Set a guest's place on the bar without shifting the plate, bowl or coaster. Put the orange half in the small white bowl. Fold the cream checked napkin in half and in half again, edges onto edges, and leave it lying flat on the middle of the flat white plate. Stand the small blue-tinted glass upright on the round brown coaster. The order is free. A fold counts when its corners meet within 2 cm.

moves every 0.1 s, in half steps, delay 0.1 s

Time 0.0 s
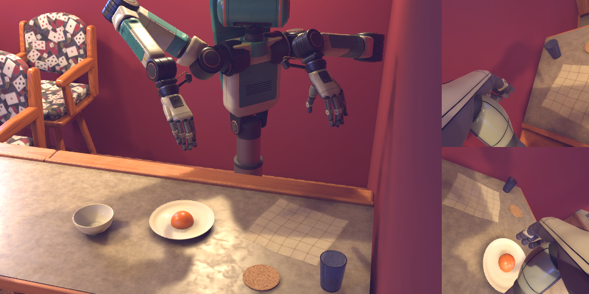C530 R469706622500600500549500413093t515490622i521603619m504605623r487605619l472601598e415628707 L572688618500600500451500587093t515510622i521397619m504395623r487394619l472398598e623660692

hold
R500502500e492514501 L500498500
R500510500e482536501
R500518500e478552500 Le498508500
R500526502e480558501 L498496502e496510501
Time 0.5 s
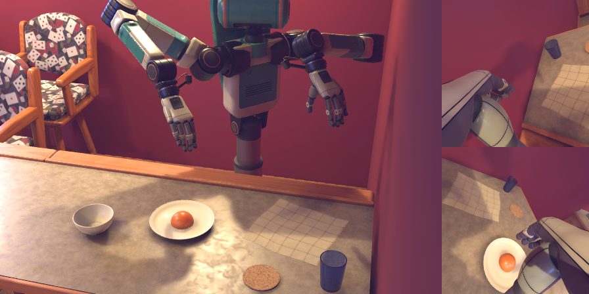C530 R469708622500600500549500413093t515490622i521603619m504605623r487605619l472601598e414632707 L572688618500600500451500587093t515510622i521397619m504395623r487394619l472398598e622661691

R500530502e484560501 Le496514499
R500532502e488560500 Le494518499
R500532500e490556500 L500498500e494516499
R500530500e492548499 L500500500e494516499
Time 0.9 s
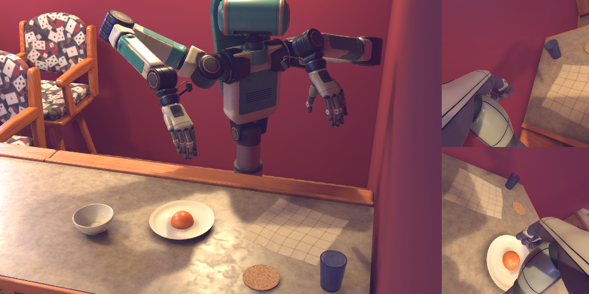C530 R469715622500600500549500413093t515490622i521603619m504605623r487605619l472601598e410644707 L572688618500600500451500587093t515510622i521397619m504395623r487394619l472398598e621664691

R500524500e494538501 Le496512499
R500516502e496530501 L500500502
R500508502e496518501
Re496508499 L500500500
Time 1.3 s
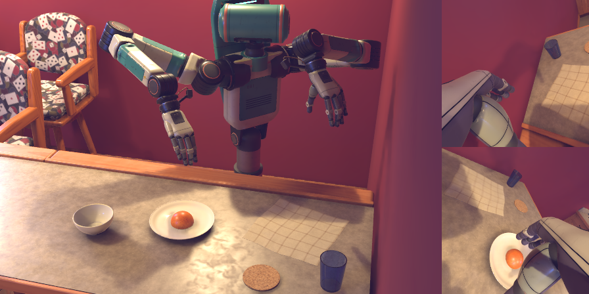C530 R469719622500600500549500413093t515490622i521603619m504605623r487605619l472601598e408653707 L572688618500600500451500587093t515510622i521397619m504395623r487394619l472398598e620667691

hold
hold
hold
hold
hold
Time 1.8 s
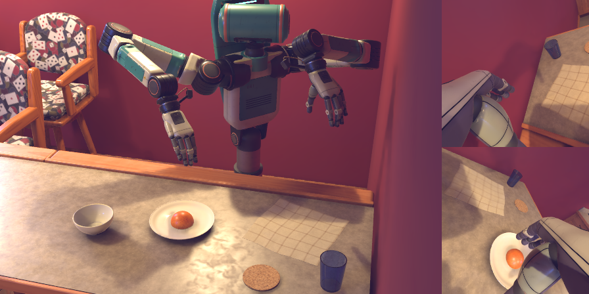C530 R469719622500600500549500413093t515490622i521603619m504605623r487605619l472601598e408654707 L572688618500600500451500587093t515510622i521397619m504395623r487394619l472398598e620667691

Ri501500500m501500500r500487503l500496502
Ri502500500r500461499l501477507
Rm502500500r502436478l506449499
Ri502500500r503442462l509441480
Rr503464461l508453468
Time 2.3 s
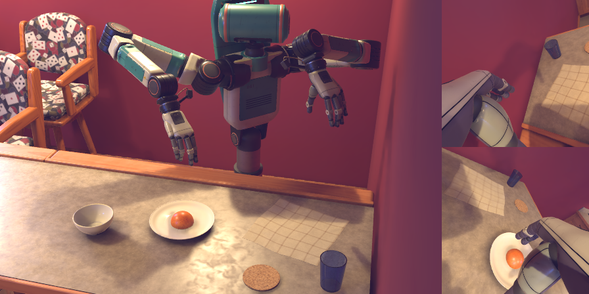C530 R469719622500600500549500413093t515490622i523603619m505605623r488555613l475567604e408654707 L572688618500600500451500587093t515510622i521397619m504395623r487394619l472398598e620667691

Rr502487475l505479475
Rl503494487
R500500500t500501500m500499500r501498495l502498493
R497506484500498500500t500505500i500496501m500496500
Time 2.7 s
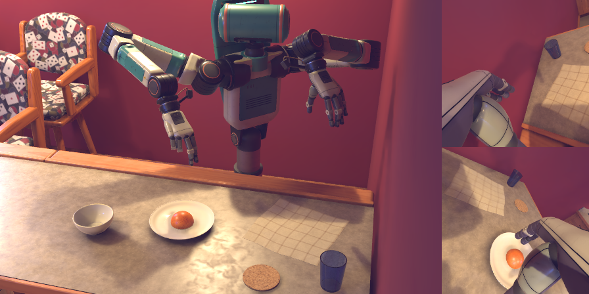C530 R469719622500600500549500413093t515490622i524603619m506605623r491532580l480534575e408654707 L572688618500600500451500587093t515510622i521397619m504395623r487394619l472398598e620667691

R495512460500496500500m500495500
R495522434500492500500t500505500m500495500
R493528416500490500500t500504500m500495500
R492532406500488500500i500497501
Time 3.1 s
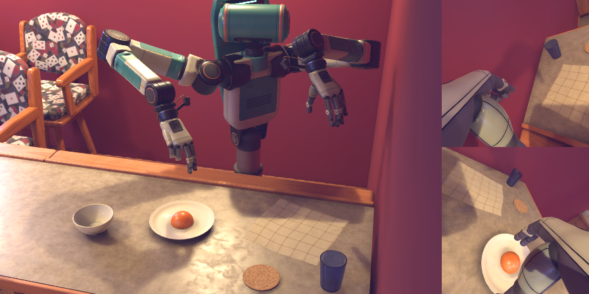C530 R468723612500600500553500415089t515496622i524599620m506600623r492531578l481532571e407658699 L572688618500600500451500587093t515510622i521397619m504395623r487394619l472398598e620667691

R491534404498488500500
R493540412498490500500
R493548426498492500500
R496556452498494500500
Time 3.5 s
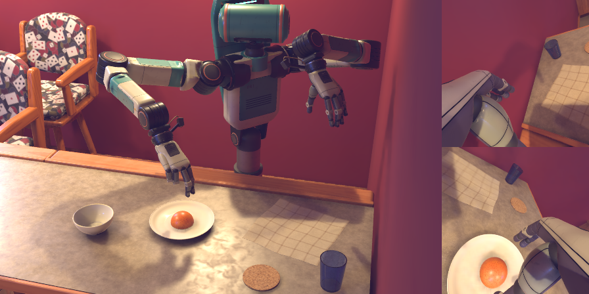C530 R466732592500600501559500420084t515498622i524597621m506597623r492531578l481532571e407671680 L572688618500600500451500587093t515510622i521397619m504395623r487394619l472398598e620667691

R496564478
R499556494
R500542502
R500524502
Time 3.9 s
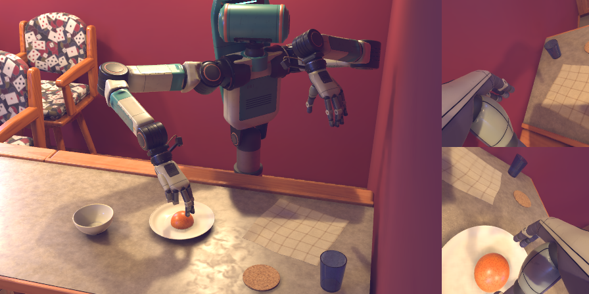C530 R465744587500600500561500421084t515498622i524597621m506597623r492531578l481532571e409678673 L572688618500600500451500587093t515510622i521397619m504395623r487394619l472398598e620667691

hold
R500500502
hold
hold
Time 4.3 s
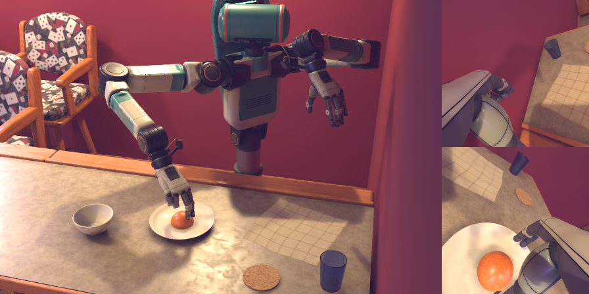C530 R465746587500600500561500421084t515498622i524597621m506597623r492531578l481532571e409678673 L572688618500600500451500587093t515510622i521397619m504395623r487394619l472398598e620667691

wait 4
R498512500
R498528500
R500536500
R500536500500498500500
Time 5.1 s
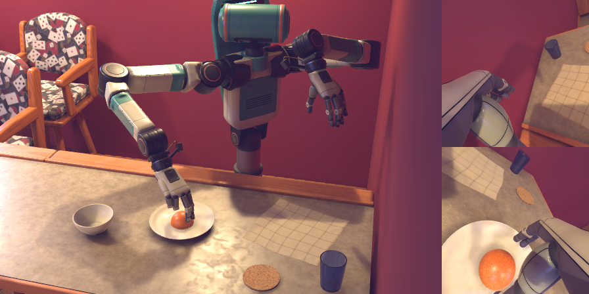C530 R465749587500600500561500421084t515498622i524597621m506597623r492531578l481532571e409679672 L572688618500600500451500587093t515510622i521397619m504395623r487394619l472398598e620667691

R500530502
R500520500
R500514500
R500512500
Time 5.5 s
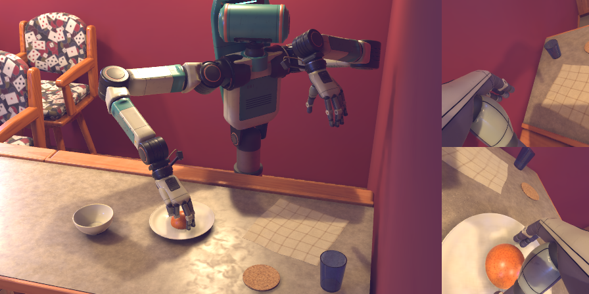C530 R465756587500600500562500421084t515498622i524597621m506597623r492531578l481532571e409681671 L572688618500600500451500587093t515510622i521397619m504395623r487394619l472398598e620667691

hold
hold
R500500502
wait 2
Rt500502500i500489502m500498500
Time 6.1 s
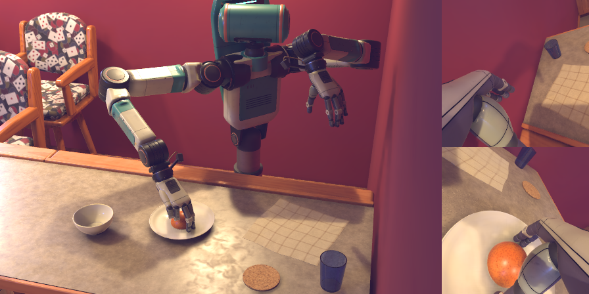C530 R465757587500600500562500421084t515498622i524597621m506597623r492531578l481532571e409682670 L572688618500600500451500587093t515510622i521397619m504395623r487394619l472398598e620667691

Rt500505500i500485502m500495500
Rt500509500i500483501m500492500
Rt500511500i500497500m500490500
Rt500512500m500489500
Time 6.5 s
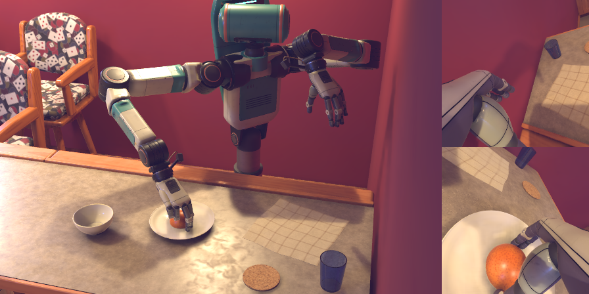C530 R465757587500600500562500421070t515501622i524582623m506591623r492531578l481532571e409681670 L572688618500600500451500587093t515510622i521397619m504395623r487394619l472398598e620667691

Rt500499500m500488500
Rm500488500
Rt500502500i499495500m500500499
Rt500512500i499493500m500501499r500500498l501500498
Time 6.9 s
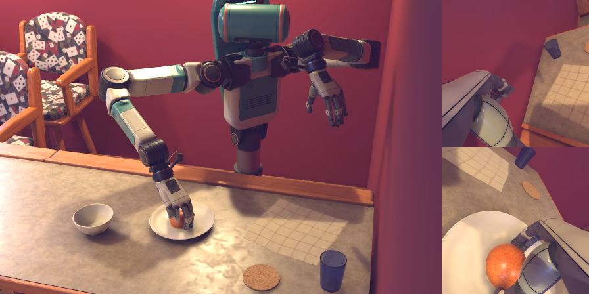C530 R465757587500600500562500421066t515502622i524586623m506581623r492531578l481532571e409681670 L572688618500600500451500587093t515510622i521397619m504395623r487394619l472398598e620667691

Rt501519499i499491500m500501499r500499496l502499496
R500498500m500496499r500499496
R500480500t501516499i500489500m500492500r500499496l502500496
R500456500i499488500r500499496l502500496
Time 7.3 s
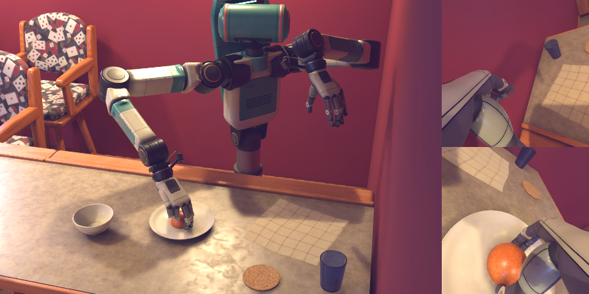C530 R465757587500600500562500421061t515508622i524584623m506584622r492530575l482531567e409681670 L572688618500600500451500587093t515510622i521397619m504395623r487394619l472398598e620667691

R500438500r500499496
R498428500i499489500r500499496l501499496
R486430500500502500500m500494499r500499496l501499496
R470438501
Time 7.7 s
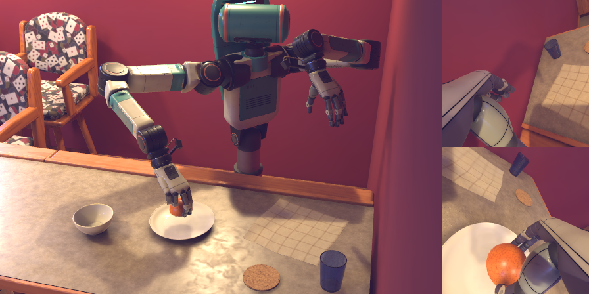C530 R465744587500600500561500421059t515508623i524583623m506582623r492529571l483531563e409678673 L572688618500600500451500587093t515510622i521397619m504395623r487394619l472398598e620667691

R443456500498500500500r500499496l501500497
R416474498496500503500t500514498r500499496l500500497
R402488499
R398496499498500500500r500500497
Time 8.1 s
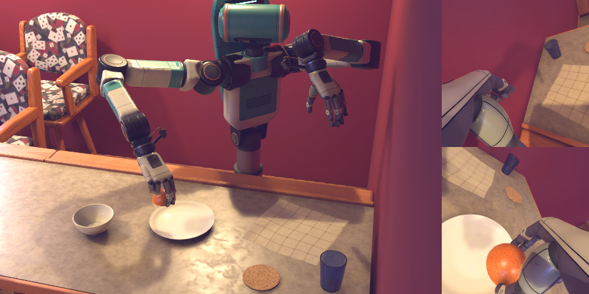C530 R450736586499600498561499421059t515508623i524583623m506582623r492528567l483530558e407673679 L572688618500600500451500587093t515510622i521397619m504395623r487394619l472398598e620667691

R398498497496500501500
R398498497496500503500
R398500499r499501498l501501499
R400500499498498502500
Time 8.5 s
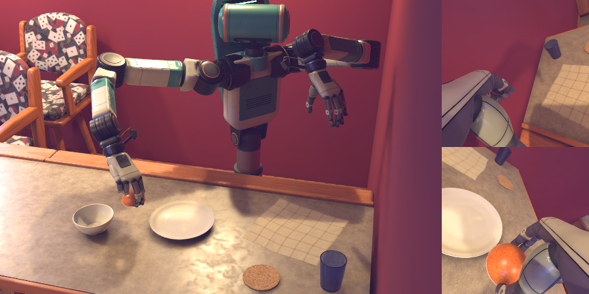C530 R428735586498600496561498421059t515508623i524583623m506582623r492528565l483530557e405674685 L572688618500600500451500587093t515510622i521397619m504395623r487394619l472398598e620667691

R400500499496498503500
R404502498496500503500
R422508493
R445516489498500502500
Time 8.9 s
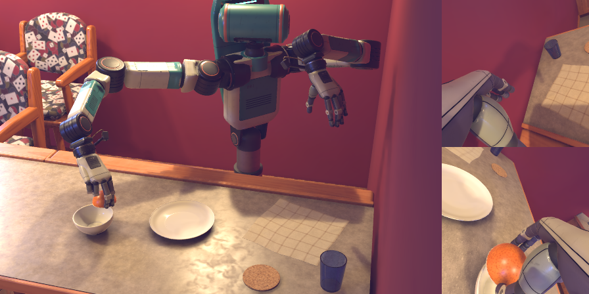C530 R407736585497600494561497421059t515508623i524583623m506582623r492529564l483531556e404678685 L572688618500600500451500587093t515510622i521397619m504395623r487394619l472398598e620667691

R469522485
R483522485
R494514491
hold
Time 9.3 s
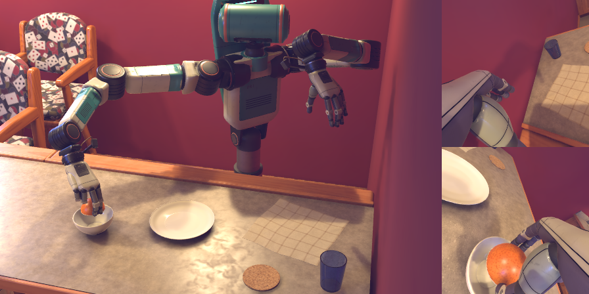C530 R400741582497600493562497421059t515509623i524583623m506582623r492529564l483531556e405682680 L572688618500600500451500587093t515510622i521397619m504395623r487394619l472398598e620667691

hold
hold
R500512500
R500524500
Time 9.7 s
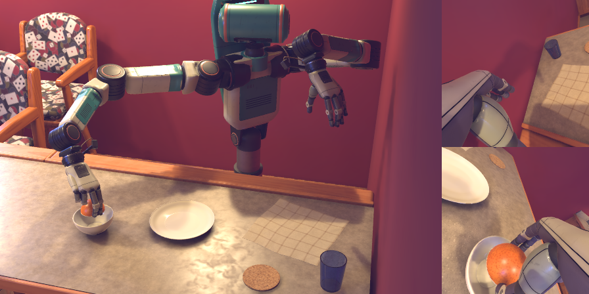C530 R400741582497600493561497421059t515509623i524583623m506582623r492529564l483531556e405682679 L572688618500600500451500587093t515510622i521397619m504395623r487394619l472398598e620667691

R500530498
R500530498
R500528500
R500524500t501510499i499492500m500495499r500500499
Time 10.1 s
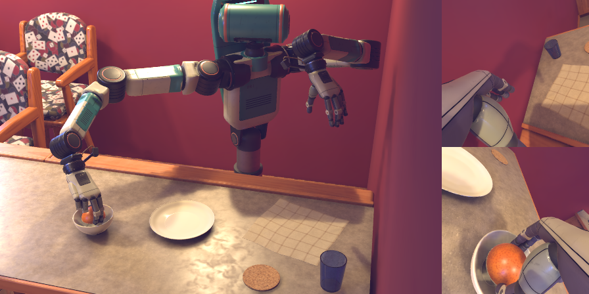C530 R400748582497600493562497421059t515509623i524583623m506582623r492529564l483531556e406684678 L572688618500600500451500587093t515510622i521397619m504395623r487394619l472398598e620667691

R500514500t500503500i500497500m500498500l500500501
Rt500499500i500501500m500501500r499500500l499500500
Rr499500500l501500500
Ri500501500m500501500r500500501l501500500
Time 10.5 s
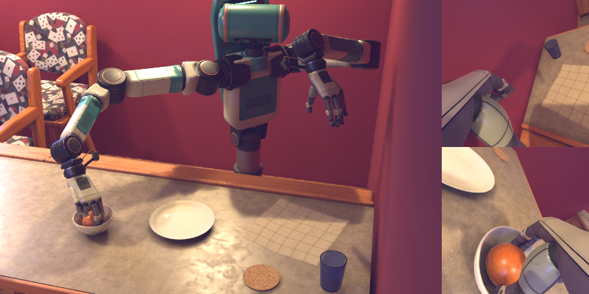C530 R400751581497600493561497421062t515507623i524584623m506583623r492529564l482531556e406685677 L572688618500600500451500587093t515510622i521397619m504395623r487394619l472398598e620667691

Rt500499500i500501500m500501500r501500500l501500500
Rt500497500i500503500m500503500
Ri500503500m500504500r500500502l500500502
Rt500498500m500504500r499500503l500500503
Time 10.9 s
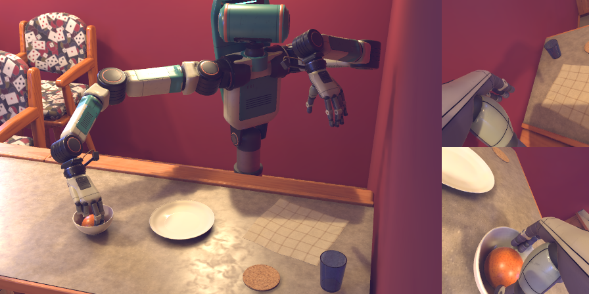C530 R400751581497600493561497421065t515506623i524587623m506585623r492529565l483531556e406685677 L572688618500600500451500587093t515510622i521397619m504395623r487394619l472398598e620667691

Rt500499499
Rl500500502
Rm500503500
hold
Rt500496500
Rt500495500m500504500
R498498502
R498482502t500495500
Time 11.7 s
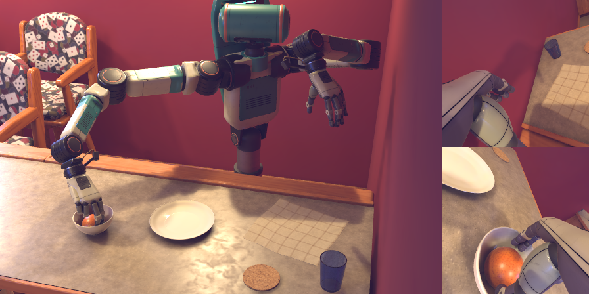C530 R400751581496600493561497421065t515507622i524588623m506587623r492529568l482531559e406685677 L572688618500600500451500587093t515510622i521397619m504395623r487394619l472398598e620667691

R501464504t500495499m500505499
R506452509t501502500m500500499r500503510l500501512
R511446518t501505500i499498500m500497500r500502509l500501511
R523436528500500498500t500501500i499500500m500499500r500502508l500502510
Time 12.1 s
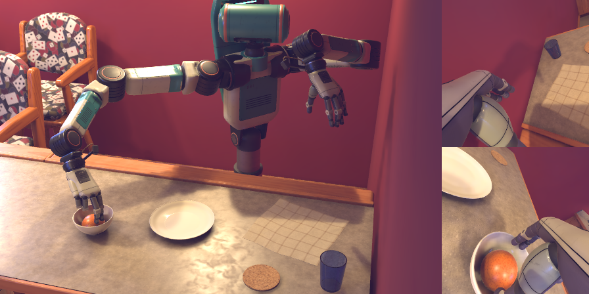C530 R401744582496600493561497421071t515503622i524588623m506591623r492529570l482531561e405683679 L572688618500600500451500587093t515510622i521397619m504395623r487394619l472398598e620667691

R538428532499502496500t500498500i500504499m500502500l500501502
R560440516500508490500t500494500i500508499m500507500l500501502
R581460490503514483500t500493500i500509498m500508500
R593482465504518479500t500495500i500506499
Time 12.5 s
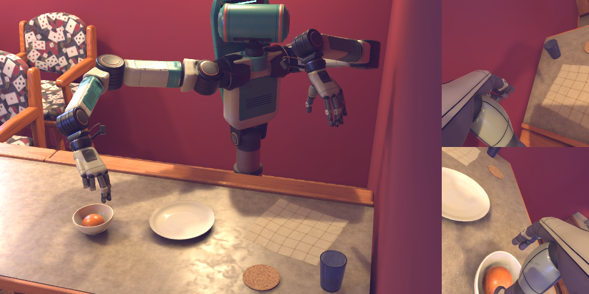C530 R409730588500600493559494419073t515503622i524591622m506591623r492531578l482532569e403676688 L572688618500600500452500587093t515510622i521397619m504395623r487394619l472398598e620667691

R596494457504520477500
R594498457502520477500
R592496460502520477500 L498498502
R592496460502522477500
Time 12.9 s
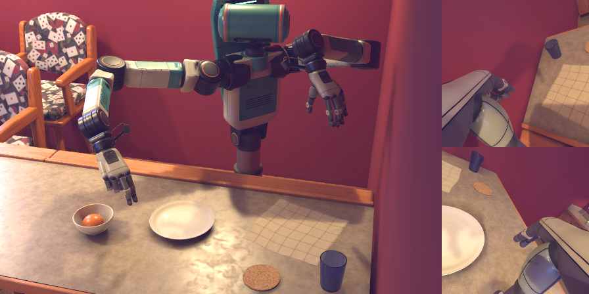C530 R430728579515599495545489412083t515498622i524596621m506597623r492531578l482532570e405676682 L572688618500600500451500587093t515510622i521397619m504395623r487394619l472398598e620667691

R594498457502522477500
R594498459502520475500
R594496459502520475500
R592496458502522477500
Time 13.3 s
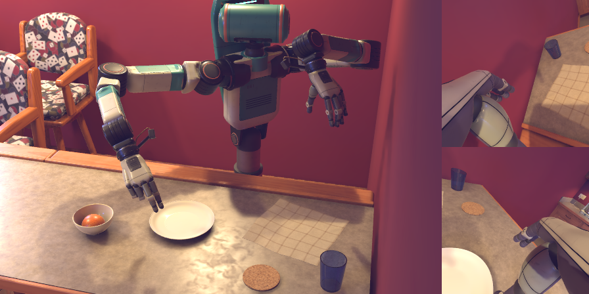C530 R451727570531595494529484405083t515498622i524597621m506597623r492531578l482532570e408679674 L572688618500600500451500587093t515510622i521397619m504395623r487394619l472398598e620667691

R594498459502522477500
R594498459502520477500
R594496459502520477500
R594496459502522477500
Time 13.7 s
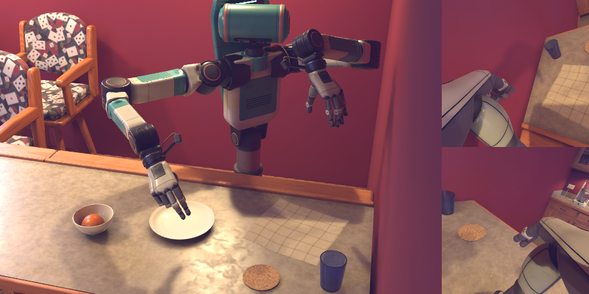C530 R472727560545589490511483402083t515498622i524597621m506597623r492531578l482532570e413689663 L572688618500600500451500587093t515510622i521397619m504395623r487394619l472398598e620667691

R594498459502522477500
R594498459502522477500e555570446
R594498457502522477500
R592500458502522477500
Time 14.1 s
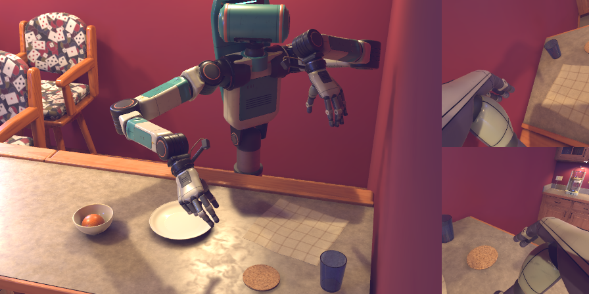C530 R494726551557580483492485401083t515498622i524597621m506597623r492531578l482532570e423704651 L572688618500600500451500587093t515510622i521397619m504395623r487394619l472398598e620667691

R594498459502520477500
R595498461502520479500
R595498461502522479500
R595498461502522477500
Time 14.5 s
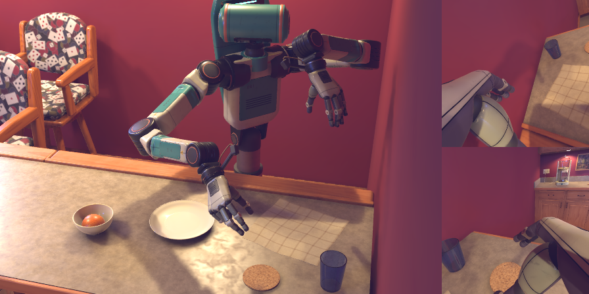C530 R515726541567570476475490404083t515498622i524597621m506597623r492531578l482532570e440716640 L572688618500600500451500587093t515510622i521397619m504395623r487394619l472398598e620667691

R594498459500520478500
R590502460501520480500
R587508463501518484500e594514478
R574520469500510490500
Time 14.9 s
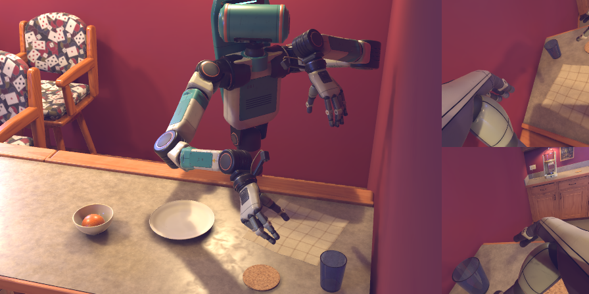C530 R535725532573559466460497409083t515498622i524597621m506597623r492531578l482532570e461723633 L572688618500600500451500587093t515510622i521397619m504395623r487394619l472398598e620667691

R558528474499504494500
R541530479500502498500
R530524485500502500500
R515512493
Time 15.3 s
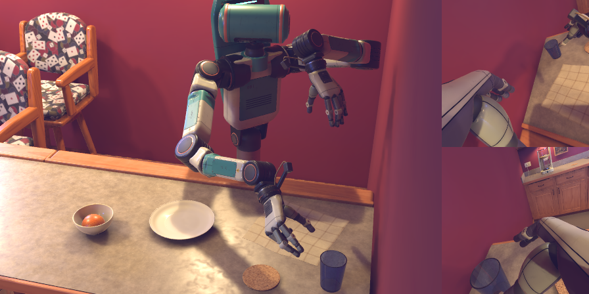C530 R549731525574555463455500411083t515498622i524597621m506597623r492531578l482532570e476724630 L572688618500600500451500587093t515510622i521397619m504395623r487394619l472398598e620667691

hold
hold
hold
R515512493
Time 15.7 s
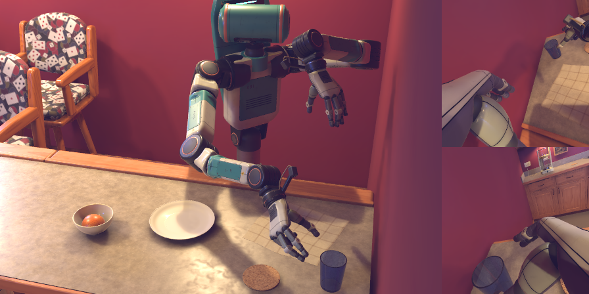C530 R551732524574555462455500411083t515498622i524597621m506597623r492531578l482532570e479724630 L572688618500600500451500587093t515510622i521397619m504395623r487394619l472398598e620667691

R532526486
R540534485
R540534483
R538530483500500500500
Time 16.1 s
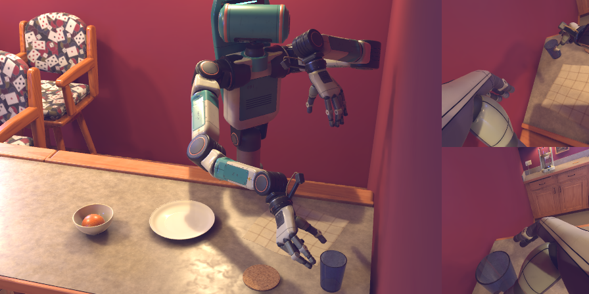C530 R557737522574556462455500411083t515498622i524597621m506597623r492531578l482532570e486724629 L572688618500600500451500587093t515510622i521397619m504395623r487394619l472398598e620667691

R536528484t500502500i500498500m500498500
R528522487t500505500i500495501m500494500
R521516490i500497501
R510506496t500504500i500498501
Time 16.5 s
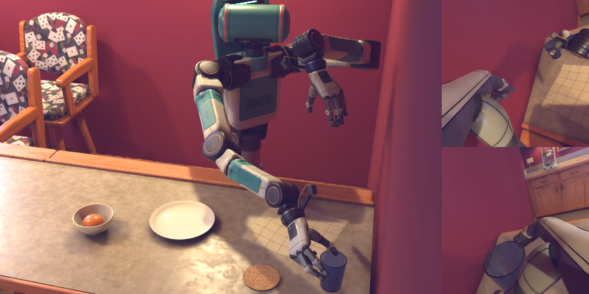C530 R564744518574556463455500411080t515500622i523594622m506595623r492531578l482532570e498721629 L572688618500600500451500587093t515510622i521397619m504395623r487394619l472398598e620667691

R504502499t500501500i500497501m500499500
Rt500505500i500494501m500497500r500500497l501500499
Rt500501500i500498500m500498500r499500500l500500501
Rt500504500i500497500m500494500l500500501
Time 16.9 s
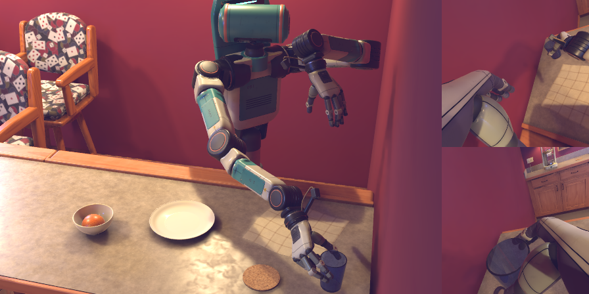C530 R566745517574556463455500411072t515504622i523590623m506591623r492531578l482532570e501720629 L572688618500600500451500587093t515510622i521397619m504395623r487394619l472398598e620667691

Rt500506500i500495500m500492500r500500501l500500501
R498498502t500509500i500491500m500490500
Rt500509500i500489500m500489500
Rt500497500i500499500m500489500
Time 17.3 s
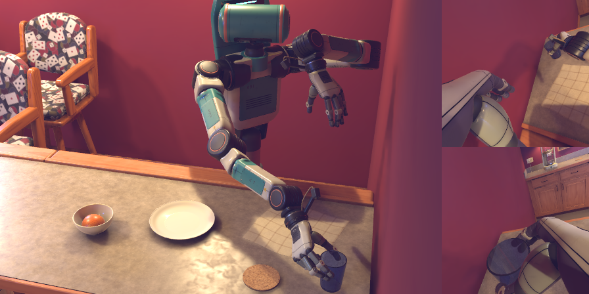C530 R566745518574556463455500411059t515509622i523585623m506583623r491531579l482532571e501720629 L572688618500600500451500587093t515510622i521397619m504395623r487394619l472398598e620667691

Rt500506499i500496500m500498499r500500498l501500499
Rt501517498i499493500m500496499r500499496l501499497
Rt501527496i499488500m500494498l502499496
R500498500t501523496m500491498r500499496l502499496
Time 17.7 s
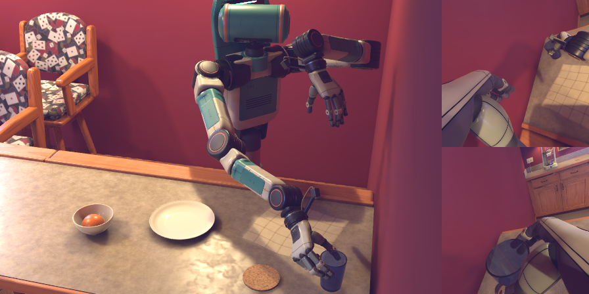C530 R566745518574556463455500411057t515509622i524582623m506581623r492531577l482532569e501720629 L572688618500600500451500587093t515510622i521397619m504395623r487394619l472398598e620667691

Rt501524495i499483499m500487497r500499496l502500496
Rr500499496l501499496
Rr500499496l501499496
R500496502i499484499r500499496l501499496
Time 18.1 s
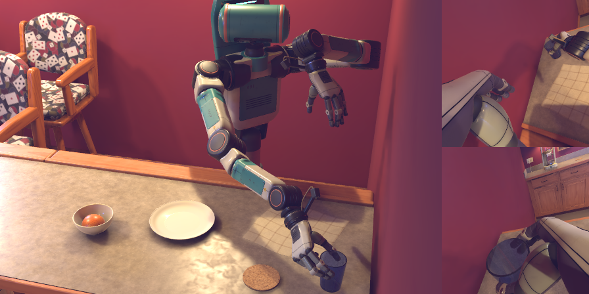C530 R566745517574556463455500411055t515511622i524582623m506580623r492530573l483531563e501720629 L572688618500600500451500587093t515510622i521397619m504395623r487394619l472398598e620667691

R500480502r500499496l501500497
R498462500r500499496l500500498
R492450501500498500500t503524495r500499496l500500498
R483452505500496500500
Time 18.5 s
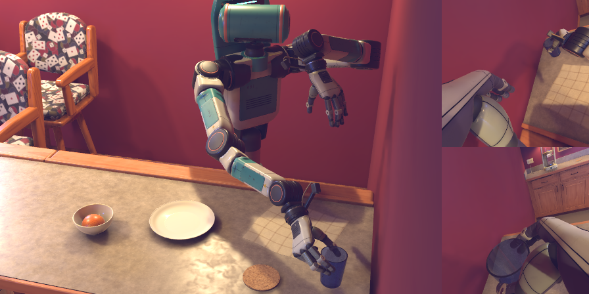C530 R566740517574556463455500411055t514511622i524582623m507581623r492529569l484530559e500719629 L572688618500600500451500587093t515510622i521397619m504395623r487394619l472398598e620667691

R459464509500494498500r500500496l500501499e440504494
R433480512500490498500
R413490515500488500500
R403494517500486500500
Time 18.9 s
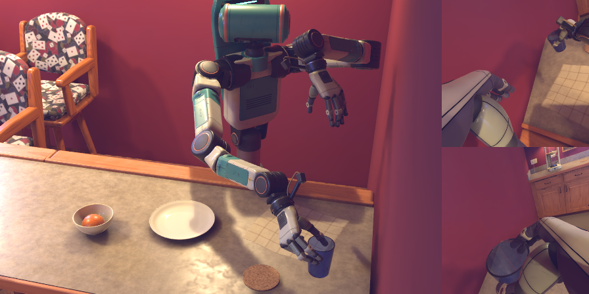C530 R555734520576555467460500408055t515510623i524582623m507580623r492528566l483531557e488720628 L572688618500600500451500587093t515510622i521397619m504395623r487394619l472398598e620667691

R401496517500484500500r500500497l501500500
R403496517500484500500
R405496516500486500500
R411498515500488500500
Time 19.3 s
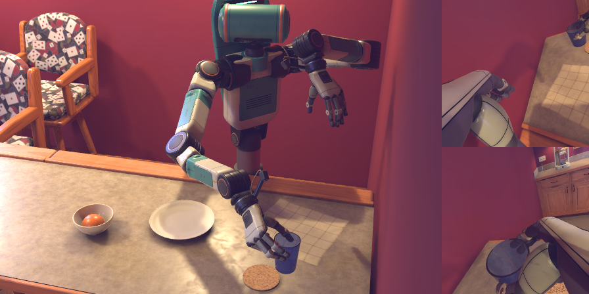C530 R534733523579556475470500405055t515510623i524582623m507580623r492528564l483531557e468722630 L572688618500600500451500587093t515510622i521397619m504395623r487394619l472398598e620667691

R434510516500490500500e446496516
R457522510500492498500
R480532501t504525495
R492530499
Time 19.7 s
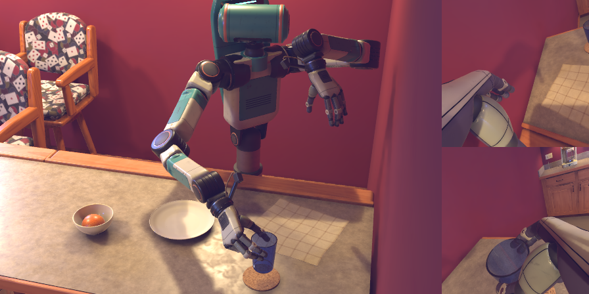C530 R522737526581555481477500403055t515510623i524582623m507580623r492528564l483531557e456722634 L572688618500600500451500587093t515510622i521397619m504395623r487394619l472398598e620667691

R498514500
hold
hold
R502500502
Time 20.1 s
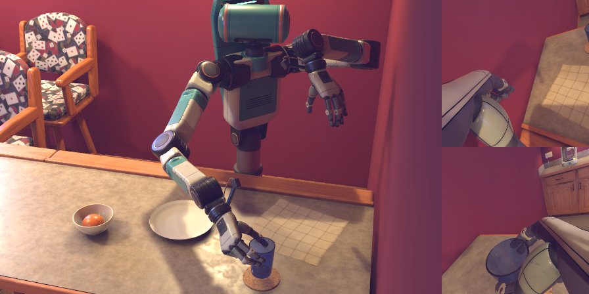C530 R521740526581555481477500403055t516510623i524582623m507580623r492528564l483531557e456723635 L572688618500600500452500587093t515510622i521397619m504395623r487394619l472398598e620667691

hold
R503502504
R500506502500502502500
R500510500
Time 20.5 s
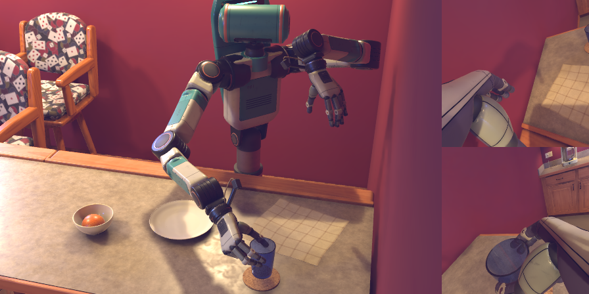C530 R521741526581555481477500403055t516510623i524582623m507580623r492528564l483531557e456724635 L572688618500600500451500587093t515510622i521397619m504395623r487394619l472398598e620667691

R500510502
R500510502
R500508500
hold
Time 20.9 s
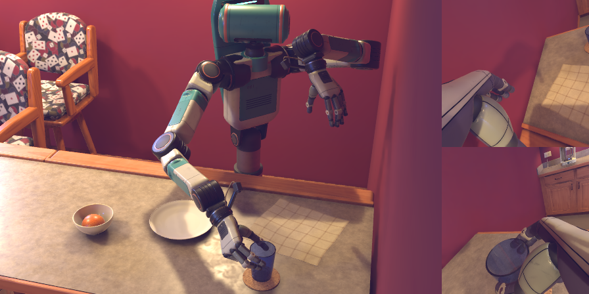C530 R521743526581556480476500403055t516510623i524582623m507580623r492528564l483531557e456725635 L572688618500600500451500587093t515510622i521397619m504395623r487394619l472398598e620667691

R500500502
hold
hold
Rt501519497i499488500m499491499
Rt500506500i500496500m500497500r500500499
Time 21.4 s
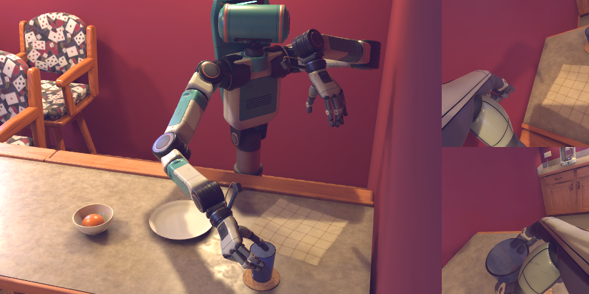C530 R521744526581556480476500403055t517510623i524582623m507580623r492528564l483531557e457725635 L572688618500600500451500587093t515510622i521397619m504395623r487394619l472398598e620667691

Rt500499500i500501500m500501500r500500499l499500500
R500500502r499500500l499500500
Ri500501500m500501500r499500500l501500500
Rt500499500i500501500m500501500r500500501l501500500
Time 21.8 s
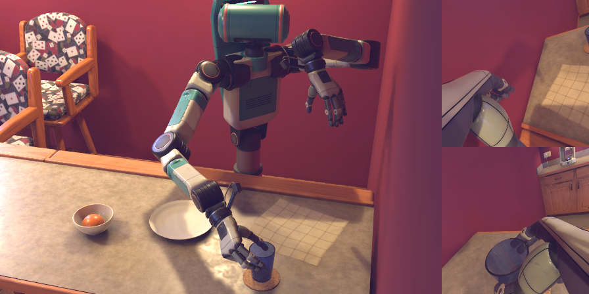C530 R521744526581556480476500403059t517508623i524584623m507582623r492528564l482531556e457725635 L572688618500600500452500587093t515510622i521397619m504395623r487394619l472398598e620667691

Rt500497500i500503500m500503500r501500500
Rt499494499i500507499m500508499r500500503l500500502
Rt499496499i499506500m500507500l500500508
Rt499499499i499503500r499502509l500500507
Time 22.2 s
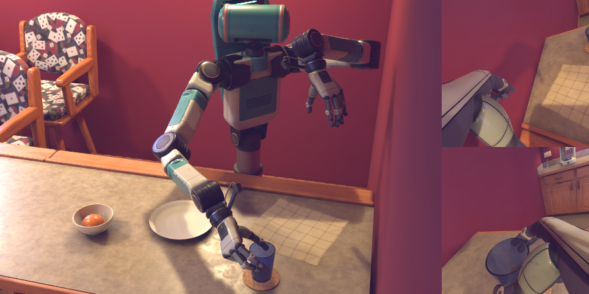C530 R521744526581556480476500403068t516504622i524588623m507587623r492528566l483530557e457725635 L572688618500600500451500587093t515510622i521397619m504395623r487394619l472398598e620667691

Rt499501500l500501510
Rr500501505
R498498500t499498500i500502500m500503500r500501503l500501505
R486490502t500495500i500506499m500506500r500501503l499502504
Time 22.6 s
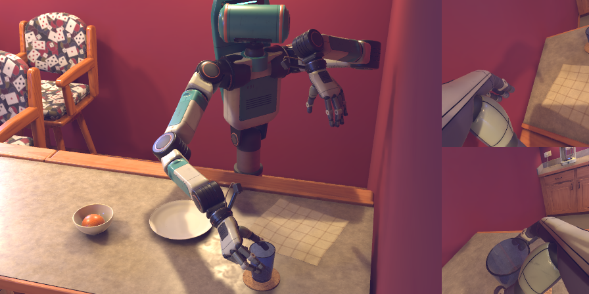C530 R521744526581556480476500403070t515504622i524590623m507590623r492530575l483531567e457725635 L572688618500600500451500587093t515510622i521397619m504395623r487394619l472398598e620667691

R475482506t500494500i500506499m500507500l500501502
R469476507i500505499l500501502
R465472508l500500502
R457464512
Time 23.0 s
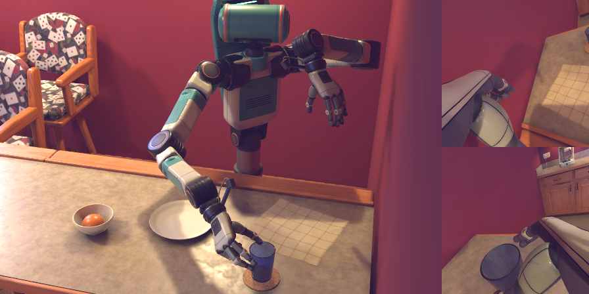C530 R516740527581556480476500403082t515498622i524596621m507597623r492531578l482532569e453724636 L572688618500600500451500587093t515510622i521397619m504395623r487394619l472398598e620667691

R450454515
R451456513
R465468510
R483482507 L500498502
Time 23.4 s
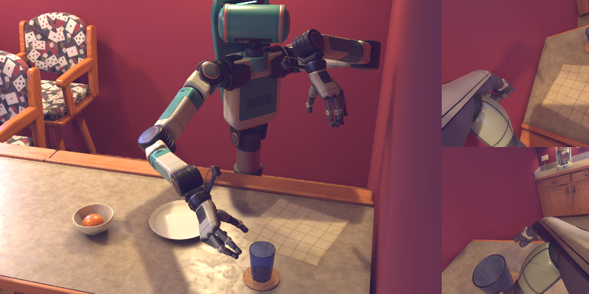C530 R507732529581556480476500403083t515498622i524597621m507597623r492531578l482532571e445720638 L572688618500600500451500587093t515510622i521397619m504395623r487394619l472398598e620667691

hold
R498500498 L500500498
hold
hold
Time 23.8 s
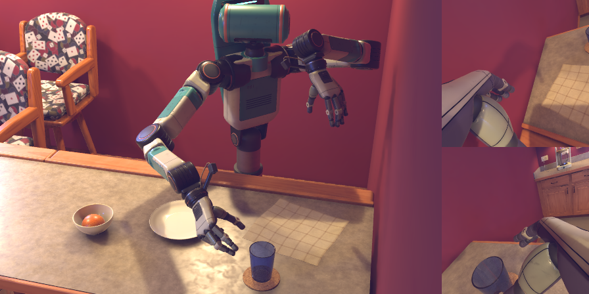C530 R505730530581556480476500403083t515498622i524597621m507597623r492531578l482532571e443719639 L572688618500600500451500587093t515510622i521397619m504395623r487394619l472398598e620667691

Rt500499500i500501500r499500501
Rt500497500i499503499m499503500r498505515l500501503
Rt500494500i498506498m498506500r497523535l498510521
Rt500493500i498506498m498507500r496554542l492540534
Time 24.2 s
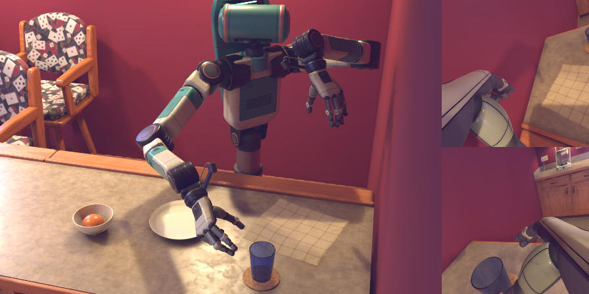C530 R505730529581556480476500403086t515496622i523598621m506598623r490533586l481532572e443719639 L572688618500600500452500587093t515510622i521397619m504395623r487394619l472398598e620667691

Rm498506500r498566528l491559527
Rr499553509l492559509
Rr500525498l497533497
Rr500511497l500515494
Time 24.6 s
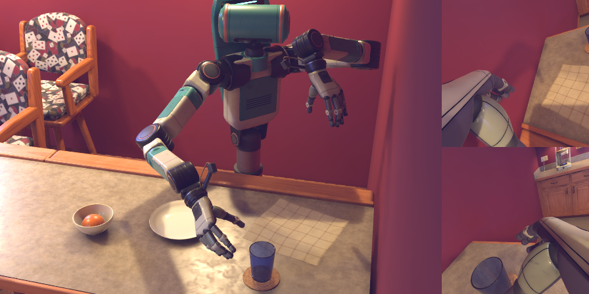C530 R505730529581556480476500403093t515490622i522603619m504605623r488599622l472592603e443719639 L572688618500600500452500587093t515510622i521397619m504395623r487394619l472398598e620667691

R502498502500498500500t500502500i500499501m500498500r500503498l500499500 L502500502t500498500i500501501m500502500r500502500l500501501
R505496505499494504500t500505500i500495502m500495500r500498499l500495502 L502506500498496500500t500495500i500505501m500505500r500505500l500503502
R507494507496488511500t500509500i500492502m500492500r500493500l500492504 L501514494498494498500t500492500i500508502m500508500r500508500l500506503
R514492508493480517500t500510500i500490503m500490500r500490500l500496502 L504526485498492498500t500490500i500509503m500510500r500510500l500508504
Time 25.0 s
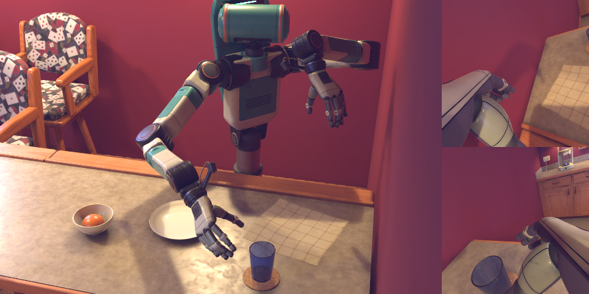C530 R505730530580558482479499402093t515493622i522601620m504602623r488602620l472594602e444719639 L572689618500600499450501587093t515507622i521400620m504398623r488398620l472400599e620667691

R516490509491476520500t500511500i499490502m500489500r500489500l500496502 L504532479496490499500t500489500m500511500r500511500l501508504
R515490514492474522500t500511500m500489500r500489500l500495502 L502534479494488499500t500488500i500507502m500512500r500511500l501507503
R513490514492474522500t500511500i500492501m500489500r500489500l501492503 L502534479496488499500t500489500i500509501m500512500r500511500l501507503
R512488512492474522500t500509500i500491501m500488500r500489500l501491502 L502536479496488499500t500490500i500511501m500512500r500511500l500508503
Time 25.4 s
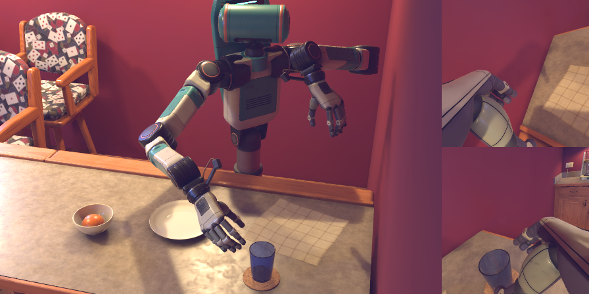C530 R508729533572569492498491400068t515506622i521590622m504589623r488589620l472588605e446717637 L573696613501600496443504582069t515494622i521409622m504411623r488411620l472410604e619670689

R512490512492474524500t500507500m500495500r500495500l500496501 L502536479494488499500t500493500i500511500m500505500r500504500l500509503
R513490514490474524500t500505500i500495500m500495500r500496500l500497501 L501536480494488499500t500495500i500505500m500505500r500504500l500504501
R513488516492474522500t500504500m500497500r500497500l500500501 L501534480496488499500t500496500i500505500r500503500l500504501
R513490514492474522500t500499500l500499500 L502534479496488499500t500498499i500504500m500504499
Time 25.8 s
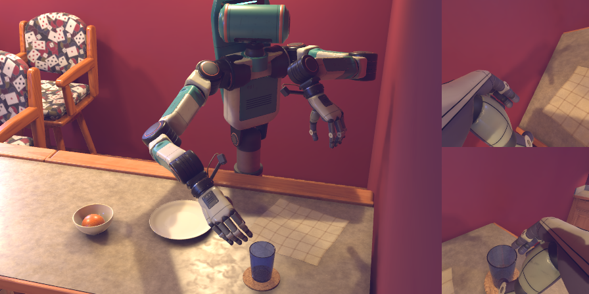C530 R511727536560580500519486403051t515515622i521581623m504581623r488581620l472582606e449714634 L574704608502600493436507577050t515485622i521420623m504420623r488418620l472418606e617675686

R515490514492474524500t500501500i500497500l500499500 L502534479494488499500t500504500i500502500m500501500r500501500l500501500
R517490515492474524500t500499500i500499500m500499500 L502536479496490499500t500502500r500501500l500501500
R515488516490474522500t500508499i500495500m500497500 L503534481496490499500t500501500i500501500
R513490514490474522500t500501500i500499500m500500499 L502534479494488499500t501486498i500507500m500504500
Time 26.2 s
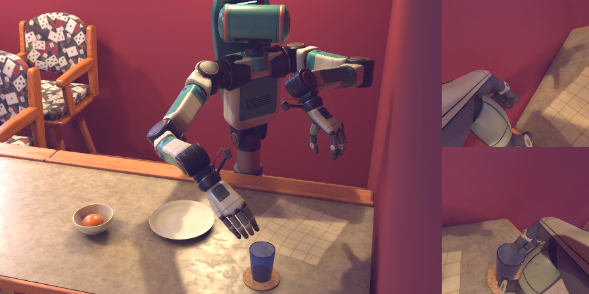C530 R514725539545589505541485410048t515516622i521579623m504578623r488579620l472580606e454710631 L575712603504599490430510570049t515486622i521422623m504422623r488421620l472420607e614679684

R513492514492474524500t500506499i500497500m500499500 L502538477494488499500t500499500i500499500m499500500
R515490514492474524500t500498500i500501500m500501500l501498501 L502536477495488497500t500498500i499500500m500501500
R515488516492474522500m500501500 L502534479495488497500t499504501i500496500m500498500l500501500
R515490516492474522500l500499500 L501534480494488499500
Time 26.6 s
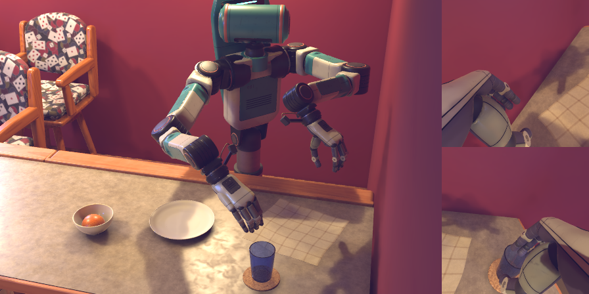C530 R516724542527596506560488421042t515519622i521577623m504577623r488579620l473580607e458707629 L575720598507599487424513563043t515482622i521424623m504423623r488421620l472420607e610684681

R515492516492474522500l500501500 L502536479494488499500
R517492515492474522500 L502536479496488499500l501501500
R522496519492474522500 L504536479496488499500
R536512522491478520500 L504540477496490499500
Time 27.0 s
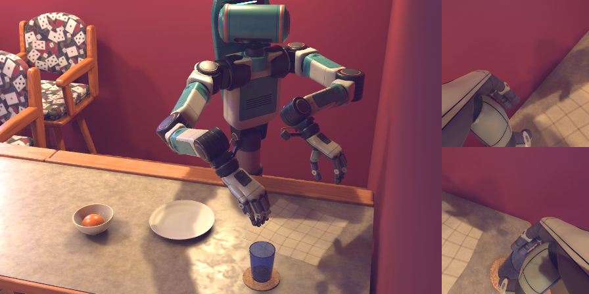C530 R519722545510599503576495435045t515518622i521578623m504578623r488579620l473580607e462703627 L576728593509598484418516555045t515483622i521422623m504422623r488421620l473422607e606688678

R552528528495482515500 L505542473496492499500
R560542528497490509500 L504540475
R557544525 L502532479
R544536521 L500522488
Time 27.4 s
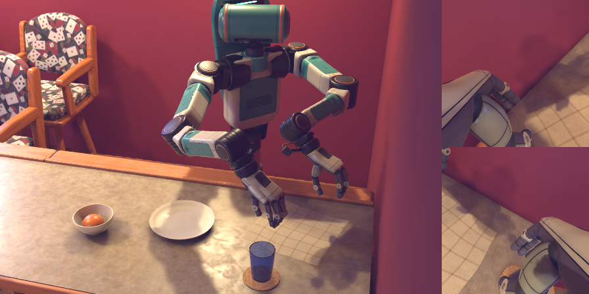C530 R529730550500600500583500444045t515517622i521578623m504578623r488579620l473580607e466706626 L577737587510598483416518551046t515483622i521422623m504422623r488421620l473422607e600694676

R531526515500500500500 L501514492
R516512507
L498500502
hold
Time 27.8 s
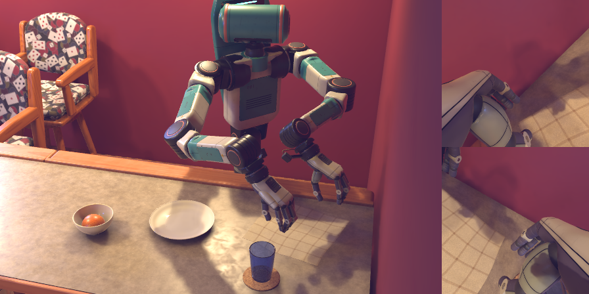C530 R535734553500600500583500444045t515517622i521578623m504578623r488579620l473580607e468709627 L576740586510598482416518552046t515483622i521422623m504422623r488421620l473422607e598696675

R502500500
R502502502 L500500502
R501514504 L488504512503502506500
R501530504 L474512525506502509500
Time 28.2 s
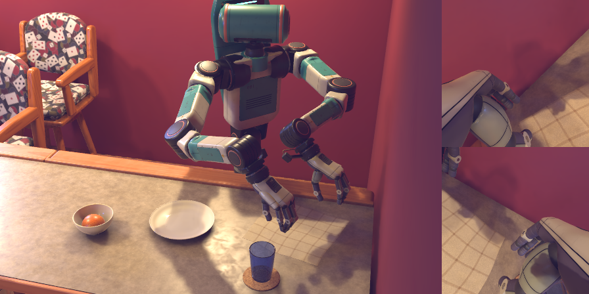C530 R535735553500600500583500444045t515517622i521578623m504578623r488579620l473580607e468709627 L577740586509598483416517551046t515483622i521422623m504422623r488421620l473422607e599696675

R499546504 L461520535511504514500
R499558506 L452526541513506516500
R502556510 L457532534512504512500
R507550515500500498500 L469536522511502506500
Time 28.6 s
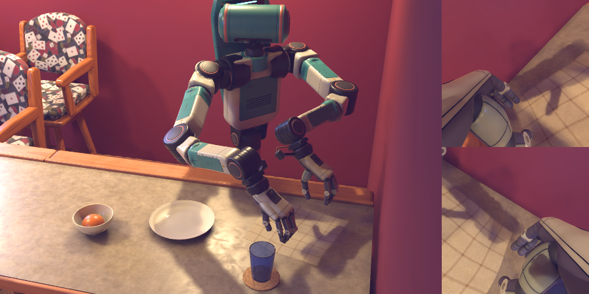C530 R536746554500600500583500444045t515517622i521578623m504578623r488579620l473580607e467714628 L568745594499599490417505555046t515483622i521422623m504422623r488421620l473422607e600699676

R509542519 L481538507510502500500
R512536520 L490542500510500496500
R511528518 L491536497507500495500
R511522514 L495528497505500495500
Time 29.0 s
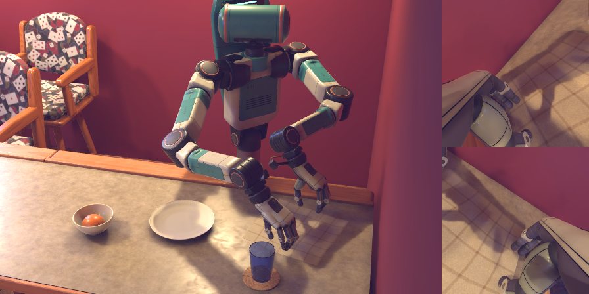C530 R538755557501600500583500444045t515517622i521578623m504578623r488579620l473580607e465720630 L564754595499600498417501556046t515483622i521422623m504422623r488421620l473422607e596704675

R506512509 L498516498
R503504504498500498500
R500498502
R499496504500500500500
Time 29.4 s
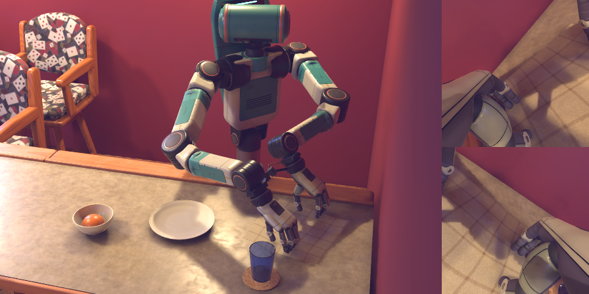C530 R539757559501600499583499444045t515517622i521578623m504578623r488579620l473580607e464721631 L564757595501600499417501556046t515483622i521422623m504422623r488421620l473422607e593705675

hold
hold
R498502498 L498500498
R494508499 L498510500
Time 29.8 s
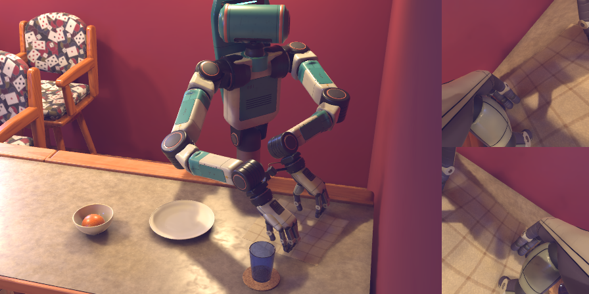C530 R539757559501600499583499444045t515517622i521578623m504578623r488579620l473580607e464721631 L564757595501600499417501556046t515483622i521422623m504422623r488421620l473422607e593705675

R492514499 L498520500
R496512501 L500518500
L500514502t501500500
R502508500
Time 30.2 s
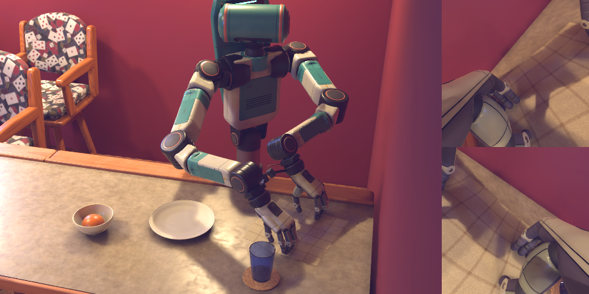C530 R538759559501600499583499444044t515518622i521578623m504578623r488579620l473580607e464722632 L563759595500600499417501556045t514482622i521422623m504422623r488421620l473422607e593707675

Rt500498501 L502510500
hold
Rt500500501i500498500m500499500r500498500l500498500 Lt501500501i500502500m500502500r500502500l499501501
Rt500502500r500495500l500496501 Li500501500m500501500r500504500l499502501
Rt501512498i500493500m500497500r500494500l500495501 Lt502488498i500507499m500503499r500506500l499504501
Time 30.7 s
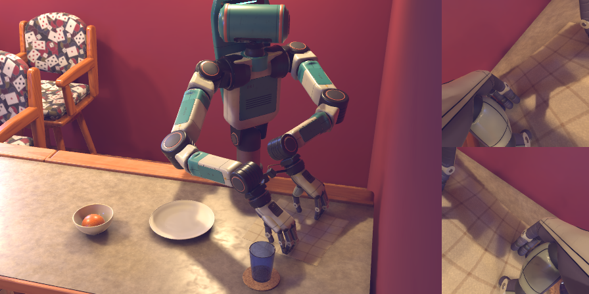C530 R538759559501600499583499444045t515518622i521578623m504578623r488578620l473580607e464722631 L563759595500600499417501556045t514483621i521423623m504423623r488421620l473422607e593707675

Rt502523494i500488499m500494499l500496501 Lt503476494i500513499m500507499r500506500
Rt503527492i500486497m500492498r500496500l500496500 L500508500t503470491i499516498m500508498l500503500
R500508500t501513497i500492499m500493499r500495500l500495500 Lt502480494m500508499r500504500l500503500
Rt499495502i500501500m500497500r500494500l500494500 L498508502t498514505i500494501m500498502r500499500l500499500
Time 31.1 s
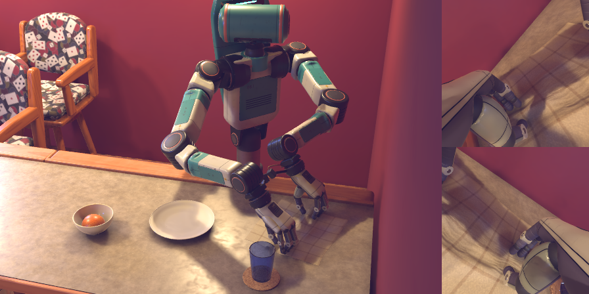C530 R538759559501600499583499444018t516536618i521567622m504573622r488572620l473574608e464722632 L564759594501600499417501556018t517463617i521434622m504428622r488428620l472426608e593707675

Rt498487505m500500501 Li501489501m500497502
R498506500i500503501m500500501r500496500l500496500 L498508502t498519506i501487502m500496502
R500508500 Li501491501m500496502
Rt500497501 L498510502t500506502i500497500m500498501r500503500l501502500
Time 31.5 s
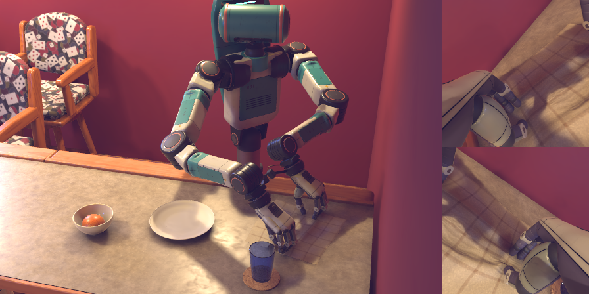C530 R538759559501600499583498444020t516533620i521566622m504570621r488566620l472568608e464722632 L563759594501600499417502556024t515469620i521429623m504431622r488427620l472425608e593707675

R498510500t500503500i500498500m500498501 Lt500503502i500501500m500498501r500504500l501505500
R500510500t501504499i500496499m500497500r500499500 Lt500496500i500506499m500501500r500506500l500506500
Rt500503500i500497499l500499500 Lt501488497i500510499m500503499
Rt500504499i500497499m500497500r500498500l500498500 Lt502480493i499513498m500505499
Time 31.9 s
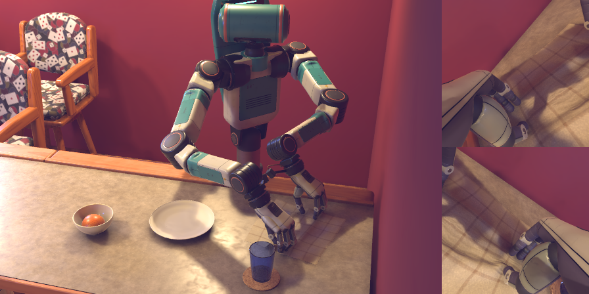C530 R538759559501600499583498444019t516533620i521565623m504569622r488565620l472567608e464722632 L563759595501600499417501556027t515470621i521428623m504430622r488431620l473430608e593707675

Rt501510497i500494499m500496500 Lt503474488i499516496m500508498
R498510500t502518493i500490498m500494499 Lt503479489i499514496m500507498r500502500l500502500
R494510501t503522489i499487496m500493498l500499500 Lt502487494i500511497m500507499r500503500l500503500
Rt502517491i499489496m500493498r500498500l500498500 L496508501r500503500l500504500
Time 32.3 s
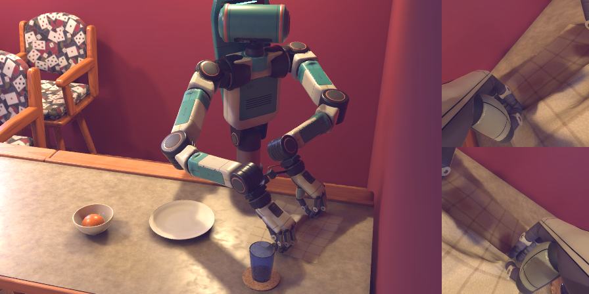C530 R539759559502600498583498444003t517543617i521559621m504564621r488563620l472565608e464723632 L564760594501600499417502556000t517449613i520441621m504437620r488434620l472432608e593707675

R496510501t501510495i499491497r500497500l500497500 L496510501i500511497m500504500r500503500l500504500
Rt501506498i500492498m500498500r500497500l500497500 Lt501493497i500510497r500504500l500504500
R500500498500500500500t499482508i501504502m500505504r500502500l500502500 L500500498500500500500t500498500i500507499m500500501r500504500l501504500
Ri501505502 Lt500497500i500508499m500500501
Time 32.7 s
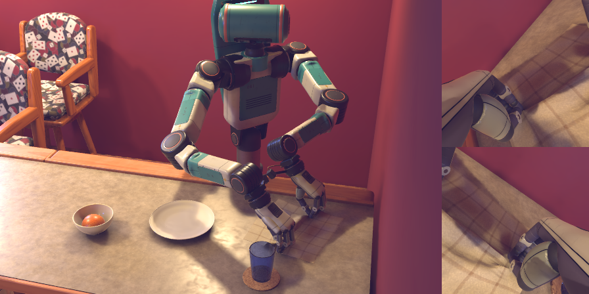C530 R538760559502600499583498444000t516549615i520557621m504558619r488560620l472562608e464723632 L564759594501600498417502555000t517448614i521441621m504442620r488438620l472437608e593707675

Ri501507502 Lr500502500
Ri500506501m500505502 Lt501494498i499508498m500502500r500502500l500502500
Rt500494502i500502500 Lt501492497i499510497m500504500r500504500l500503500
Rt500493502m499504501 Ll500504500
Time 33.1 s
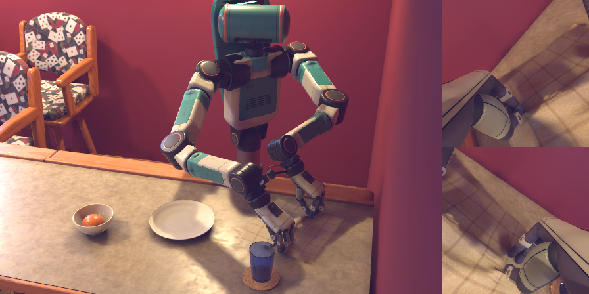C530 R538759559502600498583498444010t515536621i521563623m504561622r488563620l472565608e463722632 L564759594501600498417502555000t516450616i521442622m504443621r488441620l473439608e593707675

Rt500493502i500499500m499504501 Lt500497499i500507498m500501500r500503500
R500506502t500500501i500497499m500497500r500496500l500497500 L500504500t500499500i500506498l500501500
R498508502t500501501l500496500 L500506500t500505503i500504499m500498501r500499500l500499500
R498510502i500496499m500496500 L500508502t499511505i500501500m500497502r500497500l500497500
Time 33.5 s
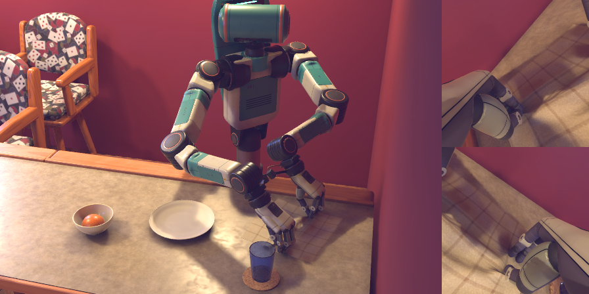C530 R538759558502600498583498444012t515535621i521563623m504563623r488563620l472565608e464722632 L564759594501600498417502555000t516450617i521442622m504445621r488445620l473443607e592707675

R500510500i500500501 Lt499510504i500495501m500496502
L500508500t500501501i500499500m500498501r500501500l500501500
Ri500500501 L500510500t500498500m500499501
Rt500498500r500499500 Lt500499501
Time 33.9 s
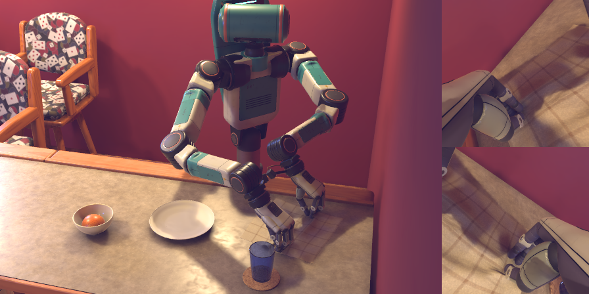C530 R538759559502600498583498444008t515537621i521561622m504559623r488559620l472561608e463722632 L564759594502600498417502555000t516456620i521440622m504444621r488442620l473441608e592707675

Rt501510497i500495499m500496499r500496500l500496500 Lt500498500i500501500
Rt503520491i499490497m501493497 L500510500t500499500
R502510500t503521491i499490497r500496500 Lt500501500m500498501
R500508500t503522488i499487496m501493498r500497500l501497500 Lt501493497i500504499m500501500
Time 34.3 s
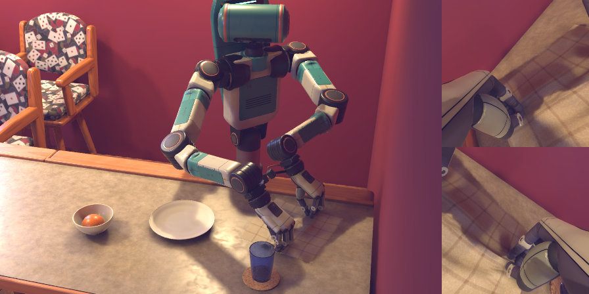C530 R538759559502600498583498444000t516544619i521557622m504555621r488557620l472558608e464723632 L564759594502600498417502555000t516454620i521441622m504445621r488445620l473443607e592707675

Rt504522488i499485495m500493498 Lt502483491i499511497m500504499r500501500l500501500
Rt504521488 Lt504475485i499516495m500506498
Rt504521488i500485494m500492497r500498500l500498500 Lm500506498
R498510500t504522487i500484494l500498500 Lt504477486i500516494m500506498r500501500l500501500
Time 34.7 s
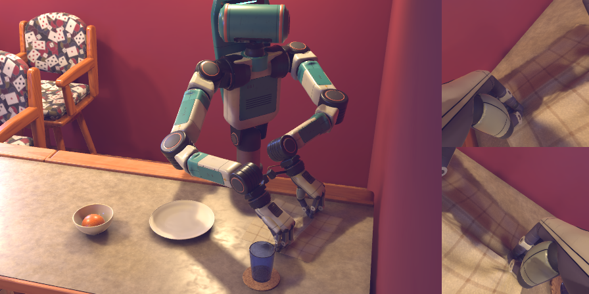C530 R538759559502600498583497444000t516548618i520556621m504553621r488554620l473556607e463723632 L564759594502600498417503555000t516450618i520443622m504447620r488445620l473444607e592707675

R500510500r500498500l500498500 Lr500501500
Rm501493497l500498500 Li499516494r500502500l500501500
Lt504478486m501506498l500502500
Li497516494
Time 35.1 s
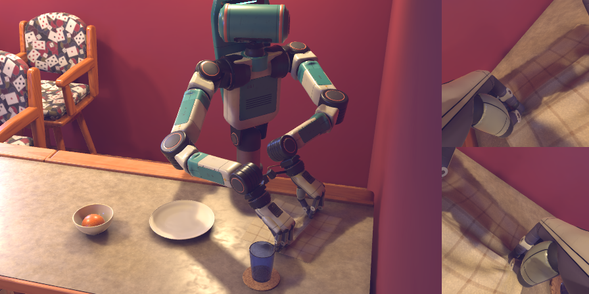C530 R538759559502600498583497444000t516550617i518558622m504552621r488552620l472553607e464723632 L564759594502600498417503555000t515448618i522443622m504448620r488447620l472445607e592707675

L500510502
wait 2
R498510500
R498502500 L500502502
R498488500 L500488502
R500472500 L500472500
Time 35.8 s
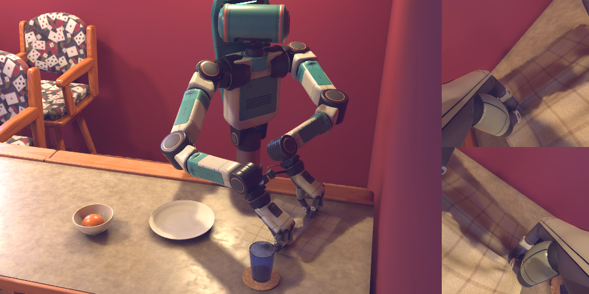C530 R538759559502600498583498444000t516550617i518558622m504552621r488551620l472553607e463723632 L564759594502600498417502556000t515448618i520441622m505449621r488448620l472446607e593707675

R500460502 L500460500
R501468504 L500468502i500519493
R500502500 L500502500
hold
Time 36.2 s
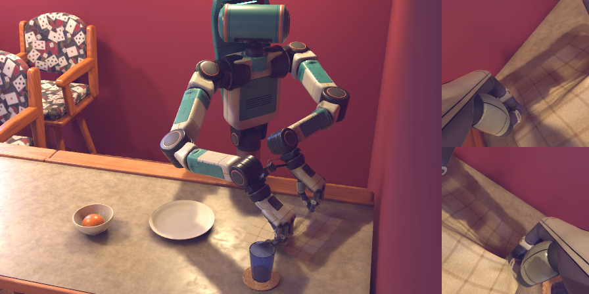C530 R538753559502600499583498444000t516550617i518558622m504552621r488551620l472553607e463720631 L564753594501600498417502556000t515448618i519441622m505449621r488448620l472446607e593704675

hold
hold
Li503518494
Lt504481487i503516495m500504498
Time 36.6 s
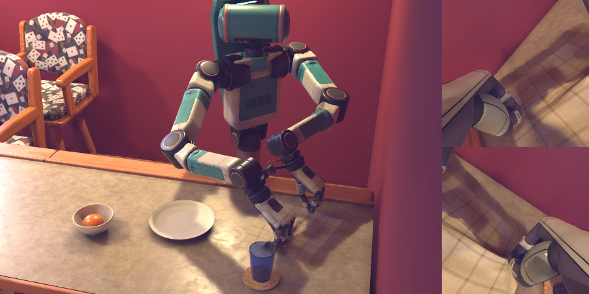C530 R538755558502600499583498444000t516550617i518558622m504552621r488551620l472553607e464721631 L564755594501600499417502555000t515449618i517441622m505449621r488448620l472446607e593705675

Lt503487491i502512496m499502499
Rt502512493i502488496m500499499r499505500l499505501 Lt501496496i500506499m499496501r499495501l499495501
Rt500489502i502505500m500510501r499512501l498516501 Lt499518503i500490502m499482503r499487501l498487501
Rt499471505i501517502m499529503r500526500l500522501 L500500502t499537504i501477502m498470503r500473500l499477500
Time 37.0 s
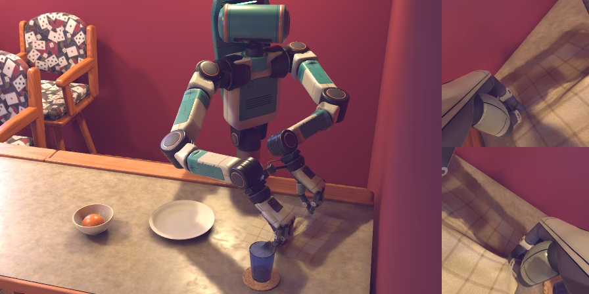C530 R538755558502600499583498444000t516550617i519558622m504552622r488552620l472553607e464721631 L564755594501600498417502555000t516449617i521441622m504448621r488447620l472446607e593705675

Rt499467505i500516501m500525502r501521500l501522499 Lt499538504m500478501r501478499l500479499
Rt499473503i501518501m500515500r501513499l501513499 Li500484500m501487499r501486499
Rm500506499r500508499l501509499 Li500493500m501494499r500492499l502491498
Rm500503499 Ll501494499
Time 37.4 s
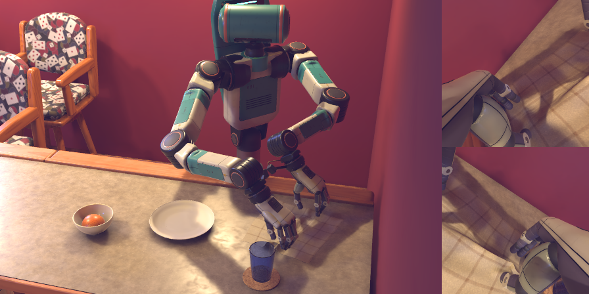C530 R538755558502600499583498444040t515520622i520574623m504577624r488576620l472577607e464721631 L564755594501600498417502555049t514485622i522419624m503422623r488422620l471422607e593705675

Ri500502500 Lt500501500i500499500m500497500
hold
Lt501499500
Li499501500
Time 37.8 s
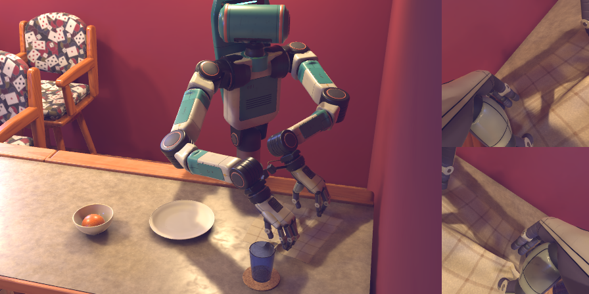C530 R538755558502600499583498444050t515515622i521580623m504580623r487581620l472582606e464721631 L564755594501600498417502555056t514488621i522417624m503418623r487417620l472417606e593705675

hold
hold
R500498502 L500498500
R504500499 L502500500
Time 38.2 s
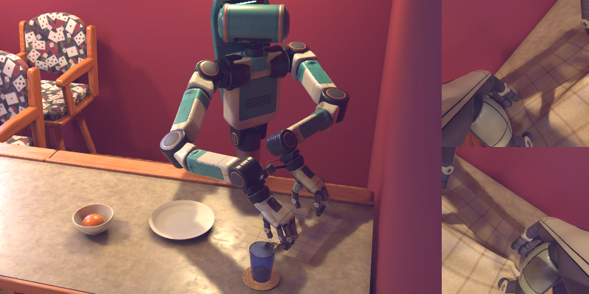C530 R538755559502600499583498444050t515515622i521580623m504580623r487581620l472582606e463721631 L563755594501600498417502556055t515487621i521418624m503418623r487417620l472417606e593705675

hold
hold
hold
hold
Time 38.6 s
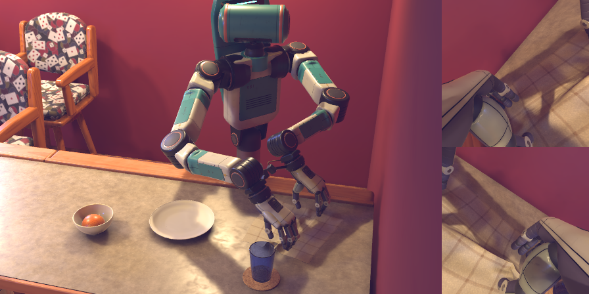C530 R538755558502600499583498444050t515515622i521580623m504580623r487581620l472582606e464721631 L564755594501600498417502555055t515487621i521418624m503418623r487417620l472417606e593705675

hold
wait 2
L498498500
hold
hold
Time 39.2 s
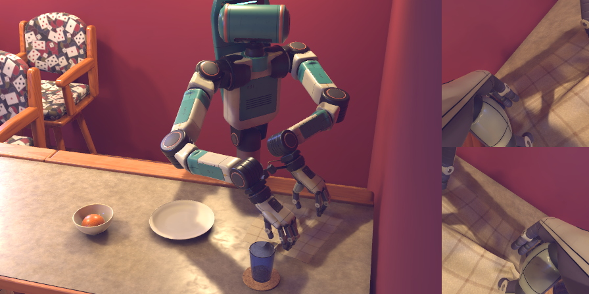C530 R538755558502600499583498444050t515515622i521580623m504580623r487581620l472582606e464721631 L564755594501600499417502555055t515487621i521418624m503418623r487417620l472417606e593705675

hold
hold
hold
hold
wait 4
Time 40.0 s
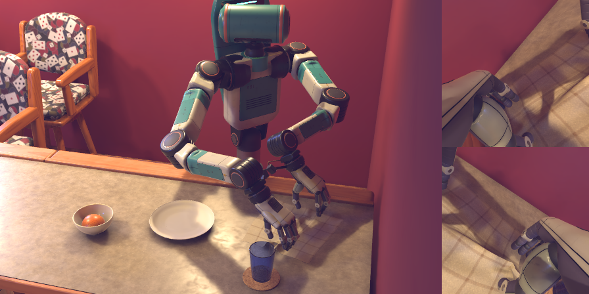C530 R538755558502600499583498444050t515515622i521580623m504580623r487581620l472582606e463721631 L563755594501600498417502555055t515487621i521418624m503418623r487417620l472417606e593705675

hold
hold
L500500500
L498500500
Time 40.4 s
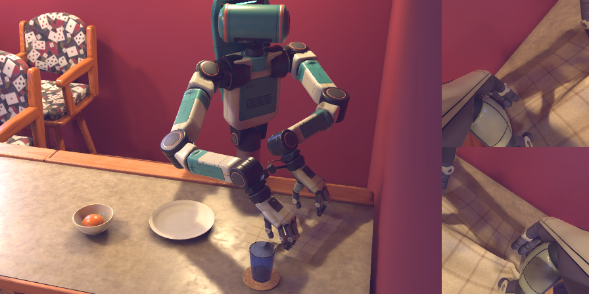C530 R538755559502600499583498444050t515515622i521580623m504580623r487581620l472582606e464721631 L564755594501600498417502555055t515487621i521418624m503418623r487417620l472417606e593705675

hold
hold
hold
hold
R502498502 L502498502
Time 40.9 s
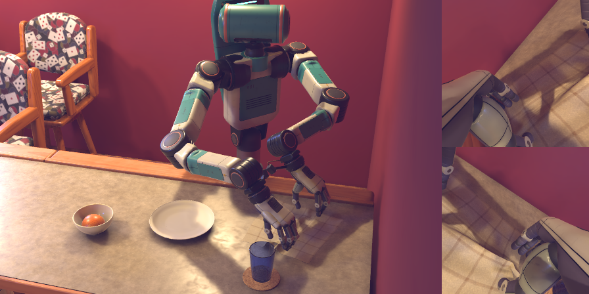C530 R538755558502600499583498444050t515515622i521580623m504580623r487581620l472582606e463721631 L563755594501600498417502556055t515487621i521418624m503418623r487417620l472417606e593705675

hold
hold
hold
hold
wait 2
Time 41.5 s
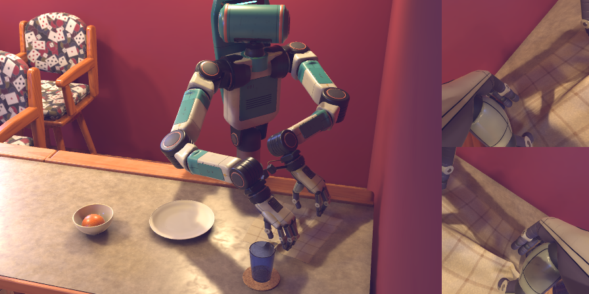C530 R538755558502600499583498444050t515515622i521580623m504580623r487581620l472582606e464721631 L564755594501600498417502555055t515487621i521418624m503418623r487417620l472417606e593705675

hold
hold
R497502505 L493502505500502500500
R491506508500502498500 L488506510500502498500
R487506508500504498500 L484506513500504498500
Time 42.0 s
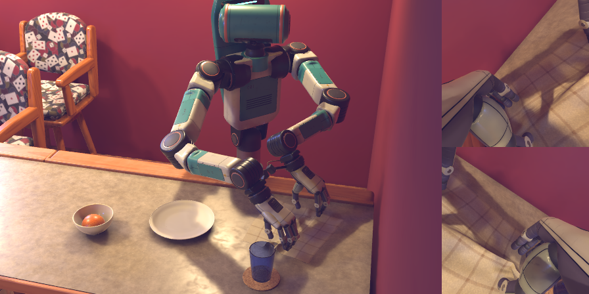C530 R538755559502600499583498444050t515515622i521580623m504580623r487581620l472582606e463721631 L563756595501600499417502556055t515487621i521418624m503418623r487417620l472417606e593705675

R489506508498504498500 L482504513500504498500
R497504505 L493506507
R500502502
R502498500
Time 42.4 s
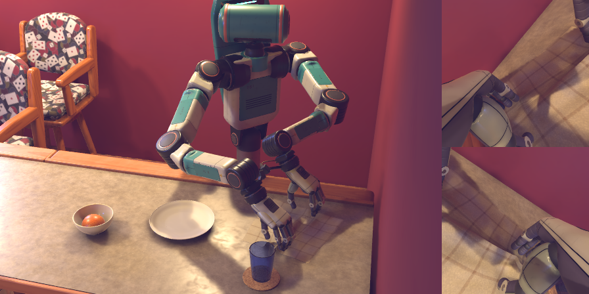C530 R536757560503600498582496442050t515515622i521580623m504580623r487581620l472582606e460722633 L560757597503600498418503558055t515487621i521418624m503418623r487417620l472417606e593707675

L500498502
Rt500502500i500501500m500499500r500499500l500499500
R500502500502500500500t500504500i500497500m500496500r500496500l500497501 L500504500
R500508500 L500512498498502498500
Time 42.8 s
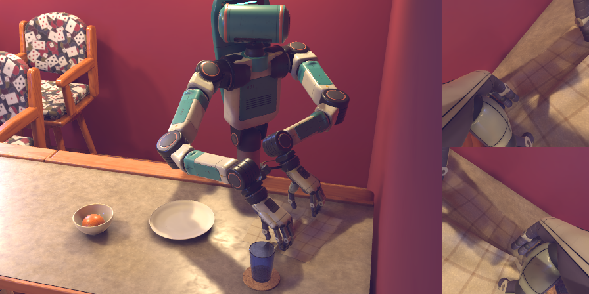C530 R536757560503600498582497442049t515516622i521580623m504580623r487580620l472581606e460722633 L560757597503600498418503558055t515487621i521418624m503418623r487417620l472417606e593707675

R500510500 L500518500
R500510500t500499500i500501500 L502518500
R500506500t501508499i500496500m500497500 L502518500t500500501
R500506500t500499500i500498500m500500501 L502514500t500496501i500497500m501502500r500502500l500501500
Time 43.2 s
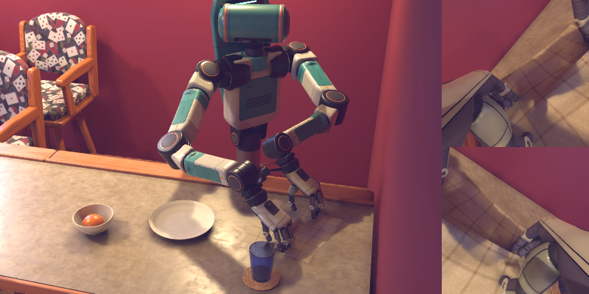C530 R536758560503600498582497442043t515518622i521578623m504576623r487577620l472579607e461723633 L560759596503600497419504558054t515487621i521418624m503418623r487417620l472417606e593708675

Rt500503500i500497500m500499500r500498500l500498500 L502510500t501485498i500503500m501505499r500503500l500502500
R502506498t500497501i500501500m500501500r500499500l500499500 Lt502475495i500510500m501509499l500503501
Ri500501500 Lt502477495r500503500
R500508500t499497501m500501500r500501500l500501500 L504506499t501489498i500506499r500503500l500503501
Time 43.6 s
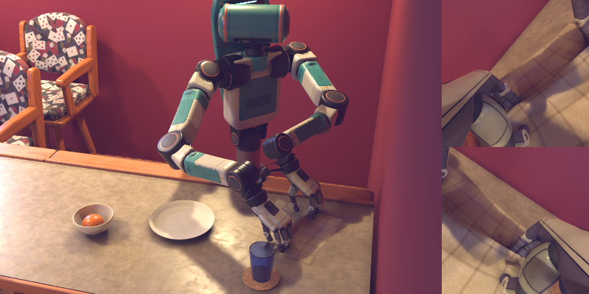C530 R536759560503600498582497442039t515521622i521576623m504575623r487576620l472577607e461723633 L560759596503600497419504558033t516471619i521422624m505424622r487420620l472419606e593708675

Rt499497500 Lt499513504i500502499m499500501r500505500l500504501
Lt498519505i500497499m499495501r500500499l501500500
Lt499520504i500492500m499490501r500495500l500495499
Lt499520503i500493500m500490501
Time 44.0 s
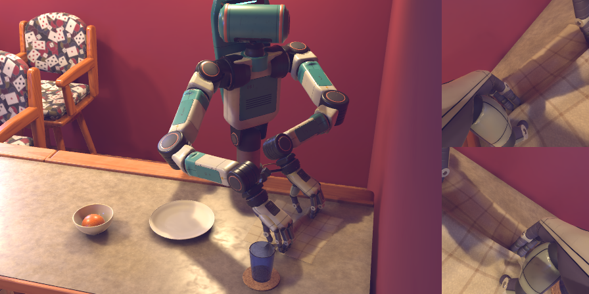C530 R537759560503600499582497442041t514520621i521576623m504576623r487577620l472578607e461723633 L561759596503600497419505558033t516472620i521424623m504424623r487423619l473421607e593708675

Lt499520502m500495500
Rt501497501 L496508501502500500500t499520502m500499500
Lt498519501m500501500
L494510501t499517501m500501500
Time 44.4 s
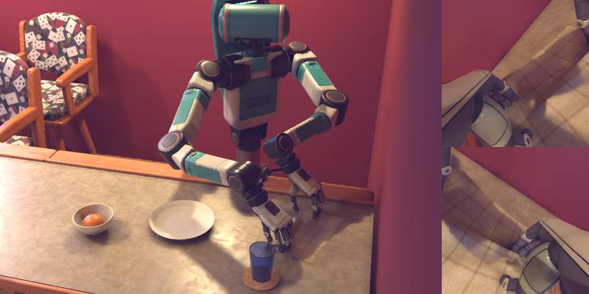C530 R537759560503600499582497442041t515520621i521576623m504576623r487577620l472578607e461723633 L561759596503600497419504558052t515484621i521418623m504417623r487418620l472416606e593708675

hold
hold
R500510500 L498510502
Rt500496502 Lt500508500
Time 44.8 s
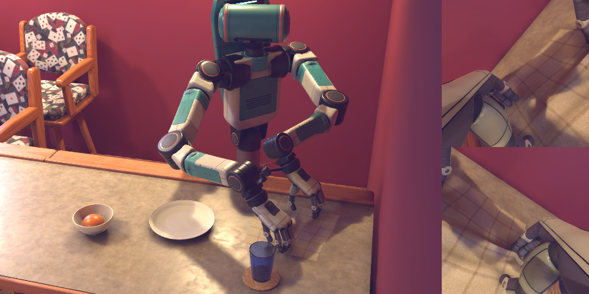C530 R537759560503600498582497442041t515520622i521576623m504576623r487577620l472578607e461723633 L561759596503600498419503558059t514491622i521418623m504417623r487418620l472416606e593708675

Lt500505500
Lt500502499
Rt500496501 Lt500500499
Lt501497499
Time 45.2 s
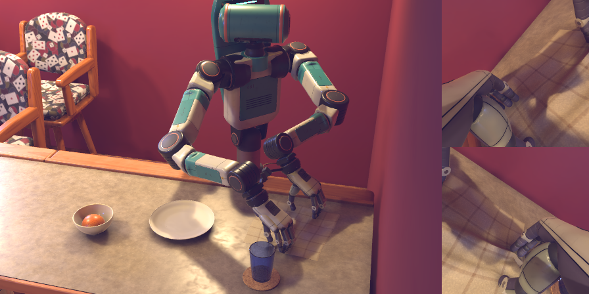C530 R537758559503600499582497442042t516519623i521576623m504576623r487577620l472578607e461723633 L561759596502600498419503558061t514493621i521418623m504417623r487418620l472416606e593708675

Rt499496500 L498508502t501498500
R498510500 L500508500
R500512500 Lt501501500
Rt499494501 L504510499
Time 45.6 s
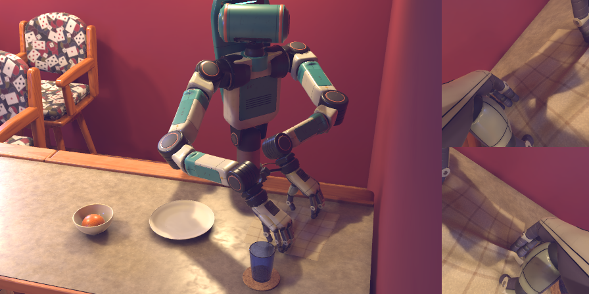C530 R537759560503600499582497442041t515520622i521576623m504576623r487577620l472578607e461723633 L560759597502600498419503558058t514490620i521418623m504417623r487418620l472416606e593708675

hold
hold
hold
R498508500 L500506498
R496500501500498502500 L498498500500498498500
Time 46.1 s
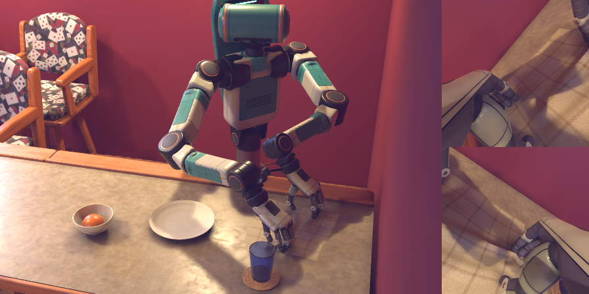C530 R537759560503600499582497442042t515519622i521576623m504576623r487577620l472578607e461723633 L560759597502600498419503558059t515491620i521418623m504418623r487418620l472416606e593708675

R496496499500496502500 L498492500500496498500
R500496498500494500500 L494492503500492500500t500499501
R502496500500492500500t501500500 L493496505500490500500t500497502
R502498500500490500500t501503499 L493500507500490500500t500496502
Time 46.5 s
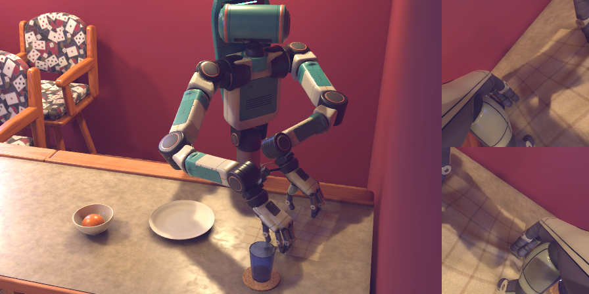C530 R537758559502600499584498445046t514515623i521576623m504576623r487577620l472578607e462723632 L560758597502600498416503554058t515491620i521418623m504418623r487418620l472416606e592708675

R502498500500490500500t501504499 L493500507500490502500
R504500497500490500500 L493500505502490502500
R502502498500490502500 L492500503502490502500
R502502498500490502500 L492500503500490502500
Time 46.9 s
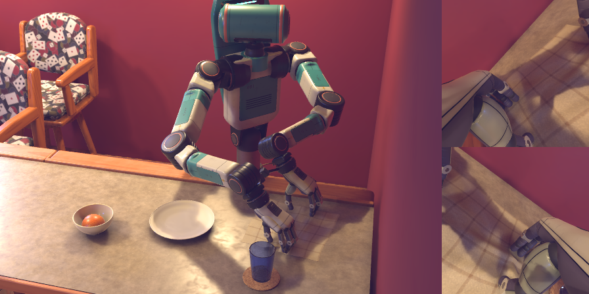C530 R538758559501600499588498452043t515518622i521576623m504576623r487577620l472578607e464722632 L558758598502600500412502548055t515488622i521418623m504418623r487418620l472416606e589708674

R500500500500492500500 L495500505500492502500
R500500500
R500500500
hold
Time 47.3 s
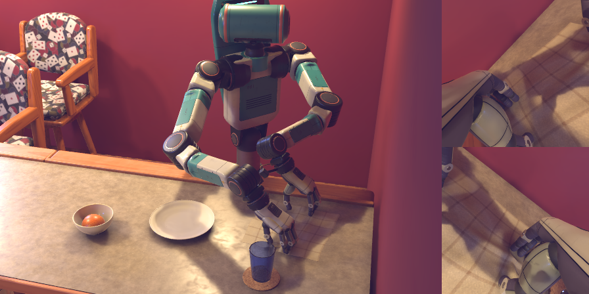C530 R538759558501600500590499456042t515518622i521576623m504576623r487577620l472578607e466722631 L557758599501600500410501544055t515487622i521418623m504418623r487418620l472416606e587709674

R502500502
L500502502
R501506504 L498508502500500498500
R498508502 L498512502
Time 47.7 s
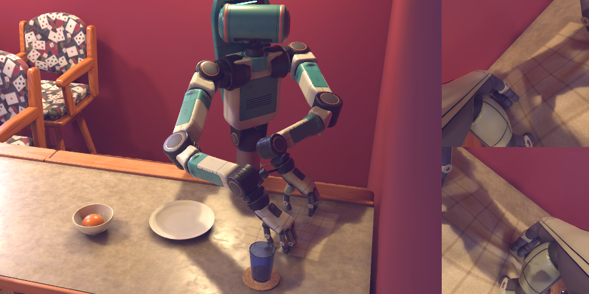C530 R537759559501600500590499456042t515519622i521576623m504576623r487577620l472578607e466722631 L557759599501600500410501544054t515487622i521418623m504418623r487418620l472416606e587709674

R500510500 L500514500500500498500
R504510499 L504512499
hold
Lt500502501
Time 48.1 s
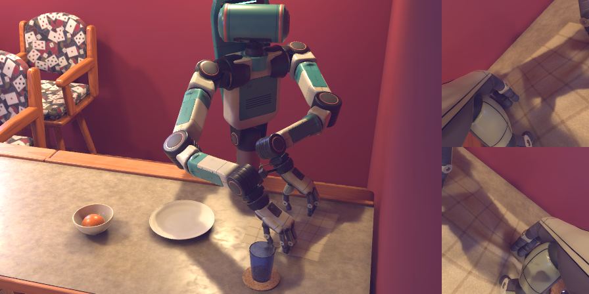C530 R538759559501600499590499456042t514519622i521576623m504576623r487577620l472578607e466722631 L557759599501600499410501544053t515486621i521418623m504418623r487418620l472416606e587709674

L504510499
R500510500500500500500t501501501 L502510500t500499501i500502500m500502500r500502500l500502500
Lt500497500i500504500r500505500l500505501
L500510500t500492499i500506500m500503499r500507500l500506501
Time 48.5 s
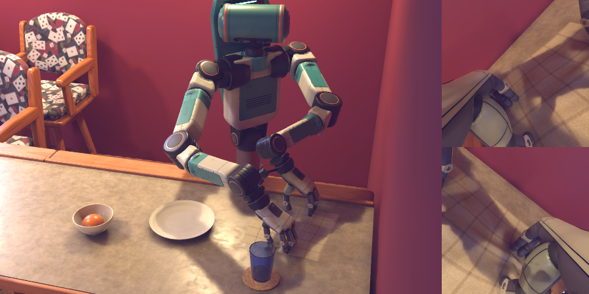C530 R538759559501600499590499456043t514518622i521576623m504576623r487577620l472578607e466722631 L557759599501600500410501544053t515487622i521419623m504419623r487418620l472417606e587709674

Lt500490499i500506500m500503499l500505501
Rt501503500i500498500m500499500r500498500l500498500
Rt501505499i500495499r500495500l500495501 Lt500492499i500503500m500502500r500502500l500502501
Rt501510498i500493499m500497499r500493500l500493501 Lt500493499i500502500m500502500r500502500l500502500
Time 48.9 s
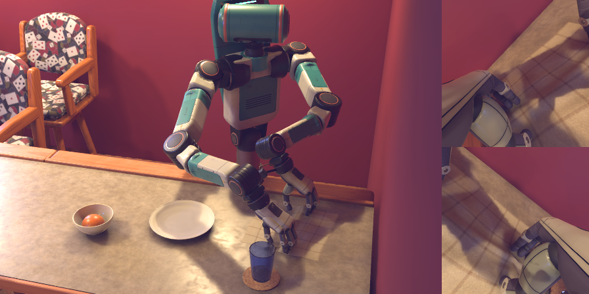C530 R538759559501600499590499456041t514519622i521575623m504575623r487576620l472577607e466722631 L557759599501600500410501544044t515482621i521425623m504422622r487425620l472423607e587709674

Rr500494500 Lt500502501i500497500m500500501r500497500l500497499
R500500500500500500500 L500500500500500500500
Rt501504500i500498500m500498500r500498500l500498500 L500500500l501498500
R502500498t500503500i500498500m500498500r500498500l500498500 Lt499503501
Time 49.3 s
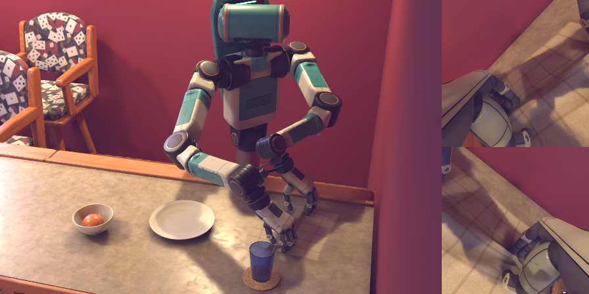C530 R538759559500600500590500456028t515528620i521569622m504573622r487569620l472571608e466722631 L557759599500600500410500544044t515482622i521423623m504422623r487423620l472421607e587709674

R500498500i500497500m500498500r500498500 Lm500499500r500499500
R498498500t500503500i500497500m500497500r500497500l500498500 Lt500502501l500498500
Rt500501500i500499500l500498500
Rt500499500i500499500r500497500l500497500
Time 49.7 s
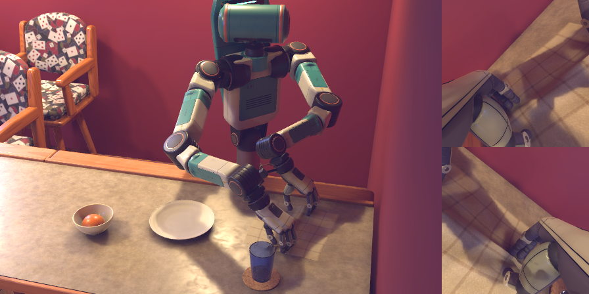C530 R538759559500600500590499456022t515531620i521566622m504570622r487567620l472569608e466722631 L557759599501600500410501544045t514482622i521422623m504422623r487422620l473421607e587709674

Rt500498501
R502502502t500498501i500500501m500500501r500499500 L500504502
R502508502500500498500t500496501i500503501m500501501r500503500l500503500 L500508502500500498500
R500510502t500494501i500506501m500503501r500507500l500507500 Lt501503500
R500512500t500494501i500506500m500504500r500508500l500508500 L498510500500500498500
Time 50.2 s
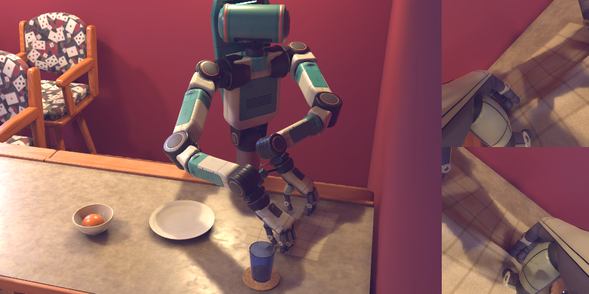C530 R538759559501600499590499456024t515529621i521567623m504569623r487565620l472567608e466722631 L557759599501600499410501544045t515482622i521422623m504422623r487422620l473420607e587709674

R500512500t500493501
Rt500492502m500504501 L500508500
Rt500492502 Lt500502501r500502500l500503501
Rt500491502 Lt501496500i500503500m500502500r500506500l500506501
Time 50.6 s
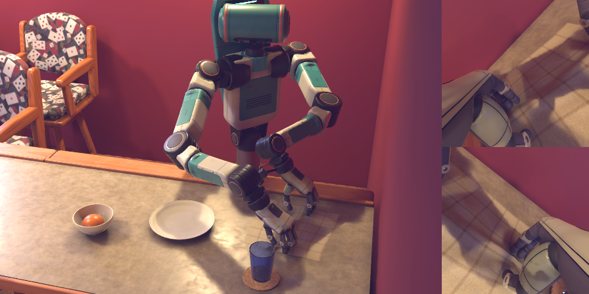C530 R538759558502600499590498456030t515527621i521572623m504572622r487573620l472574608e466722631 L557759599501600499410501544045t515482621i521422623m504422623r487421620l473420607e587709674

Rt500490502m500502500 L500510500t501492499i500505500m500503500
Lt501492499i500505500
R498514500t501490502 Lt501492499i500504500m500503500r500503500l500502500
Rt501490502m500499500 L502508498t500493500i500503500m500503500r500503500l500503500
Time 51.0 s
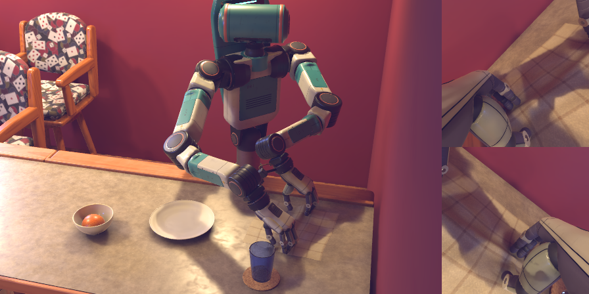C530 R538759559502600499590498456033t515525621i521573623m504574623r487573620l472574608e466722631 L557759599501600499410501544039t515479621i521426623m504423623r487427620l472425608e587709674

Rt501490502 Lt500494500i500503500m500504500r500503500l500503500
Rt501489502 Lt500495500i500503500m500504500r500503500l500503500
Rt500498501i500498500m500497500r500498500l501499500 L502510500t501494499i500504499m500504499r500503500l500503500
Rt500501500i500496500m500499500r500495500l501496500 Lm500504500r500503500l500503500
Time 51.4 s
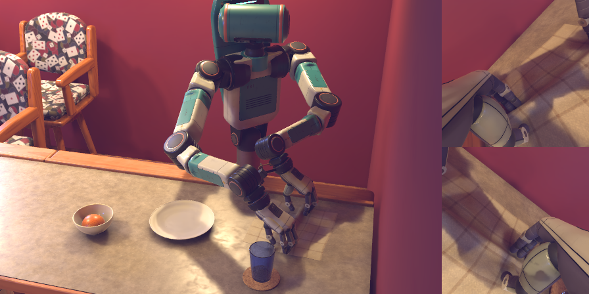C530 R538759558502600499590498456033t515524621i521573623m504573623r487573620l472574608e466722631 L557759599501600499410502544031t515474621i521430623m504427623r487430620l472428608e586709674

Rt501507499i500493499m500498499r500494500l500494500 Lt501494499i500503500l500503500
R498512500t501508498i500494499m500498499r500495500l500494500 Lm500502500r500502500
Rr500497500
Rt500505499i500498500r500498500 Lt500497500i500502500m500502500r500503500l500502500
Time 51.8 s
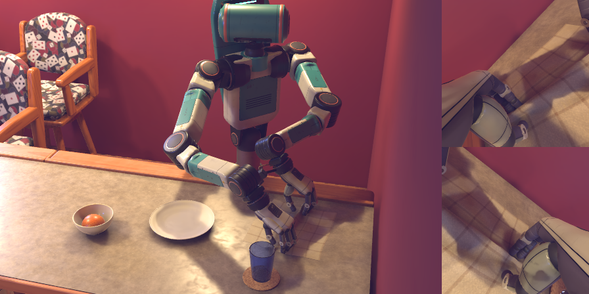C530 R538759559501600499590499456026t516528620i521567623m504571622r487567620l472569608e466722631 L557759599502600499410502544022t516470620i521434622m504431622r487433620l472432608e586709674

R500510502 Ll500502500
Ri500498500m500499501r500499500l500499500 L500510500t500496499i500502499m500503500l500502500
Rt500502500m500498500r500498500l500498500 Li500502499r500502500l500502500
R498512500 Lt500497500i500502500
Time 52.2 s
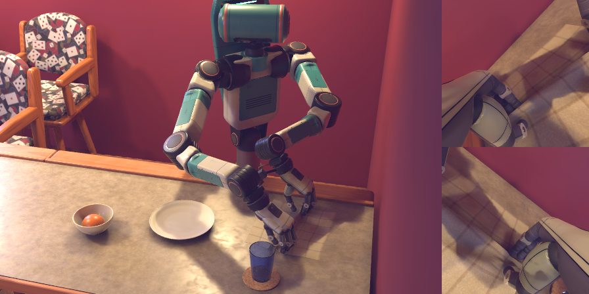C530 R538759559502600499590498456019t516533620i521565623m504570622r487565620l472567608e466723631 L557759599502600499410502544019t516468620i521435622m504432622r487436620l472434608e586709674

R498512500t500502500i500498500m500498500r500498500
Rt500502500l500499500
Rr500499500l500499500 Lt500498500i500502500m500502501r500501500l500502500
Rt500502500i500497499m500498500r500498500l500498500 Lr500502500
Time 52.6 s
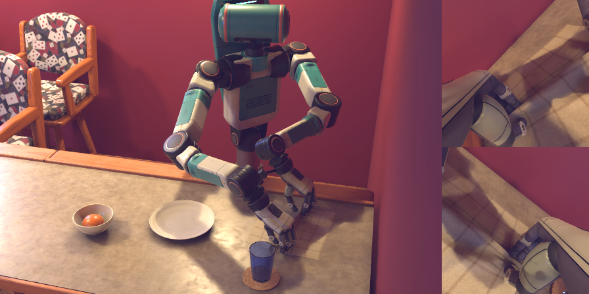C530 R538759558502600499590497456016t516534619i521563623m504567622r487563620l472565608e466723631 L557759599502600499410502544015t516465620i521437622m504434622r487437620l472435608e586710674

R496512503 Lt500497500
Li500502499m500502500r500502500l500502500
Rl500499500
Lt500501500i500501500
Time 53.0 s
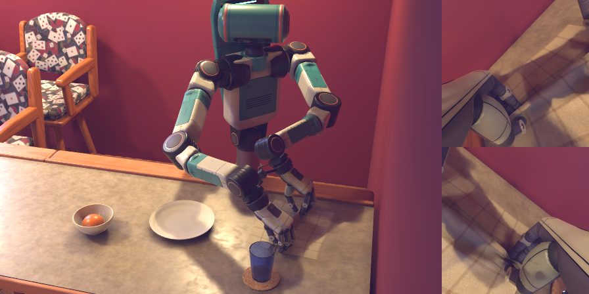C530 R538759559502600499590497456011t516537619i521561622m504566621r487561620l472563608e465723632 L557759599502600499410503544011t516463620i521439622m504436622r487439620l472437608e586709674

Lt499502501i500499501m500500501r500501500
Lt499503501
Rt500501500 Ll500501500
Lt499503501m500500501r500501500
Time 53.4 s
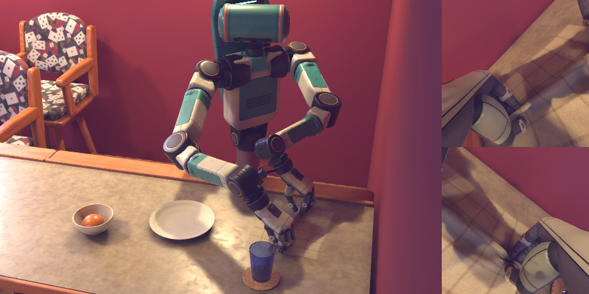C530 R538759559502600499590498456011t516537619i521560622m504565621r487561620l472563608e465723631 L557759599502600499410502544010t516463620i521439622m504437622r487441620l472438608e586710674

Ri500499500m500499501 Lt499504502r500502500l500502500
Rt500502500
Ri500499500r500499500 Li500499500r500501500
Ri500499500l500499500 Lr500499500l500499500
R498512500t500502499i500498500m500499500r500498500l500498500 Lt499503502i501500500r500496500l501496500
Lt499502501i500501500m500499501r500498500l501498500
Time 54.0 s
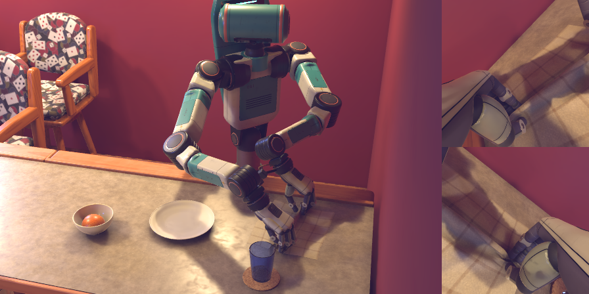C530 R538759559502600498590497456008t516539619i521559622m504564621r488561620l472563608e466723631 L557759599502600499410502544011t516464620i521438623m504438622r487442620l472440608e586709674

Rt500502500 Lt500497500i500504499r500501500l500502500
Ri500499500m500499501r500499500 L500510500t500494498i499506499m500501500r500503500
Lt500493498m500502500
R498514500t500501500i500498500m500499501r500499500l500499500 L500508500
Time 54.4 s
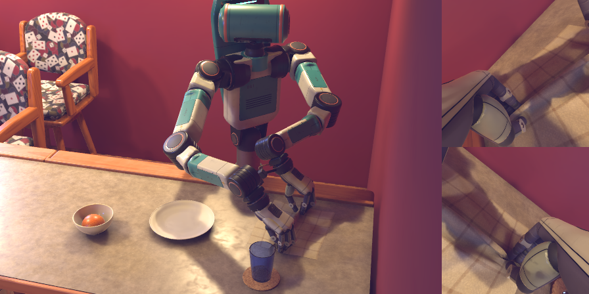C530 R538759559502600498590497456005t516540619i521558622m504563621r488559620l472561608e466723631 L557759599502600499410502544007t516462620i521442622m504438622r487442620l472440608e586709674

Rt500502499i500497499m500498500r500498500l500498500 L498508500t500496499i500503499m500502500r500502500l500502500
R496512501t500503499i500497499m500498500r500497500l500497500 Lr500502500
Rm500498501 L498510500i500503499m500501500r500502500
hold
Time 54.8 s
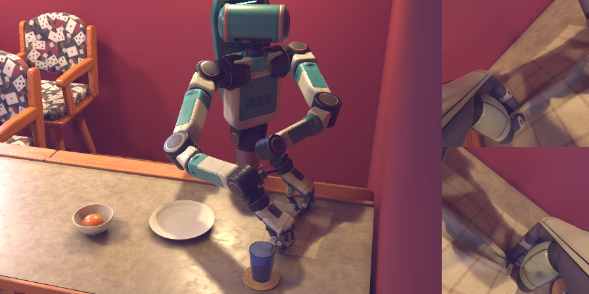C530 R538759558502600498590497456001t516542619i521556621m504560621r488557620l472559608e466723631 L557759599502600499410502544000t516458619i520444621m504441621r487444620l472442608e586710674

Rt500502500
hold
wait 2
Rt500504498i500497499m500500501 Lt501495499i500505499m500501501
Rt501511495i499493498m500498500 Lt502488495i500508498m500503500
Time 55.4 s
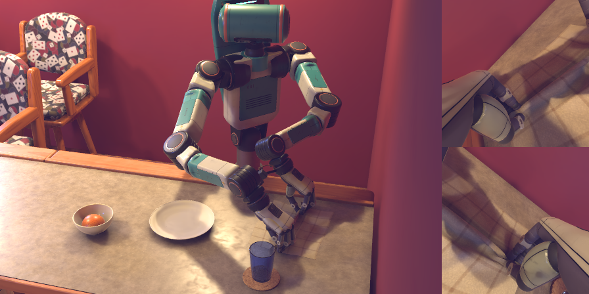C530 R538759558502600498590497456000t516542619i521556621m504559621r488556620l472558608e466723631 L557759599502600499410502544000t516457619i521444621m504441621r487445620l472443608e586710674

Rt502512494i499492497m500497499 Lt502486494i500510497
R496506503t502512494i499491497 L498504500t502485493i500511496m500504499r500502500l500502500
R496500503t502512495i500490497m500497500r500498500l500498500 L498496500i499511496
R498488502t502512495m500498500 L500486502t502485493i499512496m500503500r500502500l500502500
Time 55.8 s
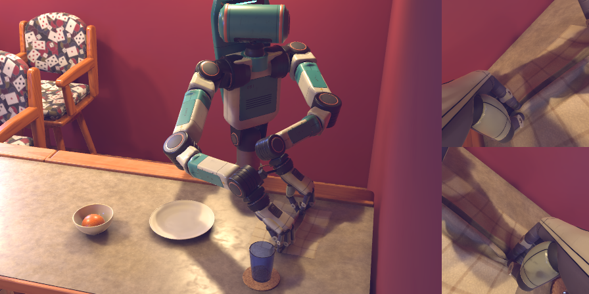C530 R538759559502600499590498456000t515545618i520556621m504556620r488556620l472558608e466723631 L557759599502600499410502544000t516456619i522444621m504444621r487446620l472444607e586710674

R500474500500500500500 L500474500
R498464500t502512495i499489496m500496499r500497500l501497499 L500464500r500501500
R498464500 L498464500t502484493m500503499r500502500l501502500
R500476500t502513494i499489496 L500476500i499513496
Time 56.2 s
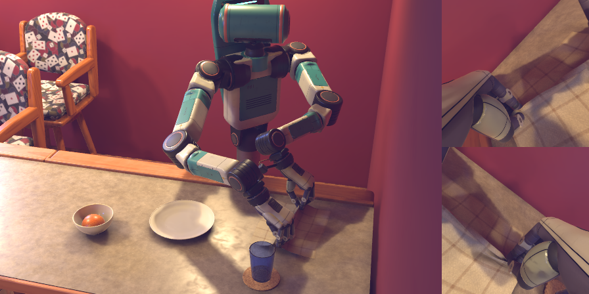C530 R538754559502600499590498456000t515547618i521555621m504556621r488553620l472554607e465721631 L557753599502600499410502544000t516456619i522444621m504445621r487447620l472445607e587707674

Rm501496499l500499500
Rr500499500 Li498513495m501504499r500501500l500501500
Rm500495498 L500500502t503483492i498513495r500502500l500502500
Rm500495498l500499500
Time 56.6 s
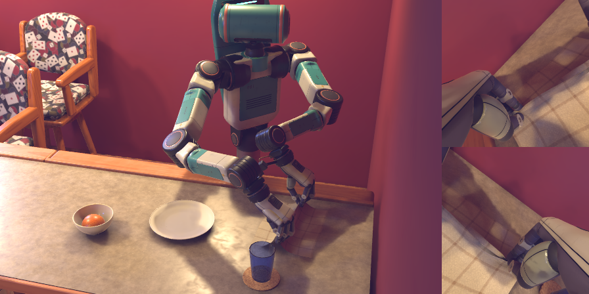C530 R538752558502600499590498456000t515547618i521555621m505556622r488551620l473553607e466720630 L557752598502600499410502544000t515455620i522445621m504445622r487449620l473447607e587706673

Ri499488496r500499500 Lm500505498
hold
hold
Rt503514494
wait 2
Ri499488495m500494498
Rr500499500l500499500
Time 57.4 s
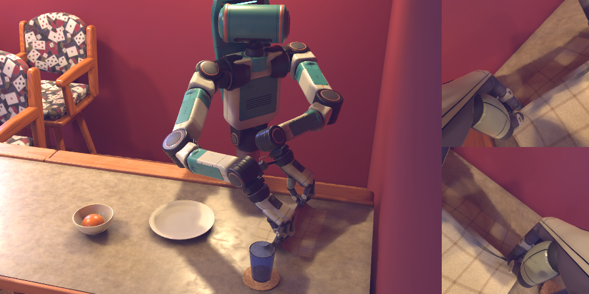C530 R538752559502600499590498456000t515547619i521554621m504555622r488550620l472552607e466720630 L557752599502600499410502544000t515455620i523445621m504445622r487451620l473449606e587706673

hold
hold
R498498502
hold
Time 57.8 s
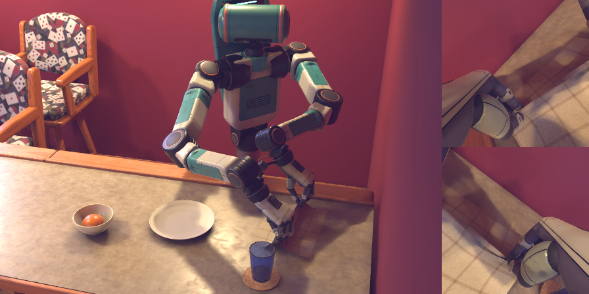C530 R537752559502600499590498456000t515547619i521555621m503555623r488549620l472551606e465720630 L557752599502600499410502544000t515455620i523445621m504445622r487451620l473449606e587706673

hold
hold
L500498502
R502482502500500498500 L500484502498498498500
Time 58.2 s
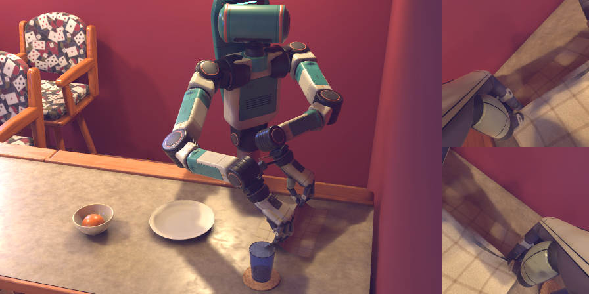C530 R538752559502600499590498456000t515547619i521555621m503555623r488549620l472551606e465720630 L557752599502600499410502544000t515455620i523445621m504445622r487451620l473449606e587706673

R500462502497500496500 L500464500497498494500
R496444501495502493500 L502446498497502492500
R494438499494504491500 L503438495494506491500
R497442496494510489500 L512442490494510489500
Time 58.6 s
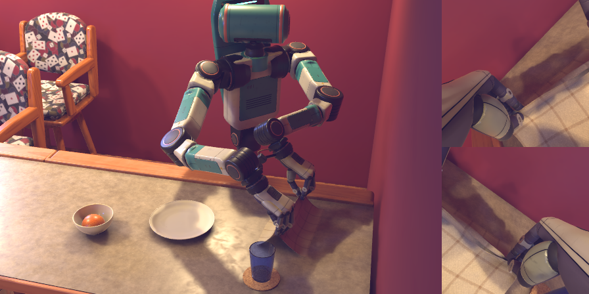C530 R538743558506600496589493455000t515547619i521555621m503555623r488549620l472551606e464718630 L557743598506600497411506545000t515455620i523445621m504446622r487451620l473449606e587703673

R497450494494518489500 L521450482494516489500
R497456494494522489500 L524458475492520489500
R497462494494522489500 L524462475492522487500
R499472494492522489500 L528470475492524487500
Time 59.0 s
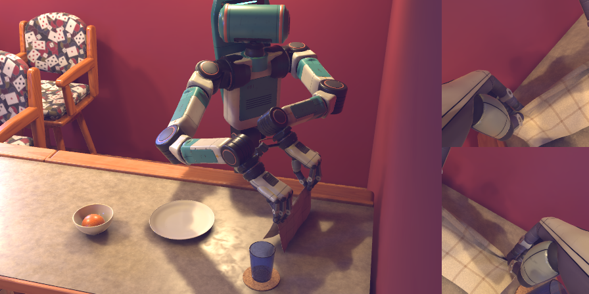C530 R537733557513599491582484444000t515547619i521555621m503555623r488549620l472551606e460716631 L562733593513599490418517555000t515455620i523445621m504446622r487451620l473449606e590697673

R499478494492524489500 L528478473492524489500
R499484494490524490500 L529484471490524492500
R499488496490524490500 L527488469490524492500
R502492498490524492500 L527492469490524492500
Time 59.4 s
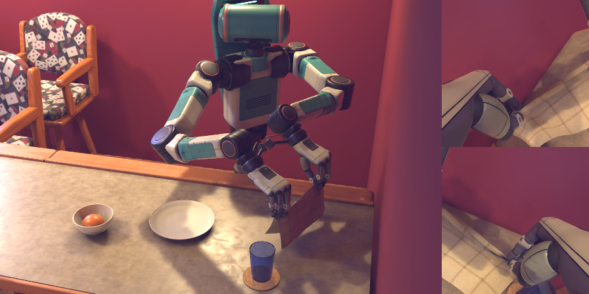C530 R537728555518597481569474432000t515547619i521555621m503555623r488549620l472551606e456717632 L568728587519596481431527567000t514455620i523445621m504445622r487451620l473449606e596694675

R501494496490524492500 L525494471490524492500
R504496497490524492500 L525496471488524492500
R502496502488524492500 L525496471488524492500
R501504506488522492500 L520504476488524492500
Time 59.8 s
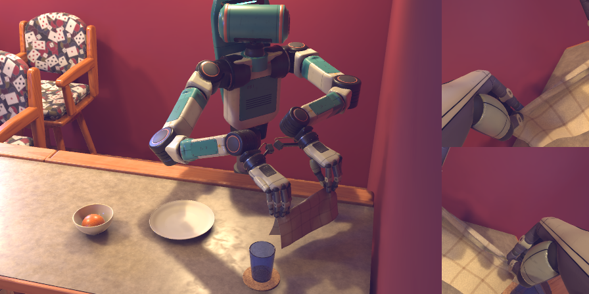C530 R538727554520593471553464423000t515547619i521555621m503555623r488549620l472551606e455720634 L574727580521593470446536576000t514455620i523445621m504445622r487451620l473449606e603694677

R496514511489520494500 L512514486487522494500
R486526527489514494500 L497526509489514496500
R479536540491506495500 L483536533491506495500
R474542547495502497500 L476542547
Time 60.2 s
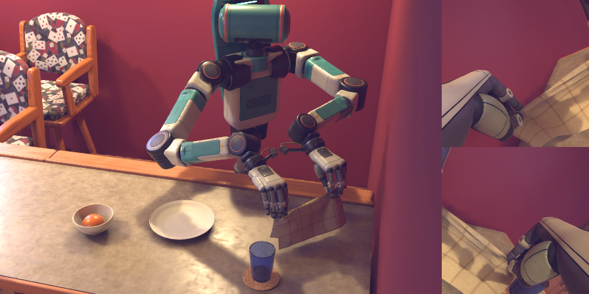C530 R536731558521590460541455421000t515547619i521555621m503555623r488549620l472551606e451725637 L576731578520590461458544579000t514455620i523445621m504445622r487451620l473449606e609697680

R474542547498500498500 L476542549496500499500
R478540549 L478540549
R478536547498500500500 L478538547
R478536547 L477536545
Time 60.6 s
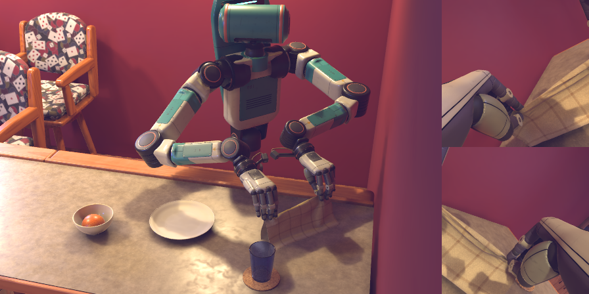C530 R531740568522588458541453421000t515547619i521555621m503555623r488549620l472551606e441728645 L570740588521588458459547578000t514455620i523445621m504445622r487451620l473449606e613704682

R477536545 L477536545
R479534540 L479532542
R480532538 L480532538
R480532536 L482532536
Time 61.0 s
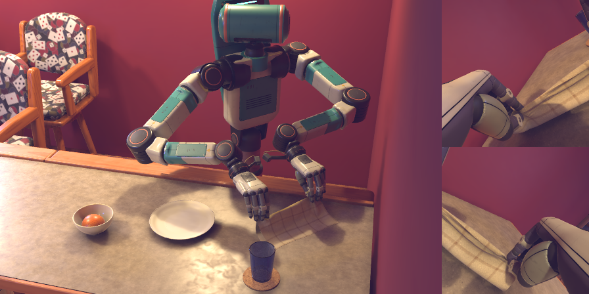C530 R526748577522588458540453422000t515547619i521555621m503555623r488549620l472551606e433728652 L565748598521588458459547578000t514455620i523445621m504445622r487451620l473449606e614710684

R482532536 L482532536
R483528531 L483528533
R487524529 L486524527
R491516518 L491514518
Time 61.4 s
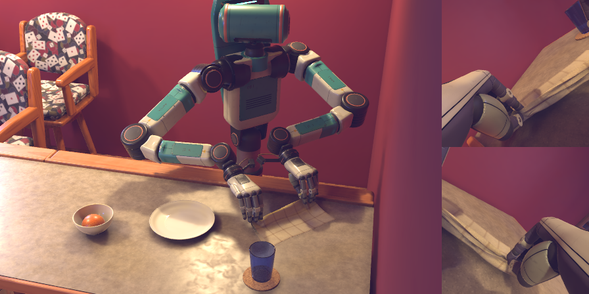C530 R522755584521588458541453422000t515547619i521555621m503555623r488549620l472551606e427728657 L562755605521588458459547578000t514455620i523445621m504445622r487451620l473449606e613715685

hold
hold
hold
hold
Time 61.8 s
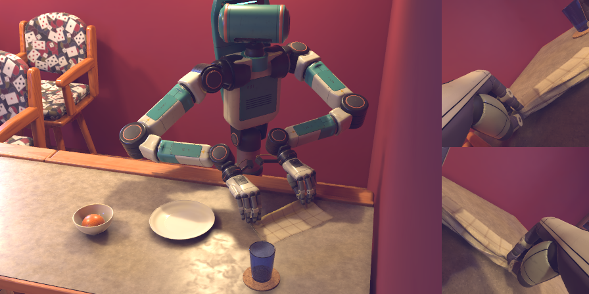C530 R522756586522588458541453422000t515547619i521555621m503555623r488549620l472551606e425727659 L561756606521588458459547578000t514455620i523445621m504445622r487451620l473449606e613717686

hold
hold
R500500500 L502500500
R500500502
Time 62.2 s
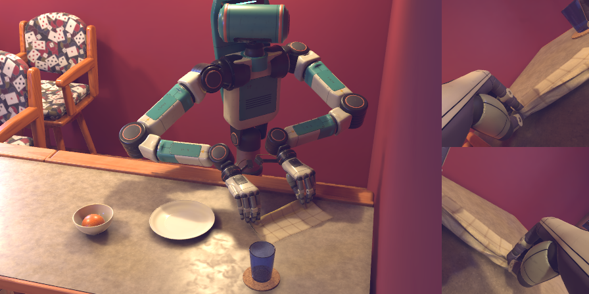C530 R521756586521588458540453422000t515547619i521555621m503555623r488549620l472551606e425727659 L560756606521588458459547578000t514455620i523445621m504445622r487451620l473449606e613717686

R495500509500504500500 L499502504500504498500
R491502516500508500500 L497502507500508498500
R489504520500508500500 L497502507500508500500
R489502520500508500500 L495504507500508500500
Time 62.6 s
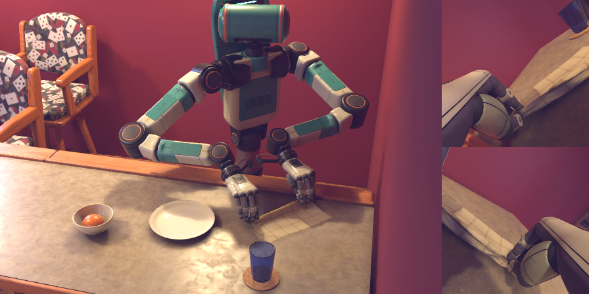C530 R520756588520588457538453420000t515547619i521555621m503555623r488549620l472551606e425728660 L560756607520588457462547580000t514455620i523445621m504445622r487451620l473449606e614717686

R489502518500508500500 L493504507500508500500
R491502516502508500500 L495502505500508500500
R493500509 L498500502
R499500504 L500500502
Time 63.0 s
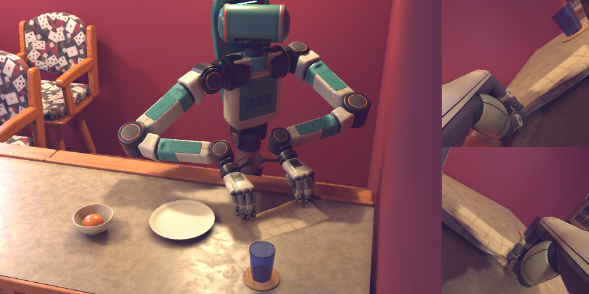C530 R518757592518588457533453418000t515547619i521555621m503555623r488549620l472551606e423728661 L559757608518588456467547582000t514455620i523445621m504445622r487451620l473449606e616717687

hold
R500500500
L500498500
R500498500t502507497i499492498m501498499r500503500l500503501 L500496500t503490495i498508497m500502499r500497500l499497501
R500496500t500496501i500499500m501502500r500505499l499507501 L500494500t502500499i499502499m500499500r500495500l499495501
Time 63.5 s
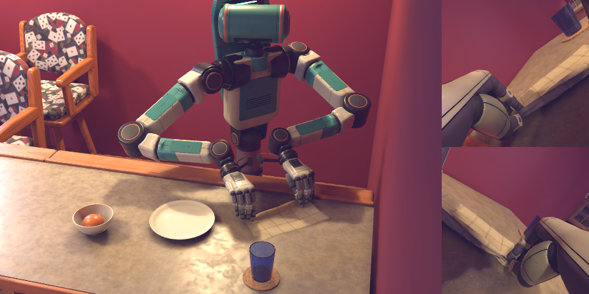C530 R518757592518589457533454418000t515547619i521555621m503555623r488549620l472551606e423728662 L559757608518588456467547582000t514455620i523445621m504445622r487451620l473449606e616717688

R500494502t500486503i500507501m501508500r500513500l499512501 L500494502t501510502i499495501m500495501r500489500l500491501
R500494502t499489503i500502500m500503500r500506500l501505501 L500496502t501508502i499497501m500498501r500493500l500495501
R500494500t500489502i500505501m500505500r500507500l501505500 L500496500t501511503i499493502m500495501r500493500l501494500
Rt500492501i500505501m500505500r500507500l501506500 L498496500t500509501i499493501m500493500r500493500l500493500
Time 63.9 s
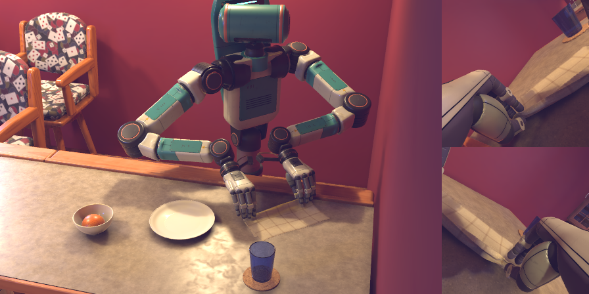C530 R518756592518589457533454418007t515537621i521559622m504560623r487559619l472560608e423728661 L559756608518588456467547582006t515462622i521442622m504442623r487441620l472441608e616717688

Rt500493500i500507501m500507500r500508500 Lt500508500i500493501m500492500r500492500
Rm500505500 Ll501495500
Rl500504500 L500500500l500496500
Rl499504500 Ll500496500
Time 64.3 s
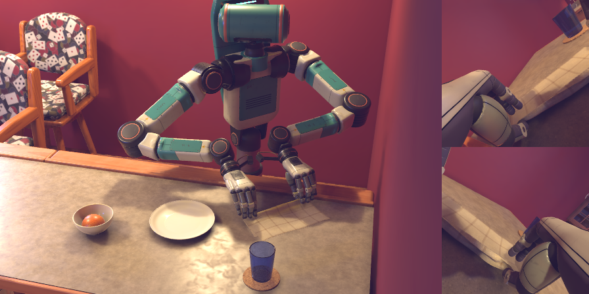C530 R518756592518589457533454418021t515530622i521566623m504566623r487566619l473566608e423727661 L559756608518588456467547582021t515471622i521435623m504434623r487434620l473434608e616716688

Rl499504500 Ll499496500
R499498504 L498498502l499497500
R499494506502500502500 L499494504504500501500
R497490509507500503500 L497492509509500503500
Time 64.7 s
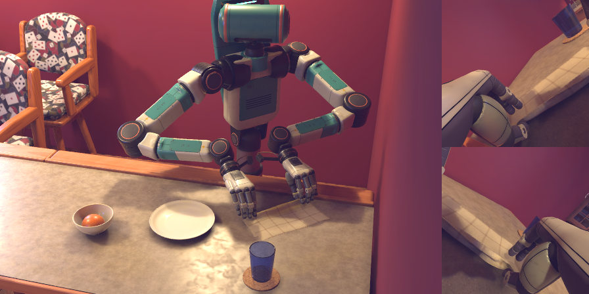C530 R518756592518589457533454418022t515529622i521566623m504566623r487567619l472570608e423727661 L559756608518588457467547582022t515471622i521434623m504434623r487433620l472430608e616716688

R498490511509500505500 L498490511509500505500
R498490511509500505500 L498488511509500505500
R497488509509500503500 L497486509509500503500
R497480505509500505500t500498500i500502499m500502500r500502500l500501500 L499480506509500503500t500501500i500498500m500499500r500499500l500499500
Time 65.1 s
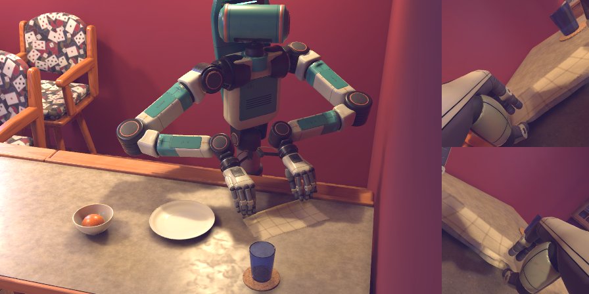C530 R517754594515592463534460415022t515529622i521566623m504566623r487567619l472571608e423725660 L559754610515592463466540585022t515471622i521434623m504434623r487433620l472429608e617715687

R496464499511500506500t500494500i500506500m500505500r500505500l501503500 L502464502513500506500t500505500i500494500m500495500r500495500l501497500
R497450494513500506500t500491500i500509500m500508500r500508500l501506499 L508450497516500507500t500508500i500490500m500492500r500492500l501494499
R496440490515500505500m500507500r500507500l501506499 L509440494516500507500t500508500m500492500l501494499
R496438489517500507500 L509440494515500505500i500496500
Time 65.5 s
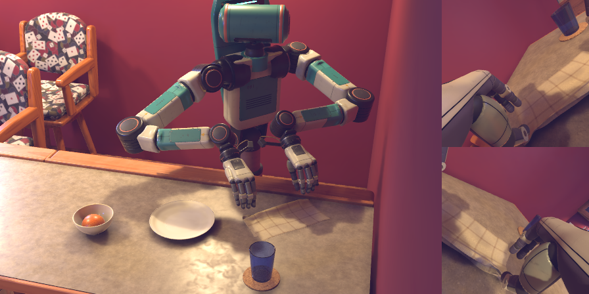C530 R516746594511595471536469412034t515523622i521573623m504572623r487573620l472575608e424721656 L559746611511595472464530588034t515477622i521427623m504428623r487427620l472426608e618711687

R498448490513498506500 L510450496513500504500r500498500
R501464494509498503500 L506464497511500504500
R500482498504500501500 L502480500
hold
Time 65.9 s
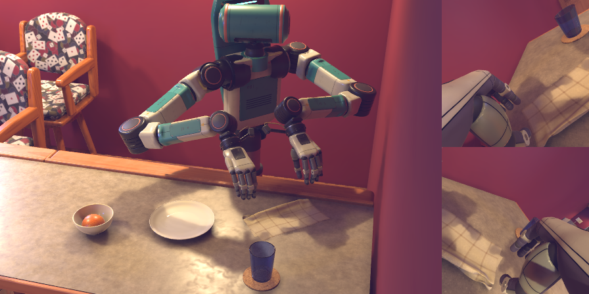C530 R516736592508598480537478410039t515520622i521575623m504575623r487575620l473577607e427718651 L561736610508598481463521591040t514480622i521425623m504425623r487425620l473423607e618705686

hold
hold
Rt500499501i500502500m500499500
R498498500t500492502i499510500m500491497r500494498l500498500
Rt500481502i497519498m501475485r501481491l502485499
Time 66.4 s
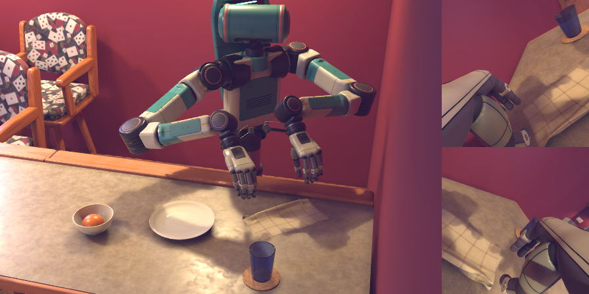C530 R516736592508598480537479410040t515520622i521575623m504575623r487575620l473577607e428718651 L561736610508598481463521591040t514480622i521425623m504425623r487424620l473423607e618705686

R498498502t500477501i495524496m501469477r502466479l506466489 L500498502
Rt501478498i496519495m502472469r503463463l508460472
R502500500t501485498m501484477r503474467l507471466 L502500500
R504500499t500492498l504488476 L502500500
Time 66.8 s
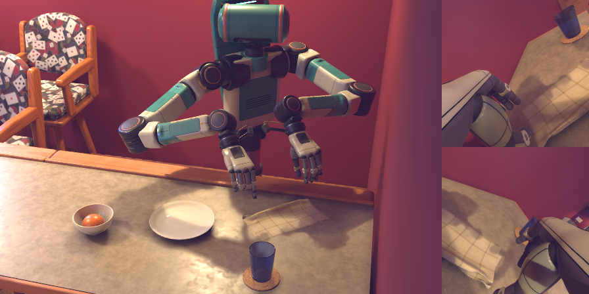C530 R515736592508598480537479410058t515498624i517599620m505544601r489543600l478546598e427718651 L560736610508598481463521591040t514480622i521425623m504425623r487424620l473423607e618705686

Rm500497495l502497489
Rt499500500m500499498l502499494
R499502496502502502500t500504500i499497501r500500499
R500508490504506501500t500508500i499493502
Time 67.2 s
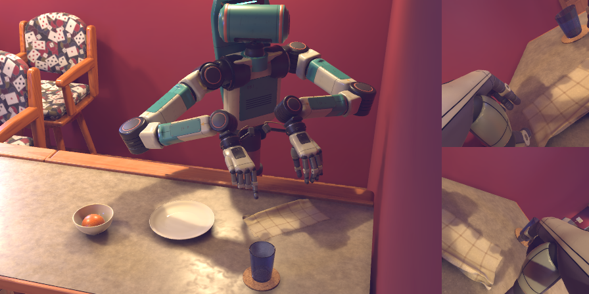C530 R516736592508598480537479410064t515490622i516603619m506537587r491531579l481533574e428718651 L561736610508598481463521591040t514480622i521425623m504425623r487424620l473423607e618705686

R502512487506508501500t500511500i499491503
R502514486509508503500t500511500i500490503
R504512485509508503500t500511500i500489502
R504512485506508501500t500511500i500489502
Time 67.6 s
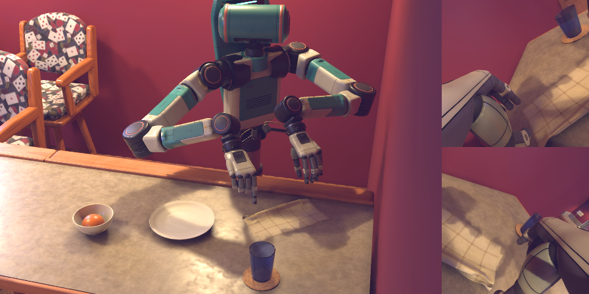C530 R516738589506599485533484407049t515501622i515594621m506537587r491531578l481533571e432721649 L561736610508598481463521591040t514480622i521425623m504425623r487424620l473423607e618705686

R504512487506508501500t500510500i500489501
R502514487507508503500t500507500i500491501
R504512485507508503500t500506500i500491500
R504512485506508501500t500504500i499496500
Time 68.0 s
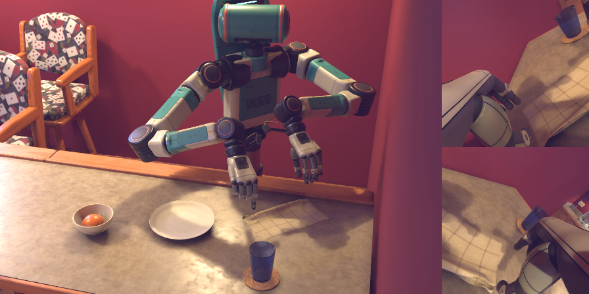C530 R517742586504599490527489404031t515512622i515581623m506537587r491531578l481533571e436724646 L560736610508598481463521591040t514480622i521425623m504425623r487424620l473423607e618705686

R504514487506508501500t500505500
R502512487507508503500t500506500i500498500
R504512485507508503500t500497500i500496500
R502512486507508503500t501503499i501489499m500499498r500500498l501500499
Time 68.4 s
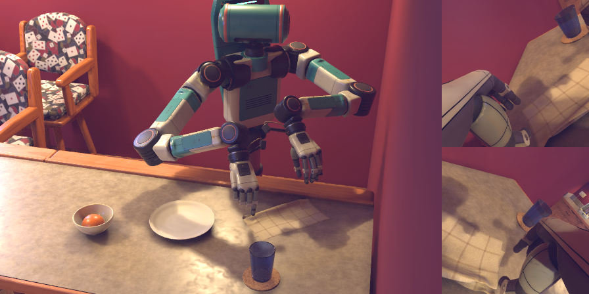C530 R518744583502600495521495402023t515518622i515577623m506537587r491531578l481533571e441726644 L560736610508598481463521591040t514480622i521425623m504425623r487424620l473423607e618705686

R502512486506508501500t500497500i500498500m500499500r500500499l501500500
R502512487506508501500t500503500m501500500r499500500 L500498502
R504512487506508501500t500503500m500500501r500500501
R504514485507508503500t501508499i501494499m500500499r500500499l501500500
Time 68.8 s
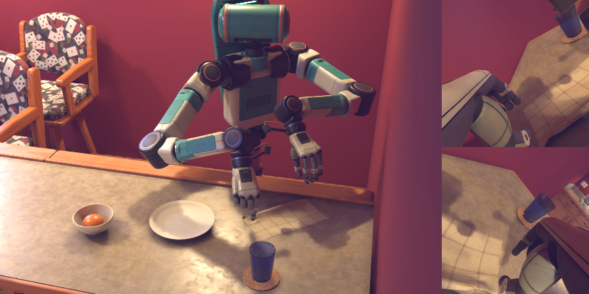C530 R518748580500600500516500401020t515518622i515572623m506536586r491531578l482532570e445728642 L561736611508598481463521591040t514480622i521425623m504425623r487424620l473423607e618705686

R502516486507508503500t501515497i502485498m500498496r500499496l501499496
R500518490504506501500t500501500i500501500m500501500r500500499l501500500 L498498502
R501520494502504500500m500501501r500500501
R501522496l500501502
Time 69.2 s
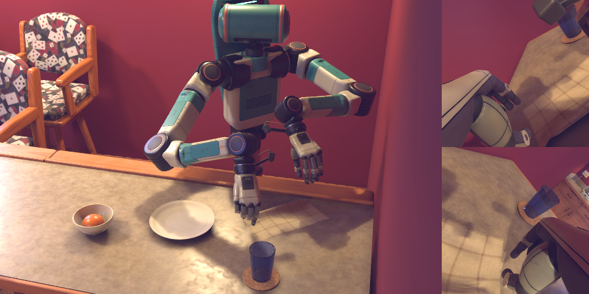C530 R519751577499600505510505401005t516529620i517563622m506535584r491531576l482532568e449729640 L561736610508598481463521591040t514480622i521425623m504425623r487424620l473423607e618705686

R502522500
R500520502l500500501
R500514502
hold
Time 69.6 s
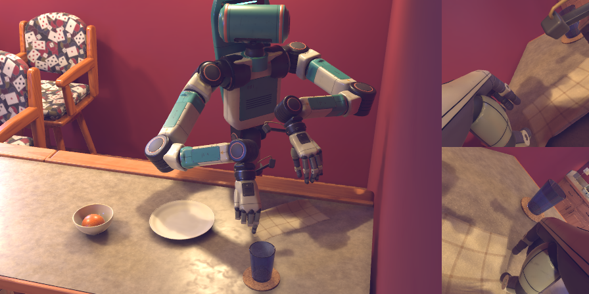C530 R519756577499600505509505401017t515523622i515573623m506537586r491531578l481532570e449731641 L561736610508598481463521591040t514480622i521425623m504425623r487424620l473423607e618705686

hold
hold
R500500502
R503504504498500500500
R503506504496500499500
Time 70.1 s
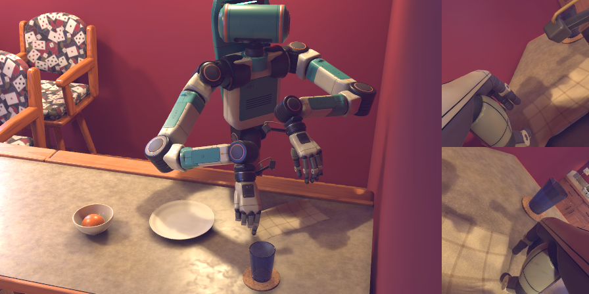C530 R519757577499600505509505401017t515522622i515573623m506537586r491531578l481532571e449731642 L561736610508598481463521591040t514480622i521425623m504425623r487424620l473423607e618705686

R502506502
hold
R500502502
hold
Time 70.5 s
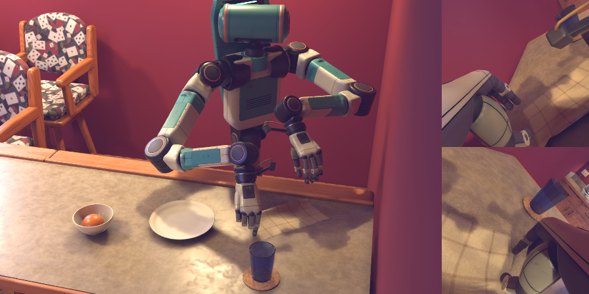C530 R519758577500600503509503400017t515522622i515573623m506537586r491531578l481532571e449732642 L561736610508598481463521591040t514480622i521425623m504425623r487424620l473423607e618705686

R500502500
hold
R500502500
hold
hold
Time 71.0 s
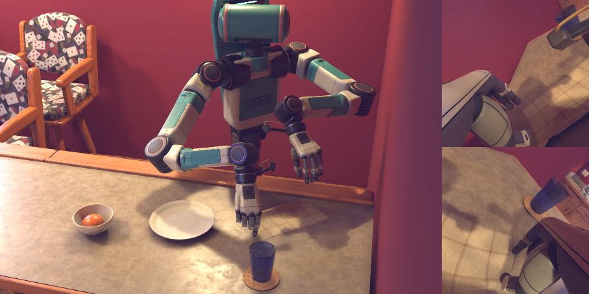C530 R519759577500600503509503400017t515522622i515572623m506537586r491531578l481532571e449732642 L561736610508598481463521591040t514480622i521425623m504425623r487424620l473423607e618705686

Ri499501500
R498504502
hold
hold
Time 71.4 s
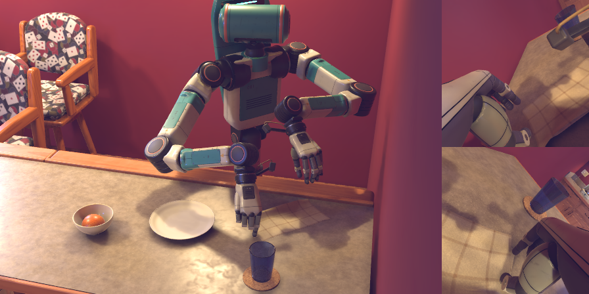C530 R519759577500600503509503400017t515522622i515573623m506537586r491531578l481532571e448732643 L561736610508598481463521591040t514480622i521425623m504425623r487424620l473423607e618705686

R502506500t500497501i500503500
R502506502
R501506504
R501508506t500495500i500506500
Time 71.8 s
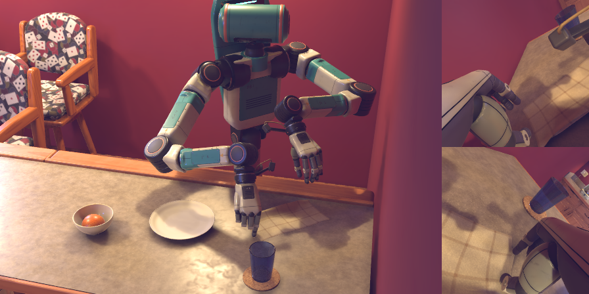C530 R519759577500600503509503400018t515522622i515573623m506537586r491531578l481532571e448732643 L561736610508598481463521591040t514480622i521425623m504425623r487424620l473423607e618705686

R499508506500498502500t500495500i500504500
R499508506t500492500i500507500
R497508507t500494501i501504500 L498500500
R497508507t500491501i501508500
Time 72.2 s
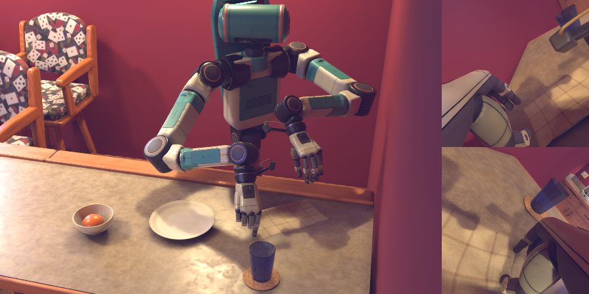C530 R519759578499600502510502401022t515519622i515576623m506537586r491531578l481532571e448732643 L561736610508598481463521591040t514480622i521425623m504425623r487424620l473423607e618705686

R497508507502498500500t500493500
R499508506t500490500i500509499
R499508506t500489500i500508499
R499508506t500490500i500509499
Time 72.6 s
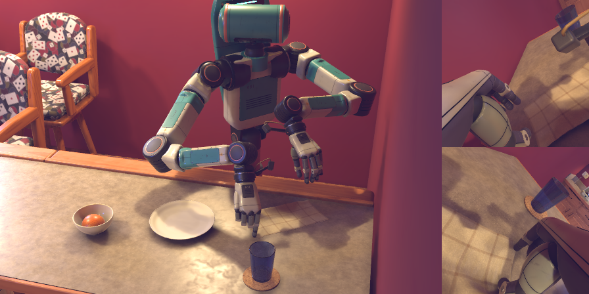C530 R519759579500600503511503401030t515514622i515582623m506537586r491531578l481532571e447732643 L561736610508598481463521591040t514480622i521425623m504425623r487424620l473423607e618705686

hold
R499508504
R498508502500500500500t500501500i500492500m500499500r500500499l501500500
Rt500507500i500485500m500498496r500499496l501500497
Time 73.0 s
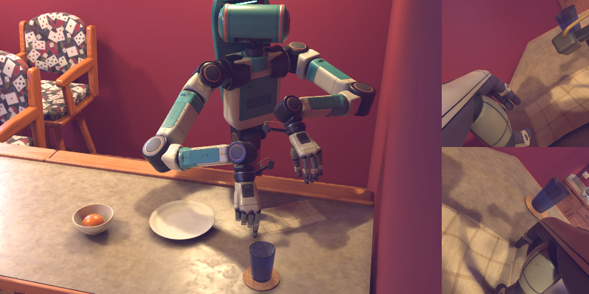C530 R519759580500600503511503401040t515507622i515588622m506537586r491531578l481532571e447732644 L561736610508598481463521591040t514480622i521425623m504425623r487424620l473423607e618705686

Rt500509500i500484500l502499496
Ri501487500m500498496r500499496
Ri501493500m500498496r500499496l502500496
Rt500501500i500498500m500498496r500499496l501499496
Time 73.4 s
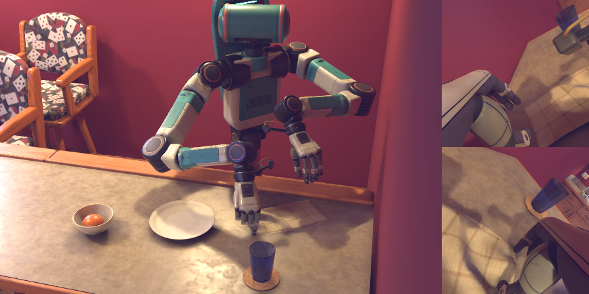C530 R519759580500600502511502401027t515513622i515576623m506535583r492531575l483531567e447732644 L561736610508598481463521591040t514480622i521425623m504425623r487424620l473423607e618705686

Ri500498500m500499496r500499496l501500497
R500498500500500500500m500500498r500500497l500500499
R500486502m500501501r500500499l500501502 L500498500
R500474502502498502500i500499500m500501502r500500501
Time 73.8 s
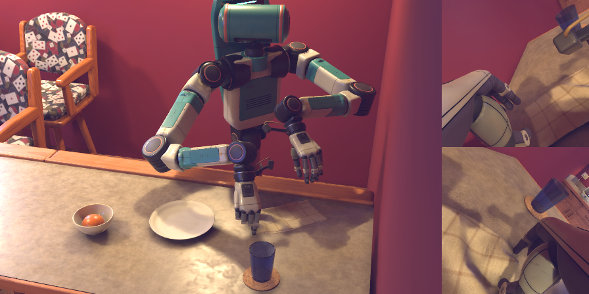C530 R519759580500600502511502401024t515514621i515574623m507533578r492530572l483531563e447732644 L561736610508598481463521591040t514480622i521425623m504425623r487424620l473423607e618705686

R496464503500494500500i500502500m500501503r500501502
R495460505498488500500i500505500m500501503r500501503l500500502
R493462507498482500500i500508500m500501505r500501503l499501504
R495470509498478498500r499501503 L498500502
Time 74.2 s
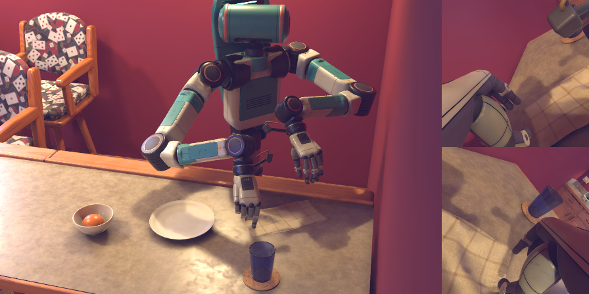C530 R518752580499600502516502401025t515514621i515575623m507534581r492530574l483531565e446729643 L561736610508598481463521591040t514480622i521425623m504425623r487424620l473423607e618705686

R495474509498476498500m500501503r499501503
R496474511498474498500m500501502l500501502 L500500502
R495474509498474498500m500501502
R495474509498474498500
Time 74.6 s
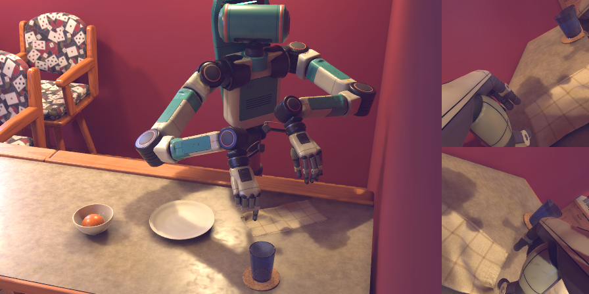C530 R517746582500600500533500406029t515514621i515581623m507535585r491531577l481532568e441726644 L561736610508598481463521591040t514480622i521425623m504425623r487424620l473423607e618705686

R493474509498476500500
R493474509498476500500l501500501
R495478507498480498500
R497486507498486498500
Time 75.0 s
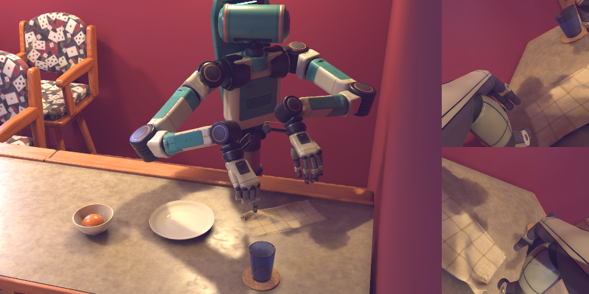C530 R516740584500600498550498414029t515514621i515581623m507536587r491532578l482533569e437722645 L561736610508598481463521591040t514480622i521425623m504425623r487424620l473423607e618705686

R499492504l500500501
R500496500500498500500
hold
hold
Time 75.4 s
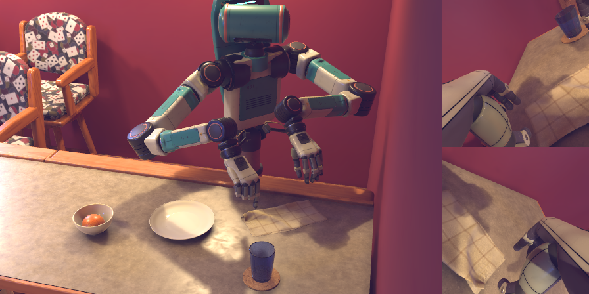C530 R516738584501600497556497417029t515514621i515581623m507536587r491532578l482532570e435721645 L561736610508598481463521591040t514480622i521425623m504425623r487424620l473423607e618705686

R500500502500498500500i500499500
R502500502500492500500t500501500i500497500 L502492498
R506500501500486500500t500505500i500492500m500500498r500499497l501500499 L505484495
R513498502502476502500t500501500i499500500m500501500r500499500l501500501 L509476492
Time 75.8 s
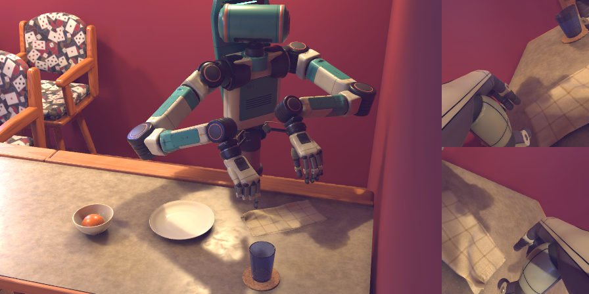C530 R516739584501600497558497419028t515514621i515580623m507536587r491532578l482532570e435721645 L561735610508598481463521591040t514480622i521425623m504425623r487424620l473423607e618705686

R517498503502468502500 L510472490502500500500
R518498501500464500500i500504500 L512470488502500502500
R517500503500464500500 L510468488502500502500
R519500503502464502500r500500499 L512468488
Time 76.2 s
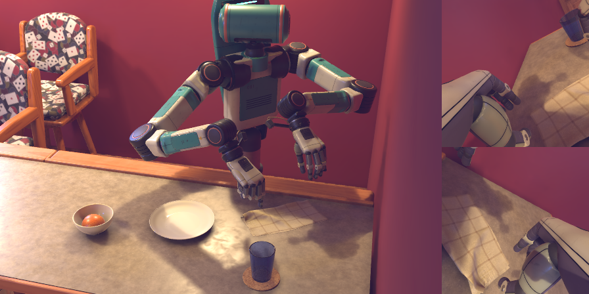C530 R519739585501600498575498433027t515516621i515580623m507537586r491531579l482532570e437721644 L563730607507598482463520591040t514480622i521425623m504425623r487424620l473423607e618702685

R522500500502462502500 L516468487
R522500500502462502500 L514470487502500502500
R521500502500464502500 L512470488
R521504506500464502500 L510474488
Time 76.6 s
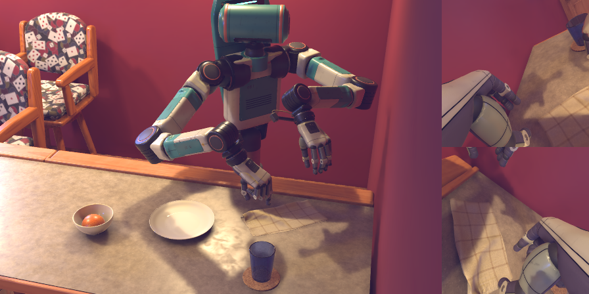C530 R524739585500600500590500457028t515515621i515580623m507537587r491531579l482532570e443722641 L566723605507598483463518591040t514480622i521425623m504425623r487424620l473423607e618698685

R524510510500464502500 L510482490
R524514512500464502500 L508486490
R524514512500464502500 L508486488
R524514512500464502500 L510486488
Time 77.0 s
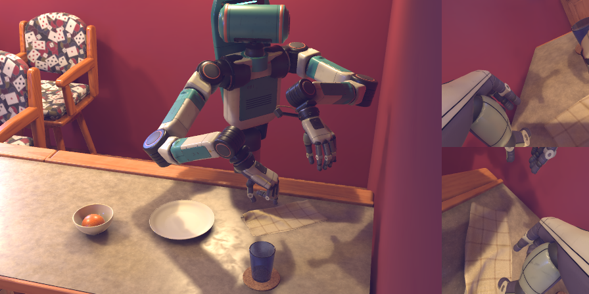C530 R529741586498600500599502484028t515515621i515580623m507537587r491531579l482532570e450723637 L568719602506598484463517591040t514480622i521425623m504425623r487424620l473423607e618696685

R526516512500464502500 L510486490
R528516511500464502500 L511488492
R528518511500464502500 L511488492
R529530513500466500500 L507490493
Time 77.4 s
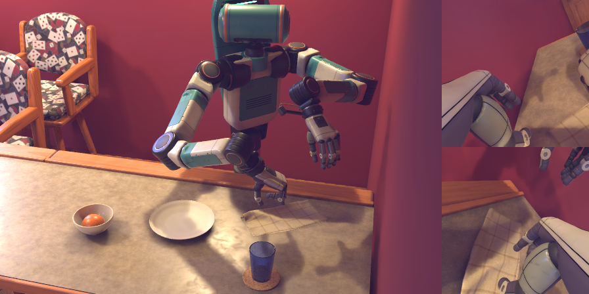C530 R535745589497600500599503511028t515515621i515580623m507537587r491531579l482532570e458725634 L570716599506598484463518591040t514480622i521425623m504425623r487424620l473423607e618695684

R531548515500468500500 L503494495
R529546513500476500500
R520536509500484502500 L502498500
R509520505500492500500
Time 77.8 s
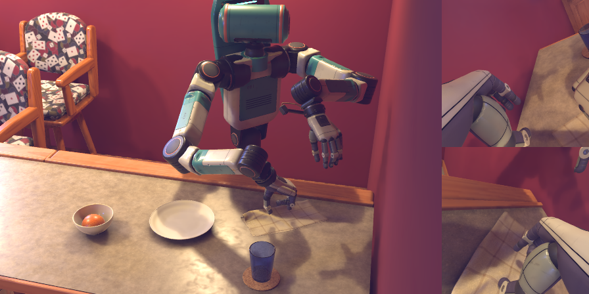C530 R541753591497600499594503534028t515515621i515580623m507537587r491531579l482532570e466728633 L571715598506598484463517591040t514480622i521425623m504425623r487424620l473423607e618694684

hold
L498498502
hold
R500500500
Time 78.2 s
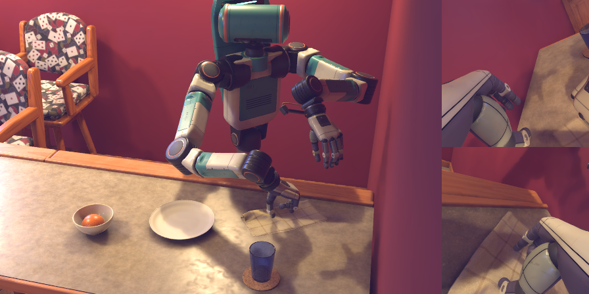C530 R543756592497600499593503538028t515515621i515580623m507537587r491531579l482532570e467729633 L572715598507598484463518591040t514480622i521425623m504425623r487424620l473423607e618694685

R500512498 L500500498
R498524498
R500522500
hold
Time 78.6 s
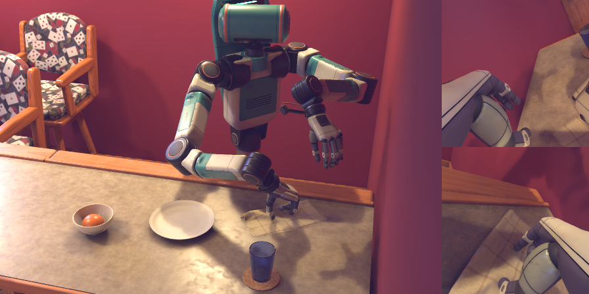C530 R542758592497600499593503537028t515515621i515580623m507537587r491531579l482532570e467730634 L572715598506598484463518591040t514480622i521425623m504425623r487424620l473423607e617694685

L500500500
L500500500
Ri499502500
R500506500i499500500
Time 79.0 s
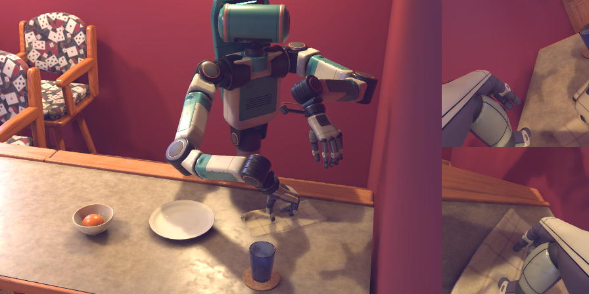C530 R543759592498600499593502537027t515515621i516579623m507537587r491531579l482532570e467730634 L572715598507598484463518591040t514480622i521425623m504425623r487424620l473423607e618694684

R500508500i499499500
Rt500505500i500494500m500499499r500500498l500500499
Rt501509499i501489499m500498496r500499496l501499497
Rt501510499l502499496
Rt501510499i501488499m500498496r500499496l502499496
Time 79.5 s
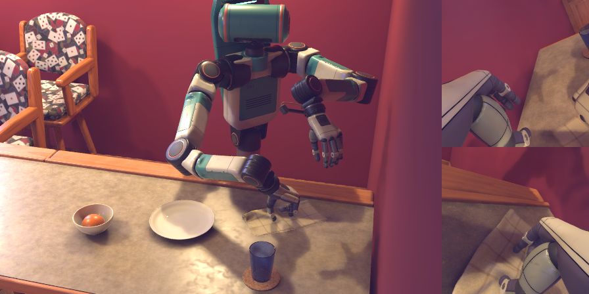C530 R543759592498600499593502537020t515520621i515575623m507535584r491531577l482531568e467730634 L572715598506598484463518591040t514480622i521425623m504425623r487424620l473423607e618694684

R496508501m500498496r500499496l502500496
Rt500505499i501491499m500498496r500499496l501499496
R496510501499500504500t500505499i501491499m500499496r500499496l501499496
Rm500499496r500499496l501499496
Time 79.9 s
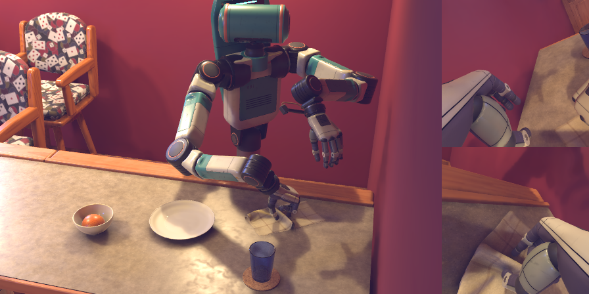C530 R543759592498600499593502537007t516528620i515568622m507533580r491530573l484531563e467730634 L572715598506598484463518591040t514480622i521425623m504425623r487424620l473423607e618694684

Rt500503500i501492499m500499496r500499496
Rt500504500i501492499m500499496r500499496l500500498
Rm500499496r500499496
Rt500504500i501492499m500500496r500500496l500501499
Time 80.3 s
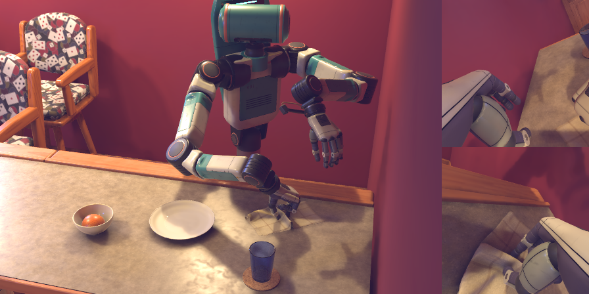C530 R543759592498600498593503537000t516533620i516564622m507532575r492528569l484530559e467730634 L572715598506598484463518591040t514480622i521425623m504425623r487424620l473423607e618694684

Rt500504499i501492498r500500496l500501499
R494510499t500504499i501492498m500500497l500501499
Rt500504499i501493498m500500498r500500497
R496510501t499494502i499506501m499503513r500502510l499501512 L500500500
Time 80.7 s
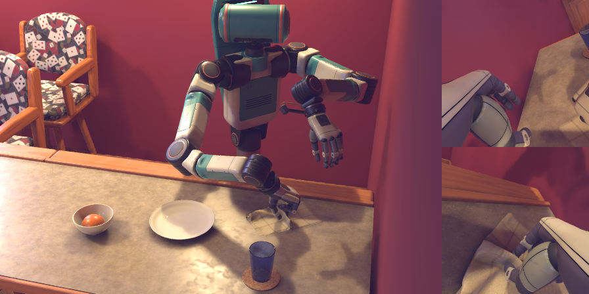C530 R543759592497600498593503538000t516537619i517557621m507532571r492528566l483531557e467730634 L572715598506598484463518591040t514480622i521425623m504425623r487424620l473423607e618694684

R496510501500500502500t499498501i499506501m499504515r500503511
Rt500502500i500501500m500502509r500502505l500501508
R496510503t500505499i500498500m500499497r500499496l501500497 L500500498
R500510502m500498496r500499496l502500496 L502500500
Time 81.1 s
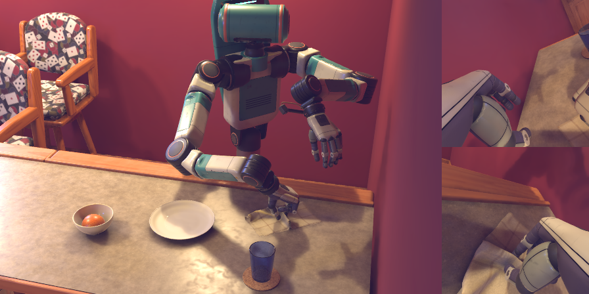C530 R543759592497600498593503537000t516537620i516558621m506535583r492531575l482531567e467730634 L571715598506598484463518591040t514480622i521425623m504425623r487424620l473423607e618694684

Rt500504499i500498500m500499496r500499496l502500496
Rt500508499i501494498m500499496r500499496l501500496
Ri501494498m501499496
Rm501499496r500499496l500500496
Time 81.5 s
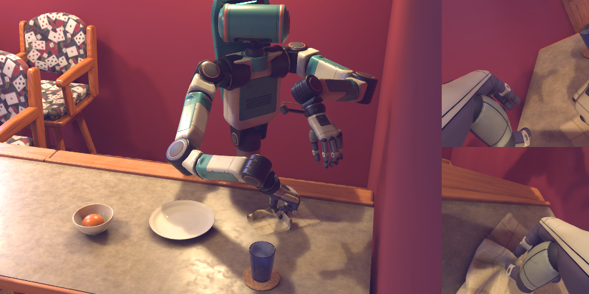C530 R543759592497600499593503538000t516541619i517556621m506533577r492529570l483531561e467730634 L572715598507598484463518591040t514480622i521425623m504425623r487424620l473423607e618694684

Rt500507499i501493498m500499496r500499496 L498500498
Rm500499496r500500496l500500498
Rm500500496
R498508500r500500497
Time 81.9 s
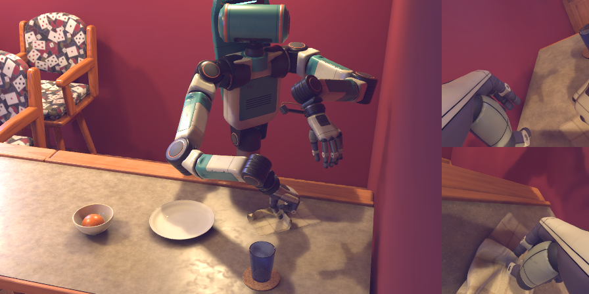C530 R543759592497600498593503537000t516543620i516558621m507532573r492528566l483531557e467730634 L571715598507598484463518591040t514480622i521425623m504425623r487424620l473423607e618694684

Rm500500497r500501497
Rm500500498
hold
Rl501500500
hold
R500500500500500500500t501507497i502489497
R500498500t502512495i503484495
R500494502t502513494i503483494
R498482502t501515494i502483494
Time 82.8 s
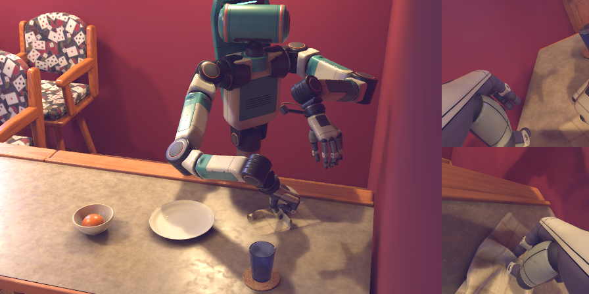C530 R543759591497600498593504537000t516543620i517557621m507532570r492529564l483531556e467730634 L572715598506598484463518591040t514480622i521425623m504425623r487424620l473423607e617694684

R498472502
R498462502
R500460502i503482494 L500498502
R500474498 L500500498
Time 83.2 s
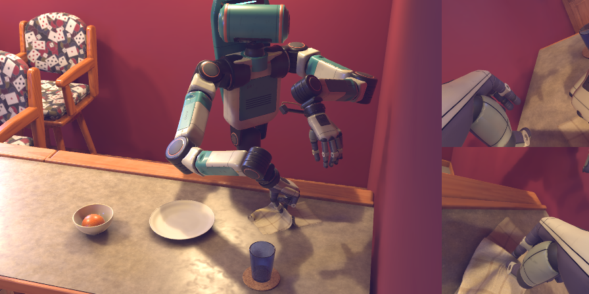C530 R543753592497600498593504538000t516543620i516557621m507532570r492529564l483531556e467728633 L572715599507598484463518591040t514480622i521425623m504425623r487424620l473423607e618694685

hold
hold
hold
hold
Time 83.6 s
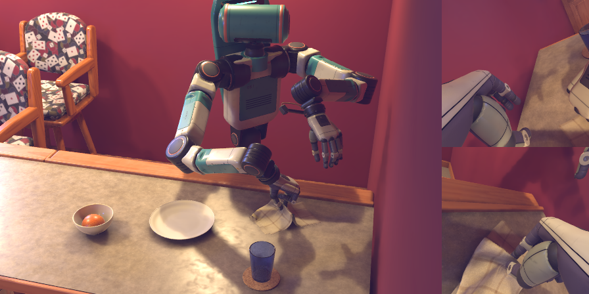C530 R542751592497600498593504537000t516543621i516557621m507532570r492529564l483531556e468727632 L571715598506598484463518591040t514480622i521425623m504425623r487424620l473423607e617694684

hold
hold
R501500504
hold
hold
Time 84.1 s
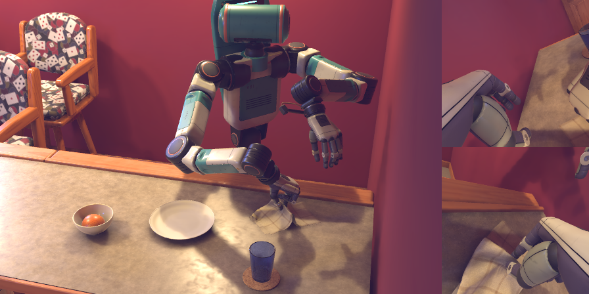C530 R543751592497600498593504537000t516543621i517557621m507532570r492529564l483531556e468727632 L572715598507598484463518591040t514480622i521425623m504425623r487424620l473423607e617694684

hold
R491484497
R483468495502502500500
R477460494502502498500
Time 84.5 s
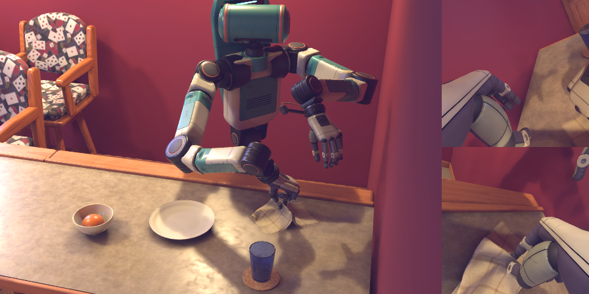C530 R541749591497600499593504537000t516543621i517557621m507532570r492529564l483531556e467726632 L572715598506598484463518591040t514480622i521425623m504425623r487424620l473423607e618694684

R474460492502502498500
R468462491502504498500
R464466490501506496500
R460472491501506496500
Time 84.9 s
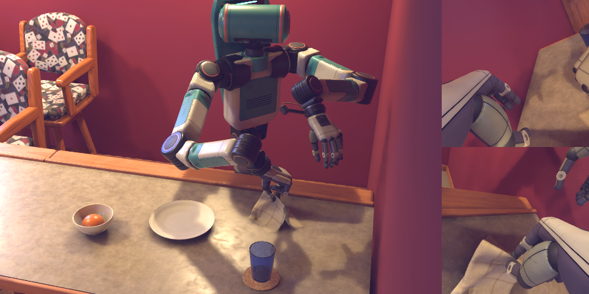C530 R536740589499600500594501535000t516543621i517557621m507532570r492529564l483531556e464723632 L572715598506598484463518591040t514480622i521425623m504425623r487424620l473423607e618694684

R456476491501506496500t502516493 L498498502
R464482492501506496500
R476488492501506496500
R487492496
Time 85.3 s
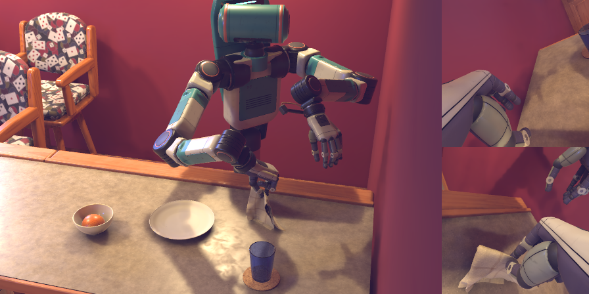C530 R527736588503600501595497530000t516543621i517557621m507532570r492529564l483531556e458721633 L571715598507598484463518591040t514480622i521425623m504425623r487424620l473423607e617694684

hold
hold
hold
hold
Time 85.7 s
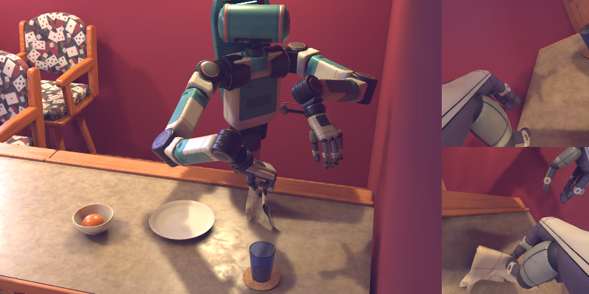C530 R526735587503600501596497529000t516543621i517557621m507532570r492529564l483531556e457721633 L572715598506598484463518591040t514480622i521425623m504425623r487424620l473423607e618694684

hold
R484500501501506496500
R468502502502510489500
R458504501504512487500
R457504499504514485500
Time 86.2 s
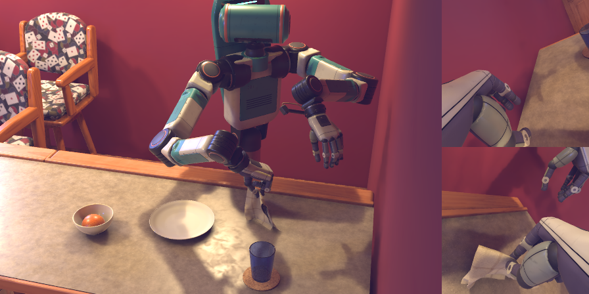C530 R523736587507600502596493526000t516543621i517557621m507532570r492529564l483531556e453722635 L572715598506598484463518591040t514480622i521425623m504425623r487424620l473423607e618694684

R459506499503516483500
R455508500503514483500
R453510500504514485500
R454514502503514483500
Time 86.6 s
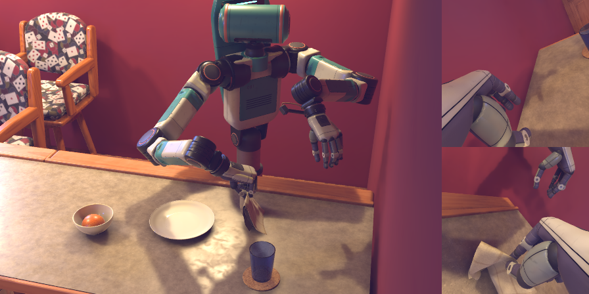C530 R514737587519598503597481515000t516543621i517557621m507532570r492529564l483531556e442724642 L572715598506598484463518591040t514480622i521425623m504425623r487424620l473423607e618694684

R452516502503512483500e448502541
R450516503501512484500
R448514503501512484500
R446514503501510484500
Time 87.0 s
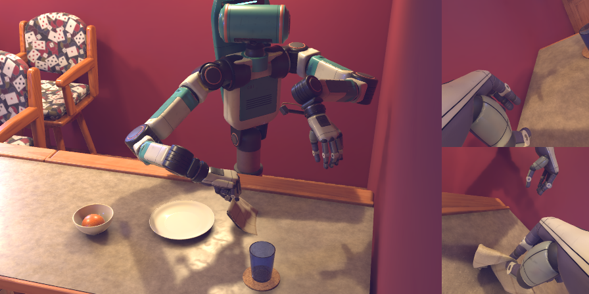C530 R504740587531595502595469505000t516543621i517557621m507532570r492529564l483531556e432724650 L572715598506598484463517591040t514480622i521425623m504425623r487424620l473423607e618694684

R452514502500508486500
R464512500500506490500
R480506499501502494500
R494502501
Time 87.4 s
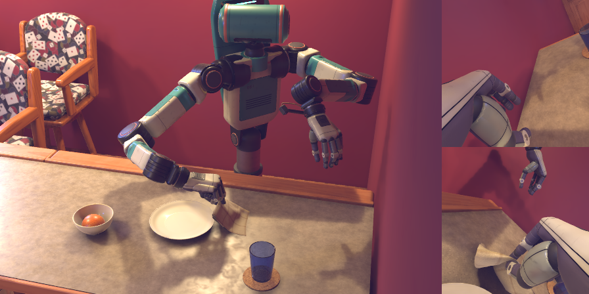C530 R494743587541591500591459499000t516543621i517557621m507532570r492529564l483531556e425726658 L571715598506598484463518591040t514480622i521425623m504425623r487424620l473423607e617694684

R500500502
hold
hold
hold
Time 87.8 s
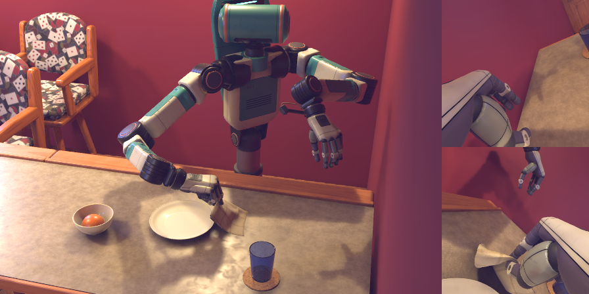C530 R493743587542591500591458499000t516543621i517557621m507532570r492529564l483531556e425726658 L571715598506598484463518591040t514480622i521425623m504425623r487424620l473423607e617694684

R482502501500500498500
R460508503499500494500
R448510505499500494500 L500498502
R444512506501502494500
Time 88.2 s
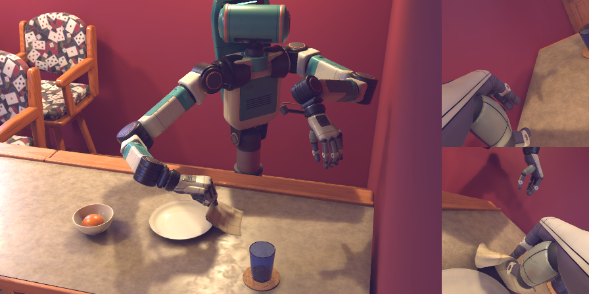C530 R488745588545589499589455499000t516543621i517557621m507532570r492529564l483531556e424727660 L572715598506598484463518591040t514480622i521425623m504425623r487424620l473423607e617694684

R446512503501500494500
R448514503499500496500e490498512
R447514501500500498500e492496510
R448514503500500498500e493498507
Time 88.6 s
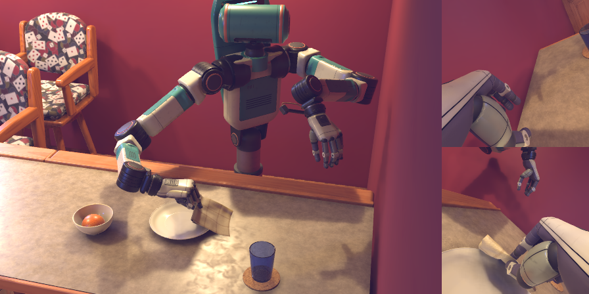C530 R476747588548588499588452498000t516543621i517557621m507532570r492529564l483531556e422728664 L572715598506598484463518591040t514480622i521425623m504425623r487424620l473423607e618694684

R450516503500500498500e495498505
R451516500
R456514502
R460514501
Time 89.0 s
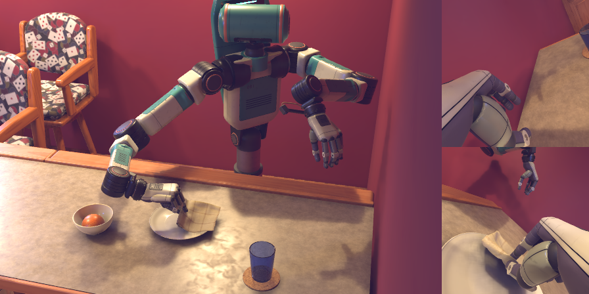C530 R465751588550587499587450498000t516543621i517557621m507532570r492529564l483531556e420727665 L572715598506598484463518591040t514480622i521425623m504425623r487424620l473423607e618694684

R462514501500500500500
R462512503
R466510502
R475510498
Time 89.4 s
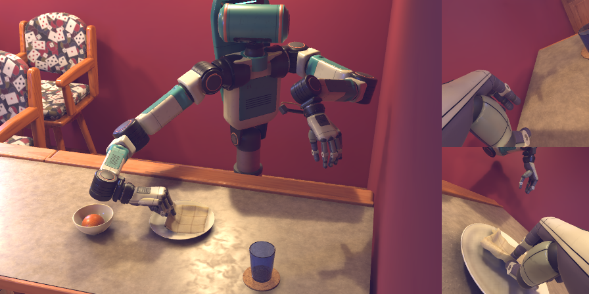C530 R456754589550587499587450498000t516543621i517557621m507532570r492529564l483531556e420727665 L571715598506598484463518591040t514480622i521425623m504425623r487424620l473423607e617694684

R488506500 L502500500
hold
hold
hold
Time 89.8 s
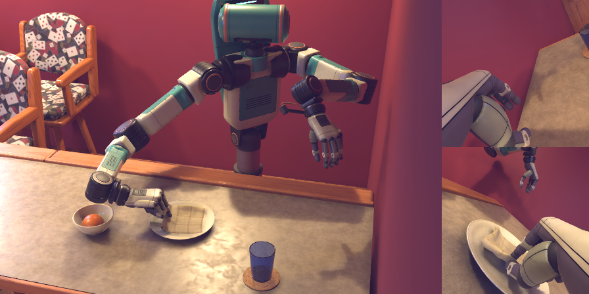C530 R454755589550587499587450499000t516543621i517557621m507532570r492529564l483531556e420726664 L572715598507598484463518591040t514480622i521425623m504425623r487424620l473423607e618694684

Rl500500501
Rt501509496i502488496m500500503r499500503l500500502
Rt500497500i500499500m500501507r499499506l500500505
Rt500488501i499507501m500501513r499501508l500501512
Rt499487501i498509501m499503513r500501506l500501508
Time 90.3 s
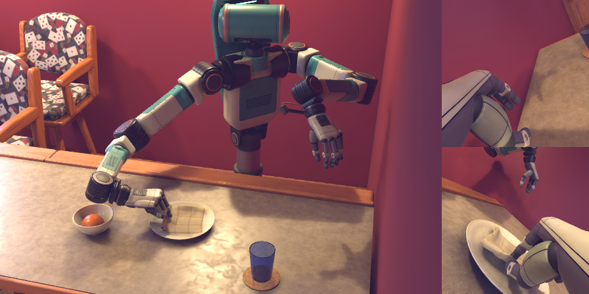C530 R454755589550587499587450499000t516542621i517557621m507533572r492529566l483531558e421726664 L572715598507598484463518591040t514480622i521425623m504425623r487424620l473423607e618694684

Rt499489501i498509501r500501504
Rt499495501i499504501m499503506r500501503l500501502
Rt500499500i500501500r500501503l500501502
R496496501r500501503l500501502
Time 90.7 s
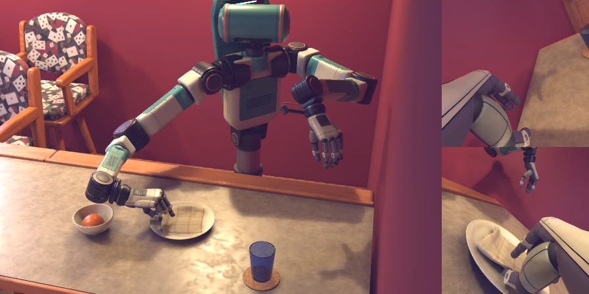C530 R454755588550587499587450499005t515530622i515565623m506535585r492530574l482532566e421726664 L572715598507598484463518591040t514480622i521425623m504425623r487424620l473423607e618694684

R490486502t500498500i500502500r500501503l500501502
R486474502t500498500l500500504
R488466500500500502500
R490458500501500508500t500497500i499503500
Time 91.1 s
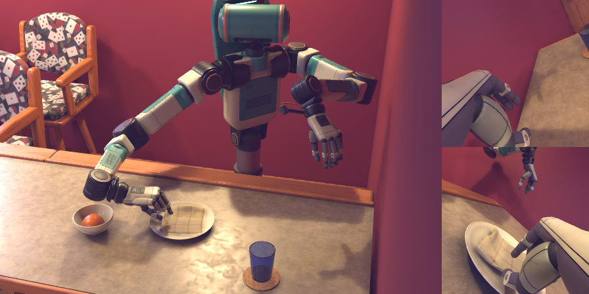C530 R452752589550587499587450498008t515529622i515566623m506536587r492531578l482533569e420725664 L571715598507598484463518591040t514480622i521425623m504425623r487424620l473423607e617694684

R492440501501500516500t500494500i499506500e478452500
R492422501501500526500t500491500i500509500
R494412503499500531500t500489500i500511500
R496414503499498531500
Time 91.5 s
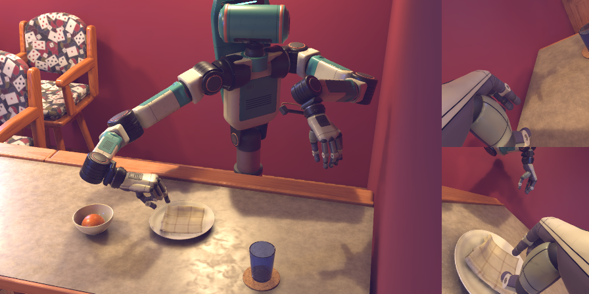C530 R450740588539592499592461498016t515523622i515571623m506537587r492531578l482532571e416715664 L571715598507598484463518591040t514480622i521425623m504425623r487424620l473423607e618694684

R496432503500500524500
R498454500500500514500 L500500500
R498480498501500506500 L500500498
R498492500
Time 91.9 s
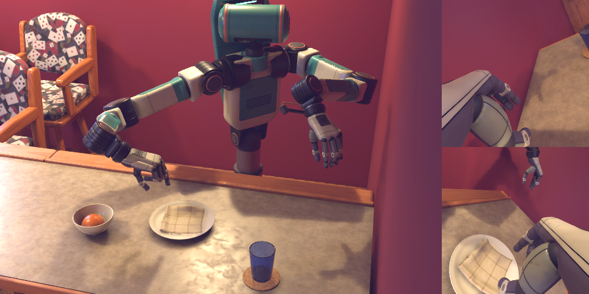C530 R449726589522598500598478499027t515515622i515579623m506537587r492531578l482532571e414704663 L572715598506598484463518591040t514480622i521425623m504425623r487424620l473423607e617694685

hold
hold
R516516509501502506500t500502500i500497500
R535532516500506512500t500506500i500494500
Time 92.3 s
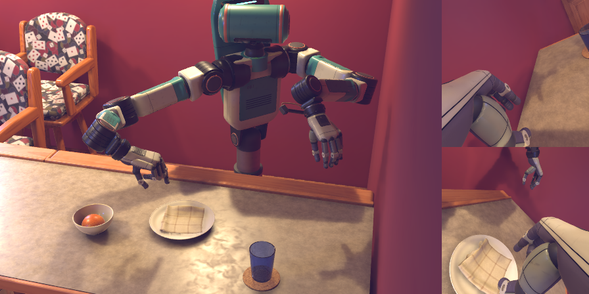C530 R448725589521598500598479498027t515515622i515579623m506537587r492531578l482532571e414703663 L571715598506598484463518591040t514480622i521425623m504425623r487424620l473423607e617694684

R551548526501510518500t500505500
R562558532502512522500
R564564531500512522500e496534523
R560562528499510520500
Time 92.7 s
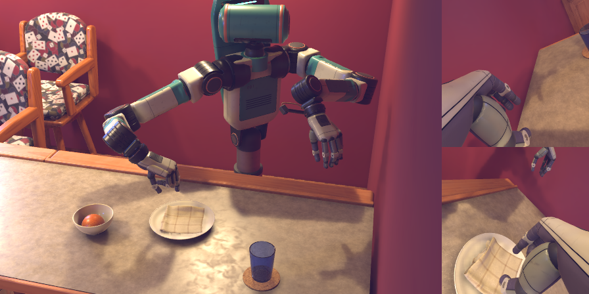C530 R458735594508600500599492492020t515520622i515574623m506536587r492531578l482532571e414713666 L572715598507598484463518591040t514480622i521425623m504425623r487424620l473423607e618694684

R542556521500506512500t500497500i500501500
R524550512501504504500t500502499i500496500m500499498r500500498l501500499
R513542506t500497500i500501500m501500500r500500499l501500500
R507532503500500500500t501501500i500499500
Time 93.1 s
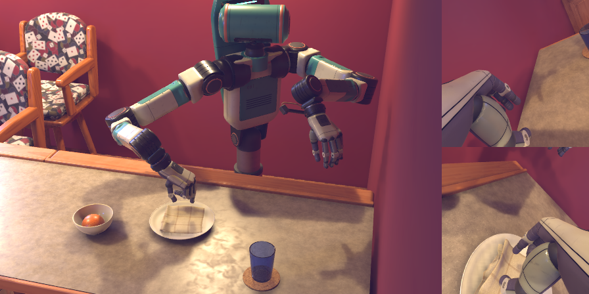C530 R468748598498600500599502486021t515519622i515574623m506536587r492531578l482532571e413718670 L572715598507598484463518591040t514480622i521425623m504425623r487424620l473423607e618694684

R502518502t500502500l500500501
Rt501510498i501492499m500499498r500499498l500500499
R500500500t500502500i499500500m499500500r499500500l500500501
Rt500504500i500496500m499500499r500500499l500501500
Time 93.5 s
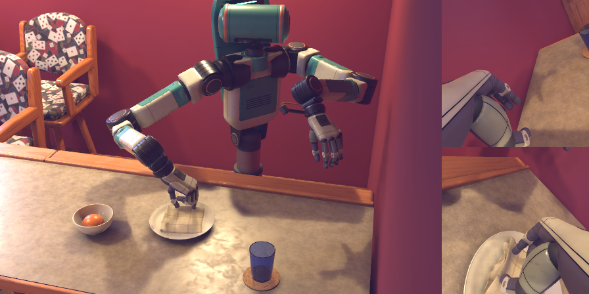C530 R468752598497600500599503486017t515522621i516572623m507536587r492531578l482532570e414720670 L572715598506598484463518591040t514480622i521425623m504425623r487424620l473423607e618694684

Rt499497501i499504500m500501501r500500501l500501501
R500504502t500503500i500499500r500500499
R501508504t500498500i500503500r499500500
R499510504
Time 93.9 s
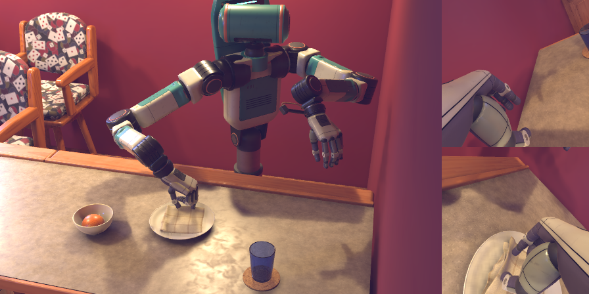C530 R469753598498600500599502486014t515524622i515571623m506537587r492531578l482533570e414720670 L572715598506598484463518591040t514480622i521425623m504425623r487424620l473423607e618694684

R498510502
R499510504
R501510504 L498498502
R502510502i500502500
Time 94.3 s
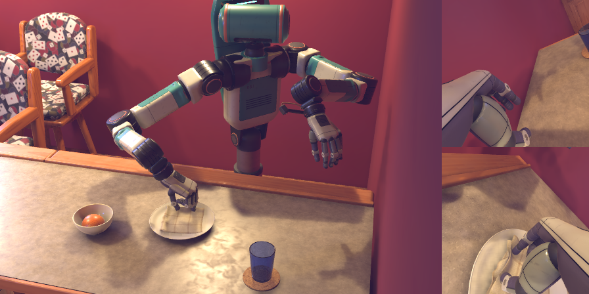C530 R468755599497600500599503486017t515523621i515573623m507537587r491531578l481533570e414721672 L571715598506598484463518591040t514480622i521425623m504425623r487424620l473423607e617694684

R502510502t500504500i500498500m500499499r501500499l501500500 L504500499
R502510502t501509498i501493499m500498496r501499496l502499497
R501510504t501513497i501488498l502499496
R499512504t501509498i501491499m500498496r500499496
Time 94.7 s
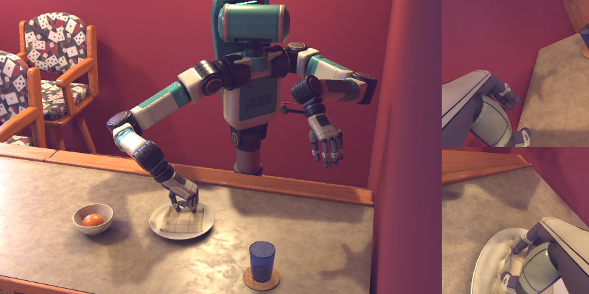C530 R469757599498600500599502486013t515526621i515571623m507536586r491531577l482532570e414722672 L572715598507598484463518591040t514480622i521425623m504425623r487424620l473423607e618694684

R500500500500500500500t500501500i500498500m500498496r500499496l502499496
R496498499i500502501m500498496r500499496l501499496
R496500501t500498501i500502501m500499496r500499496
R498500502500500502500t500500501m500499496r500499496l501500497
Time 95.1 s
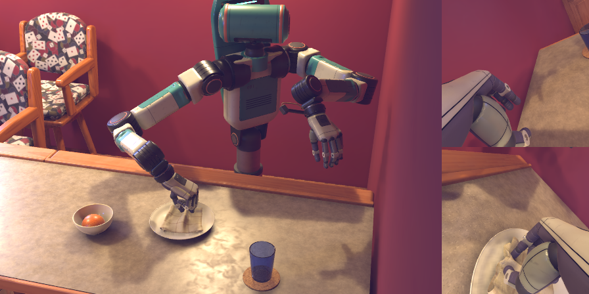C530 R469757599498600500599502486002t516532620i516565622m507534581r492530573l483531564e414723672 L572715598507598484463518591040t514480622i521425623m504425623r487424620l473423607e618694684

Rt500501500i500499500m500499496r500499496
R500500500t500502500i500498500m500500497
Rt500502500i500497500
Rt499500500i500499500m500501501r500500499l500501501
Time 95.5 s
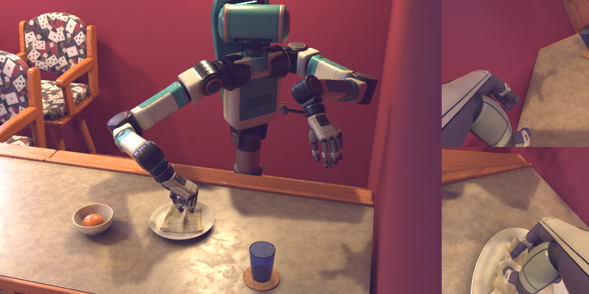C530 R469757599498600500599502486001t516532620i516565622m507532576r492529569l483531561e414722672 L572715598506598484463518591040t514480622i521425623m504425623r487424620l473423607e618694684

R498502502t499494501i499505500m500502506r499501503l500500502
Rt499488501i499511500m500503510r500500505l499501508
R500502500t500488501i499511500m499503510r499502508l499501506
Rt500489501i499510500l499501505
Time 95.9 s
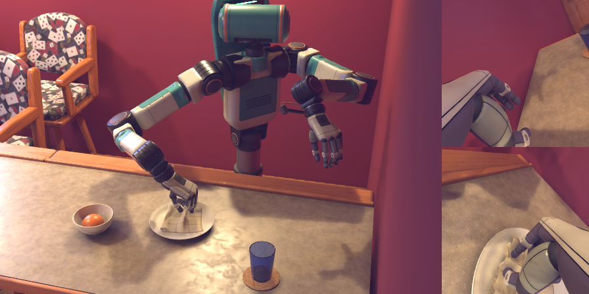C530 R468757599498600500599502486007t515529621i515567623m507534581r492529572l483531563e414723672 L572715598506598484463518591040t514480622i521425623m504425623r487424620l473423607e618694684

Rt500492501i500508500r500501502
Ri500507500r500501501l500501504
Ri500507500 L500498502
R500504500l500501502
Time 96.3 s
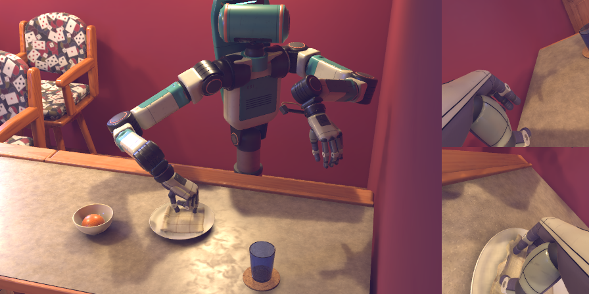C530 R469757599498600500599502486021t515519622i515574623m506537587r492531577l482532568e414722672 L572715599507598484463518591040t514480622i521425623m504425623r487424620l473423607e618694685

L500500498
Rt500502500i500502500
R498504502t500508499i500495500m500499498r500499498l501500499
Rt501514497i501488499m501498496r500499496l501499496
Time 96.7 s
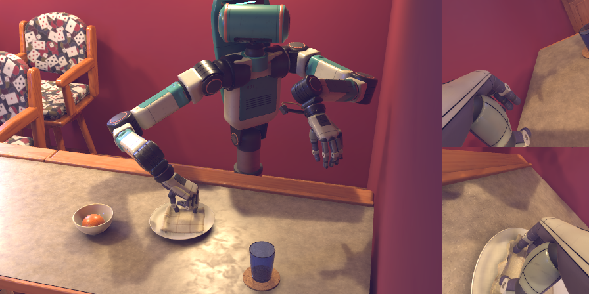C530 R469757599498600500599502486022t515519622i515575623m506537587r491532578l482533570e414723672 L572715598506598484463518591040t514480622i521425623m504425623r487424620l473423607e617694684

Rt501515496i501485498l502499496
R500504500t501509498i501490499m500498496r500499496l502499496
Rt500503500m500498496r500499496l502500496
Rt500498502i500502501m500498496r500499496l501499496
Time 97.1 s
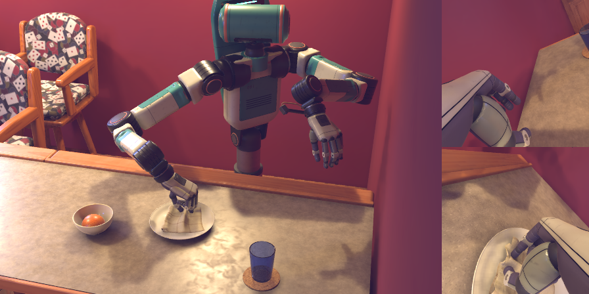C530 R469757599498600500599502486000t516533619i516563622m507534583r492531575l483531566e414723672 L572715598506598484463518591040t514480622i521425623m504425623r487424620l473423607e618694684

Ri499503501m500499496r500499496l501499496
Rt499497502i499504501m500499496r500499496l500500498
Rt499499501i499503500m500500498r500500497l500500501
Rt500501501i500501500m500501500r500501499l500501503
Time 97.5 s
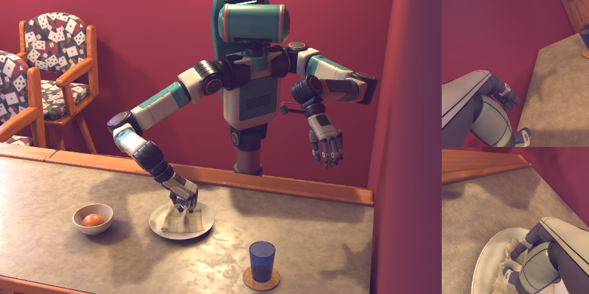C530 R469757599498600500599502486001t516531621i516563622m507533578r492529571l484531561e414723672 L572715598506598484463518591040t514480622i521425623m504425623r487424620l473423607e618694684

Rm500502503r500501502l500501504
Rm500502504r500501503l500501505
R500500500t500499500i500501500m500501503l500500502
Rt499494501i499506501m500501503r500500502l500500502
Rt499486501i499513501m500501504r499501503l500500502
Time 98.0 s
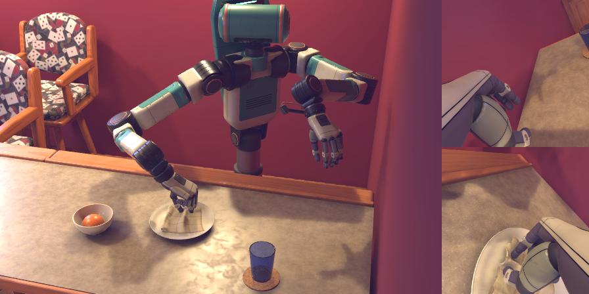C530 R468757599497600500599503486002t516532621i516564622m507535581r492530573l483531565e414722672 L572715598506598484463518591040t514480622i521425623m504425623r487424620l473423607e618694684

Rt499483501i499516501m500501505 L500498500
Rt500484500i500514500m500501503r500501503l500501502
Rt500488499i500511499m500501502r500500502l500501502
Rt500491499i500509499l500501502
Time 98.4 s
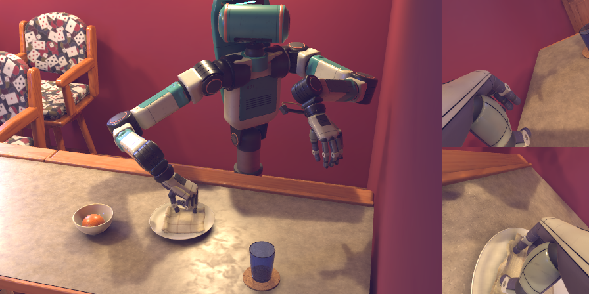C530 R469757599497600500599502486023t515518622i515577623m507536586r491531576l483531567e414722672 L572715598507598484463518591040t514480622i521425623m504425623r487424620l473423607e618694684

Rt500501500i500503500l500500503
Rt501516498i501488500m500499498r500499497l500500501
Rt502530494i502474498m500498496r500499496l501499497
Rt503534490i503466495m500498496
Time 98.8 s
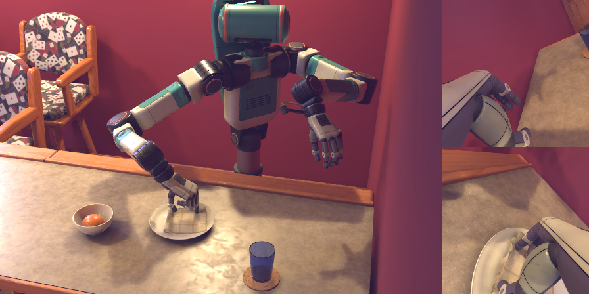C530 R469757599498600500599502486029t515515622i515581623m507536586r491531578l482532569e414722672 L572715598507598484463518591040t514480622i521425623m504425623r487424620l473423607e618694684

Rt503528491i504471492m500498496r500499496l502499496
Rt501508499i502492497m500498496r500499496l501500496
Rt499501502i500499499m500499496r500499496l501500496
Rt499495504i499503501m500499496r500499496l501499496
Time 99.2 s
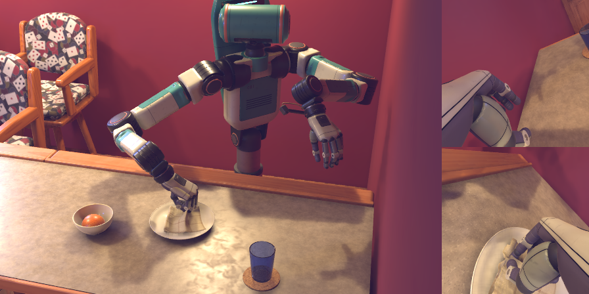C530 R468757599497600500599502486000t517543615i518557621m507534581r491530574l483531564e414723672 L572715598506598484463518591040t514480622i521425623m504425623r487424620l473423607e617694684

R500500500t499493504i499505502m500499496r500499496l501500496 L500500500
R502496498t499493503i499506502m500499496r500499496l500500497 L502500500
R502482500502500500500t499496502r500500496l500501500 L502500502
R500468500t499501501i499500500m500501499r500501498l500500503
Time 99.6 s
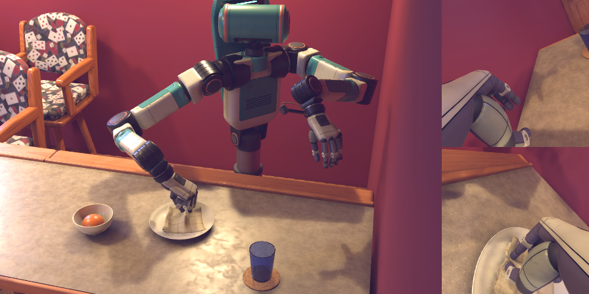C530 R468757599497600500599502486000t516537620i517561622m507532576r492529569l484531559e414722672 L571715598507598484463518591040t514480622i521425623m504425623r487424620l473423607e617694684

R494458499502500498500t499497502i499500500m500502506r500502505l500501508
R486452498501498492500t500493501i499504500m500503509l499501507
R475444494498498486500t500489501i499508501m500503509l499501506 L498498500
R470436491497496482500t500488500i499510500m499502507r500501503 L498498500
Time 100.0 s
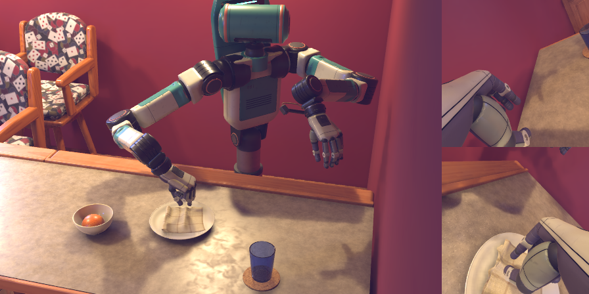C530 R467749599500600501599500487000t515533622i516563622m507534580r492530573l483531564e414720671 L572715598506598484463518591040t514480622i521425623m504425623r487424620l473423607e618694684

R470436491499496482500t500488500i500511500r500501503l500500502
R472442491499498484500t500488500i500511500l500501502
R478456492498498488500i500509500r500500503l500501504
R485472496499498492500
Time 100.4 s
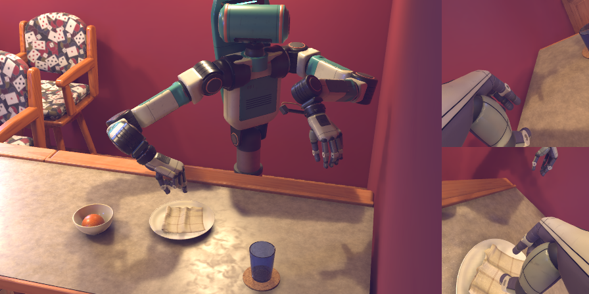C530 R461735596514599499598486489021t515519622i515576623m506536587r492531576l482532567e414719669 L572715598506598484463518591040t514480622i521425623m504425623r487424620l473423607e618694684

R494486499l500500502
Rl500500501
Rl500500501
hold
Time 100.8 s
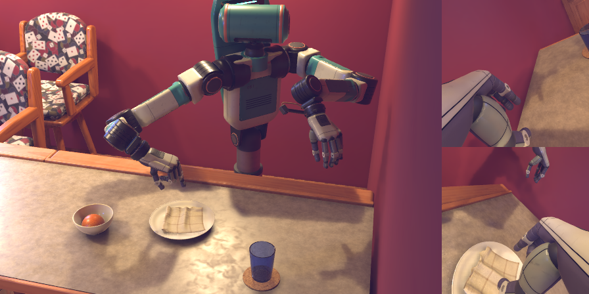C530 R459731596517599499598483490028t515515622i515581623m506536587r492531579l482532570e414718668 L572715598506598484463518591040t514480622i521425623m504425623r487424620l473423607e618694684

R506504497500500502500
R517514481501498508500e498466486
R525522469500496514500e496436474
R527522467501496516500e496416474
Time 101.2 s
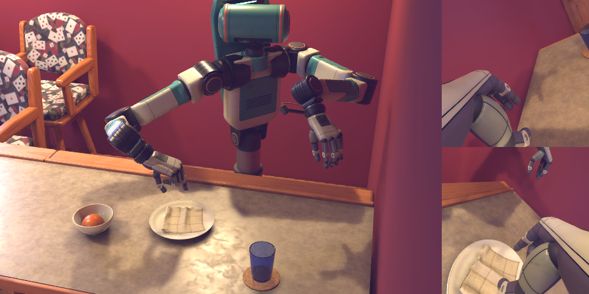C530 R462734593513599500599487491029t515514622i515581623m506536587r492531579l482532570e414715667 L572715598507598484463518591040t514480622i521425623m504425623r487424620l473423607e618694684

R527522469500498514500e499392472
R523522468500500512500e509356472
R520524466498500514500e530356464
R525528459499498516500
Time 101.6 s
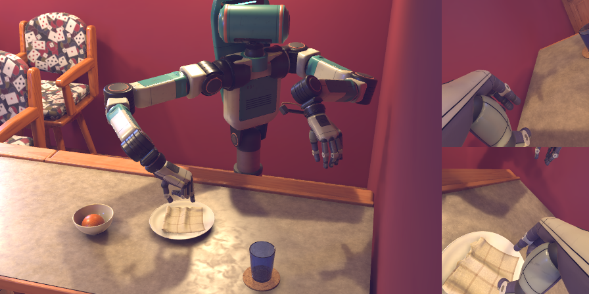C530 R467739586502600501600498493029t515514622i515581623m506536587r492531579l482532570e414690661 L571715598507598484463518591040t514480622i521425623m504425623r487424620l473423607e617694684

R537538455501496518500
R534544460500498514500
R522544474499498506500 L502500502
R510540488498500502500
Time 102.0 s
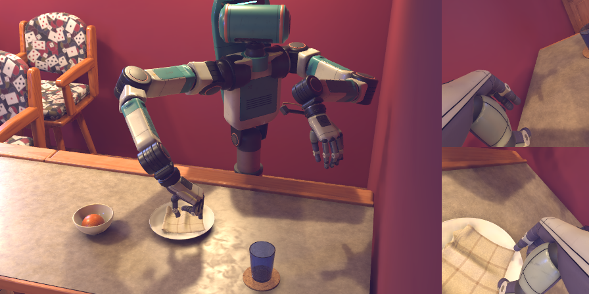C530 R473748577490599502599510495029t515514622i515581623m506536587r492531579l482532570e428673648 L572715598506598484463518591040t514480622i521425623m504425623r487424620l473423607e618694684

R502534498
R502524498 L498498502
hold
hold
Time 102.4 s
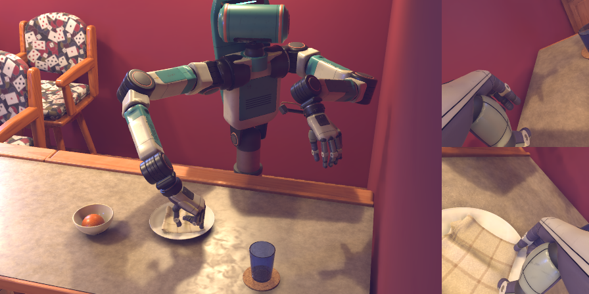C530 R473754576489599501599511495029t515514622i515581623m506536587r492531579l482532570e431675645 L571715598506598484463518591040t514480622i521425623m504425623r487424620l473423607e617694684

R502498500
hold
hold
hold
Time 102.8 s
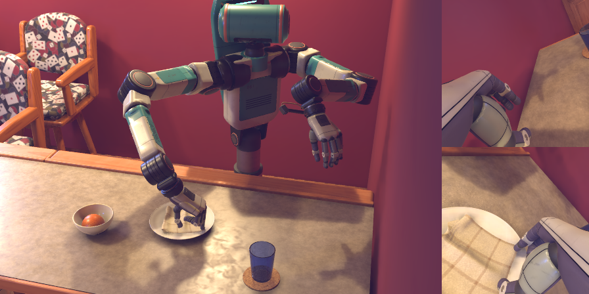C530 R474754576489599501599511495029t515514622i515581623m506536587r492531579l482532570e432675644 L572715598507598484463518591040t514480622i521425623m504425623r487424620l473423607e617694684

R496502503
R496506503
R498506502
R500506502
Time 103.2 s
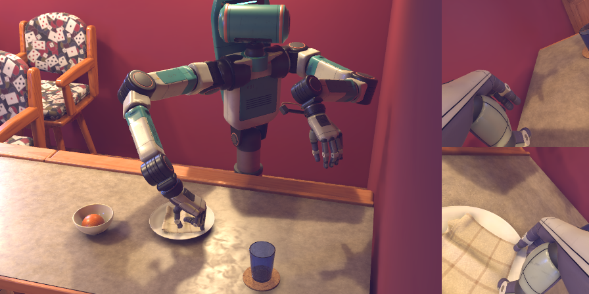C530 R474755575490599501599511495028t515514622i515580623m506536587r492531579l482532570e432675644 L572715598507598484463518591040t514480622i521425623m504425623r487424620l473423607e618694684

L500498500
hold
R498504500i500503499 L500500498
hold
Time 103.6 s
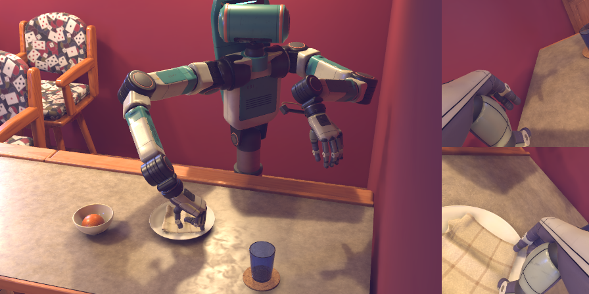C530 R474755576490599501599510495028t515514622i515579623m506536587r492531579l482532570e432675644 L572715598506598484463518591040t514480622i521425623m504425623r487424620l473423607e618694685

hold
hold
Ri499503500 L500500500
hold
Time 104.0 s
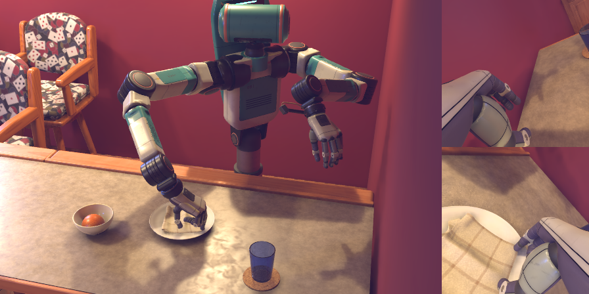C530 R474755576490599501599510495028t515514622i515580622m506536587r492531579l482532570e432675644 L572715598506598484463518591040t514480622i521425623m504425623r487424620l473423607e617694684

R500500500
R498500500
R496504501
R492504501
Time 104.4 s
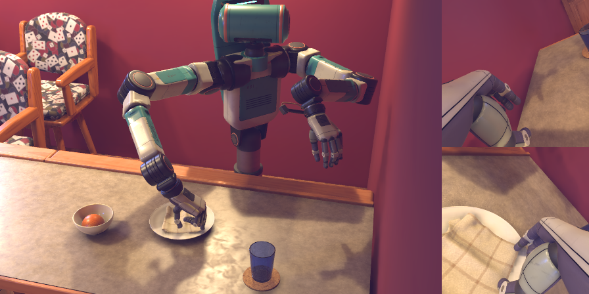C530 R473755576490599501599510495029t515514622i515581623m506536587r492531579l482532570e432675644 L572715598507598484463518591040t514480622i521425623m504425623r487424620l473423607e617694684

R490504502
R490502502
R490502504 L500498502
R492502501
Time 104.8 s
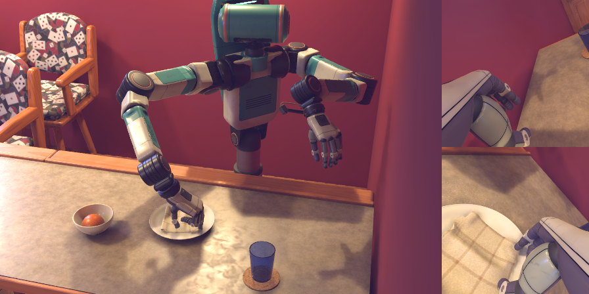C530 R471755576490599501599510494030t515514622i515583622m506536587r492531579l482532570e431676645 L571715599506598484463518591040t514480622i521425623m504425623r487424620l473423607e617694684

Ri500498500
R498500500
R498500500i500498501
hold
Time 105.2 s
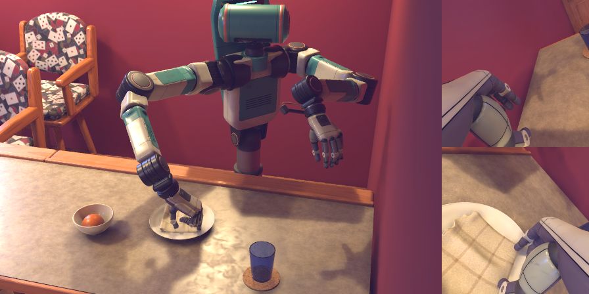C530 R471756576489599501599511495029t515514622i515582622m506536587r492531579l482532570e430676645 L572715598507598484463518591040t514480622i521425623m504425623r487424620l473423607e618694684

hold
R500496502i500499500
R497484505500500498500
R496474511499500496500
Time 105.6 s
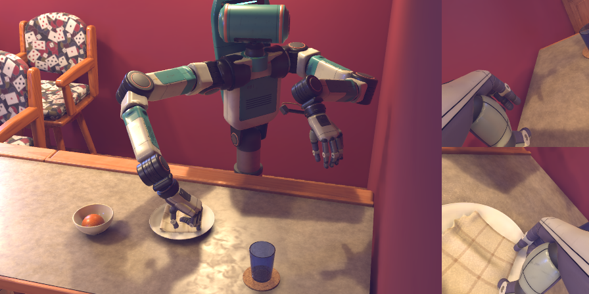C530 R471755576489599501599511495029t515514622i515580623m506536587r492531579l482532570e430676645 L572715598506598484463518591040t514480622i521425623m504425623r487424620l473423607e618694684

R494474523498500490500i500501500
R492482534500500486500
R492490534500500486500
R494492525500500488500
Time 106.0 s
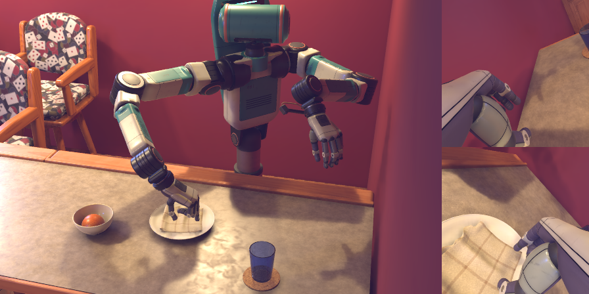C530 R469750582497600500600503495029t515514622i515581623m506536587r492531579l482532570e423678651 L572715598506598484463518591040t514480622i521425623m504425623r487424620l473423607e618694684

R498494514
L500498502
R500500502
hold
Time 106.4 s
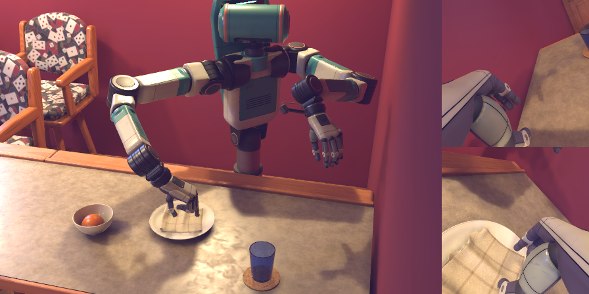C530 R469750584501600500600499495029t515514622i515581623m506536587r492531579l482532570e419683655 L572715599507598484463518591040t514480622i521425623m504425623r487424620l473423607e618694685

hold
R498498502t500497501i500503500m500502504r499500500 L498498502
Rt500490501i501511498m499510517r499504514l500501505
Rt500482501i503517497m498537533r497523535l496512523
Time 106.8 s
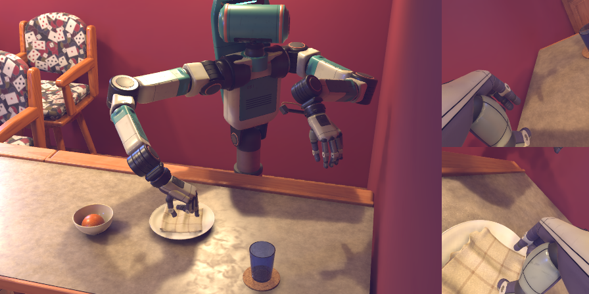C530 R469750584501600500600499495031t515513622i515583623m506537589r491531579l482532570e419683656 L572715598506598484463518591040t514480622i521425623m504425623r487424620l473423607e617694684

R502500500t500481500i503517497m499557532r496554542l492539534
Rt500484499i502513497m500556520r496566528l489560525
Ri503507498m499532505r499552509l492554509
Rm499518499r500524498l498531497
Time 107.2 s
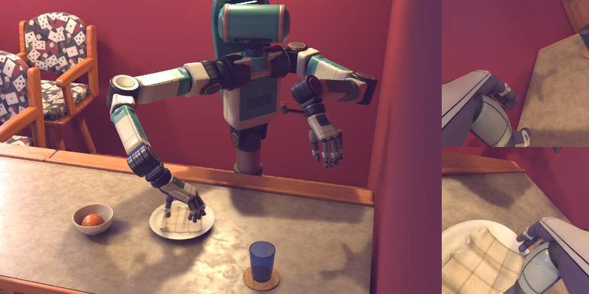C530 R469750584501600500600499495090t515492623i519602620m505593624r487587623l472577606e419683655 L572715598506598484463518591040t514480622i521425623m504425623r487424620l473423607e617694684

Rr501511497l501513495
Rt500501500i501499501m500499500r500503498l501501500
R500506502t500505500i500495502m500492500r500499499l501496502
R503512504t500509500i500492502m500488500r500493500
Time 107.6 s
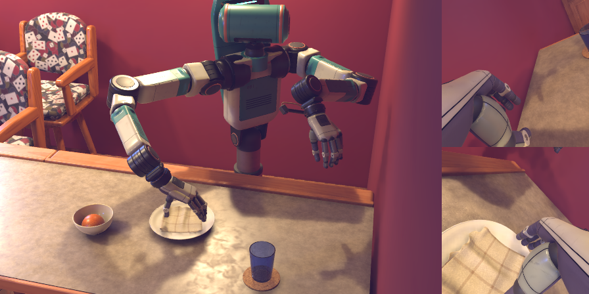C530 R469750584501600500600499495093t515490622i521603619m504602623r487603620l472596601e419683655 L572715598506598484463518591040t514480622i521425623m504425623r487424620l473423607e617694684

R503514504t500511500i500490503m500488500r500490500l500493503
R502512502t500511500i500490502m500489500r500489500l500493503
R502508502t500511500m500495500r500490500l500496501
Rt500511500i500493501m500495500r500490500l500496501 L498498502
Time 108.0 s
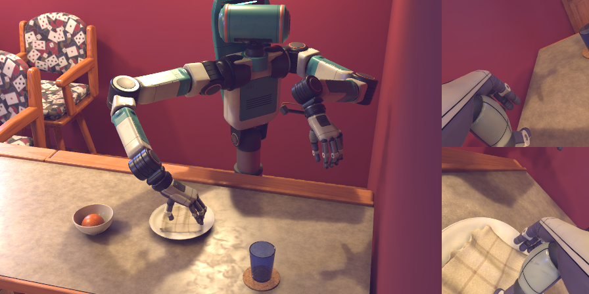C530 R470753584501600500600499495071t515503622i521591622m504587623r487592620l472588605e419683655 L572715598506598484463518591040t514480622i521425623m504425623r487424620l473423607e617694684

R500498502t500507500i500494501m500499500r500496500l500497501
R502498500i500492501m500496500r500496500
Rt500495500i500498500m500499500r500500499l500502499
R500498500t500498500i500498500m500498500r500498500l500499500 L500498502
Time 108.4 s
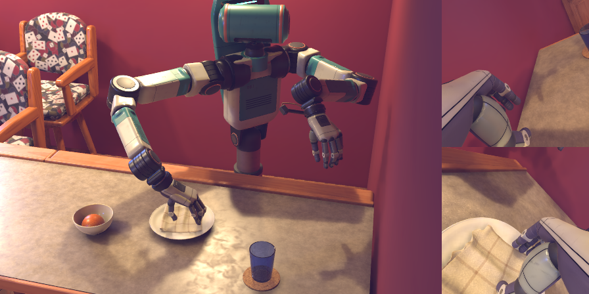C530 R470753585501600500600499495057t515511622i521583623m504584623r488585620l472584606e419683655 L572715598507598484463518591040t514480622i521425623m504425623r487424620l473423607e617694684

Rt500502500l500499500
Rt501512498i500497500m500496499l500499501
R498502502t500502500i500501500m500499500l500504499
R501512496500500502500t500504500i500501500m500499500l500502500
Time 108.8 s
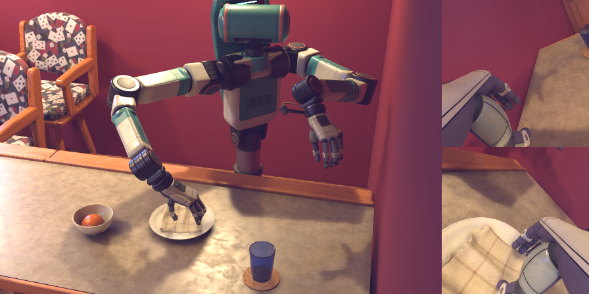C530 R470753584501600500600499495052t515515622i521582623m504582623r488583620l472584606e420683655 L572715598506598484463518591040t514480622i521425623m504425623r487424620l473423607e618694684

R506524489501500504500t499497501i500501500m500501501l500499500
R508524488499500504500m500501500
R503510495498500502500t500498500
R498502502
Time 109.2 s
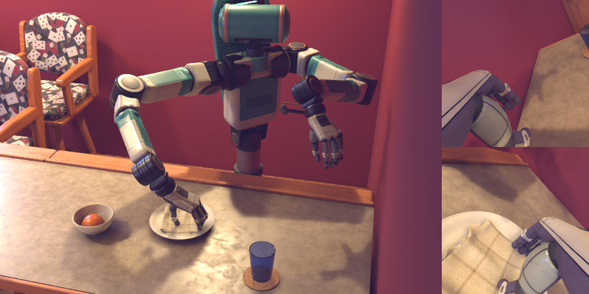C530 R471757582499600500600501495053t515513622i521583623m504581623r488582620l472584606e423681651 L572715598506598484463518591040t514480622i521425623m504425623r487424620l473423607e617694684

Rl501498501
Rm500501500
Rl501499500
Rl500501500
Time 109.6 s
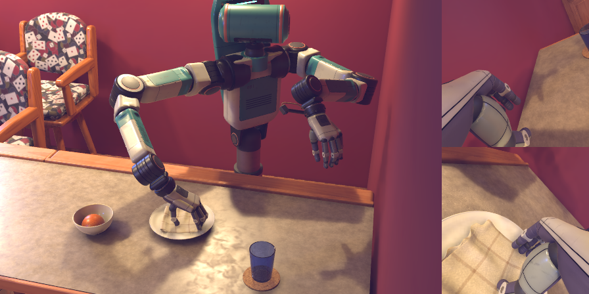C530 R471757582499600499600501495054t515513622i521583623m504582623r488582620l473583606e423681652 L572715598506598484463518591040t514480622i521425623m504425623r487424620l473423607e617694684

R498504500t500499499r499502500
hold
hold
Rt500503500i500501500m500499500r500498500l500498500
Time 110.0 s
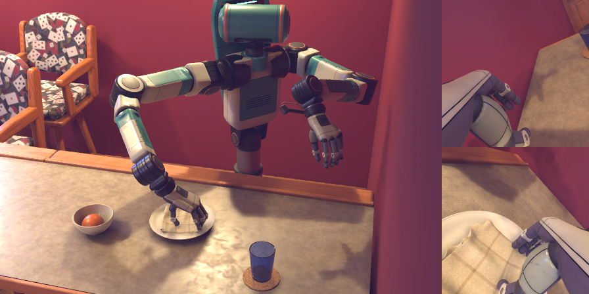C530 R471757582499600499600501495055t515513621i521583623m504582623r488582619l473584606e423681651 L572715598506598484463518591040t514480622i521425623m504425623r487424620l473423607e617694684

Rt500510500i500497500m500498500r500497500l500497501
R500504502t501518498i500493500m500495500 L500500500
R498504502502500498500t501518497i500491500
R496506503501500496500t501509498i500495500r500498500l500498500 L498498500
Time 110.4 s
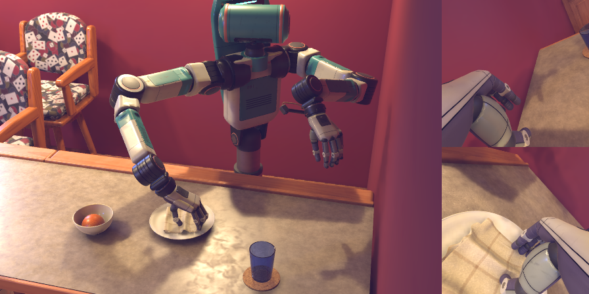C530 R471757582500600499600500495040t515524621i521579623m504579623r488579619l472581607e423681651 L572715598506598484463518591040t514480622i521425623m504425623r487424620l473423607e618694685

Rt500502500i500497500m500496500r500497500l500496501
Ri500497499m500494500r500494500l500493501
Rt499497501r500492500l500492501 L500500500
Rt499498501 L500500500
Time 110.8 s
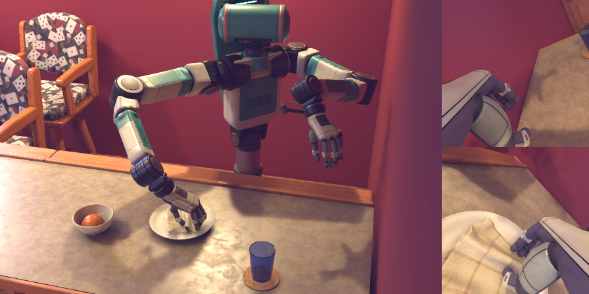C530 R471757582502600499600498495029t516530620i521574623m504574622r488575619l472576607e422682652 L572715598506598484463518591040t514480622i521425623m504425623r487424620l473423607e617694684

Rt499495501i500501500m500501500r499499500l500499500 L500500500
R498506500t499490502i500505501m500506501r499506500l500506499
Rt500486502i500507501m500508501r500510500l500510499
R498504502t500486502i500506500m500508501r500509500l500509499
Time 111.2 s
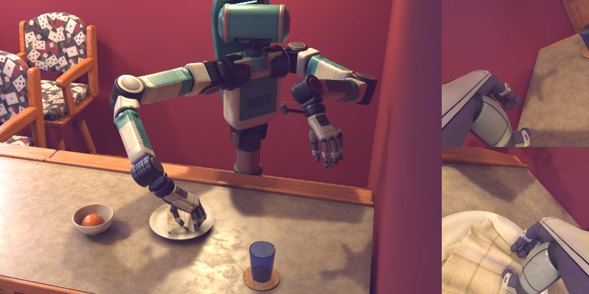C530 R471757582501600499600499495033t515526620i521576623m504574622r487574619l472575607e423682651 L572715598506598484463518591040t514480622i521425623m504425623r487424620l473423607e617694684

Rt500487502i500505500m500507501
R496506503t500489501i500502500m500505500r500504500
Rt500491501m500504500
Rt500497501m500499500r500499500l500498500
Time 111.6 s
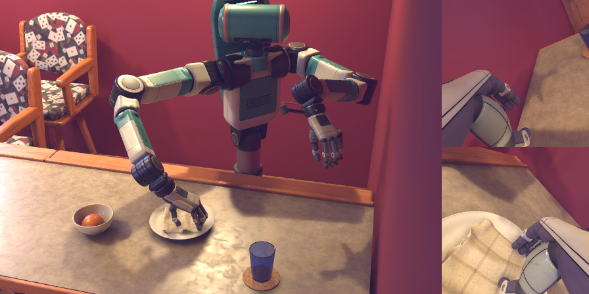C530 R471757582501600499600499495051t515515622i521581623m504582623r487581619l472582606e423681651 L572715598506598484463518591040t514480622i521425623m504425623r487424620l473423607e617694684

Rt500502500i500498500m500497500
Rr500498500
hold
R498506502t500502500i500499500m500499500
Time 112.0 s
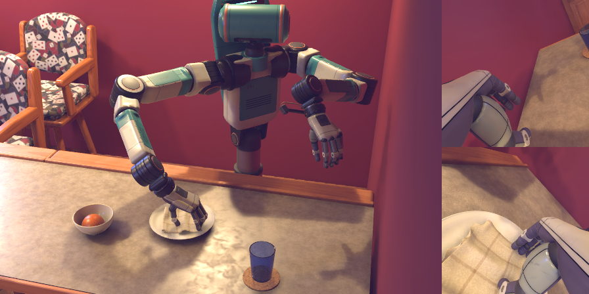C530 R471757582501600500600499495050t515515622i521580623m504580623r488580619l472580606e423681651 L572715598506598484463518591040t514480622i521425623m504425623r487424620l473423607e617694684

R498504502t501509499i500499500m500497500r500496500l500498501
Rt502519497i500493500m500494499
Rt502527493i500488499m500491498r500496500l500497501
Rt502525492i500486498m500491498r500497500l500497501 L498498502
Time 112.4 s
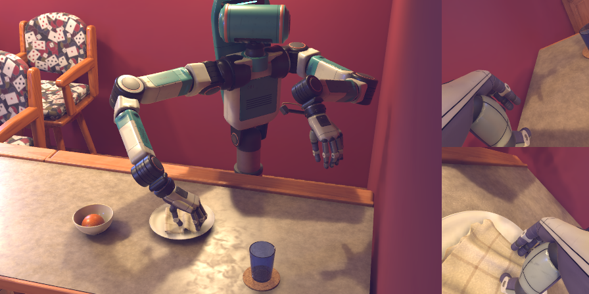C530 R471757582501600500600499495035t516526620i521576623m504576622r488576619l472579607e423681651 L572715598506598484463518591040t514480622i521425623m504425623r487424620l473423607e617694684

Rt501512497i500489498m500491499r500494500l500494501
R500504500t500499502i500496499m500495500r500492500l500491500 L500500500
R504504497t499492505i500501500m500497501r500492500l501492500 L504500499
Rt499491504r500493500l501493500
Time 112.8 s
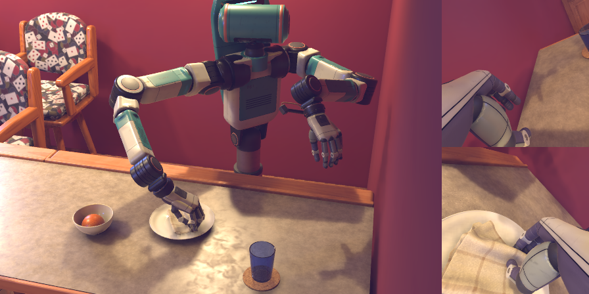C530 R471758583501600500600499495008t517541617i521564621m504565621r488569619l472571608e422682652 L571715598506598484463518591040t514480622i521425623m504425623r487424620l473423607e617694684

Rt499493503i500503501
Rt499494502r500497500l500497500
R496506503t499494502i500502501m500502502
hold
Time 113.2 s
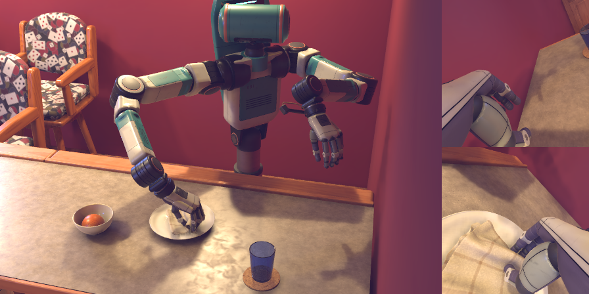C530 R471757582502600500600498495015t516535620i521567622m504564621r488564619l473565608e423681651 L572715598506598484463518591040t514480622i521425623m504425623r487424620l473423607e618694684

Rt499495502r500499500
Rm500501501l500499500
Rr500499500
Rt499496501
R500500500500500500500r500499500
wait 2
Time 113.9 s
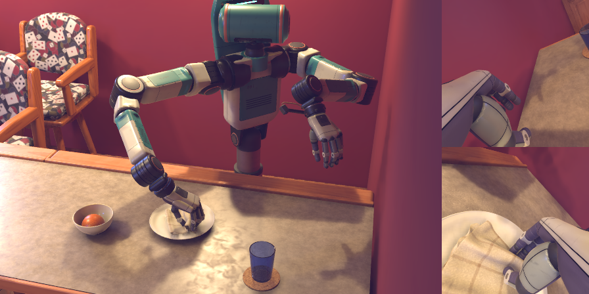C530 R471757582501600499600498495020t515531621i521568623m504564622r488562619l472564608e423682651 L572715598506598484463518591040t514480622i521425623m504425623r487424620l473423607e618694684

Rt500498501
R500500500
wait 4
Rt500497500i500501500m500502500r500502500l500501500
Rt500492501i500505500m500507500r500508501l500507500
Rt500488501i500509500m500512500r500513500l500513500
Rt500488501i500509500m500512500r500510500l500512499
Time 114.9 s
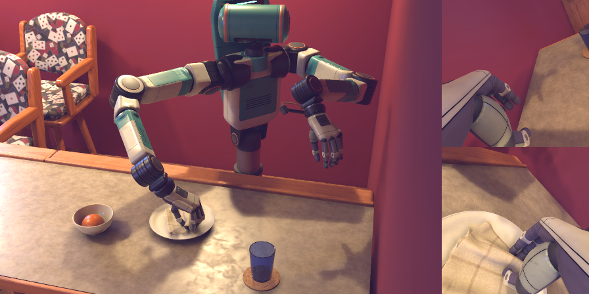C530 R471757582501600499600499495024t515529621i521569623m504567623r488564620l472565608e423681651 L572715598506598484463518591040t514480622i521425623m504425623r487424620l473423607e617694684

Rt500489500r500510499l501508499
R498500502t499491500r500506500l500505499
Rt499492500
Rt499494501
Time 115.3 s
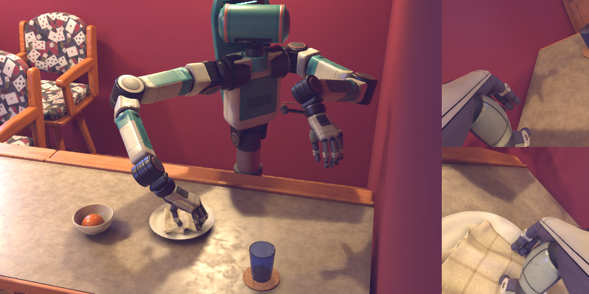C530 R472757582501600499600499495045t515518621i521578623m504578623r488577619l473578607e423681651 L572715599507598484463518591040t514480622i521425623m504425623r487424620l473423607e618694685

Rt500503500i500497500m500499500r500497500l500498500
Rt501515498i500491500m500496500r500495500l500495501
Rt502526494i500486499m500493499
Rt502523494i500488498m500493499r500496500l500496501
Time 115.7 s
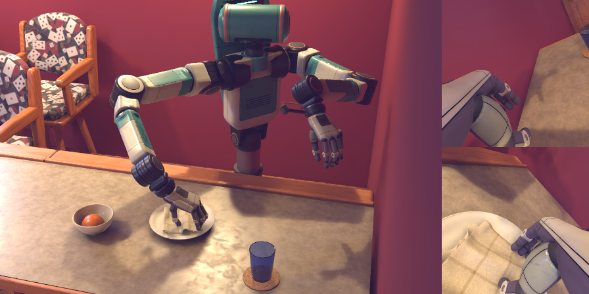C530 R472757582501600499600499495043t515518621i521575623m504577623r488576620l472577607e423681651 L572715599507598484463518591040t514480622i521425623m504425623r487424620l473423607e618694685

Rt501512497i500492498m500493499r500494500l500495500
Rt500499502i500497500m500495500r500492500l500493500
Rt499493504i500501501l500494500
Rt499492503r500495500l500495500
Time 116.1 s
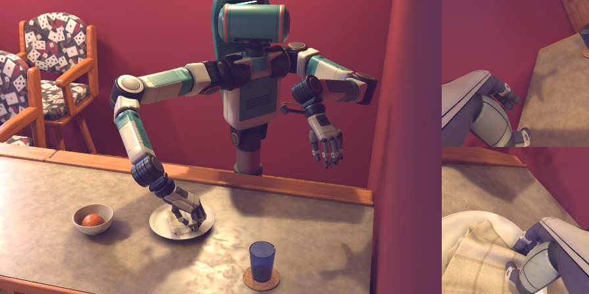C530 R471757582501600499600499495013t516538617i521563621m504569622r488569620l472571608e423682651 L572715598507598484463518591040t514480622i521425623m504425623r487424620l473423607e618694684

Rt499494502m500499501r500496500l500496500
Rl500496500
Rt500496502i500501501r500498500
Rt500497501r500498500
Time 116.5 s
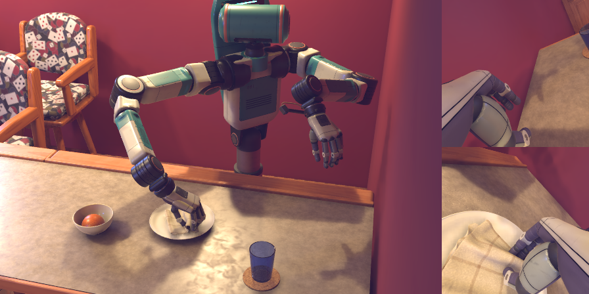C530 R472757582502600499600498495020t515531620i521565622m504567623r488563620l472565608e423682651 L572715598507598484463518591040t514480622i521425623m504425623r487424620l473423607e618694684

Rm500499500
Rt500500501i500499500m500498500r500498500l500498500
hold
R498500502r500498500 L498498502
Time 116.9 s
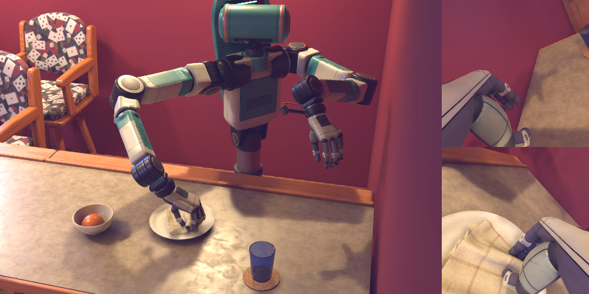C530 R472757582501600499600499495022t515529621i521565623m504566623r488561620l472563608e423681651 L572715598506598484463518591040t514480622i521425623m504425623r487424620l473423607e617694684

Ri500499500m500499500r500498500l500498500
Ri500499500m500498500r500498500
hold
Rt499500500i500499500r500499500
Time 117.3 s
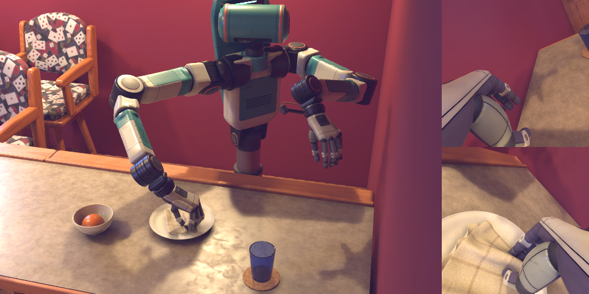C530 R471757582501600499600499495019t515530622i521564623m504565623r488559620l472561608e423681652 L571715598506598484463518591040t514480622i521425623m504425623r487424620l473423607e617694684

R502502500i500499500r500499500l501499500
R502504500t500501500m500499500
R500506500
R498504502
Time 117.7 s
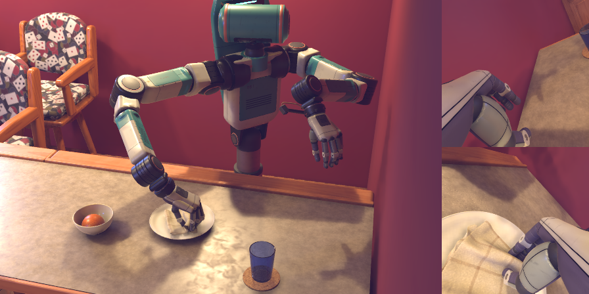C530 R472757582501600499600499495018t515530622i521563623m504563623r488558620l473560608e423681651 L572715598506598484463518591040t514480622i521425623m504425623r487424620l473423607e617694684

Ri500499500r500499500
R498504502502500500500l500499500
hold
R498506502m500499500
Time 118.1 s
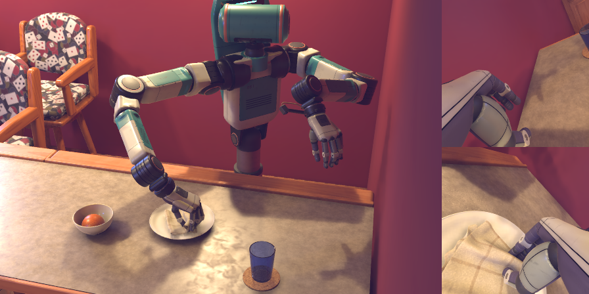C530 R472757582501600500600499495016t515531622i521562623m504563623r488557620l473559608e423681651 L572715598507598484463518591040t514480622i521425623m504425623r487424620l473423607e617694684

hold
hold
hold
hold
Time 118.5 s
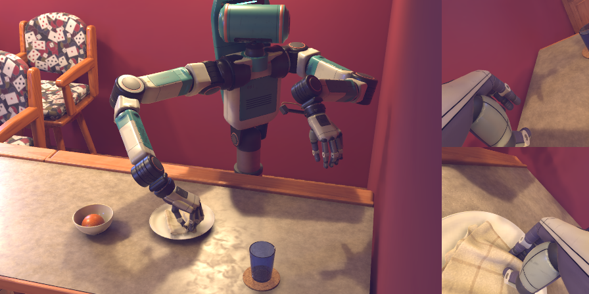C530 R472757582501600500600499495015t515531622i521562623m504562623r488557620l473558608e423681651 L572715598506598484463518591040t514480622i521425623m504425623r487424620l473423607e617694684

R498506502t500494501i501506501m500507501r499508501l499507501
Rt500485501i501516501m500517501r499518501l498516500
Rt500479501i500521500m500521500r500522500l499522499
Rt500478500i500519499m500518499l500521497
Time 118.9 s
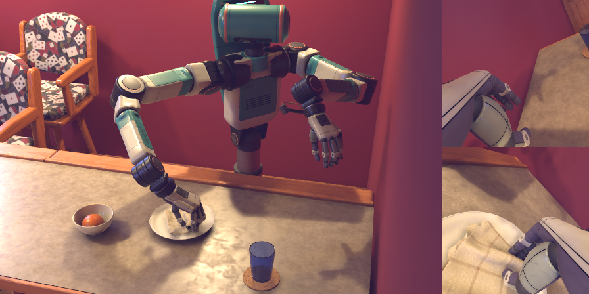C530 R472757582501600500600499495030t515526622i521571624m504571623r487568621l471568608e423681651 L572715599506598484463518591040t514480622i521425623m504425623r487424620l473423607e617694685

Rt500482500i500514499m500515499r501510499
Rt501486499i500506499m500506500r500508499l501507498
Rt501490499i500501499r500510499
Rt501501500i500497500m500499500r500503500l501499500
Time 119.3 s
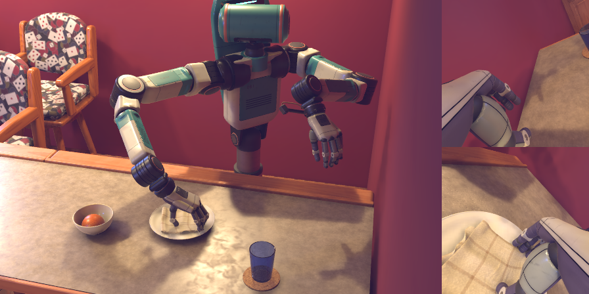C530 R472757582501600500600499495063t515507621i521587623m504584622r488581619l472586605e423681651 L572715598507598484463518591040t514480622i521425623m504425623r487424620l473423607e617694684

Rt500510500i500495500m500497500r500498500l500496501
R500504500t501515500i500493501m500496500
hold
Ri500496500m500497500r500497500l500497501
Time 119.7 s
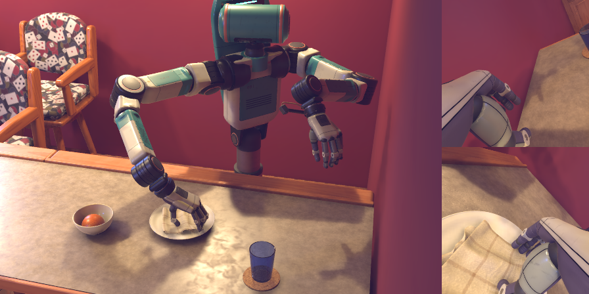C530 R472757582501600500600499495051t515515621i521581623m504581622r488580619l472582606e423681651 L572715598506598484463518591040t514480622i521425623m504425623r487424620l473423607e617694684

Rt500501501i500499500l500497501
Rt500501501i500498500m500498500r499497500l500497501
Rt500505500i500495500m500496500r499496500l500496501
Rt500506499m500496500
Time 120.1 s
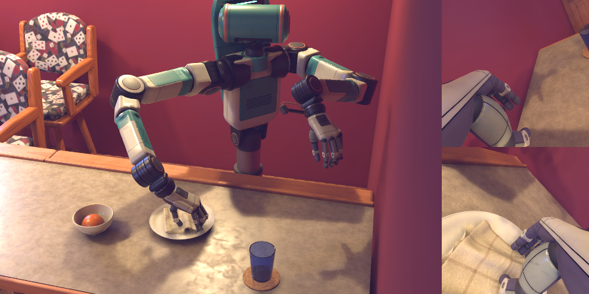C530 R472757582501600500600499495044t516520621i521578623m504579622r488577619l472579607e423681651 L572715598506598484463518591040t514480622i521425623m504425623r487424620l473423607e617694684

Rt500509498i500493499m500494499r500496500l501496501
Rt500506499i500495499m500494499r500494500l501494500 L500498502
R500504502t500502501m500495500r500494500l500494500
R502504500t500497501i500499500r500495500
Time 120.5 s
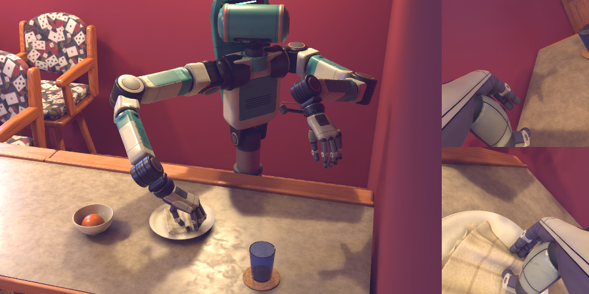C530 R471757582501600500600499495028t516528620i521571622m505572622r487571619l473573608e423681651 L571715598507598484463518591040t514480622i521425623m504425623r487424620l473423607e617694684

Rt500496502r500497500l500497500
Ri500501500r500498500
Rt499497501r500498500l500498500
Rt499497501
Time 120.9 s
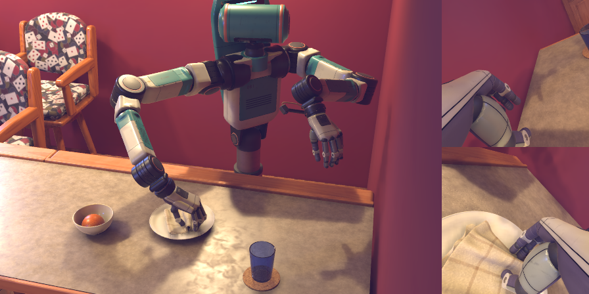C530 R472757582501600500600499495029t516526621i521571622m505570622r487567619l472569608e423681651 L572715598506598484463518591040t514480622i521425623m504425623r487424620l473423607e618694684

Rt499497501
hold
Rt499496501
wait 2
R498482500
R496466503500498500500t499496501i500501500m499501500r500502500l500502500
R495464509500490500500t499495501i500505501m499506501r500509500l500509500
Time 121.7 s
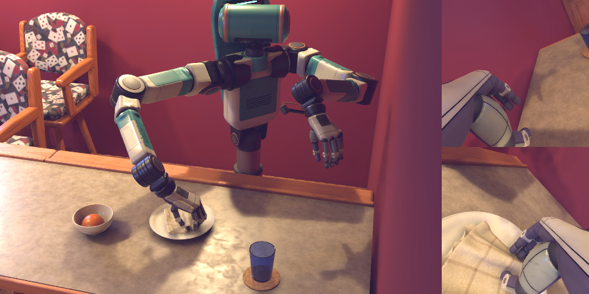C530 R472756582501600500600499495032t516524621i521571622m505570622r487566619l472568608e423681651 L572715598506598484463518591040t514480622i521425623m504425623r487424620l473423607e618694684

R495472515500482500500t499491501i500510501m500511501r501512501l501512499
R497480519500476500500t499488500i500513500m500514500r501513501l501513498
R496488521500472500500t500487500i500513500m500513500r500515500l501511498 L500498500
R495494519500470500500t500487500i500512499m500512500r500516499l500512496
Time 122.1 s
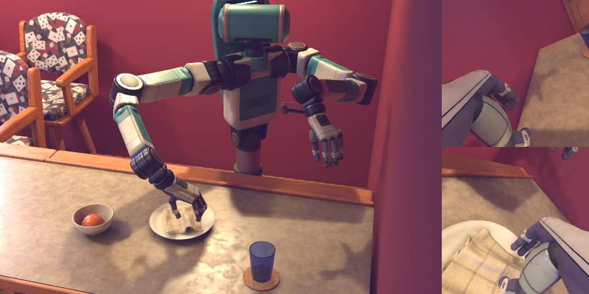C530 R471750585501600500600499507050t515515622i521580623m504580623r488577620l473579607e422680652 L572715599507598484463518591040t514480622i521425623m504425623r487424620l473423607e618694685

R493494519500470500500t500489500i500510499m500511500r500514499 L500500498
R492494522500468500500r500509500l499508497
R494492523500468500500l499505498
R496492523500470502500
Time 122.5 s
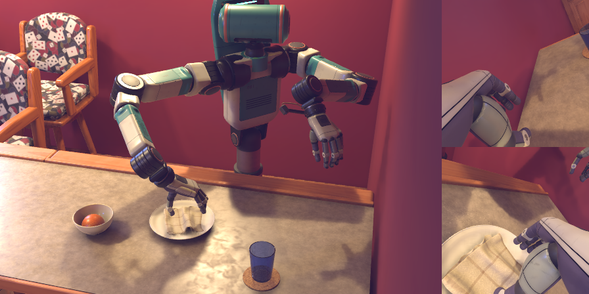C530 R470749589501600500595499530077t515502622i521593622m504594623r488594619l473591603e423680651 L572715598506598484463518591040t514480622i521425623m504425623r487424620l473423607e617694684

R496494521500470502500t500499500 L500500502
R498494521500470500500
R497494519500472500500
R496494515500478500500
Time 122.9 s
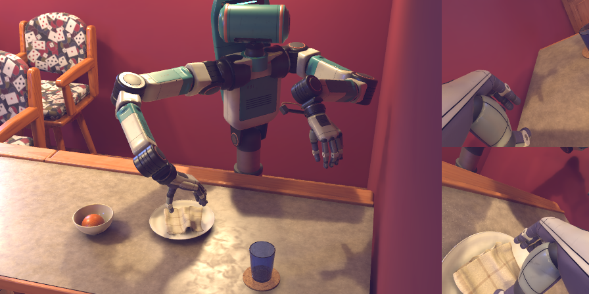C530 R469747593501600500586499551079t515500622i521594622m504595623r488596620l472594602e425678650 L572715598506598484463518591040t514480622i521425623m504425623r487424620l473423607e617695684

R496496511500484502500
R499498506
R501500504500498500500
hold
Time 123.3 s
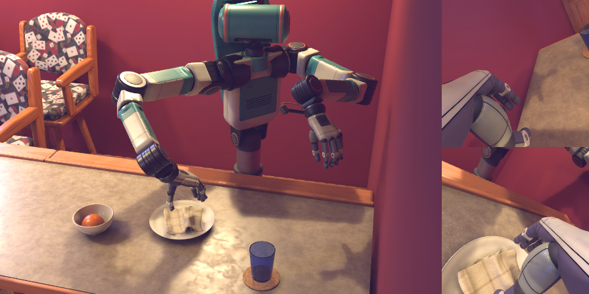C530 R468747596500600500579500562079t515500622i521594622m504595623r488596620l472594602e425678649 L572715598506598484463518591040t514480622i521425623m504425623r487424620l473423607e618695684

R498498502 L498498502
hold
L504500499
Ri499501500m500499500
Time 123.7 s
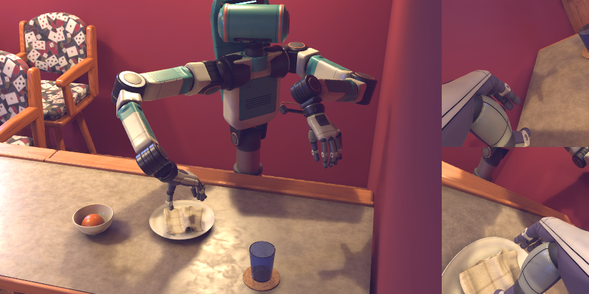C530 R468747596500600500579500562079t515500622i521594622m504595623r488596620l472594602e425678650 L571715598507598484463518591040t514480622i521425623m504425623r487424620l473423607e617695684

Rt500498500i498503499m500487499r500494500l500499500
Rt500494500i496506498m500466491r500476497l501485504
Rt500492500i496508497m501454480r501449481l505459499
Rt500492500i496507498m502456471r503445464l508446482
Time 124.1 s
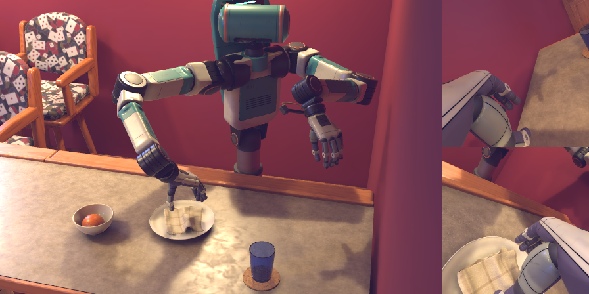C530 R468747596500600500579500562076t515498622i519597621m504582622r488588620l472591603e425677649 L572715598507598484463518591040t514480622i521425623m504425623r487424620l473423607e618695684

Rm501474477l508454470
Rm500487483r504484475l507477472
Rm501495490r501495489l503492482
Rr500497493l502498494
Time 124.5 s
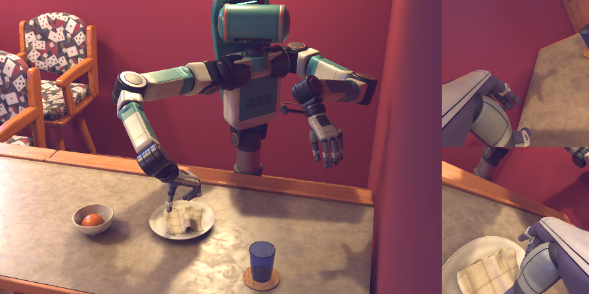C530 R468747596500600500579500562065t515490622i515603619m505539593r491534585l480535580e425677649 L572715598507598484463518591040t514480622i521425623m504425623r487424620l473423607e618695684

R496502503t500503500i500497501l502499495
R495506505t500507500i500494502
R497510505500498500500t500510500i500491503r500500499
R498510502t500511500i500490503l501500499
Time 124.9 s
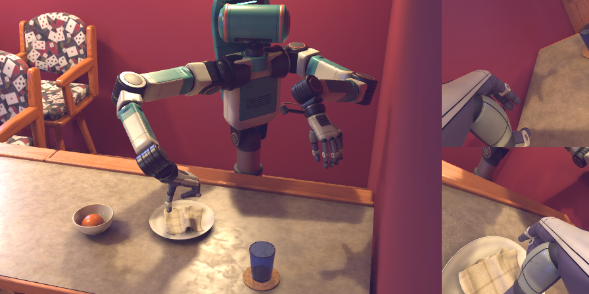C530 R468747596500600500579500562061t515493622i515601619m506537587r491531578l481533572e425678650 L572715598506598484463518591040t514480622i521425623m504425623r487424620l473423607e617695684

R498508502500498502500t500503500i500497501m500500499 L500498502
R496508503500498502500t501515500i501485502m500499497r500499497l501499497
R494512503500498500500t500501499i500498500m500500499r500500499l501500500
R494512503500498500500t500502500i500497501
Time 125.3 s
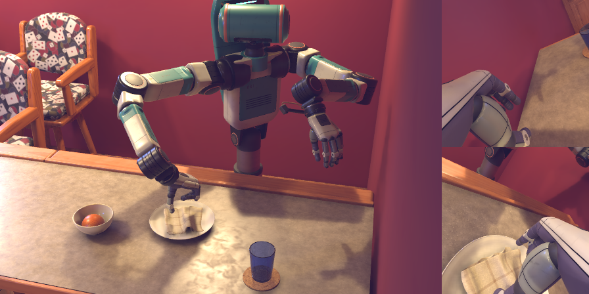C530 R468750596499600500578500563046t515502622i516592622m506536586r491531578l481532570e426678649 L572715598507598484463518591040t514480622i521425623m504425623r487424620l473423607e617695685

R496510503t500498500i499503500m500500501r500500501
R498508502498498500500t500499500i500502500m500500501r500500501
R500506502i500501500
R500504502500498500500i500501500
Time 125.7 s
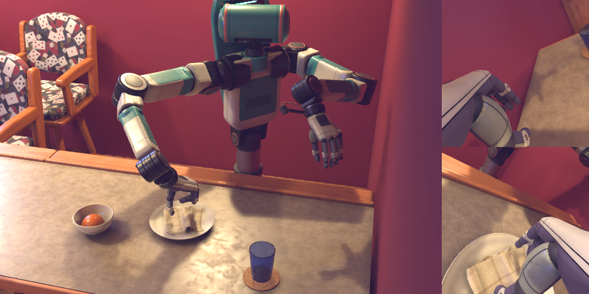C530 R467752597500600500577501564042t515505622i515589622m506536586r491531578l481532571e425679649 L572715598506598484463518591040t514480622i521425623m504425623r487424620l473423607e617695684

hold
hold
hold
R500506500
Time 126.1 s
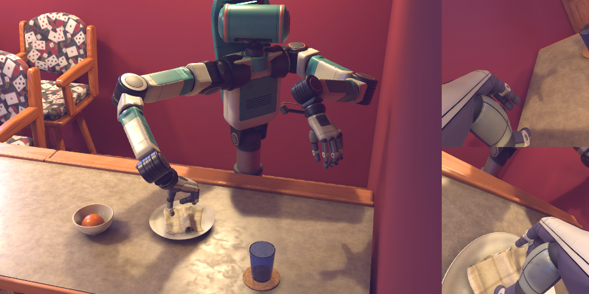C530 R467753597499600500576501565043t515505622i516590622m506536587r492531578l482532571e426679649 L572715598506598484463518591040t514480622i521425623m504425623r487424620l473423607e617695684

R502520500502500498500
R502524500
hold
hold
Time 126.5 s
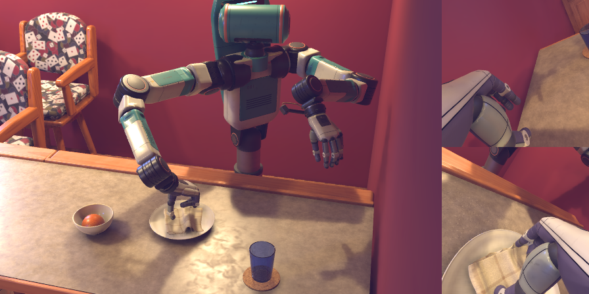C530 R467756596500600501576499565043t515505622i516590622m506536587r492531578l482532571e427680647 L572715598506598484463518591040t514480622i521425623m504425623r487424620l473423607e618695684

R499498504
R500502502 L500500500
R504504497 L502500500
R502506500
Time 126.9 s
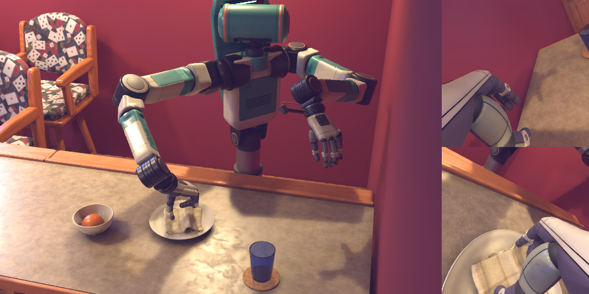C530 R467757597501600500576499565043t515505622i515590622m506536587r492531578l482532571e427680648 L571715598506598484463518591040t514480622i521425623m504425623r487424620l473423607e617695684

hold
R498506500t500497500i500503499 L500500500
hold
R494506499t499496500i499504499
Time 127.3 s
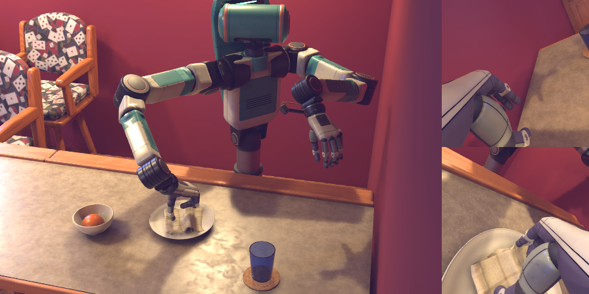C530 R467757597501600501576499565044t515504622i515590622m506536587r492531578l482532571e427680647 L572715598506598484463518591040t514480622i521425623m504425623r487424620l473423607e618695684

R494506499t499496500i499505499
R496504499498500502500t500495500i500505499
R496504499t500494500i500505499
R496506499i500505499
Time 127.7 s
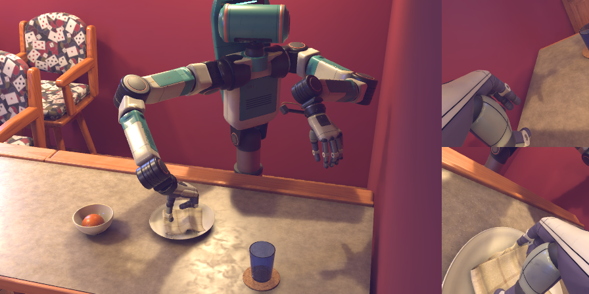C530 R466757596500600500576500565050t515500622i515594621m506536587r492531578l482532571e427680647 L572715598506598484463518591040t514480622i521425623m504425623r487424620l473423607e618695684

hold
hold
Rt501503501i501497501r500500499l501500500
Rt501510501i501491502m500499497r500499497l501500498
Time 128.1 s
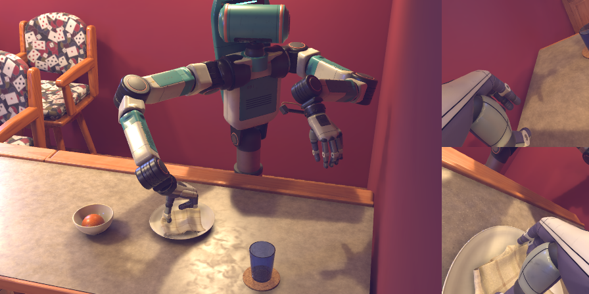C530 R466757596500600500576500565054t514497622i515597620m506536587r492531578l482532571e427680647 L572715598506598484463518591040t514480622i521425623m504425623r487424620l473423607e617695684

Rt501516501i501485503m500498496r500499496l502499496
Rt500517500i501485502m500498496r500499496 L498498500
Rt500513500i500491501m500498496r500499496l502499496
Rt501509499i500495500m500498496r500499496l502499496 L500500498
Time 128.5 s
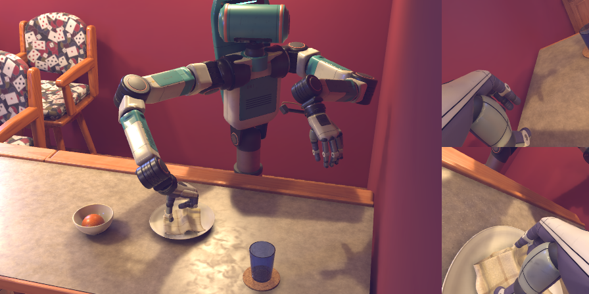C530 R466757596500600499576501565038t515506623i516584623m506535583r492530575l482531567e427680647 L572715599507598484463518591040t514480622i521425623m504425623r487424620l473423607e617695685

Rm501499496r500499496
Rt500503500i499500500m501499496r500499496l501500497
Rt500503500i499499500r500499496
Rm500501499r500500498l500501500 L500500500
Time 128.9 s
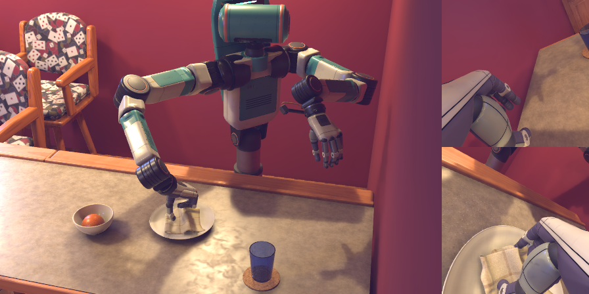C530 R466757596500600499576501565028t515513622i516580623m507533578r492529572l483530563e427680647 L572715598506598484463518591040t514480622i521425623m504425623r487424620l473423607e617695684

R500506502500500502500i500499500m499501502r500501500l500501503
R502506502498500502500i500501500m499502504r499501502l500501504
Rm500501504r499501503l500501504
Rt501500500m500501503
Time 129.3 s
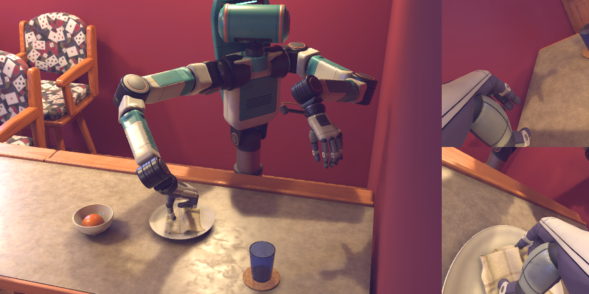C530 R466757596498600498576502565027t515514622i515579623m506534579r492530571l483531564e427680647 L572715598506598484463518591040t514480622i521425623m504425623r487424620l473423607e617695684

R498506500500500502500t500496501i500505500m500501503r500501502
R496506501t500498500i500503500m500501503r500501503l500501502
R496506501t500494500i500507499m500501504r500501503l500501502
R496506499t500498500i500503500m500501503l500501502
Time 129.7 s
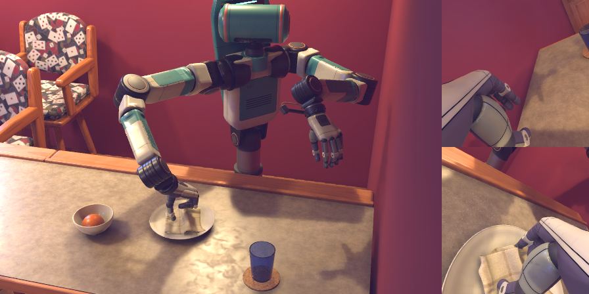C530 R466757595498600498576503565030t515513622i515582623m507535583r491531575l482532566e427679647 L572715598506598484463518591040t514480622i521425623m504425623r487424620l473423607e617695684

R496506499498500502500t500494500i500507499m500501503r500500502l500500504
R496504499t500496500i500504499r500500501
R496506499498500502500t500492500i500508499l500500502
R494506499498500502500t500492500i500510498l500500501
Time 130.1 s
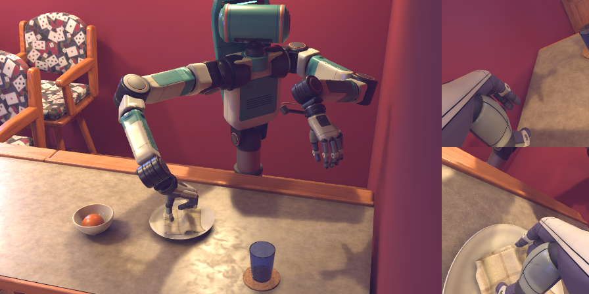C530 R465757595497600498576504565039t515508622i515587622m507536586r491531578l482532570e427679647 L572715598506598484463518591040t514480622i521425623m504425623r487424620l473423607e617695684

Rt500489500i501513497 L500498500
R502504500t500489500i502515496 L502500500
Rt500488500i502515495
R500502502t500492500i502515495
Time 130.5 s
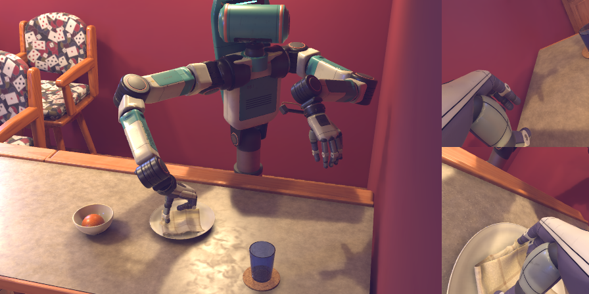C530 R464758595497600497576504565055t515497622i515597620m507536587r491531578l482532570e427679647 L571715598506598484463518591040t514480622i521425623m504425623r487424620l473423607e617695684

hold
Ri501509496 L500498500
Ri500501500
R498500502i499495502
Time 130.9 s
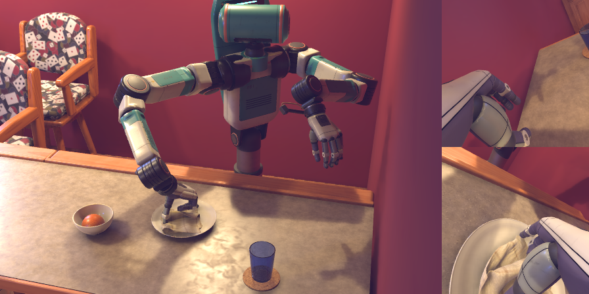C530 R465758595496600497576505565070t515489622i517611615m507536587r491531578l482532570e427679647 L572715598507598484463518591040t514480622i521425623m504425623r487424620l473423607e617695684

Rt500501500i499492503
Ri499492503
Ri500493503
Rt500501500
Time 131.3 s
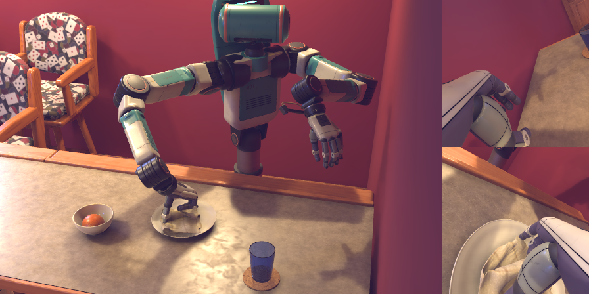C530 R465758595496600497576505565066t515489622i515606617m507536587r491531578l482532570e427679647 L572715598506598484463518591040t514480622i521425623m504425623r487424620l473423607e617695684

Ri500495502
hold
R500490500i500498501
R498470500
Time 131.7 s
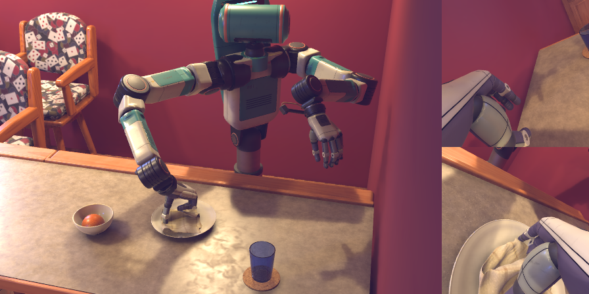C530 R465758595496600497576504565064t515490622i515602619m507536587r491531578l482532570e427679647 L572715598506598484463518591040t514480622i521425623m504425623r487424620l473423607e617695684

R500452500498502500500i500501499
R505444495500508500500i500503499 L500500502
R506448489502516500500 L500500500
R507462483502524498500
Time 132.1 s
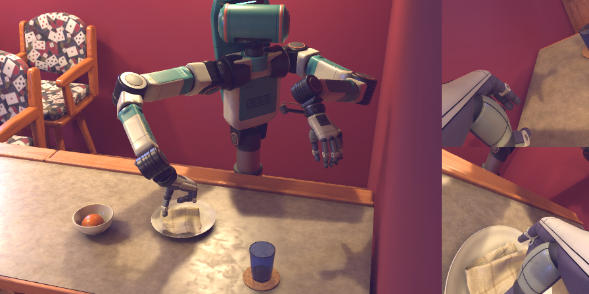C530 R465749594496600497578505563063t515490622i515601619m507536587r491531578l482532570e426678649 L572715598507598484463518591040t514480622i521425623m504425623r487424620l473423607e617695685

R511474480500530498500
R512480478500532498500
R513480480502530498500
R515480479502530498500
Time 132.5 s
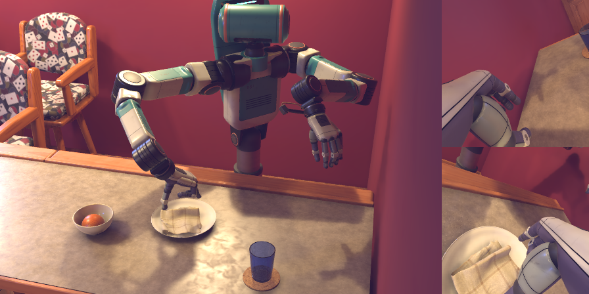C530 R467742590497600498589503545064t515490622i515603619m507536587r491531578l482532570e425677650 L571715598507598484463518591040t514480622i521425623m504425623r487424620l473423607e617695684

R514480477499530496500
R512480478499530496500
R509482482500528498500
R508486486500522498500
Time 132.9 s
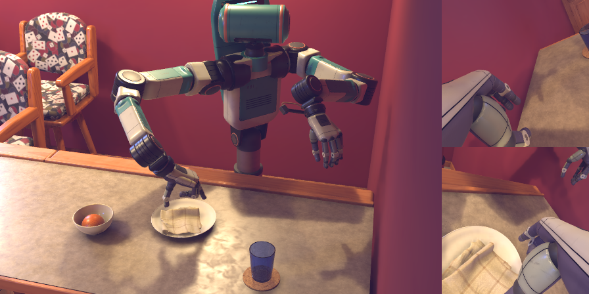C530 R470738585499600500597501524064t515490622i515603619m507536587r491531578l482532570e424676651 L572715598507598484463518591040t514480622i521425623m504425623r487424620l473423607e617695684

R507490491500514498500
hold
hold
hold
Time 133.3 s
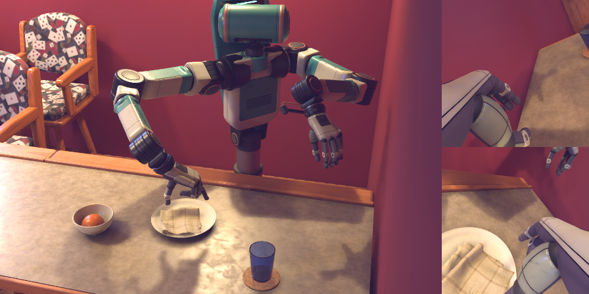C530 R471736583500600500599500512064t515490622i515603619m507536587r491531578l482532570e424676651 L572715598507598484463518591040t514480622i521425623m504425623r487424620l473423607e617695684

R497502507500502500500t500503500i500498501
R496508511t500507500i500495502
R496510513500504500500t500510500i500492502
R496510515t500511500i500490503 L498498502
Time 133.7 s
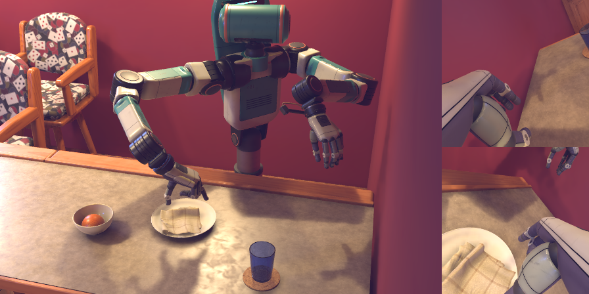C530 R471737583500600500599500511061t515493622i515601619m507536587r491531578l482532570e422677653 L572715598506598484463517591040t514480622i521425623m504425623r487424620l473423607e617695684

R498510513500504500500t500511500i500490502
R500512510t500511500
R500510510500502500500t500511500i500493501
R498510513500504500500t500508500i500492501
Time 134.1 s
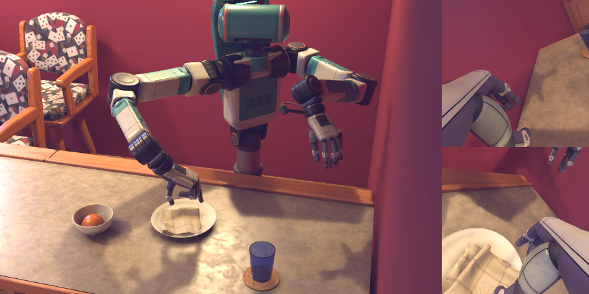C530 R470740586500600500600500508042t515506622i515590622m507536587r491531578l482532570e419681655 L572715598507598484463518591040t514480622i521425623m504425623r487424620l473423607e617695684

R496510513500504500500t500503500i500491501
R496510513500504500500t500501500i500485500m500500499r500500498l500500499
R496510513500504500500t500493500i499497500m499500500r500500499l500500501
R496510513500504500500t500497500
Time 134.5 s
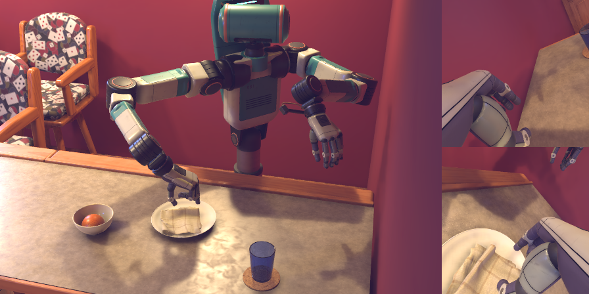C530 R470742589500600500600500506030t515513622i515579623m507536587r491531578l482532570e417685658 L572715598506598484463518591040t514480622i521425623m504425623r487424620l473423607e617695684

R496510513500504500500t500501500m500500501
R496510513i500502500
R498510513500502500500t500505500
R498510511500504500500
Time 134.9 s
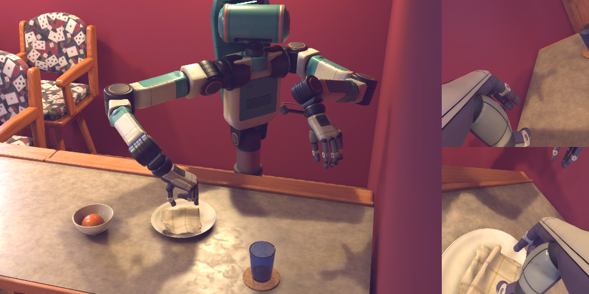C530 R469745591500600500600500503030t515512622i515579623m506536587r491532578l482532570e414692661 L572715598506598484463518591040t514480622i521425623m504425623r487424620l473423607e617695684

R498510513500504500500
R496510513500504500500
R496510511500504500500
R498512511
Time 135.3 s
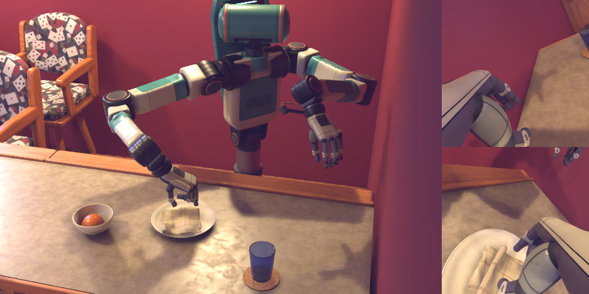C530 R468747594500600500600500500028t515515622i515580623m507536587r491532578l482532570e413700664 L572715598506598484463518591040t514480622i521425623m504425623r487424620l473423607e617695684

R500516510500502500500
R499518508
R499516508
R500516510
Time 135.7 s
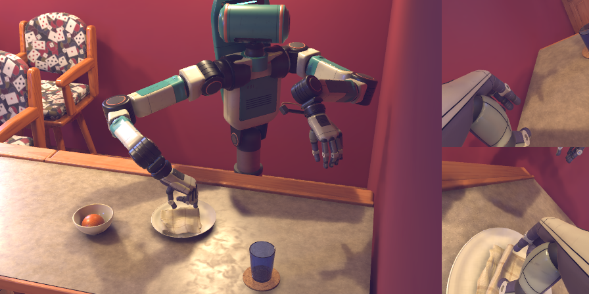C530 R468750595500600500600500498028t515515622i515580623m507536587r491532578l482532570e412704666 L572715598506598484463518591040t514480622i521425623m504425623r487424620l473423607e617695684

R500514512
R500514510
R499514508
R499514506
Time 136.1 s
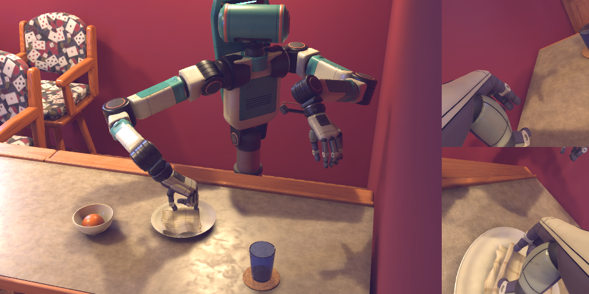C530 R468754598500600500600500498028t515515622i515580623m507536587r491532578l482532570e412708668 L572715598507598484463518591040t514480622i521425623m504425623r487424620l473423607e617695685

R499512504
R500510502
hold
hold
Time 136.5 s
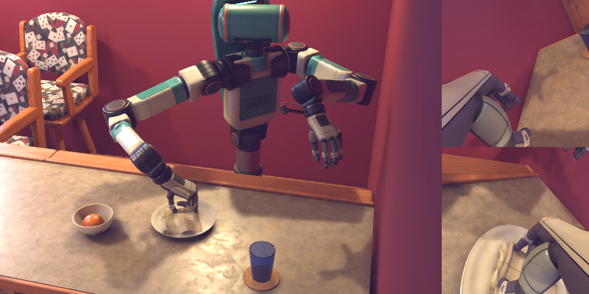C530 R468757598500600500600500498028t515515622i515580623m507536587r491532578l482532570e412709669 L572715598506598484463518591040t514480622i521425623m504425623r487424620l473423607e617695684

hold
R501482504t500499500i500502500
R499464506
R489458498502498500500i500501500
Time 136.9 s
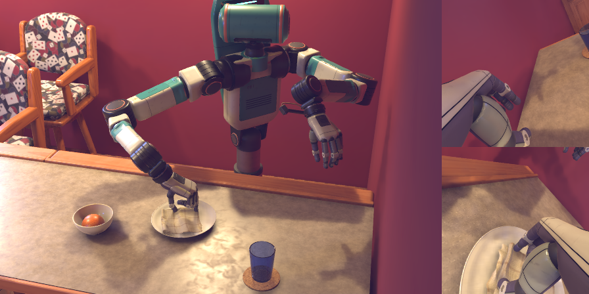C530 R468754599500600500600500498028t515515622i515580623m507536587r491532578l482532570e411710669 L572715598507598484463518591040t514480622i521425623m504425623r487424620l473423607e617695684

R479462483502494500500
R468476467500492500500
R462490458500492500500
R458494457500492500500
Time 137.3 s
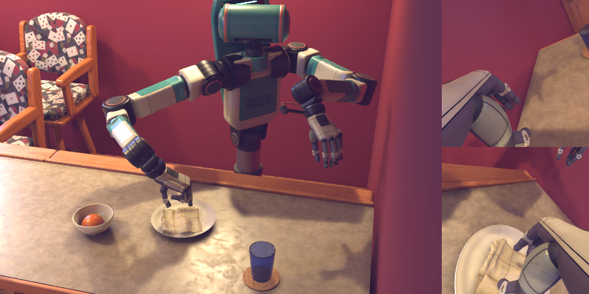C530 R463748594500600501600500503029t515514622i515581623m507536587r491532578l482532570e412704666 L572715598506598484463518591040t514480622i521425623m504425623r487424620l473423607e617695684

R456494457500492502500
R463494462498494502500
R474496470498496500500
R487500484
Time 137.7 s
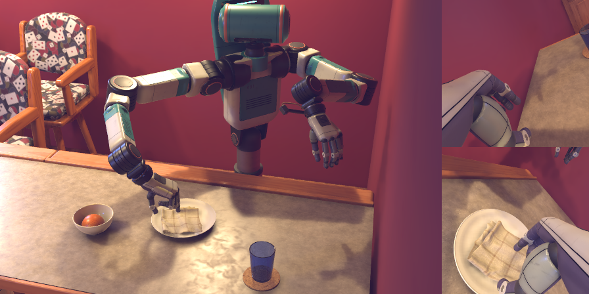C530 R455747585499600500600501508029t515514622i515581623m507536587r491532578l482532570e418684657 L572715598506598484463518591040t514480622i521425623m504425623r487424620l473423607e617695684

R493498497500498500500
hold
hold
hold
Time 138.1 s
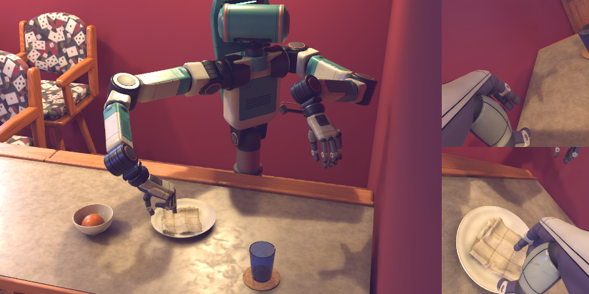C530 R453747584500600501600500509029t515514622i515581623m507536587r491532578l482532570e420681655 L571715598506598484463518591040t514480622i521425623m504425623r487424620l473423607e617695684

hold
hold
R504498497
hold
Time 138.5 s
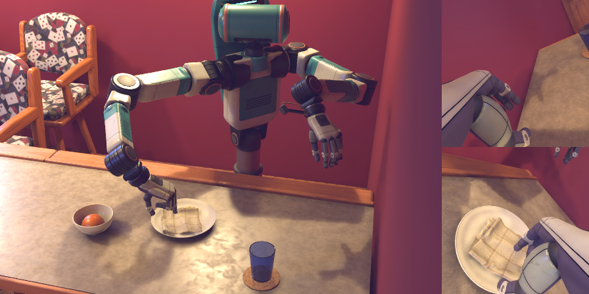C530 R453747584500600501600500509029t515514622i515581623m507536587r491532578l482532570e420681655 L571715598506598484463518591040t514480622i521425623m504425623r487424620l473423607e617695684

hold
hold
hold
R498504500t500503500i500497500
R498508500498500502500t500507500i500493500
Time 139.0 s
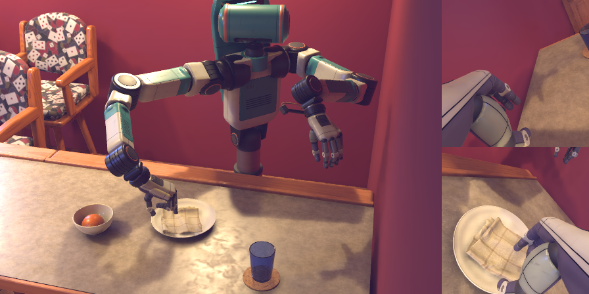C530 R454747583500600501600500509029t515514622i515581623m507536587r491532578l482532570e420681654 L572715598507598484463518591040t514480622i521425623m504425623r487424620l473423607e617695684

R498508498t500510500i500490500
R498508498500498502500t500509500i500489500
R498508498500498502500i500489500
R498508498498500502500t500504500i500494500
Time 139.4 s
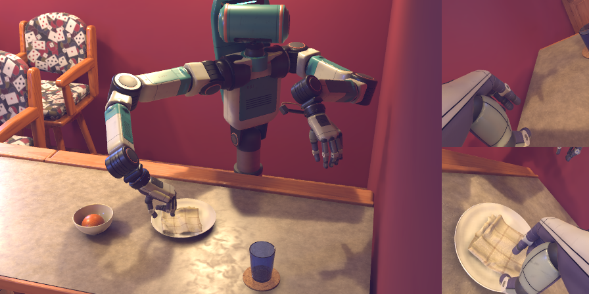C530 R453749583498600500600502510016t515522622i515571623m507536587r491532578l482532570e421680653 L572715598507598484463518591040t514480622i521425623m504425623r487424620l473423607e617695684

R498510500498500502500i500496500
R498510500t500504500
R498508498500498502500t500505500
R498508500498498502500t500504499i500496500m500500499l501500500 L500498502
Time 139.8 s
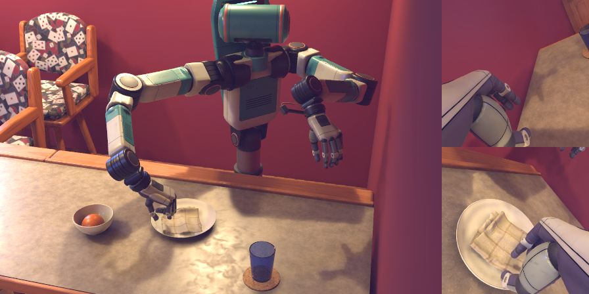C530 R453751582497600500599503510009t515526622i515565623m507536587r491532578l482532570e422681653 L572715598507598484463518591040t514480622i521425623m504425623r487424620l473423607e617695684

R498508500498498502500t501510497i502489498m500499497r500499497l501500498
R496508499498500502500t500502500i500499500m499500500r500499500l500501500
Ri500503501m500500501r500500501
Rt499497501i499507501r500500501
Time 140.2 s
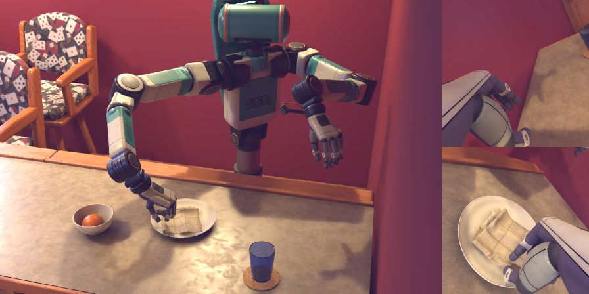C530 R452753582495600499599505511000t516534621i517557621m506536585r491531577l482532569e422680652 L572715598506598484463518591040t514480622i521425623m504425623r487424620l473423607e617695684

hold
R500500500
R502500500
hold
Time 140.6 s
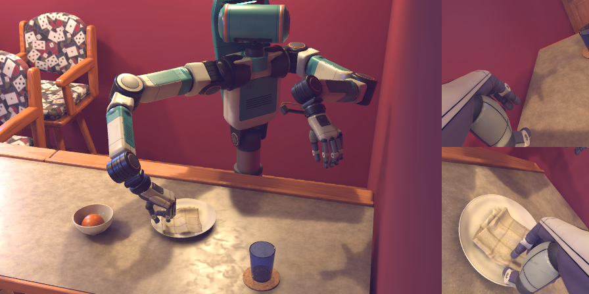C530 R452753582495600499599505511003t515531622i516564623m506536587r491531578l481533570e422681652 L572715598506598484463518591040t514480622i521425623m504425623r487424620l473423607e617695684

hold
hold
R498498502
hold
R498500502
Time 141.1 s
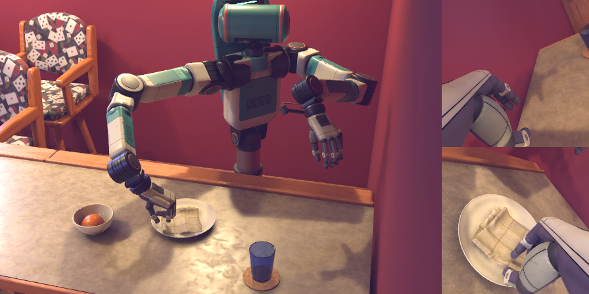C530 R452753582495600499599505511004t515531622i516564623m507536587r491531578l481533570e422680652 L572715598506598484463518591040t514480622i521425623m504425623r487424620l473423607e617695684

hold
hold
hold
R502506500501500504500
R504514499501500506500
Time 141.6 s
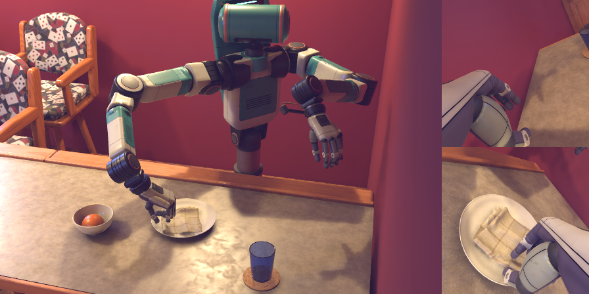C530 R452754582495600499599506511004t515531622i516564623m507536587r491531578l481533570e422681652 L572715598507598484463518591040t514480622i521425623m504425623r487424620l473423607e617695684

R504512499
R502508500
R500506500
R498506500
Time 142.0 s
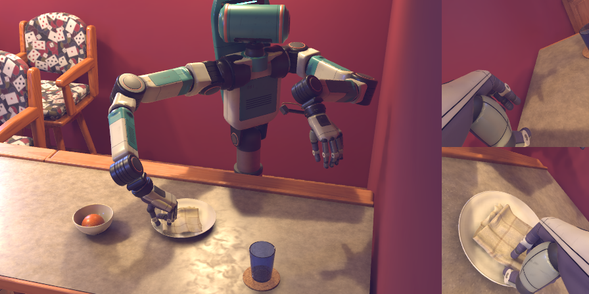C530 R452756582492600499599508511003t515532621i516564623m507536587r491531578l481533570e424680651 L572715598507598484463518591040t514480622i521425623m504425623r487424620l473423607e617695684

R498506500
Rt500498501
R498502502
Rt501496502
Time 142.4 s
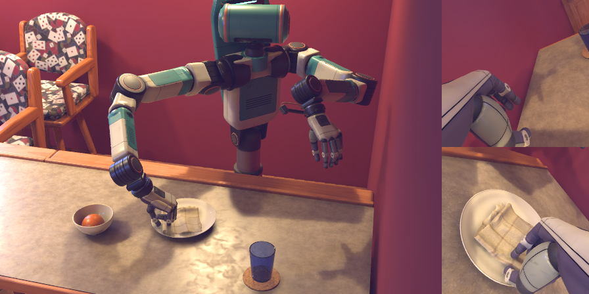C530 R452756582492600499599508511001t515534621i516564623m507536587r491531578l481533570e424680651 L571715598506598484463518591040t514480622i521425623m504425623r487424620l473423607e617695684

Rt501495502 L502500500
hold
Rt500496502
Rt500496501
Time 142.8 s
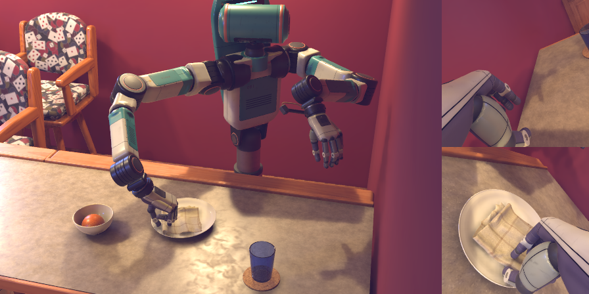C530 R453756582492600499599508511003t516532622i516564623m507536587r491531578l481533570e424680650 L572715598506598484463518591040t514480622i521425623m504425623r487424620l473423607e617695684

R498504502499500506500t499496501
R498504502497500519500t499496501
R500502502496500525500t499495501
R502502502498500521500
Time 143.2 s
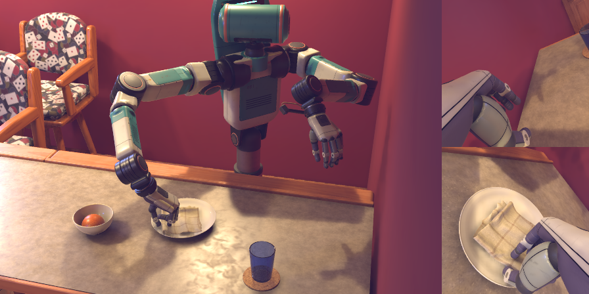C530 R453756582483599498598517511002t516533622i516564623m507536587r491531578l481533570e424679650 L572715598506598484463518591040t514480622i521425623m504425623r487424620l473423607e617695684

R502502502
R502502502500500498500
R505504503502500489500
R507504503503500483500
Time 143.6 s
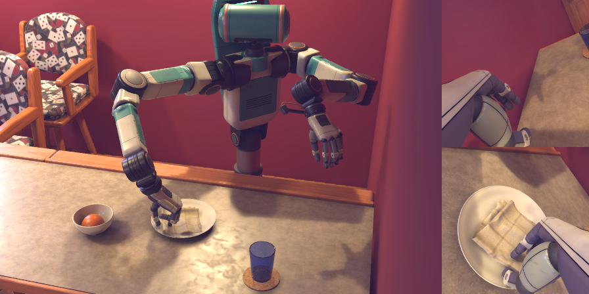C530 R453756582479598497597521511006t515529623i516564622m507536587r491531578l481533570e425676650 L572715598506598484463518591040t514480622i521425623m504425623r487424620l473423607e617695684

R506506501502500477500
R506506501504500475500t500501500
R504506501502500479500
Rt500502500
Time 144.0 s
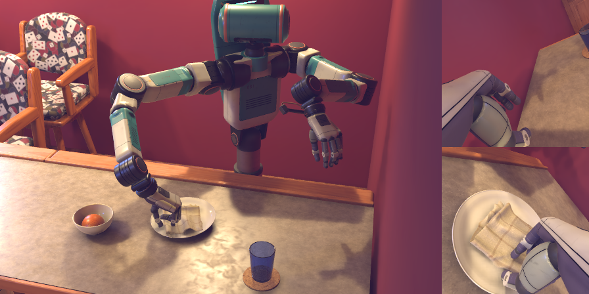C530 R456757582494600499599506511007t515528623i516564622m507536587r491531578l481533570e424680650 L571715598507598484463518591040t514480622i521425623m504425623r487424620l473423607e617695684

Rt499502500
R498504502t499502500
hold
Rt500501500
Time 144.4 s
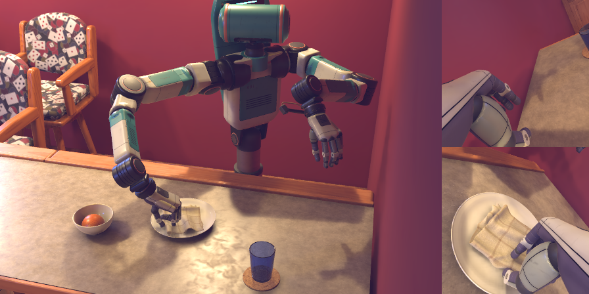C530 R456757582496600499599504511004t515531622i516564623m507536587r491531578l481533570e424681650 L572715598506598484463518591040t514480622i521425623m504425623r487424620l473423607e617695684

hold
Rt500498500
Rt499500500i500499500
R502502502502498498500t500502499i500497499m500500499
R504502501t501507498i501492498m500499497r500499497l501499498
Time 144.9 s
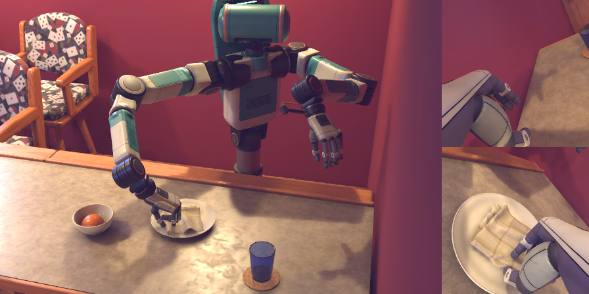C530 R456757582496600499599504511002t515533622i516564622m507536587r491531578l481533570e424681651 L572715598506598484463518591040t514480622i521425623m504425623r487424620l473423607e617695684

R504502501502500498500t502511496i502488497m500498496r500499496l502499496
R502502502501500494500t501510497m500498496r500499496
R502502502501500492500m500498496r500499496l502499496
R502502502501500494500m500498496r500499496l501499496
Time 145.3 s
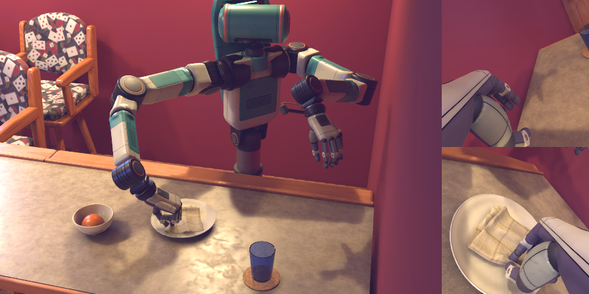C530 R457758582499600500599501512000t516540619i517555620m507534584r492530575l483532567e424682650 L572715598506598484463518591040t514480622i521425623m504425623r487424620l473423607e617695684

R502500502501500494500m500498496r500499496
R502500502m500499496r500499496l501499496
R500502502499500496500m500499496r500499496l501500496
Rm500499496r500499496
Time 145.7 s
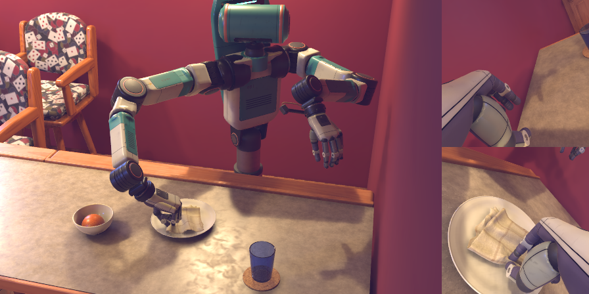C530 R457758582504600501599496512000t516540620i517555621m506533580r492529572l483531562e424683650 L572715599507598484463518591040t514480622i521425623m504425623r487424620l473423607e617695685

Rm500499496r500499496l500500497
Rm500499496r500499496l500500498
Rm501499496r500500496
Rm501500496l500501499
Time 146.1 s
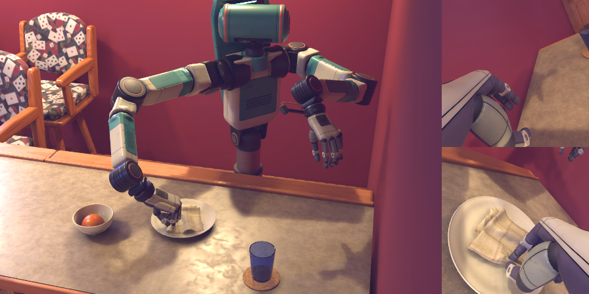C530 R457758582505600501599495512000t516540619i517555621m506532575r492528567l483530558e424683650 L572715598507598484463518591040t514480622i521425623m504425623r487424620l473423607e617695684

hold
Rm500501498r500501498
Rm500501498r500501498
Rr500501498
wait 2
R500496500t501506497i501493498
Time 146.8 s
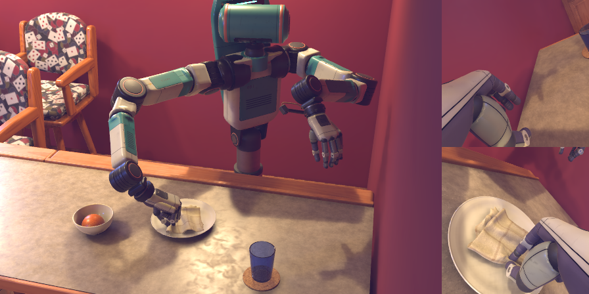C530 R457758582505600501599495512000t516541619i517555621m507533570r492529564l483531556e424683650 L572715598506598484463518591040t514480622i521425623m504425623r487424620l473423607e617695684

R500488500t501513494i502486495m500500501l501500501
R500480502t502518492i503482493
R500474502t502519492i503481492m499500500
R500470500t502520492m500500499
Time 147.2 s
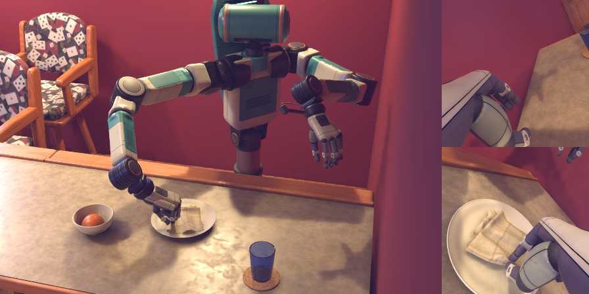C530 R457755582505600500599495512000t516541620i517555621m507533571r492529564l483531557e423683650 L572715598506598484463518591040t514480622i521425623m504425623r487424620l473423607e617695684

R500468500t502520491i503480491
R500468502t502520491
R500470502i502479491
R500480500
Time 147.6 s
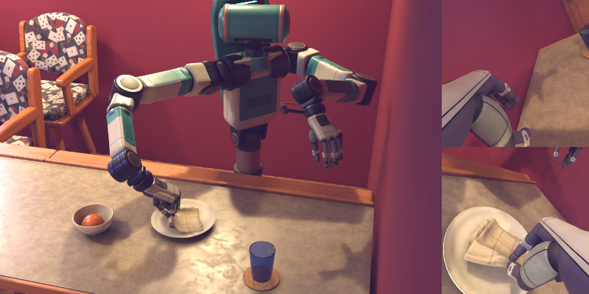C530 R457748582505600500599495512000t514542620i517556621m507533570r492529564l483531557e422682652 L572715598506598484463518591040t514480622i521425623m504425623r487424620l473423607e617695684

hold
Rt504520491
Ri504478491
Ri504477490
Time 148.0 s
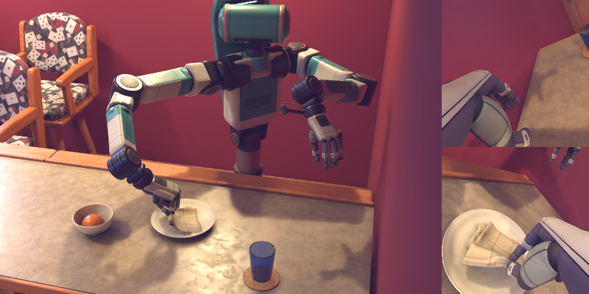C530 R457747582505600501599495512000t514543620i517556621m507533570r492529564l483531557e422681652 L571715598506598484463518591040t514480622i521425623m504425623r487424620l473423607e617695684

R500500502
R504500499t504520490
hold
R500498500
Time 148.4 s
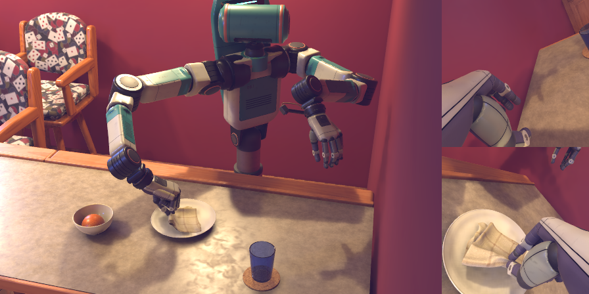C530 R458747582505600501599495512000t515543620i518556621m507533570r492529564l483531557e422681653 L572715598507598484463518591040t514480622i521425623m504425623r487424620l473423607e617695684

hold
R502490502500500502500
R507476503
R511470502501500504500
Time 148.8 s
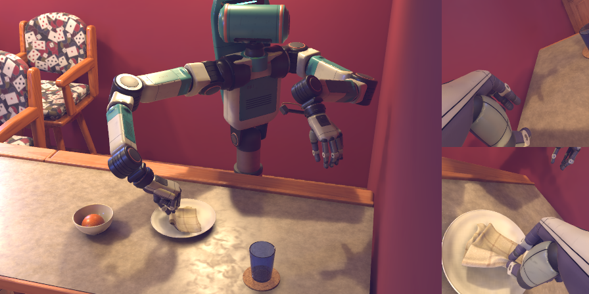C530 R458745582504600501599496512000t515543620i518556621m507533570r492529564l483531557e422681652 L572715598507598484463518591040t514480622i521425623m504425623r487424620l473423607e617695684

R513470502
R513470502501500504500
R513468502
R511468502498500502500e501484504
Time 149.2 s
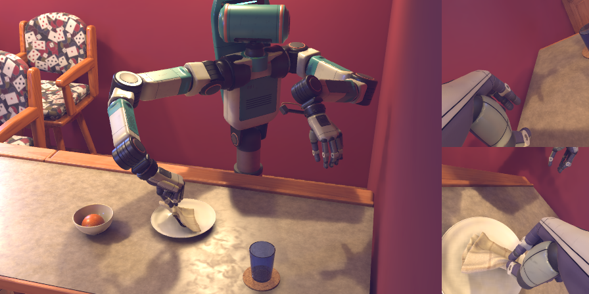C530 R460739583501600501599499512000t515543620i518556621m507533570r492529564l483531557e422679653 L572715598506598484463518591040t514480622i521425623m504425623r487424620l473423607e617695684

R506468501
R502468502
R500468502500502502500 L500498500
R498468502
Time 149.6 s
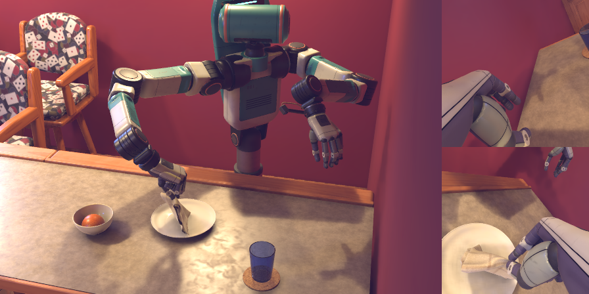C530 R462732583500600500599500512000t515543620i518556621m507533570r492529564l483531557e422676654 L572715598506598484463518591040t514480622i521425623m504425623r487424620l473423607e617695684

R498468502
R496468503
R496468501
R496470501
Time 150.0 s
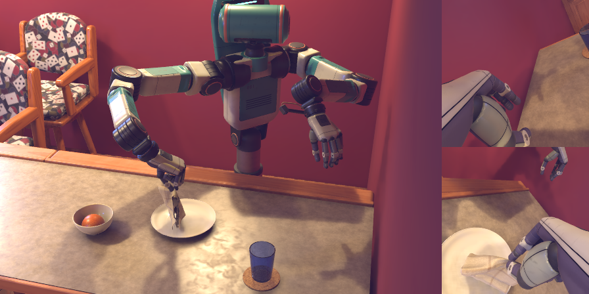C530 R461725583500600500599500511000t515543620i518556621m507533570r492529564l483531557e422674655 L572715598506598484463518591040t514480622i521425623m504425623r487424620l473423607e617695684

R496472503
R499480504
R499490504
R500498500 L500500500
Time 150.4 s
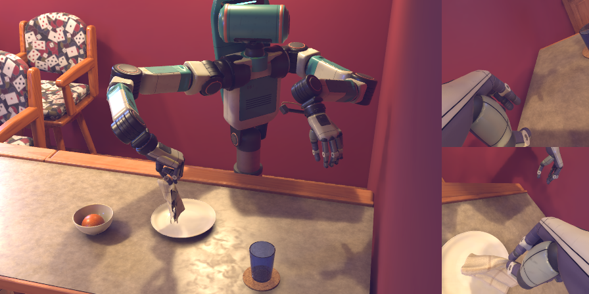C530 R461720583500600500599500511000t515543620i518556621m507533570r492529564l483531557e422672655 L572715599507598484463518591040t514480622i521425623m504425623r487424620l473423607e617695685

L500500498
hold
R498498502
hold
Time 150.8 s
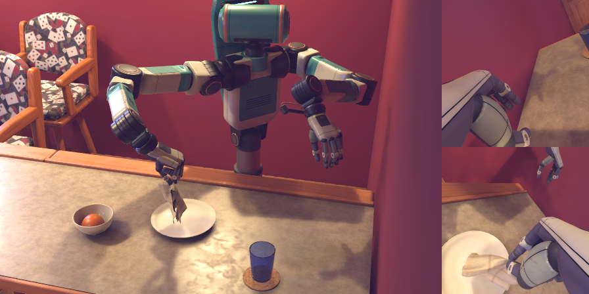C530 R461720583500600500599500511000t515543620i518556621m507533570r492529564l483531557e422672655 L572715598506598484463518591040t514480622i521425623m504425623r487424620l473423607e617695684

hold
hold
hold
hold
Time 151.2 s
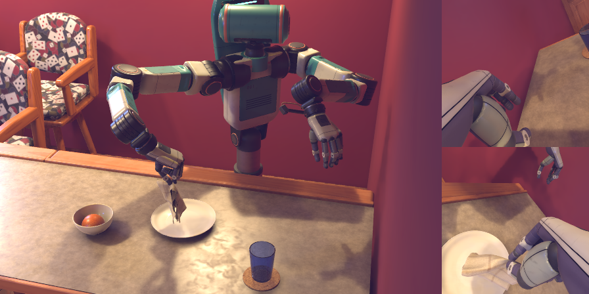C530 R460720583500600500599500511000t515543620i518556621m507533570r492529564l483531557e422672655 L572715598506598484463518591040t514480622i521425623m504425623r487424620l473423607e617695684

hold
hold
hold
hold
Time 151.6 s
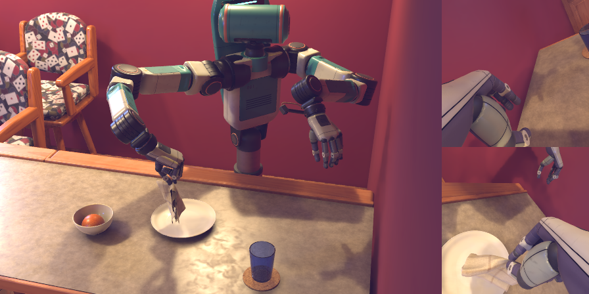C530 R460720583500600500599500511000t515543620i518556621m507533570r492529564l483531557e422672655 L572715598506598484463518591040t514480622i521425623m504425623r487424620l473423607e617695684

hold
hold
hold
hold
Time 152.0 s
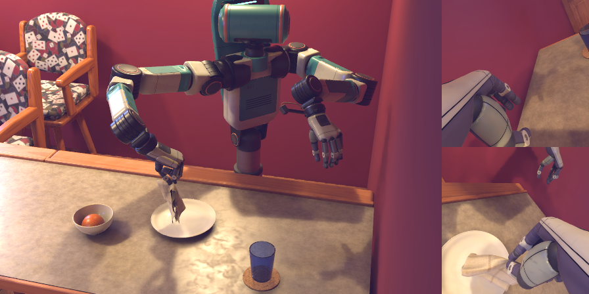C530 R460720583500600500599500511000t515543620i518556621m507533570r492529564l483531557e422672655 L572715598506598484463518591040t514480622i521425623m504425623r487424620l473423607e617695684

hold
hold
hold
R485500507500502500500
R468502512500506500500
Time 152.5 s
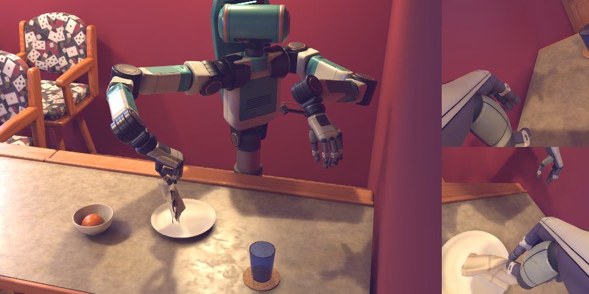C530 R460720583500600500599500511000t515543620i518556621m507533570r492529564l483531557e422672655 L572715598506598484463518591040t514480622i521425623m504425623r487424620l473423607e617695684

R456502514500508500500
R452502516500508500500 L498498502
R456502514500508500500
R459502511500506500500 L504500499
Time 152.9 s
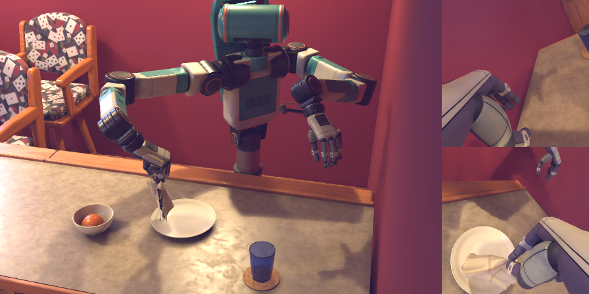C530 R450721587500600500600500505000t515543620i518556621m507533570r492529564l483531557e416680659 L571715598507598484463518591040t514480622i521425623m504425623r487424620l473423607e617695684

R460502513500506500500
R458504515500508500500
R458504513500508502500
R458508513500508502500
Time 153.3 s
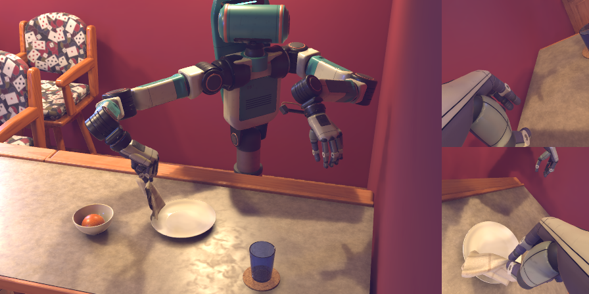C530 R441722589501600500600499499000t515543620i518556621m507533570r492529564l483531557e414695661 L572715598506598484463518591040t514480622i521425623m504425623r487424620l473423607e617695684

R472516513501506504500
R486524511501504508500
R499526504502502510500
R508526501501500508500
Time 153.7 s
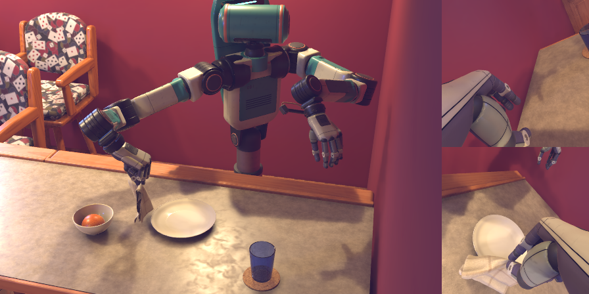C530 R436726591497600500600503495000t515543620i518556621m507533570r492529564l483531557e415705662 L572715598507598484463518591040t514480622i521425623m504425623r487424620l473423607e617695684

R516524499499500508500
R518522501500500510500
R520520501500500510500
R522516500500500510500
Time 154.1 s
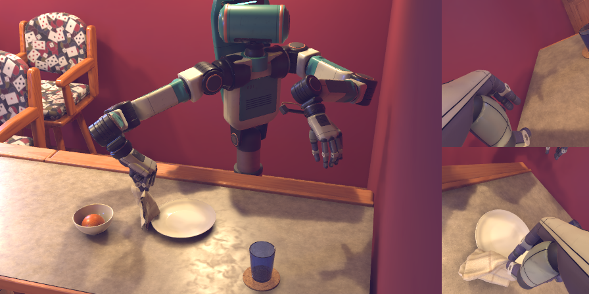C530 R439731591490599501599510495000t515543620i518556621m507533570r492529564l483531557e415707663 L571715598507598484463518591040t514480622i521425623m504425623r487424620l473423607e617695684

R524514500499500508500
R522514500499500508500
R522514500500500510500
R522514500502500510500
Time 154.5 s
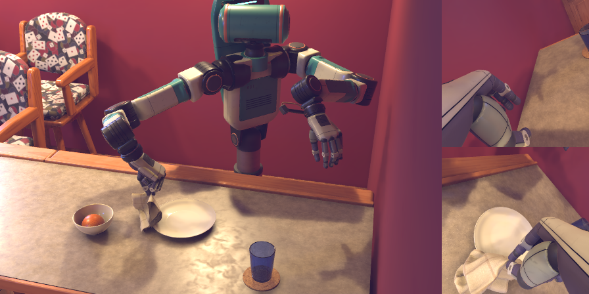C530 R444735590483598501598517495000t515543620i518556621m507533570r492529564l483531557e415707663 L571715598507598484463518591040t514480622i521425623m504425623r487424620l473423607e617695684

R522512498501500508500
R518510501499500508500
R510506500
L500500498
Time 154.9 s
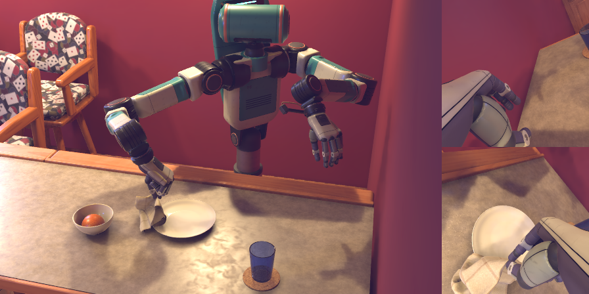C530 R448738590476597501597524496000t515543620i518556621m507533570r492529564l483531557e415704662 L572715599507598484463518591040t514480622i521425623m504425623r487424620l473423607e617695685

hold
R498498502
hold
hold
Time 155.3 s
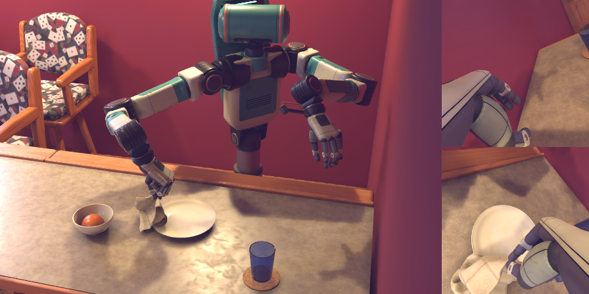C530 R448738590476597501597524496000t515543620i518556621m507533570r492529564l483531557e415704662 L571715598507598484463518591040t514480622i521425623m504425623r487424620l473423607e617695684

R512502498500504502500
R520508499501506504500
R522508498501508506500
R522508498501508504500
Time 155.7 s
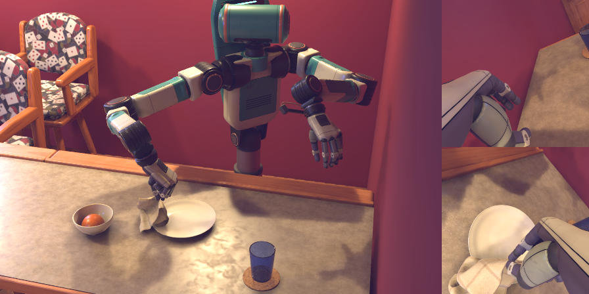C530 R451739590474597502596526493000t515543620i518556621m507533570r492529564l483531557e415703661 L572715598506598484463518591040t514480622i521425623m504425623r487424620l473423607e617695684

R522508498501508504500e502492498
R522510498501508504500e507502491
R522510496501508504500
R522510496501508504500
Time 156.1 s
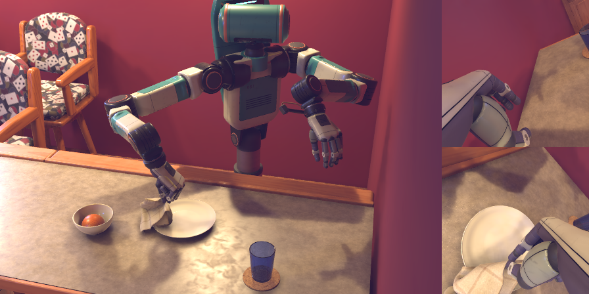C530 R455741589471596505595530487000t515543620i518556621m507533570r492529564l483531557e415701660 L572715598507598484463518591040t514480622i521425623m504425623r487424620l473423607e617695684

R522510498501508504500
R522508498499508504500
R522508498499508504500
R520508497501508506500
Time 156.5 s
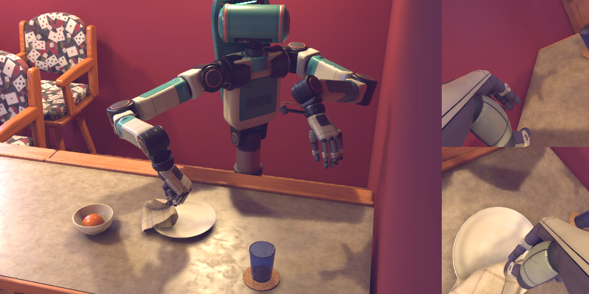C530 R460743589468595507593533481000t515543620i518556621m507533570r492529564l483531557e418705658 L572715598507598484463518591040t514480622i521425623m504425623r487424620l473423607e617695684

R518508497501506504500
R516506497501506504500
R516506499501506504500
R516504499501506504500
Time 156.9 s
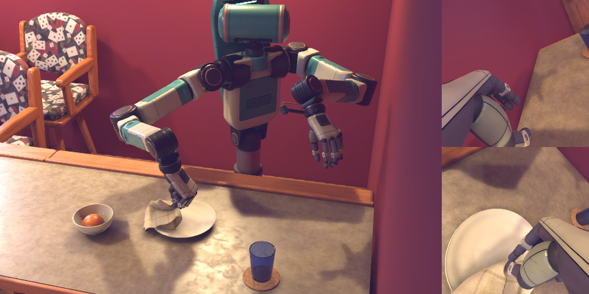C530 R464745588465593509590536477000t515543620i518556621m507533570r492529564l483531557e420709655 L572715598507598484463518591040t514480622i521425623m504425623r487424620l473423607e617695684

R514506498501506504500
R514506498501508504500
R512506498501508504500
R514506500501506504500
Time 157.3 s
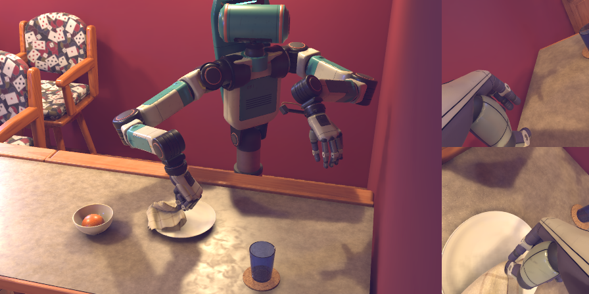C530 R467747587463592512588539472000t515543620i518556621m507533570r492529564l483531557e423711653 L572715598507598484463518591040t514480622i521425623m504425623r487424620l473423607e617695684

R514506500501506504500
R514506498501506504500
R514506498501506504500
R514506498502508502500
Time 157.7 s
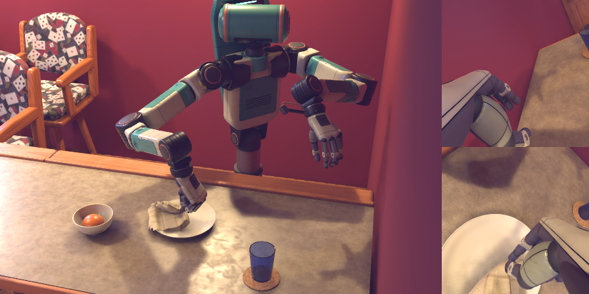C530 R470748587461591514585542468000t515543620i518556621m507533570r492529564l483531557e426714651 L572715598507598484463518591040t514480622i521425623m504425623r487424620l473423607e617695684

R514506498502506502500
R514506500501506504500
R516506499501506504500 L500498502
R520508497500506502500
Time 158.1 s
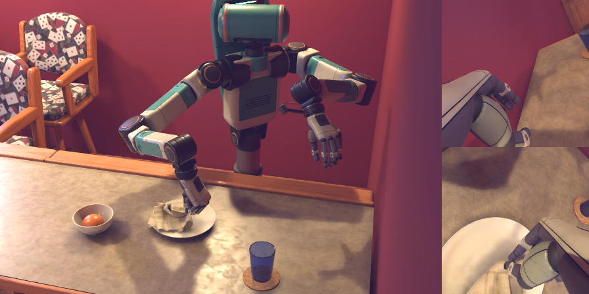C530 R473750587460590518582544464000t515543620i518556621m507533570r492529564l483531557e428716650 L571715599507598484463518591040t514480622i521425623m504425623r487424620l473423607e617695684

R520510497500504502500
R516508497500504502500
R516506497500504502500
R514506498500504502500
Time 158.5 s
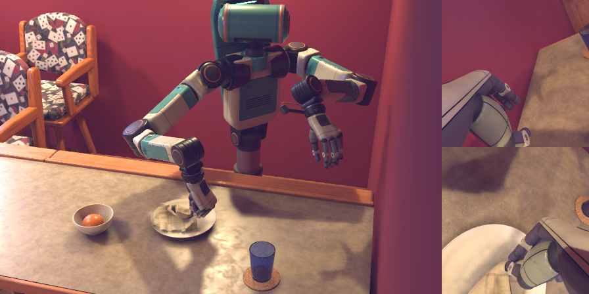C530 R477752586459589520580546462000t515543620i518556621m507533570r492529564l483531557e432718647 L572715598507598484463518591040t514480622i521425623m504425623r487424620l473423607e617695684

R514508500500504502500
R512508500500504502500
hold
R502500500
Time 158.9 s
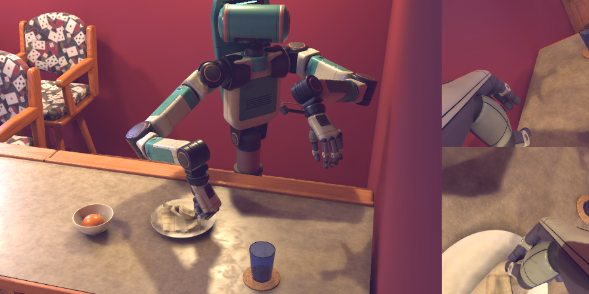C530 R480753585458588521579547460000t515543620i518556621m507533570r492529564l483531557e434720646 L572715598506598484463518591040t514480622i521425623m504425623r487424620l473423607e617695684

hold
hold
R492486503497500494500
R487472504494500489500
R481464505493500485500
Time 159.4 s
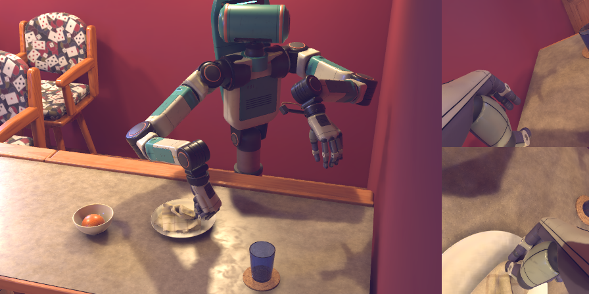C530 R479753585460589521579545460000t515543620i518556621m507533570r492529564l483531557e434720646 L572715598506598484463518591040t514480622i521425623m504425623r487424620l473423607e617695684

R481464507493500485500
R483464507493500485500
R483462507493500485500 L500498502
R483460505491502485500
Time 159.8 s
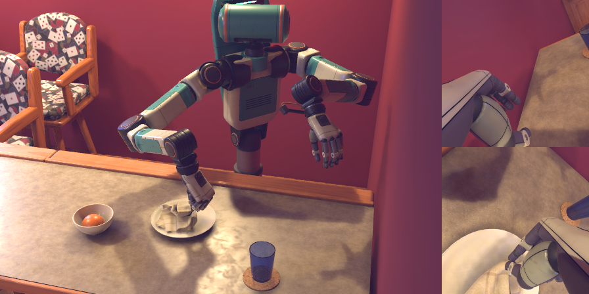C530 R476745586470594516584534458000t515543620i518556621m507533570r492529564l483531557e427715651 L572715599507598484463518591040t514480622i521425623m504425623r487424620l473423607e617695684

R483456505491504485500 L500500498
R485450507493504485500
R489444508493504483500
R491442508491504483500
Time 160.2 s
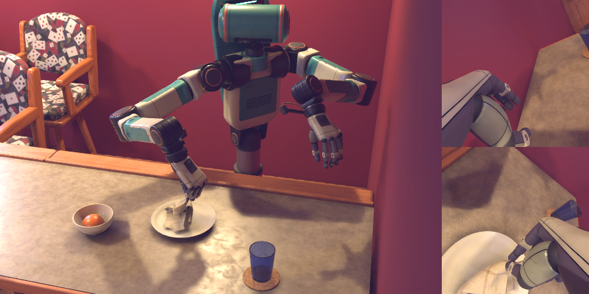C530 R473736587481598510586522454000t514543620i518556621m507533570r492529564l483531557e420708656 L572715598507598484463518591040t514480622i521425623m504425623r487424620l473423607e617695684

R493442507491504485500
R497444507491504485500
R503446508491504485500
R518456509494506489500
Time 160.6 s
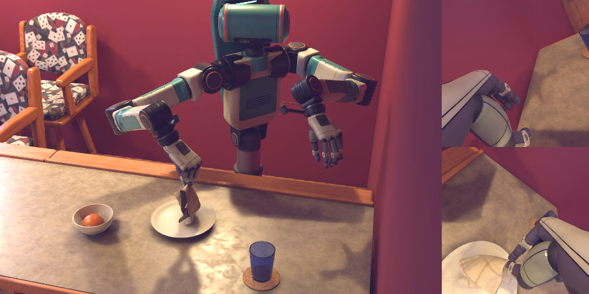C530 R472723588493600504587508451000t514543620i518556621m507533570r492529564l483531557e416706660 L572715598506598484463518591040t514480622i521425623m504425623r487424620l473423607e617695684

R536468508496506490500
R550480508497504494500e495464497
R556492505500504498500e493446497
R554498505500504500500e506470487
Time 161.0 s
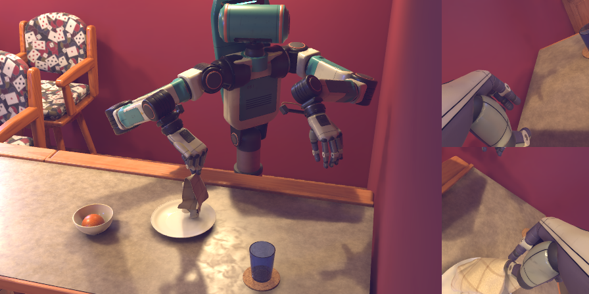C530 R479716590500600500585500447000t514543620i518556621m507533570r492529564l483531557e416704660 L572715598507598484463518591040t514480622i521425623m504425623r487424620l473423607e617695684

R554498505500504500500e522514474
R558498504
R558498504500502498500
R558496506500504498500
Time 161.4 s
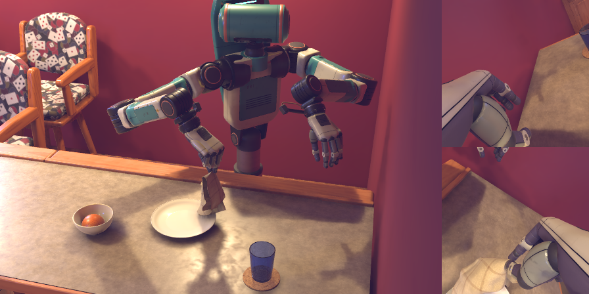C530 R491716591500600500584501445000t514543620i518556621m507533570r492529564l483531557e420704654 L572715598507598484463518591040t514480622i521425623m504425623r487424620l473423607e617695684

R556496508500504500500
R554496509500504500500 L498498502
R556498505
R553498503500502500500
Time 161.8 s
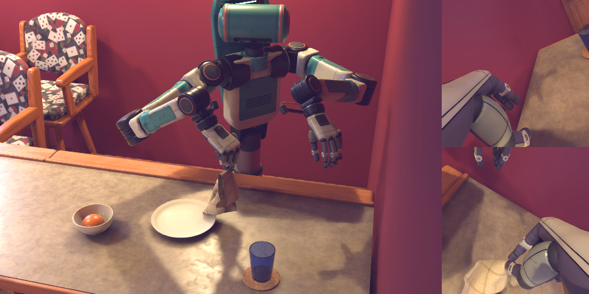C530 R503715592500600500582500443000t514543620i518556621m507533570r492529564l483531557e429710647 L571715598507598484463518591040t514480622i521425623m504425623r487424620l473423607e617695684

R543498503
R523498504498502498500
L498498502
R498498502500500500500
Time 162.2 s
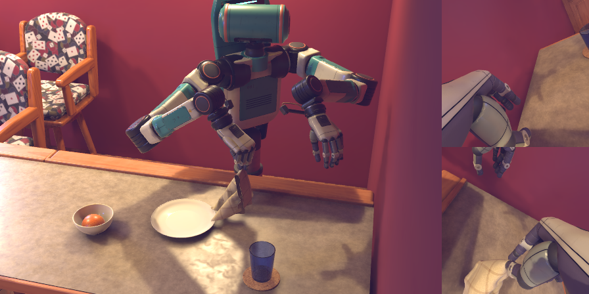C530 R513715592500600500581500441000t514543620i518556621m507533570r492529564l483531557e436712642 L572715598506598484463518591040t514480622i521425623m504425623r487424620l473423607e617695684

hold
R498500500
R498500500
hold
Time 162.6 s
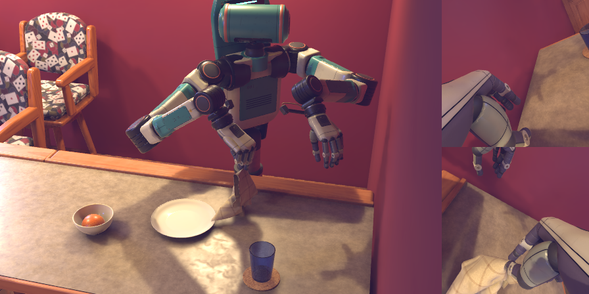C530 R512715592500600500581500442000t514543620i518556621m507533570r492529564l483531557e435712642 L572715598506598484463518591040t514480622i521425623m504425623r487424620l473423607e617695684

hold
hold
hold
hold
R496478503
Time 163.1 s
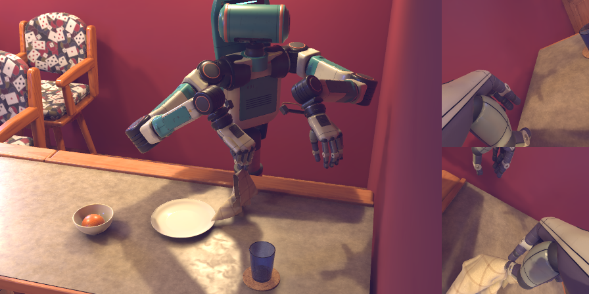C530 R512715592500600500581500441000t514543620i518556621m507533570r492529564l483531557e435712642 L572715598506598484463518591040t514480622i521425623m504425623r487424620l473423607e617695684

R494456503
R494444503
R496442503
R500442500500502500500 L500500498
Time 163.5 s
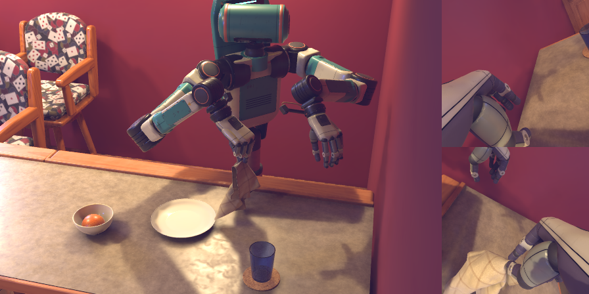C530 R512707593500600500581500442000t514543620i518556621m507533570r492529564l483531557e438710640 L572715599507598484463518591040t514480622i521425623m504425623r487424620l473423607e617695685

R506444497498504498500
R516450497497506496500
R524458496497506496500
R531466493495506495500
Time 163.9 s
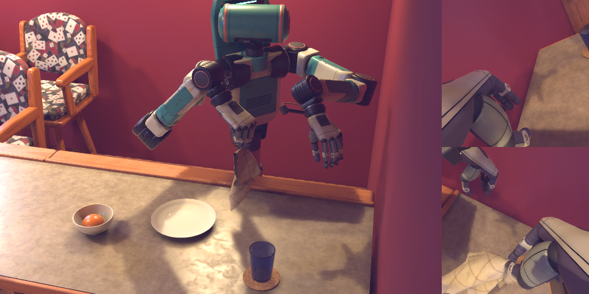C530 R513695592502600499580498439000t514543620i518556621m507533570r492529564l483531557e443705635 L572715598507598484463518591040t514480622i521425623m504425623r487424620l473423607e617695684

R535470492495506493500
R533474492495508495500
R527478493495506497500
R518488497497504496500
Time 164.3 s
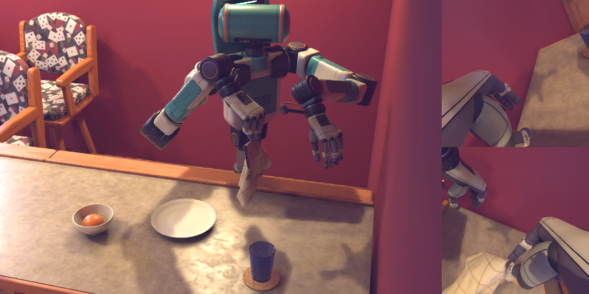C530 R520689590505600496576493436000t514543620i518556621m507533570r492529564l483531557e450703631 L572715598506598484463518591040t514480622i521425623m504425623r487424620l473423607e617695684

hold
hold
R498498502
hold
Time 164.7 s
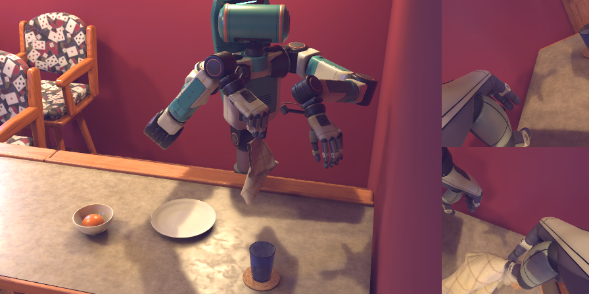C530 R522687589507600494575491434000t514543620i518556621m507533570r492529564l483531557e452703631 L572715598507598484463518591040t514480622i521425623m504425623r487424620l473423607e617695684

hold
hold
hold
hold
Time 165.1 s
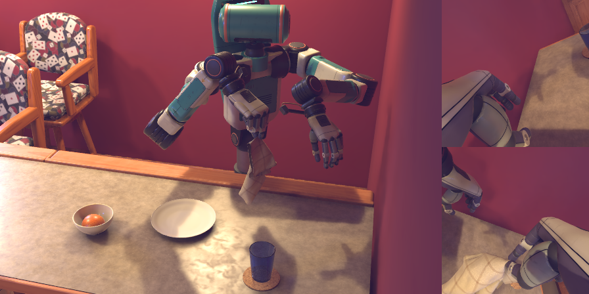C530 R522687589507600494575491434000t514543620i518556621m507533570r492529564l483531557e452703631 L572715598506598484463518591040t514480622i521425623m504425623r487424620l473423607e617695684

R502500500 L502500500
R502500500
hold
hold
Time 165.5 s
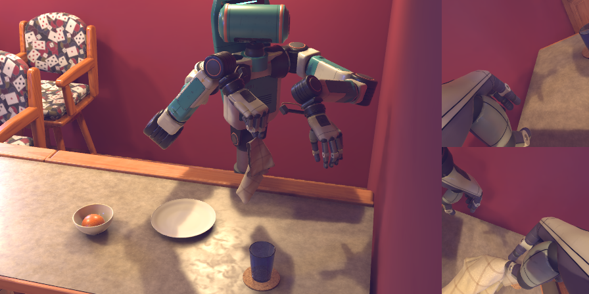C530 R522687589507600494575491434000t514543620i518556621m507533570r492529564l483531557e452703631 L572715598506598484463518591040t514480622i521425623m504425623r487424620l473423607e617695684

L500498500
hold
hold
hold
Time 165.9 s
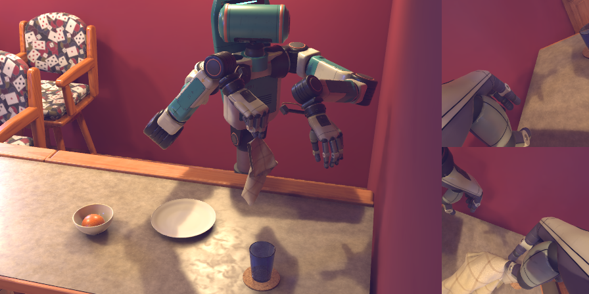C530 R522687589507600494575491434000t514543620i518556621m507533570r492529564l483531557e452703631 L572715598507598484463518591040t514480622i521425623m504425623r487424620l473423607e617695684

hold
hold
hold
hold
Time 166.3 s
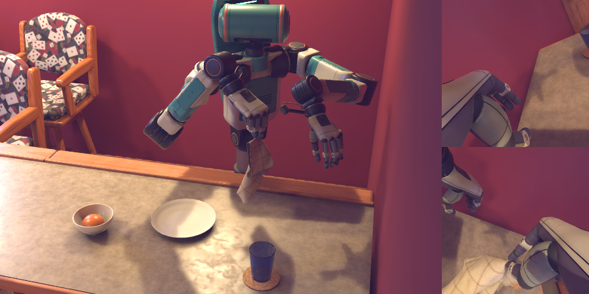C530 R522687589507600494575491434000t514543620i518556621m507533570r492529564l483531557e452703631 L572715598507598484463518591040t514480622i521425623m504425623r487424620l473423607e617695684

hold
hold
hold
hold
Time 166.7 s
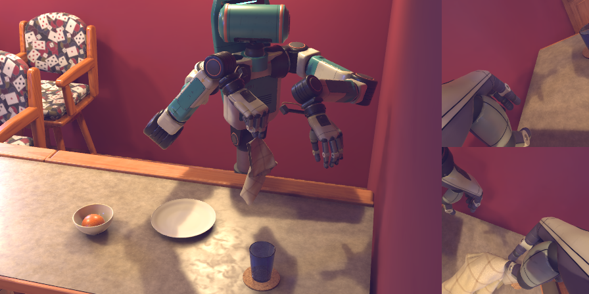C530 R522687589507600494575491434000t514543620i518556621m507533570r492529564l483531557e452703631 L572715598506598484463518591040t514480622i521425623m504425623r487424620l473423607e617695684

R498498502
hold
R500498500 L500500500
R500500500 L500500498
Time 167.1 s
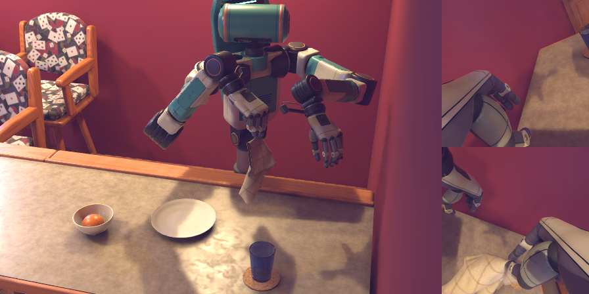C530 R522687590507600494575491434000t514543620i518556621m507533570r492529564l483531557e452703631 L572715599507598484463518591040t514480622i521425623m504425623r487424620l473423607e617695685

hold
R498498502
hold
hold
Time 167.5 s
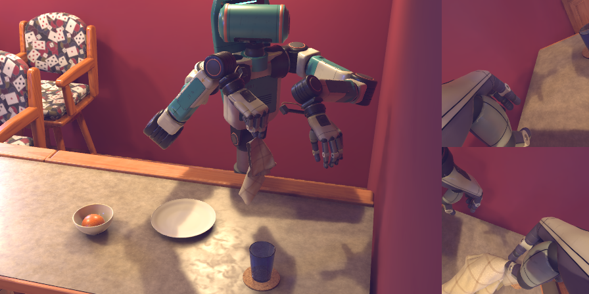C530 R522687589507600494575491434000t514543620i518556621m507533570r492529564l483531557e452703631 L572715598506598484463518591040t514480622i521425623m504425623r487424620l473423607e617695684

hold
hold
hold
hold
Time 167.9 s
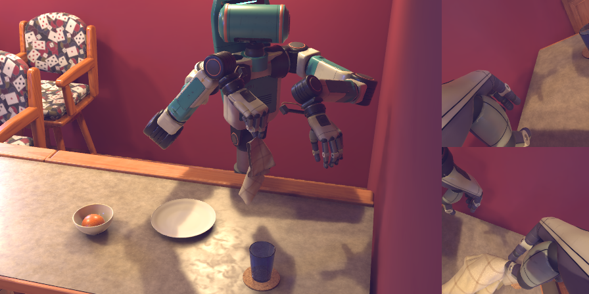C530 R522687589507600494575491434000t514543620i518556621m507533570r492529564l483531557e452703631 L572715598506598484463518591040t514480622i521425623m504425623r487424620l473423607e617695684

hold
hold
hold
hold
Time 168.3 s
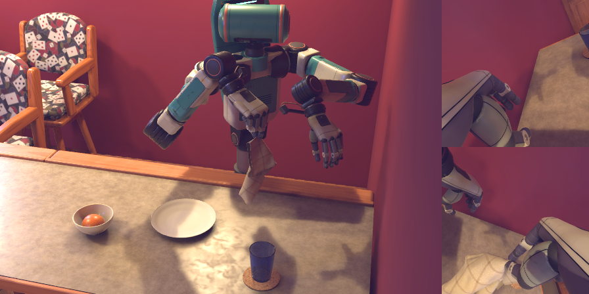C530 R522687589507600494575491434000t514543620i518556621m507533570r492529564l483531557e452703631 L572715598506598484463518591040t514480622i521425623m504425623r487424620l473423607e617695684

hold
hold
hold
hold
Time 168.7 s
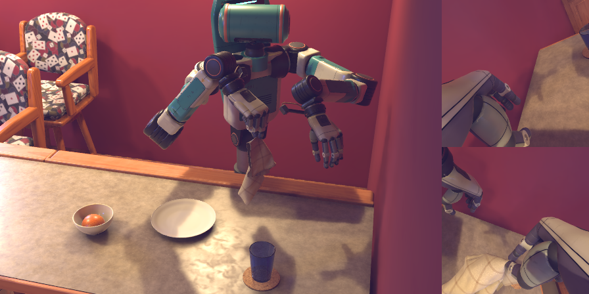C530 R522687589507600494575491434000t514543620i518556621m507533570r492529564l483531557e452703631 L572715598506598484463518591040t514480622i521425623m504425623r487424620l473423607e617695684

R500498502 L499498504
hold
R504500499
hold
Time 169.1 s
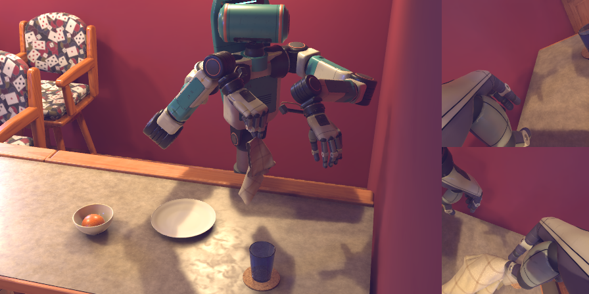C530 R522687589507600494575491434000t514543620i518556621m507533570r492529564l483531557e452703631 L571715598506598484463518591040t514480622i521425623m504425623r487424620l473423607e617695684

hold
hold
hold
hold
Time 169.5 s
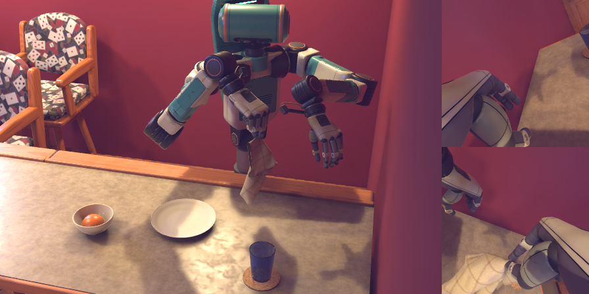C530 R523687589507600494575491434000t514543620i518556621m507533570r492529564l483531557e452703631 L572715598507598484463518591040t514480622i521425623m504425623r487424620l473423607e617695684

hold
hold
hold
hold
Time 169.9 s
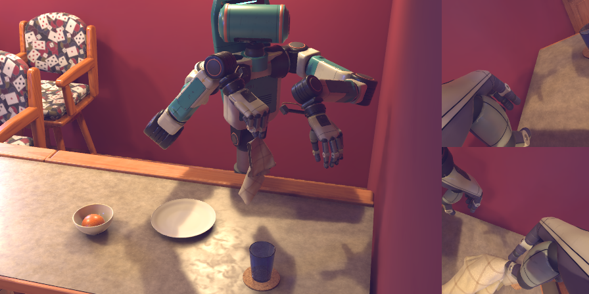C530 R523687589507600494575491434000t514543620i518556621m507533570r492529564l483531557e452703631 L572715598507598484463518591040t514480622i521425623m504425623r487424620l473423607e617695684

hold
hold
hold
hold
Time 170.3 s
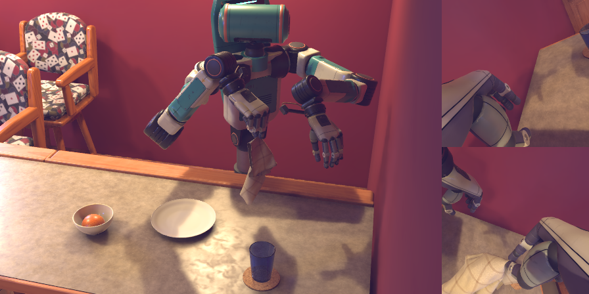C530 R523687589507600494575491434000t514543620i518556621m507533570r492529564l483531557e452703631 L572715598507598484463518591040t514480622i521425623m504425623r487424620l473423607e617695684

Li500499499
Lt500504501i499494500m500506498r500502499
Lt500514502i497484499m501520490r501515495l501507500
L498498502t500524501i495476497m501528479r501528484l505527494
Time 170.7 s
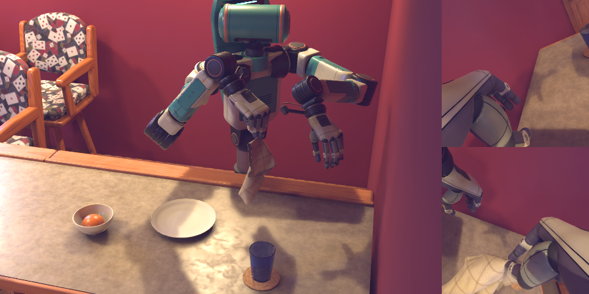C530 R523687589507600494575491435000t514543620i518556621m507533570r492529564l483531557e452703631 L572715598507598484463518591041t514481622i521424623m504425623r487425620l473423607e617695685

R496500501500500500500 L498500498t500525499i495477495m502529471r503537468l508540478
Lt501518498m501521474r503529468l507536466
Lm500510487l505520472
Lm501505492r501505491l502505485
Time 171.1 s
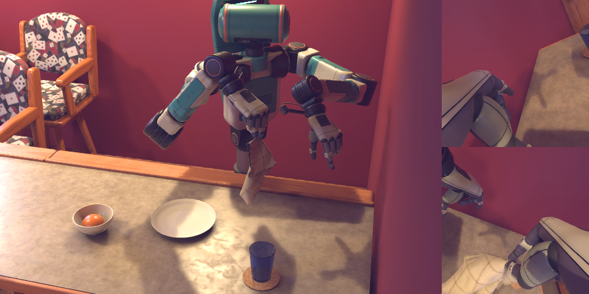C530 R522687589507600494575491435000t514543620i518556621m507533570r492529564l483531557e452703631 L572715598506598484463518591063t515507623i516398619m505458595r490462592l479461590e617695684

Lt500501500r500501497l501501495
Lm501502496r500501497l501501498
R502498502 Lt500499500i500501500r500502495l501501496
R502496500500498500500 L498500502499500506500t500495500i500504501
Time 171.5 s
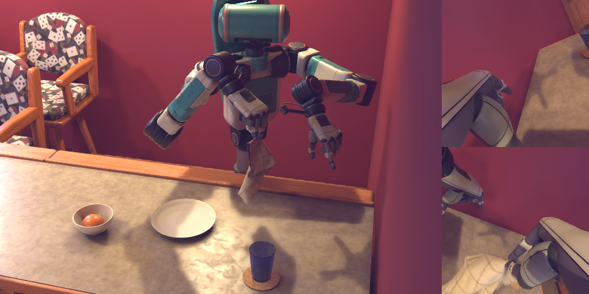C530 R522687589507600494575491434000t514543620i518556621m507533570r492529564l483531557e452703631 L572715598506598484463518591065t515510622i515396618m506463588r491467583l481467574e617695684

R501494496498496500500 L494500501496502513500t500492500i500507502
R503490491498492500500 L488502500496504521500t500489500i500509503
R502486489498490500500 L484504499495504527500t500489500
R502486487498490500500 L483504497492506534500t500489500i500506502
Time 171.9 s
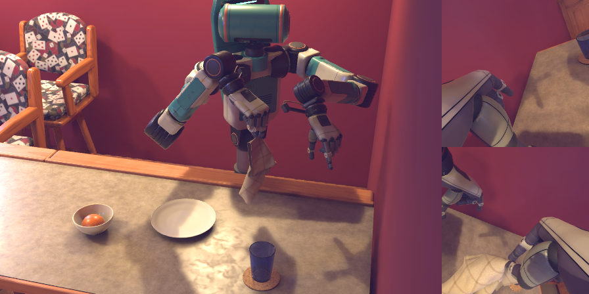C530 R523686588507600494577491437000t514543620i518556621m507533570r492529564l483531557e453702630 L570715598497598482463516592054t515502622i515403620m506464587r491469579l481468571e619698685

R502486486498488500500 L481504497492506536500t500489500i500506501
R504486487498488500500 L482504499492506534500t500490500i500508501
R504486487498488498500 L481506497492506534500i500510501
R502486487498488498500 L481506497492506534500t500495500i500509501
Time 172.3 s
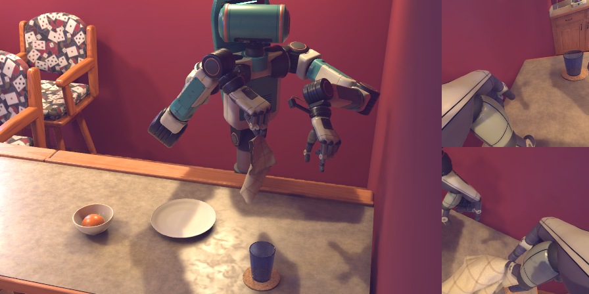C530 R523683585507600493582490444000t514543620i518555621m507533570r492529564l483531557e456700629 L565716597472593477463512592037t515489622i516411622m506464587r491469579l481468571e621706688

R502484487498488500500 L481506497492506536500t500496500i500508501
R500484488498488500500 L480506499492506536500t500504500r500500499
R502486487496490501500 L480506499492506534500t500501500i500510500m500500498r500500497l501500498
R505486485498490500500 L483508497492506534500t500504500i500498500m500499500r500500499l501500500
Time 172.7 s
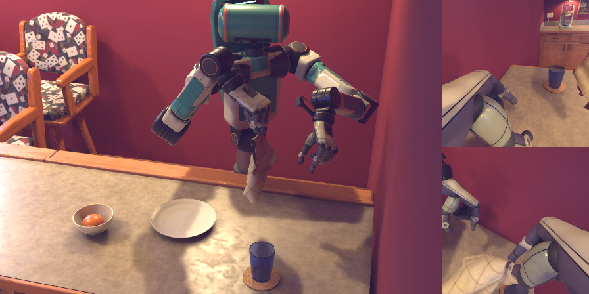C530 R523680582508599493587489452000t514543620i518555621m507533570r492529564l483531557e459698628 L559717596447581474465507593027t515485622i516421623m507464587r491469579l481468571e622717692

R505486485498488500500 L481508497492506534500t500498500i500497500
R504484487498488498500 L481508497492506536500t500495500i500498500m500500501
R502484487498488498500 L479508496492506536500t500496500i499500500
R502484487496488501500 L477510496492506534500
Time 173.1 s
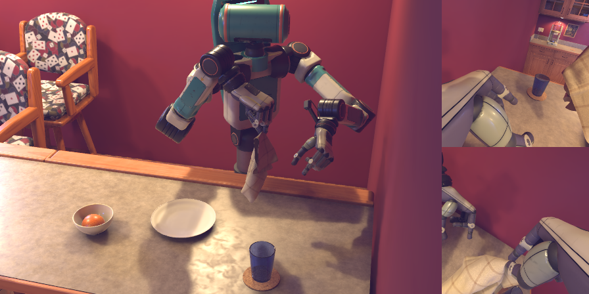C530 R525677579509599492591489460000t514543620i518555621m507533570r492529564l483531557e462695627 L555718595427563472468504595029t515486622i516421623m507463587r491469578l482468570e620727696

R500486488496488501500 L475508498492506534500
R500486488498490500500 L477508498492506536500
R502486487498490500500 L477508496494506534500
R504486487498488500500 L477510496494506534500
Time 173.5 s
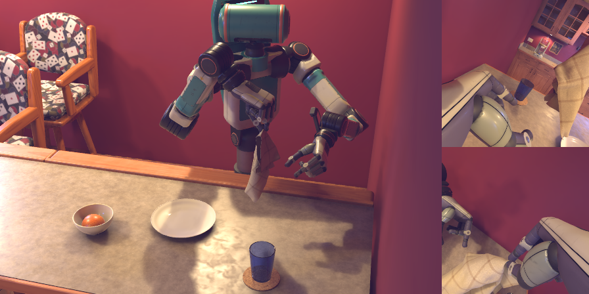C530 R525674576509599491594488468000t514543620i518555621m507533570r492529564l483531557e466691626 L549719595412540473472502596026t515483622i515422623m507464587r491469578l482468570e616737699

R504486487498488500500 L479508498492506536500
R502484487498488500500 L479510498492504534500
R502486487498490500500 L479508496493504530500
R501490492498492498500 L483506497494504525500
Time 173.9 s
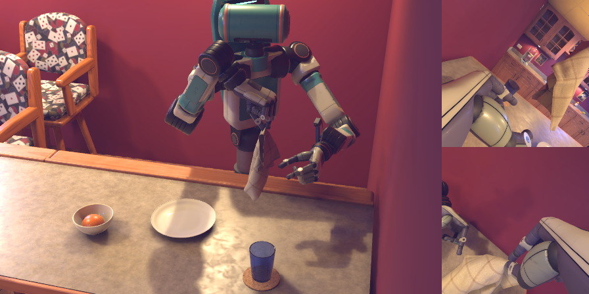C530 R526671572510599491597488477000t514543620i518555621m507533570r492529564l483531557e470687625 L544721594404514476475500597026t515483622i515422623m507464587r491469578l482468570e610745701

R501492494498494498500 L487504498495502517500
L494502501497502509500
hold
hold
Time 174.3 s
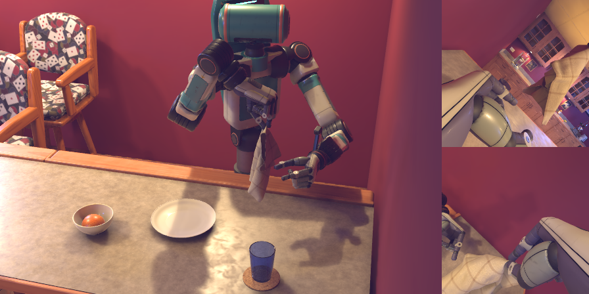C530 R526670571511599490598487482000t514543620i518555621m507533570r492529564l483531557e472685625 L542721593403501478478500597026t515483622i515422623m507464587r491469578l482468570e605749702

L498498502
hold
L498498498
hold
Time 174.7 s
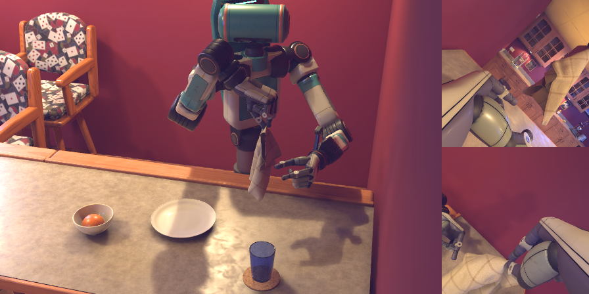C530 R526670571511599490598487482000t514543620i518555621m507533570r492529564l483531557e472685625 L542721593403500478478500597026t515483622i515422623m507464587r491469578l482468570e605749702

hold
hold
L500500502
R502498502
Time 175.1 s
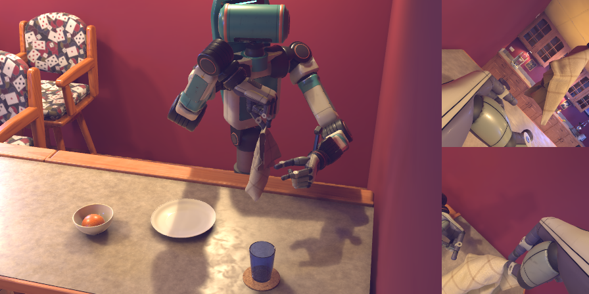C530 R526670571511599490597487482000t514543620i518555621m507533570r492529564l483531557e472685625 L541721593402500478478500598026t515483622i515422623m507464587r491469578l482468570e605749702

hold
hold
hold
hold
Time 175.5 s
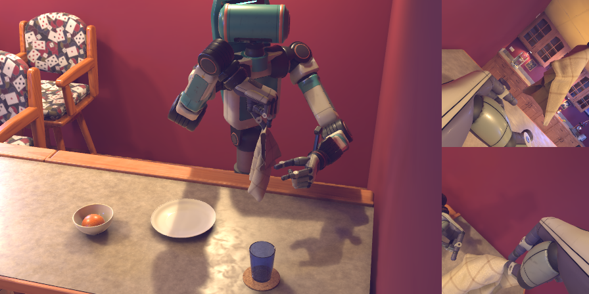C530 R526670571511599490597487482000t514543620i518555621m507533570r492529564l483531557e472685625 L541721593402500478478500598026t515483622i515422623m507464587r491469578l482468570e605749702

hold
hold
hold
hold
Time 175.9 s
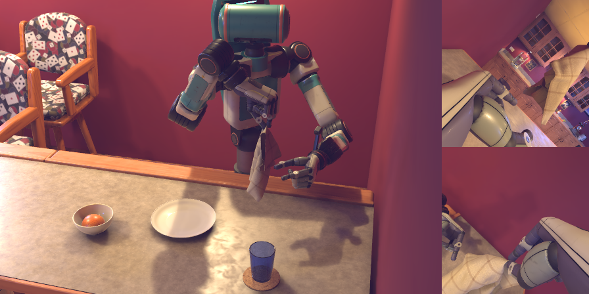C530 R526670571511599490597487482000t514543620i518555621m507533570r492529564l483531557e472685625 L541721593402500478478500598026t515483622i515422623m507464587r491469578l482468570e605749702

hold
hold
hold
hold
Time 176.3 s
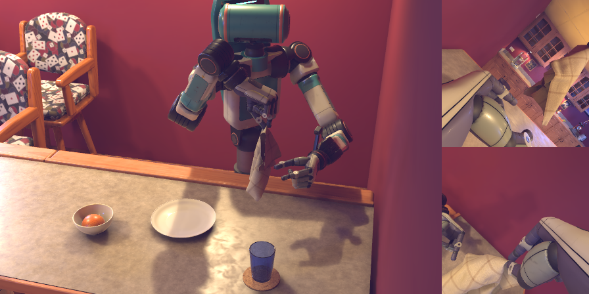C530 R526670571511599490597487482000t514543620i518555621m507533570r492529564l483531557e472685625 L541721593402500478478500598026t515483622i515422623m507464587r491469578l482468570e605749702

hold
hold
L498498502
R498498502 L500498502
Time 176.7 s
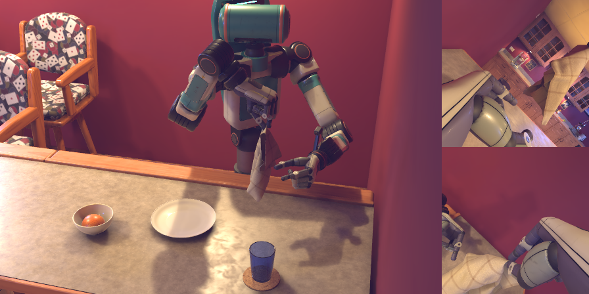C530 R526670571511599490597487482000t514543620i518555621m507533570r492529564l483531557e472685625 L541721593402500478478500598026t515483622i515422623m507464587r491469578l482468570e605749702

R502500500 L504500499
R502500500
hold
hold
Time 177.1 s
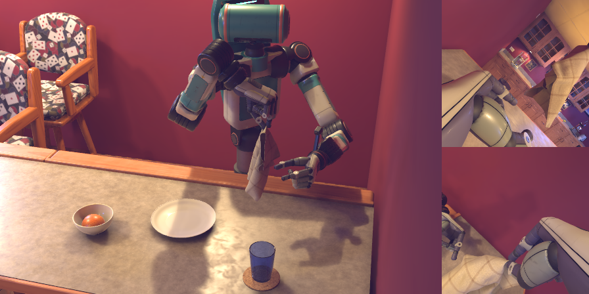C530 R526670571511599490598487482000t514543620i518555621m507533570r492529564l483531557e472685625 L542721593402500478478500598026t515483622i515422623m507464587r491469578l482468570e605749702

hold
hold
hold
hold
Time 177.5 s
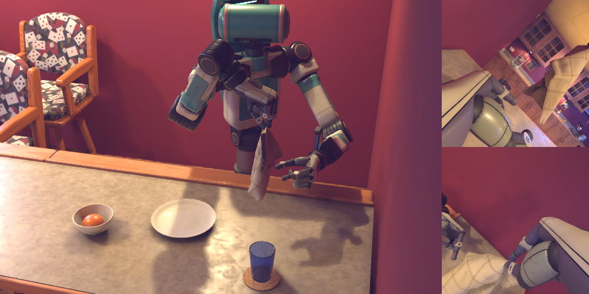C530 R526670571511599490598487482000t514543620i518555621m507533570r492529564l483531557e472685625 L542721593403500478478500597026t515483622i515422623m507464587r491469578l482468570e605749702

hold
hold
hold
hold
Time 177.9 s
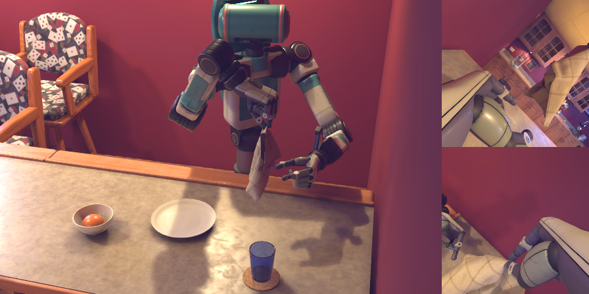C530 R526670571511599490598487482000t514543620i518555621m507533570r492529564l483531557e472685625 L542721593403500478478500597026t515483622i515422623m507464587r491469578l482468570e605749702

hold
hold
hold
hold
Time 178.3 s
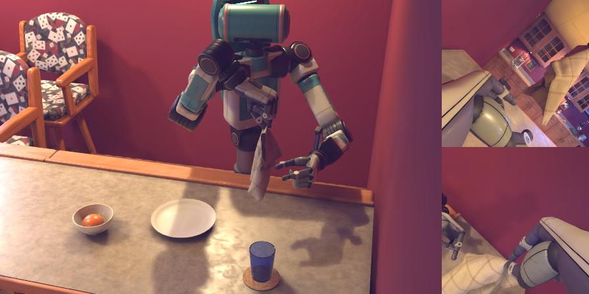C530 R526670571511599490598487482000t514543620i518555621m507533570r492529564l483531557e472685625 L542721593403500478478500597026t515483622i515422623m507464587r491469578l482468570e605749702

hold
R497498505
hold
hold
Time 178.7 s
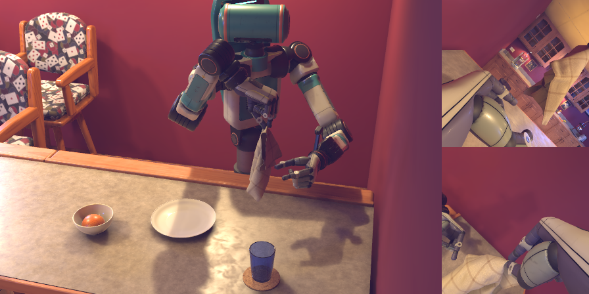C530 R526670571511599490598487482000t514543620i518555621m507533570r492529564l483531557e472685625 L542721593403500478478500597026t515483622i515422623m507464587r491469578l482468570e605749702

hold
hold
hold
hold
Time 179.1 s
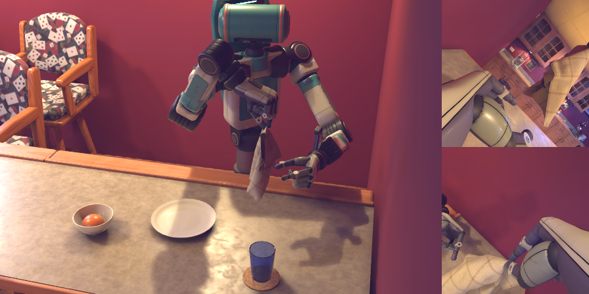C530 R526670571511599490598487482000t514543620i518555621m507533570r492529564l483531557e472685625 L542721593402500478478500598026t515483622i515422623m507464587r491469578l482468570e605749702

hold
hold
hold
hold
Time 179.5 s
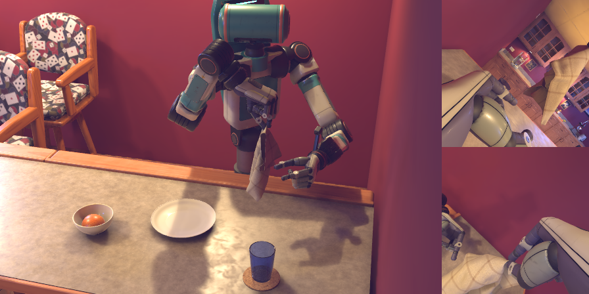C530 R526670571511599490598487482000t514543620i518555621m507533570r492529564l483531557e472685625 L541721593402500478478500598026t515483622i515422623m507464587r491469578l482468570e605749702

hold
hold
hold
hold
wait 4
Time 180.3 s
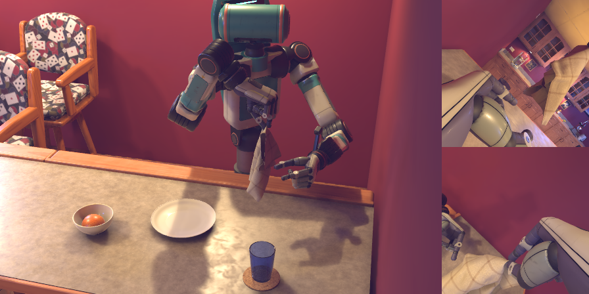C530 R526670571511599490598487482000t514543620i518555621m507533570r492529564l483531557e472685625 L542721593402500478478500598026t515483622i515422623m507464587r491469578l482468570e605749702

hold
L498498502
hold
L504500499
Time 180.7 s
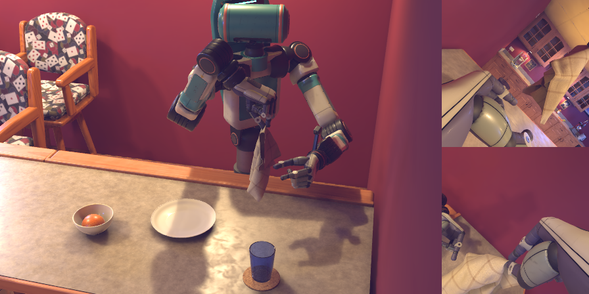C530 R526670571511599490597487482000t514543620i518555621m507533570r492529564l483531557e471685625 L541721593402501478478500598026t515483622i515422623m507464587r491469578l482468570e605749702

hold
hold
hold
hold
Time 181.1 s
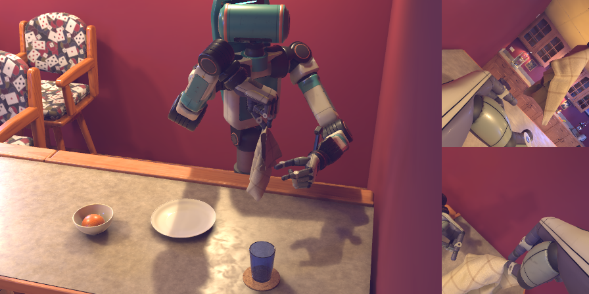C530 R526670571511599490598487482000t514543620i518555621m507533570r492529564l483531557e472685625 L542721593403500478478500597026t515483622i515422623m507464587r491469578l482468570e605749702

R496498503
R496498503
hold
hold
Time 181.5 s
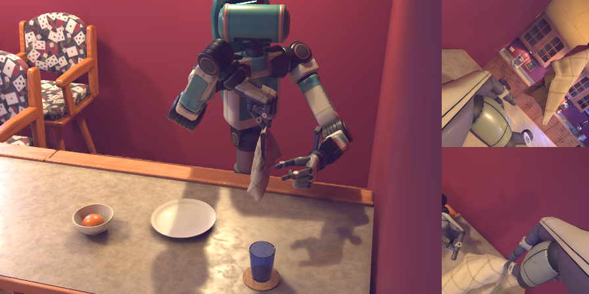C530 R526670571511599490598487482000t514543620i518555621m507533570r492529564l483531557e472685625 L541721593402500478478500598026t515483622i515422623m507464587r491469578l482468570e605749702

L500498500
hold
hold
hold
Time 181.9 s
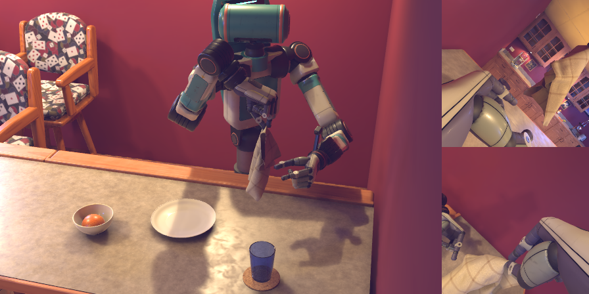C530 R526670571511599490598487482000t514543620i518555621m507533570r492529564l483531557e472685625 L541721593402500478478500598026t515483622i515422623m507464587r491469578l482468570e605749702

hold
hold
hold
hold
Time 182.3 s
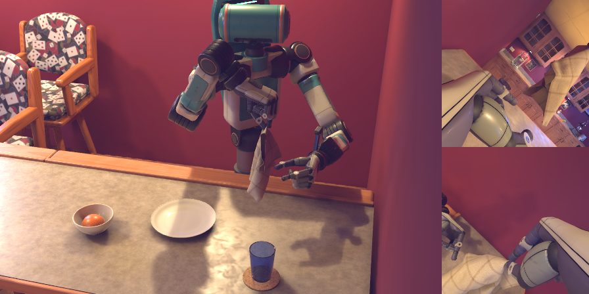C530 R526670571511599490598487482000t514543620i518555621m507533570r492529564l483531557e472685625 L542721593403500478478500597026t515483622i515422623m507464587r491469578l482468570e605749702

hold
hold
hold
hold
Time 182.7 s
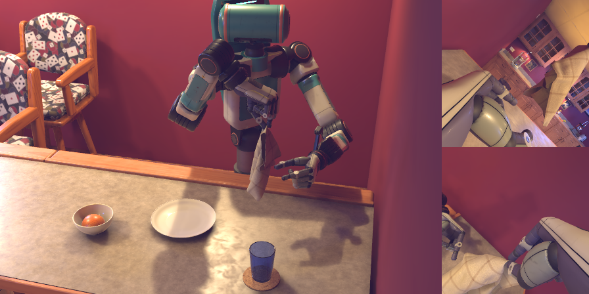C530 R526670571511599490598487482000t514543620i518555621m507533570r492529564l483531557e472685625 L542721593403500478478500597026t515483622i515422623m507464587r491469578l482468570e605749702

hold
hold
hold
hold
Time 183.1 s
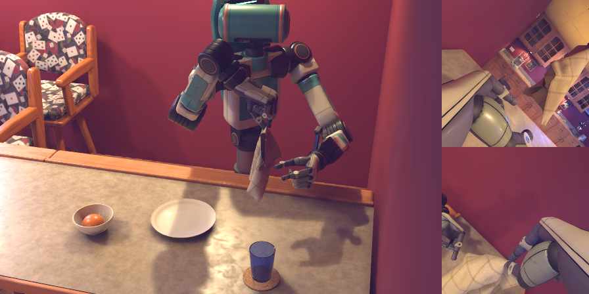C530 R526670571511599490598487482000t514543620i518555621m507533570r492529564l483531557e472685625 L542721593402500478478500598026t515483622i515422623m507464587r491469578l482468570e605749702

hold
hold
hold
hold
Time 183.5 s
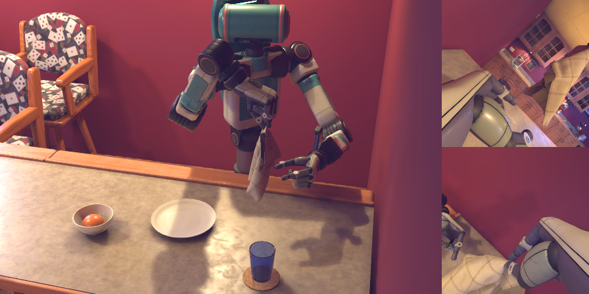C530 R526670571511599490598487482000t514543620i518555621m507533570r492529564l483531557e472685625 L542721593402500478478500598026t515483622i515422623m507464587r491469578l482468570e605749702

hold
hold
hold
hold
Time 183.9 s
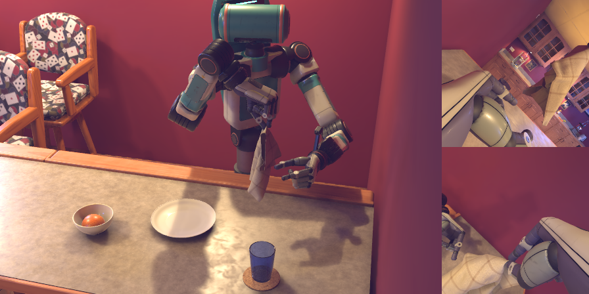C530 R526670571511599490598487482000t514543620i518555621m507533570r492529564l483531557e472685625 L542721593402500478478500598026t515483622i515422623m507464587r491469578l482468570e605749702

R498498502 L498498502
hold
R502500500 L502500500
R504500499
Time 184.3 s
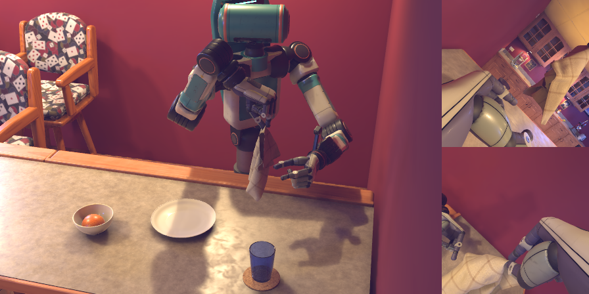C530 R526670571511599490597487482000t514543620i518555621m507533570r492529564l483531557e471685625 L541721593402500478478500598026t515483622i515422623m507464587r491469578l482468570e605749702

hold
L500498502
hold
hold
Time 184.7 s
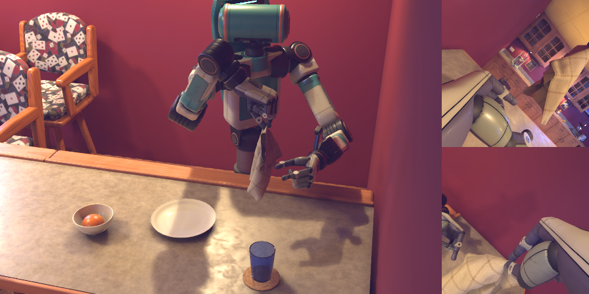C530 R526670571511599490598487482000t514543620i518555621m507533570r492529564l483531557e472685625 L542721593402500478478500598026t515483622i515422623m507464587r491469578l482468570e605749702

hold
hold
hold
hold
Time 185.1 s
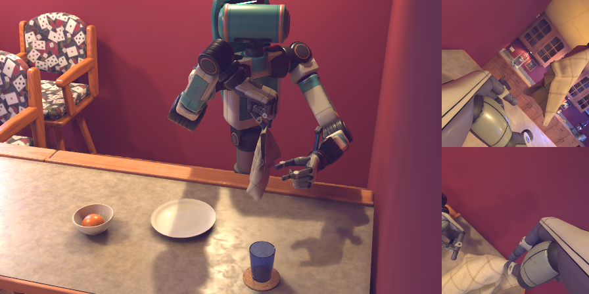C530 R526670571511599490598487482000t514543620i518555621m507533570r492529564l483531557e472685625 L542721593403500478478500597026t515483622i515422623m507464587r491469578l482468570e605749702

hold
hold
hold
hold
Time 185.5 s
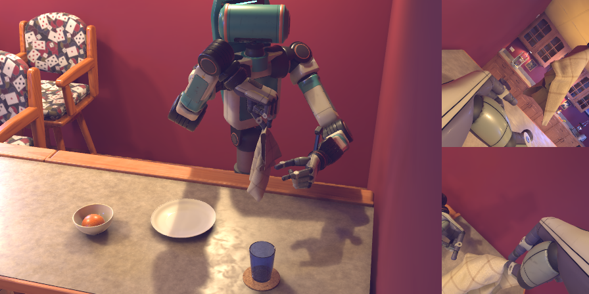C530 R526670570511599490598487482000t514543620i518555621m507533570r492529564l483531557e472685625 L542721593403500478478500597026t515483622i515422623m507464587r491469578l482468570e605749702

hold
R498498502
R498500500
R496500501
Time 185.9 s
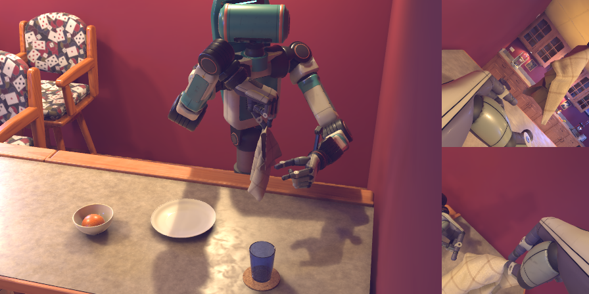C530 R526670571511599490598487482000t514543620i518555621m507533570r492529564l483531557e472685625 L542721593402500478478500598026t515483622i515422623m507464587r491469578l482468570e605749702

hold
hold
hold
hold
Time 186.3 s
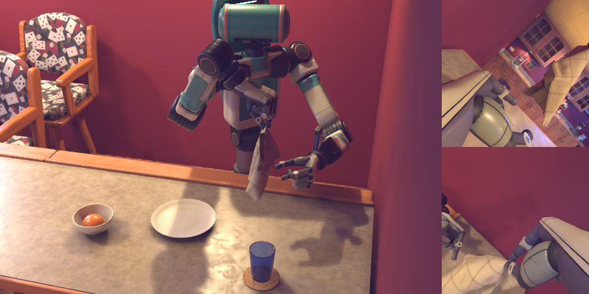C530 R526670571511599490597487482000t514543620i518555621m507533570r492529564l483531557e472685625 L541721593402500478478500598026t515483622i515422623m507464587r491469578l482468570e605749702

R502498502 Lt499501500i500494500
L487494498t499498500i500498500
L468488493t500497500
L456482489500498502500
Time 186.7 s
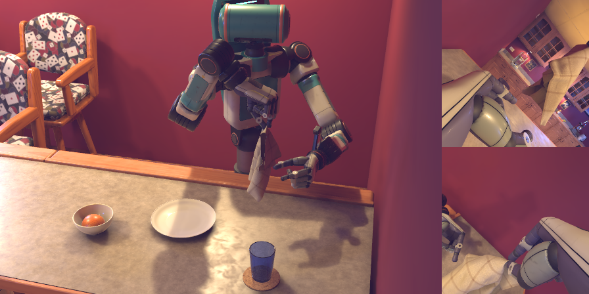C530 R526670571511599490598487482000t514543620i518555621m507533570r492529564l483531557e472685625 L540720593402500478478500598027t515483622i515419623m507464587r491469578l482468570e605749701

L451482488t500497500i500502500
L453484488500500500500t500496500i500505500
L459486489i500497500
L466488490t500499499i500498500
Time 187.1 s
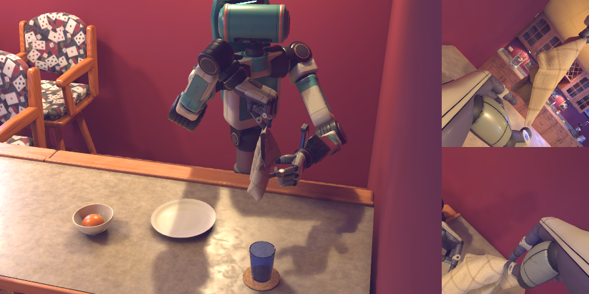C530 R526670571511599490598487482000t514543620i518555621m507533570r492529564l483531557e472685625 L530717590403500477477500597021t515479622i515422623m507464587r491469578l482468570e599747697

L468492493t501495498i501503500m500501498r500500498l501500499
L469492495t500499500i500499500m499500500r500500499l500499501
R500498500 L473494495t500499501i500501500
R504500499 L485496495t500499501i499500500m500499501
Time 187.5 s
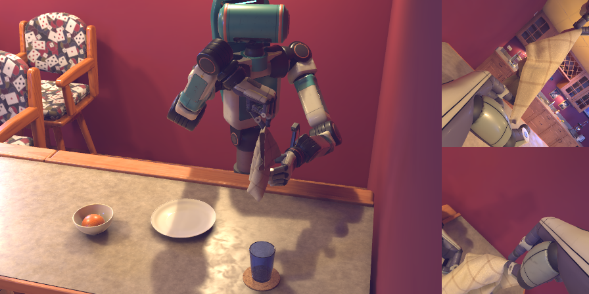C530 R526670571511599490597487482000t514543620i518555621m507533570r492529564l483531557e472685625 L522715588403500478478500597018t515476621i515421623m506464586r491469578l482468570e593746694

Lt500497500i500501500
R500498502 Lt500496500
Lt500496500i500498500l501500500
L500500500t500496500
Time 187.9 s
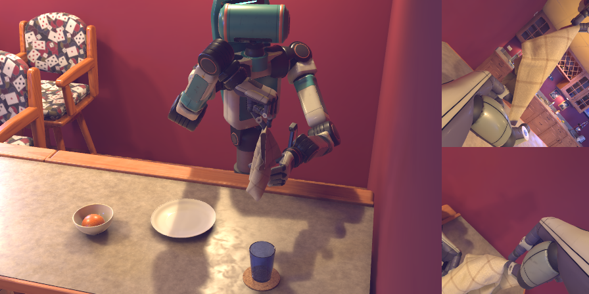C530 R526670571511599490598487482000t514543620i518555621m507533570r492529564l483531557e472685625 L521715588403500477477500597016t515473622i515422623m506463587r491469578l481468571e592746693

L498500500t500496500
Lt500496500
hold
Lt500497500i500495500
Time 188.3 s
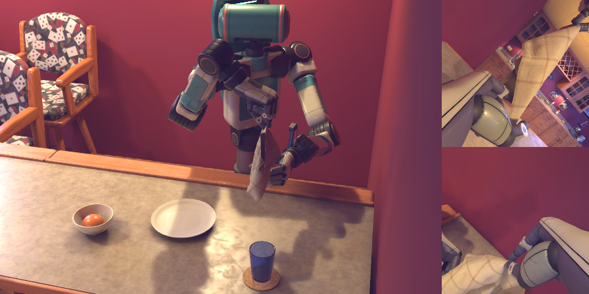C530 R526670571511599490598487482000t514543620i518555621m507533570r492529564l483531557e472685625 L521715587403500477477500597012t516469622i515420623m506463587r491469578l482468570e592746693

Lt499497500
L500498502t499497500
Lt500497500
Lt500497500
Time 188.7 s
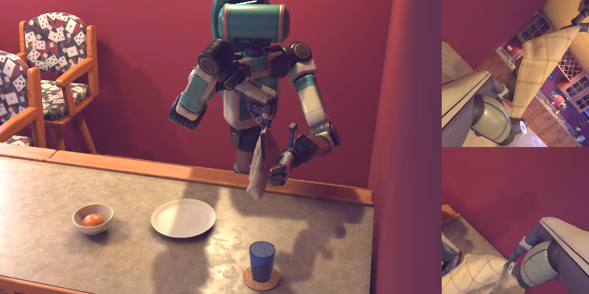C530 R526670571511599490598487482000t514543620i518555621m507533570r492529564l483531557e472685625 L521715587403500477477500597011t515466622i515415623m506463587r491469578l482468570e592746693

hold
Lt500498500
Lt500498500
hold
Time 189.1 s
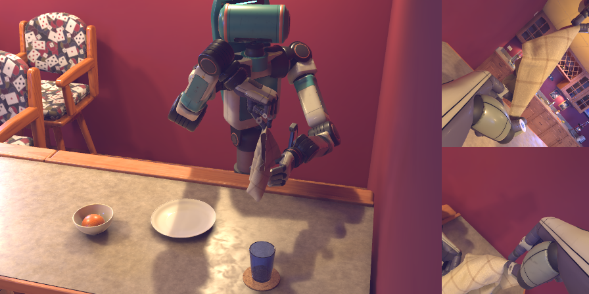C530 R526670571511599490598487482000t514543620i518555621m507533570r492529564l483531557e472685625 L521715588403500477477500597009t515463622i515415623m506463587r491469578l482468570e592746693

R500500500 L500500500t500498500
L498500498t500498500
R498498500 Lt500498500
Lt500497500
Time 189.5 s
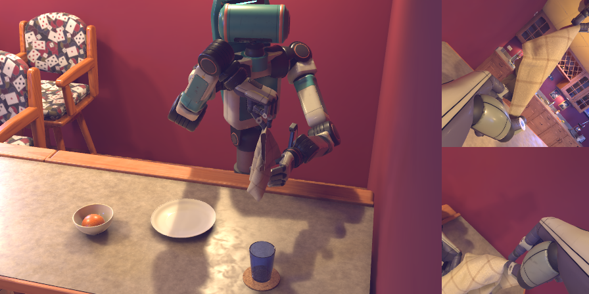C530 R526670571511599490597487482000t514543620i518555621m507533570r492529564l483531557e472685625 L521715587403500477477500597007t515461622i515415623m506463587r491469578l482468570e592746693

hold
Lt500497500
L502498502t500497500
Lm500501500
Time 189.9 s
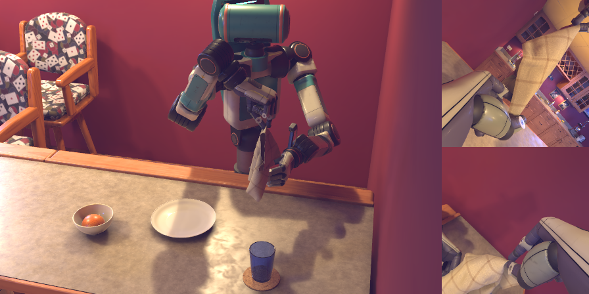C530 R526670571511599490597487482000t514543620i518555621m507533570r492529564l483531557e472685625 L521715587403500478478500597006t516460623i515415623m506463587r491469578l482468570e591746693

Lt500497498i500505501m500501499l501500500
Lt499499499i500501500m500501500l500500501
Lt499497499i500503500
Li500502500
Li500503500
Li500504500
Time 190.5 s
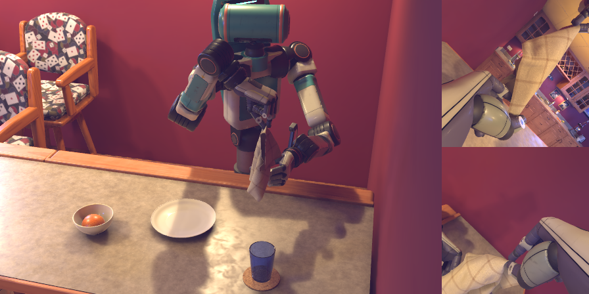C530 R526670571511599490597487482000t514543620i518555621m507533570r492529564l483531557e472685625 L521715587403500477477500597003t516459623i515419623m506463587r491469578l481468571e592746693

Li500504500
Li500504500
Li499504500
Li499504500
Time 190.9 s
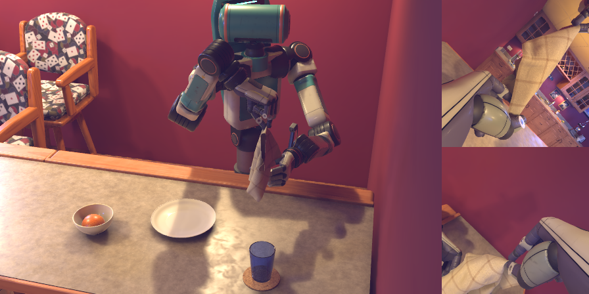C530 R526670570511599490597487482000t514543620i518555621m507533570r492529564l483531557e472685625 L521715587403500478478500597001t516459623i516423623m506463587r491469578l481468571e592746693

Li500506500
L502500500i500508500
R504500499 Lt499495499i500508499
Li500507499
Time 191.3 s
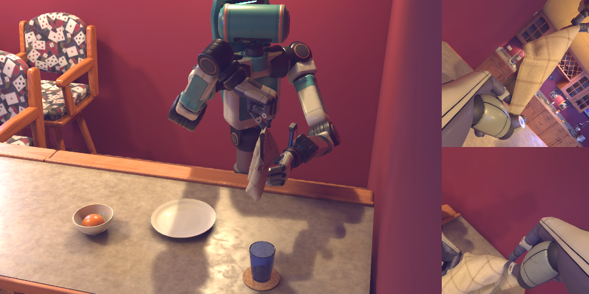C530 R526670571511599490598487482000t514543620i518555621m507533570r492529564l483531557e472685625 L521715587403500477477500597000t516459623i515431623m506463587r491469578l481468571e591746693

hold
Lt499496499i500501500
Lt500494499i500499500
hold
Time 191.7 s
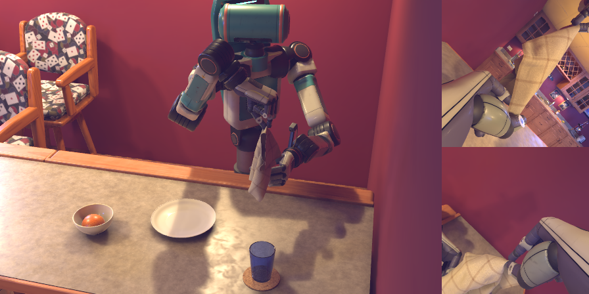C530 R526670571511599490598487482000t514543620i518555621m507533570r492529564l483531557e472685625 L521715587403500477477500597000t516459623i515436622m506463587r491469578l481468571e592746693

Li500501500
Lt499497498i500499500
hold
Li500501500
Li500499500
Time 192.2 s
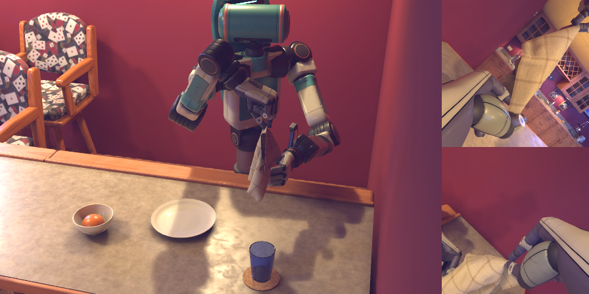C530 R526670571511599490598487482000t514543620i518555621m507533570r492529564l483531557e472685625 L521715587403500477477500597000t516459623i515435622m506463587r491469578l481468571e592746693

hold
Lt499495499i500501500
Li500500501
hold
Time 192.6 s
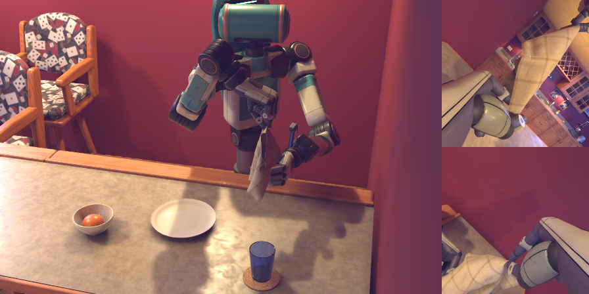C530 R526670571511599490598487482000t514543620i518555621m507533570r492529564l483531557e472685625 L521715587403500477477500597000t516458623i515435623m506463587r491469578l481468571e592746693

Lt498494499i500502500
Lt499494499i501505499
hold
hold
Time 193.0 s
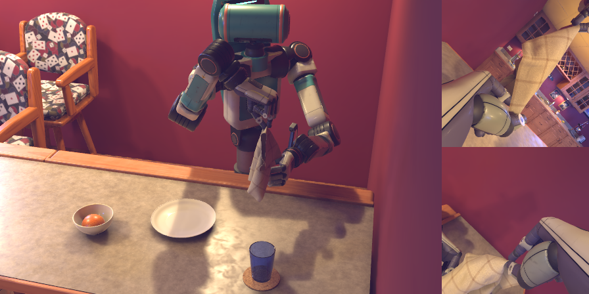C530 R526670570511599490598487482000t514543620i518555621m507533570r492529564l483531557e472685625 L521715587403500477477500597000t516458624i516438622m506462588r491469578l481468571e592746693

Li499497500
Li499496501
L498500500i499496501
hold
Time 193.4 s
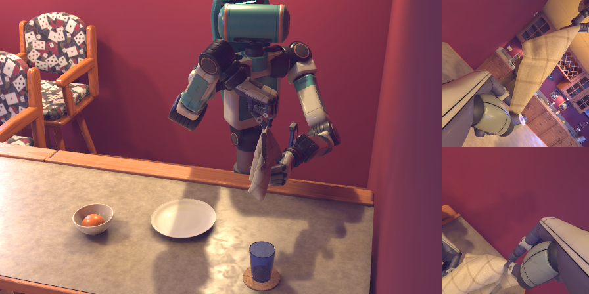C530 R527670571511599490598487482000t514543620i518555621m507533570r492529564l483531557e472685625 L521715588403500477477500597000t517458624i516436622m506462588r491469578l481468571e592746693

L496498501i500502500
Li500504499
Lt499496498i501505499
Lt498494498
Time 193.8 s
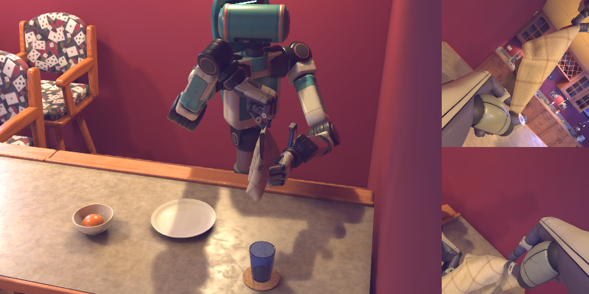C530 R526670571511599490597487482000t514543620i518555621m507533570r492529564l483531557e472685625 L521715587403500478478500597000t517458624i516438622m506462588r491469578l481468571e591746693

L503498504i499497500
Li499496501
hold
Li499498501
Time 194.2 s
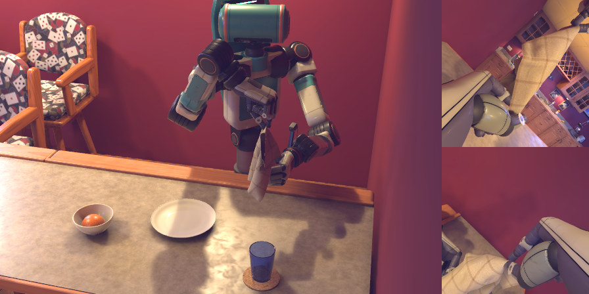C530 R526670571511599490597487482000t514543620i518555621m507533570r492529564l483531557e472685625 L521715588403500477477500597000t517457624i516436622m506462588r491469578l481468571e592746693

Li500501500
Li500504499
Li501505499
hold
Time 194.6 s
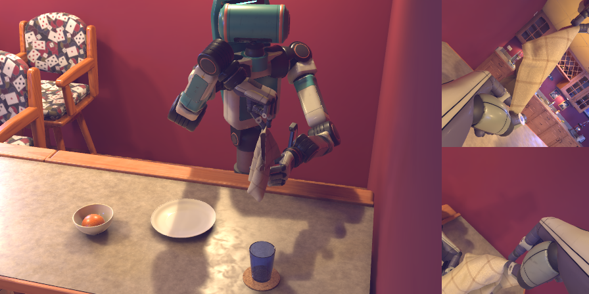C530 R526670571511599490597487482000t514543620i518555621m507533570r492529564l483531557e472685625 L521715588403500477477500597000t517457624i516438622m506462588r491469578l481468571e592746693

Lt498498498i499497500
Li499496501
hold
Lt499499499i500498501
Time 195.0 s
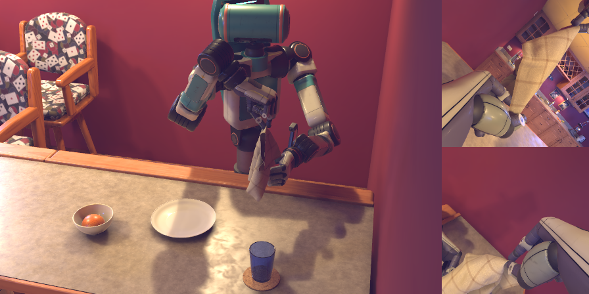C530 R526670571511599490597487482000t514543620i518555621m507533570r492529564l483531557e472685625 L521715588403500477477500597000t517458623i516436622m506463587r491469578l481468571e592746693

Li500501500
Li501504499
Lt499499499
Li500503499
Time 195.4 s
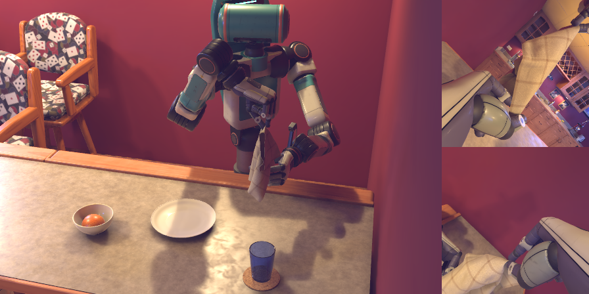C530 R525670571511599490597487482000t514543620i518555621m507533570r492529564l483531557e471685625 L521715588403500478478500597000t517459623i516438622m506463587r491469578l481468571e591746693

Lt498500500i499497501
Li499495501
hold
Li500501500
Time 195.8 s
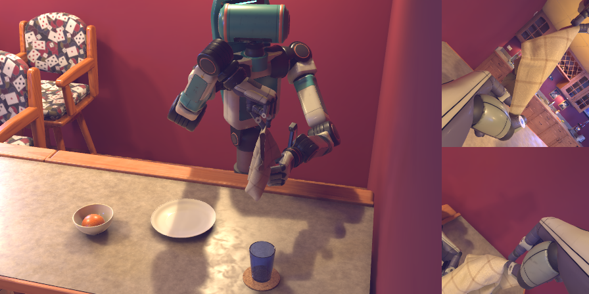C530 R526670571511599490597487482000t514543620i518555621m507533570r492529564l483531557e472685625 L521715588403500478478500597000t516460623i515436622m506463587r491469578l481468571e592746693

Lt499499499i500504499
Li501505499
hold
Li499497501
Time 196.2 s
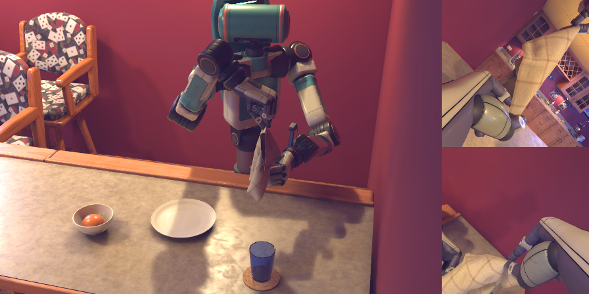C530 R526670571511599490597487482000t514543620i518555621m507533570r492529564l483531557e472685625 L521715588403500478478500597000t516460622i516439622m506463587r491469578l481468571e592746693

Lt499500500
hold
Li500502500
Li501504499
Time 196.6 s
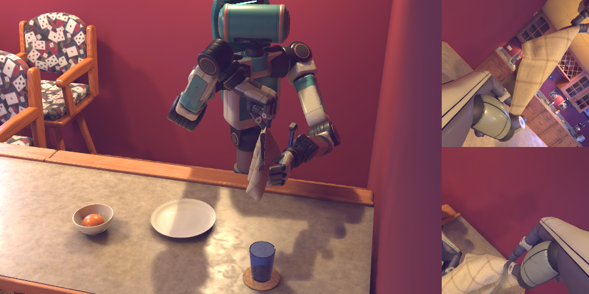C530 R526670571511599490597487482000t514543620i518555621m507533570r492529564l483531557e472685625 L521715588403500477477500597000t516461622i515436622m506463587r491469578l481468571e592746693

Li501505499
hold
Li499496501
hold
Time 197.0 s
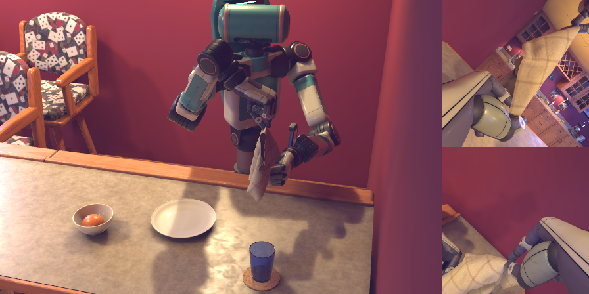C530 R526670571511599490597487482000t514543620i518555621m507533570r492529564l483531557e472685625 L521715587403500478478500597000t516461622i516441622m506463587r491469578l481468571e592746693

Li499497501
Li500502500
Li500504499
Li501505499
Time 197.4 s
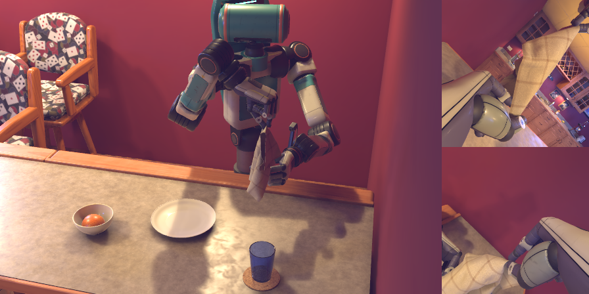C530 R526670571511599490598487482000t514543620i518555621m507533570r492529564l483531557e472685625 L521715588403500477477500597000t516461623i516438622m506463587r491469578l481468571e592746693

hold
Li499497501
hold
hold
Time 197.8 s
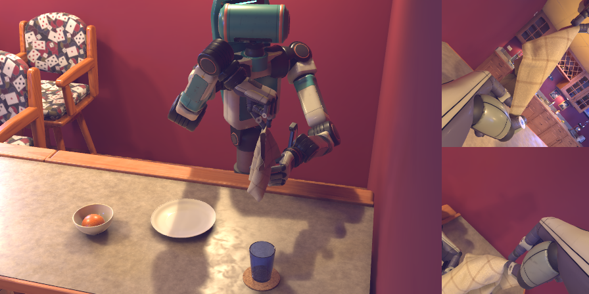C530 R526670571511599490598487482000t514543620i518555621m507533570r492529564l483531557e472685625 L521715588403500477477500597000t516461623i516440622m506463587r491469578l481468571e592746693

Li500502500
Li500504499
Li501505499
hold
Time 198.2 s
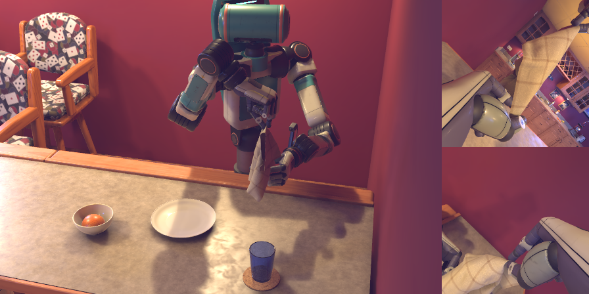C530 R526670571511599490597487482000t514543620i518555621m507533570r492529564l483531557e472685625 L521715588403500477477500597000t516461622i516440622m506463587r491469578l481468571e592746693

Li500501500
hold
Li500501500
Li500503499
Li500504499
hold
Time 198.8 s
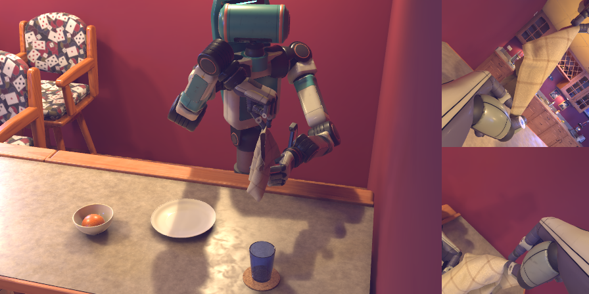C530 R526670571511599490597487482000t514543620i518555621m507533570r492529564l483531557e472685625 L521715588403500477477500597000t516461623i517444621m506463587r491469578l481468571e592746693

Li500501500
Li500503499
R499498504 Li500504499
R500498502 L498498502
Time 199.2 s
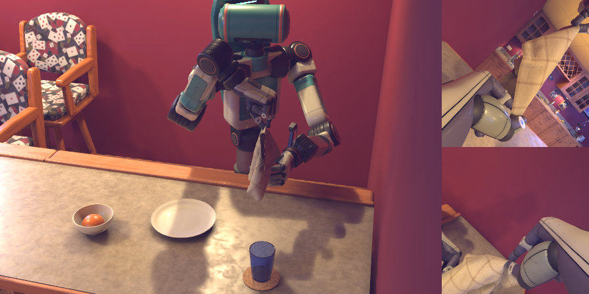C530 R525670571511599490597487482000t514543620i518555621m507533570r492529564l483531557e472685625 L521715588403500478478500597000t516461623i517447620m506463587r491469578l481468571e592746693

R504500499 L502500500
Li501504499
Lt500492497i501505498m500500499l501500500
Lt501484493i502513495m500502496r500501496l502500497
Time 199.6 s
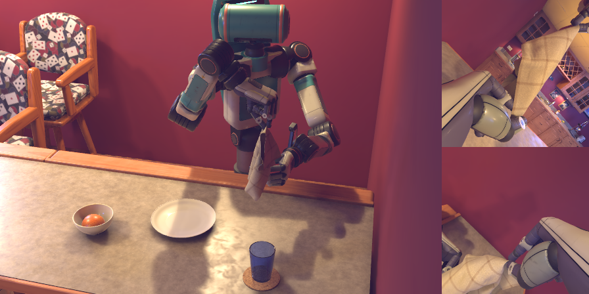C530 R526670571511599490598487482000t514543620i518555621m507533570r492529564l483531557e472685625 L521715588403500477477500597000t516462623i517448620m506464587r491469578l481468571e592746693

R500498500 Lt503475488i504520490l502501496
R498498500 Lt503474487i505523489m500502496r500501496
Lm500502496r500501496l502500496
Lm500502496r500501496l502500496
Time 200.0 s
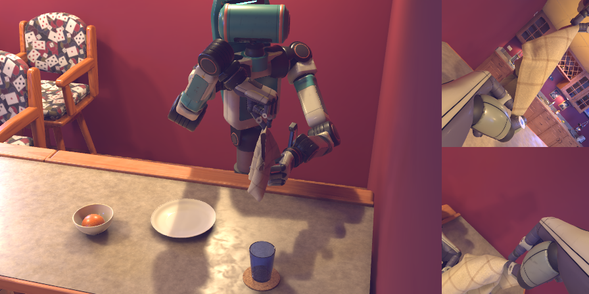C530 R526670571511599490598487482000t514543620i518555621m507533570r492529564l483531557e472685625 L521715588403500477477500597000t516461622i517448620m506465585r491470575l482469567e592746693

Lm501502496r500501496
Lm501502496r500501496l501501496
Lm501502496r500501496l501501496
Lm500501496r500501496
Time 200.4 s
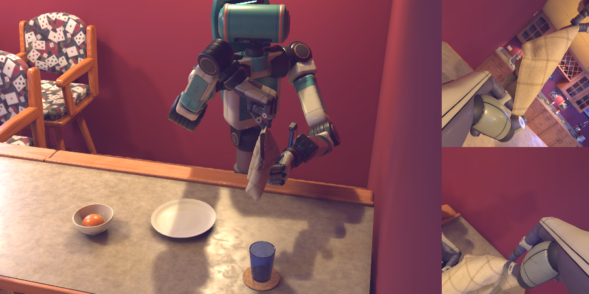C530 R526670571511599490598487482000t514543620i518555621m507533570r492529564l483531557e472685625 L521715588403500477477500597000t516461622i517448620m507466582r492471571l483470562e592746693

Lm500501496r500501496l500500498
Lm500501496r500500496l500499498
Lm500501496r500500496
Lm500501496
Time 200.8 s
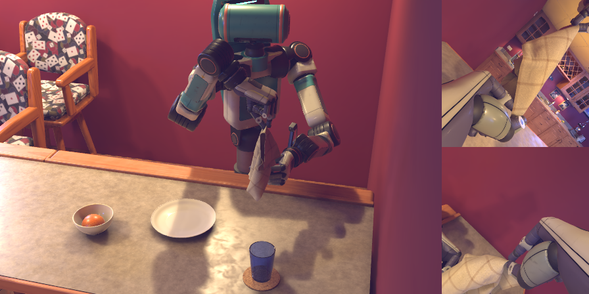C530 R526670571511599490598487482000t514543620i518555621m507533570r492529564l483531557e472685625 L521715588403500477477500597000t516461622i517448620m506466579r492472567l483470558e591746693

Lm500501496r500500497
R499498504 L498498502m501501496
Lm501501496
Lm500501496
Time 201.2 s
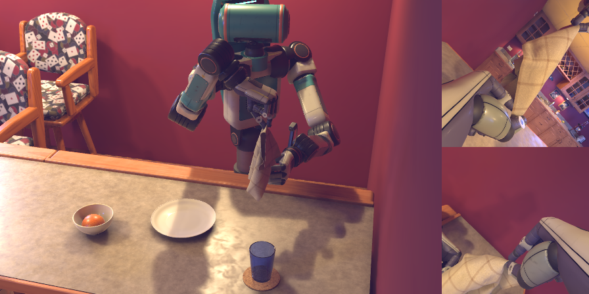C530 R526670571511599490598487482000t514543620i518555621m507533570r492529564l483531557e472685625 L521715588403500477477500597000t516461622i517448620m507467575r492472565l483469557e592746693

Lm500500496
hold
R498498500 Lm500500498l501500500
hold
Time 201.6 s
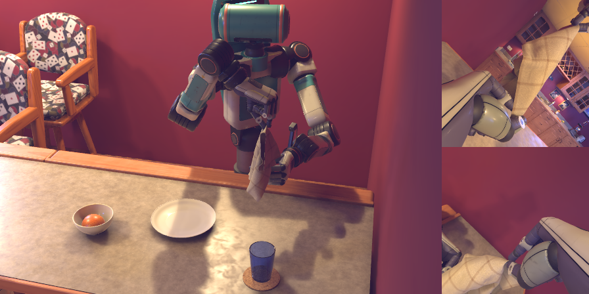C530 R526670571511599490597487482000t514543620i518555621m507533570r492529564l483531557e472685625 L521715588403500477477500597000t516461622i517448620m507467571r492472565l483469557e592746693

R500498502
hold
hold
hold
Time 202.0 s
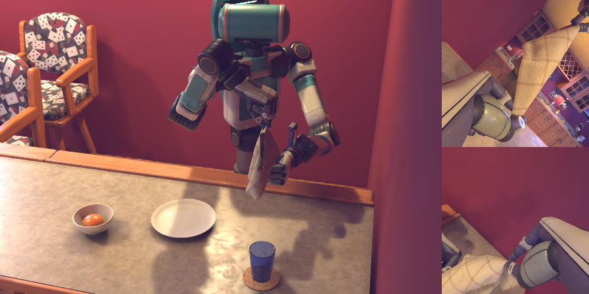C530 R526670571511599490597487482000t514543620i518555621m507533570r492529564l483531557e472685625 L521715588403500477477500597000t516461622i517448620m507468570r492472565l483469556e592746693

R500500500
hold
hold
hold
hold
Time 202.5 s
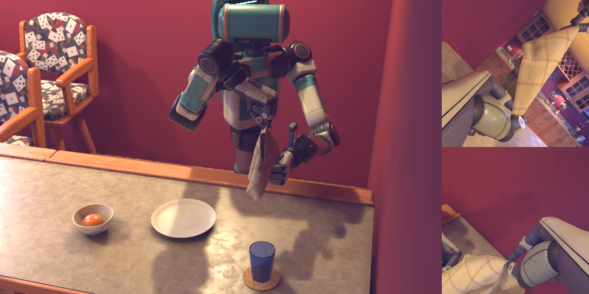C530 R526670571511599490597487482000t514543620i518555621m507533570r492529564l483531557e472685625 L521715588403500477477500597000t516461622i517448620m507468570r492472565l483469556e592746693

hold
hold
hold
R500500500 L500498500
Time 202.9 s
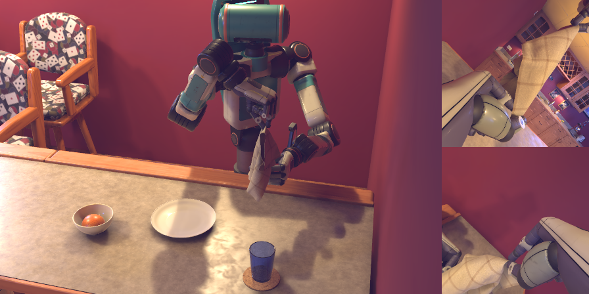C530 R526670571511599490597487482000t514543620i518555621m507533570r492529564l483531557e472685625 L521715588403500478478500597000t516461622i517448620m507468570r492472565l483469556e591746693

R504500499 L502498500
R502498502 L502498500
hold
L500500502
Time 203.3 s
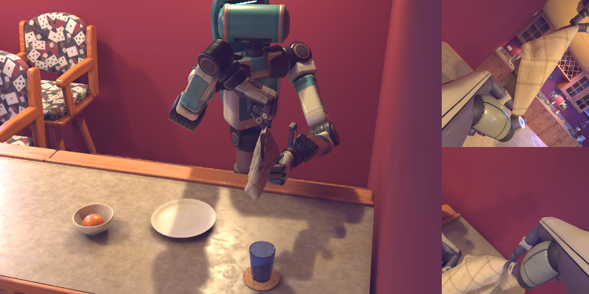C530 R526670571511599490598487482000t514543620i518555621m507533570r492529564l483531557e472685625 L521715588403500477477500597000t516461622i517448620m507468570r492472565l483469556e592746693

hold
L496500503
hold
hold
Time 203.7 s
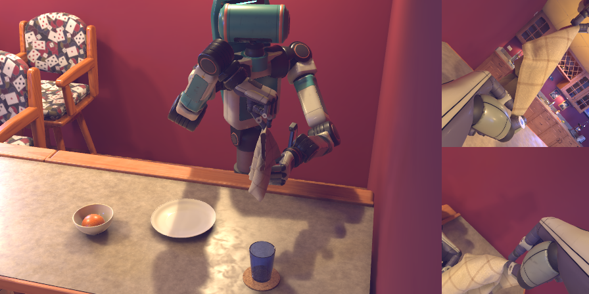C530 R526670571511599490598487482000t514543620i518555621m507533570r492529564l483531557e472685625 L521715588403500477477500597000t516461622i517448620m507468570r492472565l483469556e592746693

L500498500
hold
hold
hold
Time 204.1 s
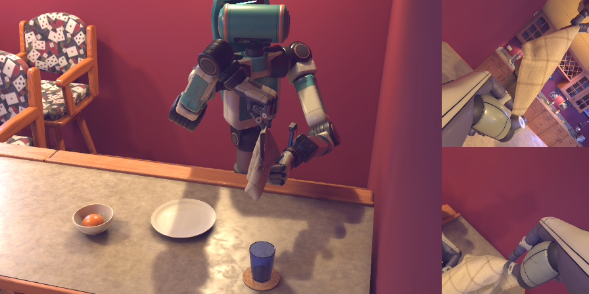C530 R526670571511599490598487482000t514543620i518555621m507533570r492529564l483531557e472685625 L521715588403500477477500597000t516461622i517448620m507468570r492472565l483469556e591746693

hold
hold
hold
hold
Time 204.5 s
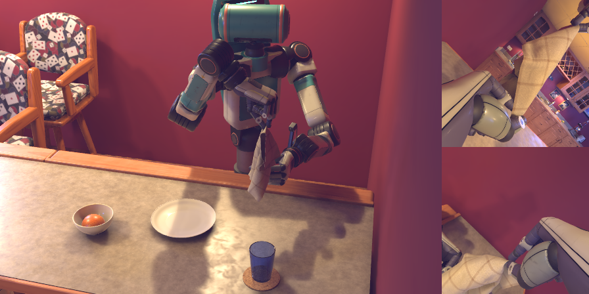C530 R526670571511599490597487482000t514543620i518555621m507533570r492529564l483531557e472685625 L521715588403500477477500597000t516461622i517448620m507468570r492472565l483469556e591746693

hold
hold
hold
L500500500
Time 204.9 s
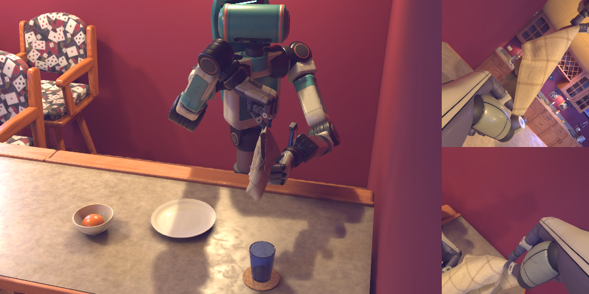C530 R526670571511599490598487482000t514543620i518555621m507533570r492529564l483531557e472685625 L521715588403500477477500597000t516461622i517448620m507468570r492472565l483469556e591746693

hold
hold
hold
L500500500
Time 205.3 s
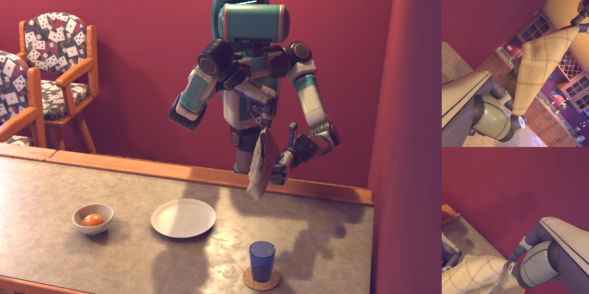C530 R526670571511599490597487482000t514543620i518555621m507533570r492529564l483531557e472685625 L521715588403500478478500597000t516461622i517448620m507468570r492472565l483469556e592746693

hold
L500498502
hold
hold
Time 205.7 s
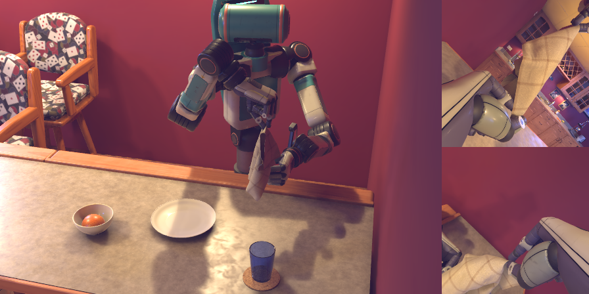C530 R526670571511599490597487482000t514543620i518555621m507533570r492529564l483531557e472685625 L521715588403500477477500597000t516461622i517448620m507468570r492472565l483469556e592746693

hold
R496498501 L502496502500500498500
R481492497503504493500 L514486502501500494500
R467484496504508485500 L525476502502500489500
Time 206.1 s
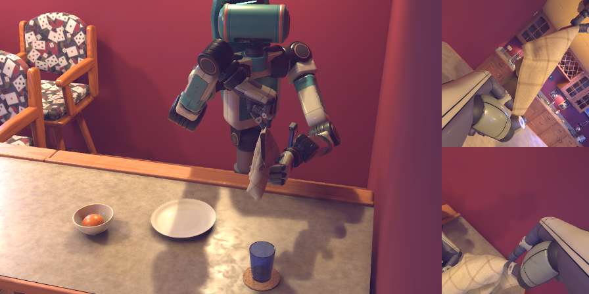C530 R526670571511599490598487482000t514543620i518555621m507533570r492529564l483531557e472685625 L521715588403501477477500597000t516461622i517448620m507468570r492472565l483469556e592746693

R457484495505510483500 L531470503504500485500
R455488496505510481500 L533468504505500481500
R459492495505510481500 L533468504504500479500
R462500494507512483500 L531470503504500479500
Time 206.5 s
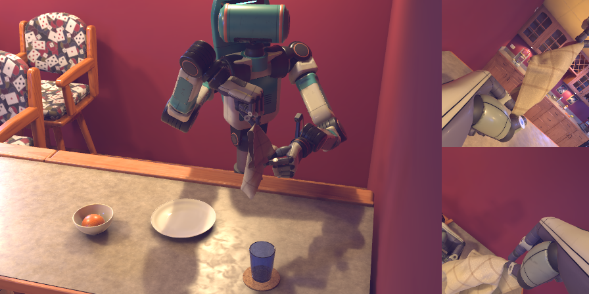C530 R518667569523597492594476475000t514543620i518555621m507533570r492529564l483531557e466687626 L528709588403512478477500597000t516461622i517448620m507468570r492472565l483469556e598741691

R465504498507510484500 L527470503506500477500
R469508497505508485500 L527472503506500477500
R479514496505508485500 L527474501504500479500
R481516495506508487500 L525476502504500479500
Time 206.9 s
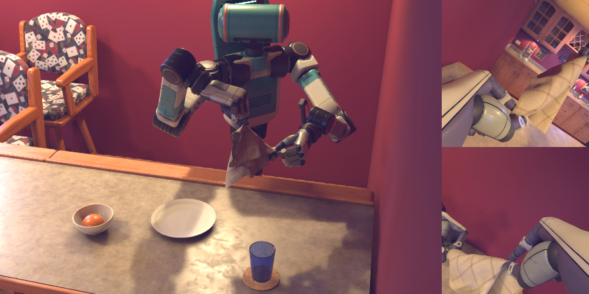C530 R510668569534594494588466466000t514543620i518555621m507533570r492529564l483531557e459692628 L534704589407529478477500597000t516461622i517448620m507468570r492472565l483469556e604731688

R482518499506506487500 L525476502506500477500
R484520501506506487500 L523476502506500477500
R488522500506508489500 L520476501504500477500
R488524502506508489500 L518478501504500477500
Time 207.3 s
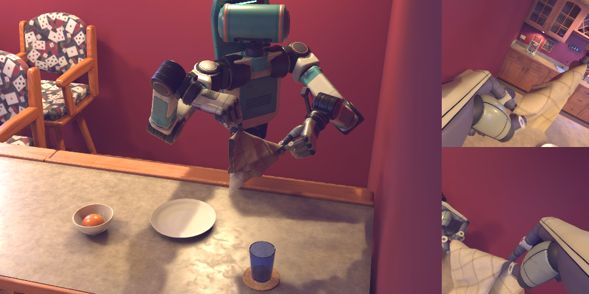C530 R507672568544590496582459460000t514543620i518555621m507533570r492529564l483531557e454699629 L540699589413545480477500597000t516461622i517448620m507468570r492472565l483469556e609722685

R490524504504506489500 L517478503506500477500
R494526503504506489500 L519478503506500479500
R496528503506506489500 L519480503504500479500
R501528504506506489500t504521490 L519480503504500477500
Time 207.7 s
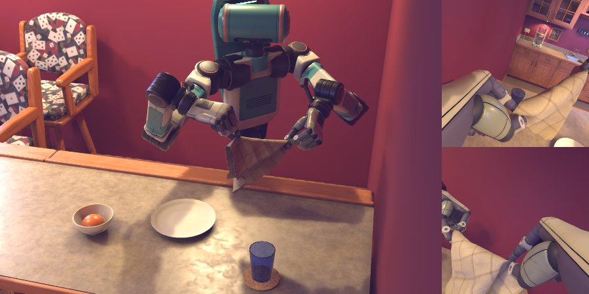C530 R505677568551586497576454454000t514543620i518555621m507533570r492529564l483531557e450706632 L544695589422560482477500597000t516461622i517448620m507468570r492472565l483469556e611711683

R505528503506506489500 L518480501506500477500
R507528505506504489500 L516480501506500477500
R509528505507504491500 L516482501504502477500
R511528506507506491500i503477490 L516480501504502479500
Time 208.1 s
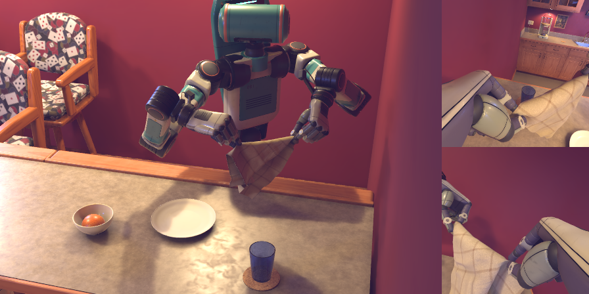C530 R506683569558582499570450449000t514543620i518555621m507533570r492529564l483531557e447714636 L549692589433573484477500597000t516461622i517448620m507468570r492472565l483469556e611702681

R511530506507506491500 L516480501506500479500
R513530506504504489500 L515480504506500477500
R516528507504504489500 L513482502504500477500
R519528507507504491500 L514482502504500477500
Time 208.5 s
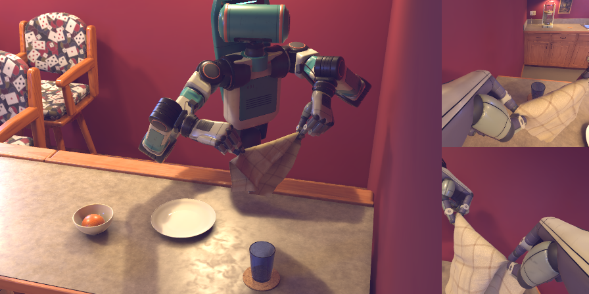C530 R509690570564577500564447444000t513543621i518555621m507533570r492529564l483531557e445721639 L553688589446584488478500598000t516461622i517448620m507468570r492472565l483469556e610692680

R522526508507504493500t505522490 L516482501504500477500
R524526510507504491500t506523489i504478489 L514484502504500479500
R522526510507504491500t507524489i504479490 L513484504506500479500
R522526508505504491500 L513482502506500479500
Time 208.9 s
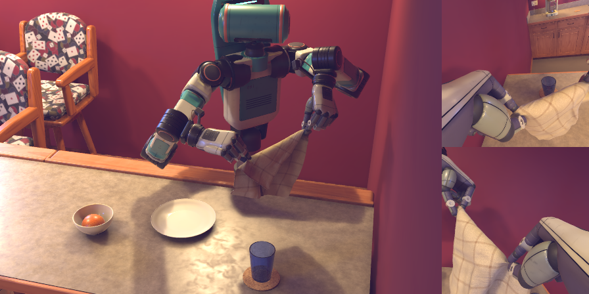C530 R514696572569572501558446440000t511543621i518552620m507533570r492529564l483531557e446728642 L557685590461592491478500597000t516461622i517448620m507468570r492472565l483469556e607684679

R519522505505504493500i504479490 L510486498503500481500
R513514504503502495500 L506490501502500487500
R505504503 L504494501501500494500
L500498502
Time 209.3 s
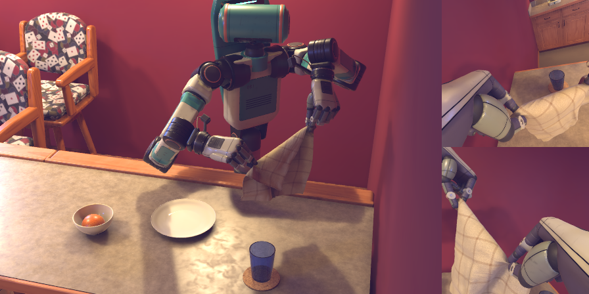C530 R518700573573569502554445436000t510543621i518552620m507533570r492529564l483531557e447733644 L559683590474596494478500597000t516461622i517448620m507468570r492472565l483469556e604678679

R500500502
R502500502 L502500502
hold
hold
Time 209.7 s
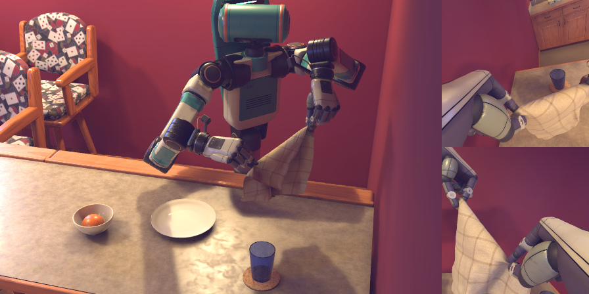C530 R518701573573569502554445436000t511543621i518552620m507533571r492529564l483531557e447734644 L559682590475597494478500597000t516461622i517448620m507468570r492472565l483469556e603678678

hold
hold
hold
hold
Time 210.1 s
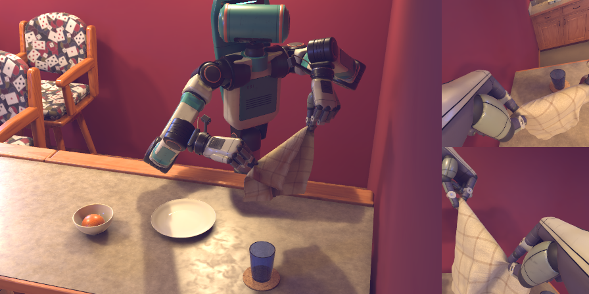C530 R519701573573569502554445436000t511543621i518552620m507533571r492529564l483531557e447734644 L560682590474596494478500597000t516461622i517448620m507468570r492472565l483469556e604678678

hold
hold
hold
hold
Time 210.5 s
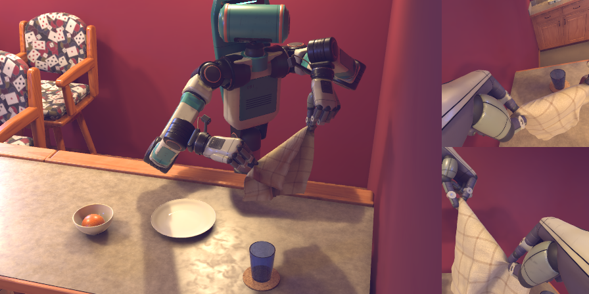C530 R519701573573569502554445436000t511543621i518552620m507533571r492529564l483531557e447734644 L560682590474596494478500597000t516461622i517448620m507468570r492472565l483469556e604678678

R505508507
R510516512
R515518514
R515516514
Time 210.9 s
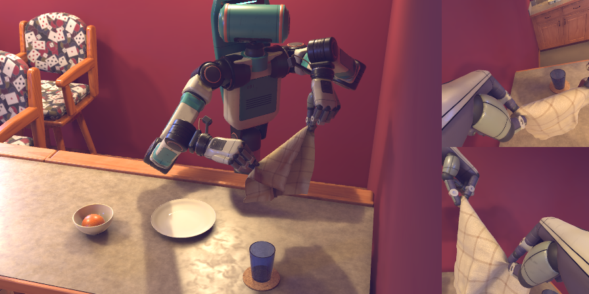C530 R520703574573569502554445436000t511543621i518552620m507533571r492529564l483531557e447735645 L560682590474596494478500597000t516461622i517448620m507468570r492472565l483469556e604678679

R512518512
R510514510
R505508507t506514494i502488495m500500502r499500502l501500503
R503502504t505494499i499506501m500499508r499500503l500500505
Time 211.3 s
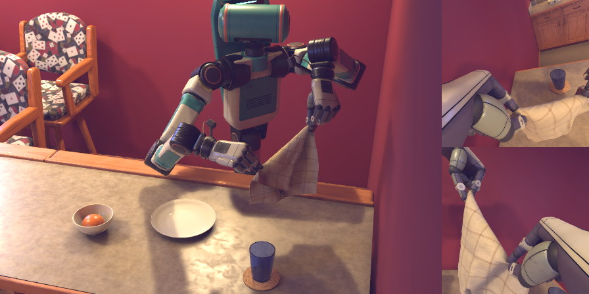C530 R522706576573569502554445436000t511543621i518552620m507533571r492529564l483531557e447738647 L560682590474596494478500597000t516461622i517448620m507468570r492472565l483469556e604678679

Rt504480501i497520503m499502513r499501508l500500511
Rt504478501i497523503m499501509l499501511
Rt502482501i497518502m499503509
Rt500493500i499507500m500502506r500501503l499501505
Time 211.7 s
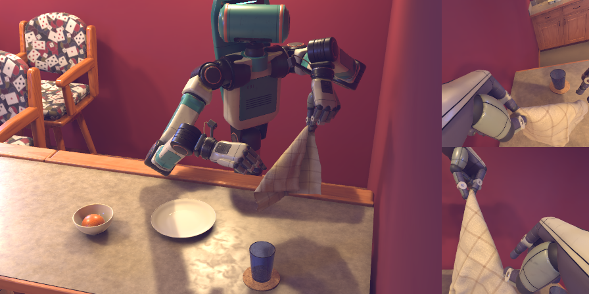C530 R523707577573569502554445436007t515529622i516567623m506534581r491530573l483531565e447739648 L560682590474596494478500597000t516461622i517448620m507468570r492472565l483469556e604678679

Rt500499500i499501500m500501504r500501503
Ri500499500m500501502r500501503
Rl501501502
R496498503t500499500i500501500
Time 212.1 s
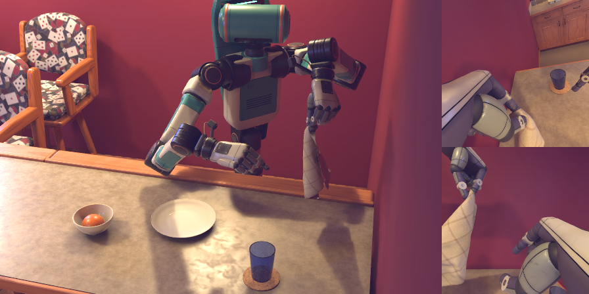C530 R523707577573569502554445436018t515522622i515574623m506536586r491531577l481532569e447738648 L560683590474596494478500598000t516461622i517448620m507468570r492472565l483469556e604678678

R483498497t500495500i500505500 L500498500
R470500493 L502500500
R458500493
R450500494i500501500 L500498502
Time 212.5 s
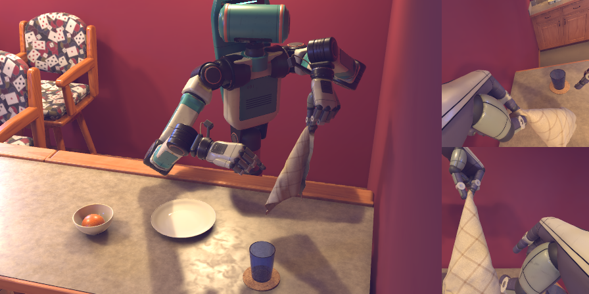C530 R519707576573569502554445436023t515518622i515577623m506536587r491532578l482532570e446738648 L560682590474596494478500597000t516461622i517448620m507468570r492472565l483469556e603678679

R448498493
R450498492
R457498495
R469500497500502500500
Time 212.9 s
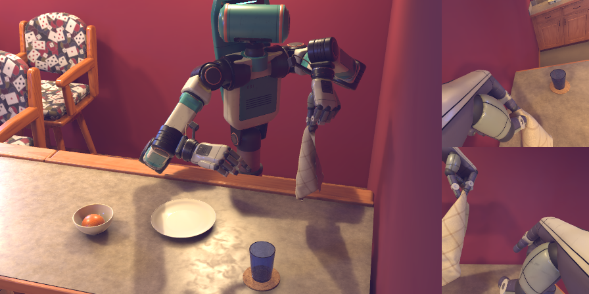C530 R509707574573568502554445436025t515517622i515578623m506536587r491532578l482532570e442737650 L560682590474596494478500597000t516461622i517448620m507468570r492472565l483469556e604678678

R486500498
hold
hold
hold
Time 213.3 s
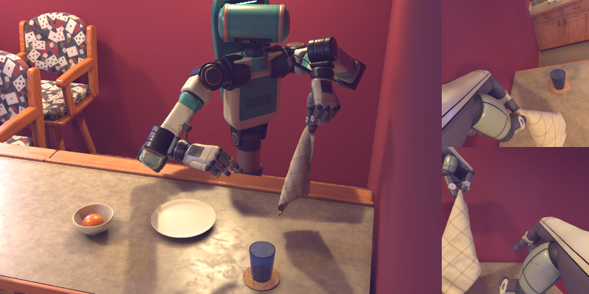C530 R504707574573568501553445436025t515517622i515578623m506536587r491532578l482532570e441736650 L560682590474596494478500597000t516461622i517448620m507468570r492472565l483469556e604678678

hold
Re494494499
Re467476508
Re444454514
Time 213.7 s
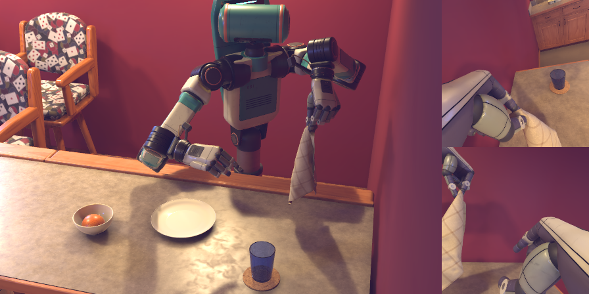C530 R504707574573568501553445436025t515517622i515578623m506536587r491532578l482532570e440736651 L560682590474596494478500597000t516461622i517448620m507468570r492472565l483469556e604678678

Re438442517
Re444438516
Re451436513
Re459436511
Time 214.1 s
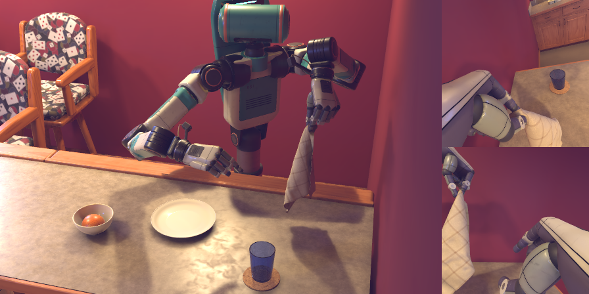C530 R504707574573569501553445436025t515517622i515578623m506536587r491532578l482532570e428724654 L559682590474596494478500598000t516461622i517448620m507468570r492472565l483469556e604678678

Re465436510
R498498502e473436507
Re479440506
R498498500e485450505
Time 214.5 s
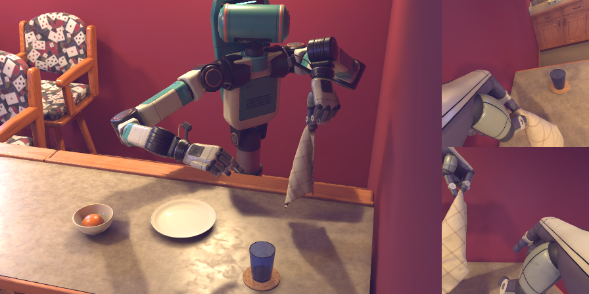C530 R505707574573569502553445436025t515517622i515578623m506536587r491532578l482532570e420711656 L560682590474596494478500597000t516461622i517448620m507468570r492472565l483469556e603677679

Re492470501
hold
hold
hold
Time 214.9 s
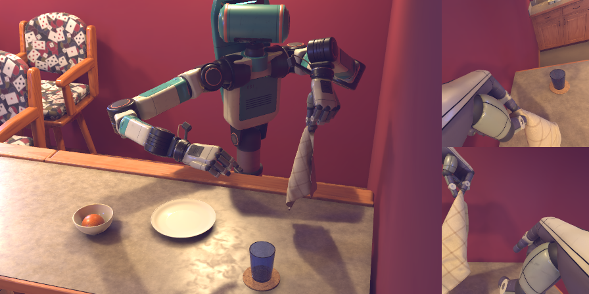C530 R504707574573568501553445436025t515517622i515578623m506536587r491532578l482532570e418703657 L559682590474596494478500598000t516461622i517448620m507468570r492472565l483469556e603678678

hold
hold
hold
hold
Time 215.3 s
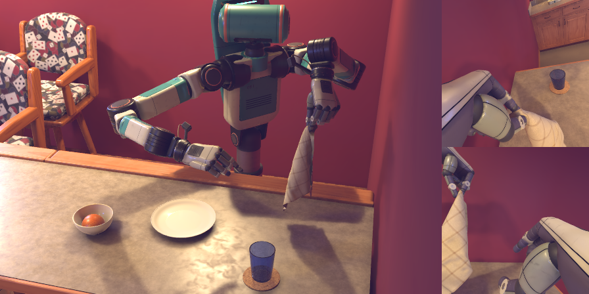C530 R504707574573568501553445436025t515517622i515578623m506536587r491532578l482532570e418703657 L559682590474596494478500598000t516461622i517448620m507468570r492472565l483469556e603677678

hold
hold
hold
hold
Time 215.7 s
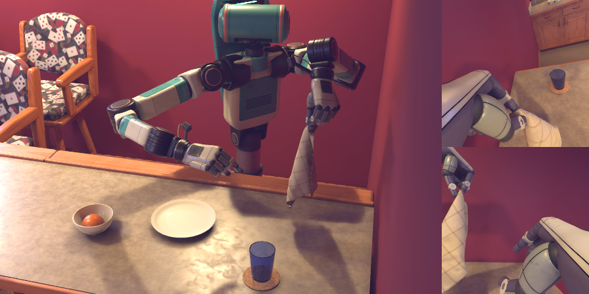C530 R504707574573568501553445436025t515517622i515578623m506536587r491532578l482532570e418703657 L559682590474596494478500598000t516461622i517448620m507468570r492472565l483469556e603677678

hold
hold
hold
hold
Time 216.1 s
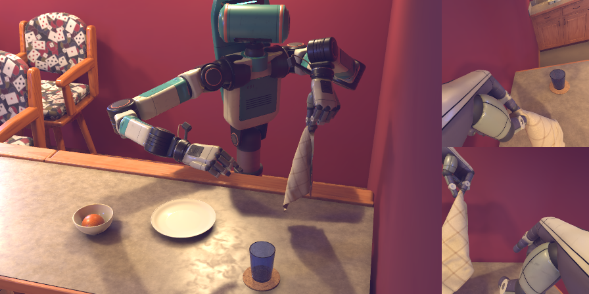C530 R504707574573568501553445436025t515517622i515578623m506536587r491532578l482532570e418703657 L559682590474596494478500598000t516461622i517448620m507468570r492472565l483469556e603678678

hold
hold
hold
hold
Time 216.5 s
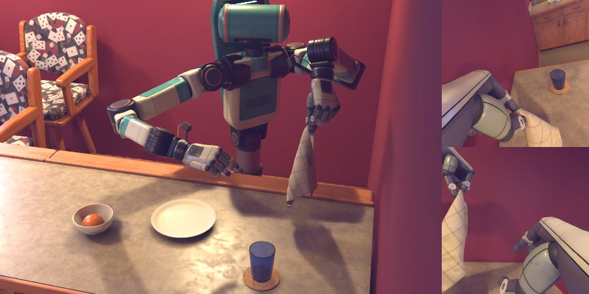C530 R504707574573568501553445436025t515517622i515578623m506536587r491532578l482532570e418704657 L559682590474596494478500598000t516461622i517448620m507468570r492472565l483469556e603678678

hold
hold
hold
hold
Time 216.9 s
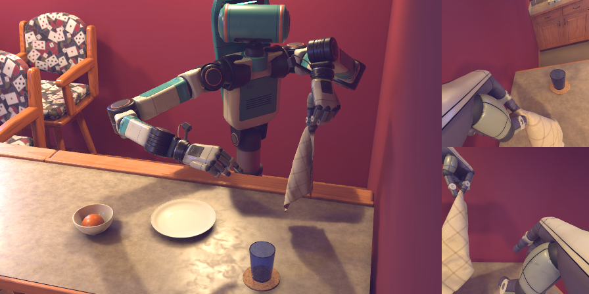C530 R504707573573568501553445436025t515517622i515578623m506536587r491532578l482532570e418703657 L560682589474596494478500598000t516461622i517448620m507468570r492472565l483469556e603678678

R500498502
hold
R504500499
hold
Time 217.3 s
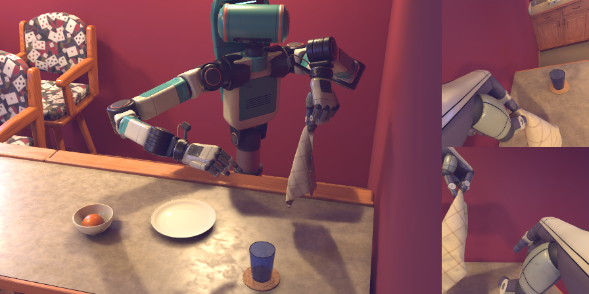C530 R504707574573568501553445436025t515517622i515578623m506536587r491532578l482532570e418704657 L559682590474597494478500598000t516461622i517448620m507468570r492472565l483469556e603678679

hold
hold
R500498500
R498498500
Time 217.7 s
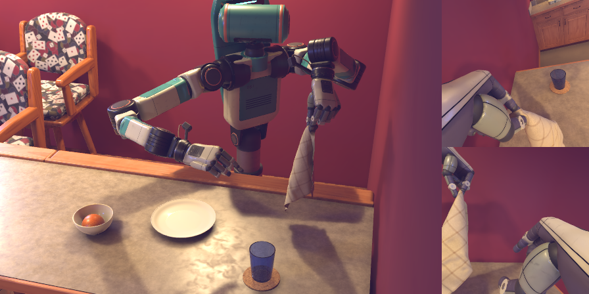C530 R504707574573568502553445436025t515517622i515578623m506536587r491532578l482532570e418704657 L560682590474596494478500597000t516461622i517448620m507468570r492472565l483469556e604678679

hold
hold
hold
R500500502
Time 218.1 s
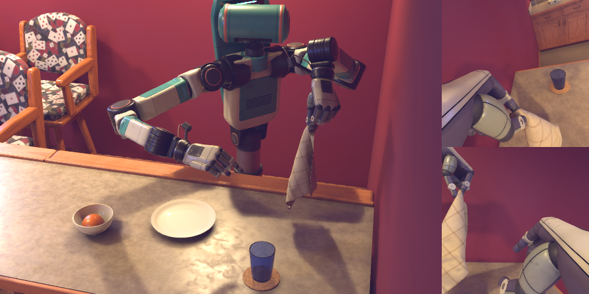C530 R504707574573568501553445436025t515517622i515578623m506536587r491532578l482532570e418704657 L560682590474596494478500597000t516461622i517448620m507468570r492472565l483469556e604678678

hold
hold
hold
hold
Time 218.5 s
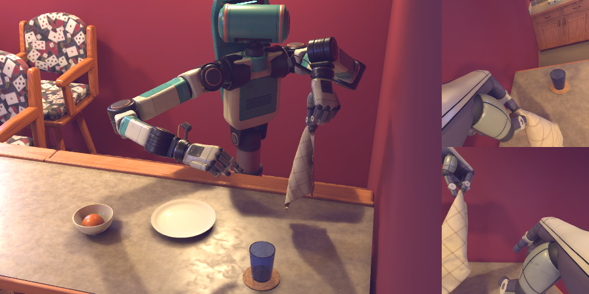C530 R504707574573568501553445436025t515517622i515578623m506536587r491532578l482532570e418704657 L560682590474596494478500597000t516461622i517448620m507468570r492472565l483469556e604678678

hold
hold
hold
hold
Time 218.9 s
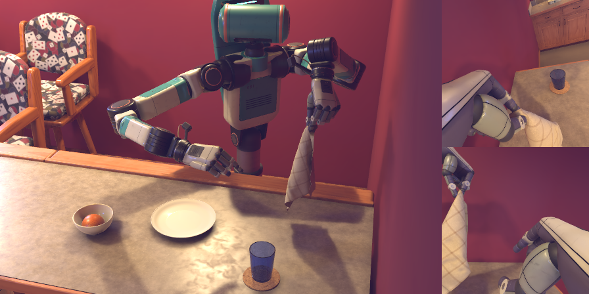C530 R504707574573568501553445436025t515517622i515578623m506536587r491532578l482532570e418704657 L560682590474596494478500597000t516461622i517448620m507468570r492472565l483469556e604678678

hold
hold
hold
Rt500501500
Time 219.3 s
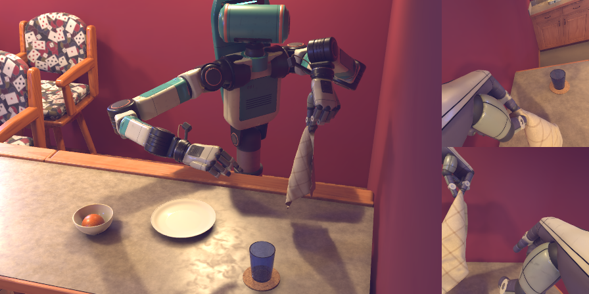C530 R504707573573568501553445436025t515517622i515578623m506536587r491532578l482532570e418704657 L560682590474596494478500597000t516461622i517448620m507468570r492472565l483469556e604678678

R502502502506500499500i500499500 L499498504500504498500
R510508496512500498500 L498500502498512498500
R515514493519500495500 L496500499498522498500
R519520493523500494500 L496500501498526498500
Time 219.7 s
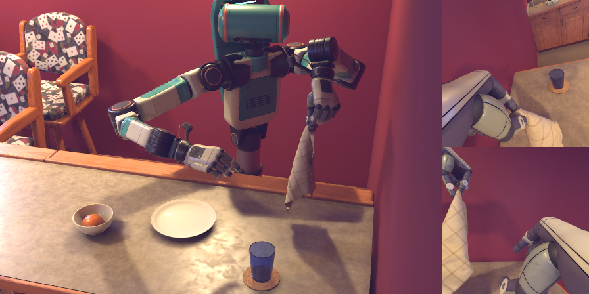C530 R505708573573568504553447434024t515518622i515577623m506536587r491532578l482532570e419705656 L560682590475597494482501598000t516461622i517448620m507468570r492472565l483469556e604678679

R519522493525502494500 L494500503496528499500
R521520494527502493500 L496500503496530499500
R523520494528500495500 L496502503496530499500
R523520494526500496500 L497500505496528499500
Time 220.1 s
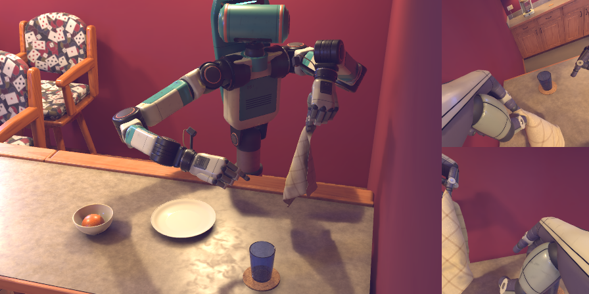C530 R510712572577562516550458424024t515518622i515577623m506536587r491532578l482532570e424710652 L559683590476597497503504600000t516461622i517448620m507468570r492472565l483469556e604680679

R521522494525502494500 L497500505496528499500
R521522494525502494500 L496500503496528499500
R521522492527500493500 L496500503496528499500
R521520492527500493500 L496500503496528499500
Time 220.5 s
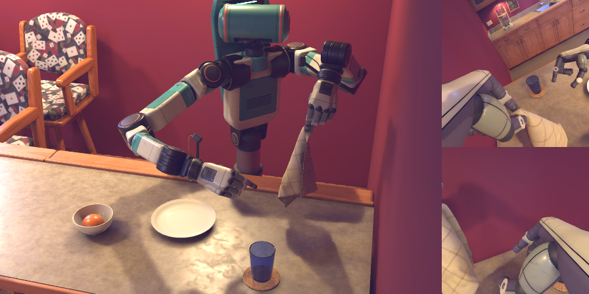C530 R515717571580554528548472417024t515518622i515577623m506536587r491532578l482532570e428714649 L558683591476597499525507597000t516461622i517448620m507468570r492472565l483469556e604681678

R521522494526502496500 L496500503496530499500
R521522494526502496500 L494500503495530497500
R521522494525500494500 L495500505495528497500
R521520494525502494500 L496500503496526499500
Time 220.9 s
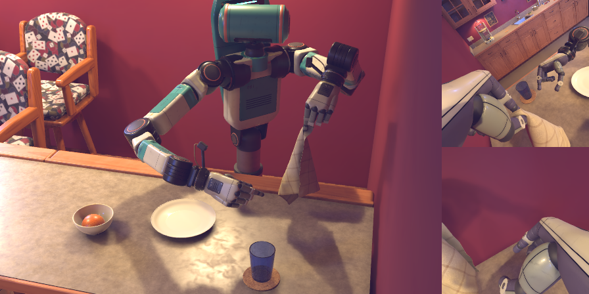C530 R520721570582544537547488412024t515518622i515577623m506536587r491532578l482532570e434717645 L557683591478597501545509589000t516461622i517448620m507468570r492472565l483469556e602681677

R520522499520502497500 L496506503496522501500
R518524501512500498500 L496512503498514500500
R517526505508500499500 L498522502500508498500
R516528507 L498528502t502474487
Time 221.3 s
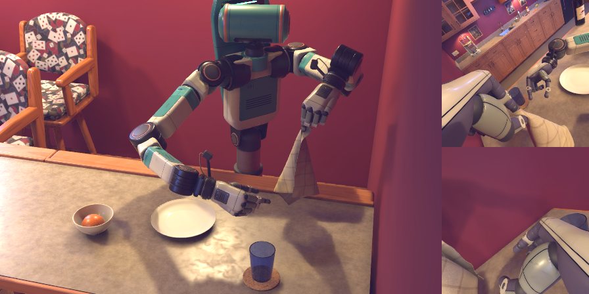C530 R524726569583535543546499411024t515518622i515577623m506536587r491532578l482532570e438720643 L556685592479598502559511580000t517461622i518449620m507468570r492472565l483469556e600682676

R514526510 L499528504
R512522510 L497524505
R507514505 L498516502
R506508501 L502508500
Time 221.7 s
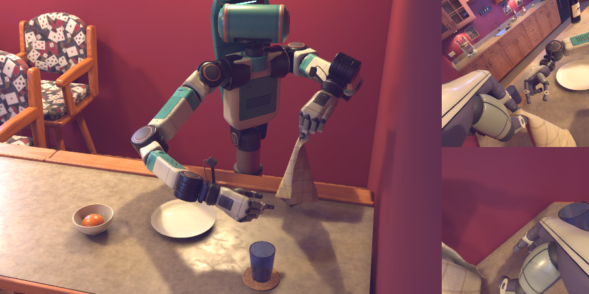C530 R527732571584534543546500411024t515518622i515577623m506536587r491532578l482532570e439723644 L555691592479598502561511579000t517461622i518449620m507468570r492472565l483469556e601687677

hold
hold
L500498502
hold
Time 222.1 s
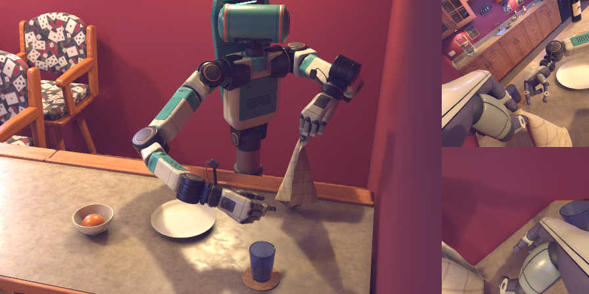C530 R528733571584534543546500411024t515518622i515577623m506536587r491532578l482532570e439724644 L556692592479598502560511579000t517461622i518449620m507468570r492472565l483469556e602687677

hold
hold
hold
hold
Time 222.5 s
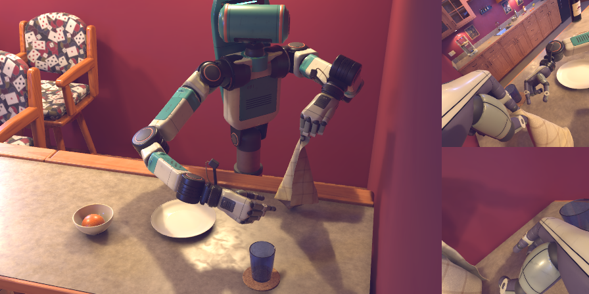C530 R528733571584534543546500411024t515518622i515577623m506536587r491532578l482532570e439724644 L556692592479598502560511579000t517461622i518449620m507468570r492472565l483469556e602687677

hold
hold
hold
hold
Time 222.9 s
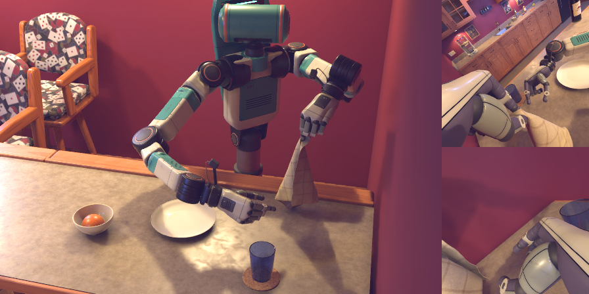C530 R528733571584534543546500411024t515518622i515577623m506536587r491532578l482532570e439724644 L556692592479598502560511579000t517461622i518449620m507468570r492472565l483469556e602687677

hold
R514506508501500494500t500503500i500496500
R529516515504498489500t500506500i500492500
R538522518507498484500t500509500i500490500
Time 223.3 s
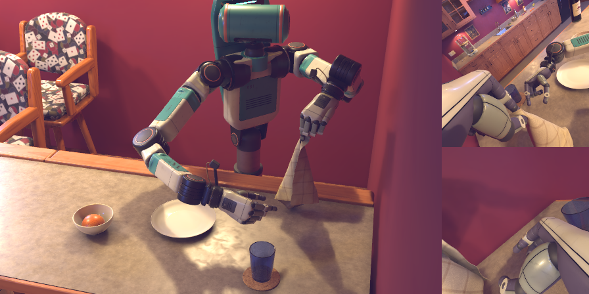C530 R530734572584531544546500411022t515519622i515575623m506536586r491532578l482532570e439725644 L556692592479598502560511579000t517461622i518449620m507468570r492472565l483469556e602687677

R540522519509498484500t500510500i500494500
R542522521507498484500t500504500i500495500
R540518519505498485500t500504500
R534516518505498491500t500502499i500495499
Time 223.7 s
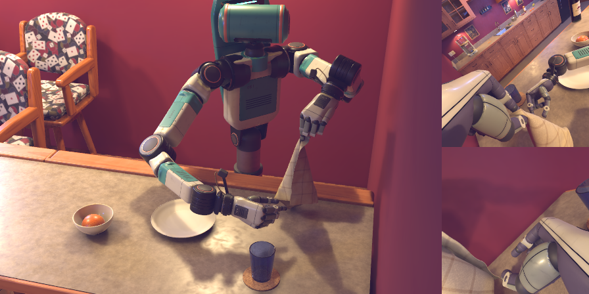C530 R539738576587519547547499412009t515528622i515567623m506536586r491532578l482532570e444732645 L556692592479598502560511579000t517461622i518449620m507468570r492472565l483469556e602687677

R529510515503498495500t501509497i502489498m500499498r500499497l501500498
R527504514t500501500i500501500m500500501r500499500l500500501
R525504514t500505499i500497500m500500499r500499499l501500500e502502500
R523504516t501511497i501491498m500499496r500499496l501499498e500502500
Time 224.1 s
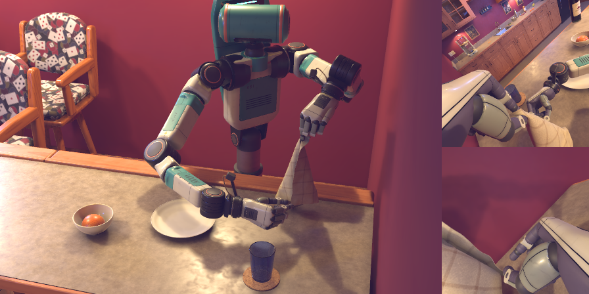C530 R545740579587515548548499413001t516532621i516561622m506536586r492531577l482532570e448736646 L556692592479598502560511579000t517461622i518449620m507468570r492472565l483469556e602687677

R522502512t499499501i499505501m500500501r500501500l500500501e504504501
R520502509t499497502i499504501r500501501e508504499
R515500505500500498500t499496502i499505501m500501503e508502499 L498498502
R509500503t500497501i500501500e504500499
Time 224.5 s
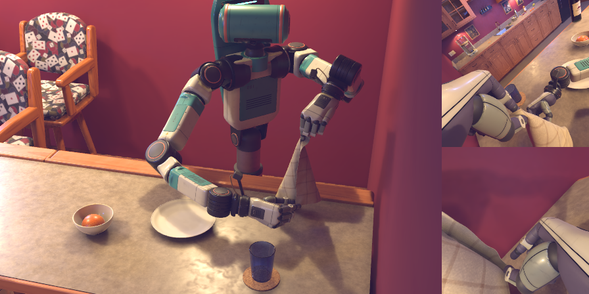C530 R550741581586514548549499413001t515533622i516563622m506536587r492532578l481532570e449737646 L556692592479598502560511579000t517461622i518449620m507468570r492472565l483469556e602687677

R502500500t500499500
R498498498
hold
hold
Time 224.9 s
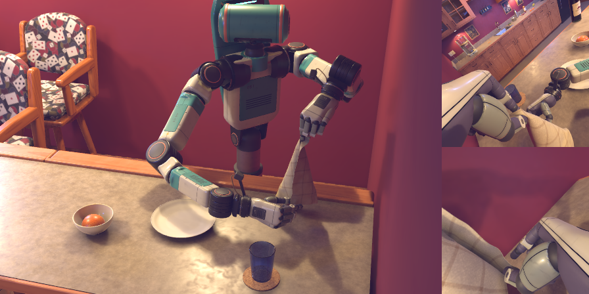C530 R550741581587514548548499413002t515532622i516563622m506536587r492532578l481532571e449737646 L556692592479598502560511579000t517461622i518449620m507468570r492472565l483469556e601687677

hold
R500500502
L501498504
hold
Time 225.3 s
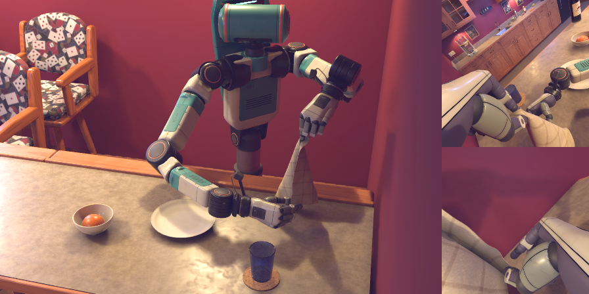C530 R550741581587514548548499412002t515532622i516563622m506536587r492532578l481532571e449737646 L556692592479598502560511579000t517461622i518449620m507468570r492472565l483469556e601687676

hold
hold
hold
hold
hold
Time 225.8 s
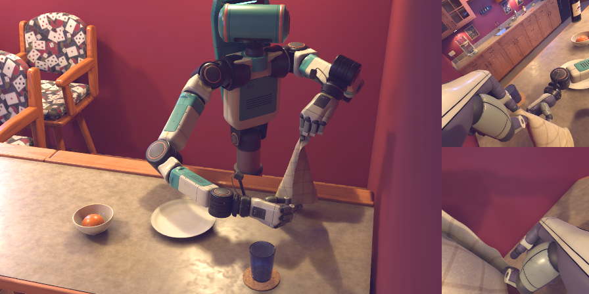C530 R550741581587514548548499413002t515532622i516563622m506536587r492532578l481532571e449737646 L556692592479598502560511579000t517461622i518449620m507468570r492472565l483469556e602687677

hold
R503498504
R501496508t500502500i500498500 L498498502
R501496508t500505500i501495499 L500498502
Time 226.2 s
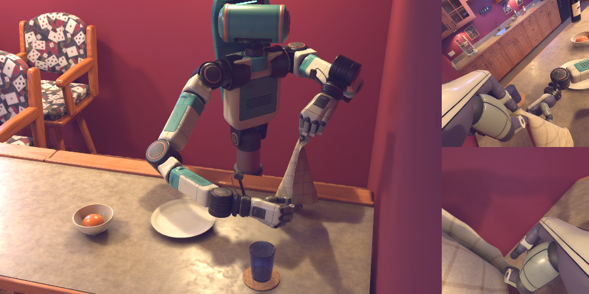C530 R550741582587514548548499412002t515532622i516563622m506536587r492532578l481532571e449737646 L555692592479598502560511579000t517461622i518449620m507468570r492472565l483469556e602687677

R502498502 L504500499
R502500500t500504500i501496499
Rt500504500
Rt500504500
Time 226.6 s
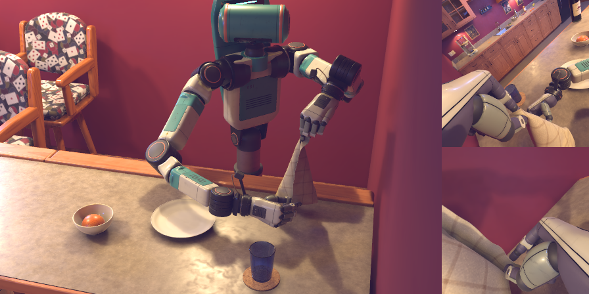C530 R551741582587514548549499413000t515537622i517558621m506536587r492532578l481532571e449737646 L556692592479598502560511579000t517461622i518449620m507468570r492472565l483469556e602687677

R500498500t500504500i499506501
Rt500505500
Rt500505500i499506501
R498500502t500502499i499505501
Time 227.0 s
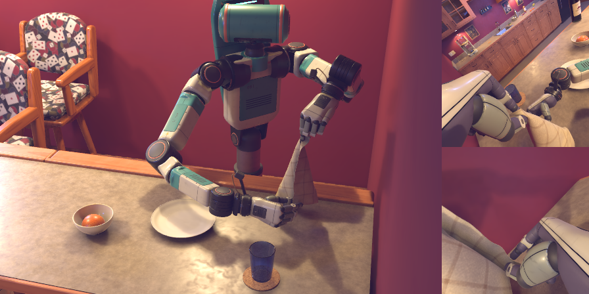C530 R551741582587514548549499413000t515540623i516562622m506537587r492532578l481532571e449737646 L556692592479598502560511579000t517461622i518449620m507468570r492472565l483469556e602687677

Rt500505497i500501500m500498497r500499497l501500498
Rt499504499i499503500m500499499r500499500l501501500
Ri500498500
Ri499501500r500500501
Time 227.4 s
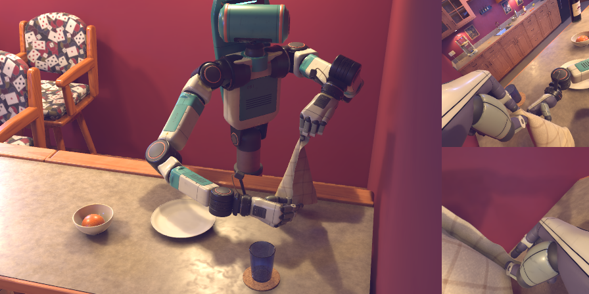C530 R551741582587514548548499413000t516541622i515565622m506537586r492531578l482532570e449737646 L556692592479598502560511579000t517461622i518449620m507468570r492472565l483469556e602687677

Rt500505499l500500501
Rt499506499i500498500m500499500
Ri501496499
Rt500503499i501495499
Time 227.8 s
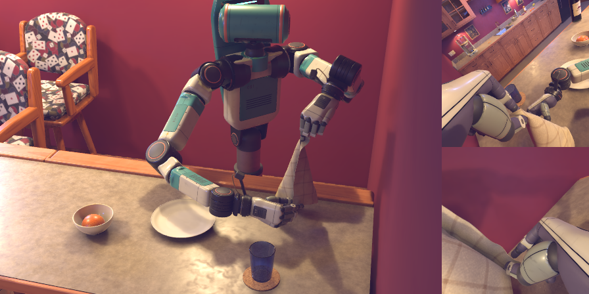C530 R551741582587514548549499413000t516541623i515564623m506537587r492531578l482532570e449737646 L556692592479598502560511579000t517461622i518449620m507468570r492472565l483469556e602687677

Rt499503499i500498500 L500498500
Ri499503501 L500500498
Rt499503499i499503501
Ri500499500 L498498502
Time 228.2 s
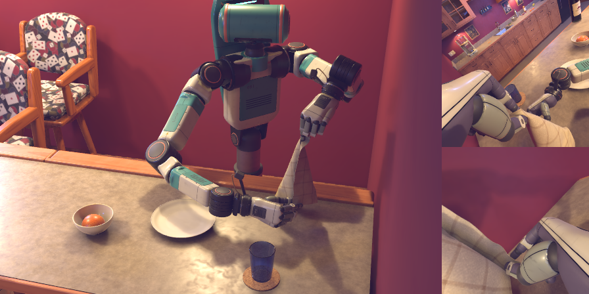C530 R551741582587514548548499413000t516541623i516563622m506537587r492531578l482532570e449737646 L556692592479598502560511579000t517461622i518449620m507468570r492472565l483469556e602687677

Ri500496499
hold
R502498502i500496499
Ri499503501
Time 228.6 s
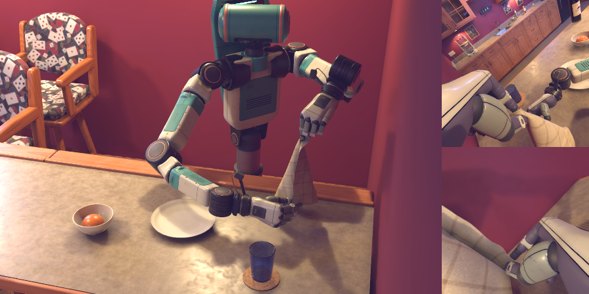C530 R551741582587514548548499412000t516541623i516560622m506537587r492531578l482532570e449737646 L556692592479598502560511579000t517461622i518449620m507468570r492472565l483469556e602687677

R500498502i499505501
Rt499506499i499504501
Rt499507499i500498500
Ri500496499
Rt499503498i501495499
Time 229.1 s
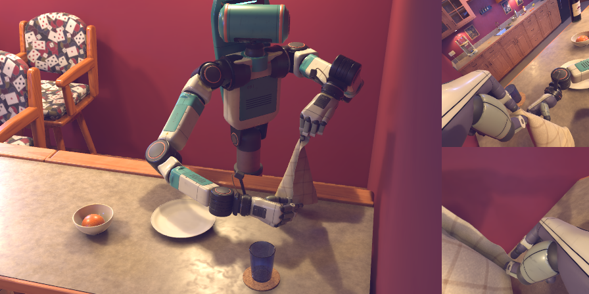C530 R551741582587514548548499413000t516541624i516563622m506537587r492531578l482532570e449737646 L556692592479598502560511579000t517461622i518449620m507468570r492472565l483469556e602687677

hold
Ri499503501
hold
R498498502
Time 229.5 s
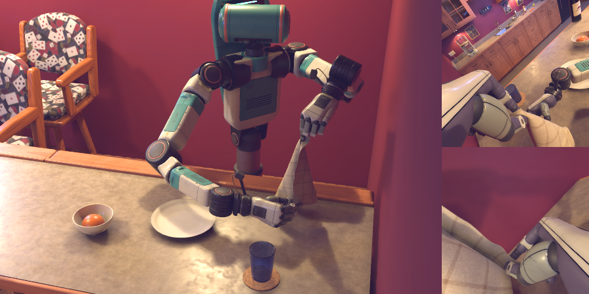C530 R551741582587514548548499412000t516541623i516559622m506537587r492531578l482532570e449737646 L556692592479598502560511579000t517461622i518449620m507468570r492472565l483469556e602687676

Ri500498499
Ri501496499
hold
Ri499504501
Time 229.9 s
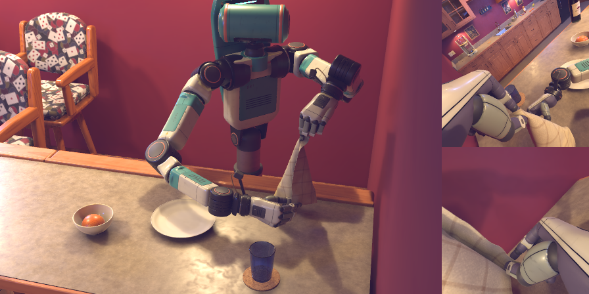C530 R551741582587514548548499412000t516541623i516560622m506537587r492531578l482532570e448737646 L555692592479598502560511579000t517461622i518449620m507468570r492472565l483469556e602687677

R502498502t499503499i499506501
Rt499506499i499504501
Rt499501499i500501500
hold
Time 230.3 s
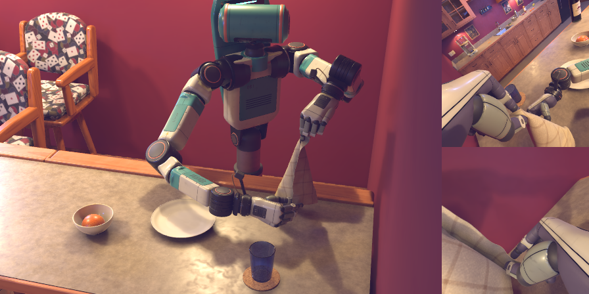C530 R551741582587514548549499413000t516542623i516564622m506537587r492531578l482532570e449737646 L556692592479598502560511579000t517461622i518449620m507468570r492472565l483469556e602687677

Ri500499500
Rt499501499i500501500
Rt499500499
Rt499500500i500498500
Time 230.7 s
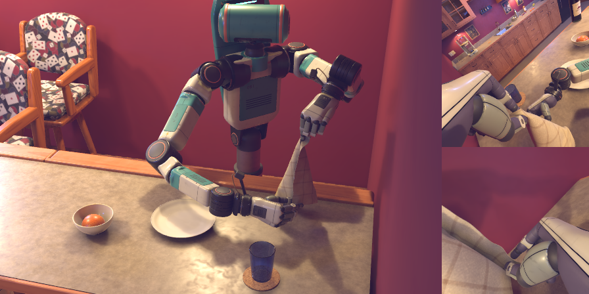C530 R551741582587514548549499413000t516541622i516563622m506537587r492531578l482532570e449737646 L556692592479598502560511579000t517461622i518449620m507468570r492472565l483469556e602687677

Rt499500500i500496499
Rt499499500i500495499
hold
Ri499503501
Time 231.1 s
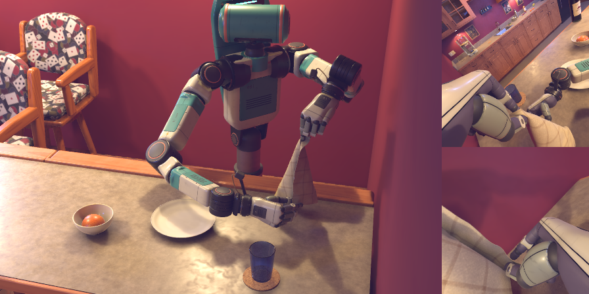C530 R551741582587514548549499413000t516539622i516560622m506536587r492531578l482532570e449737646 L556692592479598502560511579000t517461622i518449620m507468570r492472565l483469556e602687676

R496498503
Ri500501500
Ri501496499
Ri501497500
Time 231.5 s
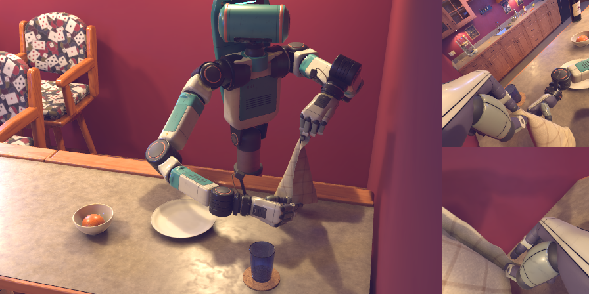C530 R551741582587514548548499413000t516539622i516563622m506536587r492531578l482532570e449737646 L556692592479598502560511579000t517461622i518449620m507468570r492472565l483469556e602687677

Ri500503501
Ri499504501
Ri499500500
Ri500496499
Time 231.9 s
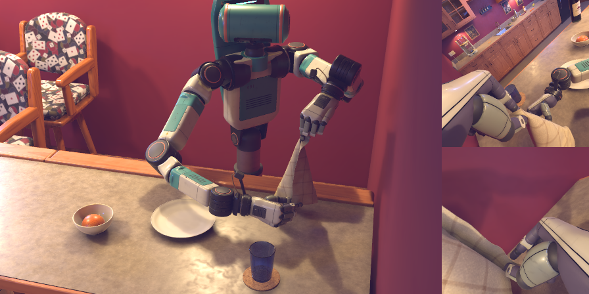C530 R551741582587514548548499413000t516539622i516562622m506536587r492531578l482532570e449737646 L556692592479598502560511579000t517461622i518449620m507468570r492472565l483469556e602687677

hold
Ri501496499
Ri500503501
Ri499505501
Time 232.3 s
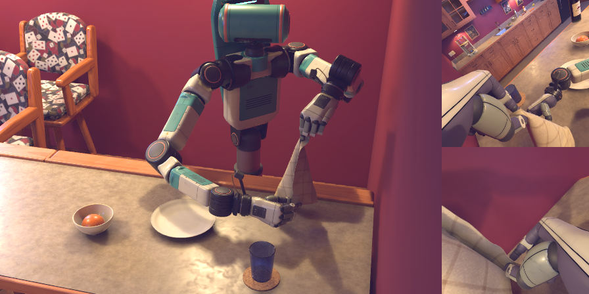C530 R551741582587514548548499412000t516539622i516558621m506536587r492531578l482532570e449737646 L556692592479598502560511579000t517461622i518449620m507468570r492472565l483469556e602687676

hold
Ri500499500
Ri501496499
hold
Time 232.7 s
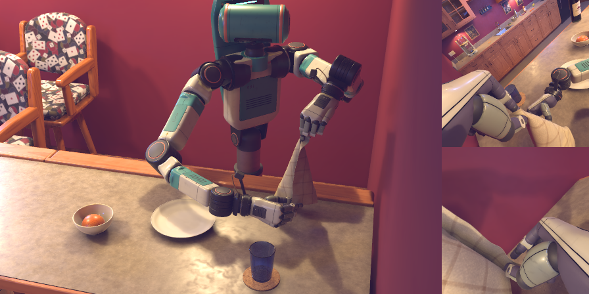C530 R551741582587514548548499413000t515539622i516563622m506536587r492531578l482532570e449737646 L556692592479598502560511579000t517461622i518449620m507468570r492472565l483469556e602687676

R498498502i500496499 L499498504
Ri499504501
Ri499506501 L504500499
Ri499504501
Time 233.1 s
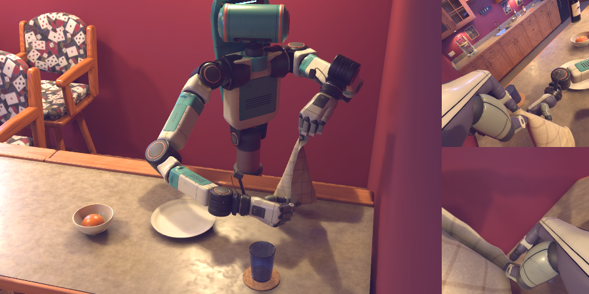C530 R550741582587514548548499412000t515539622i516558621m506536587r492531578l482532570e448737646 L555692592479598502560511579000t517461622i518449620m507468570r492472565l483469556e602687677

R500498502i500498500
L500498502
Ri501496499
Ri501495499
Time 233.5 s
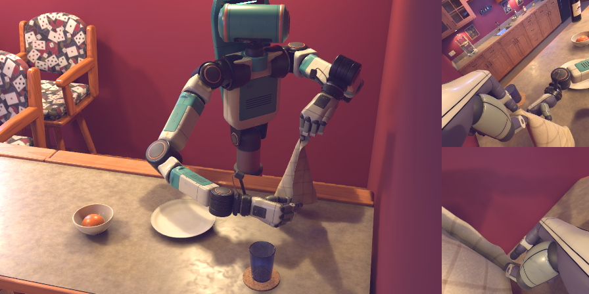C530 R551741582587514548549499413000t515539622i516561622m506536587r492531578l482532570e449737646 L556692592479598502560511579000t517461622i518449620m507468570r492472565l483469556e602687677

L498498500
Ri500499500
Ri500498500
Ri500496499
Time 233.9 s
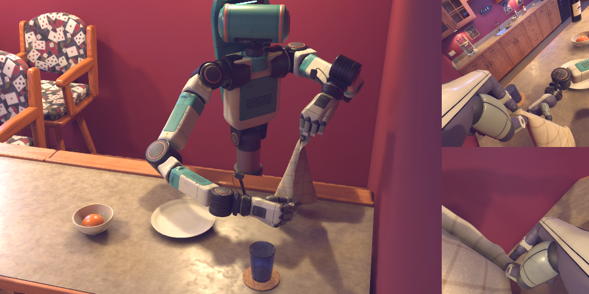C530 R551741582587514548548499413000t515539622i517556621m506536587r492531578l482532570e449737646 L556692592479598502560511579000t517461622i518449620m507468570r492472565l483469556e602687676

hold
Rt500508497i501494498m500500499r500500498l501500499
Rt502518493i503486495m500498496r500499496l501499497
Rt503526488i504478490l502499496
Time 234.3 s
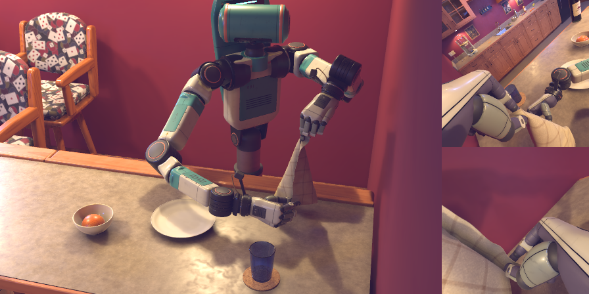C530 R551741582587514548548499413000t515539622i517553620m506536587r492531578l482532570e449737646 L556692592479598502560511579000t517461622i518449620m507468570r492472565l483469556e602687676

Rm500498496r500499496l502499496
R500498502t503525488i502478489m501498496r500499496l502499496
R500500500t504526488m501498496r500499496l501499496 L498500500
R498500498m501498496r500499496l501499496
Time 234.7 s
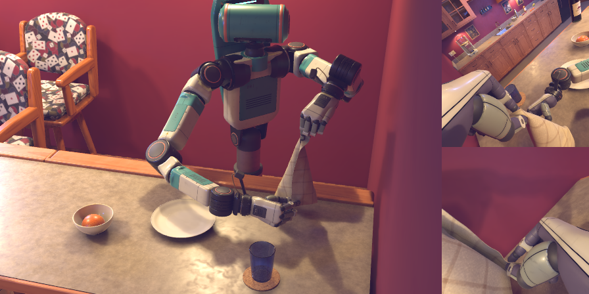C530 R551741582587514548549499413000t514541622i518552620m506536584r492530574l483531565e449737646 L556692592479598502560511579000t517461622i518449620m507468570r492472565l483469556e601687677

R498498500m500498496r500499496l501499496
Rm500498496r500499496
Rm500498496r500499496l500500498
Rm501499496r500499496
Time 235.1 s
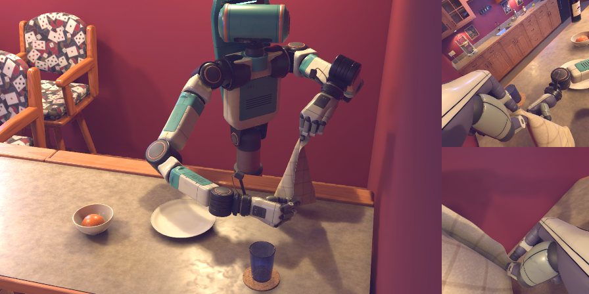C530 R551741582587514548548499412000t514541622i517552620m506535582r492529569l484530560e449737646 L556692592479598502560511579000t517461622i518449620m507468570r492472565l483469556e602687677

Rr500499496l500501499
Rm501499496r500500496l500501499
Rm500499496l500501499
Rm500499496l500501499
Rm500499496r500501498
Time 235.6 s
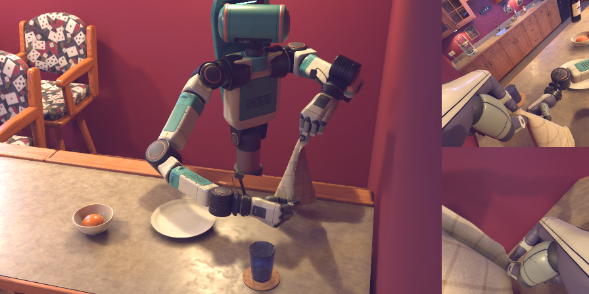C530 R551741582587514548548499412000t514541622i517552620m506536580r492528565l483531557e449737646 L556692592479598502560511579000t517461622i518449620m507468570r492472565l483469556e602687676

Rm500499496r500501498
Rm500499496
Rm500499496r499500498
Rm501499496 L501498504
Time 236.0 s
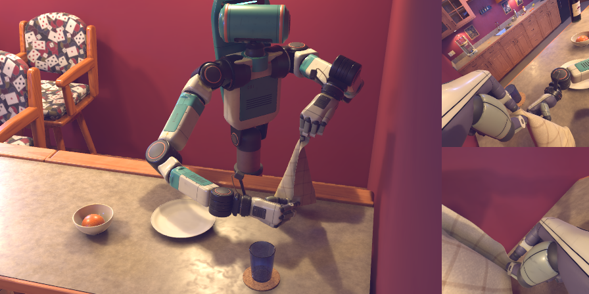C530 R551741582587514548548499412000t514542622i517552620m506535576r492529564l483531557e449737646 L555692592479598503560511579000t517461622i518449620m507468570r492472565l483469556e602687676

Rm501499496
R502498500500500502500 L504500499
R493494495495500507500m500499497 L500500502498502500500
R484488489490498512500m500499498 L497498507496506499500
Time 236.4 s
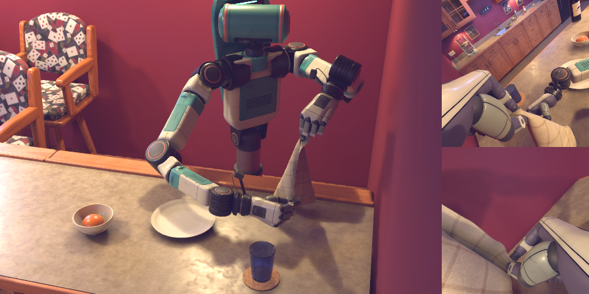C530 R551741582587515548548500412000t514542622i517552620m507534572r492529564l483531556e448737646 L556692592479598502560511579000t517461622i518449620m507468570r492472565l483469556e602688677

R477484486488496514500m500499498 L497498507495508497500
R473484482487496517500m500499498 L497500507497508494500t502473487
R473482482485498517500 L495500509497508496500
R471480485485498517500 L493500509495510497500
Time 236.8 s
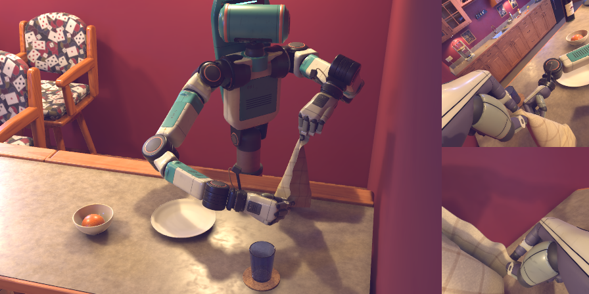C530 R546738578583529548551497414000t514542622i517553620m507533571r492529564l483531556e447731643 L555692593482598501565511575000t517461623i518449620m507468570r492472565l483469556e602688677

R473480484485496517500 L495500507495510497500
R473480484485496519500 L497500507495510497500
R475478484485498519500 L495500507497508496500i504522489
R475476486485498517500 L497500509497508494500
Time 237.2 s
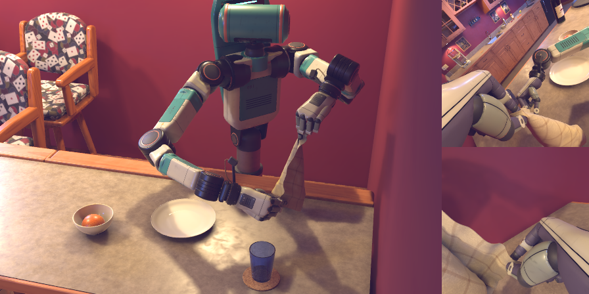C530 R539735574577545545553494415000t513542622i517553620m507533571r492529564l483531556e444725641 L555692594484599498571512570000t516461623i518450619m507468570r492472565l483469556e603689677

R477476486485496517500 L495498509495510495500
R477476486485496517500 L497500509495510497500t503472486
R478474490485496517500 L497500509497508496500t503471486i504521489
R476472490485498519500 L495498509495508497500
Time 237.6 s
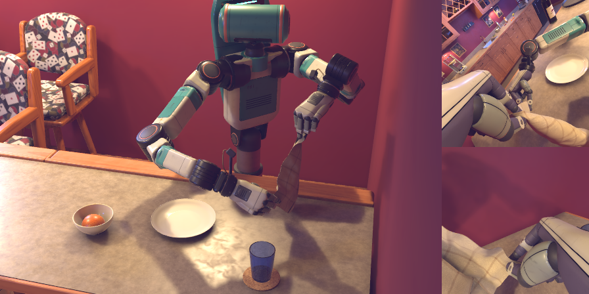C530 R534731571569560541556491418000t513542622i517553620m507533571r492529564l483531556e444719639 L554693596487599496575512564000t514461623i518451619m507468570r492472565l483469556e603689677

R478472490485498519500 L493500507495510497500
R478472490485496517500 L495502507497510496500
R480470491485496517500 L495498507497508496500
R480468491485498517500 L495498509495508495500
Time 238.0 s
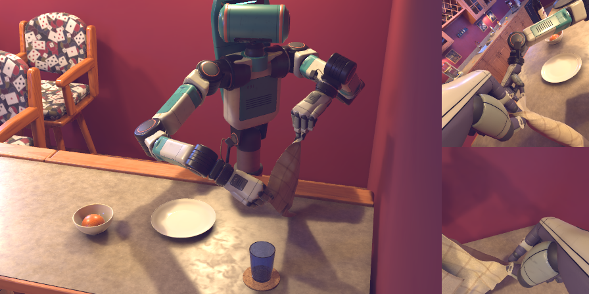C530 R529725568559573535559490420000t513542622i517552620m507533571r492529564l483531556e443713638 L553693597490599495580511559000t514461623i518451619m507468570r492472565l483469556e603690677

R483468493485498517500 L497500509495510495500
R483468495485496519500 L499500508495510497500
R485466496485496519500 L499500508495508497500
R487464498485496517500 L497500509497508496500
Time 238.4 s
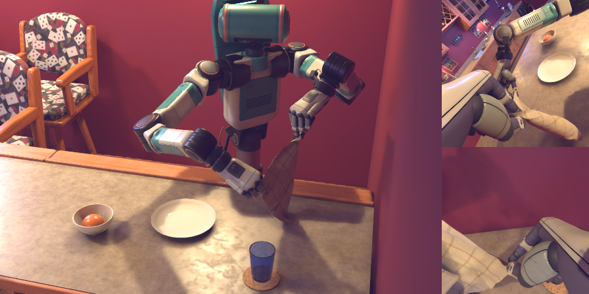C530 R524719566548584527563489423000t512542622i517552620m507533571r492529564l483531556e443708636 L553693599492599491584511553000t514461623i518451619m507468570r492472565l483469556e603690677

R487464498485496517500 L497500509497508496500
R486466498485498517500 L495498509495508497500
R488464500485498517500 L497500509495510497500
R488462502485496519500 L497500509495510497500
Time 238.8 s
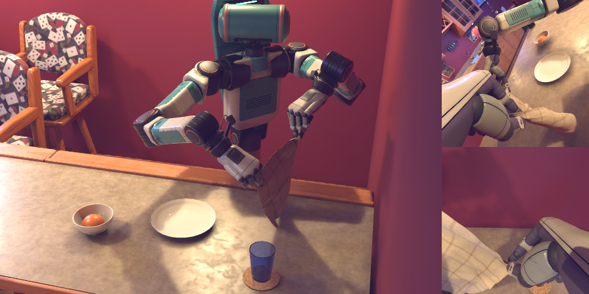C530 R521711565536592518566489425000t512542622i517552620m507533571r492529564l483531556e443703635 L552693600495599489588510547000t514461623i518451619m507468570r492472565l483469556e604691677

R489462504485496519500 L495500509497508494500
R489462504485498517500 L495498509497508494500
R492464503485498517500 L497500507495510497500
R497464505485496517500 L499500508495510497500
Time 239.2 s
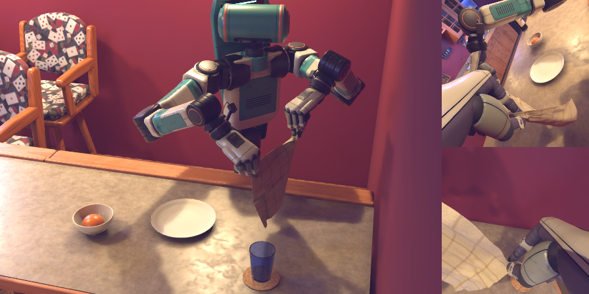C530 R518704566523597508568489428000t512542622i517552620m507533571r492529564l483531556e444699634 L551693602497599486591508540000t514460623i518451619m507468570r492472565l483469556e603691677

R497462507487496519500 L499500508495508497500
R495460507487496519500 L497500509497508496500
R495466507486498515500 L497500507497508496500
R495476505490498510500t506524488 L497500507497506496500
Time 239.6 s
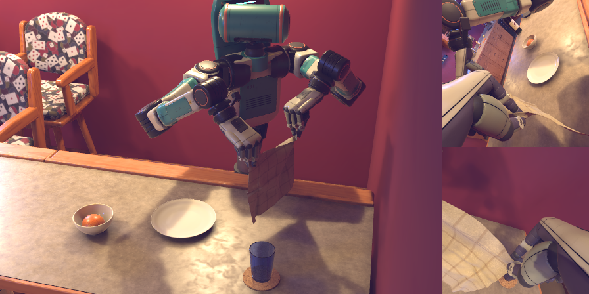C530 R517696566510599498572491431000t512542622i517552620m507533571r492529564l483531556e446694633 L551693603499599484594507534000t513460623i518451619m507467570r492472565l483469556e604691677

R492486503495498507500 L497500505
hold
L500498500
R500500500
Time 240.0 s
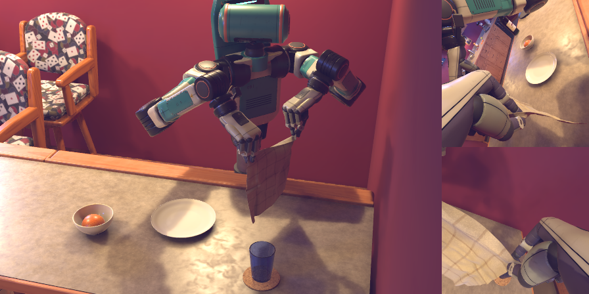C530 R516693567506600494573492432000t512542622i517552620m507533571r492529564l483531556e446693633 L551694603499598482594506532000t513460623i518451619m507467570r492472565l483469556e604691677

hold
R500498502
hold
hold
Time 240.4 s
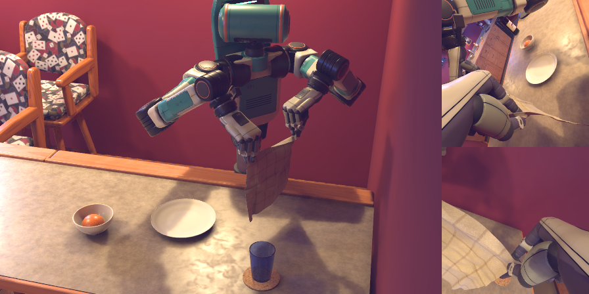C530 R516693567506600494573492432000t512542622i517552620m507533571r492529564l483531556e447693633 L551693603499598483594506532000t513460623i518451619m507467570r492472565l483469556e604691677

hold
hold
R500500500 L500500502
R498500498 L500500500
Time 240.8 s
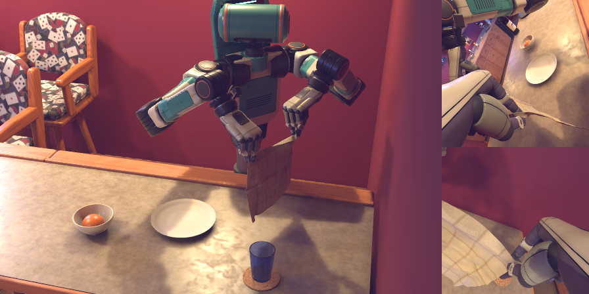C530 R516693567506600494573492432000t512542622i517552620m507533571r492529564l483531556e447693632 L551693604499598482594506532000t513460623i518451619m507467570r492472565l483469556e604691678

hold
hold
R502500500500502500500 L504500499
R510504496500508502500 L516504487496500501500
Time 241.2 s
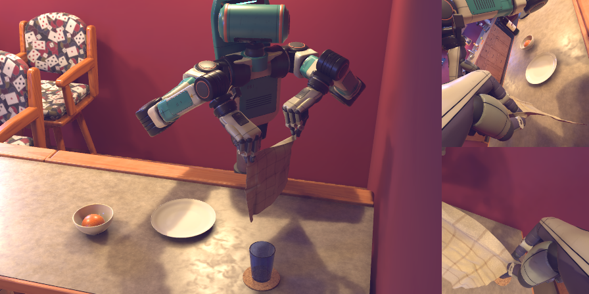C530 R516693567506600494573492432000t512542622i517552620m507533571r492529564l483531556e447693633 L551693603499598483594506532000t513460623i518451619m507467570r492472565l483469556e604691677

R519510493502512502500 L530508476494500501500
R523512490505514503500 L538512471492500499500
R522514488505514503500 L540514471492500499500
R520512486503516504500 L538514471492500499500
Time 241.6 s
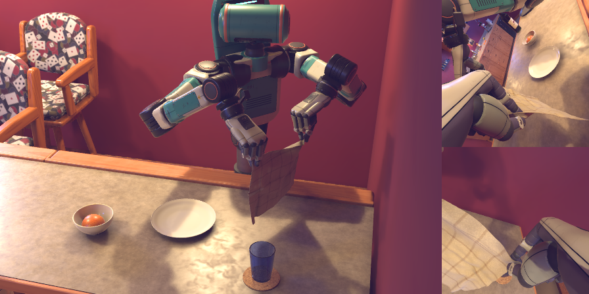C530 R520696565504600496566495425000t512542622i517552620m507533571r492529564l483531556e450693631 L557696598499598478595508532000t513460623i518451619m507467570r492472565l483469556e605692678

R520512488503516504500 L537512469490500500500
R519514491503516504500 L538514471492500499500
R515520495503516504500 L533520478494502499500
R504530510502512502500 L515528495
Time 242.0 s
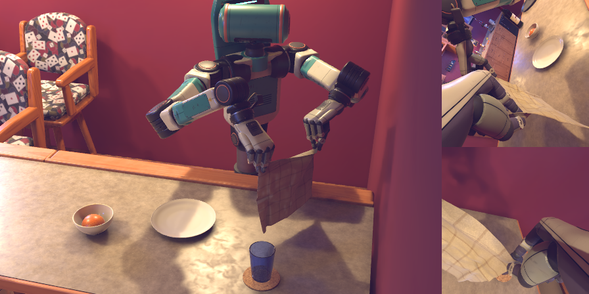C530 R524699562501600499557498418000t512542622i517552620m507533571r492529564l483531556e455693629 L565699591499596472595510531000t513460623i518451619m507467570r492472565l483469556e605692678

R490536524502508502500 L498534514502504500500
R480534534 L485534529506504499500
R478532534 L480532534508504497500
R482536534 L483536531510504498500
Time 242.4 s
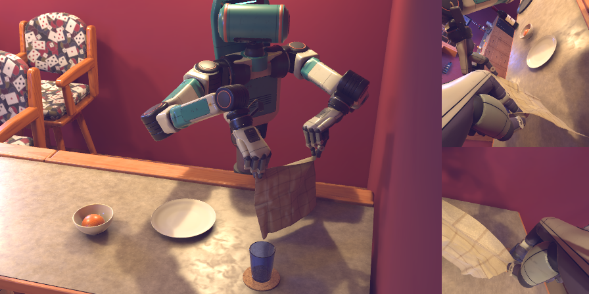C530 R521707567500600500552500415000t512542622i517552620m507533571r492529564l483531556e450696631 L564706595499597474596509528000t513460623i518451619m507467570r492472565l483469556e607698679

R483536531 L483536529510504498500
R481534532 L479534532510506498500
R480532534 L478532534508506499500
R478534534 L479534532508506499500
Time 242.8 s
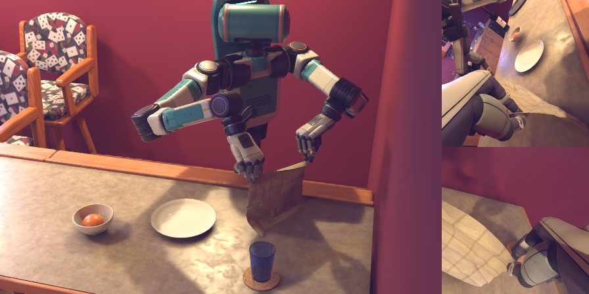C530 R517715574500600500553500415000t512542622i517552620m507533571r492529564l483531556e442699635 L560714601500598481597505525000t513460623i518451619m507467570r492472565l483469556e609704680

R477534532 L481536532510508500500
R477534532 L479534532510508500500
R477534532 L479534532508508499500
R479534532 L479534532508508499500
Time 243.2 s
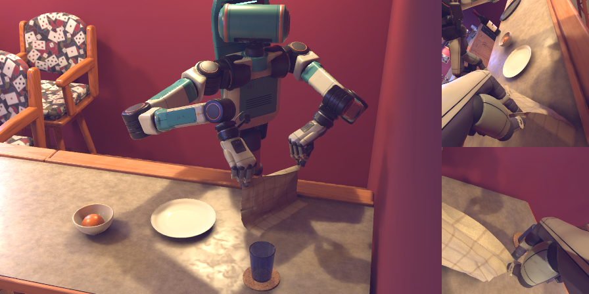C530 R513722581500600500553500415000t512542622i517552620m507533571r492529564l483531556e433700641 L556722608499599487598503521000t513460623i518451619m507467570r492472565l483469556e609710682

R479536532 L479536532508508499500
R480536534 L479536532508508499500
R479534532 L481534530508506501500
R482530525 L484530525508506501500
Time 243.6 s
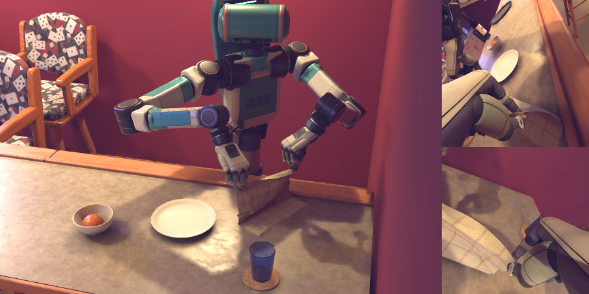C530 R509730589500600500553500415000t512542622i517552620m507533571r492529564l483531556e426699648 L551730615500600493599501515000t513460623i518451619m507467570r492472565l483469556e609716684

R485524521 L487524520506506499500
R492514512 L492512512
hold
hold
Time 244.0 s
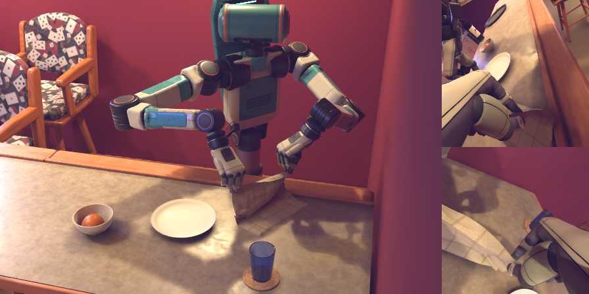C530 R506735592500600500553500415000t512542622i517551620m507533571r492529564l483531556e421698652 L549735619500600496599501512000t513460623i518451619m507467570r492472565l483469556e609720684

hold
hold
hold
hold
hold
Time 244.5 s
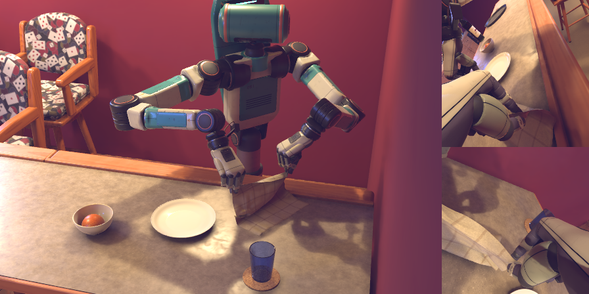C530 R506735592500600500553500415000t511542622i517551620m507533571r492529564l483531556e421698652 L549735619500600496599501512000t513460623i518451619m507467570r492472565l483469556e609720684

hold
hold
R502498502 L502500502
R504500499 L504500501
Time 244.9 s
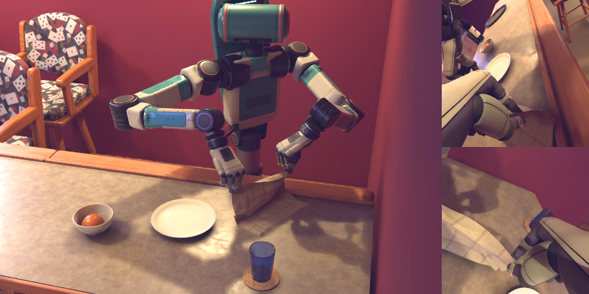C530 R505735592500600500552500415000t511542622i517551620m507533571r492529564l483531556e421698653 L548734619500600496599501512000t513460623i518451619m507467570r492472565l483469556e608720684

hold
hold
hold
hold
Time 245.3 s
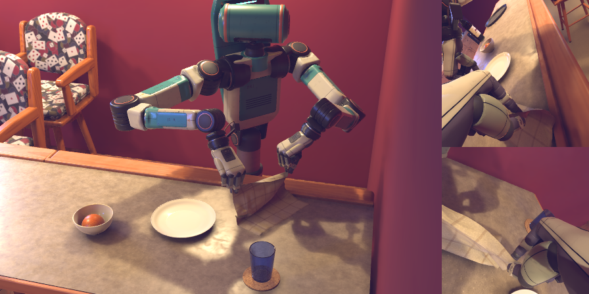C530 R506735592500600500553500415000t511542622i517551620m507533571r492529564l483531556e421698652 L549735619500600496599501512000t513460623i518451619m507467570r492472565l483469556e609720684

L500500502
hold
R502492498 L502492498
R508476486 L508476488498498500500
R513462480 L513462480496494501500
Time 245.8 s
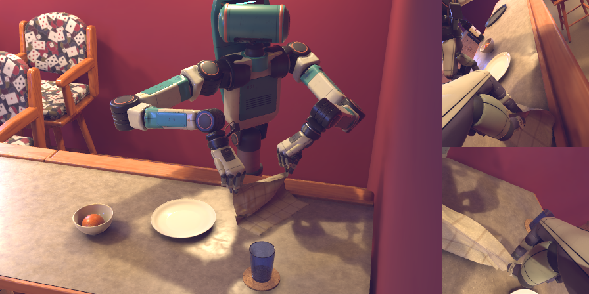C530 R506734592500600500553500415000t511542622i517551620m507533571r492529564l483531556e421698652 L549734619500600496599501512000t513460623i518451619m507467570r492472565l483469556e609719684

R514454475 L514456477496494501500
R514450475 L514452477496494501500
R514450475 L516452475498494500500
R514452473 L516452473498494498500
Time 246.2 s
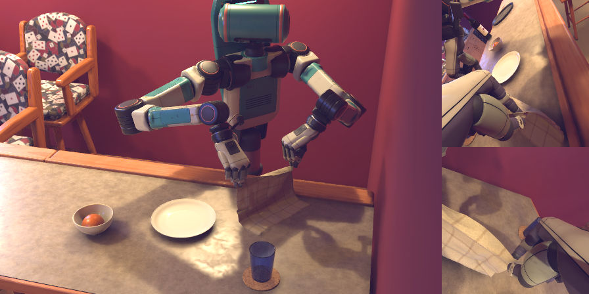C530 R510725587500600500553500415000t511542622i517551620m507533571r492529564l483531556e427699646 L552725614499600494599502517000t513460623i518451619m507467570r492472565l483469556e608713682

R514450473 L516452475496494499500
R514450475 L514452477494494501500
R516452473 L516454475494492501500
R517456471 L520456472494490501500
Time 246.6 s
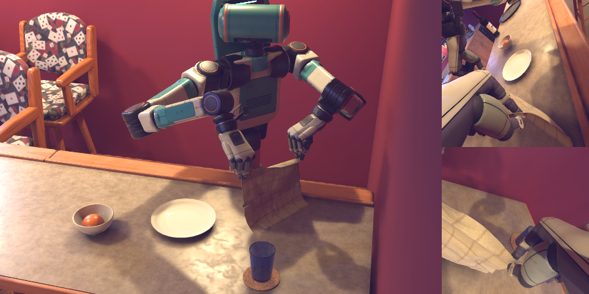C530 R513715581500600500553500415000t511542622i517551620m507533571r492529564l483531556e435699640 L556715608499600491598502521000t513460623i518451619m507467570r492472565l483469556e607705680

R519460470 L520460472492488501500
R521464470 L521464472488486502500
R521470472 L520470474488484502500
R520476472 L520476474488484502500
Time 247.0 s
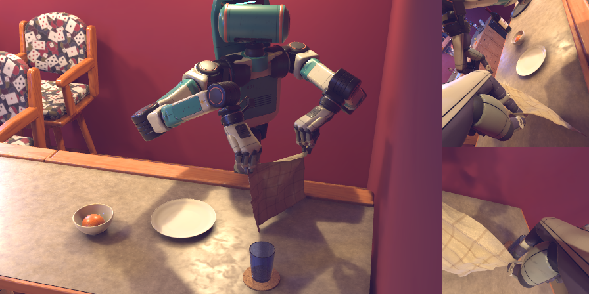C530 R517706574500600500553500415000t511542622i517551620m507533571r492529564l483531556e444698634 L560706601499599485595505529000t513460623i518451619m507467570r492472565l483469556e606699679

R518480473 L518480475486486502500
R516484475 L516484477488488502500
R513490481 L513490483490490502500
R509494484 L510494486492494501500
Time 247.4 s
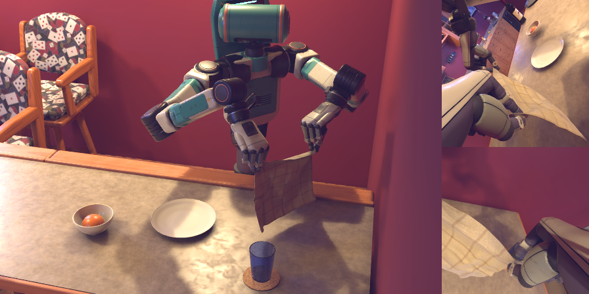C530 R521702568500600500553500415000t511542622i518551620m507533571r492529564l483531556e451696630 L564702595499597476592510539000t513460623i518451619m507467570r492472565l483469556e608697679

R508496486 L508498488494496501500
R508498486 L508498488494494503500
R508500486 L508500488494494503500
R508500488 L510500488494494501500
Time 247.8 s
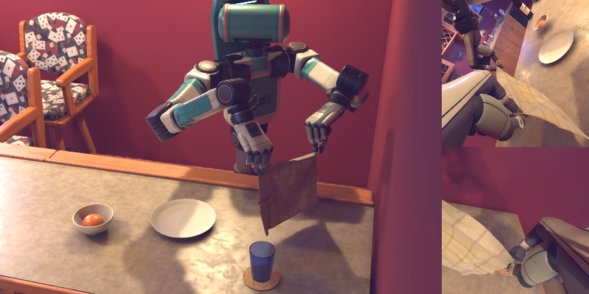C530 R523701564500600500553500415000t511542622i518551620m507533571r492529564l483531556e455695629 L566701592499596471589513543000t513460623i518451619m507467570r492472565l483469556e609698680

R508500488 L510500488494494501500
R506498489 L507498491492496501500
R508498486 L508500488492496501500
R514500485500498500500 L512502486494494501500
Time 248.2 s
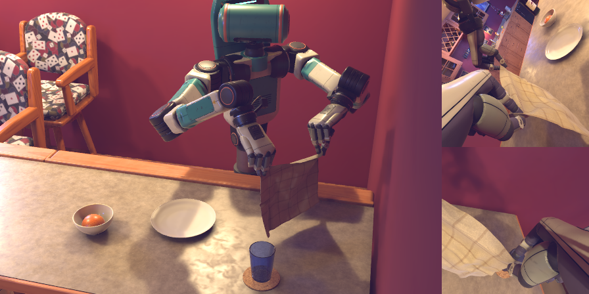C530 R524701562500600500553500415000t511542622i518551620m507533571r492529564l483531556e458695628 L567701589499594467588517545000t513460623i518451619m507467570r492472565l483469556e609699680

R512500486 L512502486494494501500
R508498490 L509500492494496501500
R501498496 L504498497
hold
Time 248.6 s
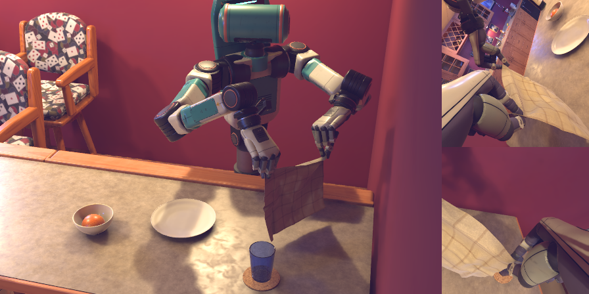C530 R527701558500600500553500415000t511542622i518551620m507533571r492529564l483531556e462694627 L570702586500593463586520548000t514460623i518451619m507467570r492472565l483469556e610701680

L496498501
hold
hold
L500498502
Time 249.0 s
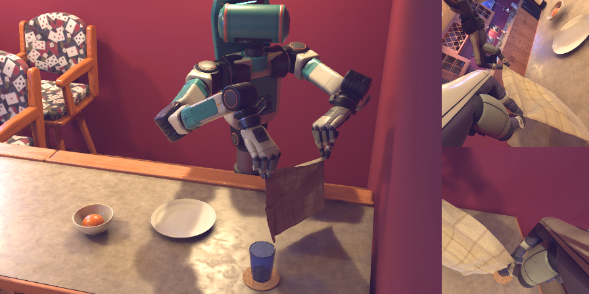C530 R527701558500600500553500415000t511542622i518551620m507533571r492529564l483531556e461694627 L570701585500593462586520548000t514460623i518451619m507467570r492472565l483469556e610701680

hold
hold
hold
hold
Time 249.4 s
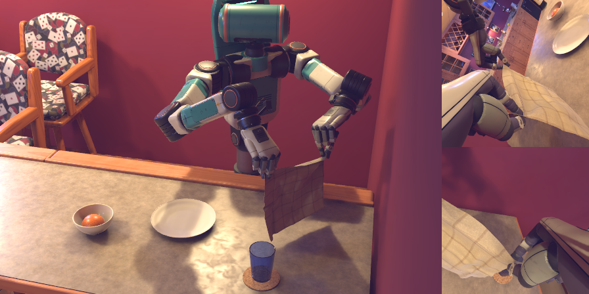C530 R527701558500600500553500415000t511542622i518551620m507533571r492529564l483531556e461694627 L570701585500593462586520548000t514460623i518451619m507467570r492472565l483469556e610701680

hold
hold
hold
hold
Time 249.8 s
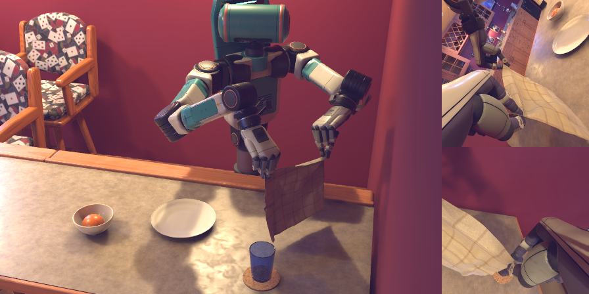C530 R527701558500600500553500415000t511542622i518551620m507533571r492529564l483531556e461694627 L570701585500593462586520548000t514460623i518451619m507467570r492472565l483469556e610701680

hold
hold
hold
hold
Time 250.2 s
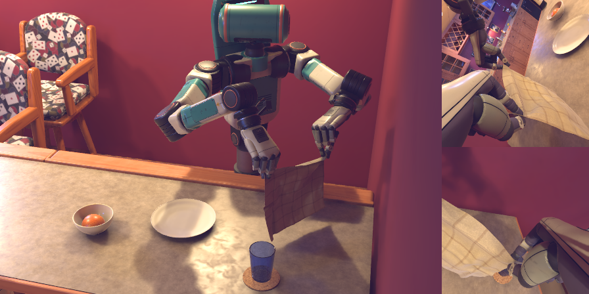C530 R527701558500600500553500415000t511542622i518551620m507533571r492529564l483531556e461694627 L570701585500593462586520548000t514460623i518451619m507467570r492472565l483469556e610701680

hold
hold
R500498502 L500498502
R498500500 L500500500
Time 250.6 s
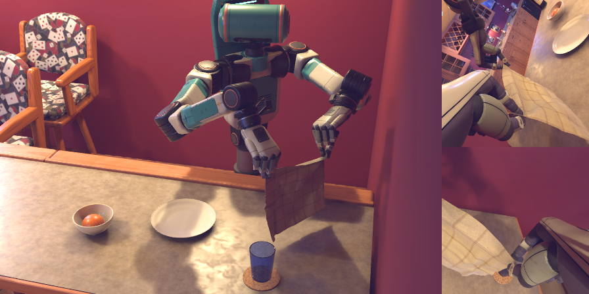C530 R527701558500600500553500415000t511542622i518551620m507533571r492529564l483531556e462694627 L570701586500593462586520548000t514460623i518451619m507467570r492472565l483469556e610701681

hold
R498498500 L498498500
hold
hold
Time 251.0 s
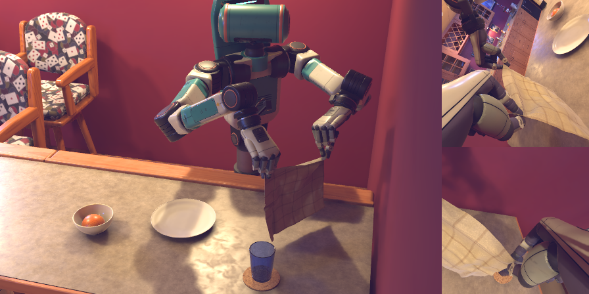C530 R526701558500600500553500415000t511542622i518551620m507533571r492529564l483531556e461694627 L570701585500593462586520548000t514460623i518451619m507467570r492472565l483469556e609700680

L502500502
hold
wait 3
R497502507 L497502507
R492508514 L491506516
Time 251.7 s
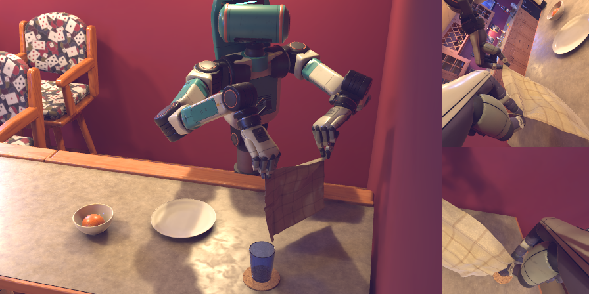C530 R527701558500600500553500415000t511542622i518551620m507533571r492529564l483531556e461694627 L570701585500593462586520548000t514460623i518451619m507467570r492472565l483469556e610701680

R487510519 L487510520
R485510521 L485510521
R485510521 L485510519502500502500
R487512520 L487510520
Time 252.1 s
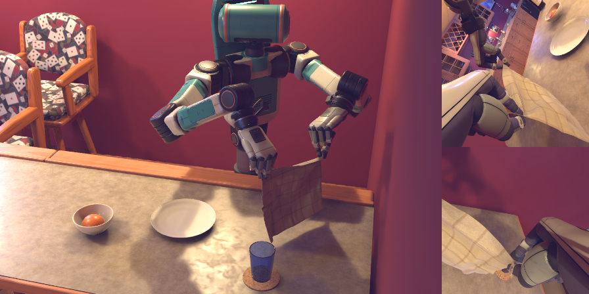C530 R524703561500600500553500415000t511542622i518551620m507533571r492529564l483531556e457696628 L568703589500593462586520548000t514460623i518450619m507467570r492472565l483469556e612704682

R486510523 L486512523502500500500
R486512525 L486512523502502498500
R488516522500500500500 L488514522
R488516522 L486516523502502500500
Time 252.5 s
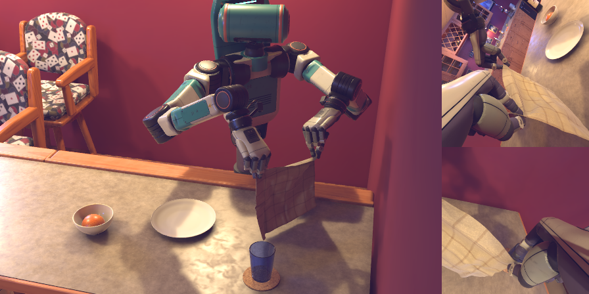C530 R521706566500600500553500415000t511542622i518551620m507533571r492529564l483531556e451698631 L564706593500593464586519547000t514460623i518451619m507467570r492472565l483469556e613708683

R486516523 L486516525504502499500
R484516525 L486516525504504499500
R484520525 L484520525504504499500
R480524526 L482524525506504499500
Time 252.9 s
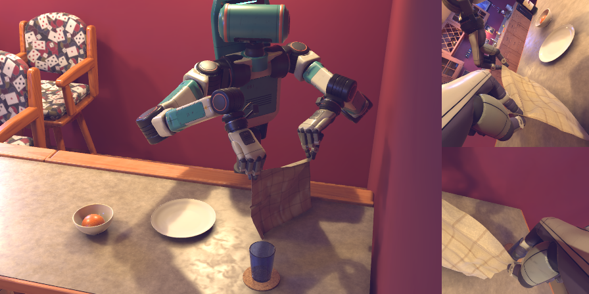C530 R518710571500600500553500415000t511542622i518551620m507533571r492529564l483531556e445700634 L561710598500594465587517546000t514460623i518451619m507467570r492472565l483469556e614711685

R480526528 L482526525506504499500
R482528527 L482528525508504499500
R484528527 L484528527508502499500
R484528527 L484528527508502499500
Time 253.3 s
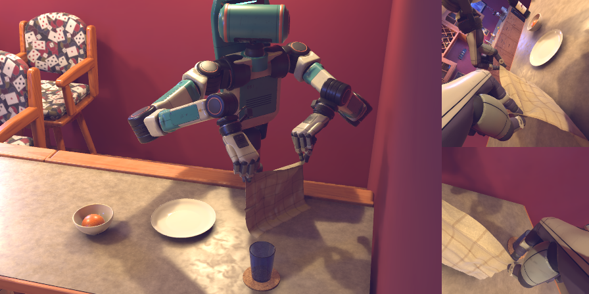C530 R515716577500600500553500415000t511542622i518551620m507533571r492529564l483531556e438702638 L558716604500595470588514544000t514460623i518451619m507467570r492472565l483469556e615715686

R482530527 L484530527506504499500
R482530525 L484530525506504499500
R484530525 L484530525508504501500
R484530525 L484530523508504501500
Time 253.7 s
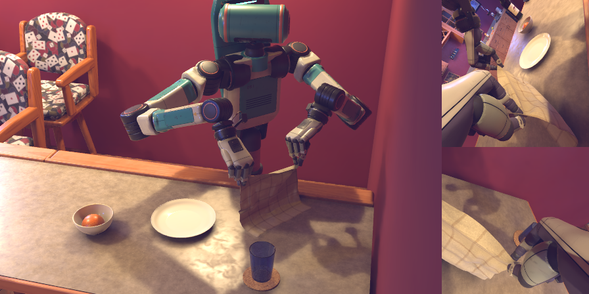C530 R511723583500600500553500415000t511542622i518551620m507533571r492529564l483531556e431702643 L554723610500597474589511543000t514460623i518451619m507467570r492472565l483469556e615720688

R484532525 L484532523508504499500
R484532525 L484532525506504499500
R486530523 L486528523506502499500
R487526520 L489526520506502499500
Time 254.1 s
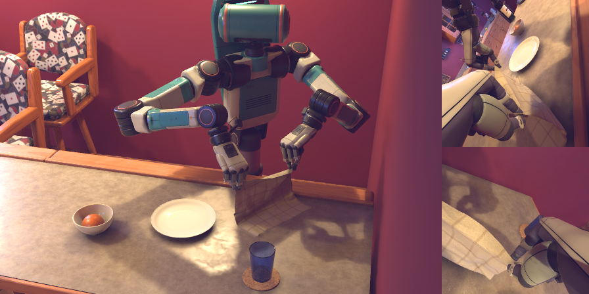C530 R508730588500600500553500415000t511542622i518551620m507533571r492529564l483531556e425700649 L551730615500598480591509541000t514460623i518451619m507467570r492472565l483469556e615724690

R490518514 L492518514504502499500
hold
hold
R500498502 L500498502
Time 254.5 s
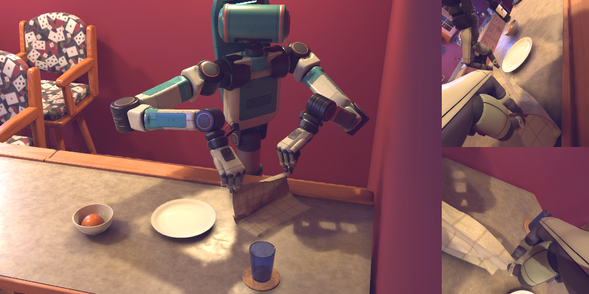C530 R506734591500600500553500415000t511542622i518551620m507533571r492529564l483531556e422699652 L549734618500598483591507541000t514460623i518451619m507467570r492472565l483469556e614726691

R500500500
hold
R498498500
hold
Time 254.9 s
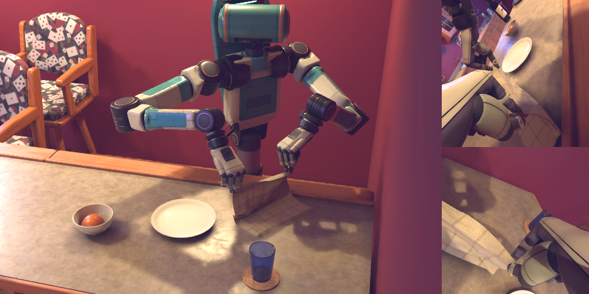C530 R506734591500600500553500415000t511542622i518551620m507533571r492529564l483531556e422699652 L549734618500598483591507540000t514460623i518451619m507467570r492472565l483469556e614726691

L500500500
hold
hold
L500498502
hold
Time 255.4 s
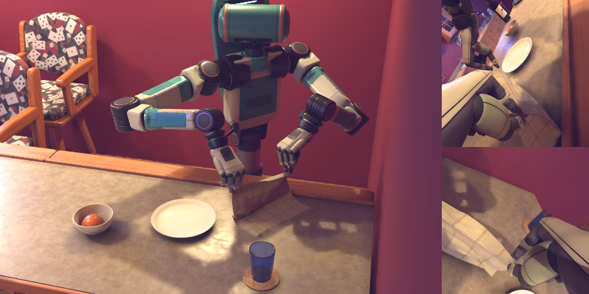C530 R506734591500600500553500415000t511542622i517551620m507533571r492529564l483531556e422699652 L549734618500598483591507540000t514460623i518451619m507467570r492472565l483469556e614726691

hold
hold
hold
R503500493 L503500493500502500500
R510500478 L511500480502504500500
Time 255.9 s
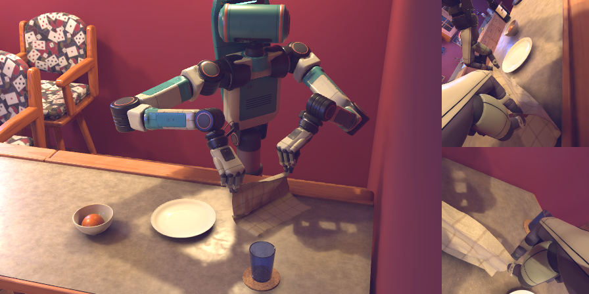C530 R506734591500600500553500415000t511542622i518551620m507533571r492529564l483531556e422699652 L549734618500598483591507540000t514460623i518451619m507467570r492472565l483469556e614726691

R517502467 L517502469502506500500
R520502462 L518502464500506498500
R520502462500498500500 L518500464500506498500
R518500464 L518500466500506498500
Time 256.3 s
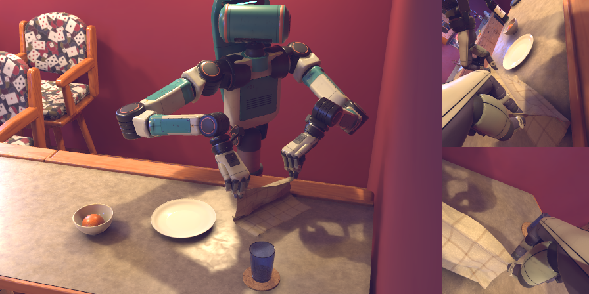C530 R510734583500600500553500415000t511542622i518551620m507533571r492529564l483531556e427703647 L552734611500599483593506536000t513460623i518451619m507467570r492472565l483469556e613723688

R518500464 L518502466500506498500
R518502464 L517502469500506500500
R514502473 L514500477
R506498489 L508498490
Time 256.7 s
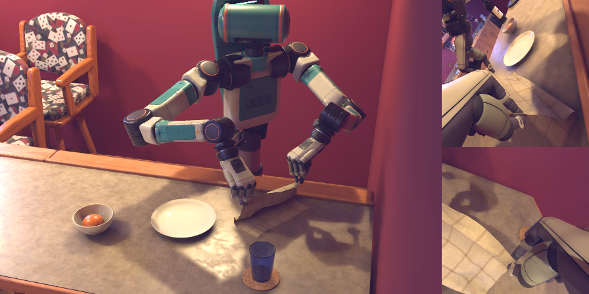C530 R513735576500600501554500416000t511542622i518551620m507533571r492529564l483531556e433706642 L556735604499599484595506532000t513460623i518451619m507467570r492472565l483469556e609720685

L502498500
hold
R496500503 L498500500
L498500500
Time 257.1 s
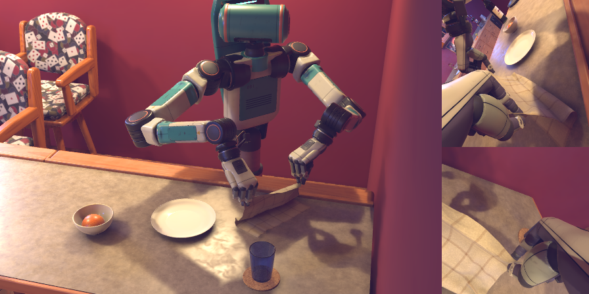C530 R514735575500600500554500416000t511542622i518551620m507533571r492529564l483531556e435707641 L557735603499599483595506532000t513460623i518451619m507467570r492472565l483469556e609719684

hold
R500498500
hold
R502490498 L500490500498498500500
R501470496 L501470496496496501500
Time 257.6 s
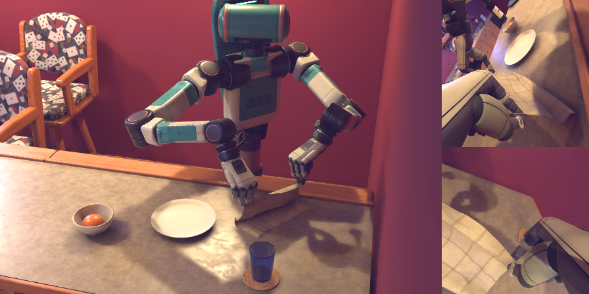C530 R514735575500600500554500416000t511542622i518551620m507533571r492529564l483531556e435707641 L556735603499599483595506532000t513460623i518451619m507467570r492472565l483469556e609719684

R503452493 L505452493494492501500
R503444491500502500500 L505446491492490501500
R502442489 L505444491492490501500
R502442489500502500500 L505442491492492501500
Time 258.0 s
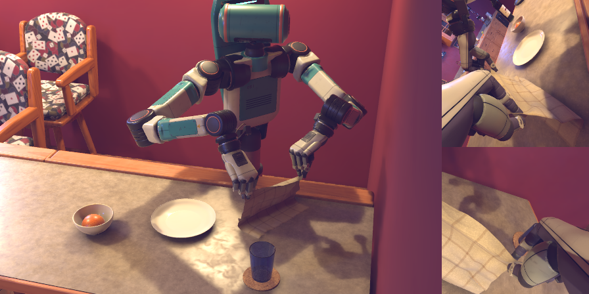C530 R514726573500600500553500415000t511542622i518551620m507533571r492529564l483531556e437705639 L557726601499598479593508537000t513460623i518451619m507467570r492472565l483469556e610715683

R502444489 L502442489492492501500
R502446487500502502500 L504446487490490502500
R502454487 L505454485490490504500
R504466487498502500500 L505468485490492504500
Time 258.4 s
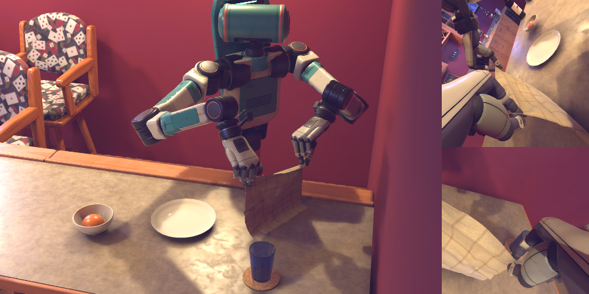C530 R515714571500600500552500415000t511542622i518551620m507533571r492529564l483531556e443702635 L558714598500596473590512542000t514460623i518450619m507467570r492472565l483469556e610710682

R504478485 L505480483492494501500
R502484486500502500500 L505484481492496501500
R501486484500504500500 L504486479490494502500
R504486485 L507486481490494502500
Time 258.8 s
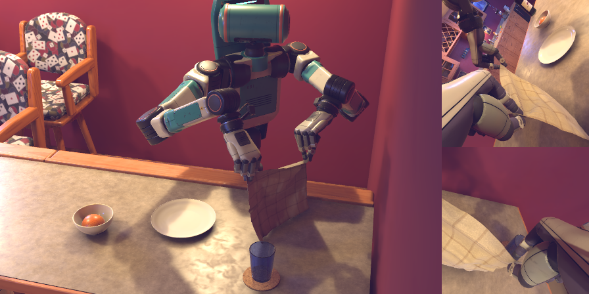C530 R515708567500600500551500414000t511542622i517551620m507533571r492529564l483531556e446700633 L559709594499594467587516546000t514460623i518450619m507467570r492472565l483469556e610708681

R504486487500502500500 L507486483490494502500
R502484487 L505486483490494502500
R502486486500502500500 L505488481492496503500
R499488484500504500500 L505488481492496503500
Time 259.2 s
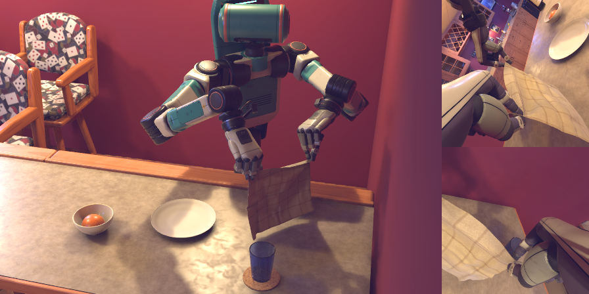C530 R516705564500600500550500413000t511542622i517551620m507533571r492529564l483531556e450699631 L560706589500592460585521549000t514460623i518450619m507467570r492472565l483469556e609707681

R500488488 L503488483492496501500
R501490492498504500500 L504490487
R501492494 L504492487496498501500
R501492492500504500500 L504492487496498501500
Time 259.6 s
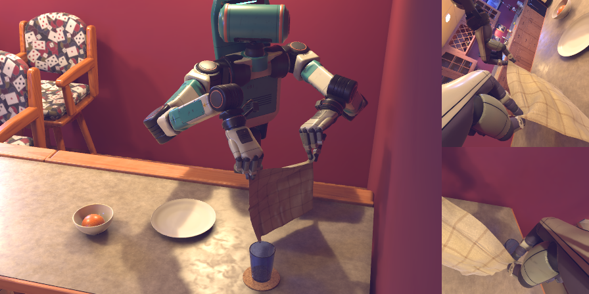C530 R516703561500600500547500412000t511542622i517551620m507533571r492529564l483531556e453698630 L561703585500590456583524549000t513460623i518450619m507467570r492472565l483469556e608706681

R501492494 L503492493
L502494498498500500500
hold
hold
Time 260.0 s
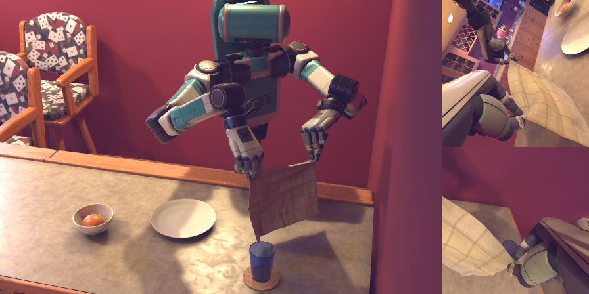C530 R517702560500600500546500411000t511542622i517551620m507533571r492529564l483531556e454697629 L562702583499589455583526549000t513460623i518450619m507467570r492472565l483469556e608705680

L500500502
hold
hold
hold
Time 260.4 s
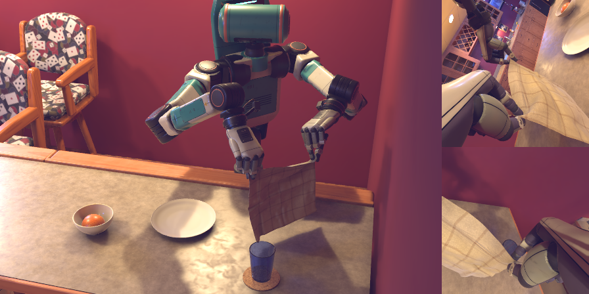C530 R517702560500600500546500411000t511542622i517551620m507533571r492529564l483531556e454697629 L562702583499589454583526549000t513460623i518450619m507467570r492472565l483469556e608706680

hold
hold
hold
hold
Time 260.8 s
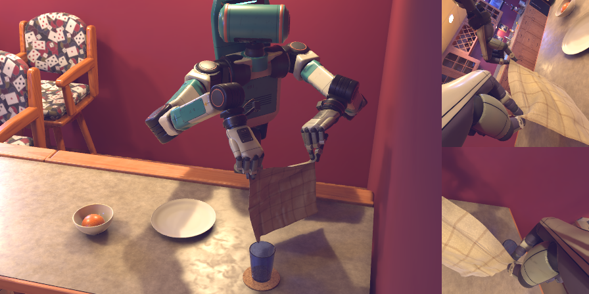C530 R517702560500600500546500411000t511542622i517551620m507533571r492529564l483531556e454697629 L562702583499589454583526549000t513460623i518450619m507467570r492472565l483469556e608706680

hold
R500502500 L500502500
R500510500 L500508502
R500516502 L498516502
R498516502 L500518502
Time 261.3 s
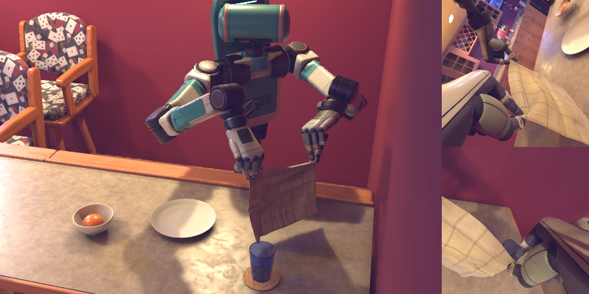C530 R517703559500600500546500411000t511542622i517551620m507533571r492529564l483531556e454697629 L562703583499589454583526549000t513460623i518450619m507467570r492472565l483469556e608706680

R497514505 L497516505502500500500
R495516509500502500500 L495516509
R495520509 L496518511504500499500
R496518511500500500500 L496516513506502499500
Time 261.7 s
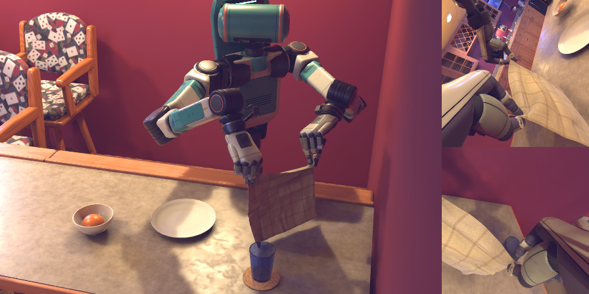C530 R516707561500600500545500411000t511542622i517551620m507533571r492529564l483531556e452699631 L561707584499589455583525549000t513460623i518450619m507467570r492472565l483469556e608709681

R493516517500498500500 L493514517506502499500
R490514522 L490516522508502499500
R488516522500496500500 L488518524510504498500
R488518522 L486518525508504499500
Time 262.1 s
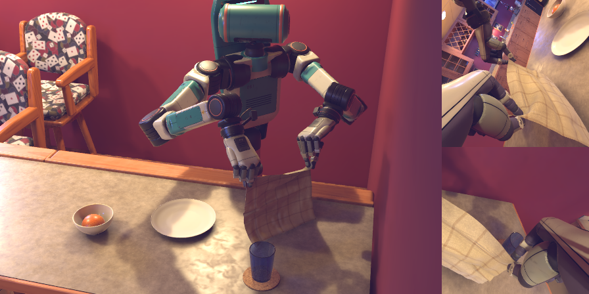C530 R515711564500600500546500411000t511542622i517551620m507533571r492529564l483531556e448701633 L560711587500591460584522550000t513460623i518450619m507467570r492472565l483469556e609711682

R486520525 L484518525508504499500
R486518525500498500500 L486518525508504499500
R486520525 L486520525508504499500
R486524525 L486524527508504499500
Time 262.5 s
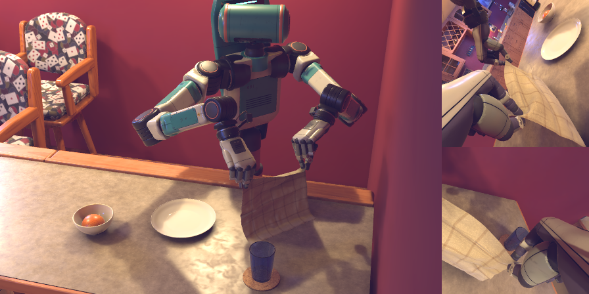C530 R512715569500600499548500412000t511542622i517551620m507533571r492529564l483531556e442703636 L557715593500594465586518548000t513460623i518450619m507467570r492472565l483469556e609713683

R486526525 L486524527508506499500
R486526527 L486526527508506499500
R486524525 L486526525508506499500
R488522522 L488522522506504497500
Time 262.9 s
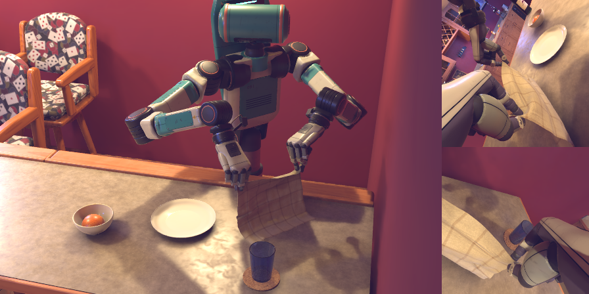C530 R509721574500600499548500412000t511542622i517551620m507533571r492529564l483531556e435704641 L554721599499596471588515546000t513460623i518450619m507467570r492472565l483469556e610717684

R491518518 L491516518506504497500
L496508511
hold
hold
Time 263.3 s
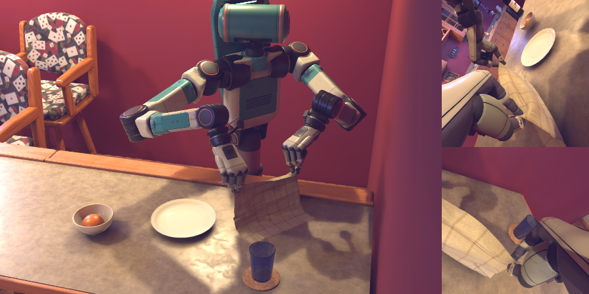C530 R507725578500600500548500412000t511542622i517551620m507533571r492529564l483531556e431704644 L551725602500597474589512544000t513460623i518450619m507467570r492472565l483469556e610719685

hold
hold
R498500500
hold
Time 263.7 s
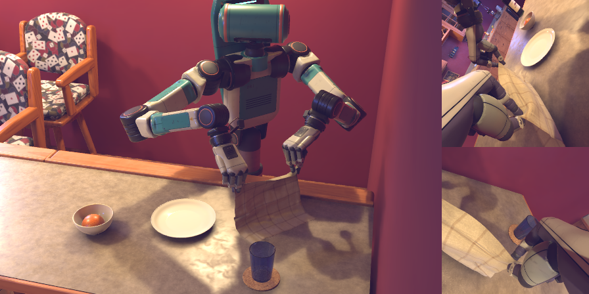C530 R507725578500600500548500412000t511542622i517551620m507533571r492529564l483531556e431704644 L552725603500597474589512544000t513460623i518450619m507467570r492472565l483469556e610719685

hold
hold
hold
R499506506 L499506508502502500500
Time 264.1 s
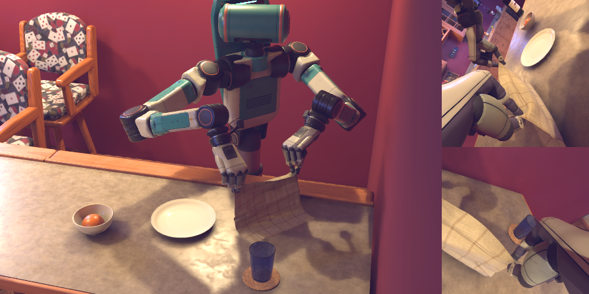C530 R507725578500600500548500412000t511542622i517551620m507533571r492529564l483531556e431703644 L551725602500597474589512544000t513460623i518450619m507467570r492472565l483469556e609719685

R495518515 L493518519504504499500
R492526522500502500500 L488526526506508499500
R488528524 L487528529508510499500
R488528524502504498500 L488528526508508499500
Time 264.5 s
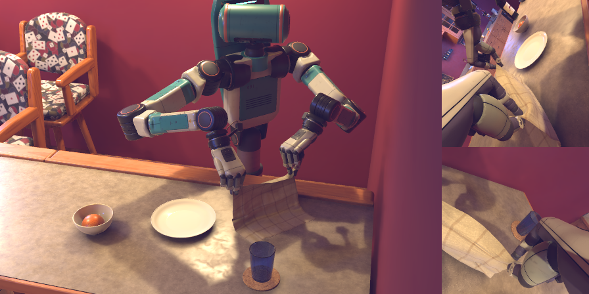C530 R506729581500600500547500412000t511542622i517551620m507533571r492529564l483531556e428703646 L550729606499597477591510540000t513460623i518450619m507467570r492472565l483469556e610721686

R490528524 L488528526508508499500
R492528524500504500500 L488528526508510499500
R493528519 L490528524508510499500
R501522506500506500500 L501522508508510499500
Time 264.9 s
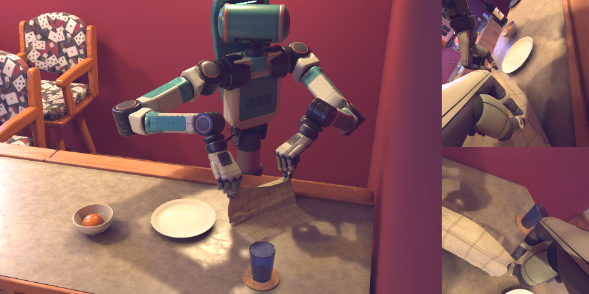C530 R504736586500600500545500411000t511542622i517551620m507533571r492529564l483531556e423702651 L547736612499599483594506534000t513460623i518450619m507467570r492472565l483469556e610724687

R516512485500508500500 L516512487504512497500
R524510474500508500500 L524508474500512498500
R525514469500508500500 L525512471498512498500
R523518472500508500500 L524518474498510498500
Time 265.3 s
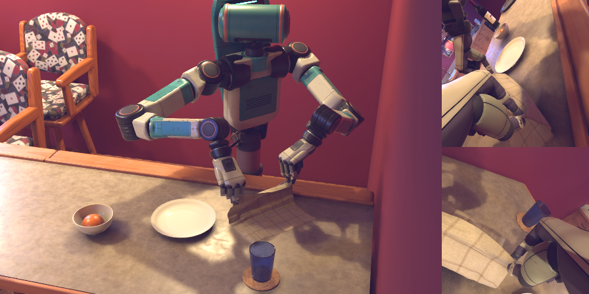C530 R507739583500600500540500408000t511542622i517551620m507533571r492529564l483531556e426705648 L550739609499599485596505526000t513460623i518450619m507467570r492472565l483469556e609724686

R522522474500508500500 L522524476496510499500
R520526476500508500500 L520526476494510499500
R518528477500508500500 L520528476493508497500
R517526479498508500500 L517526479493506497500
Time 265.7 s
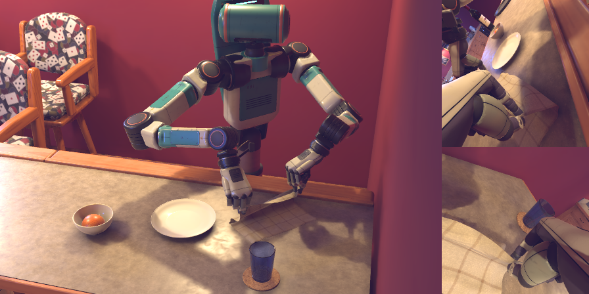C530 R512745577501600501534500406000t511542622i517551620m507533571r492529564l483531556e433710644 L555745603499598482598505519000t513460623i518451619m507467570r492472565l483469556e607723685

R515522481498508500500 L515522481496504499500
R510516488 L512516488496502501500
R505506495500502500500
hold
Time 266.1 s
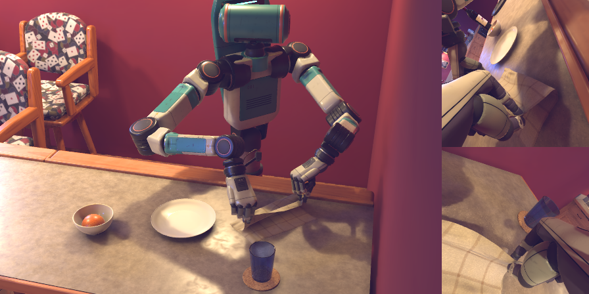C530 R515749573500600500530500405000t511542622i517551620m507533571r492529564l483531556e438714641 L558749599499598479599505516000t513460623i518451619m507467570r492472565l483469556e605723684

L497496505500500498500
R498498500
R502500498
hold
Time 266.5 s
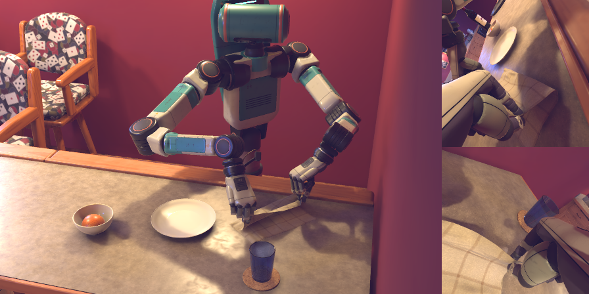C530 R514749573500600500530500405000t511542622i517551620m507533571r492529564l483531556e438714641 L558749600499598479599504516000t513460623i518451619m507467570r492472565l483469556e605723684

R500498502
hold
L500500502
L498500502
hold
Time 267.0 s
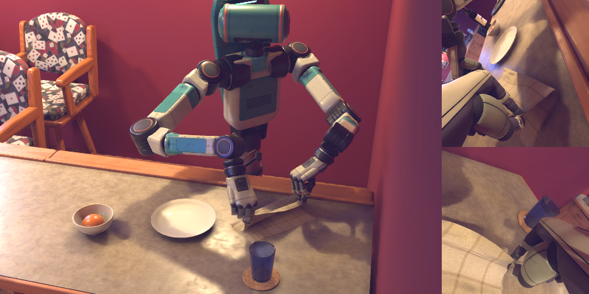C530 R515749573500600500530500405000t511542622i517551620m507533571r492529564l483531556e438714641 L558749600499598479599504516000t513460623i518451619m507467570r492472565l483469556e606723684

hold
L500498500
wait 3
R500500500 L502500500
R503506495 L507508495500502500500
R508514490 L512514488500504500500
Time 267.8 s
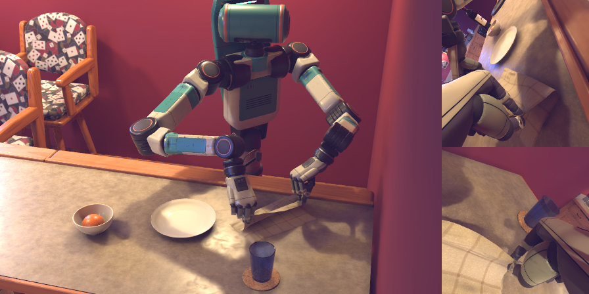C530 R515749573500600500530500405000t511542622i517551620m507533571r492529564l483531556e438714641 L558749599499598479599504516000t513460623i518451619m507467570r492472565l483469556e605723684

R510518486 L513518483500504498500
R510518486 L515518483502504498500
R508516486498502502500 L514516485502504498500
R508516488 L512516486500504498500
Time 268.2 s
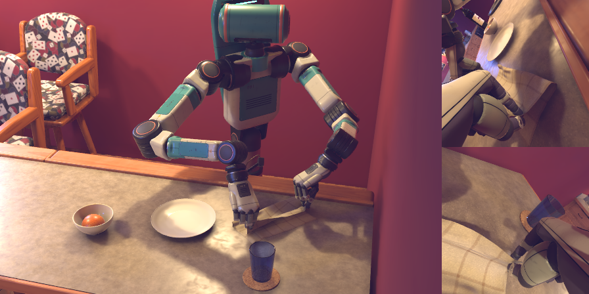C530 R517753570500600500530500405000t511542622i517551620m507533571r492529564l483531556e441716640 L561753596500598479599503513000t513460623i518451619m507467570r492472565l483469556e603721682

R508516488 L512518488
R507516491 L508516490500504500500
R507514491 L507514491
R504514489 L506514489500504498500
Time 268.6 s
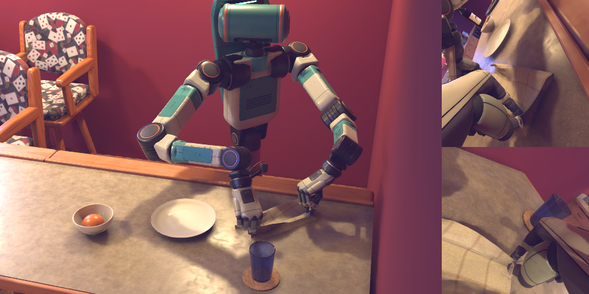C530 R519756568499600500529500404000t511542622i518551620m507533571r492529564l483531556e444718639 L563757593499598480599503510000t513460623i518451619m507467570r492472565l483469556e599719681

R501508494 L503508493
hold
hold
R500500500
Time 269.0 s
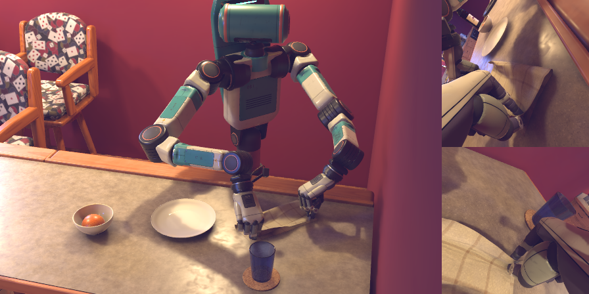C530 R519759566499600500529500404000t511542622i518551620m507533571r492529564l483531556e445719638 L564758592500598480600502508000t513460623i518451619m507467570r492472565l483469556e597718679

R502500500 L504500501
hold
hold
hold
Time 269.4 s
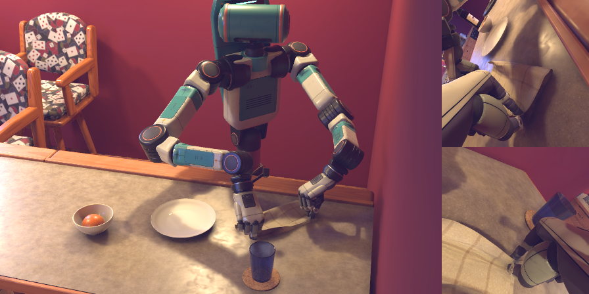C530 R519759566499600500529500404000t511542622i518551620m507533571r492529564l483531556e445719638 L564759592500598479600502508000t513460623i518451619m507467570r492472565l483469556e597718679

hold
L500500502
hold
R498498500
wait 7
R495494507 L497496507
R491486516 L492488514
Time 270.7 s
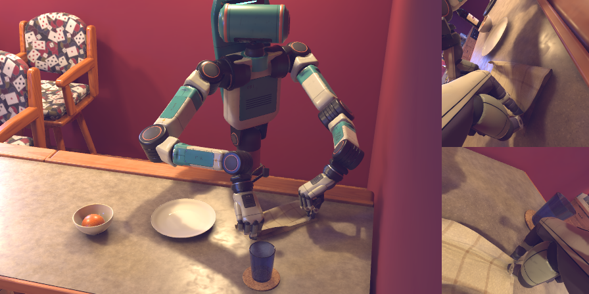C530 R519758566499600500529500404000t511542622i518551620m507533571r492529564l483531556e445719638 L564758592500598480600502508000t513460623i518451619m507467571r492472565l483469556e598718679

R486480523500500498500 L491480520
R484478525 L488478524
R484482523 L490480522
R489484518 L495484517
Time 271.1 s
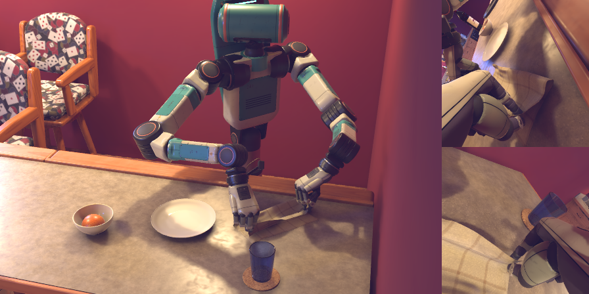C530 R516754571500600499529499404000t511542622i518551620m507533571r492529564l483531556e441717640 L561755596500598479600502508000t513460623i518450619m507467571r492472565l483469556e601721681

R494492511 L500492510
R500504500 L502504500
R503514493502500500500 L505512493
R505516491 L506514489
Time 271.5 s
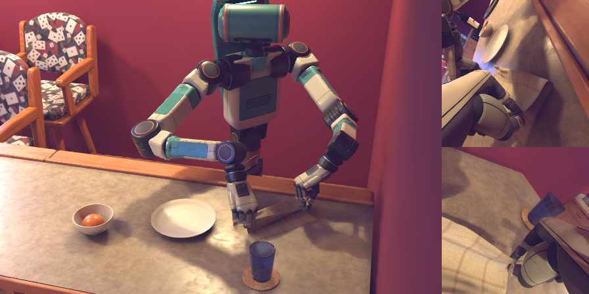C530 R516754572500600500529499404000t511542622i518551620m507533571r492529564l483531556e439716641 L561754597500598479600502508000t513460623i518450619m507467571r492472565l483469556e602722682

R501514492 L507514491498500500500
R501512494 L505512491
R503510493 L505512493
R503510491 L505510491
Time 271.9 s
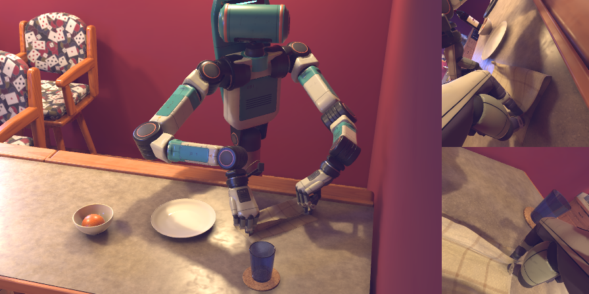C530 R516757571501600500529500404000t511542622i518551620m507533571r492529564l483531556e440718641 L562758595500598479600502508000t513460623i518450619m507467571r492472565l483469556e601722682

R501508494 L503506493
hold
R500500500
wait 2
Ll500500501
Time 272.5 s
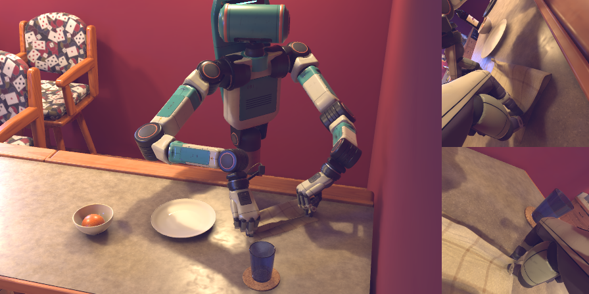C530 R517758570501600500529500404000t511542622i518551620m507533571r492529564l483531556e441719640 L563759594500598479600502508000t513460623i518450619m507467571r492472565l483469556e600721681

Rt506518491i503485493m500500502r500500501l500500502 Lt505479490i503516493m500500502r500499501l500500502
Rt505503497i500499500m500499507r500499505l500500507 Lt503494496i500501500m500500506r500500503l500499509
Rt504490500i498513503m500502513r500502510l500500510 Lt503508499i498487503m500499512r499498510l500500510
Rt504488500i497516503m500502509r500502508l500500508 Lt502511499i497483503m500497513r499499507l499499511
Rt503488500i497518503m500502506r500501505 Lt502512500i497482503r499499504
Rt501493500i499508501m499502506r499501503l500501502 Lt501511500i499492501m500497506r500499503l500498505
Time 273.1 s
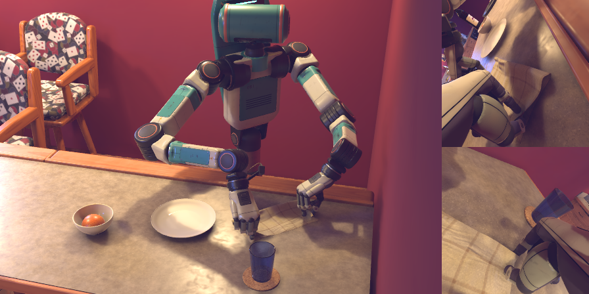C530 R517759569500600500529500404001t515533622i516563622m507535581r492530573l482531565e441719640 L563759594500598479600502508000t515466621i516438622m507466582r491470574l482469567e600721681

Rt500498500i500502500r499501503l500501502 Lt502508500i500498500r500499503l501499502
Rt500500501r500501503l500501502 Lt501507501i500501500r500499503l501499502
R501496494l500501502 L508498501t501504501i500498500
R505494481i500503500l500501504 L520496497t500493500i500504500r500500499
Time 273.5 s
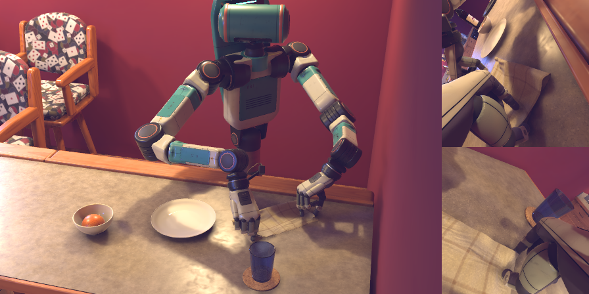C530 R517758570500600500529500404008t515528622i515567623m506536586r491531577l482532567e441719640 L563759594500598479600502509012t516475621i515433623m507464586r491469578l482468570e600721681

R503492473500498500500t500506499i500498500m500500499l500500502 L525492492t501483496i502512497m500502496r500501496l501500498
R503488473t501509497i501494499m500499497r500500497l501500499 L521486492500496502500t501478494i503518496r500501497
R501476484498492500500t500504498i500497500r500500498l501500499 L513474496500490502500t501488496i502510497m500501497l501501498
R501464492498486500500t500492500i500507500m501500500r500500499l501500500 L508464499500484502500t499507501i499493501m500499501r500500501l501500501
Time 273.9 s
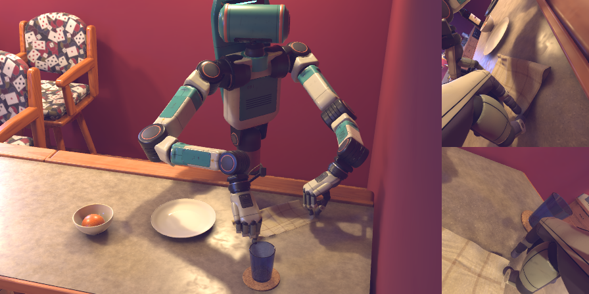C530 R518756564500600500531500405001t516534621i516564622m506536585r492531576l482532569e445719638 L568757592499598479599503511000t516459618i517445620m507465583r492469576l482468568e600719680

R500454498500480500500t499482502i499516501m500501502r499500502l500500502 L504454501501478504500t499520504i498481503m500499503r500499502l500499502
R502452500500478500500t499482501i499515500 L505452503501476506500t499521504i498481503m500499504
R502454502500476500500 L507450503501474506500l500499502
R501458506500474500500m500500501 L505448505501474506500
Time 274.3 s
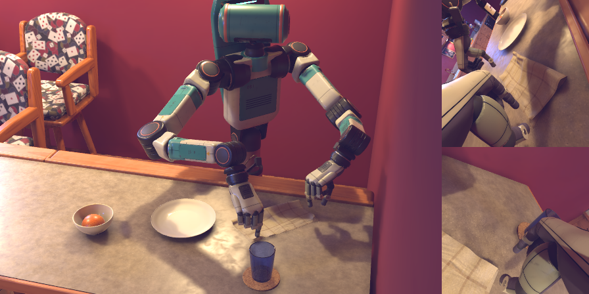C530 R518747563500600500545500411023t515518622i515578623m506536586r491531578l482532570e445715637 L569747592500598480596506527015t515476621i515428623m507464586r492469577l482468569e605719682

R498462514500472500500t500498500i500501500 L506446511503472506500
R498468523500468500500 L507446517503472504500
R500472524500466500500 L507446519503472506500
R500472524500466500500 L507446519503470506500
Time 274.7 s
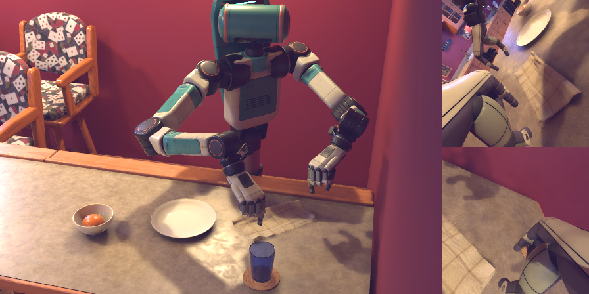C530 R518739566500600500564500423028t515515622i515580623m506536587r491531578l482532570e443712637 L571735595500598481588509547021t515480622i515426623m507464587r492468578l482468570e611718685

R500472524500464500500 L507444519505470505500
R499472527500464500500 L508444521505472505500
R498474525500468500500 L507448519505474505500
R498476521500472500500 L507454517503474504500
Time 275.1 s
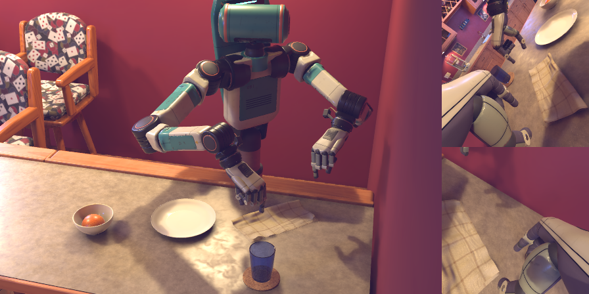C530 R518734572500600499582500443028t515515622i515580623m506536587r491531578l482532570e441710638 L572723599500599484575510565021t515480622i515426623m507464587r492468578l482468570e616717687

R499480516502478500500 L504464513503480504500
R500486512502484500500 L501474508503488504500
R501494506500490500500 L501486504502494502500
R498498502 L500494502500498500500
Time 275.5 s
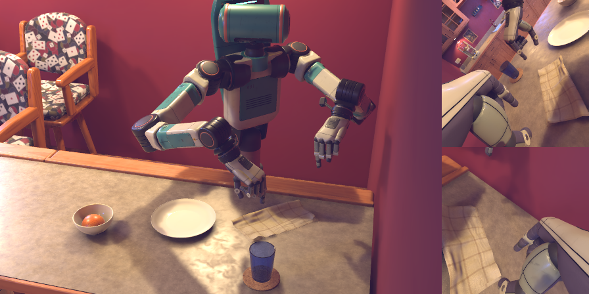C530 R518730575500600500590500456028t515515622i515580623m506536587r491531578l482532570e441709638 L573717601499599486566511574021t515480622i515426623m507464587r492468578l482468570e618714688

hold
R500498502 L500498502
L502502500t500499500
R490506512 L494512501502504500500t500502500i500497500
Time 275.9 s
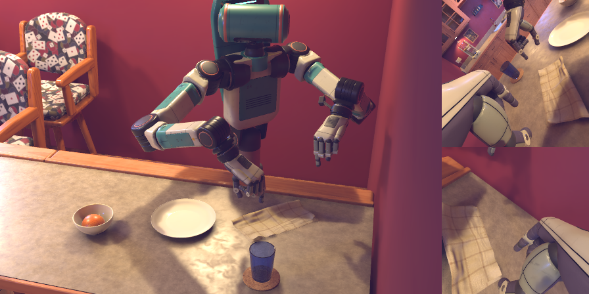C530 R517730575500600500590500457028t515515622i515580623m506536587r491531578l482532570e441709638 L573716602500599486566511575021t515480622i515426623m507464587r492468578l482468570e618714688

R473512529500502500500 L481522505504508499500
R454520549 L467534508506512497500
R442526563502502502500 L457546510506514497500
R435528570502502502500 L453552510508516499500
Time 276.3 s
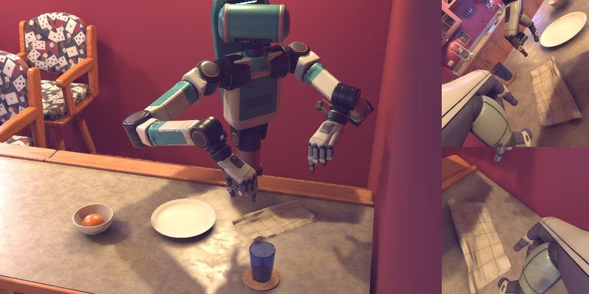C530 R510733583500600499590500456028t515515622i515580623m506536587r491531578l482532570e433708643 L568722602500599489571507570024t515482622i515423623m507464587r492468578l482468570e616716687

R435528572500502500500 L453552510508518499500
R435528572500502500500 L453554510508518497500
R435528570502502502500 L453554510508518497500
R437528570 L455552508508518499500
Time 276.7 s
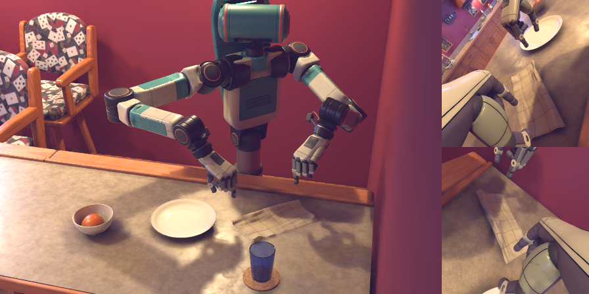C530 R496740598499600499589501454028t515515622i515580623m506536587r491531578l482532570e415694659 L558734605501600495579502561024t515482622i515423623m507464587r492468578l482468570e611720686

R439528570502502500500 L457552508506516499500
R445530558502502500500 L463548508506514497500
R457530542502502500500 L471546507506512497500
R472530523 L480544503
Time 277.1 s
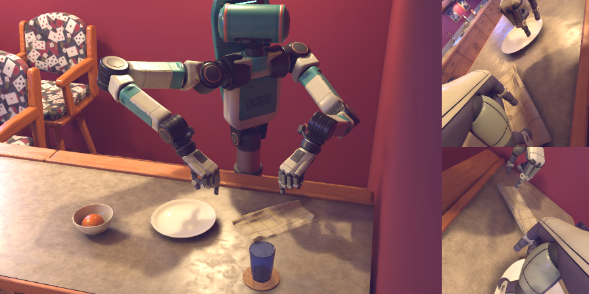C530 R484746612499600501588501453028t515515622i515580623m506536587r491531578l482532570e409674675 L549745607503600500586498551024t515482622i515423623m507464587r492468578l482468570e605724684

R486532511 L488540502500504500500
R494532501 L494538503
R497532496 L498536502
R495526493 L500530500
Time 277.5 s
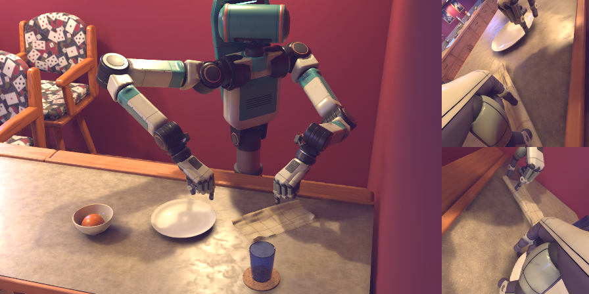C530 R481754614499600501588501453028t515515622i515580623m506536587r491531578l482532570e408672677 L547755607503600501587497548024t515482622i515423623m507464587r492468578l482468570e602728685

R494518491 L498520500
R494508491 L498510502
R494502489 L500504502
R494500487 L502502500
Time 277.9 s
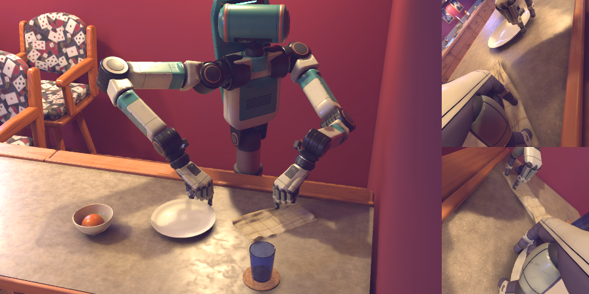C530 R480757612499600501588502453028t515515622i515580623m506536587r491531578l482532570e408674675 L546759607503600501587497548024t515482622i515423623m507464587r492468578l482468570e602731686

R494498487 L500502500
R494498491 Lt500495499i500501500m500500499
Lt501483497i501512499m500501497r500501497l501501498
Rt498500500 Lt501480496i501516498m500502496r500501496l501501496
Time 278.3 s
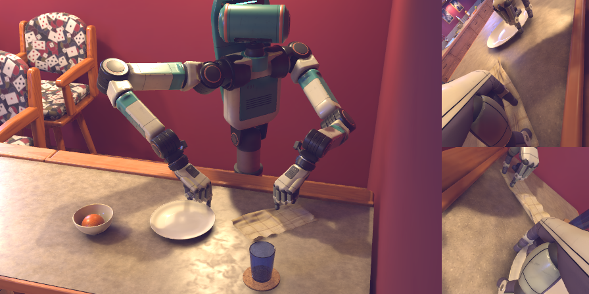C530 R479757609499600501588502453028t516515622i515580623m506536587r491531578l482532570e408676674 L547759607502600501587498549022t515480621i515423623m507464587r492468578l482468570e602731686

Rt498500500 Lt501488498i501511499m500502496l502501496
R500500500 Lt500497500i500502499m500502496r500501496l502501496
L500500500t499503502i499497501m500502496r500501496l501500496
Rt499501500 Lt499504502i499495501m500501496r500501496l501501497
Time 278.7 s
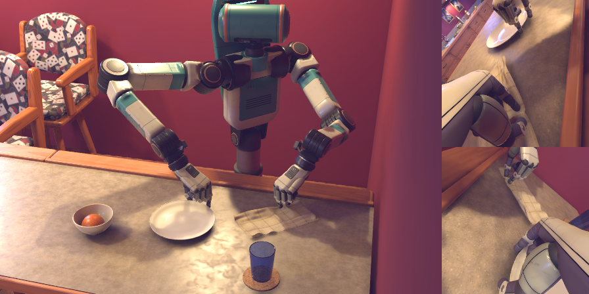C530 R479757609499600501588502453028t515515622i515580623m506536587r491531578l482532570e409676674 L547759607503600501587497549000t516466619i516436622m507466582r492470574l483469565e602731686

Lr500501496l500500498
L500500500t500500501i500499500m500499499r500500498l500500501
Rt501500500 Li500499500m500499501r499500500l500499503
R500498502 L500496500t500500501m500499502r500500501l500500502
R503490508 L502482500t500504501i500496501m500499503r500500502l500500502
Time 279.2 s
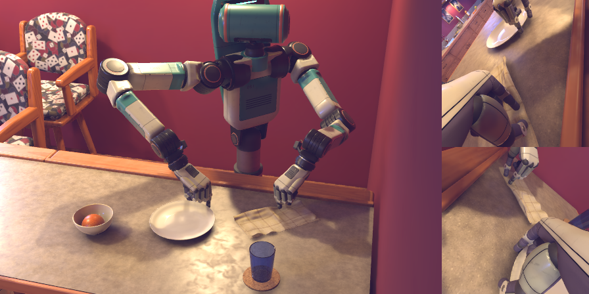C530 R478757609499600501588502453028t515515622i515580623m506536587r491531578l482532570e409676674 L547759607503600501587497548003t515468621i516433623m507466579r492470572l483469563e602731686

R506482511 L501466494t499512501i499491501m500499503r500499503l500499506
R513472504498492500500 L503466483496504501500t500516500i500488500m500499503
R521466490498484500500 L507476470492510501500m499498505r500499503l500499505
R528462475500478500500 L513490459490516500500i500495500m499499503r500499503
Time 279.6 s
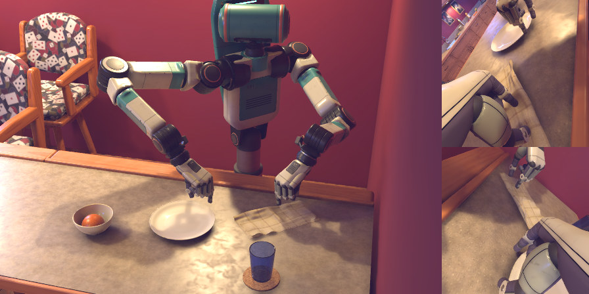C530 R480752610498600500590501457028t515515622i515580623m506536587r491531578l482532570e408675675 L547753604502600499588498547021t515480622i515423623m507465583r492469576l482469568e601728684

R533460466500472500500 L516498451488518500500m500499503l500499502
R534458464500470498500 L516502451486518500500l500499502
R532460464500470498500 L518504452486518500500
R531464466500474498500 L517504456488516500500
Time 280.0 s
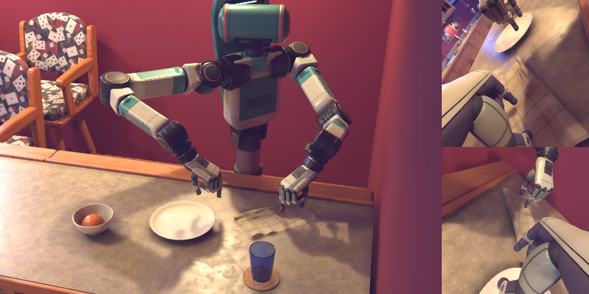C530 R487744603499600500597501476028t515515622i515580623m506536587r491531578l482532570e410684668 L551753594501599490594502534027t515484622i515421623m507464586r492468578l482468570e597722680

R527470471500478500500 L514504463490514500500
R520480476500482500500 L510506478492508499500
R515488483500484500500 L509510492
R514494485500486500500 L508512501
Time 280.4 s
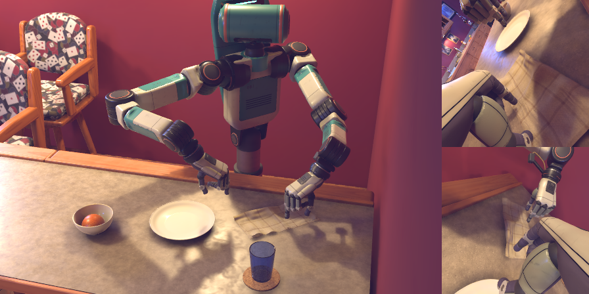C530 R493738597500600500600500492028t515515622i515580623m506536587r491531578l482532570e416695658 L553754587500599483596505526027t515484622i515421623m507464586r492468579l482468570e591716676

R514496485500488500500 L508512501
R514496485500488500500 L508512501
R514494485498488500500 L508510501
R512496488498490500500 L513506502
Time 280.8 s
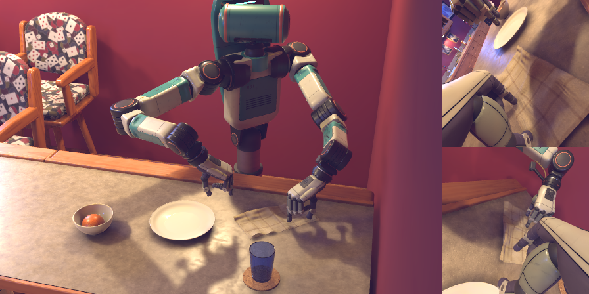C530 R496738593500600500600500502028t515515622i515580623m506536587r491531578l482532570e421701652 L555757586500599483596504526027t515484622i515421623m507464586r492468579l482468570e591717677

R510496490500490500500 L514502502
R510496490500492500500 L514500502500502500500
R510498490500492500500 L514500502
R510498490500492500500 L514500502
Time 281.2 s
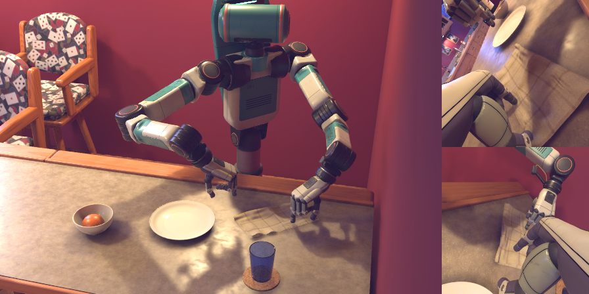C530 R498737591500600500600500509028t515515622i515580623m506536587r491531578l482532570e426705648 L558758587500599483597505525027t515484622i515421623m507464586r492468579l482468570e592717677

R511498492500492500500 L513502502
R507498493500494500500 L508502501
R505498495500496500500 L504504501
hold
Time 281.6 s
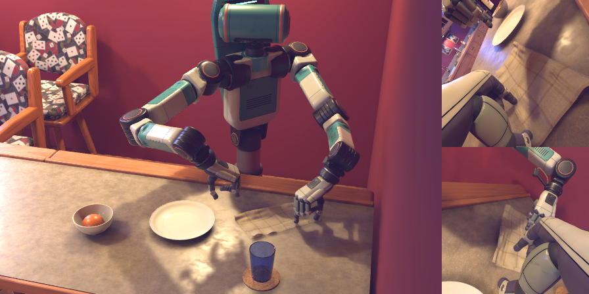C530 R500737589500600500599500514028t515515622i515580623m506536587r491531578l482532570e430707645 L560758586500599483597504525027t515484622i515421623m507464586r492468579l482468570e593717677

R500498500 Lt500501501
R500498500 Lt500501501
R502500500
R504500499500498500500 L502500500
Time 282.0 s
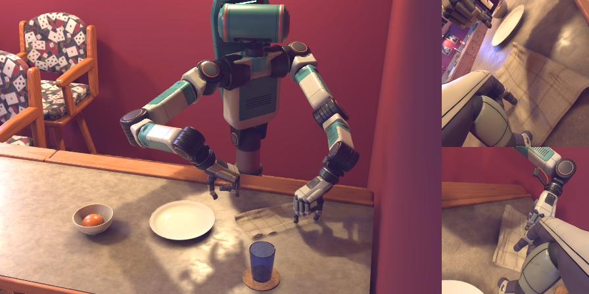C530 R500737589500600500599500515028t515515622i515580623m506536587r491531578l482532570e431707645 L560758587500599483597504525027t515484622i515421623m507464586r492468579l482468570e592717677

R508500499500496500500 L502484502t501502500
R514498498500494500500 L504464501500498502500t501503500
R520498497500494500500 L507452503499492504500t501501500
R520502499500492500500 L507452507501486504500
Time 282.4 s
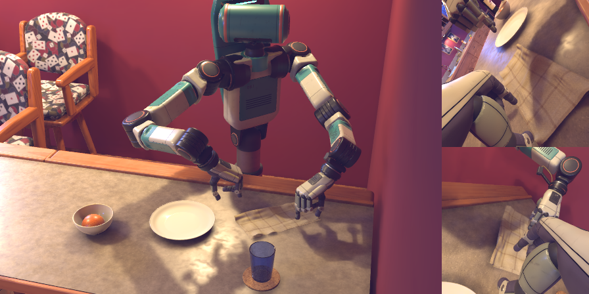C530 R502737588500600500598500518028t515515622i515580623m506536587r491531578l482532570e433708643 L561753587500599483596505527029t515486622i515421623m507464586r492468579l482468570e594716677

R525504502498492502500 L512460512503476504500t500499500
R529504501498492502500 L515464514501468504500
R533504502500492500500 L519468515501466506500
R533504502500494500500 L519466515503466506500
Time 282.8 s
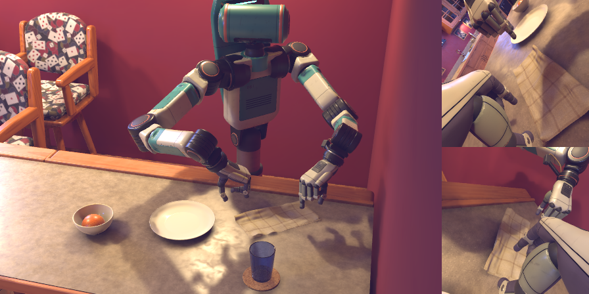C530 R508738588499600500597501524028t515515622i515580623m506536587r491531578l482532570e438710640 L564745589500599484589507545028t516485622i515421623m507464586r492468579l482468570e602718681

R531504501498494502500 L519466515503464506500
R533506500498492502500 L519464517501464506500
R543510503500492500500 L522454521501468506500
R553516503500490500500 L523440526503472506500
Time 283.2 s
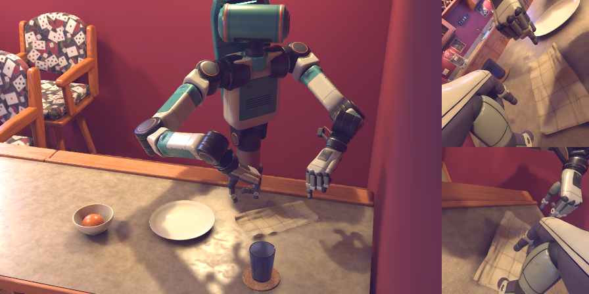C530 R516739588498600499596502530028t515515622i515580623m506536587r491531578l482532570e443712637 L568737593500599485573510567028t516485622i515421623m507464586r492468579l482468570e609722685

R566524505498490502500 L522424533503482504500
R576530507498492502500 L521416537
R571534510498492502500 L516428534500498500500
R554534509500494500500 L510448525
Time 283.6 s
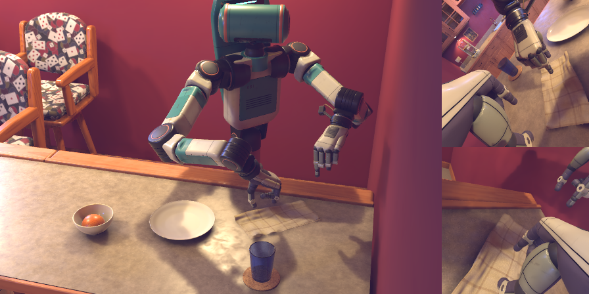C530 R530745589497600499593503536028t515515622i515580623m506536587r491531578l482532570e454716633 L573721600499599486565511575028t516485622i515421623m507464586r492468579l482468570e616718688

R538534510500496500500 L504470513
R528536509 L501486504
R524532510498498500500 L500496502
R518526509
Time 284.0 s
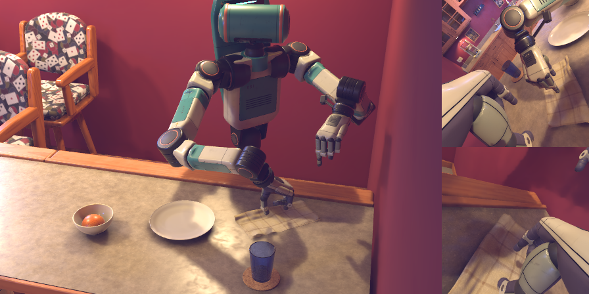C530 R539753591496600499592504539028t515515622i515580623m506536587r491531578l482532570e461720632 L574715602499599486565511575028t516485622i515421623m507464586r492468579l482468570e618715688

R509514507
hold
R500500500 L500500500
R498500498 L500502498
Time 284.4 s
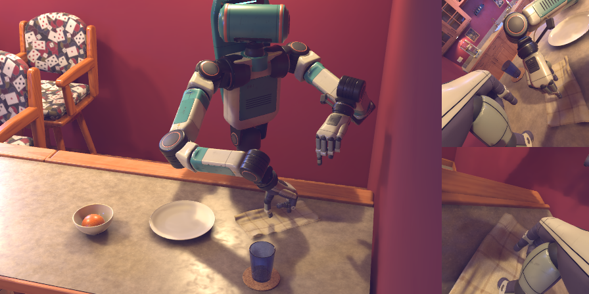C530 R541756592496600498592504539028t515515622i515580623m506536587r491531578l482532570e462721632 L574715602500599486565511575028t516485622i515421623m507464586r492468579l482468570e618715688

R498502500
R496512503 L498498500
R496524503
R498522500
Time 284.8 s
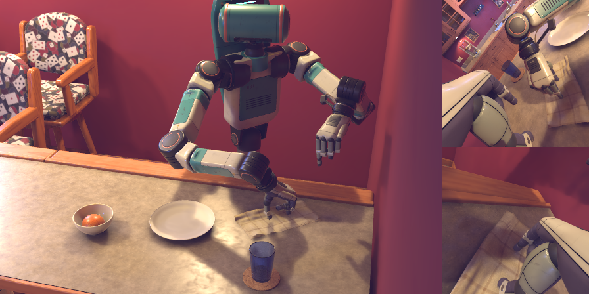C530 R540758592496600498592504539028t515515622i515580623m506536587r491531578l482532570e462722632 L574715602499599486565511575028t516485622i515421623m507464586r492468579l482468570e618715688

R500512500500498500500
hold
R500508500
hold
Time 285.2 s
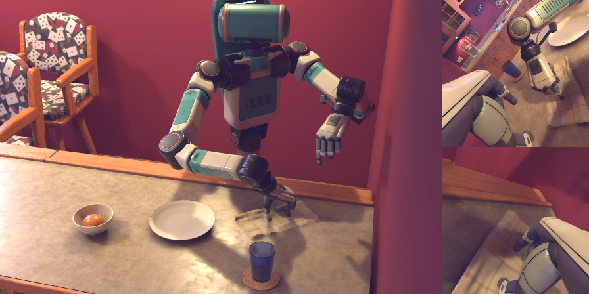C530 R540759592498600498592503540028t515515622i515579623m506536587r491531578l482532570e462723632 L574715602500599486565511575028t516485622i515421623m507464586r492468579l482468570e618715688

Rt500501500i500499500
Ri500497500
Rt500506499i500492500m500499498r500500498l501500499
Rt500511498i501488499m500498496r501499496l502499496
Ri501488499m500498496
Rt500507499i501489499m500498496r500499496l502499496
Rt500505499i501491499m500498496r500499496l501499496
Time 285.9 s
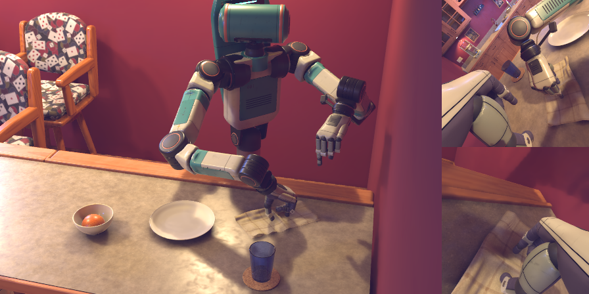C530 R541759592498600498592503540015t516524620i515573623m506535584r492530576l483531567e462723632 L574715602499599486565511575028t516485622i515421623m507464586r492468579l482468570e618715688

R496508501t500504500i501492499m500498496r500499496
Rt500504500m500499496r500499496l501499496 L500500500
R496510501t500504500i500494500m500499496r500499496l501500496
Ri500494500m500499496r500499496
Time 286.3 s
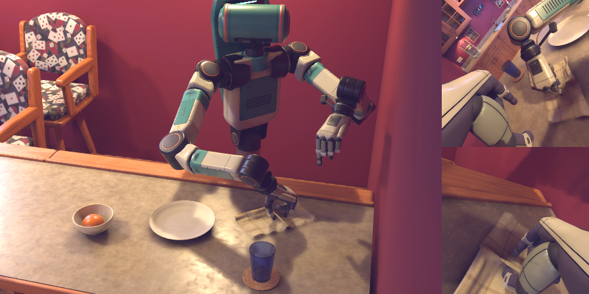C530 R541759592498600498592503540005t516529620i516566622m506532579r492529572l483530562e462723632 L574715602499599486565511575028t516485622i515421623m507464586r492468579l482468570e618715688

Rt500504499i500494499m500499496r500499496
Rt500506499i501492498m500499496r500499496l500501498
Rt500504500i501494499m500500497r500500496
Rt500503500i501495499m500501498r500500497l500501500
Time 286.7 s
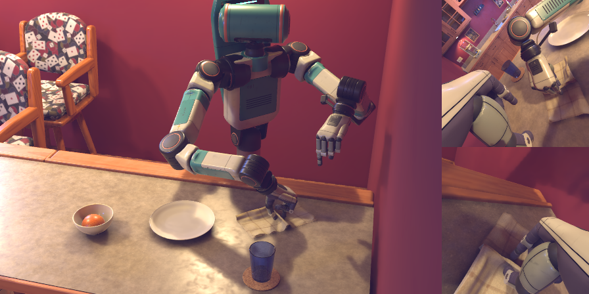C530 R541759592498600498592503540000t516533619i516561622m507531574r492528568l484530559e462723632 L575715602499599486565511575028t516485622i515421623m507464586r492468579l482468570e618715688

R494510501t500503500i501495499m500501498
R496510501500500502500l500500501 L500500500
R498510500t500501500i500499500m500501503r500501501l500500502 L502500500
R498510500t499495502i499505501m500504515r499503512l499501513
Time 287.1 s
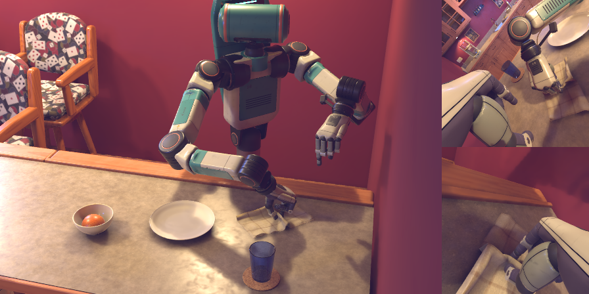C530 R540759592497600498592503540000t516537619i517557621m507532572r492528566l483531558e462723633 L574715602499599486565511575028t516485622i515421623m507464586r492468579l482468570e618715688

Rt499498502i499502501r499503511
Rt500504500i501496499m500502507r499502505l500501507 L500500498
Rm500499496r500499496l501500498
Rt500505499i501494498m500498496r500499496 L498500498
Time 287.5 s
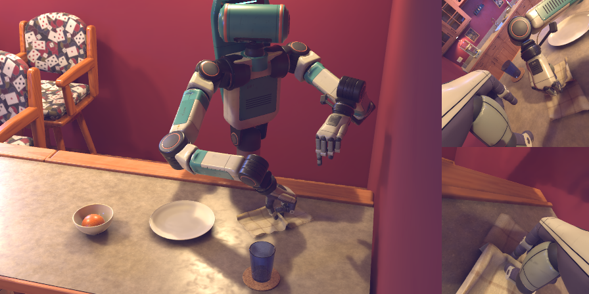C530 R540759592497600498592504540000t516538620i517556621m507536585r491531577l482532569e462723633 L574715602500599486565511575028t516485622i515421623m507464586r492468579l482468570e618715688

R498510500t500505499i501494498m500498496r500499496l501499496
Rt500506499i501494498m500499496r500499496l501500496
Rt500507499i501492498m500499496r500499496
Rm500499496r500499496l501500496
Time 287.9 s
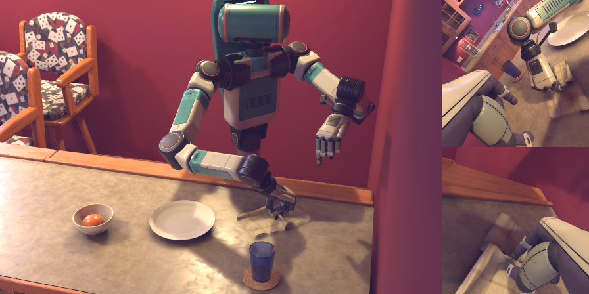C530 R540759591497600498592504540000t516539620i517555621m507533579r491530572l483531563e462723633 L574715602500599486565511575028t516485622i515421623m507464586r492468579l482468570e618715688

Rm500499496r500499496l501500496
Rt500508498i501490497m500499496r500499496 L502500500
Rm500499496r500500496l500500498
Rm500500497r500500496l500500499
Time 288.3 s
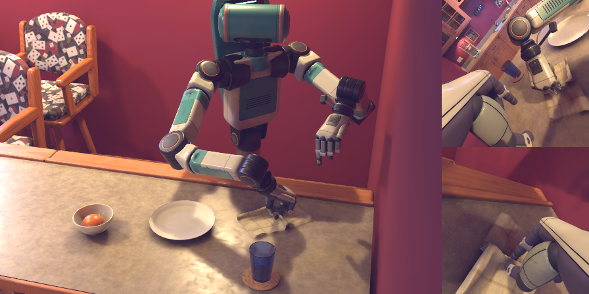C530 R540759591497600498592504540000t516540620i517555621m507532574r492528568l483531558e462723633 L574715602500599486565511575028t516485622i515421623m507464586r492468579l482468570e618715688

Rm500500497
Rr500500497
R500500500500500500500
R500502500t500503499i501496499m500501503r500501501l500500502
R500506500502500500500t499493501i499507502m500502509r500500505l500500505
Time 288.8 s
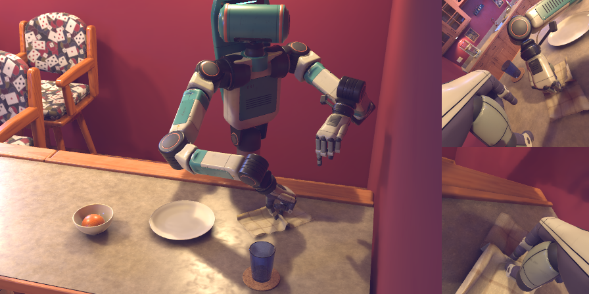C530 R540759591497600498592504540000t516540621i517555621m507532571r492528565l483531557e462723632 L574715602499599486565511575028t516485622i515421623m507464586r492468579l482468570e618715688

R500504502t499486501i498514502m500501513r500502509l499501512
R500500502t499484502i498516502m500502512l500501508
R496500501t500484502m499503508
R494502499502500498500t500489501i499509501r499501503l500501502
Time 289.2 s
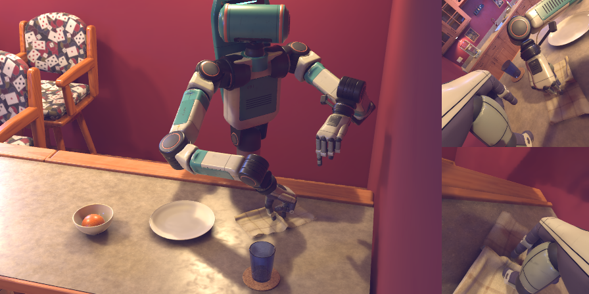C530 R540759591497600498592504540007t515528622i515567623m507534584r492530574l482531566e462723632 L574715602499599486565511575028t516485622i515421623m507464586r492468579l482468570e618715688

R491502497501500496500t500493500i499506500m500502502r499501503l500501502
R491502497501500496500i500505500l500501502
R491502497504500497500r500501502l500501502
R489502498504500497500t500497501i500502500
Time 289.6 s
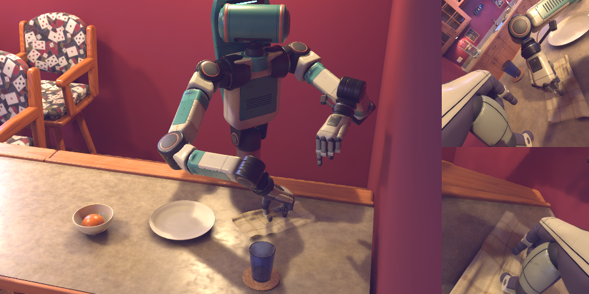C530 R539759591499600499592501540017t515523621i515573623m507536587r491531577l482532568e461723633 L575715602499599486565511575028t516485622i515421623m507464586r492468579l482468570e618715688

R489502498502500498500t500497501i500500499r500500501 L498498502
R491502495502500498500t500498501i500498499l500500502
R493502495502502498500t500501500i500491499
Rt500507499i501487499m500499497r500499497l501499499
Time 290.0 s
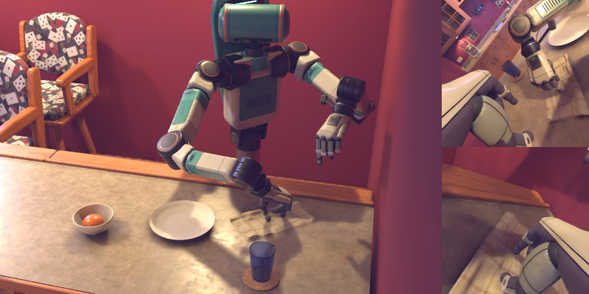C530 R537759590501600501592499540016t515523621i515572622m507536587r491532578l482533569e460723633 L575715602499599486565511575028t516485622i515421623m507464586r492468579l482468570e618715688

Rt501509498i502486498m500498496r500499496l502499496
Rt500500501i500506501m500500501r500499500l500500501
R500502502i500506501r500500501
Rt500500501i500502500m500500501r500501500l500500502
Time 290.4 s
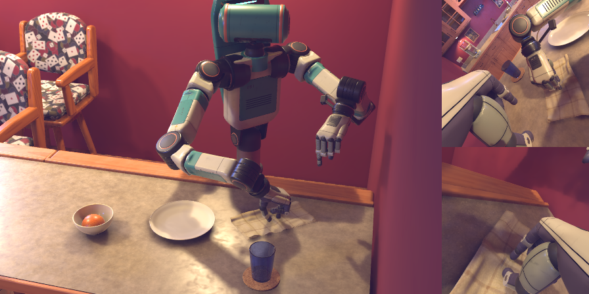C530 R537759590501600501592498539005t516529621i516564622m507535585r491531577l482532568e460723633 L574715602499599486565511575028t516485622i515421623m507464586r492468579l482468570e618715688

Rt500504499i500493499m500498496r500499496l501499497
R500498500t499493501i499505500m499500500r500501500l500500501
R500490500t499487501i499512501r500500501l500501502
R500486500t499481502i499516501m500501503l500501502
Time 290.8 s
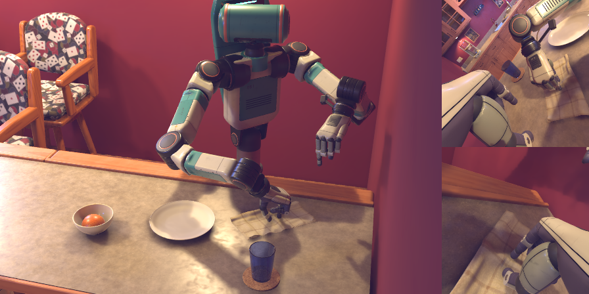C530 R537759590501600501592498539007t515528621i515566622m506535585r491531576l482531568e460723633 L574715602500599486565511575028t516485622i515421623m507464586r492468579l482468570e618715688

R496488501498498500500t500489500i500511500m500501501r500500501l500501502
R494494499498498502500t500496500
R493498497498500502500
R494500499498500502500t500501500
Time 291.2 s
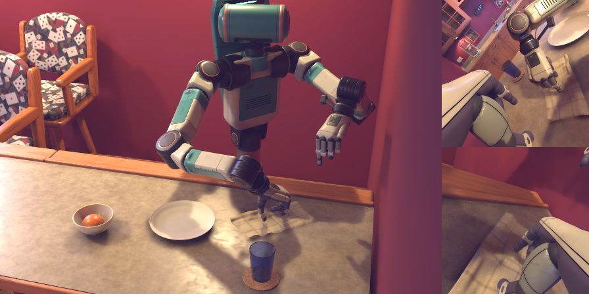C530 R536757590500600500592500540028t515514622i515579623m506536587r491531578l481532570e459722633 L574715602500599486565511575028t516485622i515421623m507464586r492468579l482468570e618715688

Rl501500500
hold
L498498502
hold
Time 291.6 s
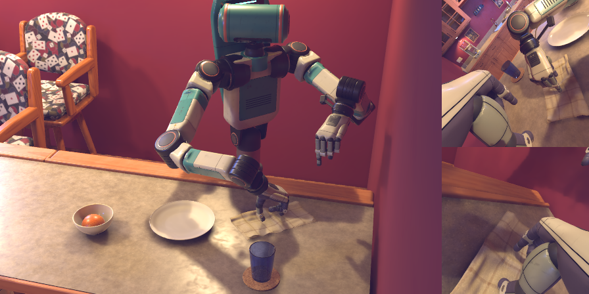C530 R535757590500600500592500539028t515515622i515580623m506536587r491531578l482532570e459722633 L574715602500599486565511575028t516485622i515421623m507464586r492468579l482468570e618715688

hold
hold
R500502502
R500512502502500498500
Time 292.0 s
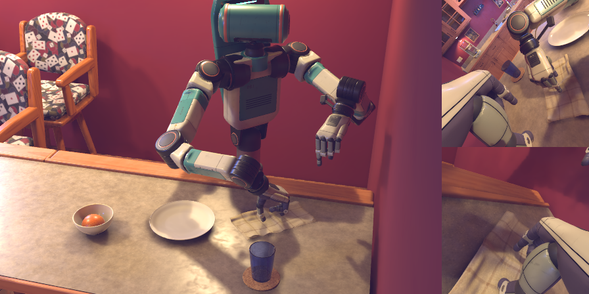C530 R535757590500600500592500540028t515515622i515580623m506536587r491531578l482532570e459722633 L574715602500599486565511575028t516485622i515421623m507464586r492468579l482468570e618715688

R500518500
R498514500
R498512502
hold
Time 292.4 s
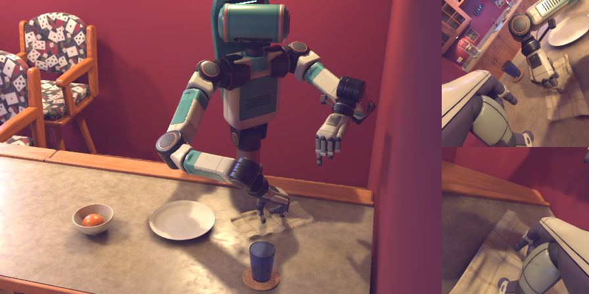C530 R535759590500600500592500540028t515515622i515580623m506536587r491531578l482532570e459723633 L574715602500599486565511575028t516485622i515421623m507464586r492468579l482468570e618715688

R500510500502500498500
hold
R500508500t500502500i500498500
Rt500503500i500495500r500500499
Rt500500501i500498500
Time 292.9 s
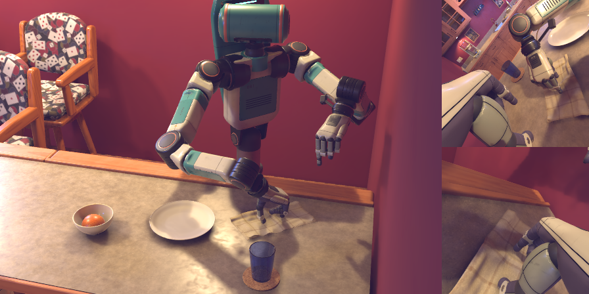C530 R535759590501600500592499540027t515515621i515579623m506536587r491531578l482532570e459723633 L574715602500599486565511575028t516485622i515421623m507464586r492468579l482468570e618715688

Ri500498500
Rt500505500i500494500m500499499r500499498l501500499
Rt499502500i499499500m500500501r499500500l500500501
Rt500501500m500500501r499500500l500500501
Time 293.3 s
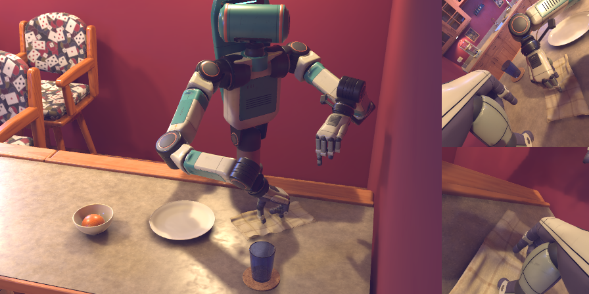C530 R536759590501600500592499540025t515515622i515574623m506536586r492531578l482532570e459723633 L574715603500599486565511575028t516485622i515421623m507464586r492468579l482468570e618715688

Rt500507500i500496500m500500499r500500499l501500500 L500500498
Rt500502500i500499500m500501500r501500500l501500501
Rt500504500m500501500
Rt500500501i500499500m500500501
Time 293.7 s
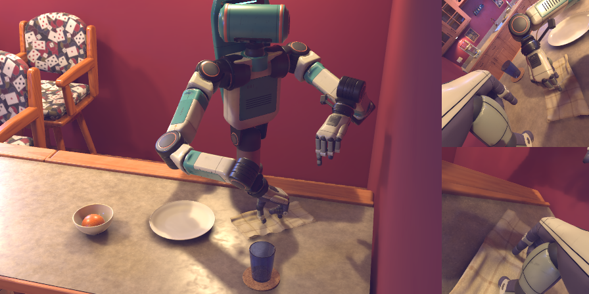C530 R535759589501600500592499540022t515517622i515572623m506536586r492531578l482532570e459723633 L574715602500599486565511575028t516485622i515421623m507464586r492468579l482468570e618715688

Rt500505500i500494500m500499499r500500498l500500499
R503508504t500500501i500501500m500499500r499500499l500501500 L502500500
Rt500504500
Rt500505500i500496500
R500510502t500505500i500503500
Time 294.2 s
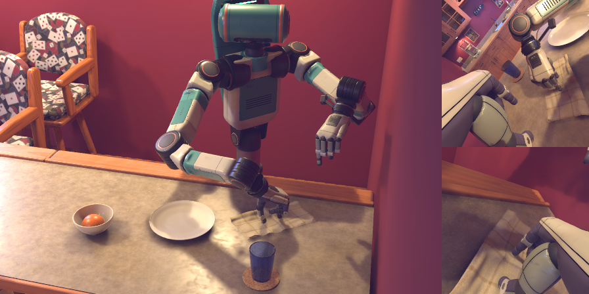C530 R535759590501600500592499540022t515517622i515572623m506536587r491531578l482532570e459723633 L574715602500599486565511575028t516485622i515421623m507464586r492468579l482468570e618715688

Rt500503500i500500499
Rt500501500i500498500
Rt501506499i501489499m500500499r500499499l501500499
Rt501511498i501485498m500498496r500499496l502499496
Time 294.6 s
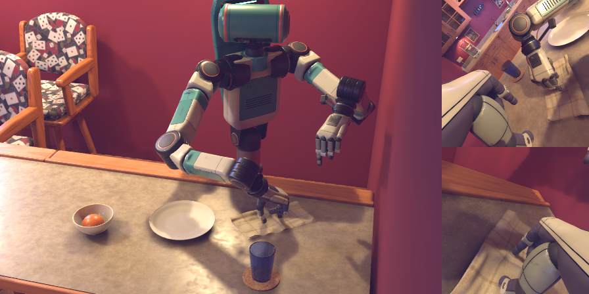C530 R535759590501600500592499540020t515518622i515571623m506536587r491532578l481532570e459723633 L574715602500599486565511575028t516485622i515421623m507464586r492468579l482468570e618715688

Rt501512498i501487498
Rt501511498i501491498m500498496r500499496l502499496
Rt501509499i501493498m500498496r500499496l502499496
R500508502m501498496r500499496
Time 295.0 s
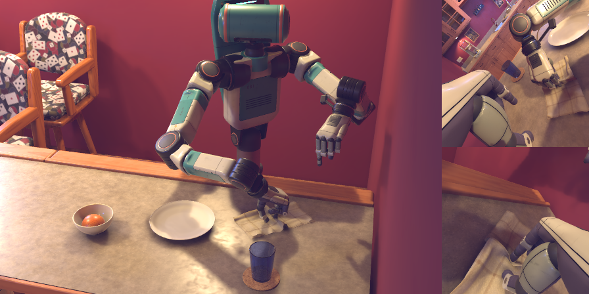C530 R535759590501600500592499540002t515528620i517556621m506534583r491531575l483531566e459723634 L574715602500599486565511575028t516485622i515421623m507464586r492468579l482468570e618715688

R500508502t500502501i500499500m501499496r500499496l501499496
Rt500500502i500501501m500499496r500499496l500500498
Ri500502501m500500498
R500510500t499499502i499505501m500501503r500500501l500501504
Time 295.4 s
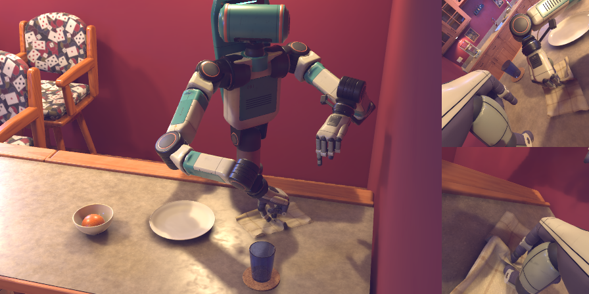C530 R535759590501600500592499540000t516533619i517553620m507532578r491529571l483530561e459723634 L575715602500599486565511575028t516485622i515421623m507464586r492468579l482468570e618715688

R500510502t499498502i498509502m500503508r500502505l500501505
Ri499510502m499503508 L500500500
Rt500496502i499507501m499503506r500502504 L504500497
Rt500496502r500501503l500500502
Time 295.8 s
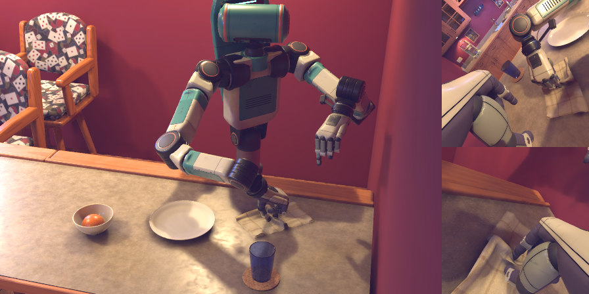C530 R535759590501600500592499540000t515534620i516561622m507535584r491530575l483531565e459723634 L574715602500599486565511575028t516485622i515421623m507464586r492468579l482468570e618715688

Ri499500500l499501505
R500510500t500502500i501495499r500500501l499501504
Rt500507498i502490498m501498496r500499496l500500499
R498510502t500508498i502489498l502499496 L498500500
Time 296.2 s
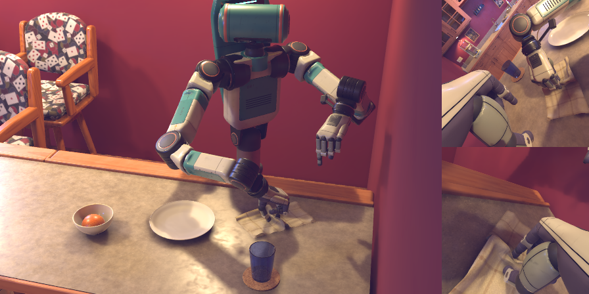C530 R536759590501600500592499540001t516533621i516563622m506536586r491531578l482532569e459723634 L575715602500599486565511575028t516485622i515421623m507464586r492468579l482468570e618715688

Rm500498496
R500508502t500505500i500495499m500498496r500499496l502500496
Rt501507500i501493498m500498496r500499496l501500496
R500510502t500507500m500499496r500499496
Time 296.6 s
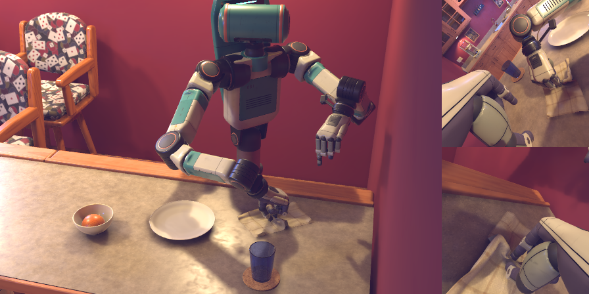C530 R535759590501600500592499540000t516539619i517555621m506534582r492530574l483531565e459724634 L574715602500599486565511575028t516485622i515421623m507464586r492468579l482468570e618715688

Rt500508499i501492498m500499496r500499496l500499496
R500510502t500508498m500499496r500499496
Rt500509498i501491497m500499496r500499496l500500497
Rm501499496r500499496
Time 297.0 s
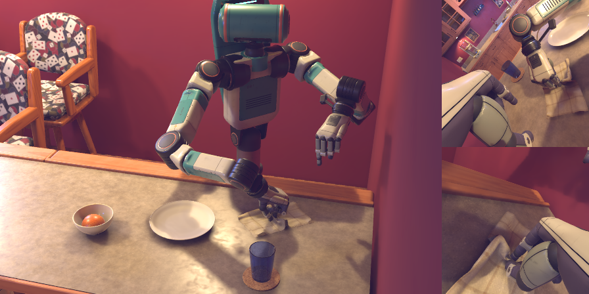C530 R535759590501600500592499540000t516540620i517555621m506533577r492529569l483530559e459723634 L574715602500599486565511575028t516485622i515421623m507464586r492468579l482468570e618715688

Rm501499496r500500496l501501498
Rm500499496
Rr500500497
Rm500500497r500500497
hold
R500500500t501505498i502491497m500501499r500501499l500500501
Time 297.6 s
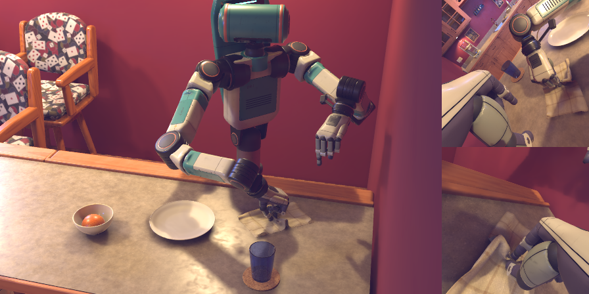C530 R535759590501600500592499540000t515542620i517556621m507532572r492528565l484531556e459723634 L574715602500599486565511575028t516485622i515421623m507464586r492468579l482468570e618715688

R500504502t500496500i500501500m500501503r500500503l500500502 L500500500
Rt500485501i499513502m500502510r499502510l500500508
R498502500t499480502i498518502m500502513r499501508l499501513
R498500500t499479502m499502511r499501506
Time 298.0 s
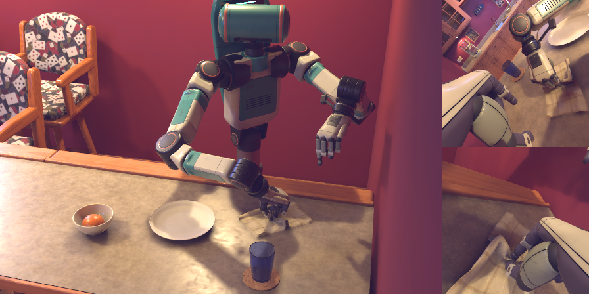C530 R536759590501600501592499540000t515539620i517558621m507533575r492529568l483531559e459724634 L575715602500599486565511575028t516485622i515421623m507464586r492468579l482468570e618715688

Rt500481501m499503507r500501503
R498498500t500490501i500499500m500501503r500501503
R498492500t500490501i500501500m500501502r500501503l500501502
R500488502t500490500i500504500l500501502
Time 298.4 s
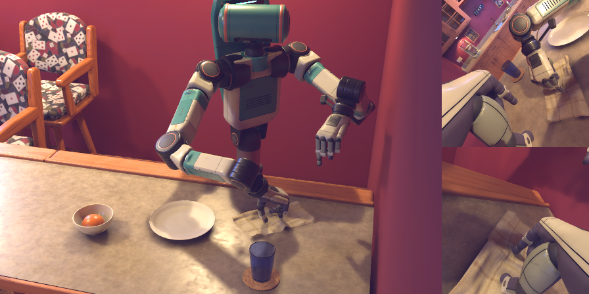C530 R535759590501600501592499540019t515520621i515573623m506536586r492531576l482532569e459723634 L574715602499599486565511575028t516485622i515421623m507464586r492468579l482468570e618715688

R507490503498500502500t500496500i500506500
R511496504497502507500t500501500
R513498506t500504500
R509498505499500504500t500504500
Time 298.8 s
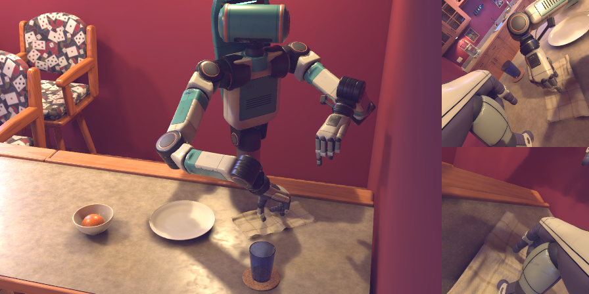C530 R536757590499600500592501539028t515513622i515577623m506536587r491531578l481532570e460723633 L574715602500599486565511575028t516485622i515421623m507464586r492468579l482468570e618715688

hold
hold
R500500502
hold
R500504502
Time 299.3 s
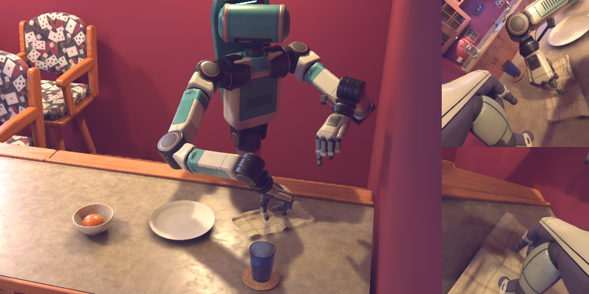C530 R538757591497600499592503539025t515517622i515578623m506536587r491531578l481532570e461722633 L574715602500599486565511575028t516485622i515421623m507464586r492468579l482468570e618715688

R498512500500500498500
R496516501
R496510501
Rt500501500i500496500
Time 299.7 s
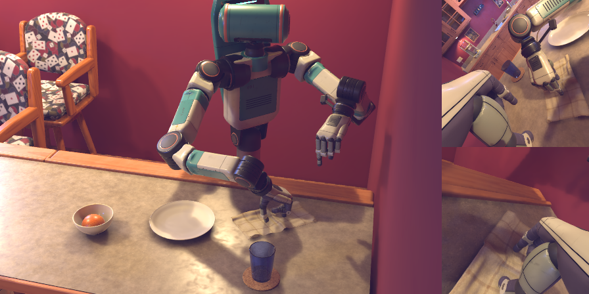C530 R537759591498600499592502539024t515517622i515578623m506536587r491531578l481532570e460723633 L574715602500599486565511575028t516485622i515421623m507464586r492468579l482468570e618715688

Rt501505499i501491499m500499497r500499497l501500498
Rt501509498i501488499m500498496r500499496l502499496
Rt501508499m500498496r500499496
R496508501t500507499i500492499m500498496r500499496l502499496
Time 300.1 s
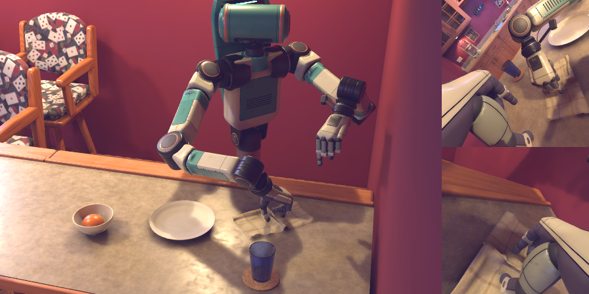C530 R538759591499600499592502539015t516523621i516572622m506535584r492531576l482532568e460723633 L575716602499599486565511575028t516485622i515421623m507464586r492468579l482468570e618715688

Rt500502500i500496500m500498496r500499496l501499496 L498498502
R496508499m500498496r500499496
R495508497t500498501i500500501m500499496r500499496l501500497 L504500497
Rt500500501i500499500r500499496l500500498
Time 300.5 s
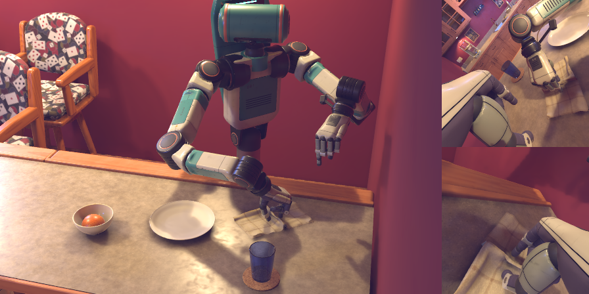C530 R537759591499600499592501539008t516526620i516568623m506532579r492529572l483531563e460724634 L574715602500599486565511575028t516485622i515421623m507464586r492468579l482468570e618715688

R495510497m500501499r500500497l500501500
R495510497r500501499l500501502
Rt499499501i499500500m500501503r500501502l500501505 L500500500
R494510499t499500500i500501500m500503509r499502508l499501509
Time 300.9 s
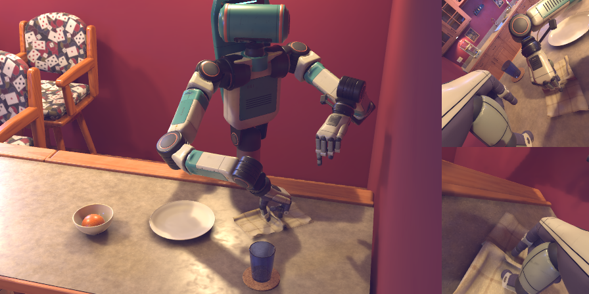C530 R537759590499600499592501539009t516527621i516568623m506533578r492530570l483531562e460723633 L574715602499599486565511575028t516485622i515421623m507464586r492468579l482468570e618715688

R491510497t499504499i500496499m500502506r499501505l500501506
Rt500509498i501490498m500500499r500500498l501500500
R493510497r500499496l502500496
Rr500499496
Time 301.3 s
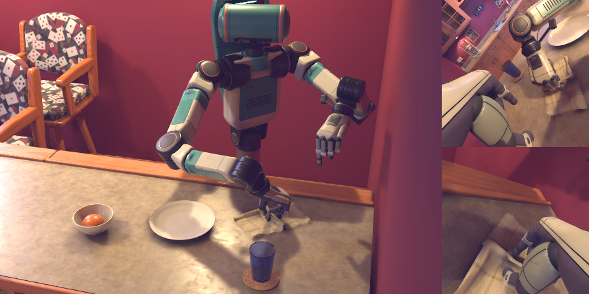C530 R536759590499600499592501539002t516532620i515565622m507534582r491531575l482532567e460723633 L574715602499599486565511575028t516485622i515421623m507464586r492468579l482468570e618715688

R494508499m500499496r500499496l501500496
R493508497m500499496r500499496l501499496
R493508497m500499496r500499496
R494510499t500501500i500498500m500499496r500499496l501500496
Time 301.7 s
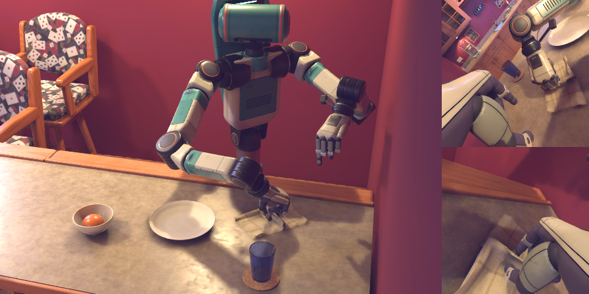C530 R535759590499600499592502539000t516536619i516560621m507533577r492529570l483531561e459723634 L574715602499599486565511575028t516485622i515421623m507464586r492468579l482468570e618715688

R492510499t500501500i500498500m500499496r500499496
R491510497i500497500m500499496r500499496
Rt500502500m500500496r500500496l500500498
R493510497t500502500i501496499
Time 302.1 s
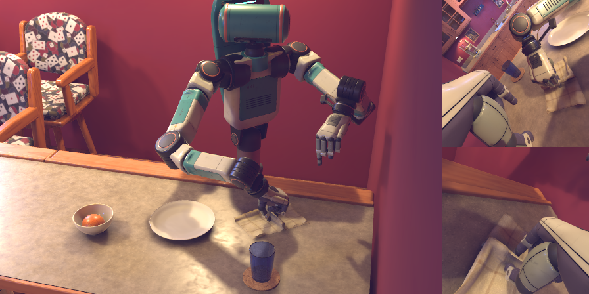C530 R535759590499600499592501539000t516537619i516560622m507532573r492528567l484531558e459723634 L574715602499599486565511575028t516485622i515421623m507464586r492468579l482468570e618715688

R491510497t500503500i501495499m500501498 L500500498
Rt500505499i501493498r500501497
R493510497m500500499
R493510497t500505499i501494498
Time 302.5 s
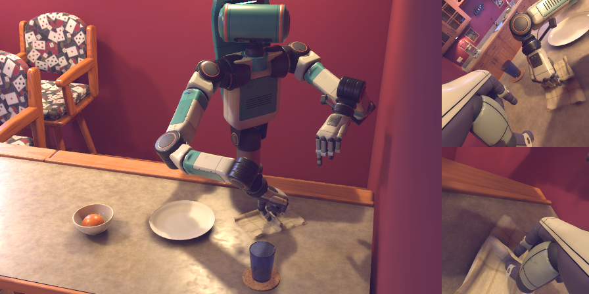C530 R534759589499600499592501539000t516541619i517556621m507533570r492529564l483531556e459723634 L574715602499599486565511575028t516485622i515421623m507464586r492468579l482468570e618715688

R493510497
R491512497
hold
R493510497
hold
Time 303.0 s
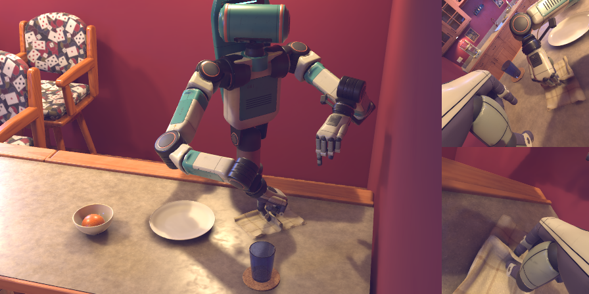C530 R534759589499600499592501539000t516542619i517557621m507533570r492529564l483531556e458723634 L574715602499599486565511575028t516485622i515421623m507464586r492468579l482468570e618715688

hold
hold
hold
R498502498t500502500i501495499m500500501r499500500l500500502 L498500498
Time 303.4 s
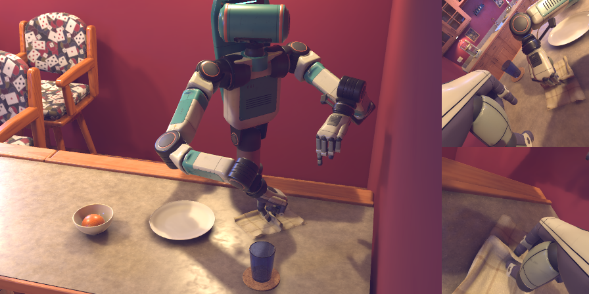C530 R534759589499600499592502539000t516542619i517557621m507533570r492529564l483531556e459723634 L575715602500599486565511575028t516485622i515421623m507464586r492468579l482468570e618715688

R494504499t499492502i499505501m500501507r500500504l501499504
Rt499481503i498516502m500500510r500500506l500500509
R496502501t499476503i498521502m500504511r499502511l500501510
R498502500t500476502i499521501m499503509
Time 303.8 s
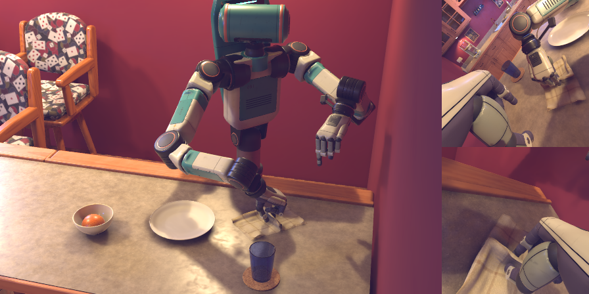C530 R533759589498600499592502539000t515533621i516563622m507533577r492529569l483530561e458723634 L574715602499599486565511575028t516485622i515421623m507464586r492468579l482468570e618715688

R500504500t500481500i500517499m499503507r499502506
Rt500486499i500511499m500501505r500501503l500501502
R500502502t500498500i500510499l500501504
R500494502t500511500i500499501m500499500r500500499l500500503
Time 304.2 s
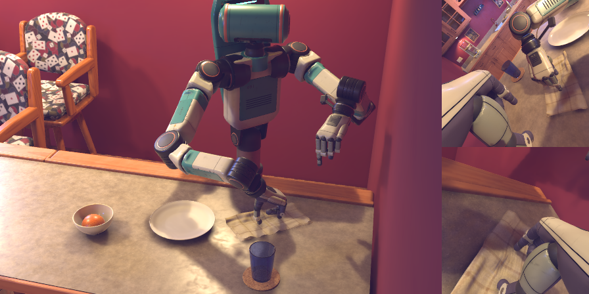C530 R533759589498600499592502539032t515512621i515582622m506536586r491531577l482532567e458723634 L574715602500599486565511575028t516485622i515421623m507464586r492468579l482468570e618715688

R500486500t501518499i501491501m500498496r500499496l501499498
R498488498t501516498i501488501
R494494499m500498496r500499496l502499496
R491498497500500502500t499487501i499507499m500502504r500501503l499501504
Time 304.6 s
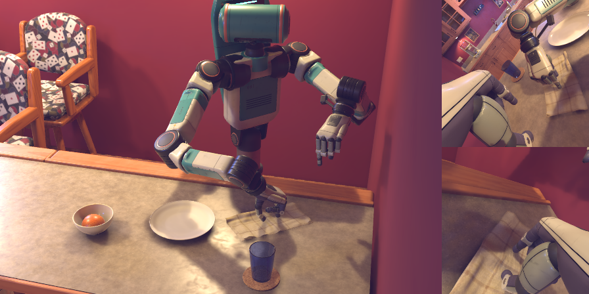C530 R533757589498600499592502539011t516528620i516575623m507534583r491530575l483531566e458722633 L574715602499599486565511575028t516485622i515421623m507464586r492468579l482468570e618715688

R493498497t499488502i499506500
Rt499491501i499502499m500502504l499502505
Rt500500501i500496500l500501502
Rt500499500i500499500 L498498502
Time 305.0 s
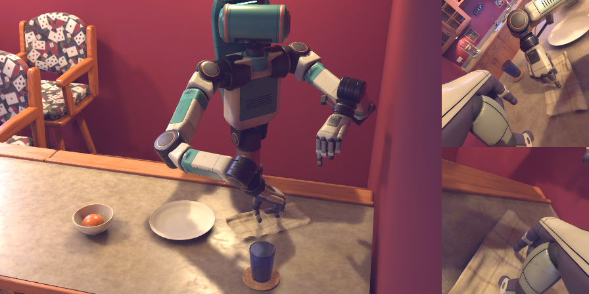C530 R531757588497600499592503539024t515518622i515578623m507536587r491532578l482532570e458722633 L574716602499599486565511575028t516485622i515421623m507464586r492468579l482468570e618715688

Ri500501500
R502500500
R502500500
R500502502
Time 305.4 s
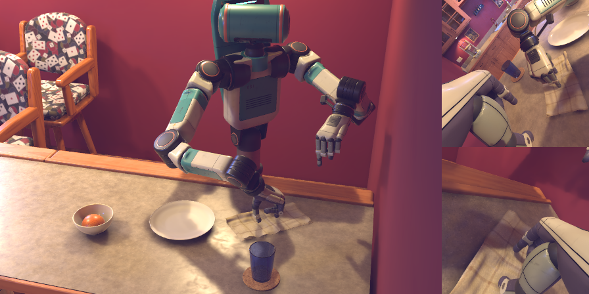C530 R531757588497600499592503539025t515517622i515578623m507536587r491532578l482532570e458722634 L575715602500599486565511575028t516485622i515421623m507464586r492468579l482468570e618715688

R502504502
R502510502
R498518502500502498500
R496518501
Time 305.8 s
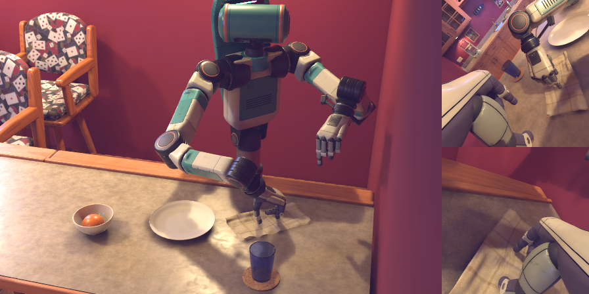C530 R532759588497600499592503539025t515517622i515578623m507536587r491532578l482532570e458722633 L575715602500599486565511575028t516485622i515421623m507464586r492468579l482468570e618715688

R496516501
hold
R498512500
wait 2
R498510500t501501500i500498500
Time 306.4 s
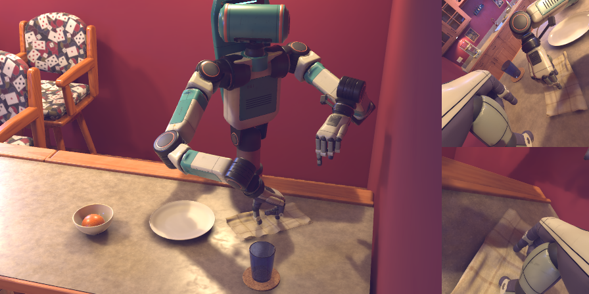C530 R532759588499600499592502538024t515518622i515578623m507536587r491532578l482532570e458723634 L574715602499599486565511575028t516485622i515421623m507464586r492468579l482468570e618715688

R496510501t501505500i500494500m500500499r500499498l501500499
Rt501510498i501489499m500498496r500499496l501499496
R494510499t501510498i501488499l502499496
R494512499t501510498i501489499m500498496r500499496l502499496
R494510499i501491499m500498496r500499496l502500496
R492510499t500504500m500498496r500499496l501499496
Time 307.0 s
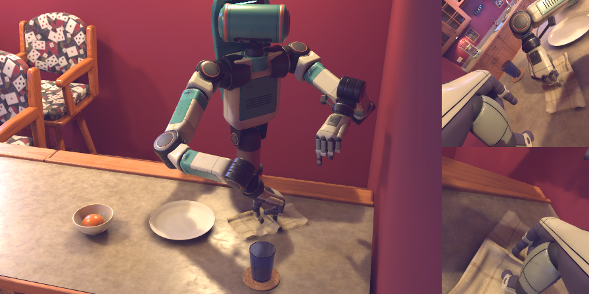C530 R532759588499600499592501538010t516527620i516571623m507534583r492531575l483531566e457723634 L574715602499599486565511575028t516485622i515421623m507464586r492468579l482468570e618715688

R491512497t500503500i501493499m500499496r500499496l501499496
Rt500503500m500499496r500499496l500499496
R494512499t500503499i500494499m500499496r500499496
R492512499t500503499i500494499m500499496r500499496l500500498
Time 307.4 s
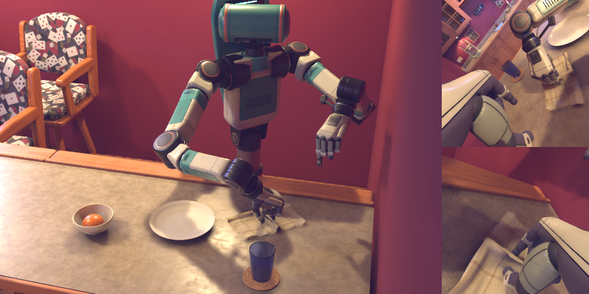C530 R531759588499600499592501538002t516531620i516565622m507533578r492529571l484530561e457723634 L575715602499599486565511575028t516485622i515421623m507464586r492468579l482468570e618715688

R492510499t500503500m500499496r500499496l501501498
R491510497501500504500m500500496r500500496
R491510497r500500496l500501499
R492512499t500502500i501497500m500501498l500500499
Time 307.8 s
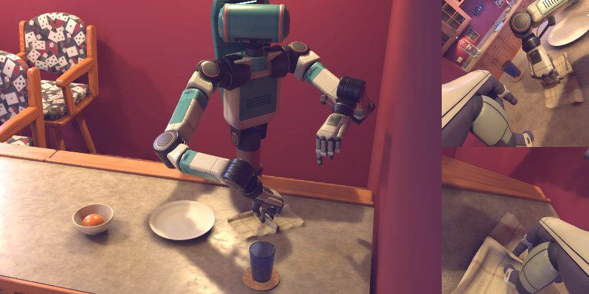C530 R530759588499600499592501539000t516535619i516561621m507531573r492528567l484531558e457723634 L574715602499599486565511575028t516485622i515421623m507464586r492468579l482468570e618715688

R492512499m500501498r500500497
R491512497t500502500i501496500
Rt500502499i501495499
R494512499t500503500i501494499
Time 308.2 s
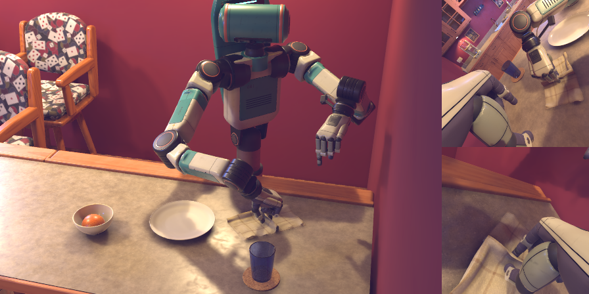C530 R530759587499600499592501539000t516536619i516561622m507533570r492528565l483531556e457723634 L574715602499599486565511575028t516485622i515421623m507464586r492468579l482468570e618715688

R494510499t500506499i501492498
R492510499
Rt500506499i501493498
R494510499t500506499i501493498
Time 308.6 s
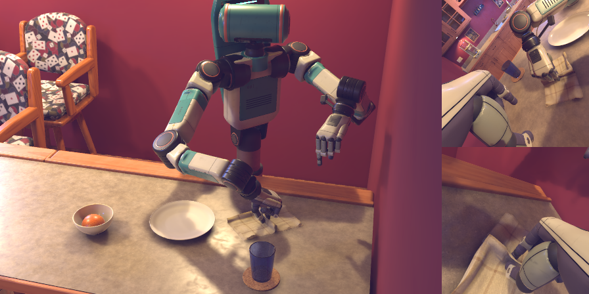C530 R529759587498600499592502539000t516540619i517556621m507533570r492528565l483531556e457723634 L574715602499599486565511575028t516485622i515421623m507464586r492468579l482468570e618715688

R493510497
R491512497t500506499i501492498
Rt500506498i501490497
R494510499
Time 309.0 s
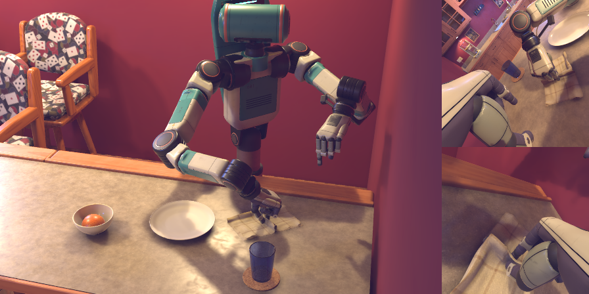C530 R529759587498600499592502539000t516542620i517557621m507533570r492528565l483531556e457723634 L575715602499599486565511575028t516485622i515421623m507464586r492468579l482468570e618715688

R492510499
Rt501507498
hold
hold
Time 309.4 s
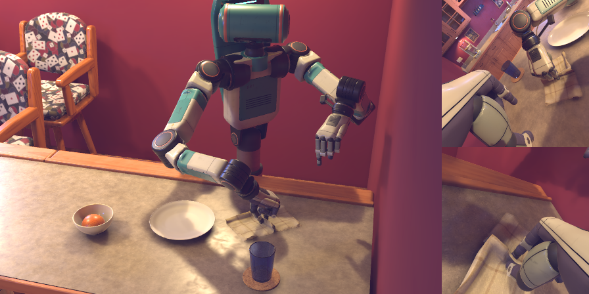C530 R528759587498600499592502539000t516542620i517557621m507533570r492528565l483531556e456723634 L574715602499599486565511575028t516485622i515421623m507464586r492468579l482468570e618715688

hold
R498498498t501511496i502485495l500500501
R498494498t501513495i503483494
R496484499t501515494i503483494
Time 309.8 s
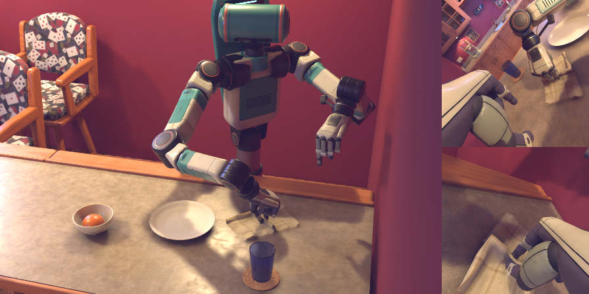C530 R528759587497600499592503539000t516541620i517556621m507533570r492528565l483531556e456722634 L574715602499599486565511575028t516485622i515421623m507464586r492468579l482468570e618715688

R496472501t502516494i503483494
R498462502
R500460500
R491458497t502517493i503483493
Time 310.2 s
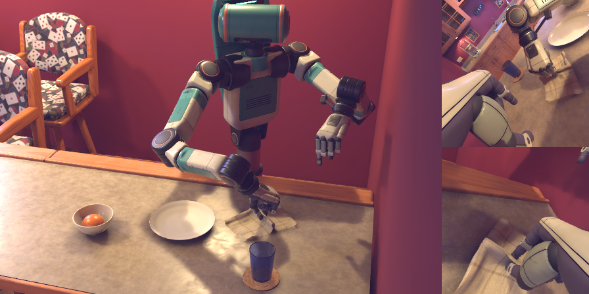C530 R527754586497600499592503539000t515541621i517555621m507533570r492528564l483531556e456720633 L574715602500599486565511575028t516485622i515421623m507464586r492468579l482468570e618715688

R483458497i503483493
R475456494502504498500
R468458493501506496500
R460462493501510494500
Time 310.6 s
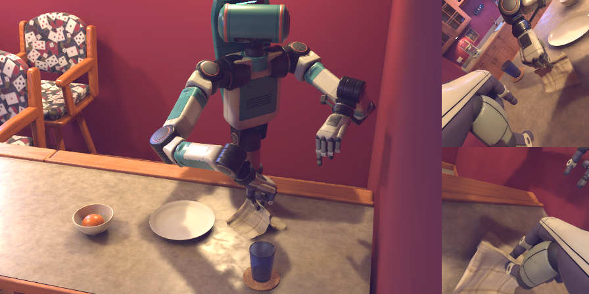C530 R524745585498600500593502537000t516541621i519555621m507533570r492528564l483531556e455717633 L574715602499599486565511575028t516485622i515421623m507464586r492468579l482468570e618715688

R458468493503512493500
R460476493503512493500
R468482493503510493500
R482490499
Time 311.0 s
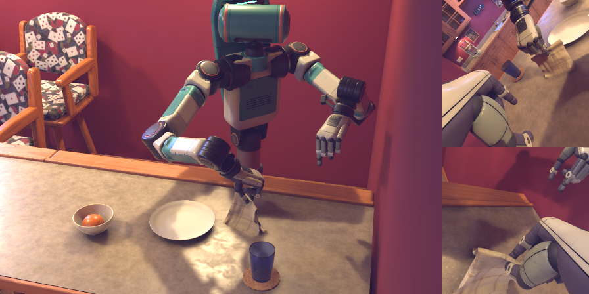C530 R516738583503600501595497530000t516541621i519555621m507533570r492528564l483531556e448714635 L574715602499599486565511575028t516485622i515421623m507464586r492468579l482468570e618715688

hold
hold
hold
R498498500
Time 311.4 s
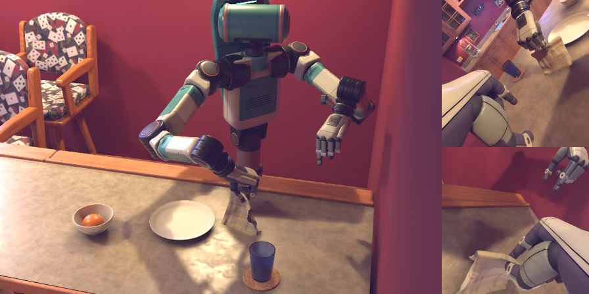C530 R514737583505600502596495528000t516541621i519555621m507533570r492528564l483531556e447714636 L575715602500599486565511575028t516485622i515421623m507464586r492468579l482468570e618715688

hold
hold
R502498502
hold
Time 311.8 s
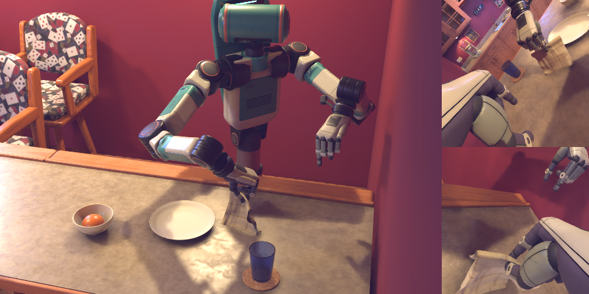C530 R513737583505600502596495528000t516541621i519555621m507533570r492528564l483531556e447714636 L574715602499599486565511575028t516485622i515421623m507464586r492468579l482468570e618715688

hold
hold
hold
hold
R496500503501504494500
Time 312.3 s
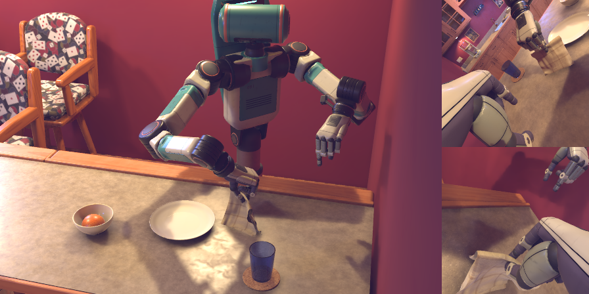C530 R514737583505600502596495528000t516541621i519555621m507533570r492528564l483531556e447714636 L574715602500599486565511575028t516485622i515421623m507464586r492468579l482468570e618715688

R495500505502508487500
R493498505502510486500
R491498506501510484500
R491498508503510481500
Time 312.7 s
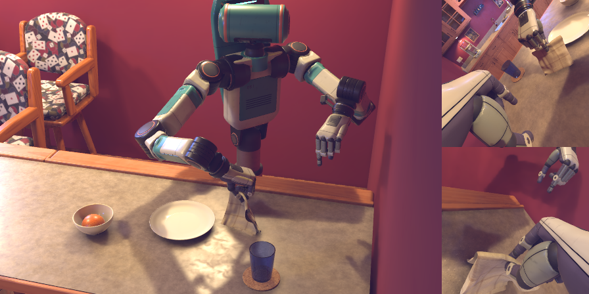C530 R513737584513599502597486522000t516541621i519555621m507533570r492528564l483531556e443715638 L574715602500599486565511575028t516485622i515421623m507464586r492468579l482468570e618715688

R491500508503510483500
R493500507501510484500e467498522
R493498505503512481500
R491498508503512481500
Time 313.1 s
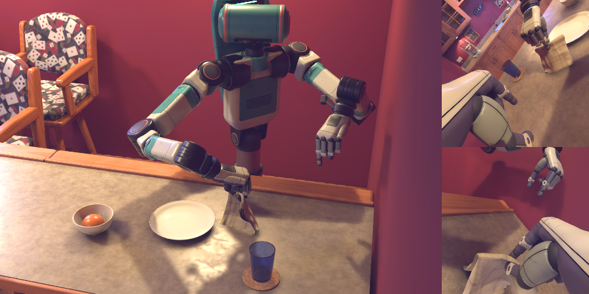C530 R512737585526596502595473514000t516541621i519555621m507533570r492528564l483531556e436716643 L574715602499599486565511575028t516485622i515421623m507464586r492468579l482468570e618715688

R489500508503510483500t502518492
R491500508501510484500
R495500505501510484500 L502500500
R497500505502508486500 L502500500
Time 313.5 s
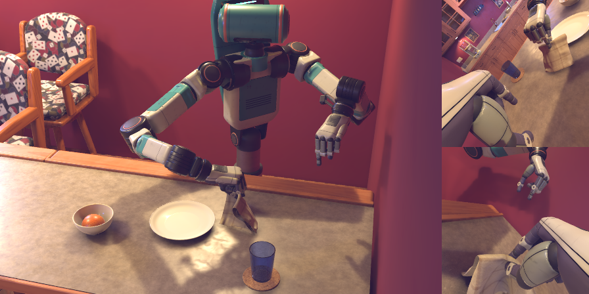C530 R510736587539592501592461506000t516541621i519555621m507533570r492528564l483531556e429716649 L574715602500599486565511575028t516485622i515421623m507464586r492468579l482468570e618715688

R497500505502506489500 L500498502
hold
hold
R498498502 L498500500
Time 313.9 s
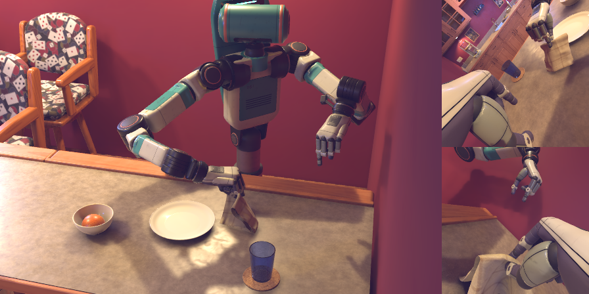C530 R510736587545589501589455502000t516541621i519555621m507533570r492528564l483531556e426716651 L575715602500599486565511575028t516485622i515421623m507464586r492468579l482468570e618715688

hold
hold
R500500500
hold
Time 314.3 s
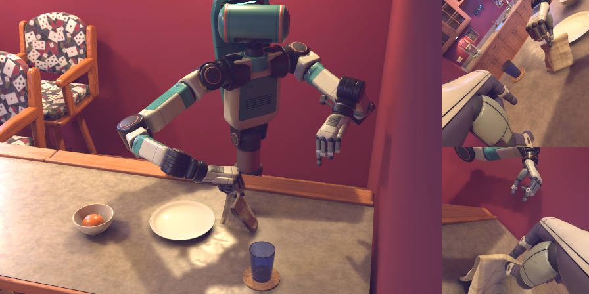C530 R509736587545589501589455502000t516541621i519555621m507533570r492528564l483531556e426716652 L574715602500599486565511575028t516485622i515421623m507464586r492468579l482468570e618715688

hold
L500498502
hold
R500494502500502502500
R502486502499502506500
R504480501499500508500
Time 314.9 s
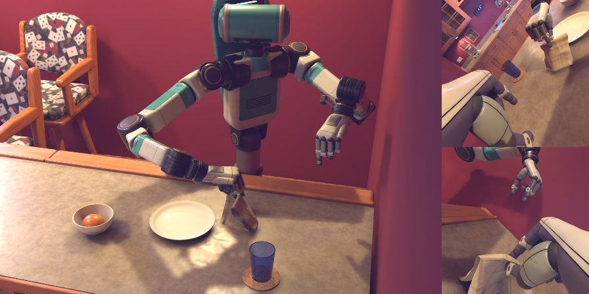C530 R510736587544590501590456501000t516541621i519555621m507533570r492528564l483531556e426716652 L574715602499599486565511575028t516485622i515421623m507464586r492468579l482468570e618715688

R504478501500500510500
R504480501500500512500
R502482502500500510500
R502488502501500506500
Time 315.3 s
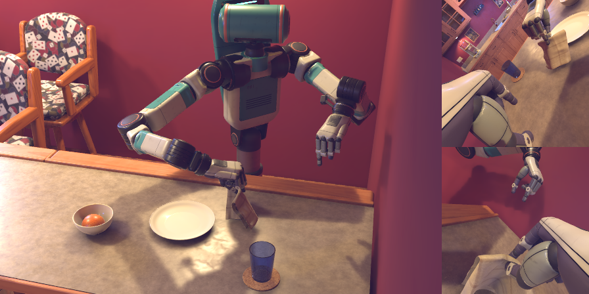C530 R510732587537593500593463501000t516541621i519555621m507533570r492528564l483531556e427714649 L574715602500599486565511575028t516485622i515421623m507464586r492468579l482468570e618715688

hold
hold
hold
hold
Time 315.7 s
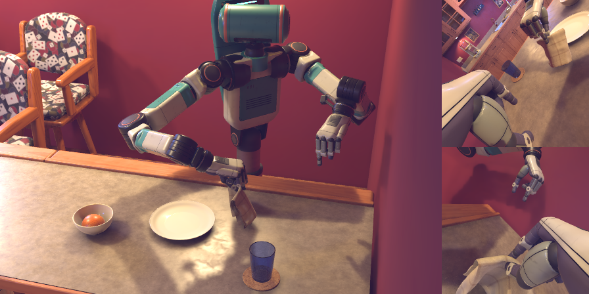C530 R510731587535594501594465501000t516541621i519555621m507533570r492528564l483531556e428713649 L574715602500599486565511575028t516485622i515421623m507464586r492468579l482468570e618715688

hold
R498498502 L498498502
hold
hold
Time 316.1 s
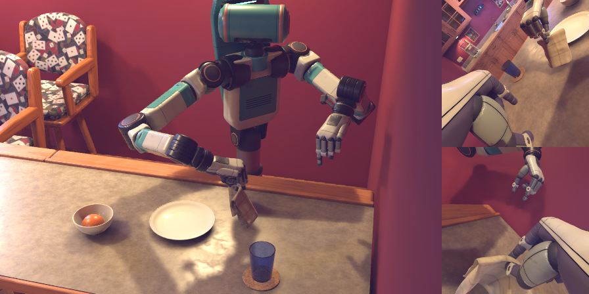C530 R511731587535594501594465501000t516541621i519555621m507533570r492528564l483531556e428713649 L574715602500599486565511575028t516485622i515421623m507464586r492468579l482468570e618715688

R498498500
hold
hold
hold
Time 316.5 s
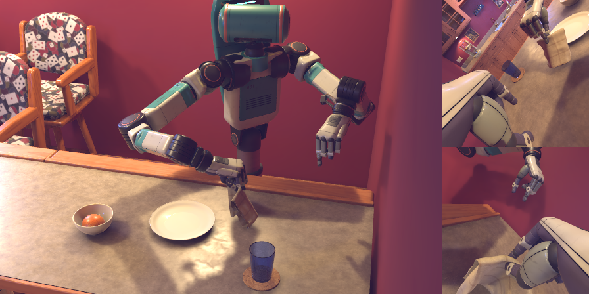C530 R510731587535594501594465501000t516541621i519555621m507533570r492528564l483531556e428713649 L574715602499599486565511575028t516485622i515421623m507464586r492468579l482468570e618715688

R502500502
hold
hold
hold
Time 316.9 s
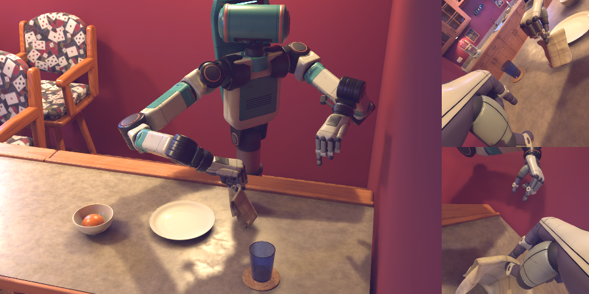C530 R510731587535594501594465501000t516541621i519555621m507533570r492528564l483531556e428713649 L574715602500599486565511575028t516485622i515421623m507464586r492468579l482468570e618715688

hold
hold
hold
hold
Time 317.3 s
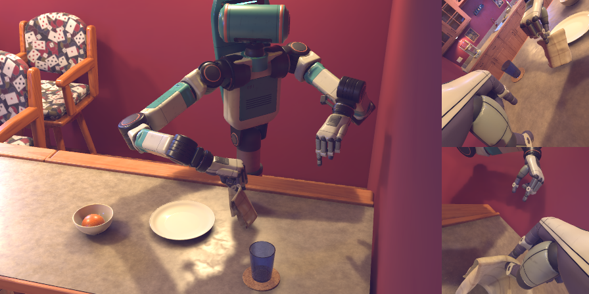C530 R510731587535594501594465501000t516541621i519555621m507533570r492528564l483531556e428713649 L574715602499599486565511575028t516485622i515421623m507464586r492468579l482468570e618715688

hold
R484506501
R466512502500502500500
R456516502500502498500
R454518504499502496500
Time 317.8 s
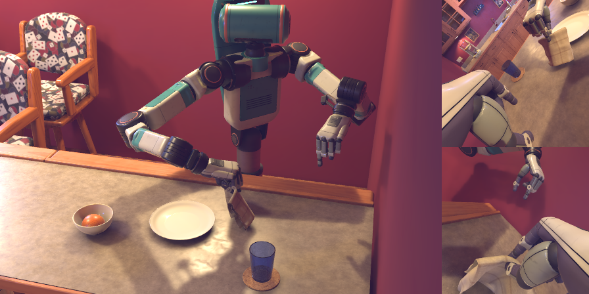C530 R506733587535594500594465500000t516541621i519555621m507533570r492528564l483531556e426712650 L574716602499599486565511575028t516485622i515421623m507464586r492468579l482468570e618715688

R454522502499502494500
R453526500501502492500
R453528500501502492500e477476520
R454528502500502490500e481480518
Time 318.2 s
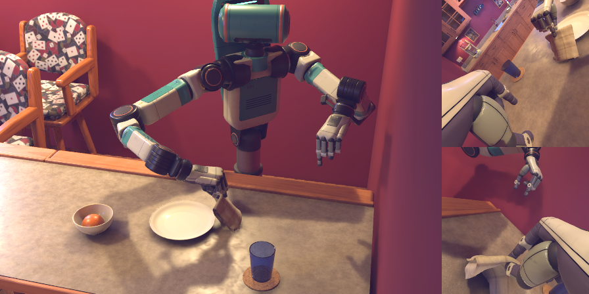C530 R496738587540592500592460499000t516541621i519555621m507533570r492528564l483531556e420709656 L575715602499599486565511575028t516485622i515421623m507464586r492468579l482468570e618715688

R460524503500500490500e486488515
R470522501501500492500
R482510501 L498500500
R492504501
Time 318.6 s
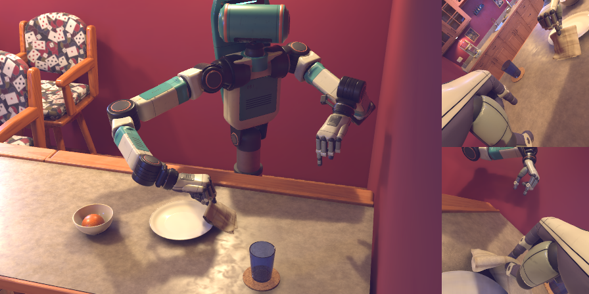C530 R488743587546589499589454498000t516541621i519555621m507533570r492528564l483531556e417706659 L574715602500599486565511575028t516485622i515421623m507464586r492468579l482468570e618715688

hold
hold
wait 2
R500498502
R504494501498500502500
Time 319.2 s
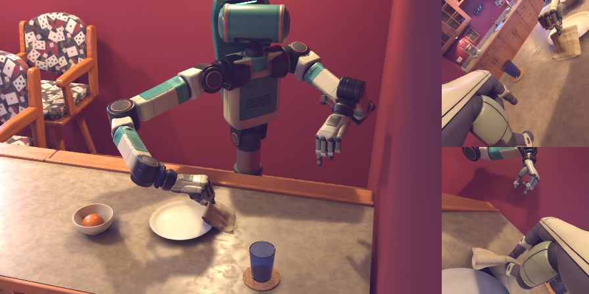C530 R488743587546589499589454498000t516541621i519555621m507533570r492528564l483531556e417705659 L574715602500599486565511575028t516485622i515421623m507464586r492468579l482468570e618715688

R516484501499500508500
R529474501501498516500
R537466502499498520500
R541464503500498522500
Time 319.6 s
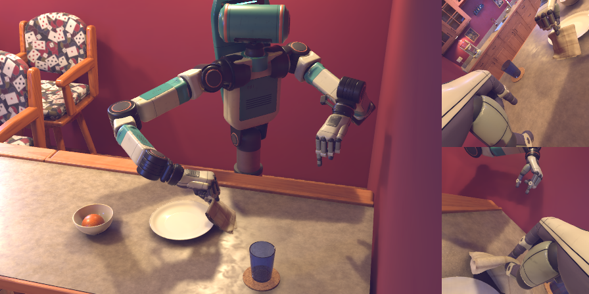C530 R492740587538592500592462500000t516541621i519555621m507533570r492528564l483531556e418706658 L574716602500599486565511575028t516485622i515421623m507464586r492468579l482468570e618715688

R541468501500498522500
R540474499500500522500 L500500498
R540478499500500522500
R543480501498498521500
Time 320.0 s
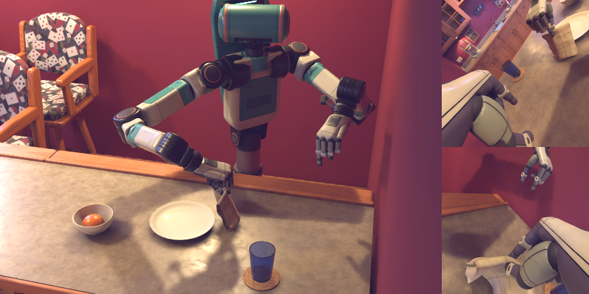C530 R500734587522598500598478500000t516541621i519555621m507533570r492528564l483531556e424709652 L574716602500599486565511575028t516485622i515421623m507464586r492468579l482468570e618715688

R545484502498498521500
R545486500500498522500
R547490500500498522500
R549492500499498520500
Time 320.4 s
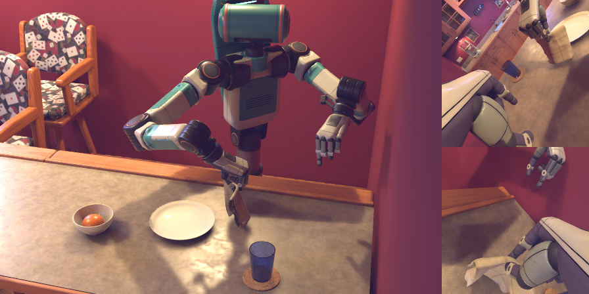C530 R509730587505600500600495502000t516541621i519555621m507533570r492528564l483531556e434711643 L574715602500599486565511575028t516485622i515421623m507464586r492468579l482468570e618715688

R549496502499498518500
R551498501499498518500
R551498501499498520500
R549498500497500519500
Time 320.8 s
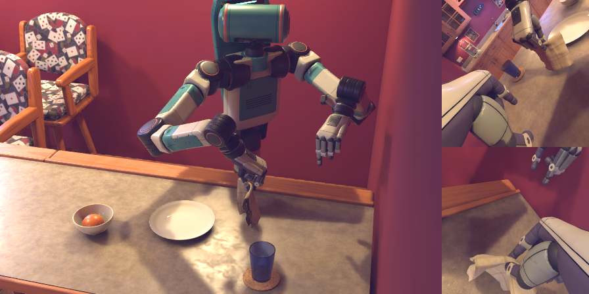C530 R520730587490599500599510503000t516541621i519555621m507533570r492528564l483531556e446712636 L574715602500599486565511575028t516485622i515421623m507464586r492468579l482468570e618715688

R543498501498500514500
R531498501500500512500
R516498501
R504500501
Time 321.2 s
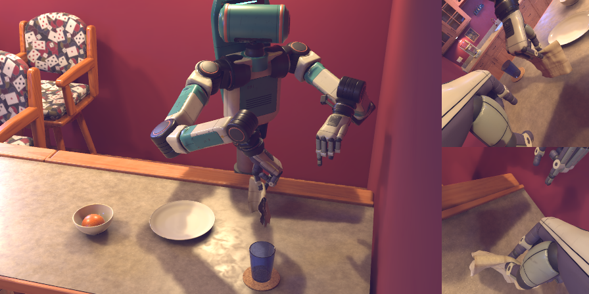C530 R528730587479598499598521503000t516541621i519555621m507533570r492528564l483531556e457711630 L575715602500599486565511575028t516485622i515421623m507464586r492468579l482468570e618715688

hold
R496498503
hold
R502500500 L502500500
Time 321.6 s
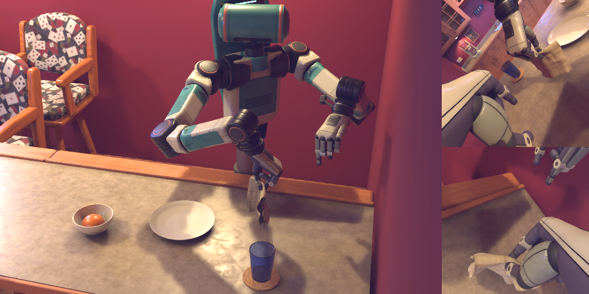C530 R527730587479598499598521503000t516541621i519555621m507533570r492528564l483531556e457711630 L574715602500599486565511575028t516485622i515421623m507464586r492468579l482468570e618715688

R506500499 L502500500
R506500499
hold
R502498500
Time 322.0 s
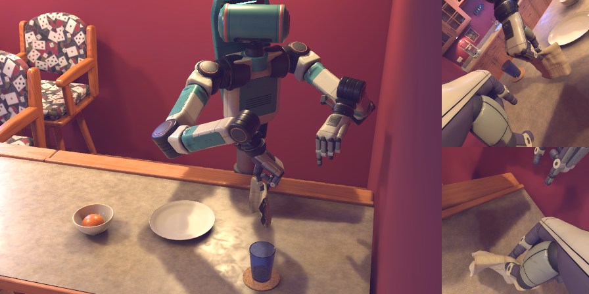C530 R528730587479598499598521503000t516541621i519555621m507533570r492528564l483531556e458711630 L574715602500599486565511575028t516485622i515421623m507464586r492468579l482468570e618715688

R498498500
hold
hold
hold
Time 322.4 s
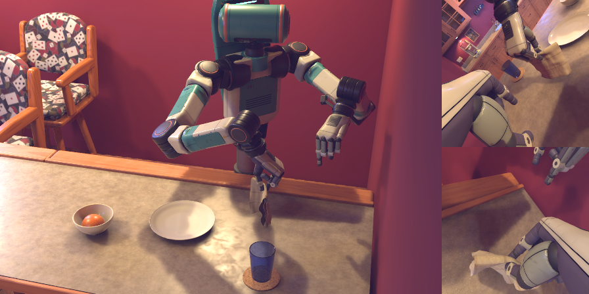C530 R528730587479598499598521503000t516541621i519555621m507533570r492528564l483531556e458711630 L574715602500599486565511575028t516485622i515421623m507464586r492468579l482468570e618715688

hold
hold
hold
hold
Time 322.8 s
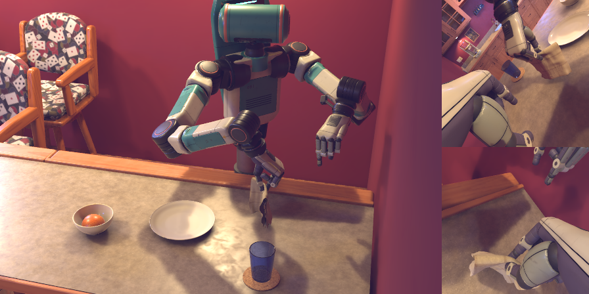C530 R528730587479598499598521503000t516541621i519555621m507533570r492528564l483531556e458711630 L574715602500599486565511575028t516485622i515421623m507464586r492468579l482468570e618715688

R495510493
R489522486500502500500
R486522478500506500500
R485516474500508498500
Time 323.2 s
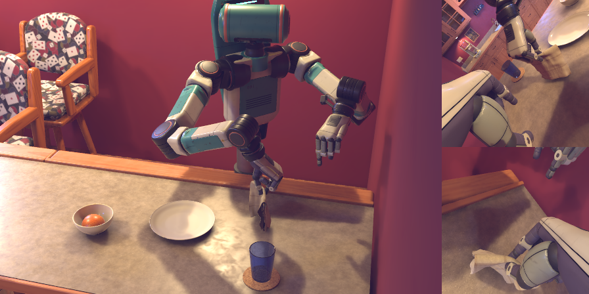C530 R527733584479598500598521502000t516541621i519555621m507533570r492528564l483531556e458711630 L574715602500599486565511575028t516485622i515421623m507464586r492468579l482468570e618715688

R485512474499508496500
R483512473499508496500
R479508473499508496500
R477506476499508494500
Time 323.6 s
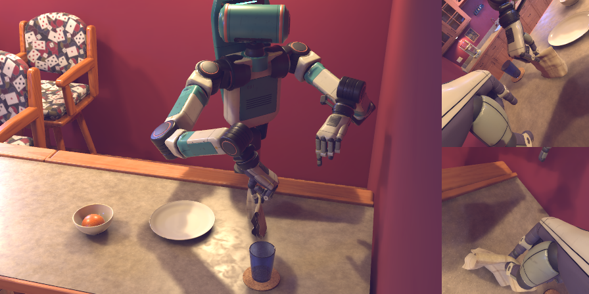C530 R523736578482598501598518496000t516541621i519555621m507533570r492528564l483531556e457712631 L574716602499599486565511575028t516485622i515421623m507464586r492468579l482468570e618715688

R478502479499508494500
R480504481499508494500 L500498500
R487504486
R495500495
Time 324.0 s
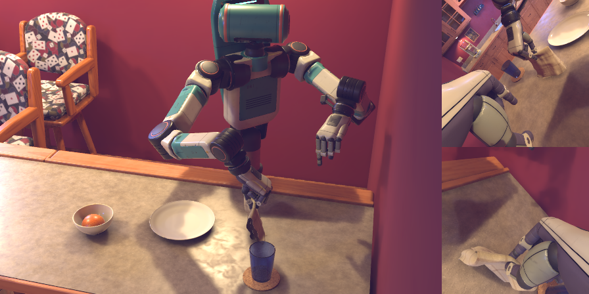C530 R519737574486599501599514490000t516541621i519555621m507533570r492528564l483531556e455713632 L575715602500599486565511575028t516485622i515421623m507464586r492468579l482468570e618715688

L498498502
hold
hold
hold
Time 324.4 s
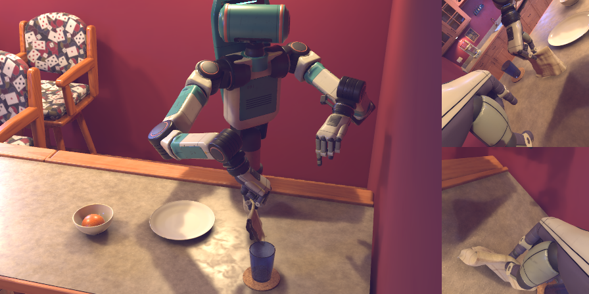C530 R519737573486599501599514490000t516541621i519555621m507533570r492528564l483531556e455713632 L574715602499599486565511575028t516485622i515421623m507464586r492468579l482468570e618715688

hold
R497498505
hold
hold
hold
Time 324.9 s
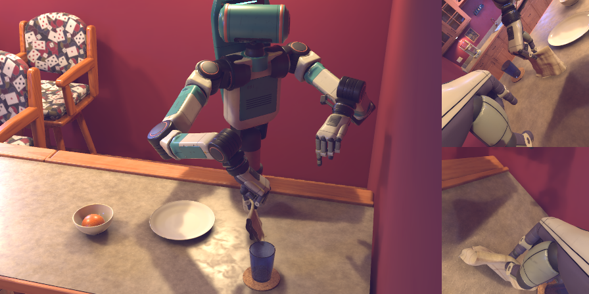C530 R519737574486599501599514490000t516541621i519555621m507533570r492528564l483531556e454713632 L574715602500599486565511575028t516485622i515421623m507464586r492468579l482468570e618715688

hold
hold
hold
R483498509499502496500
R468498514498504490500
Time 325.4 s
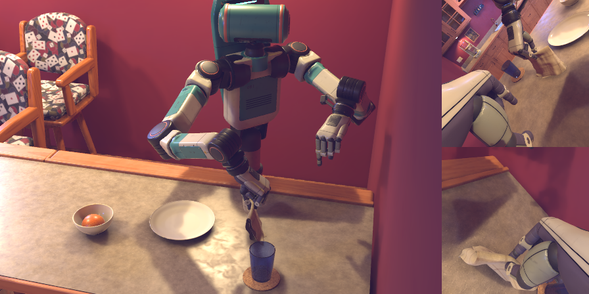C530 R519737574486599501599514490000t516541621i519555621m507533570r492528564l483531556e454713632 L574715602499599486565511575028t516485622i515421623m507464586r492468579l482468570e618715688

R460500515498506488500e446498526
R458500517500504488500 L496496503
R462502515500504488500
R468504512498504486500
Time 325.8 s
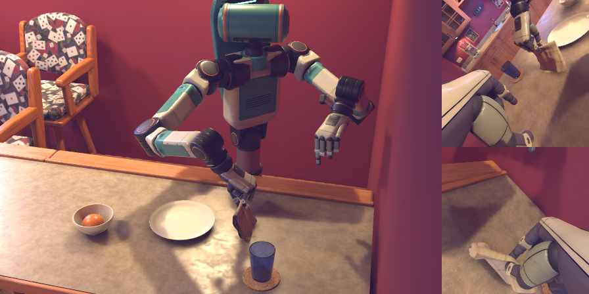C530 R510737577495600500599505487000t516541621i519555621m507533570r492528564l483531556e443713637 L574715602500599486565511575028t516485622i515421623m507464586r492468579l482468570e617715688

R467506510498504486500
R467506510500504486500
R469508509500504486500
R469510509498502486500 L500500502
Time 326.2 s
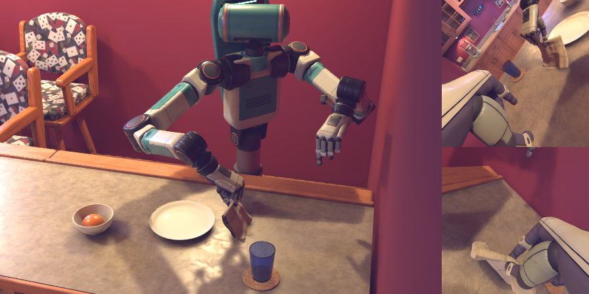C530 R503739579506600499598494483000t516541621i519555621m507533570r492528564l483531556e433712644 L574715602500599486565511575028t516485622i515421623m507464586r492468579l482468570e618714688

R467510510498502486500
R467510510497504484500 L498500502
R471512507497504484500
R473510507498504486500
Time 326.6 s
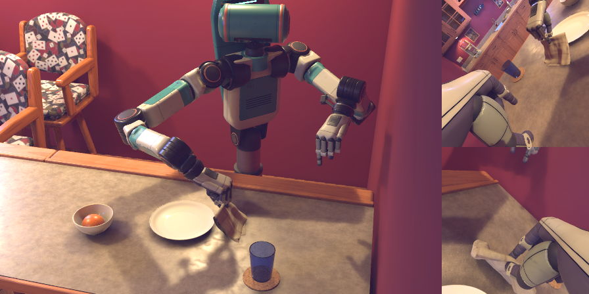C530 R497741581517599497597483481000t516541621i519555621m507533570r492528564l483531556e424710651 L574715602499599486565511575028t516485622i515421623m507464586r492468579l482468570e618715688

R477508506498502488500
R479508506498502490500 L500498500
R488504502499502494500
hold
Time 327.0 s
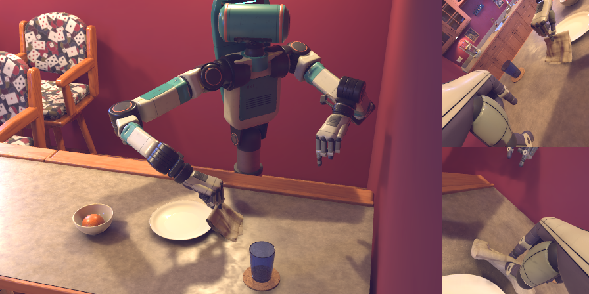C530 R492743582525597495595475480000t516541621i519555621m507533570r492528564l483531556e419706657 L574715602499599486565511575028t516485622i515421623m507464586r492468579l482468570e618715688

R500498500
hold
hold
R500500500 L500500500
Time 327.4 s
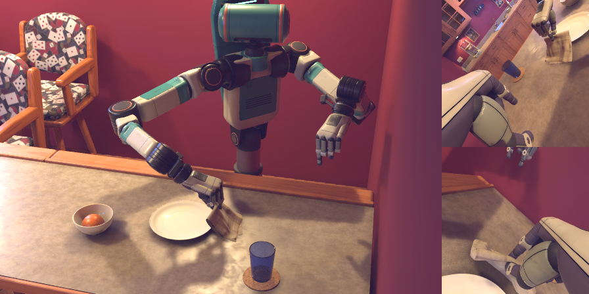C530 R493743582525597495595474480000t516541621i519555621m507533570r492528564l483531556e419705657 L574715602500599486565511575028t516485622i515421623m507464586r492468579l482468570e618715688

R498500500 L500500498
hold
hold
hold
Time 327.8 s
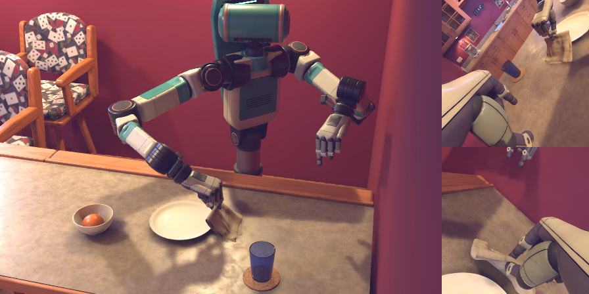C530 R492743582525597495594474480000t516541621i519555621m507533570r492528564l483531556e418705657 L574715602499599486565511575028t516485622i515421623m507464586r492468579l482468570e618714688

R502500500
R504498501
R506496501501498506500
R508492501502498510500
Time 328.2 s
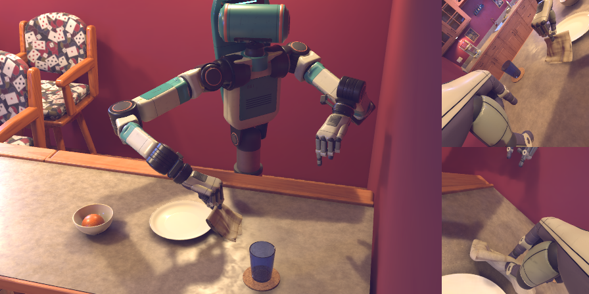C530 R493743582524597495595475480000t516541621i519555621m507533570r492528564l483531556e418705657 L574715602500599486565511575028t516485622i515421623m507464586r492468579l482468570e618715688

R510492500502500512500
R511492502502500512500
R511492502502498512500
R513492502502498512500
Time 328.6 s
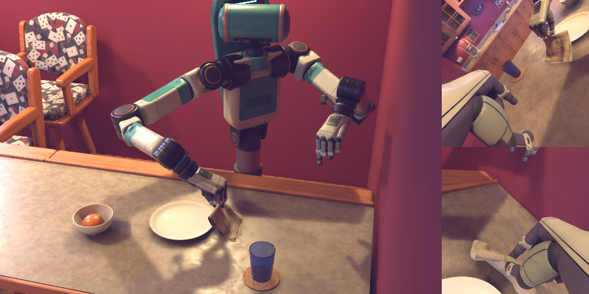C530 R494742582516599497597484480000t516541621i519555621m507533570r492528564l483531556e421707654 L574715602500599486565511575028t516485622i515421623m507464586r492468579l482468570e618715688

R512492500502498512500
R510492500502500512500
R509492503502500510500
R509492505502498510500
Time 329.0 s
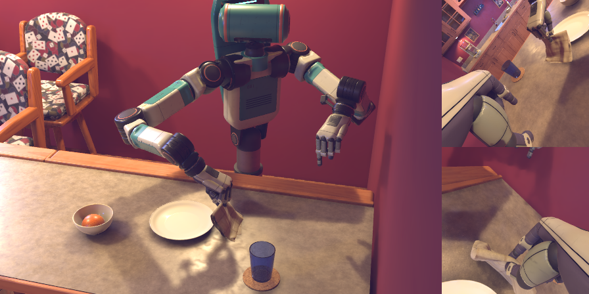C530 R497740582507600498598493481000t516541621i519555621m507533570r492528564l483531556e425709651 L574715602500599486565511575028t516485622i515421623m507464586r492468579l482468570e618715688

R509494505502498510500
R507494505502500510500
R507494507502500510500
R507494507502498512500
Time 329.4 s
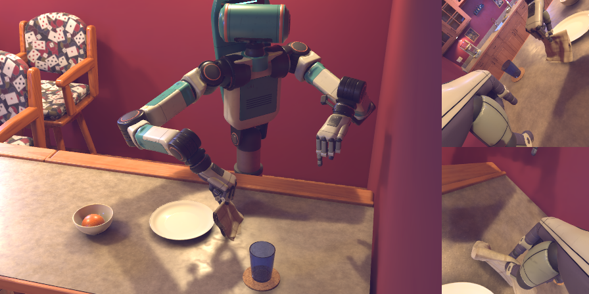C530 R498739583500600500598500481000t516541621i519555621m507533570r492528564l483531556e428710648 L575715602499599486565511575028t516485622i515421623m507464586r492468579l482468570e618715688

R507494507502498510500
R509496507502500510500 L502500500
R510498512502498510500 L502500500
R507496519501498508500
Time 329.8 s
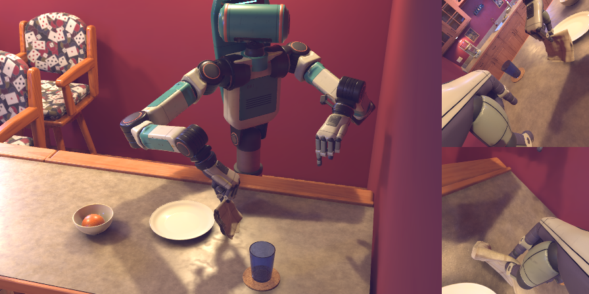C530 R499738584492600501598509482000t516541621i519555621m507533570r492528564l483531556e430710646 L574715602500599486565511575028t516485622i515421623m507464586r492468579l482468570e618715688

R504496526501498506500 L500498502
R503498530501498504500
R501500530501498504500
R501500526 L498500500
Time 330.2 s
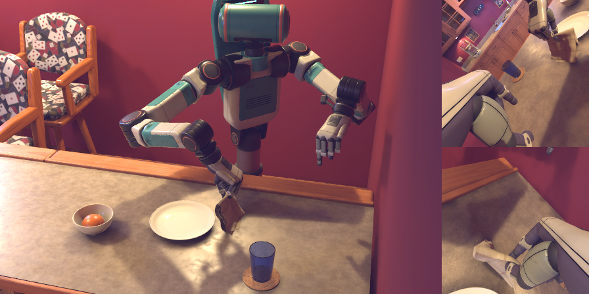C530 R501738590487599502598513484000t516541621i519555621m507533570r492528564l483531556e430709646 L574715602499599486565511575028t516485622i515421623m507464586r492468579l482468570e618715688

R498498514
R499498504502500500500
hold
hold
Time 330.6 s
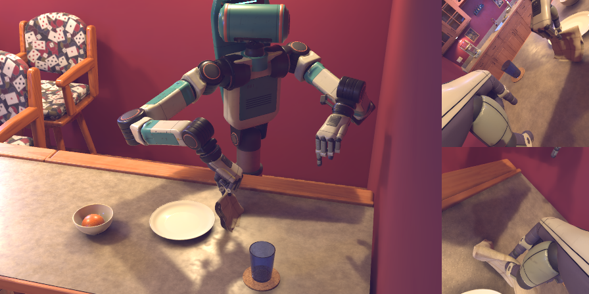C530 R500738592487599502598514484000t516541621i519555621m507533570r492528564l483531556e428708647 L574715602500599486565511575028t516485622i515421623m507464586r492468579l482468570e618715688

L500498502
hold
R504492501500498502500
R513478502499492506500
R521466504500488510500
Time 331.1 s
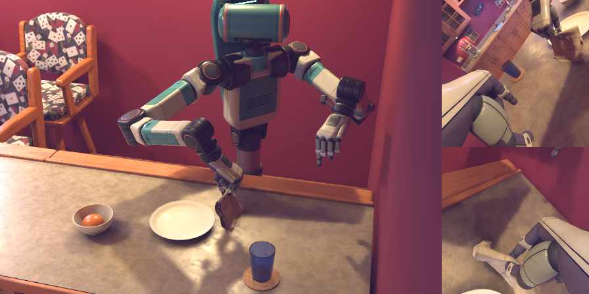C530 R501737592486599503598514485000t516541621i519555621m507533570r492528564l483531556e429709647 L574715602500599486565511575028t516485622i515421623m507464586r492468579l482468570e618715688

R530466511500484510500
R537472516500484510500
R542484519499484508500
R545494525501484506500
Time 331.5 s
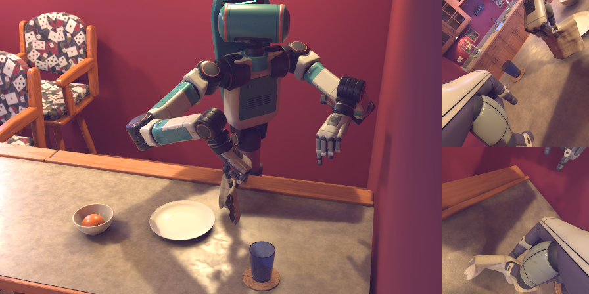C530 R507731594479598500598521496000t516541621i519555621m507533570r492528564l483531556e437710640 L574715602500599486565511575028t516485622i515421623m507464586r492468579l482468570e618715688

R548496528501484504500
R548496528499482504500
R547498526499482504500
R547498526501484504500
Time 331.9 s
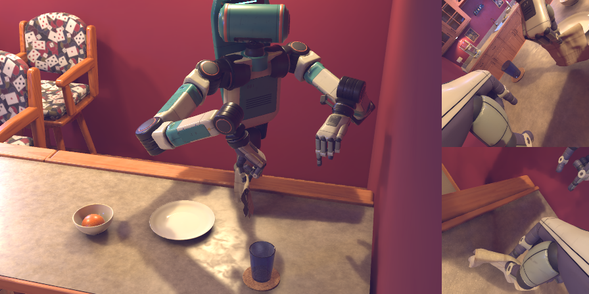C530 R517730599475597497596525508000t516541621i519555621m507533570r492528564l483531556e445712636 L574715602500599486565511575028t516485622i515421623m507464586r492468579l482468570e618714688

R543498523500486502500
R531498517500490502500
R514498510
hold
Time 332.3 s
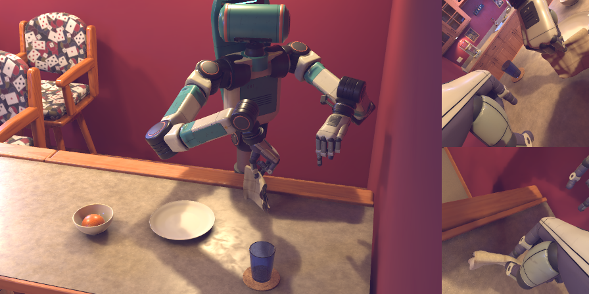C530 R526730604473596495594528518000t516541621i519555621m507533570r492528564l483531556e453713632 L574715602499599486565511575028t516485622i515421623m507464586r492468579l482468570e618715688

hold
hold
R500498500
hold
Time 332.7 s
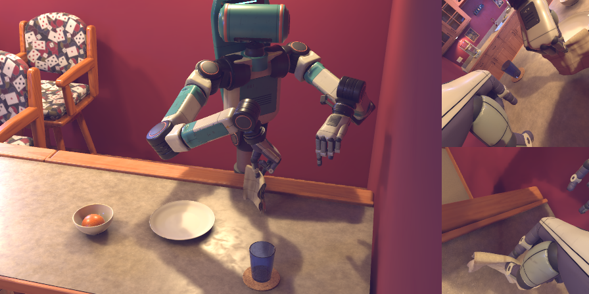C530 R526730604473596495594528518000t516541621i519555621m507533570r492528564l483531556e453713632 L574715602500599486565511575028t516485622i515421623m507464586r492468579l482468570e618715688

hold
hold
hold
hold
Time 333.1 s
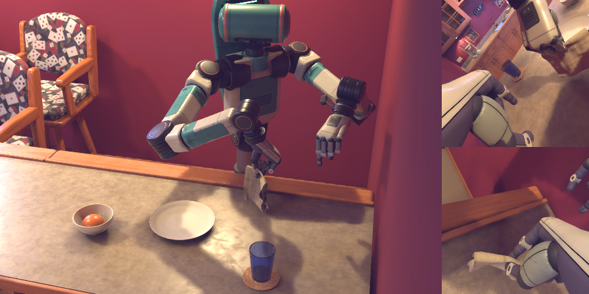C530 R526730604473596495594528518000t516541621i519555621m507533570r492528564l483531556e453713632 L574715602499599486565511575028t516485622i515421623m507464586r492468579l482468570e618715688

R500500500 L500500500
R502500500 L504500499
hold
hold
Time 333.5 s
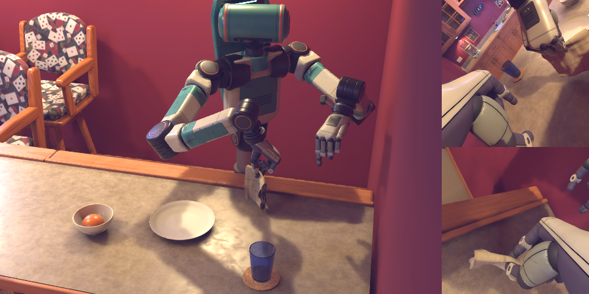C530 R526730604473596495594528518000t516541621i519555621m507533570r492528564l483531556e453713633 L574715602500599486565511575028t516485622i515421623m507464586r492468579l482468570e618715688

R500500500
hold
R498498502
R498498502
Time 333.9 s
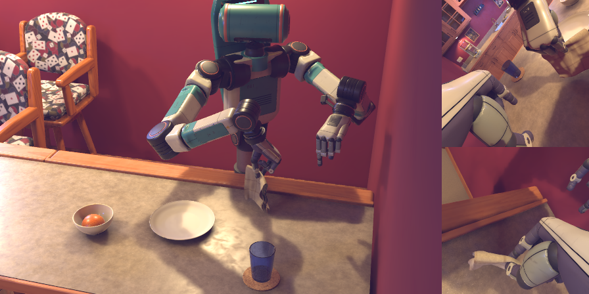C530 R526730604473596495594528518000t516541621i519555621m507533570r492528564l483531556e453713632 L575715602500599486565511575028t516485622i515421623m507464586r492468579l482468570e618715688

hold
hold
hold
hold
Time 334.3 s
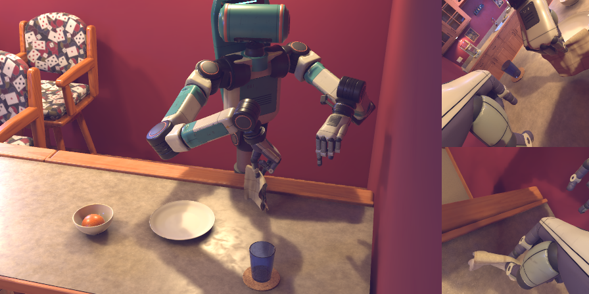C530 R526730604473596495594528518000t516541621i519555621m507533570r492528564l483531556e453713632 L574715602500599486565511575028t516485622i515421623m507464586r492468579l482468570e618715688

hold
hold
hold
R511504506500498500500
R522508510
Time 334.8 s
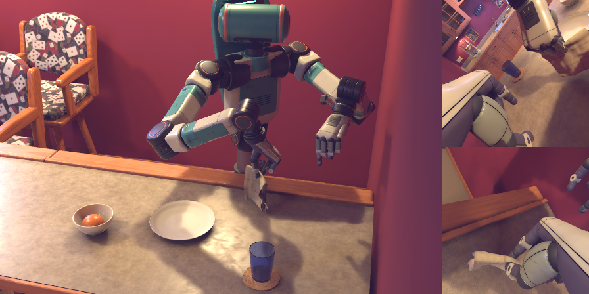C530 R526730604473596495594528518000t516541621i519555621m507533570r492528564l483531556e453713632 L574715602500599486565511575028t516485622i515421623m507464586r492468579l482468570e618715688

R529510513
R524510512500498500500
R513514502500498498500e502502500
R501520492499500496500
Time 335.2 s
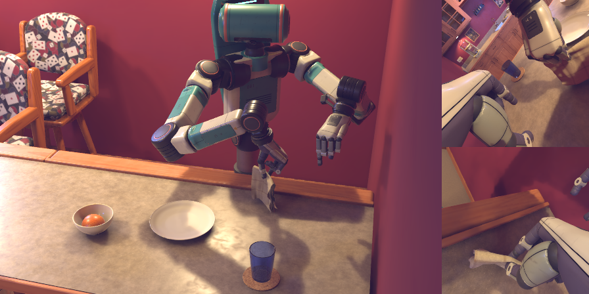C530 R532732607473596494594527520000t516541621i519555621m507533570r492528564l483531556e457715631 L575715602500599486565511575028t516485622i515421623m507464586r492468579l482468570e618715688

R491518483499502496500
R486514480501502494500
R486510476501502492500
R481510475501502492500
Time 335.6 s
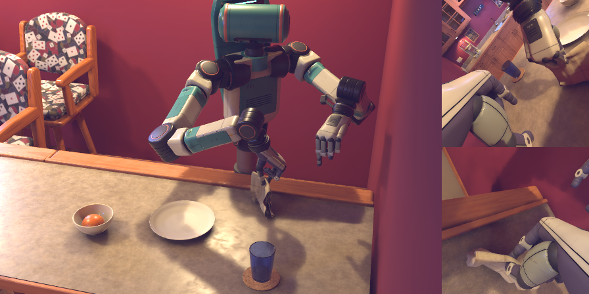C530 R530736603477597495595524519000t516541621i519555621m507533570r492528564l483531556e454715633 L574715602499599486565511575028t516485622i515421623m507464586r492468579l482468570e618715688

R479506475503502491500
R476504478502502489500
R475504482502502487500
R474504488502500487500
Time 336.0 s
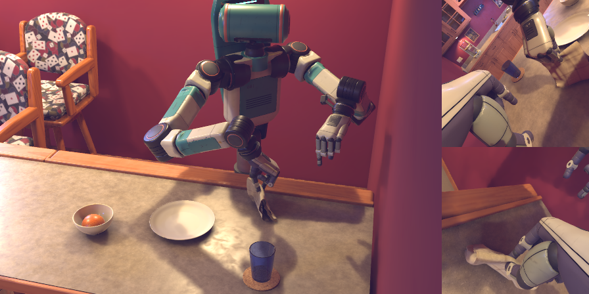C530 R526738597484599497597516518000t516541621i519555621m507533570r492528564l483531556e450716635 L574715602499599486565511575028t516485622i515421623m507464586r492468579l482468570e618715688

R475504494502500487500
R475504496504500485500
R475504498504498485500
R477504498502498487500
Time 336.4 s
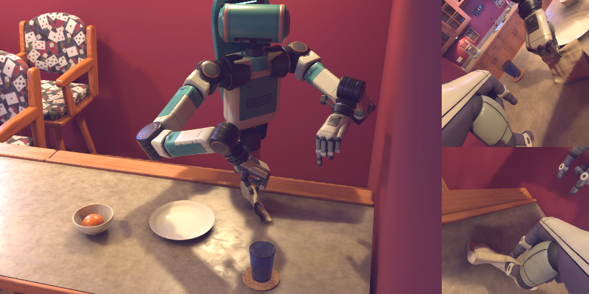C530 R520739596495600499598505518000t516541621i519555621m507533570r492528564l483531556e444717638 L574715602499599486565511575028t516485622i515421623m507464586r492468579l482468570e618715688

R477506498502500487500
R477506498504500487500
R477506498504498487500
R479506498502500486500
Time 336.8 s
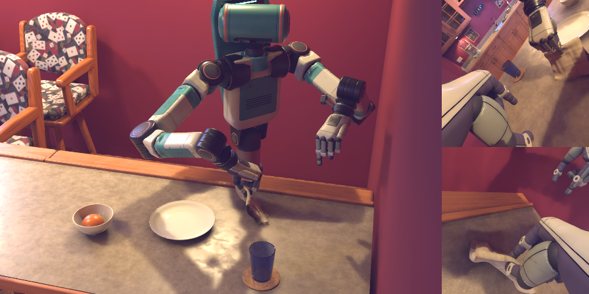C530 R516740595505600501598495519000t516541621i519555621m507533570r492528564l483531556e438717642 L574715602499599486565511575028t516485622i515421623m507464586r492468579l482468570e618715688

R482508499502500486500
R482508501504500487500
R482508501504500487500
R482508501502500487500
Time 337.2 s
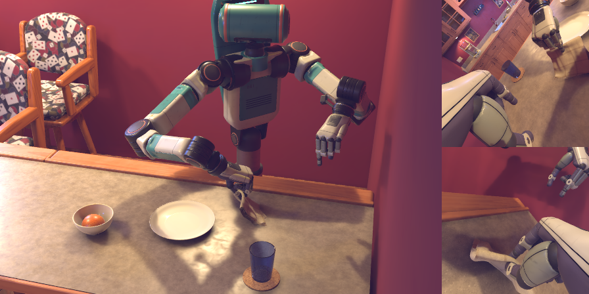C530 R512742595515599503597485519000t516541621i519555621m507533570r492528564l483531556e434718646 L574715602499599486565511575028t516485622i515421623m507464586r492468579l482468570e618715688

R480508501502500487500
R480506501504500485500
R484508501504500487500
R489508498502500489500
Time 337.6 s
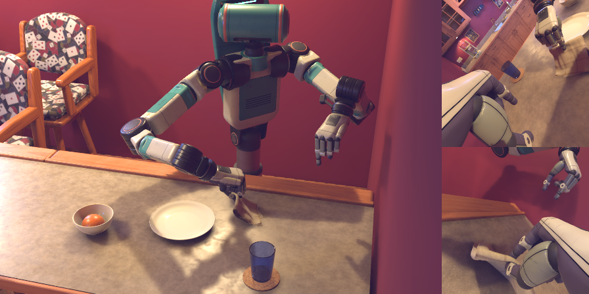C530 R508744595525597505595474518000t516541621i519555621m507533570r492528564l483531556e429718650 L574715602500599486565511575028t516485622i515421623m507464586r492468579l482468570e617715688

R494504499
hold
hold
hold
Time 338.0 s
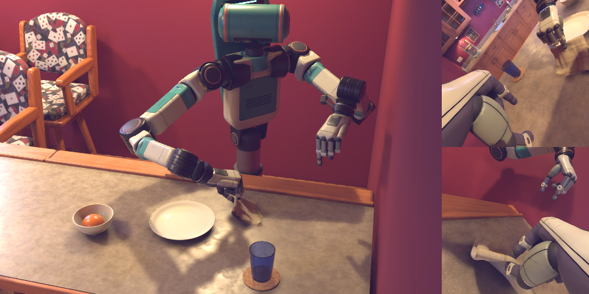C530 R507745595529596505594471518000t516541621i519555621m507533570r492528564l483531556e428719651 L575715602500599486565511575028t516485622i515421623m507464586r492468579l482468570e618715688

hold
hold
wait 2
L489504498503498504500t500497500i500498500
L475514494505492507500t500494500i500501500
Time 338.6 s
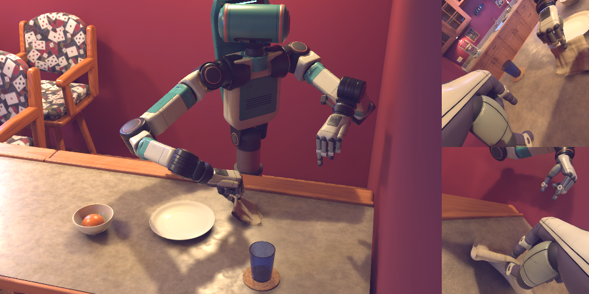C530 R507745595528596505594471518000t516541621i519555621m507533570r492528564l483531556e428719651 L575715602499599486565511575028t516485622i515421623m507464586r492468579l482468570e618715688

L459524487508484511500t500491500i500505500
L444534481511476516500t500491500i500507500
L437538476513472518500i500507500
L435542477514472520500t500498500i500506500
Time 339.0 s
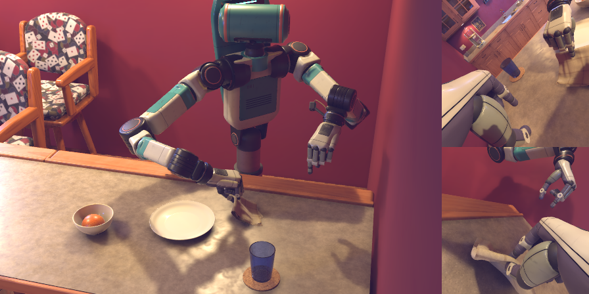C530 R507745595528596505594471518000t516541621i519555621m507533570r492528564l483531556e428719651 L564722599491599493552511584017t516476622i515425623m507464586r492468579l482468570e613718686

L433542477514472520500t499501499i500506499
L433542477514472520500t500495498i501510499m500501498r500501497l500500499
L433542477514472520500t500499500i500501500m499500500r500500499l500500501
L435542479514470520500t500499500
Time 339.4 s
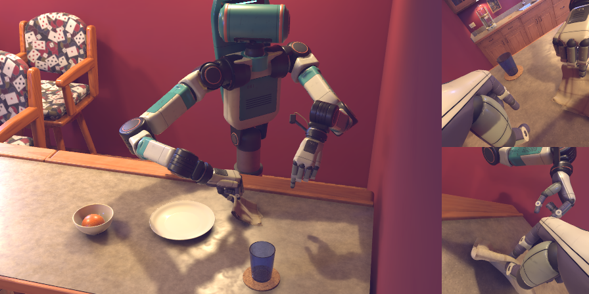C530 R507745595528596505594471518000t516541621i519555621m507533570r492528564l483531556e428719651 L549731594476597500532507595009t515473621i516434623m507464586r492469578l482468570e602722683

L438544480511474518500m500499501l500500501
L442546484511480514500
L452546490508486509500
L462544494503490506500
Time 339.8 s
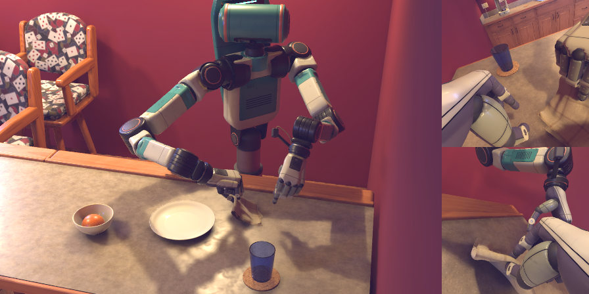C530 R507745595528596505594471518000t516541621i519555621m507533570r492528564l483531556e428719651 L536741590464593504514501599011t515474622i515431623m506464586r492468578l481468571e591727681

L469544497
L472542501
L476542502
R498500500 L478538500
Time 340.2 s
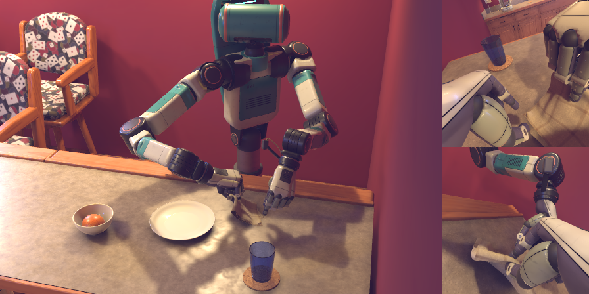C530 R507745595528596505594471518000t516541621i519555621m507533570r492528564l483531556e428719651 L529751589463593504511500599011t515474622i515431623m506463586r492468578l481468571e586731682

L484524499
L492508501
hold
L502500502
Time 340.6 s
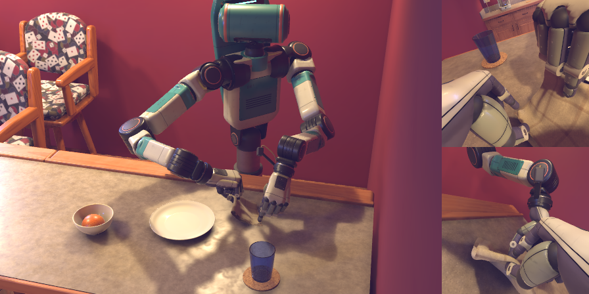C530 R507745595528596505594471518000t516541621i519555621m507533570r492528564l483531556e428719651 L526755589463593504511500599011t515474622i515431623m506463586r492468578l481468571e583733682

hold
L502506500496500501500
L504518499486500502500
L506524501484500503500
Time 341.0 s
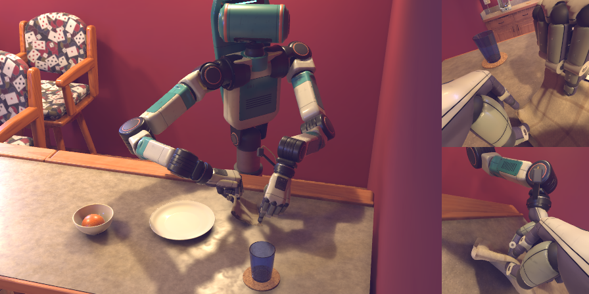C530 R507745595528596505594471518000t516541621i519555621m507533570r492528564l483531556e428719651 L526756589462593501511503599011t515474622i515431623m506463586r492468578l481468571e583734683

L502522502
R500498500 L500520500
L498518500t498501501
L498514498
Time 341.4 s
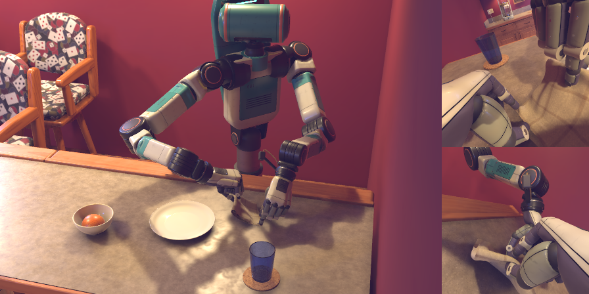C530 R507744596528596505594471518000t516541621i519555621m507533570r492528564l483531556e428719651 L527759589461592496511509599011t517473621i515431623m506463586r492468578l481468571e585738686

L498512498
L498510500t497501502
Lt497501502
L500510500
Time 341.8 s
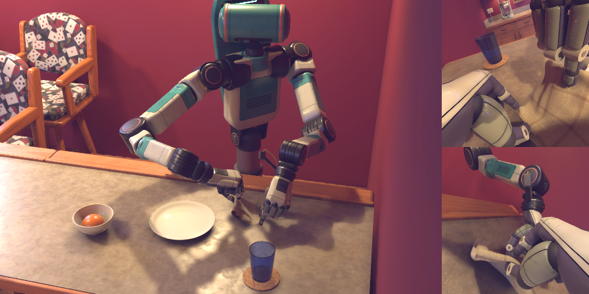C530 R507745595528596505594471518000t516541621i519555621m507533570r492528564l483531556e428719651 L527758588461592497511508599012t516474622i515431623m506463586r492468578l481468571e585738685

R498500500 L498510500t497502501
L498510498
L500510498
L502510500
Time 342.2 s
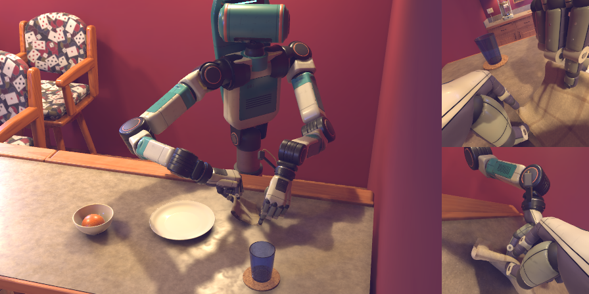C530 R507745595528596505594471518000t516541621i519555621m507533570r492528564l483531556e428719651 L527758589461592496511509599011t515473622i515431623m506463586r492468578l481468571e584738685

hold
Lt498503501
R500500500 L500510500506504497500
R498500500 L495512497515512495500t497503500
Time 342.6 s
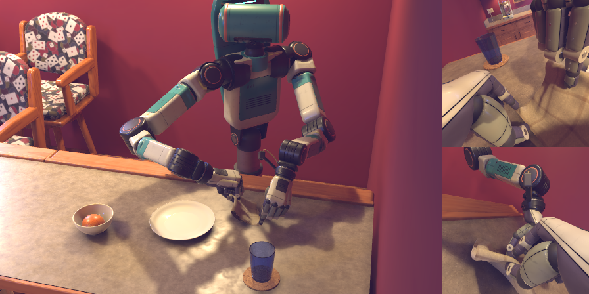C530 R507745595528596505594471518000t516541621i519555621m507533570r492528564l483531556e428719651 L527758589461592497511508599011t516473622i515431623m506463586r492468578l481468571e585738685

L495512497518514497500
Lt496503500
hold
hold
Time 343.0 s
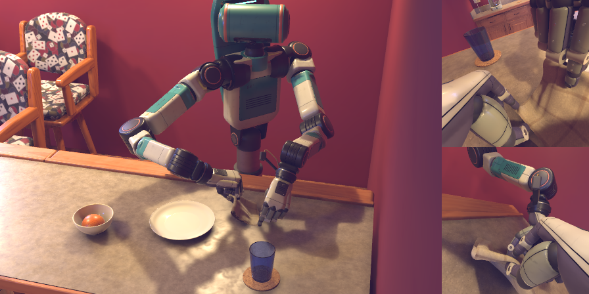C530 R507745595528596505594471518000t516541621i519555621m507533570r492528564l483531556e428719651 L526759588463593508518499598011t516473622i515431623m506463586r492468578l481468571e582732682

R500498500
Lt496504501
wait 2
L500508500502502500500t499501500i500503499
L500508498506502499500t499500501i500502500
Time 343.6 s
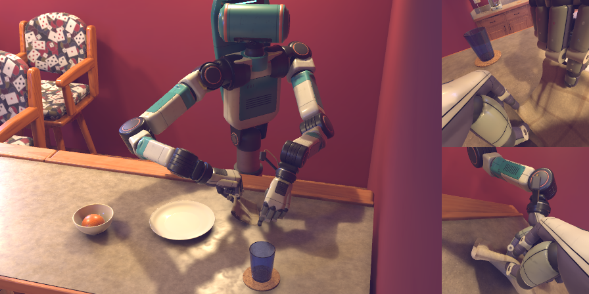C530 R507745595528596505594471518000t516541621i519555621m507533570r492528564l483531556e428719651 L526759588463593508519499598011t515473622i515431623m506463586r492468578l481468571e582732682

L501510496508502499500t499498501i500502500
L501508496504504499500t499498500i500502500
L501508496502504500500t500492498i501507499m500502497r500501497l501500497
L501508496502504500500t500487496i501511498m500502496r500501496l502501496
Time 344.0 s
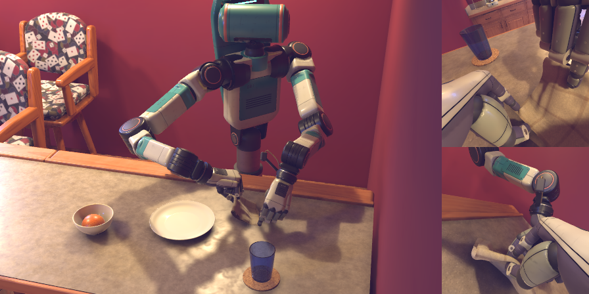C530 R507745595528596505594471518000t516541621i519555621m507533570r492528564l483531556e428719651 L526759588464592512521496598010t516474622i516435623m506463586r492468578l481468571e581730680

L499508496t500488497m500502496r500501496
L500508500502502500500t500491498i501510498m500502496r500501496l502500496
L502506500504504499500t500493499i501507498m500502496r500501496l502500496
L502506498t500496501i501504499m500501496r500501496
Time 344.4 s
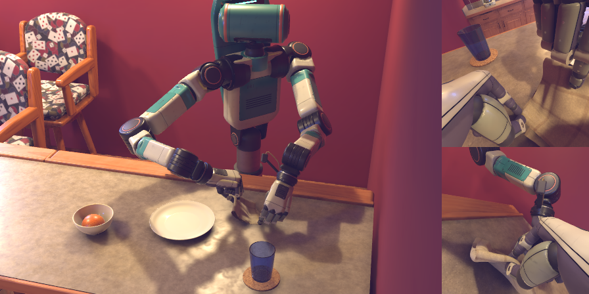C530 R507745595528596505594471518000t516541621i519555621m507533570r492528564l483531556e428719651 L526760587464592513523495597000t516461619i517445621m507466582r492470574l483469565e580728679

L500506498502504500500t499498501i500501500
L500508498502504500500t498501502i499497501m500499502r499500502l500500502
L500510498502504500500t497503502i499495501m500498507r499500504l499499505
R500500500 L499508496502504498500t497504502i499495501m500497508r499498506
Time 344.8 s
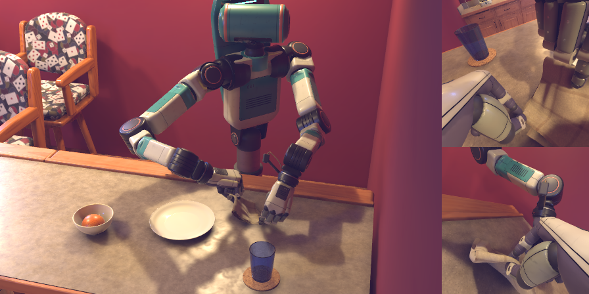C530 R507745596528596505594471518000t516541621i519555621m507533570r492528564l483531556e428719651 L527759586464592516526494596000t518459620i517445621m507466580r492470573l483469564e578726678

R500500498 L499510494t497503502i500497501r500499503l499499504
L499510496504504499500t496502502r500499502
L500510498i500499500l500499502
Lt495501501l500499503
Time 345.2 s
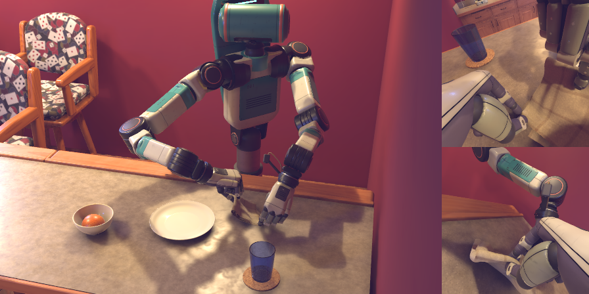C530 R507745595528596505594471518000t516541621i519555621m507533570r492528564l483531556e428719651 L527759585465592518529492595000t518462622i517442621m507464587r491469577l482468568e576723677

L500510500t495501500l500500502
L500510502t494500500
Li500501500
Lt494500500
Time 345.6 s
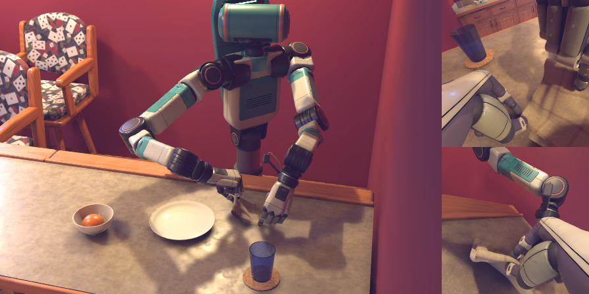C530 R507745595528596505594471518000t516541621i519555621m507533570r492528564l483531556e428719651 L526759585465592518529492595000t517463622i517442621m507464587r491469578l482468570e576722677

hold
Lt494500499
Lt493499499
L502506500
L504498499
L503494504498496500500t493504500i499496501
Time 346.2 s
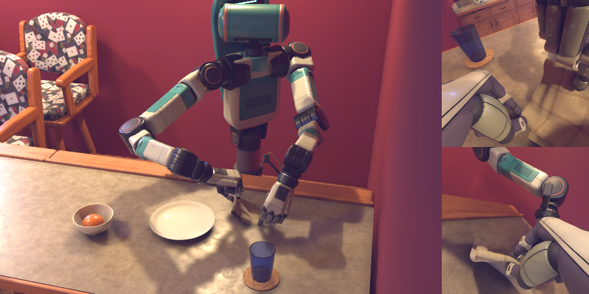C530 R507745595528596505594471518000t516541621i519555621m507533570r492528564l483531556e428719651 L526759585465592518529492595000t516462622i517443621m507464587r491469578l482468570e576723677

L500492512494492501500t496509500i499493501
L497490519490488502500t502511500i499490501
L497490519490486502500t504509500i499491501
R500500500 L496494515492490501500t505505500
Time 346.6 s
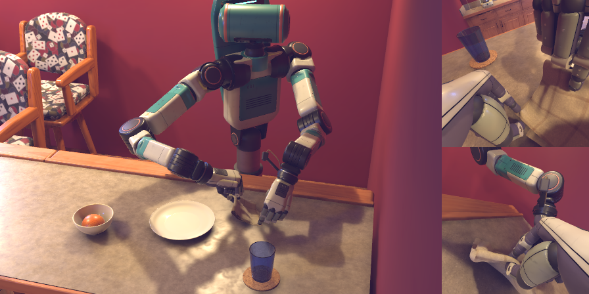C530 R507745595528596505594471518000t516541621i519555621m507533570r492528564l483531556e428719651 L526758587464592513523496597004t510469622i516437622m507464587r491469578l482468570e580728679

hold
L499498504500498500500
hold
L502498500500500500500
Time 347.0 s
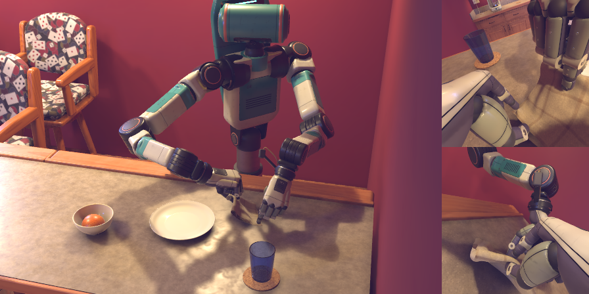C530 R506745595529596505594471518000t516541621i519555621m507533570r492528564l483531556e428719651 L526757589463593508519499598012t515474622i515431623m507464587r491469578l482468570e582732682

hold
hold
L500500500
L500500500
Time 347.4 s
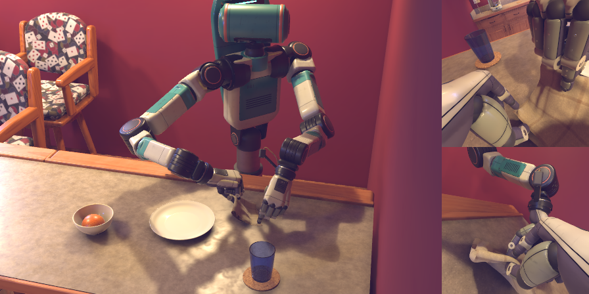C530 R507745595528596505594471518000t516541621i519555621m507533570r492528564l483531556e428719651 L526757589463593508519499598012t515474622i515431623m507464587r491469578l482468570e582732682

R494502501499500496500e492494503 L498498500
R488508500501500492500e489496508
R481514497502500489500
R481516497502500489500
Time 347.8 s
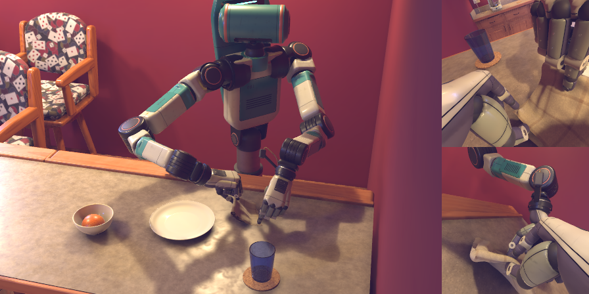C530 R506746595531595506593468518000t516541621i519555621m507533570r492528564l483531556e427718652 L526757589463593508519499598012t515474622i515431623m507464587r491469578l482468570e582732681

R483518497502500489500
R483518497502500489500
R484516499502500489500
R487516498502500489500
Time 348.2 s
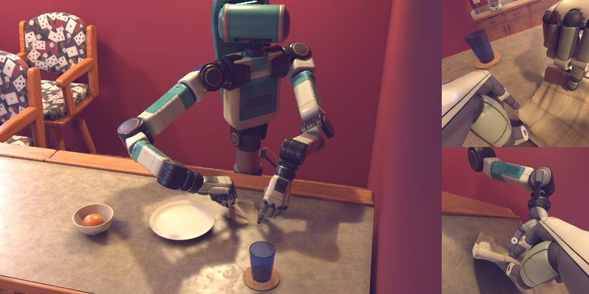C530 R502749594539592507590460517000t516541621i519555621m507533570r492528564l483531556e426720654 L526757589463593508519499598012t515474622i515431623m507464587r491469578l482468570e582732681

R489516498503500491500
R487516498503500491500
R488514500501500492500
R490514500501500494500
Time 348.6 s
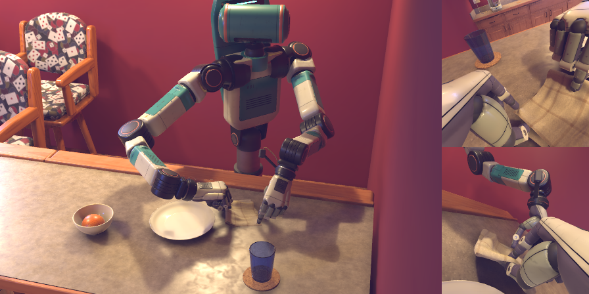C530 R500753594546588509587453517000t516541621i519555621m507533570r492528564l483531556e426723655 L526757589463593508519499598012t515474622i515431623m507464587r491469578l482468570e582732681

R492510499501500496500
hold
hold
hold
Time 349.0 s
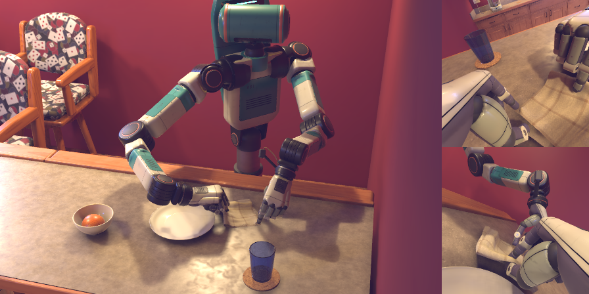C530 R498755593549587509585450516000t516541621i519555621m507533570r492528564l483531556e426725656 L526757589463593508519499598012t515474622i515431623m507464587r491469578l482468570e582732681

hold
hold
R502500500
R502498500
hold
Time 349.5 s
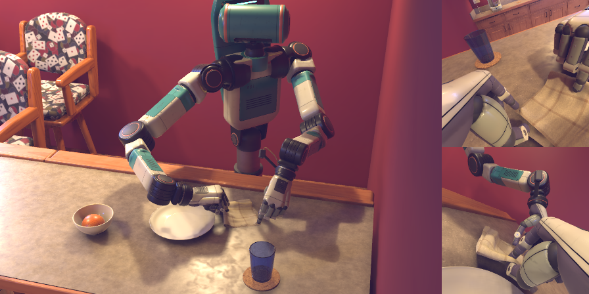C530 R498755593549587509585450516000t516541621i519555621m507533570r492528564l483531556e426725656 L526757589463593508519499598012t515474622i515431623m507464587r491469578l482468570e582732681

R500498502500500498500
L500500500
L498500500
R498498500 L492500503504494499500
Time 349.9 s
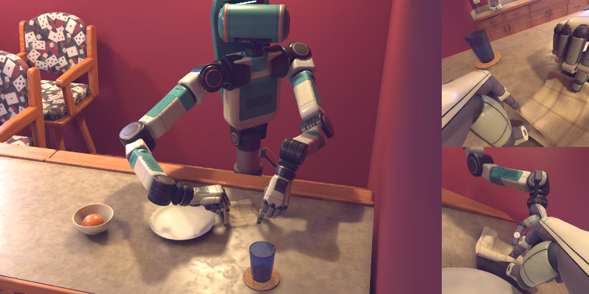C530 R499755593549586509585450516000t516541621i519555621m507533570r492528564l483531556e427725656 L526757589463593508519499598012t515474622i515431623m507464587r491469578l482468570e582732682

L487500504506490499500
L490506502504492499500
L498512500
L502518502
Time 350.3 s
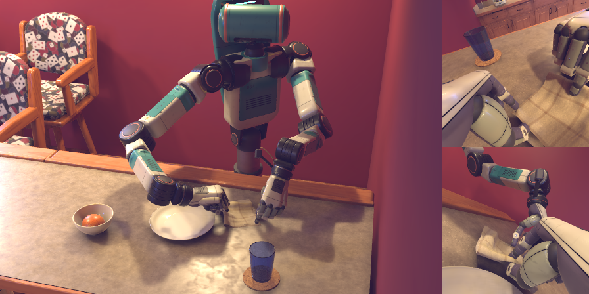C530 R498755593549586509585450516000t516541621i519555621m507533570r492528564l483531556e427725656 L524758589463593509514496599012t515474622i515431623m507464587r491469578l482468570e581732681

L502520502
L500520502502500500500
L500516502
L500514502
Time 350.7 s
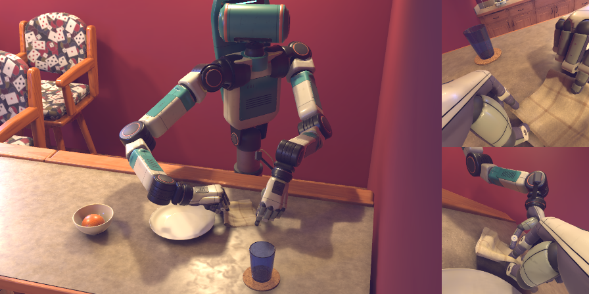C530 R498755593549586509585450517000t516541621i519555621m507533570r492528564l483531556e427725656 L524759589463592508514497599012t515474622i515431623m507464587r491469578l482468570e580733682

L500512502
L500510502
hold
L500508502t499500501
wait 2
Lt500498500i500502500
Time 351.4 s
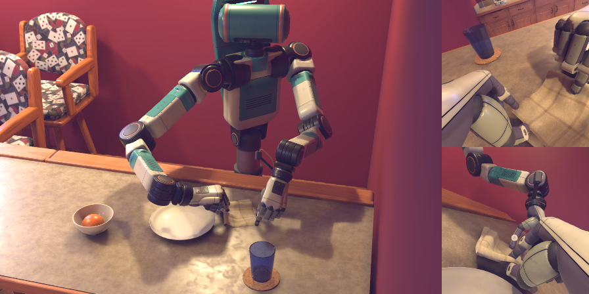C530 R498755593549586509585450516000t516541621i519555621m507533570r492528564l483531556e427725656 L524759589463592509513496599011t515474622i515431623m507464587r491469578l482468570e580733681

L502508498502502500500i500503500
L501508496
R500500500 L500508498502502500500t500493498i501507499m500501499r500500499l501500500
L500508498504504499500t500489497i501512498m500502496r500501496l501501497
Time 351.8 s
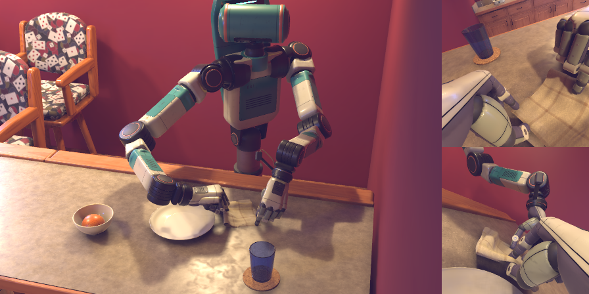C530 R498755594549586509585450516000t516541621i519555621m507533570r492528564l483531556e426725656 L524759589463592510515496599010t516473622i515432623m507464587r491469578l482468570e580732681

L501508496t500489497i501512498l502501496
L502508498504502499500i501510498m500502496r500501496
L502506500504502499500t500493499i501509498m500502496r500501496l502500496
L500506500t500496500i501505499m500502496r500501496l502500496
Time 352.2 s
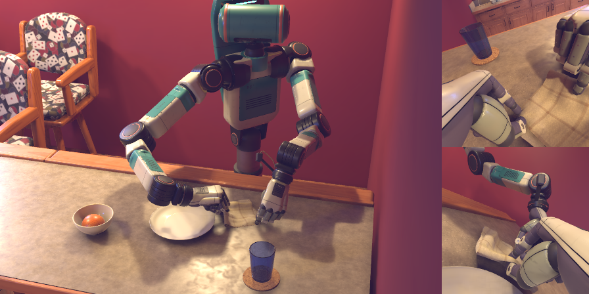C530 R498755593549586509585450517000t516541621i519555621m507533570r492528564l483531556e427725656 L524759587463592512517494598000t516462619i516442621m507466583r491470575l483469566e579730680

Lt500498501i500502500m500501496r500501496
Li500501500m500501496r500501496l500500497
L498506500t499499501m500500498l499500500
Li500501500m500499500r500500499l500500502
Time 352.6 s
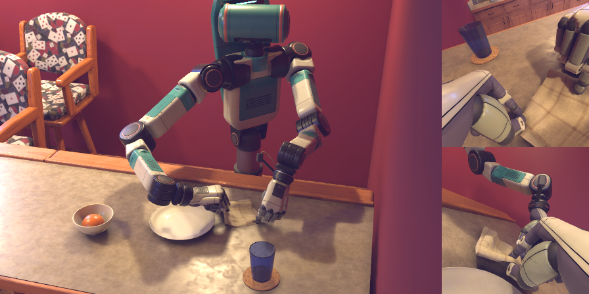C530 R499755593549586509585450517000t516541621i519555621m507533570r492528564l483531556e427725656 L524759587464592513517493598000t516460620i517446621m507467578r492471571l483469562e578729679

Lt499500501i500499500m500499502r500499501l500499504
Lm500499504r500499502l500499505
Lm500499504r500499502
Lm500499504r500500502l500499504
Lt499501501i500499500m500499503
L498504500t499504501i499496501m500499503r500500502
L498500500m500499503r500499503l500499503
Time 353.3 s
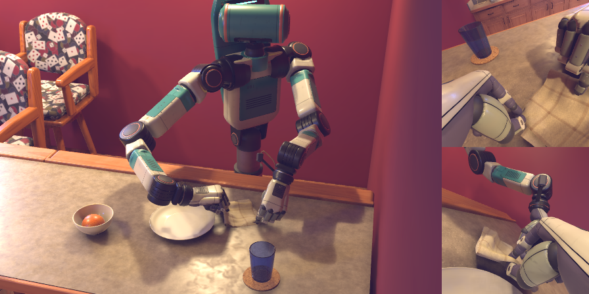C530 R498755593549586509585450516000t516541621i519555621m507533570r492528564l483531556e427725656 L524759587464592513517493598000t516460621i517445621m506466582r492470575l482468567e578729679

L498494500t499508501i499493501m500499503l500499504
L501486504t499505501i499497500m500499503l500499502
L505474505t499507501i499495501m500499503l500500502
R500498502 L507476503t500507500i499494501m500499502
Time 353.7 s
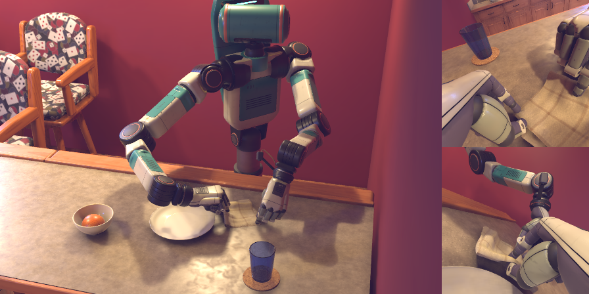C530 R499755593549586509585450517000t516541621i519555621m507533570r492528564l483531556e427725656 L525757588464592513517493598000t515466622i516439622m506464585r492469578l482467570e578728679

Lt500509500i499492501
hold
hold
hold
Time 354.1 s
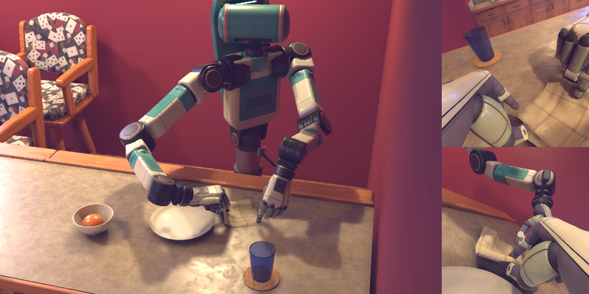C530 R499755593549586509585450516000t516541621i519555621m507533570r492528564l483531556e427725656 L525755588464592513517493598012t515474622i515431623m506464587r492469578l482468571e579728679

L506490501i500498500
L519474503496496501500t500504500i500495500
L536456506492492499500t500505500i500495500
L552444509489492498500i500496500
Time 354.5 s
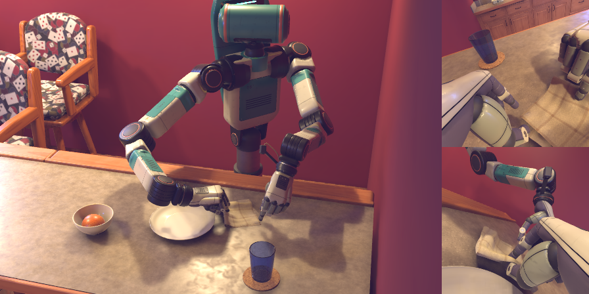C530 R498755593549586509585450516000t516541621i519555621m507533570r492528564l483531556e427725656 L528752588463592511515495599016t515476622i515428623m506464587r492469578l482468571e581728679

L566440505491494495500
L577446499495496493500
L584452493498498490500
L586458493498500488500
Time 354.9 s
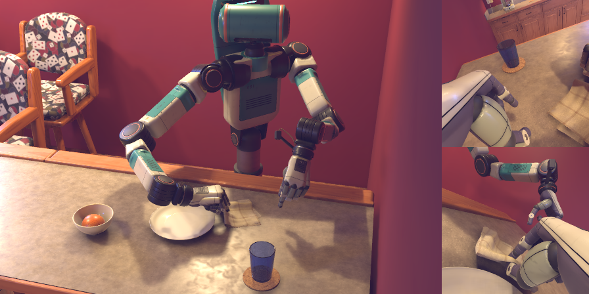C530 R499755593549586509585450516000t516541621i519555621m507533570r492528564l483531556e427725656 L543740588467594504511500599020t515480622i515425623m506464587r492469578l482468571e591726680

L586458493498500486500
L588458491500500486500
L584460491500500488500
L576464493500500488500
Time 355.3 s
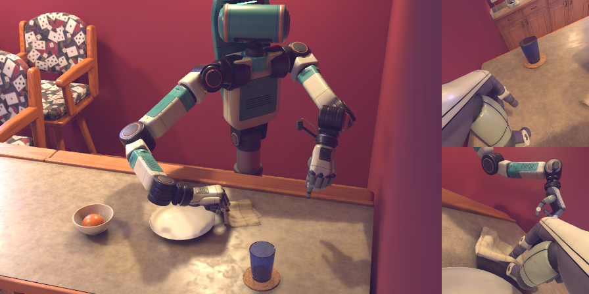C530 R499755593549586509585450516000t516541621i519555621m507533570r492528564l483531556e427725656 L563731586476597503511500599020t515480622i515425623m506464587r492469578l482468571e599719680

L562470495498500490500
L542478499499500494500
R498498502 L524486500499500496500
hold
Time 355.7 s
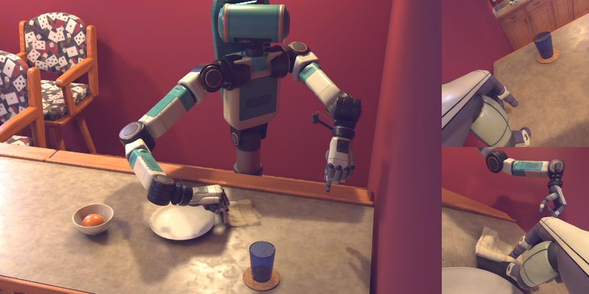C530 R498755594549586509585450516000t516541621i519555621m507533570r492528564l483531556e426725656 L574725585482598502511500599020t515480622i515425623m506464587r492469578l482468571e604713680

L504500499
hold
L500498502
hold
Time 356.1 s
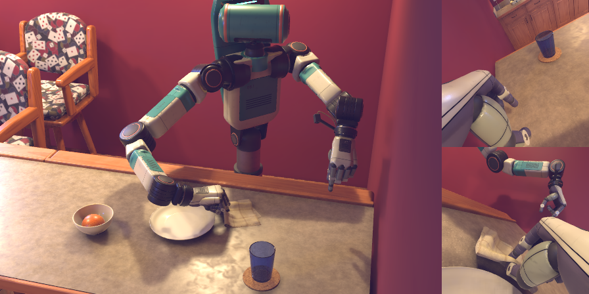C530 R499755593549586509585450517000t516541621i519555621m507533570r492528564l483531556e427725656 L576725584483598502511500599020t515480622i515425623m506464587r492469578l482468571e604712680

hold
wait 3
R498498500
hold
hold
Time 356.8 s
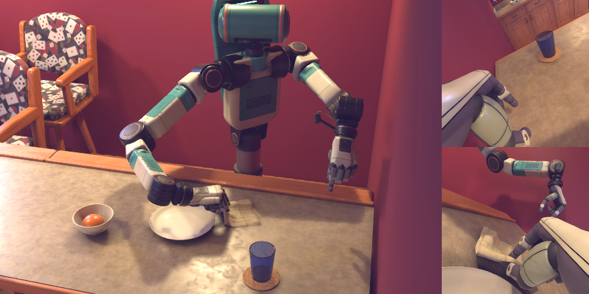C530 R498755593549586509585450516000t516541621i519555621m507533570r492528564l483531556e427725656 L575725584483598502511500599020t515480622i515425623m506464587r492469578l482468571e604712680

hold
hold
hold
hold
hold
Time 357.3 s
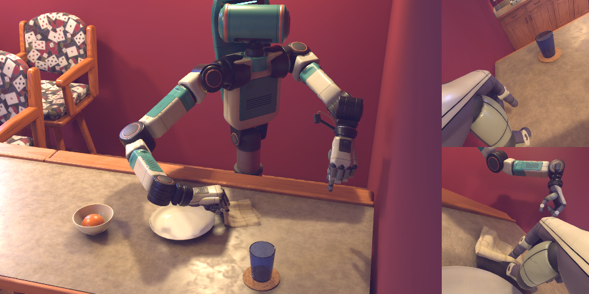C530 R498755593549586509585450516000t516541621i519555621m507533570r492528564l483531556e427725656 L575725584483598502511500599020t515480622i515425623m506464587r492469578l482468571e604712680

L498498502
R500500500
hold
hold
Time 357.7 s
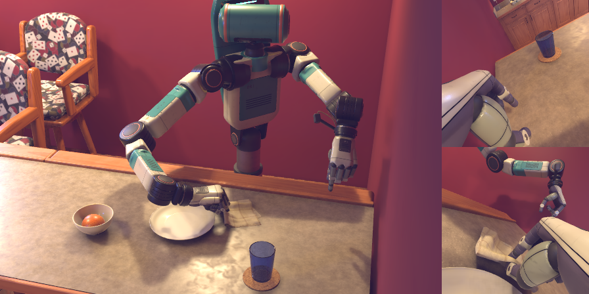C530 R499755593549586509585450516000t516541621i519555621m507533570r492528564l483531556e427725656 L576725585483598502511500599020t515480622i515425623m506464587r492469578l482468571e604712680

R509488505499500504500
R521474506500504510500 L500498500
R530466507498506513500
R532464509498504513500e493472493 L500498502
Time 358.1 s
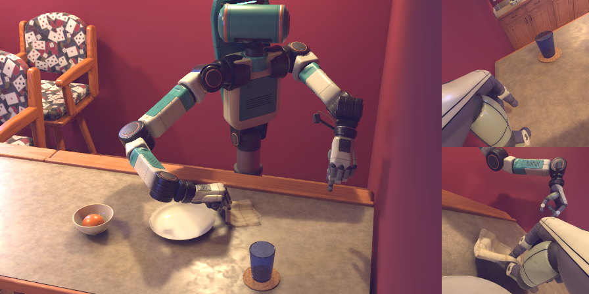C530 R501753593546588509587453515000t516541621i519555621m507533570r492528564l483531556e426724656 L575725584483598502511500599020t515480622i515425623m506464587r492469578l482468571e604712680

R532462509498506513500
R532462509498508513500
R534462508498508513500
R534462508498508513500
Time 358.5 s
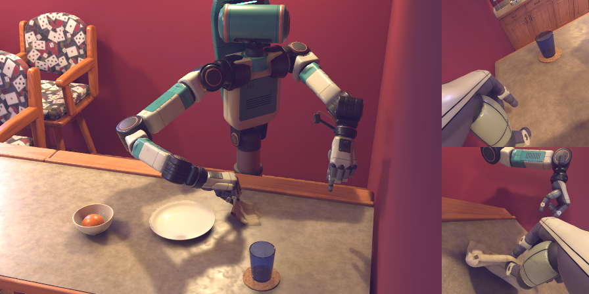C530 R507745595537593505592462512000t516541621i519555621m507533570r492528564l483531556e425718654 L575725584483598502511500599020t515480622i515425623m506464587r492469578l482468571e604712680

R534464508500510510500
R532466507499514508500
R530468507499514508500
R530468507499514508500
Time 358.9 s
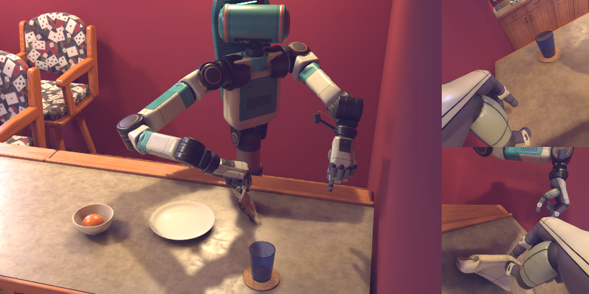C530 R514738596530595502595470504000t516541621i519555621m507533570r492528564l483531556e426715651 L575725584483598502511500599020t515480622i515425623m506464587r492469578l482468571e604712680

R526472510499514506500 L500498502
R522478508499512504500 L500498502
R519482505501512504500
R517484503501512504500
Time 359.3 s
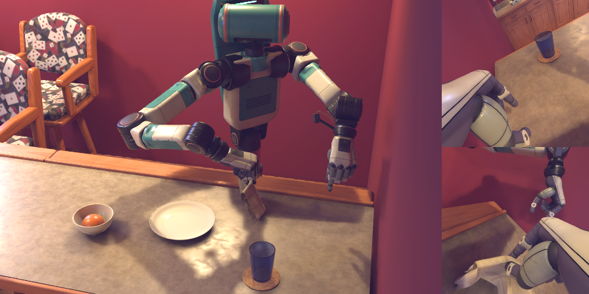C530 R519732598524597499597476495000t515541621i519555621m507533570r492528564l483531556e427713650 L575725584483598502511500599020t515480622i515425623m506464587r492469578l482468571e604712680

R513488506501510504500
R509490507501510504500 L500498502
R507490505499512504500
R507492505500512502500
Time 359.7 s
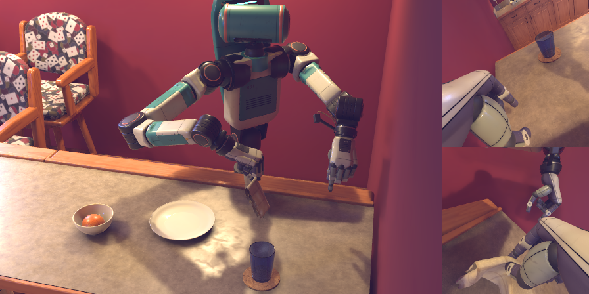C530 R523729599521598498597479486000t515541621i519555621m507533570r492528564l483531556e428712648 L575725584483598502511500599020t515480622i515425623m506464587r492469578l482468571e604712680

R507492507500512502500
R507492505501512504500 L498500500
R507492505501510504500
R507492505501508504500
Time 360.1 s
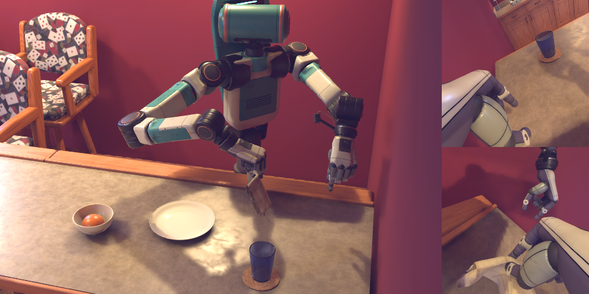C530 R524728599518598496596481477000t515541621i519555621m507533570r492528564l483531556e428711648 L575725584483598502511500599020t515480622i515425623m506464587r492469578l482468571e604712680

R505494503500506502500
hold
hold
hold
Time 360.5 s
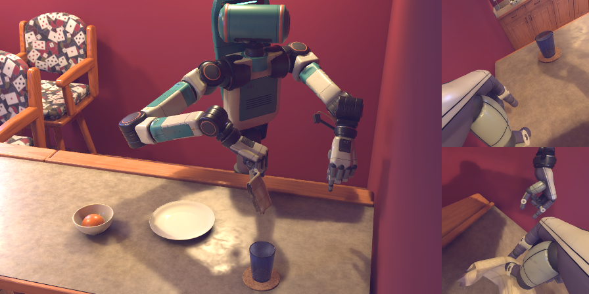C530 R525727600517599496595483473000t515541621i519555621m507533570r492528564l483531556e429711647 L575725584483598502511500599020t515480622i515425623m506464587r492469578l482468571e604712680

hold
R500498502
hold
hold
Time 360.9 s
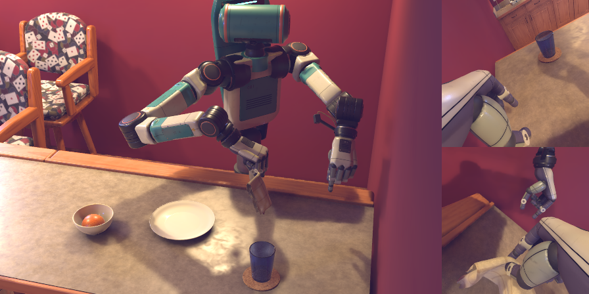C530 R525727600517599496595483473000t515541621i519555621m507533570r492528564l483531556e429711647 L576725584483598502511500599020t515480622i515425623m506464587r492469578l482468571e604712680

L500498502
L500500498
hold
hold
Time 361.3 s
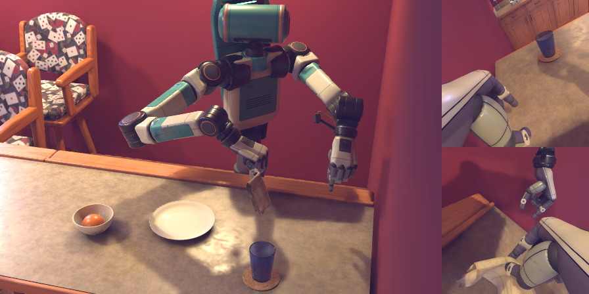C530 R525727600517599496595483473000t515541621i519555621m507533570r492528564l483531556e429711647 L576725584483598502511500599020t515480622i515425623m506464587r492469578l482468571e604712680

hold
hold
hold
hold
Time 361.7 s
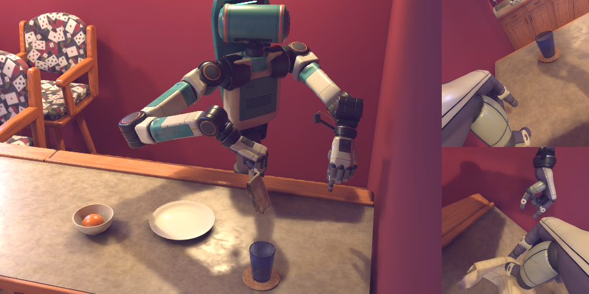C530 R525727600517599496595483473000t515541621i519555621m507533570r492528564l483531556e429711647 L575725584483598502511500599020t515480622i515425623m506464587r492469578l482468571e604712680

hold
hold
hold
hold
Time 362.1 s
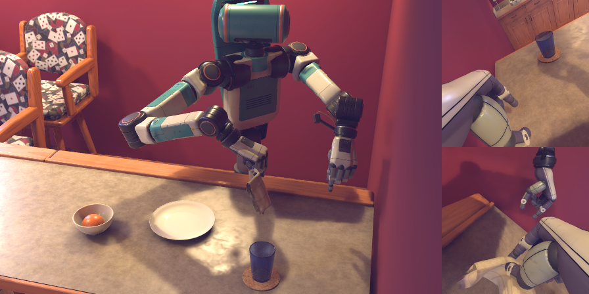C530 R525727600517599496595483473000t515541621i519555621m507533570r492528564l483531556e429711647 L575725584483598502511500599020t515480622i515425623m506464587r492469578l482468571e604712680

hold
hold
hold
hold
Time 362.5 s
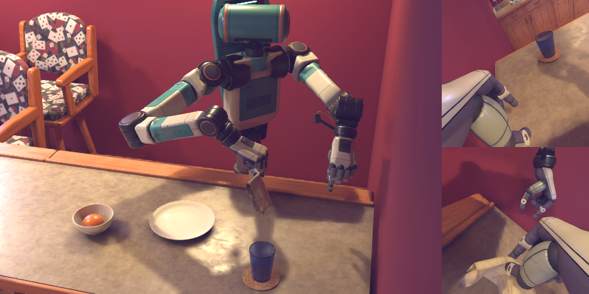C530 R525727600517599496595483473000t515541621i519555621m507533570r492528564l483531556e429711647 L575725584483598502511500599020t515480622i515425623m506464587r492469578l482468571e604712680

hold
hold
R502500502 L502498502
R504500499 L504500501
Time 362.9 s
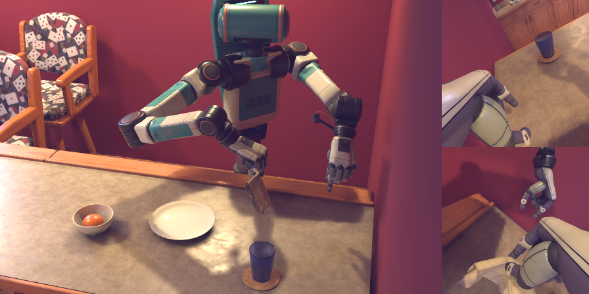C530 R525727600517598496595483473000t515541621i519555621m507533570r492528564l483531556e429711647 L575725584483598502511500599020t515480622i515425623m506464587r492469578l482468571e604712680

hold
hold
hold
hold
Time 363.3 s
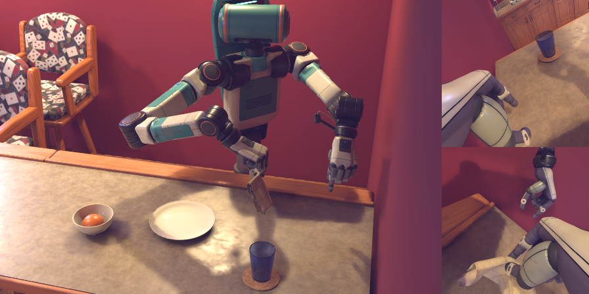C530 R525727600517599496595483473000t515541621i519555621m507533570r492528564l483531556e429711647 L576725584483598502511500599020t515480622i515425623m506464587r492469578l482468571e604712680

hold
hold
hold
hold
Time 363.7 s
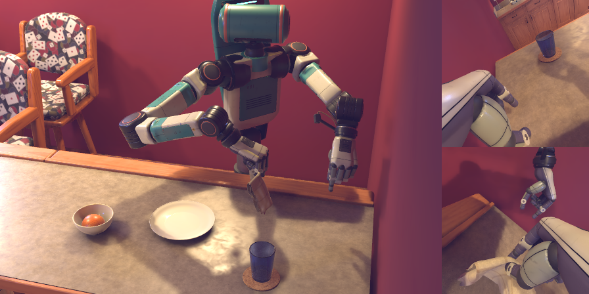C530 R525727600517599496595483473000t515541621i519555621m507533570r492528564l483531556e429711647 L576725584483598502511500599020t515480622i515425623m506464587r492469578l482468571e604712680

hold
hold
hold
hold
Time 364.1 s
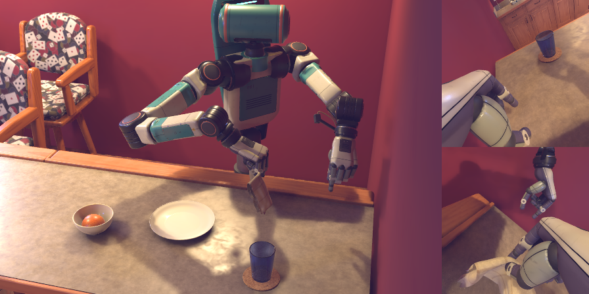C530 R525727600517599496595483473000t515541621i519555621m507533570r492528564l483531556e429711647 L576725584483598502511500599020t515480622i515425623m506464587r492469578l482468571e604712680

hold
hold
L496496503
R498498502 L498498500
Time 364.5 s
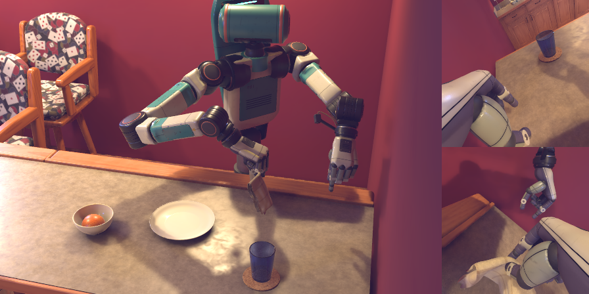C530 R526727600517599496595483473000t515541621i519555621m507533570r492528564l483531556e429711647 L576725585483598502510500599020t515480622i515425623m506464587r492469578l482468571e604712680

R498500500 L498500498
hold
hold
R500498500
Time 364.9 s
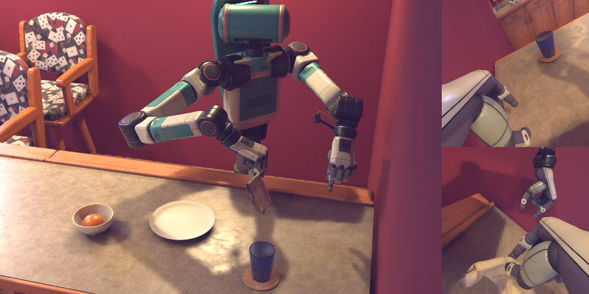C530 R525727600517599496595483473000t515541621i519555621m507533570r492528564l483531556e429711647 L575725584483598502511500599020t515480622i515425623m506464587r492469578l482468571e604712680

hold
R502498502
hold
hold
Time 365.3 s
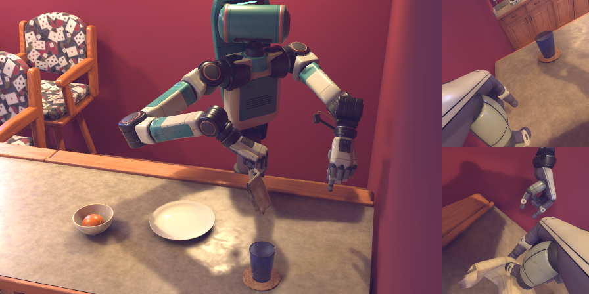C530 R525727600517599496595483473000t515541621i519555621m507533570r492528564l483531556e429711647 L575725584483598502511500599020t515480622i515425623m506464587r492469578l482468571e604712680

hold
hold
hold
hold
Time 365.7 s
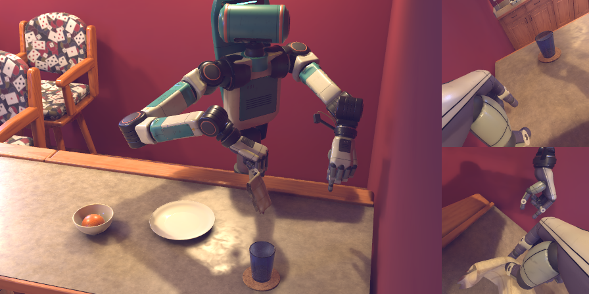C530 R525727600517599496595483473000t515541621i519555621m507533570r492528564l483531556e429711647 L575725584483598502511500599020t515480622i515425623m506464587r492469578l482468571e604712680

hold
hold
hold
R502500500
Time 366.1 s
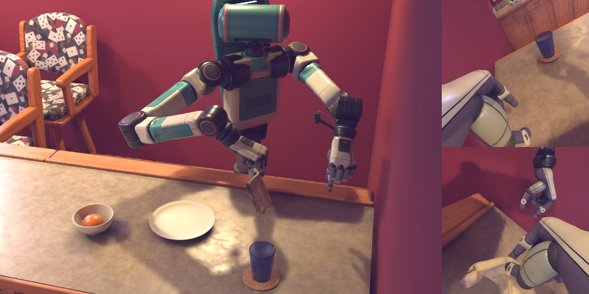C530 R525727600517599496595483473000t515541621i519555621m507533570r492528564l483531556e429711647 L575725585483598502511500599020t515480622i515425623m506464587r492469578l482468571e604712680

hold
hold
hold
hold
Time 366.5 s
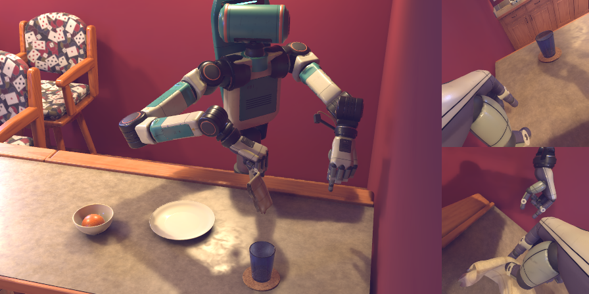C530 R525727600517599496595483473000t515541621i519555621m507533570r492528564l483531556e429711647 L576725584483598502511500599020t515480622i515425623m506464587r492469578l482468571e604712680

hold
hold
hold
hold
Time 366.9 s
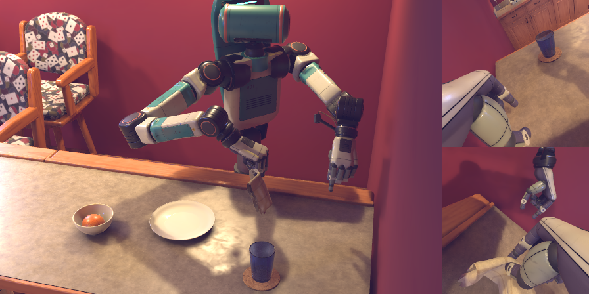C530 R525727600517599496595483473000t515541621i519555621m507533570r492528564l483531556e429711647 L576725584483598502511500599020t515480622i515425623m506464587r492469578l482468571e604712680

hold
hold
hold
hold
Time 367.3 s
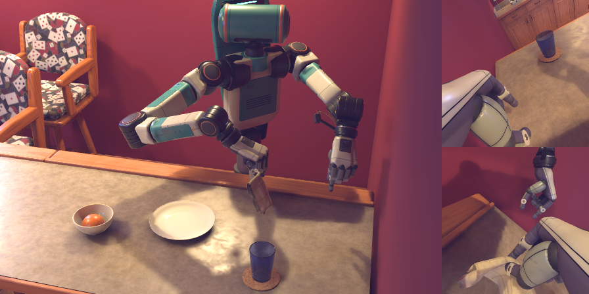C530 R525727600517599496595483473000t515541621i519555621m507533570r492528564l483531556e429711647 L576725584483598502511500599020t515480622i515425623m506464587r492469578l482468571e604712680

R498498500 L496498503t500498500i500502499
R502496500500504500500 L498496513497494505500
R508492501500510500500 L498496525494488511500i500501500
R516488501498514500500 L501494538491482516500
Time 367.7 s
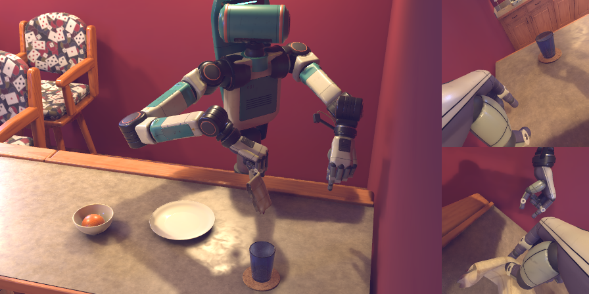C530 R525727599517599496594483472000t515541621i519555621m507533570r492528564l483531556e429711647 L575724585482598501509501600018t515479622i515427623m506463587r492469578l482468571e605713681

R520484499498518500500 L500492549487478520500
R520484497500520500500 L499494551486476523500
R517484495500520500500 L498494549488474522500
R520484497498518500500 L497492551488474522500
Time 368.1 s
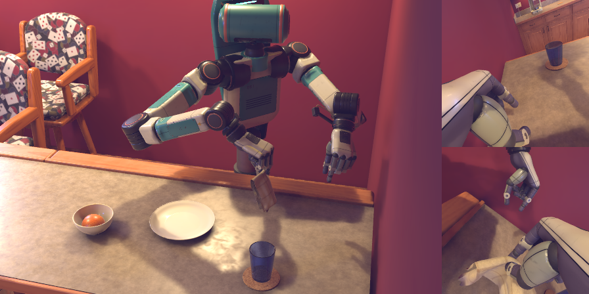C530 R529724599516599493590483460000t515541621i519555621m507533570r492528564l483531556e432712645 L575723594468594488492510599018t515478622i515427623m506463587r492469578l482468571e612726689

R520484497498520500500 L495492552486476523500
R524486496500522500500 L490498548486476523500
R526488496500524500500 L484504545488474522500
R528492495500526500500 L471510542488474522500
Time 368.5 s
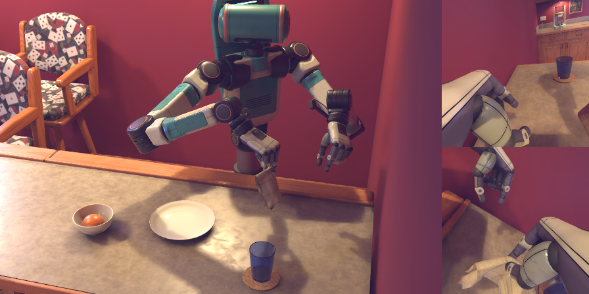C530 R534721598514599491583483447000t515541621i519555621m507533570r492528564l483531556e437713641 L573722604457585471471517594018t515478622i515427623m506463587r492469578l482468571e613740699

R530492495500528500500 L462514539486476523500
R530492495498528500500 L459516535487476520500
R528492497498526500500 L461514531489478518500
R520496497500520500500 L470510524491484516500
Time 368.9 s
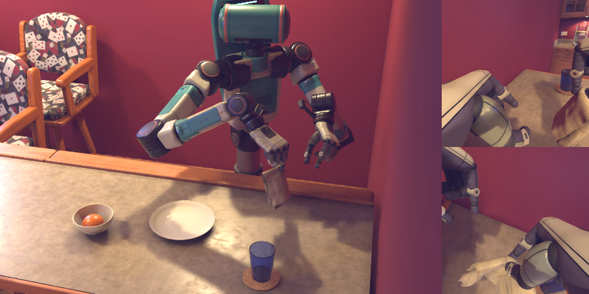C530 R540719596512599488570483431000t515541621i519555621m507533570r492528564l483531556e446714636 L566724612451574454450520584018t515478622i515427623m506463587r492469578l482468571e606753707

R515498495500514500500 L484508515494490511500
L491504508497494505500
R502498502
L498500500
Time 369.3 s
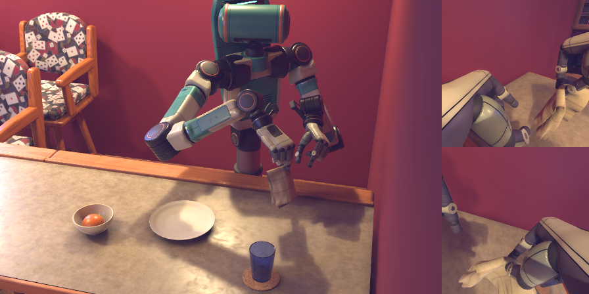C530 R543719595511599487562483423000t515541621i519555621m507533570r492528564l483531556e451715634 L561726616449567445441519578018t515478622i515427623m506463587r492469578l482468571e600759711

hold
hold
hold
hold
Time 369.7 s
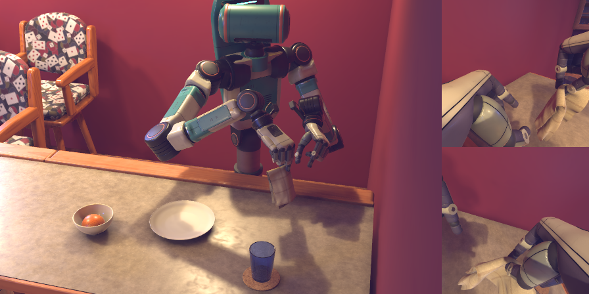C530 R544719595511599486562483424000t515541621i519555621m507533570r492528564l483531556e451715634 L561726615450567445441519578018t515478622i515427623m506463587r492469578l482468571e600759711

hold
hold
hold
hold
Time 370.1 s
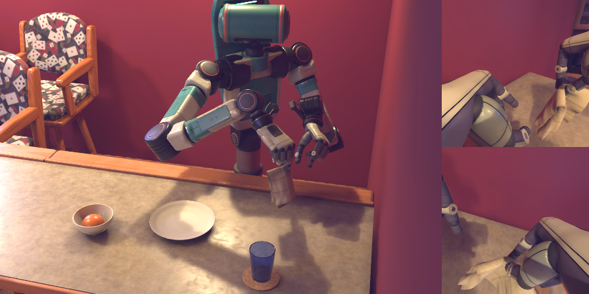C530 R544719595511599486562483424000t515541621i519555621m507533570r492528564l483531556e451715634 L561726615450567445441519578018t515478622i515427623m506463587r492469578l482468571e600759711

hold
hold
L498498502
R498498500
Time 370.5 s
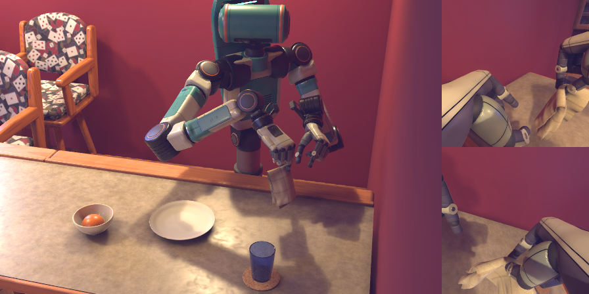C530 R544719596511599486563483424000t515541621i519555621m507533570r492528564l483531556e451715634 L562726616450567445441519578018t515478622i515427623m506463587r492469578l482468571e600759711

L498500498
hold
hold
hold
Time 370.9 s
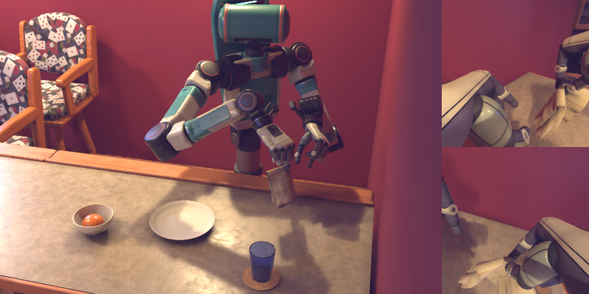C530 R543718595511599486562483424000t515541621i519555621m507533570r492528564l483531556e451715634 L561726615450567445441519578018t515478622i515427623m506463587r492469578l482468571e600759711

hold
hold
hold
hold
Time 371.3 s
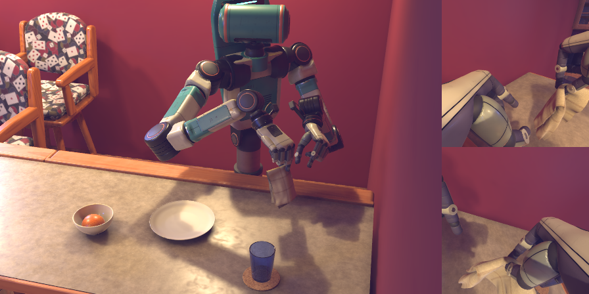C530 R543718595511599486562483424000t515541621i519555621m507533570r492528564l483531556e451715634 L561726615449567445441519578018t515478622i515427623m506463587r492469578l482468571e600759711

hold
hold
hold
hold
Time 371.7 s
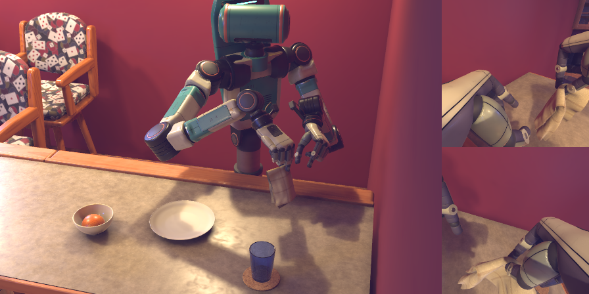C530 R543718595511599486562483424000t515541621i519555621m507533570r492528564l483531556e451715634 L561726615449567445441519578018t515478622i515427623m506463587r492469578l482468571e600759711

hold
hold
L501498504
R500498502
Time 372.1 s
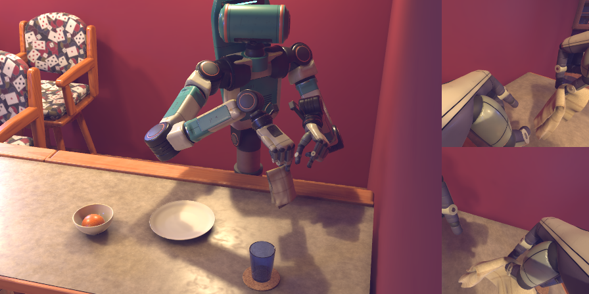C530 R543718595510599486562483423000t515541621i519555621m507533570r492528564l483531556e451715634 L561726615449567446441519579018t515478622i515427623m506463587r492469578l482468571e600759711

R502500500
R502500500
hold
hold
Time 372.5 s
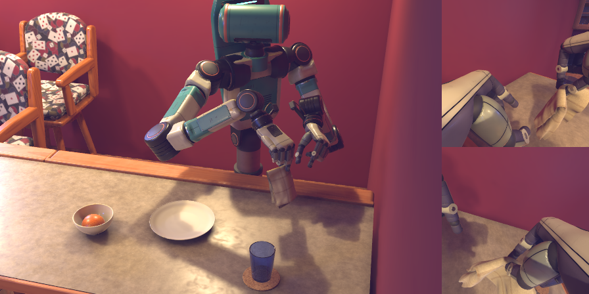C530 R543719595511599486562483424000t515541621i519555621m507533570r492528564l483531556e451715634 L562726615450567445441519578018t515478622i515427623m506463587r492469578l482468571e600759711

hold
hold
hold
hold
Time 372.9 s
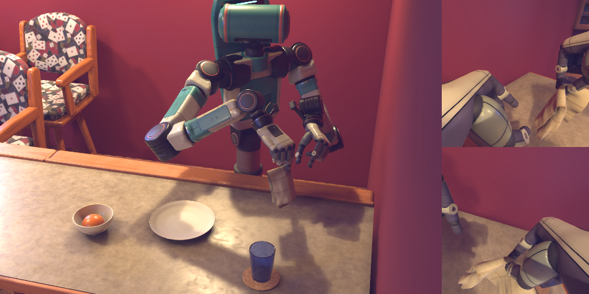C530 R544719595511599486562483424000t515541621i519555621m507533570r492528564l483531556e452715634 L562726615450567445441519578018t515478622i515427623m506463587r492469578l482468571e600759711

hold
hold
hold
hold
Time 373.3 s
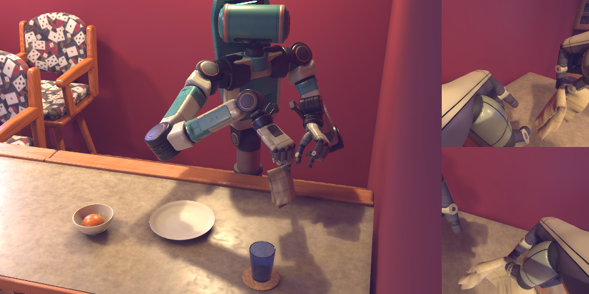C530 R544719595511599486562483424000t515541621i519555621m507533570r492528564l483531556e452715634 L562726615450567445441519578018t515478622i515427623m506463587r492469578l482468571e600759711

hold
hold
hold
R496498503
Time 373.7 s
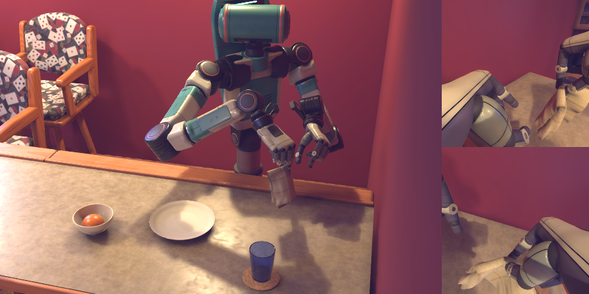C530 R544719595511599487562483424000t515541621i519555621m507533570r492528564l483531556e452715634 L562726615450567445441519578018t515478622i515427623m506463587r492469578l482468571e600759711

hold
hold
hold
hold
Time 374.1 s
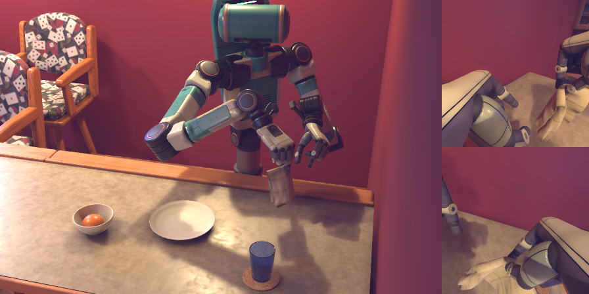C530 R543719595511599486562483424000t515541621i519555621m507533570r492528564l483531556e451715634 L561726616450567445441519578018t515478622i515427623m506463587r492469578l482468571e600759711

hold
hold
hold
R500498502
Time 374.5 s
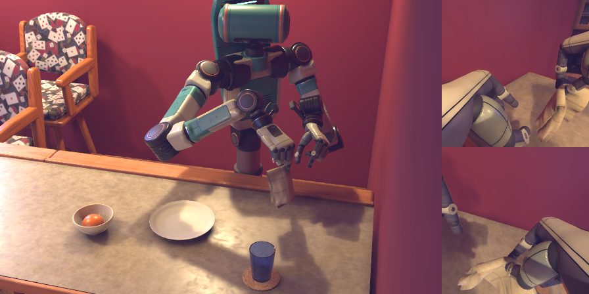C530 R543719595511599486562483424000t515541621i519555621m507533570r492528564l483531556e451715634 L561726615450567445441519578018t515478622i515427623m506463587r492469578l482468571e600759711

hold
hold
hold
hold
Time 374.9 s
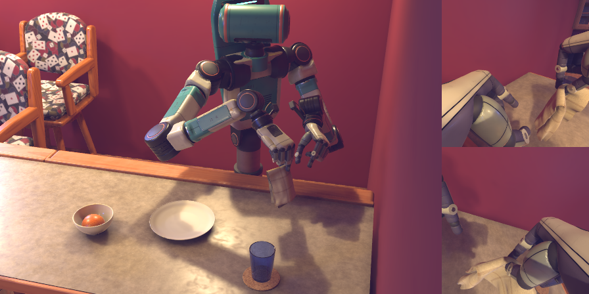C530 R543718595511599486562483424000t515541621i519555621m507533570r492528564l483531556e451715634 L561726615450567445441519578018t515478622i515427623m506463587r492469578l482468571e600759711

hold
hold
hold
R498498502
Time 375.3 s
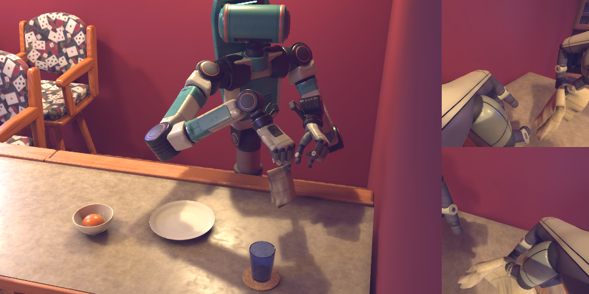C530 R544719595510599487562483424000t515541621i519555621m507533570r492528564l483531556e451715634 L561726615449567446441519578018t515478622i515427623m506463587r492469578l482468571e600759711

hold
R502500500
hold
hold
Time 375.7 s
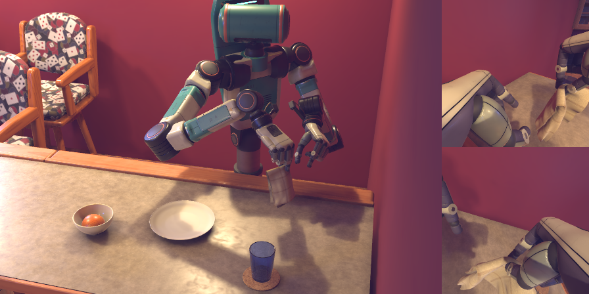C530 R543719595511599486562483424000t515541621i519555621m507533570r492528564l483531556e451715634 L561726615450567445441519578018t515478622i515427623m506463587r492469578l482468571e600759711

hold
R500498500
hold
hold
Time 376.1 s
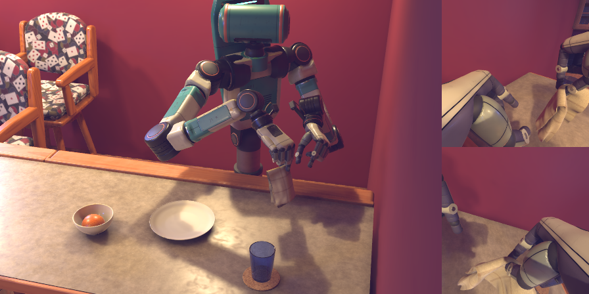C530 R543718595511599486562483424000t515541621i519555621m507533570r492528564l483531556e451715634 L562726615450567445441519578018t515478622i515427623m506463587r492469578l482468571e600759711

hold
hold
hold
hold
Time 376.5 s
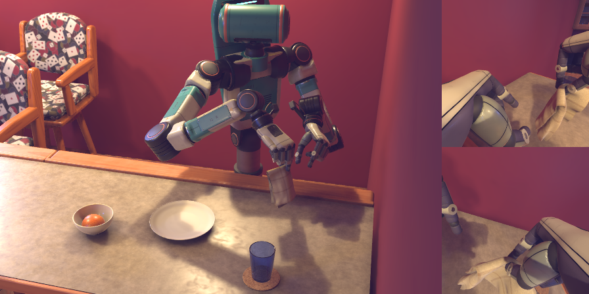C530 R544718595511599486562483424000t515541621i519555621m507533570r492528564l483531556e452715634 L561726615450567445441519578018t515478622i515427623m506463587r492469578l482468571e600759711

hold
hold
hold
hold
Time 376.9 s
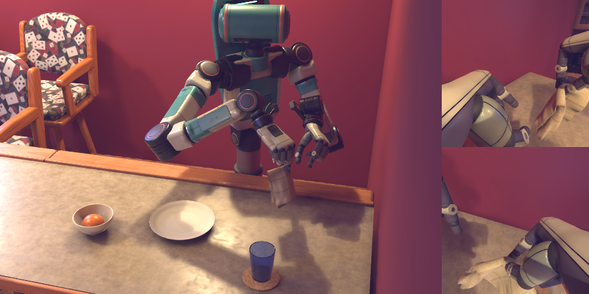C530 R544718595511599487562483424000t515541621i519555621m507533570r492528564l483531556e452715633 L562726615450567445441519578018t515478622i515427623m506463587r492469578l482468571e600759711

hold
hold
hold
hold
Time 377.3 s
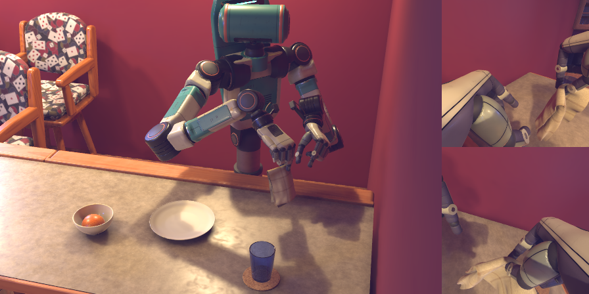C530 R544718595511599487562483424000t515541621i519555621m507533570r492528564l483531556e452715634 L562726616450567445441519578018t515478622i515427623m506463587r492469578l482468571e600759711

Li500504499
L496508489496498501500t500496500
L494520475492494501500i501508499m500500499l501500500
L491526469490492502500t501500500i500498500
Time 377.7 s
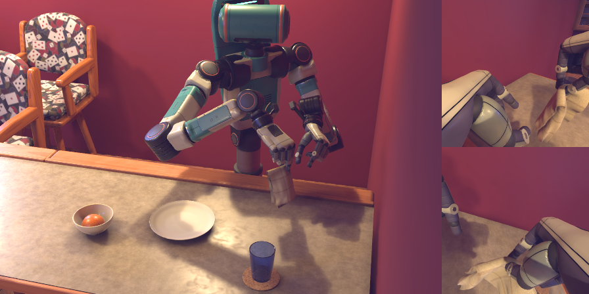C530 R544718595511599486562483424000t515541621i519555621m507533570r492528564l483531556e451715634 L561726614450566444440520578016t515477622i515430623m506463587r492469578l482468571e600759711

R500500502 L489526471490492502500t500499500i500499500
L488524478494494501500t500495499i500501500
L485520484t501487497i501510499m500502496r500501496l501501497
L485518486t502482495i502516497l501501496
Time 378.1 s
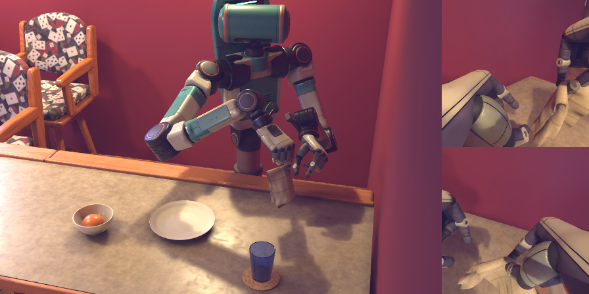C530 R543719595511599486562483424000t515541621i519555621m507533570r492528564l483531556e451715634 L559732608452562438436524573013t515475622i515431622m507463586r492469578l482468570e595762713

L486514490t500503501i500496501m500500501r499500500l500499501
L491508495i499492501l500499502
hold
Ll500500502
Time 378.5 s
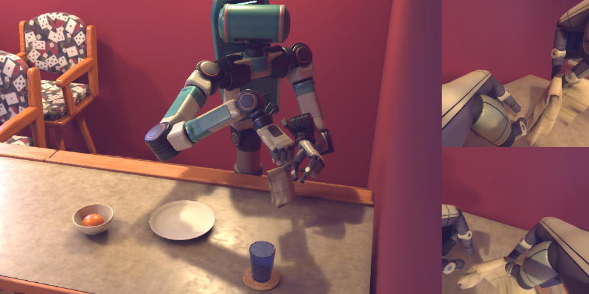C530 R544719595511599487562483424000t515541621i519555621m507533570r492528564l483531556e451715634 L556735605452562438436524573004t516469621i516435623m507464585r491469577l482468569e592763712

hold
L502500500
L502500500
R500498502 Ll501499500
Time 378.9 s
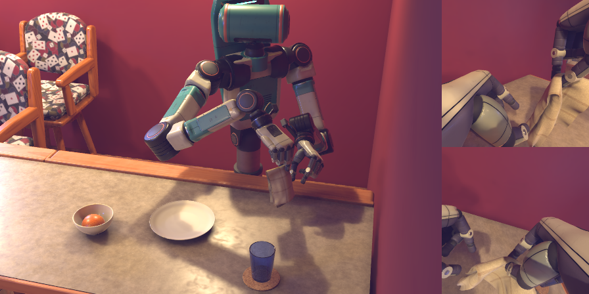C530 R543719595511599486562483424000t515541621i519555621m507533570r492528564l483531556e451715634 L556735606452562438436524573011t515474622i515432623m507464587r491469578l481468571e592763713

hold
hold
hold
hold
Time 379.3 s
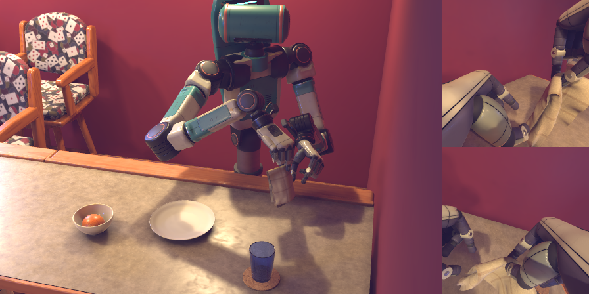C530 R544718595511599486562483424000t515541621i519555621m507533570r492528564l483531556e452715634 L556735606452562438436524573011t515474622i515432623m507464587r491469578l482468570e592763713

hold
hold
hold
hold
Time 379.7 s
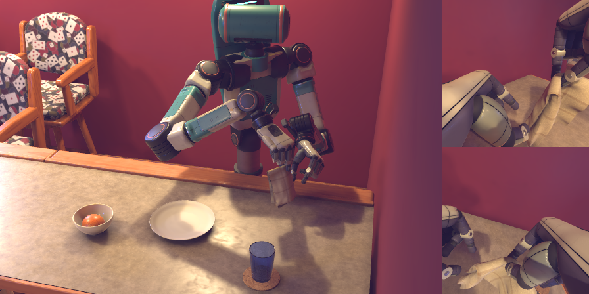C530 R544718595511599486562483424000t515541621i519555621m507533570r492528564l483531556e452715634 L556735606452562438436524573011t515474622i515432623m507464587r491469578l482468570e592763713

hold
hold
hold
hold
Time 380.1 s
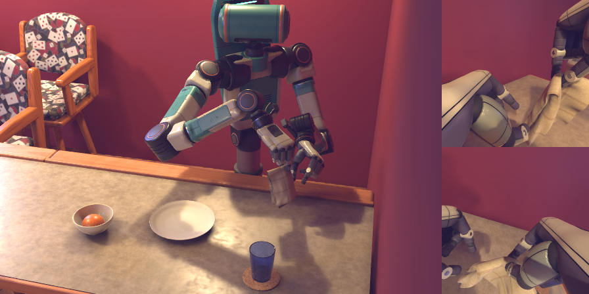C530 R544719595511599486562483424000t515541621i519555621m507533570r492528564l483531556e452715633 L556735605452562438436524573011t515474622i515432623m507464587r491469578l482468570e592763712

R496498503 L498498502
hold
L498500498
hold
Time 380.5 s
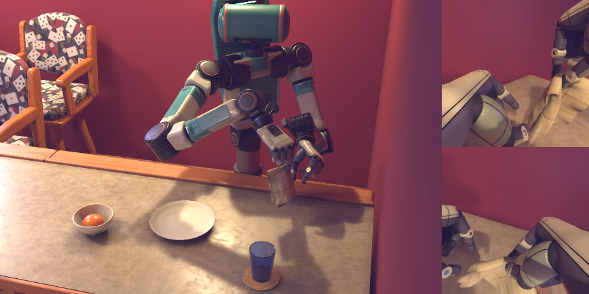C530 R544718596511599486562483424000t515541621i519555621m507533570r492528564l483531556e451715634 L556735606452562438436524573011t515474622i515432623m507464587r491469578l482468570e592763713

R498498502
hold
hold
hold
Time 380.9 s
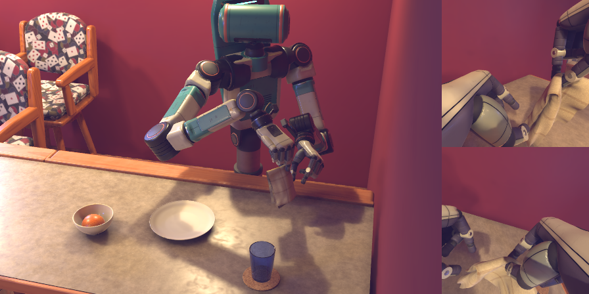C530 R543718595511599486562483424000t515541621i519555621m507533570r492528564l483531556e451715634 L556735606452562438436524573011t515474622i515432623m507464587r491469578l482468570e592763712

hold
hold
hold
hold
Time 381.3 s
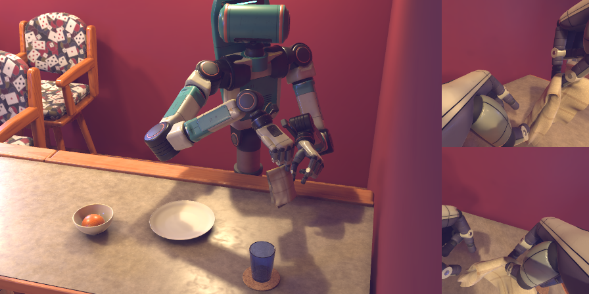C530 R543718595511599486562483424000t515541621i519555621m507533570r492528564l483531556e451715634 L556735606452562438436524573011t515474622i515432623m507464587r491469578l482468570e592763712

hold
hold
L500500502
L496506499498498500500
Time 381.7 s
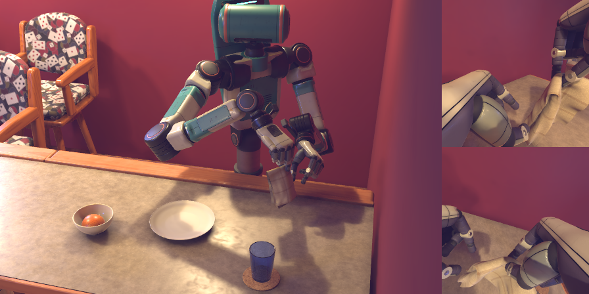C530 R543719595511599486562483424000t515541621i519555621m507533570r492528564l483531556e451715634 L556735605452562438436524573011t515474622i515432623m507464587r491469578l482468570e592763712

R501498504 L487512496
R500498500 L484516493
R504500497 L490516490
L492512491
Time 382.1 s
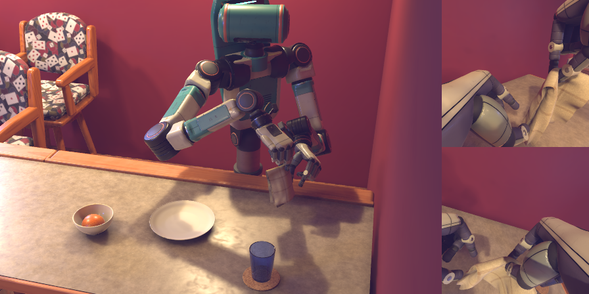C530 R543718596511599486562483424000t515541621i519555621m507533570r492528564l483531556e451715634 L554738604453562437435525572011t515474622i515432623m507464587r491469578l482468570e590764713

L491510493
L490508492
L492508491
L492508491
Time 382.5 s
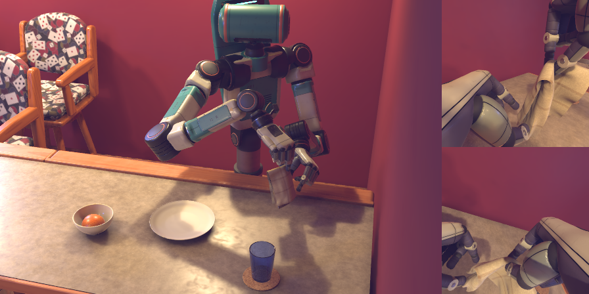C530 R543718595511599486562483424000t515541621i519555621m507533570r492528564l483531556e451715634 L552740602453562437435524572011t515474622i515432623m507464587r491469578l482468570e588764713

L490508492
L490508492t500496499i500501500
L493508493t501490497i501507499m500501497r500501496l501501498
L497504496t502485496i502512498m500502496l502501496
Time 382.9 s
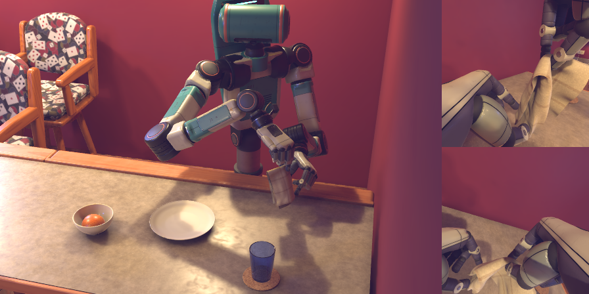C530 R543718595511599486562483424000t515541621i519555621m507533570r492528564l483531556e451715634 L550742600453562437435524572011t515474622i515432623m507464587r491469578l482468570e586764712

Lt501489497i501510498m500502496r501501496
Lt500495499i500504499m500502496r501501496l502500496
Lt499502501i499498501m500502496r500501496l501501496
Lt499505502i499495501m500501496r500501496
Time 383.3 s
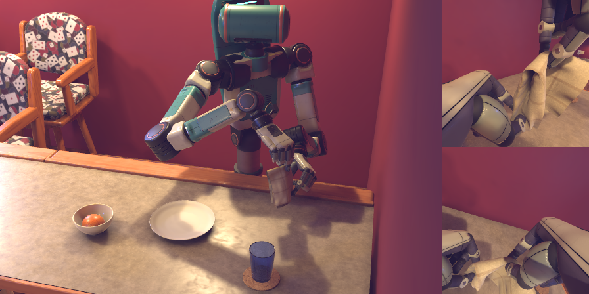C530 R543719595511599486562483424000t515541621i519555621m507533570r492528564l483531556e451715634 L550743600453561437435524572000t516461618i517442621m507466582r492470575l483469566e586764712

Li499495501m500501496r500501496l501500497
Lt500503502l500499499
Lt500502501m500499500r500500498l500499502
Li500498501m500499502r500499501l500499504
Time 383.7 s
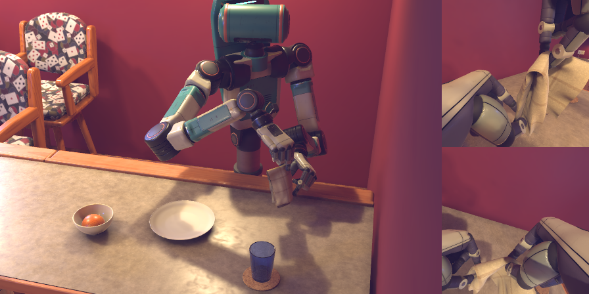C530 R544718596511599486562483424000t515541621i519555621m507533570r492528564l483531556e451715634 L550743600453561437435525572000t515465620i516437622m507467578r492471570l483469562e586764712

Lt500501501m500499503r500499502
Li500498500m500499504r500499502l500500504
Lr499500502l500500504
Lt500499500i500501500m500499503r499500502
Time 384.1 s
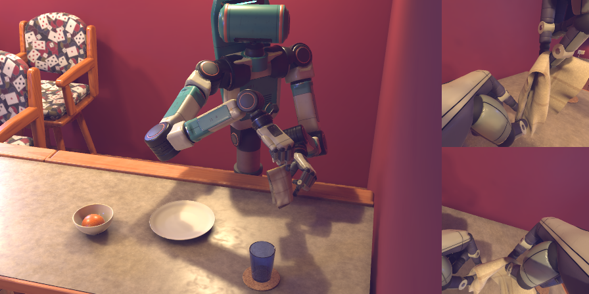C530 R543718596511599486562483424000t515541621i519555621m507533570r492528564l483531556e451715634 L550743600453562437435525572001t515467622i516435623m507466580r492470573l483469565e586764712

Lm500499502l500499503
Li500502500m500499502r500500501
L502498498t501494498i501507499m500500501
L503498495t501488496i502512497m500501497r500501496l501500498
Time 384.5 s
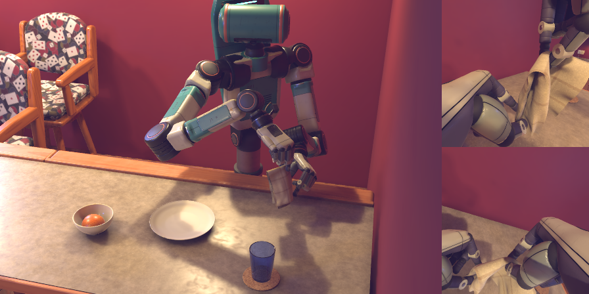C530 R543718595511599486562483424000t515541621i519555621m507533570r492528564l483531556e451715634 L550743600453562437435524572001t515466622i516436623m507465583r491470576l482468568e586764712

Lt501484494i502516496m500502496l501501496
Lt501486495i502514496m500502496l502501496
Lm500501496r500501496l502500496
Lt501486495i502513495m500501496r500501496l501500496
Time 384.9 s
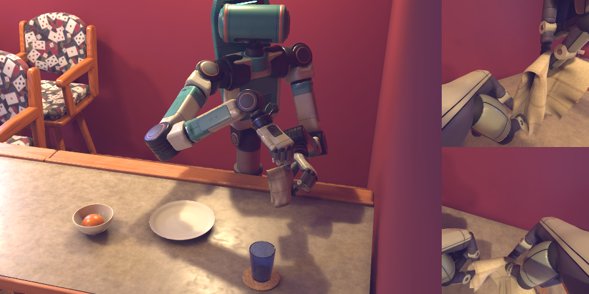C530 R543718595511599486562483424000t515541621i519555621m507533570r492528564l483531556e451715634 L551743599453562437435524572000t516459620i517444621m507466581r491470573l483469564e586764711

Lt501485495m500501496r500501496l501500496
R498498502 Li502514495m500501496r500501496l500500496
L500500500m500501496r500501496
R504500499 L502500500m500501496r500500496l500500498
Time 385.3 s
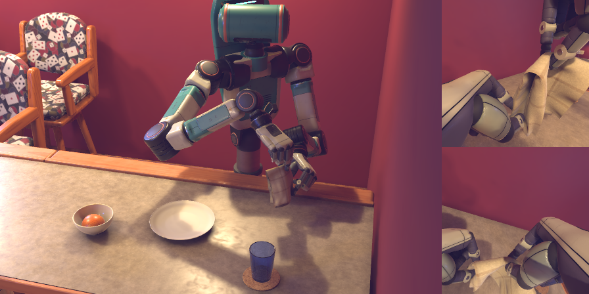C530 R543718596511598486562483424000t515541621i519555621m507533570r492528564l483531556e451715634 L550743599453561437436525572000t516457620i516443621m506466578r492472569l483469559e586764712

Lm500501496r500500496
Lm501501496
Lm501501496
Lm500500496r500499498
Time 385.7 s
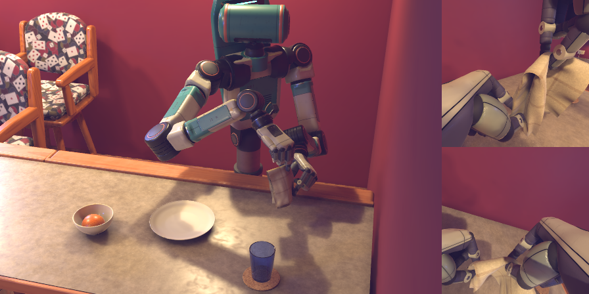C530 R544719595511599486562483424000t515541621i519555621m507533570r492528564l483531556e451715634 L551743599453562437435524572000t516457620i516442621m507467574r492472566l483469557e586764711

Lm500500497
Lr500499498
hold
Lr500500498
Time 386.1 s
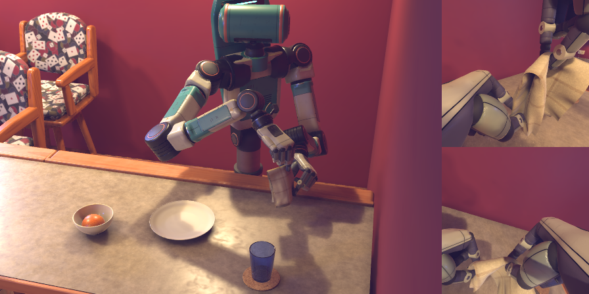C530 R544719595511599486562483424000t515541621i519555621m507533570r492528564l483531556e452715634 L551743599453562437435524572000t516457620i516442621m507467570r492471565l483469557e586764711

hold
R496498501 Lt502487494i503517494
R490500502500494502500 L497496505498500498500t502486494
R484502503502488502500 L497494507497502494500
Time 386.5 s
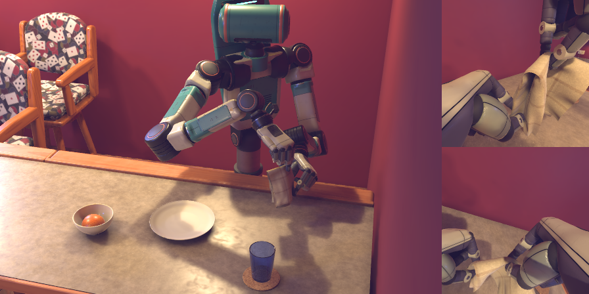C530 R543718595511599486562483424000t515541621i519555621m507533570r492528564l483531556e451715634 L551743599453562437435524572000t516457620i516442621m507467570r492471564l483469557e586764711

R482504503502484502500 L497496509497502492500
R482504503502484502500 L497494509497502492500
R482502503503484504500 L495494509497502494500
R482504501503484504500 L497494507499504494500
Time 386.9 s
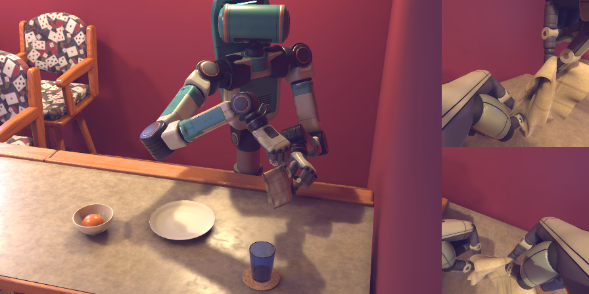C530 R540719596510599489571485431000t515541621i519555621m507533570r492528564l483531556e447714636 L550742601455562436437529572000t516456620i516442621m507467570r492471564l483469557e587764713

R482504501502484502500 L497496507499504492500
R480502503502484502500 L495494507497502492500
R482504503503484504500 L495494507497502492500
R484506503505484503500 L497494509499504492500
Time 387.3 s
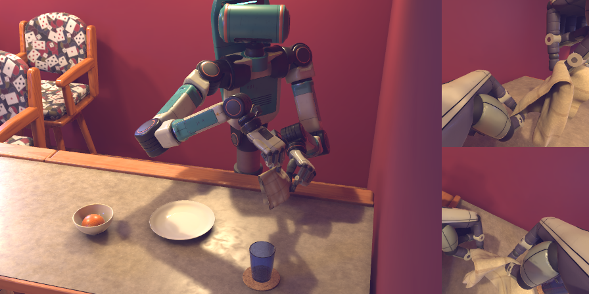C530 R536720597510599492579488440000t515541621i519555621m507533570r492528564l483531556e443713638 L550741602457563436440534573000t516456620i516442621m507467570r492471564l483469557e588764713

R487506504505486505500 L499494508499504492500
R487506508503486508500 L499494508500504490500
R487506508504486510500 L497494507500506488500
R487508506504486510500 L497494505500508488500
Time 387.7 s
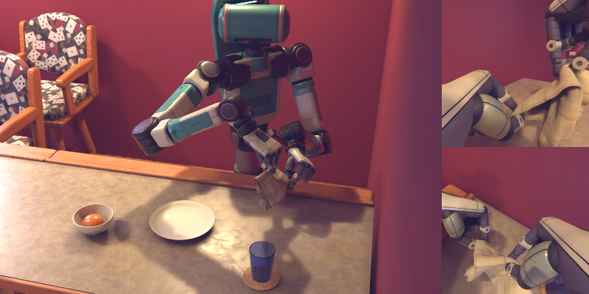C530 R533722597506600496586493449000t515541621i519555621m507533570r492528564l483531556e441713639 L549740603460566436445538574000t516456620i516442621m507467570r492471564l483469557e590764713

R489508506504486510500 L497496505500506490500
R489508508503486508500 L497496507500506490500
R487508508505486507500 L497496507500506488500
R487508508506488509500 L497496507500506488500
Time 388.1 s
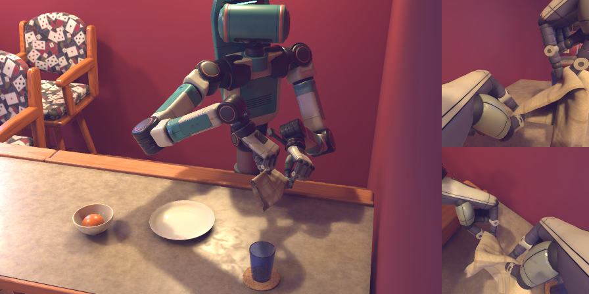C530 R530724599500600499591500458000t515541621i519555621m507533570r492528564l483531556e441712638 L549739605462569438452542577000t516456620i516442621m507467570r492471564l483469557e593762712

R487508508504488510500 L497496505500506490500
R487508508504486510500 L497496507502506489500
R487506508503488508500 L495496507500506490500
R491504506503490506500 L495494507501506492500
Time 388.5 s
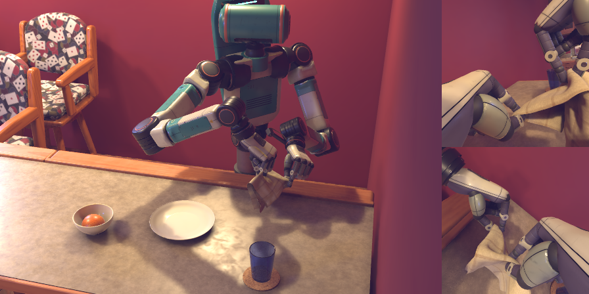C530 R527726601493600502594507468000t515541621i519555621m507533570r492528564l483531556e441712638 L548739606466573441460546579000t516456620i516442621m507467570r492471564l483469557e596760711

hold
R502500500500498502500 L504500499500500498500
hold
hold
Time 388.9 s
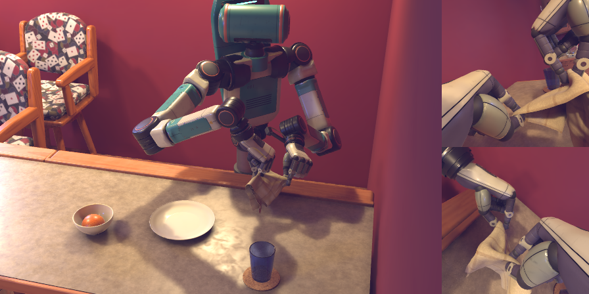C530 R525727601490599503595510472000t515541621i519555621m507533570r492528564l483531556e442712638 L548739606467574441464547580000t516456620i516442621m507467570r492471564l483469557e597760710

hold
R500500500
R498500502
hold
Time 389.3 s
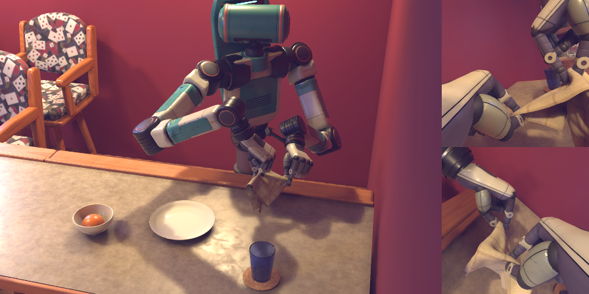C530 R526727601490599503595511472000t515541621i519555621m507533570r492528564l483531556e442712638 L548739606467574441463547580000t516456620i516442621m507467570r492471564l483469557e597760710

hold
R500498500 L500498500
hold
hold
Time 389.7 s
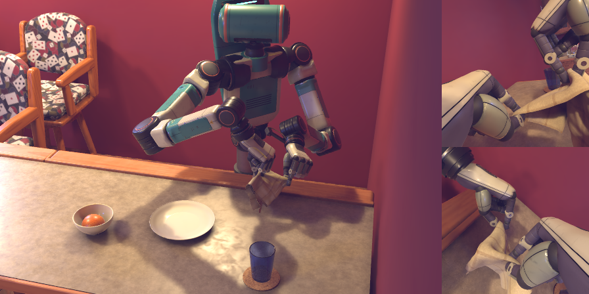C530 R525727601490599503595511472000t515541621i519555621m507533570r492528564l483531556e442712638 L548739606467574441464547580000t516456620i516442621m507467570r492471564l483469557e597760710

hold
hold
R498498498 L498496500
R497498482 L499492482500502498500
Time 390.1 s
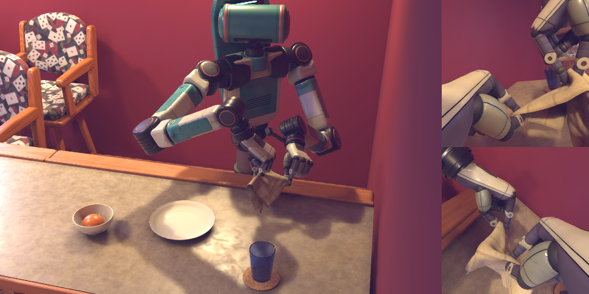C530 R526727601490599503595510472000t515541621i519555621m507533570r492528564l483531556e442712638 L548738606467574441463547580000t516456620i516442621m507467570r492471564l483469557e597760710

R494496467 L498488466499504496500
R493494461 L497486458497504496500
R493494461 L497484460497504496500
R493494461 L497482460497506496500
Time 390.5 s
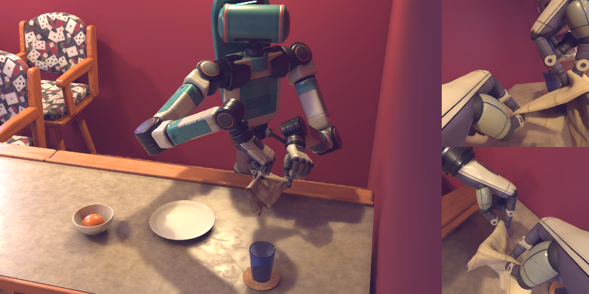C530 R525726595490599503595510472000t515541621i519555621m507533570r492528564l483531556e444711636 L547736600468574441466549580000t516456620i516442621m507467570r492471564l483469557e597756705

R493496461 L499484460497506496500
R496496466 L500486465
R499498474 L502490475500502498500
R509510492 L511504492
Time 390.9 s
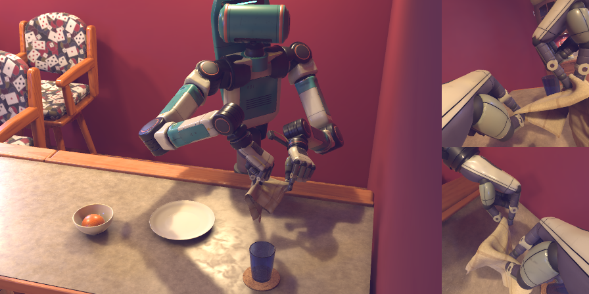C530 R523725587490599503595511472000t515541621i519555621m507533570r492528564l483531556e448711634 L547733591467574442470551581000t516456620i516442621m507467570r492471564l483469557e596751699

R519522507 L519522505
R524528512 L524528512
R526528512 L527528514
R527530514 L527528514
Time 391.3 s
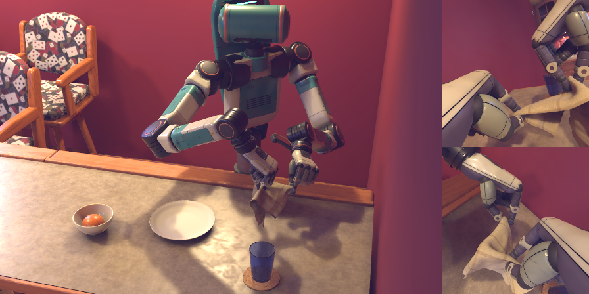C530 R527729586490599503595511472000t515541621i519555621m507533570r492528564l483531556e450713634 L550737591467574442471551581000t516456620i516442621m507467570r492471564l483469557e598752701

R527530514498498498500 L527528514
R527526516497498496500 L529524513
R527524516499500496500 L529522515
R529526513499500496500 L531524513
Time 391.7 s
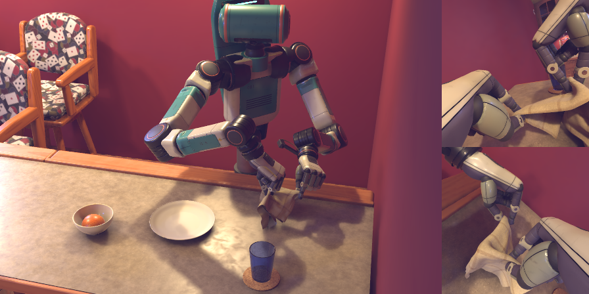C530 R532736589491600502596509473000t515541621i519555621m507533570r492528564l483531556e451716634 L556743594467574442471551581000t516456620i516442621m507467570r492471564l483469557e602755707

R531524513499500494500 L534524510
R526522512 L530520511
R520516511499500496500 L522514510
R511508506 L511508506
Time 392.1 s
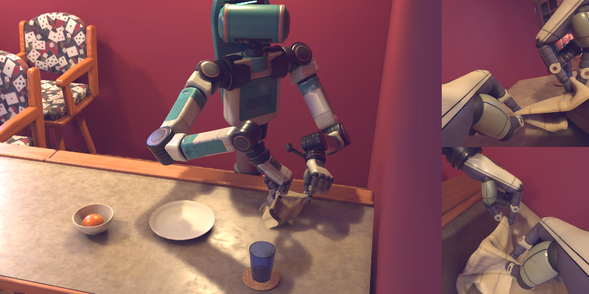C530 R539741592494600502596506472000t515541621i519555621m507533570r492528564l483531556e453720635 L563748596467574442471551581000t516456620i516442621m507467570r492471564l483469557e606757712

hold
hold
hold
hold
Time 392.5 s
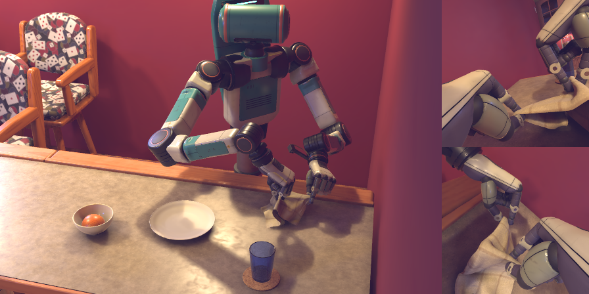C530 R541742592495600502596505473000t515541621i519555621m507533570r492528564l483531556e453721635 L565749597468574442471551581000t516456620i516442621m507467570r492471564l483469557e607757714

R500502502 L502502502
R509514507498500498500 L513508504
R520524509497500494500 L523516506
R524528508 L528520507498500500500
R521526506499500496500 L526520508
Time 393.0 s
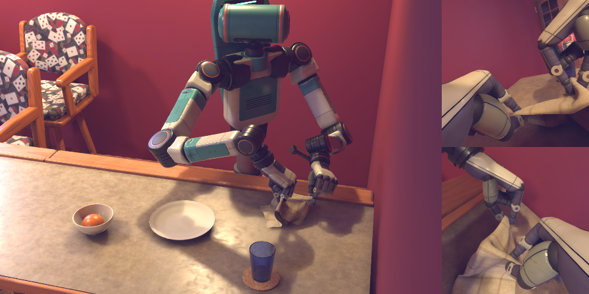C530 R543745593497600500596503472000t515541621i519555621m507533570r492528564l483531556e453723635 L567751597467574442471551581000t516456620i516442621m507467570r492471564l483469557e609758715

R517524505 L521516506
R514522508500500498500 L517510505500500498500
R511520506 L515508504
R511518502 L513510502
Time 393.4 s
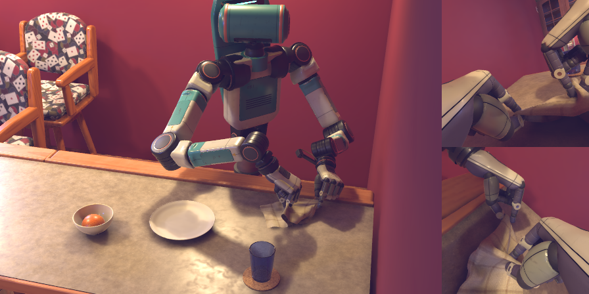C530 R547751595499600500596501473000t515541621i519555621m507533570r492528564l483531556e455726636 L572755599468574441471552581000t516456620i516442621m507467570r492471564l483469557e611758719

R504510499 L506506501
hold
hold
hold
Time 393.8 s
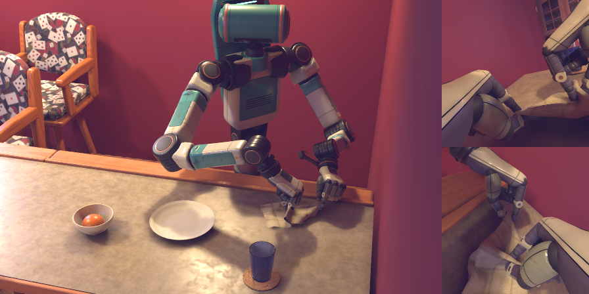C530 R548753595499600500596501472000t515541621i519555621m507533570r492528564l483531556e456727636 L574756599468574441472552581000t516456620i516442621m507467570r492471564l483469557e612758720

hold
R500498502 L502498502
Rt502516493
Rt501507496i499493497m500500505r500500503l501500503
Rt500493500i497507501m500501511r499502510l500501509
Rt500485501i496515502m500503512r499501509l499502512
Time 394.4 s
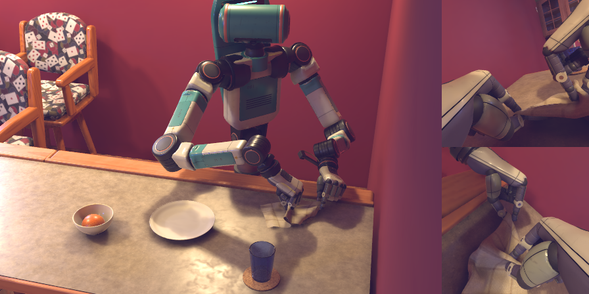C530 R548753595499600500596501472000t515541621i519555621m507533571r492528565l483531557e456727636 L574756599468574441472552581000t516456620i516442621m507467570r492471564l483469557e612758720

Rt501483501i497517502m499503511l499502510
Rt500488501i498511502m499503508r500501503
Rt500495500i499504500r500501503l500501504
hold
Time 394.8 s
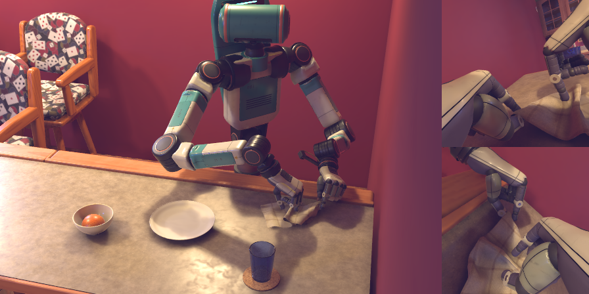C530 R548753595499600500596501472012t515526622i515570623m506536585r491530575l482532568e456727636 L574756599468574441472552581000t516456620i516442621m507467570r492471564l483469557e612758720

Ri500499500r500501502
hold
Rt500501500 L500500500
L502500500
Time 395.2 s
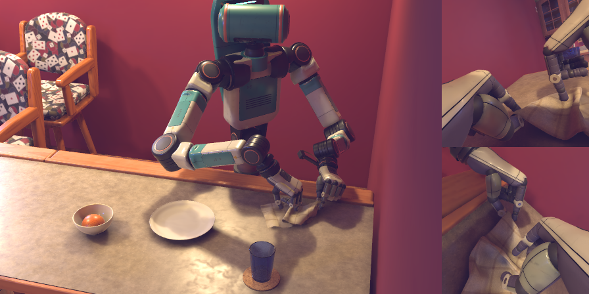C530 R548753595499600500596501472014t515524622i515570623m506537587r491531578l482533570e456727637 L573756599468574441472552581000t516456620i516442621m507467570r492471564l483469557e612758720

hold
hold
R498496502498500498500t500498500i500501500 L500500502
R494484503497500494500t500495500i500505500 L506500501
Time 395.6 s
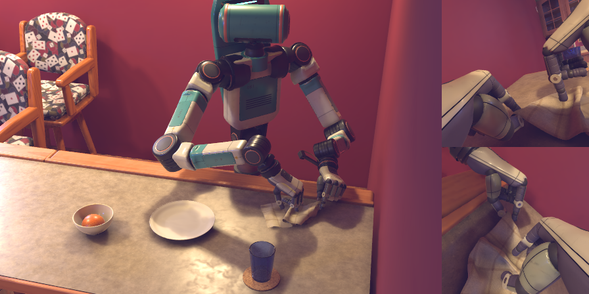C530 R549753595499600500596501472013t515525622i515570623m506537587r491531578l482533570e456727636 L574756599468574441471552581000t516456620i516442621m507467570r492471564l483469557e612758720

R490470504498500490500t500493500i500507500 L510500500
R483462505498500488500 L512498498500500502500
R475458506496500489500 L512498498
R459450509496500489500 L512498500
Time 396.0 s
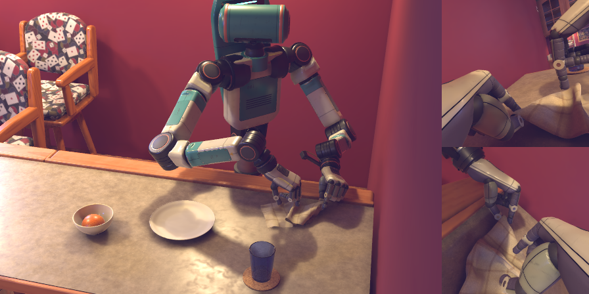C530 R547748595505600498596494473022t515519622i515576623m506537587r491531578l482533570e452726637 L576756599467574441471551581000t516456620i516442621m507467570r492471564l483469557e613758720

R447442511498500490500 L513498502
R445440512498500490500 L514498500
R449446511499500492500 L512498500
R461460509499500494500 L510500500
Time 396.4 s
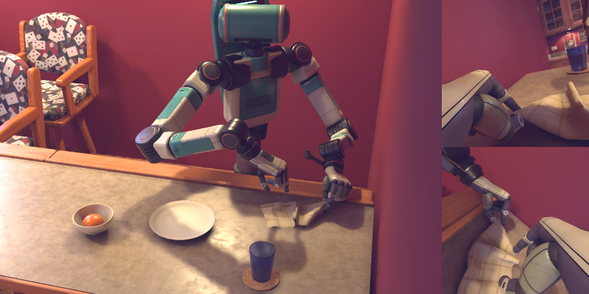C530 R537736597514599495595486473023t515518622i515577623m506537587r491531578l482533570e441720641 L579756598467574441471551581000t516456620i516442621m507467570r492471564l483469557e615757720

R477472506499500496500
R489486504 L502498502
hold
hold
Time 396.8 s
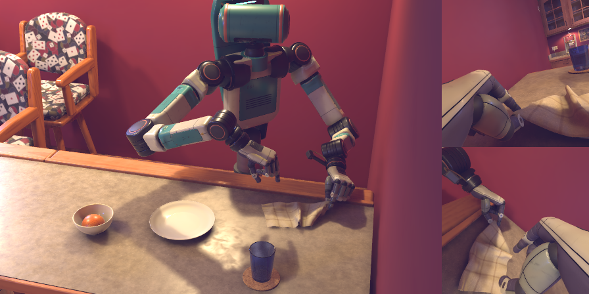C530 R531730599517598495595482473023t515518622i515577623m506537587r491531578l482533570e435717644 L580756599467574441471551581000t516456620i516442621m507467570r492471564l483469557e616756721

R500500500
hold
R498498500 L498496500500500498500
R497494496 L496490503497502494500
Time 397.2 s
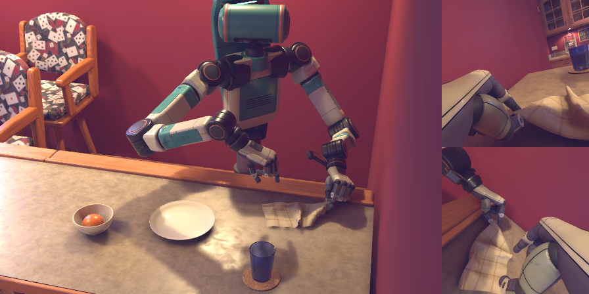C530 R531730598517598495595483473023t515518622i515577623m506537587r491531578l482533570e435717644 L580756598467574441471551581000t516456620i516442621m507467570r492471564l483469557e616756721

R495488493 L492480503492502489500
R496484490500498502500 L495474505489502486500
R496484490 L492474503487502486500
R496484490500500502500 L492474503487504486500
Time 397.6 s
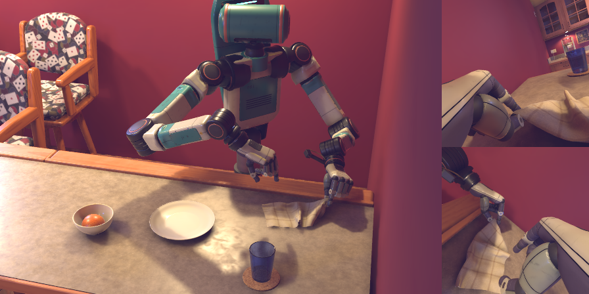C530 R530728597516599495595483473023t515518622i515577623m506537587r491531578l482533570e436716643 L579752598472573438476557579000t516456620i516442621m507467570r492471564l483469557e616756721

R494484489 L490474504489504486500
R492484491500500502500 L491472506489502486500
R495484493 L490472504487502486500
R496484490500500502500 L490474502487504486500
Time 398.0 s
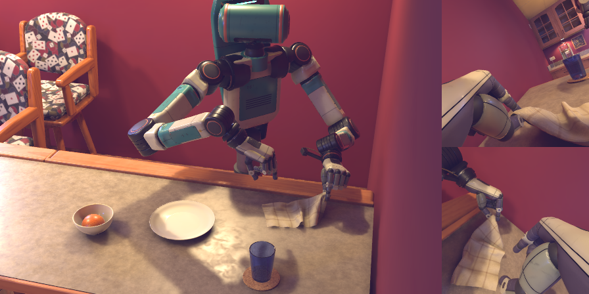C530 R529724595515599495595485473023t515518622i515577623m506537587r491531578l482533570e437715642 L577747599478570432485566574000t516456620i516442621m507467570r492471564l483469557e616756720

R500484490500500502500 L489474504489504486500
R500484490500500502500 L487474506489502486500
R500484490500500502500 L485474505487502486500
R499484492501500504500 L480474503487504486500
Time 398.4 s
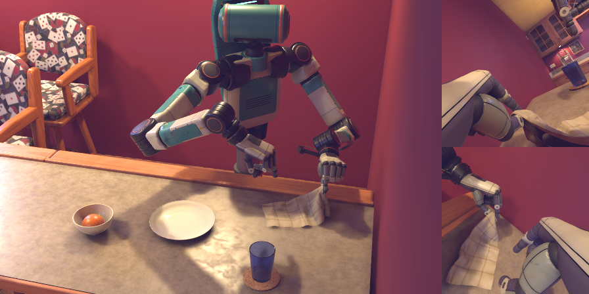C530 R529721592513599496595486473023t515518622i515577623m506537587r491531578l482533570e440714640 L575741599484566427494573568000t516456620i516442621m507467570r492471564l483469557e616756720

R501484492 L477472506489504486500
R501484494500500502500 L477472506490504488500
R501484494500500502500 L479472506487504486500
R501482492 L479472506487502486500
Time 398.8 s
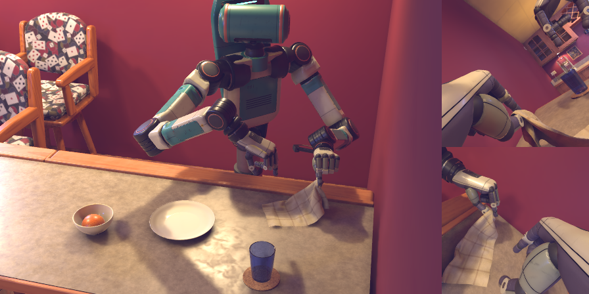C530 R529718590511599497596488473023t515518622i515577623m506537587r491531578l482533570e442713638 L571735600489561422504579561000t516456620i516442621m507467570r492471564l483469557e615756719

R503482491500500502500 L479472506487502486500
R501484492 L479474506489504486500
R501484492500500502500 L479474506489504486500
R501486494500500502500 L483478505490502488500
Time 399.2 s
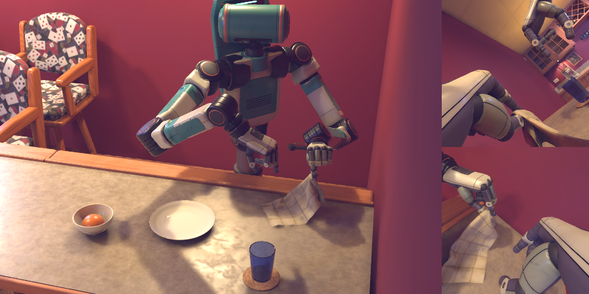C530 R529714588510599497596489473023t515518622i515577623m506537587r491531578l482533570e445712636 L566729601493555417514583554000t516456620i516442621m507467570r492471564l483469557e614756718

R502490498500500502500 L487482504492502491500
R502494500 L492490503
hold
R500498500 L500500500
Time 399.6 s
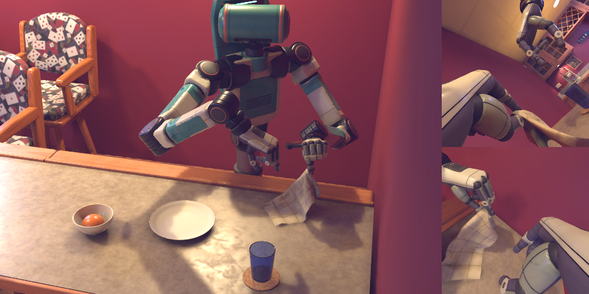C530 R529712587509600497596491473023t515518622i515577623m506537587r491531578l482533570e448711634 L564725602496550414520585549000t516456620i516442621m507467570r492471564l483469557e614755717

R498500500 L498500498
hold
hold
R500498500
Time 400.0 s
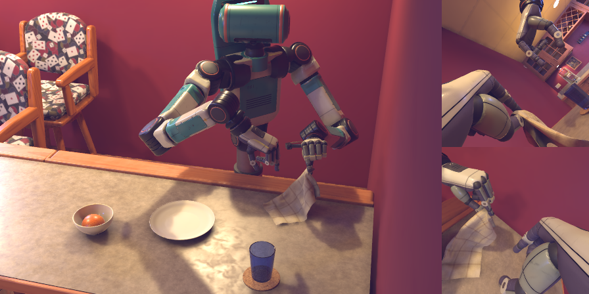C530 R529712587509600497596491473023t515518622i515577623m506537587r491531578l482533570e447710634 L563725602496551414520585549000t516456620i516442621m507467570r492471564l483469557e614755716

hold
L502500502
hold
hold
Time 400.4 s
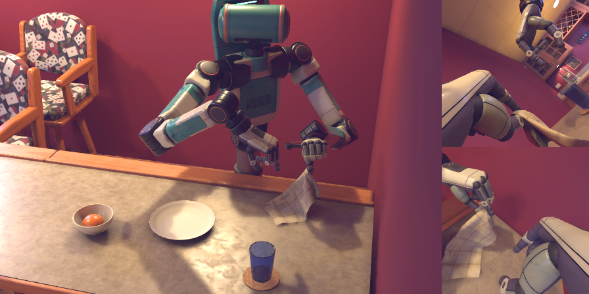C530 R529712587509600497596491473023t515518622i515577623m506537587r491531578l482533570e447710634 L564725602496551414520585549000t516456620i516442621m507467570r492471564l483469557e614755716

hold
hold
hold
L500498500
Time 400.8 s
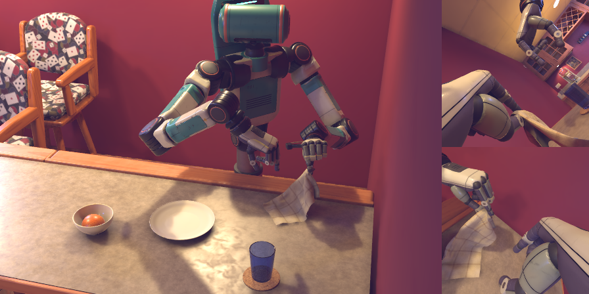C530 R529712587509600497596491473023t515518622i515577623m506537587r491531578l482533570e447710634 L564725602496551414520585549000t516456620i516442621m507467570r492471564l483469557e614755717

R490500504t500499500i500501500 L498498486
R479498508 L495498468498500500500
R473500507500502502500 L492500453
R475500506 L495500448
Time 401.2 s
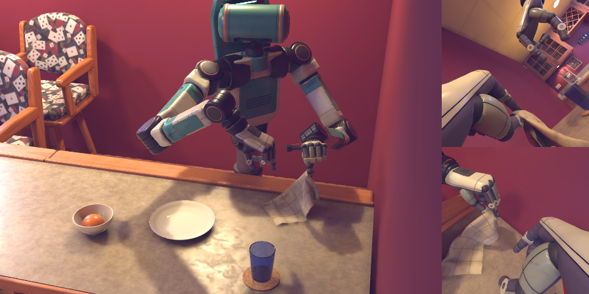C530 R526712588509600497596491473024t515518622i515577623m506537587r491531578l482533570e445710636 L563725597495550414520585548000t516456620i516442621m507467570r492471564l483469557e612754714

R479498506 L498504452
R485498505 L496510456
R490500504 L495516458
L495518462500500502500
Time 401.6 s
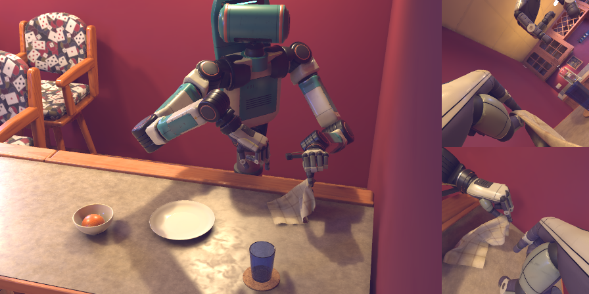C530 R522712589508600497596492472024t515518622i515577623m506537587r491531578l482533570e441710637 L562727586495550414520585548000t516456620i516442621m507467570r492471564l483469557e608752707

R498500502 L499520472503498504500
R500502502 L503524481505498507500
R503504504 L509524494508498509500
R505506503 L514520508508498511500
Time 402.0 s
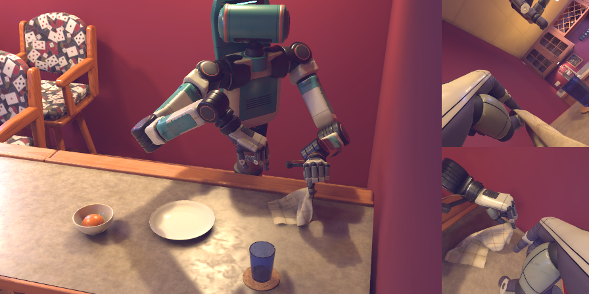C530 R522713589508600497596492472024t515518622i515577623m506537587r491531578l482533570e441710638 L562732580494552415517584551000t516456620i516442621m507467570r492471564l483469557e603752704

R505506503 L515518516508498511500
R505506505 L515518516510498512500
R503506506 L513516516510498512500
R505506503 L515518514510496510500
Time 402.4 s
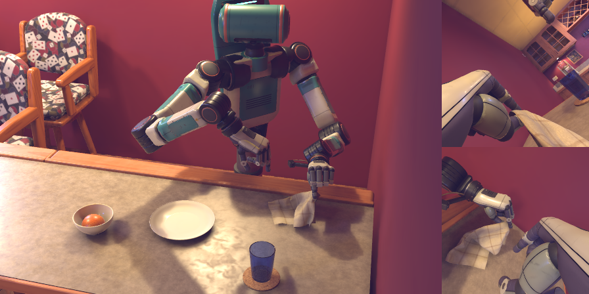C530 R523714590508600497596492472024t515518622i515577623m506537587r491531578l482533570e441710638 L565737583491558419508582557000t516456620i516442621m507467570r492471564l483469557e604754707

R504506501 L514520512510498510500
R503506504 L512518512508498513500
R503506504 L513518514508498511500
R505506503 L513518514510498510500
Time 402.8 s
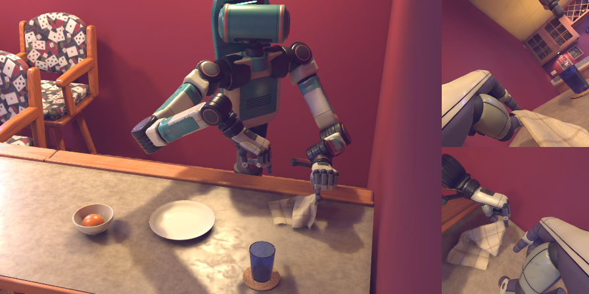C530 R524716590508600497596492472024t515518622i515577623m506537587r491531578l482533570e441711638 L568741586487562423500578563000t516456620i516442621m507467570r492471564l483469557e606755710

R507508503 L515516514510498510500
R507508503 L515516514510498510500
R509506503 L515516514510496510500
R511506502 L515514514508496511500
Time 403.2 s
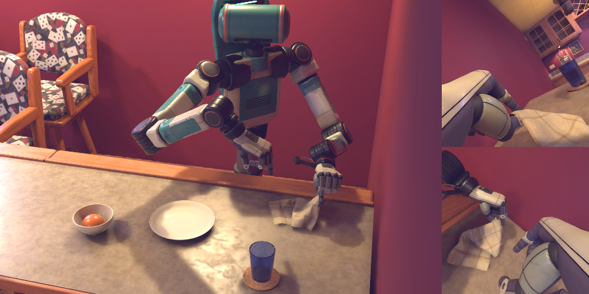C530 R525718591508600497596492472024t515518622i515577623m506537587r491531578l482533570e441712638 L571745589483567427493573568000t516456620i516442621m507467570r492471564l483469557e608756712

R511508502 L512514512508498511500i503517494
R509508503 L512512512508498511500
R508508501 L512512512508498511500
R510508500 L513512514508498511500
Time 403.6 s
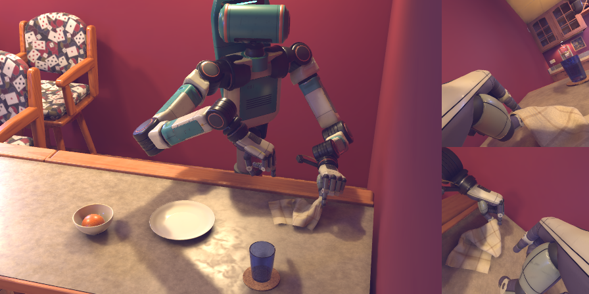C530 R527720591508600497596492472024t515518622i515577623m506537587r491531578l482533570e442713638 L574748592479569431486568572000t516456620i517443621m507467570r492471564l483469557e609757715

R511508502 L513514514510498510500
R511510502 L512514512510498510500
R509508503 L510510512508498511500
R509508503 L511510514508498511500
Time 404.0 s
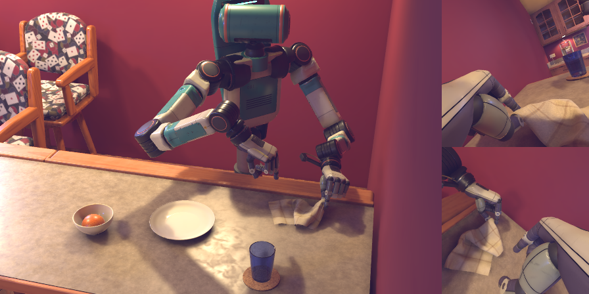C530 R529722591508600497596492472024t515518622i515577623m506537587r491531578l482533570e443714638 L576752594474572436479561577000t516456620i517443621m507467570r492471564l483469557e611757717

R510510500 L514512512508498509500
R514510500 L516514511508496509500
R511508502 L514512512508496511500
R509506503 L510512510508498509500
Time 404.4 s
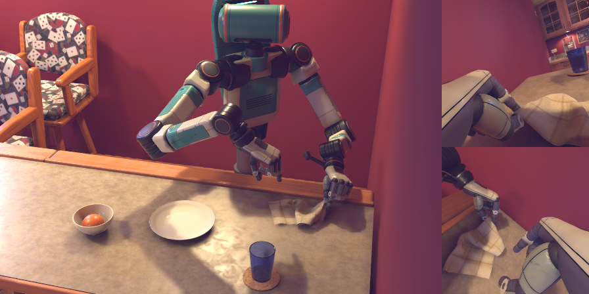C530 R532724591508600497596492472024t515518622i515577623m506537587r491531578l482533570e444715637 L579755597470574439473555579000t516456620i517443621m507467570r492471564l483469557e613758720

L505506507505500505500
L501502504
hold
hold
R514518498502502502500t500501500i500499500
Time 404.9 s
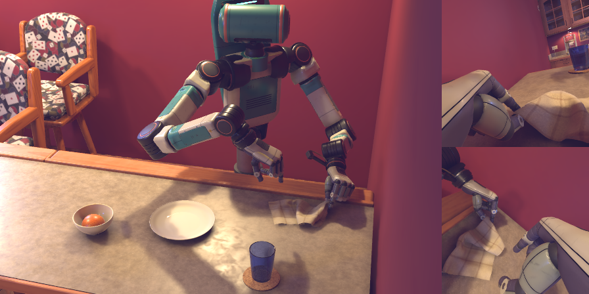C530 R533725591508600497596492472024t515518622i515577623m506537587r491531578l482533570e445716637 L580756598467574441471551581000t516456620i517443621m507467570r492471564l483469557e614758721

R530538495503504506500t500504500i500496500
R545558490504506510500t500505500
R553568487504508510500i500495500
R555570488504508510500t500504500
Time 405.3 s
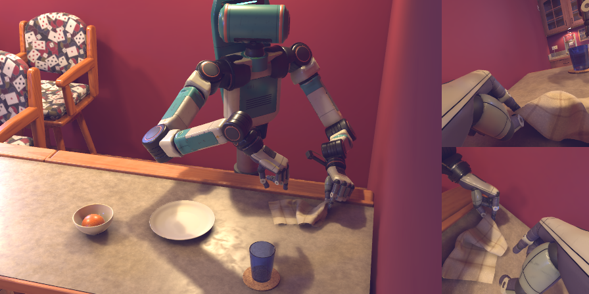C530 R538732590504600499595496469020t515520622i515575623m506537587r491531578l482533570e450719635 L580756598468574441471551581000t516456620i517443621m507467570r492471564l483469557e614758721

R549564491501508508500t500503499i500493499m500500499r500500499l501500500 L498498500
R541552493t500499500i500499500
R531544493500502502500t500501500i500498500
R525532492i500502500l500500501 L498500500
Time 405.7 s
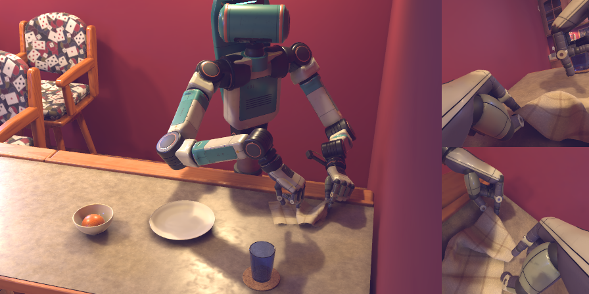C530 R549746588498600501593502465013t515524621i515569623m506537586r492532578l482533570e461724633 L580756598468574441471551581000t516456620i517443621m507467570r492471564l483469557e613758721

R519524495t500501500m500500501
R512514498
hold
hold
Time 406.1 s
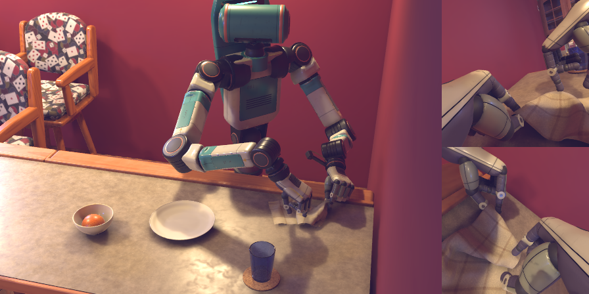C530 R554752586498600502593503464014t515524622i515570623m506537587r492532578l482532570e465727633 L580756598467574441471551581000t516456620i517443621m507467570r492471564l483469557e613758721

R500498502 L502498502
R500500502
R500514502
R500526500
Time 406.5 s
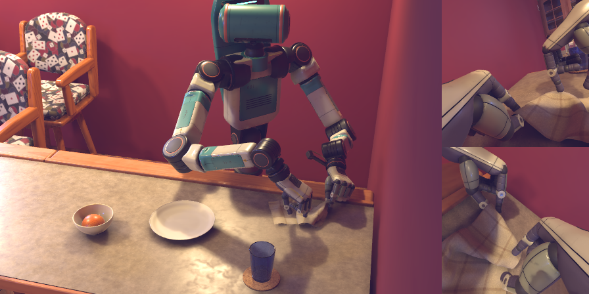C530 R554753586498600502593502464014t515524622i515570623m506537587r492532578l482532570e465727633 L580756598467574441471551581000t516456620i517443621m507467570r492471564l483469557e614758721

R500528500
R500522502
hold
R498502500
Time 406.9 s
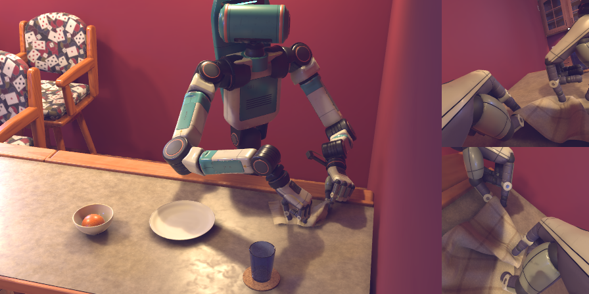C530 R554758586498600502593502464014t515524622i515570623m506537587r492532578l482532570e465729634 L580756598468574441471551581000t516456620i517443621m507467570r492471564l483469557e614758721

R498500500t500501500i500502500
R498502500t500507499i500495500m500499498r500499498l501500499
R502504502t501513497i501489499m500498496r500499496l501499496 L502500500
R502504502t502517495i502484497l502499496
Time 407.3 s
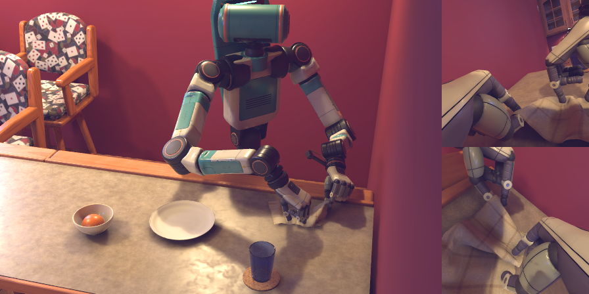C530 R553759586498600502593502464010t515527621i515569623m506536586r492531578l482532570e464729635 L580756598467574441471551581000t516456620i517443621m507467570r492471564l483469557e614758721

R500506502t501511497i501489498m501498496r500499496l502499496
Rt500502500i500497499m501498496r500499496l502500496
Rt499496502i499504501m501498496r500499496l501499496
Rt499495502i499505501m500499496r500499496l501499496
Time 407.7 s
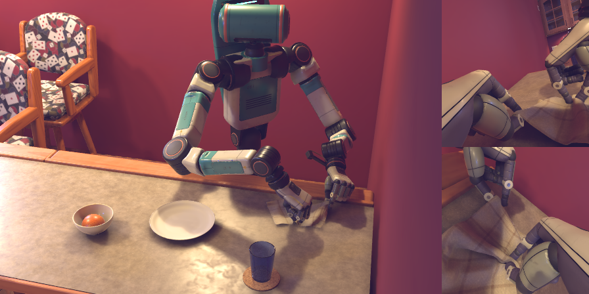C530 R554759586498600502593502464000t516539619i516558621m507534581r492530573l483531564e465729635 L580756598468574441471551581000t516456620i517443621m507467570r492471564l483469557e614758721

R496502501t499495502i499506501m500499497r500499496l500500498
Ri499505501m500501498r500500497l500501501
Ri499505501m500501501r500501500l500501503
R500504500t500497501m500501503r500501502l500501505
R500506500m499501504r499501503
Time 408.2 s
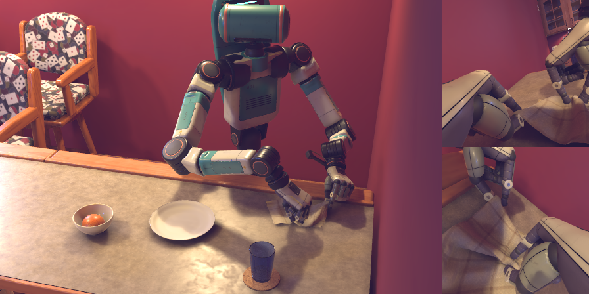C530 R554759586498600501593502464000t515534620i516563622m507533578r492530570l483531562e464729635 L580756598468574441471551581000t516456620i517443621m507467570r492471564l483469557e614758721

Rm499501504r499500503l500501504
R500500500i500502500
Rt499496501i500503500m500501502r500500501
Rt499493501i499506500m500501503r500501502l500501502 L500498500
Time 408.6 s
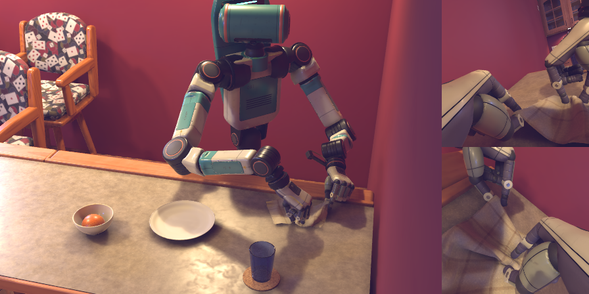C530 R554759586498600502593502464001t516533621i515564622m506535583r491530575l483532566e465729634 L580756598468574441471551581000t516456620i517443621m507467570r492471564l483469557e614758721

Rt499490501i499508500m500501503r500501503l500501502
Rt500490501m500501503l500501502
Rt500491501i500506501l500500502 L498500500
Rt500492501l500500503
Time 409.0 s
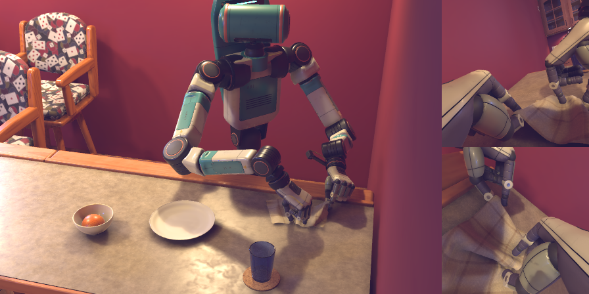C530 R554759586498600502593502464011t515527621i515571622m506536586r491531578l482533568e465729634 L580756598468574441471551581000t516456620i517443621m507467570r492471564l483469557e614758721

Rt500490501i500507501
R498500502t500495501i500502500 L500500500
R498494502t500494500i500505500
R500484502t500492500i500507500
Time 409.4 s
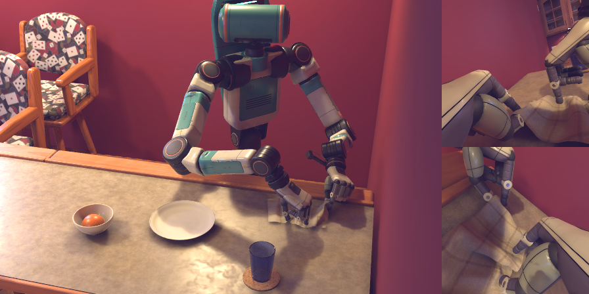C530 R553759586498600502593502464023t515518622i515576623m506536587r491531579l482532570e464729634 L580756598467574441471551581000t516456620i517443621m507467570r492471564l483469557e614758721

R506472499t500494500
R510464498t500499500i500502500
R510466498
R510472498t500503500i500498500
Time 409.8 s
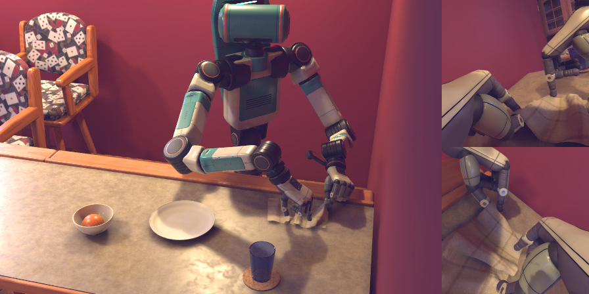C530 R554754586498600502593502464032t515512622i515582623m506536587r491532579l482532570e466727633 L580756598467574441471551581000t516456620i517443621m507467570r492471564l483469557e614758721

R508482499
R502494500
hold
R498498502
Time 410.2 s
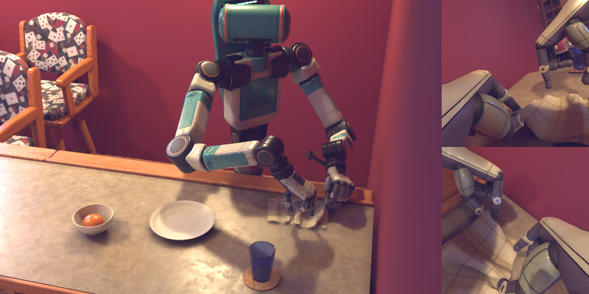C530 R556750585498600502593503464028t515515622i515580623m506536587r491532579l482532570e467726632 L580756598467574441471551581000t516456620i517443621m507467570r492471564l483469557e613758721

hold
hold
hold
hold
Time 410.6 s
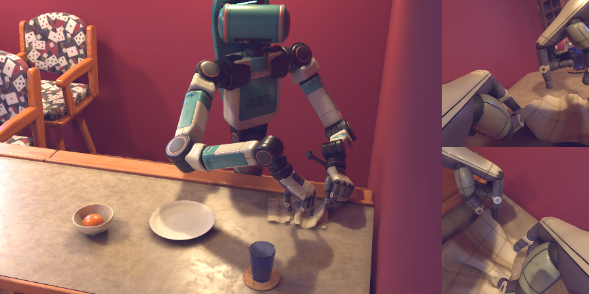C530 R556750586498600502593502464028t515515622i515580623m506536587r491532579l482532570e467726632 L580756598467574441471551581000t516456620i517443621m507467570r492471564l483469557e613758721

R500506500498498500500t500495500i500505500
R494524501498492502500t500494500i500506500
R486536500498490502500t500496500i500505500
R490534500t500496500i500504500
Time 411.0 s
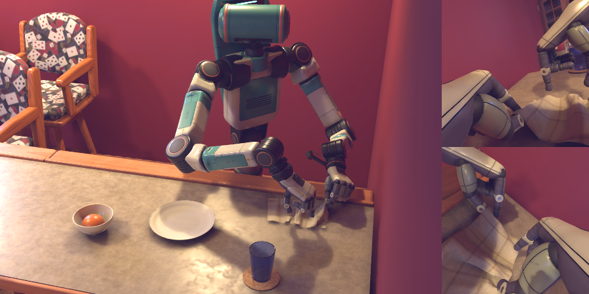C530 R555752586497600501594503467033t515512622i515583623m506536587r491532579l482532570e467727633 L580756598468574441471551581000t516456620i517443621m507467570r492471564l483469557e614758721

R496522501
R500512502
R500508502
hold
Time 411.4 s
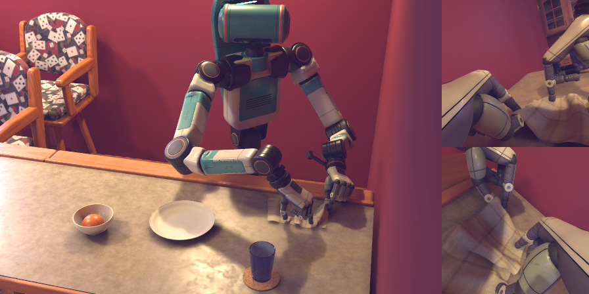C530 R554758585497600500595503469038t515508622i515587623m506536587r491532579l482532570e466729634 L580756598468574441471551581000t516456620i517443621m507467570r492471564l483469557e614758721

hold
R500500500
R500502502
R498502502
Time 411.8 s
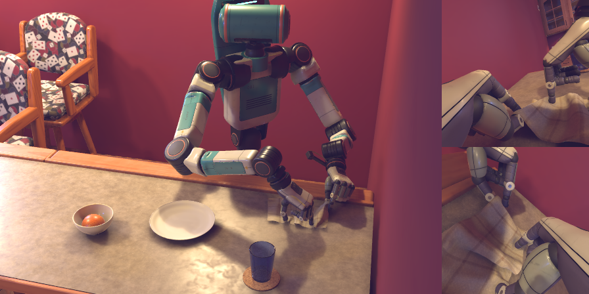C530 R554759585497600500595503469038t515508622i515587623m506536587r491532579l482532570e466729634 L580756598468574441471551581000t516456620i517443621m507467570r492471564l483469557e614758721

R500504500t500498500i499502500 L500500500
R496504499 L500498498
R494506501
Rt500496499i500504499
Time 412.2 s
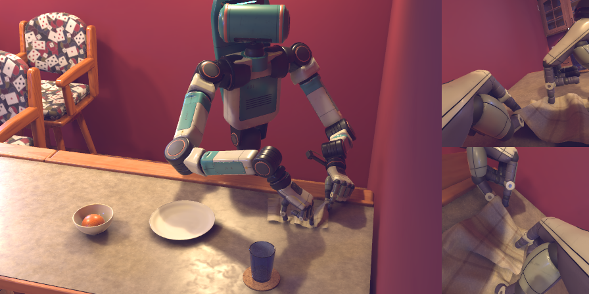C530 R554759586497600500595503469040t515507622i515588622m506536587r491532579l482532570e466729634 L580756598467574441471551581000t516456620i517443621m507467570r492471564l483469557e614758721

R496506501502498502500
R496506501t500492500i500506499
Ri500504499
R498506502t500495500i500507498
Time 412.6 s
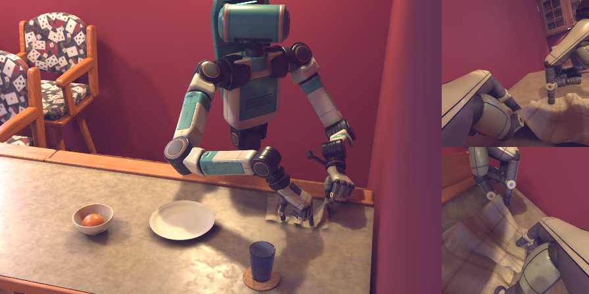C530 R554759586497600501595503470045t515503622i515592622m506536587r491532579l482532570e466729634 L580756598467574441471551581000t516456620i517443621m507467570r492471564l483469557e614758721

R498506502
R496506501t500495500i501507498
R496506501500498502500t500493500i501507498
R496504501t500493500
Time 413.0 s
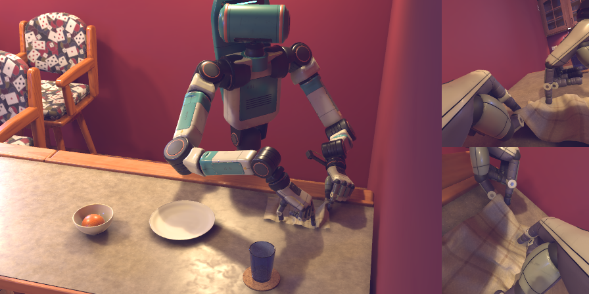C530 R553759586497600501595503470054t515499622i515599620m506536587r491532579l482532570e465729634 L580756598467574441471551581000t516456620i517443621m507467570r492471564l483469557e614758721

R496504503t500492500i501505499 L500500500
R496504503i501503499
R494504503t501493500i501504499
R496506501t501495499
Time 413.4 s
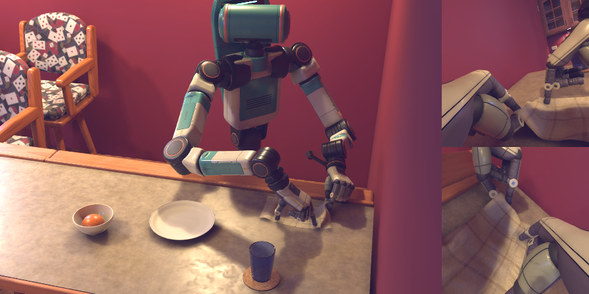C530 R552760586496600501595504470065t514490622i516605618m506536587r491532579l482532570e465729634 L580756598467574441471551581000t516456620i517443621m507467570r492471564l483469557e614758721

Ri500501499 L502500500
Rt501499499 L500500500
Ri500499500
R500506500t501501500
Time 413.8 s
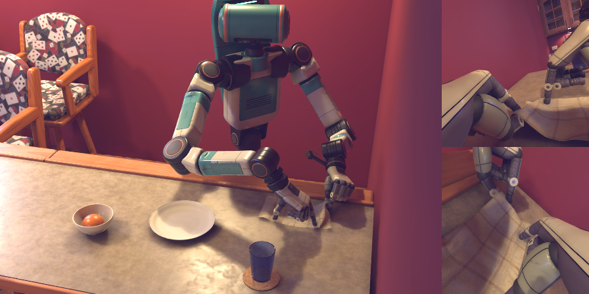C530 R552760586496600501596504471070t515486621i516607617m506536587r491532579l482532570e465729634 L580756598468574441471551581000t516456620i517443621m507467570r492471564l483469557e614758721

R500504500500500502500t501502501i500498501
R498504502t500503501i499497501
R498506500t500504501i499495502
Rt500504501i500493502
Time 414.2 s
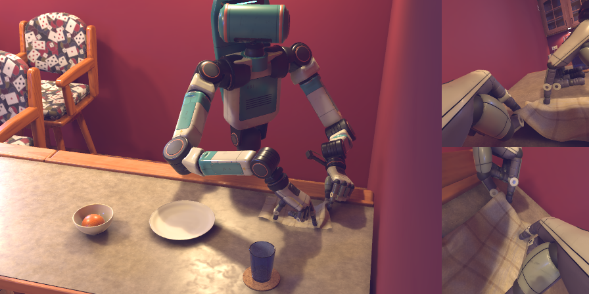C530 R552760586496600501596504471069t515487621i516606617m506536587r491532579l482532570e465729634 L580756598468574441471551581000t516456620i517443621m507467570r492471564l483469557e613758721

R498506500t500504501i500491503
R500498500500500500500i500490503
R498490500t500504501i500490503
R496480501t500504500i500496501
R489458504t500505500 L500498500
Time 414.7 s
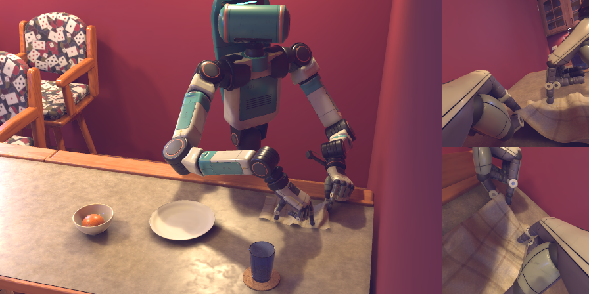C530 R552759586496600501596504471061t515490622i516597620m506536587r491532579l482532570e465729634 L580756598467574441471551581000t516456620i517443621m507467570r492471564l483469557e613758721

R479440508t500506500i500501500
R467428510t500507500i500497501
R461424511t500509500
R466434512t500511500i500495502
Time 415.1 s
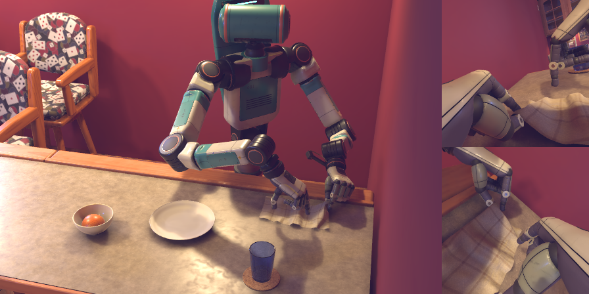C530 R548748587496600501596504471054t516497622i515596620m506536587r491532579l482532570e461724633 L580756598467574441471551581000t516456620i517443621m507467570r492471564l483469557e613758721

R477452510t499511499i499494501
R488476502t499510499i499493501
Rt500508500i500492501
Ri500492501
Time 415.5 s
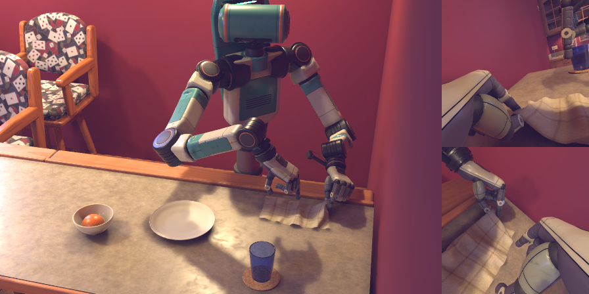C530 R543737589496600501596504471038t515509622i515589622m506536587r491532579l482532570e458720633 L580756598468574441471551581000t516456620i517443621m507467570r492471564l483469557e613758721

Rt500498501i500489501m500500499r500500498l501500500
Rt500494500i500496500m500501500r500500499l500500501
Rt500497500m500501500
Rt500502500i500502500m500500501l500500501
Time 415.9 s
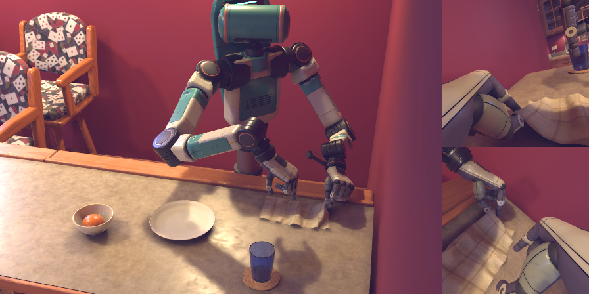C530 R542737589496600501596504471031t515511622i515579623m506536586r491532578l482532570e458720633 L580756598467574441471551581000t516456620i517443621m507467570r492471564l483469557e613758721

Rt500504500
R506506501t500505500i500498500
R518524499t500503499i500498500
R526540498500500498500t500508499i500492500m500499497r500499497l501500499
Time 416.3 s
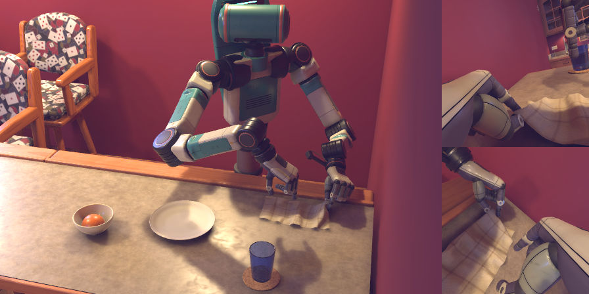C530 R543738589496600501596504471030t515513622i515581623m506536587r491532578l482532570e458720633 L580756598467574441471551581000t516456620i517443621m507467570r492471564l483469557e613758721

R528548497t500501500i500501500m500500499r500500499l500500501
R524548496500500498500t500501500i500499500l500500501
R518542497i500503500
R512536500m500500501
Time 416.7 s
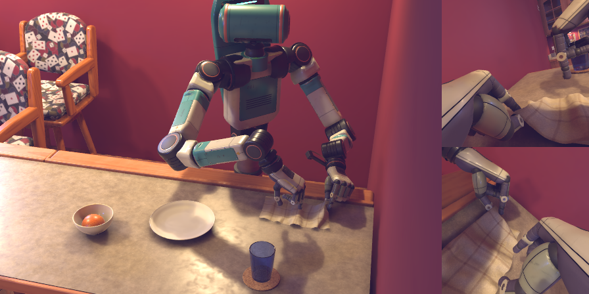C530 R549747588497600501596503471025t515517622i515578623m506536586r491532578l482532570e461725633 L580756598468574441471551581000t516456620i517443621m507467570r492471564l483469557e613758721

R508532501
R506524499
R502512500
hold
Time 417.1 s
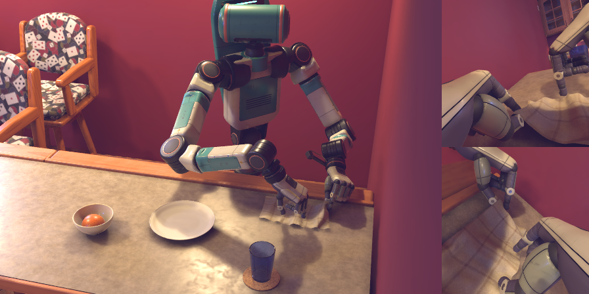C530 R551755588497600501596503471026t515517622i515579623m506536587r491532578l482532571e463728634 L580756598468574441471551581000t516456620i517443621m507467570r492471564l483469557e613758721

L500498502
R498496502
L500500502
L502500500
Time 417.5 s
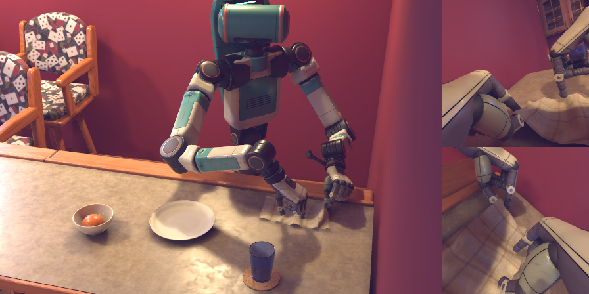C530 R550755588497600501596503471026t515517622i515579623m506536587r491532578l482532571e462728635 L580756598467574441471551581000t516456620i517443621m507467570r492471564l483469557e613758721

hold
hold
Rt500497500i500502500
R500512500
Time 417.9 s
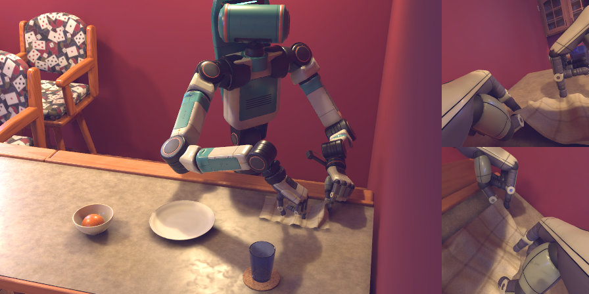C530 R551755587497600501596503471026t515517622i515579623m506536587r491532578l482532571e463728634 L580756598468574441471551581000t516456620i517443621m507467570r492471564l483469557e613758721

R500530500
R500532502t500499500
R498520502
R498514500t500501500i500503500
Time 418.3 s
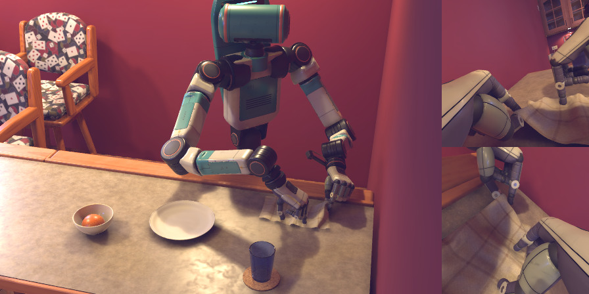C530 R551759587498600501596503471029t515514622i515580623m506536587r491532578l482532571e463730635 L580756598468574441471551581000t516456620i517443621m507467570r492471564l483469557e613758721

R500512500t500506500i500498500m500499498r500499498l501500499
Rt501510499i501493500m500498496r500499496l502499496
Rt501511499i501492500m500498496
R498510500t501510499i501492500m500498496r500499496l502499496
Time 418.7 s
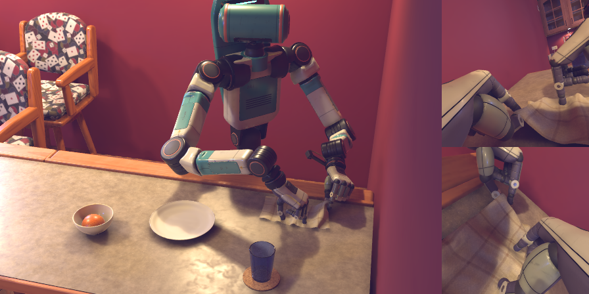C530 R551759587498600500596502471026t515516622i515580623m506535585r491531577l482531569e463730635 L580756599468574441471551581000t516456620i517443621m507467570r492471564l483469557e613758721

Rm500498496r500499496l502500496
Rt500502500m500498496r500499496l501499496
Ri500496500m500499496r500499496l501499496
Rt500503500i500492499m500499497l501500498
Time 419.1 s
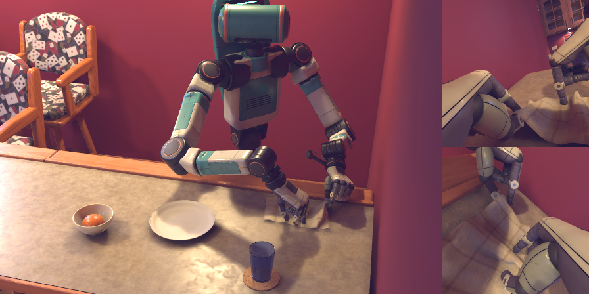C530 R551759587498600500596502471014t516525621i516577623m506533580r492530573l483530564e463730635 L580756598467574441471551581000t516456620i517443621m507467570r492471564l483469557e613758721

Ri500493499l500501500
R498512500t499497501i499496500m500503506r500501506l500501505
Rt499498501i500498500m500504509r500502507l499502509
R500510502t500502500i501493500m500503506r500501504l499502507 L500500500
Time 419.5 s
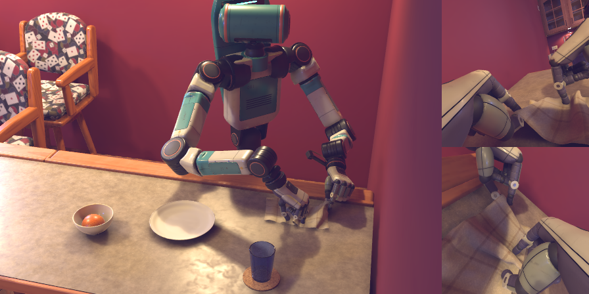C530 R552759587498600500596502471011t516527621i515573623m507532578r492530572l483530562e463730635 L580756598468574441471551581000t516456620i517443621m507467570r492471564l483469557e613758721

Rt501509498i502487498m500500497r500499496l500501499
R500512500m500498496r500499496l501499496 L500500498
Rt501509498i502489498m500498496r500499496l502499496
R498512500i501493499m500499496r500499496l501500496
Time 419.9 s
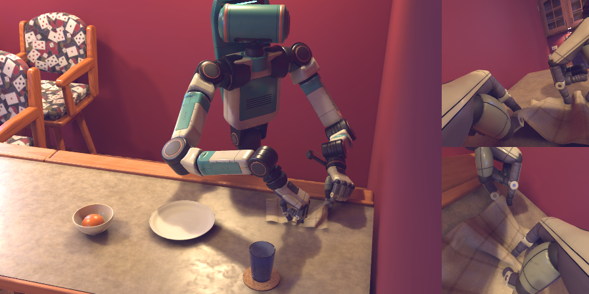C530 R552759587498600500596502471002t516532620i516565622m507535581r492530574l483531566e464730635 L580756598467574441471551581000t516456620i517443621m507467570r492471564l483469557e613758721

R500510500t500502500m500499496r500499496l501500496
Rm500499496r500499496
R500512502t500502500i501495499m500499496r500499496l501500496
R500512502500500502500i501494499m500499496r500499496l500500497
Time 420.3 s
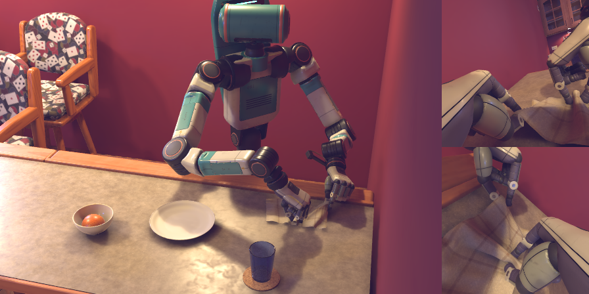C530 R553759587498600500596502471000t516536619i516562622m507533577r492529570l484531561e464730635 L580756598467574441471551581000t516456620i517443621m507467570r492471564l483469557e613758721

Rt500503500m500499496r500499496
R500512502m500499496r500500496l500500498
Rt500506499i501492498m500500497
R500512502t500504500i501494498
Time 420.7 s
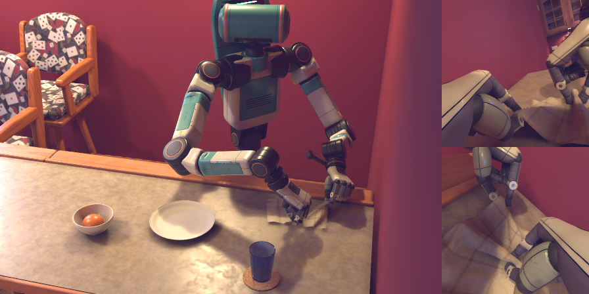C530 R553759587499600500596501471000t516539619i517559622m507532573r492528566l483531557e465730635 L580756599468574441471551581000t516456620i517443621m507467570r492471564l483469557e613758721

Rr500501498l500500501
R500510502t499501501i500498499m500501502r499501500l500500503
R502512502t500505500i501493498
Rt500506499i501492498m500500501r500501499l501500502
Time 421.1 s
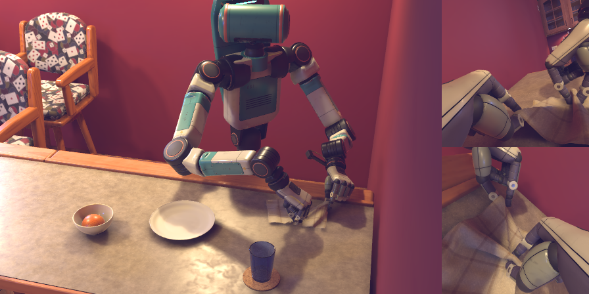C530 R554759587498600500596502471000t516541619i517557621m507532571r492529565l483531557e465730635 L580756599468574441471551581000t516456620i517443621m507467570r492471564l483469557e613758721

R502512500m500500499r500500497l501500500
Rm500500498
L500500498
R504512499t501506498i502490497 L502500498
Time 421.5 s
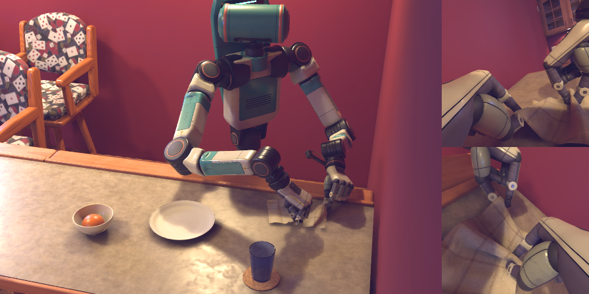C530 R554759587498600500596502471000t516542620i517557621m507533572r492529565l483531557e466730635 L579756599467574441471551581000t516456620i517443621m507467570r492471564l483469557e613758721

Rm500500499
hold
R502512502t500507498 L502500500
Ri501491497l501500500
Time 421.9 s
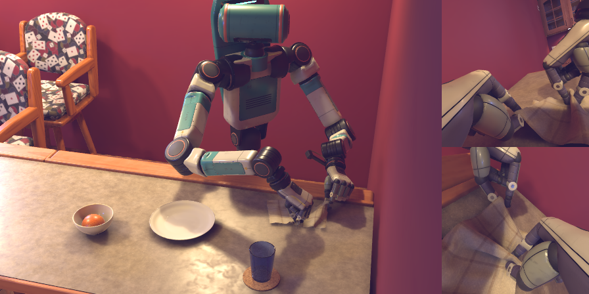C530 R555759586498600500596502471000t516541620i517556621m507533570r492529565l483531557e466730634 L580756599468574441471551581000t516456620i517443621m507467570r492471564l483469557e613758721

hold
L498500498
R498506500t501512496i502485495l500500501 L496500499
R498496500t501514495i502484494 L493498497
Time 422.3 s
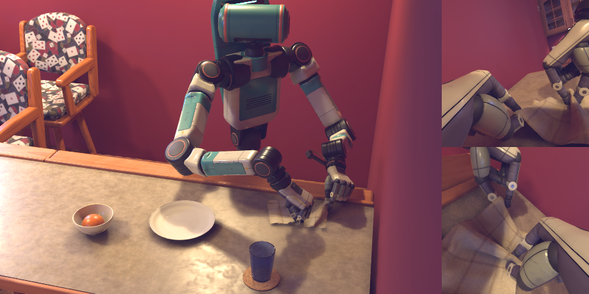C530 R555759586498600500596502471000t516542620i517557621m507533570r492529564l483531556e466730634 L580756599468574441471551581000t516456620i517443621m507467570r492471564l483469557e613758721

R498484500i503483494 L491496497
R496474501t502514494i503482493 L490494500
R494466503l501500500 L487494504500498502500
R494462503 L481492505503496504500
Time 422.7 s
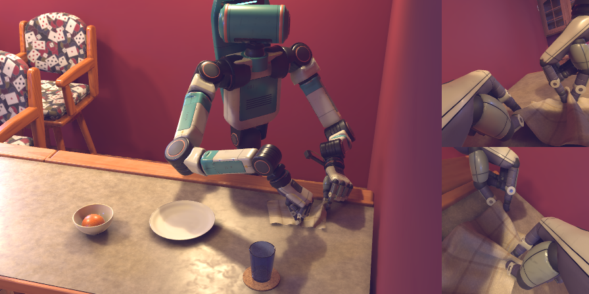C530 R554756586497600501596503471000t516542620i518557621m507533570r492529564l483531557e466729634 L578755598467574441471551581000t516456620i517443621m507467570r492471564l483469557e612758720

R494456501 L477490506503492506500
R492452501502500500500 L475488506503490508500
R490450502 L473482507503490508500
R489446504 L473474509505490507500
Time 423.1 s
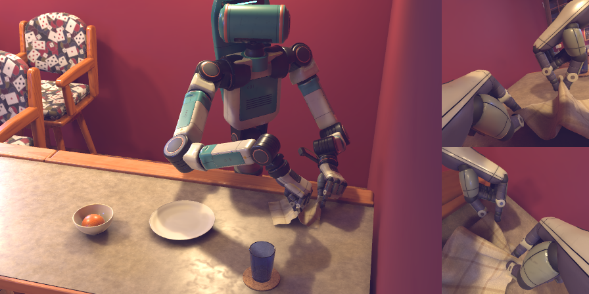C530 R553747586498600501596503471000t515542620i517557621m507533570r492529564l483531556e466725632 L574753599467574441465548580000t516456620i517443621m507467570r492471564l483469557e607761719

R487444504 L471470509506488509500
R488446502 L473470507506486511500
R488450502 L473470507506488509500
R488456502 L477474506503490508500
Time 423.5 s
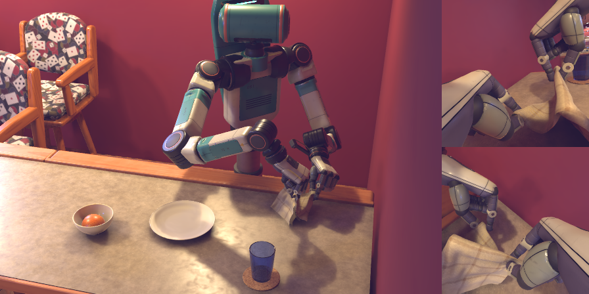C530 R551736587498600501596503471000t515542620i517557621m507533570r492529564l483531556e465721631 L568747601467574441454542578000t516456620i517443621m507467570r492471564l483469557e599763716

R492472503 L485482505503494504500
L494494503502498502500
R500498500
R502500500
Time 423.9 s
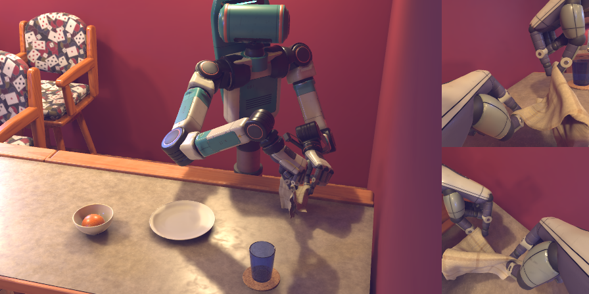C530 R549729587498600501596503471000t515542620i517557621m507533570r492529564l483531556e465718630 L564744602468574442449538577000t516456620i517443621m507467570r492471564l483469557e594763713

hold
R500500502
hold
hold
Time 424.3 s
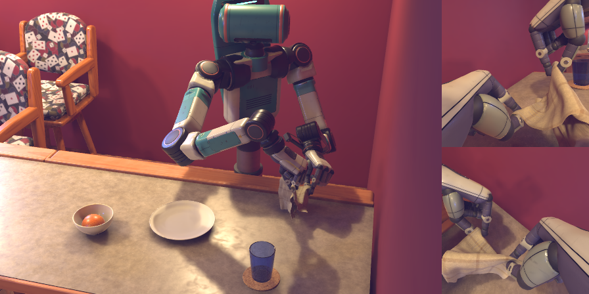C530 R549729587498600501596503471000t515542620i517557621m507533570r492529564l483531556e465718630 L564744602468574442449538577000t516456620i517443621m507467570r492471564l483469557e594763713

hold
hold
hold
hold
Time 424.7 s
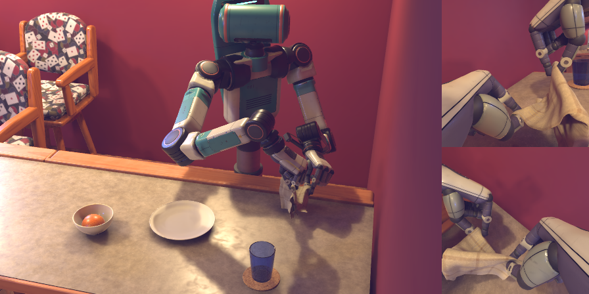C530 R549730587498600501596503471000t515542620i517557621m507533570r492529564l483531556e465718630 L564744602468574442449538577000t516456620i517443621m507467570r492471564l483469557e594763714

hold
L498498502
L500498500
L502500500
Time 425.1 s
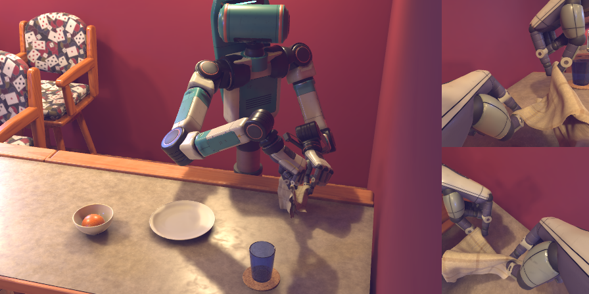C530 R549729588498600501596503471000t515542620i517557621m507533570r492529564l483531556e465718630 L564744602467574442449538577000t516456620i517443621m507467570r492471564l483469557e594763714

hold
R498498502 L500498502
hold
hold
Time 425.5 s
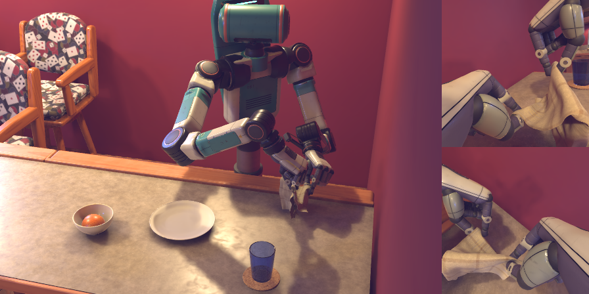C530 R549729587498600501596503471000t515542620i517557621m507533570r492529564l483531556e465718630 L564744602468574442449538577000t516456620i517443621m507467570r492471564l483469557e594763713

hold
hold
hold
hold
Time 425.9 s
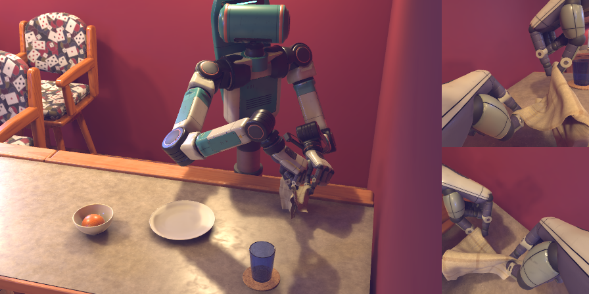C530 R549730587498600501596503471000t515542620i517557621m507533570r492529564l483531556e465718630 L565744602468574442449538577000t516456620i517443621m507467570r492471564l483469557e594763713

hold
hold
hold
hold
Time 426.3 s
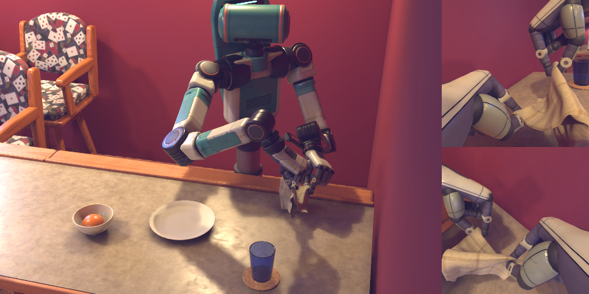C530 R549730587498600501596503471000t515542620i517557621m507533570r492529564l483531556e465718630 L565744602468574442449538577000t516456620i517443621m507467570r492471564l483469557e594763713

L500498500
R499494508498498498500 L511494496
R500494512497496494500 L523494490498502498500
R488504510496498490500 L510502490497504496500
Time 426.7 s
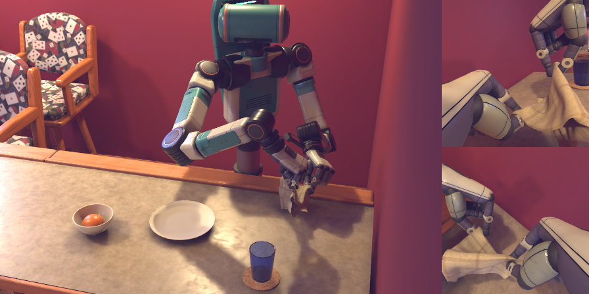C530 R549729588498600501596502472000t515542620i517557621m507533570r492529564l483531556e465718630 L566743602468574441449539577000t516456620i517443621m507467570r492471564l483469557e595762713

R471514509496500489500 L489508498497506496500
R461520509496500487500 L472510505497508494500
R461522509495500485500 L471514507497508492500
R467524506498500486500 L475516506497508492500
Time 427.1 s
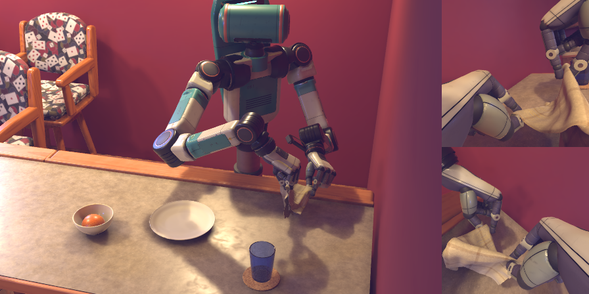C530 R544732590506600498596493472000t515542620i517557621m507533570r492529564l483531556e456721634 L565745600467574441454542578000t516456620i517443621m507467570r492471564l483469557e596762714

R467524506498500486500 L475514508497508494500
R468526505496498487500 L477514508497508494500
R468526505496498487500 L477514506495508495500
R470522505498500486500 L481512505495506497500
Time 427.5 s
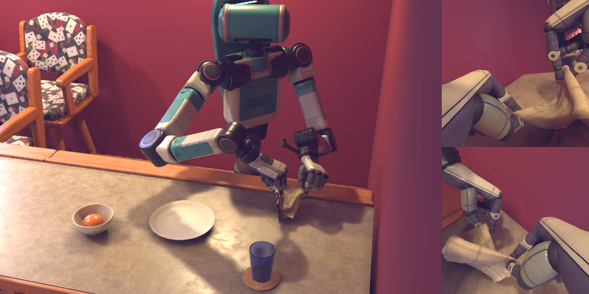C530 R537737591517598495595482473000t515542620i517557621m507533570r492529564l483531556e444725641 L559748602468575442461546580000t516456620i517443621m507467570r492471564l483469557e596764716

R474518504498500488500 L483510505497506496500
R486512502
L498502500
hold
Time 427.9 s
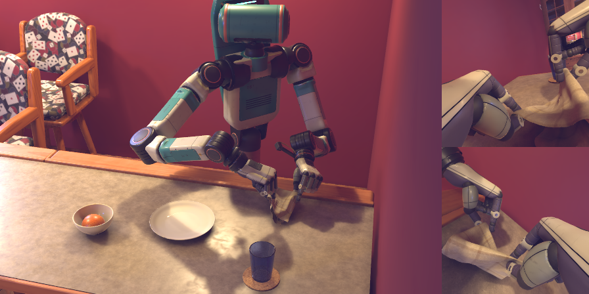C530 R533741592525597493593474474000t515542620i517557621m507533570r492529564l483531556e437726647 L556750603467574441465548580000t516456620i517443621m507467570r492471564l483469557e595765717

R500498500
hold
hold
R500500500 L500498500
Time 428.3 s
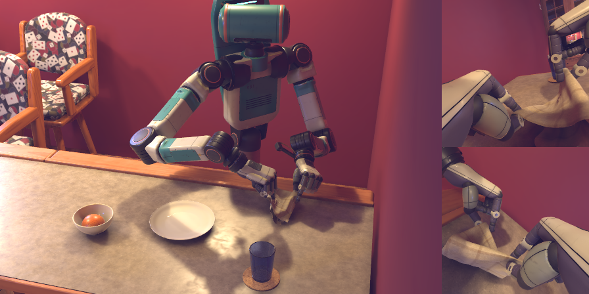C530 R532741592525597493593474474000t515542620i517557621m507533570r492529564l483531556e437726647 L555750603467574441466548580000t516456620i517443621m507467570r492471564l483469557e595765717

R502500500500500500500 L502500500
L502498502
hold
hold
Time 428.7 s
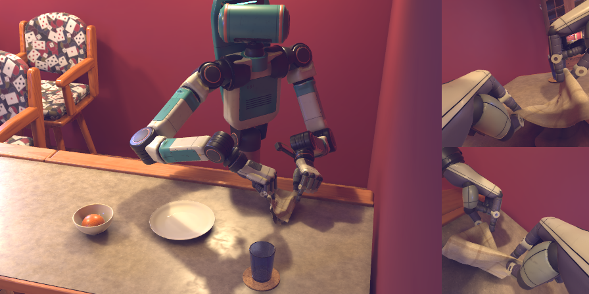C530 R533741592525597493593474474000t515542620i517557621m507533570r492529564l483531556e437726647 L556750602467574441465548580000t516456620i517443621m507467570r492471564l483469557e595765717

L498500500
R490508502499500496500 L490504502500502498500
R480518503496500490500 L485508505497506494500
R476524504496502487500 L483508505497506494500
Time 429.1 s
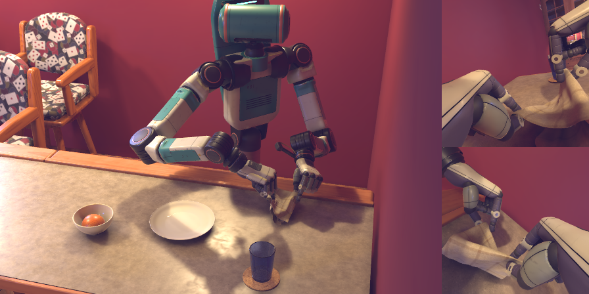C530 R532742592526596493593473474000t515542620i517557621m507533570r492529564l483531556e436726647 L555751602467574441466549580000t516456620i517443621m507467570r492471564l483469557e595765717

R477524506496502487500 L483510505497506494500
R476524504498500488500 L483510505497508494500
R476526504498500488500 L485510505497508494500
R476526504496500489500 L483508505497506494500
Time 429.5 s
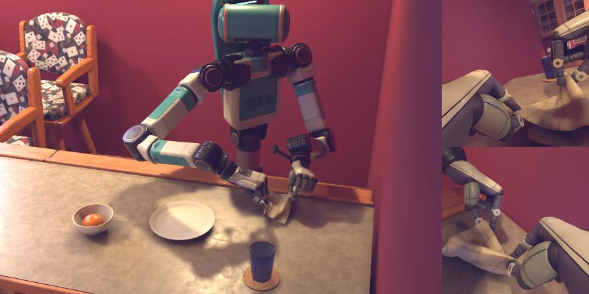C530 R527747592535593490590464474000t515542620i517557621m507533570r492529564l483531556e429727654 L551753603468574441472552581000t516456620i517443621m507467570r492471564l483469557e595765718

R478524504496500489500 L483508507499506494500
R480522503496500489500 L485506507499506496500
R485520505498500490500 L487504504498504498500
R489510504 L490502504498502498500
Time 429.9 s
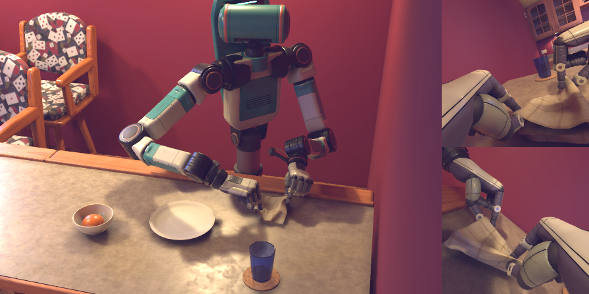C530 R523753593543589487586455475000t515542620i517557621m507533570r492529564l483531556e425729660 L548755604468575442478554581000t516456620i517443621m507467570r492471564l483469557e596766719

R496504501
R500500498
L500498500
hold
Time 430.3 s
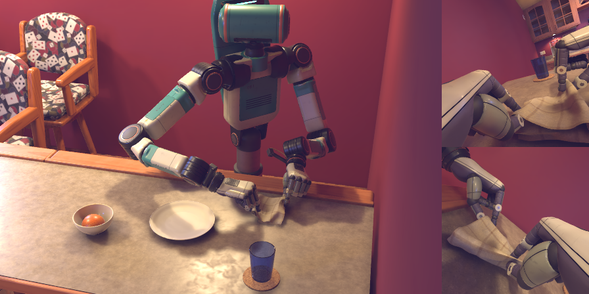C530 R522754593545588487585453475000t515542620i517557621m507533570r492529564l483531556e424730662 L547755605468574441479555581000t516456620i517443621m507467570r492471564l483469557e595766719

R498500500
L500500502
R498502502 L498502502
R500504502 L497504505
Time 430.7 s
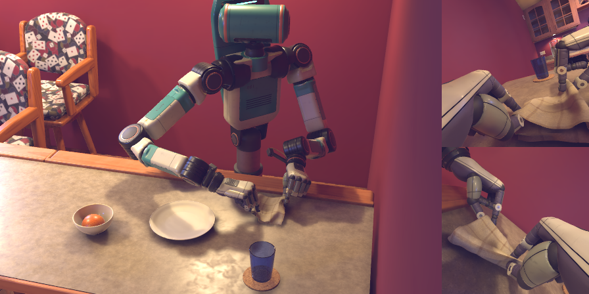C530 R521754593545588487585453475000t515542620i517557621m507533570r492529564l483531556e424730662 L547755605468574441479555581000t516456620i517443621m507467570r492471564l483469557e595766719

R500504502 L495506505
R498504502 L494506503
hold
R498500502
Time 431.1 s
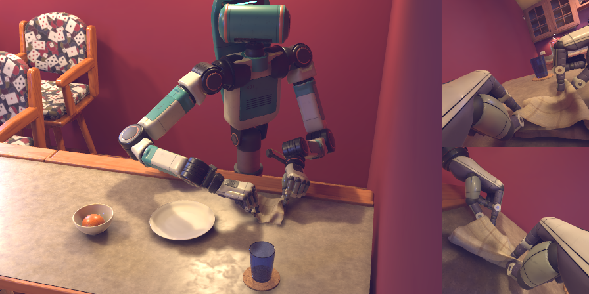C530 R521755593545589487585453475000t515542620i517557621m507533570r492529564l483531556e424731663 L546757605468574441479555581000t516456620i517443621m507467570r492471564l483469557e594767720

hold
R500500500 L500500500
R502498500 L502500500
R502498500
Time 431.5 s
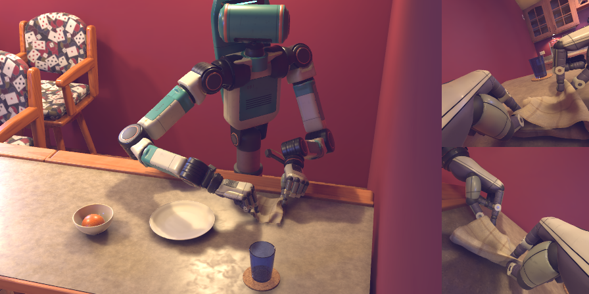C530 R521756593545588487585453475000t515542620i517557621m507533570r492529564l483531556e424731663 L545757605468574441479555581000t516456620i517443621m507467570r492471564l483469557e594767720

hold
hold
hold
L498498500t501490496i502513496m500500503r500500502l500500502
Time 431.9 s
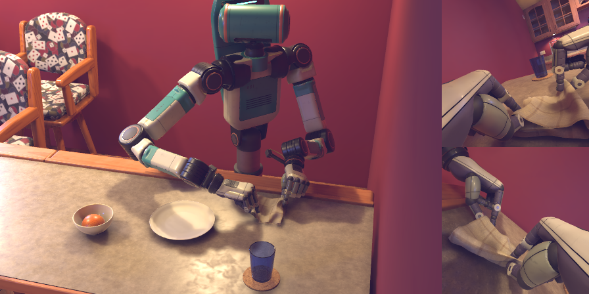C530 R521756593545588487585453475000t515542620i517557621m507533570r492529564l483531556e425731662 L546757605468574441479555581000t516456620i517443621m507467570r492471564l483469557e594767720

L500496498t499499499i500506498m500499506r499499505l500499509
L501496496t499509501i499496500m500499512r499498513l499499509
L501496496t498506501i499499500m499497513l500499511
L501496496t499509501i499495501l500499507
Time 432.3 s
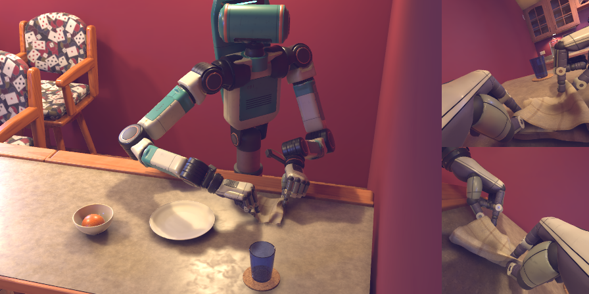C530 R521756593545588487585453475000t515542620i517557621m507533570r492529564l483531556e424731663 L546756604468574441479555581000t516461621i516443621m507467578r492470573l482469564e594766719

L501496496t500508501i499494501m499497507r500499503l500499505
Lt500508500i499492501
L500496502t500505500
L502496512
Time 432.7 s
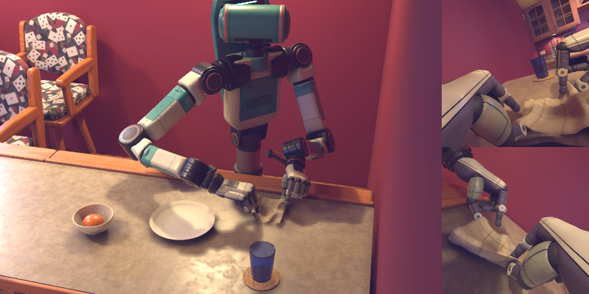C530 R521756593545588487585453475000t515542620i517557621m507533570r492529564l483531556e424731663 L546756604468574441479555581005t515470622i515435623m506463587r491469578l482468570e594766718

L508498521
L510500525
L508498525
L510496525
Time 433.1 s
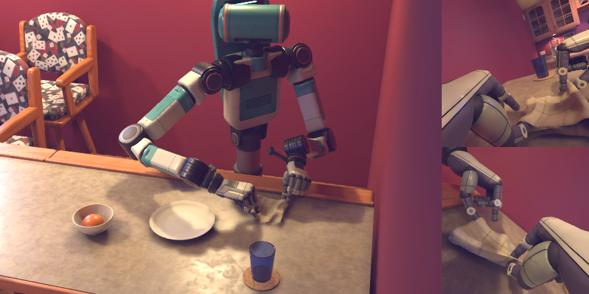C530 R521756593545588487585453475000t515542620i517557621m507533570r492529564l483531556e424731663 L548755608468574441479555581008t515471622i515434623m506463587r491469579l482468570e596767721

L510496525
L506488523
L501480520
L498482513
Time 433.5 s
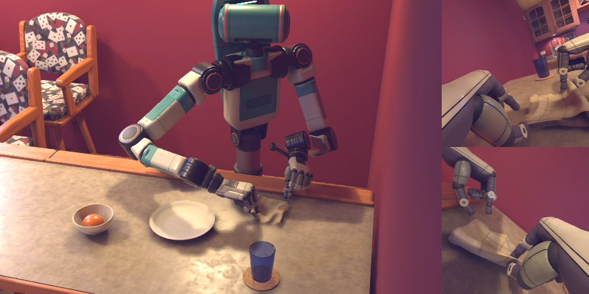C530 R521755593545588487585453475000t515542620i517557621m507533570r492529564l483531556e424731663 L550753613468574441479555581008t515471622i515434623m506463587r491469579l482468570e598768725

hold
hold
hold
L505496495501502504500
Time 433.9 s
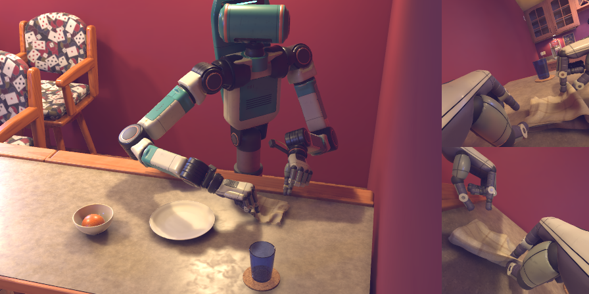C530 R521756593545588487585453475000t515542620i517557621m507533570r492529564l483531556e424731663 L549752614468574441479555581008t515471622i515434623m506463587r491469579l482468570e598768725

L517490483504506510500
L530486472505510515500
R500498502 L539482465505514519500
L543484456508514521500
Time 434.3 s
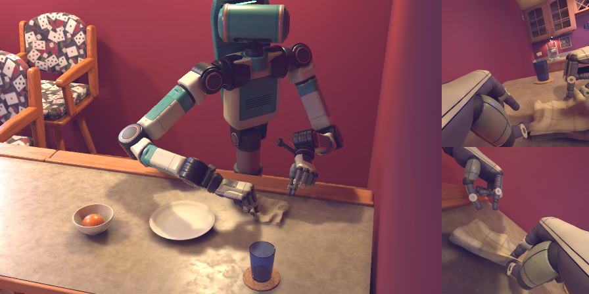C530 R520755593545588487585453475000t515542620i517557621m507533570r492529564l483531556e424731663 L553750610458573446480551584008t515471622i515434623m506463587r491469579l482468570e603765722

L546488451510514521500
L542494452509514519500
L542500450511512516500
L540504448513512518500
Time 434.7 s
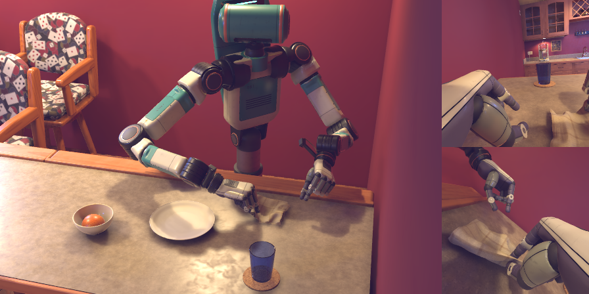C530 R521755593545588487585453475000t515542620i517557621m507533570r492529564l483531556e424731663 L562748599443569456482542589008t515471622i515433623m506463587r491469579l482468570e614754715

R500500500 L539508446513512518500
L536508451513510514500
L526506461510508512500
L516502477508506509500
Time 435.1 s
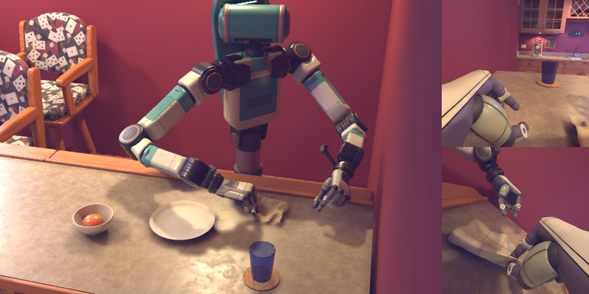C530 R521756593545588487585453475000t515542620i517557621m507533570r492529564l483531556e424731663 L570750588432566468485531594008t515471622i515433623m506463587r491469579l482468570e619743706

L507500491
hold
hold
Lt500501500i500499500
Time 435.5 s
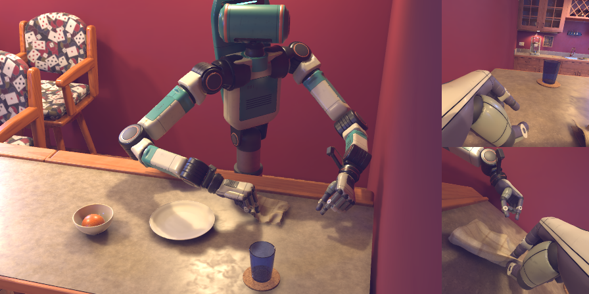C530 R521756593545588487585453475000t515542620i517557621m507533570r492529564l483531556e424731663 L572750586429564471486528595008t515471622i515433623m506463587r491469579l482468570e618740703

L489502504504502501500t500505500i500496500
L475504508511504502500t500508500i500492500
R498498502 L467504508514506502500t501511500i500490500
L467506506516506501500i500492500
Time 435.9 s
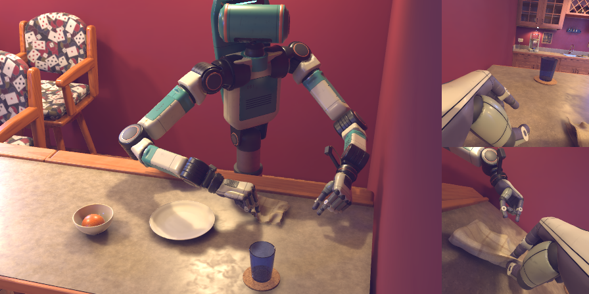C530 R521755594545588487585453475000t515542620i517557621m507533570r492529564l483531556e424731663 L568751588428565475487523596016t515476622i515428623m506463587r491469579l482468570e617740702

L467508506516506501500t500505500
R498498500 L467508508516506501500
L467506508516504501500
L467506508514504502500
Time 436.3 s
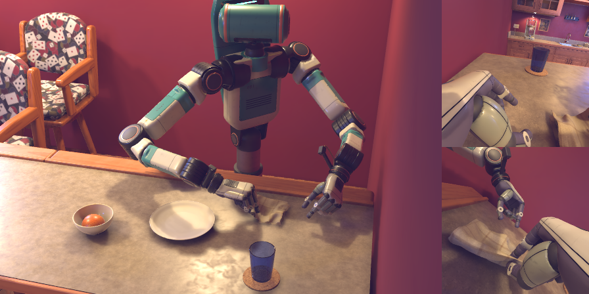C530 R521755593545588487585453475000t515542620i517557621m507533570r492529564l483531556e424731663 L561753589427567487492511599025t515483622i515423623m506463587r491469579l482468570e615738699

L467508508514506500500
R502500502 L469506509516506501500
L471504509514504502500
L477506506512504500500
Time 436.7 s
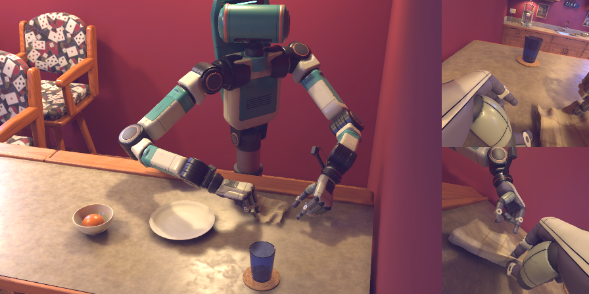C530 R521756593545588487585453475000t515542620i517557621m507533570r492529564l483531556e424731663 L554754591426567497495499600025t515483622i515423623m506463587r491469579l482468570e612736695

L485504505
hold
hold
hold
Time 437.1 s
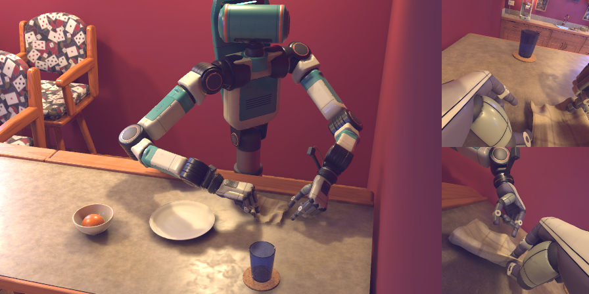C530 R521756593545588487585453475000t515542620i517557621m507533570r492529564l483531556e424731663 L551755592426567501497495600025t515483622i515423623m506463587r491469579l482468570e610736694

L500498500
hold
hold
hold
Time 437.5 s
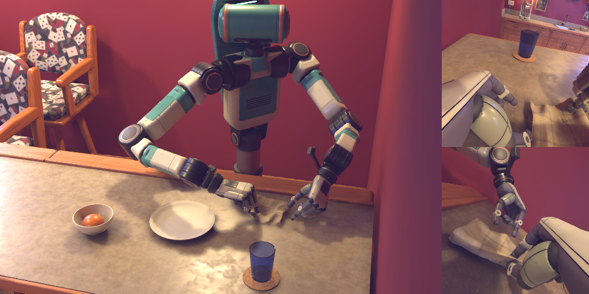C530 R521756593545588487585453475000t515542620i517557621m507533570r492529564l483531556e424731663 L551755592426567501497495600025t515483622i515423623m506463587r491469579l482468570e610736694

R502498500
R502498500
hold
hold
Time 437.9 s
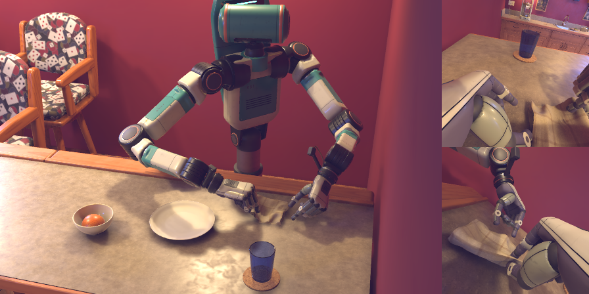C530 R521755593545588487585453475000t515542620i517557621m507533570r492529564l483531556e424731663 L551755592426567501497495600025t515483622i515423623m506463587r491469579l482468570e610736694

hold
hold
hold
hold
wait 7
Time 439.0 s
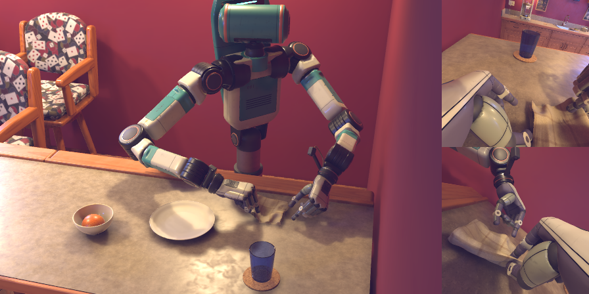C530 R521756593545588487585453475000t515542620i517557621m507533570r492529564l483531556e425731662 L551755592426567501497495600025t515483622i515423623m506463587r491469579l482468570e611736694

hold
L496498503
hold
hold
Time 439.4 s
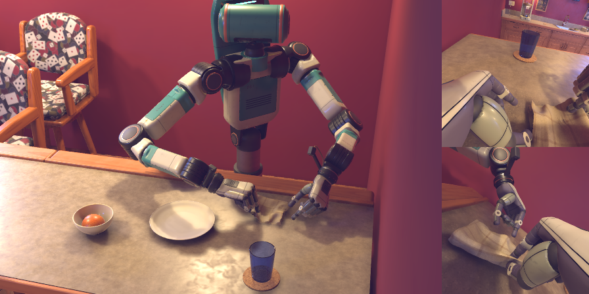C530 R521755594545588487585453475000t515542620i517557621m507533570r492529564l483531556e424731663 L551755592426567501497495600025t515483622i515423623m506463587r491469579l482468570e610736694

hold
L498498500
hold
hold
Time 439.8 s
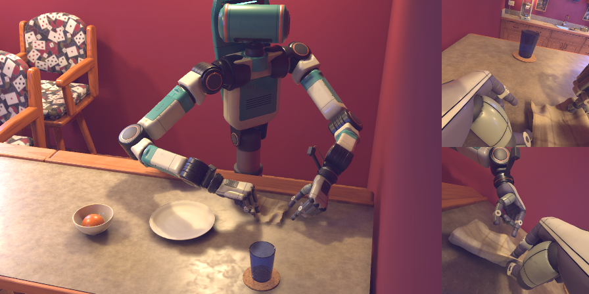C530 R521755593545588487585453475000t515542620i517557621m507533570r492529564l483531556e424731663 L551755592426567501497495600025t515483622i515423623m506463587r491469579l482468570e610736694

hold
L502500502
hold
hold
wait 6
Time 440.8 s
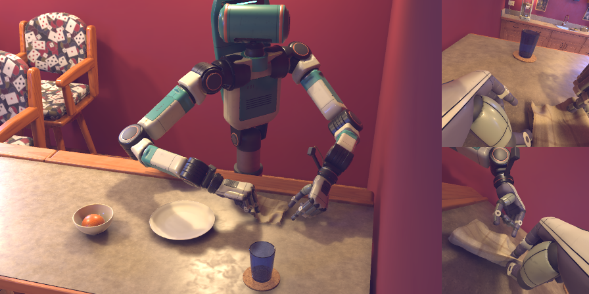C530 R521755593545588487585453475000t515542620i517557621m507533570r492529564l483531556e424731663 L551755592426567501497495600025t515483622i515423623m506463587r491469579l482468570e610736694

hold
hold
R500498502
L500498502
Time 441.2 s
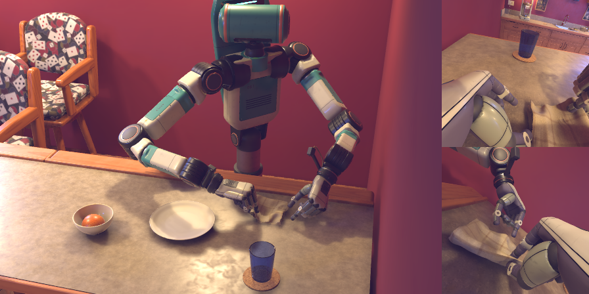C530 R520755593545588487585453475000t515542620i517557621m507533570r492529564l483531556e424731663 L551755592426567501497495600025t515483622i515423623m506463587r491469579l482468570e610736694

R502500500
hold
hold
hold
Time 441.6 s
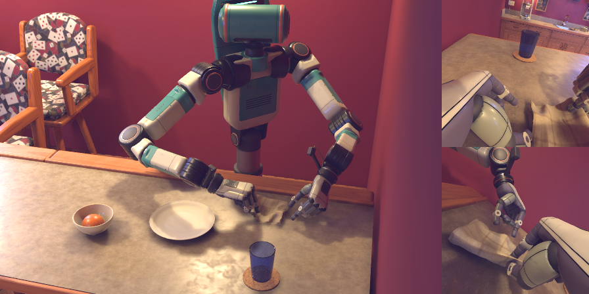C530 R521755593545588487585453475000t515542620i517557621m507533570r492529564l483531556e424731663 L551755592426567501497495600025t515483622i515423623m506463587r491469579l482468570e610736694

R500500500
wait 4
L500498500
hold
hold
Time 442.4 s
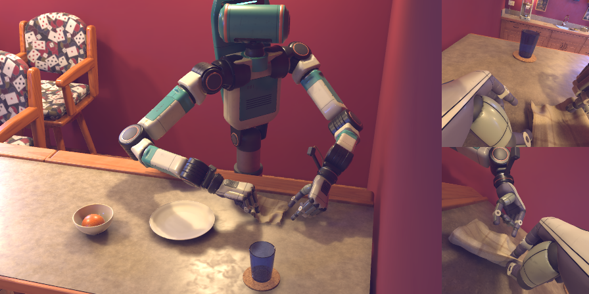C530 R521756593545588487585453475000t515542620i517557621m507533570r492529564l483531556e424731663 L551755592426567501497495600025t515483622i515423623m506463587r491469579l482468570e610736694

hold
hold
hold
hold
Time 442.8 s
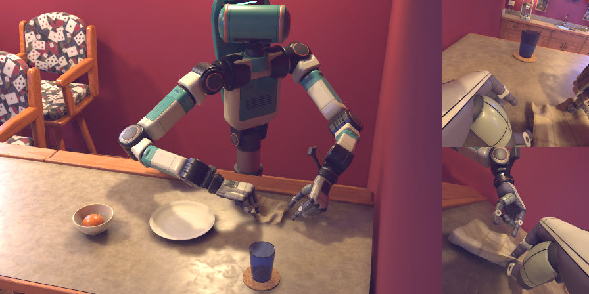C530 R521756593545588487585453475000t515542620i517557621m507533570r492529564l483531556e424731663 L551755592426567501497495600025t515483622i515423623m506463587r491469579l482468570e610736694

hold
hold
L498500500
hold
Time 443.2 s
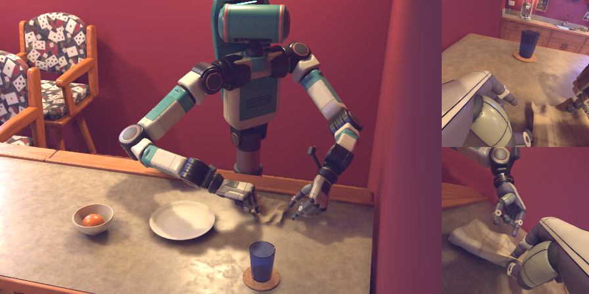C530 R521756593545588487585453475000t515542620i517557621m507533570r492529564l483531556e424731663 L551755592426567501497495600025t515483622i515423623m506463587r491469579l482468570e610736694

hold
hold
R502498502
hold
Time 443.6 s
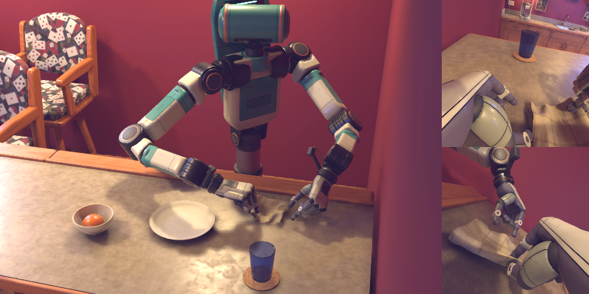C530 R521756593545588487585453475000t515542620i517557621m507533570r492529564l483531556e424731663 L551755592426567501497495600025t515483622i515423623m506463587r491469579l482468570e610736693

hold
hold
hold
hold
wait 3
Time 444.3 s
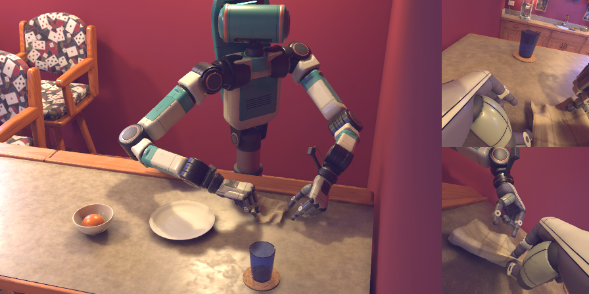C530 R521756593545588487585453475000t515542620i517557621m507533570r492529564l483531556e425731662 L551755592426567501497495600025t515483622i515423623m506463587r491469579l482468570e610736694

hold
hold
R502500500
hold
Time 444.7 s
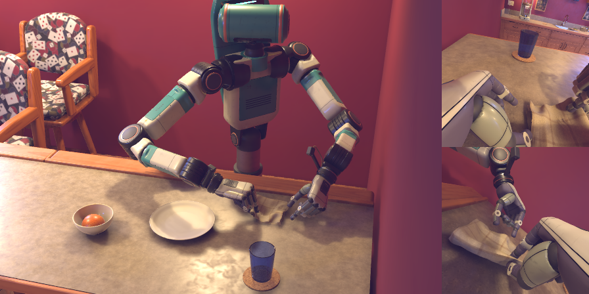C530 R521755593545588487585453475000t515542620i517557621m507533570r492529564l483531556e424731663 L551755592426567501497495600025t515483622i515423623m506463587r491469579l482468570e610736694

hold
hold
hold
hold
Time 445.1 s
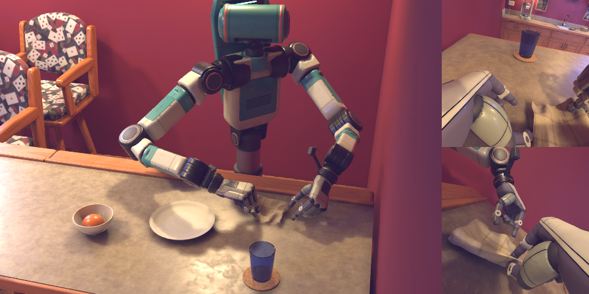C530 R521756593545588487585453475000t515542620i517557621m507533570r492529564l483531556e425731663 L551755592426567501497495600025t515483622i515423623m506463587r491469579l482468570e610736694

hold
hold
hold
hold
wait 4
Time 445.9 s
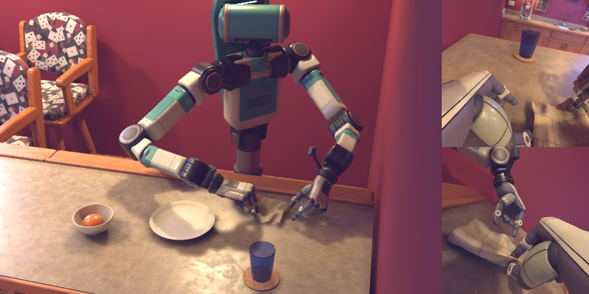C530 R521756593545588487585453475000t515542620i517557621m507533570r492529564l483531556e425731662 L551755592426567501497495600025t515483622i515423623m506463587r491469579l482468570e610736694

hold
R498498502
R498500500
hold
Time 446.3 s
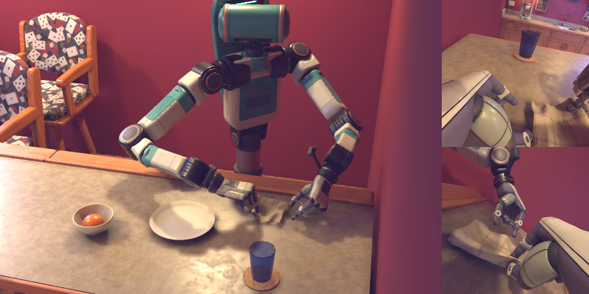C530 R521756593545588487585453475000t515542620i517557621m507533570r492529564l483531556e424731663 L551755592426567501497495600025t515483622i515423623m506463587r491469579l482468570e610736694

L500498502
hold
hold
hold
hold
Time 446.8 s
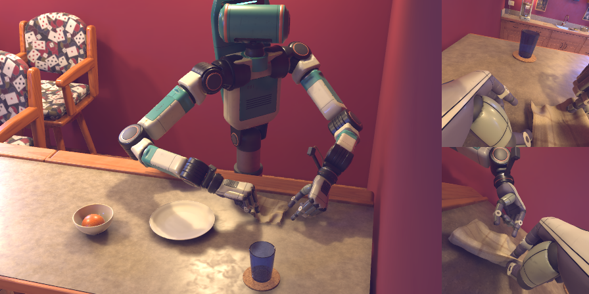C530 R521756593545588487585453475000t515542620i517557621m507533570r492529564l483531556e424731663 L551755592426567501497495600025t515483622i515423623m506463587r491469579l482468570e610736694

hold
hold
hold
hold
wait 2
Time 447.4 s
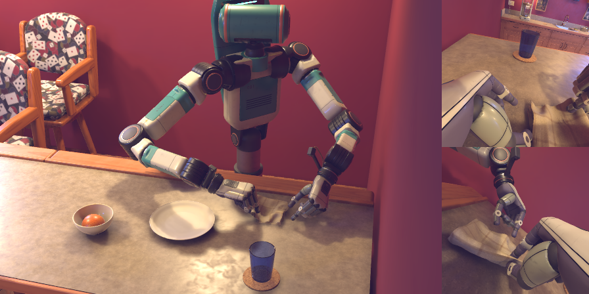C530 R521756593545588487585453475000t515542620i517557621m507533570r492529564l483531556e424731663 L551755592426567501497495600025t515483622i515423623m506463587r491469579l482468570e610736693

R498498502
hold
hold
hold
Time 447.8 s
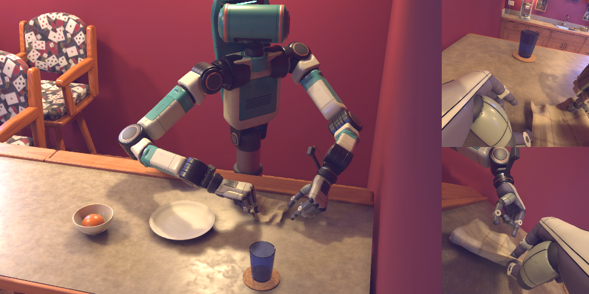C530 R521756593545588487585453475000t515542620i517557621m507533570r492529564l483531556e424731663 L551755592426567501497495600025t515483622i515423623m506463587r491469579l482468570e610736694

R502498502
hold
hold
hold
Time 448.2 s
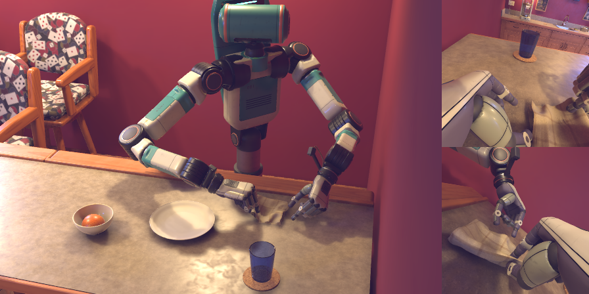C530 R521756593545588487585453475000t515542620i517557621m507533570r492529564l483531556e425731663 L551755592426567501497495600025t515483622i515423623m506463587r491469579l482468570e610736694

hold
hold
hold
hold
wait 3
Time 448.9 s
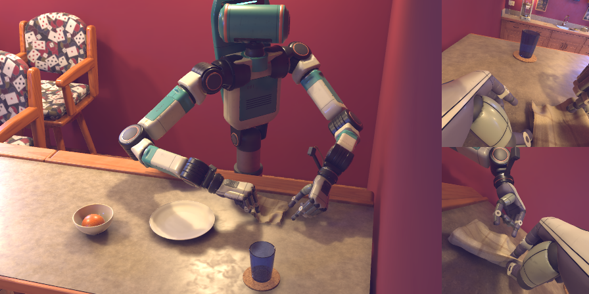C530 R521756593545588487585453475000t515542620i517557621m507533570r492529564l483531556e425731663 L551755592426567501497495600025t515483622i515423623m506463587r491469579l482468570e610736694

R496498503 L496498503
hold
hold
hold
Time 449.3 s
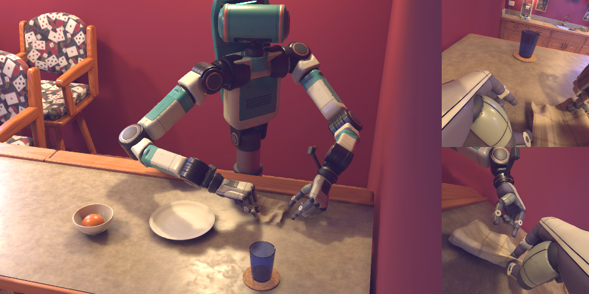C530 R521756593545588487585453475000t515542620i517557621m507533570r492529564l483531556e424731663 L551755592426567501497495600025t515483622i515423623m506463587r491469579l482468570e610736694

hold
L498498500
hold
hold
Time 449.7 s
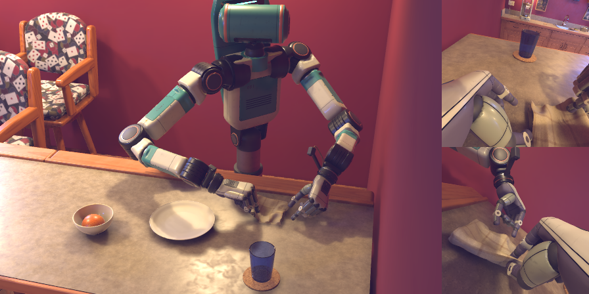C530 R521756593545588487585453475000t515542620i517557621m507533570r492529564l483531556e424731663 L551755592426567501497495600025t515483622i515423623m506463587r491469579l482468570e610736694

L502498502
hold
hold
hold
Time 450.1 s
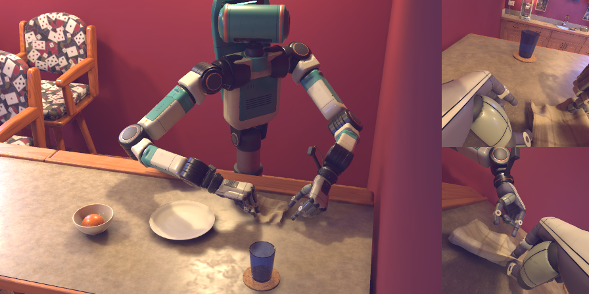C530 R521756593545588487585453475000t515542620i517557621m507533570r492529564l483531556e424731663 L551755592426567501497495600025t515483622i515423623m506463587r491469579l482468570e610736694

hold
hold
hold
hold
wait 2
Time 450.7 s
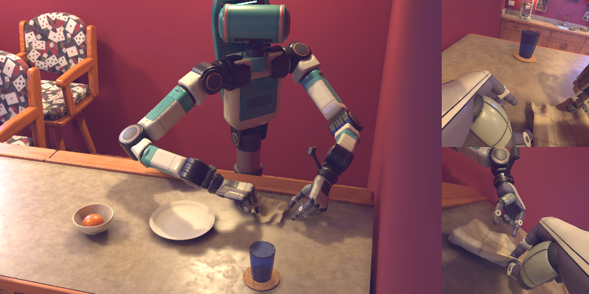C530 R521756593545588487585453475000t515542620i517557621m507533570r492529564l483531556e424731663 L551755592426567501497495600025t515483622i515423623m506463587r491469579l482468570e610736694

hold
R502500500 L500500500
R504500499 L502500500
L502500502
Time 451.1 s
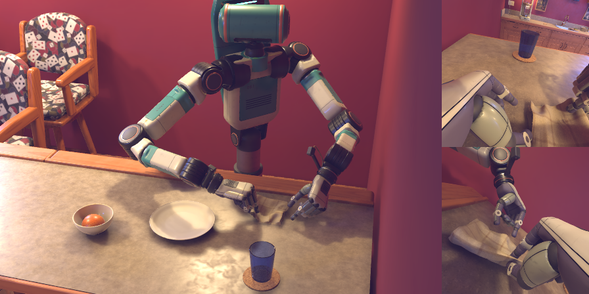C530 R521756593545588487585453475000t515542620i517557621m507533570r492529564l483531556e424731663 L551755592426567501497495600025t515483622i515423623m506463587r491469579l482468570e610736694

hold
hold
hold
hold
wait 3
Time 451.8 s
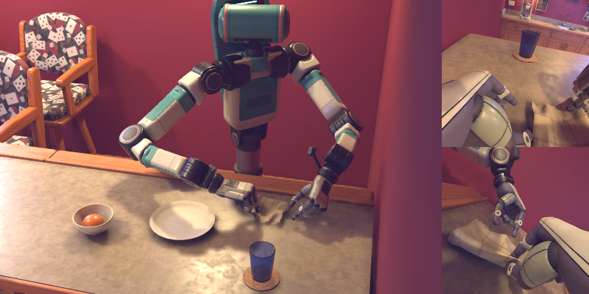C530 R521756593545588487585453475000t515542620i517557621m507533570r492529564l483531556e425731663 L551755592426567501497495600025t515483622i515423623m506463587r491469579l482468570e610736694

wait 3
Lt500499500i500495500m500501499r500500499
L494500499502498502500t500502500i500493499
L492500499506496501500i500497499
L494500499506496499500t500499500i500499500
L496498499504496499500t501491499i501508500m500501498r500501497l501500498
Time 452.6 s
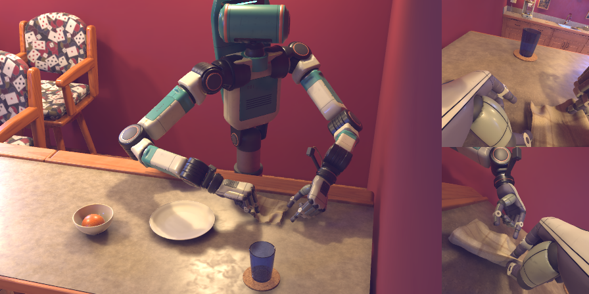C530 R521756593545588487585453475000t515542620i517557621m507533570r492529564l483531556e424731663 L550755591426567501495492600028t515484622i515418623m506464586r491469578l482468570e610735693

L496498499504494501500t500501500i499502500m500500501r500500499l500500501
L493500497506494501500m500499501
L493502495506496499500i499498500r500500501
L493500497506496499500
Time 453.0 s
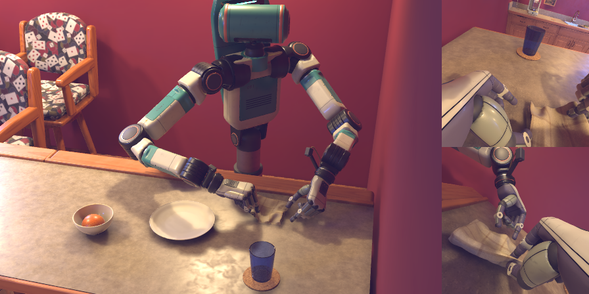C530 R521756593545588487585453475000t515542620i517557621m507533570r492529564l483531556e424731663 L549755591425567501491488599026t515483622i515421623m506464587r491469578l482468570e609735693

L494500499506496499500
L496502499506496499500
L496502499504494501500
L496500499504494501500
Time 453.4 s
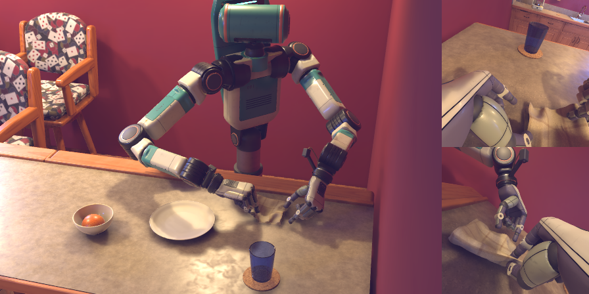C530 R521756593545588487585453475000t515542620i517557621m507533570r492529564l483531556e424731663 L548756590426567502488484598028t515485622i515420623m506463587r491469579l482468571e608734691

L496500501506496499500
L496500499506496499500
L494500499506494501500
L494498499504494501500
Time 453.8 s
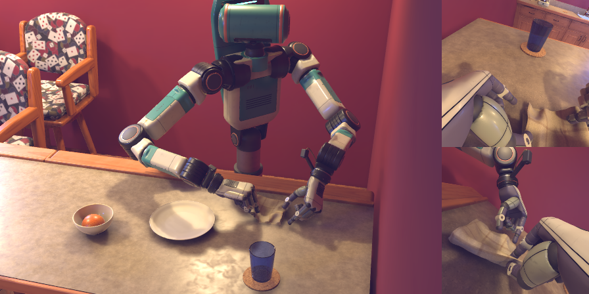C530 R521756593545588487585453475000t515542620i517557621m507533570r492529564l483531556e424731663 L547756590426567502484480597028t515485622i515420623m506463587r491469579l482468571e607733690

L494498499504496499500
L494500501506496499500
L494500501506496499500
L492500501506496499500
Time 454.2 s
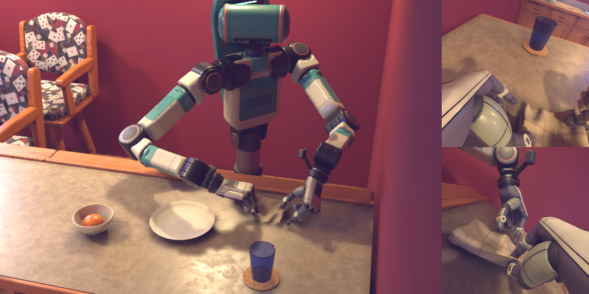C530 R521756593545588487585453475000t515542620i517557621m507533570r492529564l483531556e424731663 L546756590425567502481476595028t515485622i515420623m506463587r491469579l482468571e606733689

L492500501504494499500
L492502501504494501500
L494502501506496501500
L494500499506496499500
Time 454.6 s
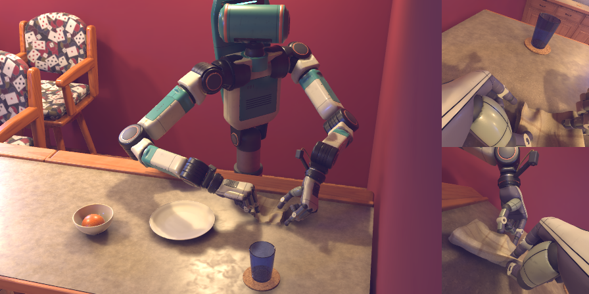C530 R521756593545588487585453475000t515542620i517557621m507533570r492529564l483531556e424731663 L544757590425566501477472593028t515485622i515420623m506463587r491469579l482468571e605732689

L492498499506496499500
R498498502 L492500503504494499500
L494500503504494499500
R502500500 L496500501504496501500
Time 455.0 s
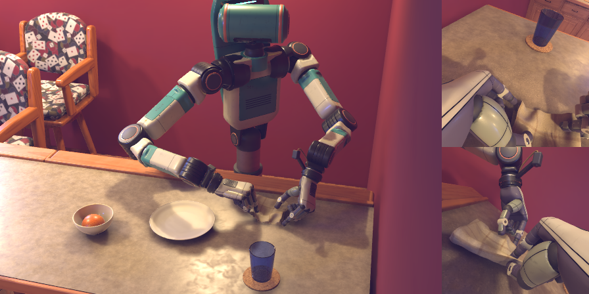C530 R520755594545588487585453475000t515542620i517557621m507533570r492529564l483531556e424731663 L542757590426567501473469591028t515485622i515420623m506463587r491469579l482468571e604732688

R502500500 L500500498
hold
hold
Li499498499
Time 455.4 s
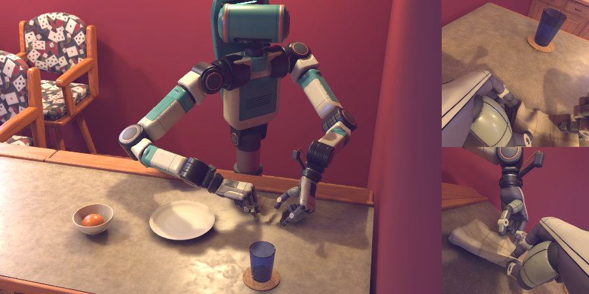C530 R521756593545588487585453475000t515542620i517557621m507533570r492529564l483531556e425731663 L542757590425567501472468591028t515485622i515421623m506463587r491469579l482468571e603731687

L494500501
L488498502502500498500
L485498505i500498500
L485498505
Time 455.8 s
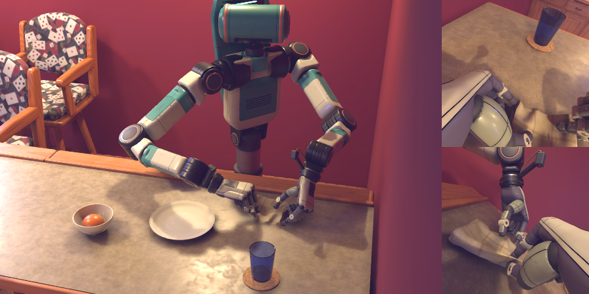C530 R521756593545588487585453475000t515542620i517557621m507533570r492529564l483531556e424731663 L541757590426567501472467590028t515485622i515420622m506463587r491469579l482468571e603731687

L489498504498502500500
L489496504
L493496505498502500500i500501500
L495494505496502501500
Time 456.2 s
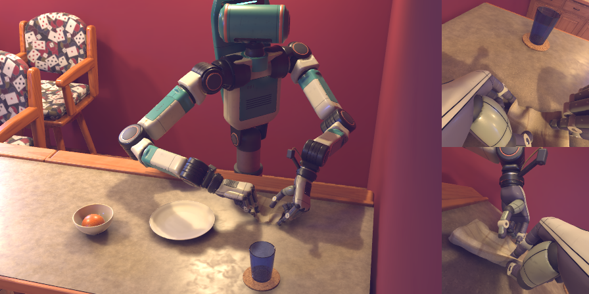C530 R521756593545588487585453475000t515542620i517557621m507533570r492529564l483531556e424731663 L538756591426567502473468591029t515485622i515419623m506463587r491469579l482468571e602731687

L499494504496504501500
L499494504496504501500
L499494504
L499494504498502498500
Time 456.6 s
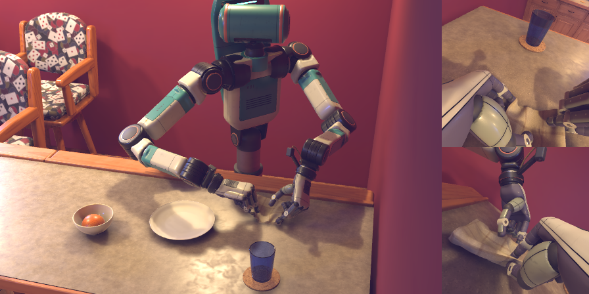C530 R521756593545588487585453475000t515542620i517557621m507533570r492529564l483531556e424731663 L538755591426567501475471592029t515485622i515419623m506463587r491469579l482468571e603732687

L498494502498502498500
L498496502498502500500
hold
hold
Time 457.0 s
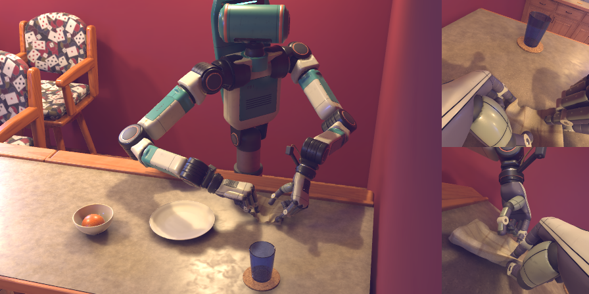C530 R521756593545588487585453475000t515542620i517557621m507533570r492529564l483531556e424731663 L538754592426567502476472593029t515485622i515419623m506463587r491469579l482468571e603732688

hold
L501498504
L502496510
R500498502 L502494514
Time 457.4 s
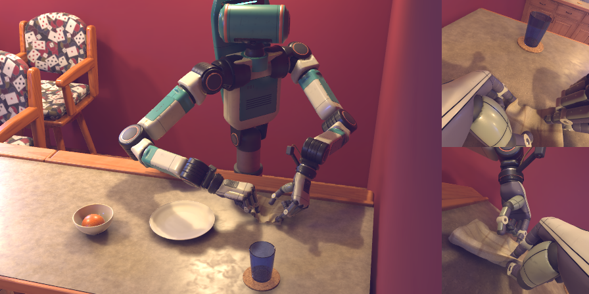C530 R521756593545588487585453475000t515542620i517557621m507533570r492529564l483531556e424731663 L538754592426567501476472593029t515485622i515419623m506463587r491469579l482468571e603732688

L504498511498500500500
R500500498 L501500508496502501500
L499500508
L501498508498504500500
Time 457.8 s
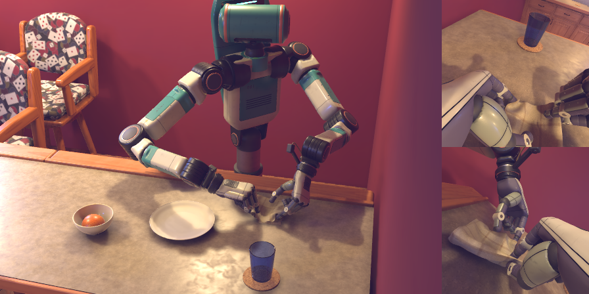C530 R521756593545588487585453475000t515542620i517557621m507533570r492529564l483531556e424731663 L538754595426567501477474594029t515485622i515419623m506463587r491469579l482468571e605734690

L503500508496504501500
L503502508
L503502508498502500500
L501500508496504501500
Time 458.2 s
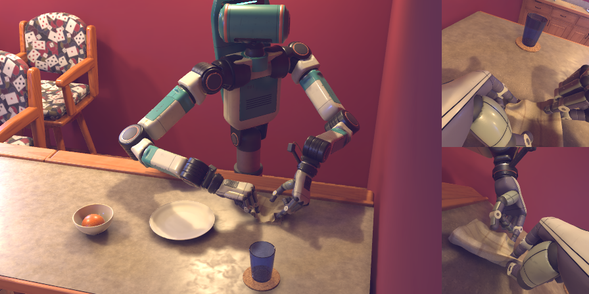C530 R521756593545588487585453475000t515542620i517557621m507533570r492529564l483531556e424731663 L539754596426567501479475595029t515485622i515419623m506463587r491469579l482468571e607735691

L501500506
L501502504498502500500
L501502504496502499500
L500504502496504499500
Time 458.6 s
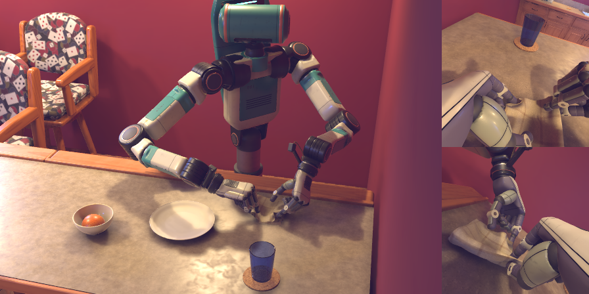C530 R521756593545588487585453475000t515542620i517557621m507533570r492529564l483531556e424731663 L539755597426567501481478596029t515485622i515419623m506463587r491469579l482468571e607736692

L500504502
L500504502498502500500
L500502502496502501500
L500502502
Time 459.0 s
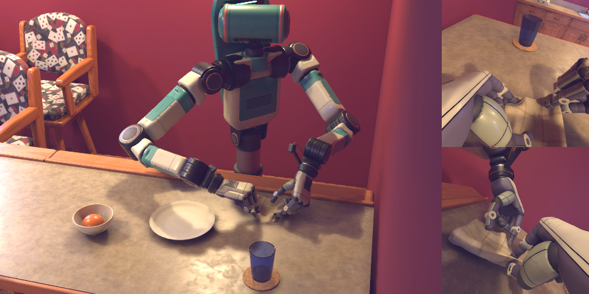C530 R521756593545588487585453475000t515542620i517557621m507533570r492529564l483531556e424731663 L539756597426567501483480596029t515485622i515419623m506463587r491469579l482468571e608737693

hold
hold
R498498502
L498498502500502500500
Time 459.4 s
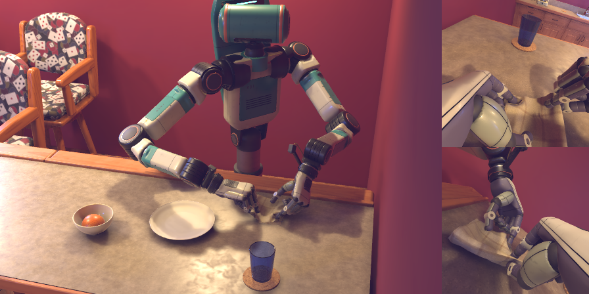C530 R521756593545588487585453475000t515542620i517557621m507533570r492529564l483531556e424731663 L539756598426567501484481597029t515485622i515419623m506463587r491469579l482468571e608737693

L502500500
hold
R498498502
hold
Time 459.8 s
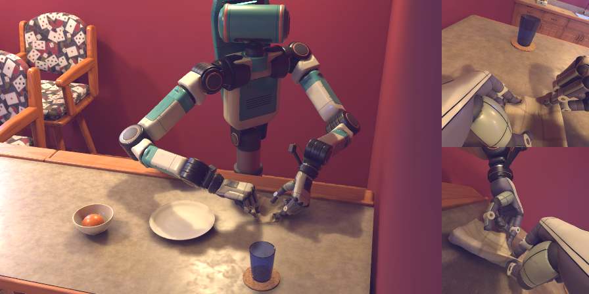C530 R521756593545588487585453475000t515542620i517557621m507533570r492529564l483531556e425731663 L539756597426567502485481597029t515485622i515419623m506463587r491469579l482468571e608737693

hold
L500500500498500500500
L498502500498502500500
L498502502498502500500
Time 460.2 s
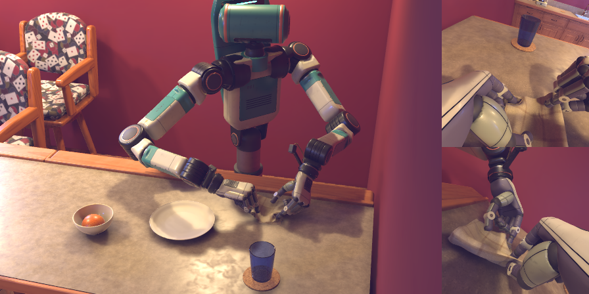C530 R521756593545588487585453475000t515542620i517557621m507533570r492529564l483531556e425731663 L539756597426567501485481597029t515485622i515419623m506463587r491469579l482468571e608737693

L500500502498502500500
L502502502498502500500
L500502500498502500500
L500502500498502498500
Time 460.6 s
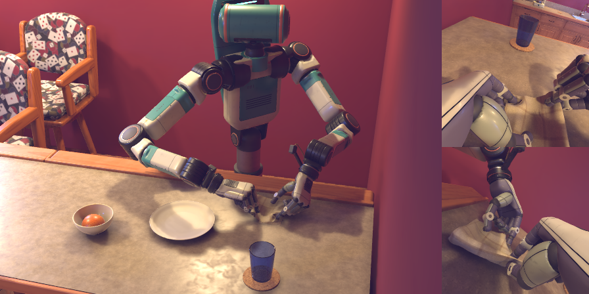C530 R521756593545588487585453475000t515542620i517557621m507533570r492529564l483531556e424731663 L539757598425567501486483598029t515485622i515419623m506463587r491469579l482468571e608738694

L500500500498504498500
L500500502
L500500502496502501500
L500502500
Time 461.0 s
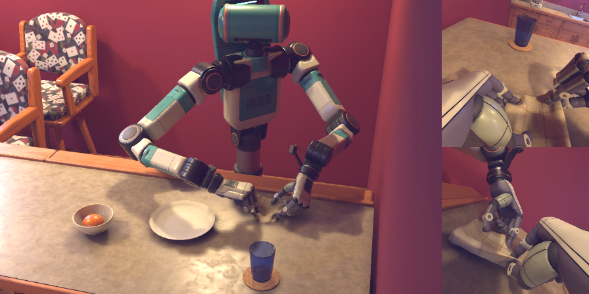C530 R521756593545588487585453475000t515542620i517557621m507533570r492529564l483531556e424731663 L539757598426567502488484598029t515485622i515419623m506463587r491469579l482468571e608738694

L500502500498502500500
L500500500498502500500
L500500502498502500500
L501500504498502500500
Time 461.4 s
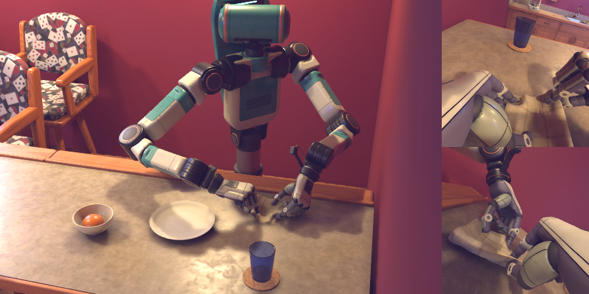C530 R521756593545588487585453475000t515542620i517557621m507533570r492529564l483531556e424731663 L539758597426567501489486598029t515485622i515419623m506463587r491469579l482468571e608738694

L500500502498502500500
L500502498498502500500
L498500500498502500500
L498500502496502501500
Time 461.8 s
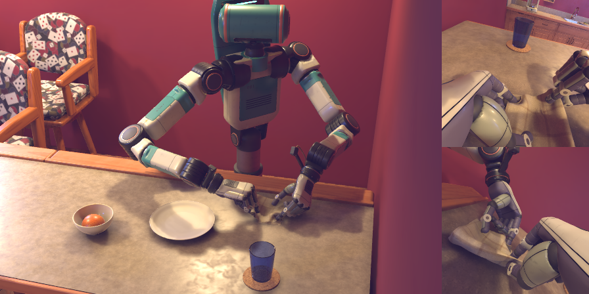C530 R521756593545588487585453475000t515542620i517557621m507533570r492529564l483531556e424731663 L540758597426567502491488599029t515485622i515419623m506463587r491469579l482468571e608739695

L500500500496502501500
L502500500498502500500
L500500502498502498500
L502500502498502498500
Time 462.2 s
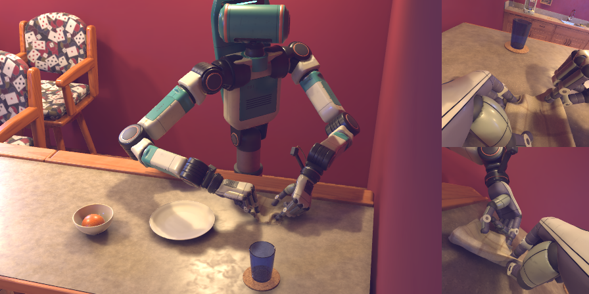C530 R521756593545588487585453475000t515542620i517557621m507533570r492529564l483531556e424731663 L539758597426567501493490599029t515485622i515419623m506463587r491469579l482468571e608739695

L502502502498502500500
L502500500498502500500
L500500502498502500500
L500500502498502500500
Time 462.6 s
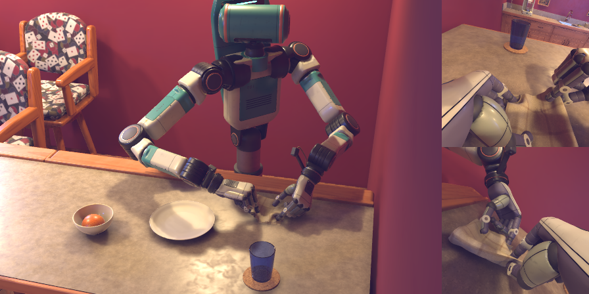C530 R521756593545588487585453475000t515542620i517557621m507533570r492529564l483531556e424731663 L540758597426567501494491599029t515485622i515419623m506463587r491469579l482468571e608739695

L500502502498502500500
L500500500498502500500
L500500500498502500500
L500500500498502500500i500501500
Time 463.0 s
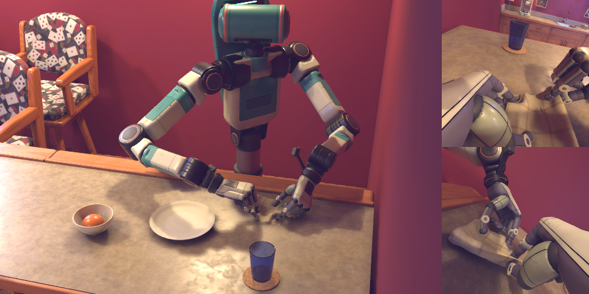C530 R521756593545588487585453475000t515542620i517557621m507533570r492529564l483531556e424731663 L540759598426567502496493600029t515485622i515419623m506463587r491469579l482468571e608740695

L500502500498502500500
L500502502498502498500
L500500502498502498500
hold
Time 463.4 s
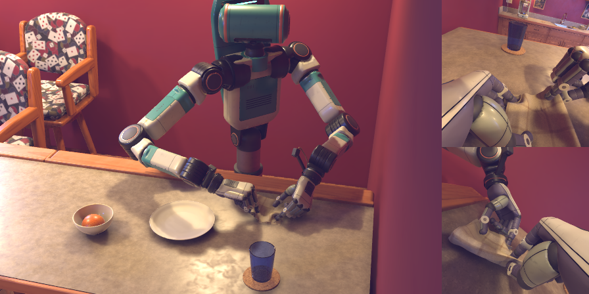C530 R521756593545588487585453475000t515542620i517557621m507533570r492529564l483531556e424731663 L540759598426567501497495600029t515485622i515420623m506463587r491469579l482468571e608740696

Li499501500
R500498502
hold
R502500500 L500500500
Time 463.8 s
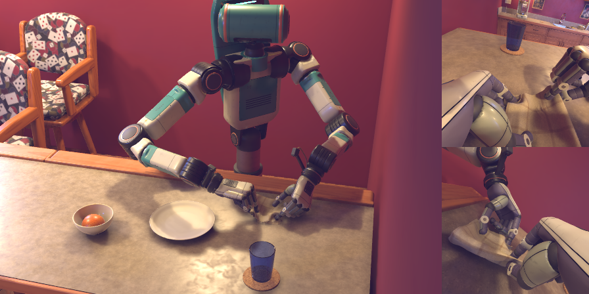C530 R520755594545588487585453475000t515542620i517557621m507533570r492529564l483531556e424731663 L539759598426567502498495600029t515485622i515420623m506463587r491469579l482468571e608740696

L502500500
L502502500
R500498500 L502504500
L500506500i499499500
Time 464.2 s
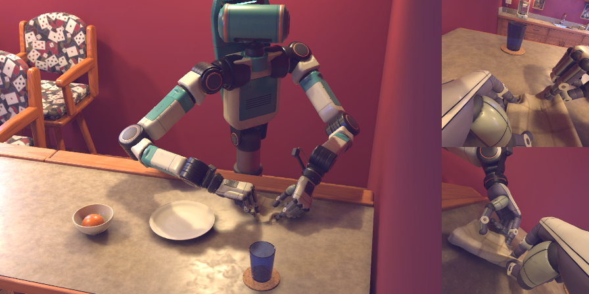C530 R521756593545588487585453475000t515542620i517557621m507533570r492529564l483531556e424731663 L540759598426567501498495600028t515485622i515421623m506463587r491469579l482468571e608740696

R500500500 L500508500
R498500500 L498508502
Li499497500
R500500500 L500506500t500502500i499496500l501499500
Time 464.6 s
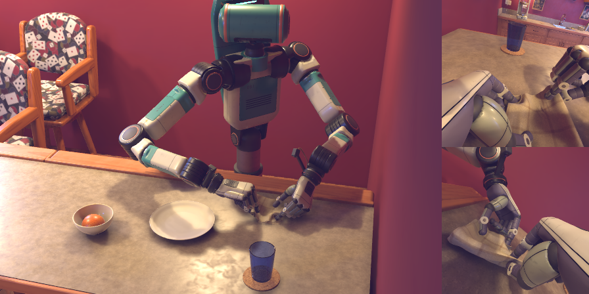C530 R521755593545588487585453475000t515542620i517557621m507533570r492529564l483531556e425731663 L540759598426567501498496600028t515485622i516421623m506463587r491469579l482468571e608740696

L500506498t500501500i498497500
L499508496t500503500i498495499
L499508496i498495499
L499506496t500504500i498492498r500500499l500500501
L499506494
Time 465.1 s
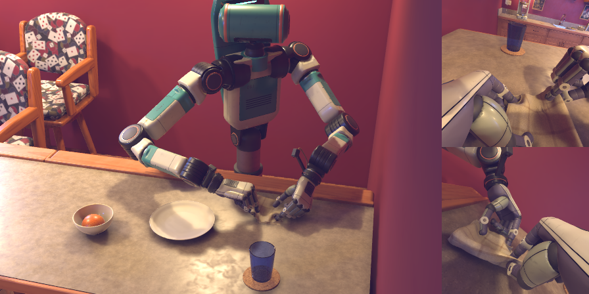C530 R521755593545588487585453475000t515542620i517557621m507533570r492529564l483531556e424731663 L540759597426567501498496600031t515487622i515420623m506463587r492469579l483467570e608740695

L499506496502500502500i498495499l500500502
Li499498500
L500506500i499501500l500499502
Li499504500
Li500505500
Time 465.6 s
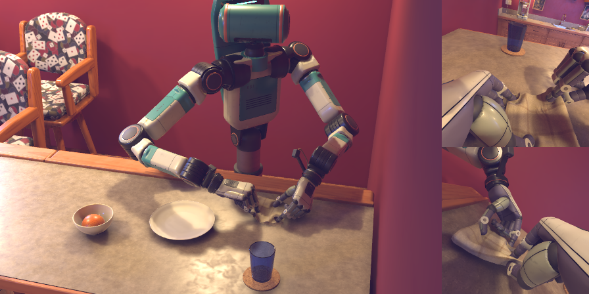C530 R521755593545588487585453475000t515542620i517557621m507533570r492529564l483531556e424731663 L540759596426567501497496600035t515490622i515416622m506463587r492469579l483468571e608740695

Li500507501l499499502
Li500508501
Li500508500
hold
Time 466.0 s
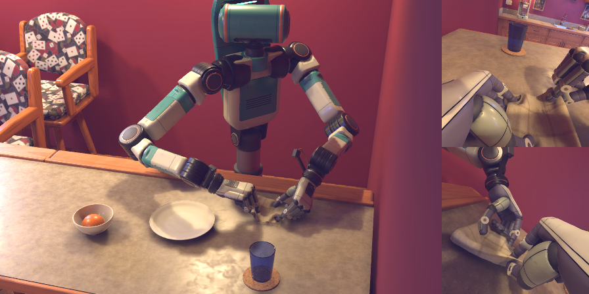C530 R521756593545588487585453475000t515542620i517557621m507533570r492529564l483531556e425731663 L540759596426567501497496600033t515490622i516421623m506463587r492469579l482468571e608740695

Li499505500
hold
hold
Li499501500l500499501
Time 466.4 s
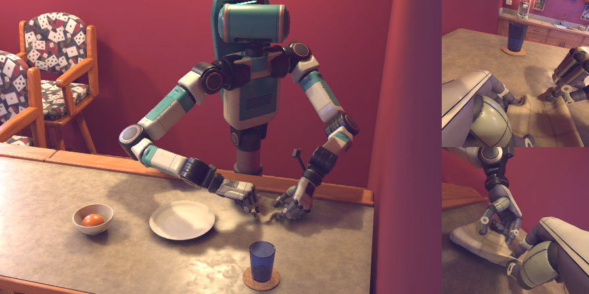C530 R521755593545588487585453475000t515542620i517557621m507533570r492529564l483531556e425731663 L540759596426567501497496600031t515490622i516426623m506463587r492469579l482467571e608740695

Li499500499
Li499498499
Li499497499
Li499497500l500500501
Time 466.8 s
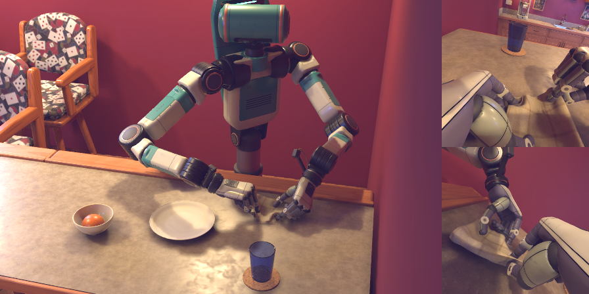C530 R521755593545588487585453475000t515542620i517557621m507533570r492529564l483531556e425731663 L540759596426567501497496600031t515490622i516426623m506463587r492469579l482467571e608740695

hold
hold
Ll501500500
Li500498500
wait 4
Li499499500
Li499500500
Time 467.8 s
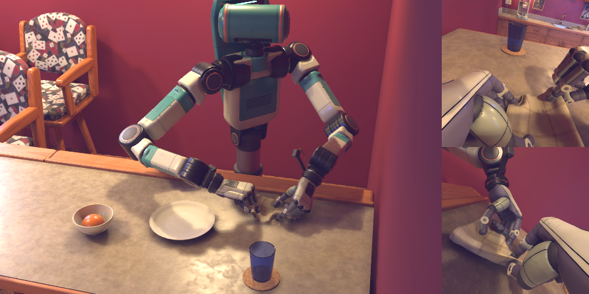C530 R521756593545588487585453475000t515542620i517557621m507533570r492529564l483531556e425731663 L540759596426567501498496600031t515490622i516424623m506463587r492469579l482468571e608740695

hold
Ll500500501
L496506503
R500500500
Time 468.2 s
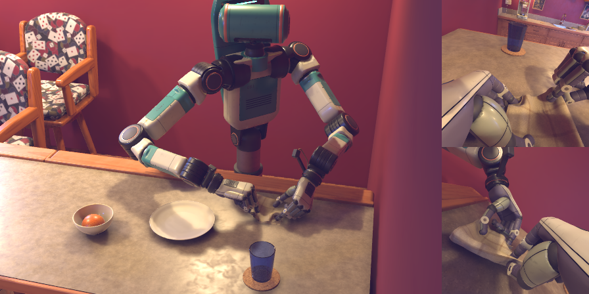C530 R521755593545588487585453475000t515542620i517557621m507533570r492529564l483531556e424731663 L540759596426567501498496600031t515490622i516424623m506463587r492469579l482468571e607740695

R502500500
L500506502502500500500l500499501
L498504500501502494500
L498504500498504488500
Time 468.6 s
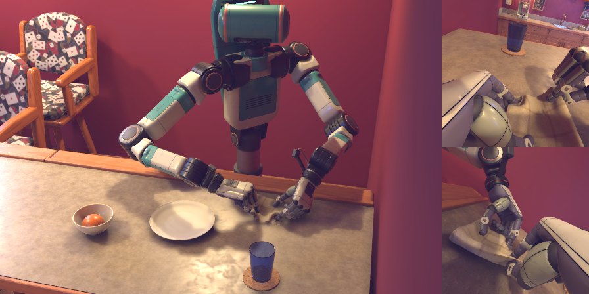C530 R521755593545588487585453475000t515542620i517557621m507533570r492529564l483531556e425731663 L540759596426567501497496600031t515490622i516425623m506463587r492469579l482468571e608740695

L498504500497504484500
L496504503497504484500l501500500
Ll501500500
Ll501500500
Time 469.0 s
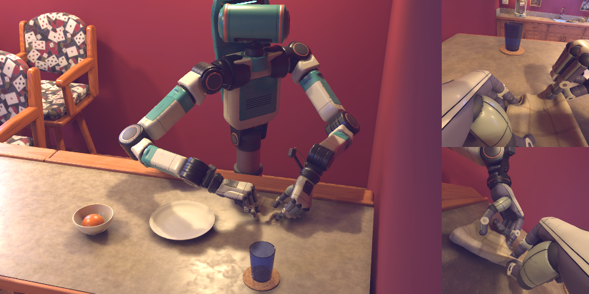C530 R521755593545588487585453475000t515542620i517557621m507533570r492529564l483531556e424731663 L540759596433574501500498600031t516490622i516425623m506463587r492469579l482467571e608737693

Ll500500501
L498506500t498499500i499501500l500500501
L500506498t498502500i500498500l500500501
R500500498 L500506498t498498500i500501500l500499500
L499506496t497502500i499497500
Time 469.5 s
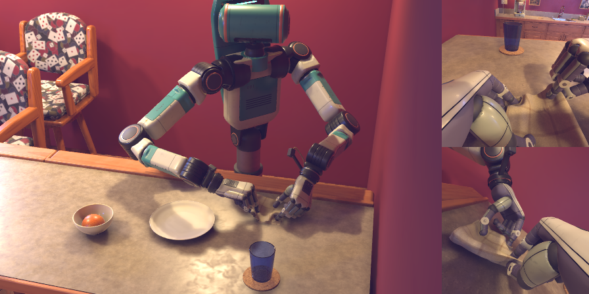C530 R521755593545588487585453475000t515542620i517557621m507533570r492529564l483531556e424731663 L540759596434575501500498600031t516491622i516426623m506463587r492469578l482468571e608737693

L499506496t497498500i499499500
L499506496t497501500i499495500l501500500
L499506496t497504501i499492500
Lt496506500i499491500
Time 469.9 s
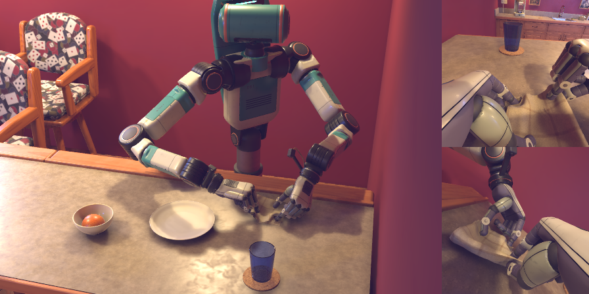C530 R521756593545588487585453475000t515542620i517557621m507533570r492529564l483531556e424731663 L540759595434575502500498600033t516492622i516425623m506463587r492469578l482467570e607737693

Li499491500
Lt495505499i499494499
R500498502 Li499495499
L500506500i499496499
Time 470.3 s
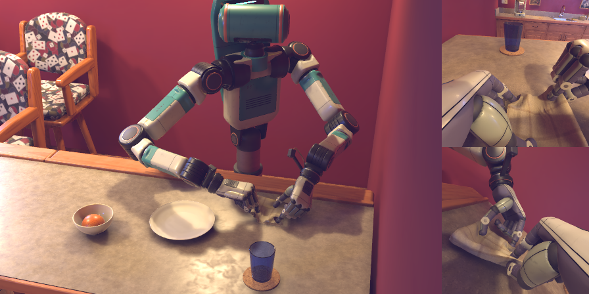C530 R521755593545588487585453475000t515542620i517557621m507533570r492529564l483531556e425731663 L540759595434575501500498600040t516495622i516417623m506463587r492469578l482468570e607737692

R498500500 L500504500
Li499498500
Li499500500
Li500502500
hold
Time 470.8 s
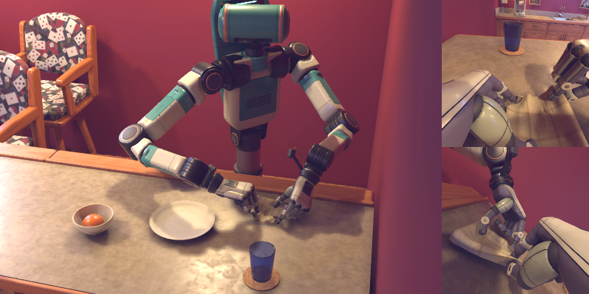C530 R521756593545588487585453475000t515542620i517557621m507533570r492529564l483531556e424731663 L540759595434575502500498600043t515497622i515415622m506463587r492469578l482468570e607736692

Lt495501500i500503501
Lt496501500
Lt496500499i501504500
Lt496502499i500505500
L500502502t499497500i500498500
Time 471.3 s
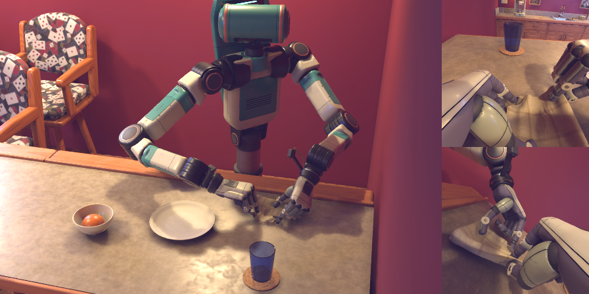C530 R521756593545588487585453475000t515542620i517557621m507533570r492529564l483531556e424731663 L540759595434575502500498600041t515497622i516418623m506463587r492469578l482468570e607736692

L500496502i499495500
L500490502i499494500
L500482500t500499500i499502500
L502472500t501496500i500509500m500501498r500500498l500500499
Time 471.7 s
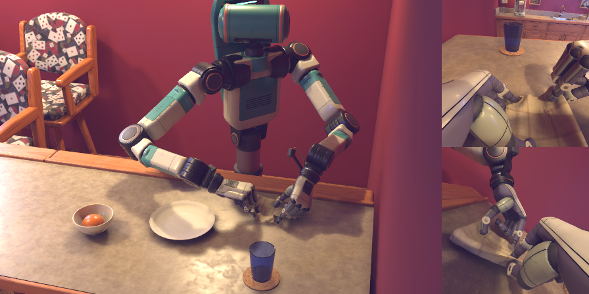C530 R521756593545588487585453475000t515542620i517557621m507533570r492529564l483531556e424731663 L540759595434575502500498600040t515494622i515415623m506463587r492469578l482468570e607736692

R500498500 L508464499t501498500i500498500m500501500r499500500l500500501
L514466498
R500500500 L518472497m500500501
L513482496l501500500
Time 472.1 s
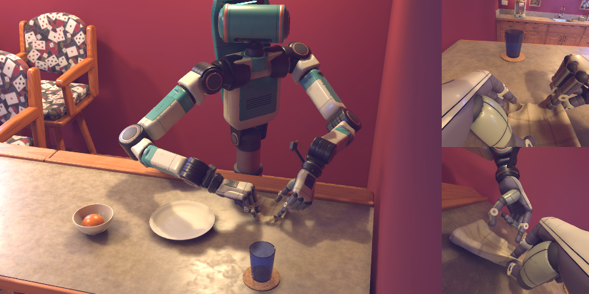C530 R521755593545588487585453475000t515542620i517557621m507533570r492529564l483531556e424731663 L542752594434575502500498600037t515492622i515416623m506464587r491469578l481468570e608733691

Lr500500499
L498498500
L498498502
Li500501500
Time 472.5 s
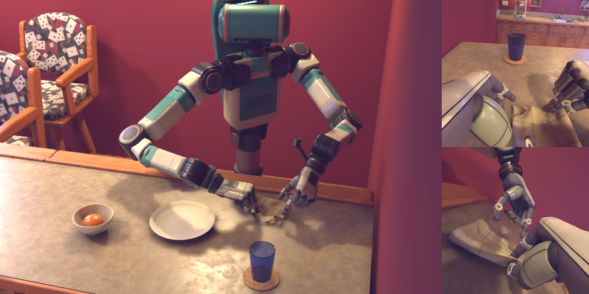C530 R521756593545588487585453475000t515542620i517557621m507533570r492529564l483531556e425731663 L543750594434575502500498600038t516492622i515413623m506464587r491469578l482468570e609732691

L497500505500498498500t500497500i500505500
L495500507500494498500t500493500i500508500
R500500500 L493502509502490500500t500490500i500509500
R502500500 L495500509500488500500t500491500i500508500
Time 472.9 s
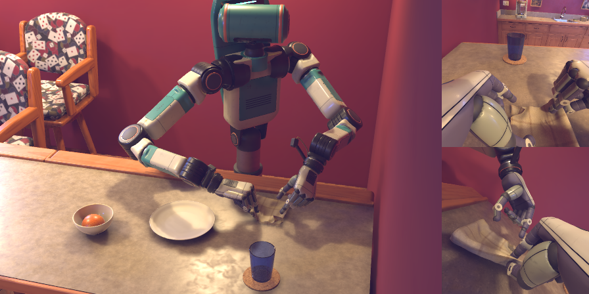C530 R521755593545588487585453475000t515542620i517557621m507533570r492529564l483531556e424731663 L542750595435576500498498600034t516490622i515417623m506464587r491469578l482468570e609732691

L493498509500490500500
L493498509500490500500t500504500i500504500m500500499
L493500509500490498500t500500499i500508500m500501497r501501497l501500498
R498498502 L492502510500490498500t499503500i499500500m500499500r501500500l500500501
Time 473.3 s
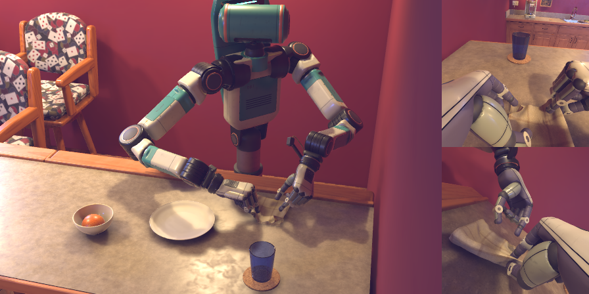C530 R521756593545588487585453475000t515542620i517557621m507533570r492529564l483531556e425732663 L541750596435576495490498599022t516482622i516425623m506464587r491469578l482468570e610734693

L490500510500490500500t499498500m500499501
L492500510500490500500t500497500r500500501
L493500509502490498500i500503500m500501500r499500499l501500500
L492500510502490498500t500499500i500499500m500501500r499500500
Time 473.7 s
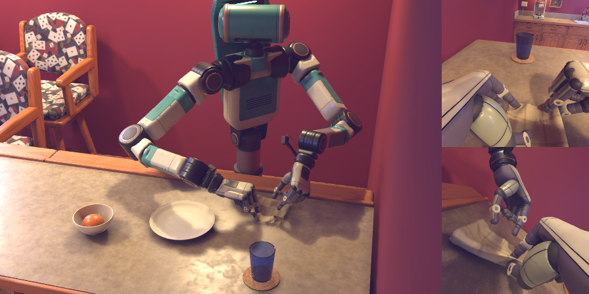C530 R521756593545588487585453475000t515542620i517557621m507533570r492529564l483531556e424731663 L540750598436576490482498598023t515483622i515426623m506463587r492469578l481468571e610736694

L492502510500492500500t500498500i500501500
L492508510500494500500t500499500i500497500
L491512508500496500500
L491512506
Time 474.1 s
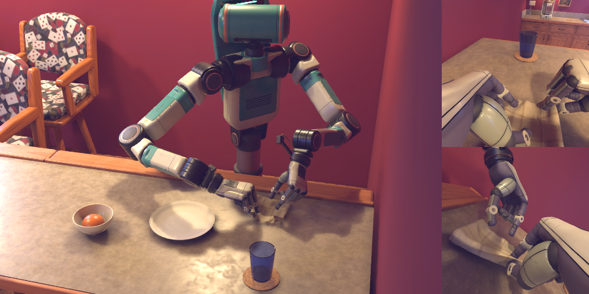C530 R521755593545588487585453475000t515542620i517557621m507533570r492529564l483531556e424731663 L538751599437577486476497597020t515480622i515427623m506464587r491469578l482468570e609738695

L492514503
L494514503t500501500i500499500
L494512503t500502500i500498500
L496512503
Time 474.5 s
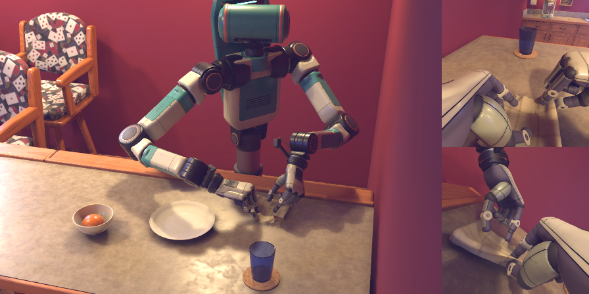C530 R521756593545588487585453475000t515542620i517557621m507533570r492529564l483531556e424731663 L536754600437577486475498597021t515480622i515425623m506464587r491469578l482468570e608740696

L498512502
L500512502
L500508502
hold
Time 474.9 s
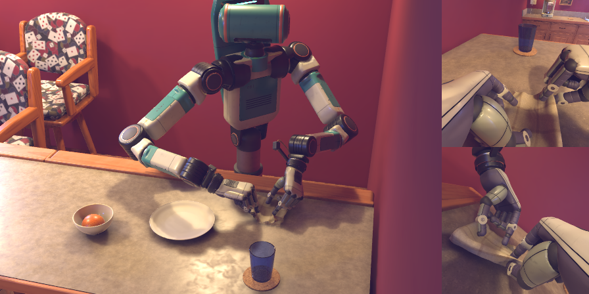C530 R521756593545588487585453475000t515542620i517557621m507533570r492529564l483531556e424731663 L536757601437577486475498597023t515482622i515423623m506464587r491469578l482468570e607742696

hold
hold
hold
hold
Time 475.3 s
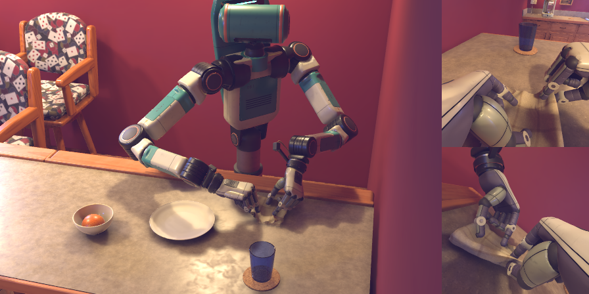C530 R521755593545588487585453475000t515542620i517557621m507533570r492529564l483531556e425731663 L536758601438577486475498597023t515482622i515423623m506464587r491469578l482468570e607742697

L498504498498502500500
L498510500496504499500
L498510502496504499500
L502506500t500501500i500499500
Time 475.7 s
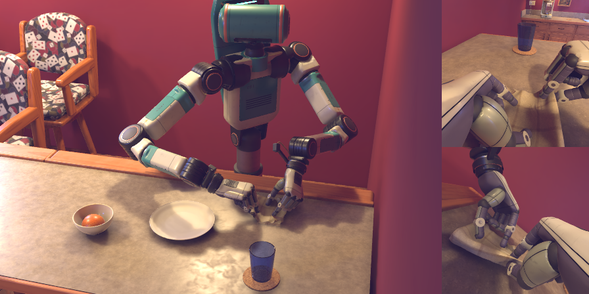C530 R521755593545588487585453475000t515542620i517557621m507533570r492529564l483531556e424731663 L536759601437577486477499597023t515482622i515423623m506464587r491469578l482468570e607742697

L502506500t499503500i500497500
R502500500 L502504498t499502500i500499500
L503504495t498505500i500496500
L503504493t497503501i499498500
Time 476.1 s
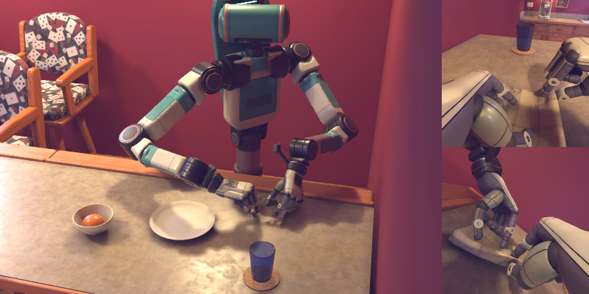C530 R521756593545588487585453475000t515542620i517557621m507533570r492529564l483531556e424731663 L536759600437577486478500597025t517483622i515422623m506464587r491469578l482468570e607743697

L501504494t497506501i499494500
L501504494
Lt496506500i500492499m500499500
L501506496
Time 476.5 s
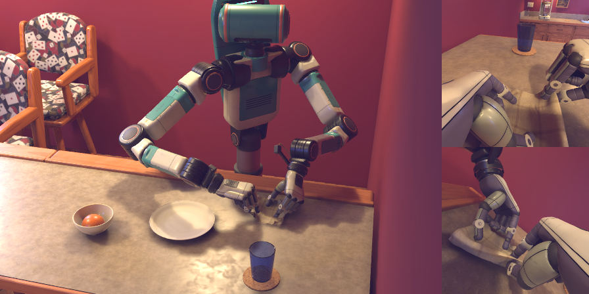C530 R521756593545588487585453475000t515542620i517557621m507533570r492529564l483531556e425731663 L536759599437577486478500597032t517488622i515418623m506464587r491469578l482468570e607742697

L501506494t496507499i500492499
L501504494t495509499i500491499
Lt495508499
Lt495507499i500493498
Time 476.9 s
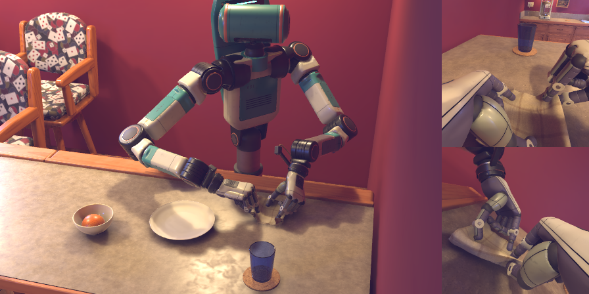C530 R521756593545588487585453475000t515542620i517557621m507533570r492529564l483531556e425731663 L537759598437577486477500597043t517494622i515410622m506463587r491469578l482468570e607742696

Lt498497501i500504501m500501499r500500499
Lt499490501i500511502m500502496r500501496l501500497
L499504504t499487500i500514502l502501496
R500498500 Lm500502496r500501496
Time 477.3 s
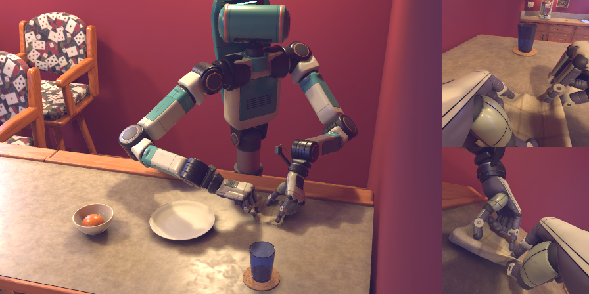C530 R521756593545588487585453475000t515542620i517557621m507533570r492529564l483531556e424731663 L537759598437577486478500597043t516495622i515409622m506464586r491469578l482468570e606742696

Lt498491499i500507500m500502496r500501496l502500496
Lm500502496r500501496l501501496
Lt498497500i500502500m501501496r500501496
R502500500 Lt498498500i500502500m501501496r500501496l500500497
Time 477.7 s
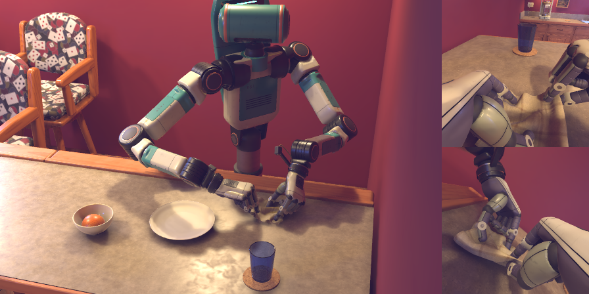C530 R521755593545588487585453475000t515542620i517557621m507533570r492529564l483531556e424731663 L537759598437577485478500597026t517484622i516420623m506467580r491470573l483469564e606742696

Lt498498500m500500497l500499499
R500500500 Lt498500500i500499500m500499500r500500498l500499501
R496500501 Lt497508501i499492500m499498505r500499503
Lt497514501i499486499m500497509r500500505l499499508
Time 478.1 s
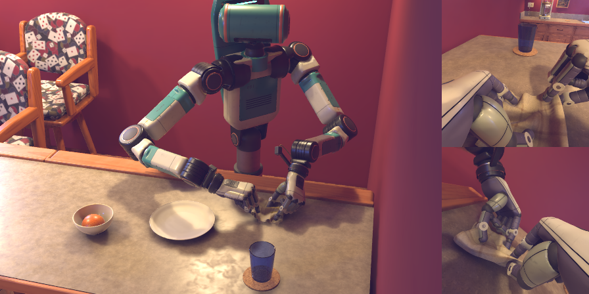C530 R521756593545588487585453475000t515542620i517557621m507533570r492529564l483531556e425732663 L537759598437577485477500597025t518484622i516420623m507467577r491471570l483469562e607742696

Lt498513500i500486498r500500505
Lt497515499i500489498m500498506r500499503
R500498502 Lt496512499i500495499r500499502
Lt495511499i499499500r500499501l501499502
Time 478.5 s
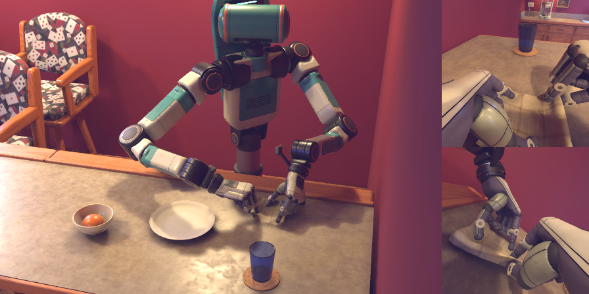C530 R521756593545588487585453475000t515542620i517557621m507533570r492529564l483531556e425731663 L537759597437577485477500597045t518495622i516406621m507464586r491470576l482468568e607742696

Lt496509499i499500500r500499501
L498498502t495508499i500499500
L498490502t494506499
L498480502l500500501
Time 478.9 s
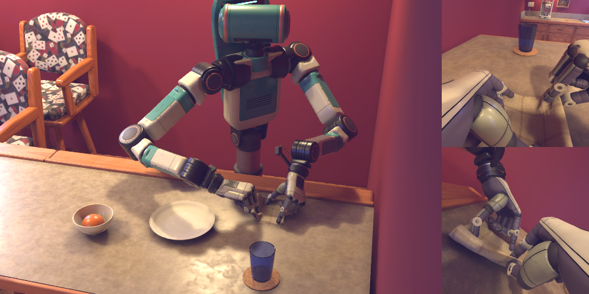C530 R521756593545588487585453475000t515542620i517557621m507533570r492529564l483531556e424731663 L537759597437577485477500597055t517505622i515405621m506464587r492469578l482468570e607742696

R500500500 L500472500t498502500
R500500498 L500466498t502493501i500505501m500500499r500500499
L504462499t503487502i500510502m500502496r500501496l501500497
L506472499t502498501i500499500m500500499r500500499l501500499
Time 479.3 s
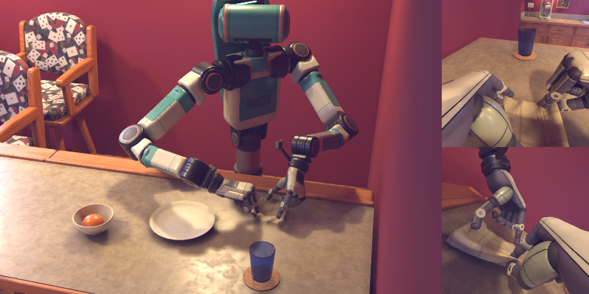C530 R521756593545588487585453475000t515542620i517557621m507533570r492529564l483531556e424731663 L537754598437577486477500597059t513507621i515404621m506464587r492469578l482468570e607740695

Lt501499500m500500501l500500501
Lr500500502
Lr500500501
Lt500501500i500501500
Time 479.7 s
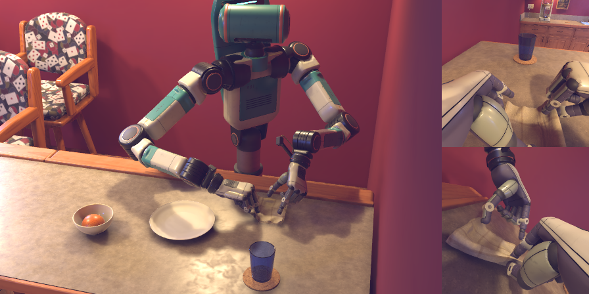C530 R521756593545588487585453475000t515542620i517557621m507533570r492529564l483531556e424731663 L538751597438577486477500597053t515502622i515404621m506464587r492469578l482468570e608738694

L513500496497500505500t500497500i500504501
L530500487496498511500t500494500i500508502
L543502480495498515500t500490500i500508502
L547502480493498517500t500489500i500509501
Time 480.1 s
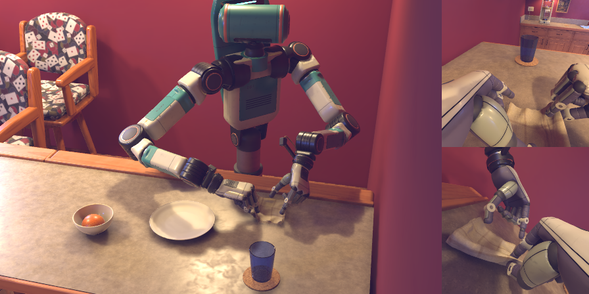C530 R521756593545588487585453475000t515542620i517557621m507533570r492529564l483531556e425731663 L541751596435574484477501597049t515500622i515407622m506464587r492469578l482468570e609739695

L547502478493498517500t500490500i500507501
L547500478491500518500t500492500
R498498502 L547500480491500516500t500496500i499503500
L549500477493498516500t500503500i500507500m500500499r500500498l501500499
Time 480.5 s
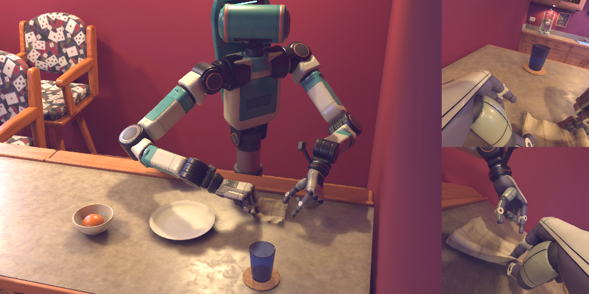C530 R521756593545588487585453475000t515542620i517557621m507533570r492529564l483531556e424731663 L550751591426564480476503597033t515488622i515417623m506464587r492469578l482468570e611741698

L548502475493498517500t500506500i499500500m500499500r500500499l501499500
L549502477493498517500t500502500i500501500
L543502480495498515500t500496500
L534500484494498513500l500500501
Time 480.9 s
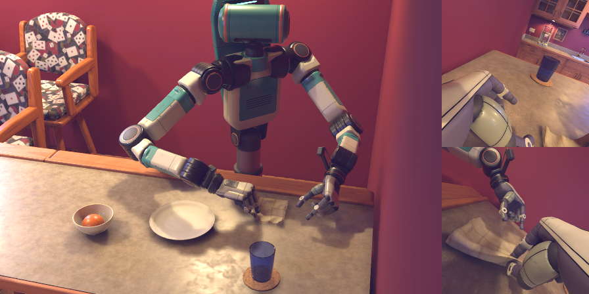C530 R521756593545588487585453475000t515542620i517557621m507533570r492529564l483531556e425732663 L561751585419553476475505597035t515491622i515419623m506463587r492469578l482468570e613741699

L520500488i500502500m500501500
L506500497498500502500t500501500i500499500
Lt500501500i500501500
Lt500496499i500505500m500500499r500500499l501500499
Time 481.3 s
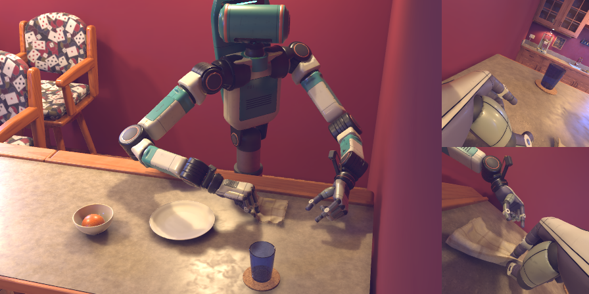C530 R521756593545588487585453475000t515542620i517557621m507533570r492529564l483531556e425731663 L566751582416547474474506596029t515486622i515421623m507464587r492469578l482468570e612741699

Lt500500499i500499500l501500500
L492498501504500497500t500497500i500501500m500499500r499500500
L481494505507502491500t500495500i500503500m500500501
L473492507508502486500t500491500i500508500
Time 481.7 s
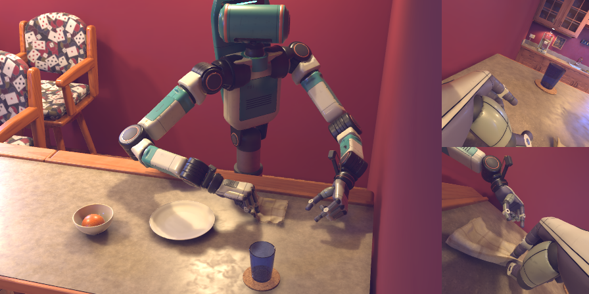C530 R521756593545588487585453475000t515542620i517557621m507533570r492529564l483531556e425731663 L565751583416548474474505596028t515485622i515422623m507464586r492469578l482468570e612741699

L471494507510502486500t500491500i500510500
L469494509510502488500t500492500i500510499
L469492507510502488500t500493500
R500500500 L468494505510504486500t500491500i500505499
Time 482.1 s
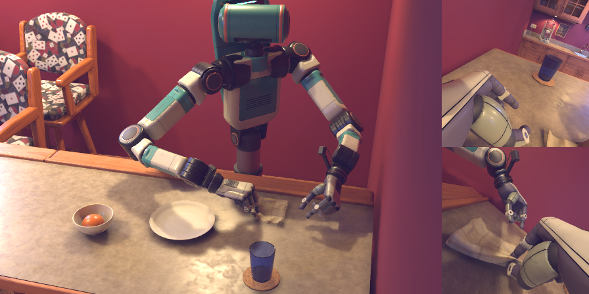C530 R521755593545588487585453475000t515542620i517557621m507533570r492529564l483531556e425731663 L559750585421557479475501597013t515476622i515432623m507464587r491469578l482468570e612738697

R500500500 L468492505510504486500t500497500i500501500
L471494507510502486500t500496500i500499500
L471494507510502486500t500498500
L473494507508504486500i500500501
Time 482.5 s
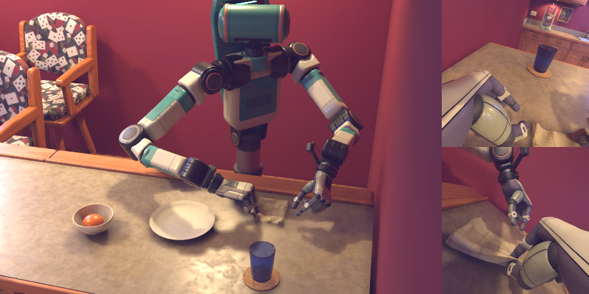C530 R521756593545588487585453475000t515542620i517557621m507533570r492529564l483531556e424731663 L553749586427566485477496597005t515469622i515435622m507464587r491469578l482468570e611734693

L473496507508504486500i500499500
L477500506508502488500
L481502505506502489500i500503500
L483504505504504489500t500497499i500502500m500500499r500500499
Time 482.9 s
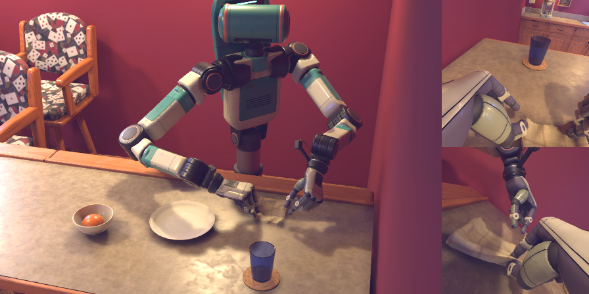C530 R521756593545588487585453475000t515542620i517557621m507533570r492529564l483531556e424731663 L547749587433574491479492597004t515468622i515434623m507464587r491469578l482468570e608730689

L481504505504506489500t499500500i500501500
L481506505504504489500t499500500i500501500
L482504503504504489500t500496499i501505499
L483504505504504489500t500501500i500502500
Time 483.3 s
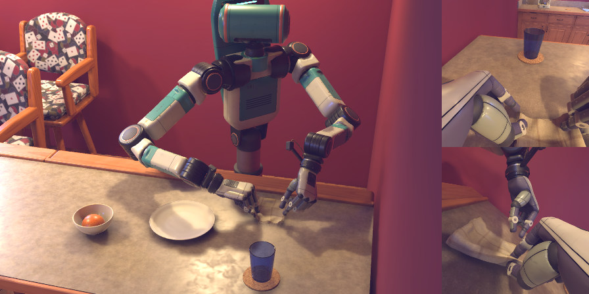C530 R521756593545588487585453475000t515542620i517557621m507533570r492529564l483531556e425731663 L543750588439579496481491598002t515467622i515436622m507464586r491469578l482468570e606728687

L483504505504504489500t501497499i501503499
L483506505503504491500t500499500
R498498502 L485508507501502494500t500501500i500499500
L492514503501502496500t500504501i499496501
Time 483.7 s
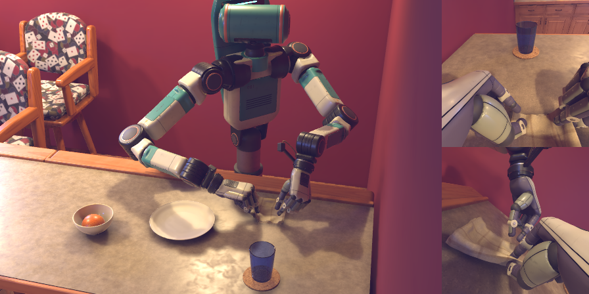C530 R521756593545588487585453475000t515542620i517557621m507533570r492529564l483531556e424731663 L539752589445584500484489598000t515465621i516440622m507464586r491469578l482468570e602726684

L500518502m500500501
L504514501
R500498502 L502510502498502500500
L502506500t500501500
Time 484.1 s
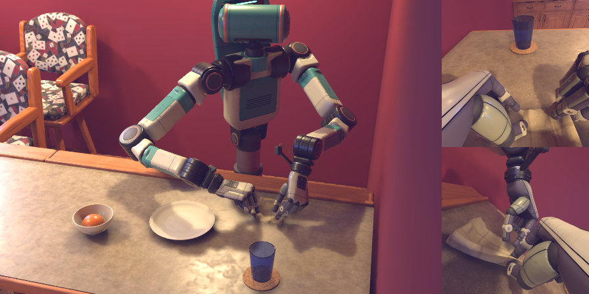C530 R521756593545588487585453475000t515542620i517557621m507533570r492529564l483531556e425732663 L539755590447585501484489598003t515468622i515436622m507464587r491469578l482468570e602727684

L502504500498502500500
L502502500498504500500
R498498502 L500500500498504500500
L500500500498502500500
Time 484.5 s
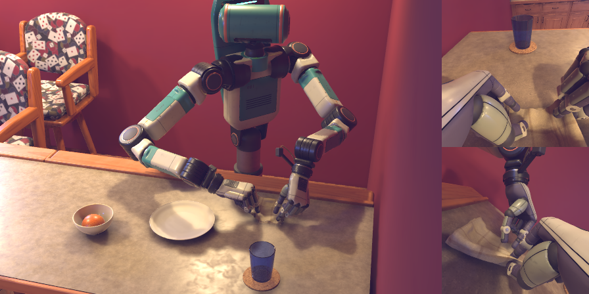C530 R521756593545588487585453475000t515542620i517557621m507533570r492529564l483531556e425732663 L539756590447585501487491599004t515469622i515436622m507464587r491469578l482468570e602728685

L500500500498502500500
R500500500 L500502500498504500500
L502502500498504500500
L502500500498504500500
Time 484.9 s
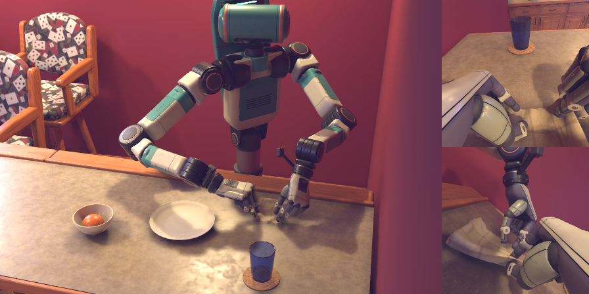C530 R521756593545588487585453475000t515542620i517557621m507533570r492529564l483531556e425731663 L539757589447585501489492599004t515469622i515436622m507464587r491469578l482468570e602728685

L502500500
L502500500498502500500
L500500500496504501500
L500500500
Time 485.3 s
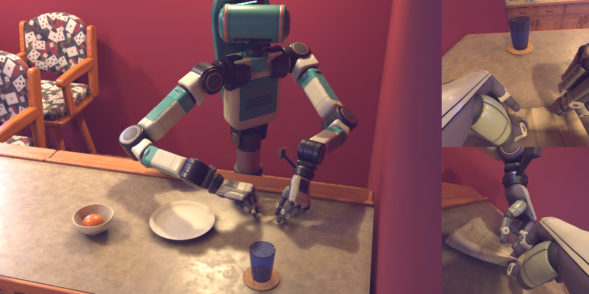C530 R521756593545588487585453475000t515542620i517557621m507533570r492529564l483531556e425732663 L540757589447585501491493599004t515469622i515436622m507464587r491469578l482468570e602728685

L500502500498502498500
L500502498498504498500
L500502500
L502500498498502500500
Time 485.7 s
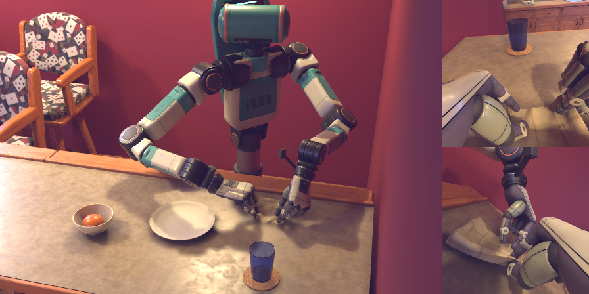C530 R521756593545588487585453475000t515542620i517557621m507533570r492529564l483531556e425731663 L540758589447585501494495600004t515469622i515436622m507464587r491469578l482468570e602729686

L506502497498502500500
L506504497
L508504497
L506502497
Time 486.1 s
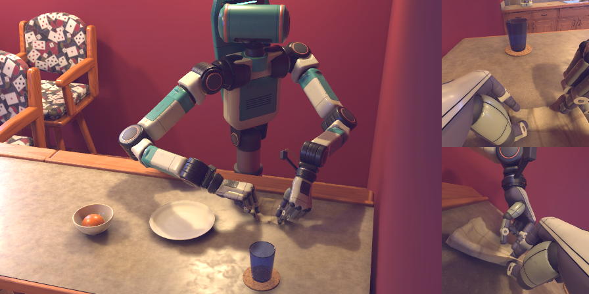C530 R521756593545588487585453475000t515542620i517557621m507533570r492529564l483531556e425731663 L541758588447585501495496600004t515469622i515436622m507464587r491469578l482468570e602729685

hold
hold
hold
L500500500
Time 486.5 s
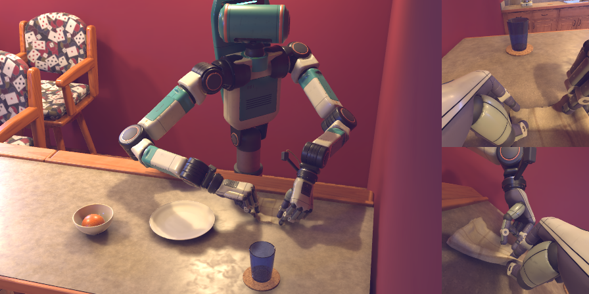C530 R521756593545588487585453475000t515542620i517557621m507533570r492529564l483531556e425732663 L541759588447585501495496600004t515469622i515436622m507464587r491469578l482468570e602729685

L500502500
R498498502 L498502502
L498502502500502500500t499500500
R504500499 L502504500
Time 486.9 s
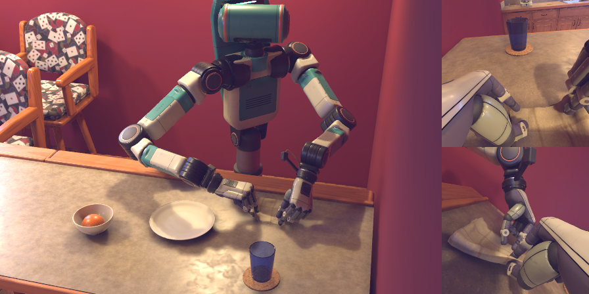C530 R520755594545588487585453475000t515542620i517557621m507533570r492529564l483531556e424731663 L541759588447585501495496600004t516469622i515436622m507464587r491469578l482468570e602729685

L504504499500500500500t499500500i500501500
L502504502t499498499i500503499m500500499
L501504504t499493498i501507499m500501497r500501497l501500499
L501504504t500489497i502511498m500502496r501501496l502501496
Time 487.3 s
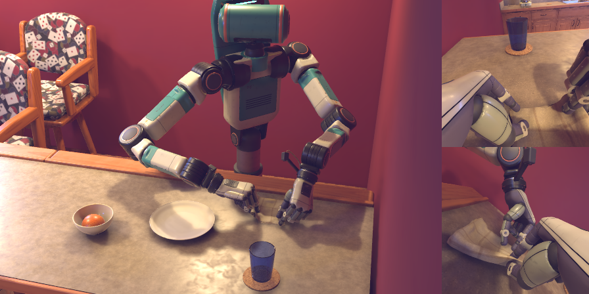C530 R521756593545588487585453475000t515542620i517557621m507533570r492529564l483531556e425732663 L541759588447585501496496600003t517469622i516437622m507464587r491469578l482468570e602729685

R500498500 L501504506m500502496
L499504504t499492498i501508498m500502496r500501496l502501496
L499504504t499492499i501507498m500502496r500501496l501501496
L499504504m500502496r500501496l501501496
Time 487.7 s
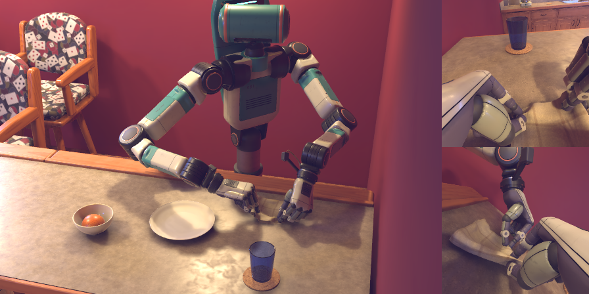C530 R521755593545588487585453475000t515542620i517557621m507533570r492529564l483531556e425732663 L542759588447585501496496600000t517461620i517445621m507466583r492470575l483469566e603730686

L499504506m500501496r500501496l501500496
Lt499491497i501509497m500501496r500501496l501500497
L498506502m500501496r500501496l501500497
L498506502m500501496r500501496
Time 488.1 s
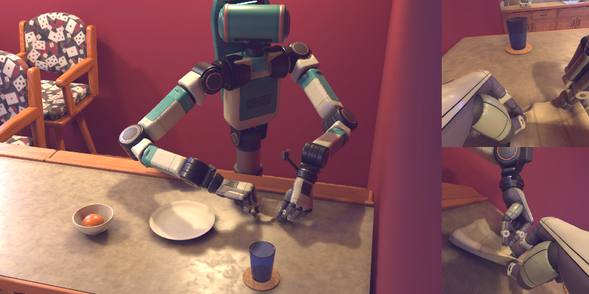C530 R521756593545588487585453475000t515542620i517557621m507533570r492529564l483531556e425732663 L542759589447585501496496600000t517459620i517445621m506467579r492471570l483470561e603730686

Lm500501496r500501496l500499498
L500506502m501501496r500500496
L498506500m501500496l500499499
Lr500500497
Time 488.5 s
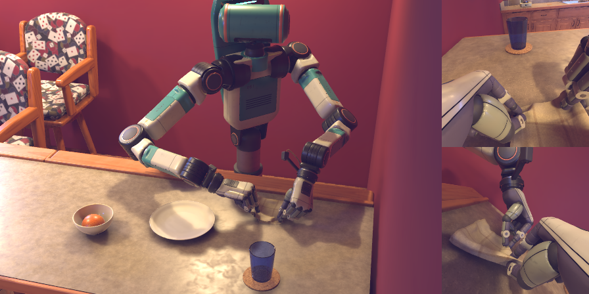C530 R521755593545588487585453475000t515542620i517557621m507533570r492529564l483531556e425731663 L542759589447585501496497600000t517458620i517444621m507468574r492472566l483470558e603730687

Lm500500497r500500497
L498504502m500499498
L498500502l501500500
L498496502
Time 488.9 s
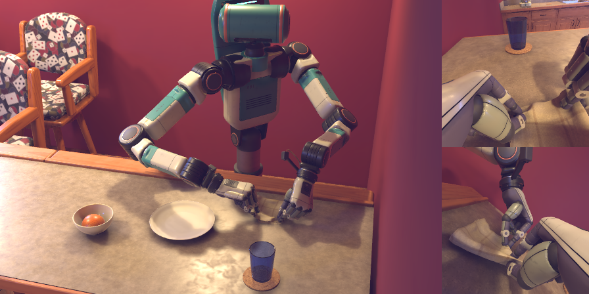C530 R521755593545588487585453475000t515542620i517557621m507533570r492529564l483531556e425731663 L542759589447585501496496600000t517458620i517444621m507468570r492472564l483469557e603730686

L501492504
L501490504
L501490504
Lt499494498i501508498m500500502r499499501l500500502
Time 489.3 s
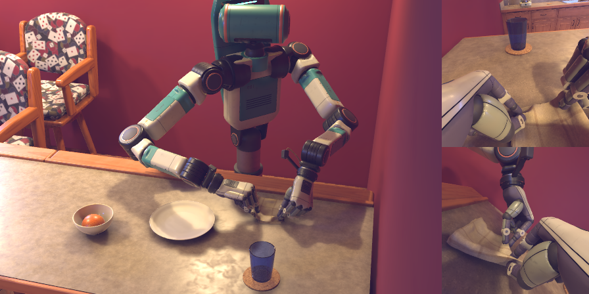C530 R521755593545588487585453475000t515542620i517557621m507533570r492529564l483531556e425731663 L542758590447585501496496600000t517458620i517444621m507467570r492472564l483469556e604730686

Lt498501500i500501500m499499508r499500503l500500505
Lt498507501i499495501m499497514r499499508l500499511
Lt498508501i499493501m499497511l500499508
Lt499508501m500497508
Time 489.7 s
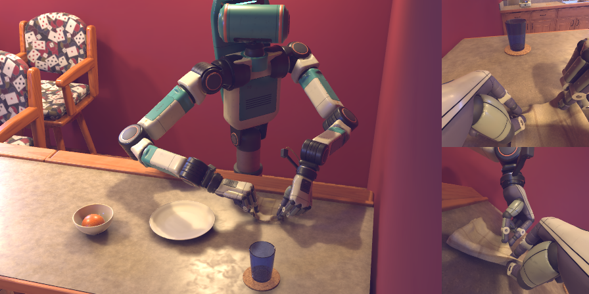C530 R521755593545588487585453475000t515542620i517557621m507533570r492529564l483531556e424731663 L541758590447585501496496600000t516462621i516442621m506466580r492471570l483469563e604729687

L502498502t500504501m500499505r500499503l500500502
Lr500499503l500499502
Lr500499503l500499502
L500496502i500499500r500499503l500499502
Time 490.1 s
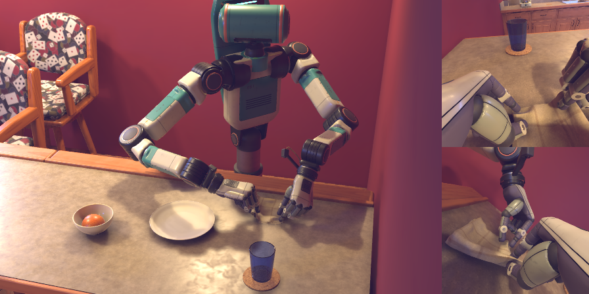C530 R521755593545588487585453475000t515542620i517557621m507533570r492529564l483531556e425732663 L542758590447585501496496600002t515468622i516437622m506464587r492470575l482468566e604729687

L498490502l500499502
L500482502l500500504
L503476504
L508470509
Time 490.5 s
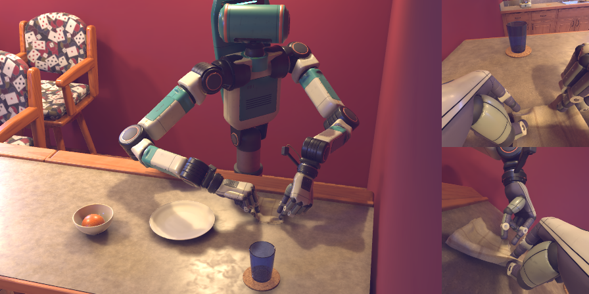C530 R521755593545588487585453475000t515542620i517557621m507533570r492529564l483531556e425732663 L542755590447585501496496600002t515468622i516437622m506464587r492469578l482468569e605729686

L513464514
L513468516
L511476516
L506486513
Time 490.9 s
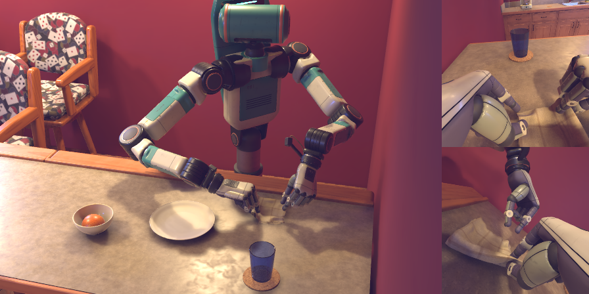C530 R521755593545588487585453475000t515542620i517557621m507533570r492529564l483531556e425732663 L545748593447585501496496600002t515468622i516437622m506464587r492469578l482468570e608727687

hold
hold
hold
R488494500500498500500
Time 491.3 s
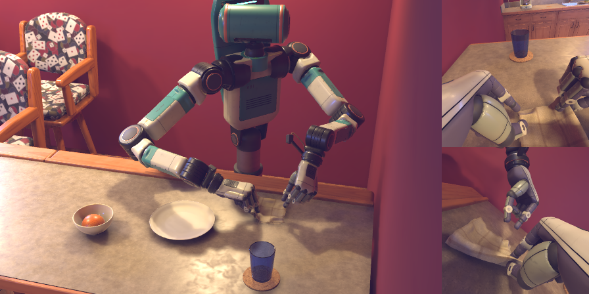C530 R521756593545588487585453475000t515542620i517557621m507533570r492529564l483531556e425731663 L545747594447585501496496600002t515468622i516437622m506464587r492469578l482468570e610727688

R478490500500496498500
R473488499500494498500 L500498500
R474490501500494500500
R473490499498496500500
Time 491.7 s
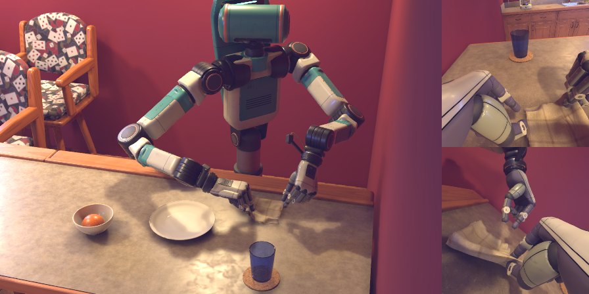C530 R516754593546588488585453478000t515542620i517557621m507533570r492529564l483531556e423731664 L545747594447585501496496600002t515468622i516437622m506464587r492469578l482468570e609727688

R471490499500496500500
R469486499500494502500e490486502
R467486500500492502500e490484502
R467486500500492502500
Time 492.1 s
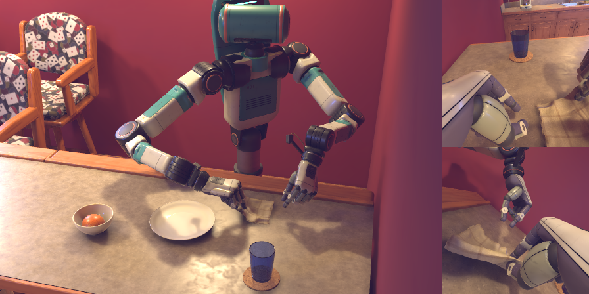C530 R510751593546588490586453482000t515542620i517557621m507533570r492529564l483531556e421729665 L545747594447585501496496600002t515468622i516437622m506464587r492469578l482468570e610727688

R466488502500494502500
R466488504500494502500
R474490501 L500500500
R487494498500496500500 L504500499
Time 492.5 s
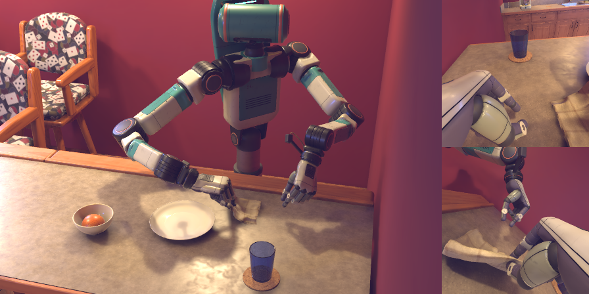C530 R502749593545589492588454485000t515542620i517557621m507533570r492529564l483531556e419727667 L545747594447585501496496600002t515468622i516437622m506464587r492469578l482468570e609727688

hold
R500498500
hold
hold
L498500500
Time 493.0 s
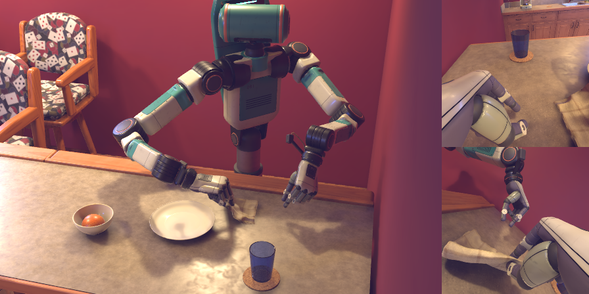C530 R501748593546589493588454487000t515542620i517557621m507533570r492529564l483531556e419727666 L545747594447585501496496600002t515468622i516437622m506464587r492469578l482468570e610727688

R490498500
R475494496500500502500
R466492494
R462492492500498500500
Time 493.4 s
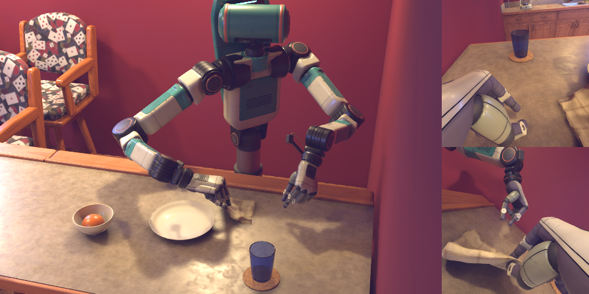C530 R498748592545589493588455486000t515542620i517557621m507533570r492529564l483531556e419726667 L545747594447585501496496600002t515468622i516437622m506464587r492469578l482468570e609727688

R462496492
R462496492500498502500
R462498490500498502500e495488497
R461496488500498500500e495488497
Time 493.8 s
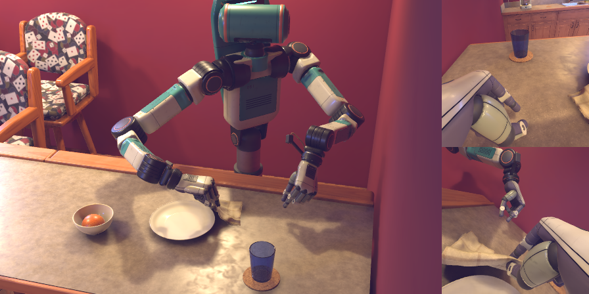C530 R490747590545589493588455488000t515542620i517557621m507533570r492529564l483531556e418726667 L545747594447585501496496600002t515468622i516437622m506464587r492469578l482468570e609727688

R462498490500496500500
R462498492
R462500492500498500500
R461504488
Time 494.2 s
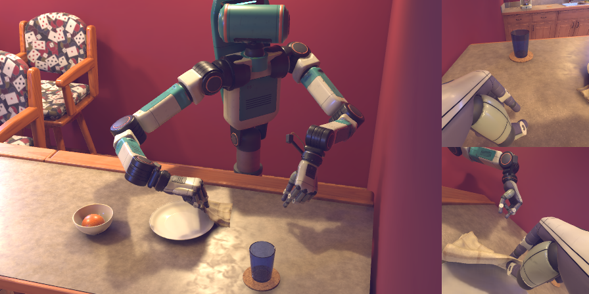C530 R481747588545589494589455490000t515542620i517557621m507533570r492529564l483531556e418724667 L545747594447585501496496600002t515468622i516437622m506464587r492469578l482468570e610727688

R463504488500498500500
R468504489
R470504491500498498500 L500498502
R472506491
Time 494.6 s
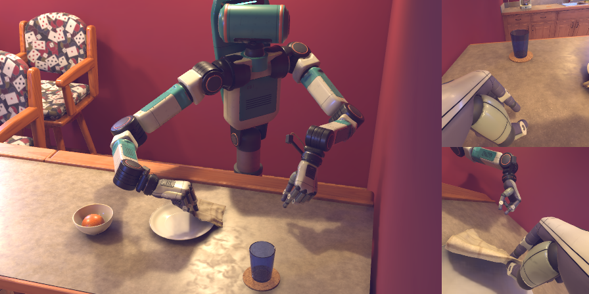C530 R474748585545589495588454491000t515542620i517557621m507533570r492529564l483531556e418724665 L545747594447585501496496600002t515468622i516437622m506464587r492469578l482468570e609727688

R474508490500498498500
R474510492
R474510492500498498500
R476508492e504494489
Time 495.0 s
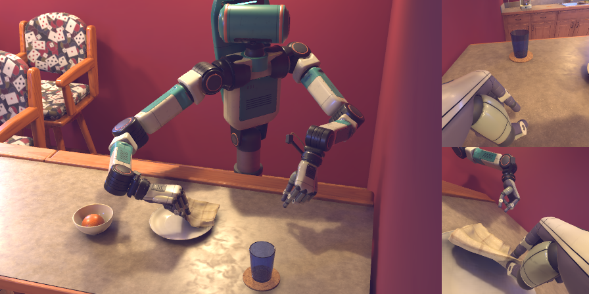C530 R468750583547588495588453492000t515542620i517557621m507533570r492529564l483531556e420724664 L545747594447585501496496600002t515468622i516437622m506464587r492469578l482468570e609727688

R483504493e503492491
R491502497500500500500
hold
hold
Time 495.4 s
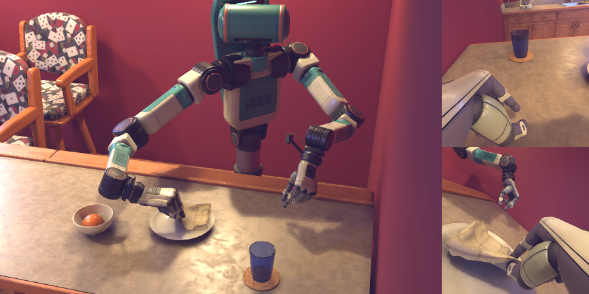C530 R465751582548588496587452492000t515542620i517557621m507533570r492529564l483531556e421723662 L545747594447585501496496600002t515468622i516437622m506464587r492469578l482468570e609727688

hold
hold
hold
R496498503
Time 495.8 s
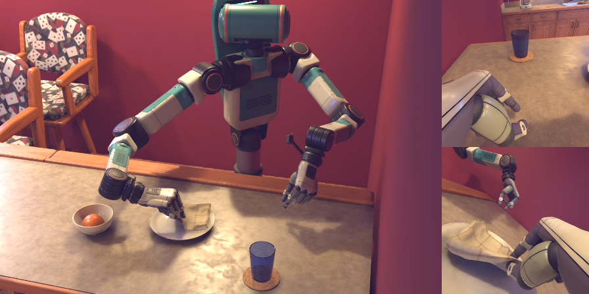C530 R464751582548588496587452492000t515542620i517557621m507533570r492529564l483531556e421723662 L545748594447585501496496600002t515468622i516437622m506464587r492469578l482468570e609727688

hold
hold
hold
R502498500
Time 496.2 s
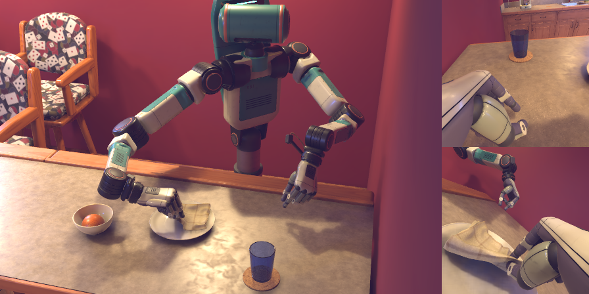C530 R464751582548588496587452492000t515542620i517557621m507533570r492529564l483531556e420723662 L545747594447585501496496600002t515468622i516437622m506464587r492469578l482468570e609727688

hold
R493504497500500498500
R485506496
R481508495500500498500
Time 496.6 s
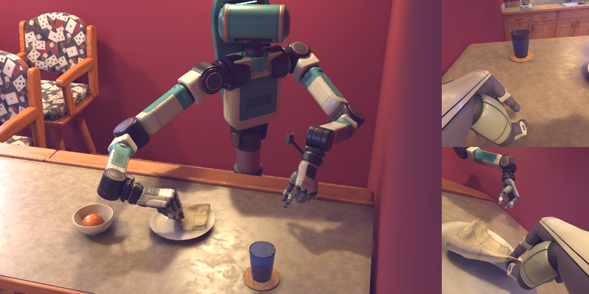C530 R463752582548587496587451492000t515542620i517557621m507533570r492529564l483531556e421724662 L545747594447585501496496600002t515468622i516437622m506464587r492469578l482468570e609727688

R483508495500500498500
R487508494500500498500
R487508496
R487506496
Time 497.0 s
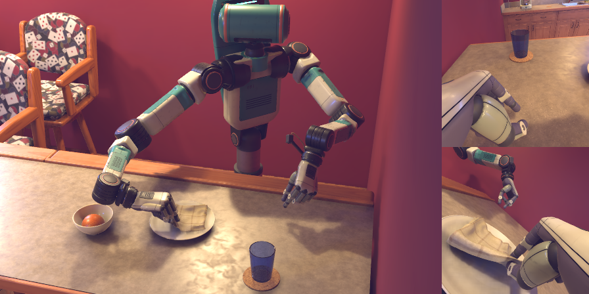C530 R460753580550587495586450493000t515542620i517557621m507533570r492529564l483531556e423724660 L545747594447585501496496600002t515468622i516437622m506464587r492469578l482468570e609727688

R487506494500500500500
R489506496
R491506495
hold
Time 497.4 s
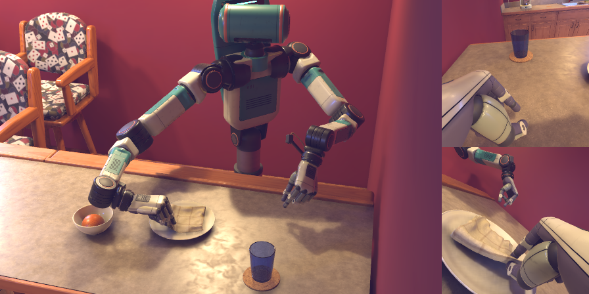C530 R457755579550587496586450493000t515542620i517557621m507533570r492529564l483531556e424724658 L545747594447585501496496600002t515468622i516437622m506464587r492469578l482468570e609727688

hold
hold
L500498500
L500500498
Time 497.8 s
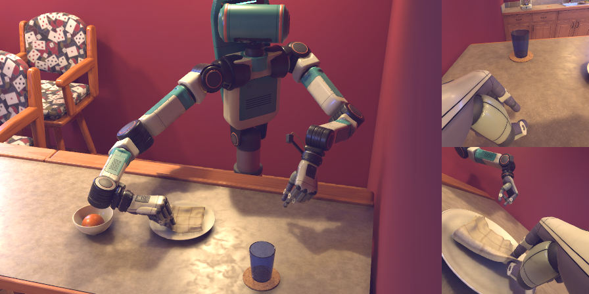C530 R457755579550587496586450493000t515542620i517557621m507533570r492529564l483531556e425724657 L545747594447585501496496600002t515468622i516437622m506464587r492469578l482468570e609727688

R494498499
R492498499i503483494l500500501
R496496499t502509496i502488496m500500504r500500502l500500502
Rt501500500i500496499m500501511r500499506l500501509
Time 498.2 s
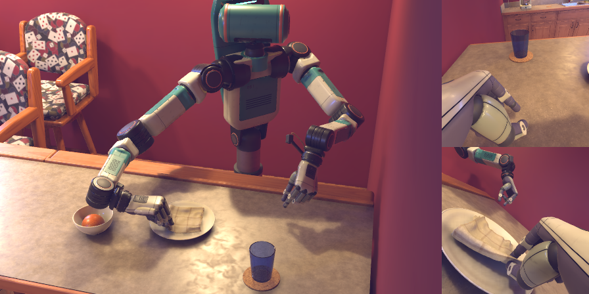C530 R456755578550587495586450493000t515542620i518556621m507533570r492529564l483531556e425724657 L545747594447585501496496600002t515468622i516437622m506464587r492469578l482468570e609727688

R500496502t499491501i497506501m500502510r499501509l500501512
R502496502t500494502i499503501m500502508l500501511
R502496500t500492501i499507501m500501503r499501505l500501506
R500496500t500493501i499506501m499502507r500501503l500501504
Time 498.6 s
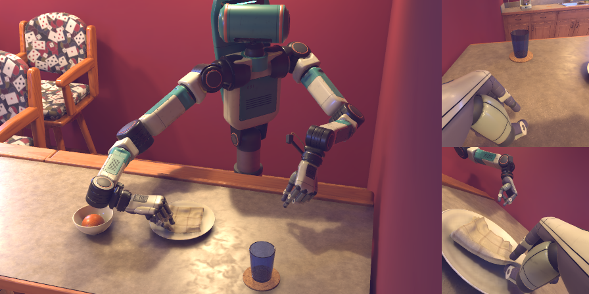C530 R456754578550587495586450493000t515536622i516560622m507534581r491530574l482531567e425724657 L545747594447585501496496600002t515468622i516437622m506464587r492469578l482468570e609727688

Rt500494500r500501503
Rt500499500i499500500
R496490501t500498500i500502500r500501501l500501502
R492482501t500498500i500502500
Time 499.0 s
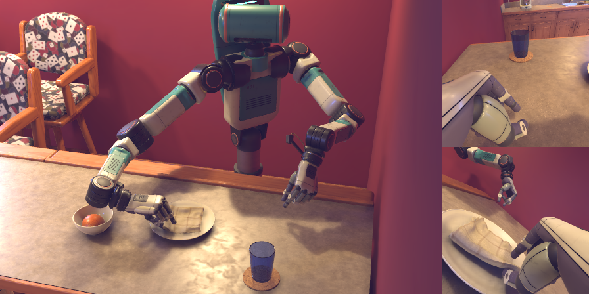C530 R456754578550587496586450493004t515531622i515564622m506536587r491531578l482532570e425724657 L545747594447585501496496600002t515468622i516437622m506464587r492469578l482468570e610727688

R489478504
R489478504t500497500i500503500
R492472501503500504500t500495500i499505500 L500498500
R496460499501500508500t500492500i499508500 L504500497
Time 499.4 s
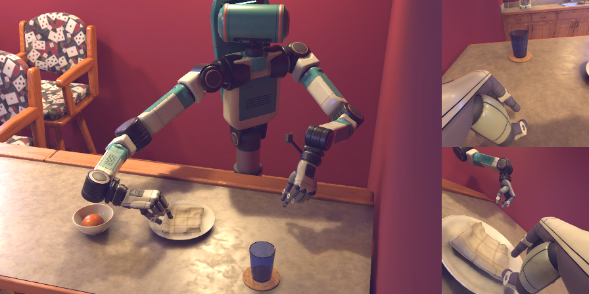C530 R453750579549587496586450492008t515528622i515567623m506536587r491531578l481532571e424722657 L545747594447585501496496600002t515468622i516437622m506464587r492469578l482468570e609727688

R496442501500500514500t500490500i499510500e482460501
R496432501501500518500i500508500e482450499 L500498502
R494426501501500520500e485448496
R494430503501500520500e489452496
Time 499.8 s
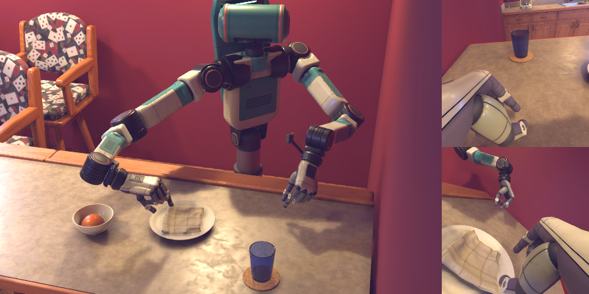C530 R452737579539592497592461492023t515518622i515577623m506536587r491531578l481532571e421714657 L545747594447585501496496600002t515468622i516437622m506464587r492469578l482468570e609727688

R492440503501500518500
R494456503502500512500
R498476500501500506500
hold
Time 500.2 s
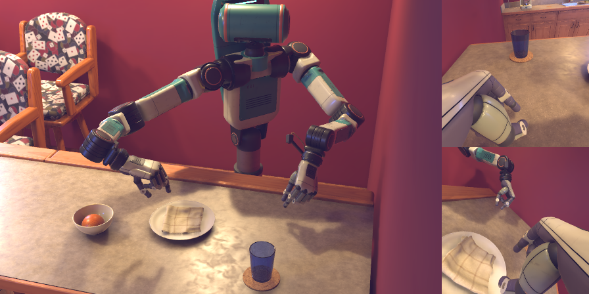C530 R451726579528596498595472492024t515517622i515578623m506536587r491531578l481532571e419705656 L545747594447585501496496600002t515468622i516437622m506464587r492469578l482468570e609727688

hold
hold
hold
hold
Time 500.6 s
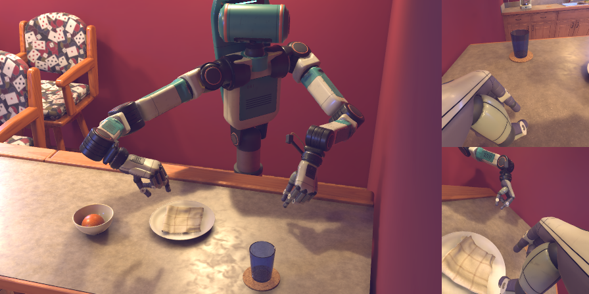C530 R451725579528596498596472491024t515517622i515578623m506536587r491531578l481532571e420705655 L545747594447585501496496600002t515468622i516437622m506464587r492469578l482468570e609727688

R502500502
hold
R502498500
R500500500
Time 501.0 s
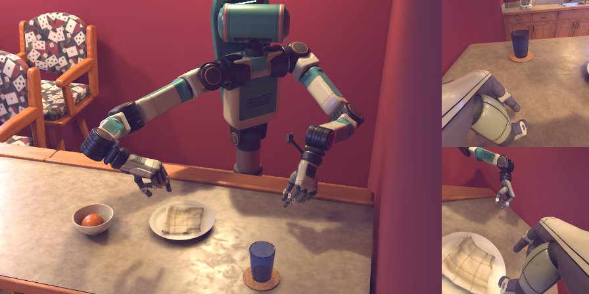C530 R451725579528596498596472492024t515517622i515578623m506536587r491531578l481532571e420705655 L545747594447585501496496600002t515468622i516437622m506464587r492469578l482468570e609727688

R498500500
L499494504t500502500i500499500
L502476510t500505500i499496501
L507456515t500508500i499492501
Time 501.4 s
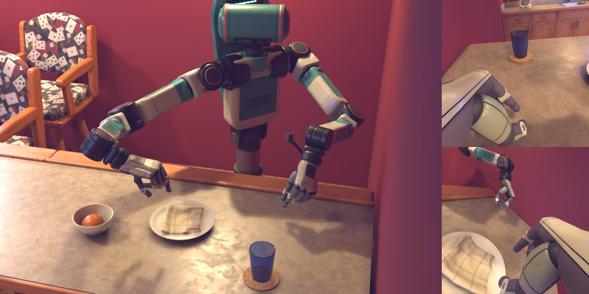C530 R451726579528596498596472491024t515517622i515578623m506536587r491531578l481532571e420705655 L545747594447585501496496600003t515468622i516436622m506464587r492469578l482468570e609727688

L508440521t500511500i499490501
L508432525t500509500i500491500
L506430525
L506432523
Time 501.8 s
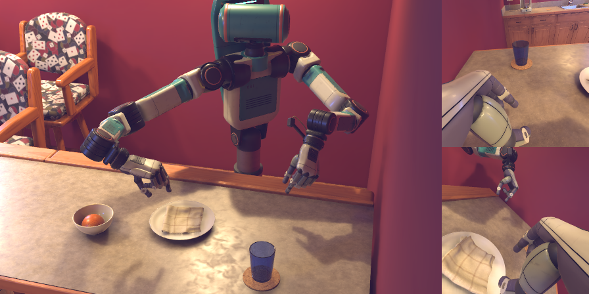C530 R451726579528596498596472492024t515517622i515578623m506536587r491531578l481532571e420705655 L547733599447585501496497600019t515479622i515426623m506464587r492469578l482468570e613722688

L505444519
L505458515t500501500
L501478508
hold
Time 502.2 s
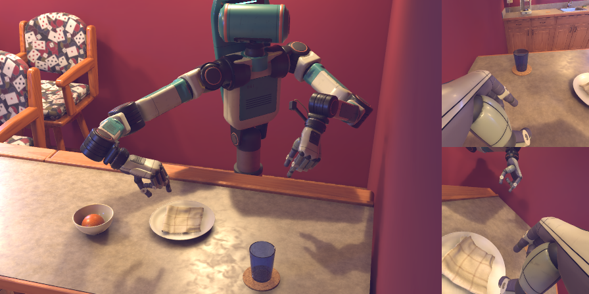C530 R451726579528596498596472492024t515517622i515578623m506536587r491531578l481532571e420705655 L548723602447585501496496600021t515480622i515425623m506464587r492469578l482468570e616717688

hold
hold
hold
hold
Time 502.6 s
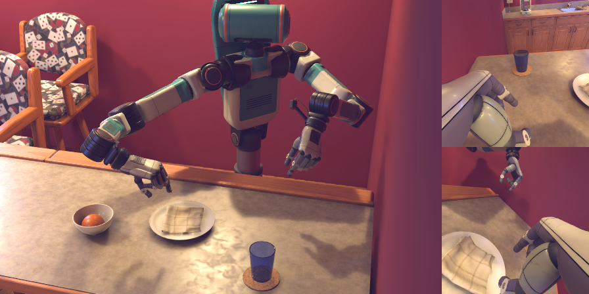C530 R451726578528596498596472491024t515517622i515578623m506536587r491531578l481532571e420705655 L548722602447585501496496600022t515481622i515425623m506464587r492469578l482468570e616717687

R498498502
L500500502
R504500499 L502500500
hold
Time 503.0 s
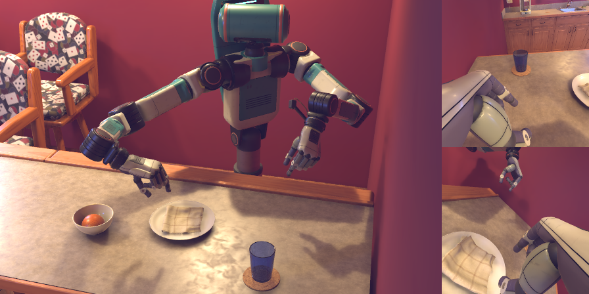C530 R451726579528596498596472492024t515517622i515578623m506536587r491531578l481532571e420705656 L547722602447585501496496600022t515481622i515425623m506464587r492469578l482468570e616717688

R500498502 L500498502
hold
hold
R498498502
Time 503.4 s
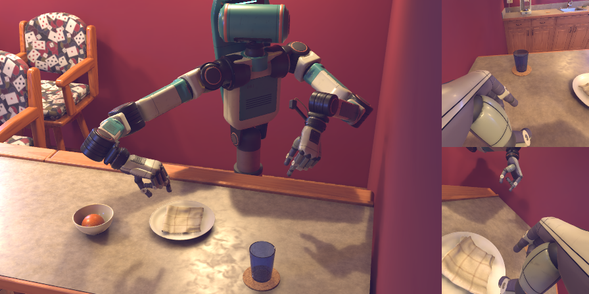C530 R451726579528596498596472492024t515517622i515578623m506536587r491531578l481532571e420705655 L548722602447585501496496600022t515481622i515425623m506464587r492469578l482468570e616717688

R496498503
hold
hold
hold
hold
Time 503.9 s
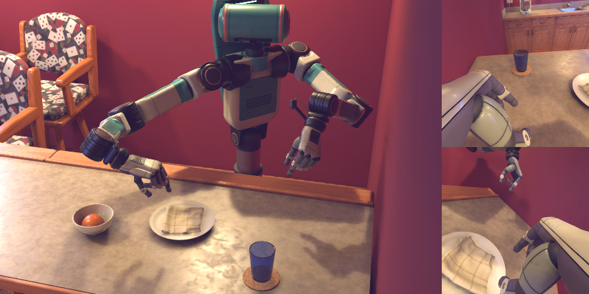C530 R451726579528596498596472492024t515517622i515578623m506536587r491531578l481532571e420705655 L548722602447585501496496600022t515481622i515425623m506464587r492469578l482468570e616717688

hold
hold
hold
hold
hold
R500500502
R500500500
R498498500
hold
hold
hold
hold
hold
hold
hold
hold
hold
hold
hold
hold
hold
R500498502 L501498504
hold
L504500499
hold
hold
hold
hold
hold
hold
hold
hold
hold
hold
hold
hold
hold
hold
L498498502
hold
R500500502
R500500500
hold
hold
hold
L500500502
R502500500
hold
hold
hold
hold
hold
hold
hold
hold
hold
hold
R500498500
R504498499
hold
R500500500
R498500500
hold
R498498502 L498498502
L498498502
hold
hold
hold
hold
hold
hold
hold
hold
hold
L500500500
hold
L498498500
R500498502
hold
hold
L502500502
hold
hold
hold
hold
hold
hold
hold
hold
hold
hold
R500498502
hold
R502500500 L500500500
R502500500 L502500500
R502498500
hold
hold
L500498500
R496500503 L498498500
hold
hold
hold
R500498502
hold
hold
hold
hold
hold
hold
hold
hold
R500500500 L502500500
R498500500 L500500500
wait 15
R500498502 L501498504
done
